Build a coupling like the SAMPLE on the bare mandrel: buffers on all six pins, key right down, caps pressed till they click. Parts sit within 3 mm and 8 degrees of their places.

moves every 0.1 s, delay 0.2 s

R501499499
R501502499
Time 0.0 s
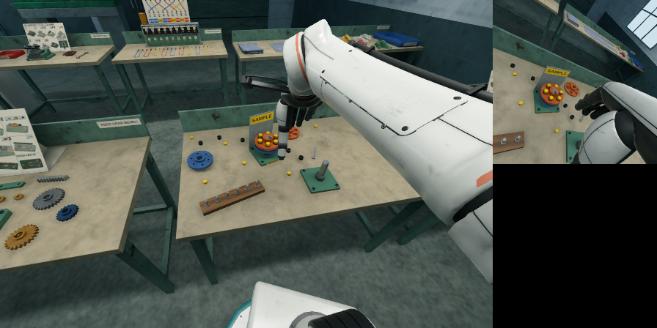C545 R530589369501600500525500597136t521485675i530648677m506649678r482650673l460647646e547533235

R501509500e500509500
R501518500e500518500
R500523499e500522500
R500524499e500521499
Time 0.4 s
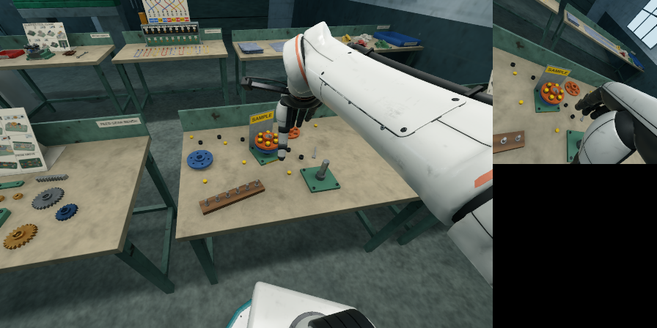C545 R530590369501600500525500597136t521484675i530648677m506649678r482650673l460647646e547533235

R501522500e500520500
R501519500e500520500
R501514499e500520500
R501506499e500514500
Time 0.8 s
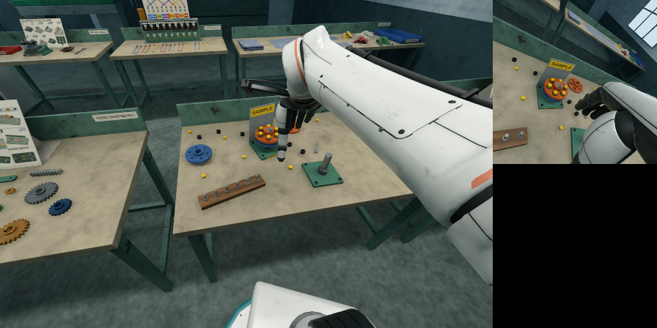C545 R530591369501600500525500597136t521484675i530648677m506649678r482650673l460647646e547533235

hold
hold
hold
hold
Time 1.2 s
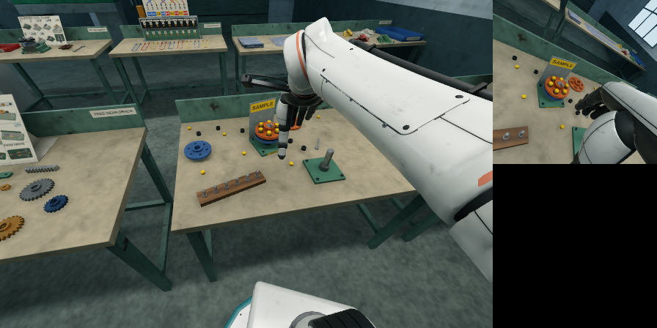C545 R530589369501600500525500597136t521484675i530648677m506649678r482650673l460647646e547533235

hold
Rr500498500
Ri502500500m501500500r500472500l501489505
Ri503500500m502500500r501427480l505450508
Ri503500500m503500500r503412438l510414480
Rr503441426l509422440
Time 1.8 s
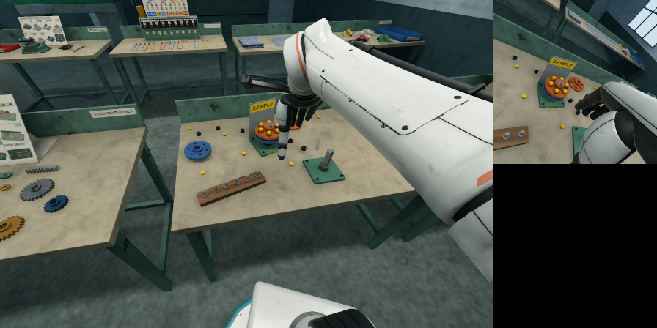C545 R530589369501600500525500597136t521485675i531648677m506649678r482633673l461640649e547533235

Rr502480444l506459436
Rl501494459
Rr501500493l500502490
R500500500l501500497
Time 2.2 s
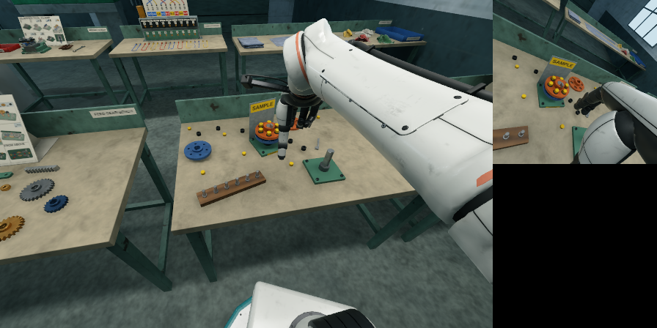C545 R530589369501600500525500597136t521484675i533648677m509649678r485557598l470553593e547533235

R496498502l501500498
R490497506l500501496
R478506514500499500500
R467517521500498500500l500501499
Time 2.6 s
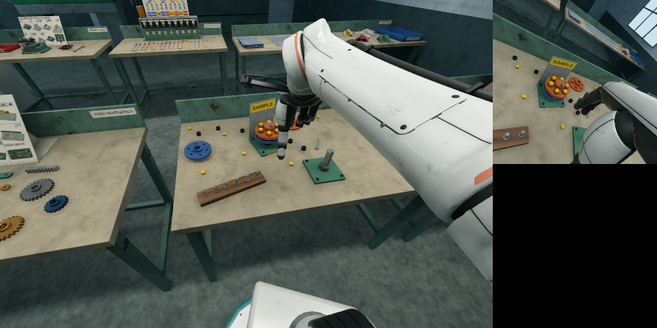C545 R529588370500600500525500597136t521484675i533648677m509649678r486557594l470554587e547533237

R462523524500497500500
R462522524
R462521523501498501500
R462521523501498501500
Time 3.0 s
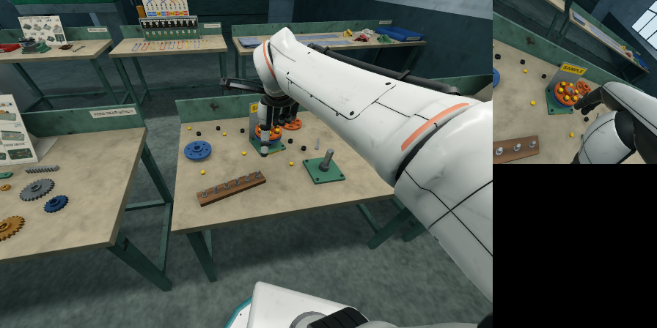C545 R514595379501600500522500598136t521484675i533648677m509649678r486557594l470555585e544532250

R461522523501498501500
R462522524501498501500
R463521524501497502500
R463521523
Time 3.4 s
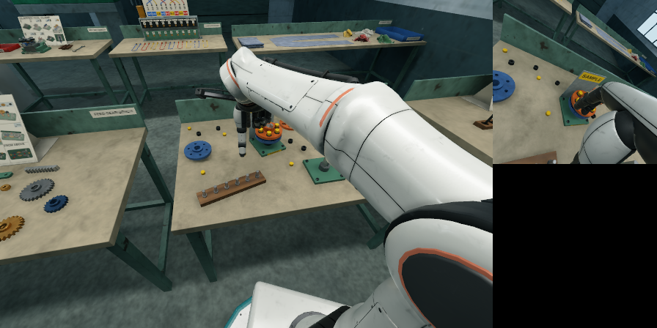C545 R497605390502600499520500598136t521484675i533648677m509649678r486557594l470555585e537533265

R462521523501498501500
R462521524501498501500
R462521524502498501500
R462521524502498501500
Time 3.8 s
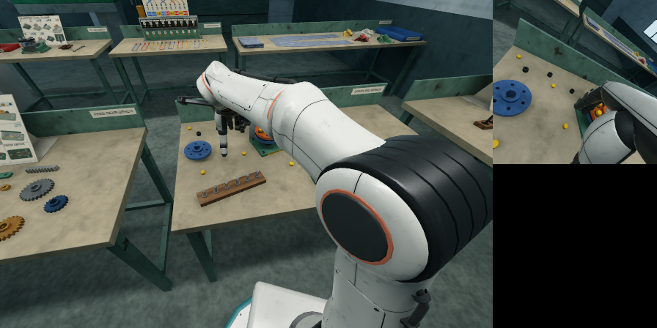C545 R480615401501600499516501599136t521484675i533648677m509649678r486557594l470555585e528539280

R462521524501498501500
R462521523501497501500
R462521524
R463521523502498502500
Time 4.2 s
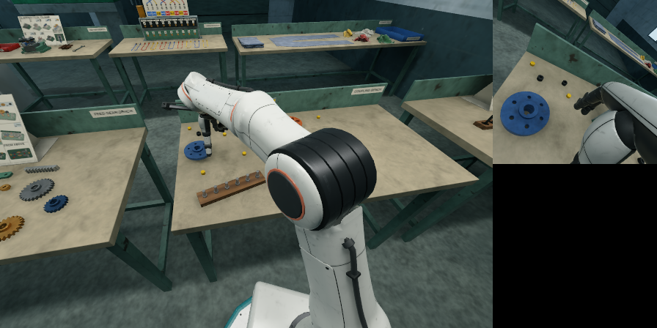C545 R464625411501600499513501599136t521484675i533648677m509649678r486557594l470555585e517548293

R465519522502498502500
R470516519501498501500
R479514513
R489512507
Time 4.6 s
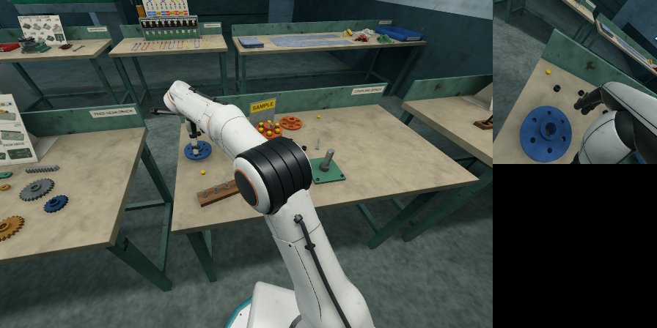C545 R448634422501600499510501599136t521484675i533648677m509649678r486557594l470555585e506563305

R496506503
hold
hold
R501498499501500501500
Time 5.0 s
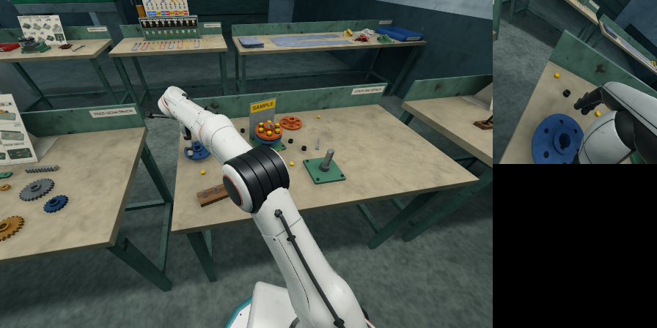C545 R443639425501600499510501600136t521484675i533648677m509649678r486557594l470555585e504567307

hold
hold
hold
hold
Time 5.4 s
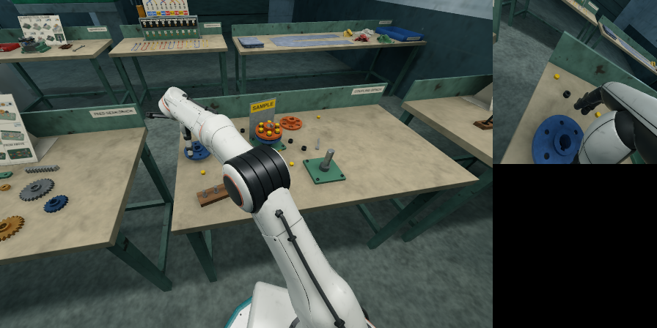C545 R443638425500600500510500600136t521484675i533648677m509649678r486557594l470555585e504566307

R502498498
hold
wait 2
R501504498
R501511499500499500500
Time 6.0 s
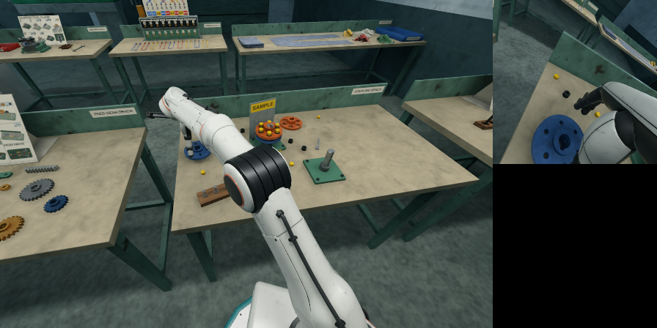C545 R443638425500600500510500600136t521484675i533648677m509649678r486557594l470555585e504566306

R501519499
R501523499
R501520499
R501512499
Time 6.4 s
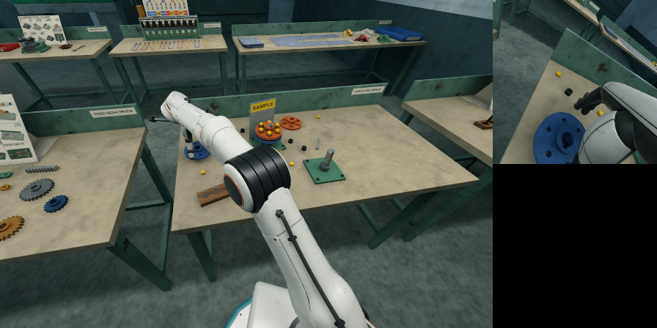C545 R443645425500600500509500600136t521484675i533648677m509649678r486557594l470555585e504567307

R501504499
hold
hold
hold
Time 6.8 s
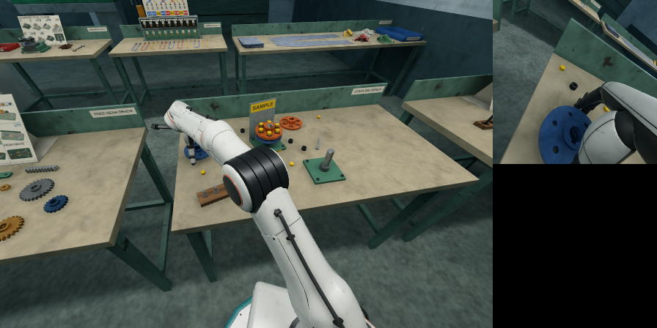C545 R443650425500600500509500600136t521484675i533648677m509649678r486557594l470555585e504567307

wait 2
Rt500505501i500492501m500494500
Rt500511501i500486501m500489500
Rt500511501i501486501m500488500
Rt500511500i500501500m500489500
Rt500510503i500495502m500497501r500500499l501500498
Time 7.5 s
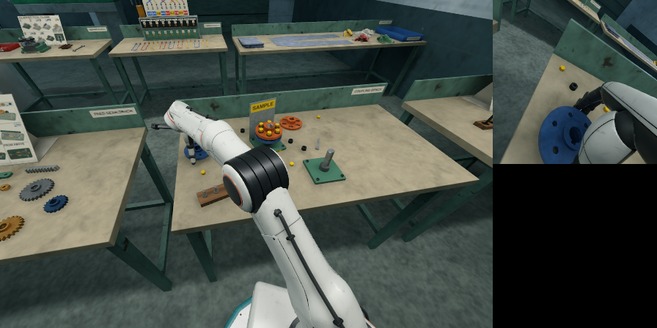C545 R443650425500600500509500600128t522492677i533640678m509641678r486557594l470555585e504567308

Rt500526504i499487503m500490501r500500496l501500496
Rt501541503i499476503m500481500
Rt502542502m500479500r500500496l501501496
Rt502542500i498476502m500479499r500500496l501501496
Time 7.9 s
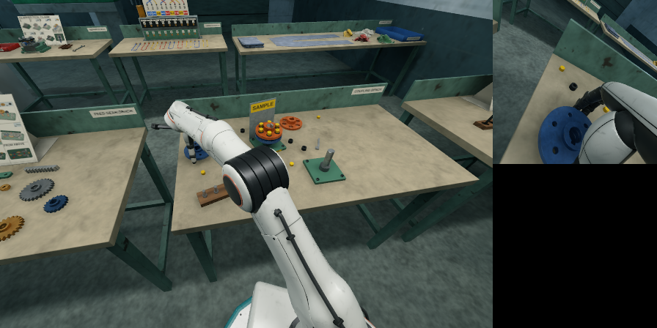C545 R443650425500600500509500600124t521496678i534641678m509640678r486557591l470555582e504567308

Rr500500496
Rr500501496l500501497
Rt502542501r499501496l500501497
hold
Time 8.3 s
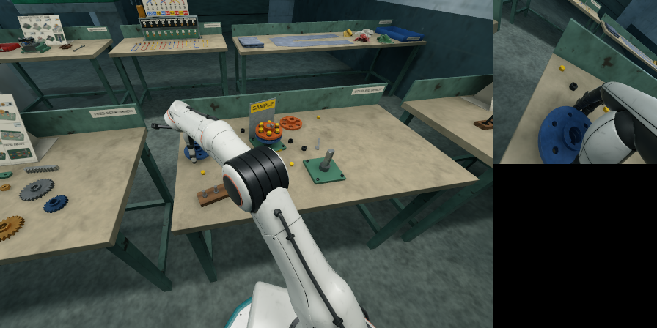C545 R443650425500600500509500600122t521496677i534640678m509639678r486557586l470556578e504567308

R501494498r499501496l500501497
R503484498
R513474495
R530464492502499501500i499478503r500502498l500501498
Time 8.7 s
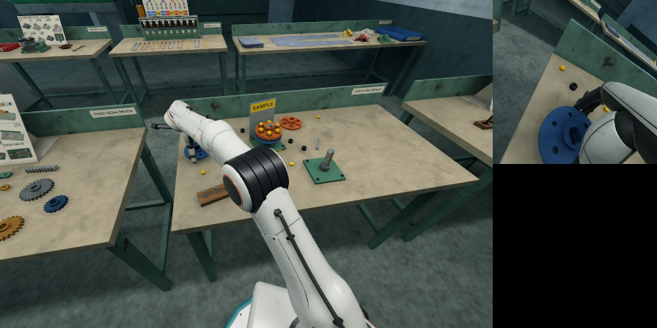C545 R444650424500600499509501600122t521496677i534640678m509639678r486558582l469558574e504567307

R542457488501498500500
R545461487500497500500
R544466487500497500500r499502499
R545469487500498500500
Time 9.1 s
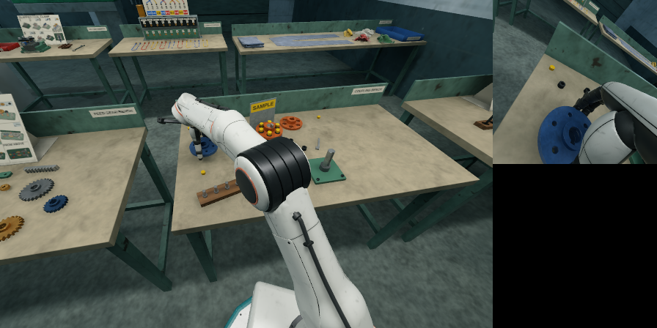C545 R457638420500600500507500600122t522496677i534640678m509639678r486560580l469559572e515553298

R545467487500498500500
R545467487500498500500
R545469487500498500500
R546471488500497500500
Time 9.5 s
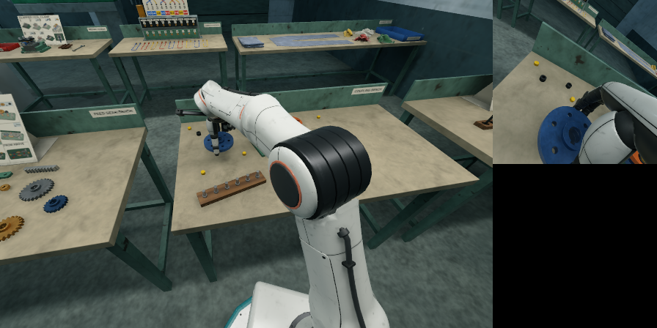C545 R479626414500600501502499600122t522496677i534640678m509639678r485561579l469559572e526543288

R547476490
R549482492499498499500
R551488493499498499500
R552492495500498500500
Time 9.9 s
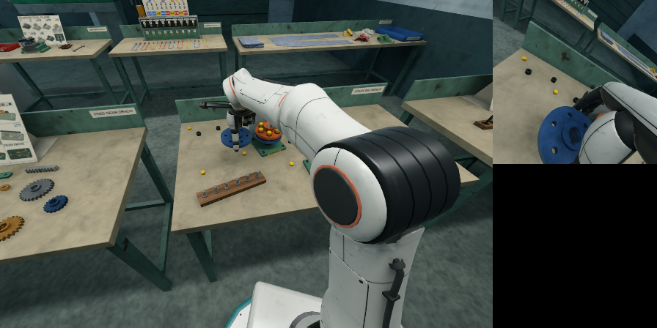C545 R496619410499600501499499600122t522496677i534640678m509639678r485561579l469559572e535537279

R553494495500498500500
R553494495500498499500
R553493495500498499500
R552493495500498500500
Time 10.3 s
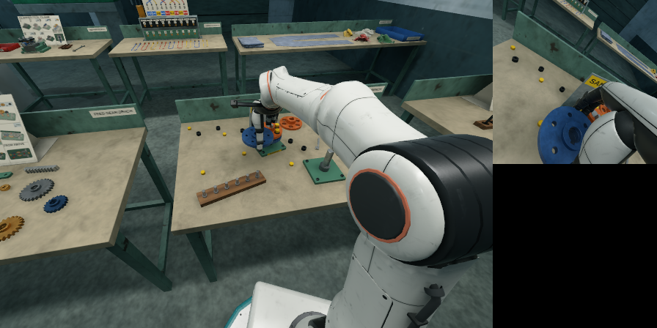C545 R519618408500600500495500600122t522496677i534640678m509639678r485561579l469559572e541535273

R553494496500498500500
R552494497500498499500
R553494499500498499500
R553493502500498500500
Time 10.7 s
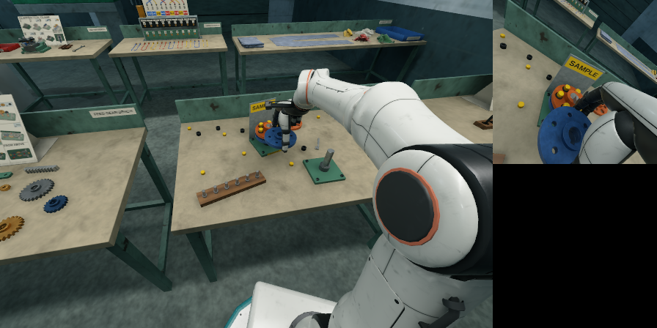C545 R541617406500600500491500600122t522496677i534640678m509639678r485561579l469559572e546535272

R552493504500498500500
R552493505501498499500
R552493505501498499500
R551493504500498500500
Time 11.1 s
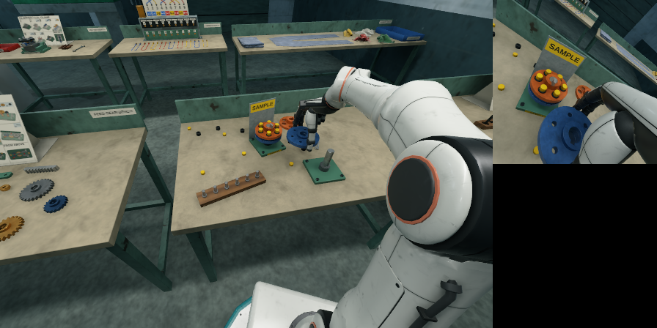C545 R564617407500600500487500599122t522496677i534640678m509639678r485561579l469559572e551536276

R549493504
R545493504501499500500
R537493503501499499500
R526495502500499499500t503543501
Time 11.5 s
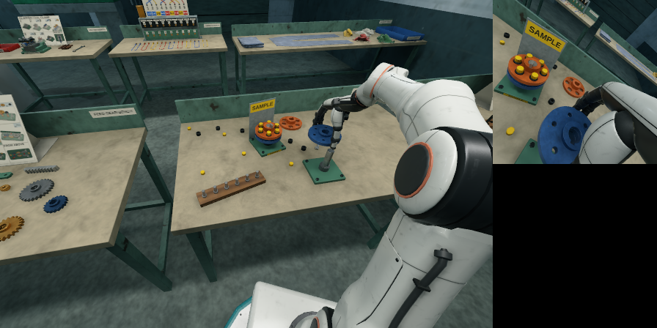C545 R586617410500600500485500599122t522496677i534640678m509639678r485561579l469559572e559540283

R514496501
hold
R500494498501500500500
hold
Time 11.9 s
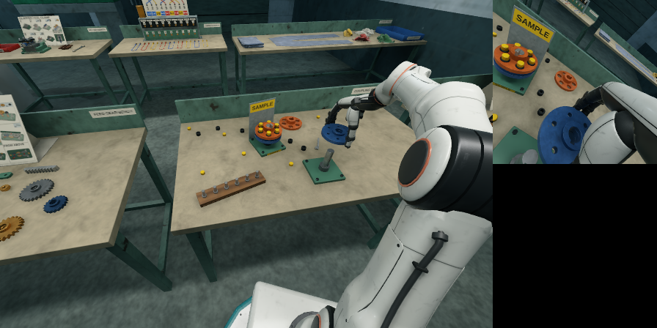C545 R596617411500600500483500599122t522496678i534640678m509639678r485561579l469559572e562542286

hold
R497494494
R493494488500499500500
R488494480t500542500
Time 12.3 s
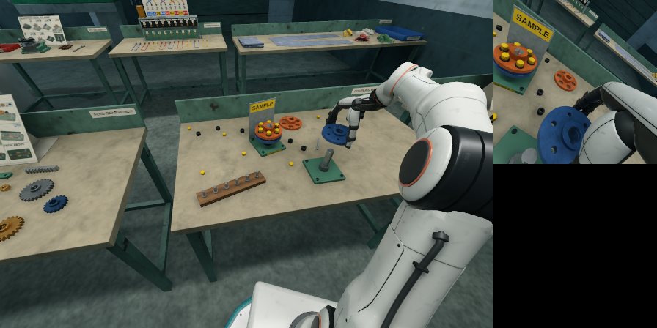C545 R596617410500600500483500599122t523496678i534640678m509639678r485561579l469559572e562541285

R485495475500499501500
R484495473499498501500
R486496475
R490499483
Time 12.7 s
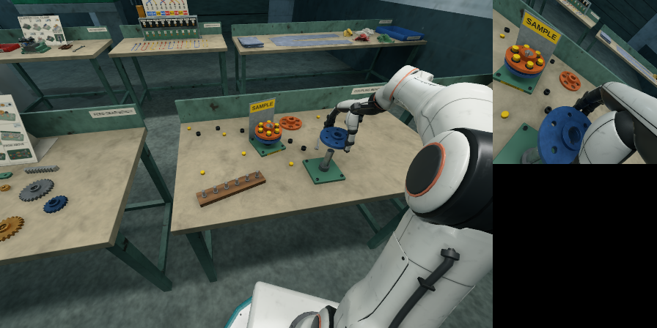C545 R591617402500600501481499598122t523496678i534640678m509639678r485561579l469559572e557537277

R496502492
hold
hold
R500494499
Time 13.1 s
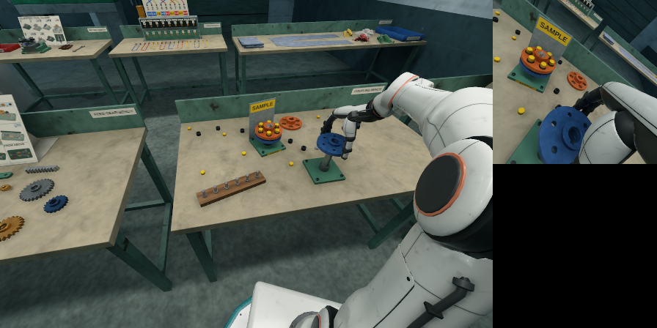C545 R587619396500600500480500598122t523496678i534640678m509639678r485561579l469559572e556536273

hold
hold
hold
R499494499
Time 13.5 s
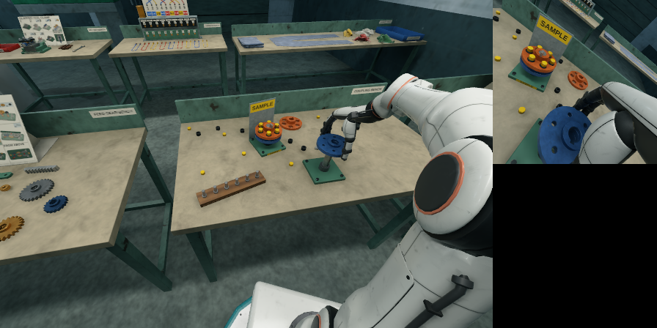C545 R587619396499600499480501598122t523496678i534640678m509639678r485561579l469559572e556536273

hold
R499494499
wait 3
R500495499500499501500
R500496499
R500499499
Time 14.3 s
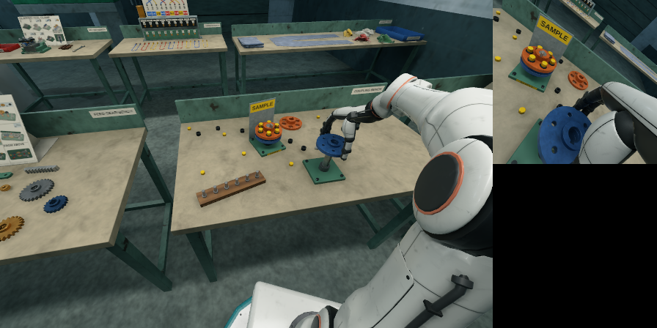C545 R587619396499600499480501598122t522496678i534640678m509639678r485561579l469559572e556536274

R500500498
R500501499
R500502499
R500500499
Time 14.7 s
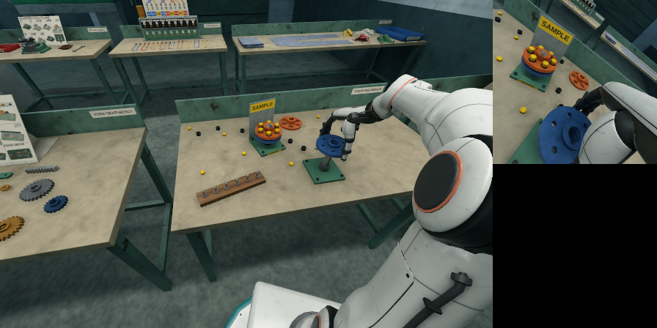C545 R587621396499600499479501598122t522496677i534640678m509639678r485561579l469559572e556536274

R500499499
R500500499
R500500499
R500500499
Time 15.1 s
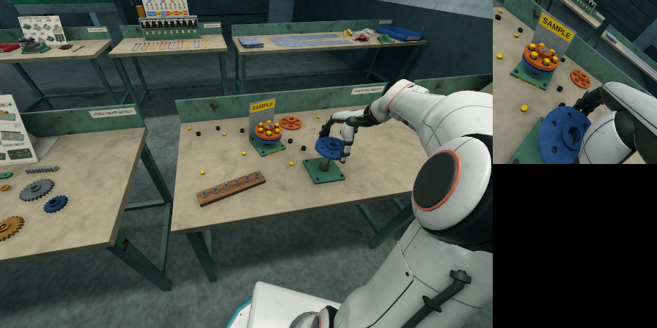C545 R587624396499600499479501598122t522496677i534640678m509639678r485561579l469559572e556536275

R500500499
R500500499
R500500499
R500500499
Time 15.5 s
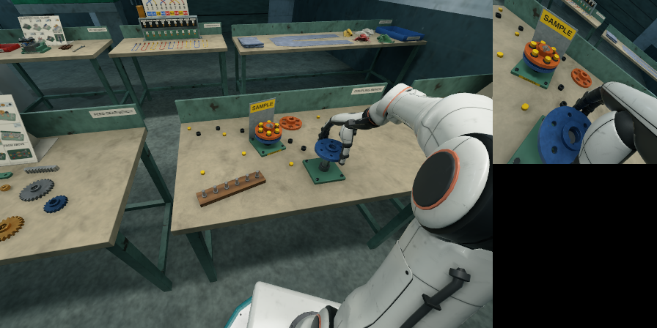C545 R587626396499600499479501598122t522496677i534640678m509639678r485561579l469559572e557536275

R500500499
R500500499
R500500499
R500500499
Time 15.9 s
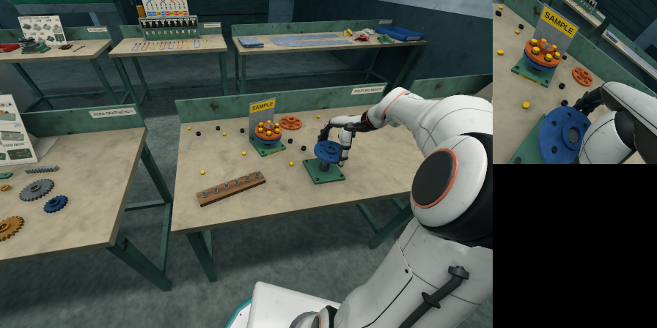C545 R587629396499600499479501598122t522496677i534640678m509639678r485561579l469559572e557537276

R500500499
R500500499
R500501499
R500500499
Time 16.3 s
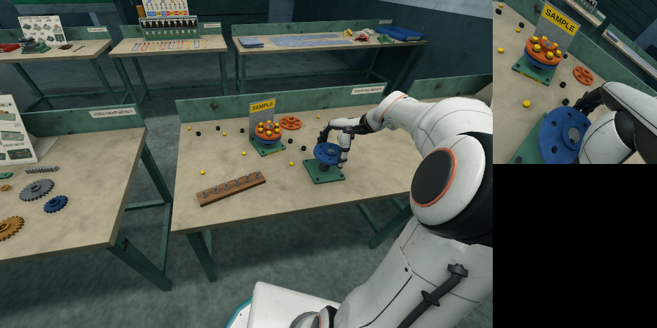C545 R587631396499600499479501598122t522496677i534640678m509639678r485561579l469559572e557537276

R500500499
R500500499
R500500499
R500500499
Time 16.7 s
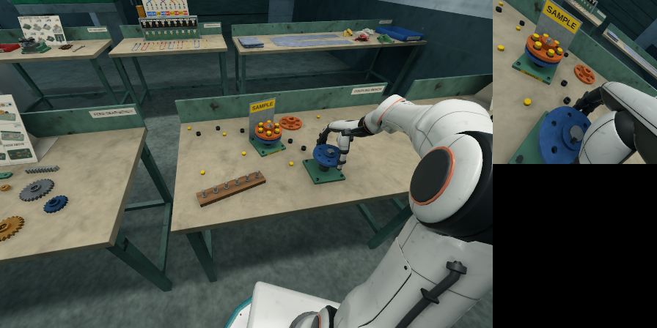C545 R587634396499600499479501598122t522496677i534640678m509639678r485561579l469559572e557537277

R500500499
R500500499t499542500
R500499499
R500499499
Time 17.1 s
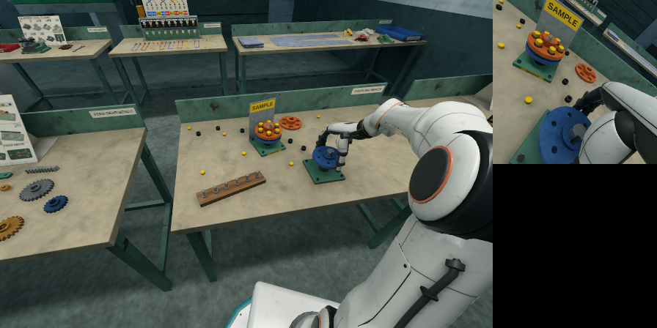C545 R587636396499600499479501598122t522496677i534640678m509639678r485561579l469559572e558537278

R500500499
R500501499
R500501500
R500500500t501542501
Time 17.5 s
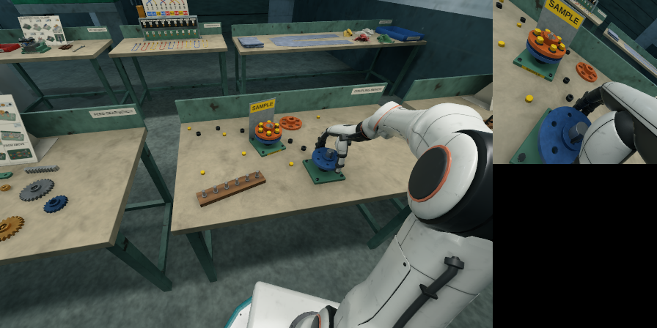C545 R587639396499600499479501598122t521496677i534640678m509639678r485561579l469559572e558538278

R501500499
R501501499
R501502499
R500495499
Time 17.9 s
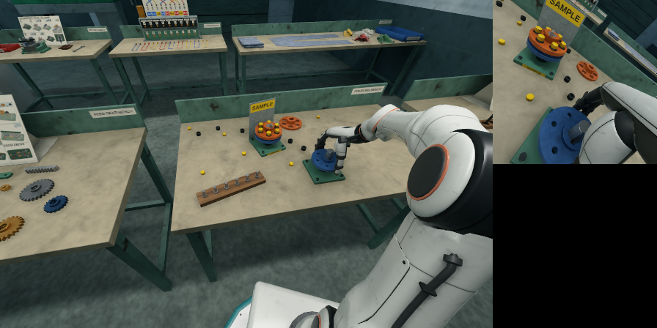C545 R587640396498600499479501598122t521496677i535639678m509639678r485561579l469559572e558538279

hold
hold
Rt502544501i497479502m500481500
hold
hold
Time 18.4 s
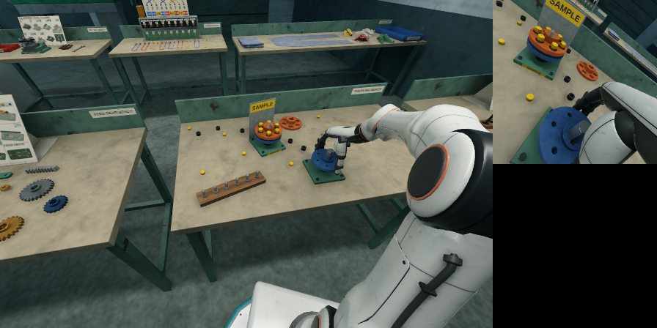C545 R587640396499600499479501598122t521496677i535639678m509639678r485561579l469559572e558538279

R500495499
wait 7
R500499499500500500500t501532502i498483502m501485500
Rt500511501i499494501m500495500
Rt500499500i500501500m500501500r501500500l499500500
Rt500499500i500501500m500501500
Rt500499500i500502500m500502500
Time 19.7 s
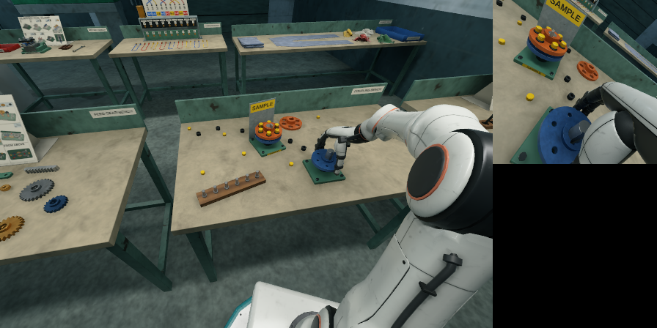C545 R587640396499600499479501598126t522494677i534641678m508640678r486561579l468559572e558538279

Rt500499500i500502500m500502500
Rt500495499i500502501m500506500r499499502l501500502
Rt500492498i500504500m500507500r500496505l502498504
Ri500505499r500497509l502497508
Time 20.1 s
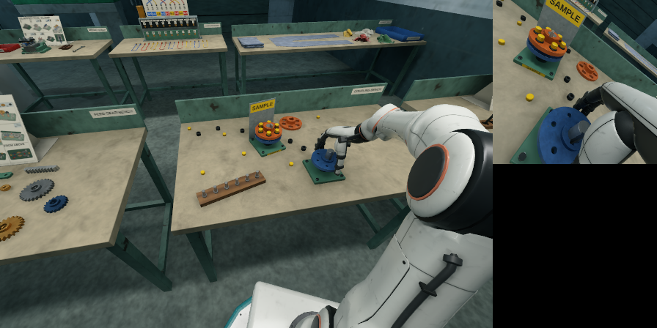C545 R587640396499600499479501598133t522490677i534645678m508645678r486560580l468559573e558538279

Rr500499506l501499504
Rr500500504l502497505
Rt500499500r500500503l501498504
hold
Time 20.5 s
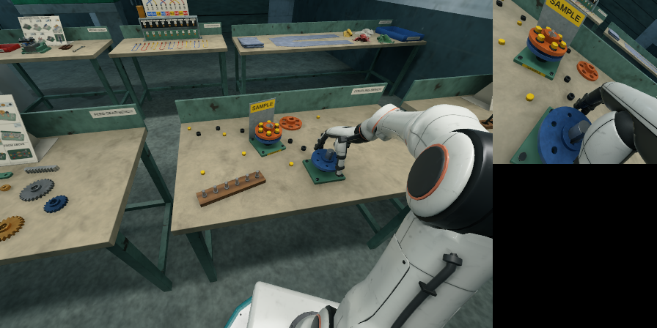C545 R587640396499600499479501598136t522485675i534649677m509649678r486558587l469556579e558538279

Rr500500503
Rr500500503l500501502
Rr500500503
Rl500501502
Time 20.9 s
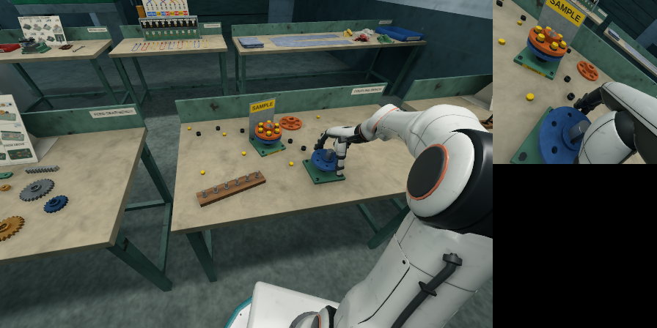C545 R587640396499600499479501598136t522484675i534649677m509649678r486557591l470555583e558538279

hold
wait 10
R500497499
R500485499
R500474499
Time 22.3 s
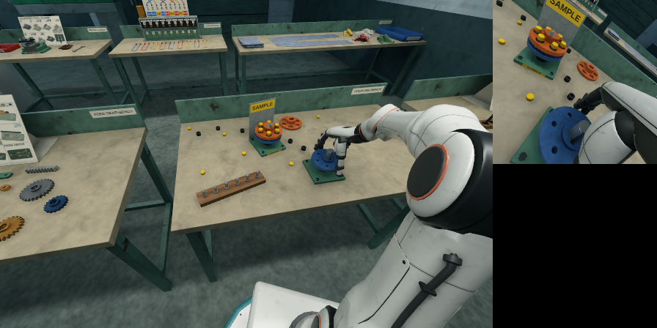C545 R587639396499600499479501598136t522484675i534649677m509649678r486557593l469556585e558538279

R500479499
hold
hold
hold
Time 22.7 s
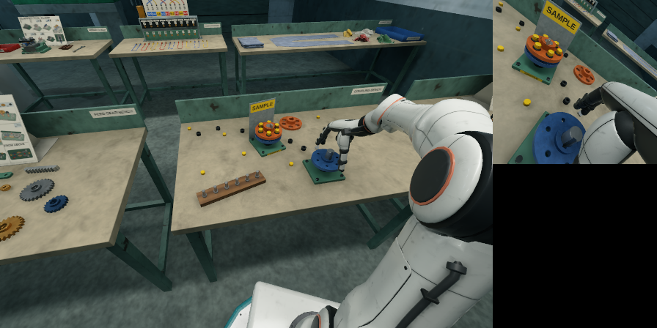C545 R587632396499600499479501598136t522484675i534649677m509649678r486557593l469556585e557537277

hold
Ri498500500m500491500
Ri494500500m498458492
Ri490500499m499424462
Ri490500499m500428437
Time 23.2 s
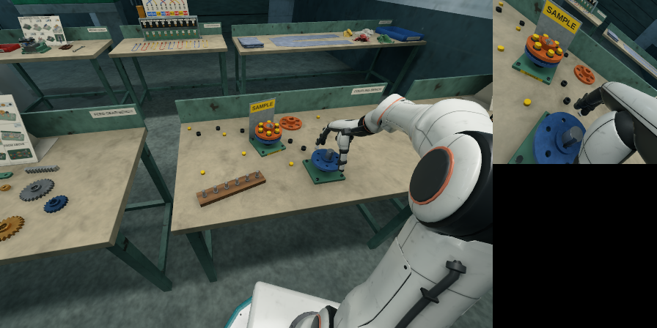C545 R587633396499600499479501598136t522484675i532649677m508635678r486557593l469556585e557537277

Ri494500499m498457443
Rm498479463
Ri498501499m502497486
Ri499501500m501500492
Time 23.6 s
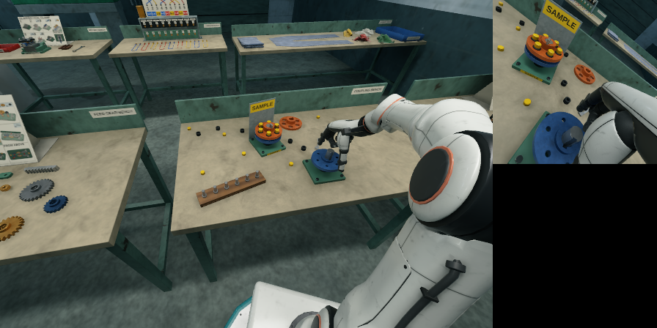C545 R587633396499600499479501598100t522484675i523648676m508562612r486557593l469556585e557537277

hold
hold
hold
R494494497t500509501i500496501
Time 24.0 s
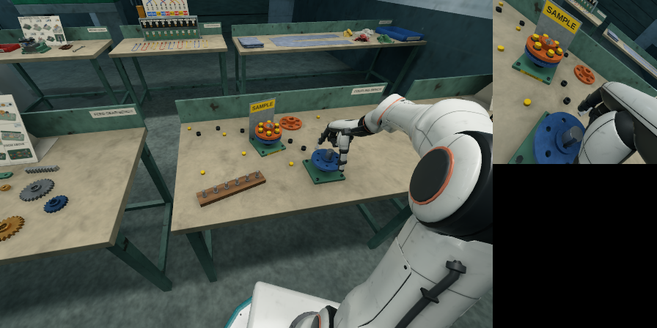C545 R587633396499600499479501598100t522484675i522649676m509562605r486557593l469556585e557537277

R485490495500500499500t500515502i500491502
R469493490501500498500t500516501i500489502
R455499486501501498500t500513500i500487501
R448501484500501498500t500511500i500488500
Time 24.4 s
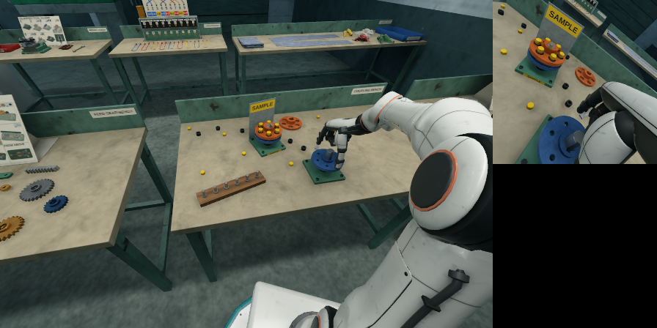C545 R580630394500600499479501598082t522498677i522640678m509562605r486557593l469556585e554535273

R449501484500500498500t499512500i499490500
R449501484500500498500t499514500i499490500
R448501483501500498500t500512500i500489500
R448501484t500510500i500490500
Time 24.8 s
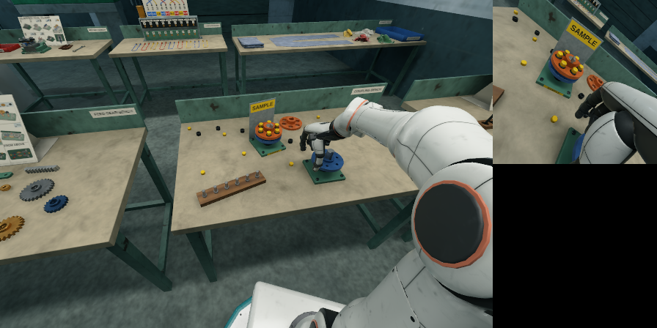C545 R558631388504600500481501598060t521513677i521626678m509562605r486557593l469556585e547532262

R449501484500500499500t500509500i500490500
R448501484500500499500t500508500i500489500
R448501484500500499500t500508500i500488500
R449501484500500499500t500501500i500493500
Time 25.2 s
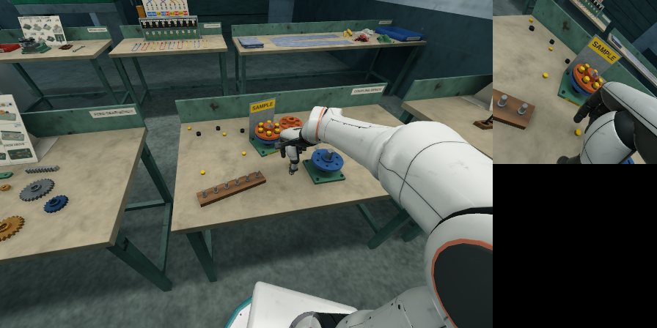C545 R535632382507600501481500598041t521525677i521612678m509562605r486557593l469556585e544532253

R449502484500500499500t501508499i501490499m500500499r500500499l501500499
R448502484500500499500t500500499i500497500m500500501r500500501l501500500
R449502484500501499500t500503499i500495499m500500501
R449502484500501499500t501516497i502482496m500500497r500500498l500500498
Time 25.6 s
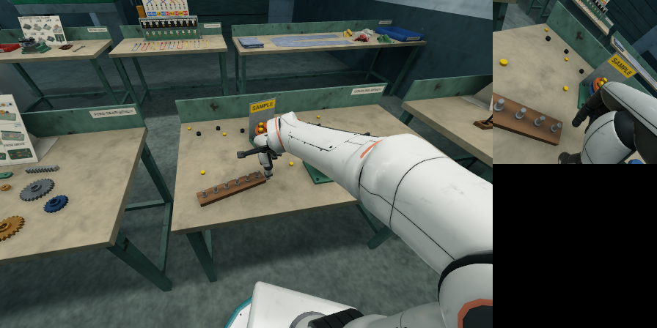C545 R513633376510599502481500598029t522532676i522602678m509562605r486557593l470556584e544532250

R449501484500500499500t500500501i500499500m500500501r499500500l500500501
R448502484500500499500t500504500i500496500m500500499r500500499l500500499
R449502484500500499500t499492502i498510502m500500502r500500502l500500501
R449502484499500499500r500500501
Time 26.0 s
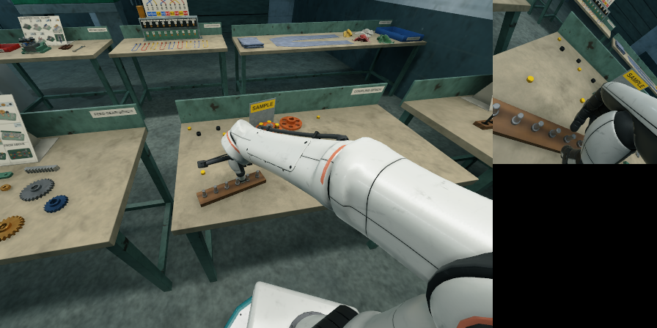C545 R490634369514599503483499599022t522536676i522596677m509562605r486557593l470556584e542532253

R450502484499500499500
R455502486500500499500
R461502488500500499500
R473504491
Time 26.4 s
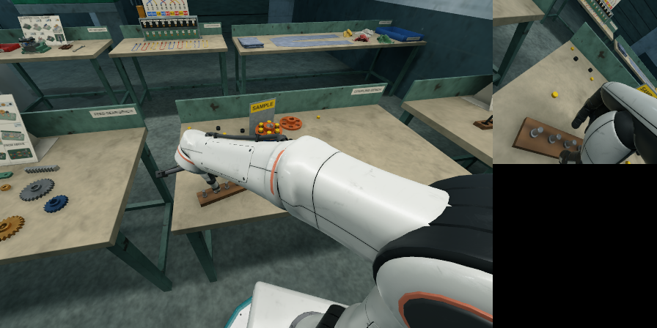C545 R468635363517599503484500599028t521532677i521601678m509562605r486557594l470556584e535533259

R485507495
R494505497
hold
hold
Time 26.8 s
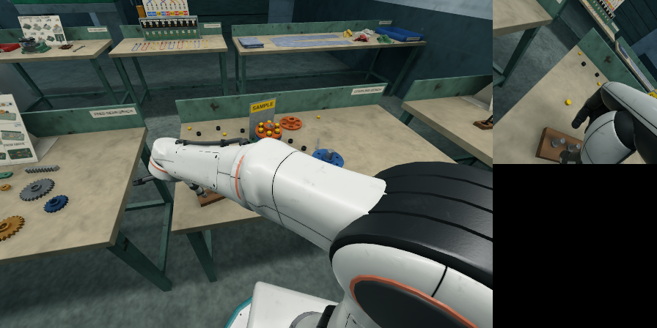C545 R460637360517598503484500599028t521532677i521601678m509562605r486557594l470556584e530534262

R502499500500500500500
hold
R501500500t500504500i500498500
R502504500t500507500i500495500
R503508500
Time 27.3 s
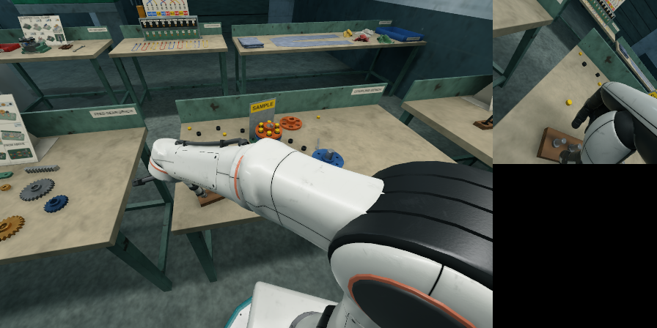C545 R460637360517598503483500599028t521532677i521601678m509562605r486557594l470556584e530534262

R503513500t500505500i500495500
R502516500500499500500t500504500i500495500
R502514500t500504500i500495500
R501508500t500504500i500495500
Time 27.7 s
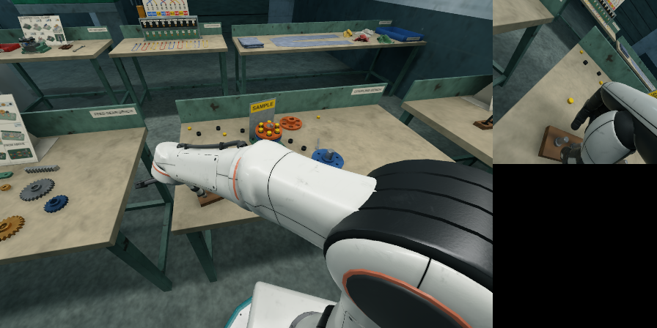C545 R460643361518598503483500599017t521540677i522595678m509562605r486557594l470556584e529534264

R501504499t500504500i500495500
Rt500504500i500495500
Rt500505500i500495500
Rt500505500i500495500
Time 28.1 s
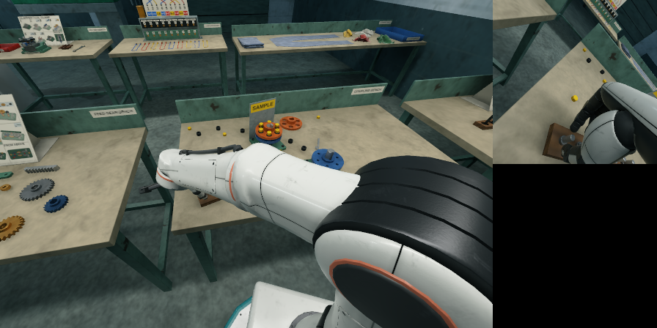C545 R461645360517598503483500598009t522545677i522589678m509562605r486557594l470556584e528534264

Rt499505500i500494500
Rt500505500i501494500
Rt500505500i501494500
Rt500501500i501494500
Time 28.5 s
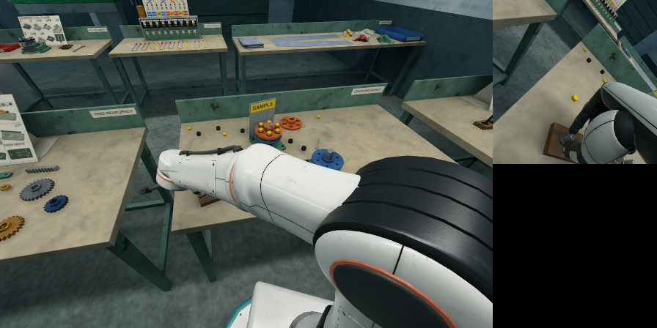C545 R460645360517598503483500598001t521550677i522583678m509562605r486557594l470556584e528534264

Rt500504498i500496498r500500499
Rt501508497i501492497m500500496r500500496l501500497
Rt501513496i501490496l501501496
Rm500500495r500500496
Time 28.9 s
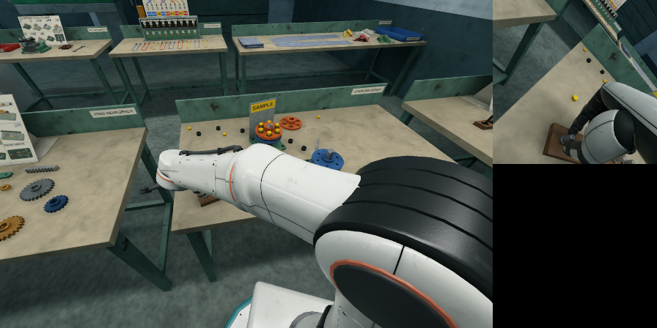C545 R460645360517598503483500598000t521551677i523580678m509562605r486557593l470556584e528534264

Rm500500495r500500496l501501496
Rr500500496
Ri502489496m500500496r500501496l501501497
Rm500500496r500501496l500501497
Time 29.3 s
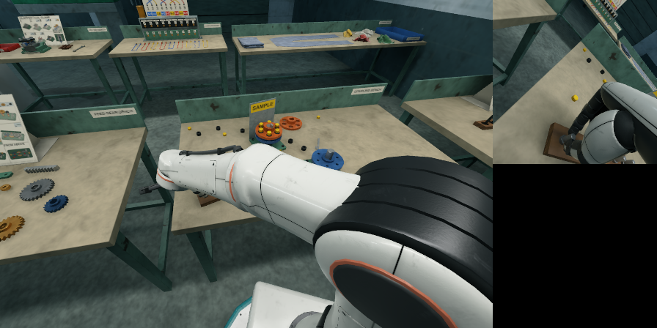C545 R461645360517598503483500598000t521553676i523580678m509562599r486557588l470557579e528534264

R501499500
R502499500m500500496r500501496l500501497
Rt502511497m500500496r499501496l500501497
R501499500
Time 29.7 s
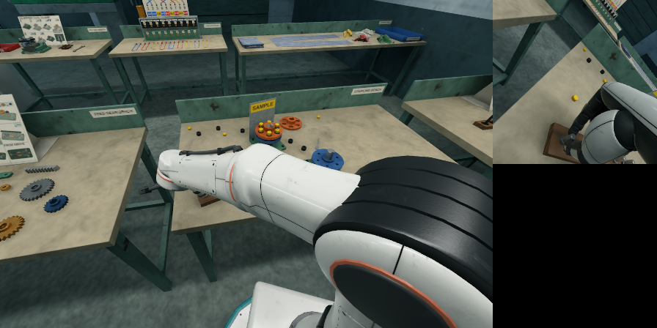C545 R461645361517598503483500598000t521552676i523580678m509562594r486558583l470558575e528534264

Rm500501497r499502498l500501498
hold
R501493499
R502483499
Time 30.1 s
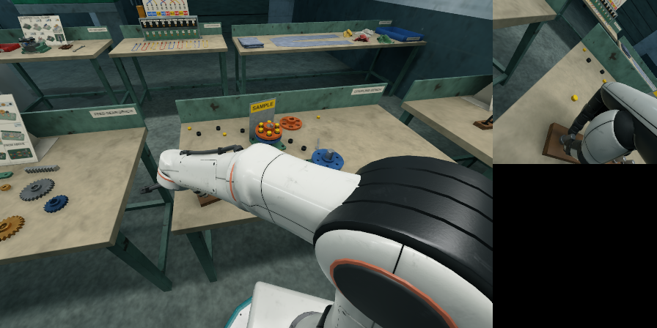C545 R461645361517598503483500598000t521552677i523580678m509563591r486559580l469559573e528534264

R511474502
R526470507
R537470510
R542472511
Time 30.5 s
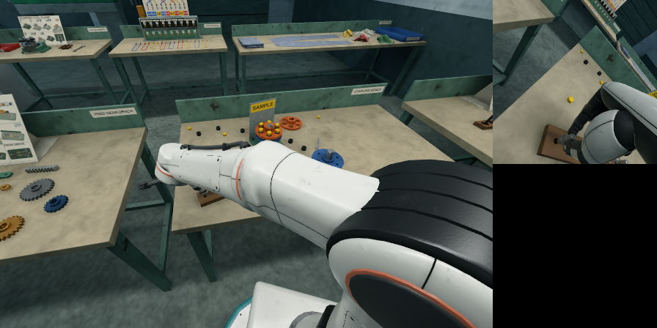C545 R464637362517598503482500598000t521552677i523580678m509564590r485560580l469560572e534533260

R544472512
R544473513
R545473513
R544473512501500500500
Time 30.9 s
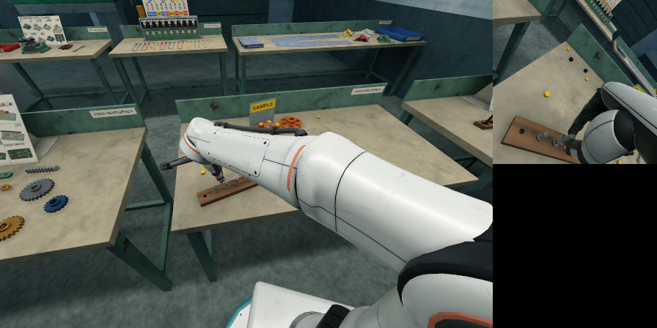C545 R482625367517599503482500598000t521552677i523580678m509564590r485560580l469560572e542532252

R544474512
R545478512
R547484513
R550491514
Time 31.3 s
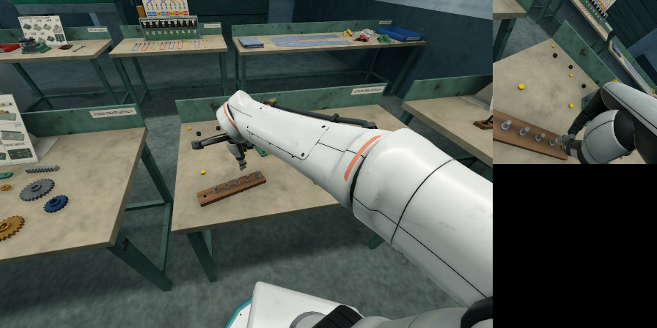C545 R504613373516599503482499598000t521552677i523580678m509564590r485560580l469560572e546532246

R550496514
R552498514
R551499514
R551500514
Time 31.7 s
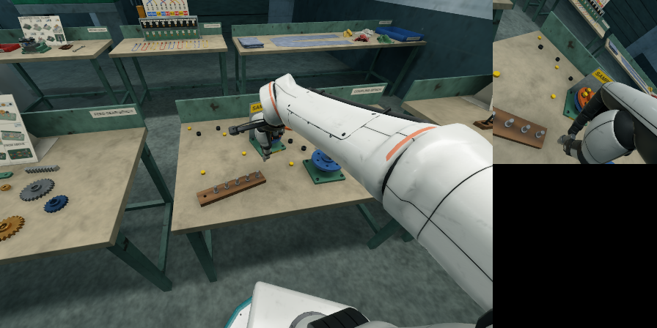C545 R523611378516599503482500598000t521552677i523580678m509564590r485560580l469560572e545532245

R551500514
R551500514
R552500514
R551501514
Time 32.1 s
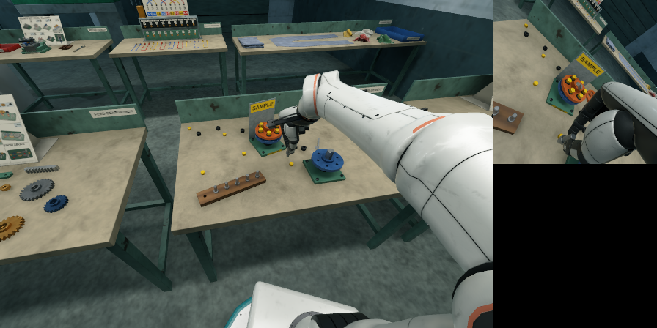C545 R546611384516599503482500598000t521552677i523580678m509564590r485560580l469560572e544532250

R551501513501501499500
R551502513
R551502513t503512497i501490497m500501499r500501499
R550502514
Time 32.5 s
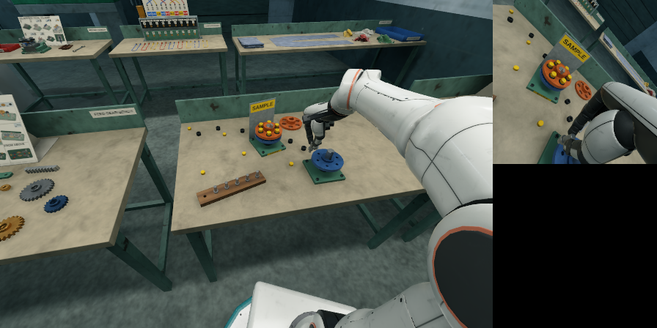C545 R568612390516599503483500598000t521552677i523580678m509564590r485560580l469560572e547532259

R550503514
R546506512
R536514509
R520525504
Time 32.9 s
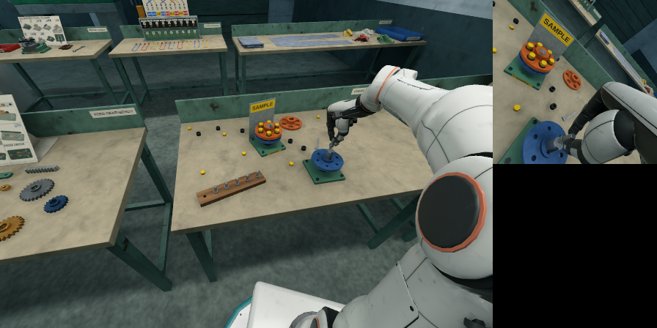C545 R590613397516599503483500598000t522553677i523581678m509565589r486561579l469560572e553534270

R508528501
R501525499
R499516499
R499507499
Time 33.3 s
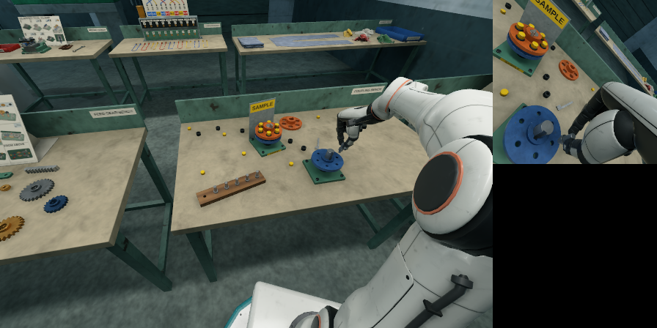C545 R598625399516599503483500598000t522553677i523581678m509565589r486561579l469560572e556536274

R499500499
hold
hold
hold
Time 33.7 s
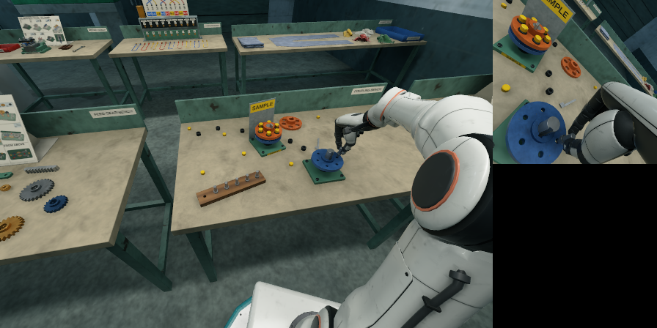C545 R598627399517599503483500598000t522553677i523581678m509565589r486561579l469560572e556536275

hold
R499499498
hold
Rt501510496i502488496
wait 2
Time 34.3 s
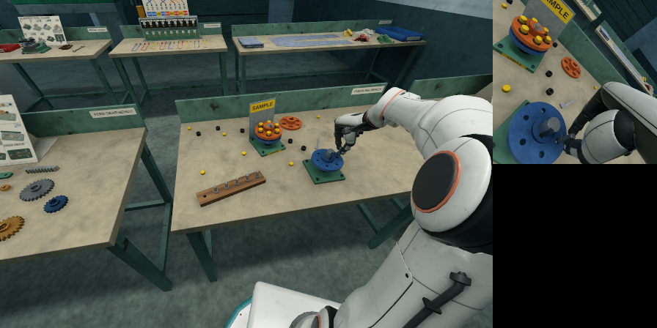C545 R598627399517599503483500598000t522553677i523581678m509565589r486561579l469560572e556536274

hold
R500500499502500501500
R500501499
R501503499
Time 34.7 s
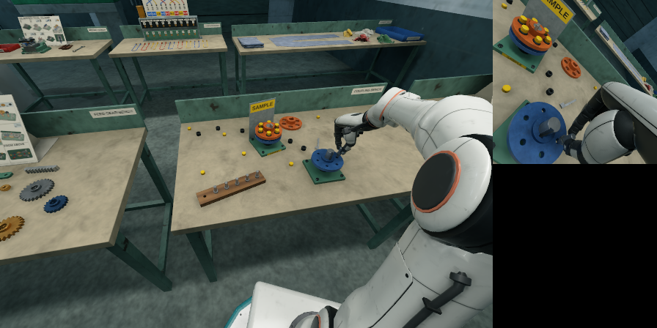C545 R597627399517599504483499598000t521553676i523580678m509565589r486561579l469560572e556536274

R500504499
R500505499
R500504499
R500505498
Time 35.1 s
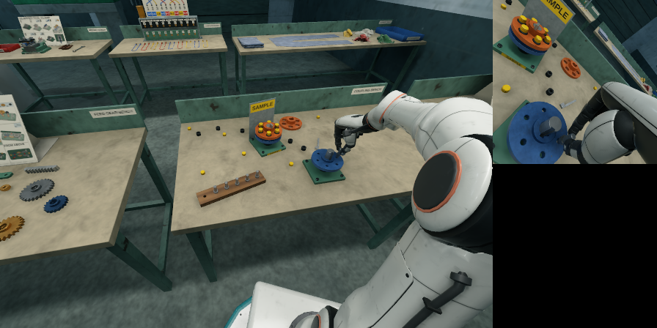C545 R598629399516599505483498598000t521553676i523580678m509565589r486561579l469560572e556536274

R500505498
R500504499
hold
hold
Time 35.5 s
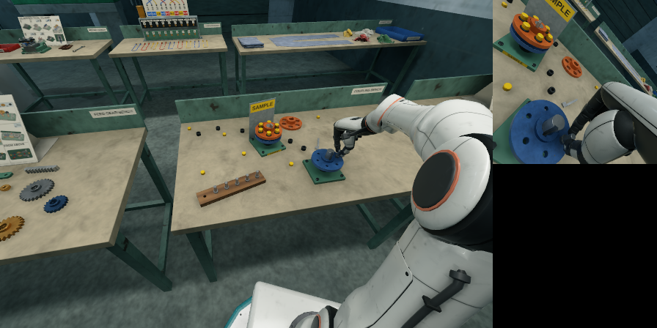C545 R598632399516599505483498598000t522553676i523580678m509565589r486561579l469560572e556536275

Rt501509498i501491497
Rt501504499i501496499
Rt500499500i500501500
hold
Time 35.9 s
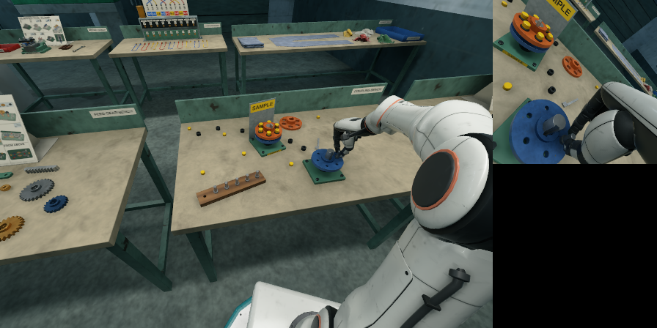C545 R598632399516599505483498598000t521552676i523580678m509565589r486561579l469560572e556536275

Rt500498500i500502500
Rt500498500
Rt500495500i499505500m500500501r500500501l500500501
Rt500490500i498511499m500501505r500496504l500499502
Rt500485500i498515499m500498509r500497509l501497507
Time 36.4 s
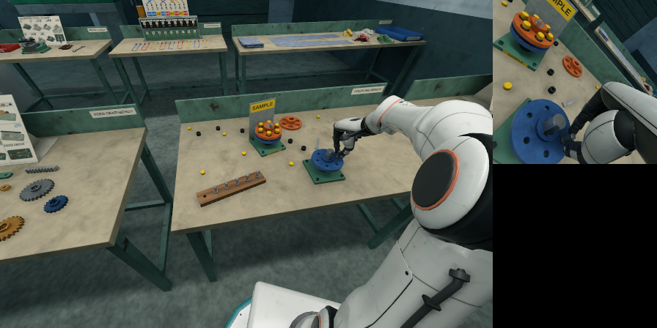C545 R598632399516599505483498598003t521550676i523583678m509565589r486561579l469560572e556536275

Rt500486500i499514500m500497511r500498506l501498505
Rm499498508r500500504l501498507
Rm499500503r500500503l501499506
Rm500500503
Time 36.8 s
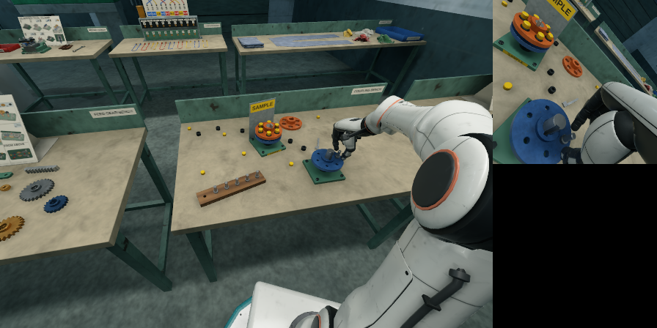C545 R598632399516599505483498598026t521533676i521600678m509562601r486558587l469557579e556536275

Rm500500503r500500503
Rr500500503l500500502
Rm500500503r500500503
Rm500500502r500500503
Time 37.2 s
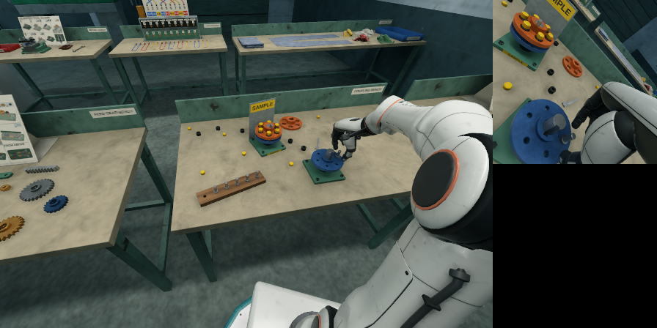C545 R598632399516599505483498598028t521532676i521601678m509562603r486557590l470556584e556536275

R499491498
R497480498
R485470495500498500500
R471467491500496500500
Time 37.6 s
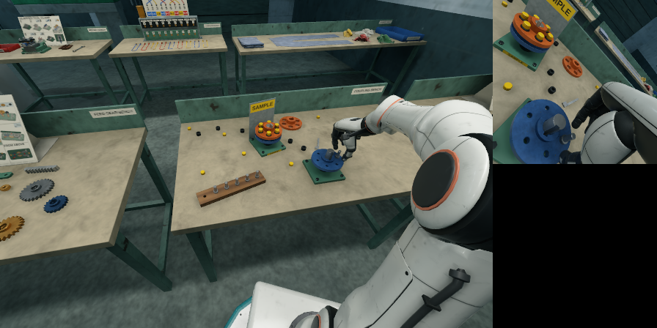C545 R597629398516599505483498598028t521532676i521601678m509562605r486557594l469556585e555536274

R462470489500496500500
R457476487499496500500
R454488486499495500500
R451495486499495500500
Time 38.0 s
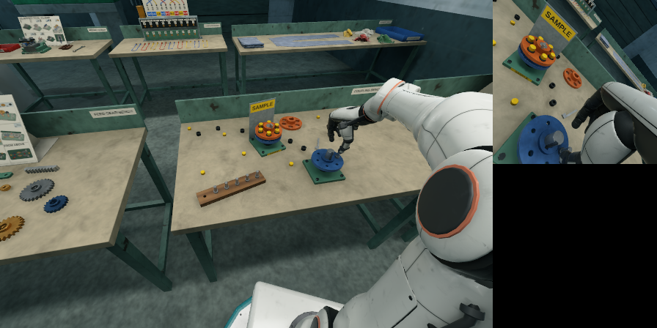C545 R584617395516599506478497598028t521532676i521601678m509562605r486557594l469556585e550533264

R449499485499495501500
R449499485499495501500
R449499485499496501500
R449500485499496501500
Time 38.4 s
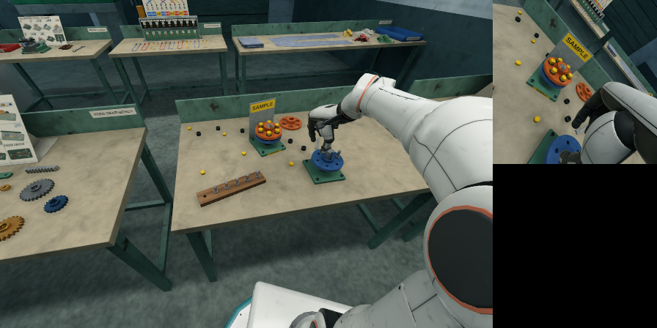C545 R563614389516598507471498596028t521532676i521601678m509562605r486557594l469556585e545532255

R449500485500495501500
R450499485500495501500
R450502485499495501500
R450505485499495501500
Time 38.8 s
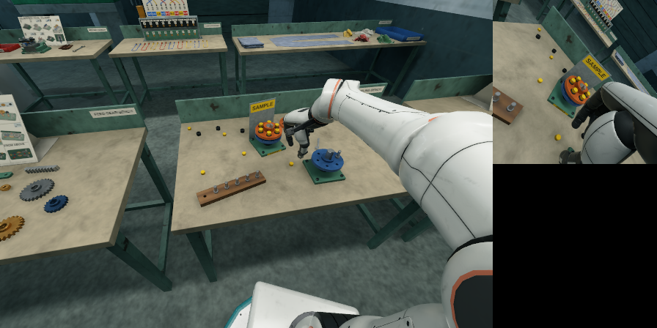C545 R540614383516598508465498594028t521532676i521601678m509562605r486557594l469556585e544532247

R452510486499495501500
R452513486500495501500
R452516486500495501500
R452516486500495501500
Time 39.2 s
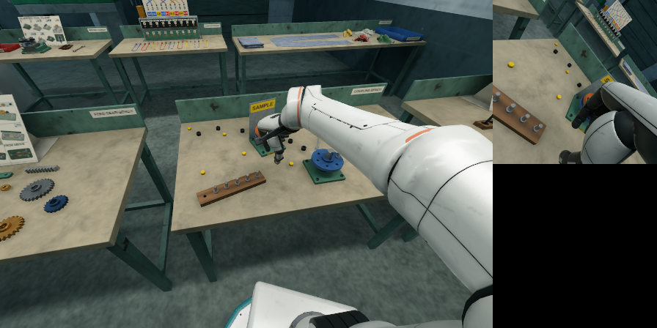C545 R518618378516598508458499591028t521532676i521601678m509562605r486557594l469556585e545532245

R452516486499495501500
R452517486499495501500
R453517486500496501500
R453517485500496501500
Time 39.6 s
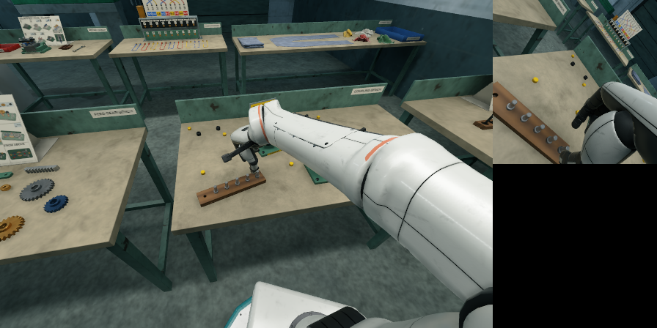C545 R497625372516598509452500588028t521532676i521601678m509562605r486557594l469556585e545532249

R456516486499495502500
R461514488500496502500
R472513492500497501500
R484512495
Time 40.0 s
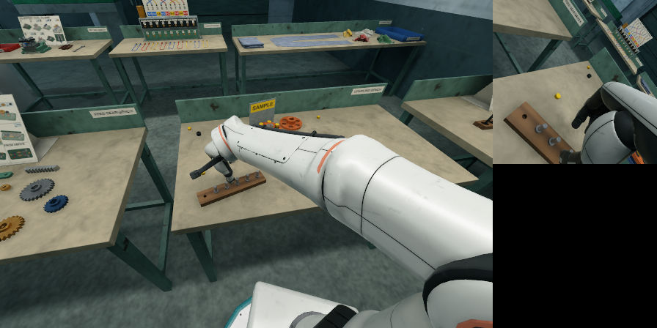C545 R477632367515598509446500584028t521532676i521601678m509562605r486557594l469556585e541532254

R493507498
hold
R501500499500499501500
hold
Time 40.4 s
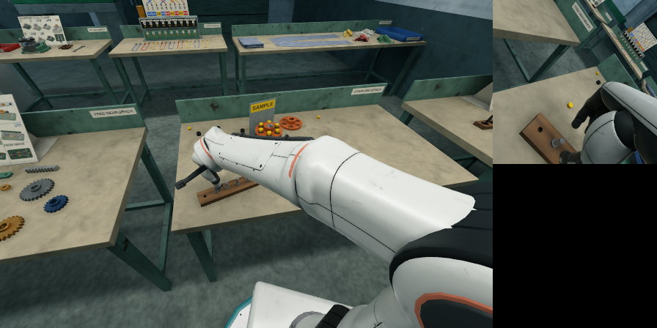C545 R470636365515598510445500583028t521532676i521601678m509562605r486557594l469556585e539532257

hold
hold
hold
R501499500
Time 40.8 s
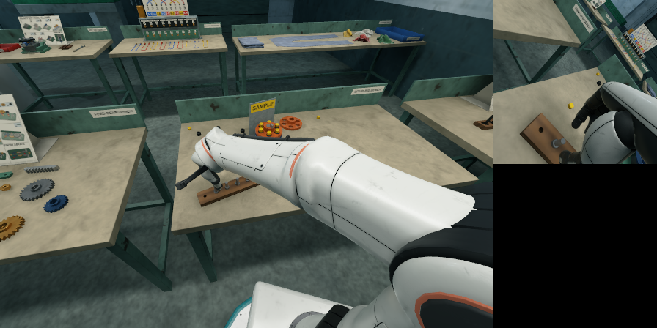C545 R470636365514598510444500583028t521532676i521601678m509562605r486557594l469556585e539532257

R502499500
hold
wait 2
R502504500t500504500i500495500
R502509500
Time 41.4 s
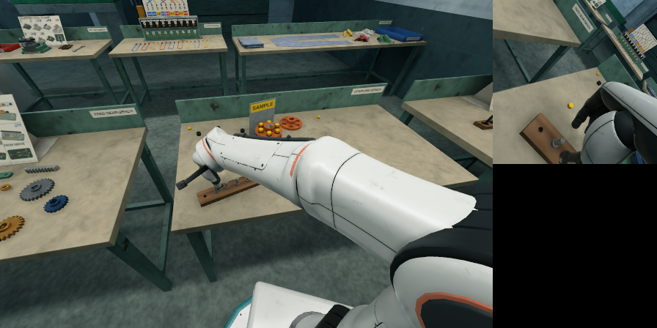C545 R470636365514598510444500583028t521532676i521601678m509562605r486557594l469556585e539532257

R502515500t500504500i500494500
R502517500t500503500i500494500
R501515500500501501500t500503501i500494500
R501510500t500503501i500494500
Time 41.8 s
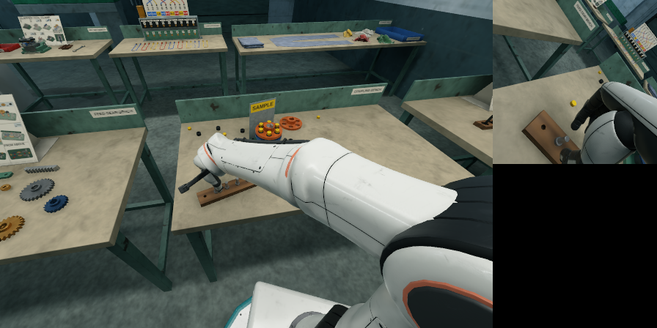C545 R471642365515598510444500583021t521536676i522595678m509562605r486557594l469556585e538532259

Rt500504500i500494500
Rt500506500i500494500
Rt500506500i501494500
Rt500505500i501494500
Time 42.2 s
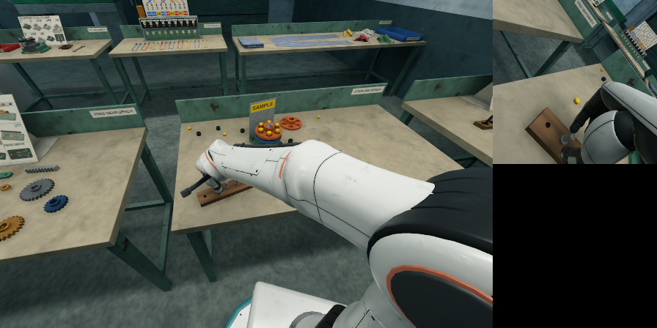C545 R471645365514599509445500583013t521541677i522588679m509562606r486557594l469556585e537532260

Rt500506500i501494500
Rt500506500i501494500
Rt500506500i501494500
Rt500506500i501493500
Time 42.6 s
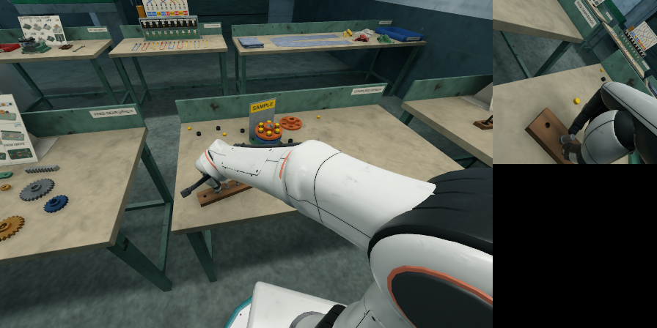C545 R471645365514599509445500583001t522549677i523580679m509562606r486557594l469556585e537532260

Rt500504498i500495498l501500499
R501500499t501507497i501491496m500500497r500500497l501500497
Rt501511496i502488495m500499495r500500496l501500496
Rt501512496r500500496
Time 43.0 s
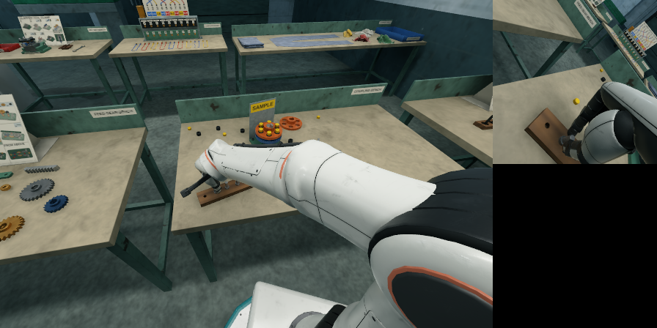C545 R471645365514599509445500583000t521549677i523579679m509562605r486557593l470556584e537532260

Rm500500495r500500496l501501496
Rm500500495r500500496
R501497499t501511497i501488496r500501496l501501497
R501488500m500500496r500501496l500501497
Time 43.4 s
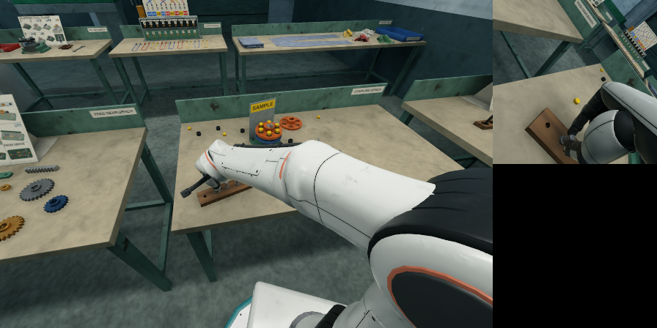C545 R471645365514599509445500583000t522551676i524579679m509562598r486557588l470557579e537532260

R504477502500499500500m500500496r500501496l500501497
R515470509500497500500
R528469517500495500500m500500496r499501496l500501497
R535469522500494500500
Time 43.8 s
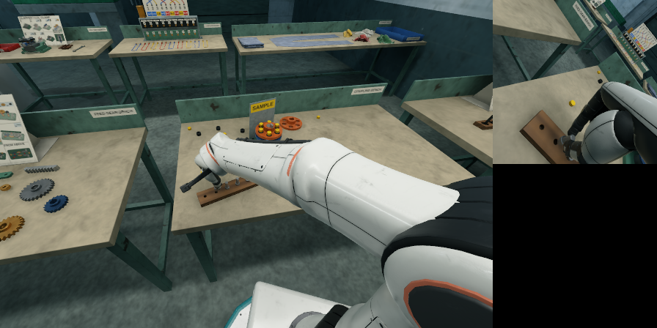C545 R474637367514599510443500582000t521551676i523578679m509562594r486558583l470558576e540532257

R538470524500493500500m500501497r499501497l500501497
R538470525500493500500m500502498r500502498
R538470524500493499500
R539472524500493499500
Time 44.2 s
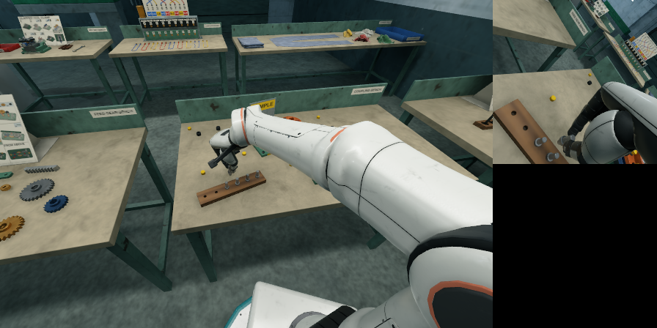C545 R489624377512599511435499576000t521551676i523578679m509563590r486559580l469559572e542532255

R540473524500493499500
R541478522500493500500
R544484521500493500500
R548492519500493499500
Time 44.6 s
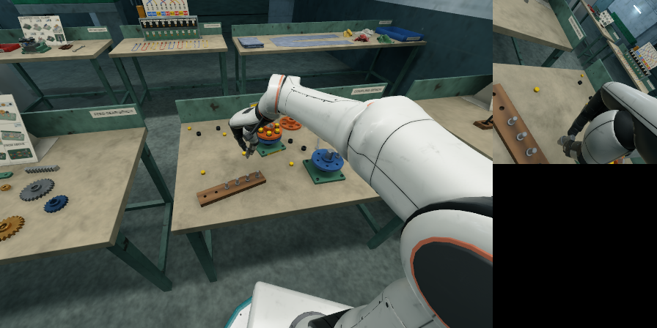C545 R506613387511599513427499568000t521551676i523578679m509564590r486560579l469559572e543532260

R550497518500494499500
R550499517500494499500
R551500517500493499500
R551501516500493500500
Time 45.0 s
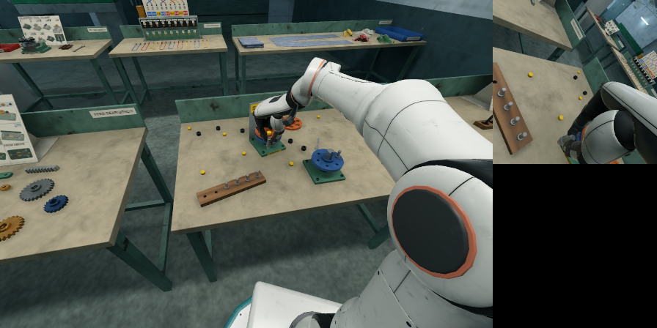C545 R527610396510599514420500560000t521551676i523578679m509564590r486560579l469559572e545534269

R551502515500494499500
R550505512500494499500
R550508509500493499500
R551511507500493499500
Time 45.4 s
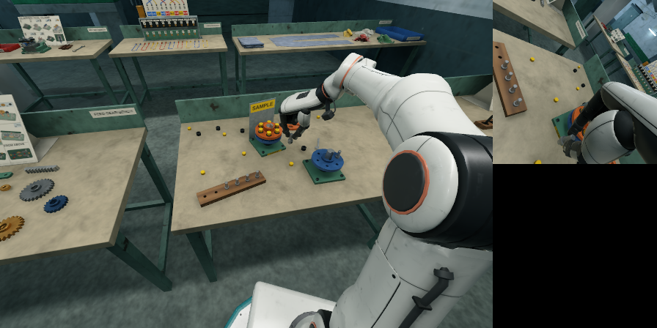C545 R549612402508598515414499551000t521551676i523578679m509564590r486560579l469559572e552537280

R552513506500494499500
R551514505500494500500
R550514504500493500500
R546513504500494499500
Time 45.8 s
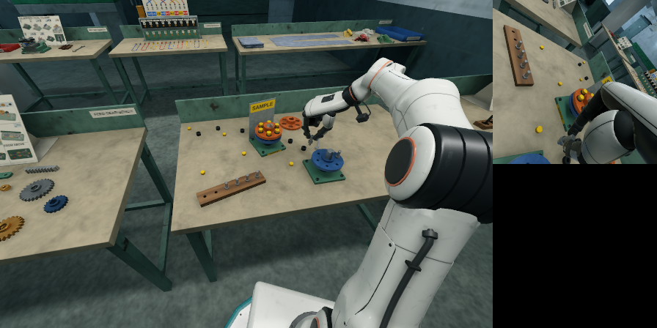C545 R574618406506598517409499541000t521551676i523578679m509564590r486560579l469559572e561544291

R540512504500495499500
R528512502499497499500
R515512500499498499500
R505506500
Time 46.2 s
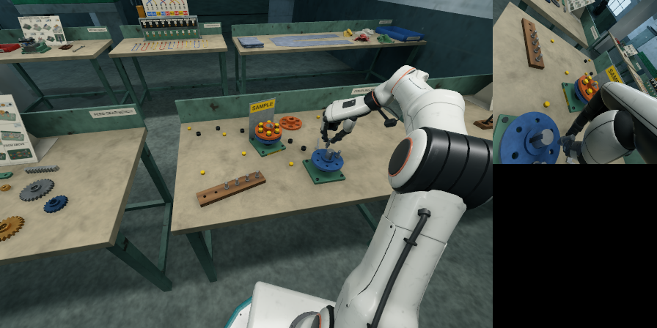C545 R589623407505598517406499534000t521551676i523578679m509564590r486560579l469559572e570552299

R500501499
hold
hold
hold
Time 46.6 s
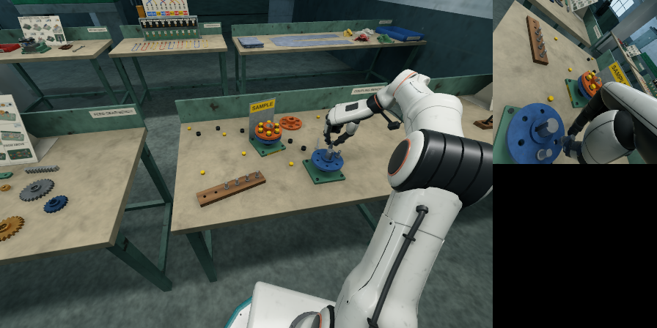C545 R590625407506599516406500534000t521551676i523578679m509564590r486560579l469559572e571553300

hold
hold
R499499499
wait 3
R500500499
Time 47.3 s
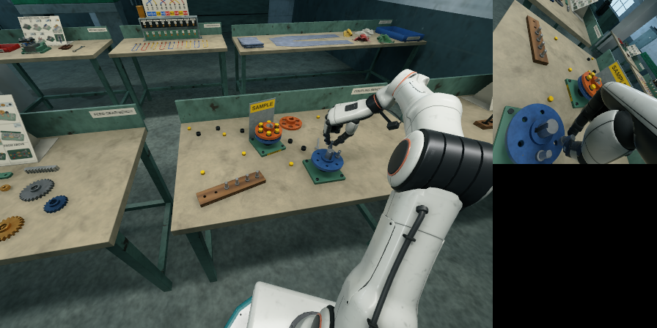C545 R590625407506599516406500534000t521551676i523578679m509564590r486560579l469559572e571552300

R500502499
R500504499499500501500
R500505500
R500505500
R499504499
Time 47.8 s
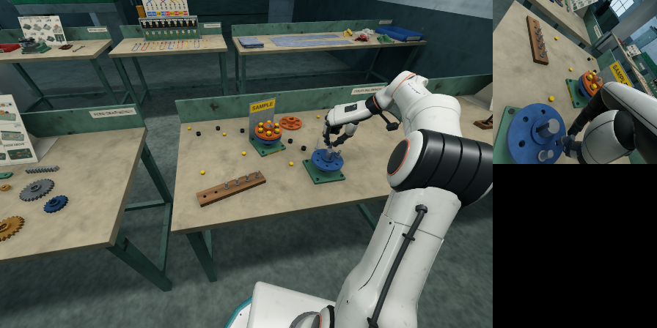C545 R590627407505599515406500534000t521551676i523578679m509564590r486560579l469559572e571553300

R499505498
R500505499
R500504499
R500504499
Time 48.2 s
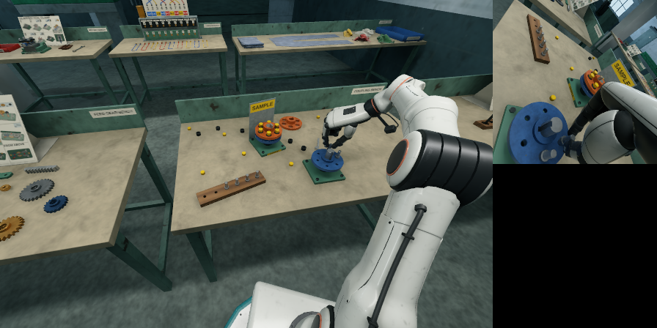C545 R590630407505599515406500534000t521551676i523578679m509564590r486560579l469559572e571553301

R500504499
hold
R500500499
hold
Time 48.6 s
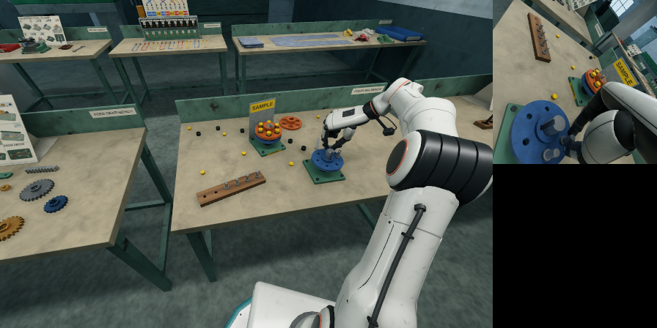C545 R590632407505599515406500534000t521551676i523578679m509564590r486560579l469559572e571554301

hold
Rt502507498i502491497
Rt500502499i500497499
Rt500499500i500501500
Rt500499500i500502500
Rt500498500i500502500
Rt500498500i499502500
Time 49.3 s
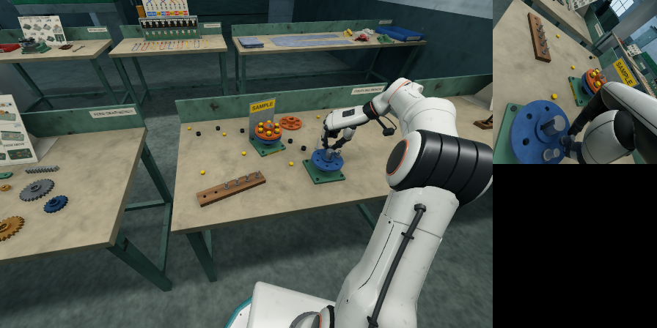C545 R590632407505599515406500534002t521549676i523580679m509564590r486560579l469559572e571554301

Rt500494500i498508500m500500503r500499502l500499502
Rt500489500i498513499m500497506r500499505l500498505
Rt501485500i499517499m500496508r500498511l500498504
Rt500487500i499514500m500499508r500498509l501498507
Rt501493500i500509500m499501506r500500505l501500505
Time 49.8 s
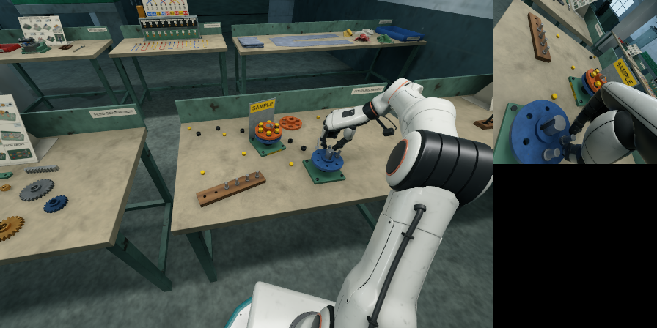C545 R590632407505599515406500534014t521541676i522589678m509562594r486559583l469558575e571554301

Rt500498500m499502505r500500503l501500504
Rm500500503r500500503l500500502
Rm500500503l500500502
Rm500500503r500500502l500500502
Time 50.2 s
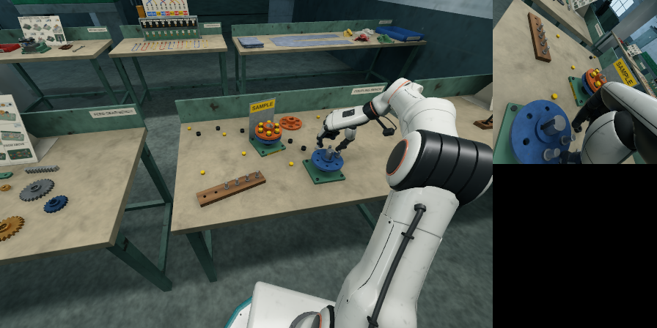C545 R590632407505599515406500534029t521531676i522602678m509562602r486558592l469557581e571554301

Rl501500502
R500497499l501499501
R499488499l501499501
R495477497l500499501
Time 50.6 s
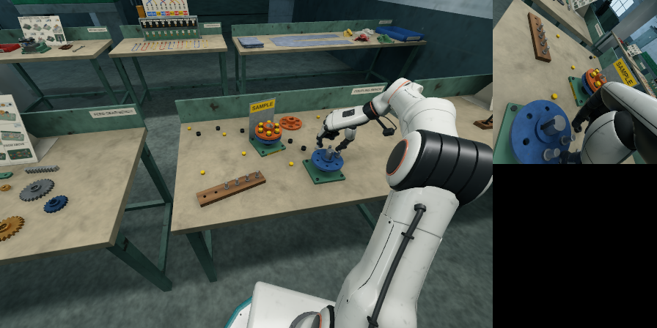C545 R590631407505599515406500534029t521531676i522602678m509562605r486558593l470556584e571554301

R483468493
R472465489
R463471487
R459480485
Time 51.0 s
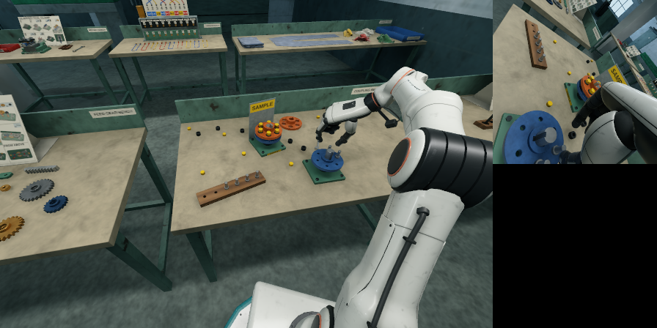C545 R583619405505599516406500534029t521531676i522602678m509562605r486557594l470555584e567549296

R456490484
R454496482
R452499482
R452498482
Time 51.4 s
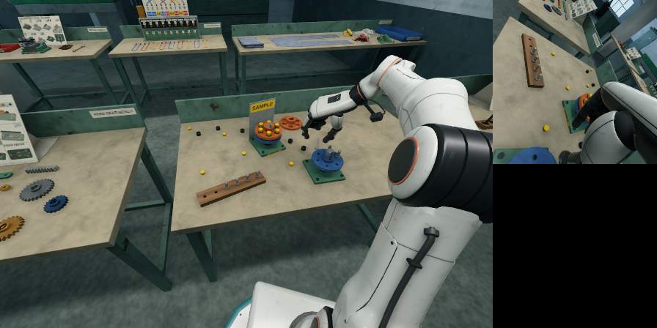C545 R561614397506599516406500534029t521531676i522602678m509562605r486557594l470555585e558541286

R452498482
R452499482
R452500481500500501500
R453502481
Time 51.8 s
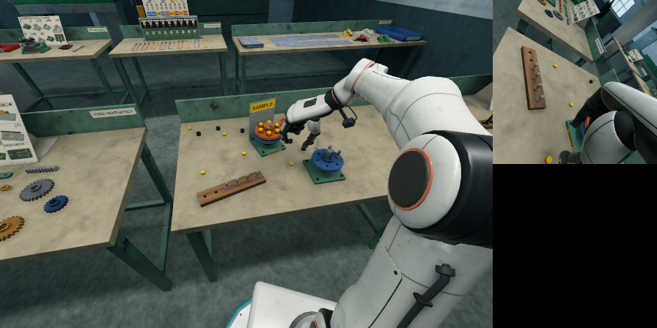C545 R542614391506599515406500534029t521531676i522602678m509562605r486557594l470555585e550536275

R454507482
R455511483500500501500
R456514483
R456516483
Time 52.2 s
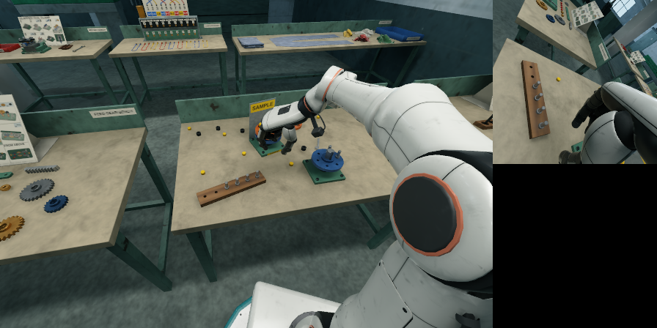C545 R522618384506599515406501534029t521531676i522602678m509562605r486557594l470555585e545533267

R456517483
R456517483501500501500
R456517483
R456518483
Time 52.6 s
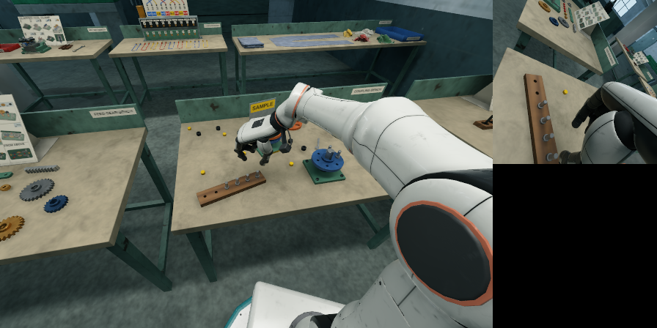C545 R502625377506599515406501534029t521531676i522602678m509562605r486557594l470555585e543533262

R460516484
R466514486
R477512491
R488511495500500501500
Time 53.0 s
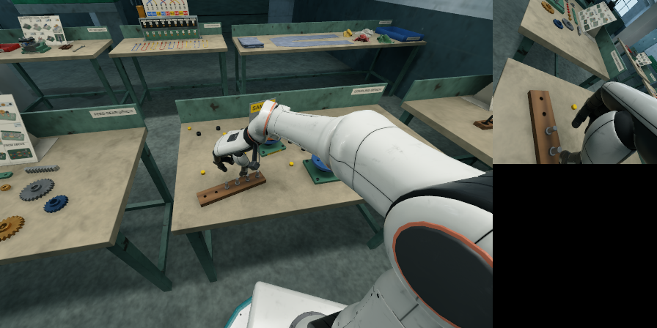C545 R484633371507599515406501535029t521531676i522602678m509562605r486557594l470555585e541532262

R496506498
hold
hold
hold
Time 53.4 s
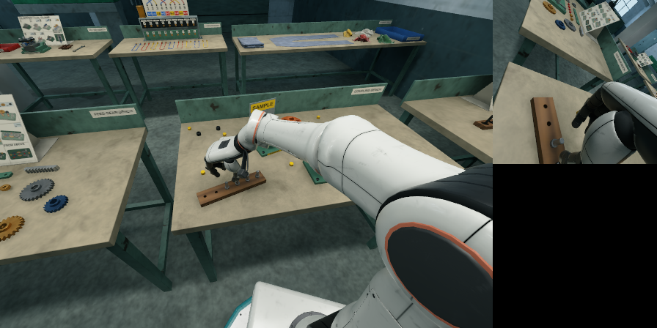C545 R481636370506599515406500535029t521531676i522602678m509562605r486557594l470555585e540533262

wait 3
R502499500
hold
hold
R501500499i500501500
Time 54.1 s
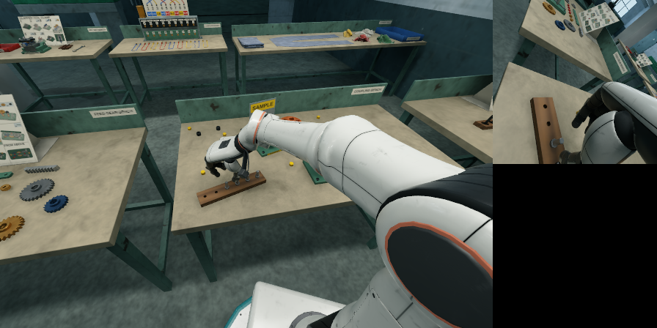C545 R481636370506599515406500535029t521531676i522602678m509562605r486557594l470555585e540533263

R500504499501500500500t500504500i500496500
R500510498
R500516498t500504500
R501519499t500504500i500496500
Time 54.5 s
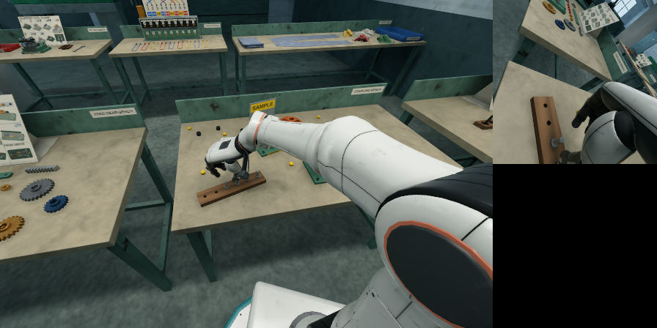C545 R481638370506599516406500535025t521534676i522600678m509562605r486557594l470555585e540533263

R501515499i500496500
R501510499t500503500i500496500
R501504499501500500500t500503500i500496500
Rt500503500i500496500
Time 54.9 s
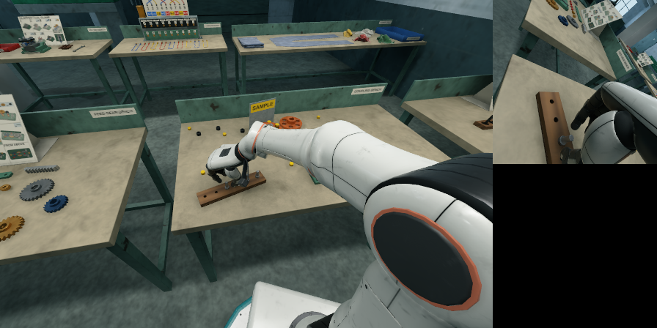C545 R481646370506599516406500535019t522538676i522595678m509562605r486557594l470555585e539533266

Rt499504500i499495500
Rt500504500i500495500
Rt500504500i500495500
Rt500504500i500495500
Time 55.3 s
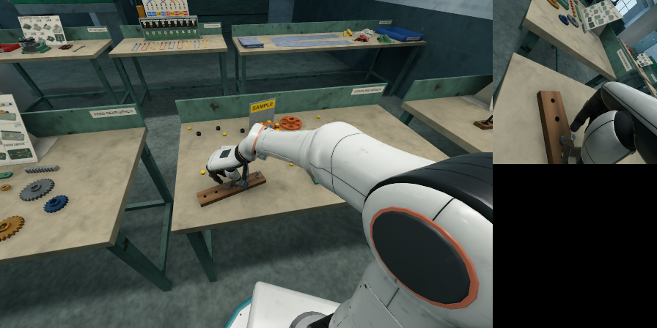C545 R481645370506598517406500535013t521542676i522591678m509562605r486557594l470555585e539533266

Rt500504500i500495500
Rt500504500i500495500
Rt500504500i501494500
Rt500504500i501494500
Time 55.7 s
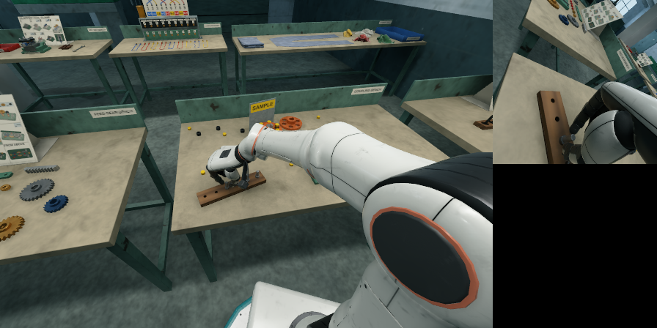C545 R481645370506598517406500535004t522548676i522584678m509562605r486557594l470555585e539533266

Rt500504500i501494500
Rt500504500i500499500
Rt500502499i500496498
R501500499t500506498i501492497m500500497r500500497l501500498
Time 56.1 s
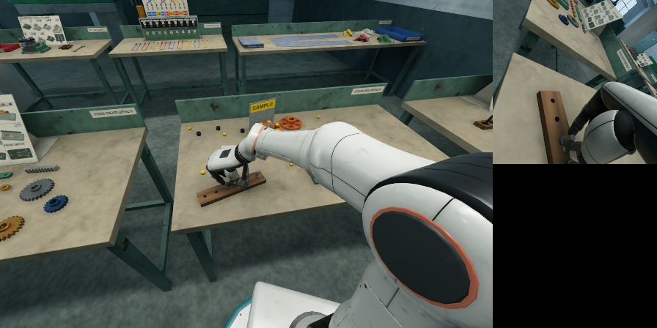C545 R481645370506598517406500535000t522550677i523580679m509562605r486557594l470555585e539533266

Rt501509497i502488496m500500495r500500496l501501496
Rt501511497r500500496
Rm500500495r499500496l501501496
Rm500500496r499500496l501501497
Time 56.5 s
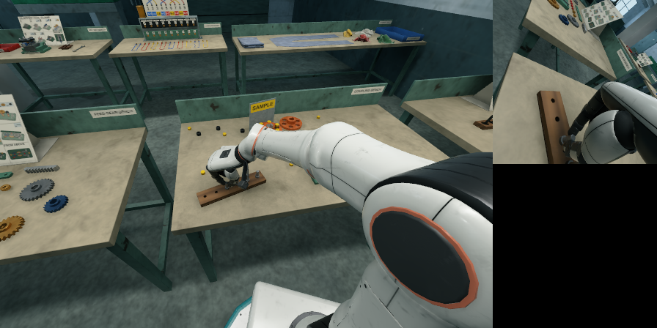C545 R481645370506598517406500535000t522551676i523579678m509562601r486557590l470556581e539533266

Rm500500496r500500496l501501497
Rm500500496r500501496l500501497
Rm500500496r500501496l500501497
Rm500500496r500501496l500501497
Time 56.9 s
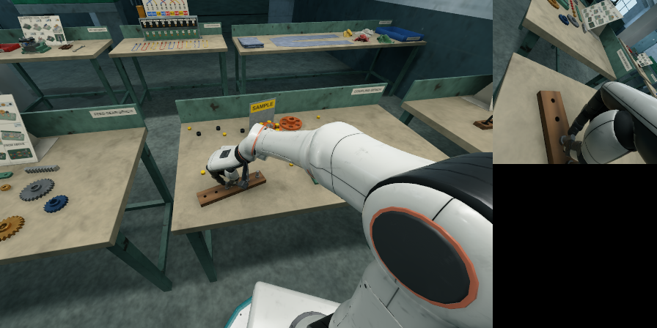C545 R481645370506598517406500535000t522551676i523579678m509562595r486558585l470558577e539533266

Rm500500496r500501496l500501497
R501497499m500501496l500501497
R501489499r499502498
R505479499
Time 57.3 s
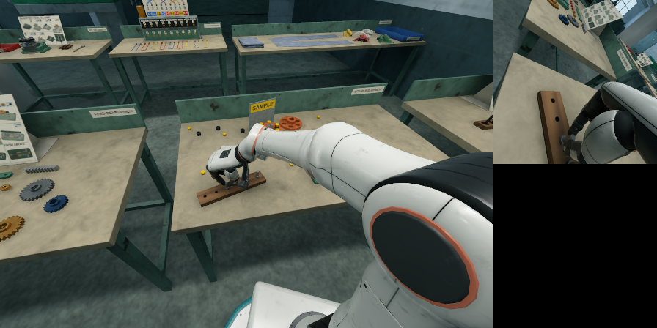C545 R481645369506598517406500535000t522551676i523579678m509563591r486559581l469559573e539533266

R519475498
R533476496
R543480495
R547482495
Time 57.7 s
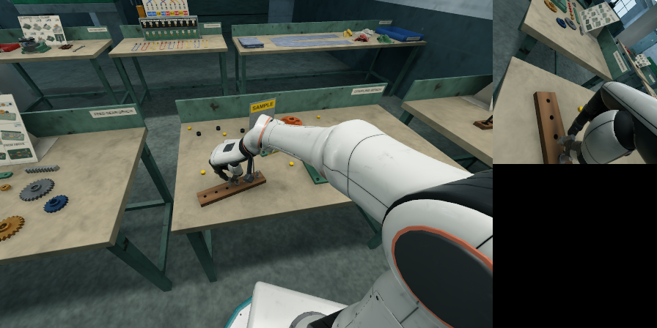C545 R488636369506598517406499535000t522551676i523579678m509564590r486560580l469559572e542532259

R548483494
R549484494
R549487497
R549491501
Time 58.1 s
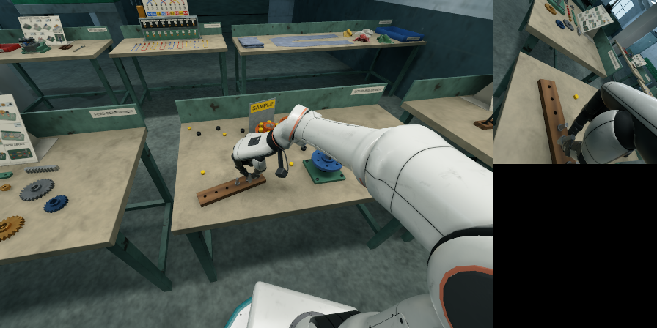C545 R508628366505598518406498535000t521551676i523579678m509564590r486560580l469559572e544532251

R550495504
R550498506
R551500508
R551501509
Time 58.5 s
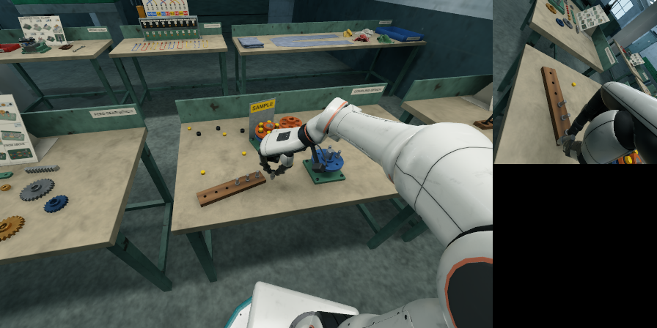C545 R532626368505598517406498535000t521551676i523579678m509564590r486560580l469559572e545532252

R551500511
R550499513
R547498516499499499500
R547497520
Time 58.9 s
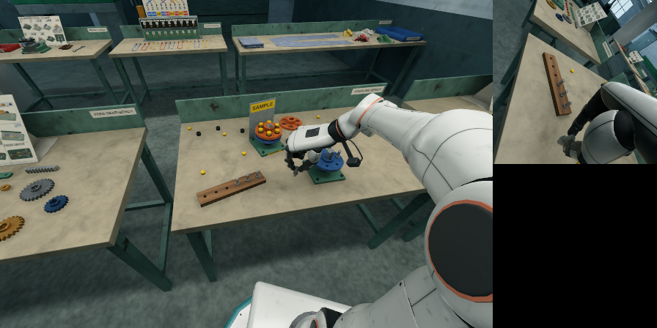C545 R551625372505598517406499534000t521551676i523579678m509564590r486560580l469559572e548533262

R547496522
R545496521
R542496520
R536498517
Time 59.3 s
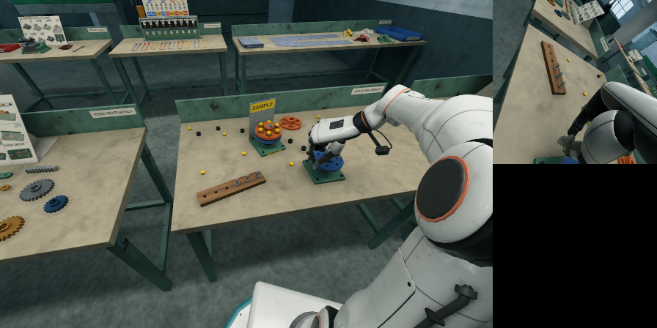C545 R574624382505599516406499534000t521551676i523579678m509564590r486560580l469559572e557536275

R524503511
R512507505
R504505501t502511497m500501499r500501499
hold
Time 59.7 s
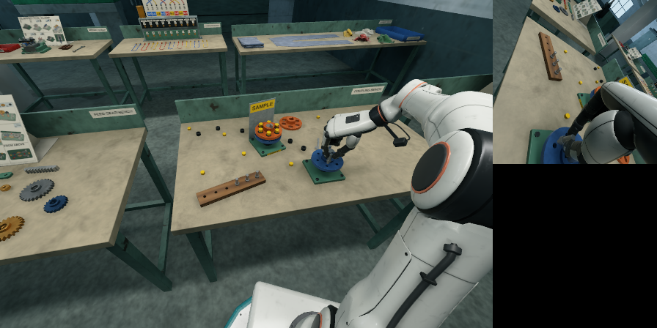C545 R582625386505599516406499534000t521551676i523579678m509564590r486560580l469559572e563540282

hold
hold
hold
hold
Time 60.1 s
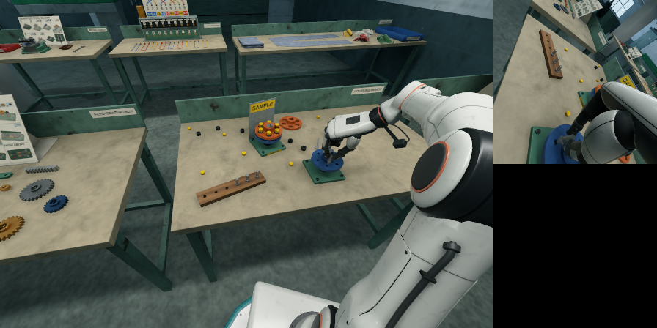C545 R583626387506599516406500534000t522551676i523579678m509565589r486561579l469559572e563540282

R499499499
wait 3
R500500498
R500502498
R500504499
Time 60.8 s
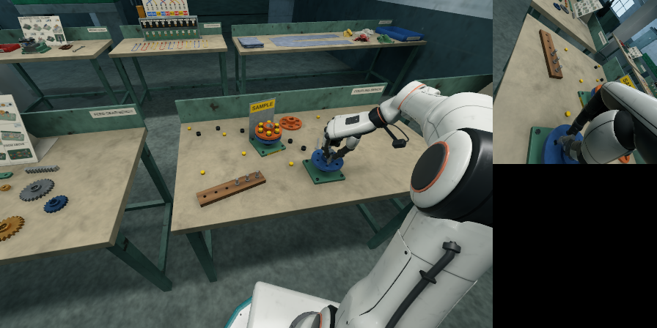C545 R583626386506599516406500534000t522551676i523579678m509565589r486561579l469559572e563540282

R499505499
R499505499
R500504499501500500500
R500504499
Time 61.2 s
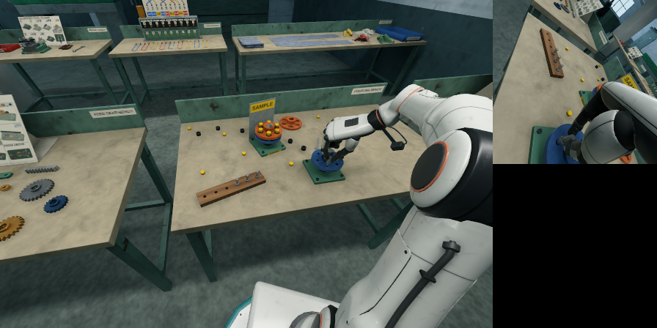C545 R582628387505599516406500534000t522551676i523579678m509565589r486561579l469559572e563540282

R500504498
R500505498
R500505499
R500504499
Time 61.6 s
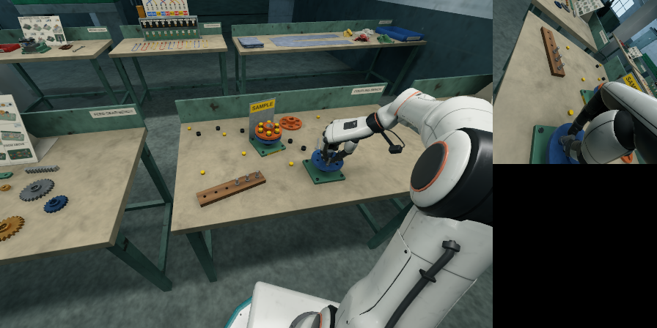C545 R583631386505598517406500534000t522551676i523579678m509565589r486561579l469559572e563540283

hold
R500499499
hold
hold
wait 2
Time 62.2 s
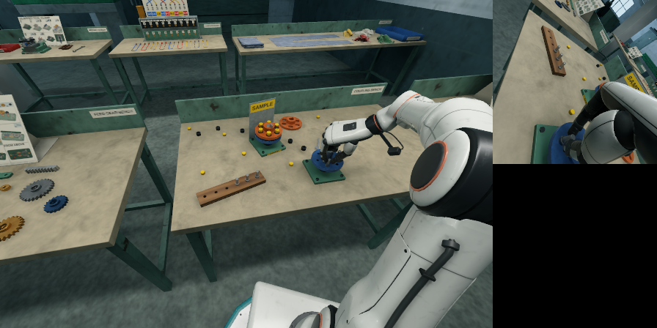C545 R583632386505598517406499534000t522551676i523579678m509565589r486561579l469559572e563540283

hold
Rt502509497i501492497
Rt501503499i500497499
Rt500499500i500501500
Rt500499500i500501500
Rt500498500i500502500
Rt500498500i500502500
Rt500495500i499506500m500499502r500499501l500499501
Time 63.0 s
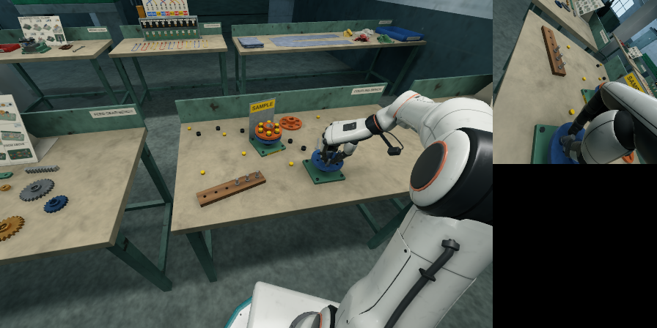C545 R583632386505598517406500534003t521549676i523581678m509565589r486561579l469559572e563540283

Rt500490500i498512500m500497505r500500505l501498505
Rt500486500i498516500m500496508r500498505l500498504
Rt500487500i499515500m500500507r500497509l501498508
Rt500492500m500500505r500499506l500499505
Rm500500503r500500505l501500504
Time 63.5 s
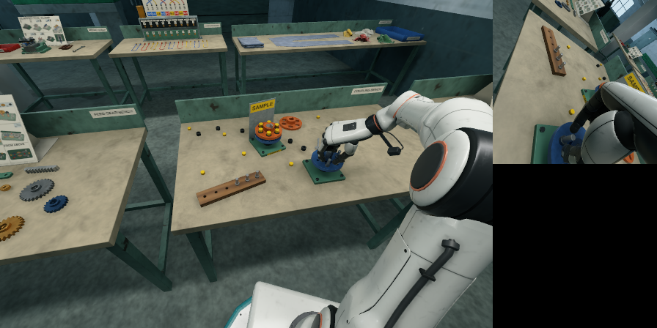C545 R583632386505598517406500534023t521535676i521597678m509561597r486558585l469557577e563540283

Rm500500503r500500503l501500502
Rm500500503r500500503l501500502
Rm500500503r500500503l500500502
Rm500500503r500499502l500500502
R500498499m500500503l500499502
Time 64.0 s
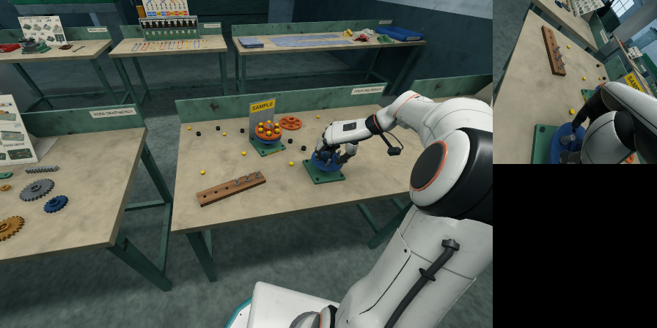C545 R583632386505598517406500534029t521532676i522601678m509561602r486558593l469556583e563540283

R499490499m499500503r500499501l501499501
R495480498500501500500
R479476496500506500500
R461479494499511500500
R449486492500513500500
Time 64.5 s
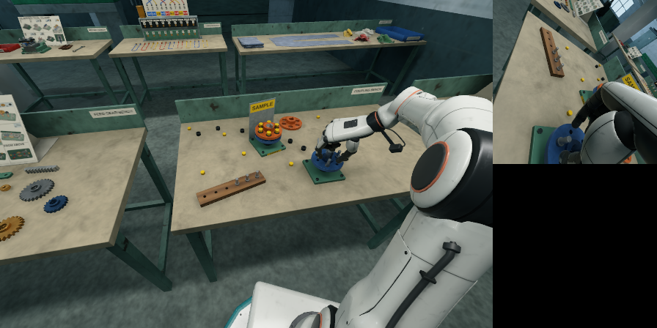C545 R581626386506598517407499536029t521532676i522601678m509561605r486557594l470555584e560538279

R447494491500513500500
R447498492500513500500
R447499492501513501500
R447499491501514501500
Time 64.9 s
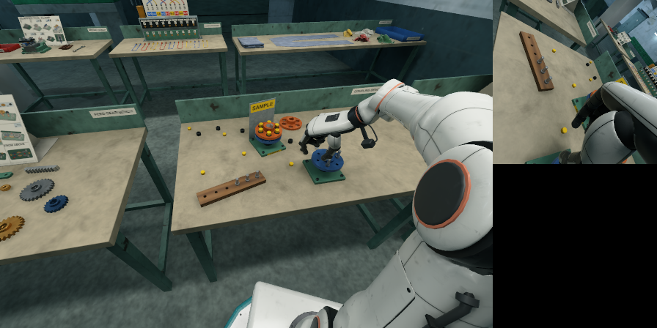C545 R560622384509599514415501553029t521532676i522602678m508561605r486557594l470555584e549533265

R446500491501514500500
R447503492501513500500
R447507492501513501500
R451510492501512501500
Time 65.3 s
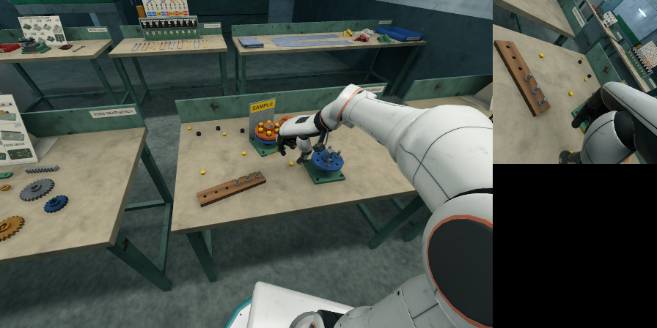C545 R534622380513598511431501572029t521532676i522602678m508561605r486557594l470555584e545532254

R455511493501511501500
R458512493500511501500
R460512493500510501500
R461511494501509500500
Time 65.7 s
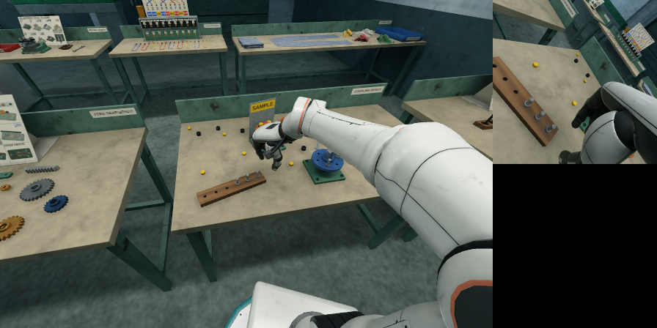C545 R516626378514599509443501582029t521532676i522602678m508561605r486557594l470555584e544532251

R462510494501509500500
R463511494500510501500
R470511495500508501500
R480512496501505501500
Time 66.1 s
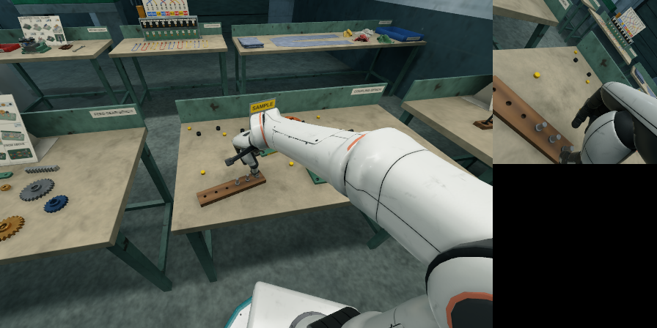C545 R499631376516598507456501590029t521532676i522602678m508561605r486557594l470555584e542532254

R491508498
R497503498500501501500
R500500499
hold
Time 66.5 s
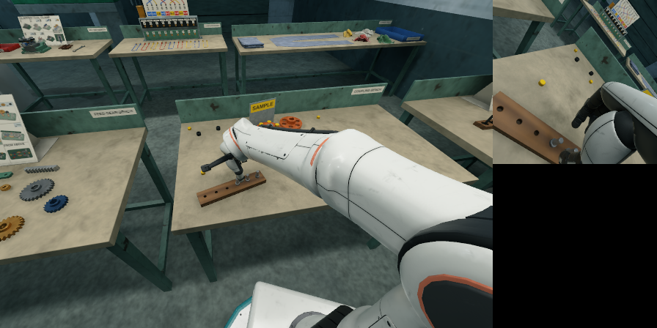C545 R491636375516598506463500593029t521532676i522602678m508561605r486557594l470555584e541532257

hold
hold
R502499500
R503499500
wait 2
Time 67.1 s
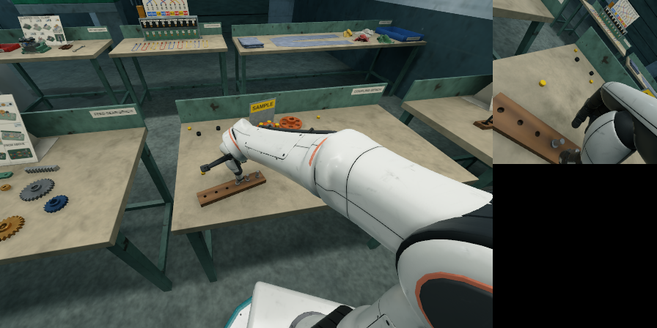C545 R491636375516599506463500593029t521532676i522602678m508561605r486557594l470555584e541532257

R501500499
R501504499t500505500i500495500
R501509499
R501515499i500495500
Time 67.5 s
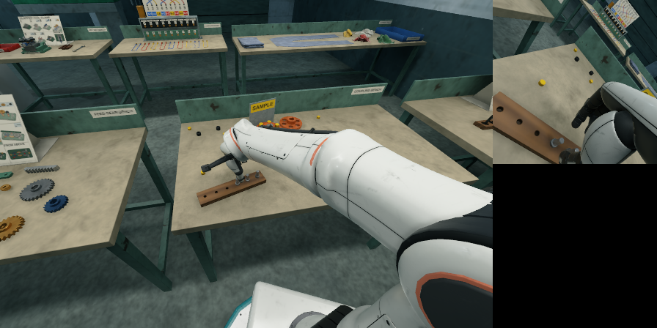C545 R492637375516599506463500593028t521532676i522601678m508561605r486557594l470555584e541532257

R501518499t500504500i499495500
R501515499i499495500
R501510499t500503500i500494500
R501504499t500504500i500494500
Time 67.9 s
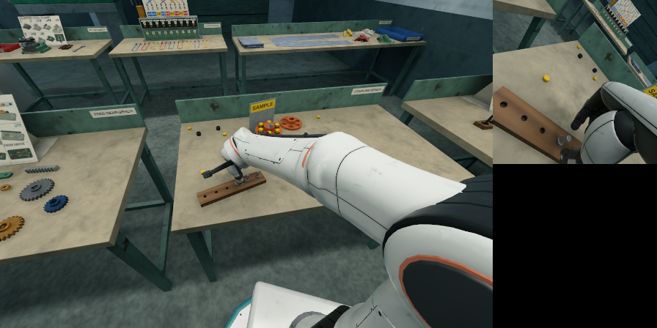C545 R492644375516599506463500593019t521538676i521595678m508561605r486557594l470555584e539532260

R500501499501500500500t500504500i500494500
Rt500504500i500493500
Rt500504500i501493499
Rt499504500i501493499
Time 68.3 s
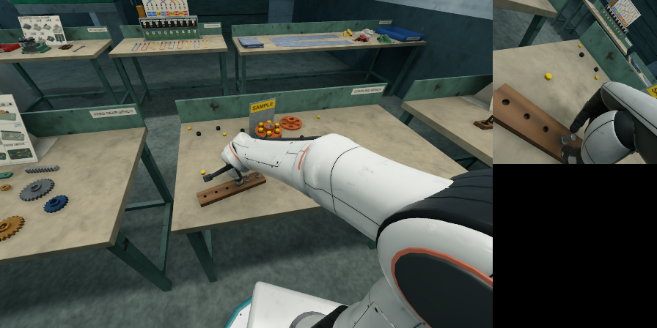C545 R491645375516598507463500593011t522542677i522588679m508561605r486557594l470555584e539532260

Rt499504500i501494500
Rt500504500
Rt500504500i500496500
Rt500504500i500494500
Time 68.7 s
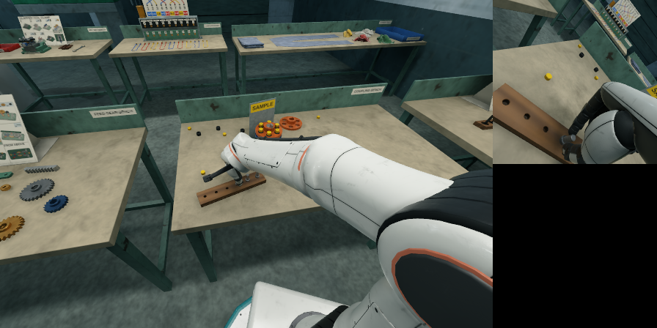C545 R491645375516599507463500593002t521548677i523580679m508561605r486557594l470555584e539532260

Rt500505500i500499500
Rt501503499i501495498r500500499
Rt501507497i502491496m501500496r500501496l500501497
Rt501510496i502487495r500500496l501500496
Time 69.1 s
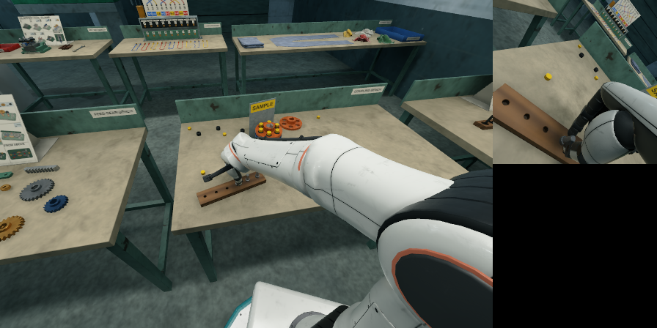C545 R491645375516599507463500593000t521549677i523579679m508561605r486557593l470555584e539532260

Ri501489496m501500495r500500496l501501496
R501497500t501511497m500500495r500500496l501501496
R502488499r500500496
R506478499m500500496r500501496l500501497
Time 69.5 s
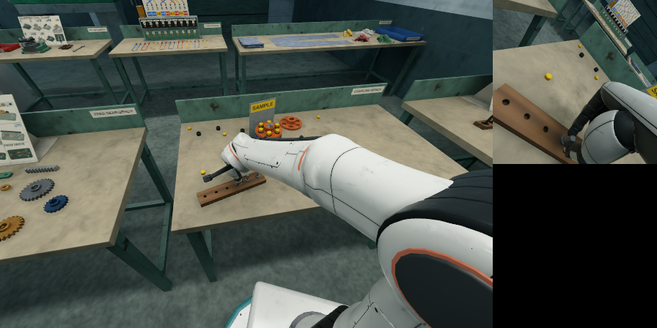C545 R491645375516599507463500593000t521550676i523578678m509562600r486557589l470557580e539532260

R520473498500501500500m500500496r500501496l500501497
R536473497500502500500
R546476495500503500500m500500496r499501496l500501497
R549478496499503500500m500500496l500501497
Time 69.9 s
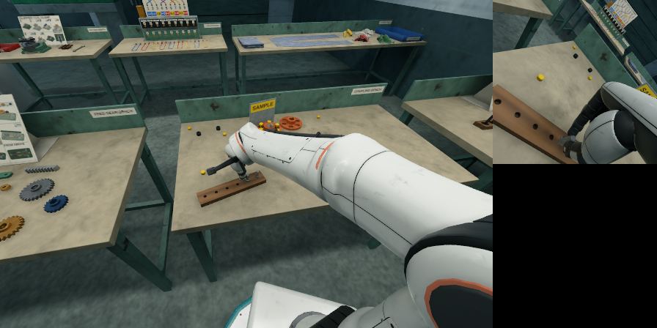C545 R502634374516599507465499594000t521550676i523578678m509562595r486558584l470558576e543532252

R549482497499504499500
R551484500500504499500m500501497r500502498l500501498
R552489504499504499500
R553494509499503499500
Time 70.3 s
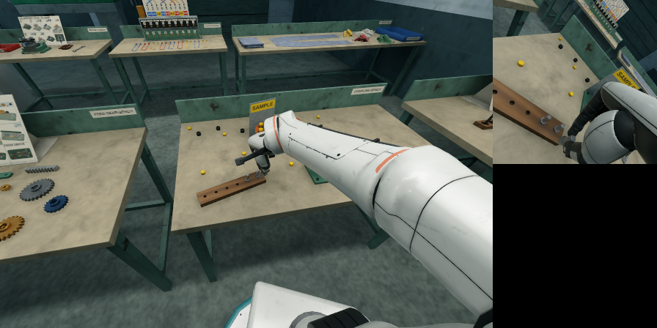C545 R521627373515599506469499595000t521550676i523578678m509562591r486559581l469559573e546532243

R553498512500503499500m500501499r499502499
R553499514500504499500
R551499517500504498500
R550498521500504498500
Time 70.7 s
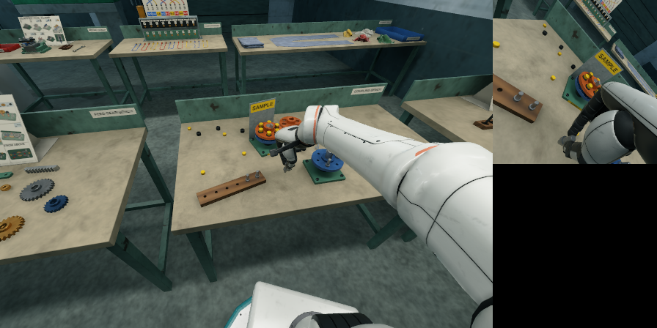C545 R546625378515599504475500597000t521550676i523578678m509564589r485561579l469560572e544532245

R548496525500504499500
R546495528500504499500
R541496526500503499500
R535497522501503499500
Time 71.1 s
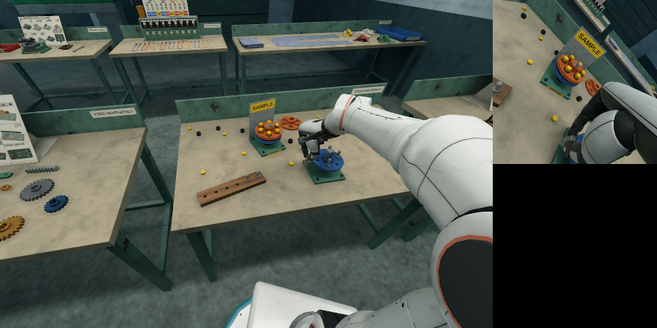C545 R564624388516599503479501598000t521550676i523578678m509564589r485561579l469560572e546532257

R525501515
R513506508
R505505503
R501501500501501499500
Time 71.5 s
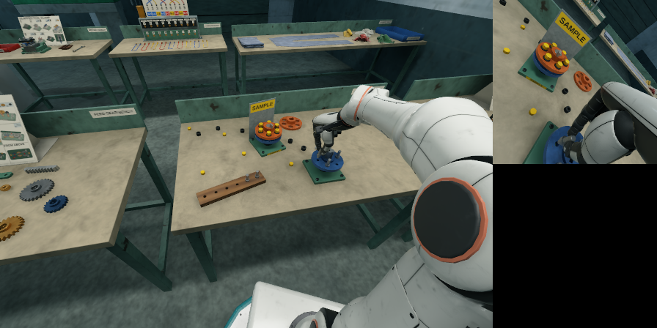C545 R575625395516599502482501598000t521550676i523578678m509564589r485561579l469560572e549533266

hold
hold
hold
hold
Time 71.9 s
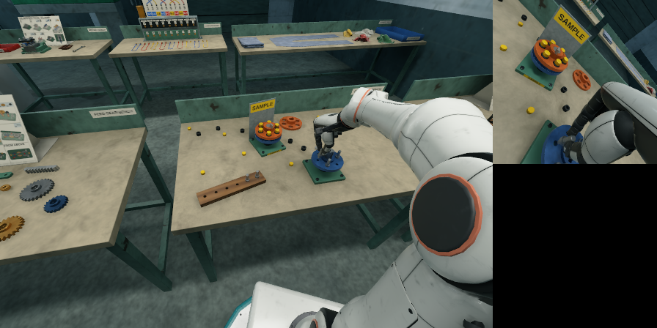C545 R576625395517599503482500598000t521550676i523578678m509564589r485561579l469560572e549533266

R499500499
hold
hold
R500499498
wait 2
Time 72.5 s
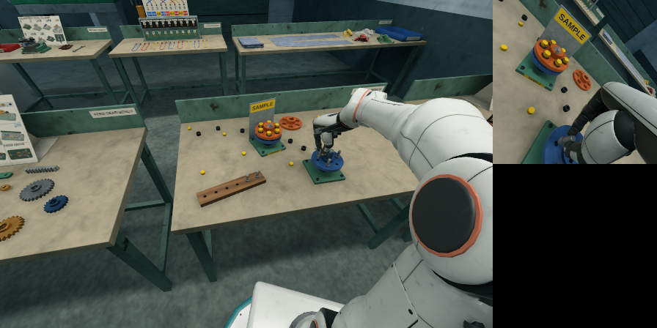C545 R575625395517599503482500598000t521550676i523578678m509564589r485561579l469560572e549533266

R500500500499500500500
R501502500
R501505500498500500500
R501505500
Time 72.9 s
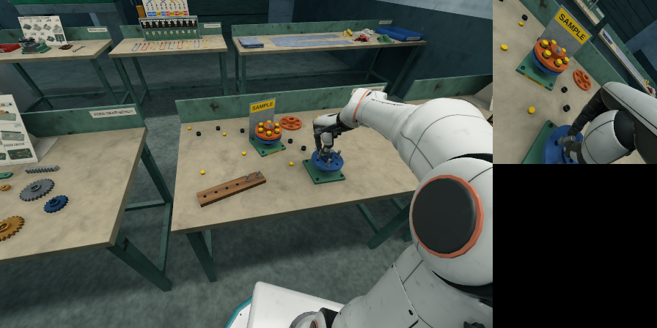C545 R575626395517599502482501598000t521550676i523578678m509564589r485561579l469560572e549533267

R500504500
R500504499
R500505499
R501505499
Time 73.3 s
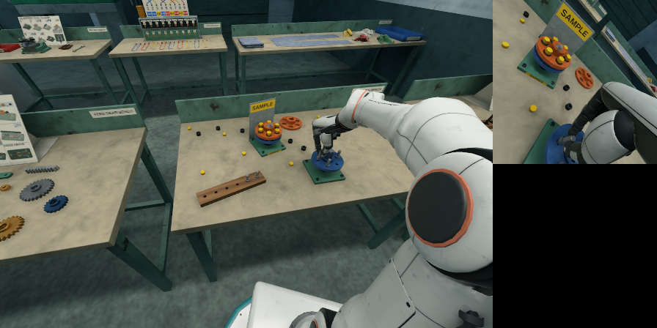C545 R576628395517599501482502598000t521550676i523578678m509564589r485561579l469560572e549534268

R501505499
R500505499
R500504498
Rt503511497
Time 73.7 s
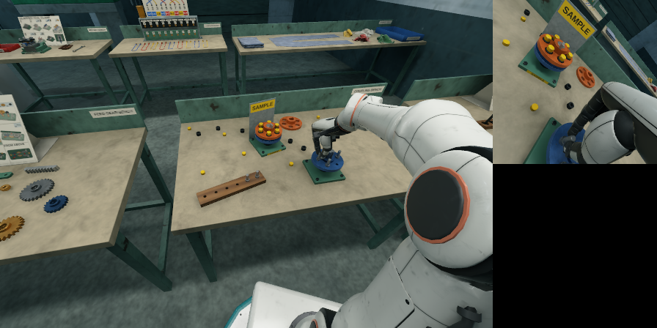C545 R576631395517599501482502598000t521550676i523578678m509564589r485561579l469560572e550534269

R500500499
hold
hold
R500499499
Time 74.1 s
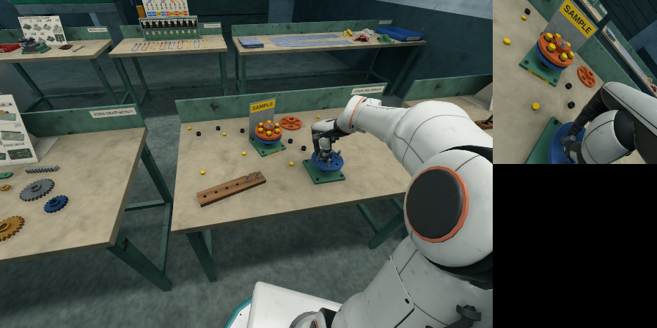C545 R576632395517599501482502598000t521550676i523578678m509564589r485561579l469560572e550534269

hold
hold
hold
hold
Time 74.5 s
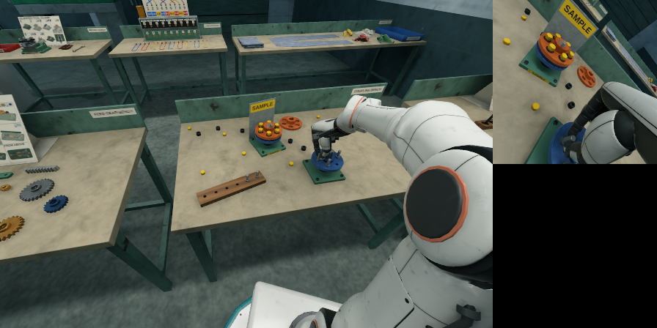C545 R576632395517599501482502598000t521550676i523578678m509564589r485561579l469560572e550534269

hold
Rt501506498i501495498
Rt500501500i500499500
Rt500499500i500501500
Rt500498500i500501500
Rt500498500i500502500
Rt500497500i499503500
Rt500492500i498512499m500500503r500499502l500499502
Rt500487500i498516500m500501506r500497509l501497507
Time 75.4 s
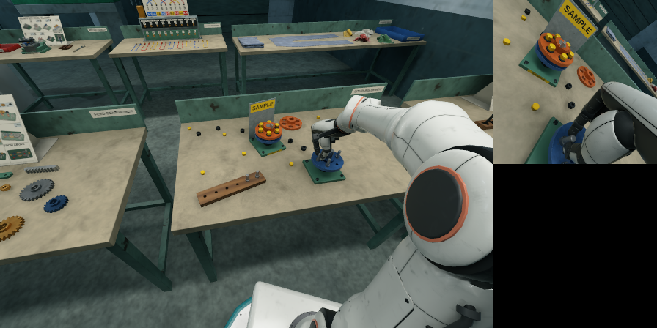C545 R576632395517599501482502598004t521547676i523580678m509564589r485561579l469560572e550534269

Rt501485500i499518500m500499507r500498506l501498505
Rt501491500m499498510r501496506l501498508
Rm499498508r501497505l501499506
Rm499501505
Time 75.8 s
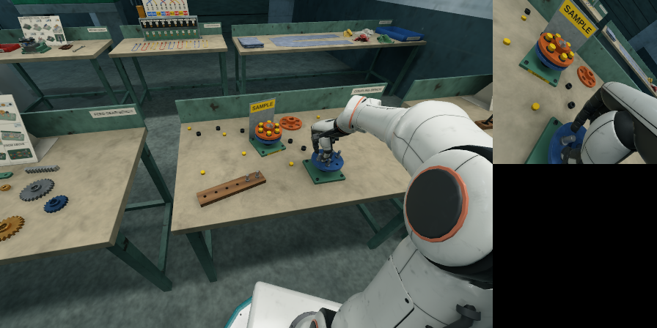C545 R576632395517599501482502598026t521533676i521598678m510564596r485559586l469557578e550534269

Rm500500503r500500503
Rm500500503r500501502l500499502
R500495499
R499487499m500500502r499501502
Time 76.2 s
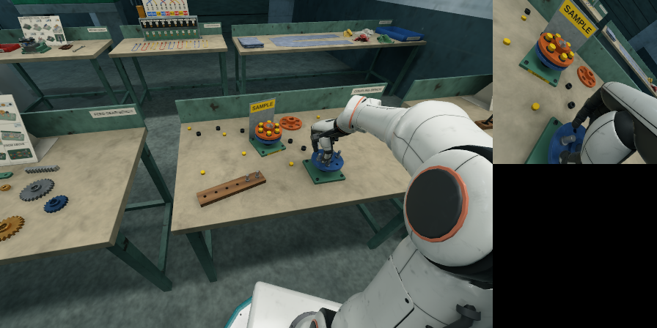C545 R576632395517599501482502598029t522531676i522601678m509562603r486556591l470556583e550534269

R490484497
R472491492
R458499489
R453502489
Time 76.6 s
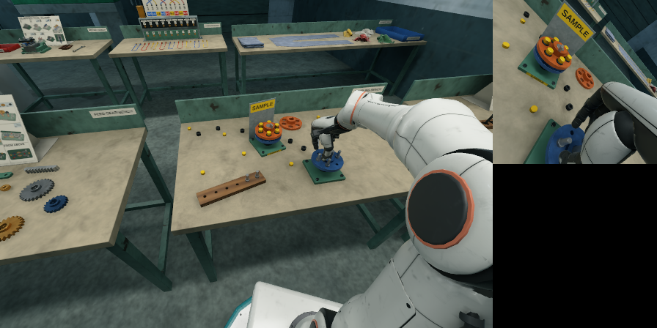C545 R572627395517599501483502598029t522531676i522601678m509562605r486557593l469555585e548533265

R452504488
R452505488
R453504488
R452505488500500501500
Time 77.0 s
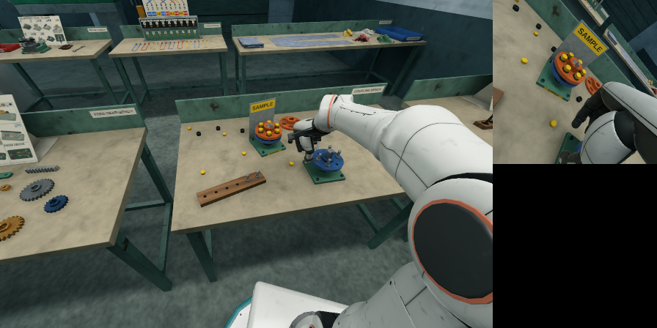C545 R552629390518598501483502598029t522531676i522601678m509562605r486557593l469555585e545532259

R452505488
R453505489
R453504489501500501500
R452504488
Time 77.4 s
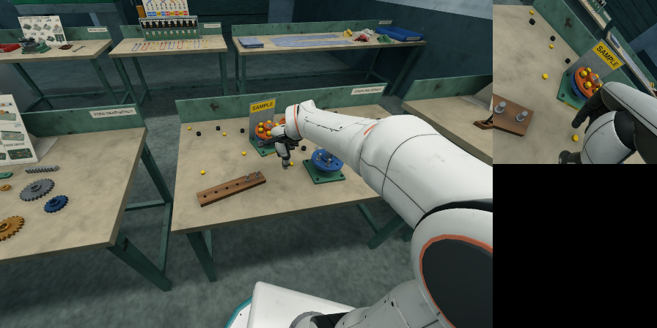C545 R528631385518598502483501599029t522531676i522601678m509562605r486557593l469555585e543532256

R454504488
R459504489
R467505492
R479508494
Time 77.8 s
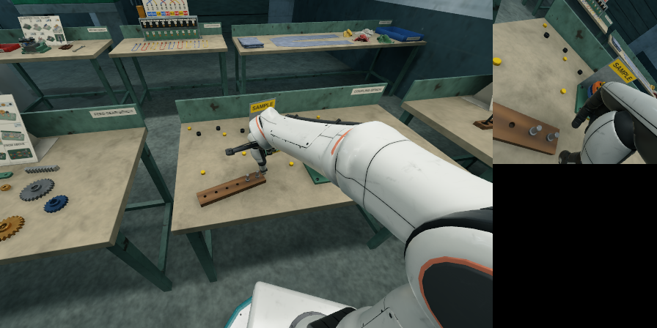C545 R508633381518598503483500599029t522531676i522601678m509562605r486557593l469555585e541532257

R490507497
R497503498
R501500499
hold
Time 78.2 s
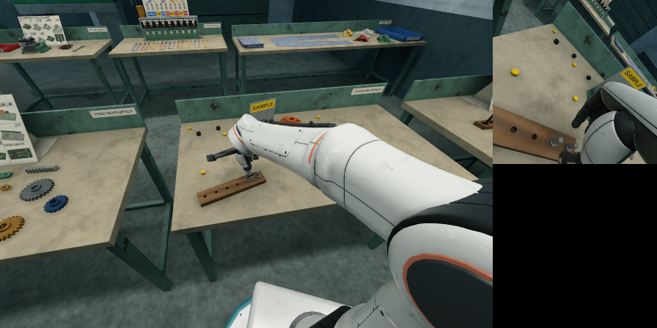C545 R502636379518598503483500599029t522531676i522601678m509562605r486557593l469555585e540532259

hold
hold
hold
R501499500
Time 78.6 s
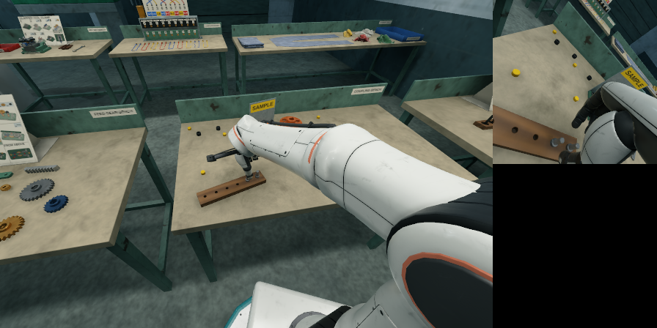C545 R502636379517599502483500599029t522531676i522601678m509562605r486557593l469555585e540532259

hold
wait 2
R501504499t500504500i500496500
R501509499
R501516500i500496500
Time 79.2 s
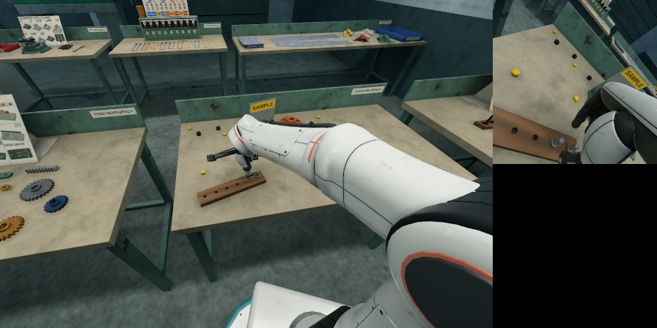C545 R502636380517599503483500599029t522531676i522601678m509562605r486557593l469555585e540532259

R501519500501500501500t500503500i500495500
R501516499t499503500
R501510499i499495500
Rt500503500i500495500
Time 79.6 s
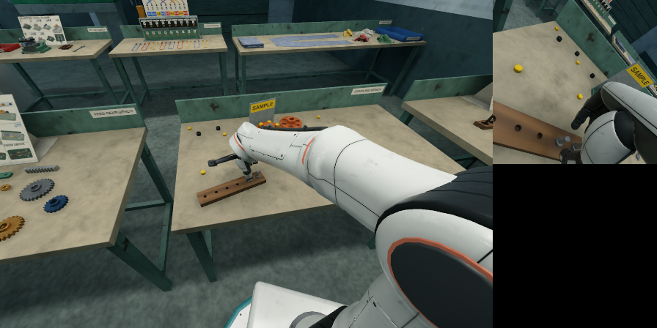C545 R502643380517599503483500599022t522536676i522596678m509562605r486557593l469555585e539533262

R501501499t500503500i500495500
Rt500503500i500495500
R501499499t500503500i500495500
Rt500503500i500495500
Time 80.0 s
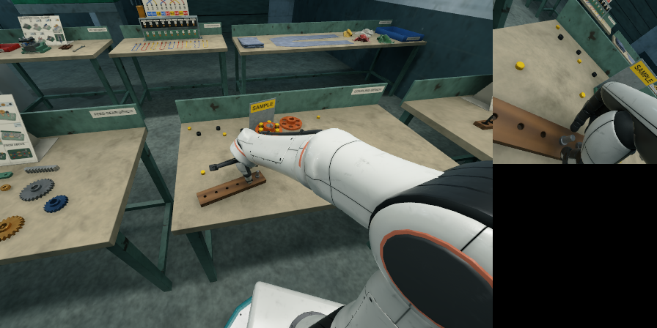C545 R502645380516599503483500599016t521539676i522591678m509562605r486557593l469555585e539533262

Rt500504500i500494500
Rt500504500i501494500
Rt500504500i501494500
Rt500504500i501494500
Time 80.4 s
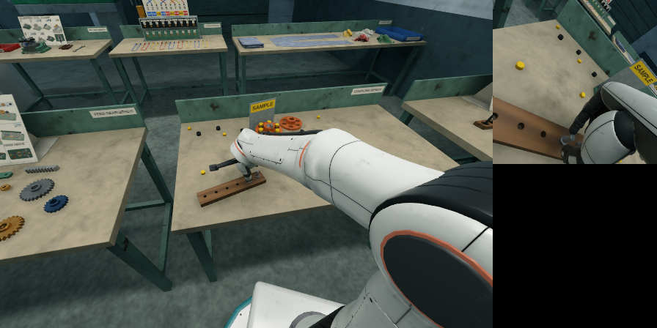C545 R502645380516599503483500599009t521543676i522584678m509562605r486557593l469555585e539533262

Rt500504500i501494500
Rt500504500i501494500
Rt500499500i500498499
Rt500503499i500494498m500500499l501500499
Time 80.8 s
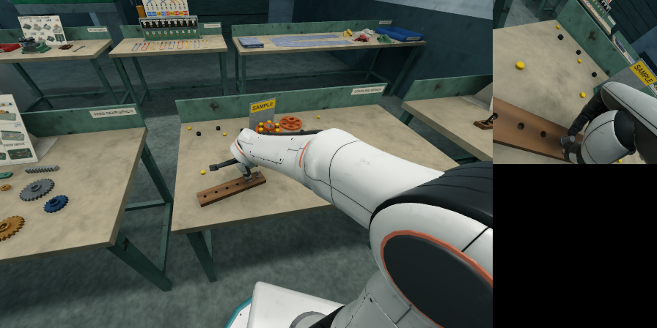C545 R502645380516599503483500599001t522548677i523578679m509562605r486557593l469555585e539533262

Rt500508497i501491496m500500496r500501496l501501496
Rt501512497i502489496m500499495r500500496
Rm500500495r500500496l501501496
Rt501511497i502489496m500500495r500500496l501501496
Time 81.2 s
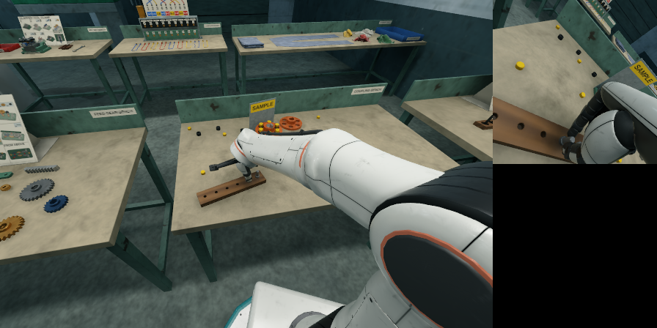C545 R502645380516599503483500599000t521548676i523576678m509562602r486557590l470556582e539533262

Rm500500496r500501496
Rm500500496r500501496l501501497
Rm500500496r500501496l500501497
hold
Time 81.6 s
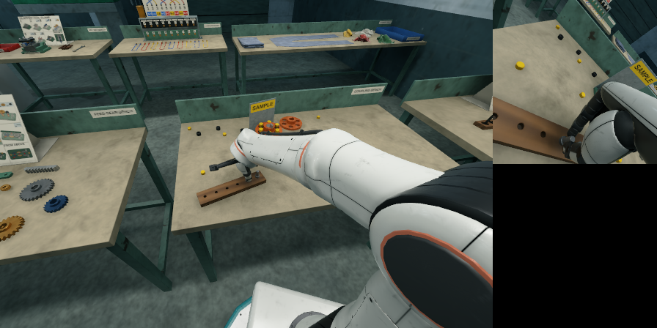C545 R502645380516599503483500599000t521548676i523577678m509562597r486558586l470557578e539533262

Rm500500496r500501496l500501497
Rm500500496l500501497
R501497499
R501489499m500501497r499502498l500501498
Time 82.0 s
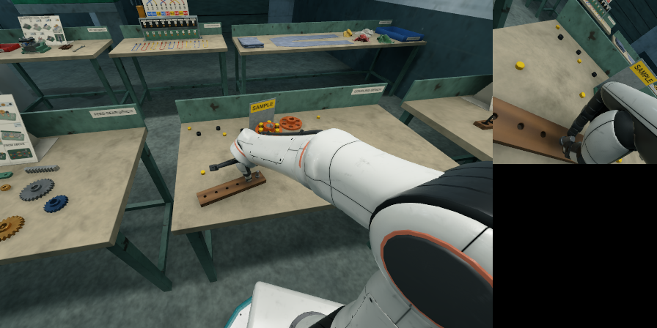C545 R502645380516599503483500599000t521549676i523577678m509562593r486558582l469558575e539533262

R504479499
R516471501500505500500
R529468503500510500500
R537470505500512499500
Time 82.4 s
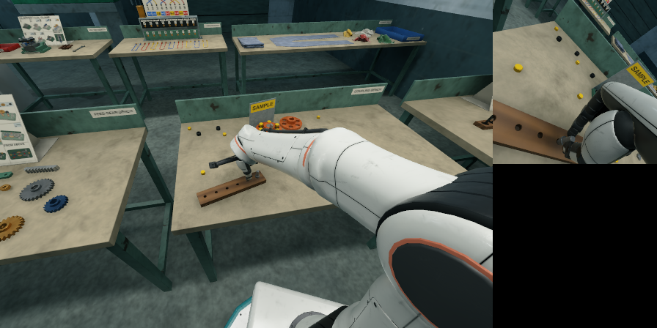C545 R503639380516599503484499599000t521549676i523577678m509563589r485560580l469560572e541532259

R540472505499513499500
R542472505499514499500
R543471505500514499500
R542472504500514499500
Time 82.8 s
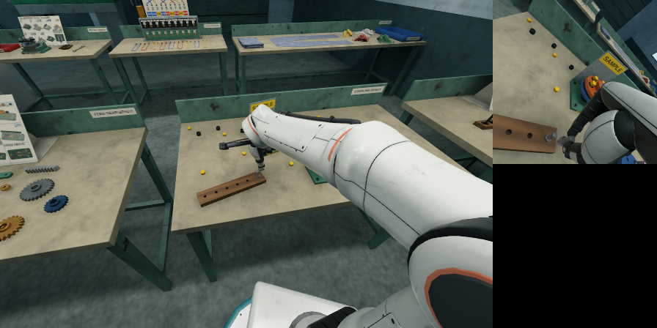C545 R519627382516599500503500600000t521549676i523577678m509563589r485560580l469560572e543532254

R542473504500514499500
R544476505500514498500
R545481505499514498500
R547488506499514499500
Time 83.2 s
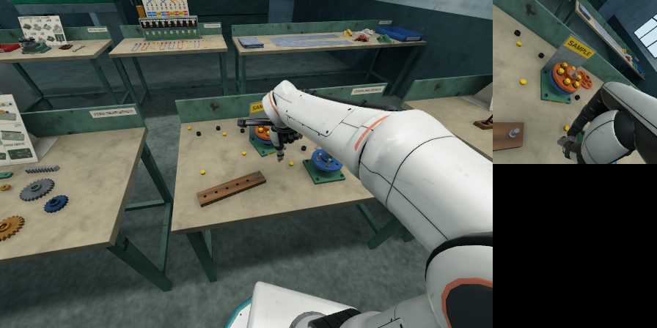C545 R537615383515599497524500597000t521549676i523577678m509563589r485560580l469560572e544532253

R549494506500514499500
R550498506500514498500
R550500505500514498500
R550500505500514499500
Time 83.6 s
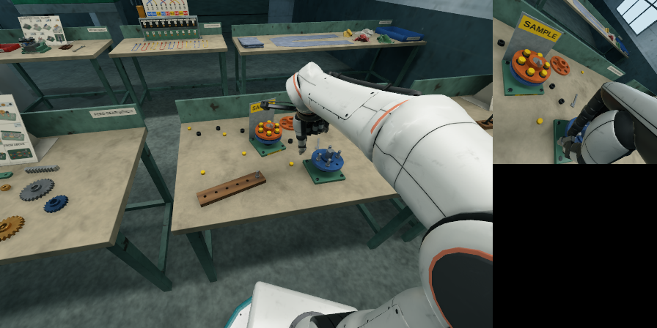C545 R558610386514599493544500590000t521549676i523577678m509563589r485560580l469560572e544532257

R550501506500514498500
R547507505500514498500
R542515504500514499500
R536523503500513498500
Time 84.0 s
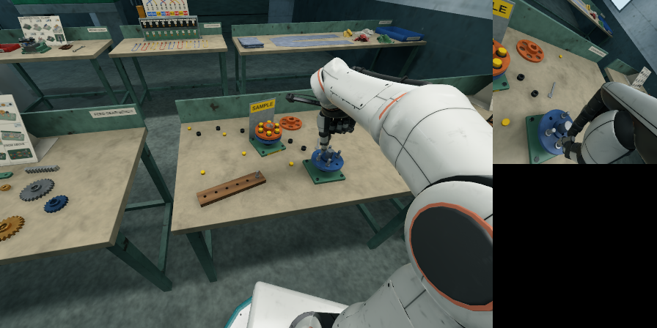C545 R579611388513599489562501579000t521549676i523577678m509563589r485560580l469560572e546533264

R528527503500511498500
R517525502500508498500
R509519500
R503510499501501499500
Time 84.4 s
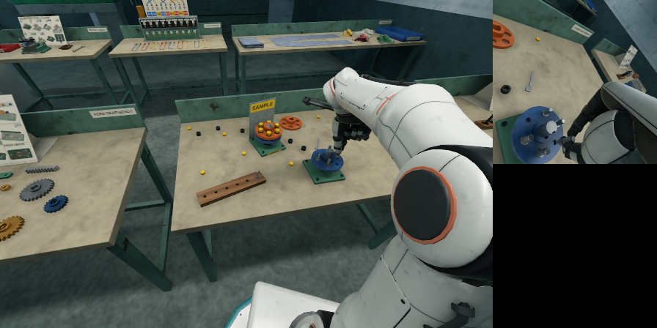C545 R593621389511599487575501566000t521549676i523577678m509563589r485560580l469560572e548535273

hold
hold
Rt502511497m500501500r500501499
R501500499
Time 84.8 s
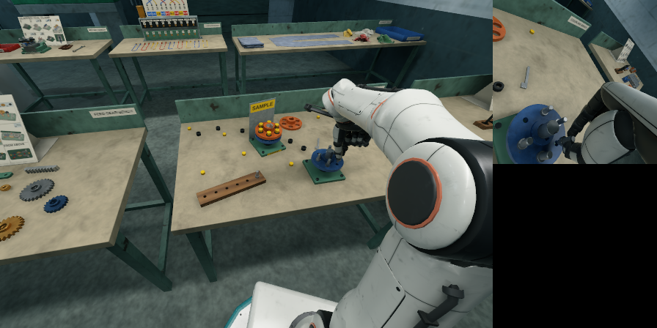C545 R594625389511599487576500565000t521549676i523577678m509563589r485560580l469560572e548535274

R502501499499500500500
R502503499499500501500
R502504499499500502500
R502505499
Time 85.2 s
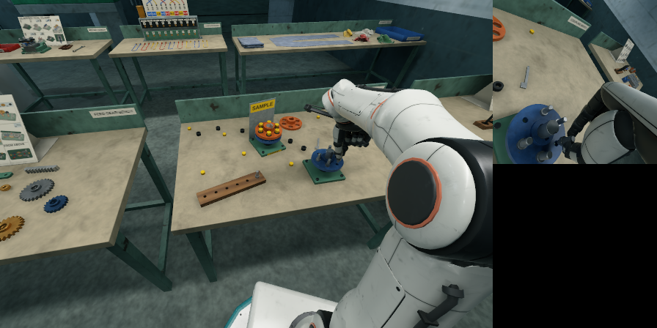C545 R594626389511598486576500565000t522549676i523577678m509564589r486561579l469560572e548535274

R502504499
R501504499
R500504499
R500505499
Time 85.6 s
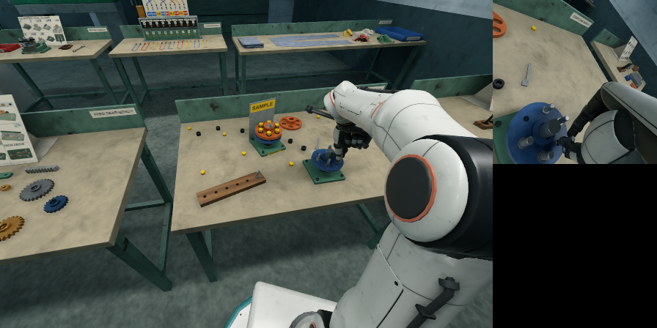C545 R595628389510598485576502565000t522549676i523577678m509564589r486561579l469560572e549536275

R500505499
R500505498
R500504498
R500502499
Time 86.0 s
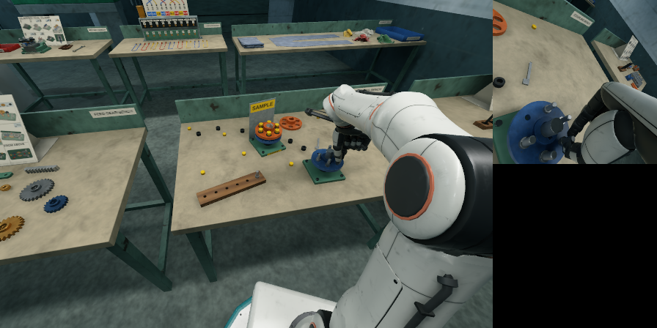C545 R595631389510598485576502565000t522549676i523577678m509564589r486561579l469560572e549536276

hold
hold
Rt502507498i501492498
Rt500502499i500498499
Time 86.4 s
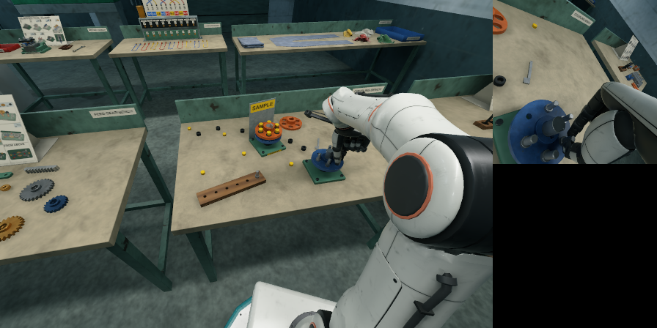C545 R595631389510598485576502565000t522549676i523577678m509564589r486561579l469560572e549536276

Rt500499500i500501500
Rt500499500
Rt500498500i500502500
Rt500498500i500502500
Rt500493500i499509499m500500503r500499502l500499502
Rt500489500i498516499m500498506r500499505l501498505
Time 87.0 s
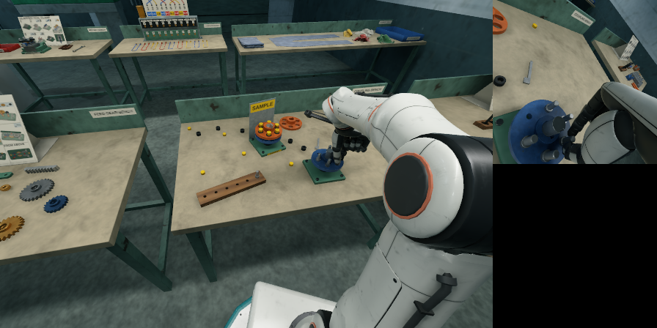C545 R595631389510598485576502565004t521546676i523579678m509564589r486561579l469560572e549536276

Rt500484501i498520500m500498511r500498505l502496506
Ri499515501m500499506r500498509l501499506
Rt500495500r500499506l500499503
Rt500501500m500500503r500500505l500500502
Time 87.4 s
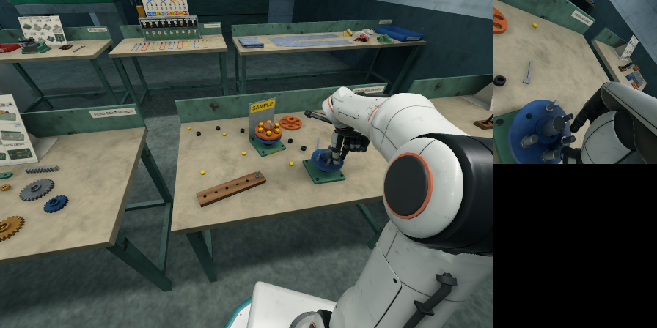C545 R595632389510598485576502565025t521533677i522596678m509562598r486559584l470556577e549536276

Rm500500503r500500503l500500502
Rr500500503l501500502
Rm499500503r500500503l501500502
Rr500499502l501500502
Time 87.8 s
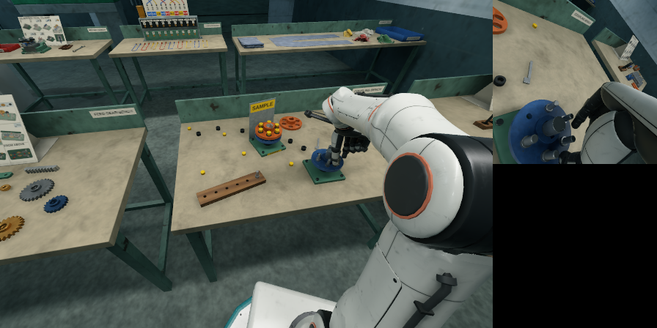C545 R595632389510598485576502565029t521532677i522601678m509562601r486558592l469556581e549536276

R500497499m500500503l500500502
R499487499m500500502
R496476499m500500502l500499502
R485466498l501499501
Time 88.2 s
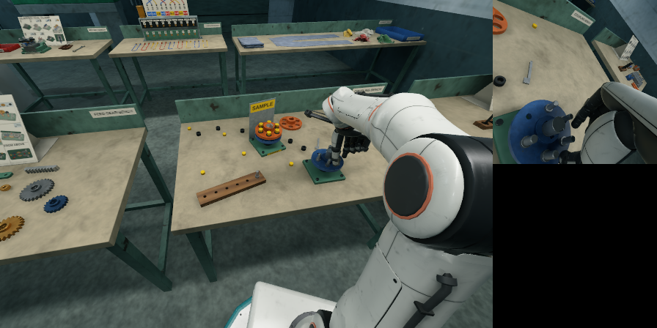C545 R595630389510598485576502565029t521532677i522601678m509562604r486557594l469556583e549536275

R473463497
R462472496
R455483497
R450493496
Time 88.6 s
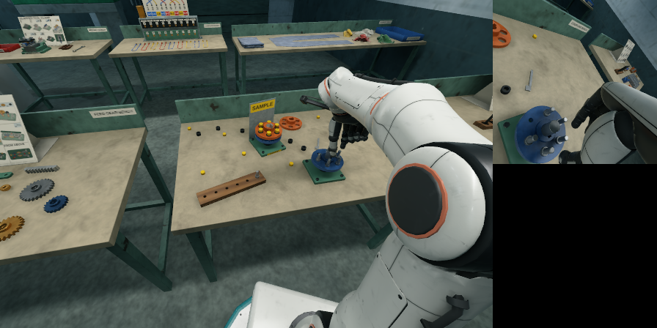C545 R584616389510599486576501565028t521532677i522601678m509562605r486557594l470555584e546534271

R448498496500501500500
R446501496
R447502496
R449507496
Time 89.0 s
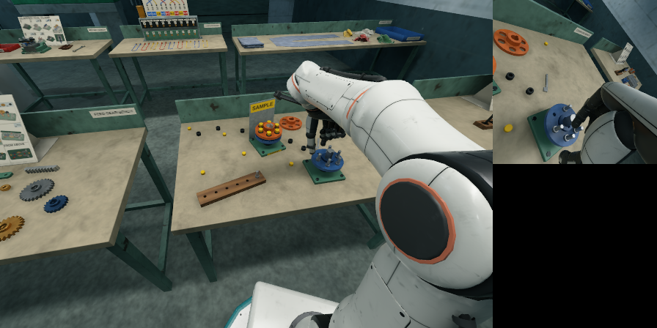C545 R562614388511599487577500564028t521532677i522601678m509562605r486557594l470555584e542534269

R450513496
R452520496
R453524496
R454525496
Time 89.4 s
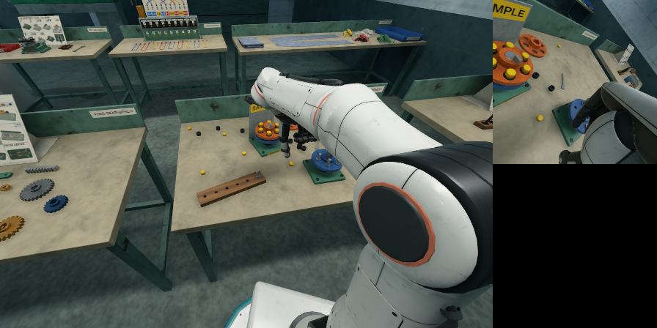C545 R537621386511599487577500564028t521532677i522601678m509562605r486557594l470555584e538535272

R455524496
R458522496500500501500
R465519497
R476517498
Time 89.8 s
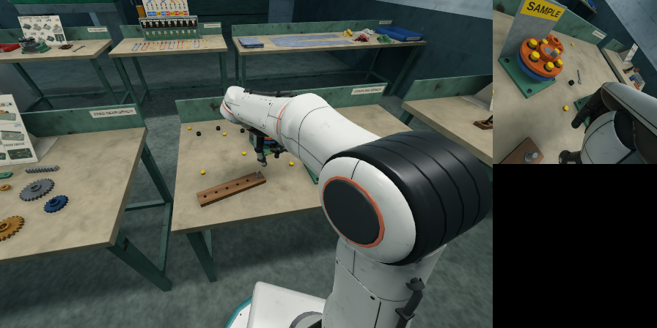C545 R520630385511599487577500564028t521532677i522601678m509562605r486557594l470555584e531537278

R487513498500500501500
R495507498
hold
hold
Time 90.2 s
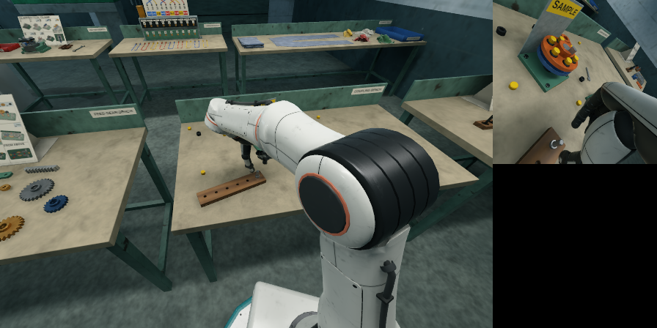C545 R512636385511599487577500564028t521532677i522601678m509562605r486557594l470555584e528539281

R501499499t500501500i499498500
R502504499t500506500i499494500
R502509499
R502515498t500505500i500493500
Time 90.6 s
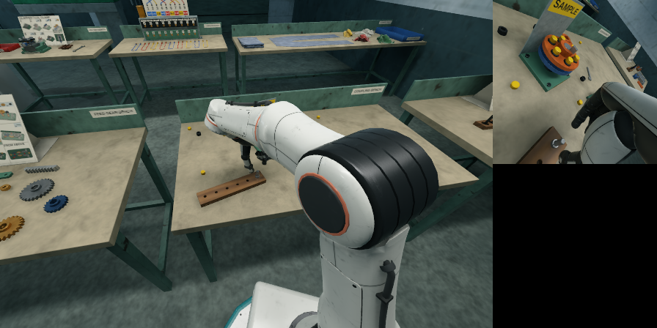C545 R513637385510599487577500564026t521533677i521600679m509562605r486557594l470555584e528539281

R501518498t500505500i500492500
R501515498t500504500i500493500
R501509499t500505500i501492500
R501504499t500505500i501492500
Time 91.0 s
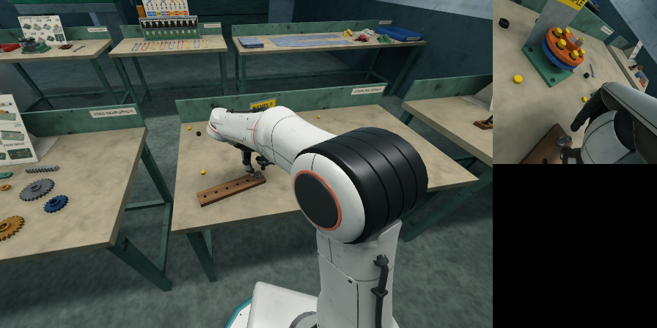C545 R513644385510599487577500564015t521540677i521591679m509562605r486557594l470555584e527540283

Rt500505500i501492500
Rt500505500i501492500
Rt500505500i501492500
Rt500505500i501492500
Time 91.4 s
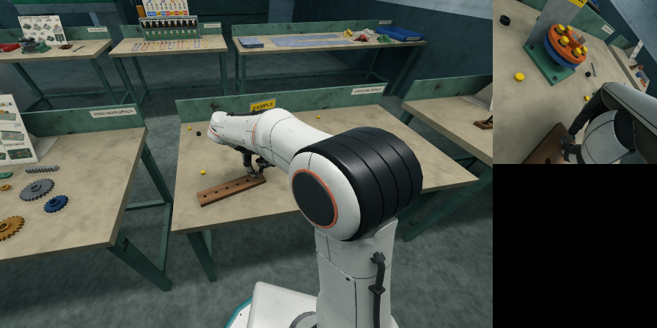C545 R513645385510599487577500564005t522546677i523582679m509562605r486557594l470555584e527540283

Rt499505500i500495499
Rt500504499i501493498
Rt500508497i501491496m500500497r500501497l500501498
Rt501514495i502489496m500499495r500500496l501500496
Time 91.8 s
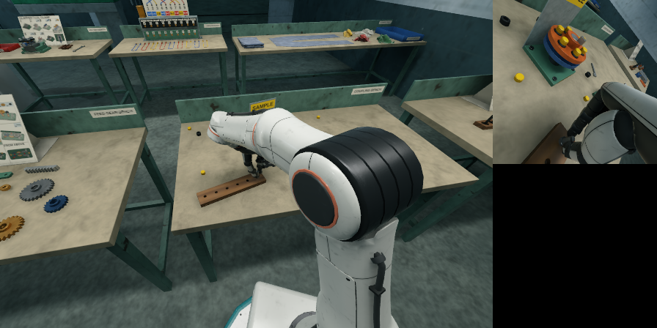C545 R513645385510599487577500564001t521547678i523576679m509562605r486557594l470555584e527540283

Rt502516495i502491496r500500496l501501496
Rt502515496i501493497m500500495r500500496l501501496
Rm500500495r500500496l501501496
hold
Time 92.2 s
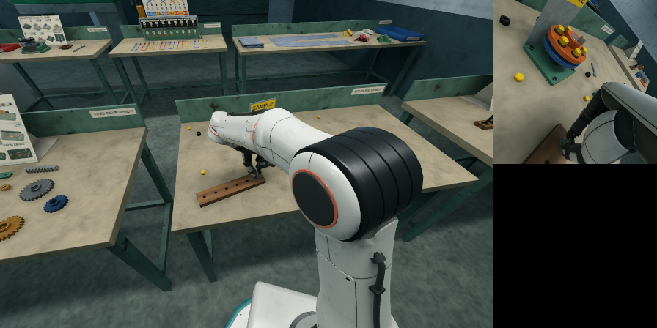C545 R513645385510599487577500564000t521546677i524573678m509561600r486557589l470557580e527540283

Rt503515496m501500496r500501496l500501497
R501496499m501500496r500501496l500501497
R501478499
R500461499i501494497m500501496r499501497l500501497
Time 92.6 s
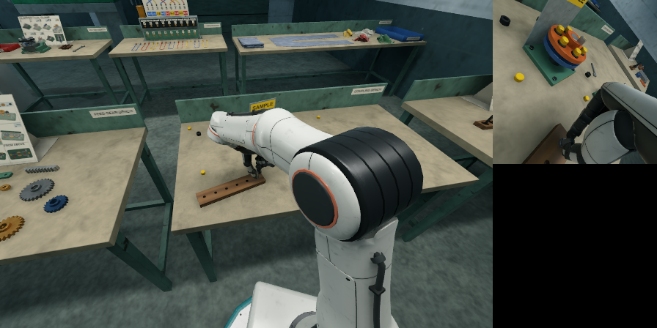C545 R513645385510599487577500564000t521545677i524573678m509562594r486558584l470558576e527540283

R500468499
hold
Rm500502498r500502498l500501499
hold
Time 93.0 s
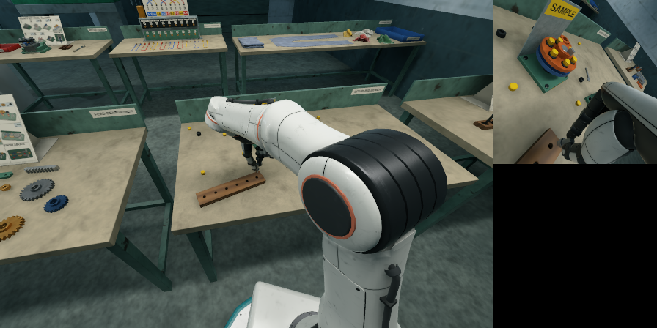C545 R513634385510599487577500564001t521545677i524573678m509563591r486558581l469559573e529539280

B501500501
Rr499502499 B506501509
R501499499 B515502523
B526504538
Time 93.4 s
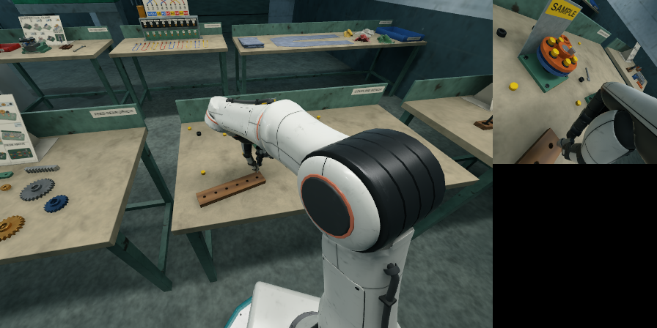C545 R513634385510599487577500564002t521545677i524573678m509564589r486561579l469560572e529539280

B535506552
B542508562
B545508567
B545508568
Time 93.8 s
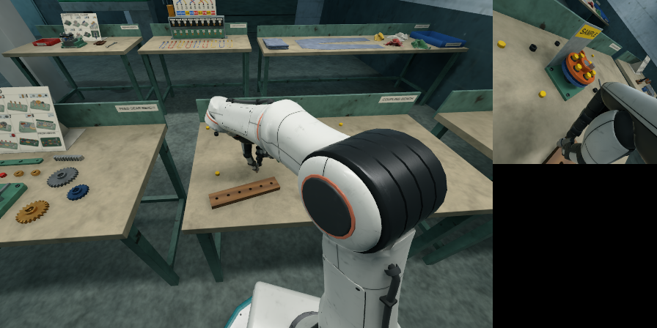C545 R513634385510599487577500564002t521545677i524573678m509564589r485561579l469560572e529539280

Rt504516496i501495498 B543508565
B539507558
B531506547
R501498498500500500500 B521504532
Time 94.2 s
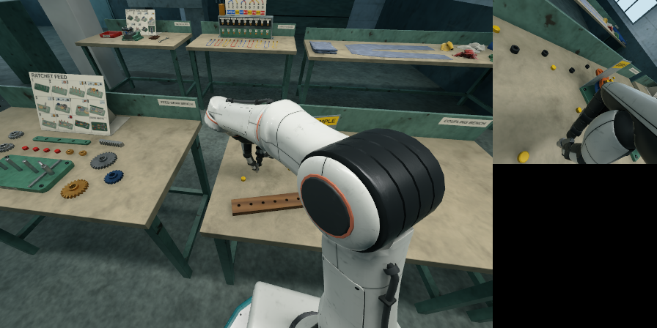C545 R513634385511599487577500564002t522546677i524573678m509564589r485561579l469560572e528539280

B510502517
hold
R502499498
hold
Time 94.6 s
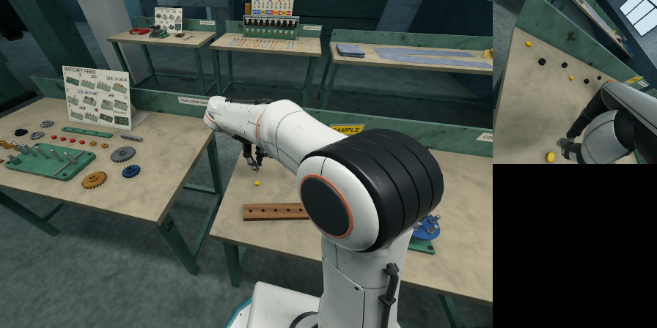C545 R513634384511598487577500564002t522546677i524573678m509564589r485561579l469560572e528539280

hold
hold
hold
R502488499
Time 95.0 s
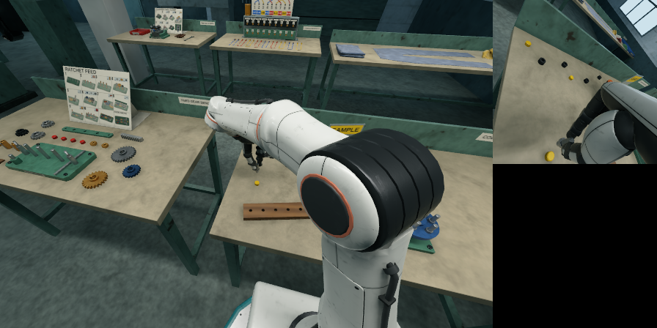C545 R513634385511599487577500564002t522546677i524573678m509564589r485561579l469560572e529539280

R505479497
R520480491500502500500
R537488485500504500500
R548493481500505500500
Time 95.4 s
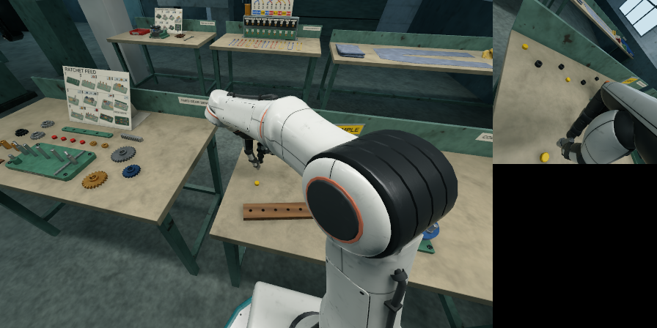C545 R517628383511599487578500563002t522546677i524573678m509564589r485561579l469560572e531537277

R550496480500505500500
R551497480500505500500
R551497480500505499500
R551497480500505499500
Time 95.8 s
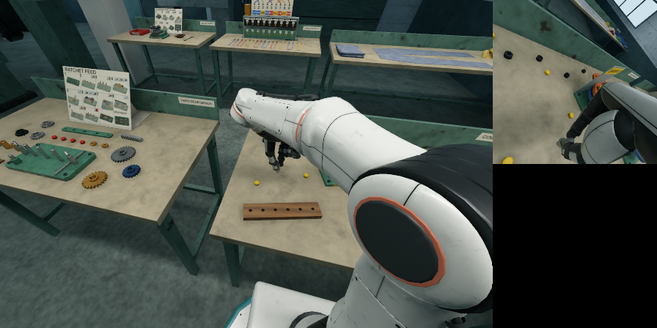C545 R538626375509599486582501557002t522546677i524573678m509564589r485561579l469560572e539533266

R550497480500505499500
R551497480500505499500
R551498480500505499500
R551498480499505498500
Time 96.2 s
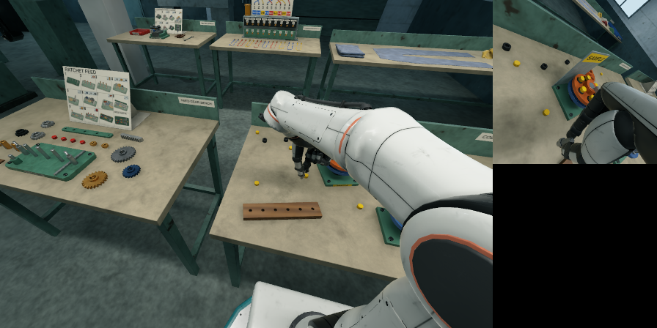C545 R559625366507599486586501551002t522546677i524573678m509564589r485561579l469560572e543532256

R551497480500505498500
R551497480500505499500
R551497480500506499500
R551498480500505498500
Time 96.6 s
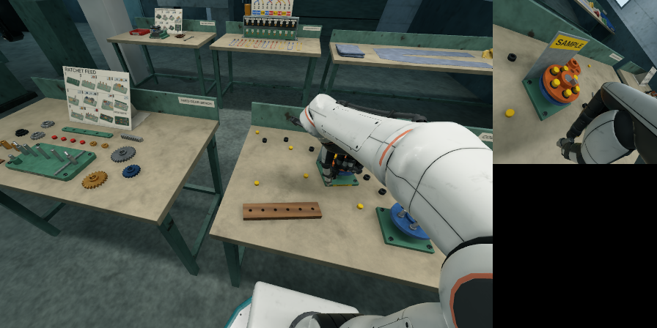C545 R581624357506599485589502545002t522546677i524573678m509564589r485561579l469560572e544532249

R551497480500505498500
R551497480500505498500
R551498481500505498500
R551498480500505498500
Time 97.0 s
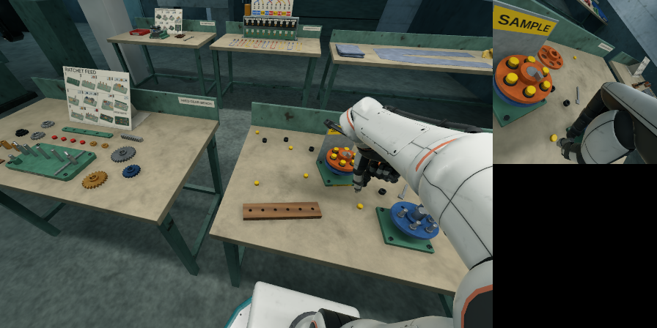C545 R603624349505599484593502538002t522546677i524573678m509564589r485561579l469560572e543532246

R550498481500505498500
R547497482500505498500
R541499484500504498500
R528503489500503498500
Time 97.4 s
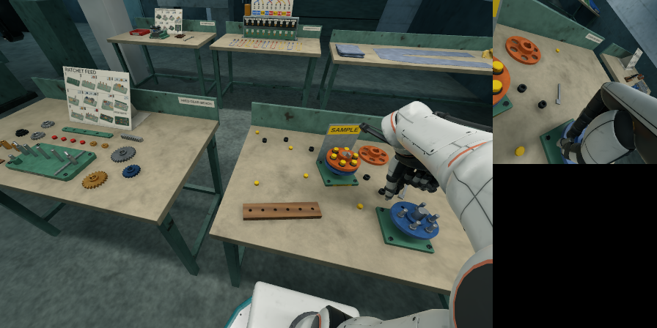C545 R625623340503599484595502531002t522546677i524573678m509564589r485561579l469560572e544532248

R515507494
R506505499
hold
hold
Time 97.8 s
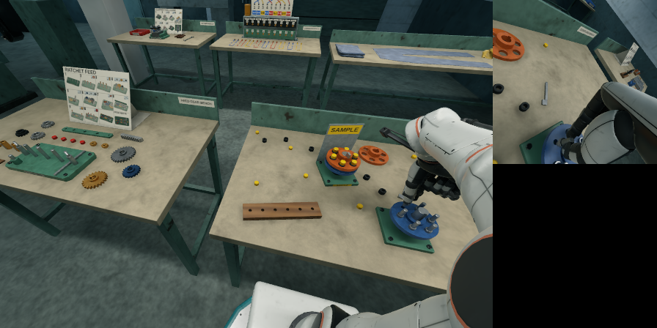C545 R633625337504599484596501528002t522546677i524573678m509564589r485561579l469560572e545532251

hold
hold
hold
R499500499
hold
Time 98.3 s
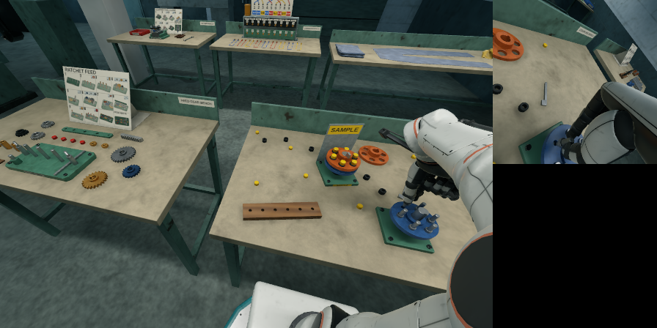C545 R633625337505599484596500528002t522546677i524573678m509564589r485561579l469560572e545532251

hold
R500499500
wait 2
R501500500499500501500
R502502501499500502500
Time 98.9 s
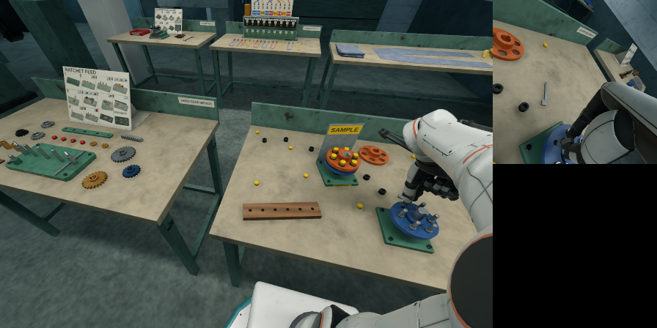C545 R633625337505599484596500528002t522546677i524573678m509564589r485561579l469560572e545532251

R504504502500500502500
R504504502500500502500
R502504501
R500504500
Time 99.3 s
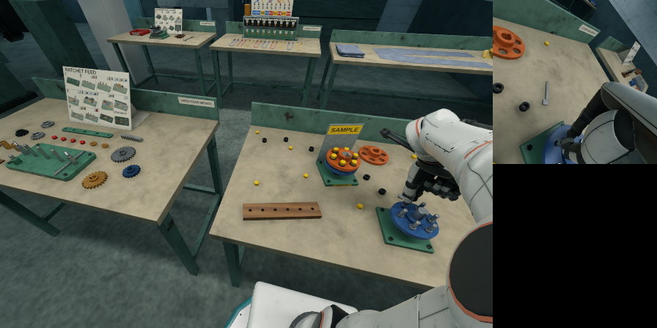C545 R634627338502599483596503528002t522546677i524573678m509564589r485561579l469560572e547532253

R499505499500500500500
R499505499
R500505499
R500505499
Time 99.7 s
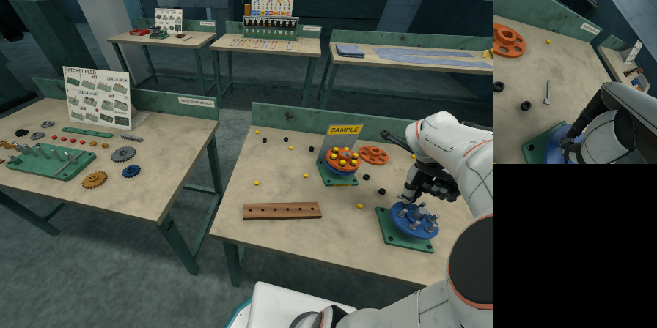C545 R634629338501598483596504528002t522546677i524573678m509564589r485561579l469560572e547532254

R500505500
R500503500
hold
hold
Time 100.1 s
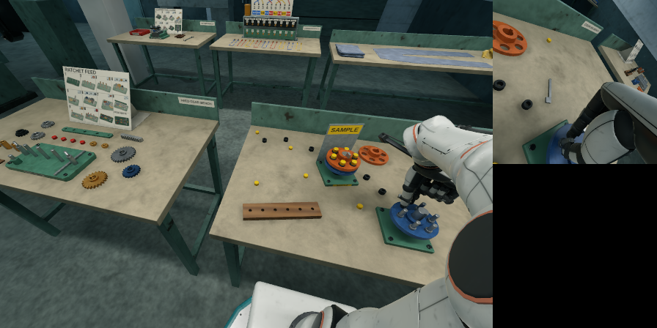C545 R634631338501598483596504528002t522546677i524573678m509564589r485561579l469560572e548532255

Rt501509498i500497499
Rt500501500i500500501
Rt500499500i500501500
Rt501499500i500502501
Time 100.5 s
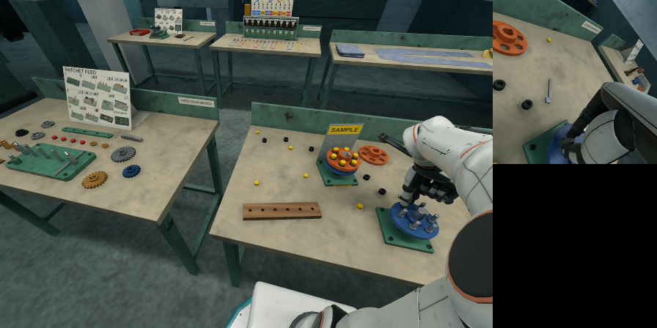C545 R634631338501598483596504528003t521545678i524573678m509564589r485561579l469560572e548532255

Rt500499499i499504501
Rt500499499
Rt500495499i498513500m500498505r500499502l500499502
Rt500489499i497524499m500499508r500497509l501497507
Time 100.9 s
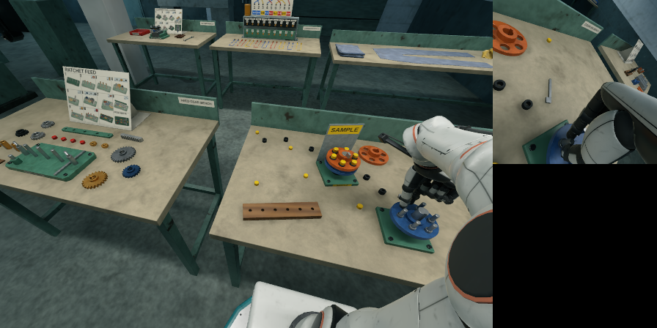C545 R634631338501598483596504528006t521542677i523574678m509564589r485561579l469560572e548532255

Rt500487499i498527499m500499508r500498506l501498505
Rt500485500i499521499m500500504r501496506l501498507
Rt500491500i500510500m499498506r501497505l500500504
Rt500497500i500502500m499499507l500500502
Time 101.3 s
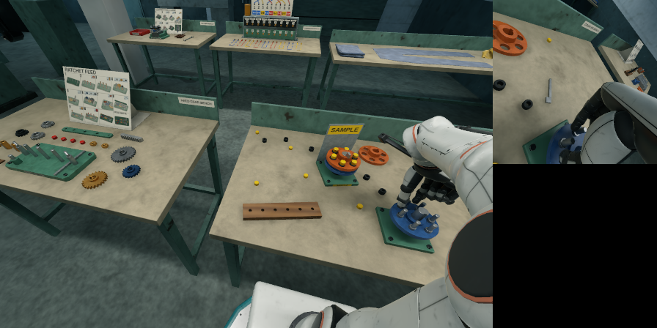C545 R634631338501598483596504528032t521529676i521601678m510563597r486558587l469557579e548532255

Rt500502500m499500507r500500503l500500502
Rt500504500m500500503r500501502
Rt500504500m500500502
Rt500503500m500500501r500501502l501499502
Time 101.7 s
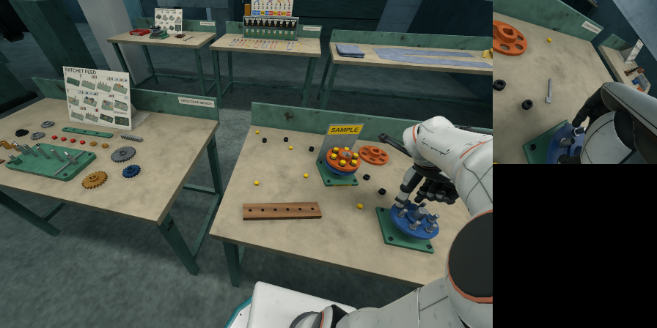C545 R634631338501598483596504528035t521526676i521604678m509562604r486556591l469557582e548532255

R500496500
R500488501
R501486508501500500500
R504493523504501501500
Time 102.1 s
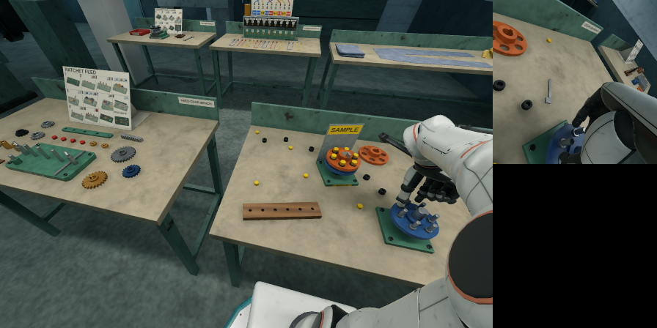C545 R634629338501599483596503528032t521529676i521604678m509561605r486557593l470556584e547532254

R507503535507501501500
R509507541508500501500
R509510540508500500500
R508512538509501500500
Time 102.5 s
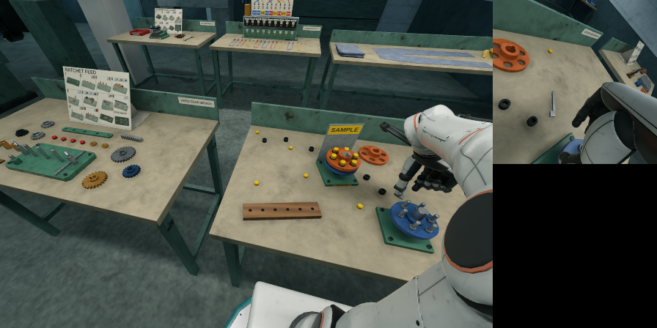C545 R637629352500600491596503528032t521529676i521604678m509561605r486557593l470556584e552533262

R506517530508501500500
R503525516
R500528505
R499524500
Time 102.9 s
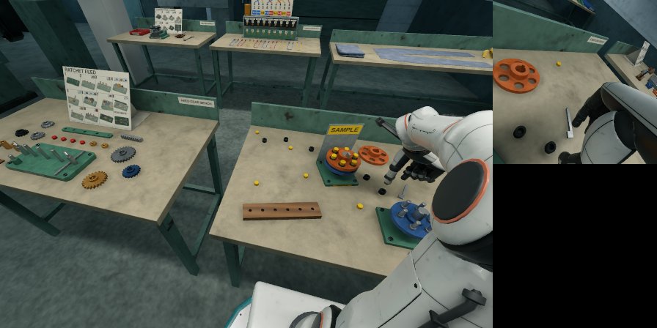C545 R639639366499600499596501527032t521529676i521604678m509561605r486557593l470556584e558535271

R500515499
R500507498
hold
hold
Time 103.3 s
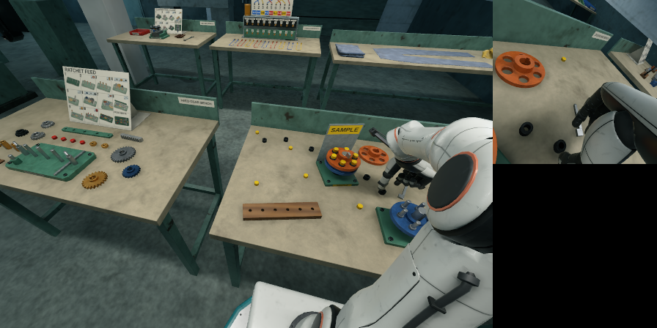C545 R639645366500600500596500527032t521529676i521604678m509561605r486557593l470556584e559536273

hold
R498504499t500504500i500495500
R496509499500499500500
R496515499t500504500i500495500
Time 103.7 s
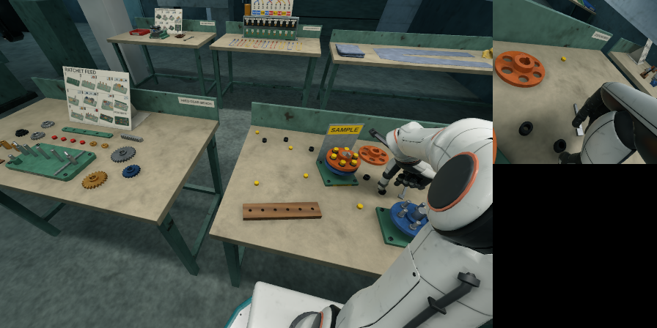C545 R639645366500600500596500527031t521530676i521603678m509561605r486557593l470556584e559536273

R498517499t500504500i500495500
R499515499i500495500
R499510500t500504500i500495500
R499505499t500504500i500495500
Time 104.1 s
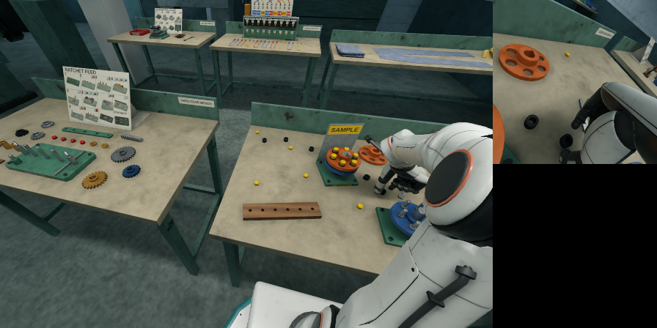C545 R638653366500600500596500528022t522535677i522596678m509561605r486557593l470556584e560537275

R500501499t500504500i500495500
Rt500504500i500494500
Rt500504500i500494500
Rt500504500i500494500
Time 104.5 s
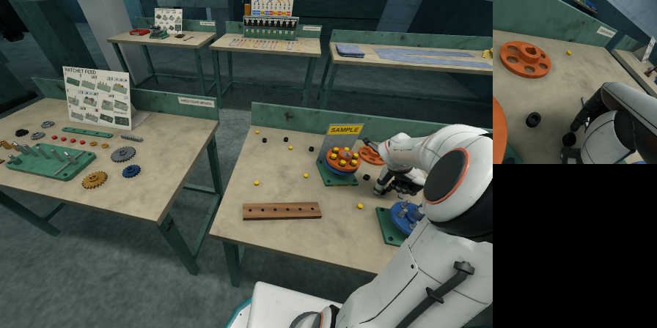C545 R638654366500600500596500528016t522539677i522592678m509561605r486557593l470556584e561537276

Rt499504500i500493500
Rt499504500i500493500
Rt500504500i501493499
Rt501503499i501495498
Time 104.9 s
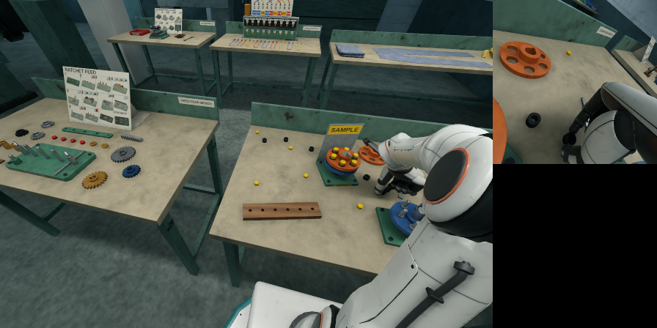C545 R638654366500600500596500528009t521543677i522586679m509562605r486557593l470556584e561537276

Rt501508498i501491497m500500496r499501497l500500498
Rt501513496i502488495r500500496l501500496
Ri502488496m500500495r500500496l501501496
Rt501513496i502487496m500500495r500500496l501501496
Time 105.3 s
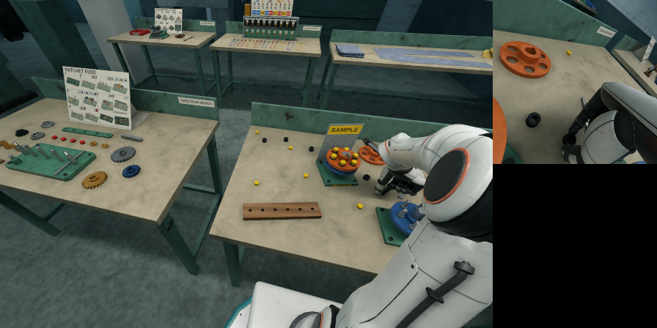C545 R638654366500600500596500528007t521544677i522583678m509562603r486557591l470556582e561537276

Rt501513497r500500496l501501497
Rm500500496r500501496l500501497
Rm500500496r500501496l500501497
hold
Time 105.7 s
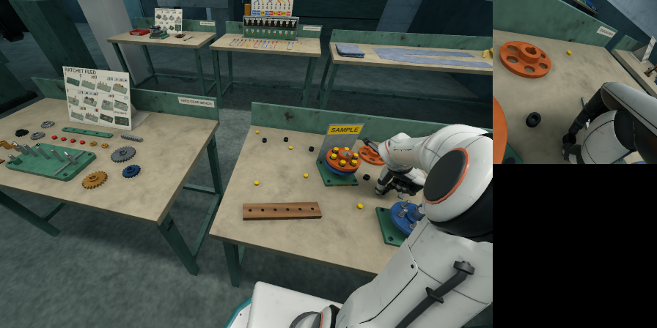C545 R638654366500600500596500528006t521545676i522583678m509562598r486557586l470557578e561537276

Rm500500496r499501496l500501497
Rm500500496l500501497
R500498499
R500489498m500501496r500502498l500501498
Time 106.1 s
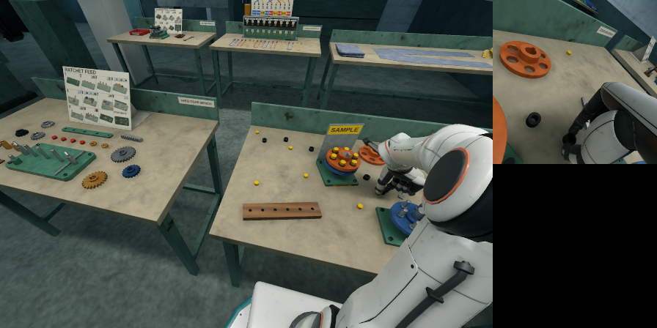C545 R638654366500600500596500528007t521545676i522583678m509563593r486558582l469559574e561537276

R500478496
R500466488
R500460479r499502499
R500456475
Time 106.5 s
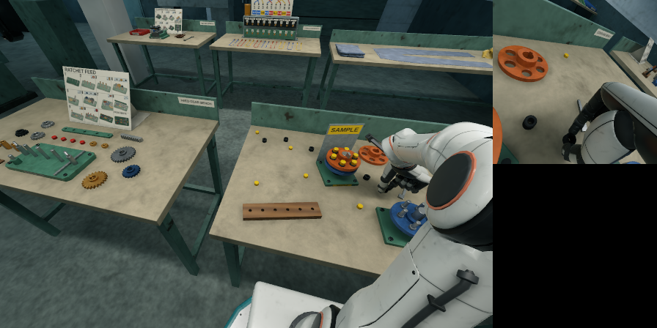C545 R638643362500600500596500528007t521545676i522583678m509564590r486560580l469560572e558535271

R500457474
R501457474
R501458474
R501460472
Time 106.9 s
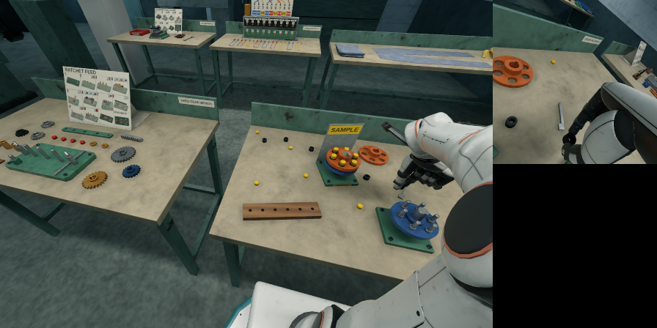C545 R638627353500600501596499528007t521545676i522583678m509564589r485561579l469560572e550532258

R500466469
R501477463
R501488457
R502496454
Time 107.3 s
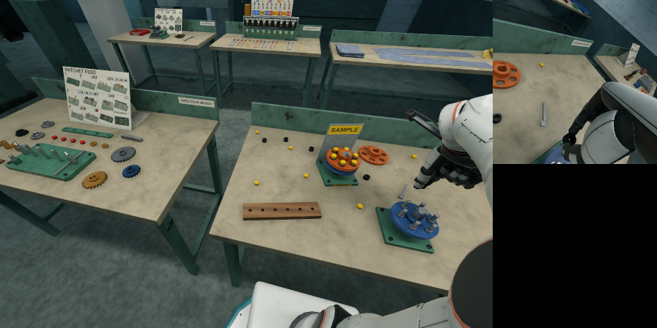C545 R639612339500600501596500528007t521545676i522583678m509564589r485561579l469560572e542532247

R502502454
R501514463499500500500
R500523473
R500524485
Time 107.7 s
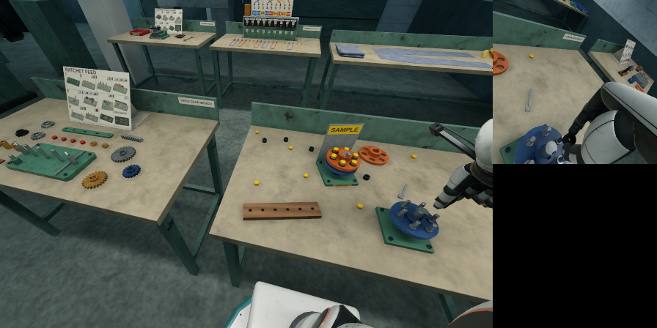C545 R639614320500600501596500528007t521545676i522583678m509564589r485561579l469560572e532533239

R501519492
R500511497
hold
hold
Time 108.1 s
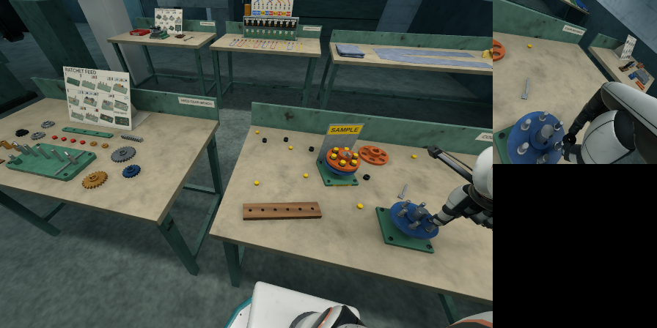C545 R639622316500600500596500528007t521545676i522583678m509564589r485561579l469560572e531533239

hold
R500501500
R500503501500500499500
R500505501499500498500
R500505501
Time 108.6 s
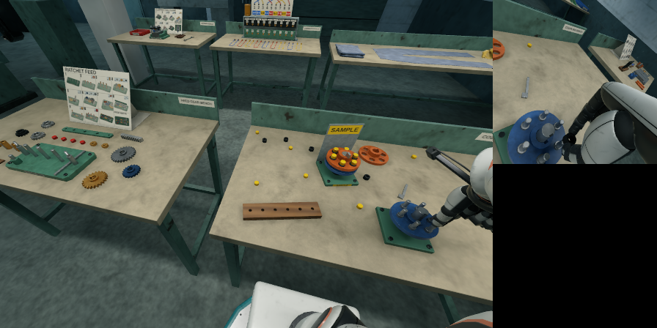C545 R639623316500600500596500528007t521545676i522583678m509564589r485561579l469560572e531533239

R500506501t502513497i502489497
R500506500
R500506499
R500505499
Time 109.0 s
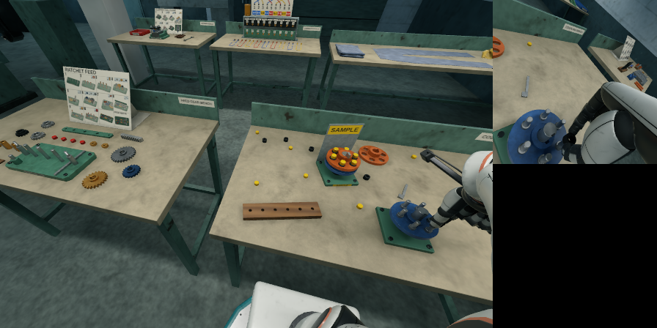C545 R639626316502600499596499528007t522546676i523584679m509564589r485561579l469560572e532533239

R499506500
R500508500
R500509499
R500509499
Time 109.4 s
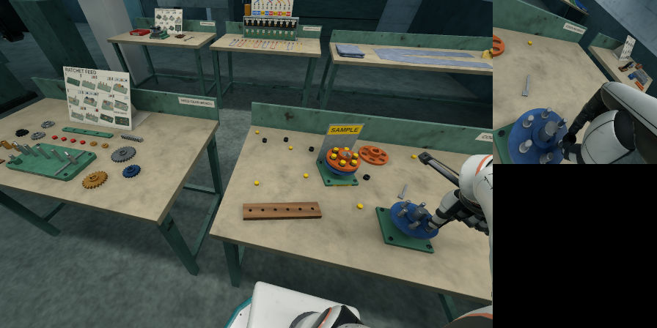C545 R639627317502600499596498528006t522546676i523584679m509564589r485561579l469560572e532533240

R499509499
R499507500
R500507500
R500509500
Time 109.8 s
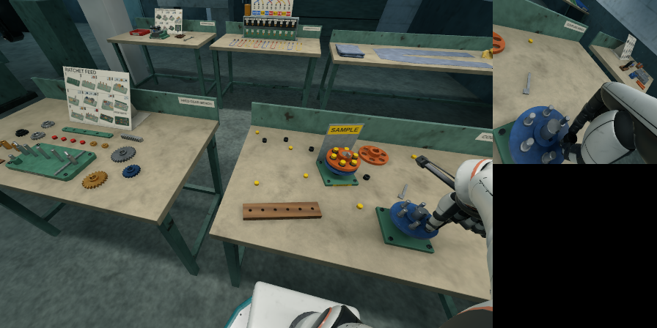C545 R639630316502600499596498528007t522545677i523584679m509564589r485561579l469560572e533533240

R500507499
hold
hold
R499500500t501512496
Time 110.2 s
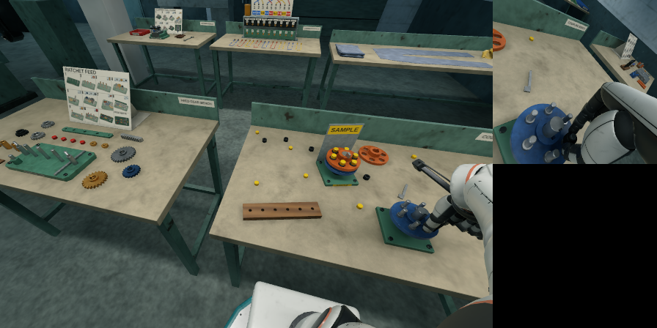C545 R639632316502600499596499528008t522545677i523584679m509564589r485561579l469560572e534533241

Rt501506498i501494498
Rt500501500i500501500
R500500500t500499500
Rt500499500i500501500
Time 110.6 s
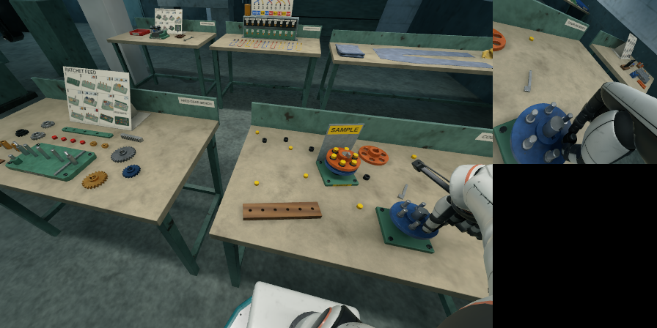C545 R639632316502600499596499528009t522544677i523585679m509564589r485561579l469560572e533533241

Rt500498500i500502500
Rt500497500i499503500
Rt500491499i499511499m500501505r500500504l500500503
Rt500488500i499514499m500500507r500499506l501497507
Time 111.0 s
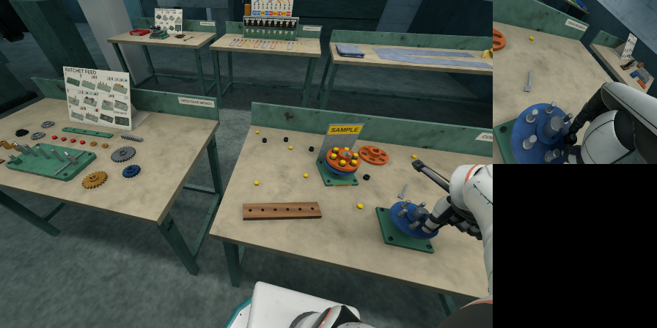C545 R639633316502600499596499528012t522542677i523587679m509564589r485561579l469560572e534533241

Rt499489500i499514499m500498511r501495507l502495507
Rt499495500m500499506r500497508l501497507
Rm500501505r500500505l500501504
Rm500500503r500501505l500501504
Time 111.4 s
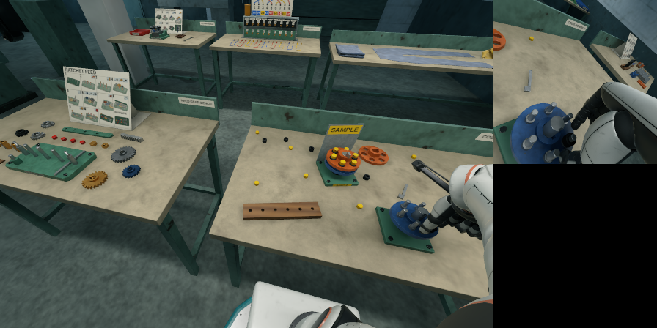C545 R639633316502600499596499528031t522530677i522602678m509562599r486558586l470556579e534533241

Rm500500503r500500503
Ri500499500m500500503
R500493500m500500503r500499502l501499501
R499482501
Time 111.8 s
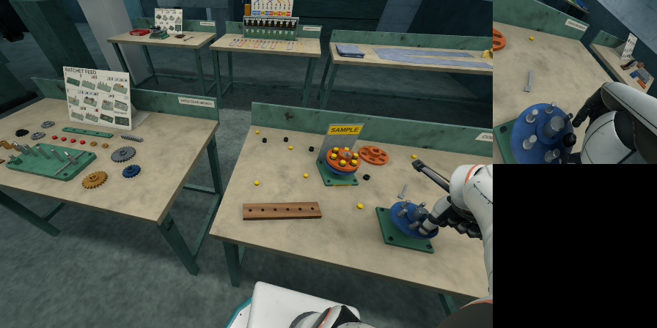C545 R639633316502600499596499528032t521530676i521604678m509563602r486558592l469556584e534533241

R497468507m500499502
R493458514
R491452519
R490451522
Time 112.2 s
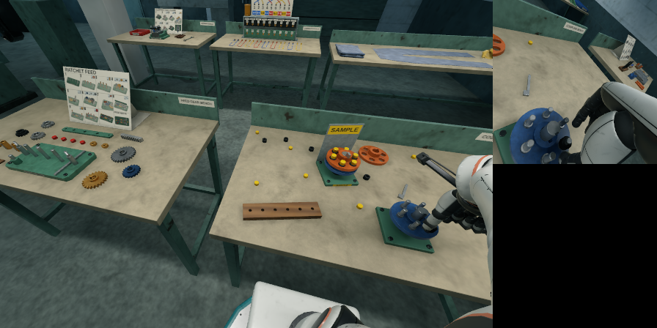C545 R638623318502600499596498528032t521530676i521603678m509562605r486557594l470555585e532533238

R489455524
R487460526
R484469532
R481482539
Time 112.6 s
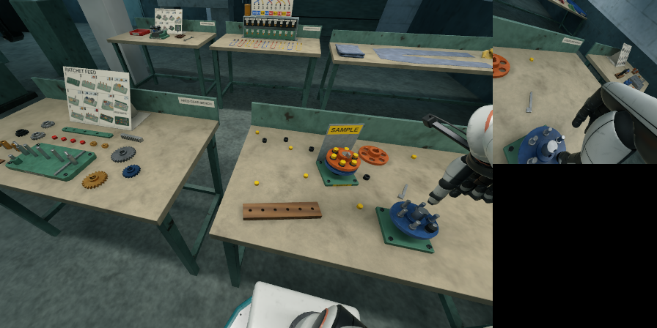C545 R634602328502600499596498527031t521530676i521603678m509562606r486557594l470555585e534533238

R479493545
R477499548500499502500
R476501548
R476501549
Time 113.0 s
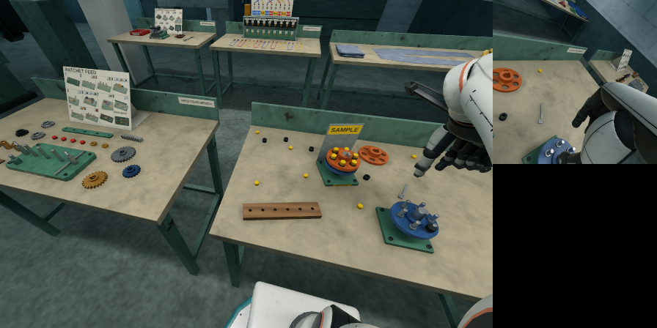C545 R624595348502600499596499528031t521530676i521603678m509562606r486557594l470555585e542532245

R476500548
R476500548
R477500547
R477501547501500501500
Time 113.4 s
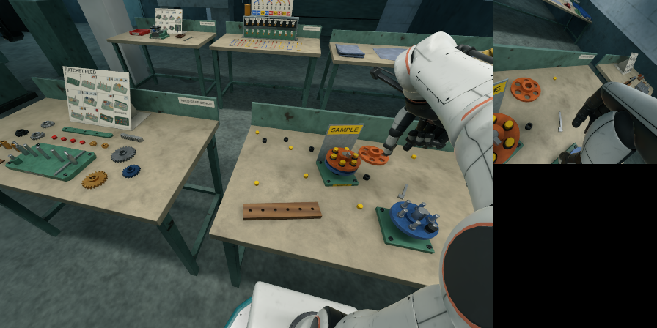C545 R615595367501600499596499528031t521530676i521603678m509562606r486557594l470555585e548532259

R476500547
R476500548
R476500548
R477500546
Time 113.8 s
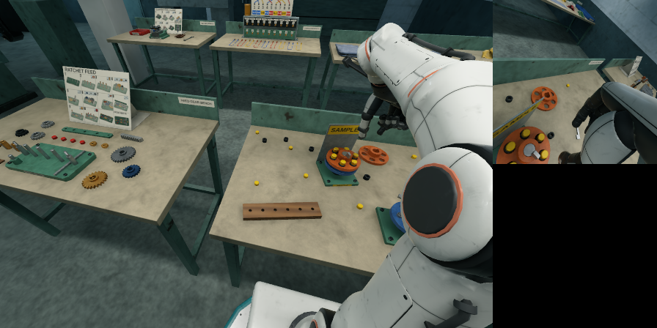C545 R605595388501600499596500527031t521530676i521603678m509562606r486557594l470555585e550536277

R477500546
R478501546
R478506546
R478511545
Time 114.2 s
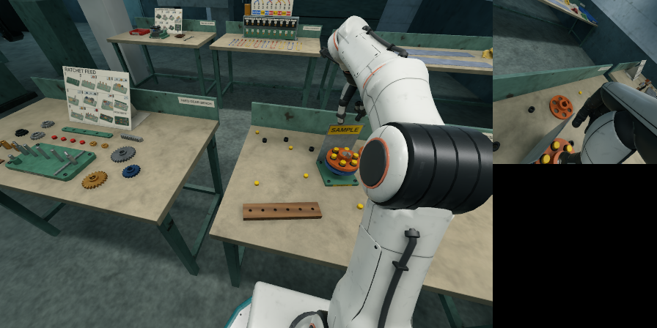C545 R594596409501600499596500527031t521530676i521603678m509562606r486557594l470555585e550546297

R481520539
R485529531
R491539520
R497546508
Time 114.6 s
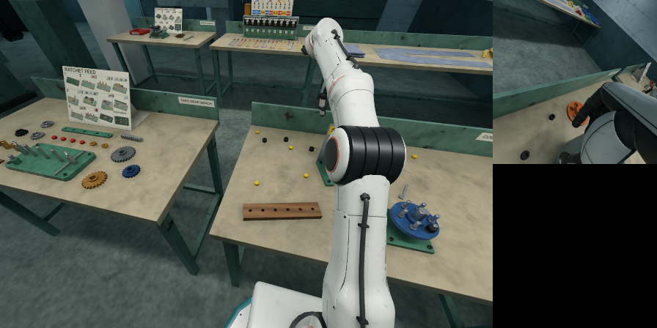C545 R585602428501600499596500527031t521530676i521603678m509562606r486557594l470555585e548561315

R501550500502500501500
R501551498
R501550498
R502546498
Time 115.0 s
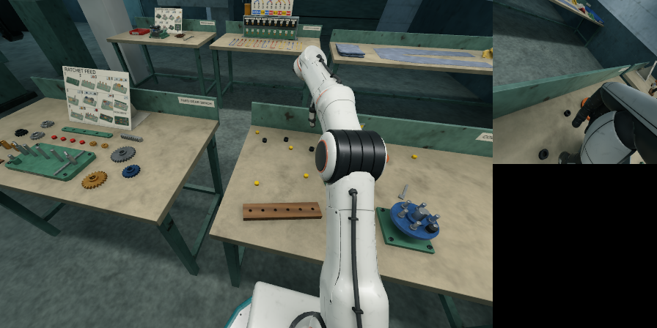C545 R583626432500600499596500528031t521530676i521603678m509562606r486557594l470555585e547561315

R502537497
R501527497
R501516498
hold
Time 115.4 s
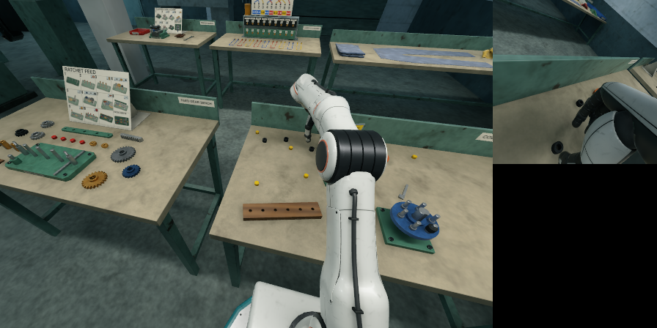C545 R584642432500600500596500528031t521530676i521603678m509562606r486557594l470555585e548562316

R501499499
hold
hold
hold
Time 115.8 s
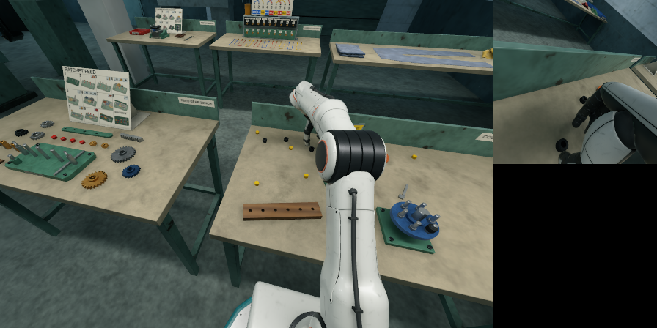C545 R584645432500600500596500528031t521530676i521603678m509562606r486557594l470555585e548562316

hold
R501498498
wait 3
R499504498t500503500i500498500
R498509498t500505500i500496500
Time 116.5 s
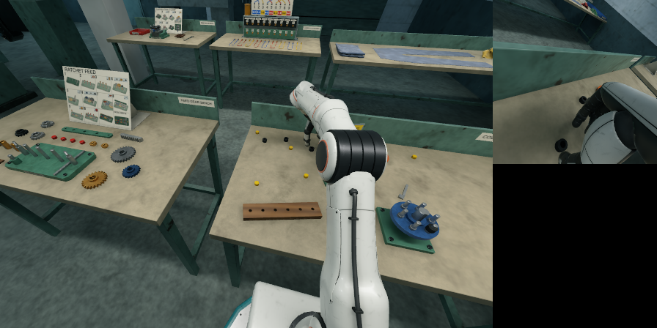C545 R584645432500600500596500528031t521530676i521603678m509562606r486557594l470555585e548562316

R499515498
R500518498t500504500i500496500
R500515498t500503500i500496500
R500509498t500503500i500496500
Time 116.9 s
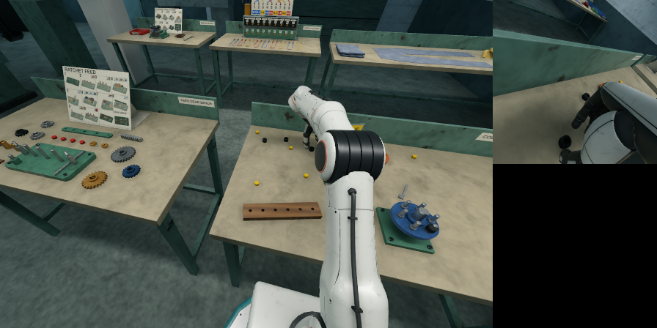C545 R583652431500600500596500528024t521535676i522599678m509562606r486557594l470555585e548563317

R500503499t500503500i500496500
Rt500504500i500496500
Ri500496500
Rt500504500i500495500
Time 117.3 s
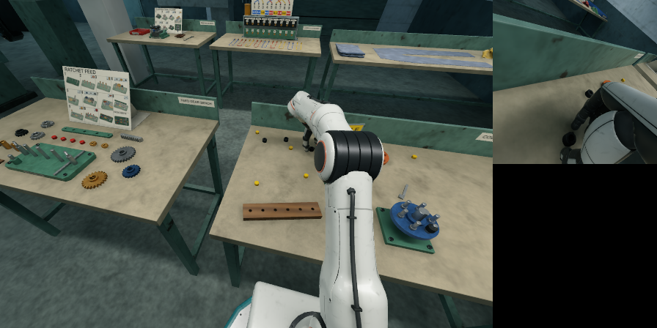C545 R583654432500600500596500528019t522538676i522596678m509562606r486557594l470555585e547564317

Rt500504500i500495500
Ri500495500
Rt499504500i500494500
Ri500494500
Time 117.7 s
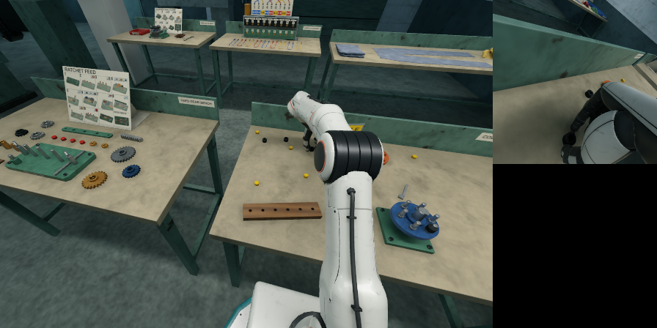C545 R583653432500600500596500528012t522543676i522592678m509562606r486557594l470555585e547564317

Rt500504500i501494500
Rt500504500
Rt501503499i501494498m499500499r500500499
Rt501508498i501490497m500500496r500500496l500501497
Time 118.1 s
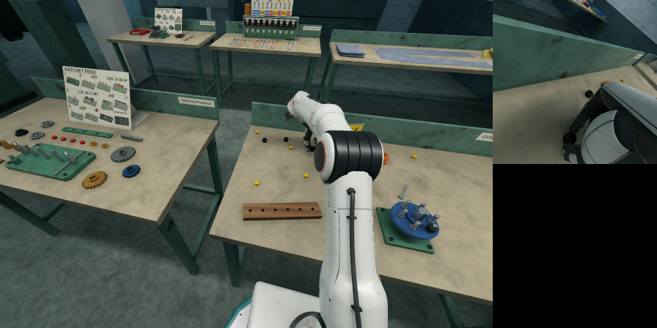C545 R583653432500600500596500528008t521546677i522588679m509562606r486557594l470555585e547563317

Rt501512496i502486495m500499495l501500496
Ri501488496m500500495r500500496l501501496
Rt501513496i502488496m500500495r500500496l501501496
Rm500500495r500500496
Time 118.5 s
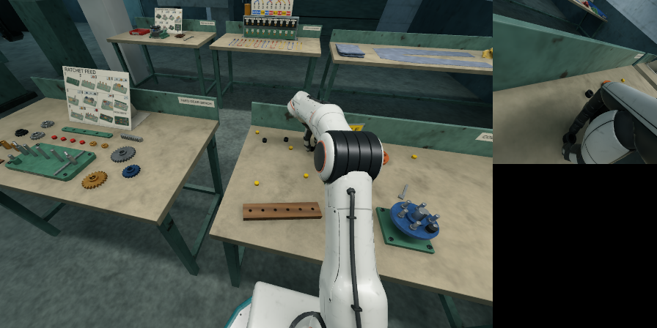C545 R583654432500600500596500528006t521546676i522585678m509562601r486557590l470556581e547564317

Rm500500496r500501496l500501497
Rm500500496r500501496l500501497
Rm500500496r500501496l500501497
R500498499
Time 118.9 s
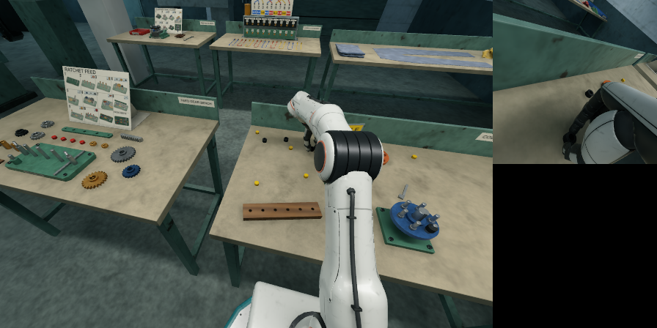C545 R583654432500600500596500528005t521547676i522585678m509562596r486558585l470557577e547564317

R500489499m500500496r499501497l500501497
R501477499
R501461499m500501497r499502498l500501498
R501451499
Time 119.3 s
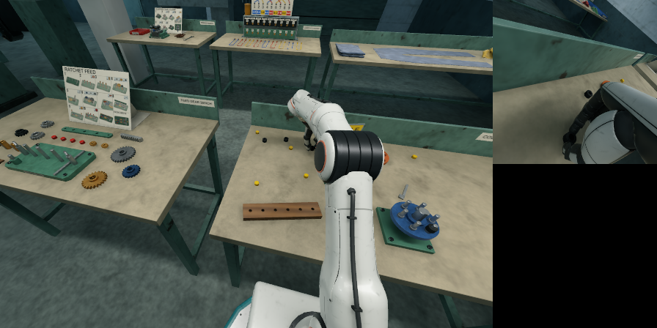C545 R583649431500600500596500528005t521547676i522585678m509562591r486558581l469559573e547562316

R500447500
R500446500t502512497m500501499r500502499
R500447499
R501448499
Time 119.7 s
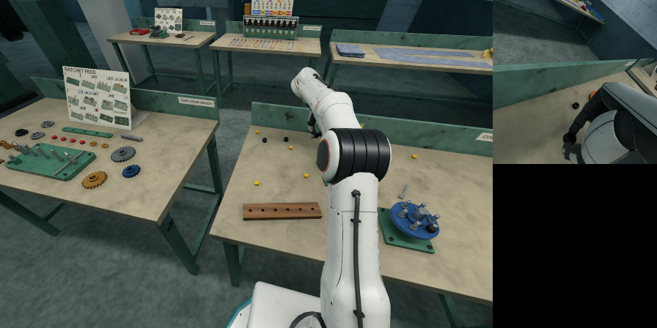C545 R583624432500600501596500527006t521547676i522585678m509564590r486560580l469559573e547560314

R501448499
R502450496
R505455487499503500500
R510461477499507500500
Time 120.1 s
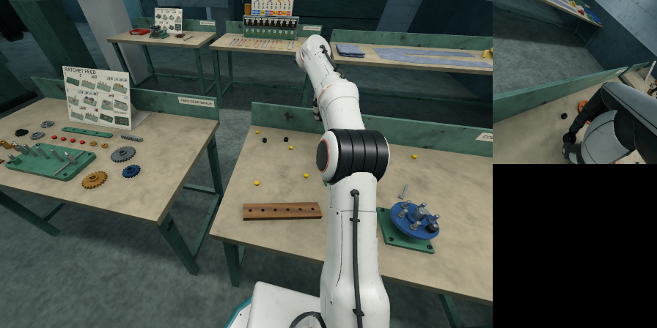C545 R583604431500600501596500527006t522547676i522585678m510564589r486561580l469559573e547561315

R514470467499510500500
R517478459499511500500
R518488453499511500500
R520495450499512500500
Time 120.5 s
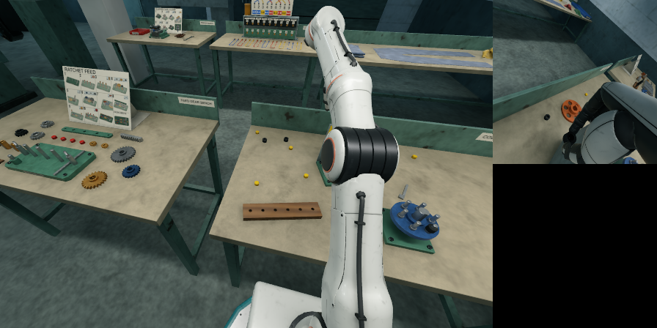C545 R588591418500600501599500514006t522547676i522585678m510564589r486561580l469559573e549555309

R520499450499512500500
R520500450498512500500
R520500450498512500500
R520500451498512500500
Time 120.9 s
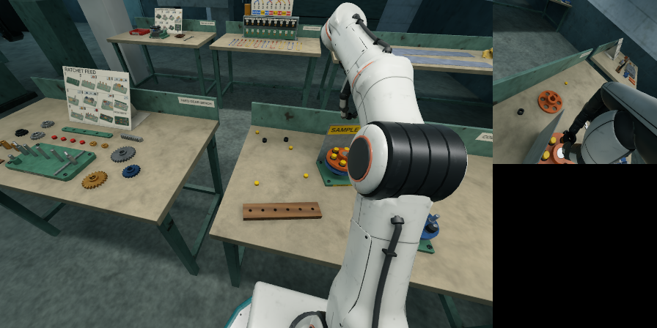C545 R597590397500600501600500497006t522547676i522585678m510564589r486561580l469559573e550542291

R520500450498513499500
R520501450498513499500
R520506451498512500500
R519512452498512500500
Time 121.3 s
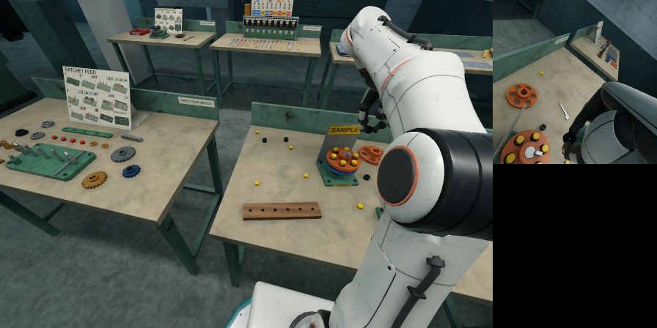C545 R606590374500600501597500477006t522547676i522585678m510564589r486561580l469559573e550536277

R518518454498512500500
R518522456498512500500
R518525456498512499500
R517526456499513499500
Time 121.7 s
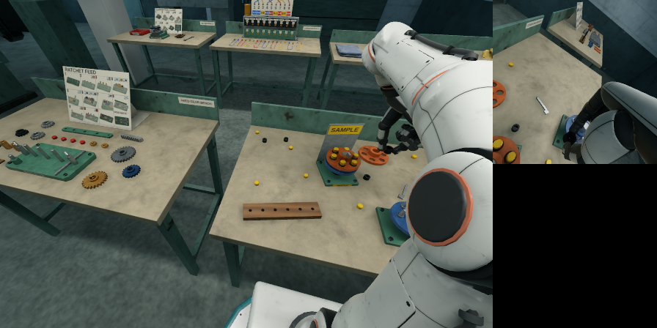C545 R612597357499600501593501462006t522547676i522585678m510564589r486561580l469559573e549533266

R517525456499512500500
R517525457498512500500
R517525456498512500500
R517524457499512499500
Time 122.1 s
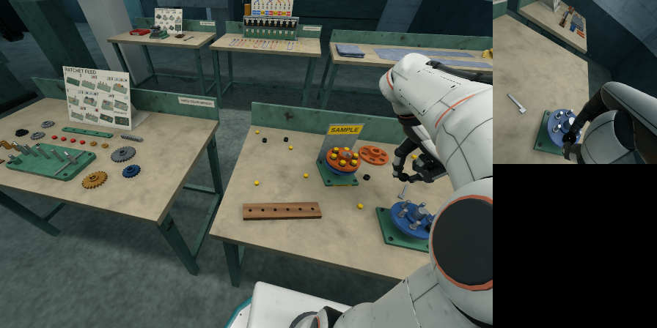C545 R621610336499600501583501444006t522547676i522585678m510564589r486561580l469559573e548532258

R516523460499512499500
R513520466499510499500
R508518477499506499500
R504516487499503500500
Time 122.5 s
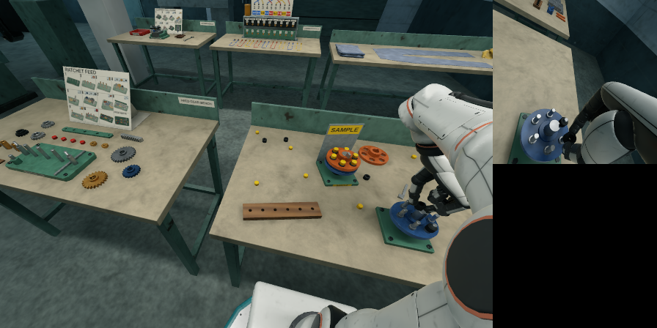C545 R626618321500600501574501433006t522547676i522585678m510564589r486561580l469559573e546532253

R502509495499502500500
hold
hold
hold
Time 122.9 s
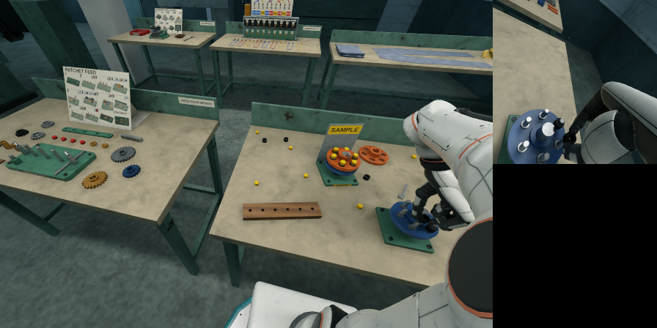C545 R628623318500600500572501430006t522547676i522585678m510564589r486561580l469559573e547532253

hold
R500500499
hold
R500501499
hold
R499500500
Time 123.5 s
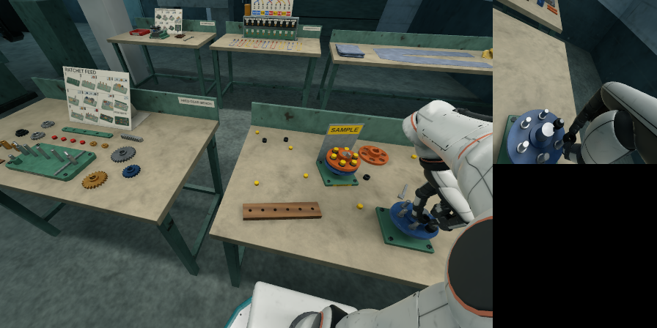C545 R628623318500600500572500430006t522547676i522585678m510564589r486561580l469559573e547532253

hold
hold
R500501500499500499500
R500503501498500499500
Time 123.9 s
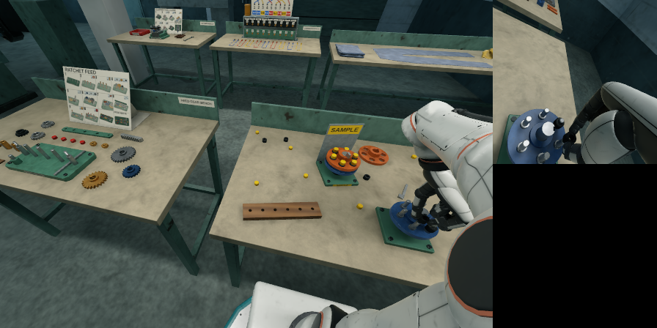C545 R627623318500600500572500430006t522547676i522585678m510564589r486561580l469559573e547532253

R500504502498500499500
R500505502499500499500
R500505500
R500505499
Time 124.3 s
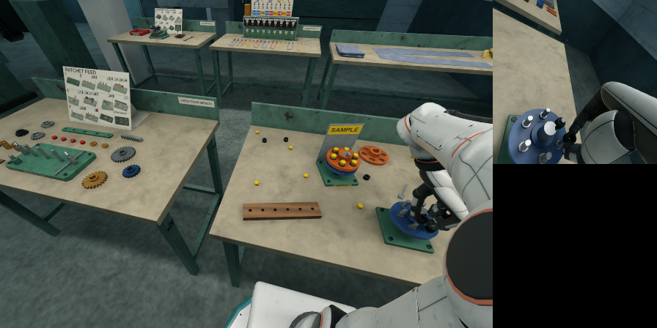C545 R628625319501600497572497431006t522547676i522585678m510564589r486561580l469559573e548532255

R500505499
R500505500
R499506499t502512497i501490498
R499508499
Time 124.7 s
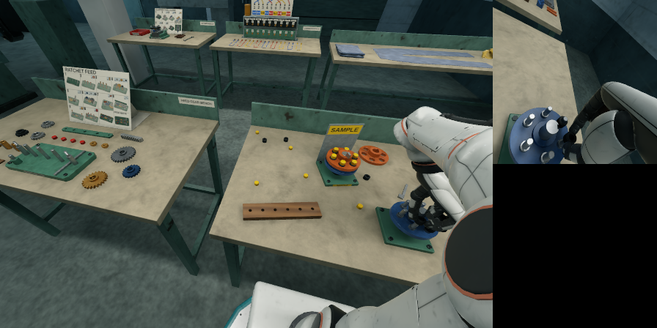C545 R628626319502600498572497431006t521547676i522585678m510564589r486561580l469559573e548532256

R500508500
R500505500i502487496
R500505499
R500505499
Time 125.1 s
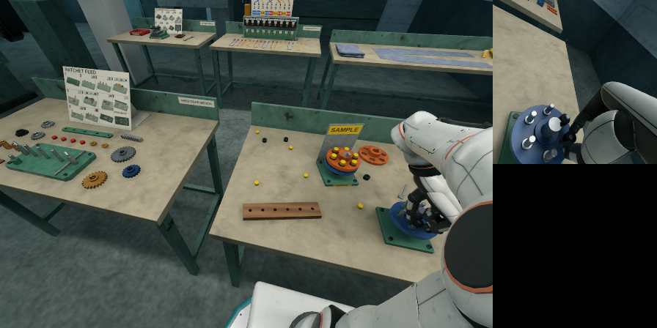C545 R628630319502600498572497431007t522548676i522587679m510564589r486561580l469559573e548532257

R500505499
R500504500t501508498i501491498r500500499
R500502500t501505498i501494498
Rm500499502r500500501l501500501
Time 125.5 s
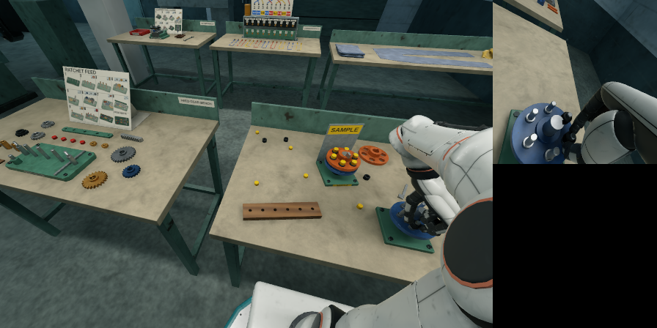C545 R628632319502600498572497431007t522547676i522587679m510564589r486561580l469559573e549532257

R500500499t500505499r500499502l501499502
Rt500506499m500499503
hold
Rt500505499i500496499
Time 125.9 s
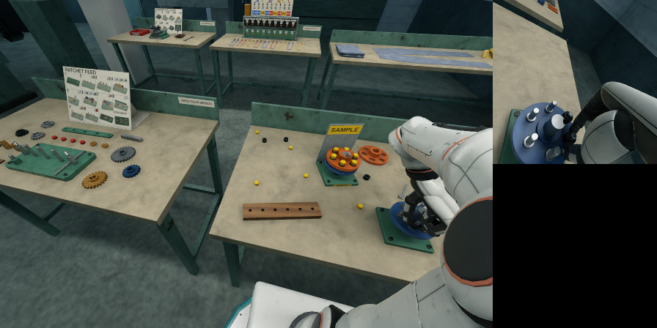C545 R628633319502600498572497431008t522546676i522586678m510563591r486560582l469558574e549532257

Rt500501500i500498500m500500499
Rt500499500i500501500
Rt500498500
Rt500498500i500502500
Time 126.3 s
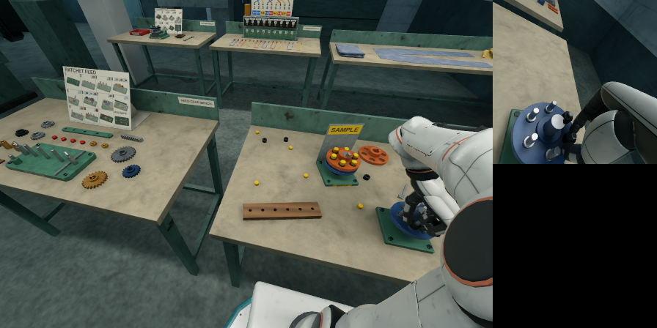C545 R628632319502600498572497431009t522545677i522587679m510563591r486560582l469558574e549532257

Rt500497500i499502500
Rt500495500i499506500m500500502r500500501l500500501
Rt500489500i499511500m499501505r500498506l500498505
Rt500488500i500513500m499499506r500499505l500499505
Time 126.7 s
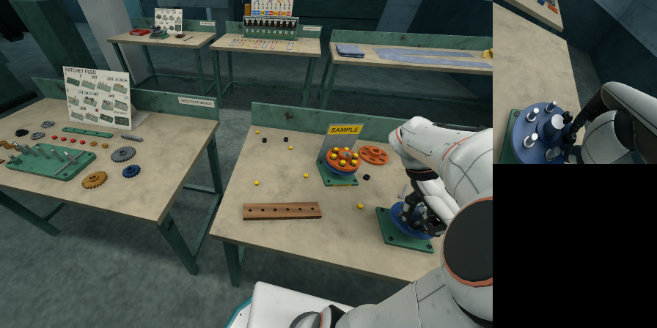C545 R628633318502600498572497431015t522541677i521592679m510563592r486560582l469558575e549532257

Rm500496507r500499505l500499505
Rm500497506r500501505l500501504
Rm500499505r500500503l501500502
Rm499502506r500500503l501500502
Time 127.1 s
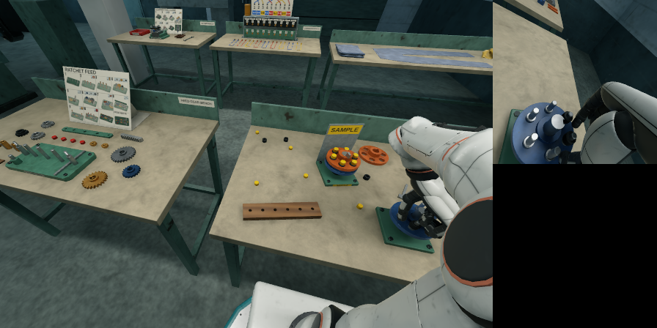C545 R628633318502600498572497431030t521530677i521603679m509560600r486559589l469557581e549532257

Rr500499502l501499502
Rm500501502
Rm500501501r500499502
R500497500l500499501
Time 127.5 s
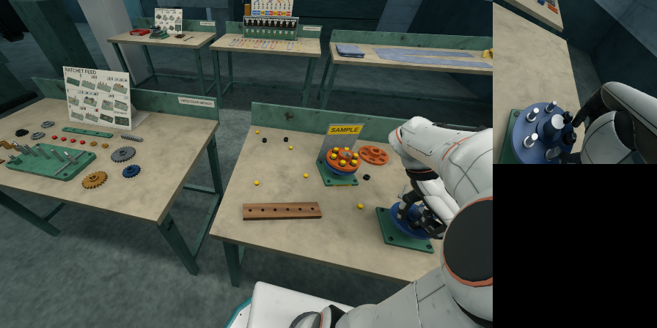C545 R628633318502600498572497431032t521530677i522604679m509561605r486558592l470556583e549532257

R500488500
R497479500500499500500
R484478500500495500500
R469482500500491500500
R457490501500488500500
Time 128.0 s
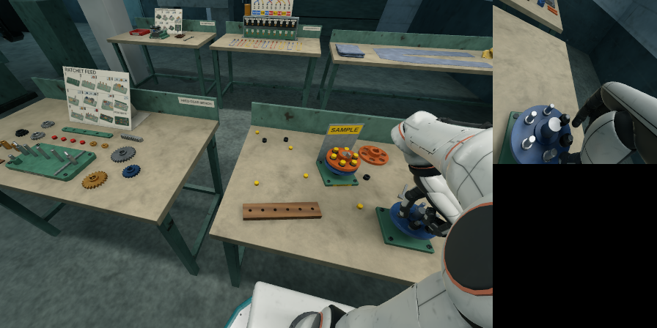C545 R626626319502600498573497432032t521530677i522604679m509562605r486557593l469555584e546532253

R451496503500485501500
R451499509500484501500
R456499517500484501500
R461500528500484502500
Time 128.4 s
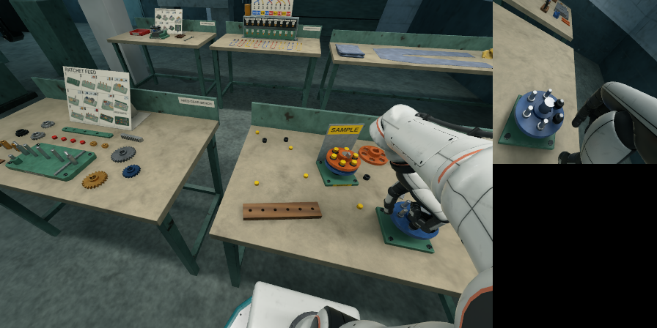C545 R605622321503600498587496450032t522530677i522604679m509562605r486557593l469555584e541532240

R465501536500485502500
R467501541500485502500
R468500541501484502500
R468500541501484502500
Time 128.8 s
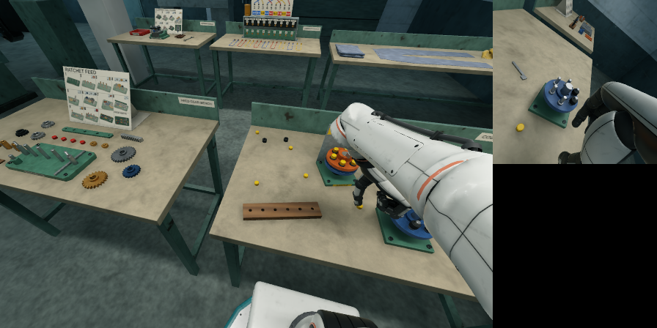C545 R589622336504600498596496471032t522530677i522604679m509562605r486557593l469555584e544532243

R468501541501484502500
R468501541501484502500
R468500542501484502500
R469500541502484502500
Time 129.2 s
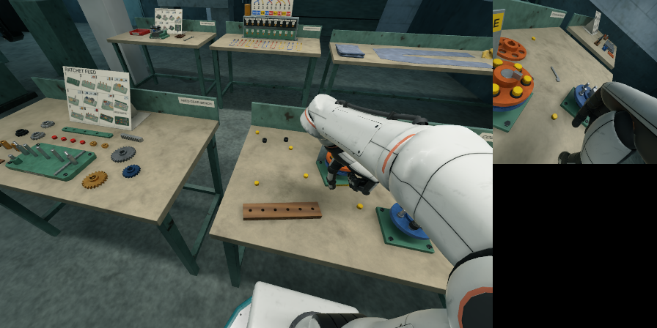C545 R577623352503600498600497492032t522530677i522604679m509562605r486557593l469555584e544532252

R468500542502484502500
R468501542502484502500
R470502543502484501500
R474505543502484501500
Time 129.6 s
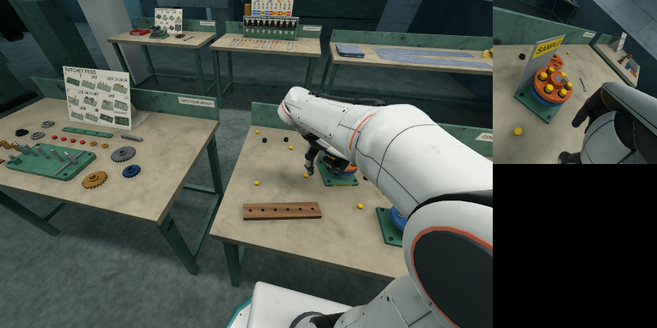C545 R563623370502600498599498516032t522530677i522604679m509562605r486557593l469555584e542533263

R476509545501484502500
R479512546501484502500
R481512547502484501500
R481512547502483501500
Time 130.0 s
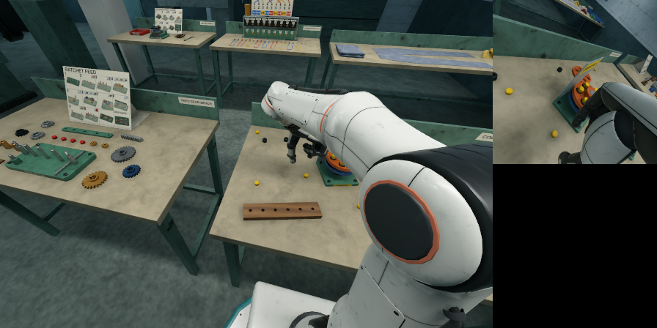C545 R552626389502600498592499539032t522530677i522604679m509562605r486557593l469555584e539536276

R481513547502484502500
R481513547502484502500
R481513546502484501500
R481513547503484501500
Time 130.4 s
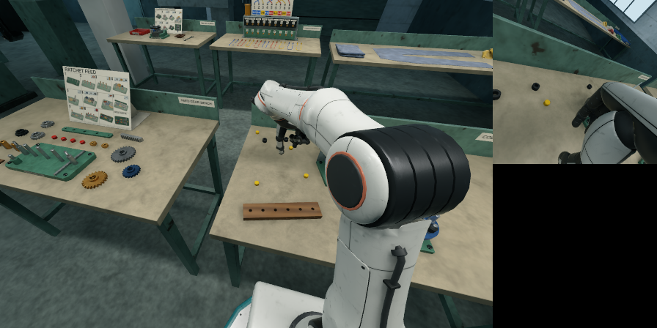C545 R543631410501600498580500560032t522530677i522604679m509562605r486557593l469555584e537542290

R482513547503484502500
R482512546502484502500
R482512546502485501500
R484511543503486501500
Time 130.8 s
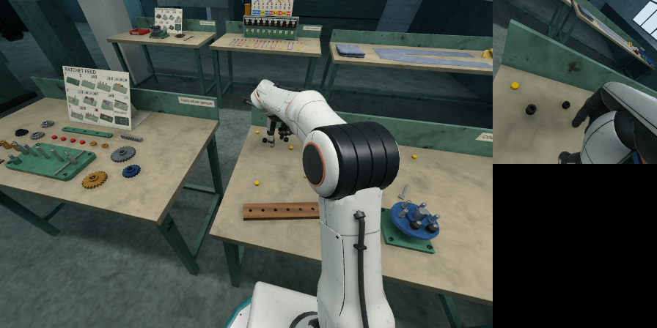C545 R533638433501600498561501579032t522530677i522604679m509562605r486557593l469555584e534552305

R486511538503487502500
R491511527502491502500
R496510515502496501500
R499506506503498501500
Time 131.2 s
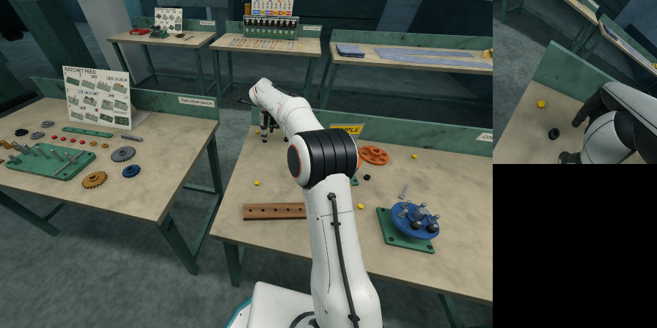C545 R527642447501600498546501589032t522530677i522604679m509562605r486557593l469555584e533564317

hold
hold
hold
hold
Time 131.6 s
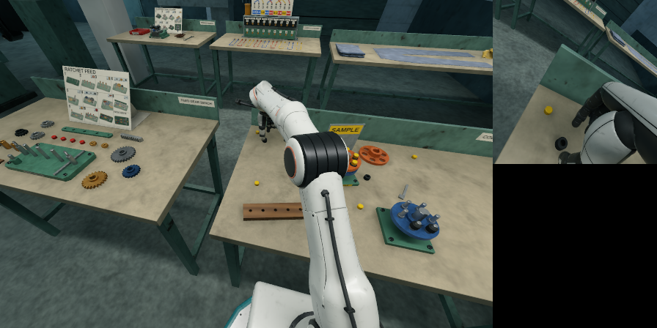C545 R526645450500600500544500590032t521530677i522604679m509562605r486557593l469555584e533565317

hold
R501498499
hold
R501498499
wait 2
R500503498t500505500i500493499
R500509498
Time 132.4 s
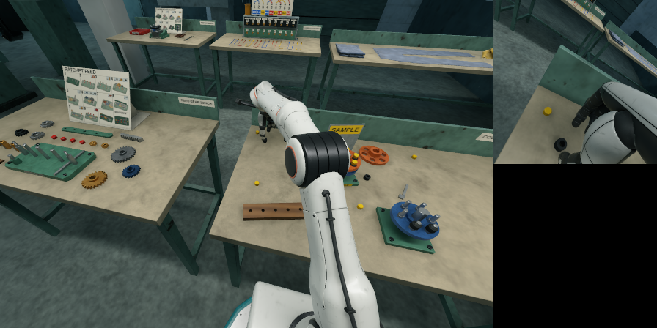C545 R526645450500600500544500590032t521530677i522604679m509562605r486557593l469555584e533565317

R500515498t500505500
R500517499t500504500i500496500
R500514499t500504500i500496500
R501510498t499504500i499496500
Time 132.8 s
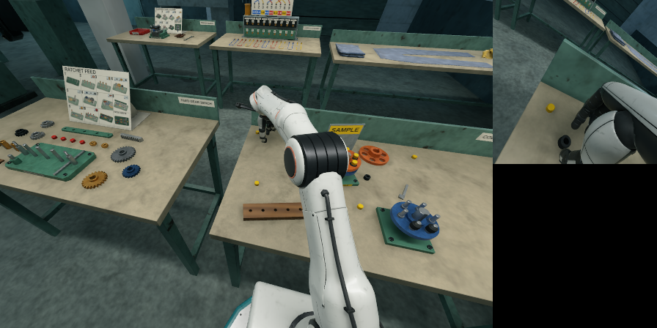C545 R526651450500600500544500590023t522535677i522597678m509562605r486557593l469555584e533566318

R501504498t499504500i499496500
R501500499t500504500i500496500
Rt500505500i500495500
Rt500505500i500495500
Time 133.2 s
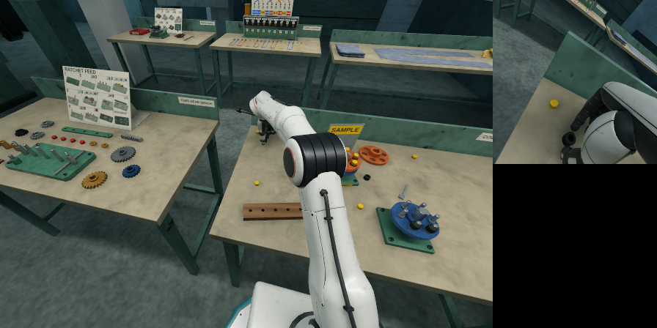C545 R526654450500600500544500590016t521540677i521593678m509562605r486557593l469555584e533566318

Rt500504500i500495500
Rt500504500i500495500
Rt500504500i501494500
Rt500501500i500497500
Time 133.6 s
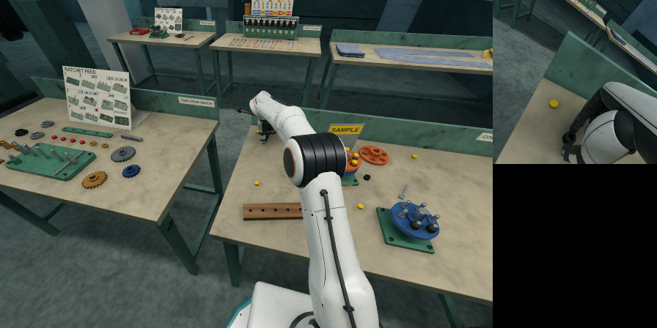C545 R526653450500600500544500590008t521545677i522588679m509562605r486557593l469555584e533566318

Rt500504498i500495498m500500499
Rt501509497i501491497m500500496r500500496l501501497
Rt501513496i502488496m500500495l501501496
Rr500500496
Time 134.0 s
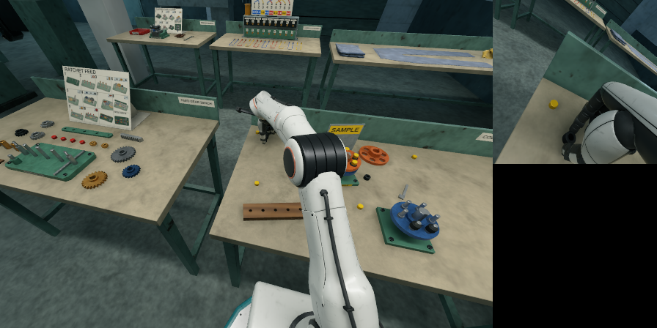C545 R526654450500600500544500590007t521546676i522586678m509562604r486557593l470556584e533566318

Rt501508498i501493498m500500495r500500496l501501496
Rt500504499i500496499m500500496r500500496
Rt501504499m500500496r500501496l500501497
Rm500500496r499501496l500501497
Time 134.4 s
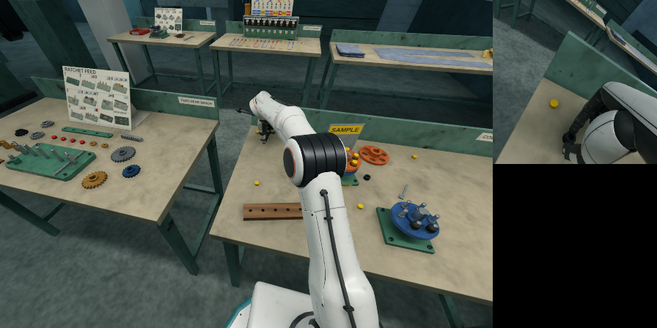C545 R526654450500600500544500590006t521547676i522586678m509562598r486557587l470557578e533566318

Rm500500496l500501497
hold
Rm500500498r500502499
R501497499
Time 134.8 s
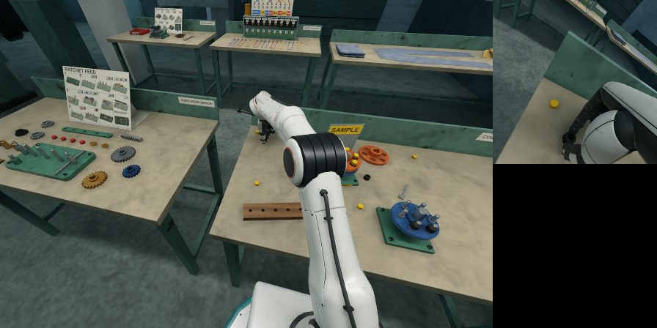C545 R526654450500600500544500590007t522546676i522586678m509563594r486558583l469558575e533566318

R502489497
R504479494
R512471482500499500500t501506499
R521469469
R526468462500499500500
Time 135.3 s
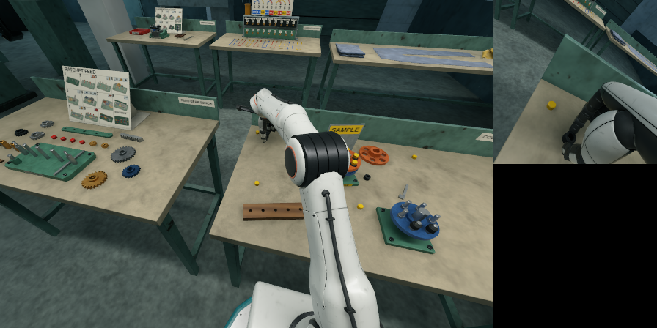C545 R527648448500600500544500590007t522546676i522586678m509563593r486560583l470558575e534561314

R526470462499498500500t500507498i501493498m500501498r499501498l500500499
R526470462t500508498i501492498m500501497l500501498
R526470462499498500500t501509497i502491497r500501497
R526469462499498500500t501510497i501490497m500500498r500501498
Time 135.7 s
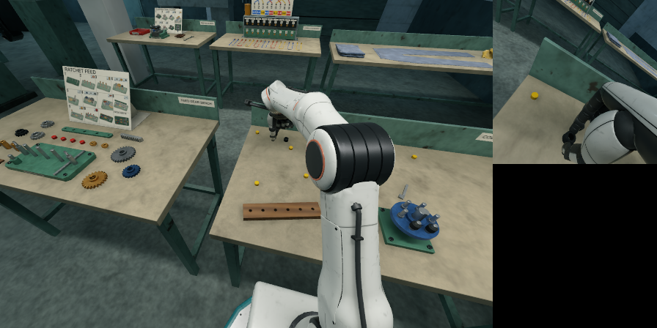C545 R538635433500600501541499591007t522547676i522586678m509563592r486560582l469558574e540546297

R526470462498498500500t502512497i502489497
R526470462
R526471463499499500500i502489497
R527473462499498500500t501511497
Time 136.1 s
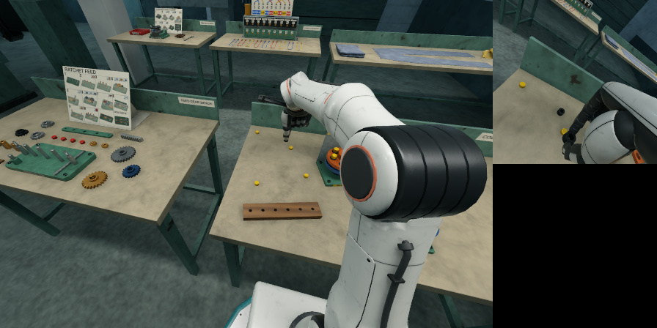C545 R549622417500600501539499592006t521547676i522586678m509564590r486561580l469559573e544537280

R529477461498498500500
R533485461498498500500
R535492461
R537497461499499500500
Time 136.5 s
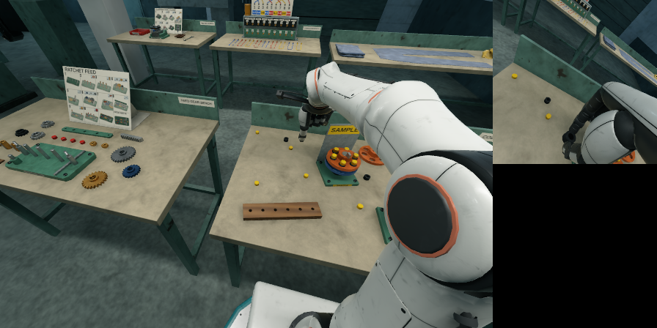C545 R560612400500600501537499593006t521548676i523586678m509564590r486561580l469559573e546533263

R538498461499498500500
R538499461
R538499461499498500500
R538499461
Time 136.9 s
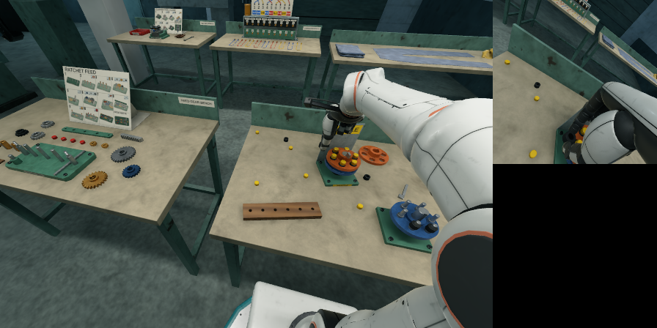C545 R576611383500600501534499594006t521548676i523586678m509564590r486561580l469559573e544532249

R538499461499499499500
R538500462499498499500
R539501464
R541503465498499500500
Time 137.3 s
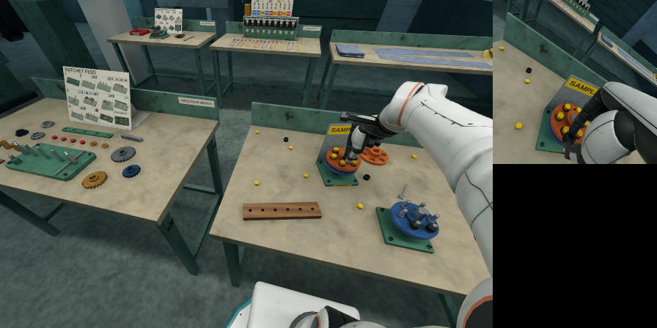C545 R592611366500600501532499595006t521548676i523586678m509564590r486561580l469559573e540532241

R542505466498499500500
R542507468499498499500
R544508468499498499500
R543508469
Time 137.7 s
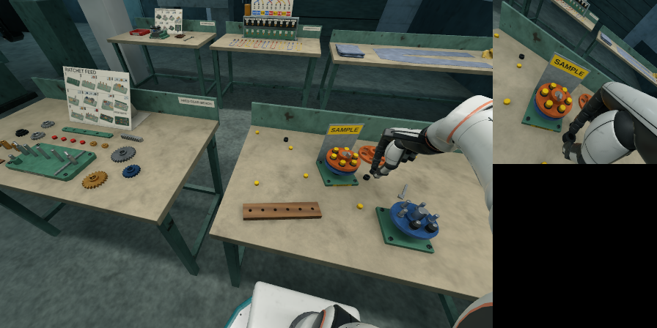C545 R610613351499600501529500596006t521548676i523586678m509564590r486561580l469559573e537532242

R544508469499499500500
R543508469499498499500
R542508469
R539507471499499499500t502510497
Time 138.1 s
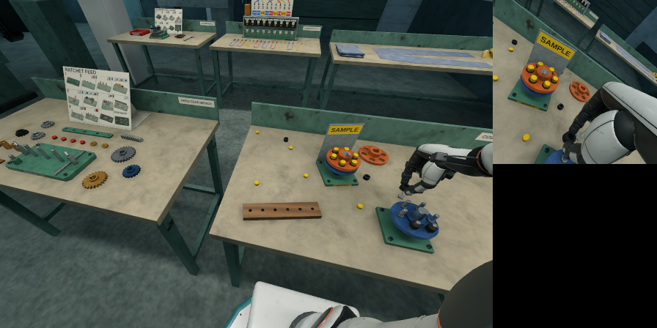C545 R628616337499600501526499596006t521548676i523586678m509564590r486561580l469559573e542532248

R534506475499499500500
R523509483
R512511491
R504507497499500499500
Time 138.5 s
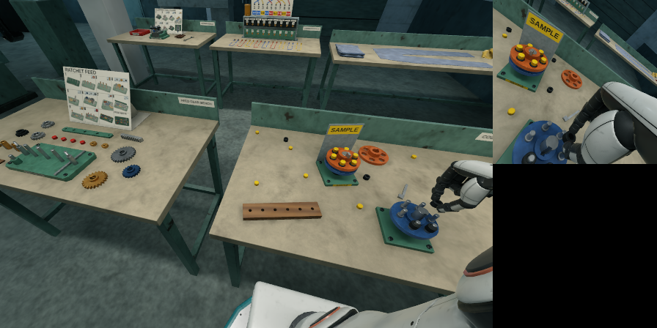C545 R644619325499600501524500597006t522548676i523586678m509564590r486561580l469559573e550532252

Rt502507499i501493498m500500499l500500499
Rt502503499i500496498
Rm500500501r500500501l501500501
Rt501504499i500496499m500500503r500499502l501499502
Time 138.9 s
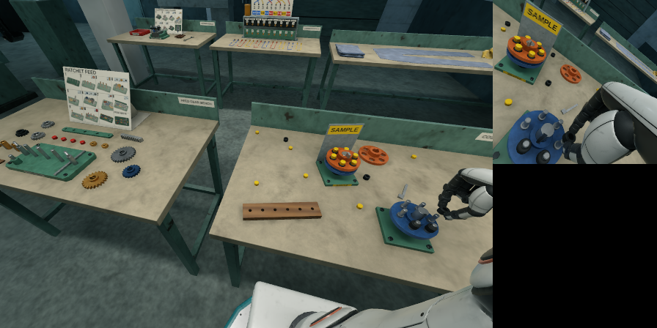C545 R646622324499600500524500597006t522547676i523586678m509564589r486561580l469559572e551532253

Rt500505499
R499500500
R498500501
hold
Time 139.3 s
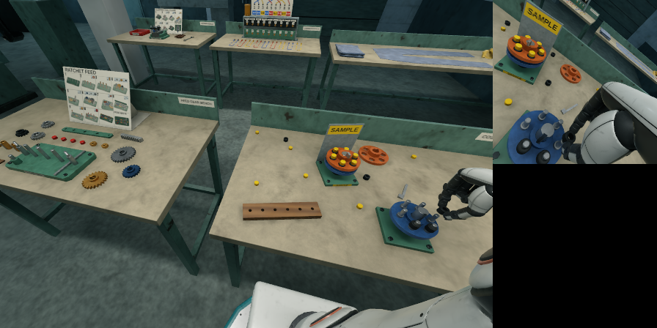C545 R646622324500600500524500597007t523547676i522587678m509563591r486560582l469558574e551532252

hold
hold
R500501499
R500503499501500499500
R500504499502500499500
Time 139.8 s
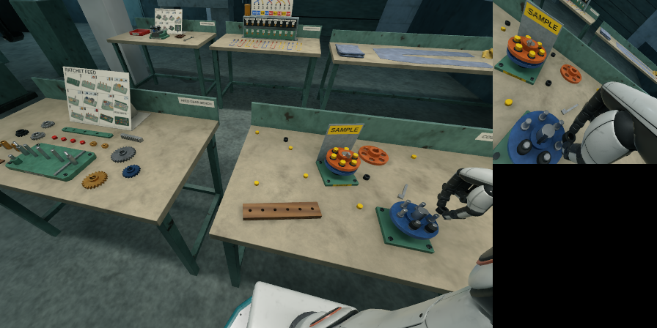C545 R646622324500600500524500597007t523547676i522587678m509564592r486560582l469558574e551532252

R500505498
R501505498502500499500
R501505499
R500505499
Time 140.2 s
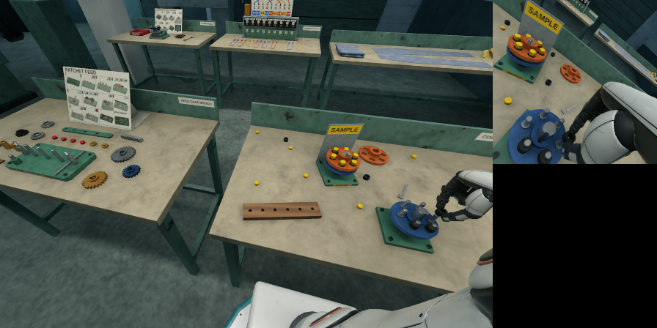C545 R646625324501600502524497597007t523547676i522587678m509564592r486560582l469558574e551532252

R499505499t499504499i501494498m500499501r500500501l501500501
R499505499
R500505500
R500506500t500505499i501494499
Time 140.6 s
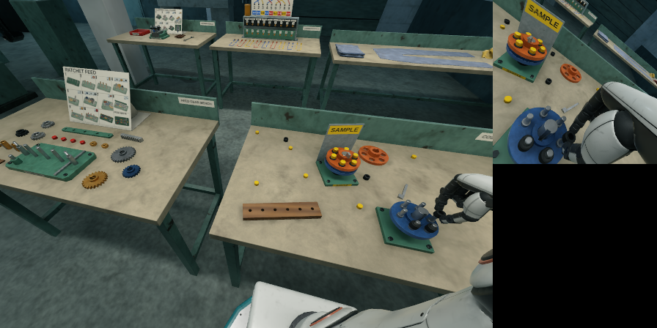C545 R646627324501600503524497597007t522547676i522586678m509563592r486560582l469558575e551532252

R499507500i500495499m500501500r500500499
R499505500
R499505500
R499505499
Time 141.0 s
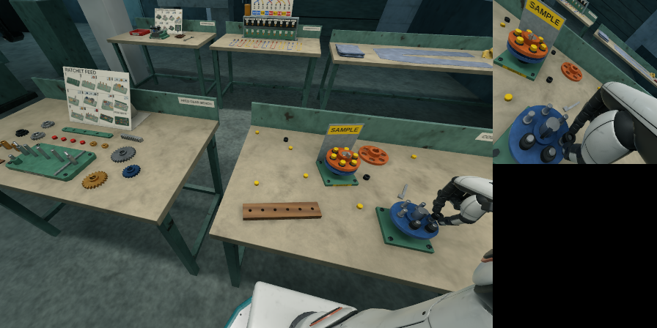C545 R646630324501600503524497597007t522546677i522586678m510563592r486560582l469558575e552532253

R500505499
R500505500
R499505500
R499503500
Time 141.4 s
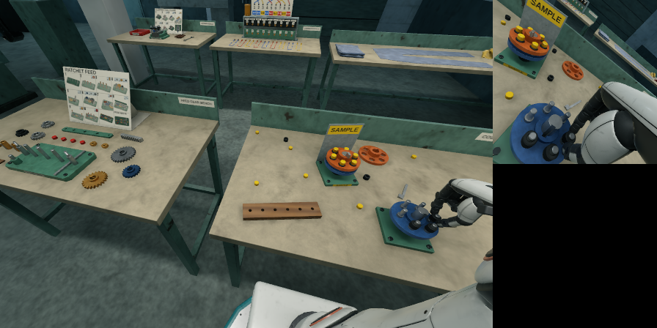C545 R646632324501600503524497597008t522546677i522587678m510563592r486560582l469558575e553532253

hold
hold
Rt500503499i500497499
Rt500501500i500499500
Rt500499500i500501500
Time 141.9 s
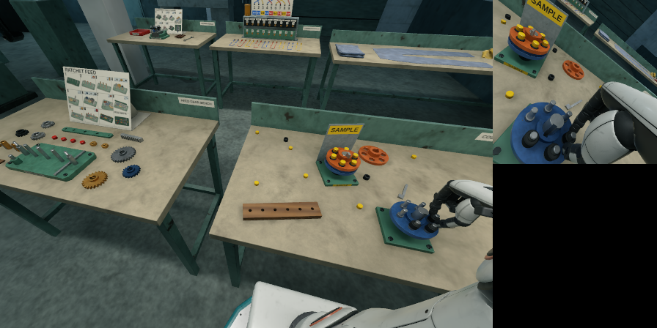C545 R646633324501600503524497597008t522546677i522587678m510563592r486560582l469558575e553532253

Rt500498500i500501500
Rt500497500i500502500
Rt500497500i499503500
Rt500493500i499507500m500500503r500499503l500499502
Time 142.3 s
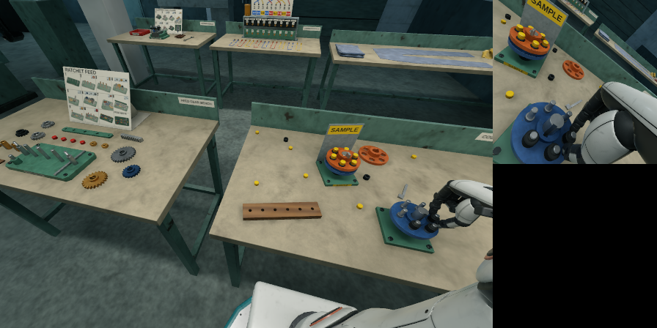C545 R646633324501600503524497597010t521545677i522588678m510563592r486560582l469558575e553532253

Rt500488500i499512500m500498506r500498506l500498506
Rt500488500i500512500m499499505r500499505l500499505
Rr499500505l500500504
Rm499500503r500500503l501500502
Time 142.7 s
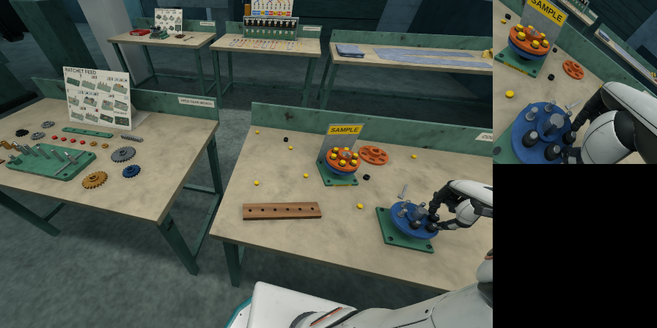C545 R646633324501600503524497597024t521535677i521598678m510562597r486559586l469556579e553532253

Rm500500503r500500503l501500502
Rm500500503r500500503l501500502
Rm500500503l500500502
Rm500500503r500499502
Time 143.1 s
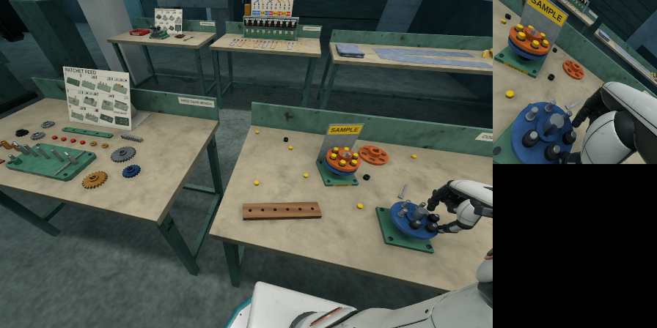C545 R646633324501600503524497597032t521530677i521604678m509562600r486559591l470557582e553532253

Rm500500503l500499501
R500495500m500500503r500499501l501499501
R500485500r500499501
R497473501
R492464503
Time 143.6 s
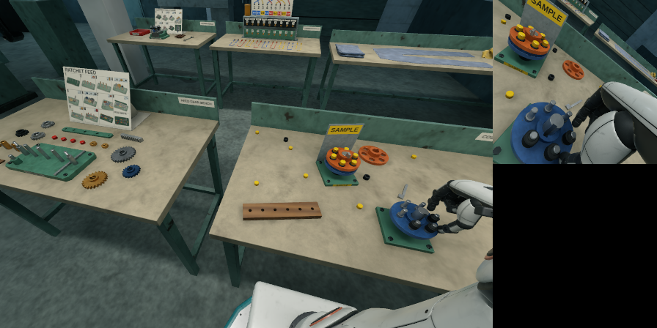C545 R646630324501600503524497597032t521530677i521604678m509562605r486557593l470555584e552532253

R482466506
R468477512
R457490517
R451496520499499501500
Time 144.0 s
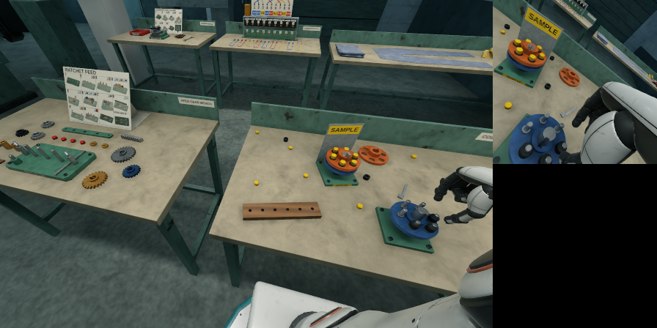C545 R641618326502600503525497597032t521530677i521604678m509562605r486557594l470555584e543532249

R449498520
R449498520
R449497520
R449497520
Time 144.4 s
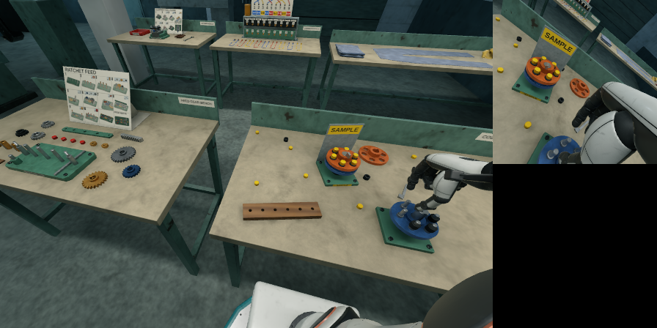C545 R620616335502600502524498597032t521530677i521604678m509562605r486557594l470555584e532533241

R451498520
R451498523
R454499527500500502500
R460499533
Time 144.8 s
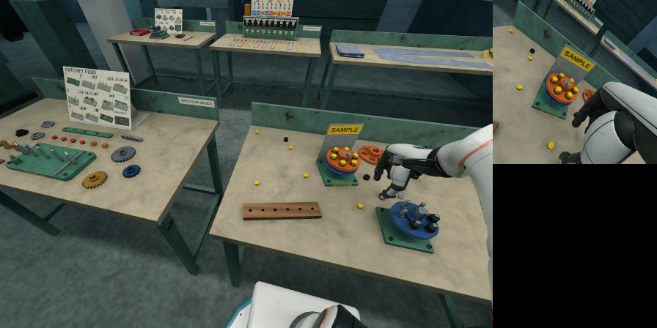C545 R598615344502600502524498597032t521530677i521604678m509562605r486557594l470555584e530535230

R465499539
R466500543
R467500544
R468500544
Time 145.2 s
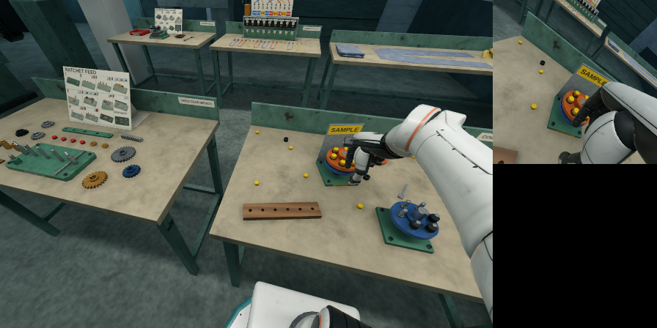C545 R581615359501600501524499597032t521530677i521604678m509562605r486557594l470555584e538533234

R468500544
R469500545501500501500
R472502545
R478508546501499501500
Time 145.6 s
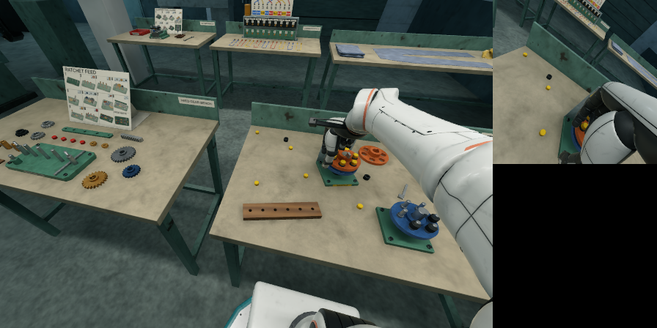C545 R567615379501600500524499597032t521530677i521604678m509562605r486557594l470555584e544532248

R485513546
R492518548501500501500
R496521548
R498523549
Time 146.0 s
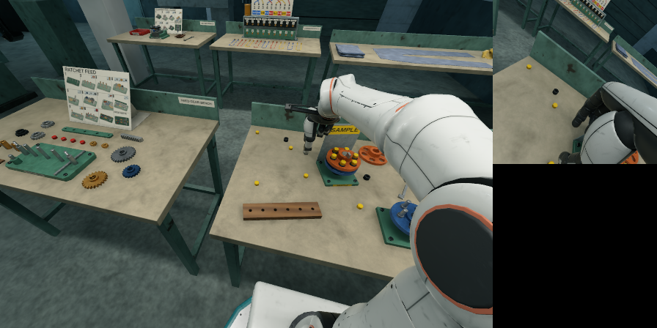C545 R558619399500600499524500597032t521530677i521604678m509562605r486557594l470555584e546534268

R499523549
R499522548
R499522549
R499523550501500500500
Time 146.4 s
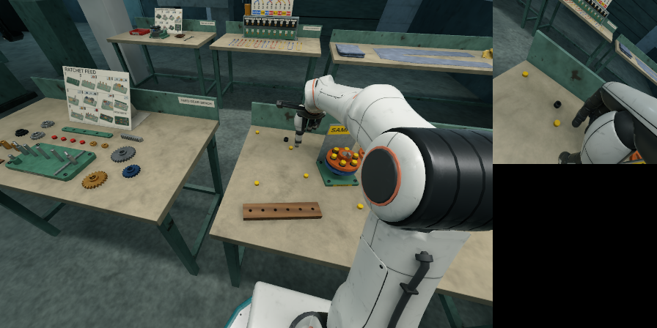C545 R556629421500600499524501597032t521530677i521604678m509562605r486557594l470555584e547542290

R499522547
R499520542
R500517535
R502516524
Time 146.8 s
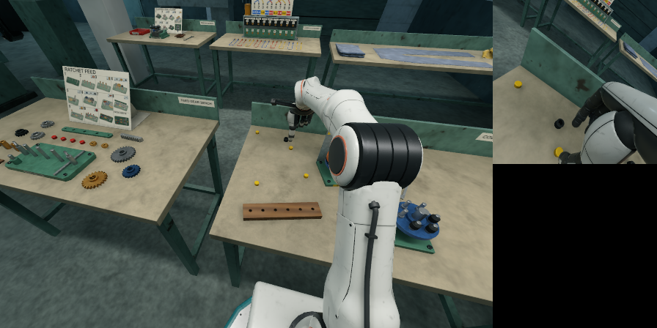C545 R554639444500600498524502597032t521530677i521604678m509562605r486557594l470555584e547556310

R503513513
R503506504
hold
hold
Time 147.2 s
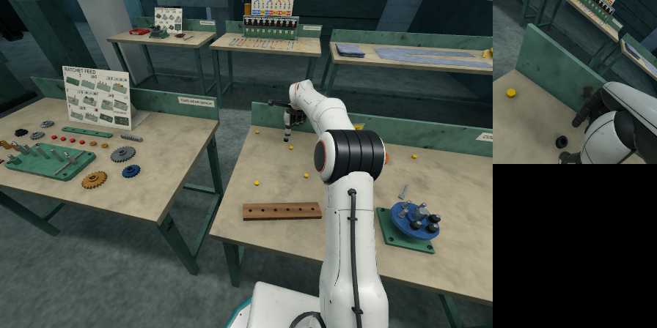C545 R554645451500600499524501597032t521530677i521604678m509562605r486557594l470555584e547563316

hold
hold
hold
R502499498
hold
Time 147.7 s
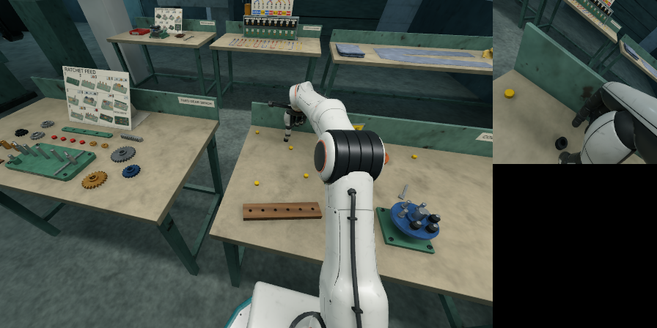C545 R554645451500600500524500597032t521530677i521604678m509562605r486557594l470555584e547562316

hold
R501499499
hold
Rt500502500i500497500
R500502499t500505500i500494500
R500507500t500505500
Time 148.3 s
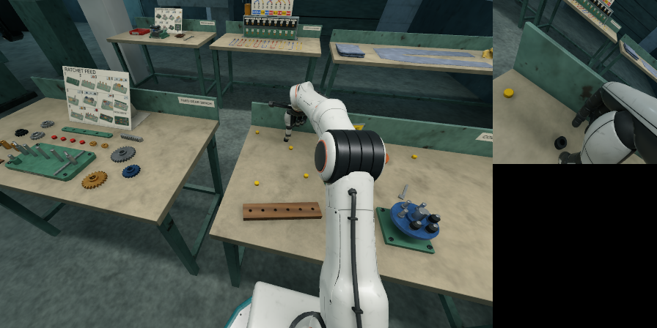C545 R555645451500600500524500597031t521530677i522603678m509562605r486557594l470555584e547562316

R500514500t500505500i500494500
R500518500t500504500i500494500
R500516499501501500500t500504500i500494500
R500511499t500504500i500493500
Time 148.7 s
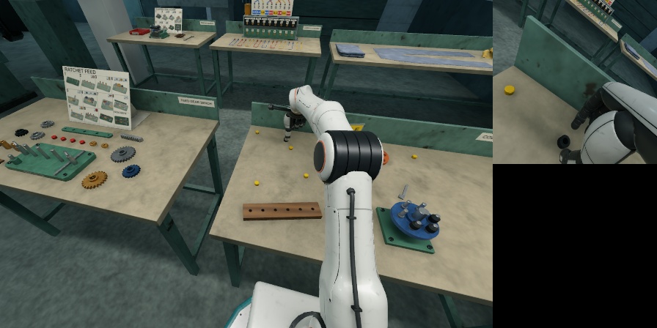C545 R554652452500600499524501597021t521536677i522595679m509562605r486557594l470555584e547564317

R500504499t500504500i500493500
Rt500504500i500493500
R501500498t500505500i500493500
Rt500505500i501493500
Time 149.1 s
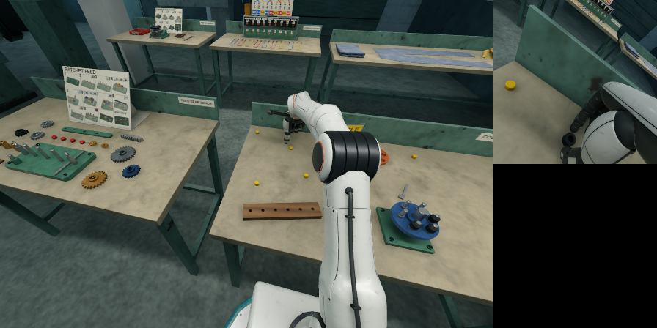C545 R554654452500600500525500597012t522541677i522588679m509562605r486557594l470555584e547564318

Rt500505500i501492500
Rt500502499i501495498
Rt500507498i501491497m500500498r500500498l500500498
Rt501512496i502488495m500500495r500500496l501500496
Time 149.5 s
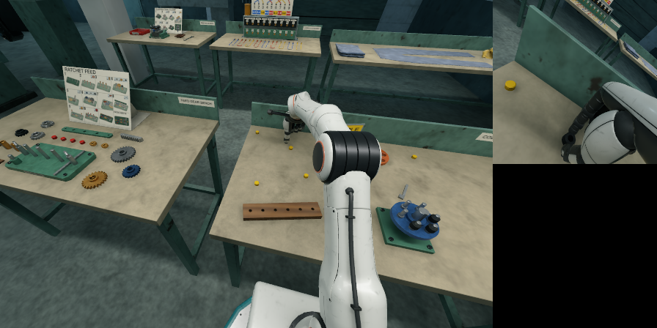C545 R554653452500600501525499597009t522543677i523584680m509562605r486557594l470555584e547564318

Rt501514496i502488496r500500496
Ri502487496m500500495r500500496l501501496
R500499499t501513497m500500496r500500496l501501496
R500491498m500500496r500500496
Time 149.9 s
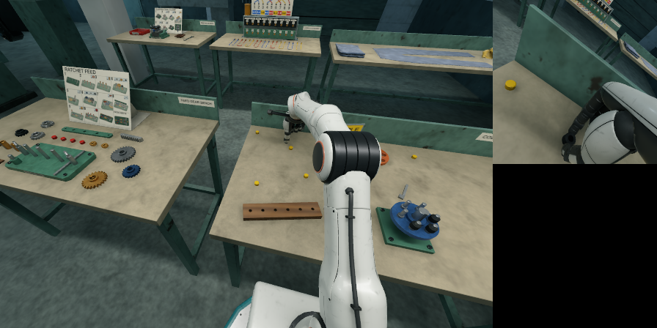C545 R554654452500600500525500597007t521545676i523583678m509562600r486557589l470556580e547564318

R501481495m500500496r500501496l500501497
R503470482m500500496r500501496l500501497
R505467467m500500496r500501496l500501497
R506466459m500500496r500501496l500501497
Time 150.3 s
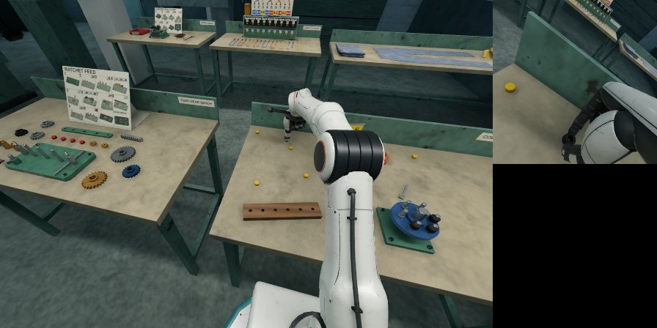C545 R555647448500600500525500597007t521545676i523582678m509562595r486557584l470557576e547559313

R506467458m500500496
R506468457m500501497r499502498l500501498
R506468457
R506468457498499500500
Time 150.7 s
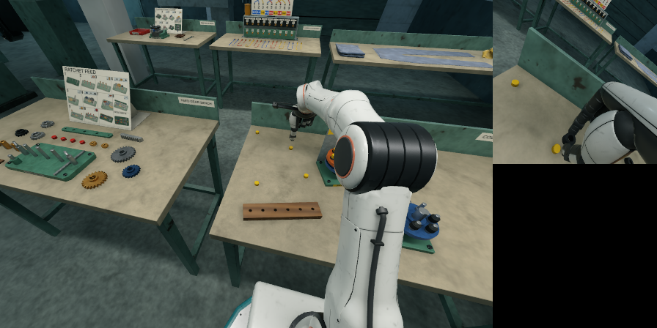C545 R557633430500600502525498597007t521545676i523582678m509563591r486559581l469558573e547545295

R506467457t502512497m500501499r500502499l500501500
R506468458
R507469458
R511475456
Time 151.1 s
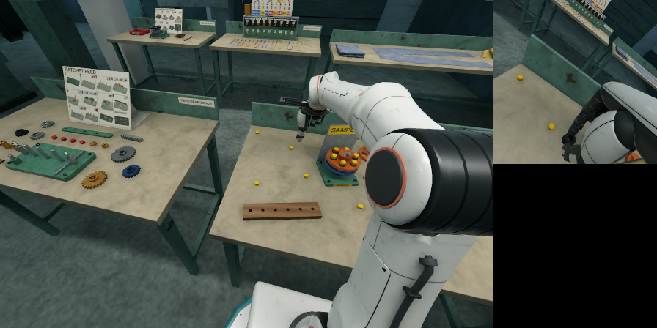C545 R559619412500600502524498597008t522545676i523582678m509564589r486561580l469560572e547536277

R515481454
R521489454
R525495454
R527499454
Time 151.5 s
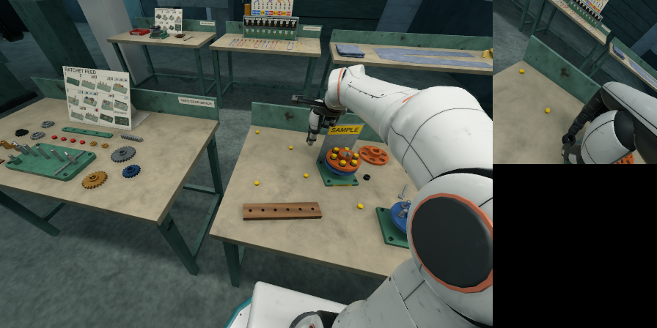C545 R565611393500600502524498597008t522545676i523582678m509564589r486561580l469560572e546532258

R528499454
R528499454
R528500453
R530501456
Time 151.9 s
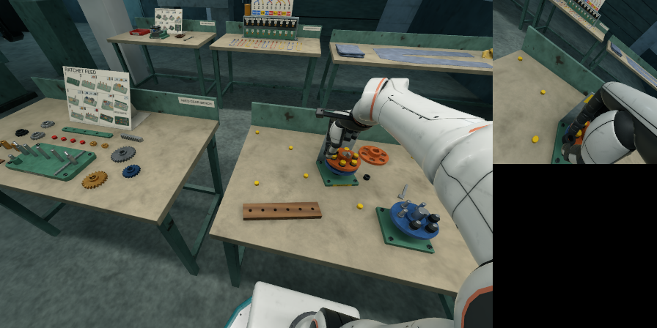C545 R577611373500600501524499597008t522545676i523582678m509564589r486561580l469560572e542532242

R533503460
R537506464
R541508466
R543508469
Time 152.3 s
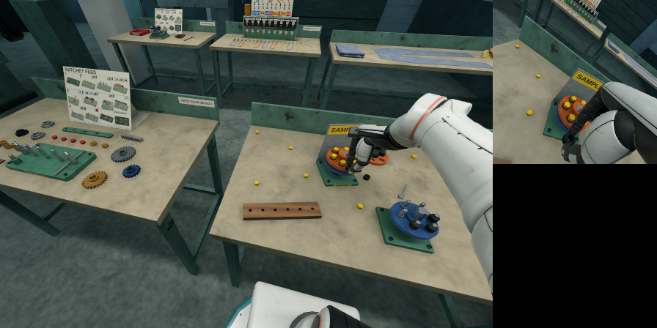C545 R591613355500600501524499597008t522545676i523582678m509564589r486561580l469560572e535533234

R544509468
R543510469
R543510469
R540509471
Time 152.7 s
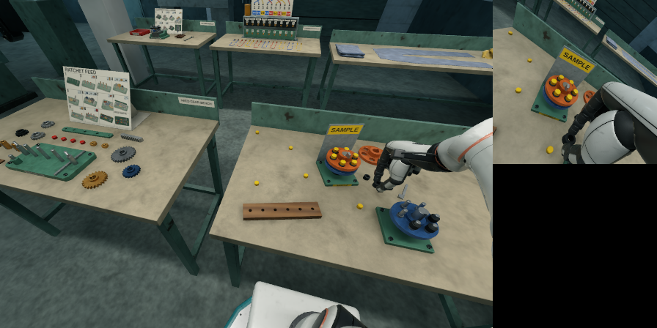C545 R609617341499600501524499597008t522545676i523582678m509564589r486561580l469560572e532533239

R535508474
R525509481
R515511490
R506508496
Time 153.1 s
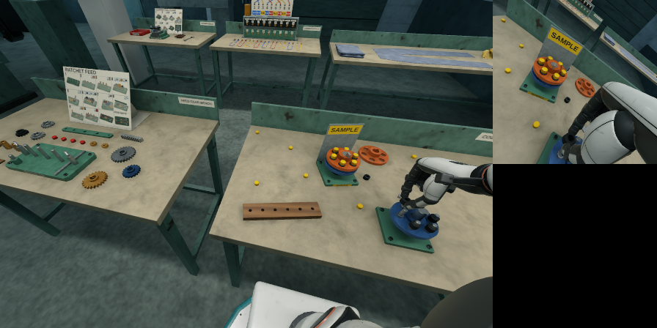C545 R623621330499600501524500597008t522545676i523582678m509564589r486561580l469560572e536532244

hold
R500500499
hold
R500500500
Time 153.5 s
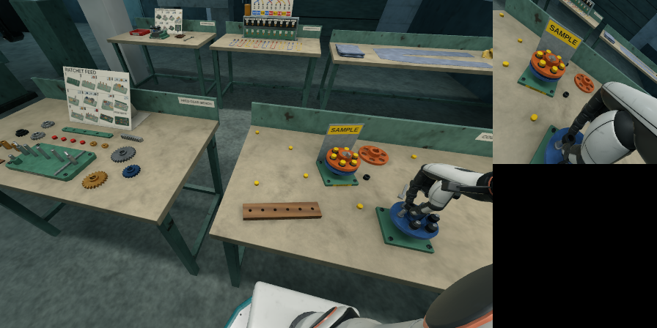C545 R625623329500600500524500597008t522545676i523582678m509564589r486561580l469560572e537532245

R500501501
R500504501501500499500
R500505501
R500505500501500499500
R500505500t503513497
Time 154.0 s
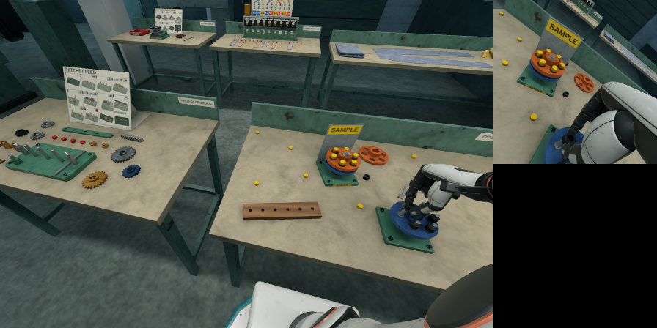C545 R625624329500600500524499597008t522545676i523582678m509564589r486561580l469560572e537532245

R500505500
R500505500
R500506500
R500506500
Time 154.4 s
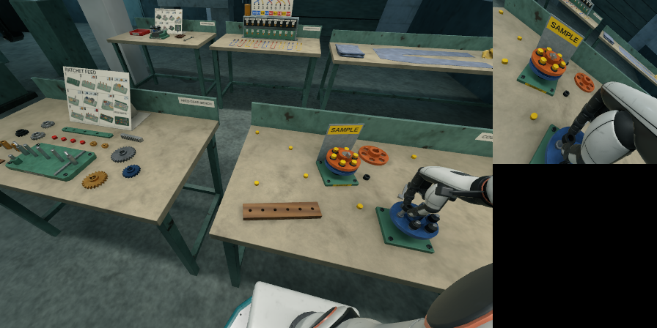C545 R625626330501600501524499597008t523545677i523583678m509564589r486561580l469560572e537532245

R499508499
R499508500t500511497i501490497
R500505500t500507498i501493498
R500505500t500506498i501494498m500499501r499500500l501499501
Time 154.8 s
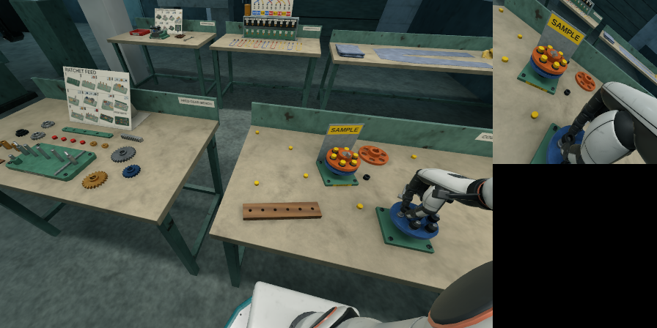C545 R625629330501600501524499597008t524544677i523583679m509564589r486561580l469560572e538532246

R500505499m500499502r499500501
R500505499r500499502l501499502
R500505500m500500502
R500504500
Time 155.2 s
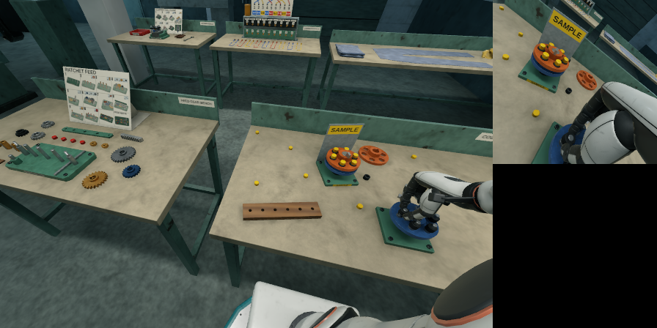C545 R625631330501600501524499597009t523543676i523584679m509563591r485561580l469559573e539532246

hold
hold
hold
R499500500
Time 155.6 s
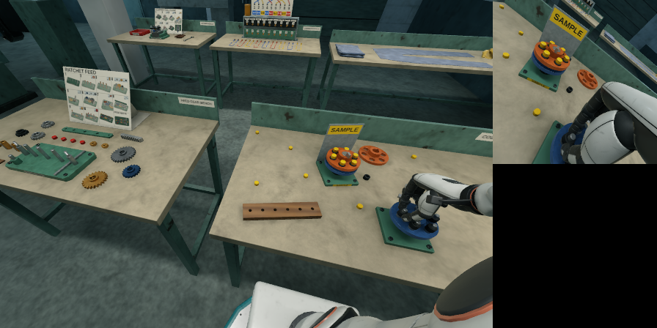C545 R625633330501600501524499597009t523544676i523584679m509564592r486560582l469559574e539532247

Rt499505499i500494499
R500500500t500502500i500498500
Rt500499500i500501500
hold
Rt500498500i500502500
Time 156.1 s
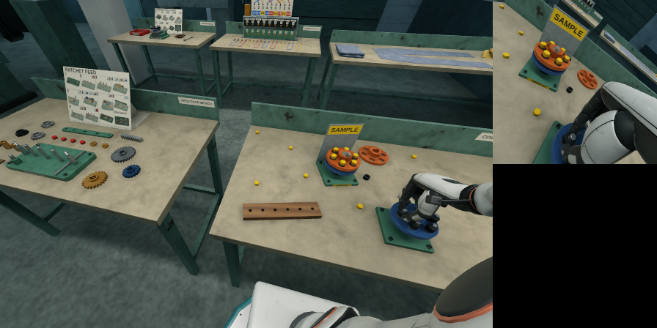C545 R625633330501600501524499597011t523542677i522585679m509564592r486560582l469559574e539532247

Rt501498500i500503500
Rt500495500i499506500m500499501r500500501l500500501
Rt499490500i499513499m500497505r500497504l501497504
Rt499487500i499516499m500499505r500496505l501497505
Rt499490500r500496505l500499503
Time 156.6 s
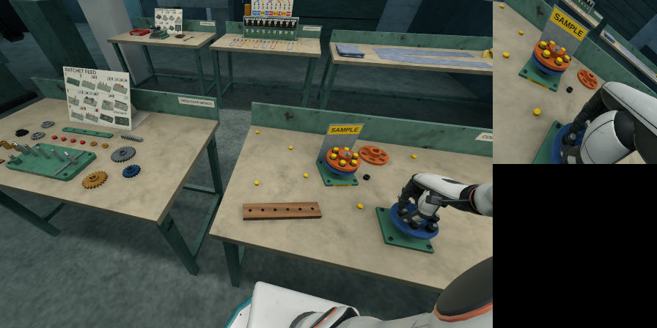C545 R625633330501600501524499597016t523539677i522589679m509563593r486560582l469558575e539532247

Ri500506500m500500503r500498504l500500502
Rt499499500i500501500m499500508r500500503l501500502
Rr500500503l501500502
Rl501500502
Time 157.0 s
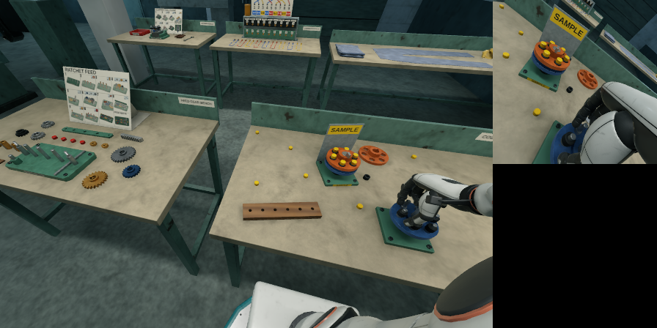C545 R625633330501600501524499597034t522528677i522603678m509562599r486555589l469556579e539532247

R500498500r500500502l500500502
R500491500r500501502l500500503
R500482503
R501475516500497500500r500501502l500500502
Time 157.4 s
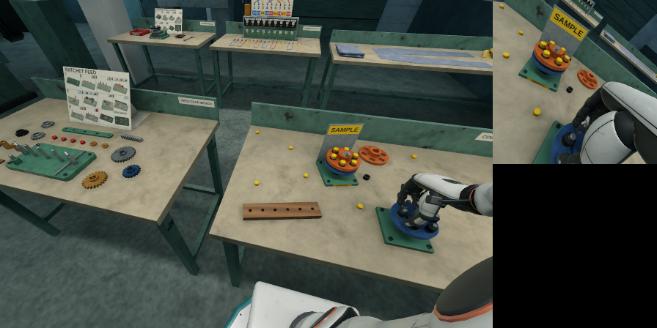C545 R625632330501600501524499597034t522528677i522604678m509562605r486556592l470556582e539532246

R503472530500494500500
R505475538499492501500t500502500
R505477542500492501500
R505484543500493500500
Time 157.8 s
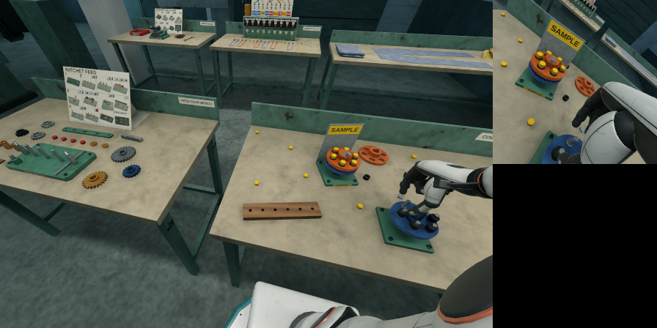C545 R626622339501600501518499598034t521528677i522604678m509562605r486557593l469556584e544532250

R504491544501493500500
R504500544501492501500
R505508542501492500500
R504519538502493500500
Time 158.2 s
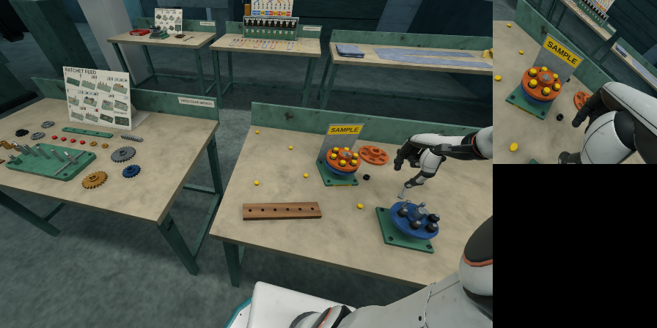C545 R628616358500600499506501600032t522530677i522604678m509562605r486557594l469556584e556533260

R503529532502493500500
R503536528502492500500
R503539526502493500500
R503538524502494500500
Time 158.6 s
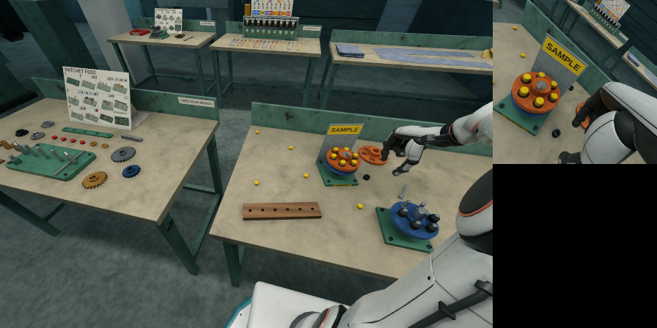C545 R630626374500600499494501600032t522530677i522604678m509562605r486557594l469556584e567538273

R502533521501494500500
R502526514501496499500
R501519507502498499500
R500510502
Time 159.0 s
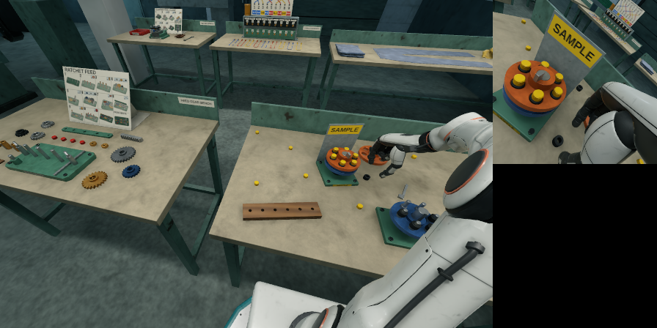C545 R631641384499600498484502599032t522530677i522604678m509562605r486557594l469556584e575545283

hold
hold
hold
R499499498500500500500
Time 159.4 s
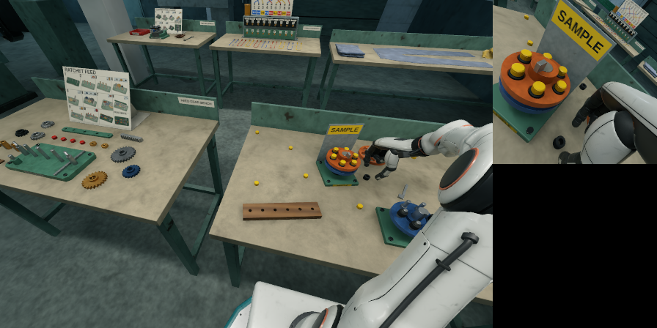C545 R632645385500600500483500599032t522530677i522604678m509562605r486557594l469556584e576545283

R499500499t500502500i500498500
R498503499t500505500i500496500
R496508498
R496513498t500505500i500495500
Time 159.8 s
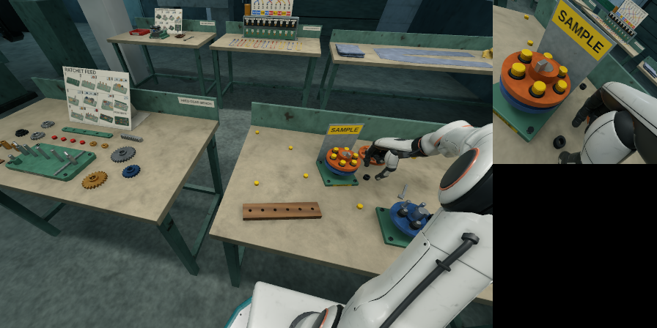C545 R631646385500600500483500599028t522533677i522602678m509562605r486557594l469556584e576545283

R497517499t500504500i500495500
R498516499t499504500
R499511499t499504500i499495500
Rt500504500i499495500
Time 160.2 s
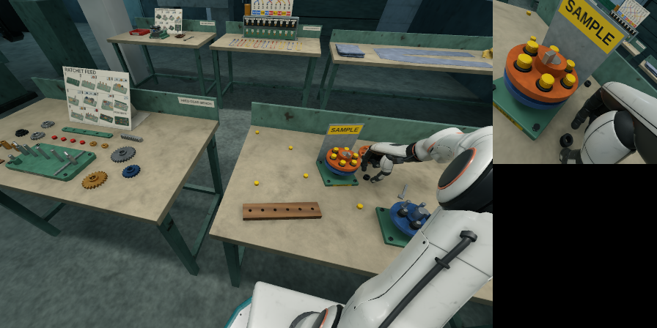C545 R630653385500600500483500598021t522537677i522597678m509562605r486557594l469556584e577546285

R499500499t500504500i499495500
Rt500504500i500494500
Rt500504500i500494500
Rt500504500i501493500
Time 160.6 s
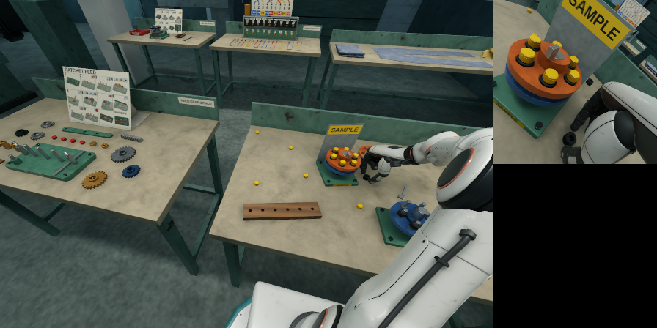C545 R630654385500600500483500599013t521542677i521592679m509562605r486557594l469556584e577546285

Rt500504500i501493500
Rt500504500i501493500
Rt500501500i500496499
Rt501506498i501492497m500500498r500501498l501500499
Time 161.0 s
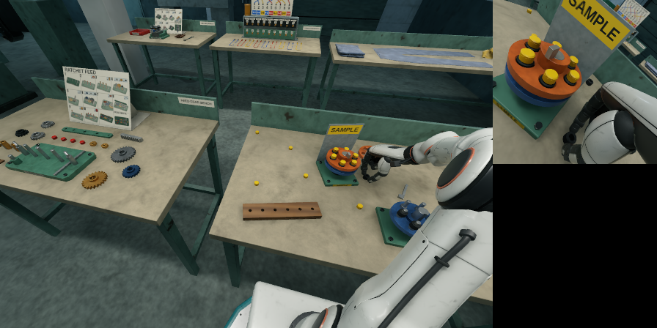C545 R630654385500600500483500599008t521545677i522588679m509562605r486557594l469556584e577546285

Rt501511497i502488496m500500495r500500496l501501496
Rt501513496i502488496r500500496
Rm500500495r500500496l501501496
Rt501513496i501488496m500500496r500500496l501501497
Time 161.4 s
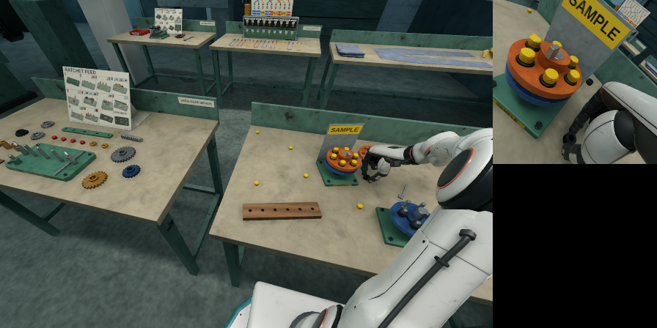C545 R630654385500600500483500599007t522546677i523585678m509562601r486557590l470557581e577546285

Rm500500496r500500496l500501497
Rm500500496r500501496l500501497
Rm500500496r499501496l500501497
Rm500500496r499501496l500501497
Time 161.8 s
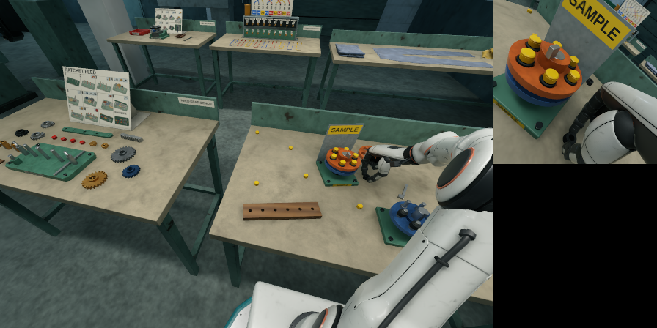C545 R630654385500600500483500599006t522547676i522585678m509563597r486557586l470558577e577546285

Rm500500496r499501496l500501497
Rm500500496l500501497
R500499499
R501491498m500501497r500502499
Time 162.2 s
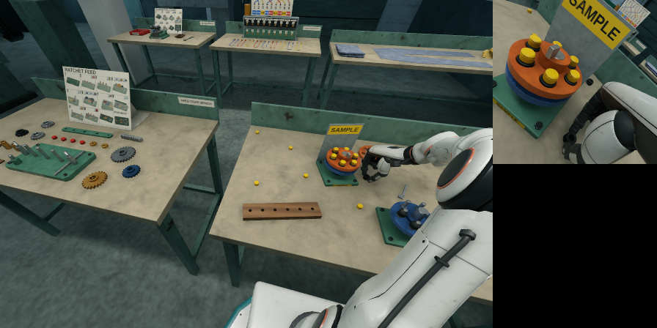C545 R630654385500600500483500599006t522547676i522585678m509563592r486558581l469559573e577546285

R503482496500499500500
R512476486500494500500
R523476475500489500500r500502499
R528477469500487501500
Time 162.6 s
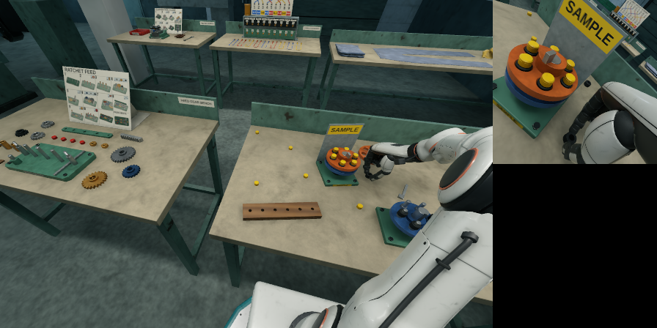C545 R633648383500600500479500598006t522547676i522585678m509564589r486560580l469560572e577545283

R527478467500486501500
R522478464499486500500
R517477461499486500500
R511477459499486501500
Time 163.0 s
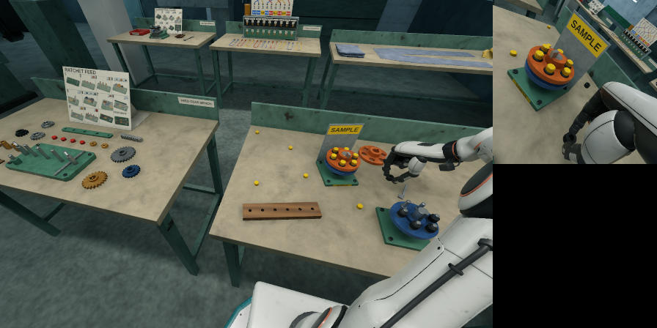C545 R644638368501600501459499591006t522547676i522585678m509564589r486561579l469560572e582546279

R506477458498486501500
R499477458498486501500
R494477458498486501500
R491480460498487501500
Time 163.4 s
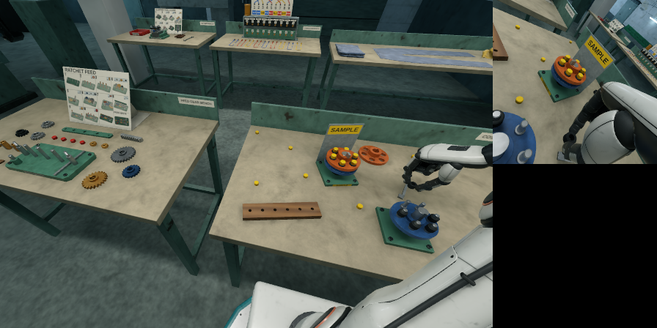C545 R646628351501600502441499581006t522547676i522585678m509564589r486561579l469560572e583545273

R490483465498488501500
R492492476498492501500
R495502487498496502500
R498505495498498502500
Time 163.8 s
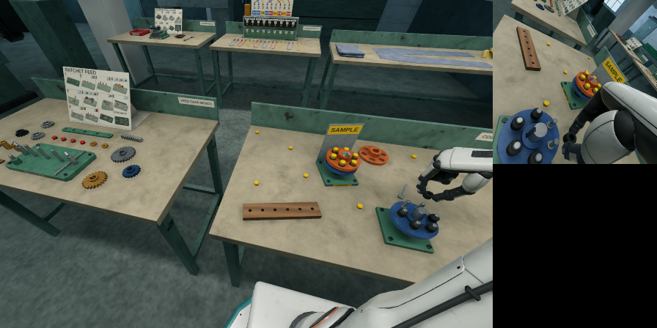C545 R643621337501600502429500570006t522547676i522585678m509564589r486561579l469560572e579541268

R499502498
hold
hold
hold
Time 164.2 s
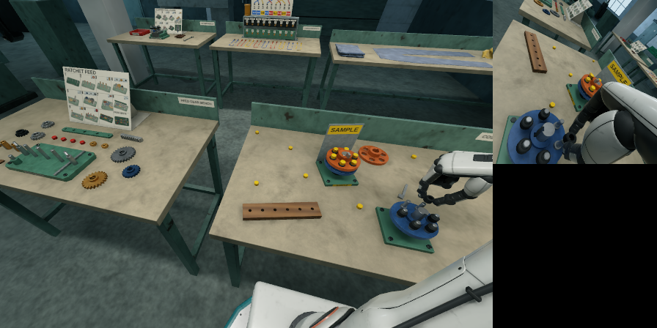C545 R642623335500600500428500569006t522547676i522585678m509564589r486561579l469560572e580542269

hold
R499500500
R498500500
hold
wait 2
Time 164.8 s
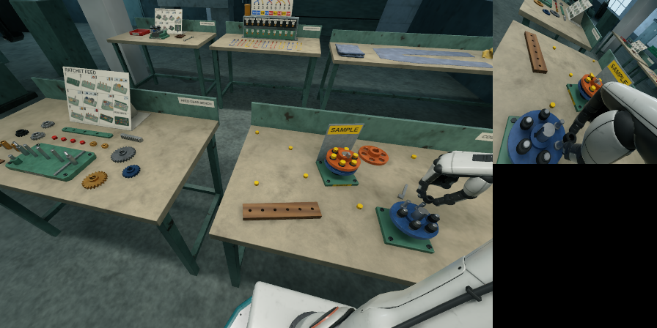C545 R642623335500600500428500569006t522547676i522585678m509564589r486561579l469560572e580542269

R499500499
R500502498502500502500
R502504498503500504500
R502505498503500504500
R500505499
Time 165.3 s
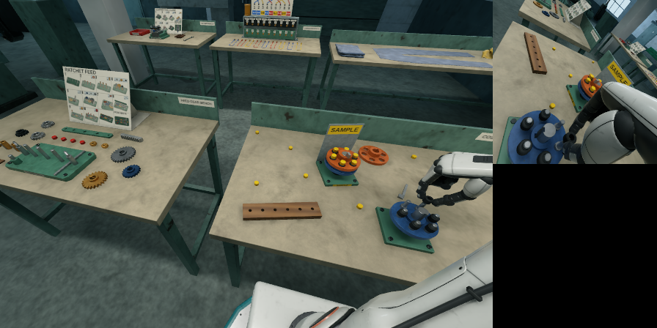C545 R642624335497600502428496569006t522547676i522585678m509564589r486561579l469560572e582542269

R499505499
R499505499
R499505499
R499505499
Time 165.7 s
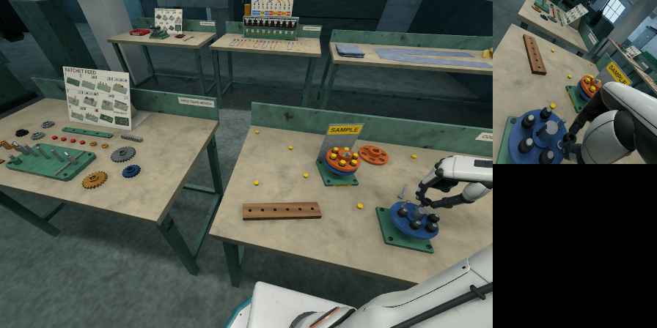C545 R642627335495600504428494569006t522547676i522585678m509564589r486561579l469560572e583543269

R499507499
R499507500
R499504500
R499504499
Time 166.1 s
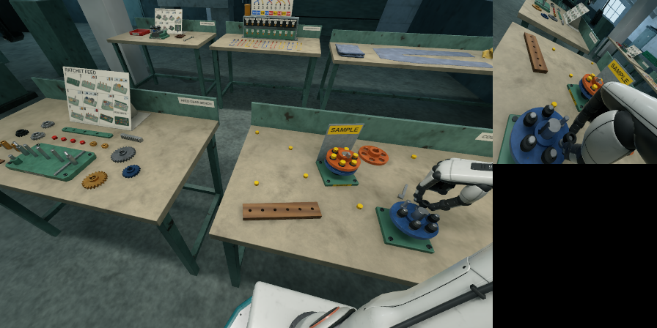C545 R642629335495600504428494569007t522547676i522585678m509564589r486561579l469560572e583543269

R499506499
R500506500
R499505500
R499504499
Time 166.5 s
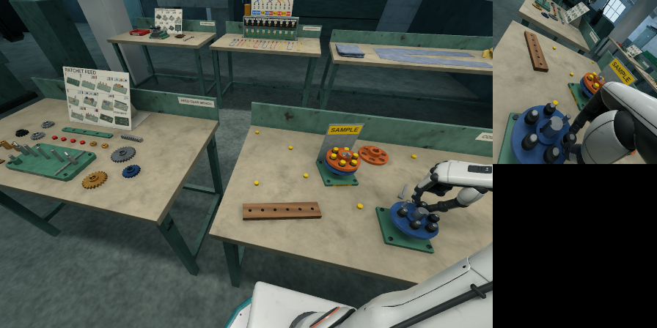C545 R643632335495600504428494569007t522546676i522585678m509564589r486561579l469560572e584544269

hold
hold
hold
Rt500508498i501492498
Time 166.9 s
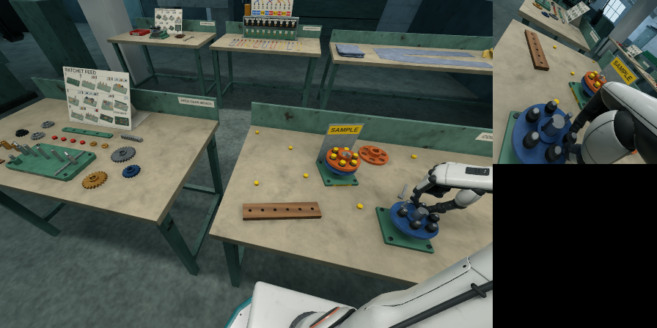C545 R642633335495600504428494569007t522546676i522586678m509564589r486561579l469560572e584544269

Rt500501500i500499500
Rt500499500i500501500
Rt500498500i500501500
Rt500498500i500502500
Rt500498500
Rt500493500i499508499m500498504r500498503l501498503
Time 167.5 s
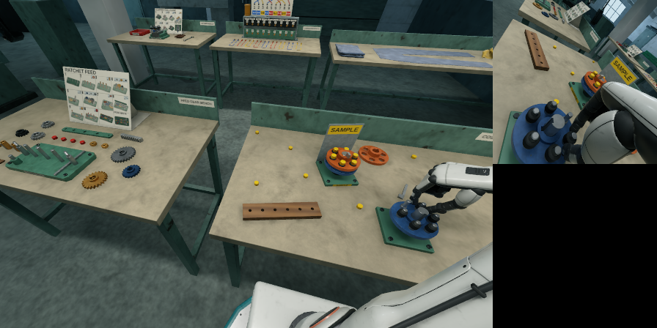C545 R642633335495600504428494569010t521544676i522588678m509564589r486561579l469560572e584544269

Rt500487500i499513499m500499506r500499505l500498504
Rt500488500i499513500m500499511r500495507l501497508
Ri500508500m500499509r500498508l500499505
Rm500501506r500500506
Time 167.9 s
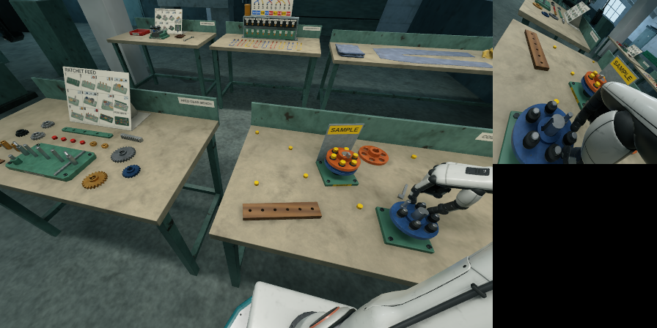C545 R642633335495600504428494569024t521535676i521598678m509562594r486559583l469558575e584544269

Rm500500503r500501505l500500502
Rm500500503r500500503l500500502
Rm500500503r500500503l500500502
R499496500m500500503r500499502l501500502
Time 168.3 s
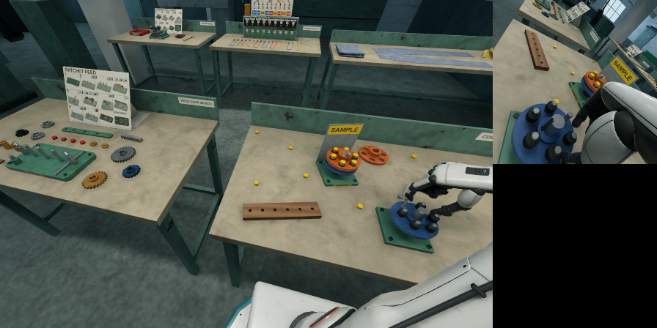C545 R642633335495600504428494569031t521530676i521603678m509562602r486558591l469557581e584544269

R499489500
R499480500l501499502
R499471499
R499469499
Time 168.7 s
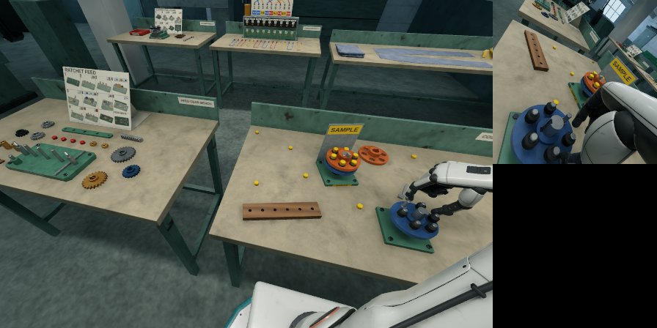C545 R642630335495600504428494569031t521530676i521603678m509562605r486557594l470557583e583543269

R499476500
R499486500l500500501
R500493500
hold
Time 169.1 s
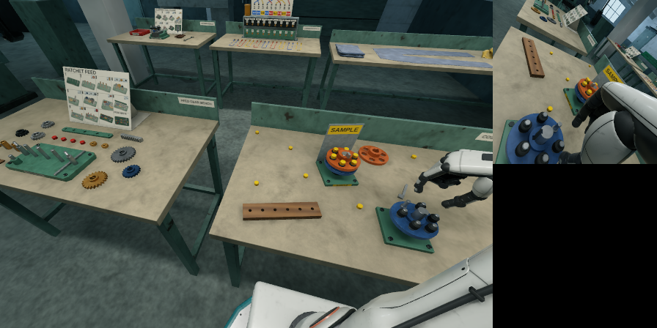C545 R642619335495600504428494569031t521530676i521603678m509562605r486557594l470556584e582542268

hold
hold
B500495500
B500484500
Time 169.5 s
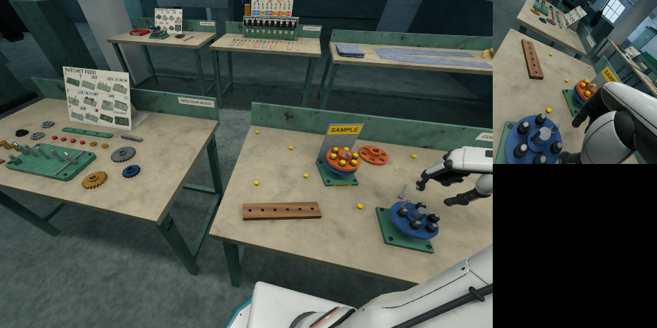C545 R643618335495600504428494569031t521530676i521603678m509562605r486557594l470556585e582542268

B500470500
B499458500
B499449500
B500442499
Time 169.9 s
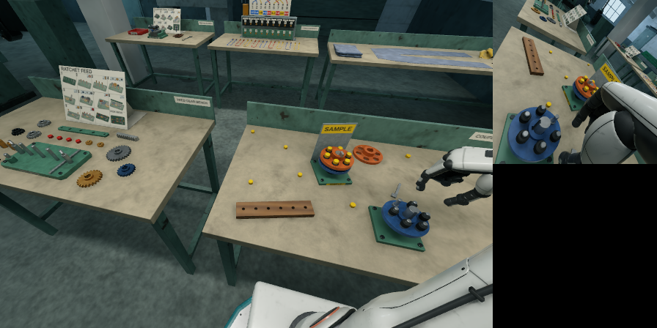C545 R643618335495600504428494569031t521530676i521603678m509562605r486557594l470556585e582542268

B500440499
B499439500
B499442500
B500449499
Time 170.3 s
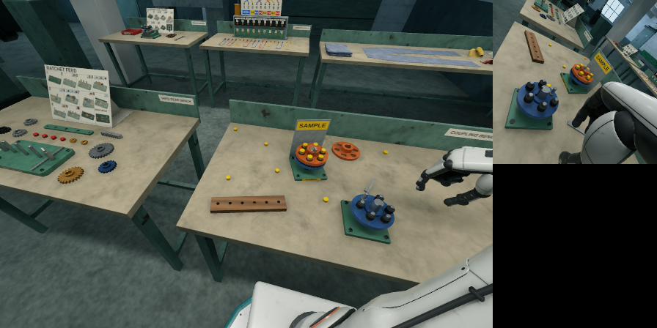C545 R643618335495600504428494569031t521530676i521603678m509562605r486557594l470556585e582542268

B500457499
B500469500
B500482500
hold
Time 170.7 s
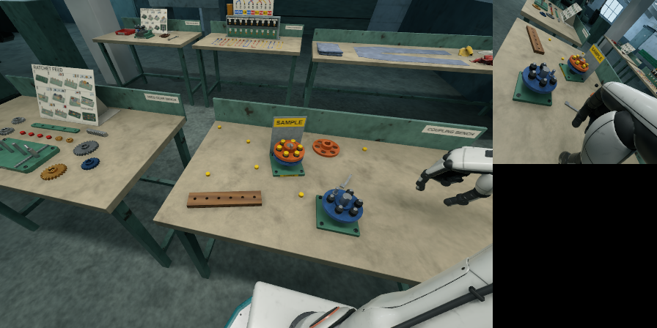C545 R642618335494600504428493569031t521530676i521603678m509562605r486557594l470556585e581543268

hold
R496495506 B500500500
R494494514
R488499528501499499500
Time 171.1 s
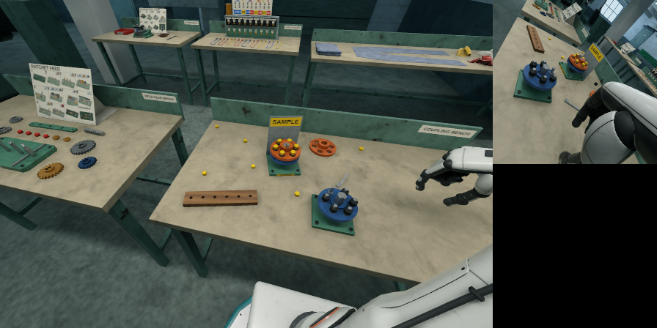C545 R642617336495600504428494569031t521530676i521603678m509562605r486557594l470556585e582542269

R481506542502498498500
R478509549502498497500
R478509549502498497500
R478509549503498497500
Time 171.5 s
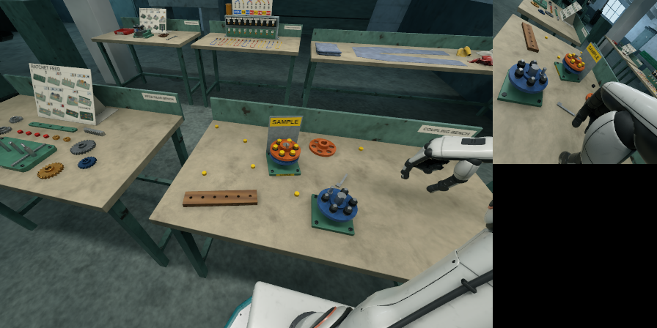C545 R636619352497600504426495567031t521530676i521603678m509562605r486557594l470556585e581544274

R478509548504498497500
R477509548504498497500
R475509547504498497500
R473509545504498497500
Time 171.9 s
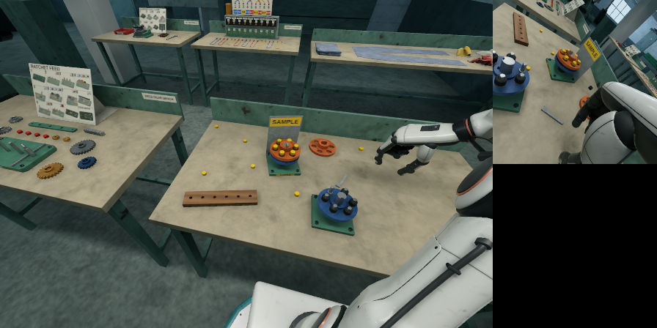C545 R627624374500600507424496564031t521530676i521603678m509562605r486557594l470556585e580547283

R471508544504498497500
R469509543504498497500
R468509544504498497500
R469509543504498498500
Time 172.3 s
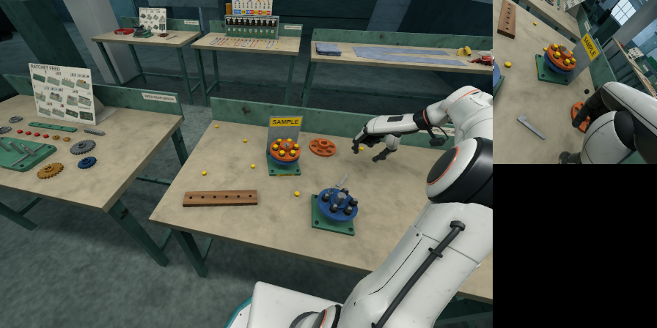C545 R615628394504599509421497562031t521530676i521603678m509562605r486557594l470556585e578550292

R468509543504498498500
R469509542504498497500
R467509541504498497500
R465509539504498498500
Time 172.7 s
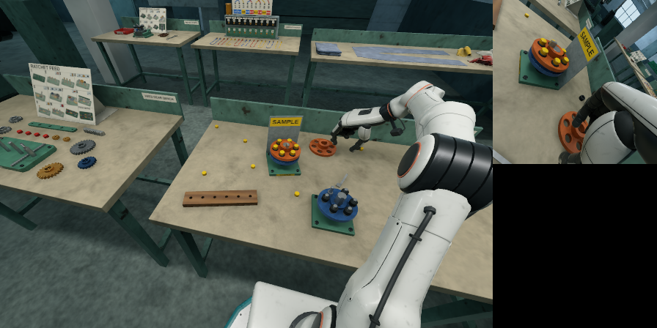C545 R602633413507599512419499559031t521530676i521603678m509562605r486557594l470556585e575556302

R463509538504498498500
R461509537504498498500
R461509536504498498500
R461509536504498498500
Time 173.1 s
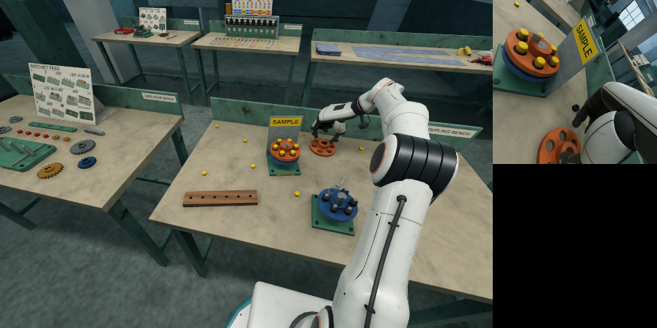C545 R586637431510598515417500556031t521530676i521603678m509562605r486557594l470556585e570563312

R461509536504498498500
R464508533504498498500
R469507528504498498500
R478508520
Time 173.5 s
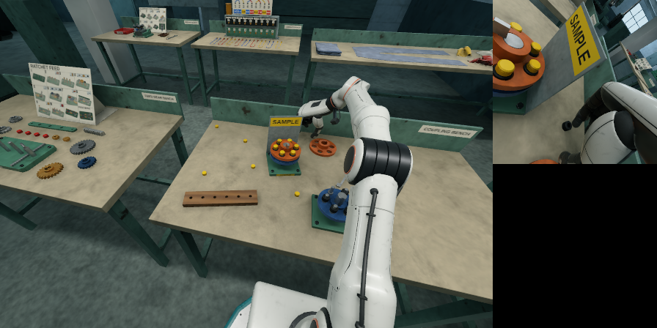C545 R568642448513597519416501554031t521530676i521603678m509562605r486557594l470556585e565573321

R487509511503499500500
R495505504
hold
R501498500501500500500
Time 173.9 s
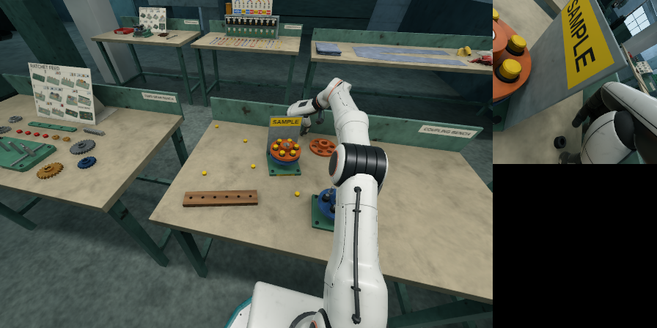C545 R563645453514597521415500553031t521530676i521603678m509562605r486557594l470556585e562579325

R501499499
R501500499t500502500i500498500
R502503501t500505500i500496500
R503508502
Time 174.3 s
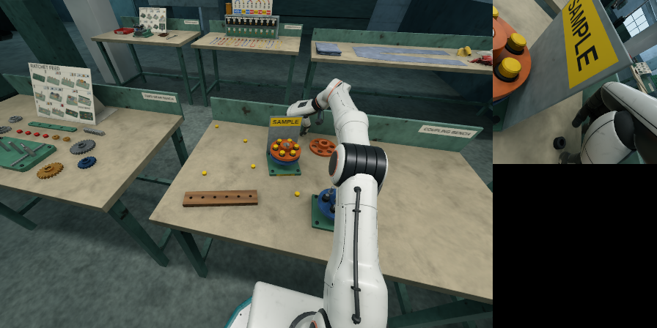C545 R564645453514597522415500553031t521530676i521603678m509562605r486557594l470556585e562579325

R503515502t500504500i500496500
R502518502t500503500i500496500
R501516501t500503500i500496500
R501510499t500503500i500496500
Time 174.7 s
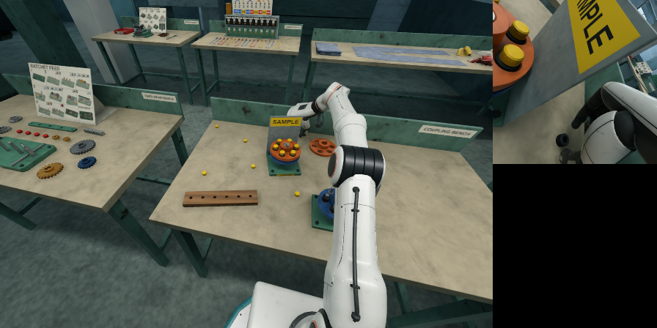C545 R564651454514597522415500553024t521536676i522598678m509562605r486557594l470556585e563582327

Rt500504500i500496500
Ri499496500
R500500499t500504500i499496500
Rt500504500i500495500
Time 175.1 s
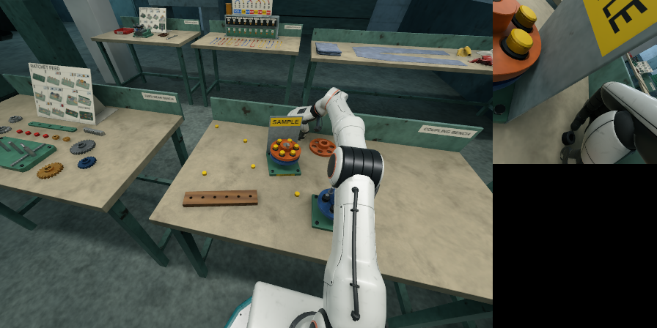C545 R565654455514597522415500553017t521539676i522594678m509562605r486557594l470556585e563582327

Rt500504500i500495500
Rt500504500i500495500
Rt500504500i500495500
Rt501504500i501494500
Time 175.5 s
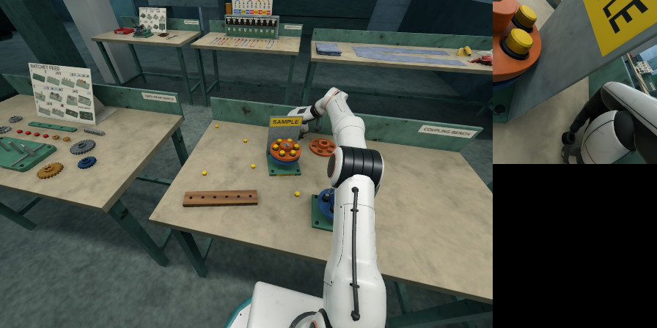C545 R565654455514597522415500553011t521543677i522589678m509562605r486557594l470556585e563582327

Rt500504500i501494500
Rt501502499i501496499
Rt500507498i501492497m500500497r499501497l501500497
Rt501512496i502488495m500499495r500500496
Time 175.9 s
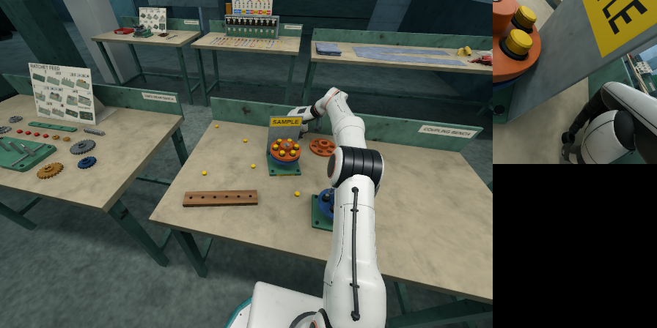C545 R564654455513597522415500553008t521545677i522586679m509562605r486557594l470556585e563582327

Ri502488496r500500496l501501496
Rt501513497m500500495r500500496l501501496
Rm500500495r500500496
Rr500500496l501501497
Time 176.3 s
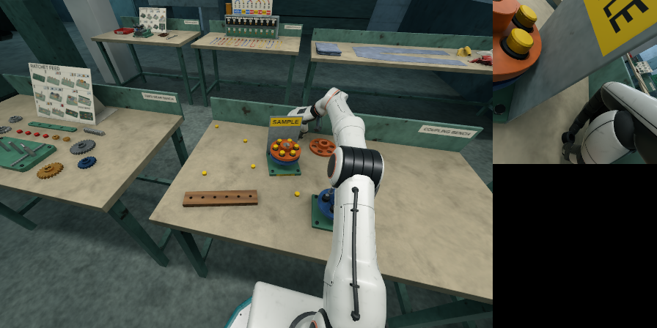C545 R565654455514597522415500553005t521546676i523584678m509561600r486557589l470557580e563582327

Rt501511497m500500496r500501496l500501497
Rm500500496r500501496l500501497
hold
R500498499m500500496r499501497l500501497
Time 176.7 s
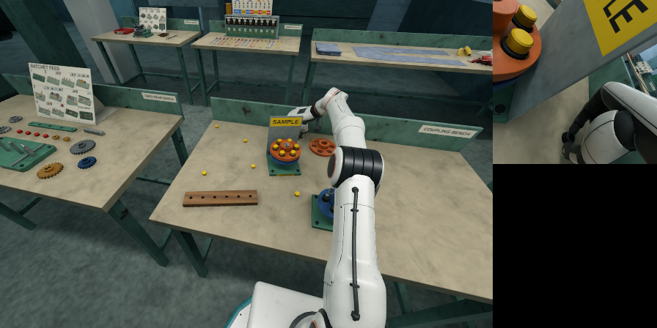C545 R565654455514597522415500553005t521547676i523585678m510562594r486558584l470558576e563582327

R501490498500501500500
R503481496500503500500t501511497m500501497r499501498l500501497
R508477488500508500500m500502498r500502498
R514481481500514500500
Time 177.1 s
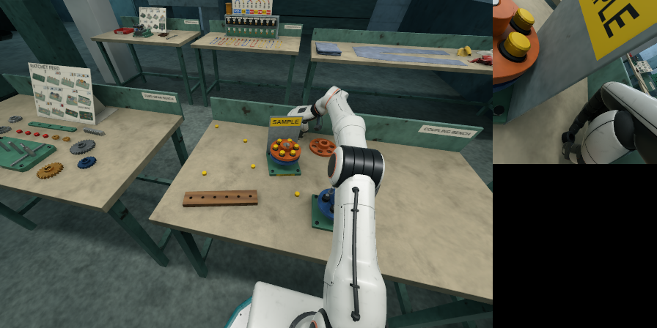C545 R565650454514597522416500554005t521547676i523585678m510562591r486558581l469559573e563580326

R517483476500518500500
R517483475500519500500r499502499
R516483475500518500500
R517483475500518500500
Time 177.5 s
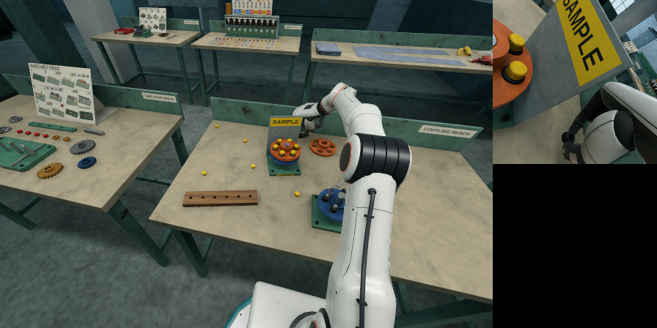C545 R572643445518597518432499573006t521547676i523585678m510564589r486560580l469559572e561562314

R517483476499519499500
R517483476499519499500
R517483476499518499500
R518483475499518499500
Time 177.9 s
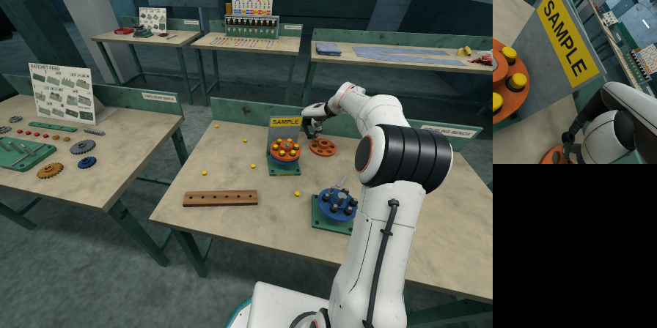C545 R579636434522597512455499590006t521547676i523585678m510564589r485561579l469559572e558550302

R516485475499518499500
R514487474499519499500
R510491472499519499500
R507495469499518499500
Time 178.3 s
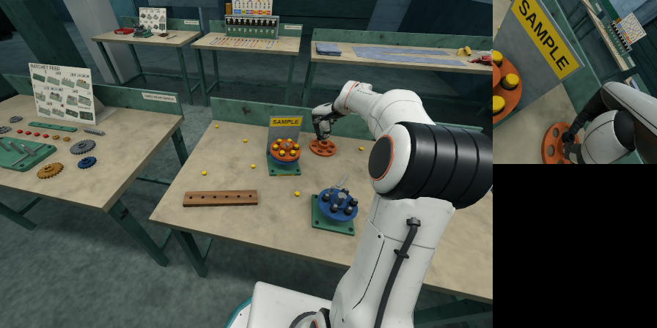C545 R587630421524597504486499599006t521547676i523585678m510564589r485561579l469559572e555543291

R505497467499518499500
R503498468499518498500
R503499467498519499500
R503499467498519499500
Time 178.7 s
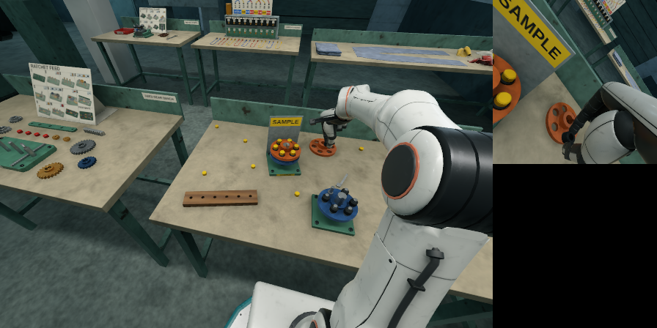C545 R589629409525597499510499599006t521547676i523585678m510564589r485561579l469559572e551537279

R504499467498519499500t502512497
R503499467498519499500
R501498467498519499500
R498496467498519499500
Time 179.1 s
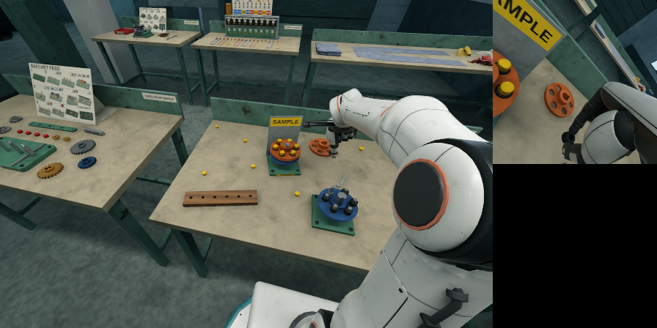C545 R590629394523597491538499593006t522547676i523585678m510564589r485561579l469559572e548534271

R493494469498518499500
R489493470498519499500
R487492471498519499500
R487492471498519500500
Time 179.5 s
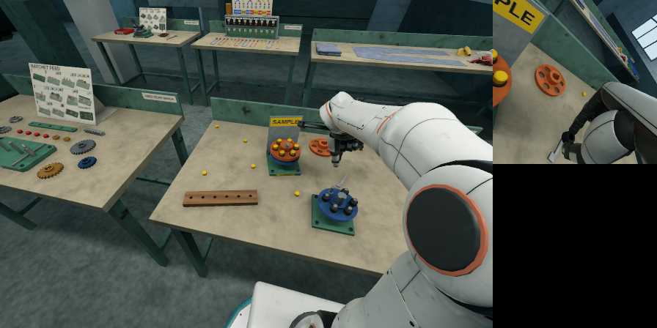C545 R587627380520597485562499578006t522547676i523585678m510564589r485561579l469559572e546533263

R487492470498519500500
R487492470498519500500
R487491471498519500500
R487492471497519500500
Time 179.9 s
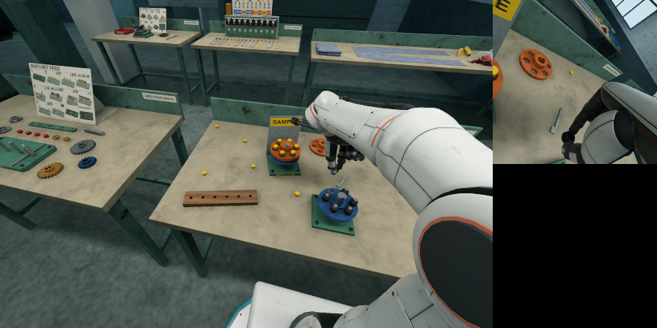C545 R581624367515597481582499557006t522547676i523585678m510564589r485561579l469559572e544532257

R488493472497517500500
R489494475498515501500
R493500483498511501500
R496505491498506500500
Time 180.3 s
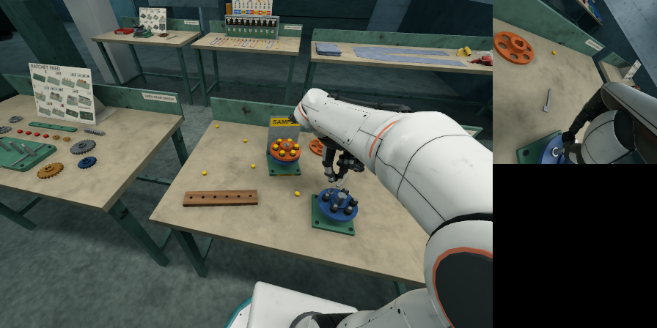C545 R576621354508597478594499533006t522547676i523585678m510564589r485561579l469559572e544532253

R498505497498503500500
hold
hold
hold
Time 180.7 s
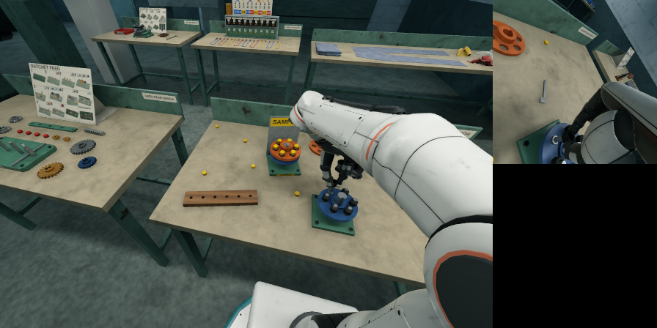C545 R575623352508597476596500529006t522547676i523585678m510564589r485561579l469559572e544532254

hold
hold
R501500499
R502500499
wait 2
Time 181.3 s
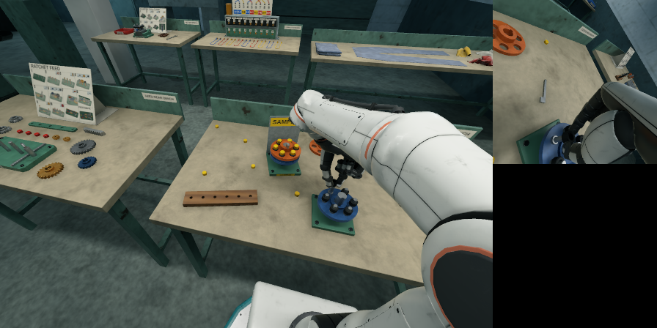C545 R575623352507597475596500529006t522547676i523585678m510564589r485561579l469559572e544532255

hold
R500501499500500499500
R500503498501500496500
R500504498502500495500
R500505498
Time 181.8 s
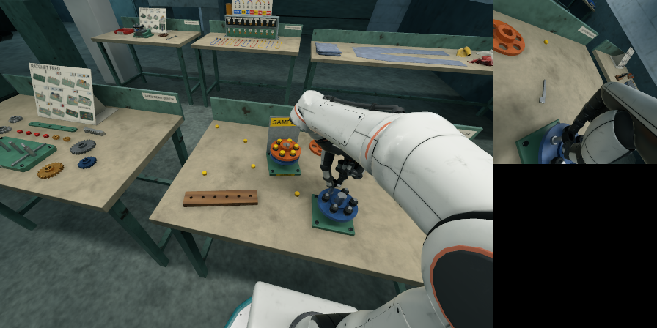C545 R575624352509597476596499529006t522547676i523585678m510564589r485561579l469559572e544532255

R501505499
R501505499
R500505499
R500506499
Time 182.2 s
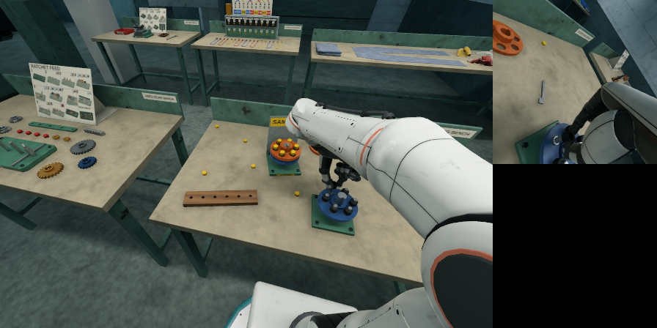C545 R575626352512597477596495529006t522547676i523585678m510564589r485561579l469559572e544532255

R500508499
R501508499
R501505499
R500504499
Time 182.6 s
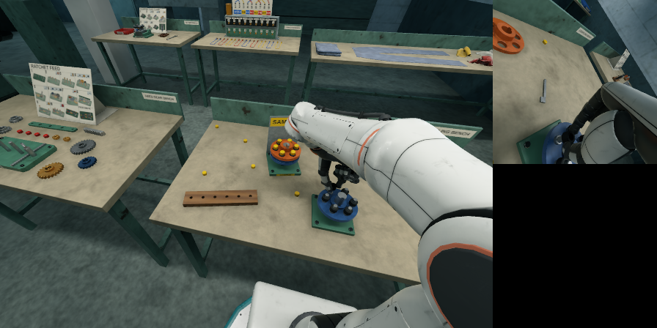C545 R575629352512597477596495529007t522547676i522585678m510564589r485561579l469559572e544532256

R500504500
R500505500
R501505499
R501504499
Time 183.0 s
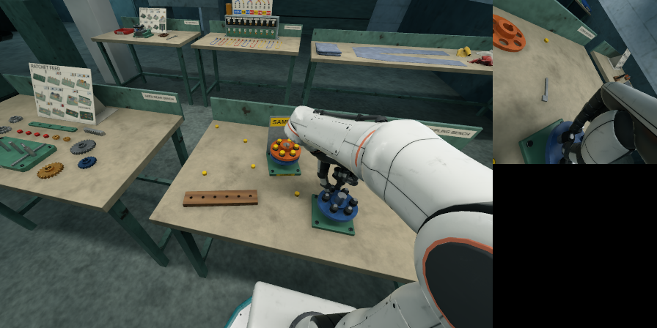C545 R575631352512597477596495529007t522547677i522586678m510564589r485561579l469559572e544532257

hold
hold
Rt500510497i501491497
Rt500504499i500496499
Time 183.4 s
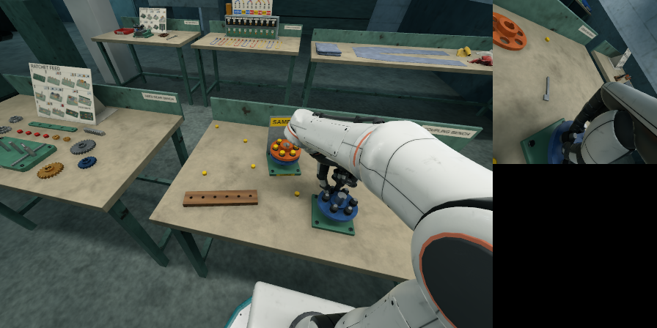C545 R575632352512597477596495529007t522547677i522586678m510564589r485561579l469559572e544532257

Rt500499500i500501500
hold
Rt500498500i500501500
Rt500498500i500502500
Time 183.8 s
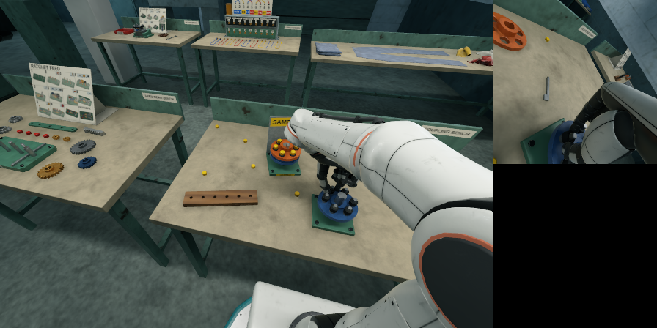C545 R575632352512597477596495529009t522546677i522587678m510564589r485561579l469559572e544532257

Rt500495500i499505500m500499502r500499501l500499501
Rt500488500i499511500m500497505r500498506l501498505
Rt500483500i500514500m499499505r500498505l500498504
Rt500479500i500517500m499499510r500498509l501498508
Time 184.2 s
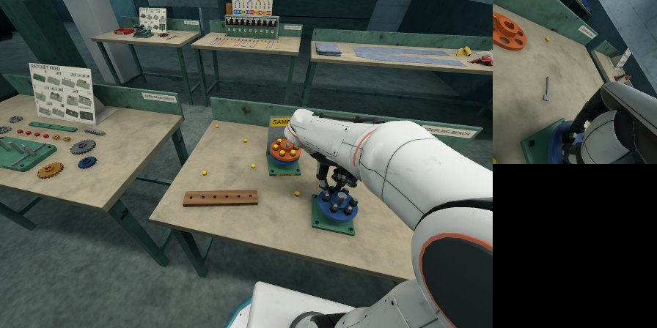C545 R575632352512597477596495529014t522542677i522591678m510563590r485560580l469559573e544532257

Rt499478499i500518499m499500509r500500506l500499505
Rt498482499i499517500m500500509r500500505l501500504
Rt499495500i499512499m500500505r500500503l501500502
Rt500503500i500501500m500500503r500500503l501500502
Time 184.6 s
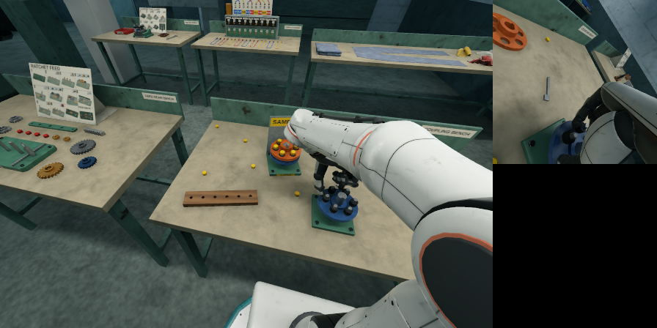C545 R575632352512597477596495529047t522518676i522611678m509562601r486558589l469556581e544532257

Rt500506501i500497500l500500502
Ri500495501r500499502l500500502
R500499500t500502500l501499502
R500491501r500499501l501499501
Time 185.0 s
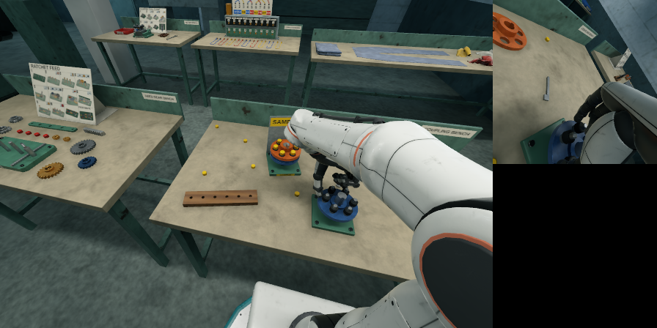C545 R575632352512597477596495529049t521518676i521615678m509562605r486558592l469556583e544532257

R501483503500499500500t500501500
R505485516501493501500
R510493531502486502500
R512498540503483502500
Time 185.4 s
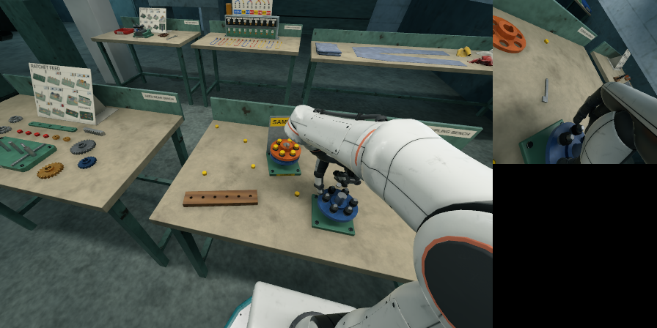C545 R576627356513597478594495533047t521519677i521613678m509562605r486557594l470556584e544532257

R512499542504483503500
R513498542504482503500
R513499542505482503500
R513499542505482503500
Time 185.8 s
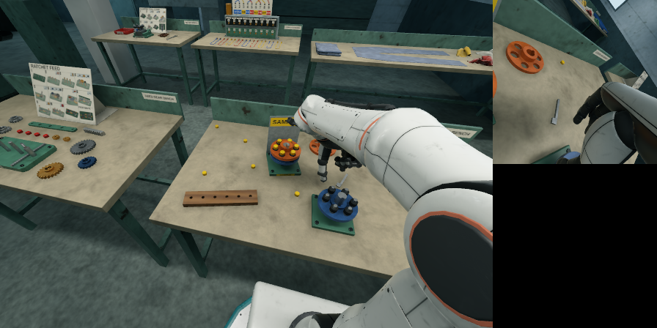C545 R581627371514598483584498553046t521520677i521613678m509562605r486557594l470556584e545533263

R513499542505483503500
R513500542505483503500
R513502542505482503500
R513505541504482504500
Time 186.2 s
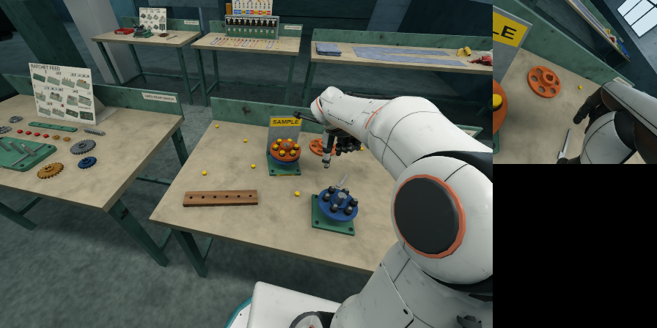C545 R586627390512599490567499574046t521520677i521613678m509562605r486557594l470556584e547535272

R514508541504483504500
R514511541504483504500
R514512541504483504500
R514513540503483504500
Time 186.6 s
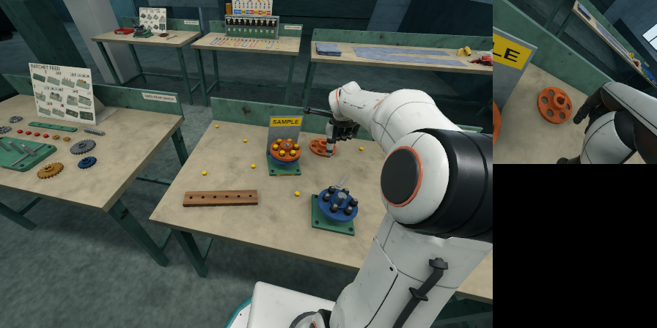C545 R591630409509599495545501589046t521520677i521613678m509562605r486557594l470556584e553540285

R514513540503482505500
R512512538503484505500
R511510533503486504500
R507510524503490503500
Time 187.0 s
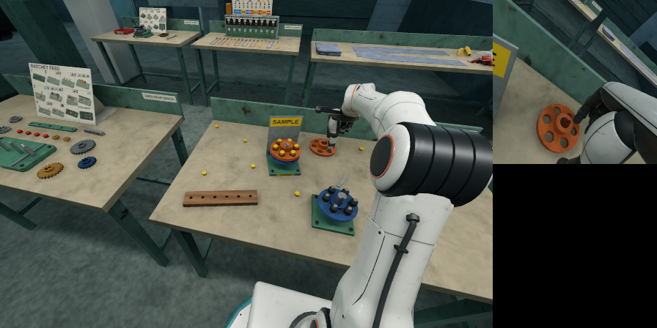C545 R597636427504600497520502598046t521520677i521613678m509562605r486557594l470556584e562551301

R505511514503495502500
R502507505503498501500
hold
R500499499
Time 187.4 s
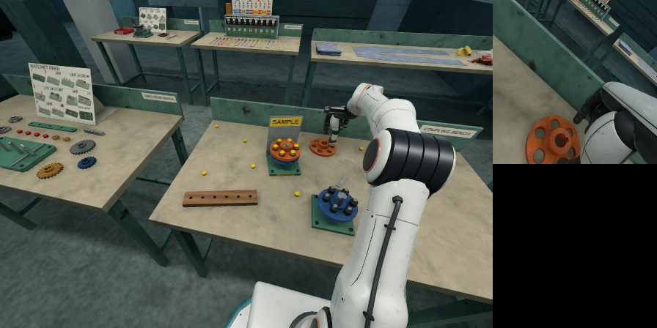C545 R599641436501600499507501600046t521520677i521613678m509562605r486557594l470556584e566558308

hold
hold
R498503499
R496507498
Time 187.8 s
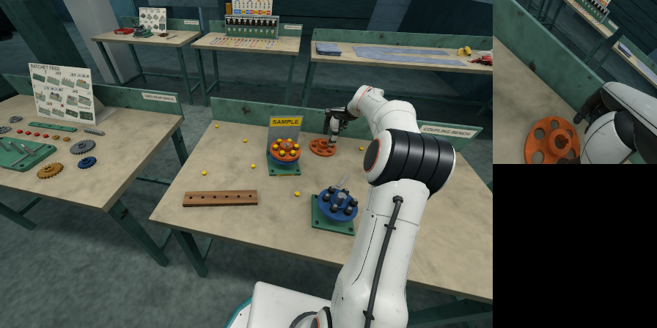C545 R600641436500600500507500600046t521520677i521613678m509562605r486557594l470556584e566557308

R495513498500500501500
R496517499
R498516499
R499510499
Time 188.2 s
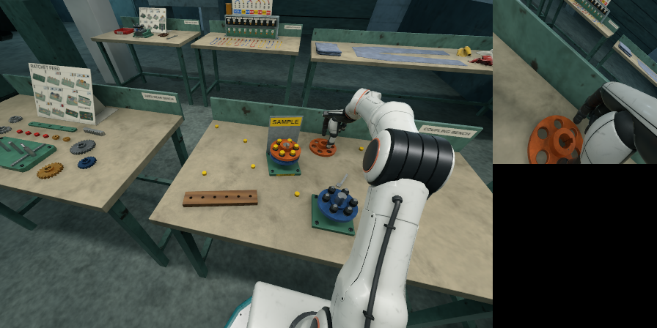C545 R598646436500600500507500600046t521520677i521613678m509562605r486557594l470556584e566558308

R500504499
hold
hold
hold
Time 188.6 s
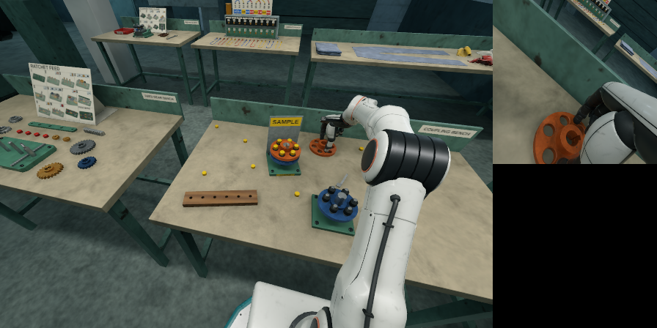C545 R598650436499600500507500600046t521520677i521613678m509562605r486557594l470556584e566559309

hold
hold
R500498499
hold
R500498499
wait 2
Rt500505500i500495500
hold
Rt500505500i500495500
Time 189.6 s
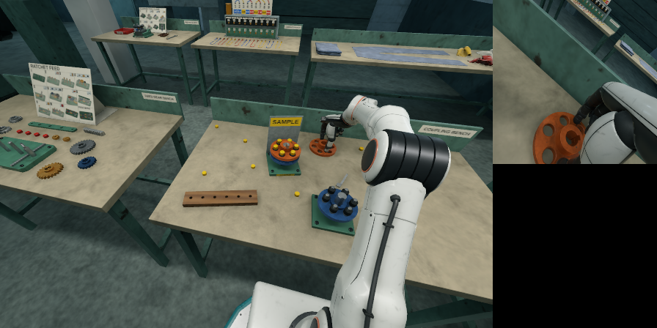C545 R598650436499600500507500600046t521520677i521613678m509562605r486557594l470556584e566559309

Rt500504500i500494500
Rt500504500i500494500
Rt500504500i500494500
Rt500505500i500494500
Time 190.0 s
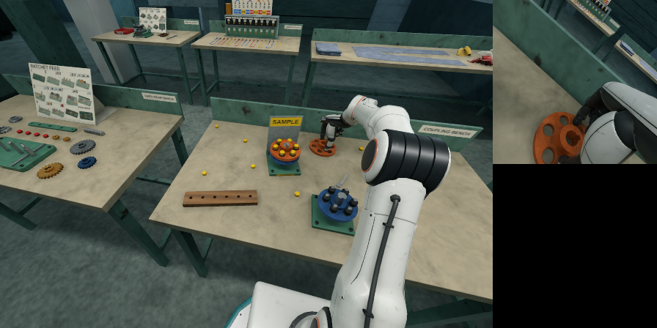C545 R598650436499600500507500600037t521526677i521606678m509562605r486557594l470556584e566559309

Rt500505500i500493500
Rt500505500i500493500
Rt500501500i500497499
Rt501514497i501485496m500500498r500500498l500500499
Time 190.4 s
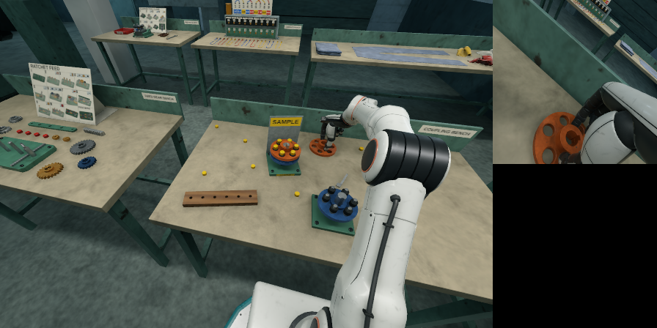C545 R598650436499600500507500600030t521530677i522600679m509561605r486557594l470556584e566559309

Rt503529493i504471491m500500496r500500496l501500496
Rt504542487i506459485m500500495r500500496
Rm500500495r500500496l501501496
Rt504541487m500500495r500500496l501501496
Rm500500496r500501496
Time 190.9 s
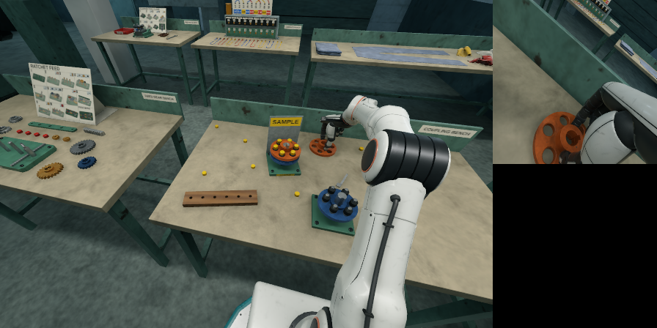C545 R598650436499600500507500600026t521532676i522598678m509562599r486557589l470556580e566559309

Rm500500496r500501496l500501497
Rm500500496r500501496l500501497
hold
R500494499i506459485m500500496r500501496l500501497
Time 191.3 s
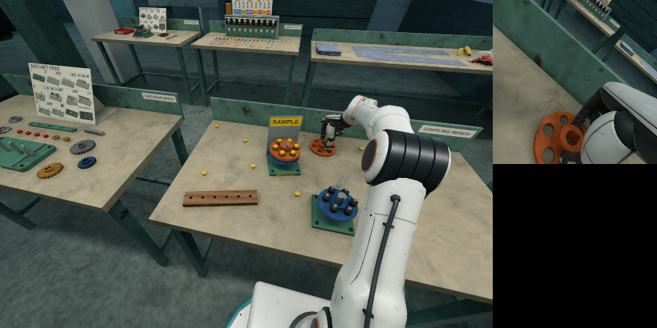C545 R598650436499600500507500600026t521532676i522598678m509562595r486558584l470557576e566559309

R499484498500501500500
R499475493500505500500m500501497r499501497l500501498
R497468485501512500500t503541487m500502498r499502498l500501499
R495467477500516499500
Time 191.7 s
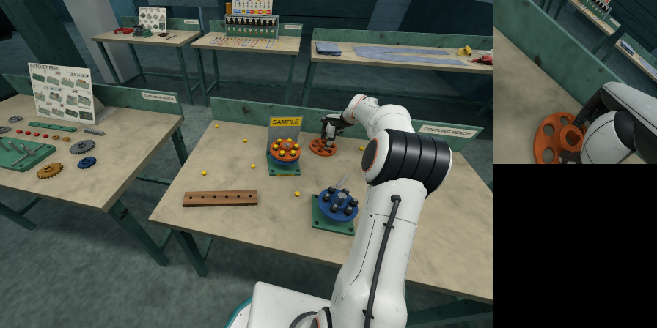C545 R597646434499600500510500600027t522532677i521598678m509562591r486559581l469559573e565556306

R495470475499518499500
R496472476499518500500
R495475476499518500500
R495474476499518499500
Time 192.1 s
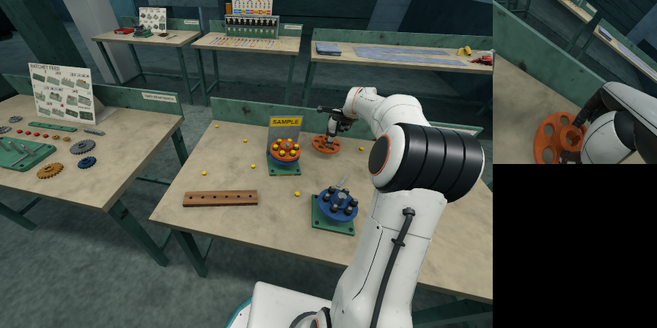C545 R595634423499600501539500592027t521532677i521597678m509564589r485560580l469559572e559546295

R495474476499518499500
R495474477499518499500
R495474476498519500500
R495474476498518500500
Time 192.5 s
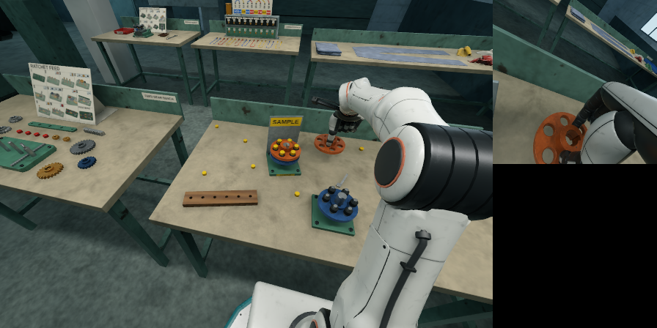C545 R593626415499600502560499580027t521532677i521597678m509564589r485560580l469559572e553540286

R496474476498518499500
R496474476498518499500
R496475476499518500500
R495475475499518500500
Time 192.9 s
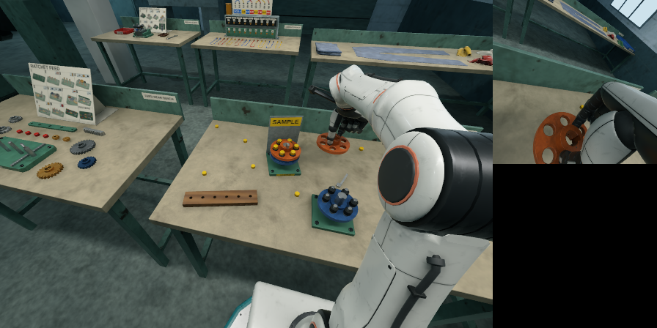C545 R591617404500600501580499560027t521532677i521597678m509564589r485560580l469559572e550537279

R495476475498518500500
R495479474498518500500
R496484472498519500500
R495489470498518500500t502541487r500501499
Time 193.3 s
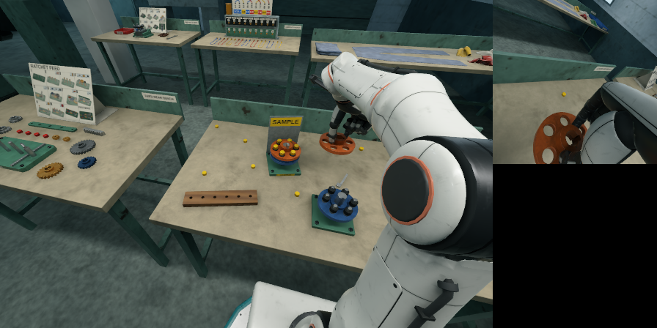C545 R589609394500600502594499535027t521532677i521597678m509564589r485560580l469559572e547535274

R494493469498518500500
R494495468498519500500
R495497468498518500500
R495496468498518500500
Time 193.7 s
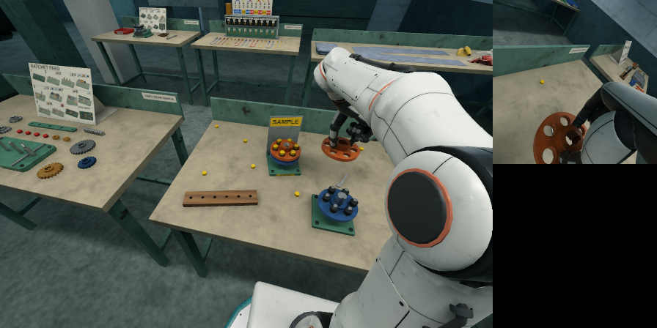C545 R586607381500600502600500508027t520532677i521597678m509564589r486561579l469559572e546534269

R494496467498519500500
R494496468498519500500
R495496468498518501500
R495496468498518501500
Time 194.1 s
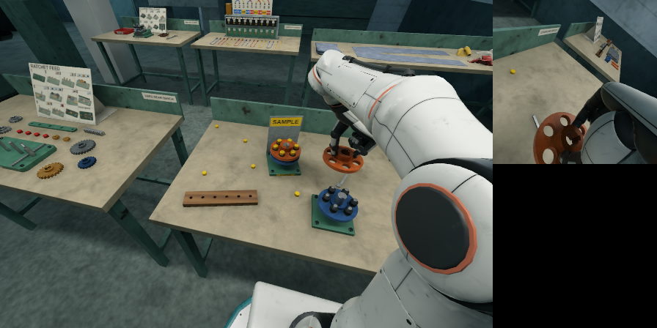C545 R584607367501600501598500479027t520532677i521598678m509564589r486561579l469559572e545533265

R495497467498519500500
R494499468498519500500
R495501469498519500500
R495504471498518501500
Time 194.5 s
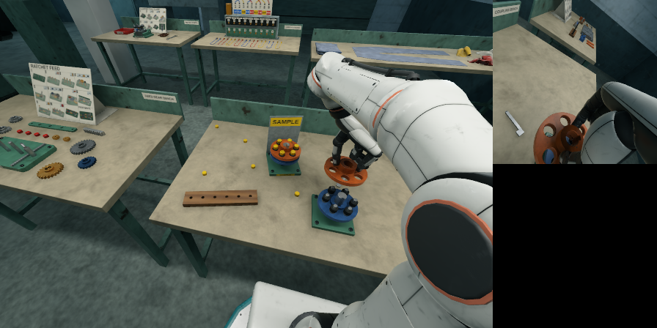C545 R581608353501600501588500453027t520532677i521598678m509564589r486561579l469559572e545532261

R496507474498516501500
R497509480499513500500
R498510487499508500500
R499508493499504501500
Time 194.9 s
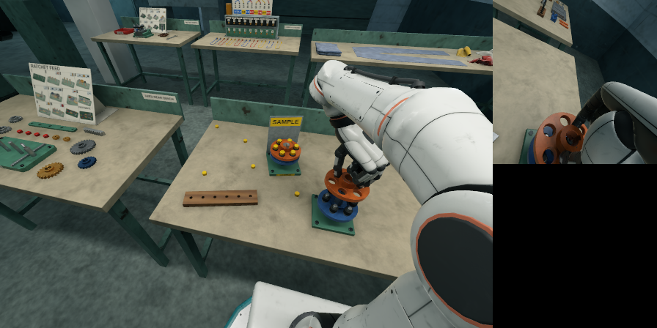C545 R579612343501600501575500434027t520532677i521598678m509564589r486561579l469559572e545532259

hold
hold
hold
hold
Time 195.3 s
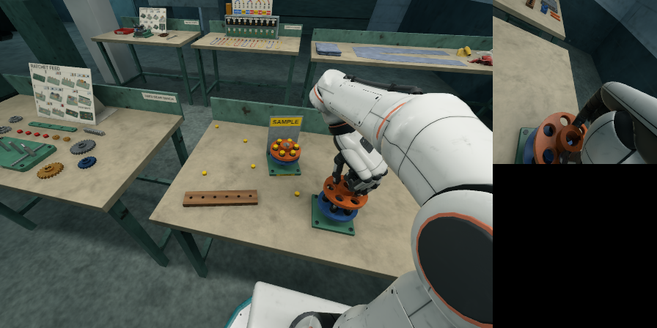C545 R579615341500600500572500431027t520532677i521598678m509564589r486561579l469559572e545532259

R501497499
R501499499500500499500
R501501499501500499500
R500502499501500499500
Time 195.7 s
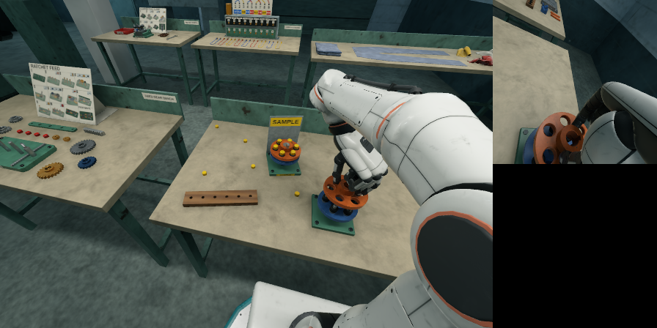C545 R579615341500600500572500431027t520532677i521598678m509564589r486561579l469559572e545532259

R500502498501500499500
R500502498
R501501499
R501501499
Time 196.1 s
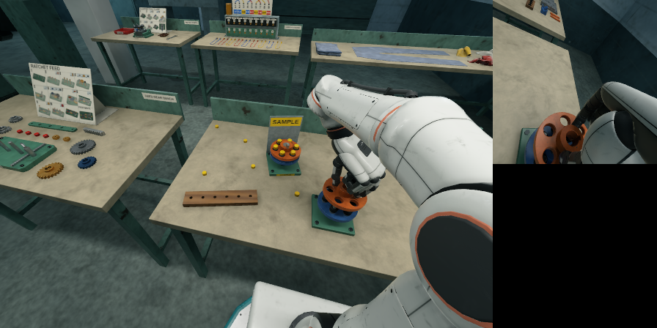C545 R579618341502600501572500431027t520532677i521598678m509564589r486561579l469559572e545532259

R500501499
R500502498
R500502499
R501502499
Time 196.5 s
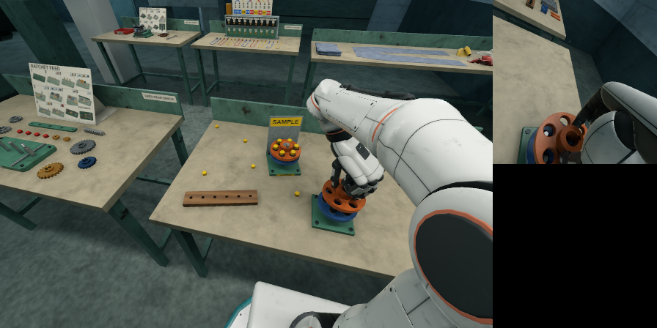C545 R579620341502600501572500431027t520532677i521597678m509564589r486561579l469559572e545532260

R501501499
R500501498
R500502498
R501502499
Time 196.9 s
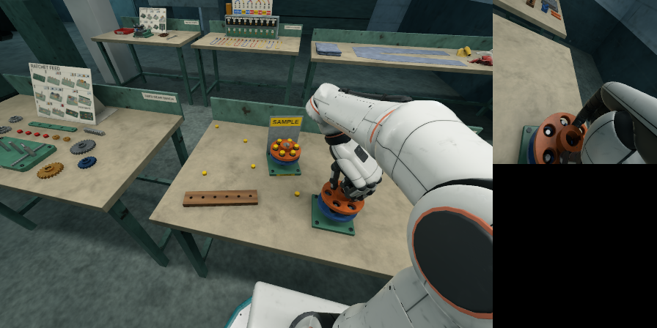C545 R579623341502600501572500431027t520532677i521597678m509564589r486561579l469559572e545532260

R501502499
R501501499
R500501499
R501502499
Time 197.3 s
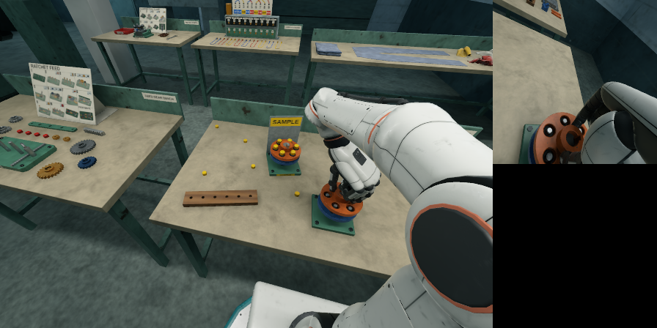C545 R579625341502600501572500431027t520532676i521597678m509564589r486561579l469559572e545532261

R501502499
R501501498
R501501498
hold
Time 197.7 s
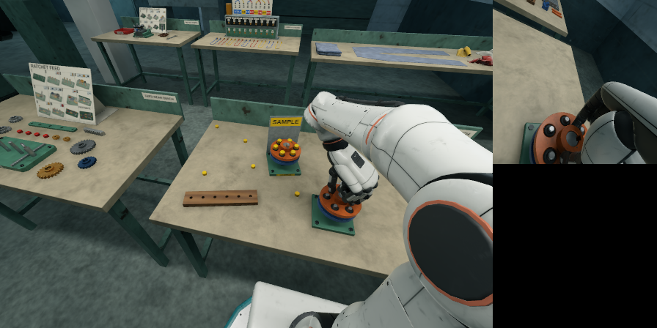C545 R579628341502600501572500431027t520532677i521597678m509564589r486561579l469559572e545532262

hold
R501498499
hold
R500496499
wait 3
R501500499t503535490i506465489
Rt501515497i503485497
Rt500499500i500501500
Rt500499500
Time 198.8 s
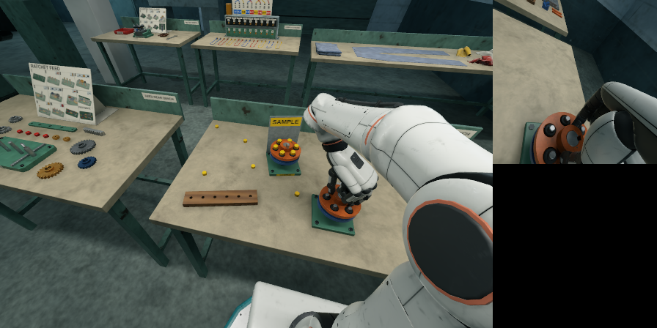C545 R579628341502600501572500431028t519532676i521598678m509564589r486561579l469559572e545532262

Rt500499500i499502500
Rt500499500i500502500
Rt500497500i500504500m500500501r500500501l500500501
Rt502492500i501509500m500499507r500496504l500500504
Rt502492500i501509500m500497510r500497509l501497507
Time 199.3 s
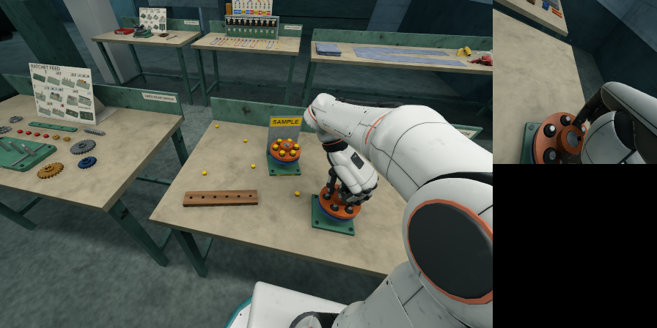C545 R579628341502600501572500431033t519529677i520601678m509564589r486561579l469559572e545532262

R500499499t502496500m500498511r500498506l501498504
Ri500502500m500500508r500500504l501497507
Rm500501506r500500503l501499505
Rt500501500l501499505
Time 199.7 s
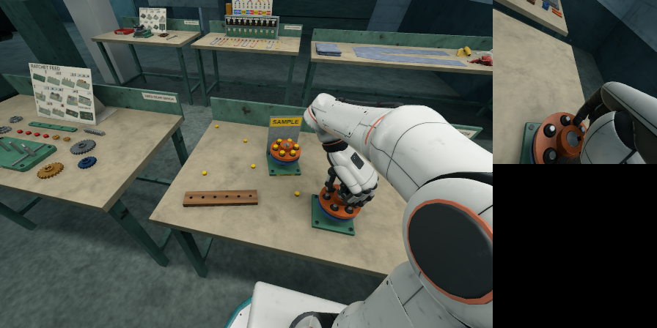C545 R579628341502600501572500431043t521522677i521610678m509561601r486557587l469557579e545532262

Rr500500503
Rm500500501r500500503l501500502
Rr500500503
Rr500500503
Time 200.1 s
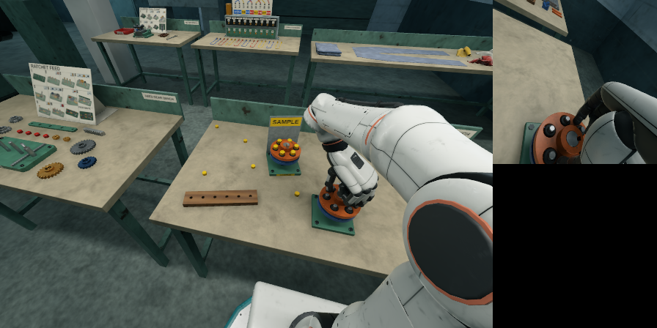C545 R579628341502600501572500431042t521523677i521610678m509562605r486557590l470556584e545532262

hold
R500499499
R500489499
R501476499
R501479499
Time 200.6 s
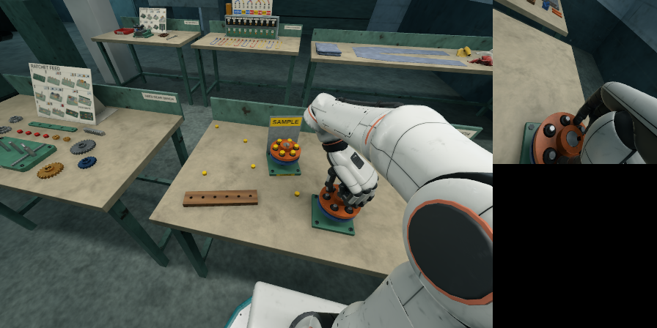C545 R579628341502600501572500431042t521523677i521610678m509562605r486557594l470556585e545532261

R501491499
R500499500
R500500500
hold
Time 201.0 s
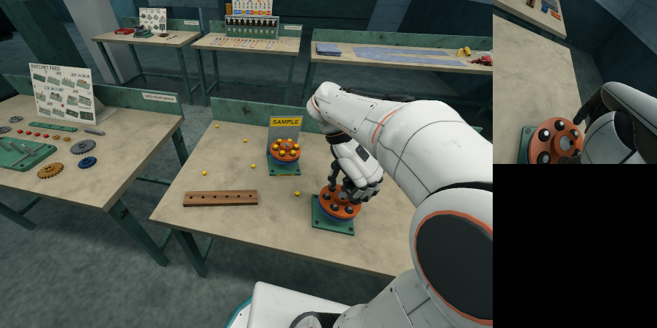C545 R579621341502600501572500431042t521523677i521610678m509562605r486557594l470556585e545532260

hold
hold
R501501500
hold
hold
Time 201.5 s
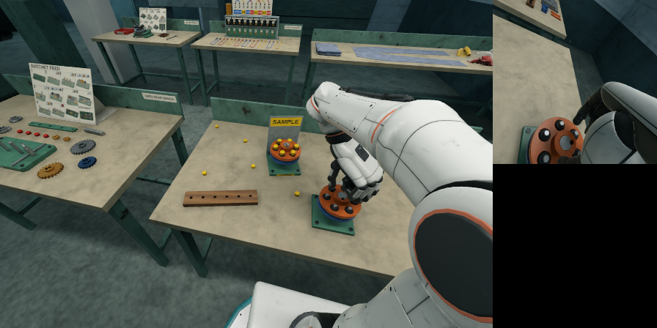C545 R579622341502600501572500431042t521523677i521610678m509562605r486557594l470556585e545532260

R500499499
hold
Ri500501500
Rt500493501i500509501
Rt500480502i500522502
Rt500470500i500530499
Rt501473499i501527497
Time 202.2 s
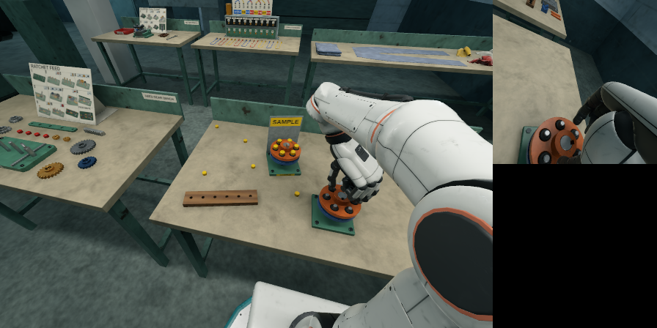C545 R579622341502600501572500431048t521519677i521615679m509562605r486557594l470556585e545532260

Rt500480497i501517497
hold
hold
hold
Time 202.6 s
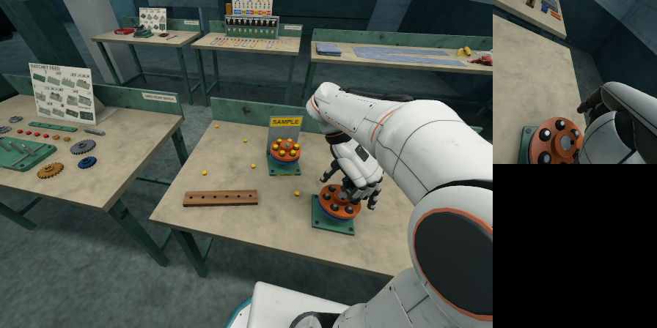C545 R579622341502600501572500431097t522487676i522648677m509562605r486557594l470556585e545532260

R500496499t500504501i499495501
R501494500t500509501i499490501
R503496503t500514501i500488500
R505502507t500513500i500491499
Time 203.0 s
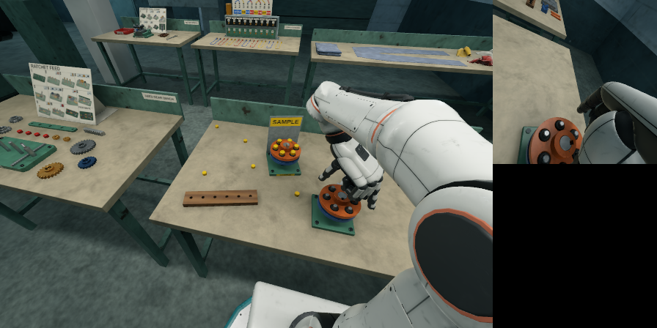C545 R579620341502600501572500431091t521489676i521640679m509562605r486557594l470556585e545532260

R506506509t500512500i500492499
R507507510t500513500i500489500
R508506511t500514500i500487500
R508506512501499500500t500512500i500487500
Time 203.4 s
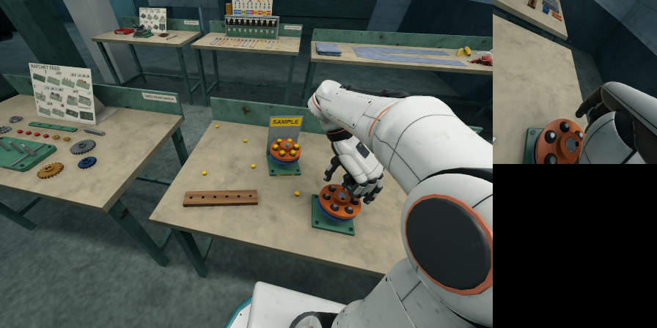C545 R582623346502600501572499431065t522507677i521625678m509562605r486557594l470556585e545533264

R508506511t500510500i500487494
R508506511t500509495i500488487
R508506511t500510489i502488480
R508505512500500500500t500509485i502490485
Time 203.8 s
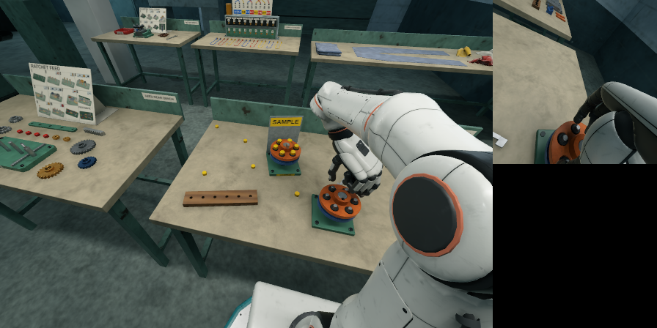C545 R585625351501600501573500432044t522520676i521608672m509562605r486557594l470556585e546534270

R508506511t500504490i502490492
R508506511t501504490i501491498
R508506511501499500500t502508492i501496499
R508506511t502512494i500497500
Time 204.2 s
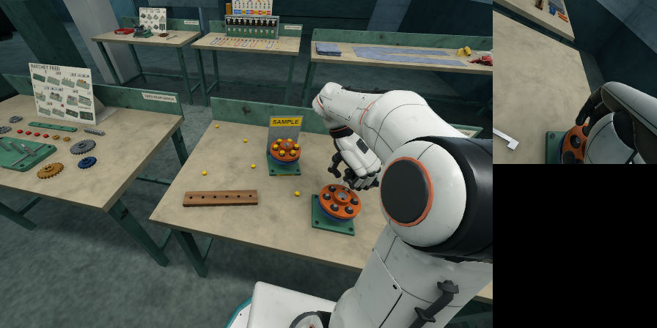C545 R589628356501600500573499431029t522529661i524595657m509562605r486557594l470556585e548536276

R507508510t500501501i501497499l500500499
R507508510t500505501i502490496m500500497r500500497l500500497
R507508510t500498499i500499500m499500500r500500501l500499500
R507509509500499500500t501505497i499502501m500500501r500500501l500500501
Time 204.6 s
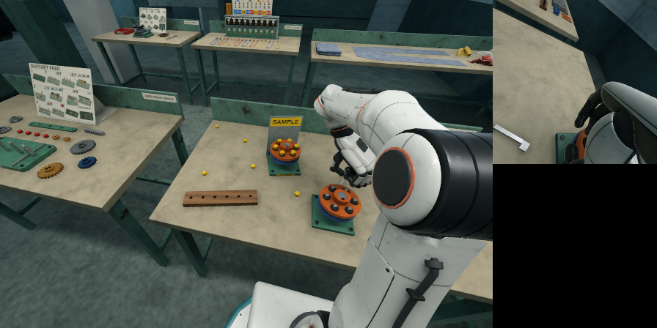C545 R592632362501600501573500432017t523537657i526588654m509562604r486557592l470556583e549538282

R506509509m500500502
R506510509
R506510509
R506510508
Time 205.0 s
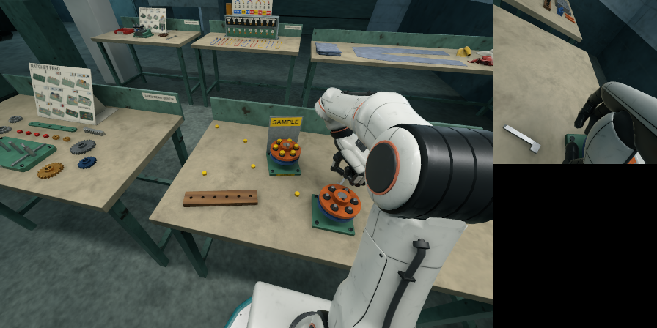C545 R595636366501600500574499433015t524540654i524592656m509562605r486557594l469556585e550540287

R506510508
R506510508
R506510508
R506511508
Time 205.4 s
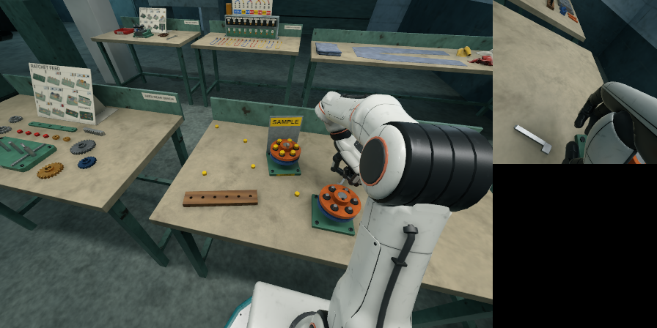C545 R597641370501600500574499433015t524541654i524592656m509562605r486557594l469556585e552543292

R506510508
R506511508500499501500
R506510508
R506510508
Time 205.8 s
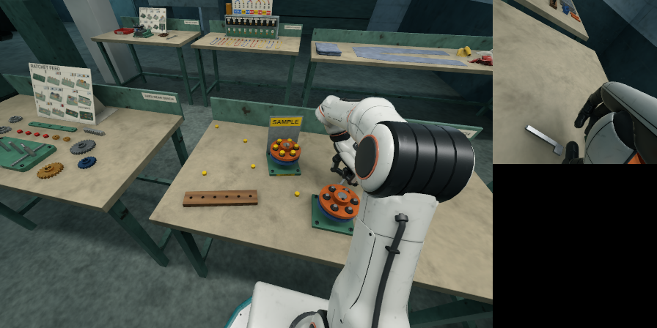C545 R600646374500600500574500433015t524541654i524592656m509562605r486557594l469556585e553546297

R505510506
R504509505
R502507502
R500505500
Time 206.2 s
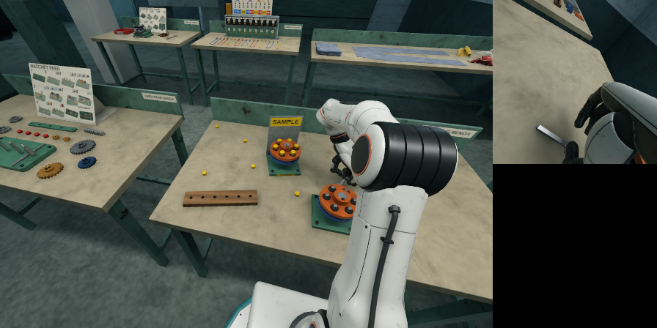C545 R602651377500600500575500433015t524541654i524592656m509562605r486557594l469556585e555549301

R500503499
hold
hold
hold
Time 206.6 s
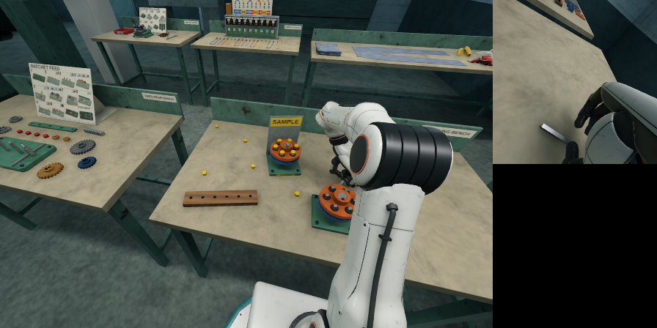C545 R602653377500600500575500433015t524541654i524592656m509562605r486557594l469556585e555550302

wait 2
R499501500
R498503500500499500500
R498505500
R498505500500499500500
R499505500
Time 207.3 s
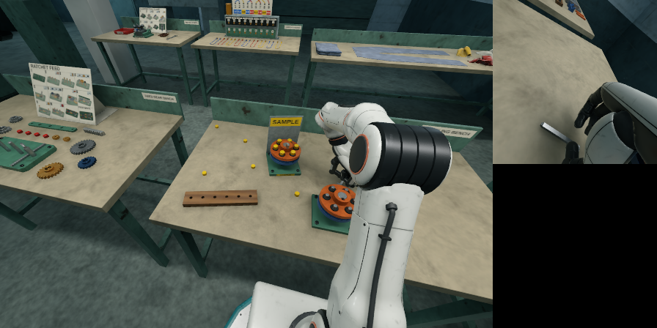C545 R602654378500600500575500434015t524541654i524592656m509562605r486557594l469556585e555550302

R500504499
R500504499
R500505499
R500505499
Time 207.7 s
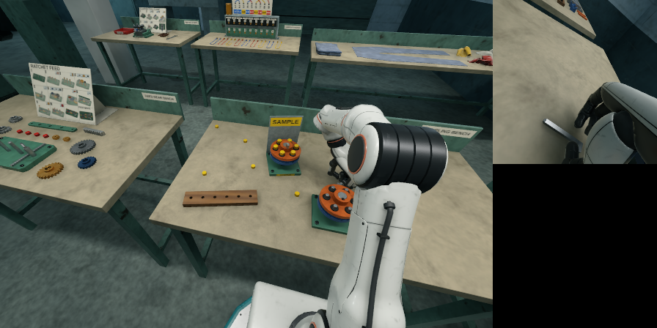C545 R601656378500600500576500434015t524541654i524592656m509562605r486557594l469556585e555551303

R500504499
R500504499
R500505499
R500505499
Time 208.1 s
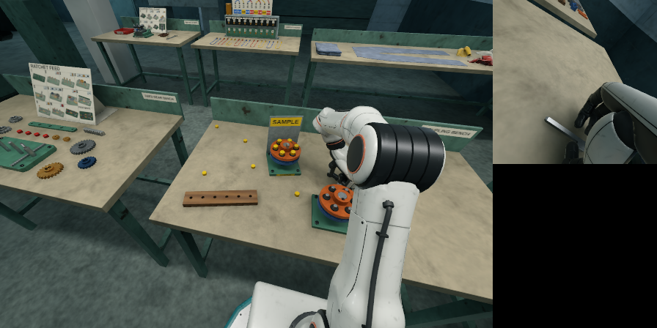C545 R601659378500600500576500434015t524541654i524592656m509562605r486557594l469556585e555551304

R500499499
Ri500501501
Ri500501501
hold
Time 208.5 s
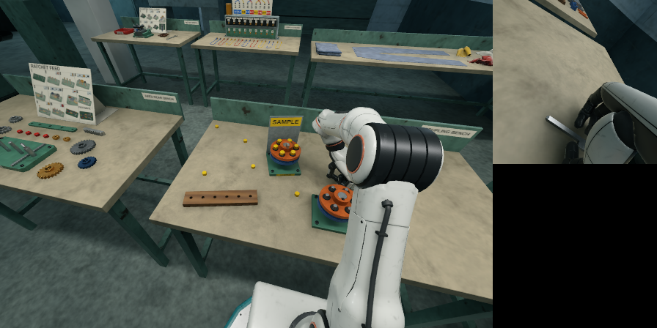C545 R601659378500600500575500434015t524541654i524592656m509562605r486557594l469556585e555551304

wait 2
Rt500503500i500498500
Rt500505500i500495500
hold
Rt500503500i500495500
Rt500502500i500495500
Rt500502500
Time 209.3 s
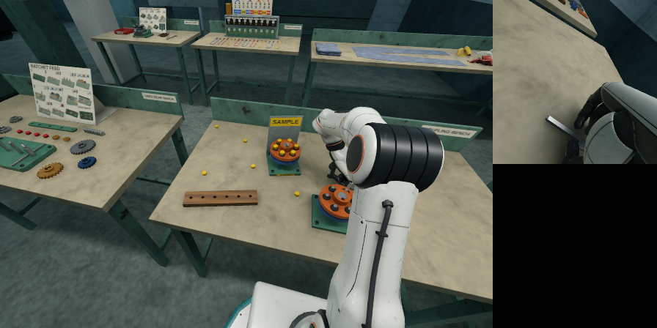C545 R601659378500600500576500434008t524545654i525588656m509562605r486557594l469556585e555551304

Rt500502500i500495500
Rt500503500i500495500
Rt500504500
Rt500504500i500495500
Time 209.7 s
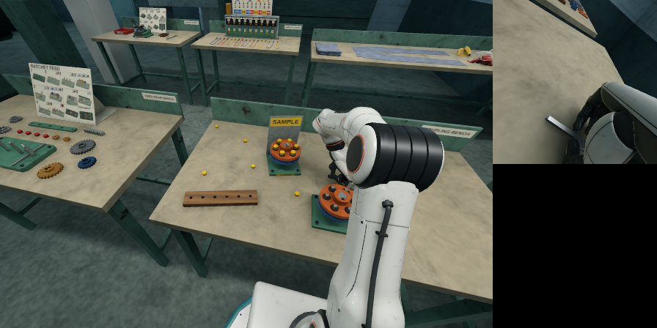C545 R601659378500600500576500434004t524547654i525583656m509562605r486557594l469556585e555551304

Rt500504500i500495500
Rt500504500
Rt500504500i500495500
Rt501502499i501498499r500500499l501500499
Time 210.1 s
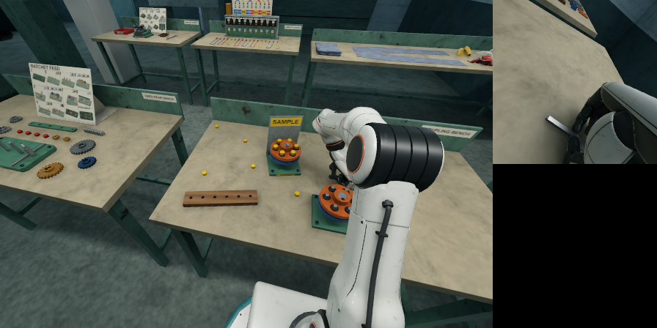C545 R601659378500600500576500434000t524552655i526577657m509562605r486557594l469556585e555551304

Rt502508495i502491495m500500497r500500496l501500497
Rt502515491i503486490m500499495l501500496
Rt502517491i503484490r500500496
R500500499t502518491i503483490m500500495r500500496l501501496
Rm500500495r500500496
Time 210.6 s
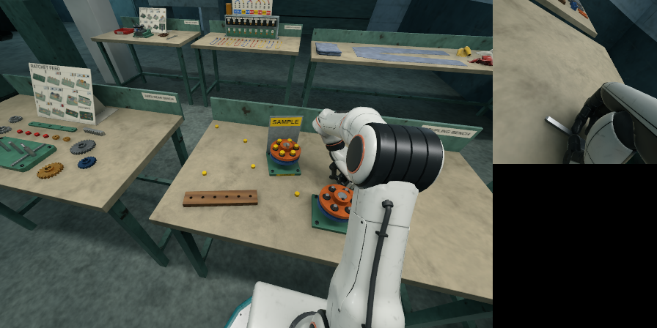C545 R601660378500600500576500434000t524553654i526577656m509561602r486557591l470556582e555551304

R500501499i503483490r500500496l501501497
Rm500500496r500501496l500501497
Rm500500496r500501496l500501497
hold
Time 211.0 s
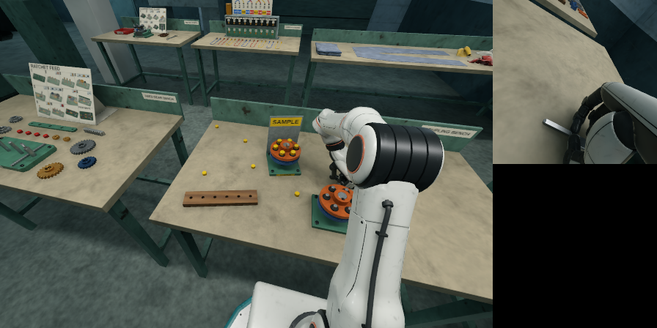C545 R601659378500600500576500434000t524554654i528577657m509561596r486557586l470557578e555551304

Rt504517491m500501496r499501496l500501497
hold
R500498499
R500491499m500502498r500502499l500501499
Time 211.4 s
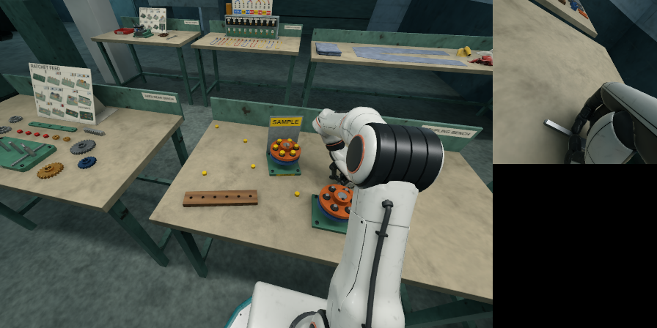C545 R601659378500600500576500435000t523553654i526577657m509562591r486558581l469559574e555551304

R500482498499498500500
R498477495496493499500
R495477493492487498500r499502499
R493479492490485498500
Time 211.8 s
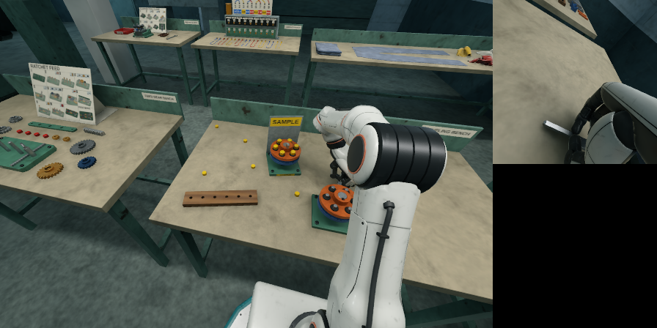C545 R601654377500600499577499437000t523554654i526577657m509564589r486560580l469559573e554549302

R494479491490485498500
R494480490490485498500
R494480490490484497500
R493482491490484497500
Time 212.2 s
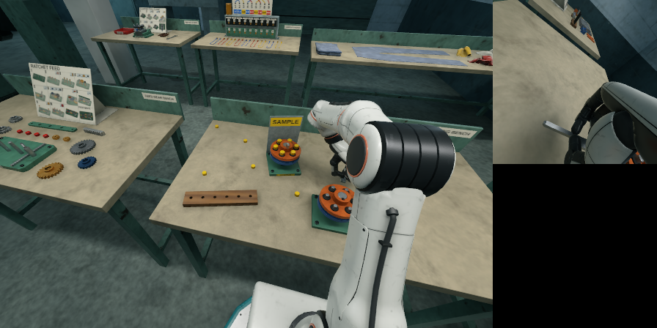C545 R599645373505599485589489456000t523554654i526577657m509564589r485561580l469560573e550546297

R493483491489485497500
R493485491489486497500
R493485490489486497500
R493485490489485497500
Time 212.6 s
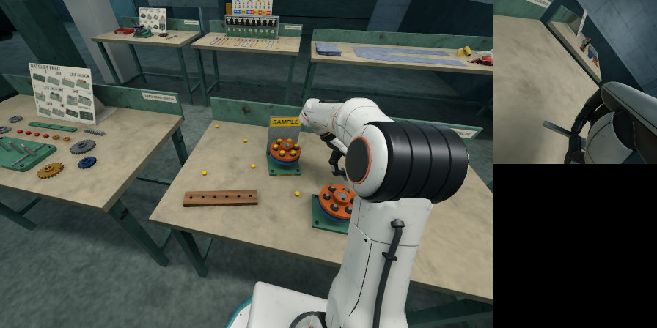C545 R596637369514595472596480481000t523554654i526577657m509564589r485561580l469560573e547543293

R493485490489486497500
R493486490489486496500
R493487489488486495500
R492487489488487496500
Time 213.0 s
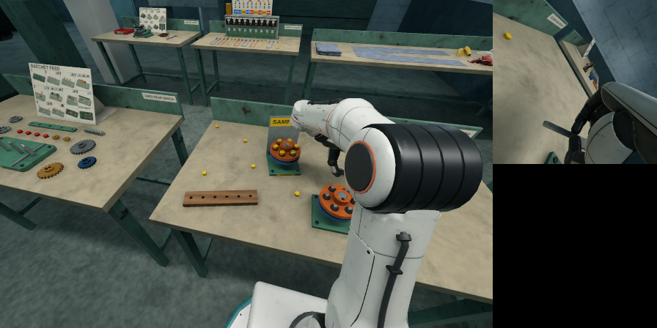C545 R594631365526588460596475507000t523554654i526577657m509564589r485561580l469560573e544540287

R492487490488487496500
R493487490488487495500
R493488489488487495500
R493489488488487495500t506517491i504482488
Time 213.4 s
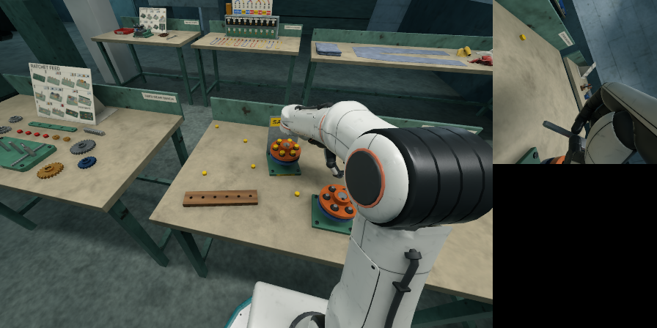C545 R591624360541578452591472531000t523554654i526577657m509564589r485561580l469560573e541538282

R492489488488487495500
R492489488488488494500
R493489488488488494500
R493490488488488494500
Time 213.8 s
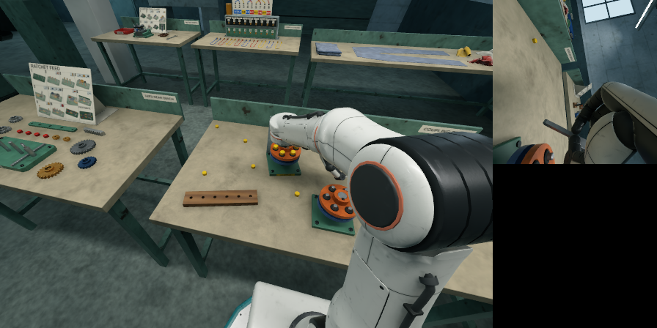C545 R588618355559562449578473557000t525553655i526576657m509564589r485561580l469560573e540535275

R493491488488488493500
R493491487488488493500
R493491487488489492500
R493491487488489492500
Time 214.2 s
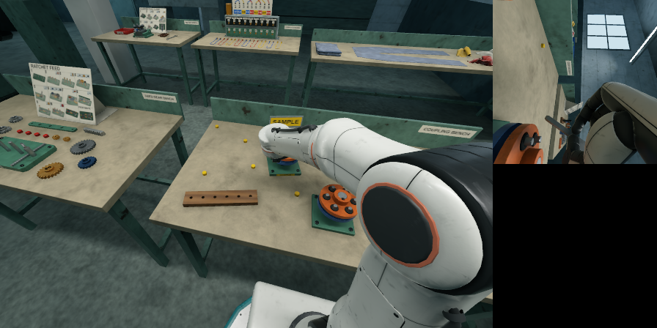C545 R586614351573548451564477573000t526553655i526576656m509564589r485561580l469560573e540534268

R493492487488489492500
R493493486488489492500
R494495486489490491500
R494496486489490490500t502518490i504483489
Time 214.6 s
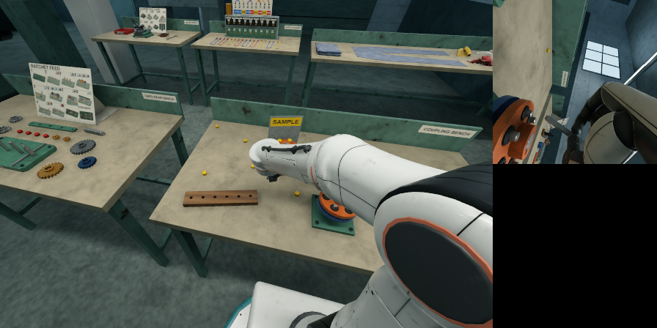C545 R583609346586530458547484587000t526553655i526576656m509564589r485561580l469560573e540532260

R494497487489490490500
R495498488490491491500
R496499488491492492500
R498503492494495494500
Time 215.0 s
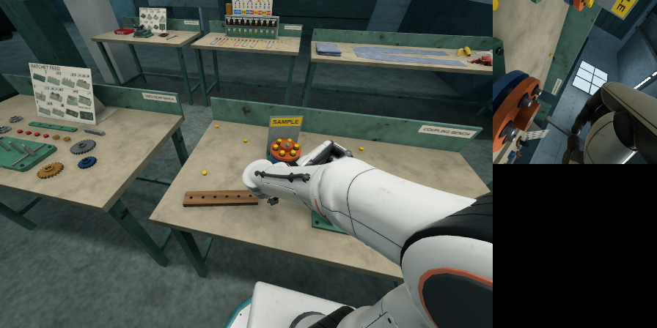C545 R580606341595510470531494595000t526553655i526576656m509564589r485561580l469560573e542532254

R499507495497498497500
R500506498498500499500
hold
hold
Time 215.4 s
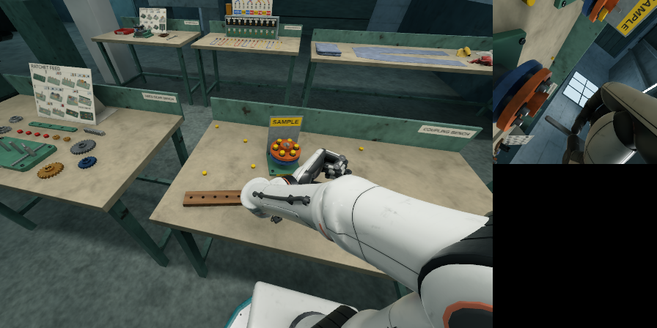C545 R579608338597500477523499597000t526553655i526576656m509564589r485561580l469560573e542532254

hold
R501501500499502502500
R500502501499503505500
R500502503498504507500
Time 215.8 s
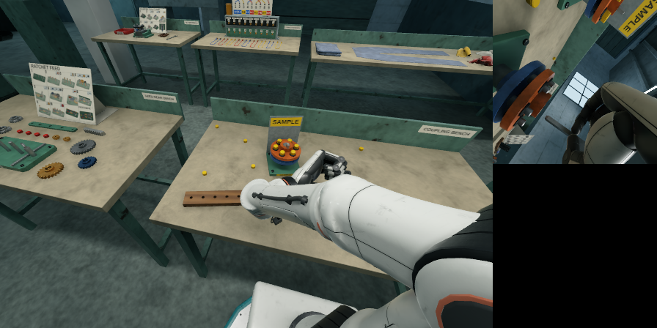C545 R579608338597500476524500597000t526553655i526576656m509564589r485561580l469560573e542532254

R501502502497506509500
R501503502497505508500
R501503501498503505500
R501504500t501518490
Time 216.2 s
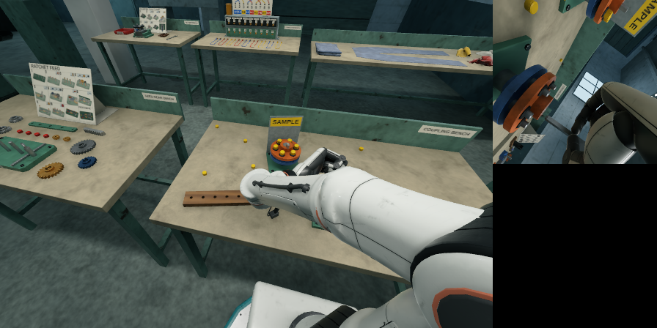C545 R579610339594510468532508595000t526553655i526576656m509564589r485561580l469560573e542532255

R501504499
R500505499501500501500
R500505499
R501505500
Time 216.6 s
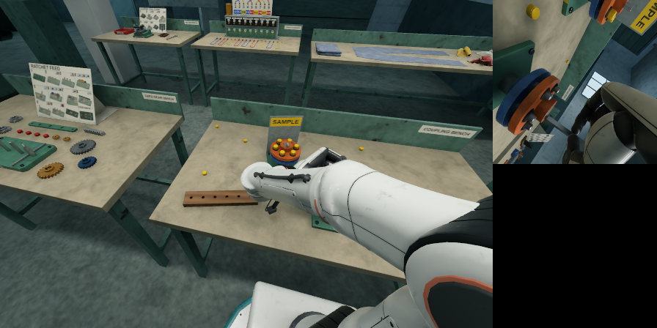C545 R579612339593512466533509594000t526553655i526576656m509564589r485561580l469560573e541532256

R501505500
R501505499
R500505499
R500505500
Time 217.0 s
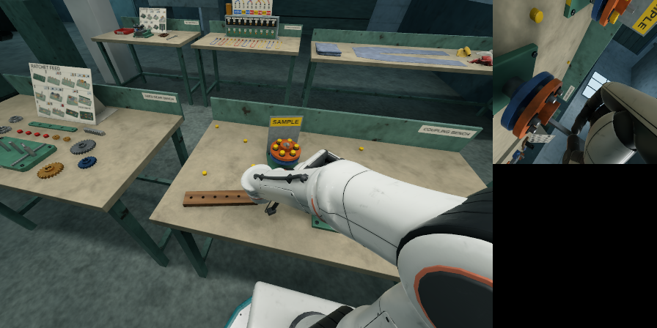C545 R579615339593512466533509594000t526553655i526576657m509564589r485561580l469560573e541532257

R501505500
R501505499
R501505499
R501505499
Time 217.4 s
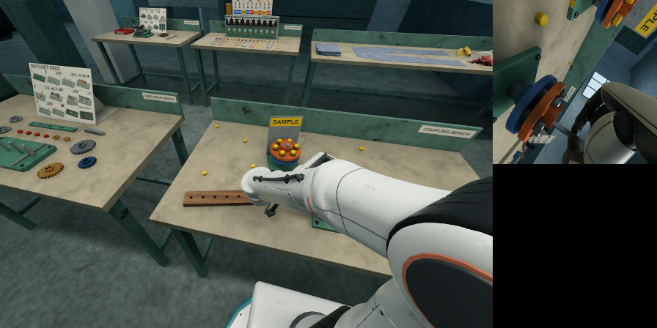C545 R579617339593512467533509594000t526553655i526576657m509564589r485561580l469560573e540532259

R501506499
R500506499
R500505500
R501504500
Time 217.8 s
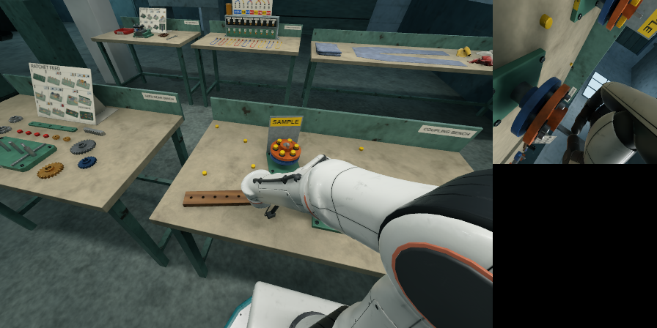C545 R579620339593512466533509594000t526553655i526576657m509564589r485561580l469560573e539533261

R501505499
R501506499
R500505500
R500505500
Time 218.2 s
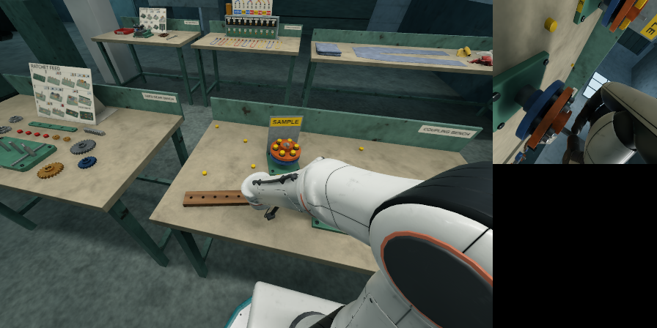C545 R579622339593512466533509594000t526553655i526576657m509564589r485561580l469560573e538533263

R501505499
R501503499t500518490
hold
hold
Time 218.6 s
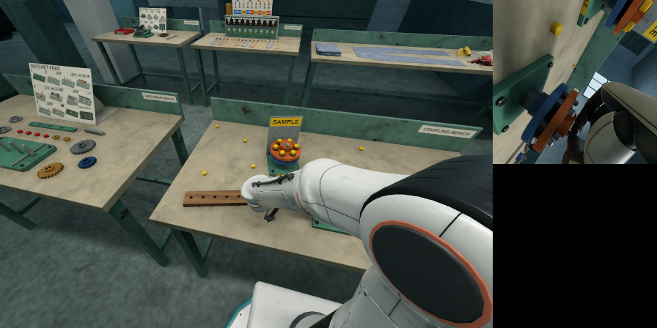C545 R579624339593512467533509594000t526553655i526576657m509564589r485561580l469560573e537533265

Rt500510495i502490495
Rt500501500i500499500
Rt500499500i500501500
Rt500498500i500502500
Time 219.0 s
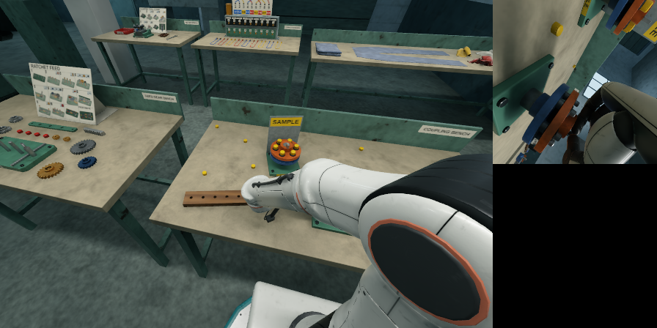C545 R579625339593512467532509594000t526553655i526576657m509564589r485561580l469560573e537533265

Rt500497500i500503500
Rt500497500i499503500
Rt500491501i499509500m500499505r500499502l500499502
Rt498485500i498514500m500499508r500499505l501497507
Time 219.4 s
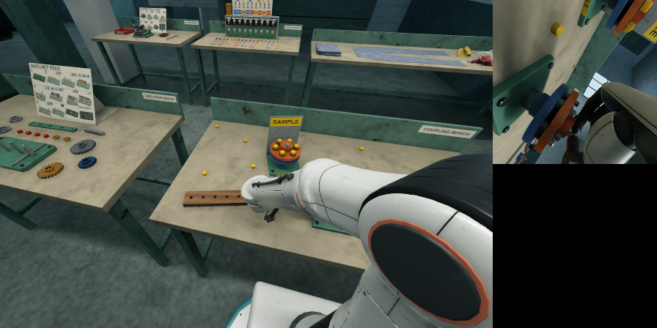C545 R579624339593512467532509594000t526550655i526579657m509564589r485561580l469560573e537533265

Rt497481501i498514500m500499508r500498505l500498505
Rt498487500i499509500m499500509r500498509l501498507
Rt499499499m499499508l500500504
Rt501505499m500499507r500501505l501500502
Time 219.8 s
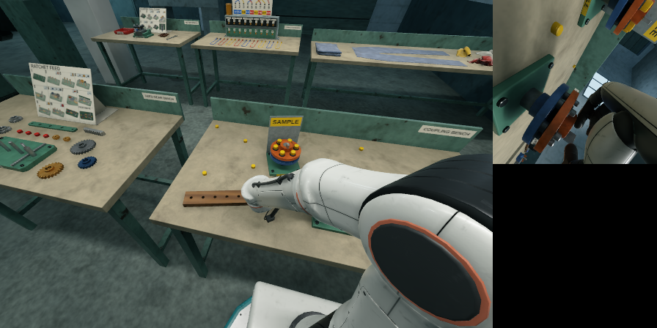C545 R579624339593512467532509594025t524532656i524594657m509563598r486559586l469557579e537533265

Rt501506499m500500503r500500503l501500502
Rm500500502
Rr500499502
Rr500499502l501499502
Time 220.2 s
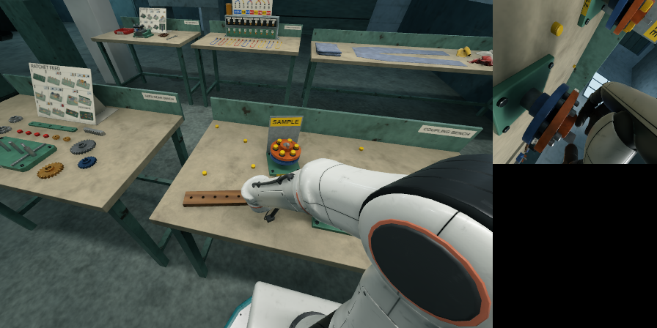C545 R579624339593512467532509594020t524537655i524595657m509562605r486558592l469556583e537533265

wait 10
R500497500
R500491500
R501483500
R501476499
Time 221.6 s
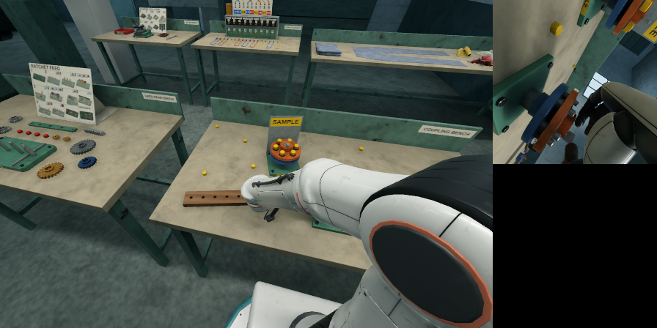C545 R579623339593512467532509594020t524538655i524595657m509562605r486557594l470555584e538533263

R501475499
R501480499
R501487500
hold
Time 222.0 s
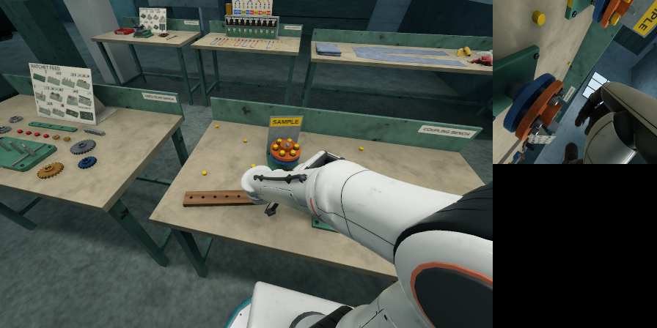C545 R579613339593513467532509594020t524538655i524595657m509562605r486557594l470555584e541532256

hold
hold
R504497504501500502500t500501500i500498499
R509495512502501505500t500505499i501494498m500500498r500500498l500500498
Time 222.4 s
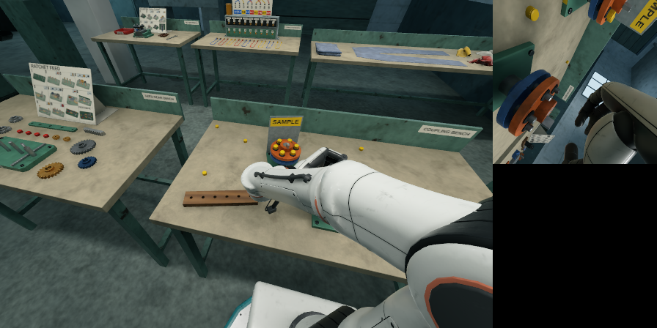C545 R579612339593513467533509594020t524538655i524595657m509562605r486557594l470555584e542532256

R519502524504502510500t499502499i500498499m500501500r500500499l501500500
R527511535506502514500t500506498i501494498m500500497r500500497l500501498
R531515540508502517500t500499501i500502501m500500502r500500501l500500501
R532515542509502518500
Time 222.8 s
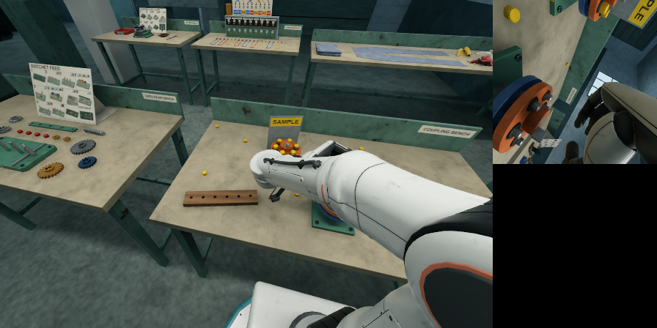C545 R586614349590526464535509593015t524541653i525592655m509562604r486557593l470555583e542532258

R532514541509501517500
R532514541509500517500
R531514540509500517500i499500500
R532515541510501517500
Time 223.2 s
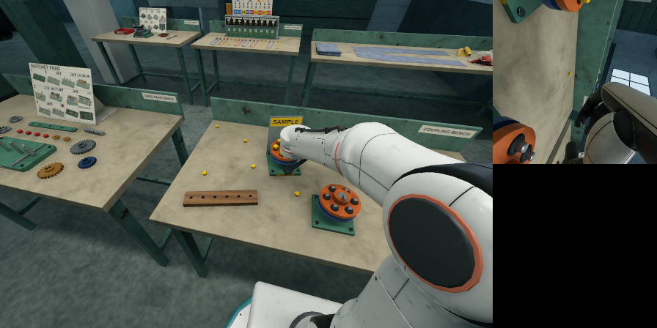C545 R600622367578552464537508592016t524540655i525593656m509562606r486557594l469555584e543533268

R533515541511501517500
R533515540511500517500
R534515540511500517500
R534515539511501517500
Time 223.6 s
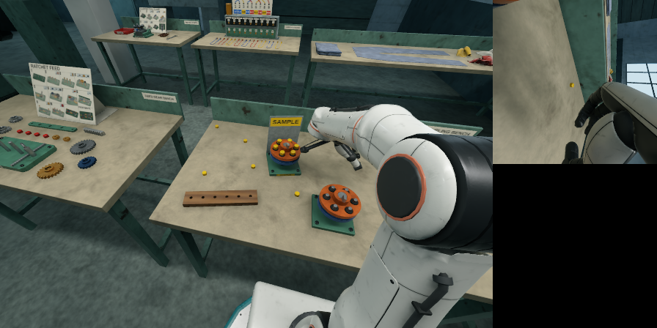C545 R613631385560574469539506592017t524540655i524593656m509562606r486557594l469555584e549537280

R534515540511501516500
R534515540511501516500
R534516539511501516500
R534516539511501516500
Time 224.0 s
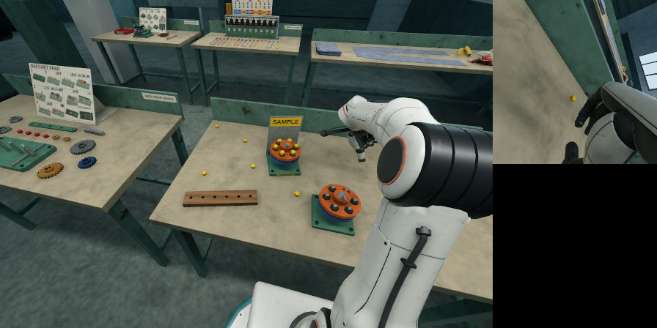C545 R628640405536591479541505591017t524540655i524593656m509562606r486557594l469555584e559545293

R535516540511501516500
R534517539511502516500
R532516535511502515500
R527515531510501513500
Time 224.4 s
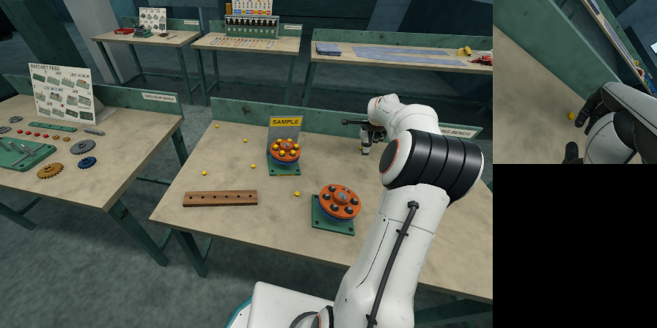C545 R639647421515598489542504591017t524540655i524593656m509562606r486557594l469555584e574559306

R518513522508501508500
R510512513505501504500
R504507505504500502500
hold
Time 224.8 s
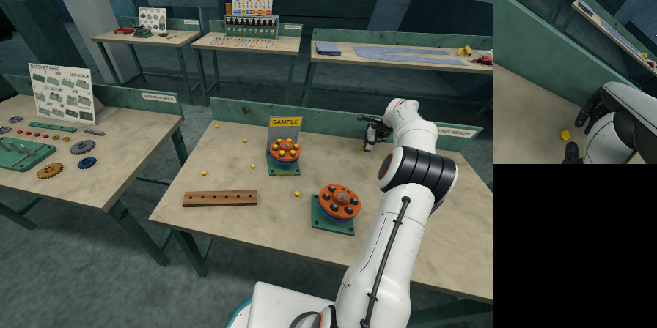C545 R647653431501600498543502590017t524540655i524593656m509562606r486557594l469555584e583574313

hold
hold
hold
hold
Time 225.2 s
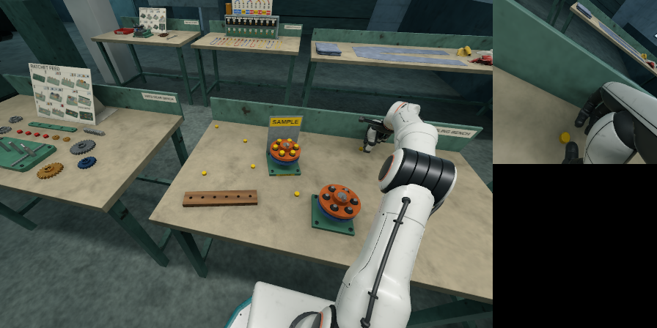C545 R648654432500600500543500590017t524540655i524593656m509562606r486557594l469555584e584574313

R498499500
hold
hold
hold
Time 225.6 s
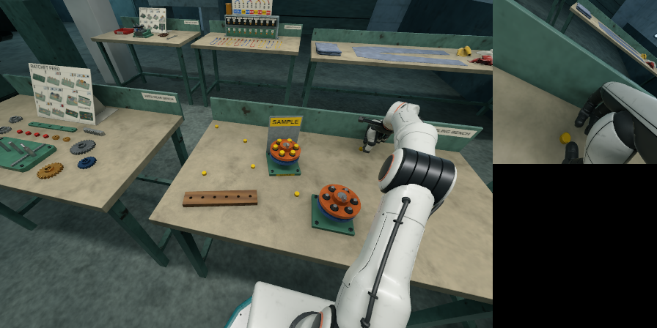C545 R648654432500600500543500590017t524540655i524593656m509562606r486557594l469555584e584574313

R498499499
R497501499
R496503499500501500500
R497504499
R498504499
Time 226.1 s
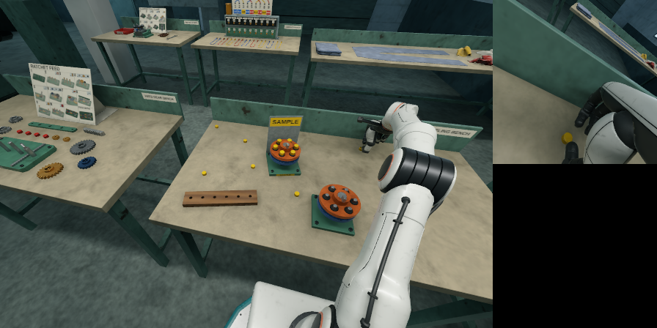C545 R646656432500600500544500590017t524540655i524593656m509562606r486557594l469555584e583573313

R499504499
R499505499
R499505499
R500505499
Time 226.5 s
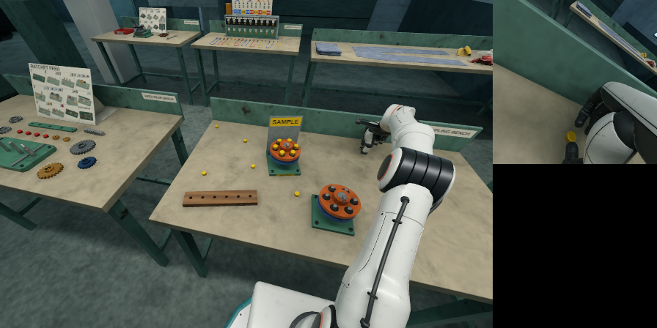C545 R646658432500600500544500590017t524540655i524593656m509562606r486557594l469555584e583574313

R500504499
R500504499
R500504499
R499499499
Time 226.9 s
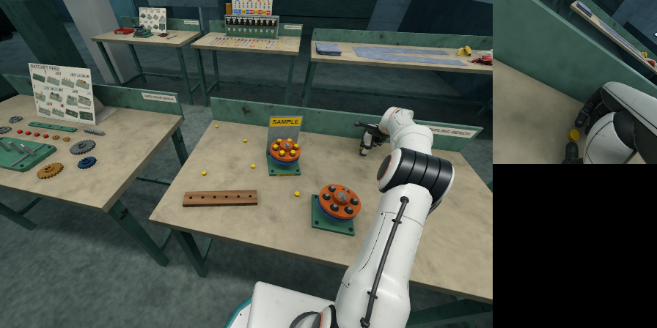C545 R646660432500600500544500590017t524540655i524593656m509562606r486557594l469555584e583574314

hold
hold
R500499499i500500501
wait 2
Rt500502500i500498501
Rt500505500i500495500
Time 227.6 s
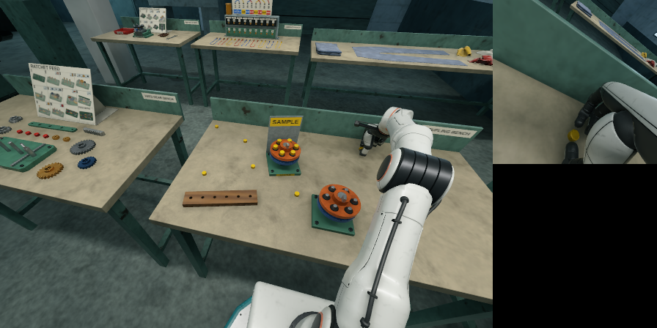C545 R646660432500600500544500590017t524540655i524593657m509562606r486557594l469555584e583574314

hold
Rt500504500i501494500
Ri501495500
Rt500502500i501495500
Rt500502500i500495500
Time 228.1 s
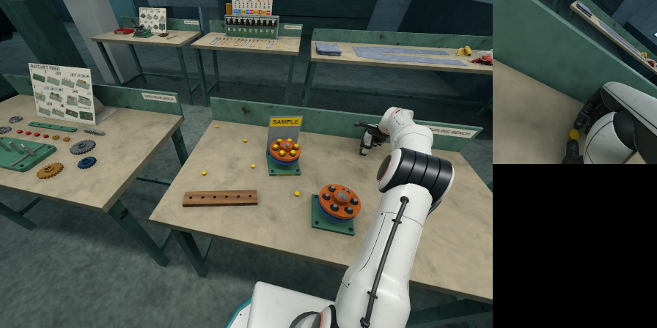C545 R646660432500600500544500590009t524545655i525588657m509562606r486557594l469555584e583574314

Rt500503500i500495500
Rt500500499i500499499
Rt501503498i501497498m500500497r500500497l501500498
Rt501506496i501494496m500499495r500500496l501501496
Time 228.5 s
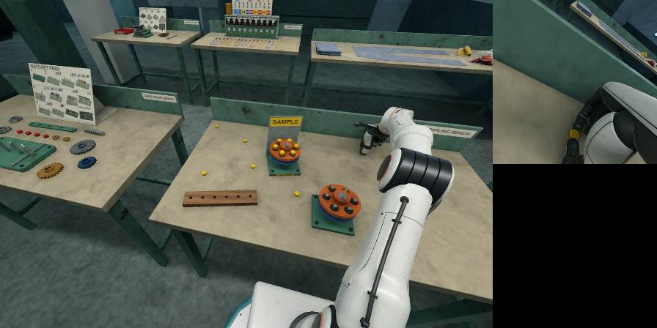C545 R646660432500600500544500590005t524546655i525584657m509562606r486557594l469555584e583574314

Rt501507497r500500496
Rt501508497i501493497m500500495r500500496l501501496
Rm500500495r500500496l501501497
Rr500501496l501501497
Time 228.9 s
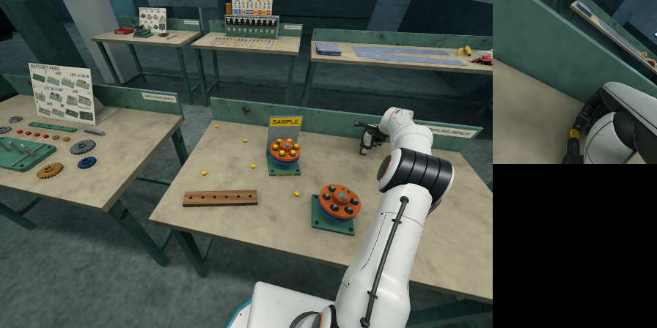C545 R646660432500600500544500590003t525547654i526583656m509561601r486557590l470556581e583574314

Rm500500496r500501496l500501497
Ri501493497m500500496r500501496l500501497
R499498499
R499490499m500501496r500501496l500501497
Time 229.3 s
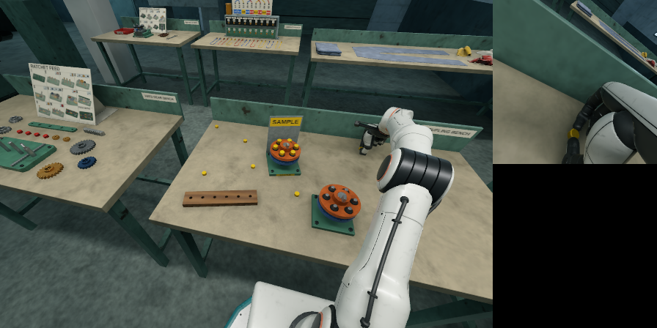C545 R646660432500600500544500590003t525547654i526583656m509561595r486558584l470558576e583574314

R500480499
R500467499
R500460499m500502498r499502498l500501499
R500464499
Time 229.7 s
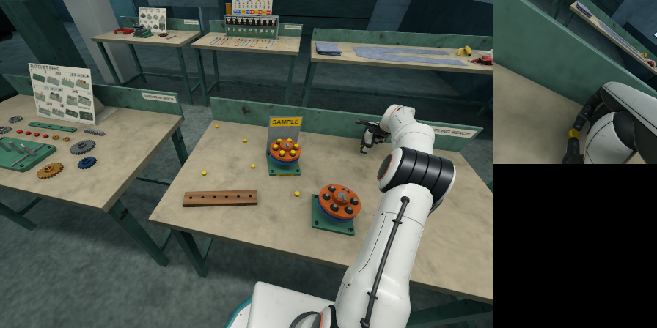C545 R646654432500600500544500590004t525547654i526583656m509562591r486559581l469559573e583572313

R499476499
R499489499
hold
hold
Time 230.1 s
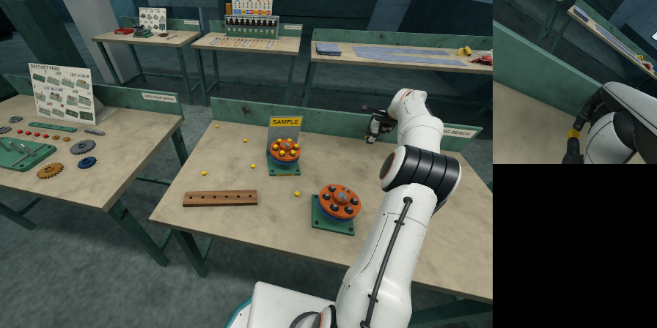C545 R646641432500600500544500590005t525547654i526583656m509564589r486560579l469560572e582571312

hold
B500503500
B500511500
B500524500
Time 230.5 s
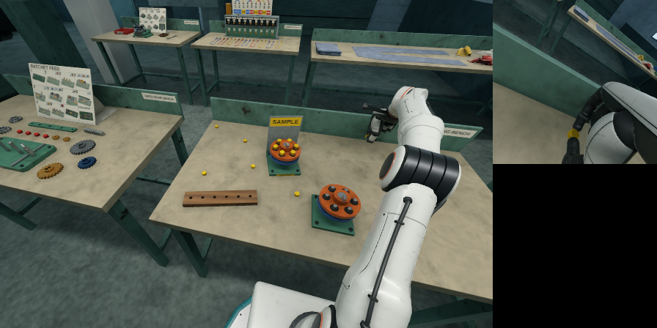C545 R646641432500600500544500590005t525547654i526583656m509564589r486560579l469560572e582571312

R498499500500500500500 B500538499
B500548499
R498499499 B500556499
B500560499
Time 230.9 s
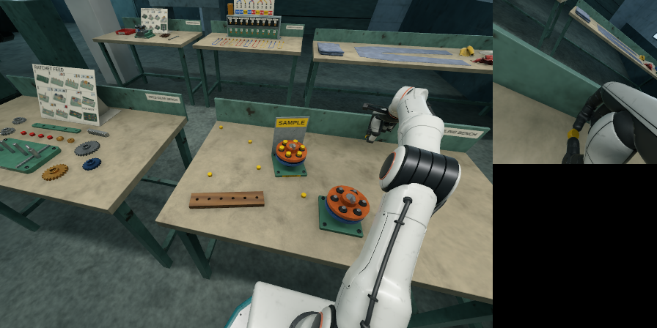C545 R646641432500600500544500590005t525547654i526583656m509564589r486560579l469560572e579571313

B500561499
B500559499
B500554499
B500545499
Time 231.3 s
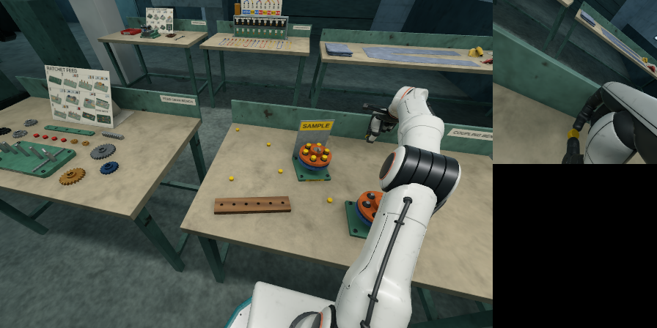C545 R646641432500600500544500590005t525547654i526583656m509564589r486560579l469560572e579571313

B500535500
B500523500
hold
hold
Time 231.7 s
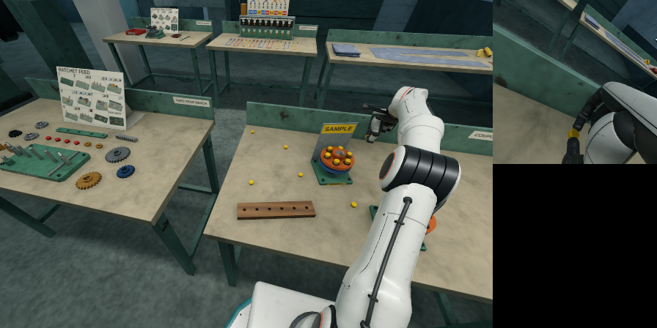C545 R647641432500600500544500590005t525547654i526583656m509564589r486560579l469560572e582571312

hold
hold
hold
R499490497
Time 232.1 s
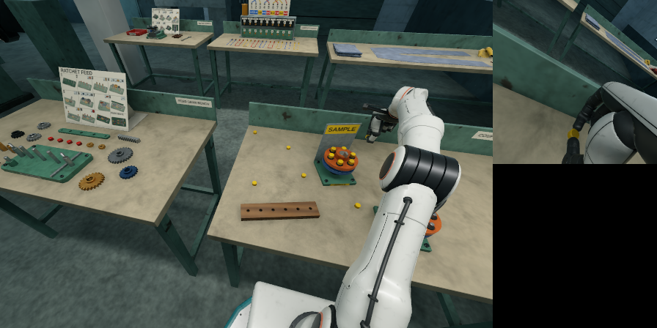C545 R646641432500600500544500590005t525547654i526583656m509564589r486560579l469560572e582571312

R498481492
R496482478
R492490463500499500500t500507498r500501500
R490493454500498500500
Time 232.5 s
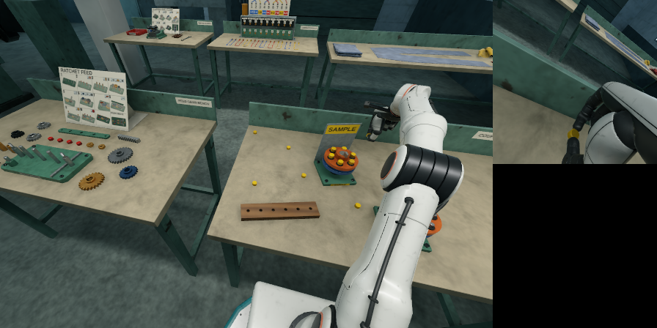C545 R646636430500600500544500590005t525547654i526583656m509564589r486560579l469560572e581565308

R489493450
R489493448499499501500
R489494448499498501500
R489494449
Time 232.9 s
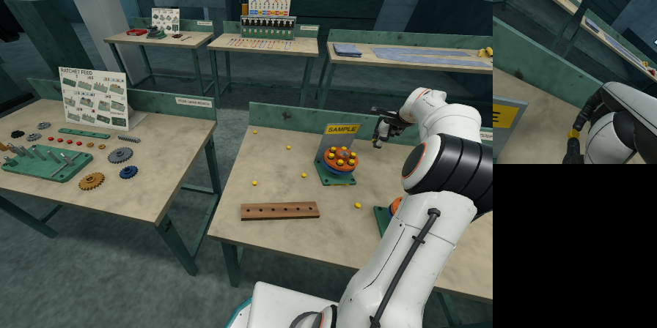C545 R641634410501600501542499591005t524548654i526583656m509564589r486561580l469560572e573548291

R489494449498498501500
R489494449
R489494449498498501500
R489494449
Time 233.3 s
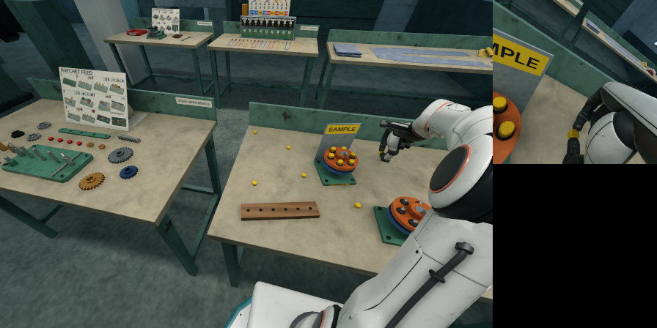C545 R637631387501600501540498592005t524547654i526583656m509564589r486561580l469560572e565538275

R489494449499498501500
R489493448
R489493448498498501500
R489494449
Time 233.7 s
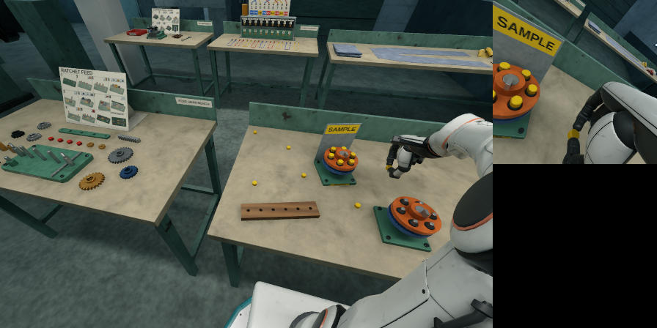C545 R632629365501600502538498593005t524547654i526583656m509564589r486561580l469560572e554533259

R490494449498498501500
R490494452
R491495457
R494500468498499501500
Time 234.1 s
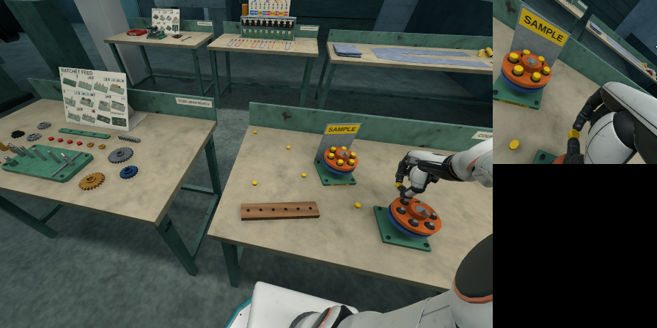C545 R627627343501600502536498593005t524547654i526583656m509564589r486561580l469560572e541532247

R497505482
R499506493498499501500
hold
hold
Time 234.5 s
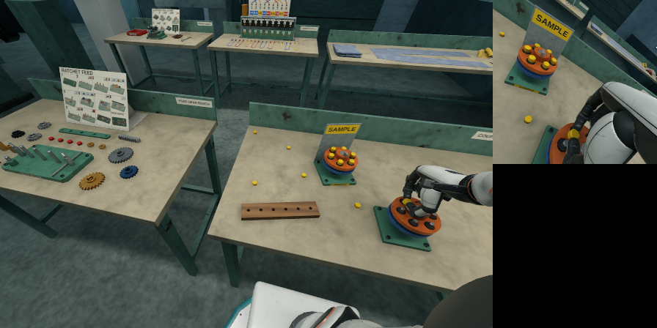C545 R624628331501600501535499594005t524547654i526583656m509564589r486561580l469560572e535532244

hold
hold
hold
R500500500
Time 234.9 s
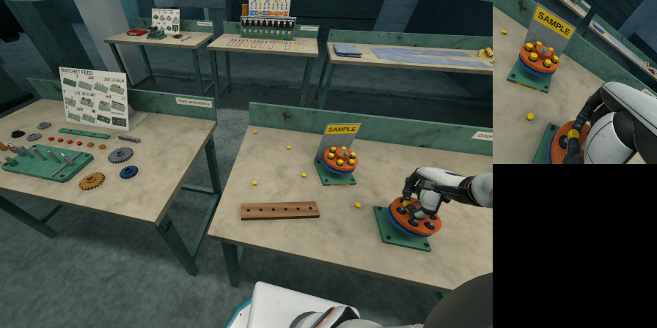C545 R624628331500600500535500594005t524547654i526583656m509564589r486561580l469560572e536532244

R501500500
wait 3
R500501499
R500504499
R499505498
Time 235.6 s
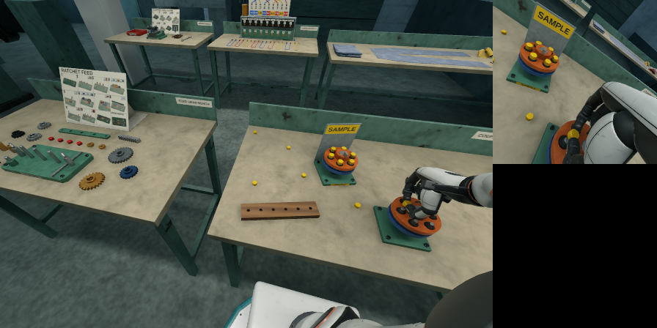C545 R624628331500600500535500594005t524547654i526583656m509564589r486561580l469560572e536532244

R499505498
R500505498
R500505498
R500505499
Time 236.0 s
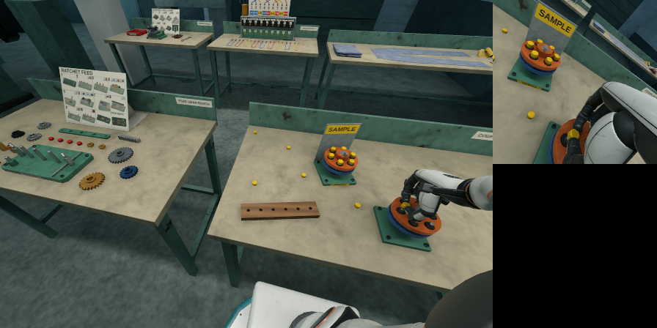C545 R624630331500600500535500594005t524547654i526583656m509564589r486561580l469560572e536532244

R500505500
R499506500
hold
hold
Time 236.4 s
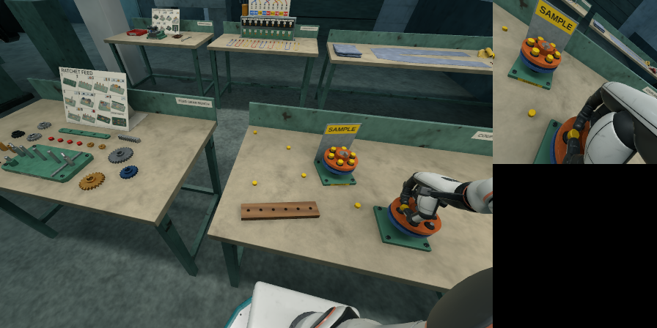C545 R624633330500600500535500594005t524547654i526583656m509564589r486561580l469560572e537532245

hold
Rt501504498i501495498
Rt500501500i500499500
Rt500499500i500501500
Rt500499500i500502500
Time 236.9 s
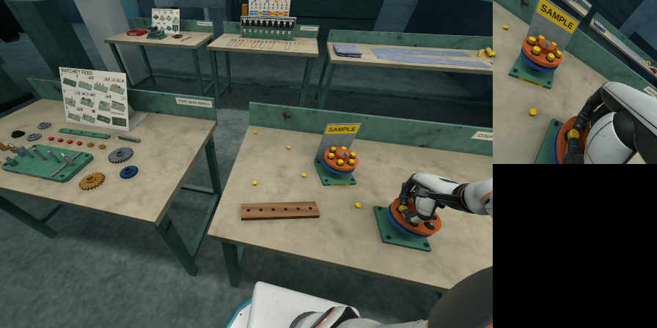C545 R624633330500600500535500594005t524547654i526583656m509564589r486561580l469560572e537532245

Rt500498499i500502499
Rt500497500i500502500
Rt500492500i499508500m500499505r500499502l501498503
Rt500495500m500499508r500495505l500498504
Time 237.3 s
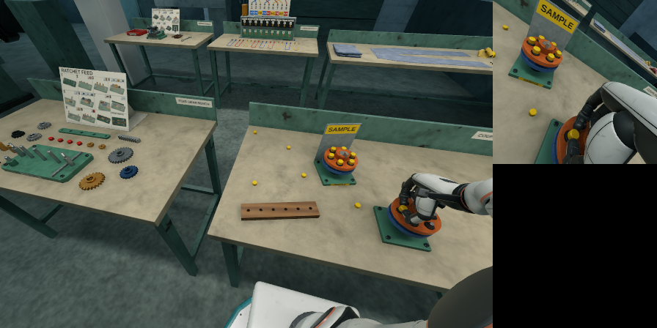C545 R624633330500600500535500594008t524545654i525585656m509564589r486561580l469560572e537532245

Rt500497500m500499508r500497509l501497508
Rm500500509r500499505l500499504
Rm500499508r500500504
Rr500500503l500500502
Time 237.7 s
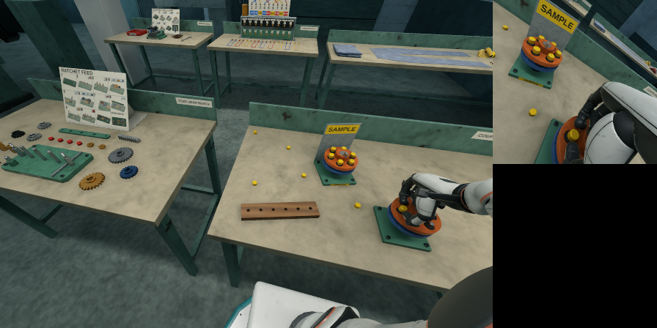C545 R624633330500600500535500594017t524540654i525593656m509563597r486557587l469557578e537532245

Rm500500503
Rm500500502r500500503
R500497500r500500503l501500502
R499488500r500500503l501500502
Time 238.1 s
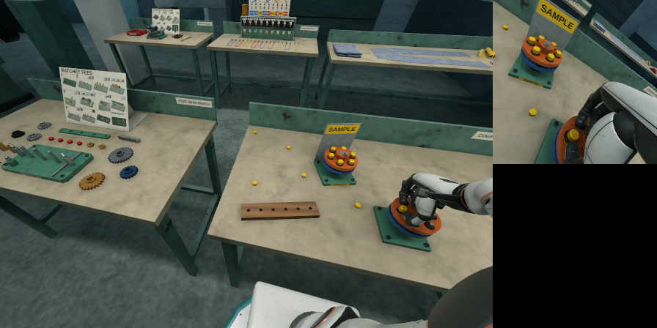C545 R624633330500600500535500594017t524540654i524593656m509562604r486557590l469557581e537532245

R491485504l501500502
R473493511500499501500l500499502
R459503517500498500500
R453508519500498500500l501499501
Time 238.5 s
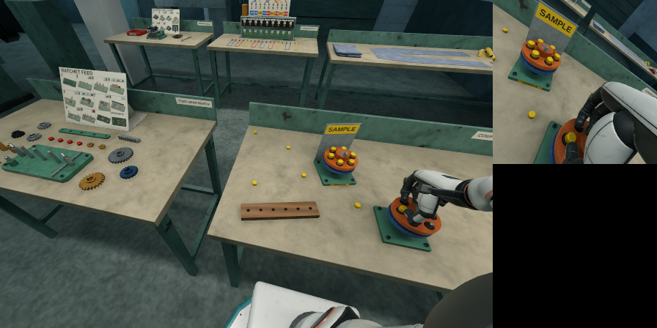C545 R621629332500600500535500594017t524540654i524593656m509562605r486557593l470557583e534532242

R452509519
R452509519500499501500
R453509519501498501500
R453510519501498501500
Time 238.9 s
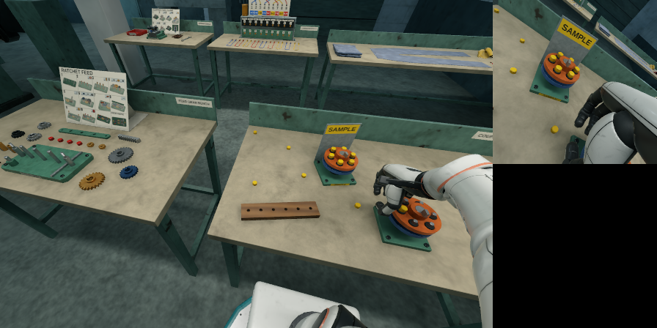C545 R601633340500600499533500594017t524540654i524593656m509562606r486557594l470555584e531534234

R452510519501498501500
R452509520
R453509519501498501500
R453510519
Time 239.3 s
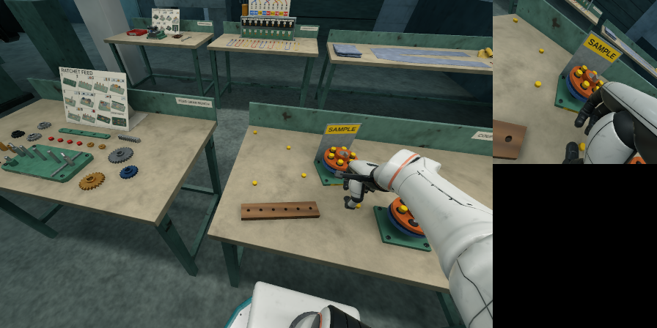C545 R581637349501600500530500595017t524540654i524593656m509562606r486557594l470555584e536534229

R452510519
R452509520500498502500
R453510519
R452510519501498501500
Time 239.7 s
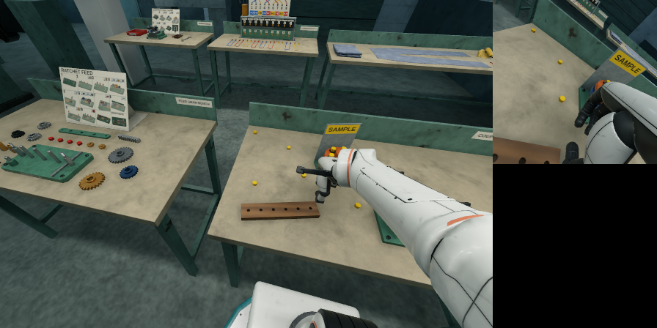C545 R560641358501600500529500596017t524540654i524593656m509562606r486557594l470555584e542533233

R453510519501498501500
R453510519
R453510519500498502500
R453510519
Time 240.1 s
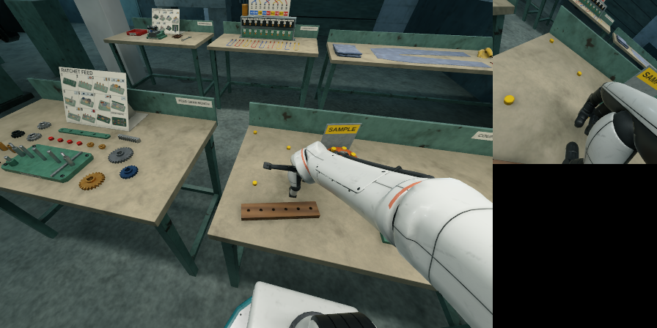C545 R540645366501600500526500596017t524540654i524593656m509562606r486557594l470555584e545532245

R456509519501498501500
R460508517
R467508514
R478510509
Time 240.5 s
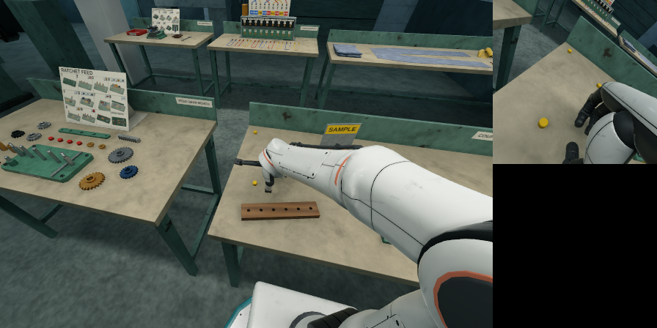C545 R517650376500600500524500597017t524540654i524593656m509562606r486557594l470555584e541532258

R489509504500499501500
R498504501
R501500500
hold
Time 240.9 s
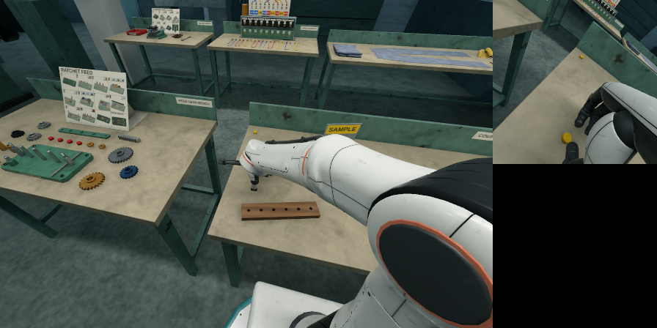C545 R510653379500600500523500597017t524540654i524593656m509562606r486557594l470555584e539533264

hold
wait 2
R502499499
hold
R502499499
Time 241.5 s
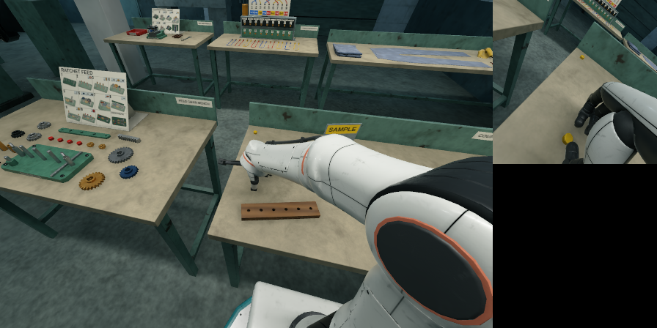C545 R511654379500600500523500597017t524540654i524593656m509562606r486557594l470555584e539533264

hold
hold
hold
R500501499
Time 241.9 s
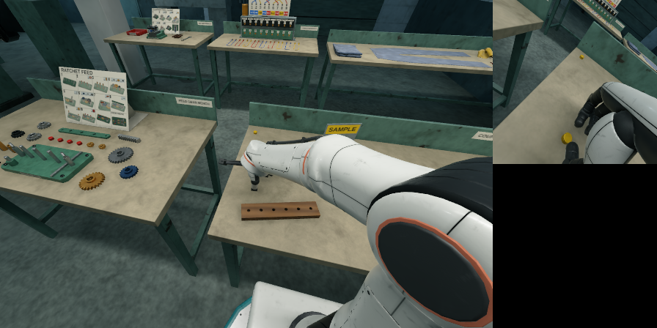C545 R511653379500600500523500597017t524540654i524593656m509562606r486557594l470555584e539533264

R500503500
R500505500
R500505500501501500500
R500505499
R501505499500500500500
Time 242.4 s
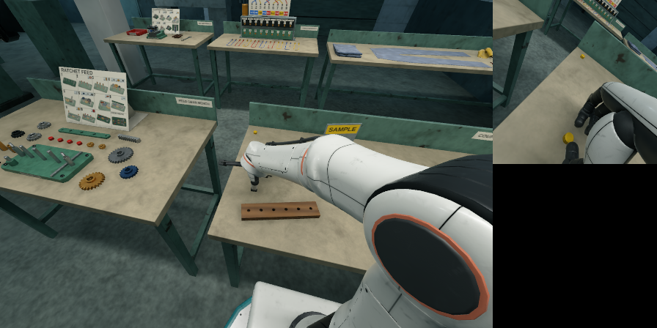C545 R511655379500600500523500597017t524540654i524593656m509562606r486557594l470555584e538533265

R501505500
R501504500
R501504499
R501505499
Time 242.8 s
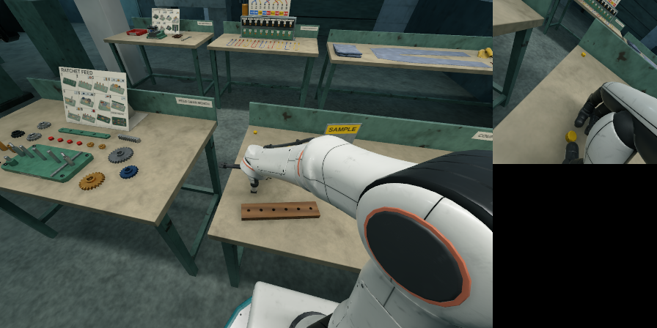C545 R511658379500600500523500597017t524540654i524593656m509562606r486557594l470555584e538534267

R501505499
R501505499
R501499499
Ri499501501
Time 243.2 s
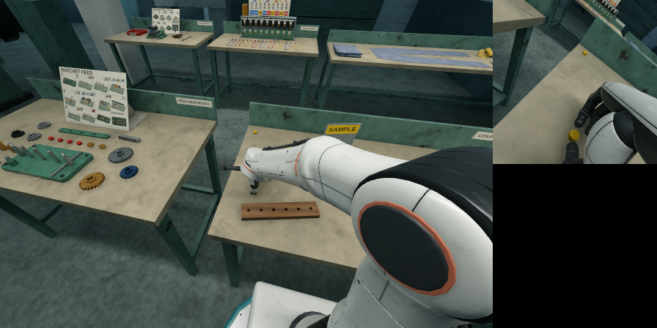C545 R511660379500600500523500597016t524540654i525593656m509562606r486557594l470555584e537534268

hold
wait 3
Rt501502500i500498500
Rt501505500i501496500
hold
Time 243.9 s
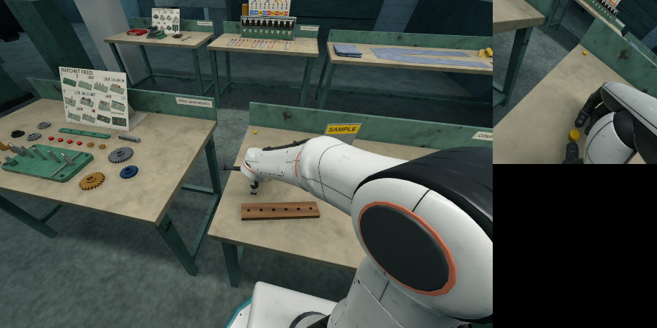C545 R511660379500600500523500597016t524540654i524593656m509562606r486557594l470555584e537534268

Ri500496500
Rt500502500i500496500
Ri500496500
Rt500502500i501496500
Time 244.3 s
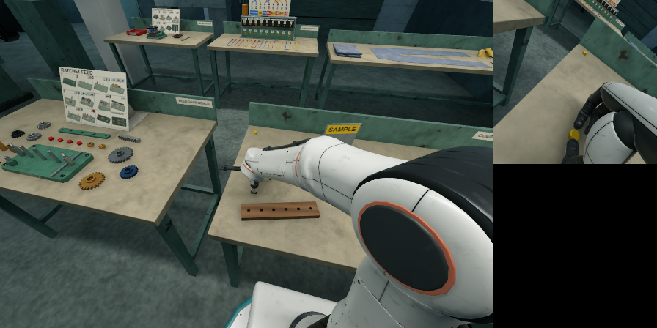C545 R511660379500600500523500597009t525545654i525588656m509562606r486557594l470555584e537534268

Rt500503500i501496500
Ri500496500
Rt500499500i499500500
Rt500502498i500497498m500500498r500500498l500500499
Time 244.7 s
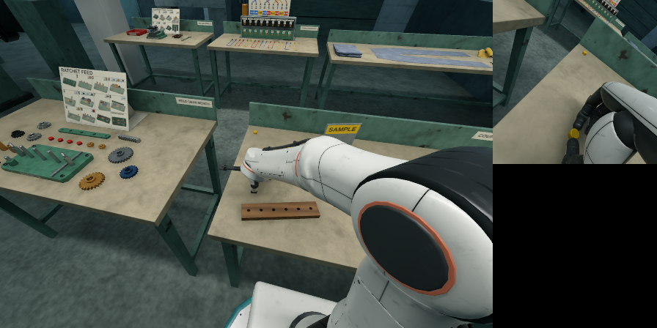C545 R511660379500600500523500597005t525547655i526585656m509562606r486557594l470555584e537534268

Rt500506497i501495497m500499495r500500496l500500496
Rt500508497i501493497r500500496l501500496
Rt501508498i501493498m500500495r500500496l501501496
Rt501506498i501494498m500500495r500500496l501501496
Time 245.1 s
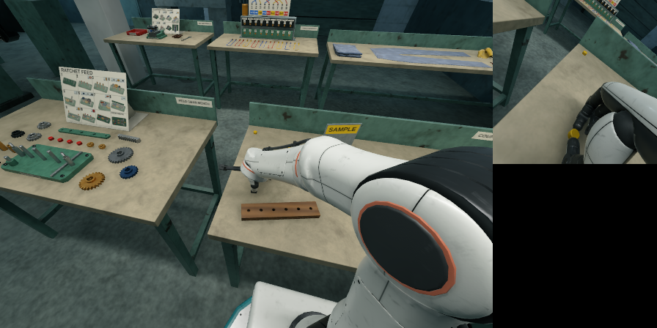C545 R511660379500600500523500597004t524548654i526584655m509561601r486557590l470556581e537534268

Rt501503499i501497499r500500496
Rt500502499m500500496r500501496l500501497
R501498499i500497499m500500496r500501496l500501497
R502490499m500500496l500501497
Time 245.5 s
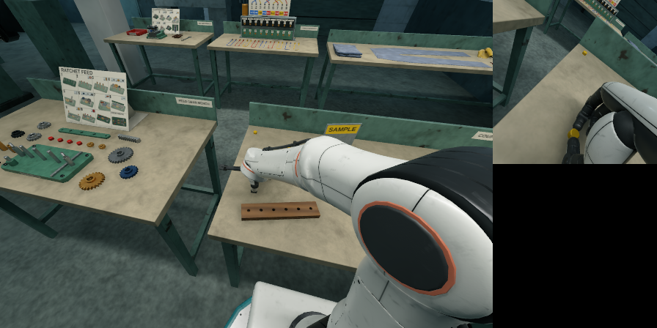C545 R511660379500600500523500597004t525547654i526584656m509561596r486557586l470557577e537534268

R505481498m500501497r499501498l500501498
R518475493m500502498r499502498
R533473487
R541474483r500502499
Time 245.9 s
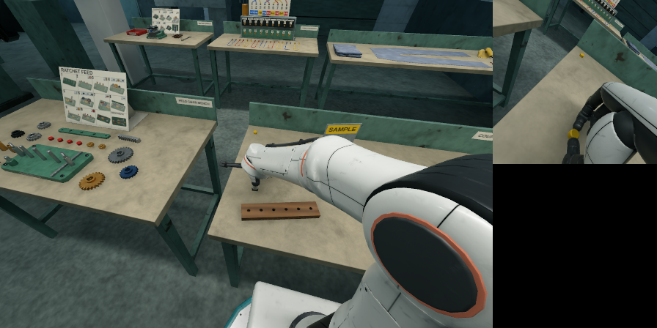C545 R516651377500600501523499597005t524547654i525584656m509563592r486559582l469558574e540533262

R542474483t501504499i501496498m500500499r500502499
R542474484t501505499m500501499r500502498l500501499
R542474484t501506498i501495497m500501498
R542474484i501494497l500501499
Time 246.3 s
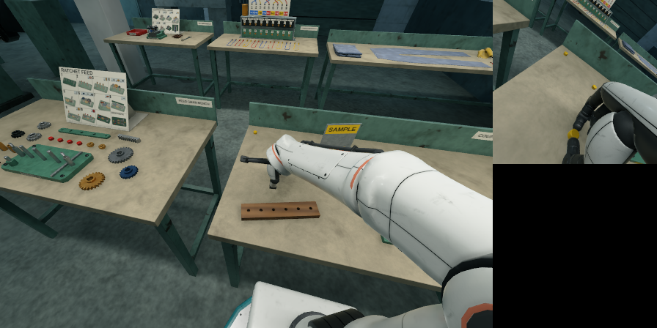C545 R532642370499600501523499597005t525547654i526584656m509563591r486561581l469559574e545532245

R542474483t501507497i501493497
R542474483
R542474484t501508497i501492497
R542475484
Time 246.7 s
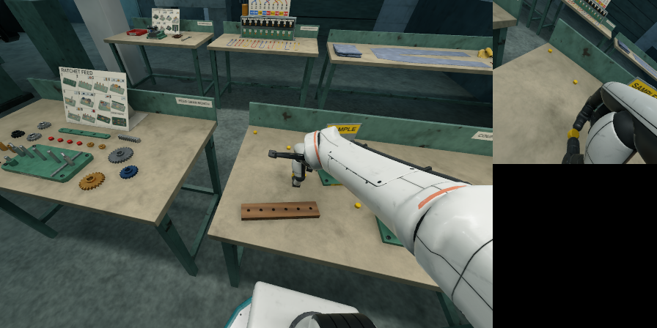C545 R552629362499600501523499597005t525548654i526583656m509564589r486561580l469560573e543533232

R543475484
R543478484
R545483483
R547491482
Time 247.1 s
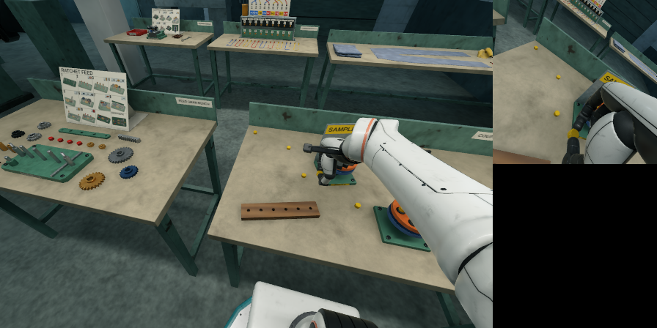C545 R568620356499600501523499597005t525548654i526583656m509564589r486561580l469560573e537535225

R548496482
R549499482500500499500
R550500481
R549501481
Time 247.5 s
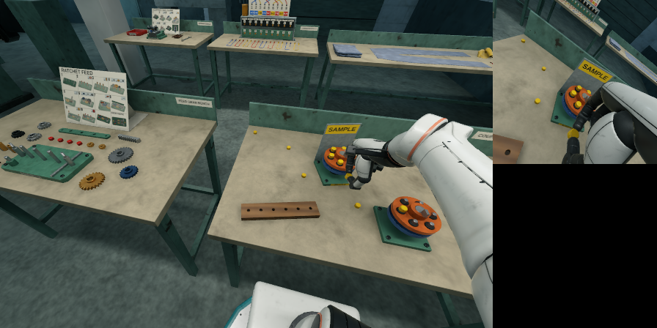C545 R588617348499600501523499597005t525548654i526583656m509564589r486561580l469560573e531535229

R548501481
R549501481
R548500482
R548501482
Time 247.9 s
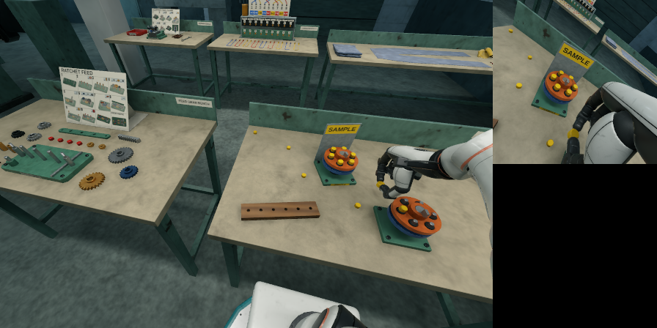C545 R609617339499600501523499597005t525548654i526583656m509564589r486561580l469560573e532533239

R548502481
R546507482
R544512483
R539518484
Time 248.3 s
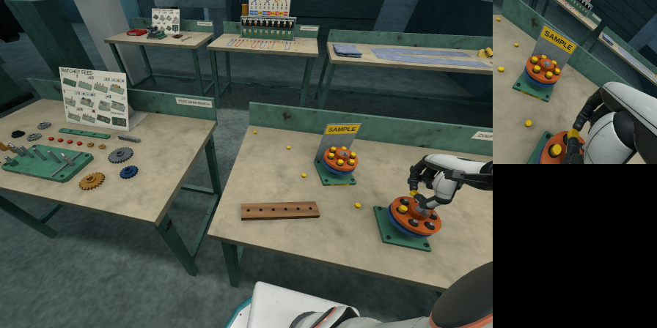C545 R630619331499600501523499597005t525548654i526583656m509564589r486561580l469560573e541532248

R533521486
R522520491
R512517495
R503510498
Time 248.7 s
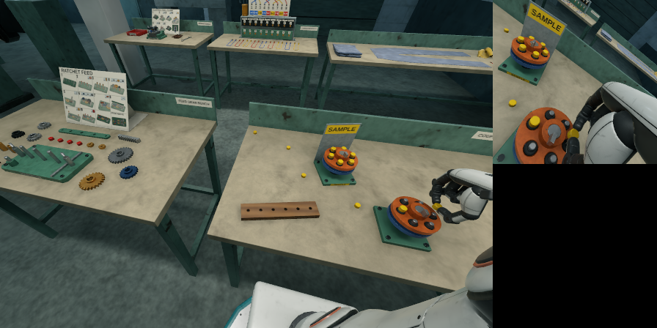C545 R645628325499600501523500597005t525548654i526583656m509564589r486561580l469560573e552532253

Rt500506498i501494497r499500499l500500499
R499499500m500500499
Rt500503499i500497499
Rm500500501l501499501
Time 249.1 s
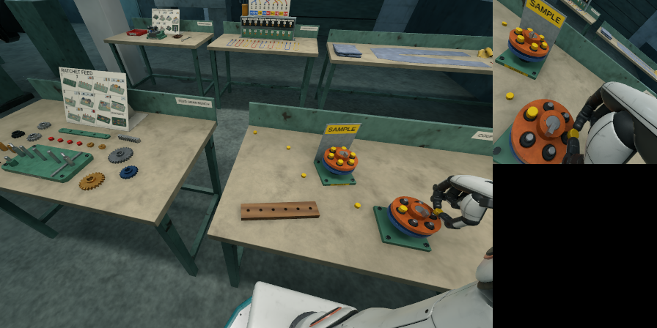C545 R645630325499600500523500597005t524548654i525583656m509564589r485561579l468560572e553532253

Rr500500501
Ri501496498m500499502
R498500500
hold
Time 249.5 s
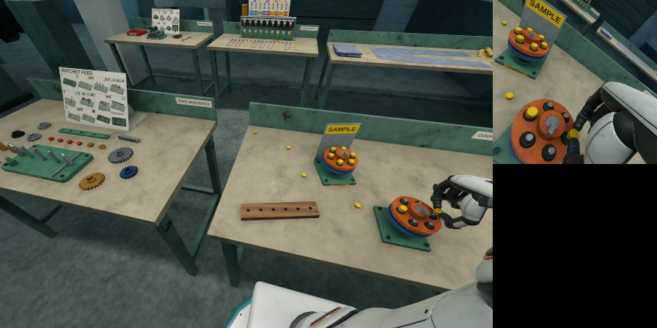C545 R645630325499600500523500597005t524547654i525583657m509564590r485561580l469559573e553532253

hold
R499499500
hold
R500500501
R501501501
R500503501
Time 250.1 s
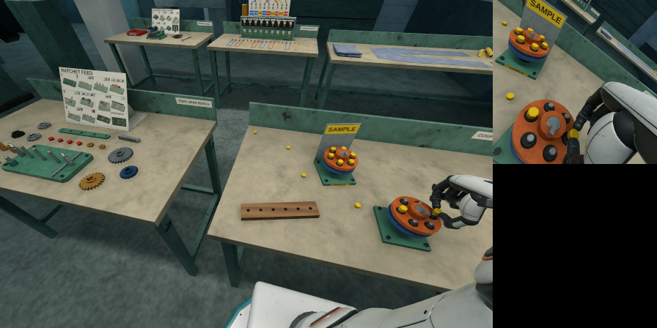C545 R645630325500600500523500597005t524547654i526583656m509563591r485561580l469559573e553532253

R500505500
R500505500
R500505499
R499505499
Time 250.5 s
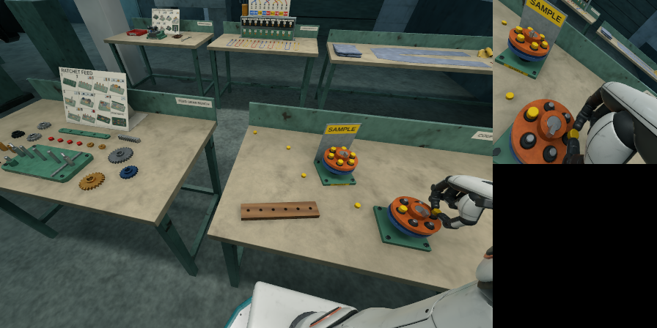C545 R645631326499600500523500597005t524547654i526583656m509563591r485561580l469559573e554532254

hold
hold
hold
Rt501502499i500498499r500500501
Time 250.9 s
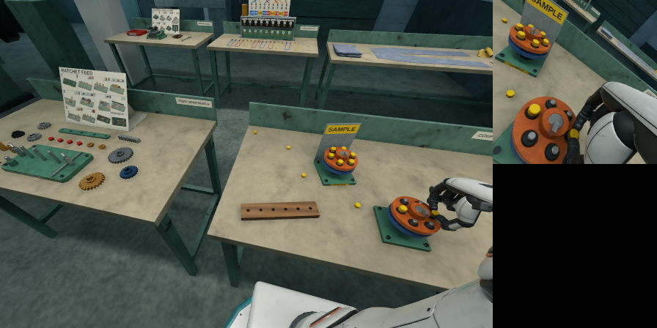C545 R645633325499600500523500597005t524547654i526583656m509563591r485561580l469559573e554532254

Rt500501500i500499500r500500501
Rt500499500i500501500r500500499
Rt500498500i500501500r500500499
Rt500498500i500502500
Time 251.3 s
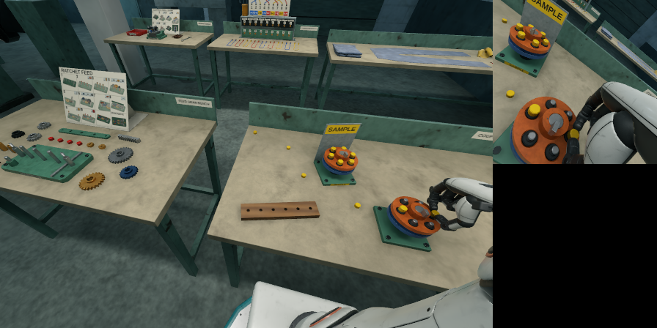C545 R645633325500600500523500597006t524547655i525584657m509563591r486560581l469559573e554532254

Rt500497500i500503500
Rt500494500i499508500m500499504r500499502l500499502
Rt500495500m500499508r500499505l501498505
Rm500498510r500498505
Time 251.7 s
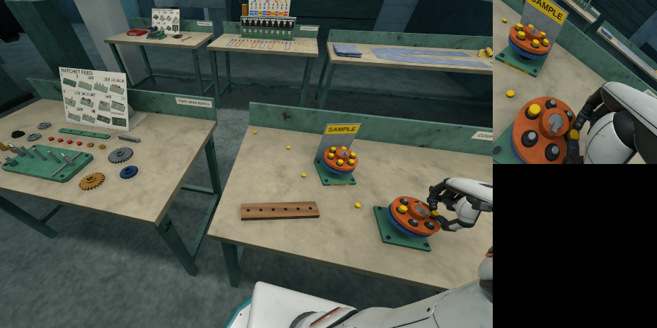C545 R645633325499600500523500597011t524543655i525588657m509563591r486560581l469558573e554532254

Rm499500509r500496506l502497505
Rm499500506r500497505l501499506
Rm500501504r500498505
Rl500501504
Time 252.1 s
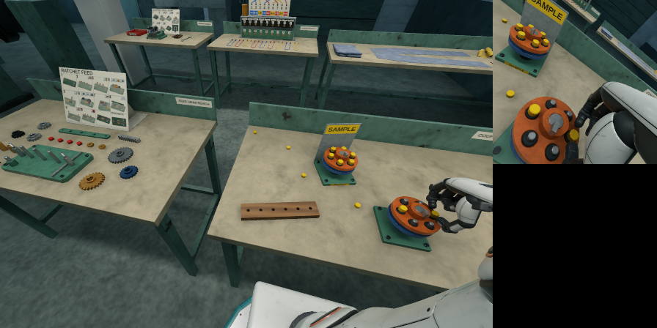C545 R645633325499600500523500597017t524539655i524593657m509562603r486556588l470555580e554532254

Rr500500503
R499496500m500500501r500501502
R498487500r500501502
R493477500500501500500
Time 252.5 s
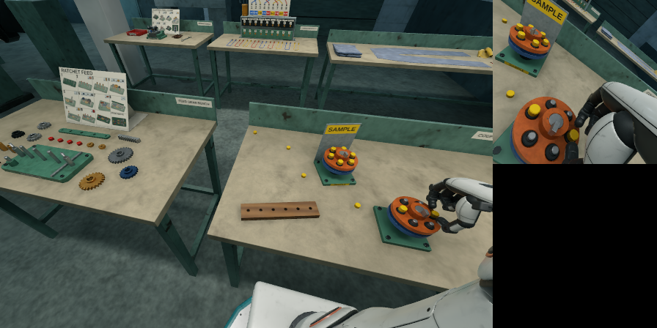C545 R645633325499600500523500597017t524540655i524593657m509562605r486556592l470556584e554532254

R479470499500505500500
R465467501500508500500
R459471504500509500500
R459478511500509501500
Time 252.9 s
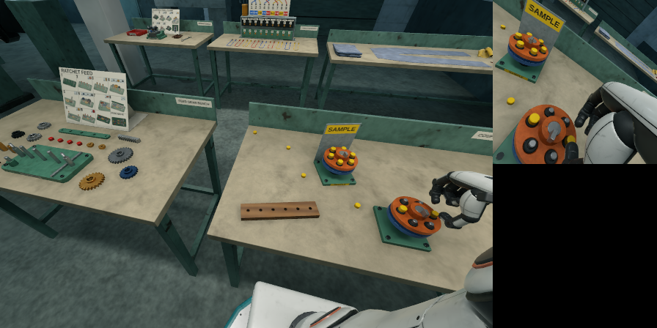C545 R637621326500600501530499595017t524540655i524593657m509562605r486557593l470556584e542532248

R459487520499508501500
R458495527499508501500
R458499531500509500500
R458499532501509500500
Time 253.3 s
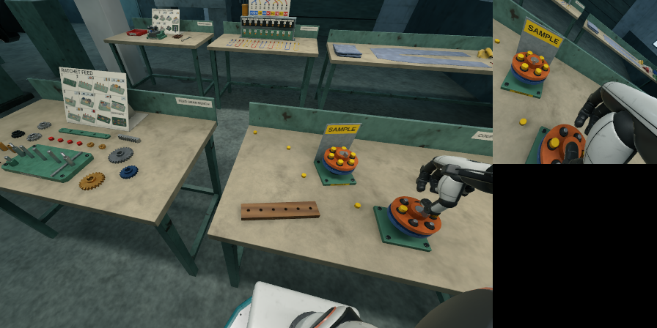C545 R621615332500600500541500591017t524540655i524593657m509562605r486557593l470556584e530533238

R458499532501509501500
R458500531500509501500
R458500531500509501500
R457499532501509501500
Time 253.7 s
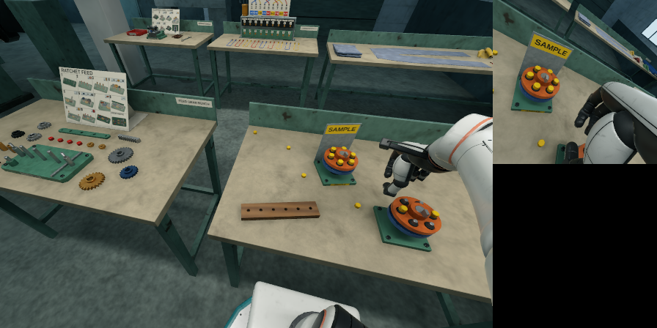C545 R603615346500600500553500585017t524540655i524593657m509562605r486557593l470556584e533534231

R459499532501508501500
R458500532501509501500
R459501532500509501500
R461504531500509501500
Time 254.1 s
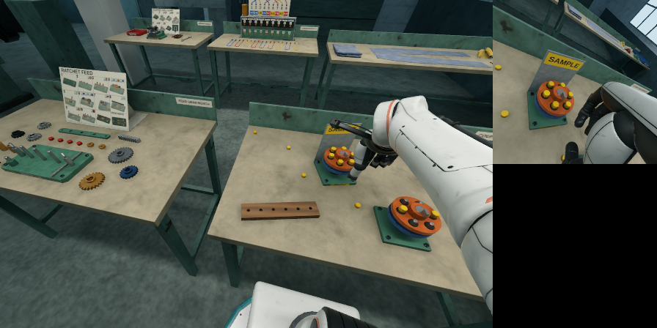C545 R583614362501600500566500575017t524540655i524593657m509562605r486557593l470556584e541533235

R469513528500508501500
R477525525500508501500
R487537522501509501500
R493545520501509501500
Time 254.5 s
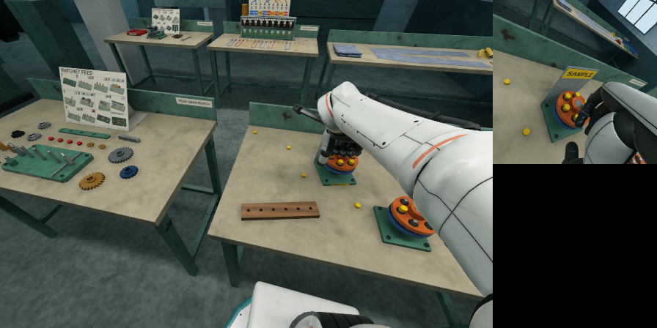C545 R569618373501600500575500567017t524540655i524593657m509562605r486557593l470556584e544532249

R496547518500509501500
R497546518500509501500
R497543517501508500500
R497538514501506500500
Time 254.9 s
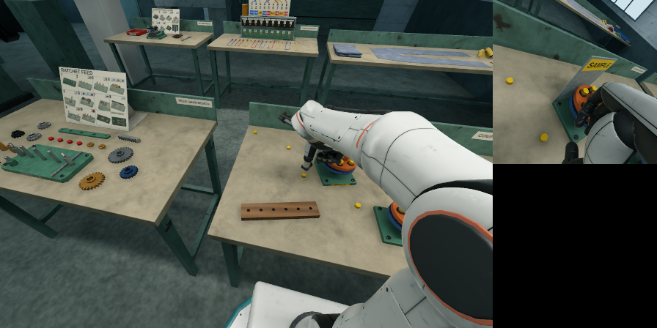C545 R566640384500600499584501554017t524540655i524593657m509562605r486557593l470556584e544533268

R498529508501504500500
R500519504501503500500
R501508500
R501501499
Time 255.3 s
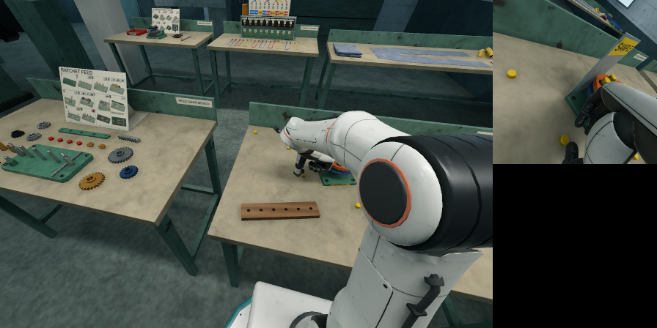C545 R565653388500600499588500548017t524540655i524593657m509562605r486557593l470556584e543537279

hold
hold
hold
hold
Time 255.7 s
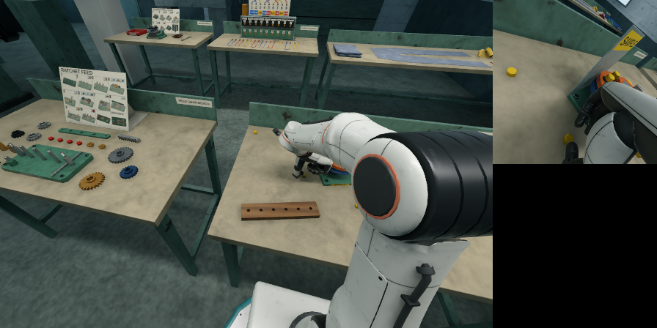C545 R565654389500600500588500547017t524540655i524593657m509562605r486557593l470556584e543537280

R501499498
R502499498
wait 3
R500501499
R500503499
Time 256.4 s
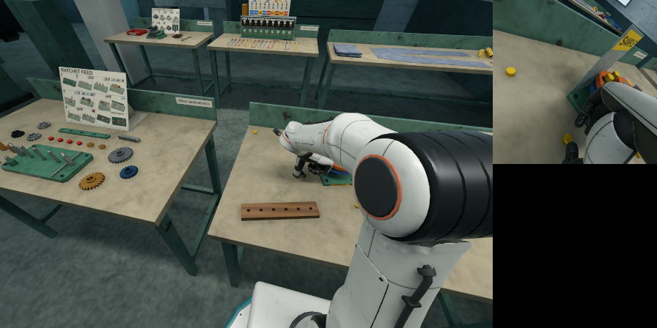C545 R565654388500600500588500548017t524540655i524593657m509562605r486557593l470556584e543537279

R499505499
R499505499
R500505499
R501504499
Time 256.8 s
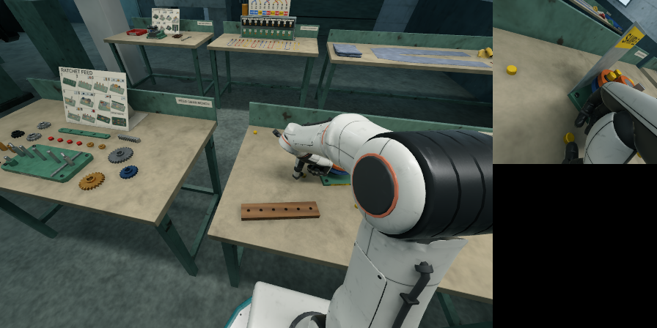C545 R565656388500600500588500548017t524540655i524593657m509562605r486557593l470556584e542537280

R501504499
R500505499
R500505498
R500505498
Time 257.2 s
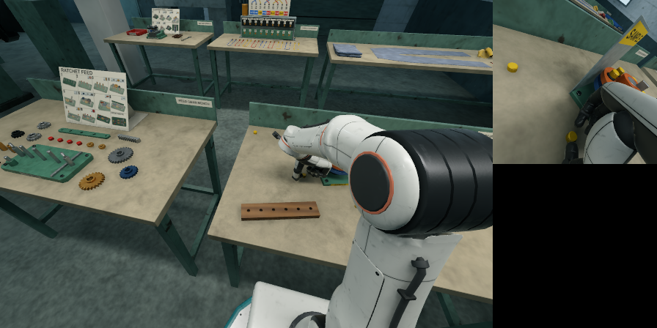C545 R565658388500600500588500547017t524540655i524593657m509562605r486557593l470556584e542538282

R500505499
R500499499
hold
hold
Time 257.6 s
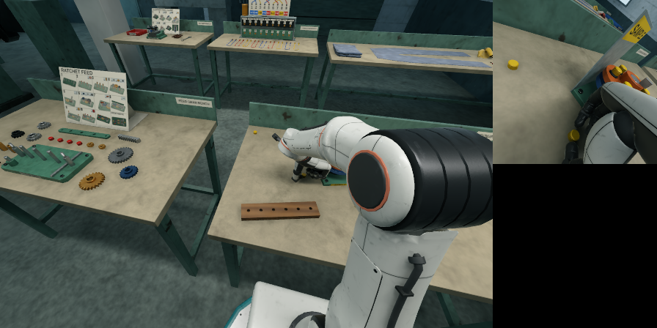C545 R565659388500600500588500548017t524540655i525593656m509562605r486557593l470556584e542538282

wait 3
Rt500501500i500499500
Rt500505500i500495500
hold
Rt500504500i500495500
Rt500502500i501495500
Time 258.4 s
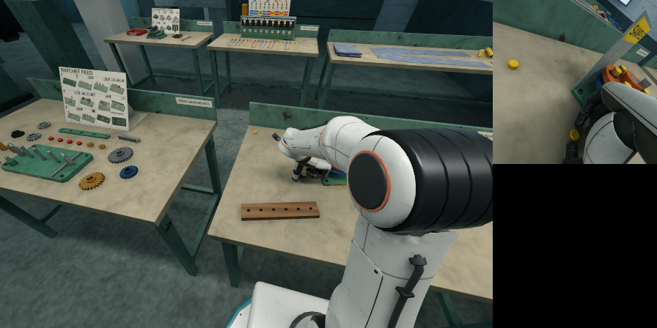C545 R565659388500600500588500548011t524543655i525590657m509562605r486557593l470556584e542538282

Rt500502500i501495500
Rt500502500i501495500
Rt500503500i500495500
Rt500500499i500499499
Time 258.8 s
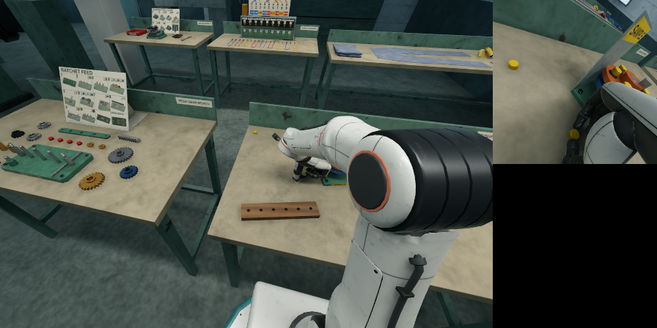C545 R565659388500600500588500548006t524546655i526585657m509562605r486557593l470556584e542538282

Rt500503498i500497498m500500498r500501498l501500499
Rt501506496i501494496m500499495r500500496l501500496
Rt501507497i501493497r500500496
Rt501508497i502492497m500500495r500500496l501501496
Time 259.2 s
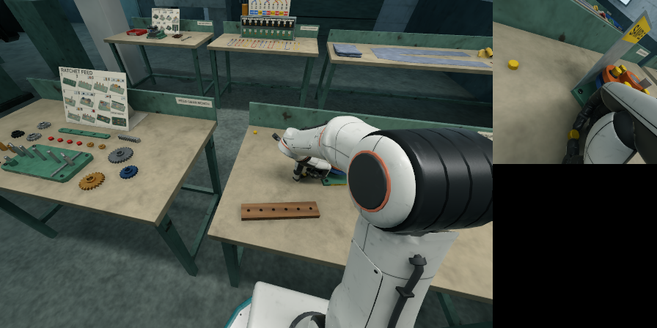C545 R565659388500600500588500548005t524546654i526583656m509562603r486557592l470556583e542538282

Ri501493497m500500495r500500496l501501496
Ri501493497r500501496
Rm500500496r500501496l500501497
Rm500500496r500501496l500501497
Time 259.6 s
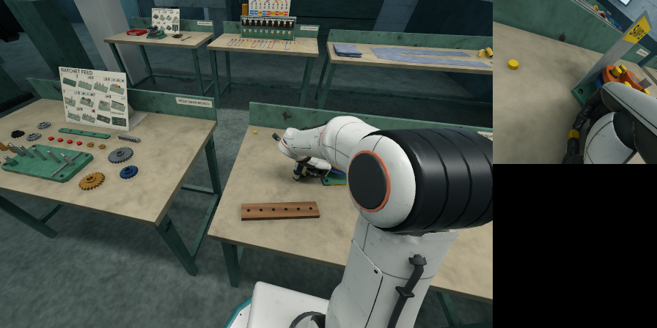C545 R565659388500600500588500548004t525547654i526582656m509561597r486557586l470557578e542538282

Rt500504499i501496499m500500496r500501496l500501497
R501491498t500503499i500497499m500501496r499501497l500501497
R501481496r499502498
R502471485m500502498r499502499
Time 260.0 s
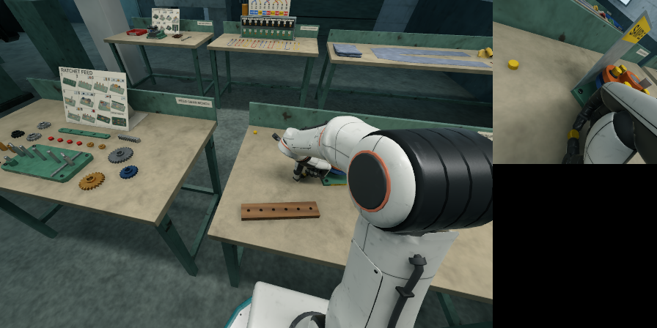C545 R565658388500600500588500547004t524547654i526583657m509562592r486558582l470558574e542538281

R503466470500502500500i501496498r500502499
R510467463500503500500
R519475463500504500500t501505499i501495498
R531485464499504500500t501506498i501494497m500500499r499501499
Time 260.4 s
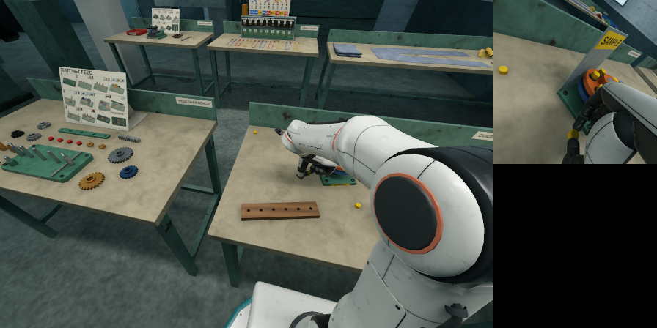C545 R567645378500600501589499546005t524546654i526583657m509563590r486560580l469559573e543533266

R539492466499503500500t501507498
R543495467499503500500t500508497i501493496l500500499
R543495467499504500500r500501499
R545494469499504500500
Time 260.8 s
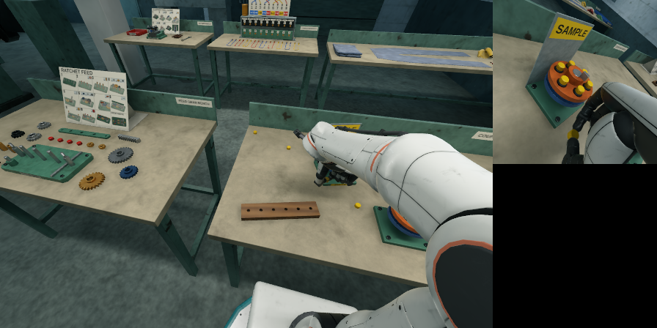C545 R582640363499600501591500541005t525547654i526582656m509563589r485560580l469559573e544532251

R546492471500504499500t501508497i501493497
R547488475500504499500
R547485478500504499500
R548483480499503498500
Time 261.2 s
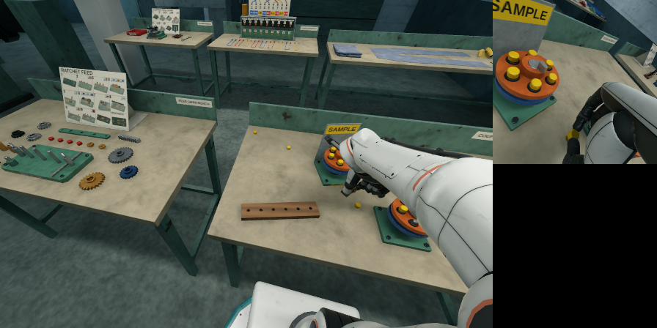C545 R601637350498600501593501536005t524547654i526582656m509563589r486561579l469559572e542532243

R549482481499503498500
R546484482500504498500
R542486483500504498500
R531492487
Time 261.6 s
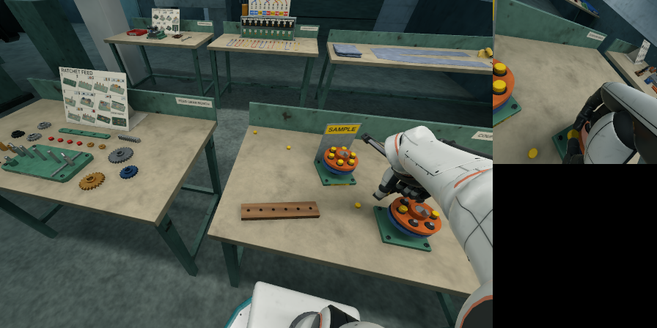C545 R622630341499600501595501532005t524547654i526582656m509563589r486561579l469559572e540532243

R518501493
R508505497
R503503499500501499500
Rt501506498i501494498
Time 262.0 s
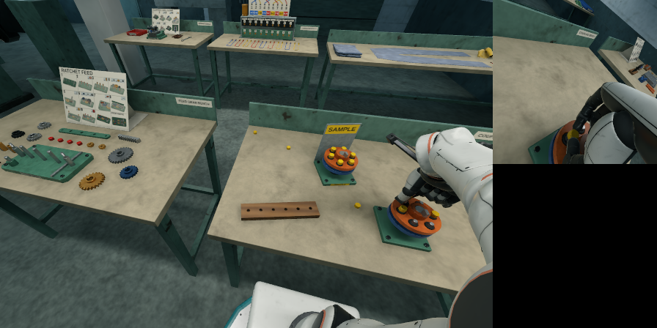C545 R631629338499600501595500530005t524547654i526582656m509563589r486561579l469559572e541532246

Rt501503499i501497499
R499499500m500500501l501500501
Rr500500501
Rm500500502
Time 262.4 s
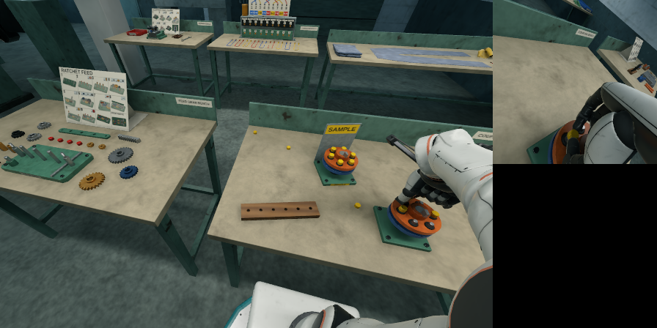C545 R631629338500600501596500529005t524547655i526583657m509563590r486561580l469559572e541532246

R499500500r500499501l501500501
hold
hold
hold
R501500500498500501500
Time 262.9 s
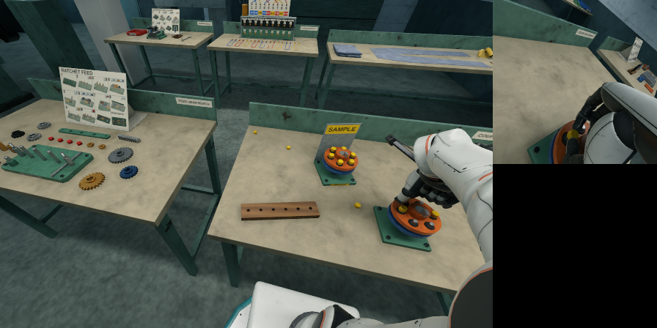C545 R631629338500600501596500529005t525547655i526583657m509563591r486560581l469559573e541532245

R502502499497500503500
R502504500498500503500
R501505499
R500505499
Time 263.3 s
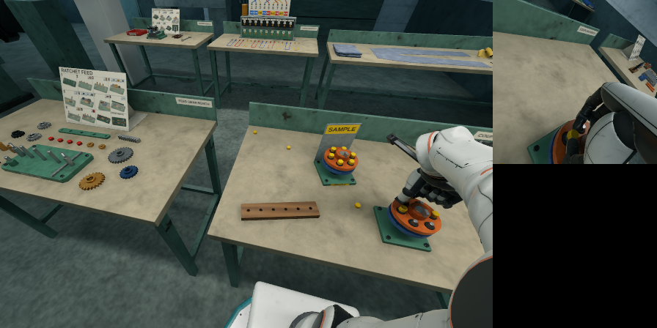C545 R631630337497600498596504529005t525547655i526583657m509563591r486560581l469559573e543532248

R500505499
R500504500
hold
hold
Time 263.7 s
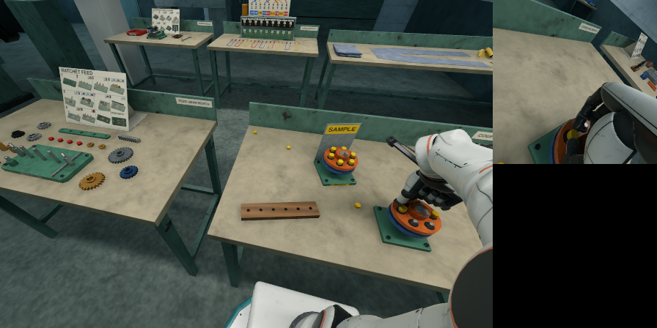C545 R631633337497600498596504529005t525547655i526583657m509563591r486560581l469559573e543532248

hold
Rt500502499i500498499
Rt500500499i500499500
Rt500499500i500501500
Rt500498500i500502500
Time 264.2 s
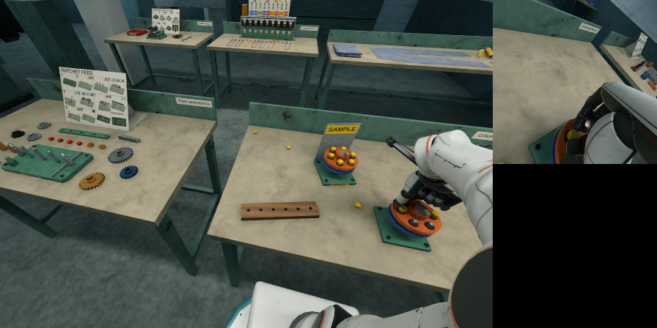C545 R631633337497600498596504529006t524546655i526583657m509563591r486560581l469559573e543532248

Rt500498500i500503500
Rt500497500i500503500
Rt500493500i499509500m500499505r500499503l500499502
Rt500496500m500499508r500500505l500499505
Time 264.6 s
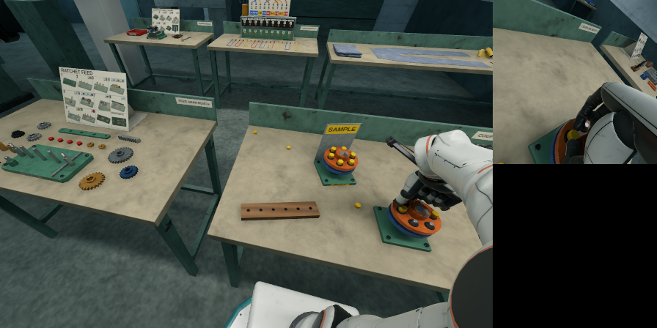C545 R631633337497600498596504529009t524544654i526585657m509563591r486560581l469559573e543532248

Rm500500509r500499505l500498504
Rm499500508r500496506l501496505
Rm499499506r500497506l501498505
Rr500498505l501498504
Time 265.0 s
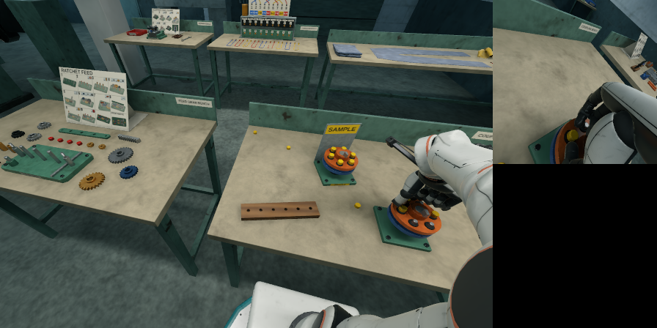C545 R631633337497600498596504529018t524540654i525594657m509563601r486558587l469556578e543532248

Rm500500502r500500503
Rr500500503l501500502
R499494500r500501502
R497485501
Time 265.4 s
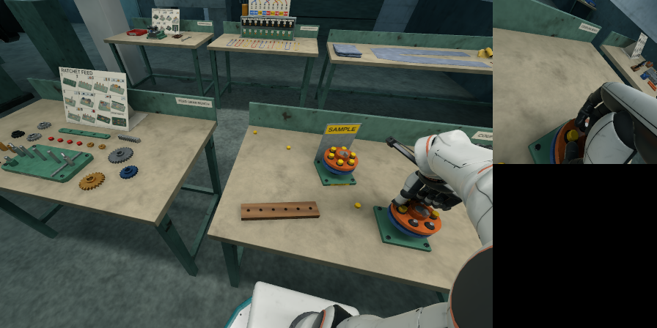C545 R631633337497600498596504529017t524540654i525594657m508562605r486556592l470554582e543532248

R488482507500497500500l500501501
R472489517500493500500
R460494525500490500500
R456496528500490500500
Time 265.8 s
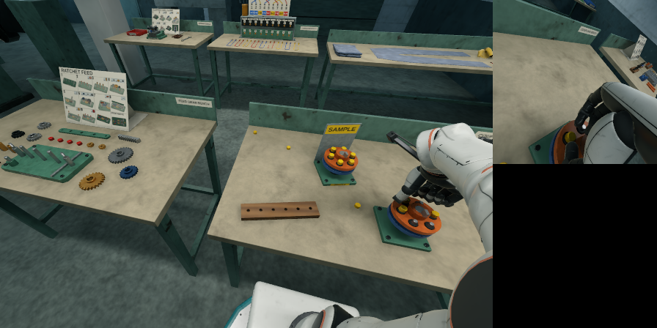C545 R627627340497600498595503532017t524540654i525594657m509562605r486557594l470555584e541532246

R454497528500489501500
R455498527500489501500
R456498528501490501500
R455498528501490501500
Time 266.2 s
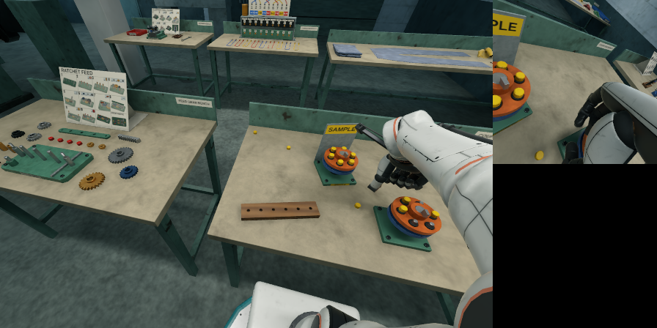C545 R608626352499600497589503546017t524540654i525594657m509562605r486557594l470556584e542532244

R456498528501489501500
R456498529501489502500
R459498531501489502500
R462499535501489501500
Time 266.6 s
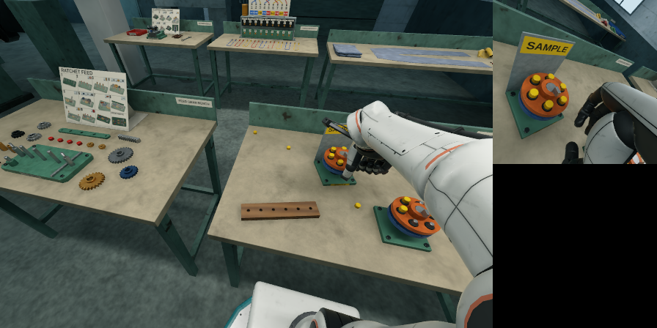C545 R589625365500600497580502560017t524540654i525594657m509562605r486557594l470556584e544532247

R465500539501489501500
R467500541501489502500
R468500542501490502500
R469500541502490501500
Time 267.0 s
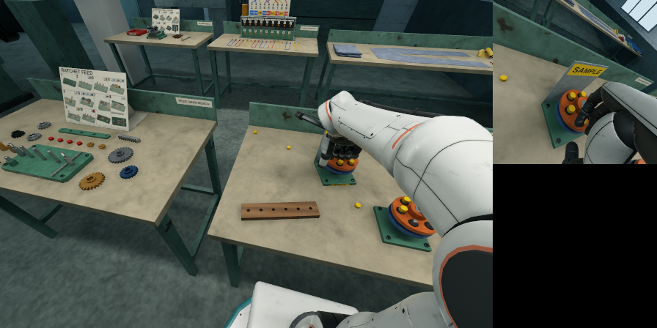C545 R573625381500600497569502572017t524540654i525594657m509562605r486557594l470556584e545532258

R468500541502489501500
R468499541502489501500
R470502541502490501500
R475506540502490501500
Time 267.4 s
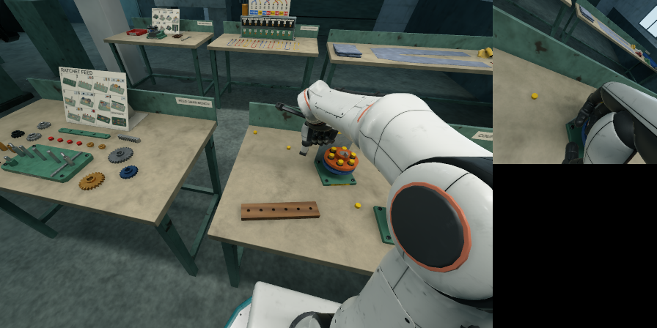C545 R559625399500600497557502582017t524540654i525594657m509562605r486557594l470556584e544535273

R485514538502489501500
R497524535502489501500
R507533533502490501500
R512537532503490501500
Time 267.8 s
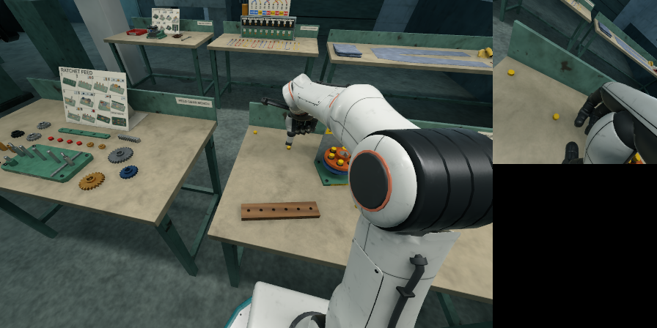C545 R549629417501600497543502590017t524540654i525594657m509562605r486557594l470556584e543540288

R514538529503490501500
R514535526503491501500
R512529521503494501500
R508522513503496500500
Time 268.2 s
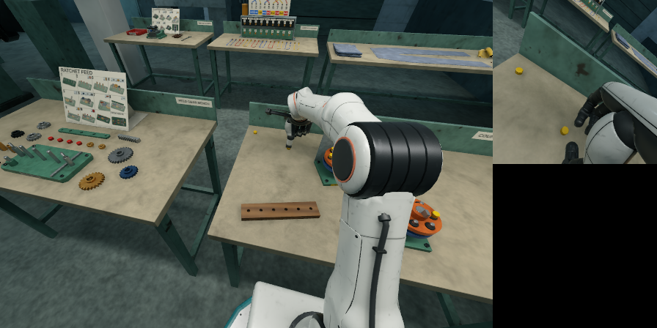C545 R553645430500600497528502596017t524540654i525594657m509562605r486557594l470556584e546549302

R505514506502498500500
R503506502
hold
hold
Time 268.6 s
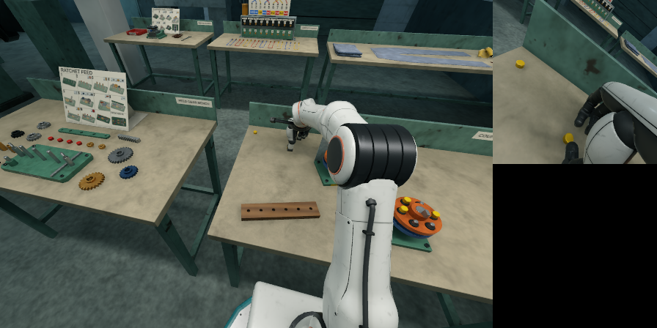C545 R555654435500600499523501597017t524540654i525594657m509562605r486557594l470556584e547553306

hold
hold
hold
R502499498
hold
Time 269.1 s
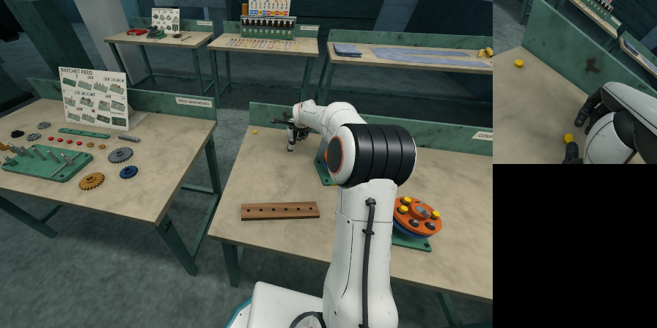C545 R556654436500600500523500597017t524540654i525594657m509562605r486557594l470556584e547552306

hold
hold
R500501499
R500503499
R500504499501500500500
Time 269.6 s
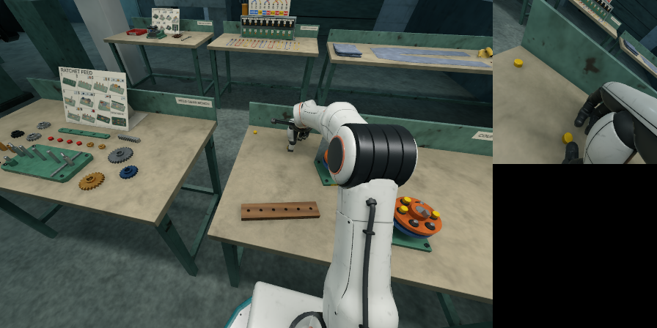C545 R556654435500600500523500597017t524540654i525594657m509562605r486557594l470556584e548552306

R500504500
R500504499
R500505499
R501505499
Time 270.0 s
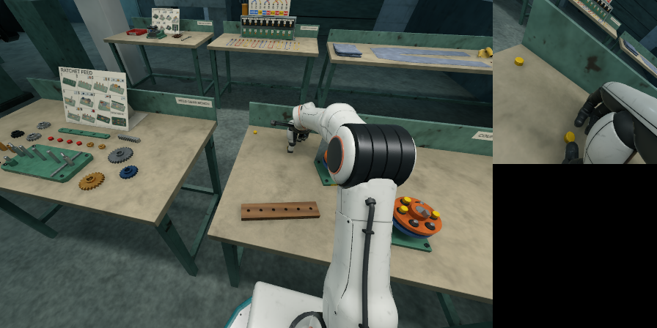C545 R556657436500600500523500597017t524540654i525594657m509562605r486557594l470556584e548553307

R501504499
R501504499
R500505499
R500505499
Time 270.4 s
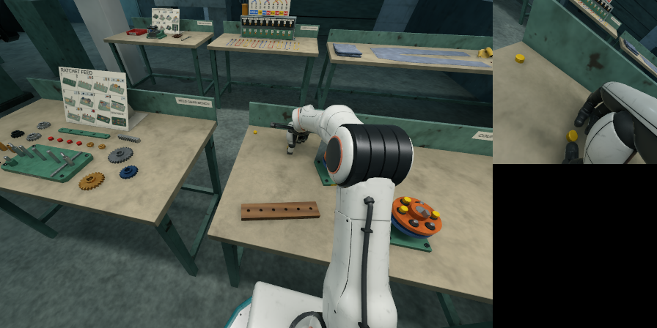C545 R556659436500600500523500597017t524540654i525594657m509562605r486557594l470556584e548553307

R500499499i499500500
R500498498
hold
hold
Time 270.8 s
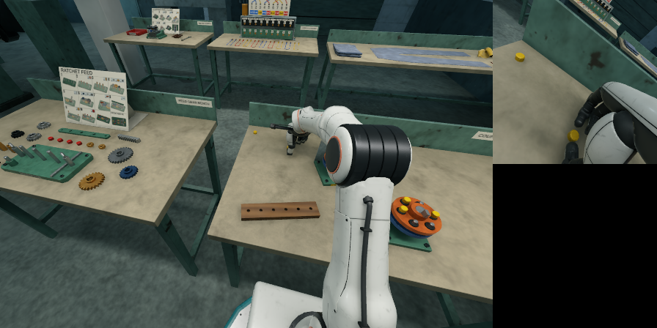C545 R556660436500600501523499597017t524540654i524594656m509562605r486557594l470556584e548554307

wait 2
Rt500503500i500497500
Rt500505500i500495500
Ri501495500
Ri501495500
Rt500502500i501495500
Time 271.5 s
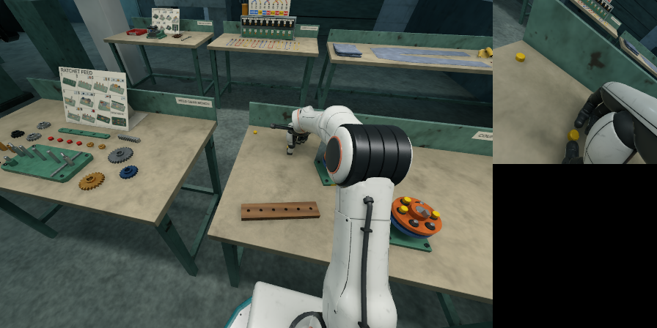C545 R556659436500600500523500597011t524544654i525590657m509562605r486557594l470556584e548554307

Ri500495500
Rt500502500i500495500
Rt500503500i500495500
Rt500504500i501495500
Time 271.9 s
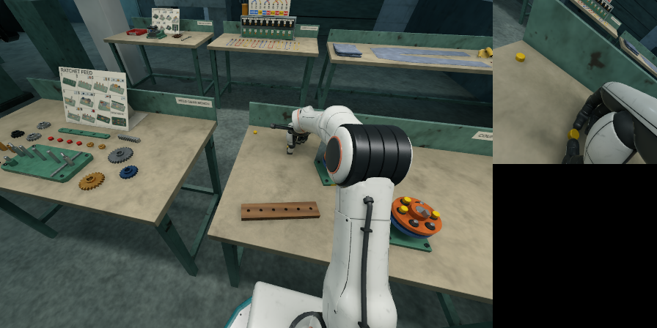C545 R556659436500600500523500597007t524546655i525585657m509562605r486557594l470556584e548554307

Rt500501499i500498498r500500499
Rt501504497i501495496m500500496r500500496l500501497
Rt501507496i501493495l501501496
Ri501493497m500500495r500500496
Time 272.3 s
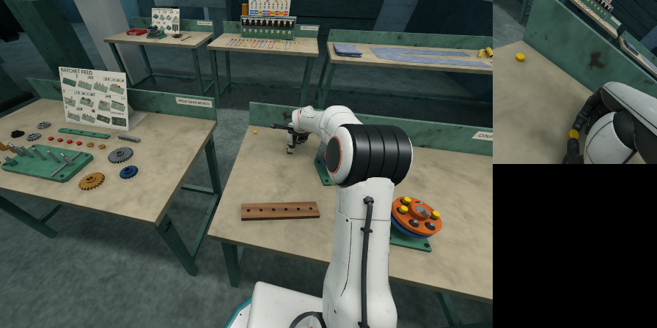C545 R556660436500600500523500597005t524546654i526583656m509562604r486557592l470556584e548554307

Rt501508498i501493498m500500495r500500496l501501496
Rr500500496
Rm500500496r500501496l500501497
Rm500500496r500501496l500501497
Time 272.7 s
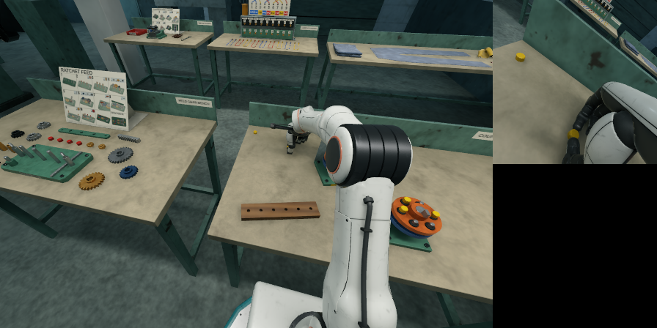C545 R556660436500600500523500597004t525548654i526583656m509562598r486557587l470557579e548554307

R500497499
R500489497m500500496r499501496l500501497
R499480493500499500500m500500496l500501497
R494475479500496500500
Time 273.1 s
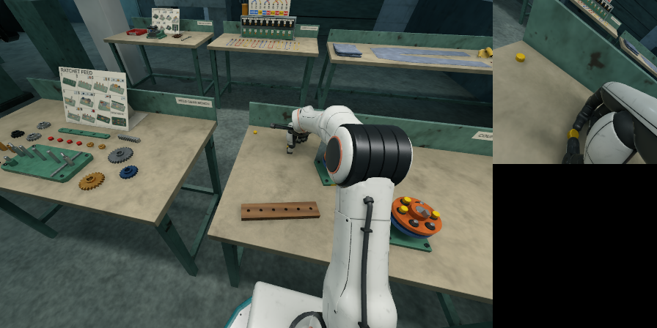C545 R556658435500600500523500597004t525548654i525583657m509562593r486558583l470558575e548553306

R488476464500493500500m500501497r500502498l500501498
R486475456500492500500
R488477455499491500500
R496481456499491500500
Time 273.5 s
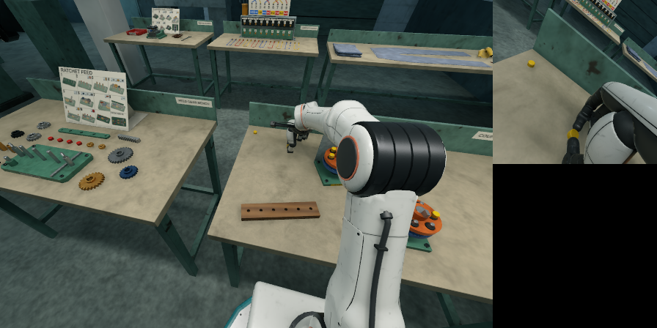C545 R551648422500600501515498599004t525548654i525583657m509563589r486560580l469560573e546543293

R505485456498492501500
R516488455498491501500
R524491455498491501500
R528493455499491501500
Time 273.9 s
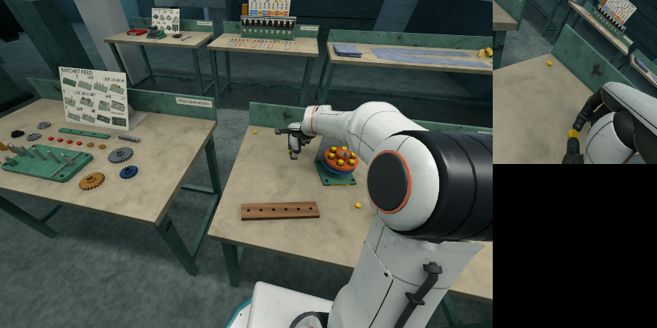C545 R552641403501600502501498600004t525548654i525583657m509563589r486560580l469560572e547535275

R528493457499491501500
R528493457498492501500
R528494456498492500500
R528494455498491500500
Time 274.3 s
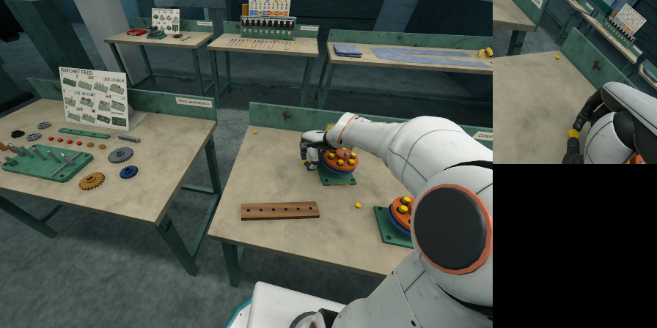C545 R565638382500600502487498599004t525548654i525583657m509563589r486560580l469560572e547532260

R528494456498491500500
R529494457498491500500
R528494456498491500500
R528494456498492500500
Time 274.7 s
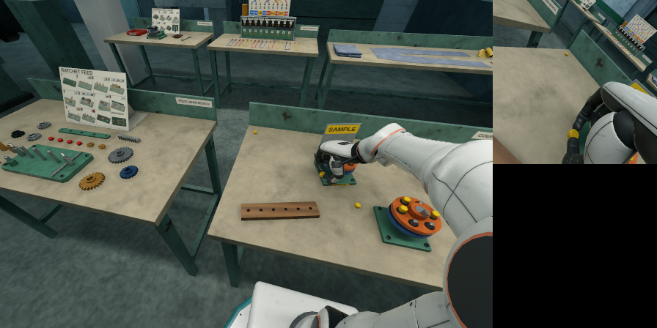C545 R577635363500600502473498596004t525548654i525583657m509563589r486560580l469560572e544532250

R528493456498492500500
R529494456498491500500
R529494457498491500500
R528495456497491500500
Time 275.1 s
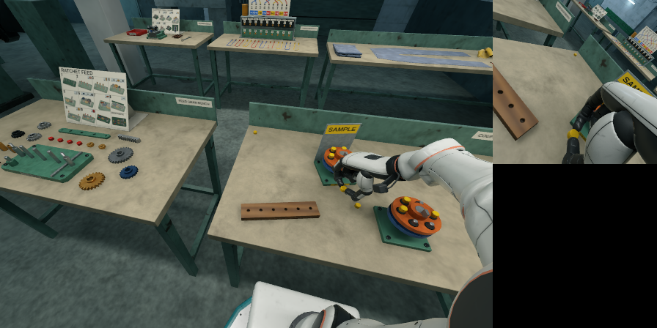C545 R587633346501600503463498593004t525548654i525583657m509563589r486560580l469560572e540532245

R529494457497491500500
R532494463497491500500
R536494470497491501500
R543494479497491501500
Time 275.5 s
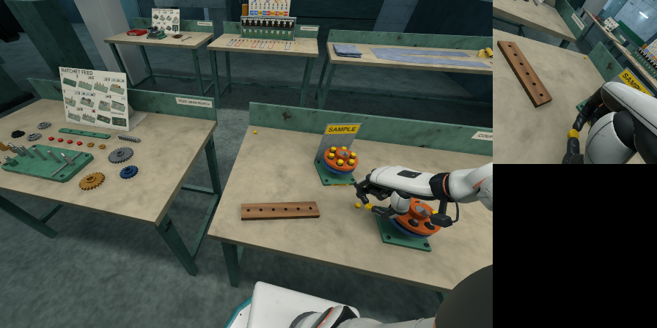C545 R601630327501600503449498586004t525548654i525583657m509563589r486560580l469560572e540532246

R548494487497492500500
R547495492497492500500
R541497494498493500500
R529502496498495499500
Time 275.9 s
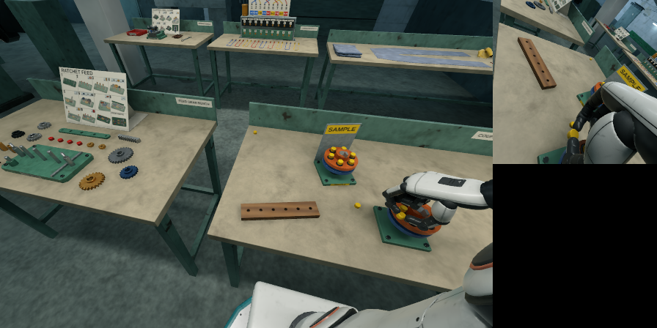C545 R618627321500600502440498580004t525548654i525583657m509563589r486560580l469560572e554532254

R515507498
R506506499
hold
R500499500500500500500
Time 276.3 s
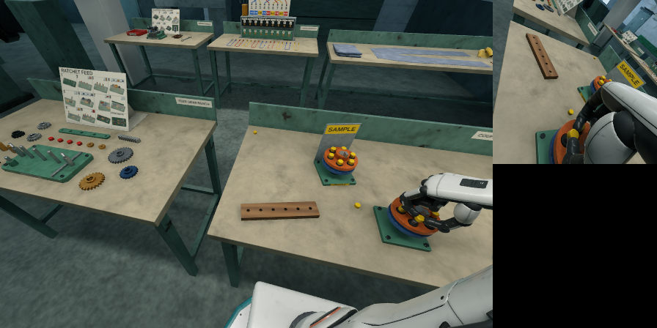C545 R626629320500600500436500577004t525548654i525583657m509563589r486560580l469560572e562534258

hold
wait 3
R499500500
R498500500
hold
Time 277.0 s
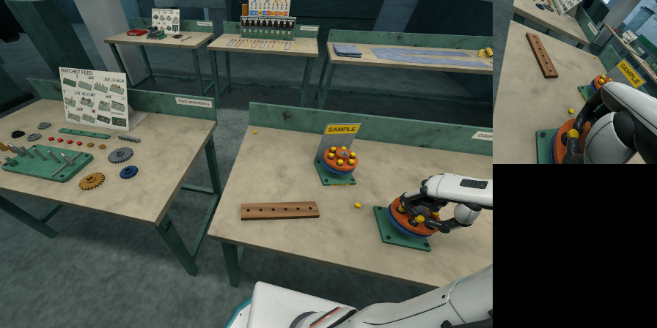C545 R627629320500600500436500577004t525548654i525583657m509563589r486560580l469560572e562534258

R499499500
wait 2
R500501500
R500503501499500499500
R501504502498500498500
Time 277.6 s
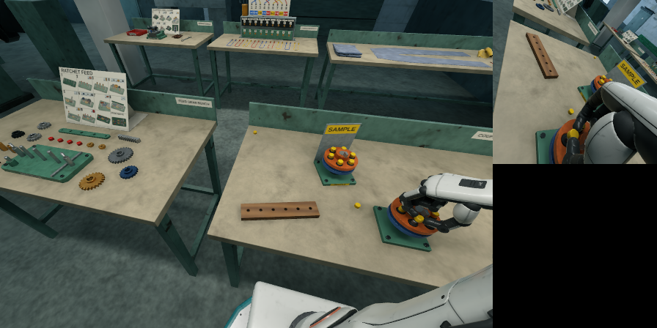C545 R626629320500600500436500577004t525548654i525583657m509563589r486560580l469560572e562534258

R500504502
R500505501
R499505500
R499505499
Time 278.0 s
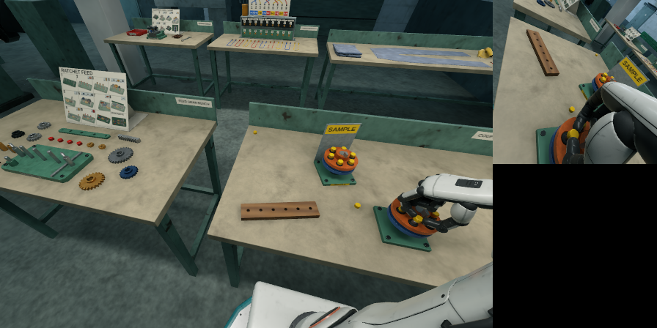C545 R627631321501600498436502577004t525548654i525583657m509563589r486560580l469560572e563534258

R499504499
R500499500
hold
hold
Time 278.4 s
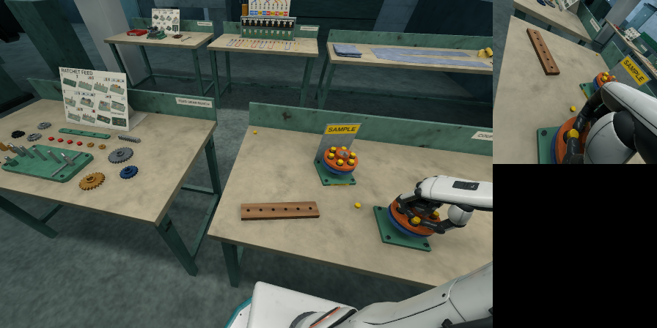C545 R627632321501600499436502577004t525548654i526583656m509563589r486560580l469560572e563534258

hold
hold
hold
R500495499
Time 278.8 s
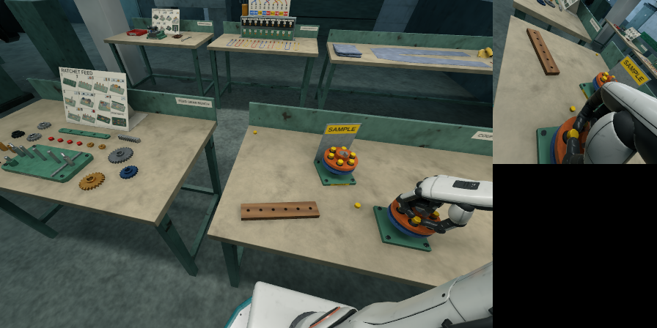C545 R627632321501600498436502577004t525548654i525583657m509563589r486560580l469560572e563534258

R500491499
R499493500
R499497500499500500500
hold
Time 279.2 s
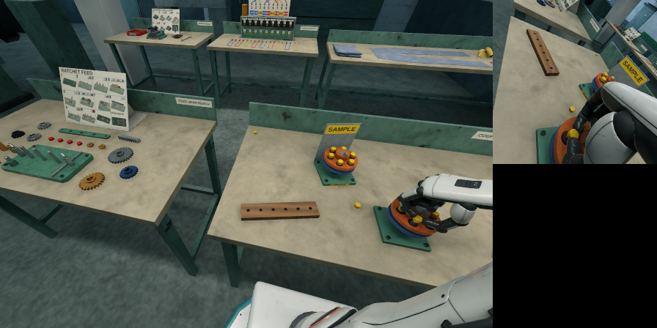C545 R627630321502600498436502577004t525548654i525583657m509563589r486560580l469560572e562534258

hold
hold
R499502500
R499504499
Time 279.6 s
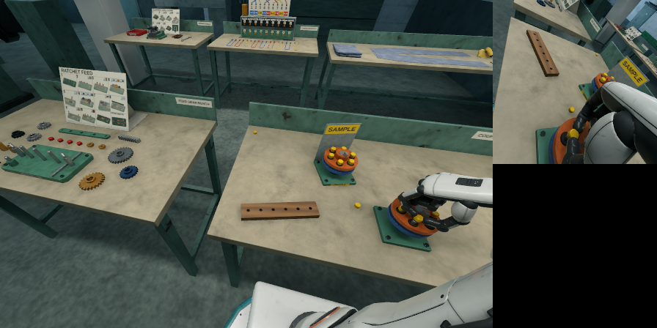C545 R627630321501600497436503577004t525548654i525583657m509563589r486560580l469560572e562534258

R500505499
R500505500
R499505500
R499505500
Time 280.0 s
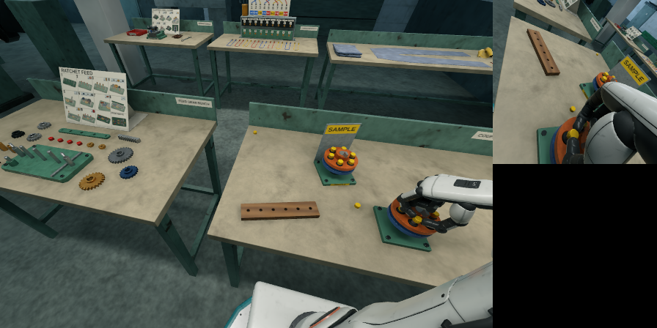C545 R627632321501600497436503577004t525548654i525583657m509563589r486560580l469560572e563534258

R500499500
hold
hold
R499500499
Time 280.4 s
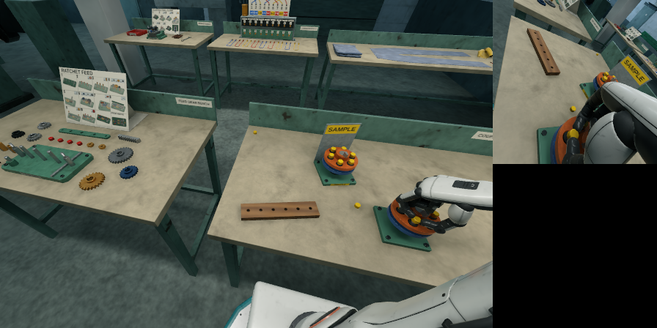C545 R627632321501600498436503577004t525548654i525583657m509563589r486560580l469560572e563534259

hold
hold
Rt500506497i501494497m500501500r500501499
Rt500503499i500497499
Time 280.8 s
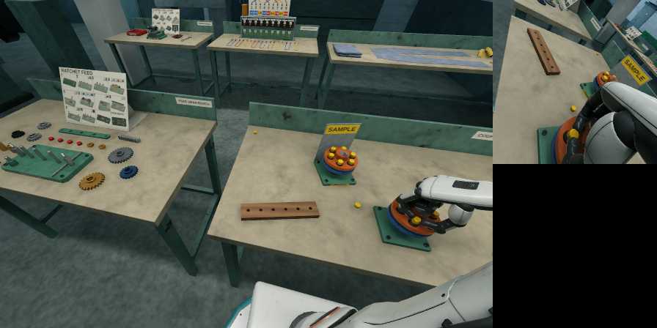C545 R627632321501600497436503577004t525548654i525583657m509563589r486560580l469560572e563534258

Rt500499500i500501500m500499500r500499500
Rm500499500r500499500
Rt500498500i500502500
Rt500498500i500502500
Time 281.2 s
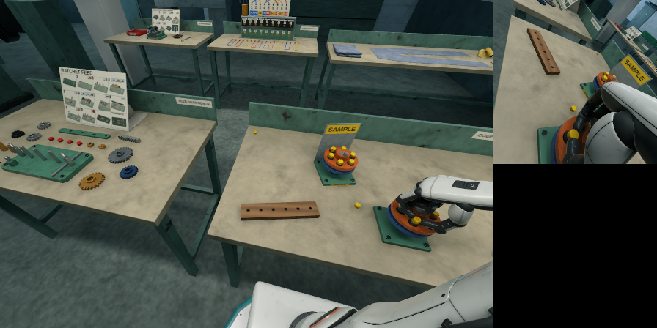C545 R627632321501600497436503577006t524546655i525584657m509563589r486560580l469560572e563534258

Rt500495500i499505500m500500501r500500501l500500501
Rt500493500i499508500m500499508r500500505l500499502
Rt500495500m500499512r500499505l501497507
Rt500498500m500499512r500498510l501497509
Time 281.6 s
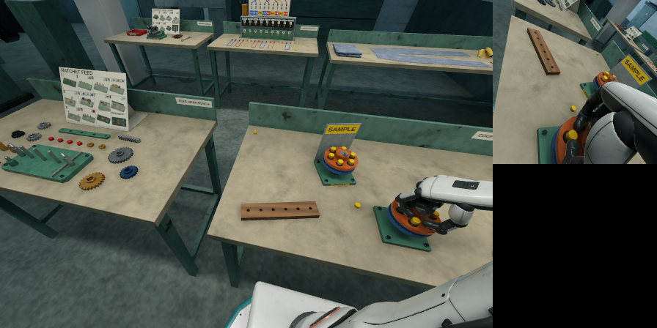C545 R627632321501600497436503577013t524542655i525589657m509562591r486560581l468560573e563534258

Rm500500508l501499505
Rm500500505r500499507l500500504
Rl500500502
Ri500501499r499500503
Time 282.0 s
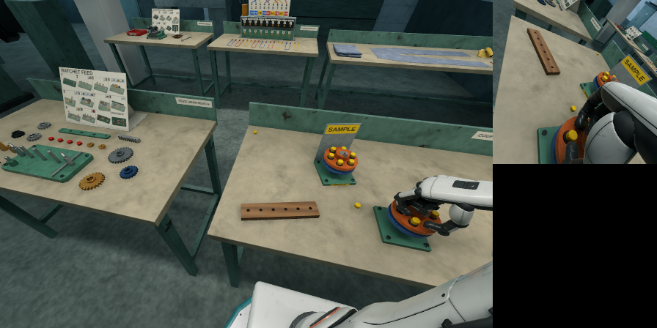C545 R627632321501600497436503577017t524540655i524593657m509561604r486558591l469557581e563534258

Rl501499502
R498492500
R496484499500501500500
R483489499500507500500l501499501
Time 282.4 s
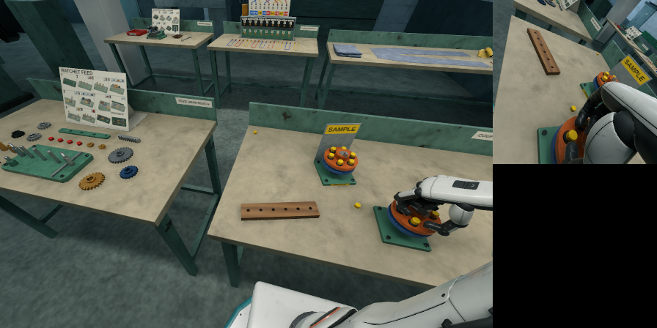C545 R626630321501600498437503577017t524540655i524594656m509562605r486557594l470556584e562534258

R467503499500514500500i500499501
R463512510501517500500m500500501
R467515524501518500500
R471517535501519500500
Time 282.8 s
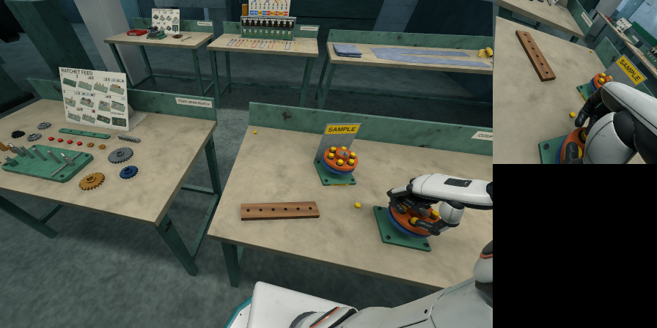C545 R616631323501600498451503587017t524540655i524594657m509561605r486557594l470555585e550532253

R474518539502519500500
R481521537503519500500
R490524534503519499500
R501527529503517499500
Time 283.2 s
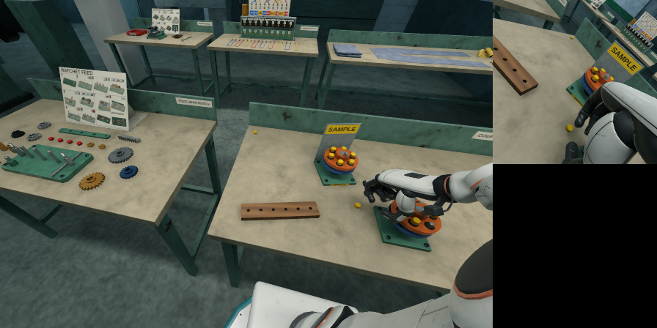C545 R605639338500600497477503597016t524540655i524593657m509561606r486557594l470555585e545532250

R509529524503515499500
R510525516503512499500
R507520509502508499500
R504512504
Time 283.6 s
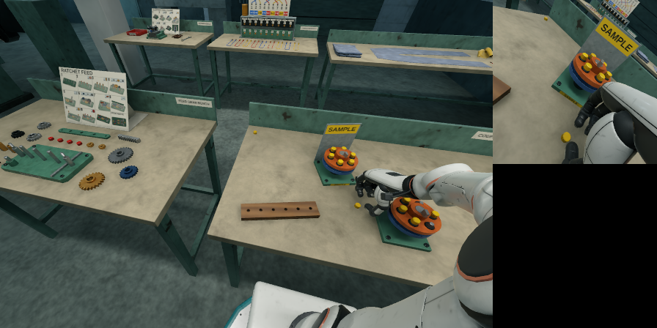C545 R607651349499600499499501600016t524540655i524593657m509561606r486557594l470555585e551532256

hold
hold
hold
hold
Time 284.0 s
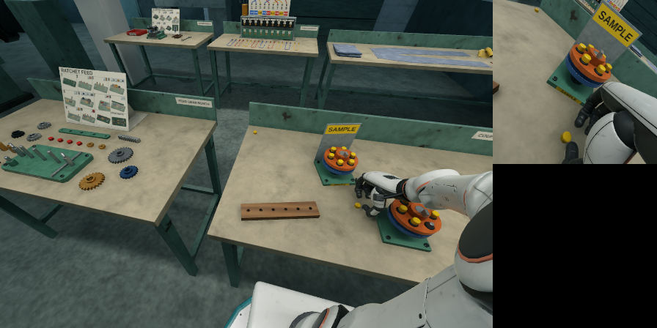C545 R608654350500600500502500600016t524540655i524593657m509561606r486557594l470555585e552532257

R499501500
R498503500
R497505500
R497505500501500500500
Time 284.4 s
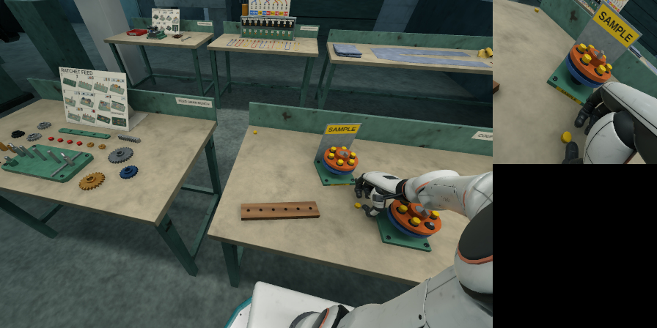C545 R608655351500600500502500600016t524540655i524593657m509561606r486557594l470555585e552532257

R498505500
R500505499
R500505499
R500505500
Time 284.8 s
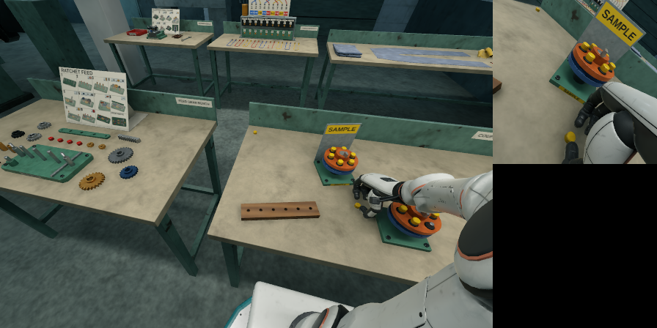C545 R607657351500600501502499600016t524540655i524593657m509561606r486557594l470555585e553532258

R499505500
R499505499
R500505499
R500499500
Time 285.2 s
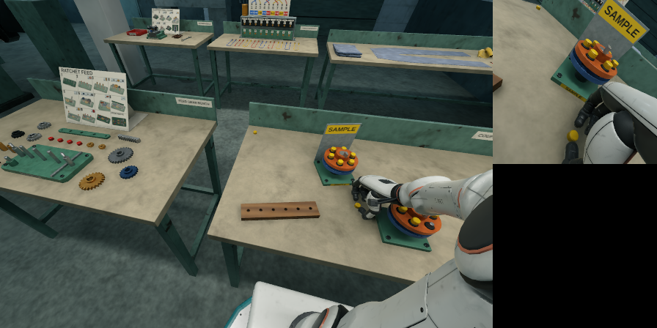C545 R607660351500600501502499600016t524540655i525593656m509561606r486557594l470555585e554533259

R500499499
hold
hold
hold
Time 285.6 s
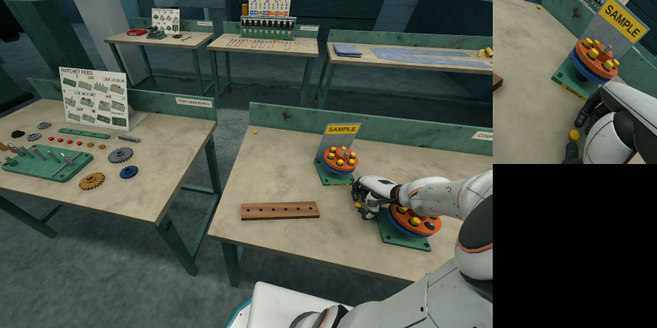C545 R607660351500600501502499600016t524540655i524593657m509561606r486557594l470555585e554533259

hold
Ri500499500
Rt500505500i500495500
hold
Ri500495500
Rt500502500i501495500
Rt500502500i501495500
Rt500502500i501495500
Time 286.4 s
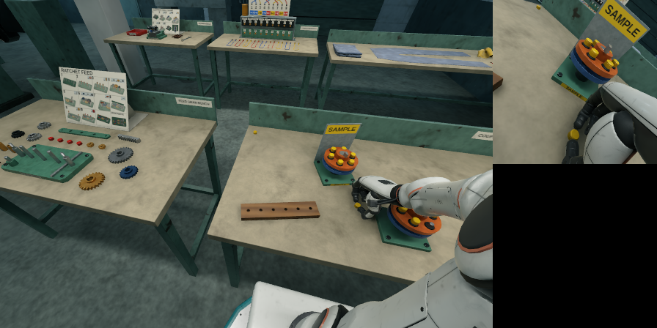C545 R607660351500600501502499600009t524544655i525588657m509561606r486557594l470555585e554533259

Rt500503500i500495500
Rt500500499i500499499
Rt500503498i500497498m500500498r500500498l500501498
Rt501506497i501494497m500499495r500500496l501500496
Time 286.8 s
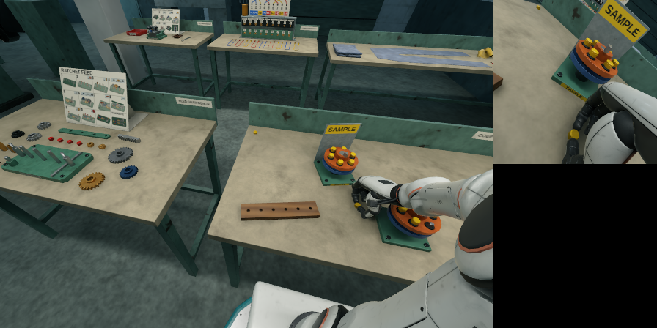C545 R607660351500600501502499600005t524546655i525583657m509561606r486557594l470555585e554533259

R500499500t501507497i501493497r500500496l501501496
Rt501505498i501495498m500500495r500500496l501501496
Rt500504499m500500495r500500496l501501496
Ri500497499r500500496
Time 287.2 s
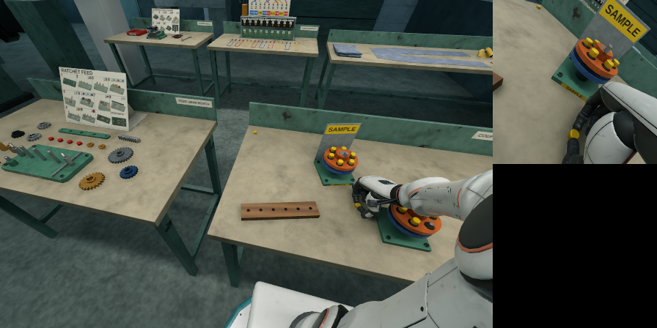C545 R607660351500600501502499600004t525547654i526582656m509561601r486557590l470556581e554533259

Rm500500496r500501496l500501497
Rm500500496r500501496l500501497
Rm500501496r500501496
R500493499r500501497l500501498
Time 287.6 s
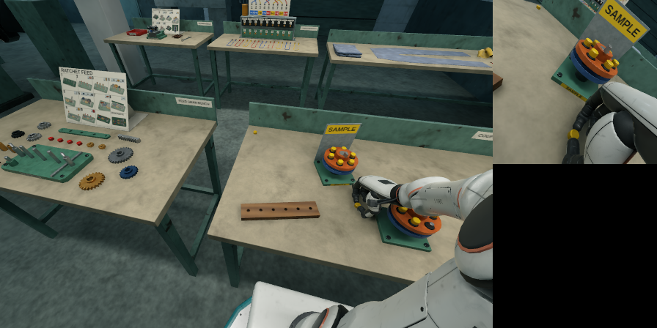C545 R607660351500600501502499600004t524547654i525583657m509561596r486558586l470557577e554533259

R500482499m500502498r500502498
R500468500i501496498
R499456500r499502499
R499450500t501505499i501495498m500501498r499501498l500500499
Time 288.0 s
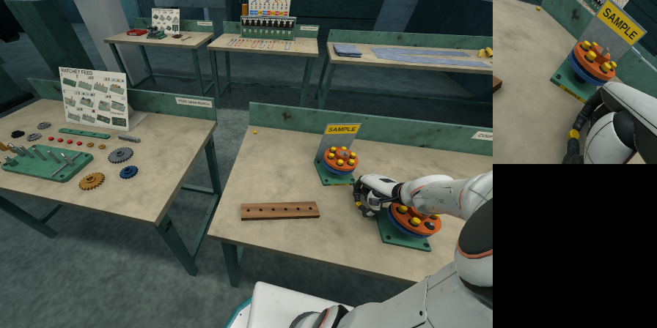C545 R607655351500600501502499600005t524547654i525583657m509563592r486559582l469559574e550532256

R500448500t501506498r499501498
R502451499499499500500i501494497r500501498l500501499
R506457498499497501500t501507497i501493497m500500499
R512465496500493501500t501508497i502492496
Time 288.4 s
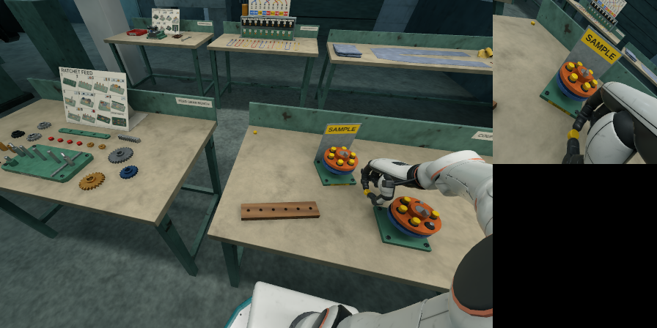C545 R607633351501600501503499600005t524547654i526583657m509564590r485560580l469559573e543532248

R519476493500487501500l501500499
R524484490499483501500
R526490489499482501500t501508497
R527494489499482501500
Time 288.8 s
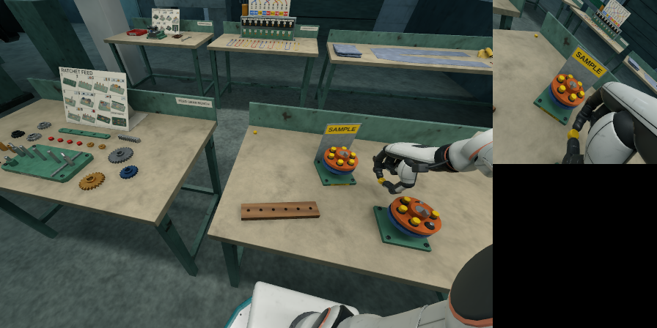C545 R613620348501600501488499599005t524547654i526582656m509564589r486561580l469560572e547532252

R528497489499482500500
R528501489499482500500
R527505489499482501500
R526510489499482501500
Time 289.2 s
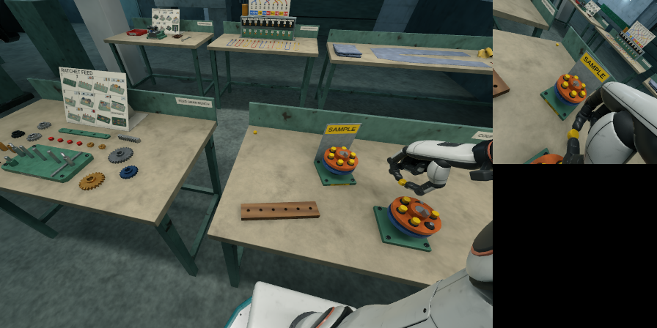C545 R625617343501600501462499592005t524547654i527582656m509564589r486561580l469560572e559533259

R524515490499482500500
R522517491499483500500
R519517492499485500500
R515516494499489500500
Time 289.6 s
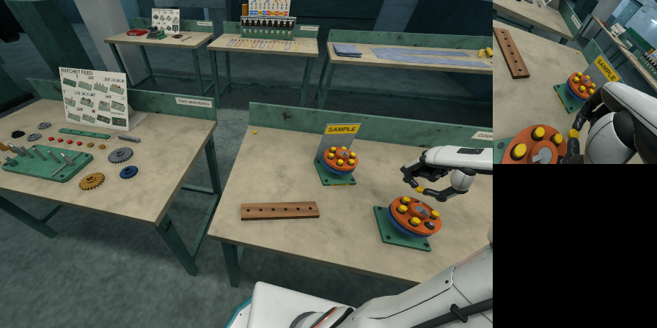C545 R635622339501600501438500579005t524547654i527582656m509564589r486561580l469560572e574538266

R508514496499494500500
R503510498499497500500
Rt501507498i500493497
Rt501504499i500495499m500500499r500501499
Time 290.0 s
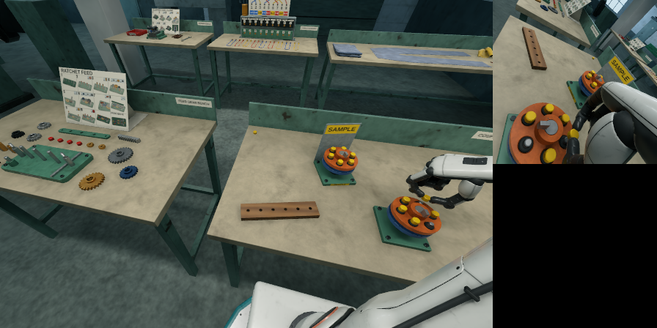C545 R641629336500600500428500569005t524547654i527582656m509564589r486561580l469560572e581542269

Ri500496499m500500501r499500500l500500501
Rr500500501l501499501
R499501500m500500502
R499503500499500500500l501499501
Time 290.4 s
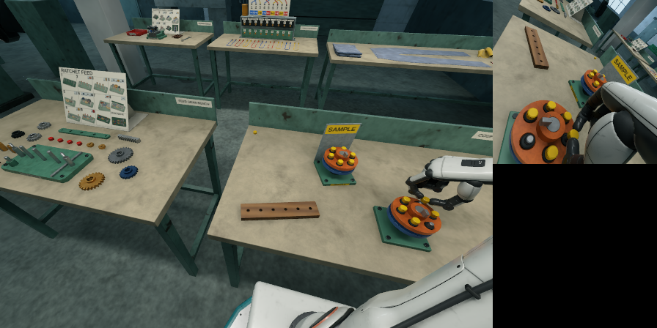C545 R641629336500600500427500569005t525547655i526583657m509564590r485561580l469559573e581542270

R499505501
R499505501499500499500
R499505500
R499505499
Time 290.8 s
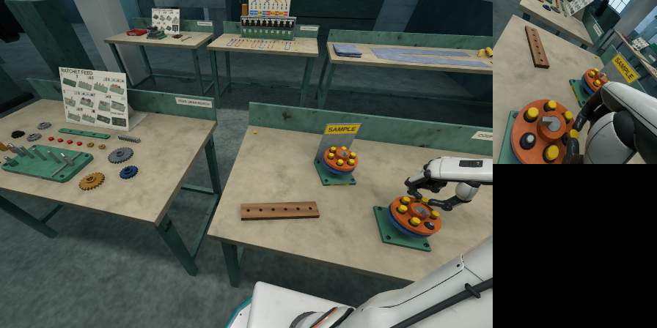C545 R641631337500600499427501569005t525547655i526583657m509564591r486561581l469558573e581543270

R500505499
R500503499
hold
hold
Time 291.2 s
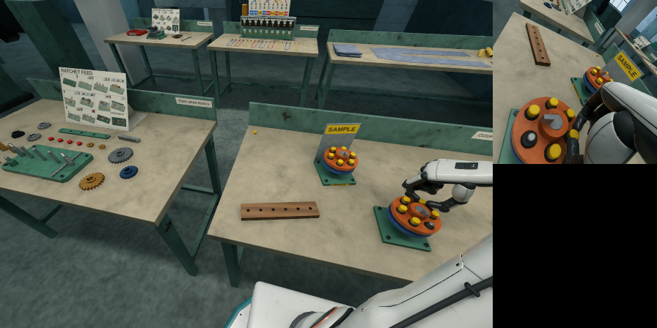C545 R641633337501600498427502569005t525547655i526583657m509564591r486561581l469558573e582543270

Rt500503499i500497498
Rt500501500i500499500
Rt500499500i500501500
Rt500498500i500501500
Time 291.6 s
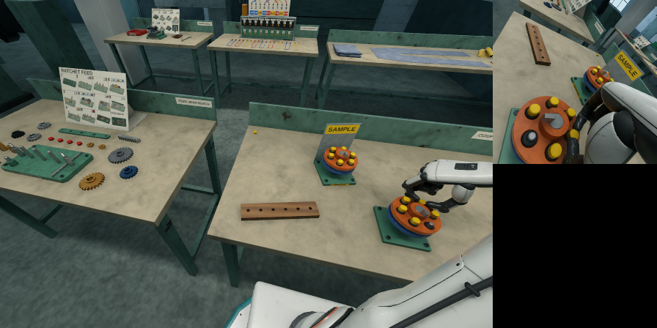C545 R641633337501600498427502569006t525547655i525583657m509564591r486561581l469558573e582543270

Rt500498500i500502500
Rt500497500i500503500
Rt500494500i499508500m500499503r500499502l500499502
Ri499508499m500499508r500500505
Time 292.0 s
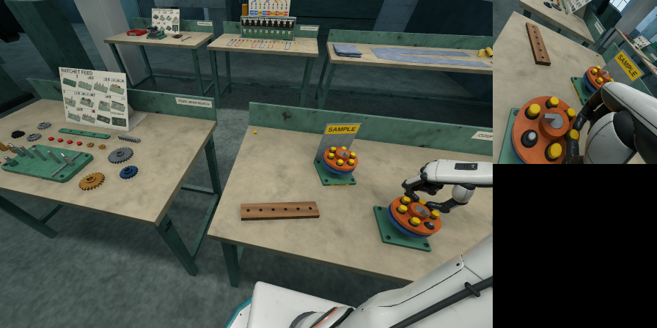C545 R641633337501600498427502569009t525544655i525585657m509564591r486561581l469558573e581543270

Rt500497499m500500508r500497508l501498507
Rm499500508r500499506l501499505
Rm499499507r499500504
Rr500500503l500500502
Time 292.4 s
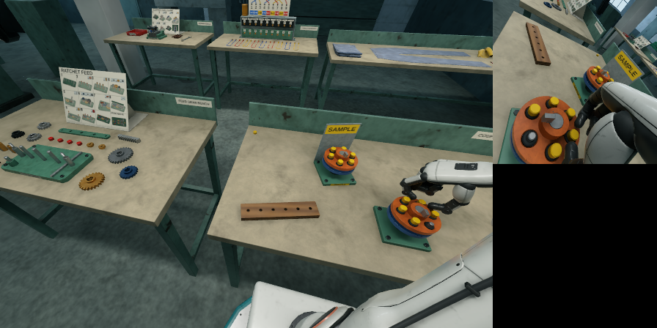C545 R641633337501600498427502569018t525539654i524593656m509563599r486558588l469556579e581543270

Rm500500503r500500503l500500502
Rm500500502l500500502
R499497500r500499502l501500502
R497488500l501500502
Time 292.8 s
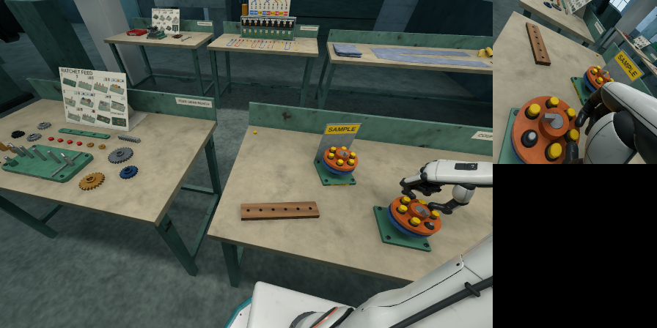C545 R641633337501600498427502569017t525539654i524594657m509562604r486559591l469556581e581543270

R492480503500501501500r500499502
R477481512499506502500r500499501l500499502
R462485520498511503500
R453487524498513503500
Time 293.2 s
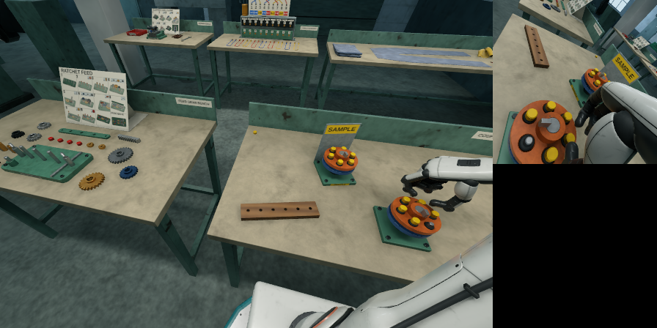C545 R639628338500600498429501570017t525539654i524594657m509561605r486558593l470556583e578541270

R453487523499513503500l501500500
R453488523499513503500
R453488524499513503500
R453488524499513504500
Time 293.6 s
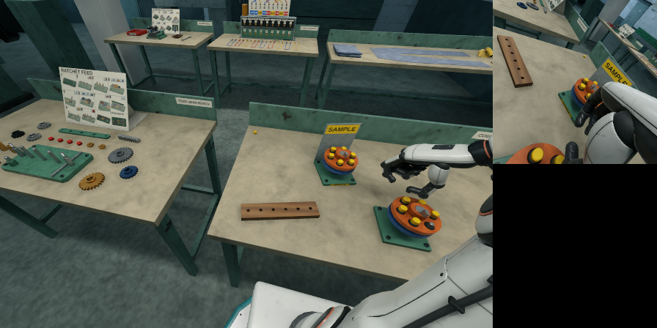C545 R619623349495600495444501583017t525539654i524594657m509561605r486557594l470555585e564536266

R453487524500513504500
R453488524500513503500
R454489524500512503500
R456491527500512504500
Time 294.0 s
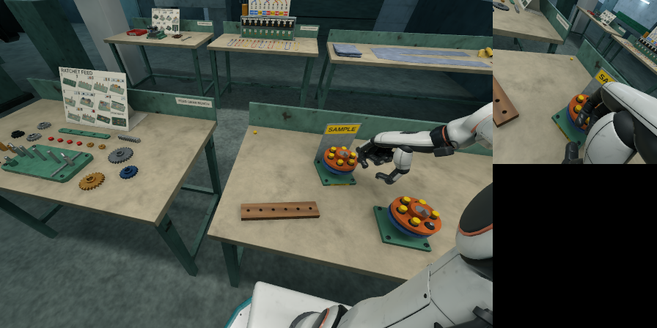C545 R599618360489599493461502592017t525539654i524594657m509561605r486557594l470555584e554533261

R458493530500513504500
R460496534501514504500
R462498537502513504500
R463499537502513504500
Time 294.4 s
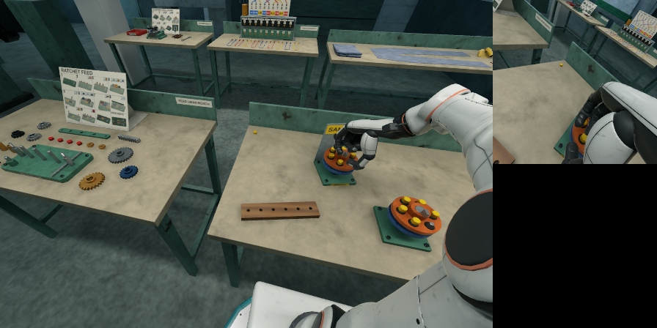C545 R580614372482598494479502598017t525539654i524594657m509561605r486557594l470555584e550532259

R463499537502513504500
R462499537502513504500
R463500537502513503500
R463500538502513503500
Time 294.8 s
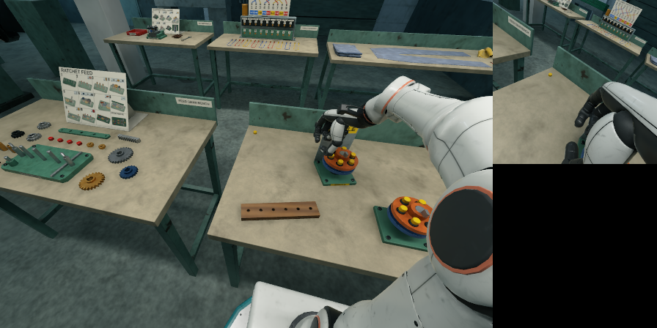C545 R563614389476597498498502600017t525539654i524594657m509561605r486557594l470555584e549533263

R464500537502513504500
R465503537502513504500
R468508538502513503500
R473516539503513503500
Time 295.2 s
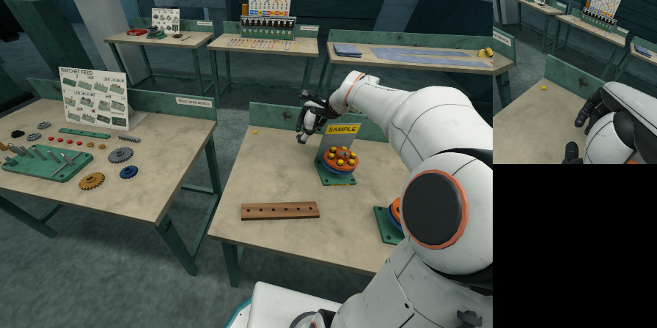C545 R547615406471596504518502598017t525539654i524594657m509561605r486557594l470555584e548535272

R477523540504514503500
R479526540504514503500
R479526540504513503500
R479527539504513503500
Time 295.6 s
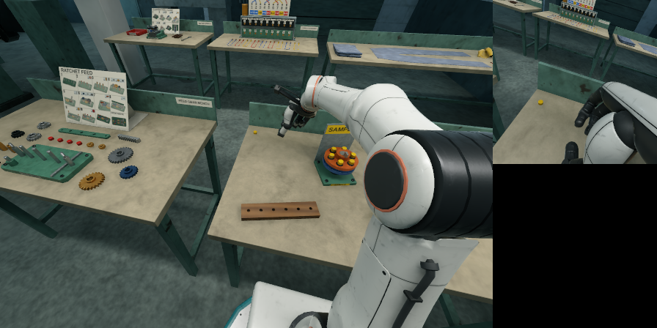C545 R536622424468594512537501593017t525539654i524594657m509561605r486557594l470555584e545539286

R479528540504513503500
R480528540504513503500
R481528540503514503500
R480527540503514503500
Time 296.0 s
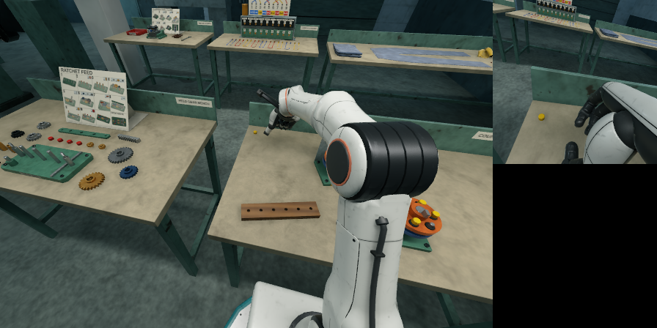C545 R527634443467592521554500584017t525539654i524594657m509561605r486557594l470555584e540549302

R480527539504513502500
R482525536504512502500
R485522531503511502500
R490519522503508501500
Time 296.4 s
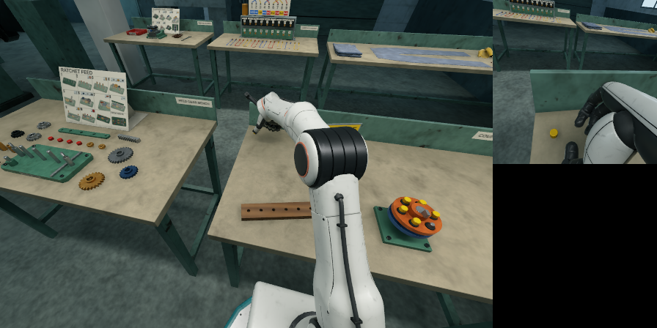C545 R518646460468590530569501572017t525539654i524594657m509561605r486557594l470555584e533564317

R495515512502504500500
R499507505502502500500
hold
hold
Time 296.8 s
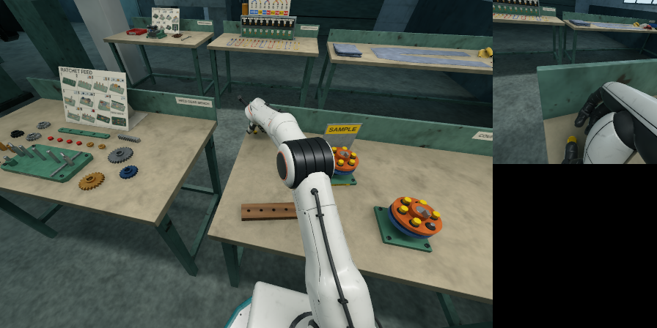C545 R514654469469589535576501565017t525539654i524594657m509561605r486557594l470555584e530573323

hold
hold
hold
R501499498
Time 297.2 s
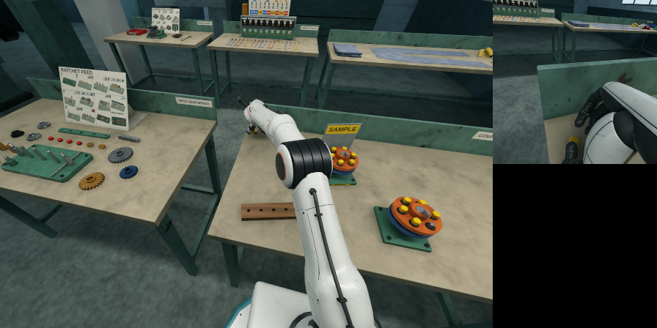C545 R514654469469588536576500565017t525539654i524594657m509561605r486557594l470555584e530573323

hold
hold
R501498499
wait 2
R501500499
R500502499
R499504499
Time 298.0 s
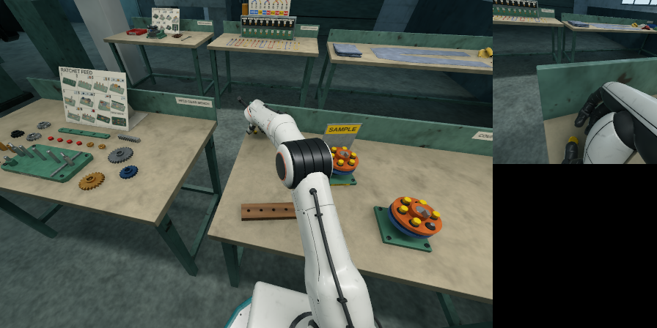C545 R514654469469588536576500565017t525539654i524594657m509561605r486557594l470555584e530573323

R499505499
R500504499
R501504499
R501504499
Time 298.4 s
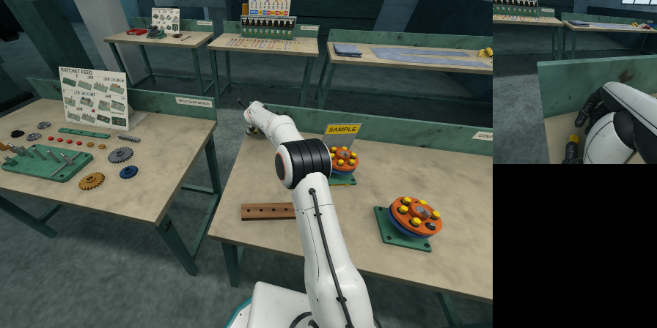C545 R514656469469588536576500565017t525539654i524594657m509561605r486557594l470555584e530574323

R501505499
R501504499
R501504499
R501505499
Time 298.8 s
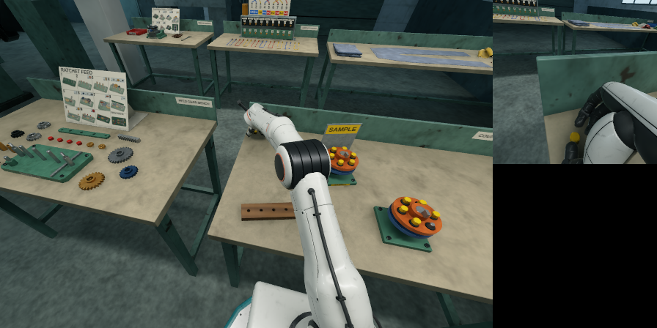C545 R514659469469588536576500565017t525539654i524594657m509561605r486557594l470555584e530575324

R500505499
R500498498
Rt499500501
hold
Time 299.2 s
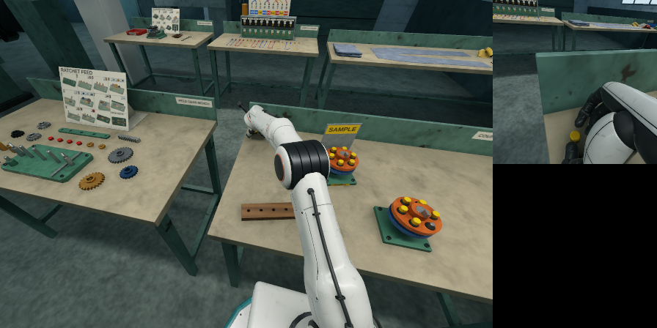C545 R514660470469588536576500565017t525539654i525593656m509561605r486557594l470555584e530575324

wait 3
Rt500505500i500495500
hold
hold
Rt500502500i500495500
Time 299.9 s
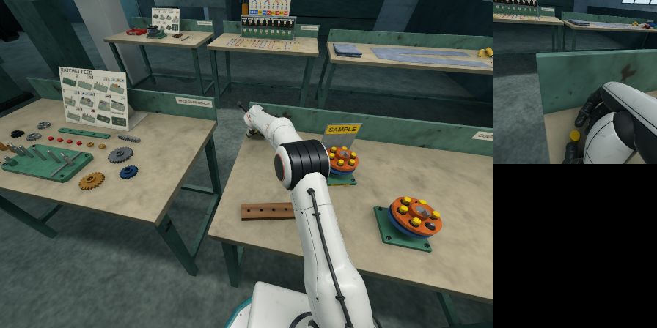C545 R514659469469588536576500565012t524543655i524591657m509561605r486557594l470555584e530575324

hold
Rt500501500i500495500
Rt500503500i501495500
Ri501495500
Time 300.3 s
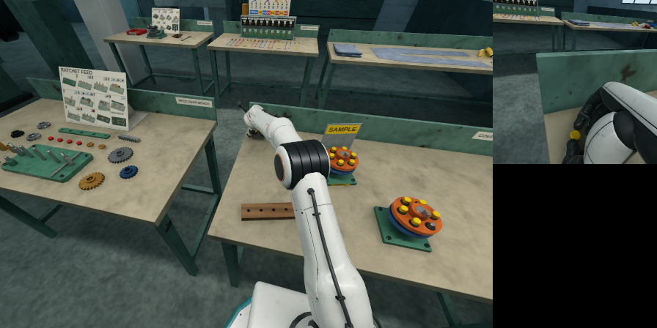C545 R514659469469588536576500565008t524545655i525587657m509561605r486557594l470555584e530575324

Rt500504500i501495500
Rt500501499i500498499
Rt501504498i501496497m500500496r500501497l500501497
Rt501507496i501493495r500500496l501500496
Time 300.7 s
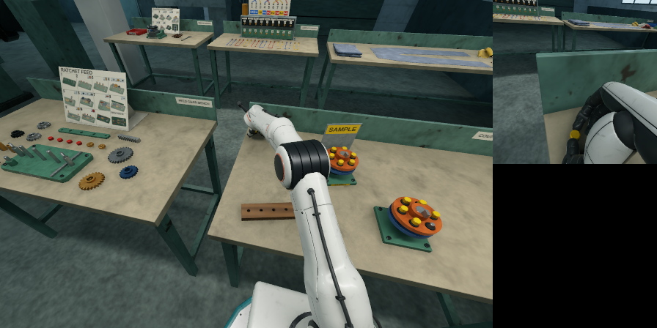C545 R514659469469588536576500565005t524547655i526584658m509561605r486557594l470555584e530575324

Rm500500495r500500496l501501496
Rt501508497i501492497m500500495r500500496l501501496
Rt501506498i501493498r500500496
Rt500504499i500496499m500500496r500501496l500501497
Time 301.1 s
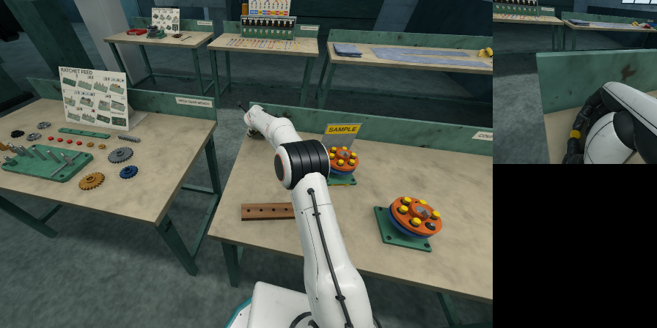C545 R514659469469588536576500565004t524548654i526583656m509562601r486557590l470556580e530575324

Rt500503499m500500496r500501496l500501497
R501493498m500500496r500501496l500501497
R503483497t501503499m500501496l500501497
R510472492500501500500r499501498
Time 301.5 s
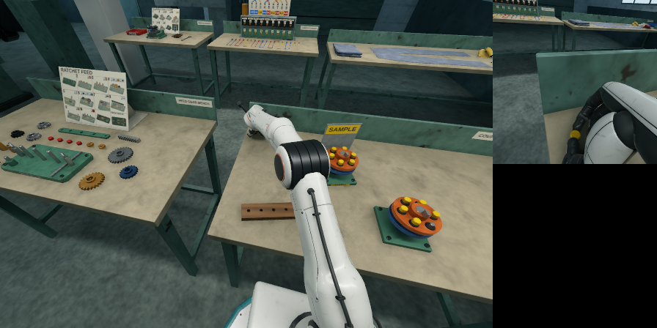C545 R514659469469588536576500565004t524547654i525583657m509562595r486558585l470558576e530575324

R520465482499502500500
R527463475499502500500t501504499i501496498m500501499r499502499
R530462472500503500500t501505498m500501498r500502498l500500499
R531463472500503500500t501506498i501494497
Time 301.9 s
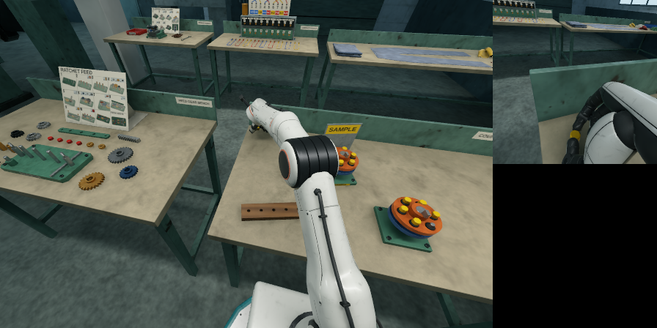C545 R519647464470588536577500563005t525547654i525583657m509563592r486559582l469559574e533564316

R530463473499503500500t501507498r500501498l500501499
R531463473498503500500t501507497i501493496m500500499
R530464473499502500500t501508497i502492496
R531464472499502500500
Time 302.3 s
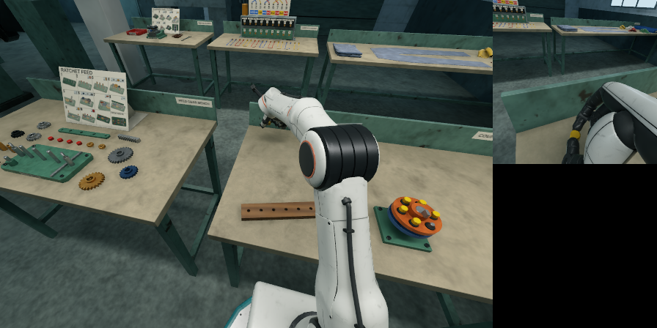C545 R532631453472588538580500560005t525547654i525583657m509564590r486560580l469559573e538550303

R530464472499503500500l501500499
R531463473499503500500
R530463473499503500500
R530464473499503499500
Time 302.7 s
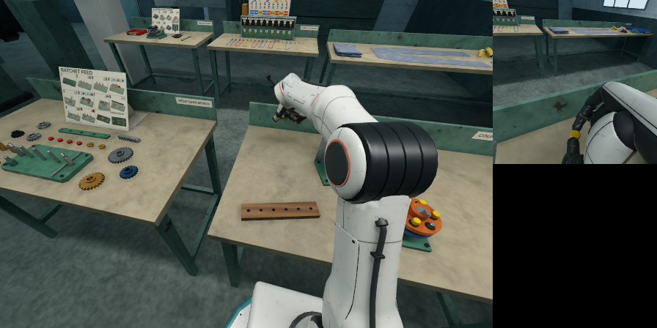C545 R545616441473588540583500556004t525547654i526583656m509564589r486561580l469560572e543542290

R530464473499503500500
R531468471499503500500
R532476467499502500500
R532485464499502500500
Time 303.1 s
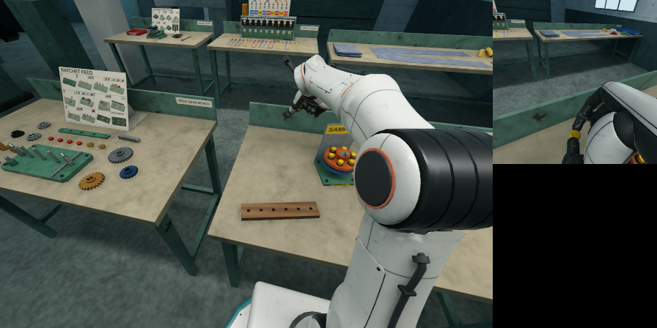C545 R560599428475588541586500552004t525548654i526583656m509564589r486560580l469560572e545536277

R534493460499503500500
R534498458499503499500
R535499458499503499500
R534499459499503500500
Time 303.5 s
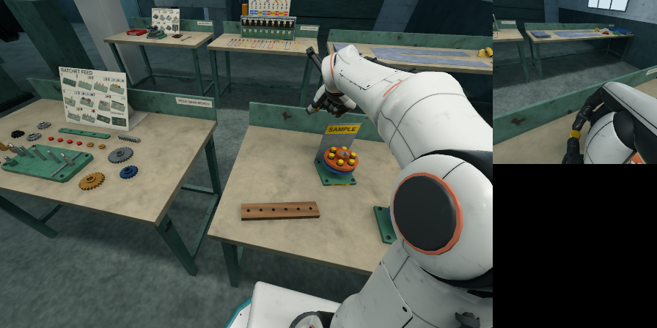C545 R572596413476588541587500549004t525548654i526583656m509564589r486560580l469560572e546533263

R535499458499503500500
R535499457499503500500
R534499458499503499500
R534499458499504499500
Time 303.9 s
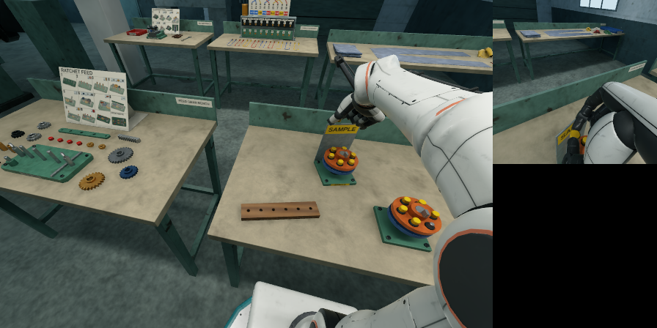C545 R587595395478588542589501545004t525548654i526583656m509564589r486560580l469560572e544532249

R533499459
R532500458499503500500
R531502456499504500500
R529503455499503499500
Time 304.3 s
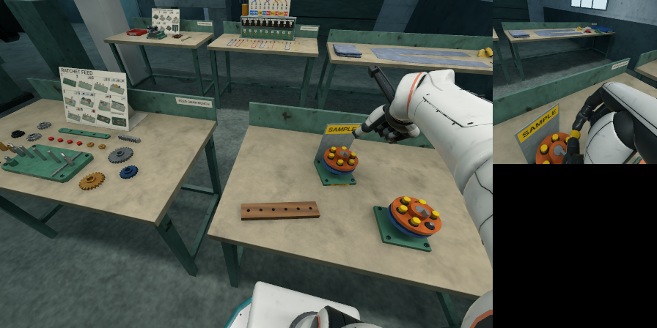C545 R601595377480588543591500542004t525548654i526583656m509564589r486560580l469560572e538532239

R528503454499503499500
R527503454499503500500
R527504454499503500500
R528504454498503499500
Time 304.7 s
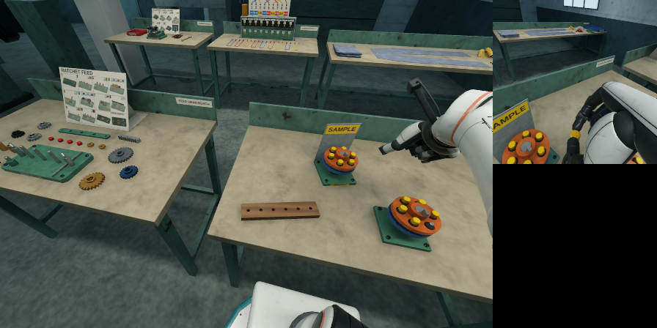C545 R614597357482588545593500537004t525548654i526583656m509564589r486560580l469560572e529534233

R528503454498504499500
R527503454499504500500
R528503454499503500500
R526508458498503500500
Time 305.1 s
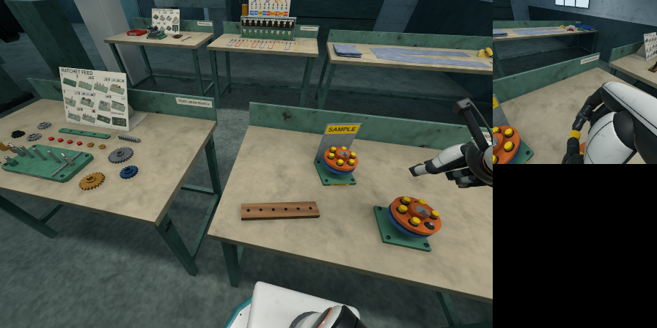C545 R625598337484588545595500533004t525548654i526583656m509564589r486560580l469560572e521536234

R522515464
R515527475499502500500
R508540487
R503546495
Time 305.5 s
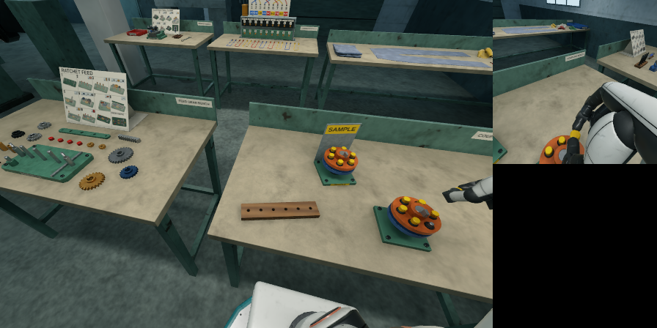C545 R635603320486588545596500530004t525548654i526583656m509564589r486560580l469560572e519536240

R501546498
R500539499
R500529500
R499518500
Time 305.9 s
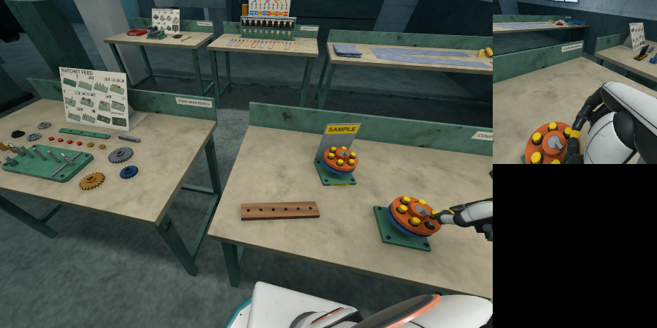C545 R637622318485588545596501529004t525548654i526583656m509564589r486560580l469560572e525534243

R499508500
Rt501506498i500493497r499501499
Rt501504499i500496498m500501499
Rt501503499i500497498m500501500r500501500l500500501
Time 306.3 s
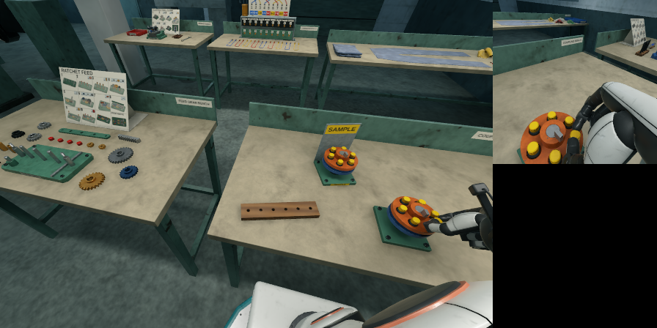C545 R637629318486588545596501529005t525547654i526583656m509564589r486561580l469560572e526534243

Rm500500501r500500501l500499501
Rm500499502
R500501501r500499501l501499501
hold
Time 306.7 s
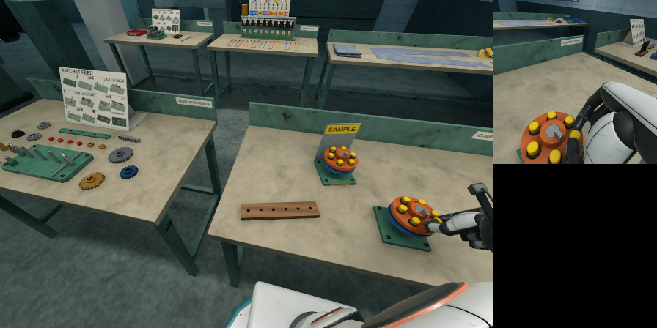C545 R637629318486588545596501529005t525547654i525583656m509564590r486561580l468559573e526534243

R499500501
hold
hold
R500500500
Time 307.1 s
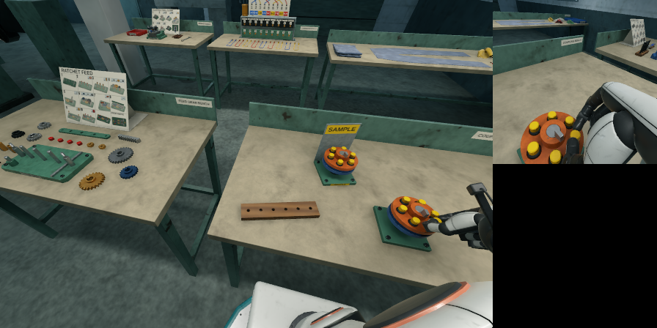C545 R636629318486588545596501529005t525547654i525583656m509563591r486560581l469558573e526534243

R501502500
R501505501500500499500
R501506501
R500505500
R500505500
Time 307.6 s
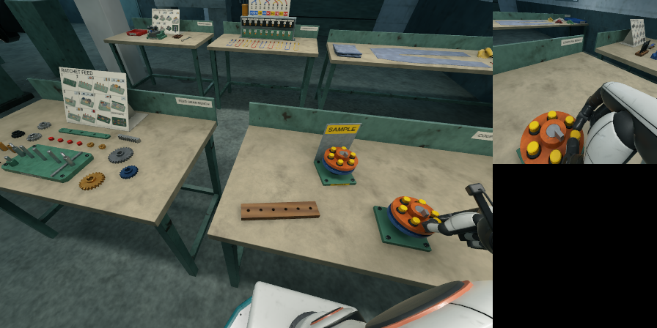C545 R637631318486588545596500529005t525547654i525583656m509563591r486560581l469558573e527533243

R500505500
R500505500
hold
hold
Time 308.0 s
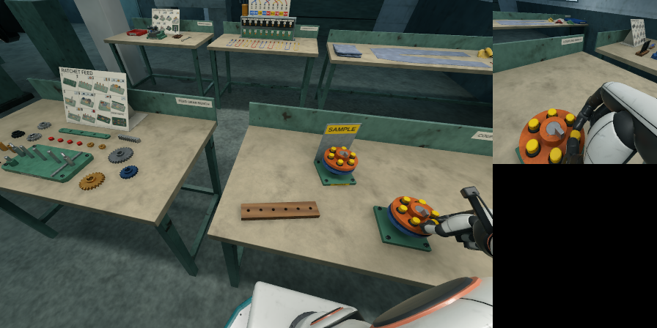C545 R637633319487588545596500529005t525547654i525583656m509563591r486560581l469558573e528533244

Rm500500501
R499500500t500501500i500498500
Rt500499500i500501500m500500499
R500500500m500500499
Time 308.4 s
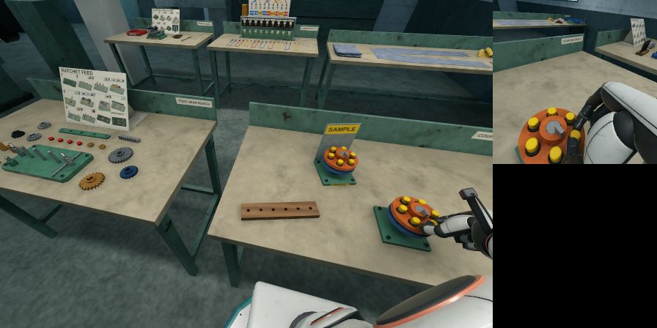C545 R637633318487588545596500529005t525547654i525583656m509563591r486560581l469558573e528533244

Rt500498500i500502500
Rt500498500i500502500
Rt500496500i499503500
Rt500494500i499508500m500499506r500497504l501498504
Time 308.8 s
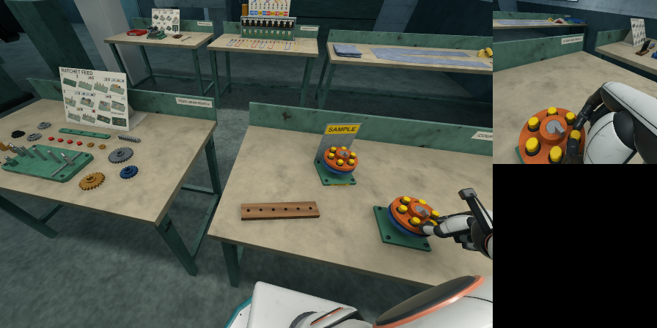C545 R637633318487588545596500529008t525545655i525585657m509563590r486560581l469558573e528533244

Rt500496500m500500508r500496505l500499505
Rm500500509r500498509l500499504
Rm500500508l501497504
Rm500499507r500501505l502498505
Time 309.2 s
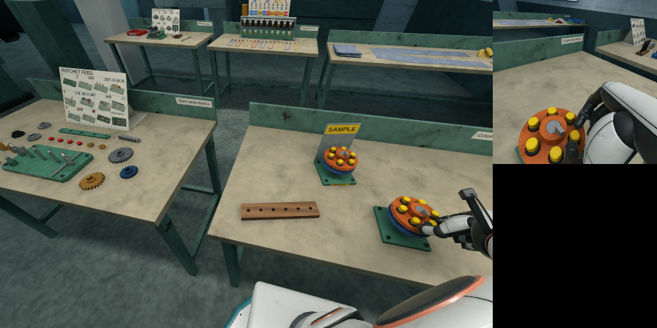C545 R637633318487588545596500529017t525540655i524593657m509563597r486557585l469557577e528533244

Rr500500503l501498504
Rr500500503
Rm500500501l500500502
R500495500l500501502
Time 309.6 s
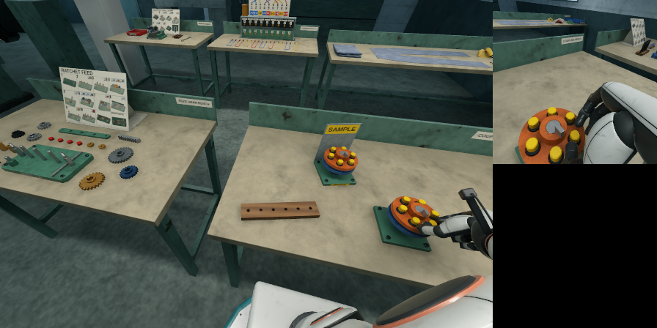C545 R637633318487588545596500529017t525540655i524594657m509562605r486557592l470554582e528533244

R500487500
R500477500
R500469500
R500471500
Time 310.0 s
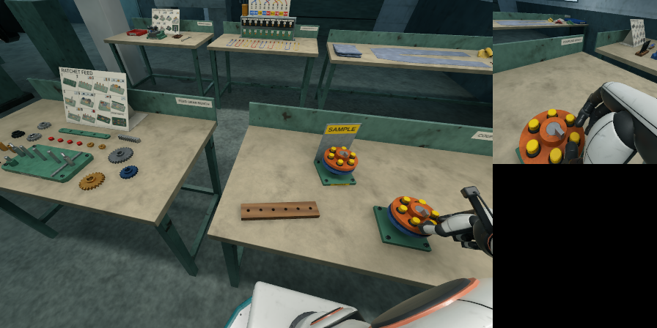C545 R637630318487588545596500529017t525540655i524594657m509562605r486557594l469555584e526534243

R500479500t499500500
R500489501
R500495501
hold
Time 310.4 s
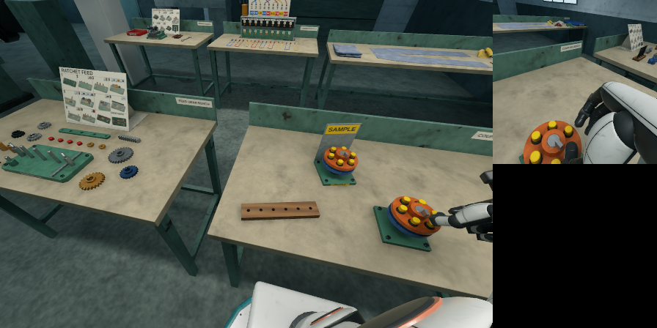C545 R637619318487588545596500528017t524540655i524594657m509562605r486557594l469555584e522535241

hold
Rt501500500i500501500
Rt522511503i499513506m499500511r500500502
Rt553535497i496555510m498517547r499501529l501498509
Rt566561481i505587496m495580572r494544571l495513544
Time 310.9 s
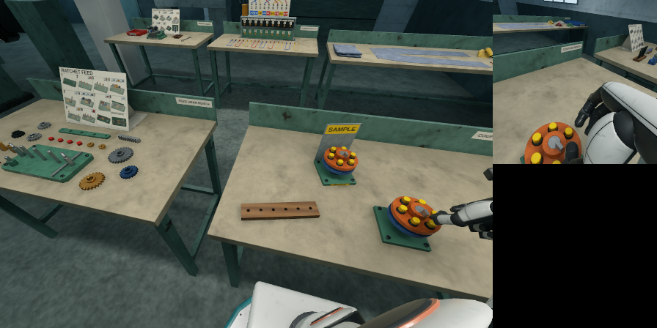C545 R637618318487588545596500529017t525540655i524594657m509562605r486557594l469555584e522535241

Rt547577461i512584481m498641537r489618562l481566562
Rt506577451i513549477m499636492r490644514l471611532
Rt484552465i510519486l477599498
Rt492521482i504506495m501518486l488549481
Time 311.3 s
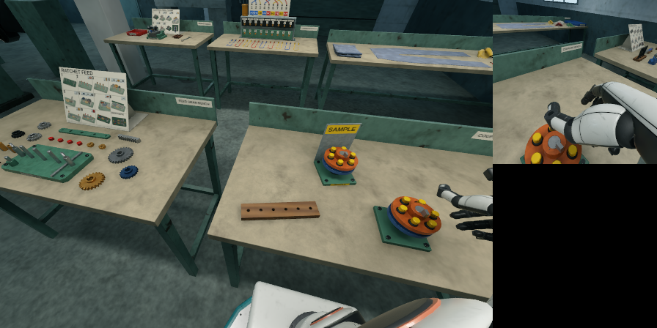C545 R637618319487588545596500529047t598609631i531687652m505668676r478633672l457588644e522535241

Rt496497503i497485514m500490508r500504496l498511491
Rt498476516i487441535m499436529r502459524l501487508
Rt481458521i488398536m500374503r507389518l512440517
Rt465443511i493396518m503369451r510363465l524397487
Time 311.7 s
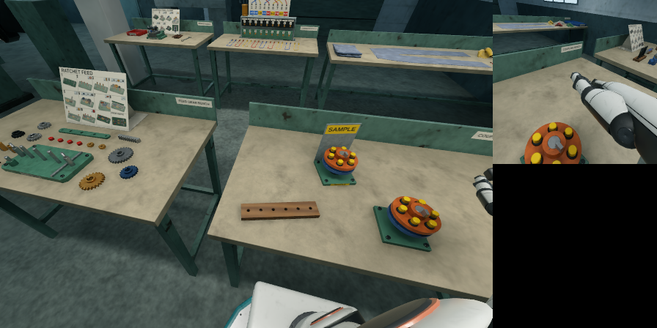C545 R637618318487588545596500529034t585642609i534689652m506705657r475701644l441665630e522535241

Rt455442494i500426499m504416428r508402428l523410452
Rt467459489i502466494r504463441l523455439
Rt482479494i501490497r501496478l510492467
Rt493494497i501494498r501500492l501499489
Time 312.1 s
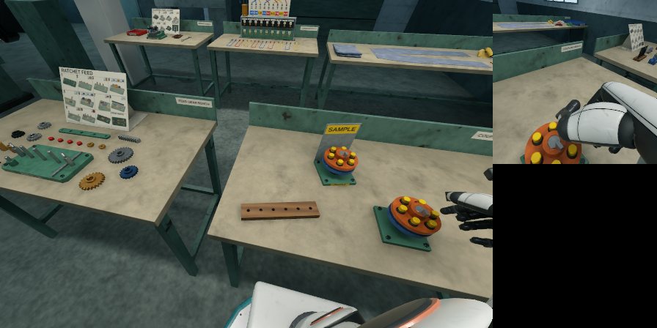C545 R637618318487588545596500529000t545578621i524574679m508563614r485557608l466558608e522535241

R500499500499500500500t495496498i500498499m500500499l501500496
R500498500497498499500i500497499l500500497
R500498500495497498500t497498498
R500500501491495497500i500498500
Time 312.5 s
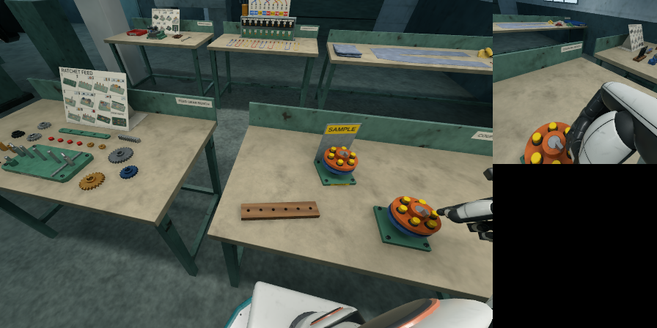C545 R637618318487589544596500529000t532564615i525568676m508561606r486557595l469555586e522535241

R500502501488492496500i500499500
R500504501487492495500i500501501
R500505501487492494500
R499504500487492494500
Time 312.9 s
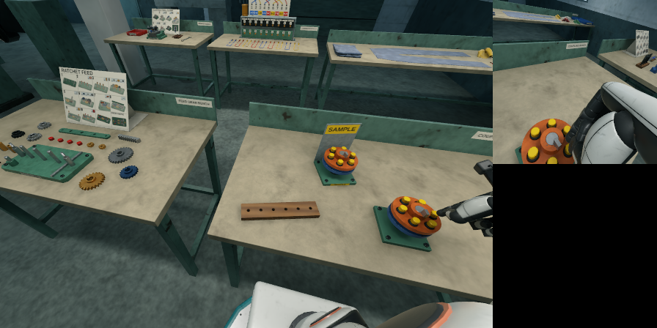C545 R637619318489596527592500539000t530563614i525567677m508562606r486557594l469555585e525534241

R499504500488492494500
R499504501489492494500
R499504501491493495500
R499505500493496496500
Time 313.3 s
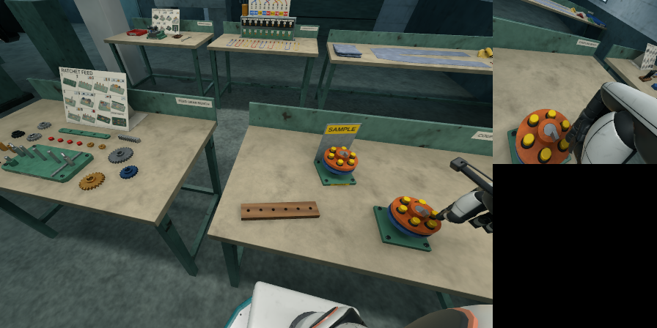C545 R637621317495599509587500549000t530562614i525566676m508562606r486557594l469555585e528534240

R499505499496498497500
R499503500
R500501500500499500500
hold
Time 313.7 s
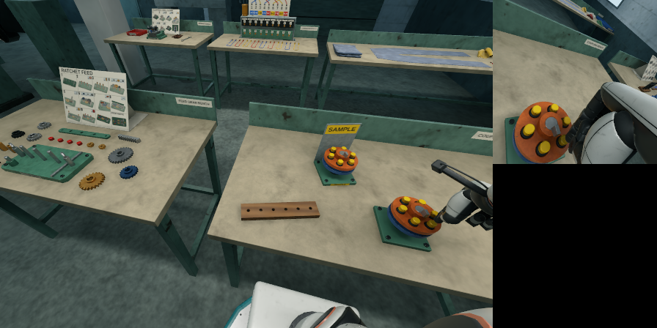C545 R637623316500600500585500553000t530562614i525566676m508562606r486557594l469555585e528534239

R500499500500500500500
hold
hold
R501503498
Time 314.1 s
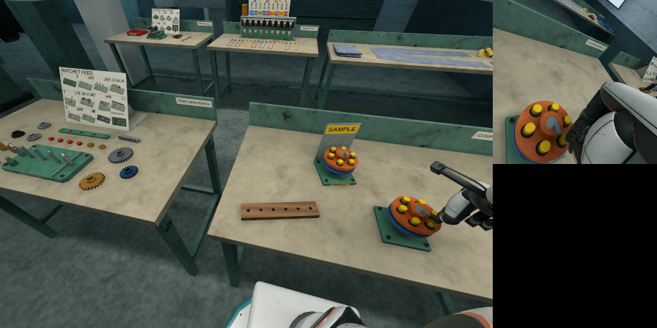C545 R637623316500600500584500554000t530562614i525566676m508562606r486557594l469555585e528534239

R501506497
R500510499
R500512500
Ri499503501
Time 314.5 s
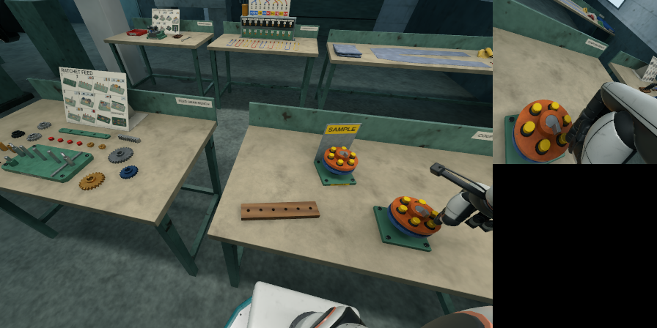C545 R637625316500600500584500554000t530562614i525566676m508562606r486557594l469555585e529533240

R498510499
hold
R498508499i499506502
R498500499i499507502
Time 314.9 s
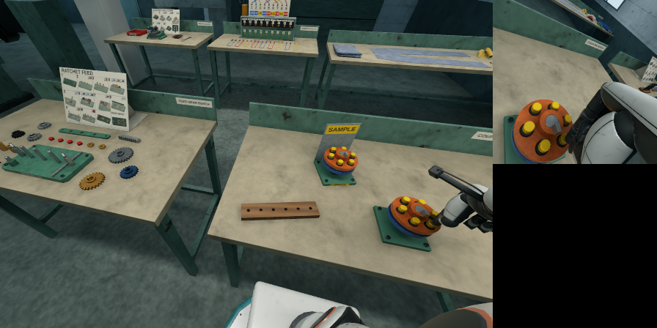C545 R638626316501600501584499554000t530562614i525564675m508562606r486557594l469555585e529533240

R499493500i499508502
R507492508499495500500i499506502
R515495516499490500500i499503501
R518500519500489500500i500501501
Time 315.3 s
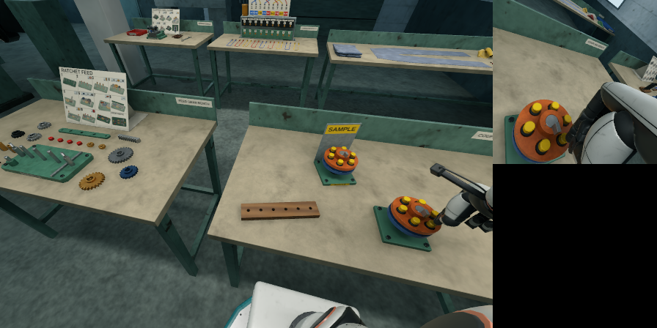C545 R639623317500600500583500556000t530562614i525567677m508562606r486557594l469555585e530533241

R517500517501490500500
R510499510501494500500
hold
R499499500501500499500
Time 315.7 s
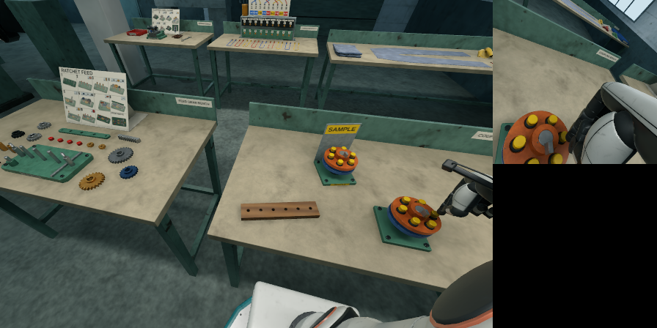C545 R645624324499600499574501567000t530562614i525567677m508562606r486557594l469555585e539532247

hold
hold
R500503500
R500506499
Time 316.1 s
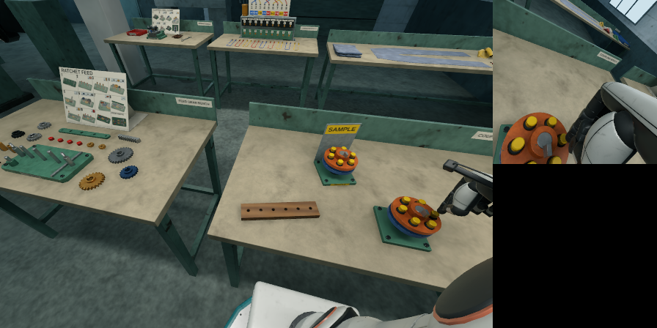C545 R645623324500600500574500567000t530562614i525567677m508562606r486557594l469555585e539532246

R499510499
R499511500
R499511500
Ri499502501
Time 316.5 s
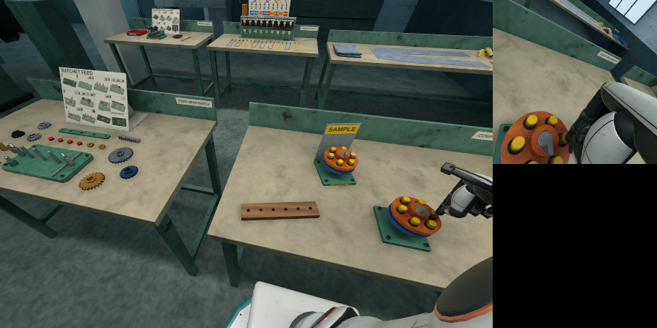C545 R646626324501600501574499567000t530562614i525566676m508562606r486557594l469555585e540532247

Ri499504501
R497509498
R497501498i499503501
R497494499499498501500i499501501
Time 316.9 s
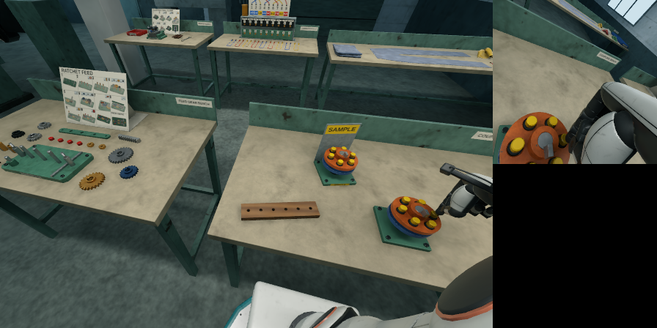C545 R646626324501600501574498567000t530562614i525566676m508562606r486557594l469555585e540532247

R498493505499493501500i499501501
R498495510499487500500
R497499512500483500500
R497499513501482500500i500500501
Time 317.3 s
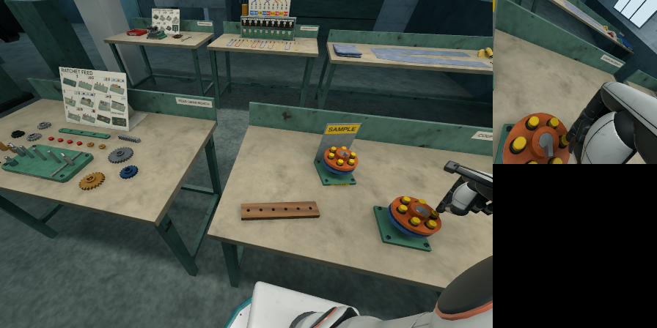C545 R644623326500600500566500575000t530562614i524568677m508562606r486557594l469555585e541532248

R497500513501482500500i500499500
R497499513501483500500i500499500
R497500512501483501500
R498499511501485501500
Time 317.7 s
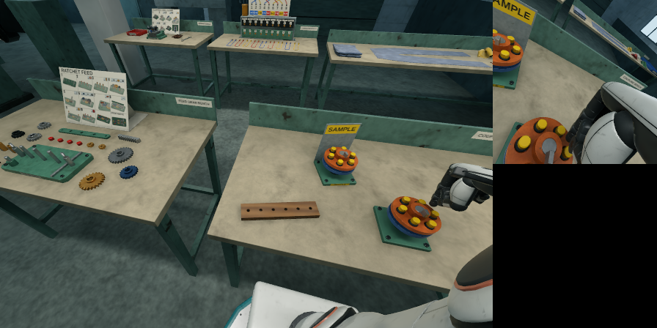C545 R643624332501600500544500590000t530562614i525567677m508562606r486557594l469555585e546532251

R499499506501491501500
R499499502
hold
hold
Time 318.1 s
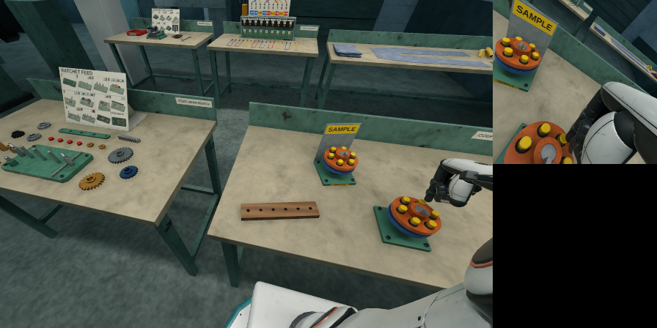C545 R642623335500600500530500595000t530562614i525567677m508562606r486557594l469555585e551532253

R499500499500500500500
hold
R500499499500501500500
R500497497500504500500
R501496494500508500500
R501497491500512500500
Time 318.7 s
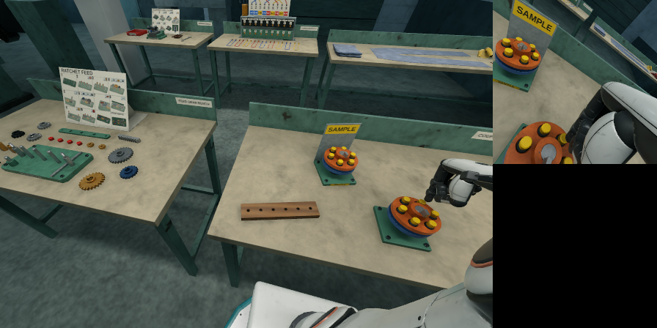C545 R642623334500600500533500595000t530562614i525567677m508562606r486557594l469555585e550532253

R502499489500514500500
R502500488500515499500
R502499488499515499500
R502499489499515500500
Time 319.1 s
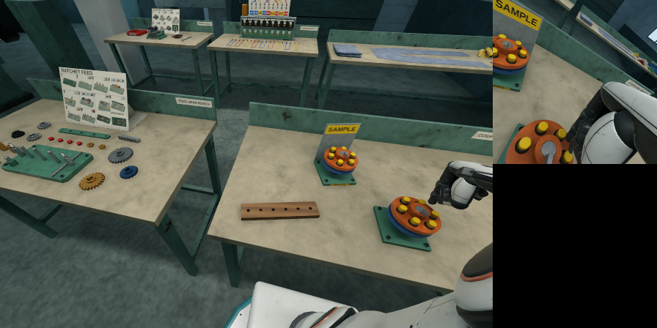C545 R643623331499600501549500587000t530562614i525567677m508562606r486557594l469555585e545532250

R502500490499514500500
R502500490499513499500
R501501492499511499500
R501502494499507499500
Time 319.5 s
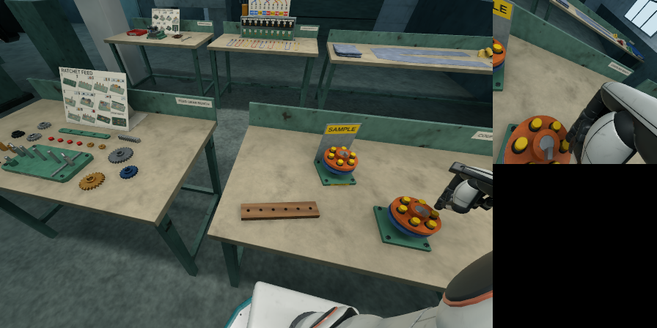C545 R645623325499600500569500573000t530562614i525567677m508562606r486557594l469555585e540532247

R500503497499503500500
hold
hold
hold
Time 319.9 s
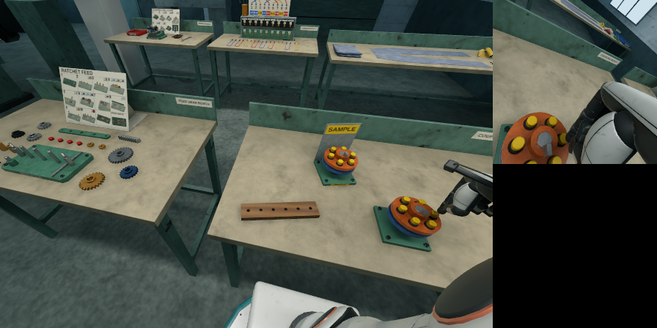C545 R645624324500600500574500568000t530562614i525567677m508562606r486557594l469555585e539532246

R500502498500500499500
R500505497
R500510498
R500513499500501500500
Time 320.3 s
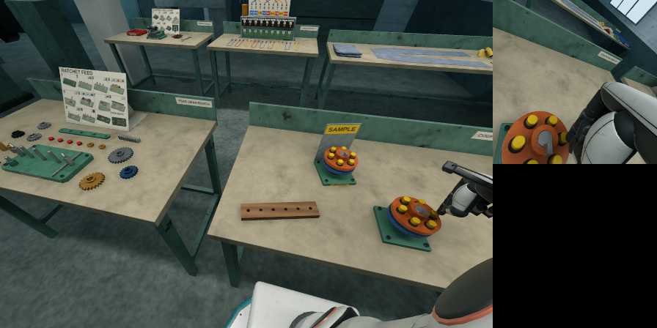C545 R645625323500600500573500568000t530562614i525567677m508562606r486557594l469555585e539532246

R499513499
hold
hold
R497509499i499505502
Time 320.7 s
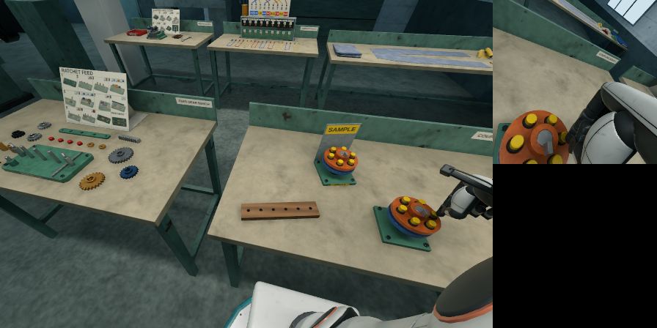C545 R646626323501600501574498567000t530562614i525564676m508562606r486557594l469555585e539532247

R497501499i499506502
R498493499i499507502
R499492500
Ri500501500
Ri500498499
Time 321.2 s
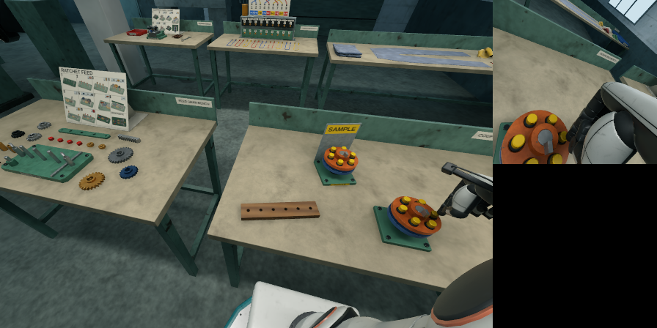C545 R645624323500600500574500567000t530562614i524571678m508562606r486557594l469555585e538532246

Ri501496499
R500499500500499500500i501496499
R500497502500497500500
R499496504500494500500i499500500
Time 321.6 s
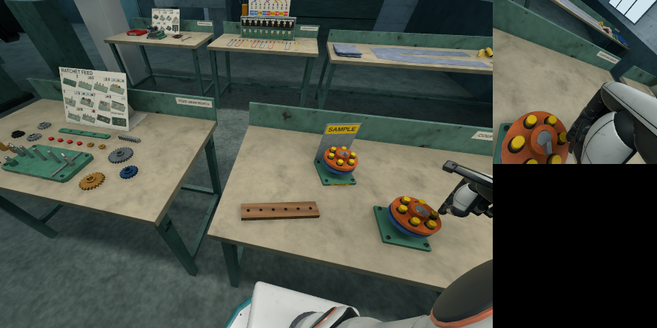C545 R645623323500600500574500568000t530562614i525568677m508562606r486557594l469555585e538532246

R498497507501490500500
R498499510501487500500
R498500512500485500500
R497500512500485501500
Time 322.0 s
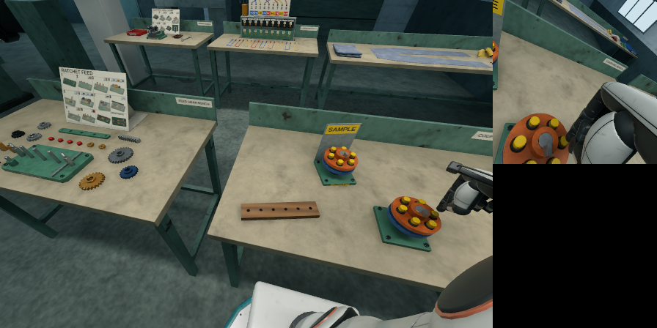C545 R644622326501600500563499577000t530562614i524568677m508562606r486557594l469555585e541532248

R497500511501485501500
R498499511501485501500
R498500511501486501500
R497500510501488501500
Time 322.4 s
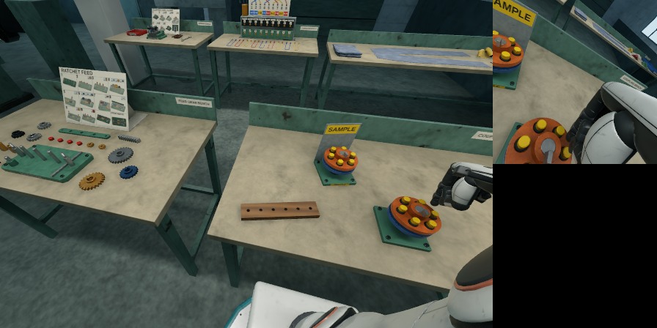C545 R643622332500600500541500591000t530562614i524568677m508562606r486557594l469555585e546532251

R498502506501491500500
R499503503501494500500
R499502501
hold
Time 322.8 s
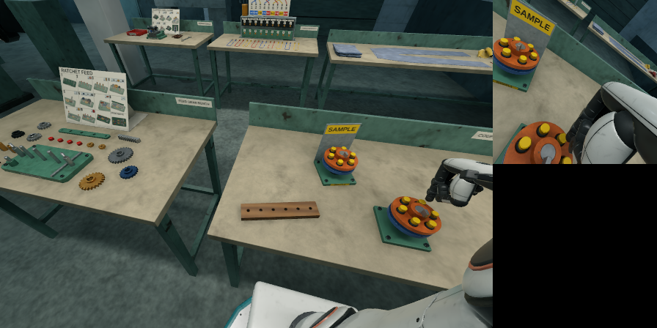C545 R643623335500600500530500595000t530562614i524568677m508562606r486557594l469555585e551532253

R499500500
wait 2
R499502500
R499506500499501501500
R499510500
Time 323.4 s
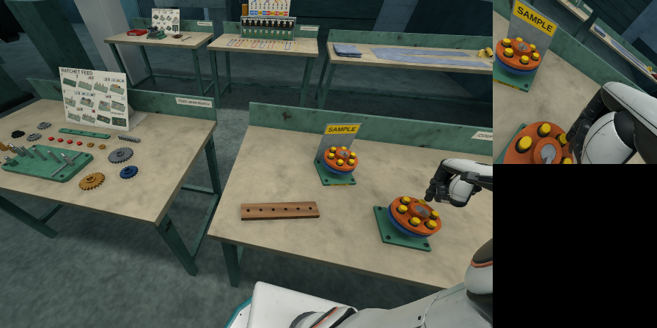C545 R642624335500600501530499595000t530562614i524568677m508562606r486557594l469555585e551532253

R500511500500500500500
R499511499
Ri500502501
Ri499504501
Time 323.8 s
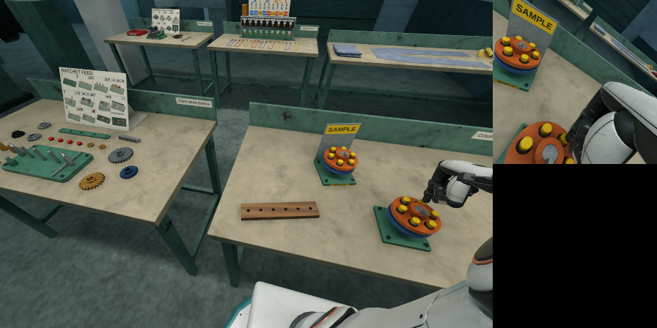C545 R643626336500600501530499595000t530562614i525566676m508562606r486557594l469555585e552532254

R499508498
R499500498
R498493499
R489491501i499505502
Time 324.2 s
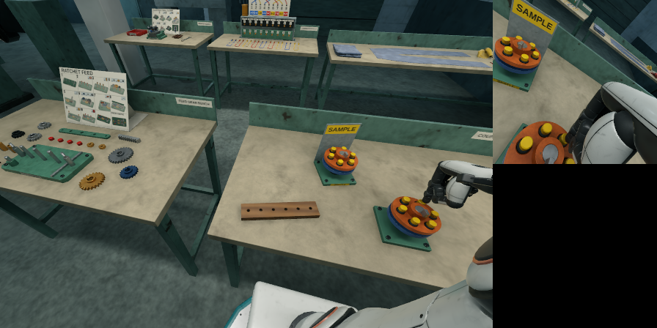C545 R642626335499600500530500595000t530562614i525566676m508562606r486557594l469555585e552532254

R480494504i499503501
R475498505i500502501
R477500505
R485499502
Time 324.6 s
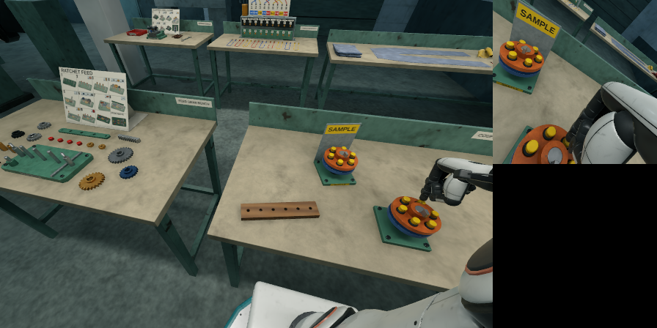C545 R635623337500600500530500595000t530562614i524569677m508562606r486557594l469555585e546532251

hold
hold
hold
R500503500
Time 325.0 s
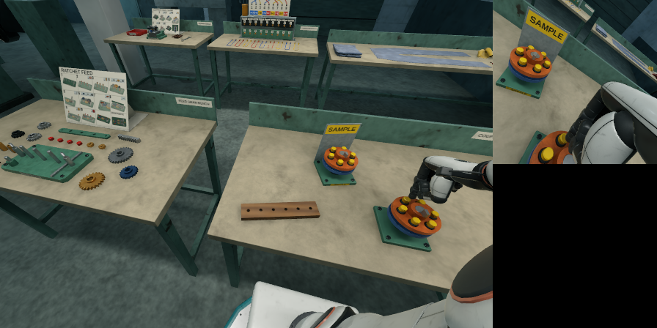C545 R632623337500600500530500595000t530562614i525567677m508562606r486557594l469555585e544532249

R500507500
R500511500
R500511500
R500511499i499503501
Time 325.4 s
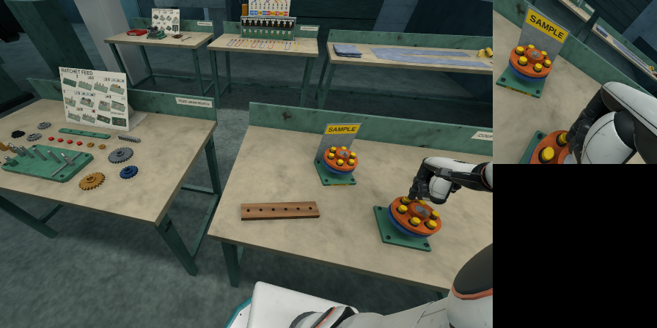C545 R632625338499600500530500595000t530562614i525566676m508562606r486557594l469555585e545532250

hold
hold
R499508498i499506502
R499500498i499507502
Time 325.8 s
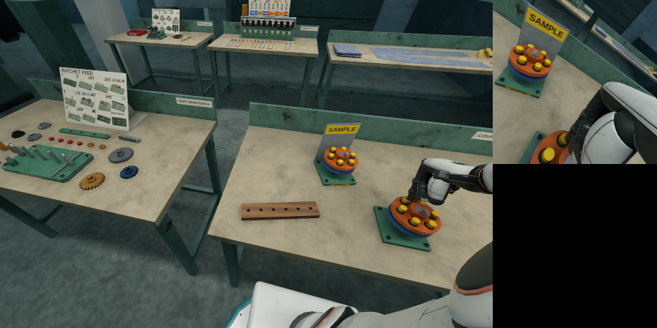C545 R632626338499600501530499595000t530562614i525564676m508562606r486557594l469555585e545532250

R498493497i498507502
R493492492i499506502
R487495485i500502501
R483498481i500501500
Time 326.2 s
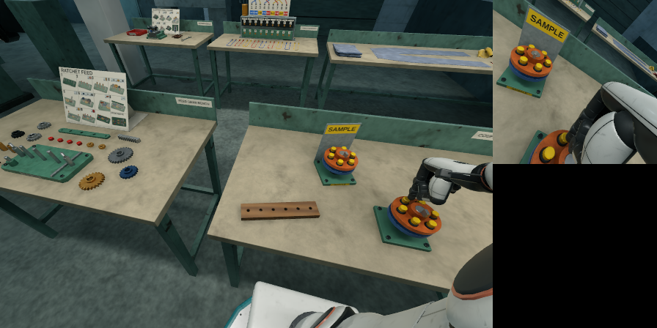C545 R630624336499600500530500595000t530562614i524568677m508562606r486557594l469555585e543532249

R484499482i500498499
R490500489
Ri500498500
R500500500i500499500
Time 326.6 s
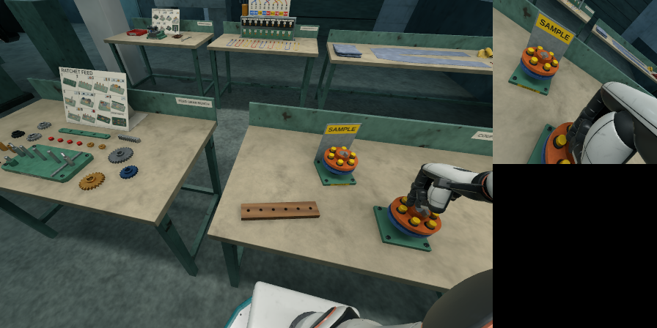C545 R624624329500600501530499595000t530562614i524568677m508562606r486557594l469555585e535532244

hold
hold
R499502500
R499505499500499500500
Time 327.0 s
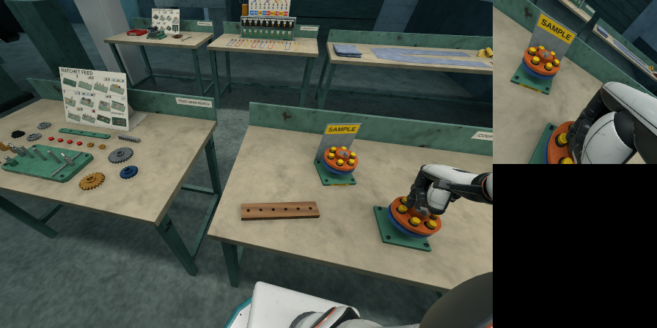C545 R624624329499600500530500595000t530562614i524568677m508562606r486557594l469555585e535532244

R499509499i500501500
R500511500
R499510499
R499510498499500500500i500499500
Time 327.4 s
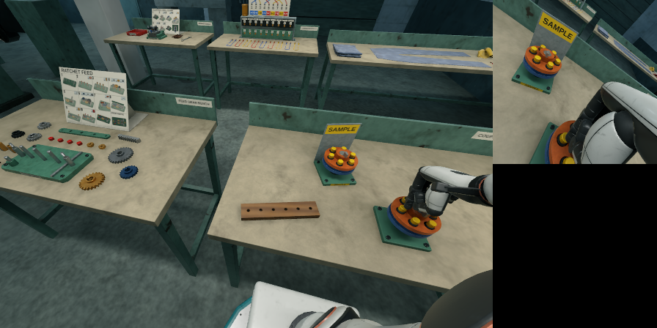C545 R624626330500600501530499596000t530562614i525566676m508562606r486557594l469555585e536532245

Ri500501501
R499508498i500499500
R499500498i499505501
R499492498499499500500
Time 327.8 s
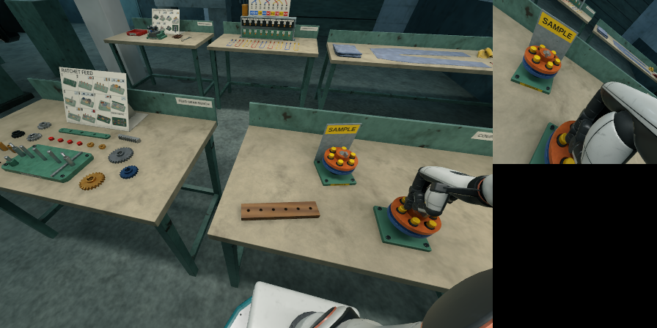C545 R625626330500600501530499595000t530562614i525565676m508562606r486557594l469555585e536532245

R501491496500493500500i499505502
R503494494500486500500i499503501
R504499492500482500500
R504500491500481500500i500501500
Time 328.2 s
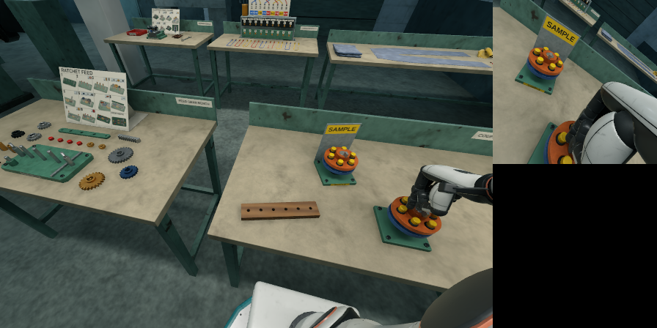C545 R625623327500600500516500599000t530562614i525567677m508562606r486557594l469555585e537532245

R504500491500481500500
R503500492499482501500
R503500493499485501500
R503500495500488501500
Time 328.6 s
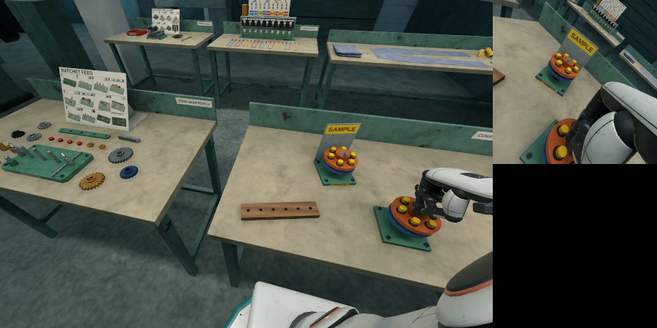C545 R626623324501600500491500600000t530562614i525565676m508562606r486557594l469555585e544532249

R502500495500490501500i499502501
R502500495499490501500
R502500494499487500500
R502500493500486500500i500502501
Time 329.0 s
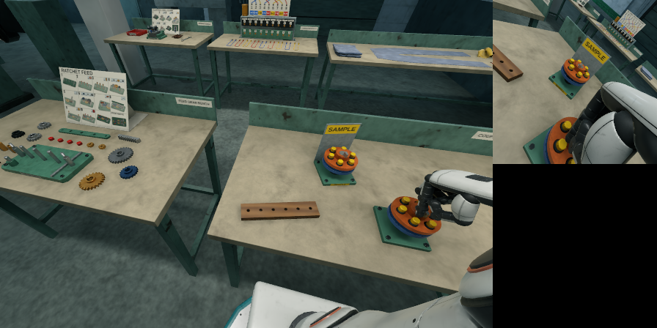C545 R627623322500600500474500597000t530562614i525566676m508562606r486557594l469555585e549532252

R502500496500491501500
hold
hold
hold
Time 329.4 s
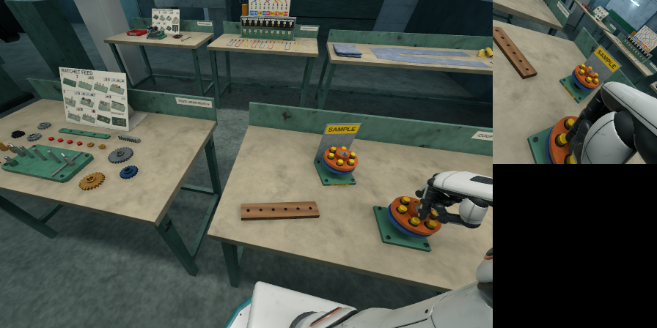C545 R628623320500600500461500592000t530562614i525567677m508562606r486557594l469555585e554532254

hold
hold
R499499499
hold
R499500499
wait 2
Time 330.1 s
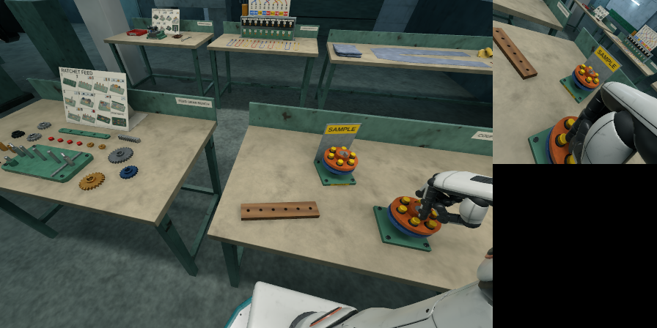C545 R628623320499600500462500592000t530562614i525567677m508562606r486557594l469555585e554532254

hold
R499502500
R499506500500500499500
R500510500
R500511500
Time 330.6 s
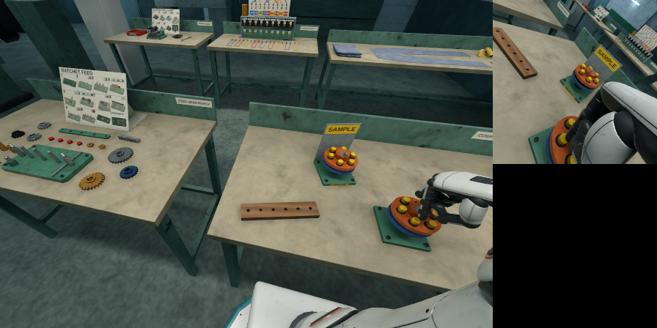C545 R627624320499600500462500592000t530562614i525567677m508562606r486557594l469555585e554532254

R500510499
Ri499504501
R501509498
R501508498
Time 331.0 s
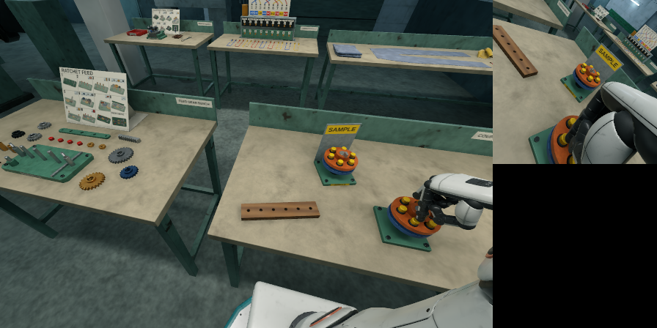C545 R628626320500600500462500592000t530562614i525564676m508562606r486557594l469555585e554532254

R501500498
R501492498
R500491500i499506502
Ri499503501
hold
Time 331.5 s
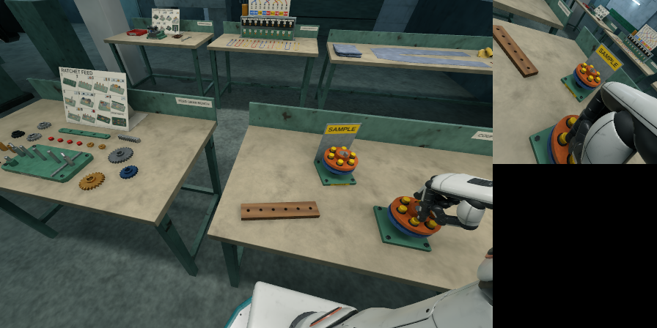C545 R628624320500600500462500592000t530562614i525565676m508562606r486557594l469555585e553532253

hold
R500491499i500501500
R499480499
R497469498
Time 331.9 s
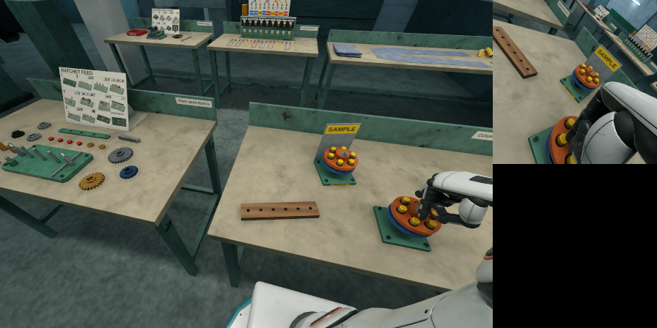C545 R628622320500600500462500592000t530562614i525566676m508562606r486557594l469555585e553532253

R494463496
R490462491i500502501
R488463489
R490472491
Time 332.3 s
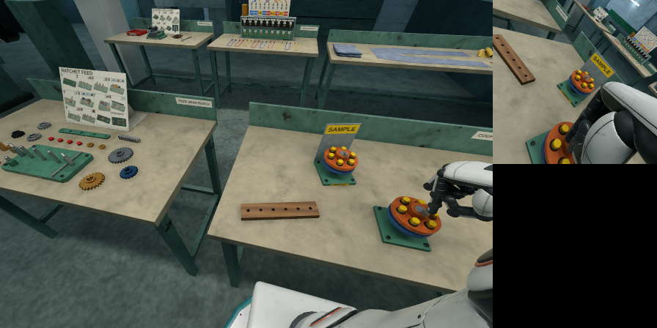C545 R626609318501600500462500592000t530562614i525565676m508562606r486557594l469555585e547532251

R493482494i499502501
R496492498
hold
hold
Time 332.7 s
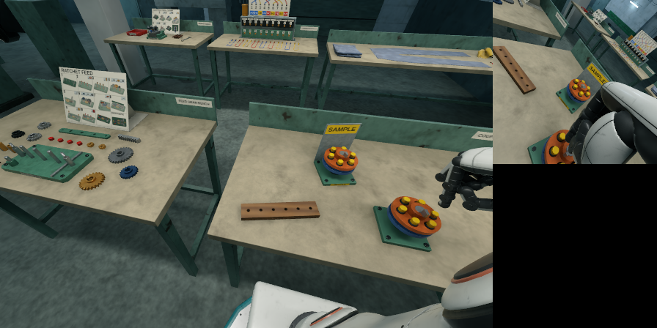C545 R622599315501600500462500592000t530562614i525567677m508562606r486557594l469555585e543532249

hold
Ri500501500
Rt500501511i499512503m500500505r500500501
Rt498491539i499539507m499504528r499498518l500498507
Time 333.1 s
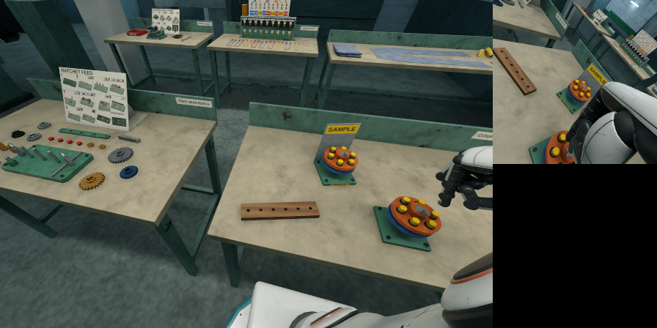C545 R622599315500600500462500592000t530562614i524568677m508562606r486557594l469555585e543532249

Rt494459560i501558505m497533559r497515555l500501537
Rt492425549i505562498m497576564r496555575l495535565
Rt494432523i506539495m498573542r497589558l490583556
Rt498461501i505524495m500550513r499578524l491587524
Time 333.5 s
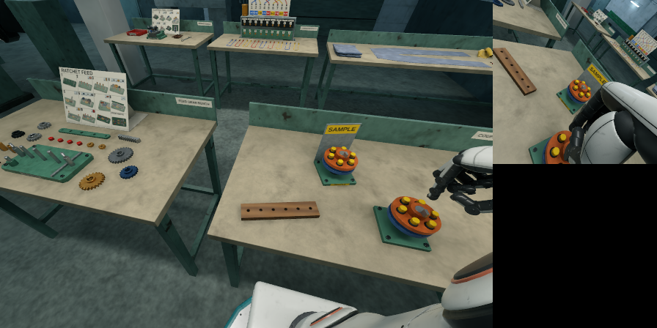C545 R622599315500600500462500592032t526542666i524615683m507576651r485559632l470551608e544532249

Rt499487497m501523500l497551498
Rm500512500r500514497l501517493
Rl501508496
Rt500499500l501505498
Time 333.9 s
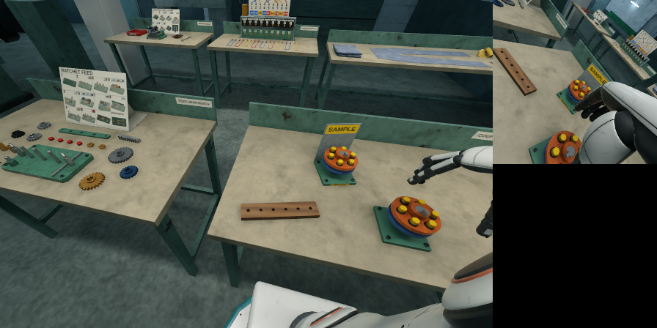C545 R622599315500600500462500592136t521486676i530648677m506645678r483647674l460639650e544532249

Rr500501500l500503499
Rl500502499
hold
hold
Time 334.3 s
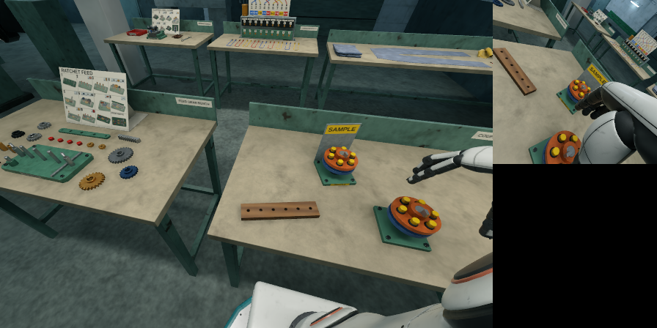C545 R622599315500600500462500592136t521484675i530648677m505649678r482650672l461645647e544532249

hold
hold
hold
hold
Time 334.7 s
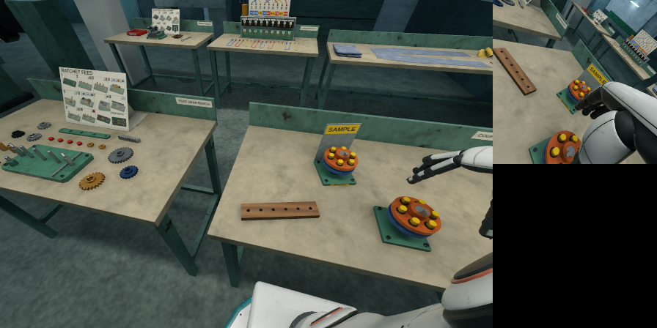C545 R622599315500600500462500592136t521484675i530648677m505649678r482650672l460647646e544532249

hold
hold
hold
hold
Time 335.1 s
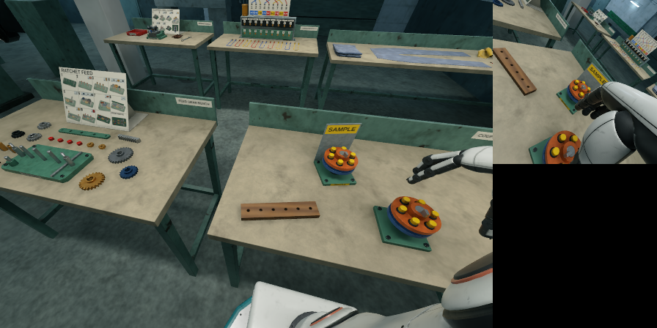C545 R622599315500600500462500592136t521484675i530648677m505649678r482650672l460647646e544532249

done
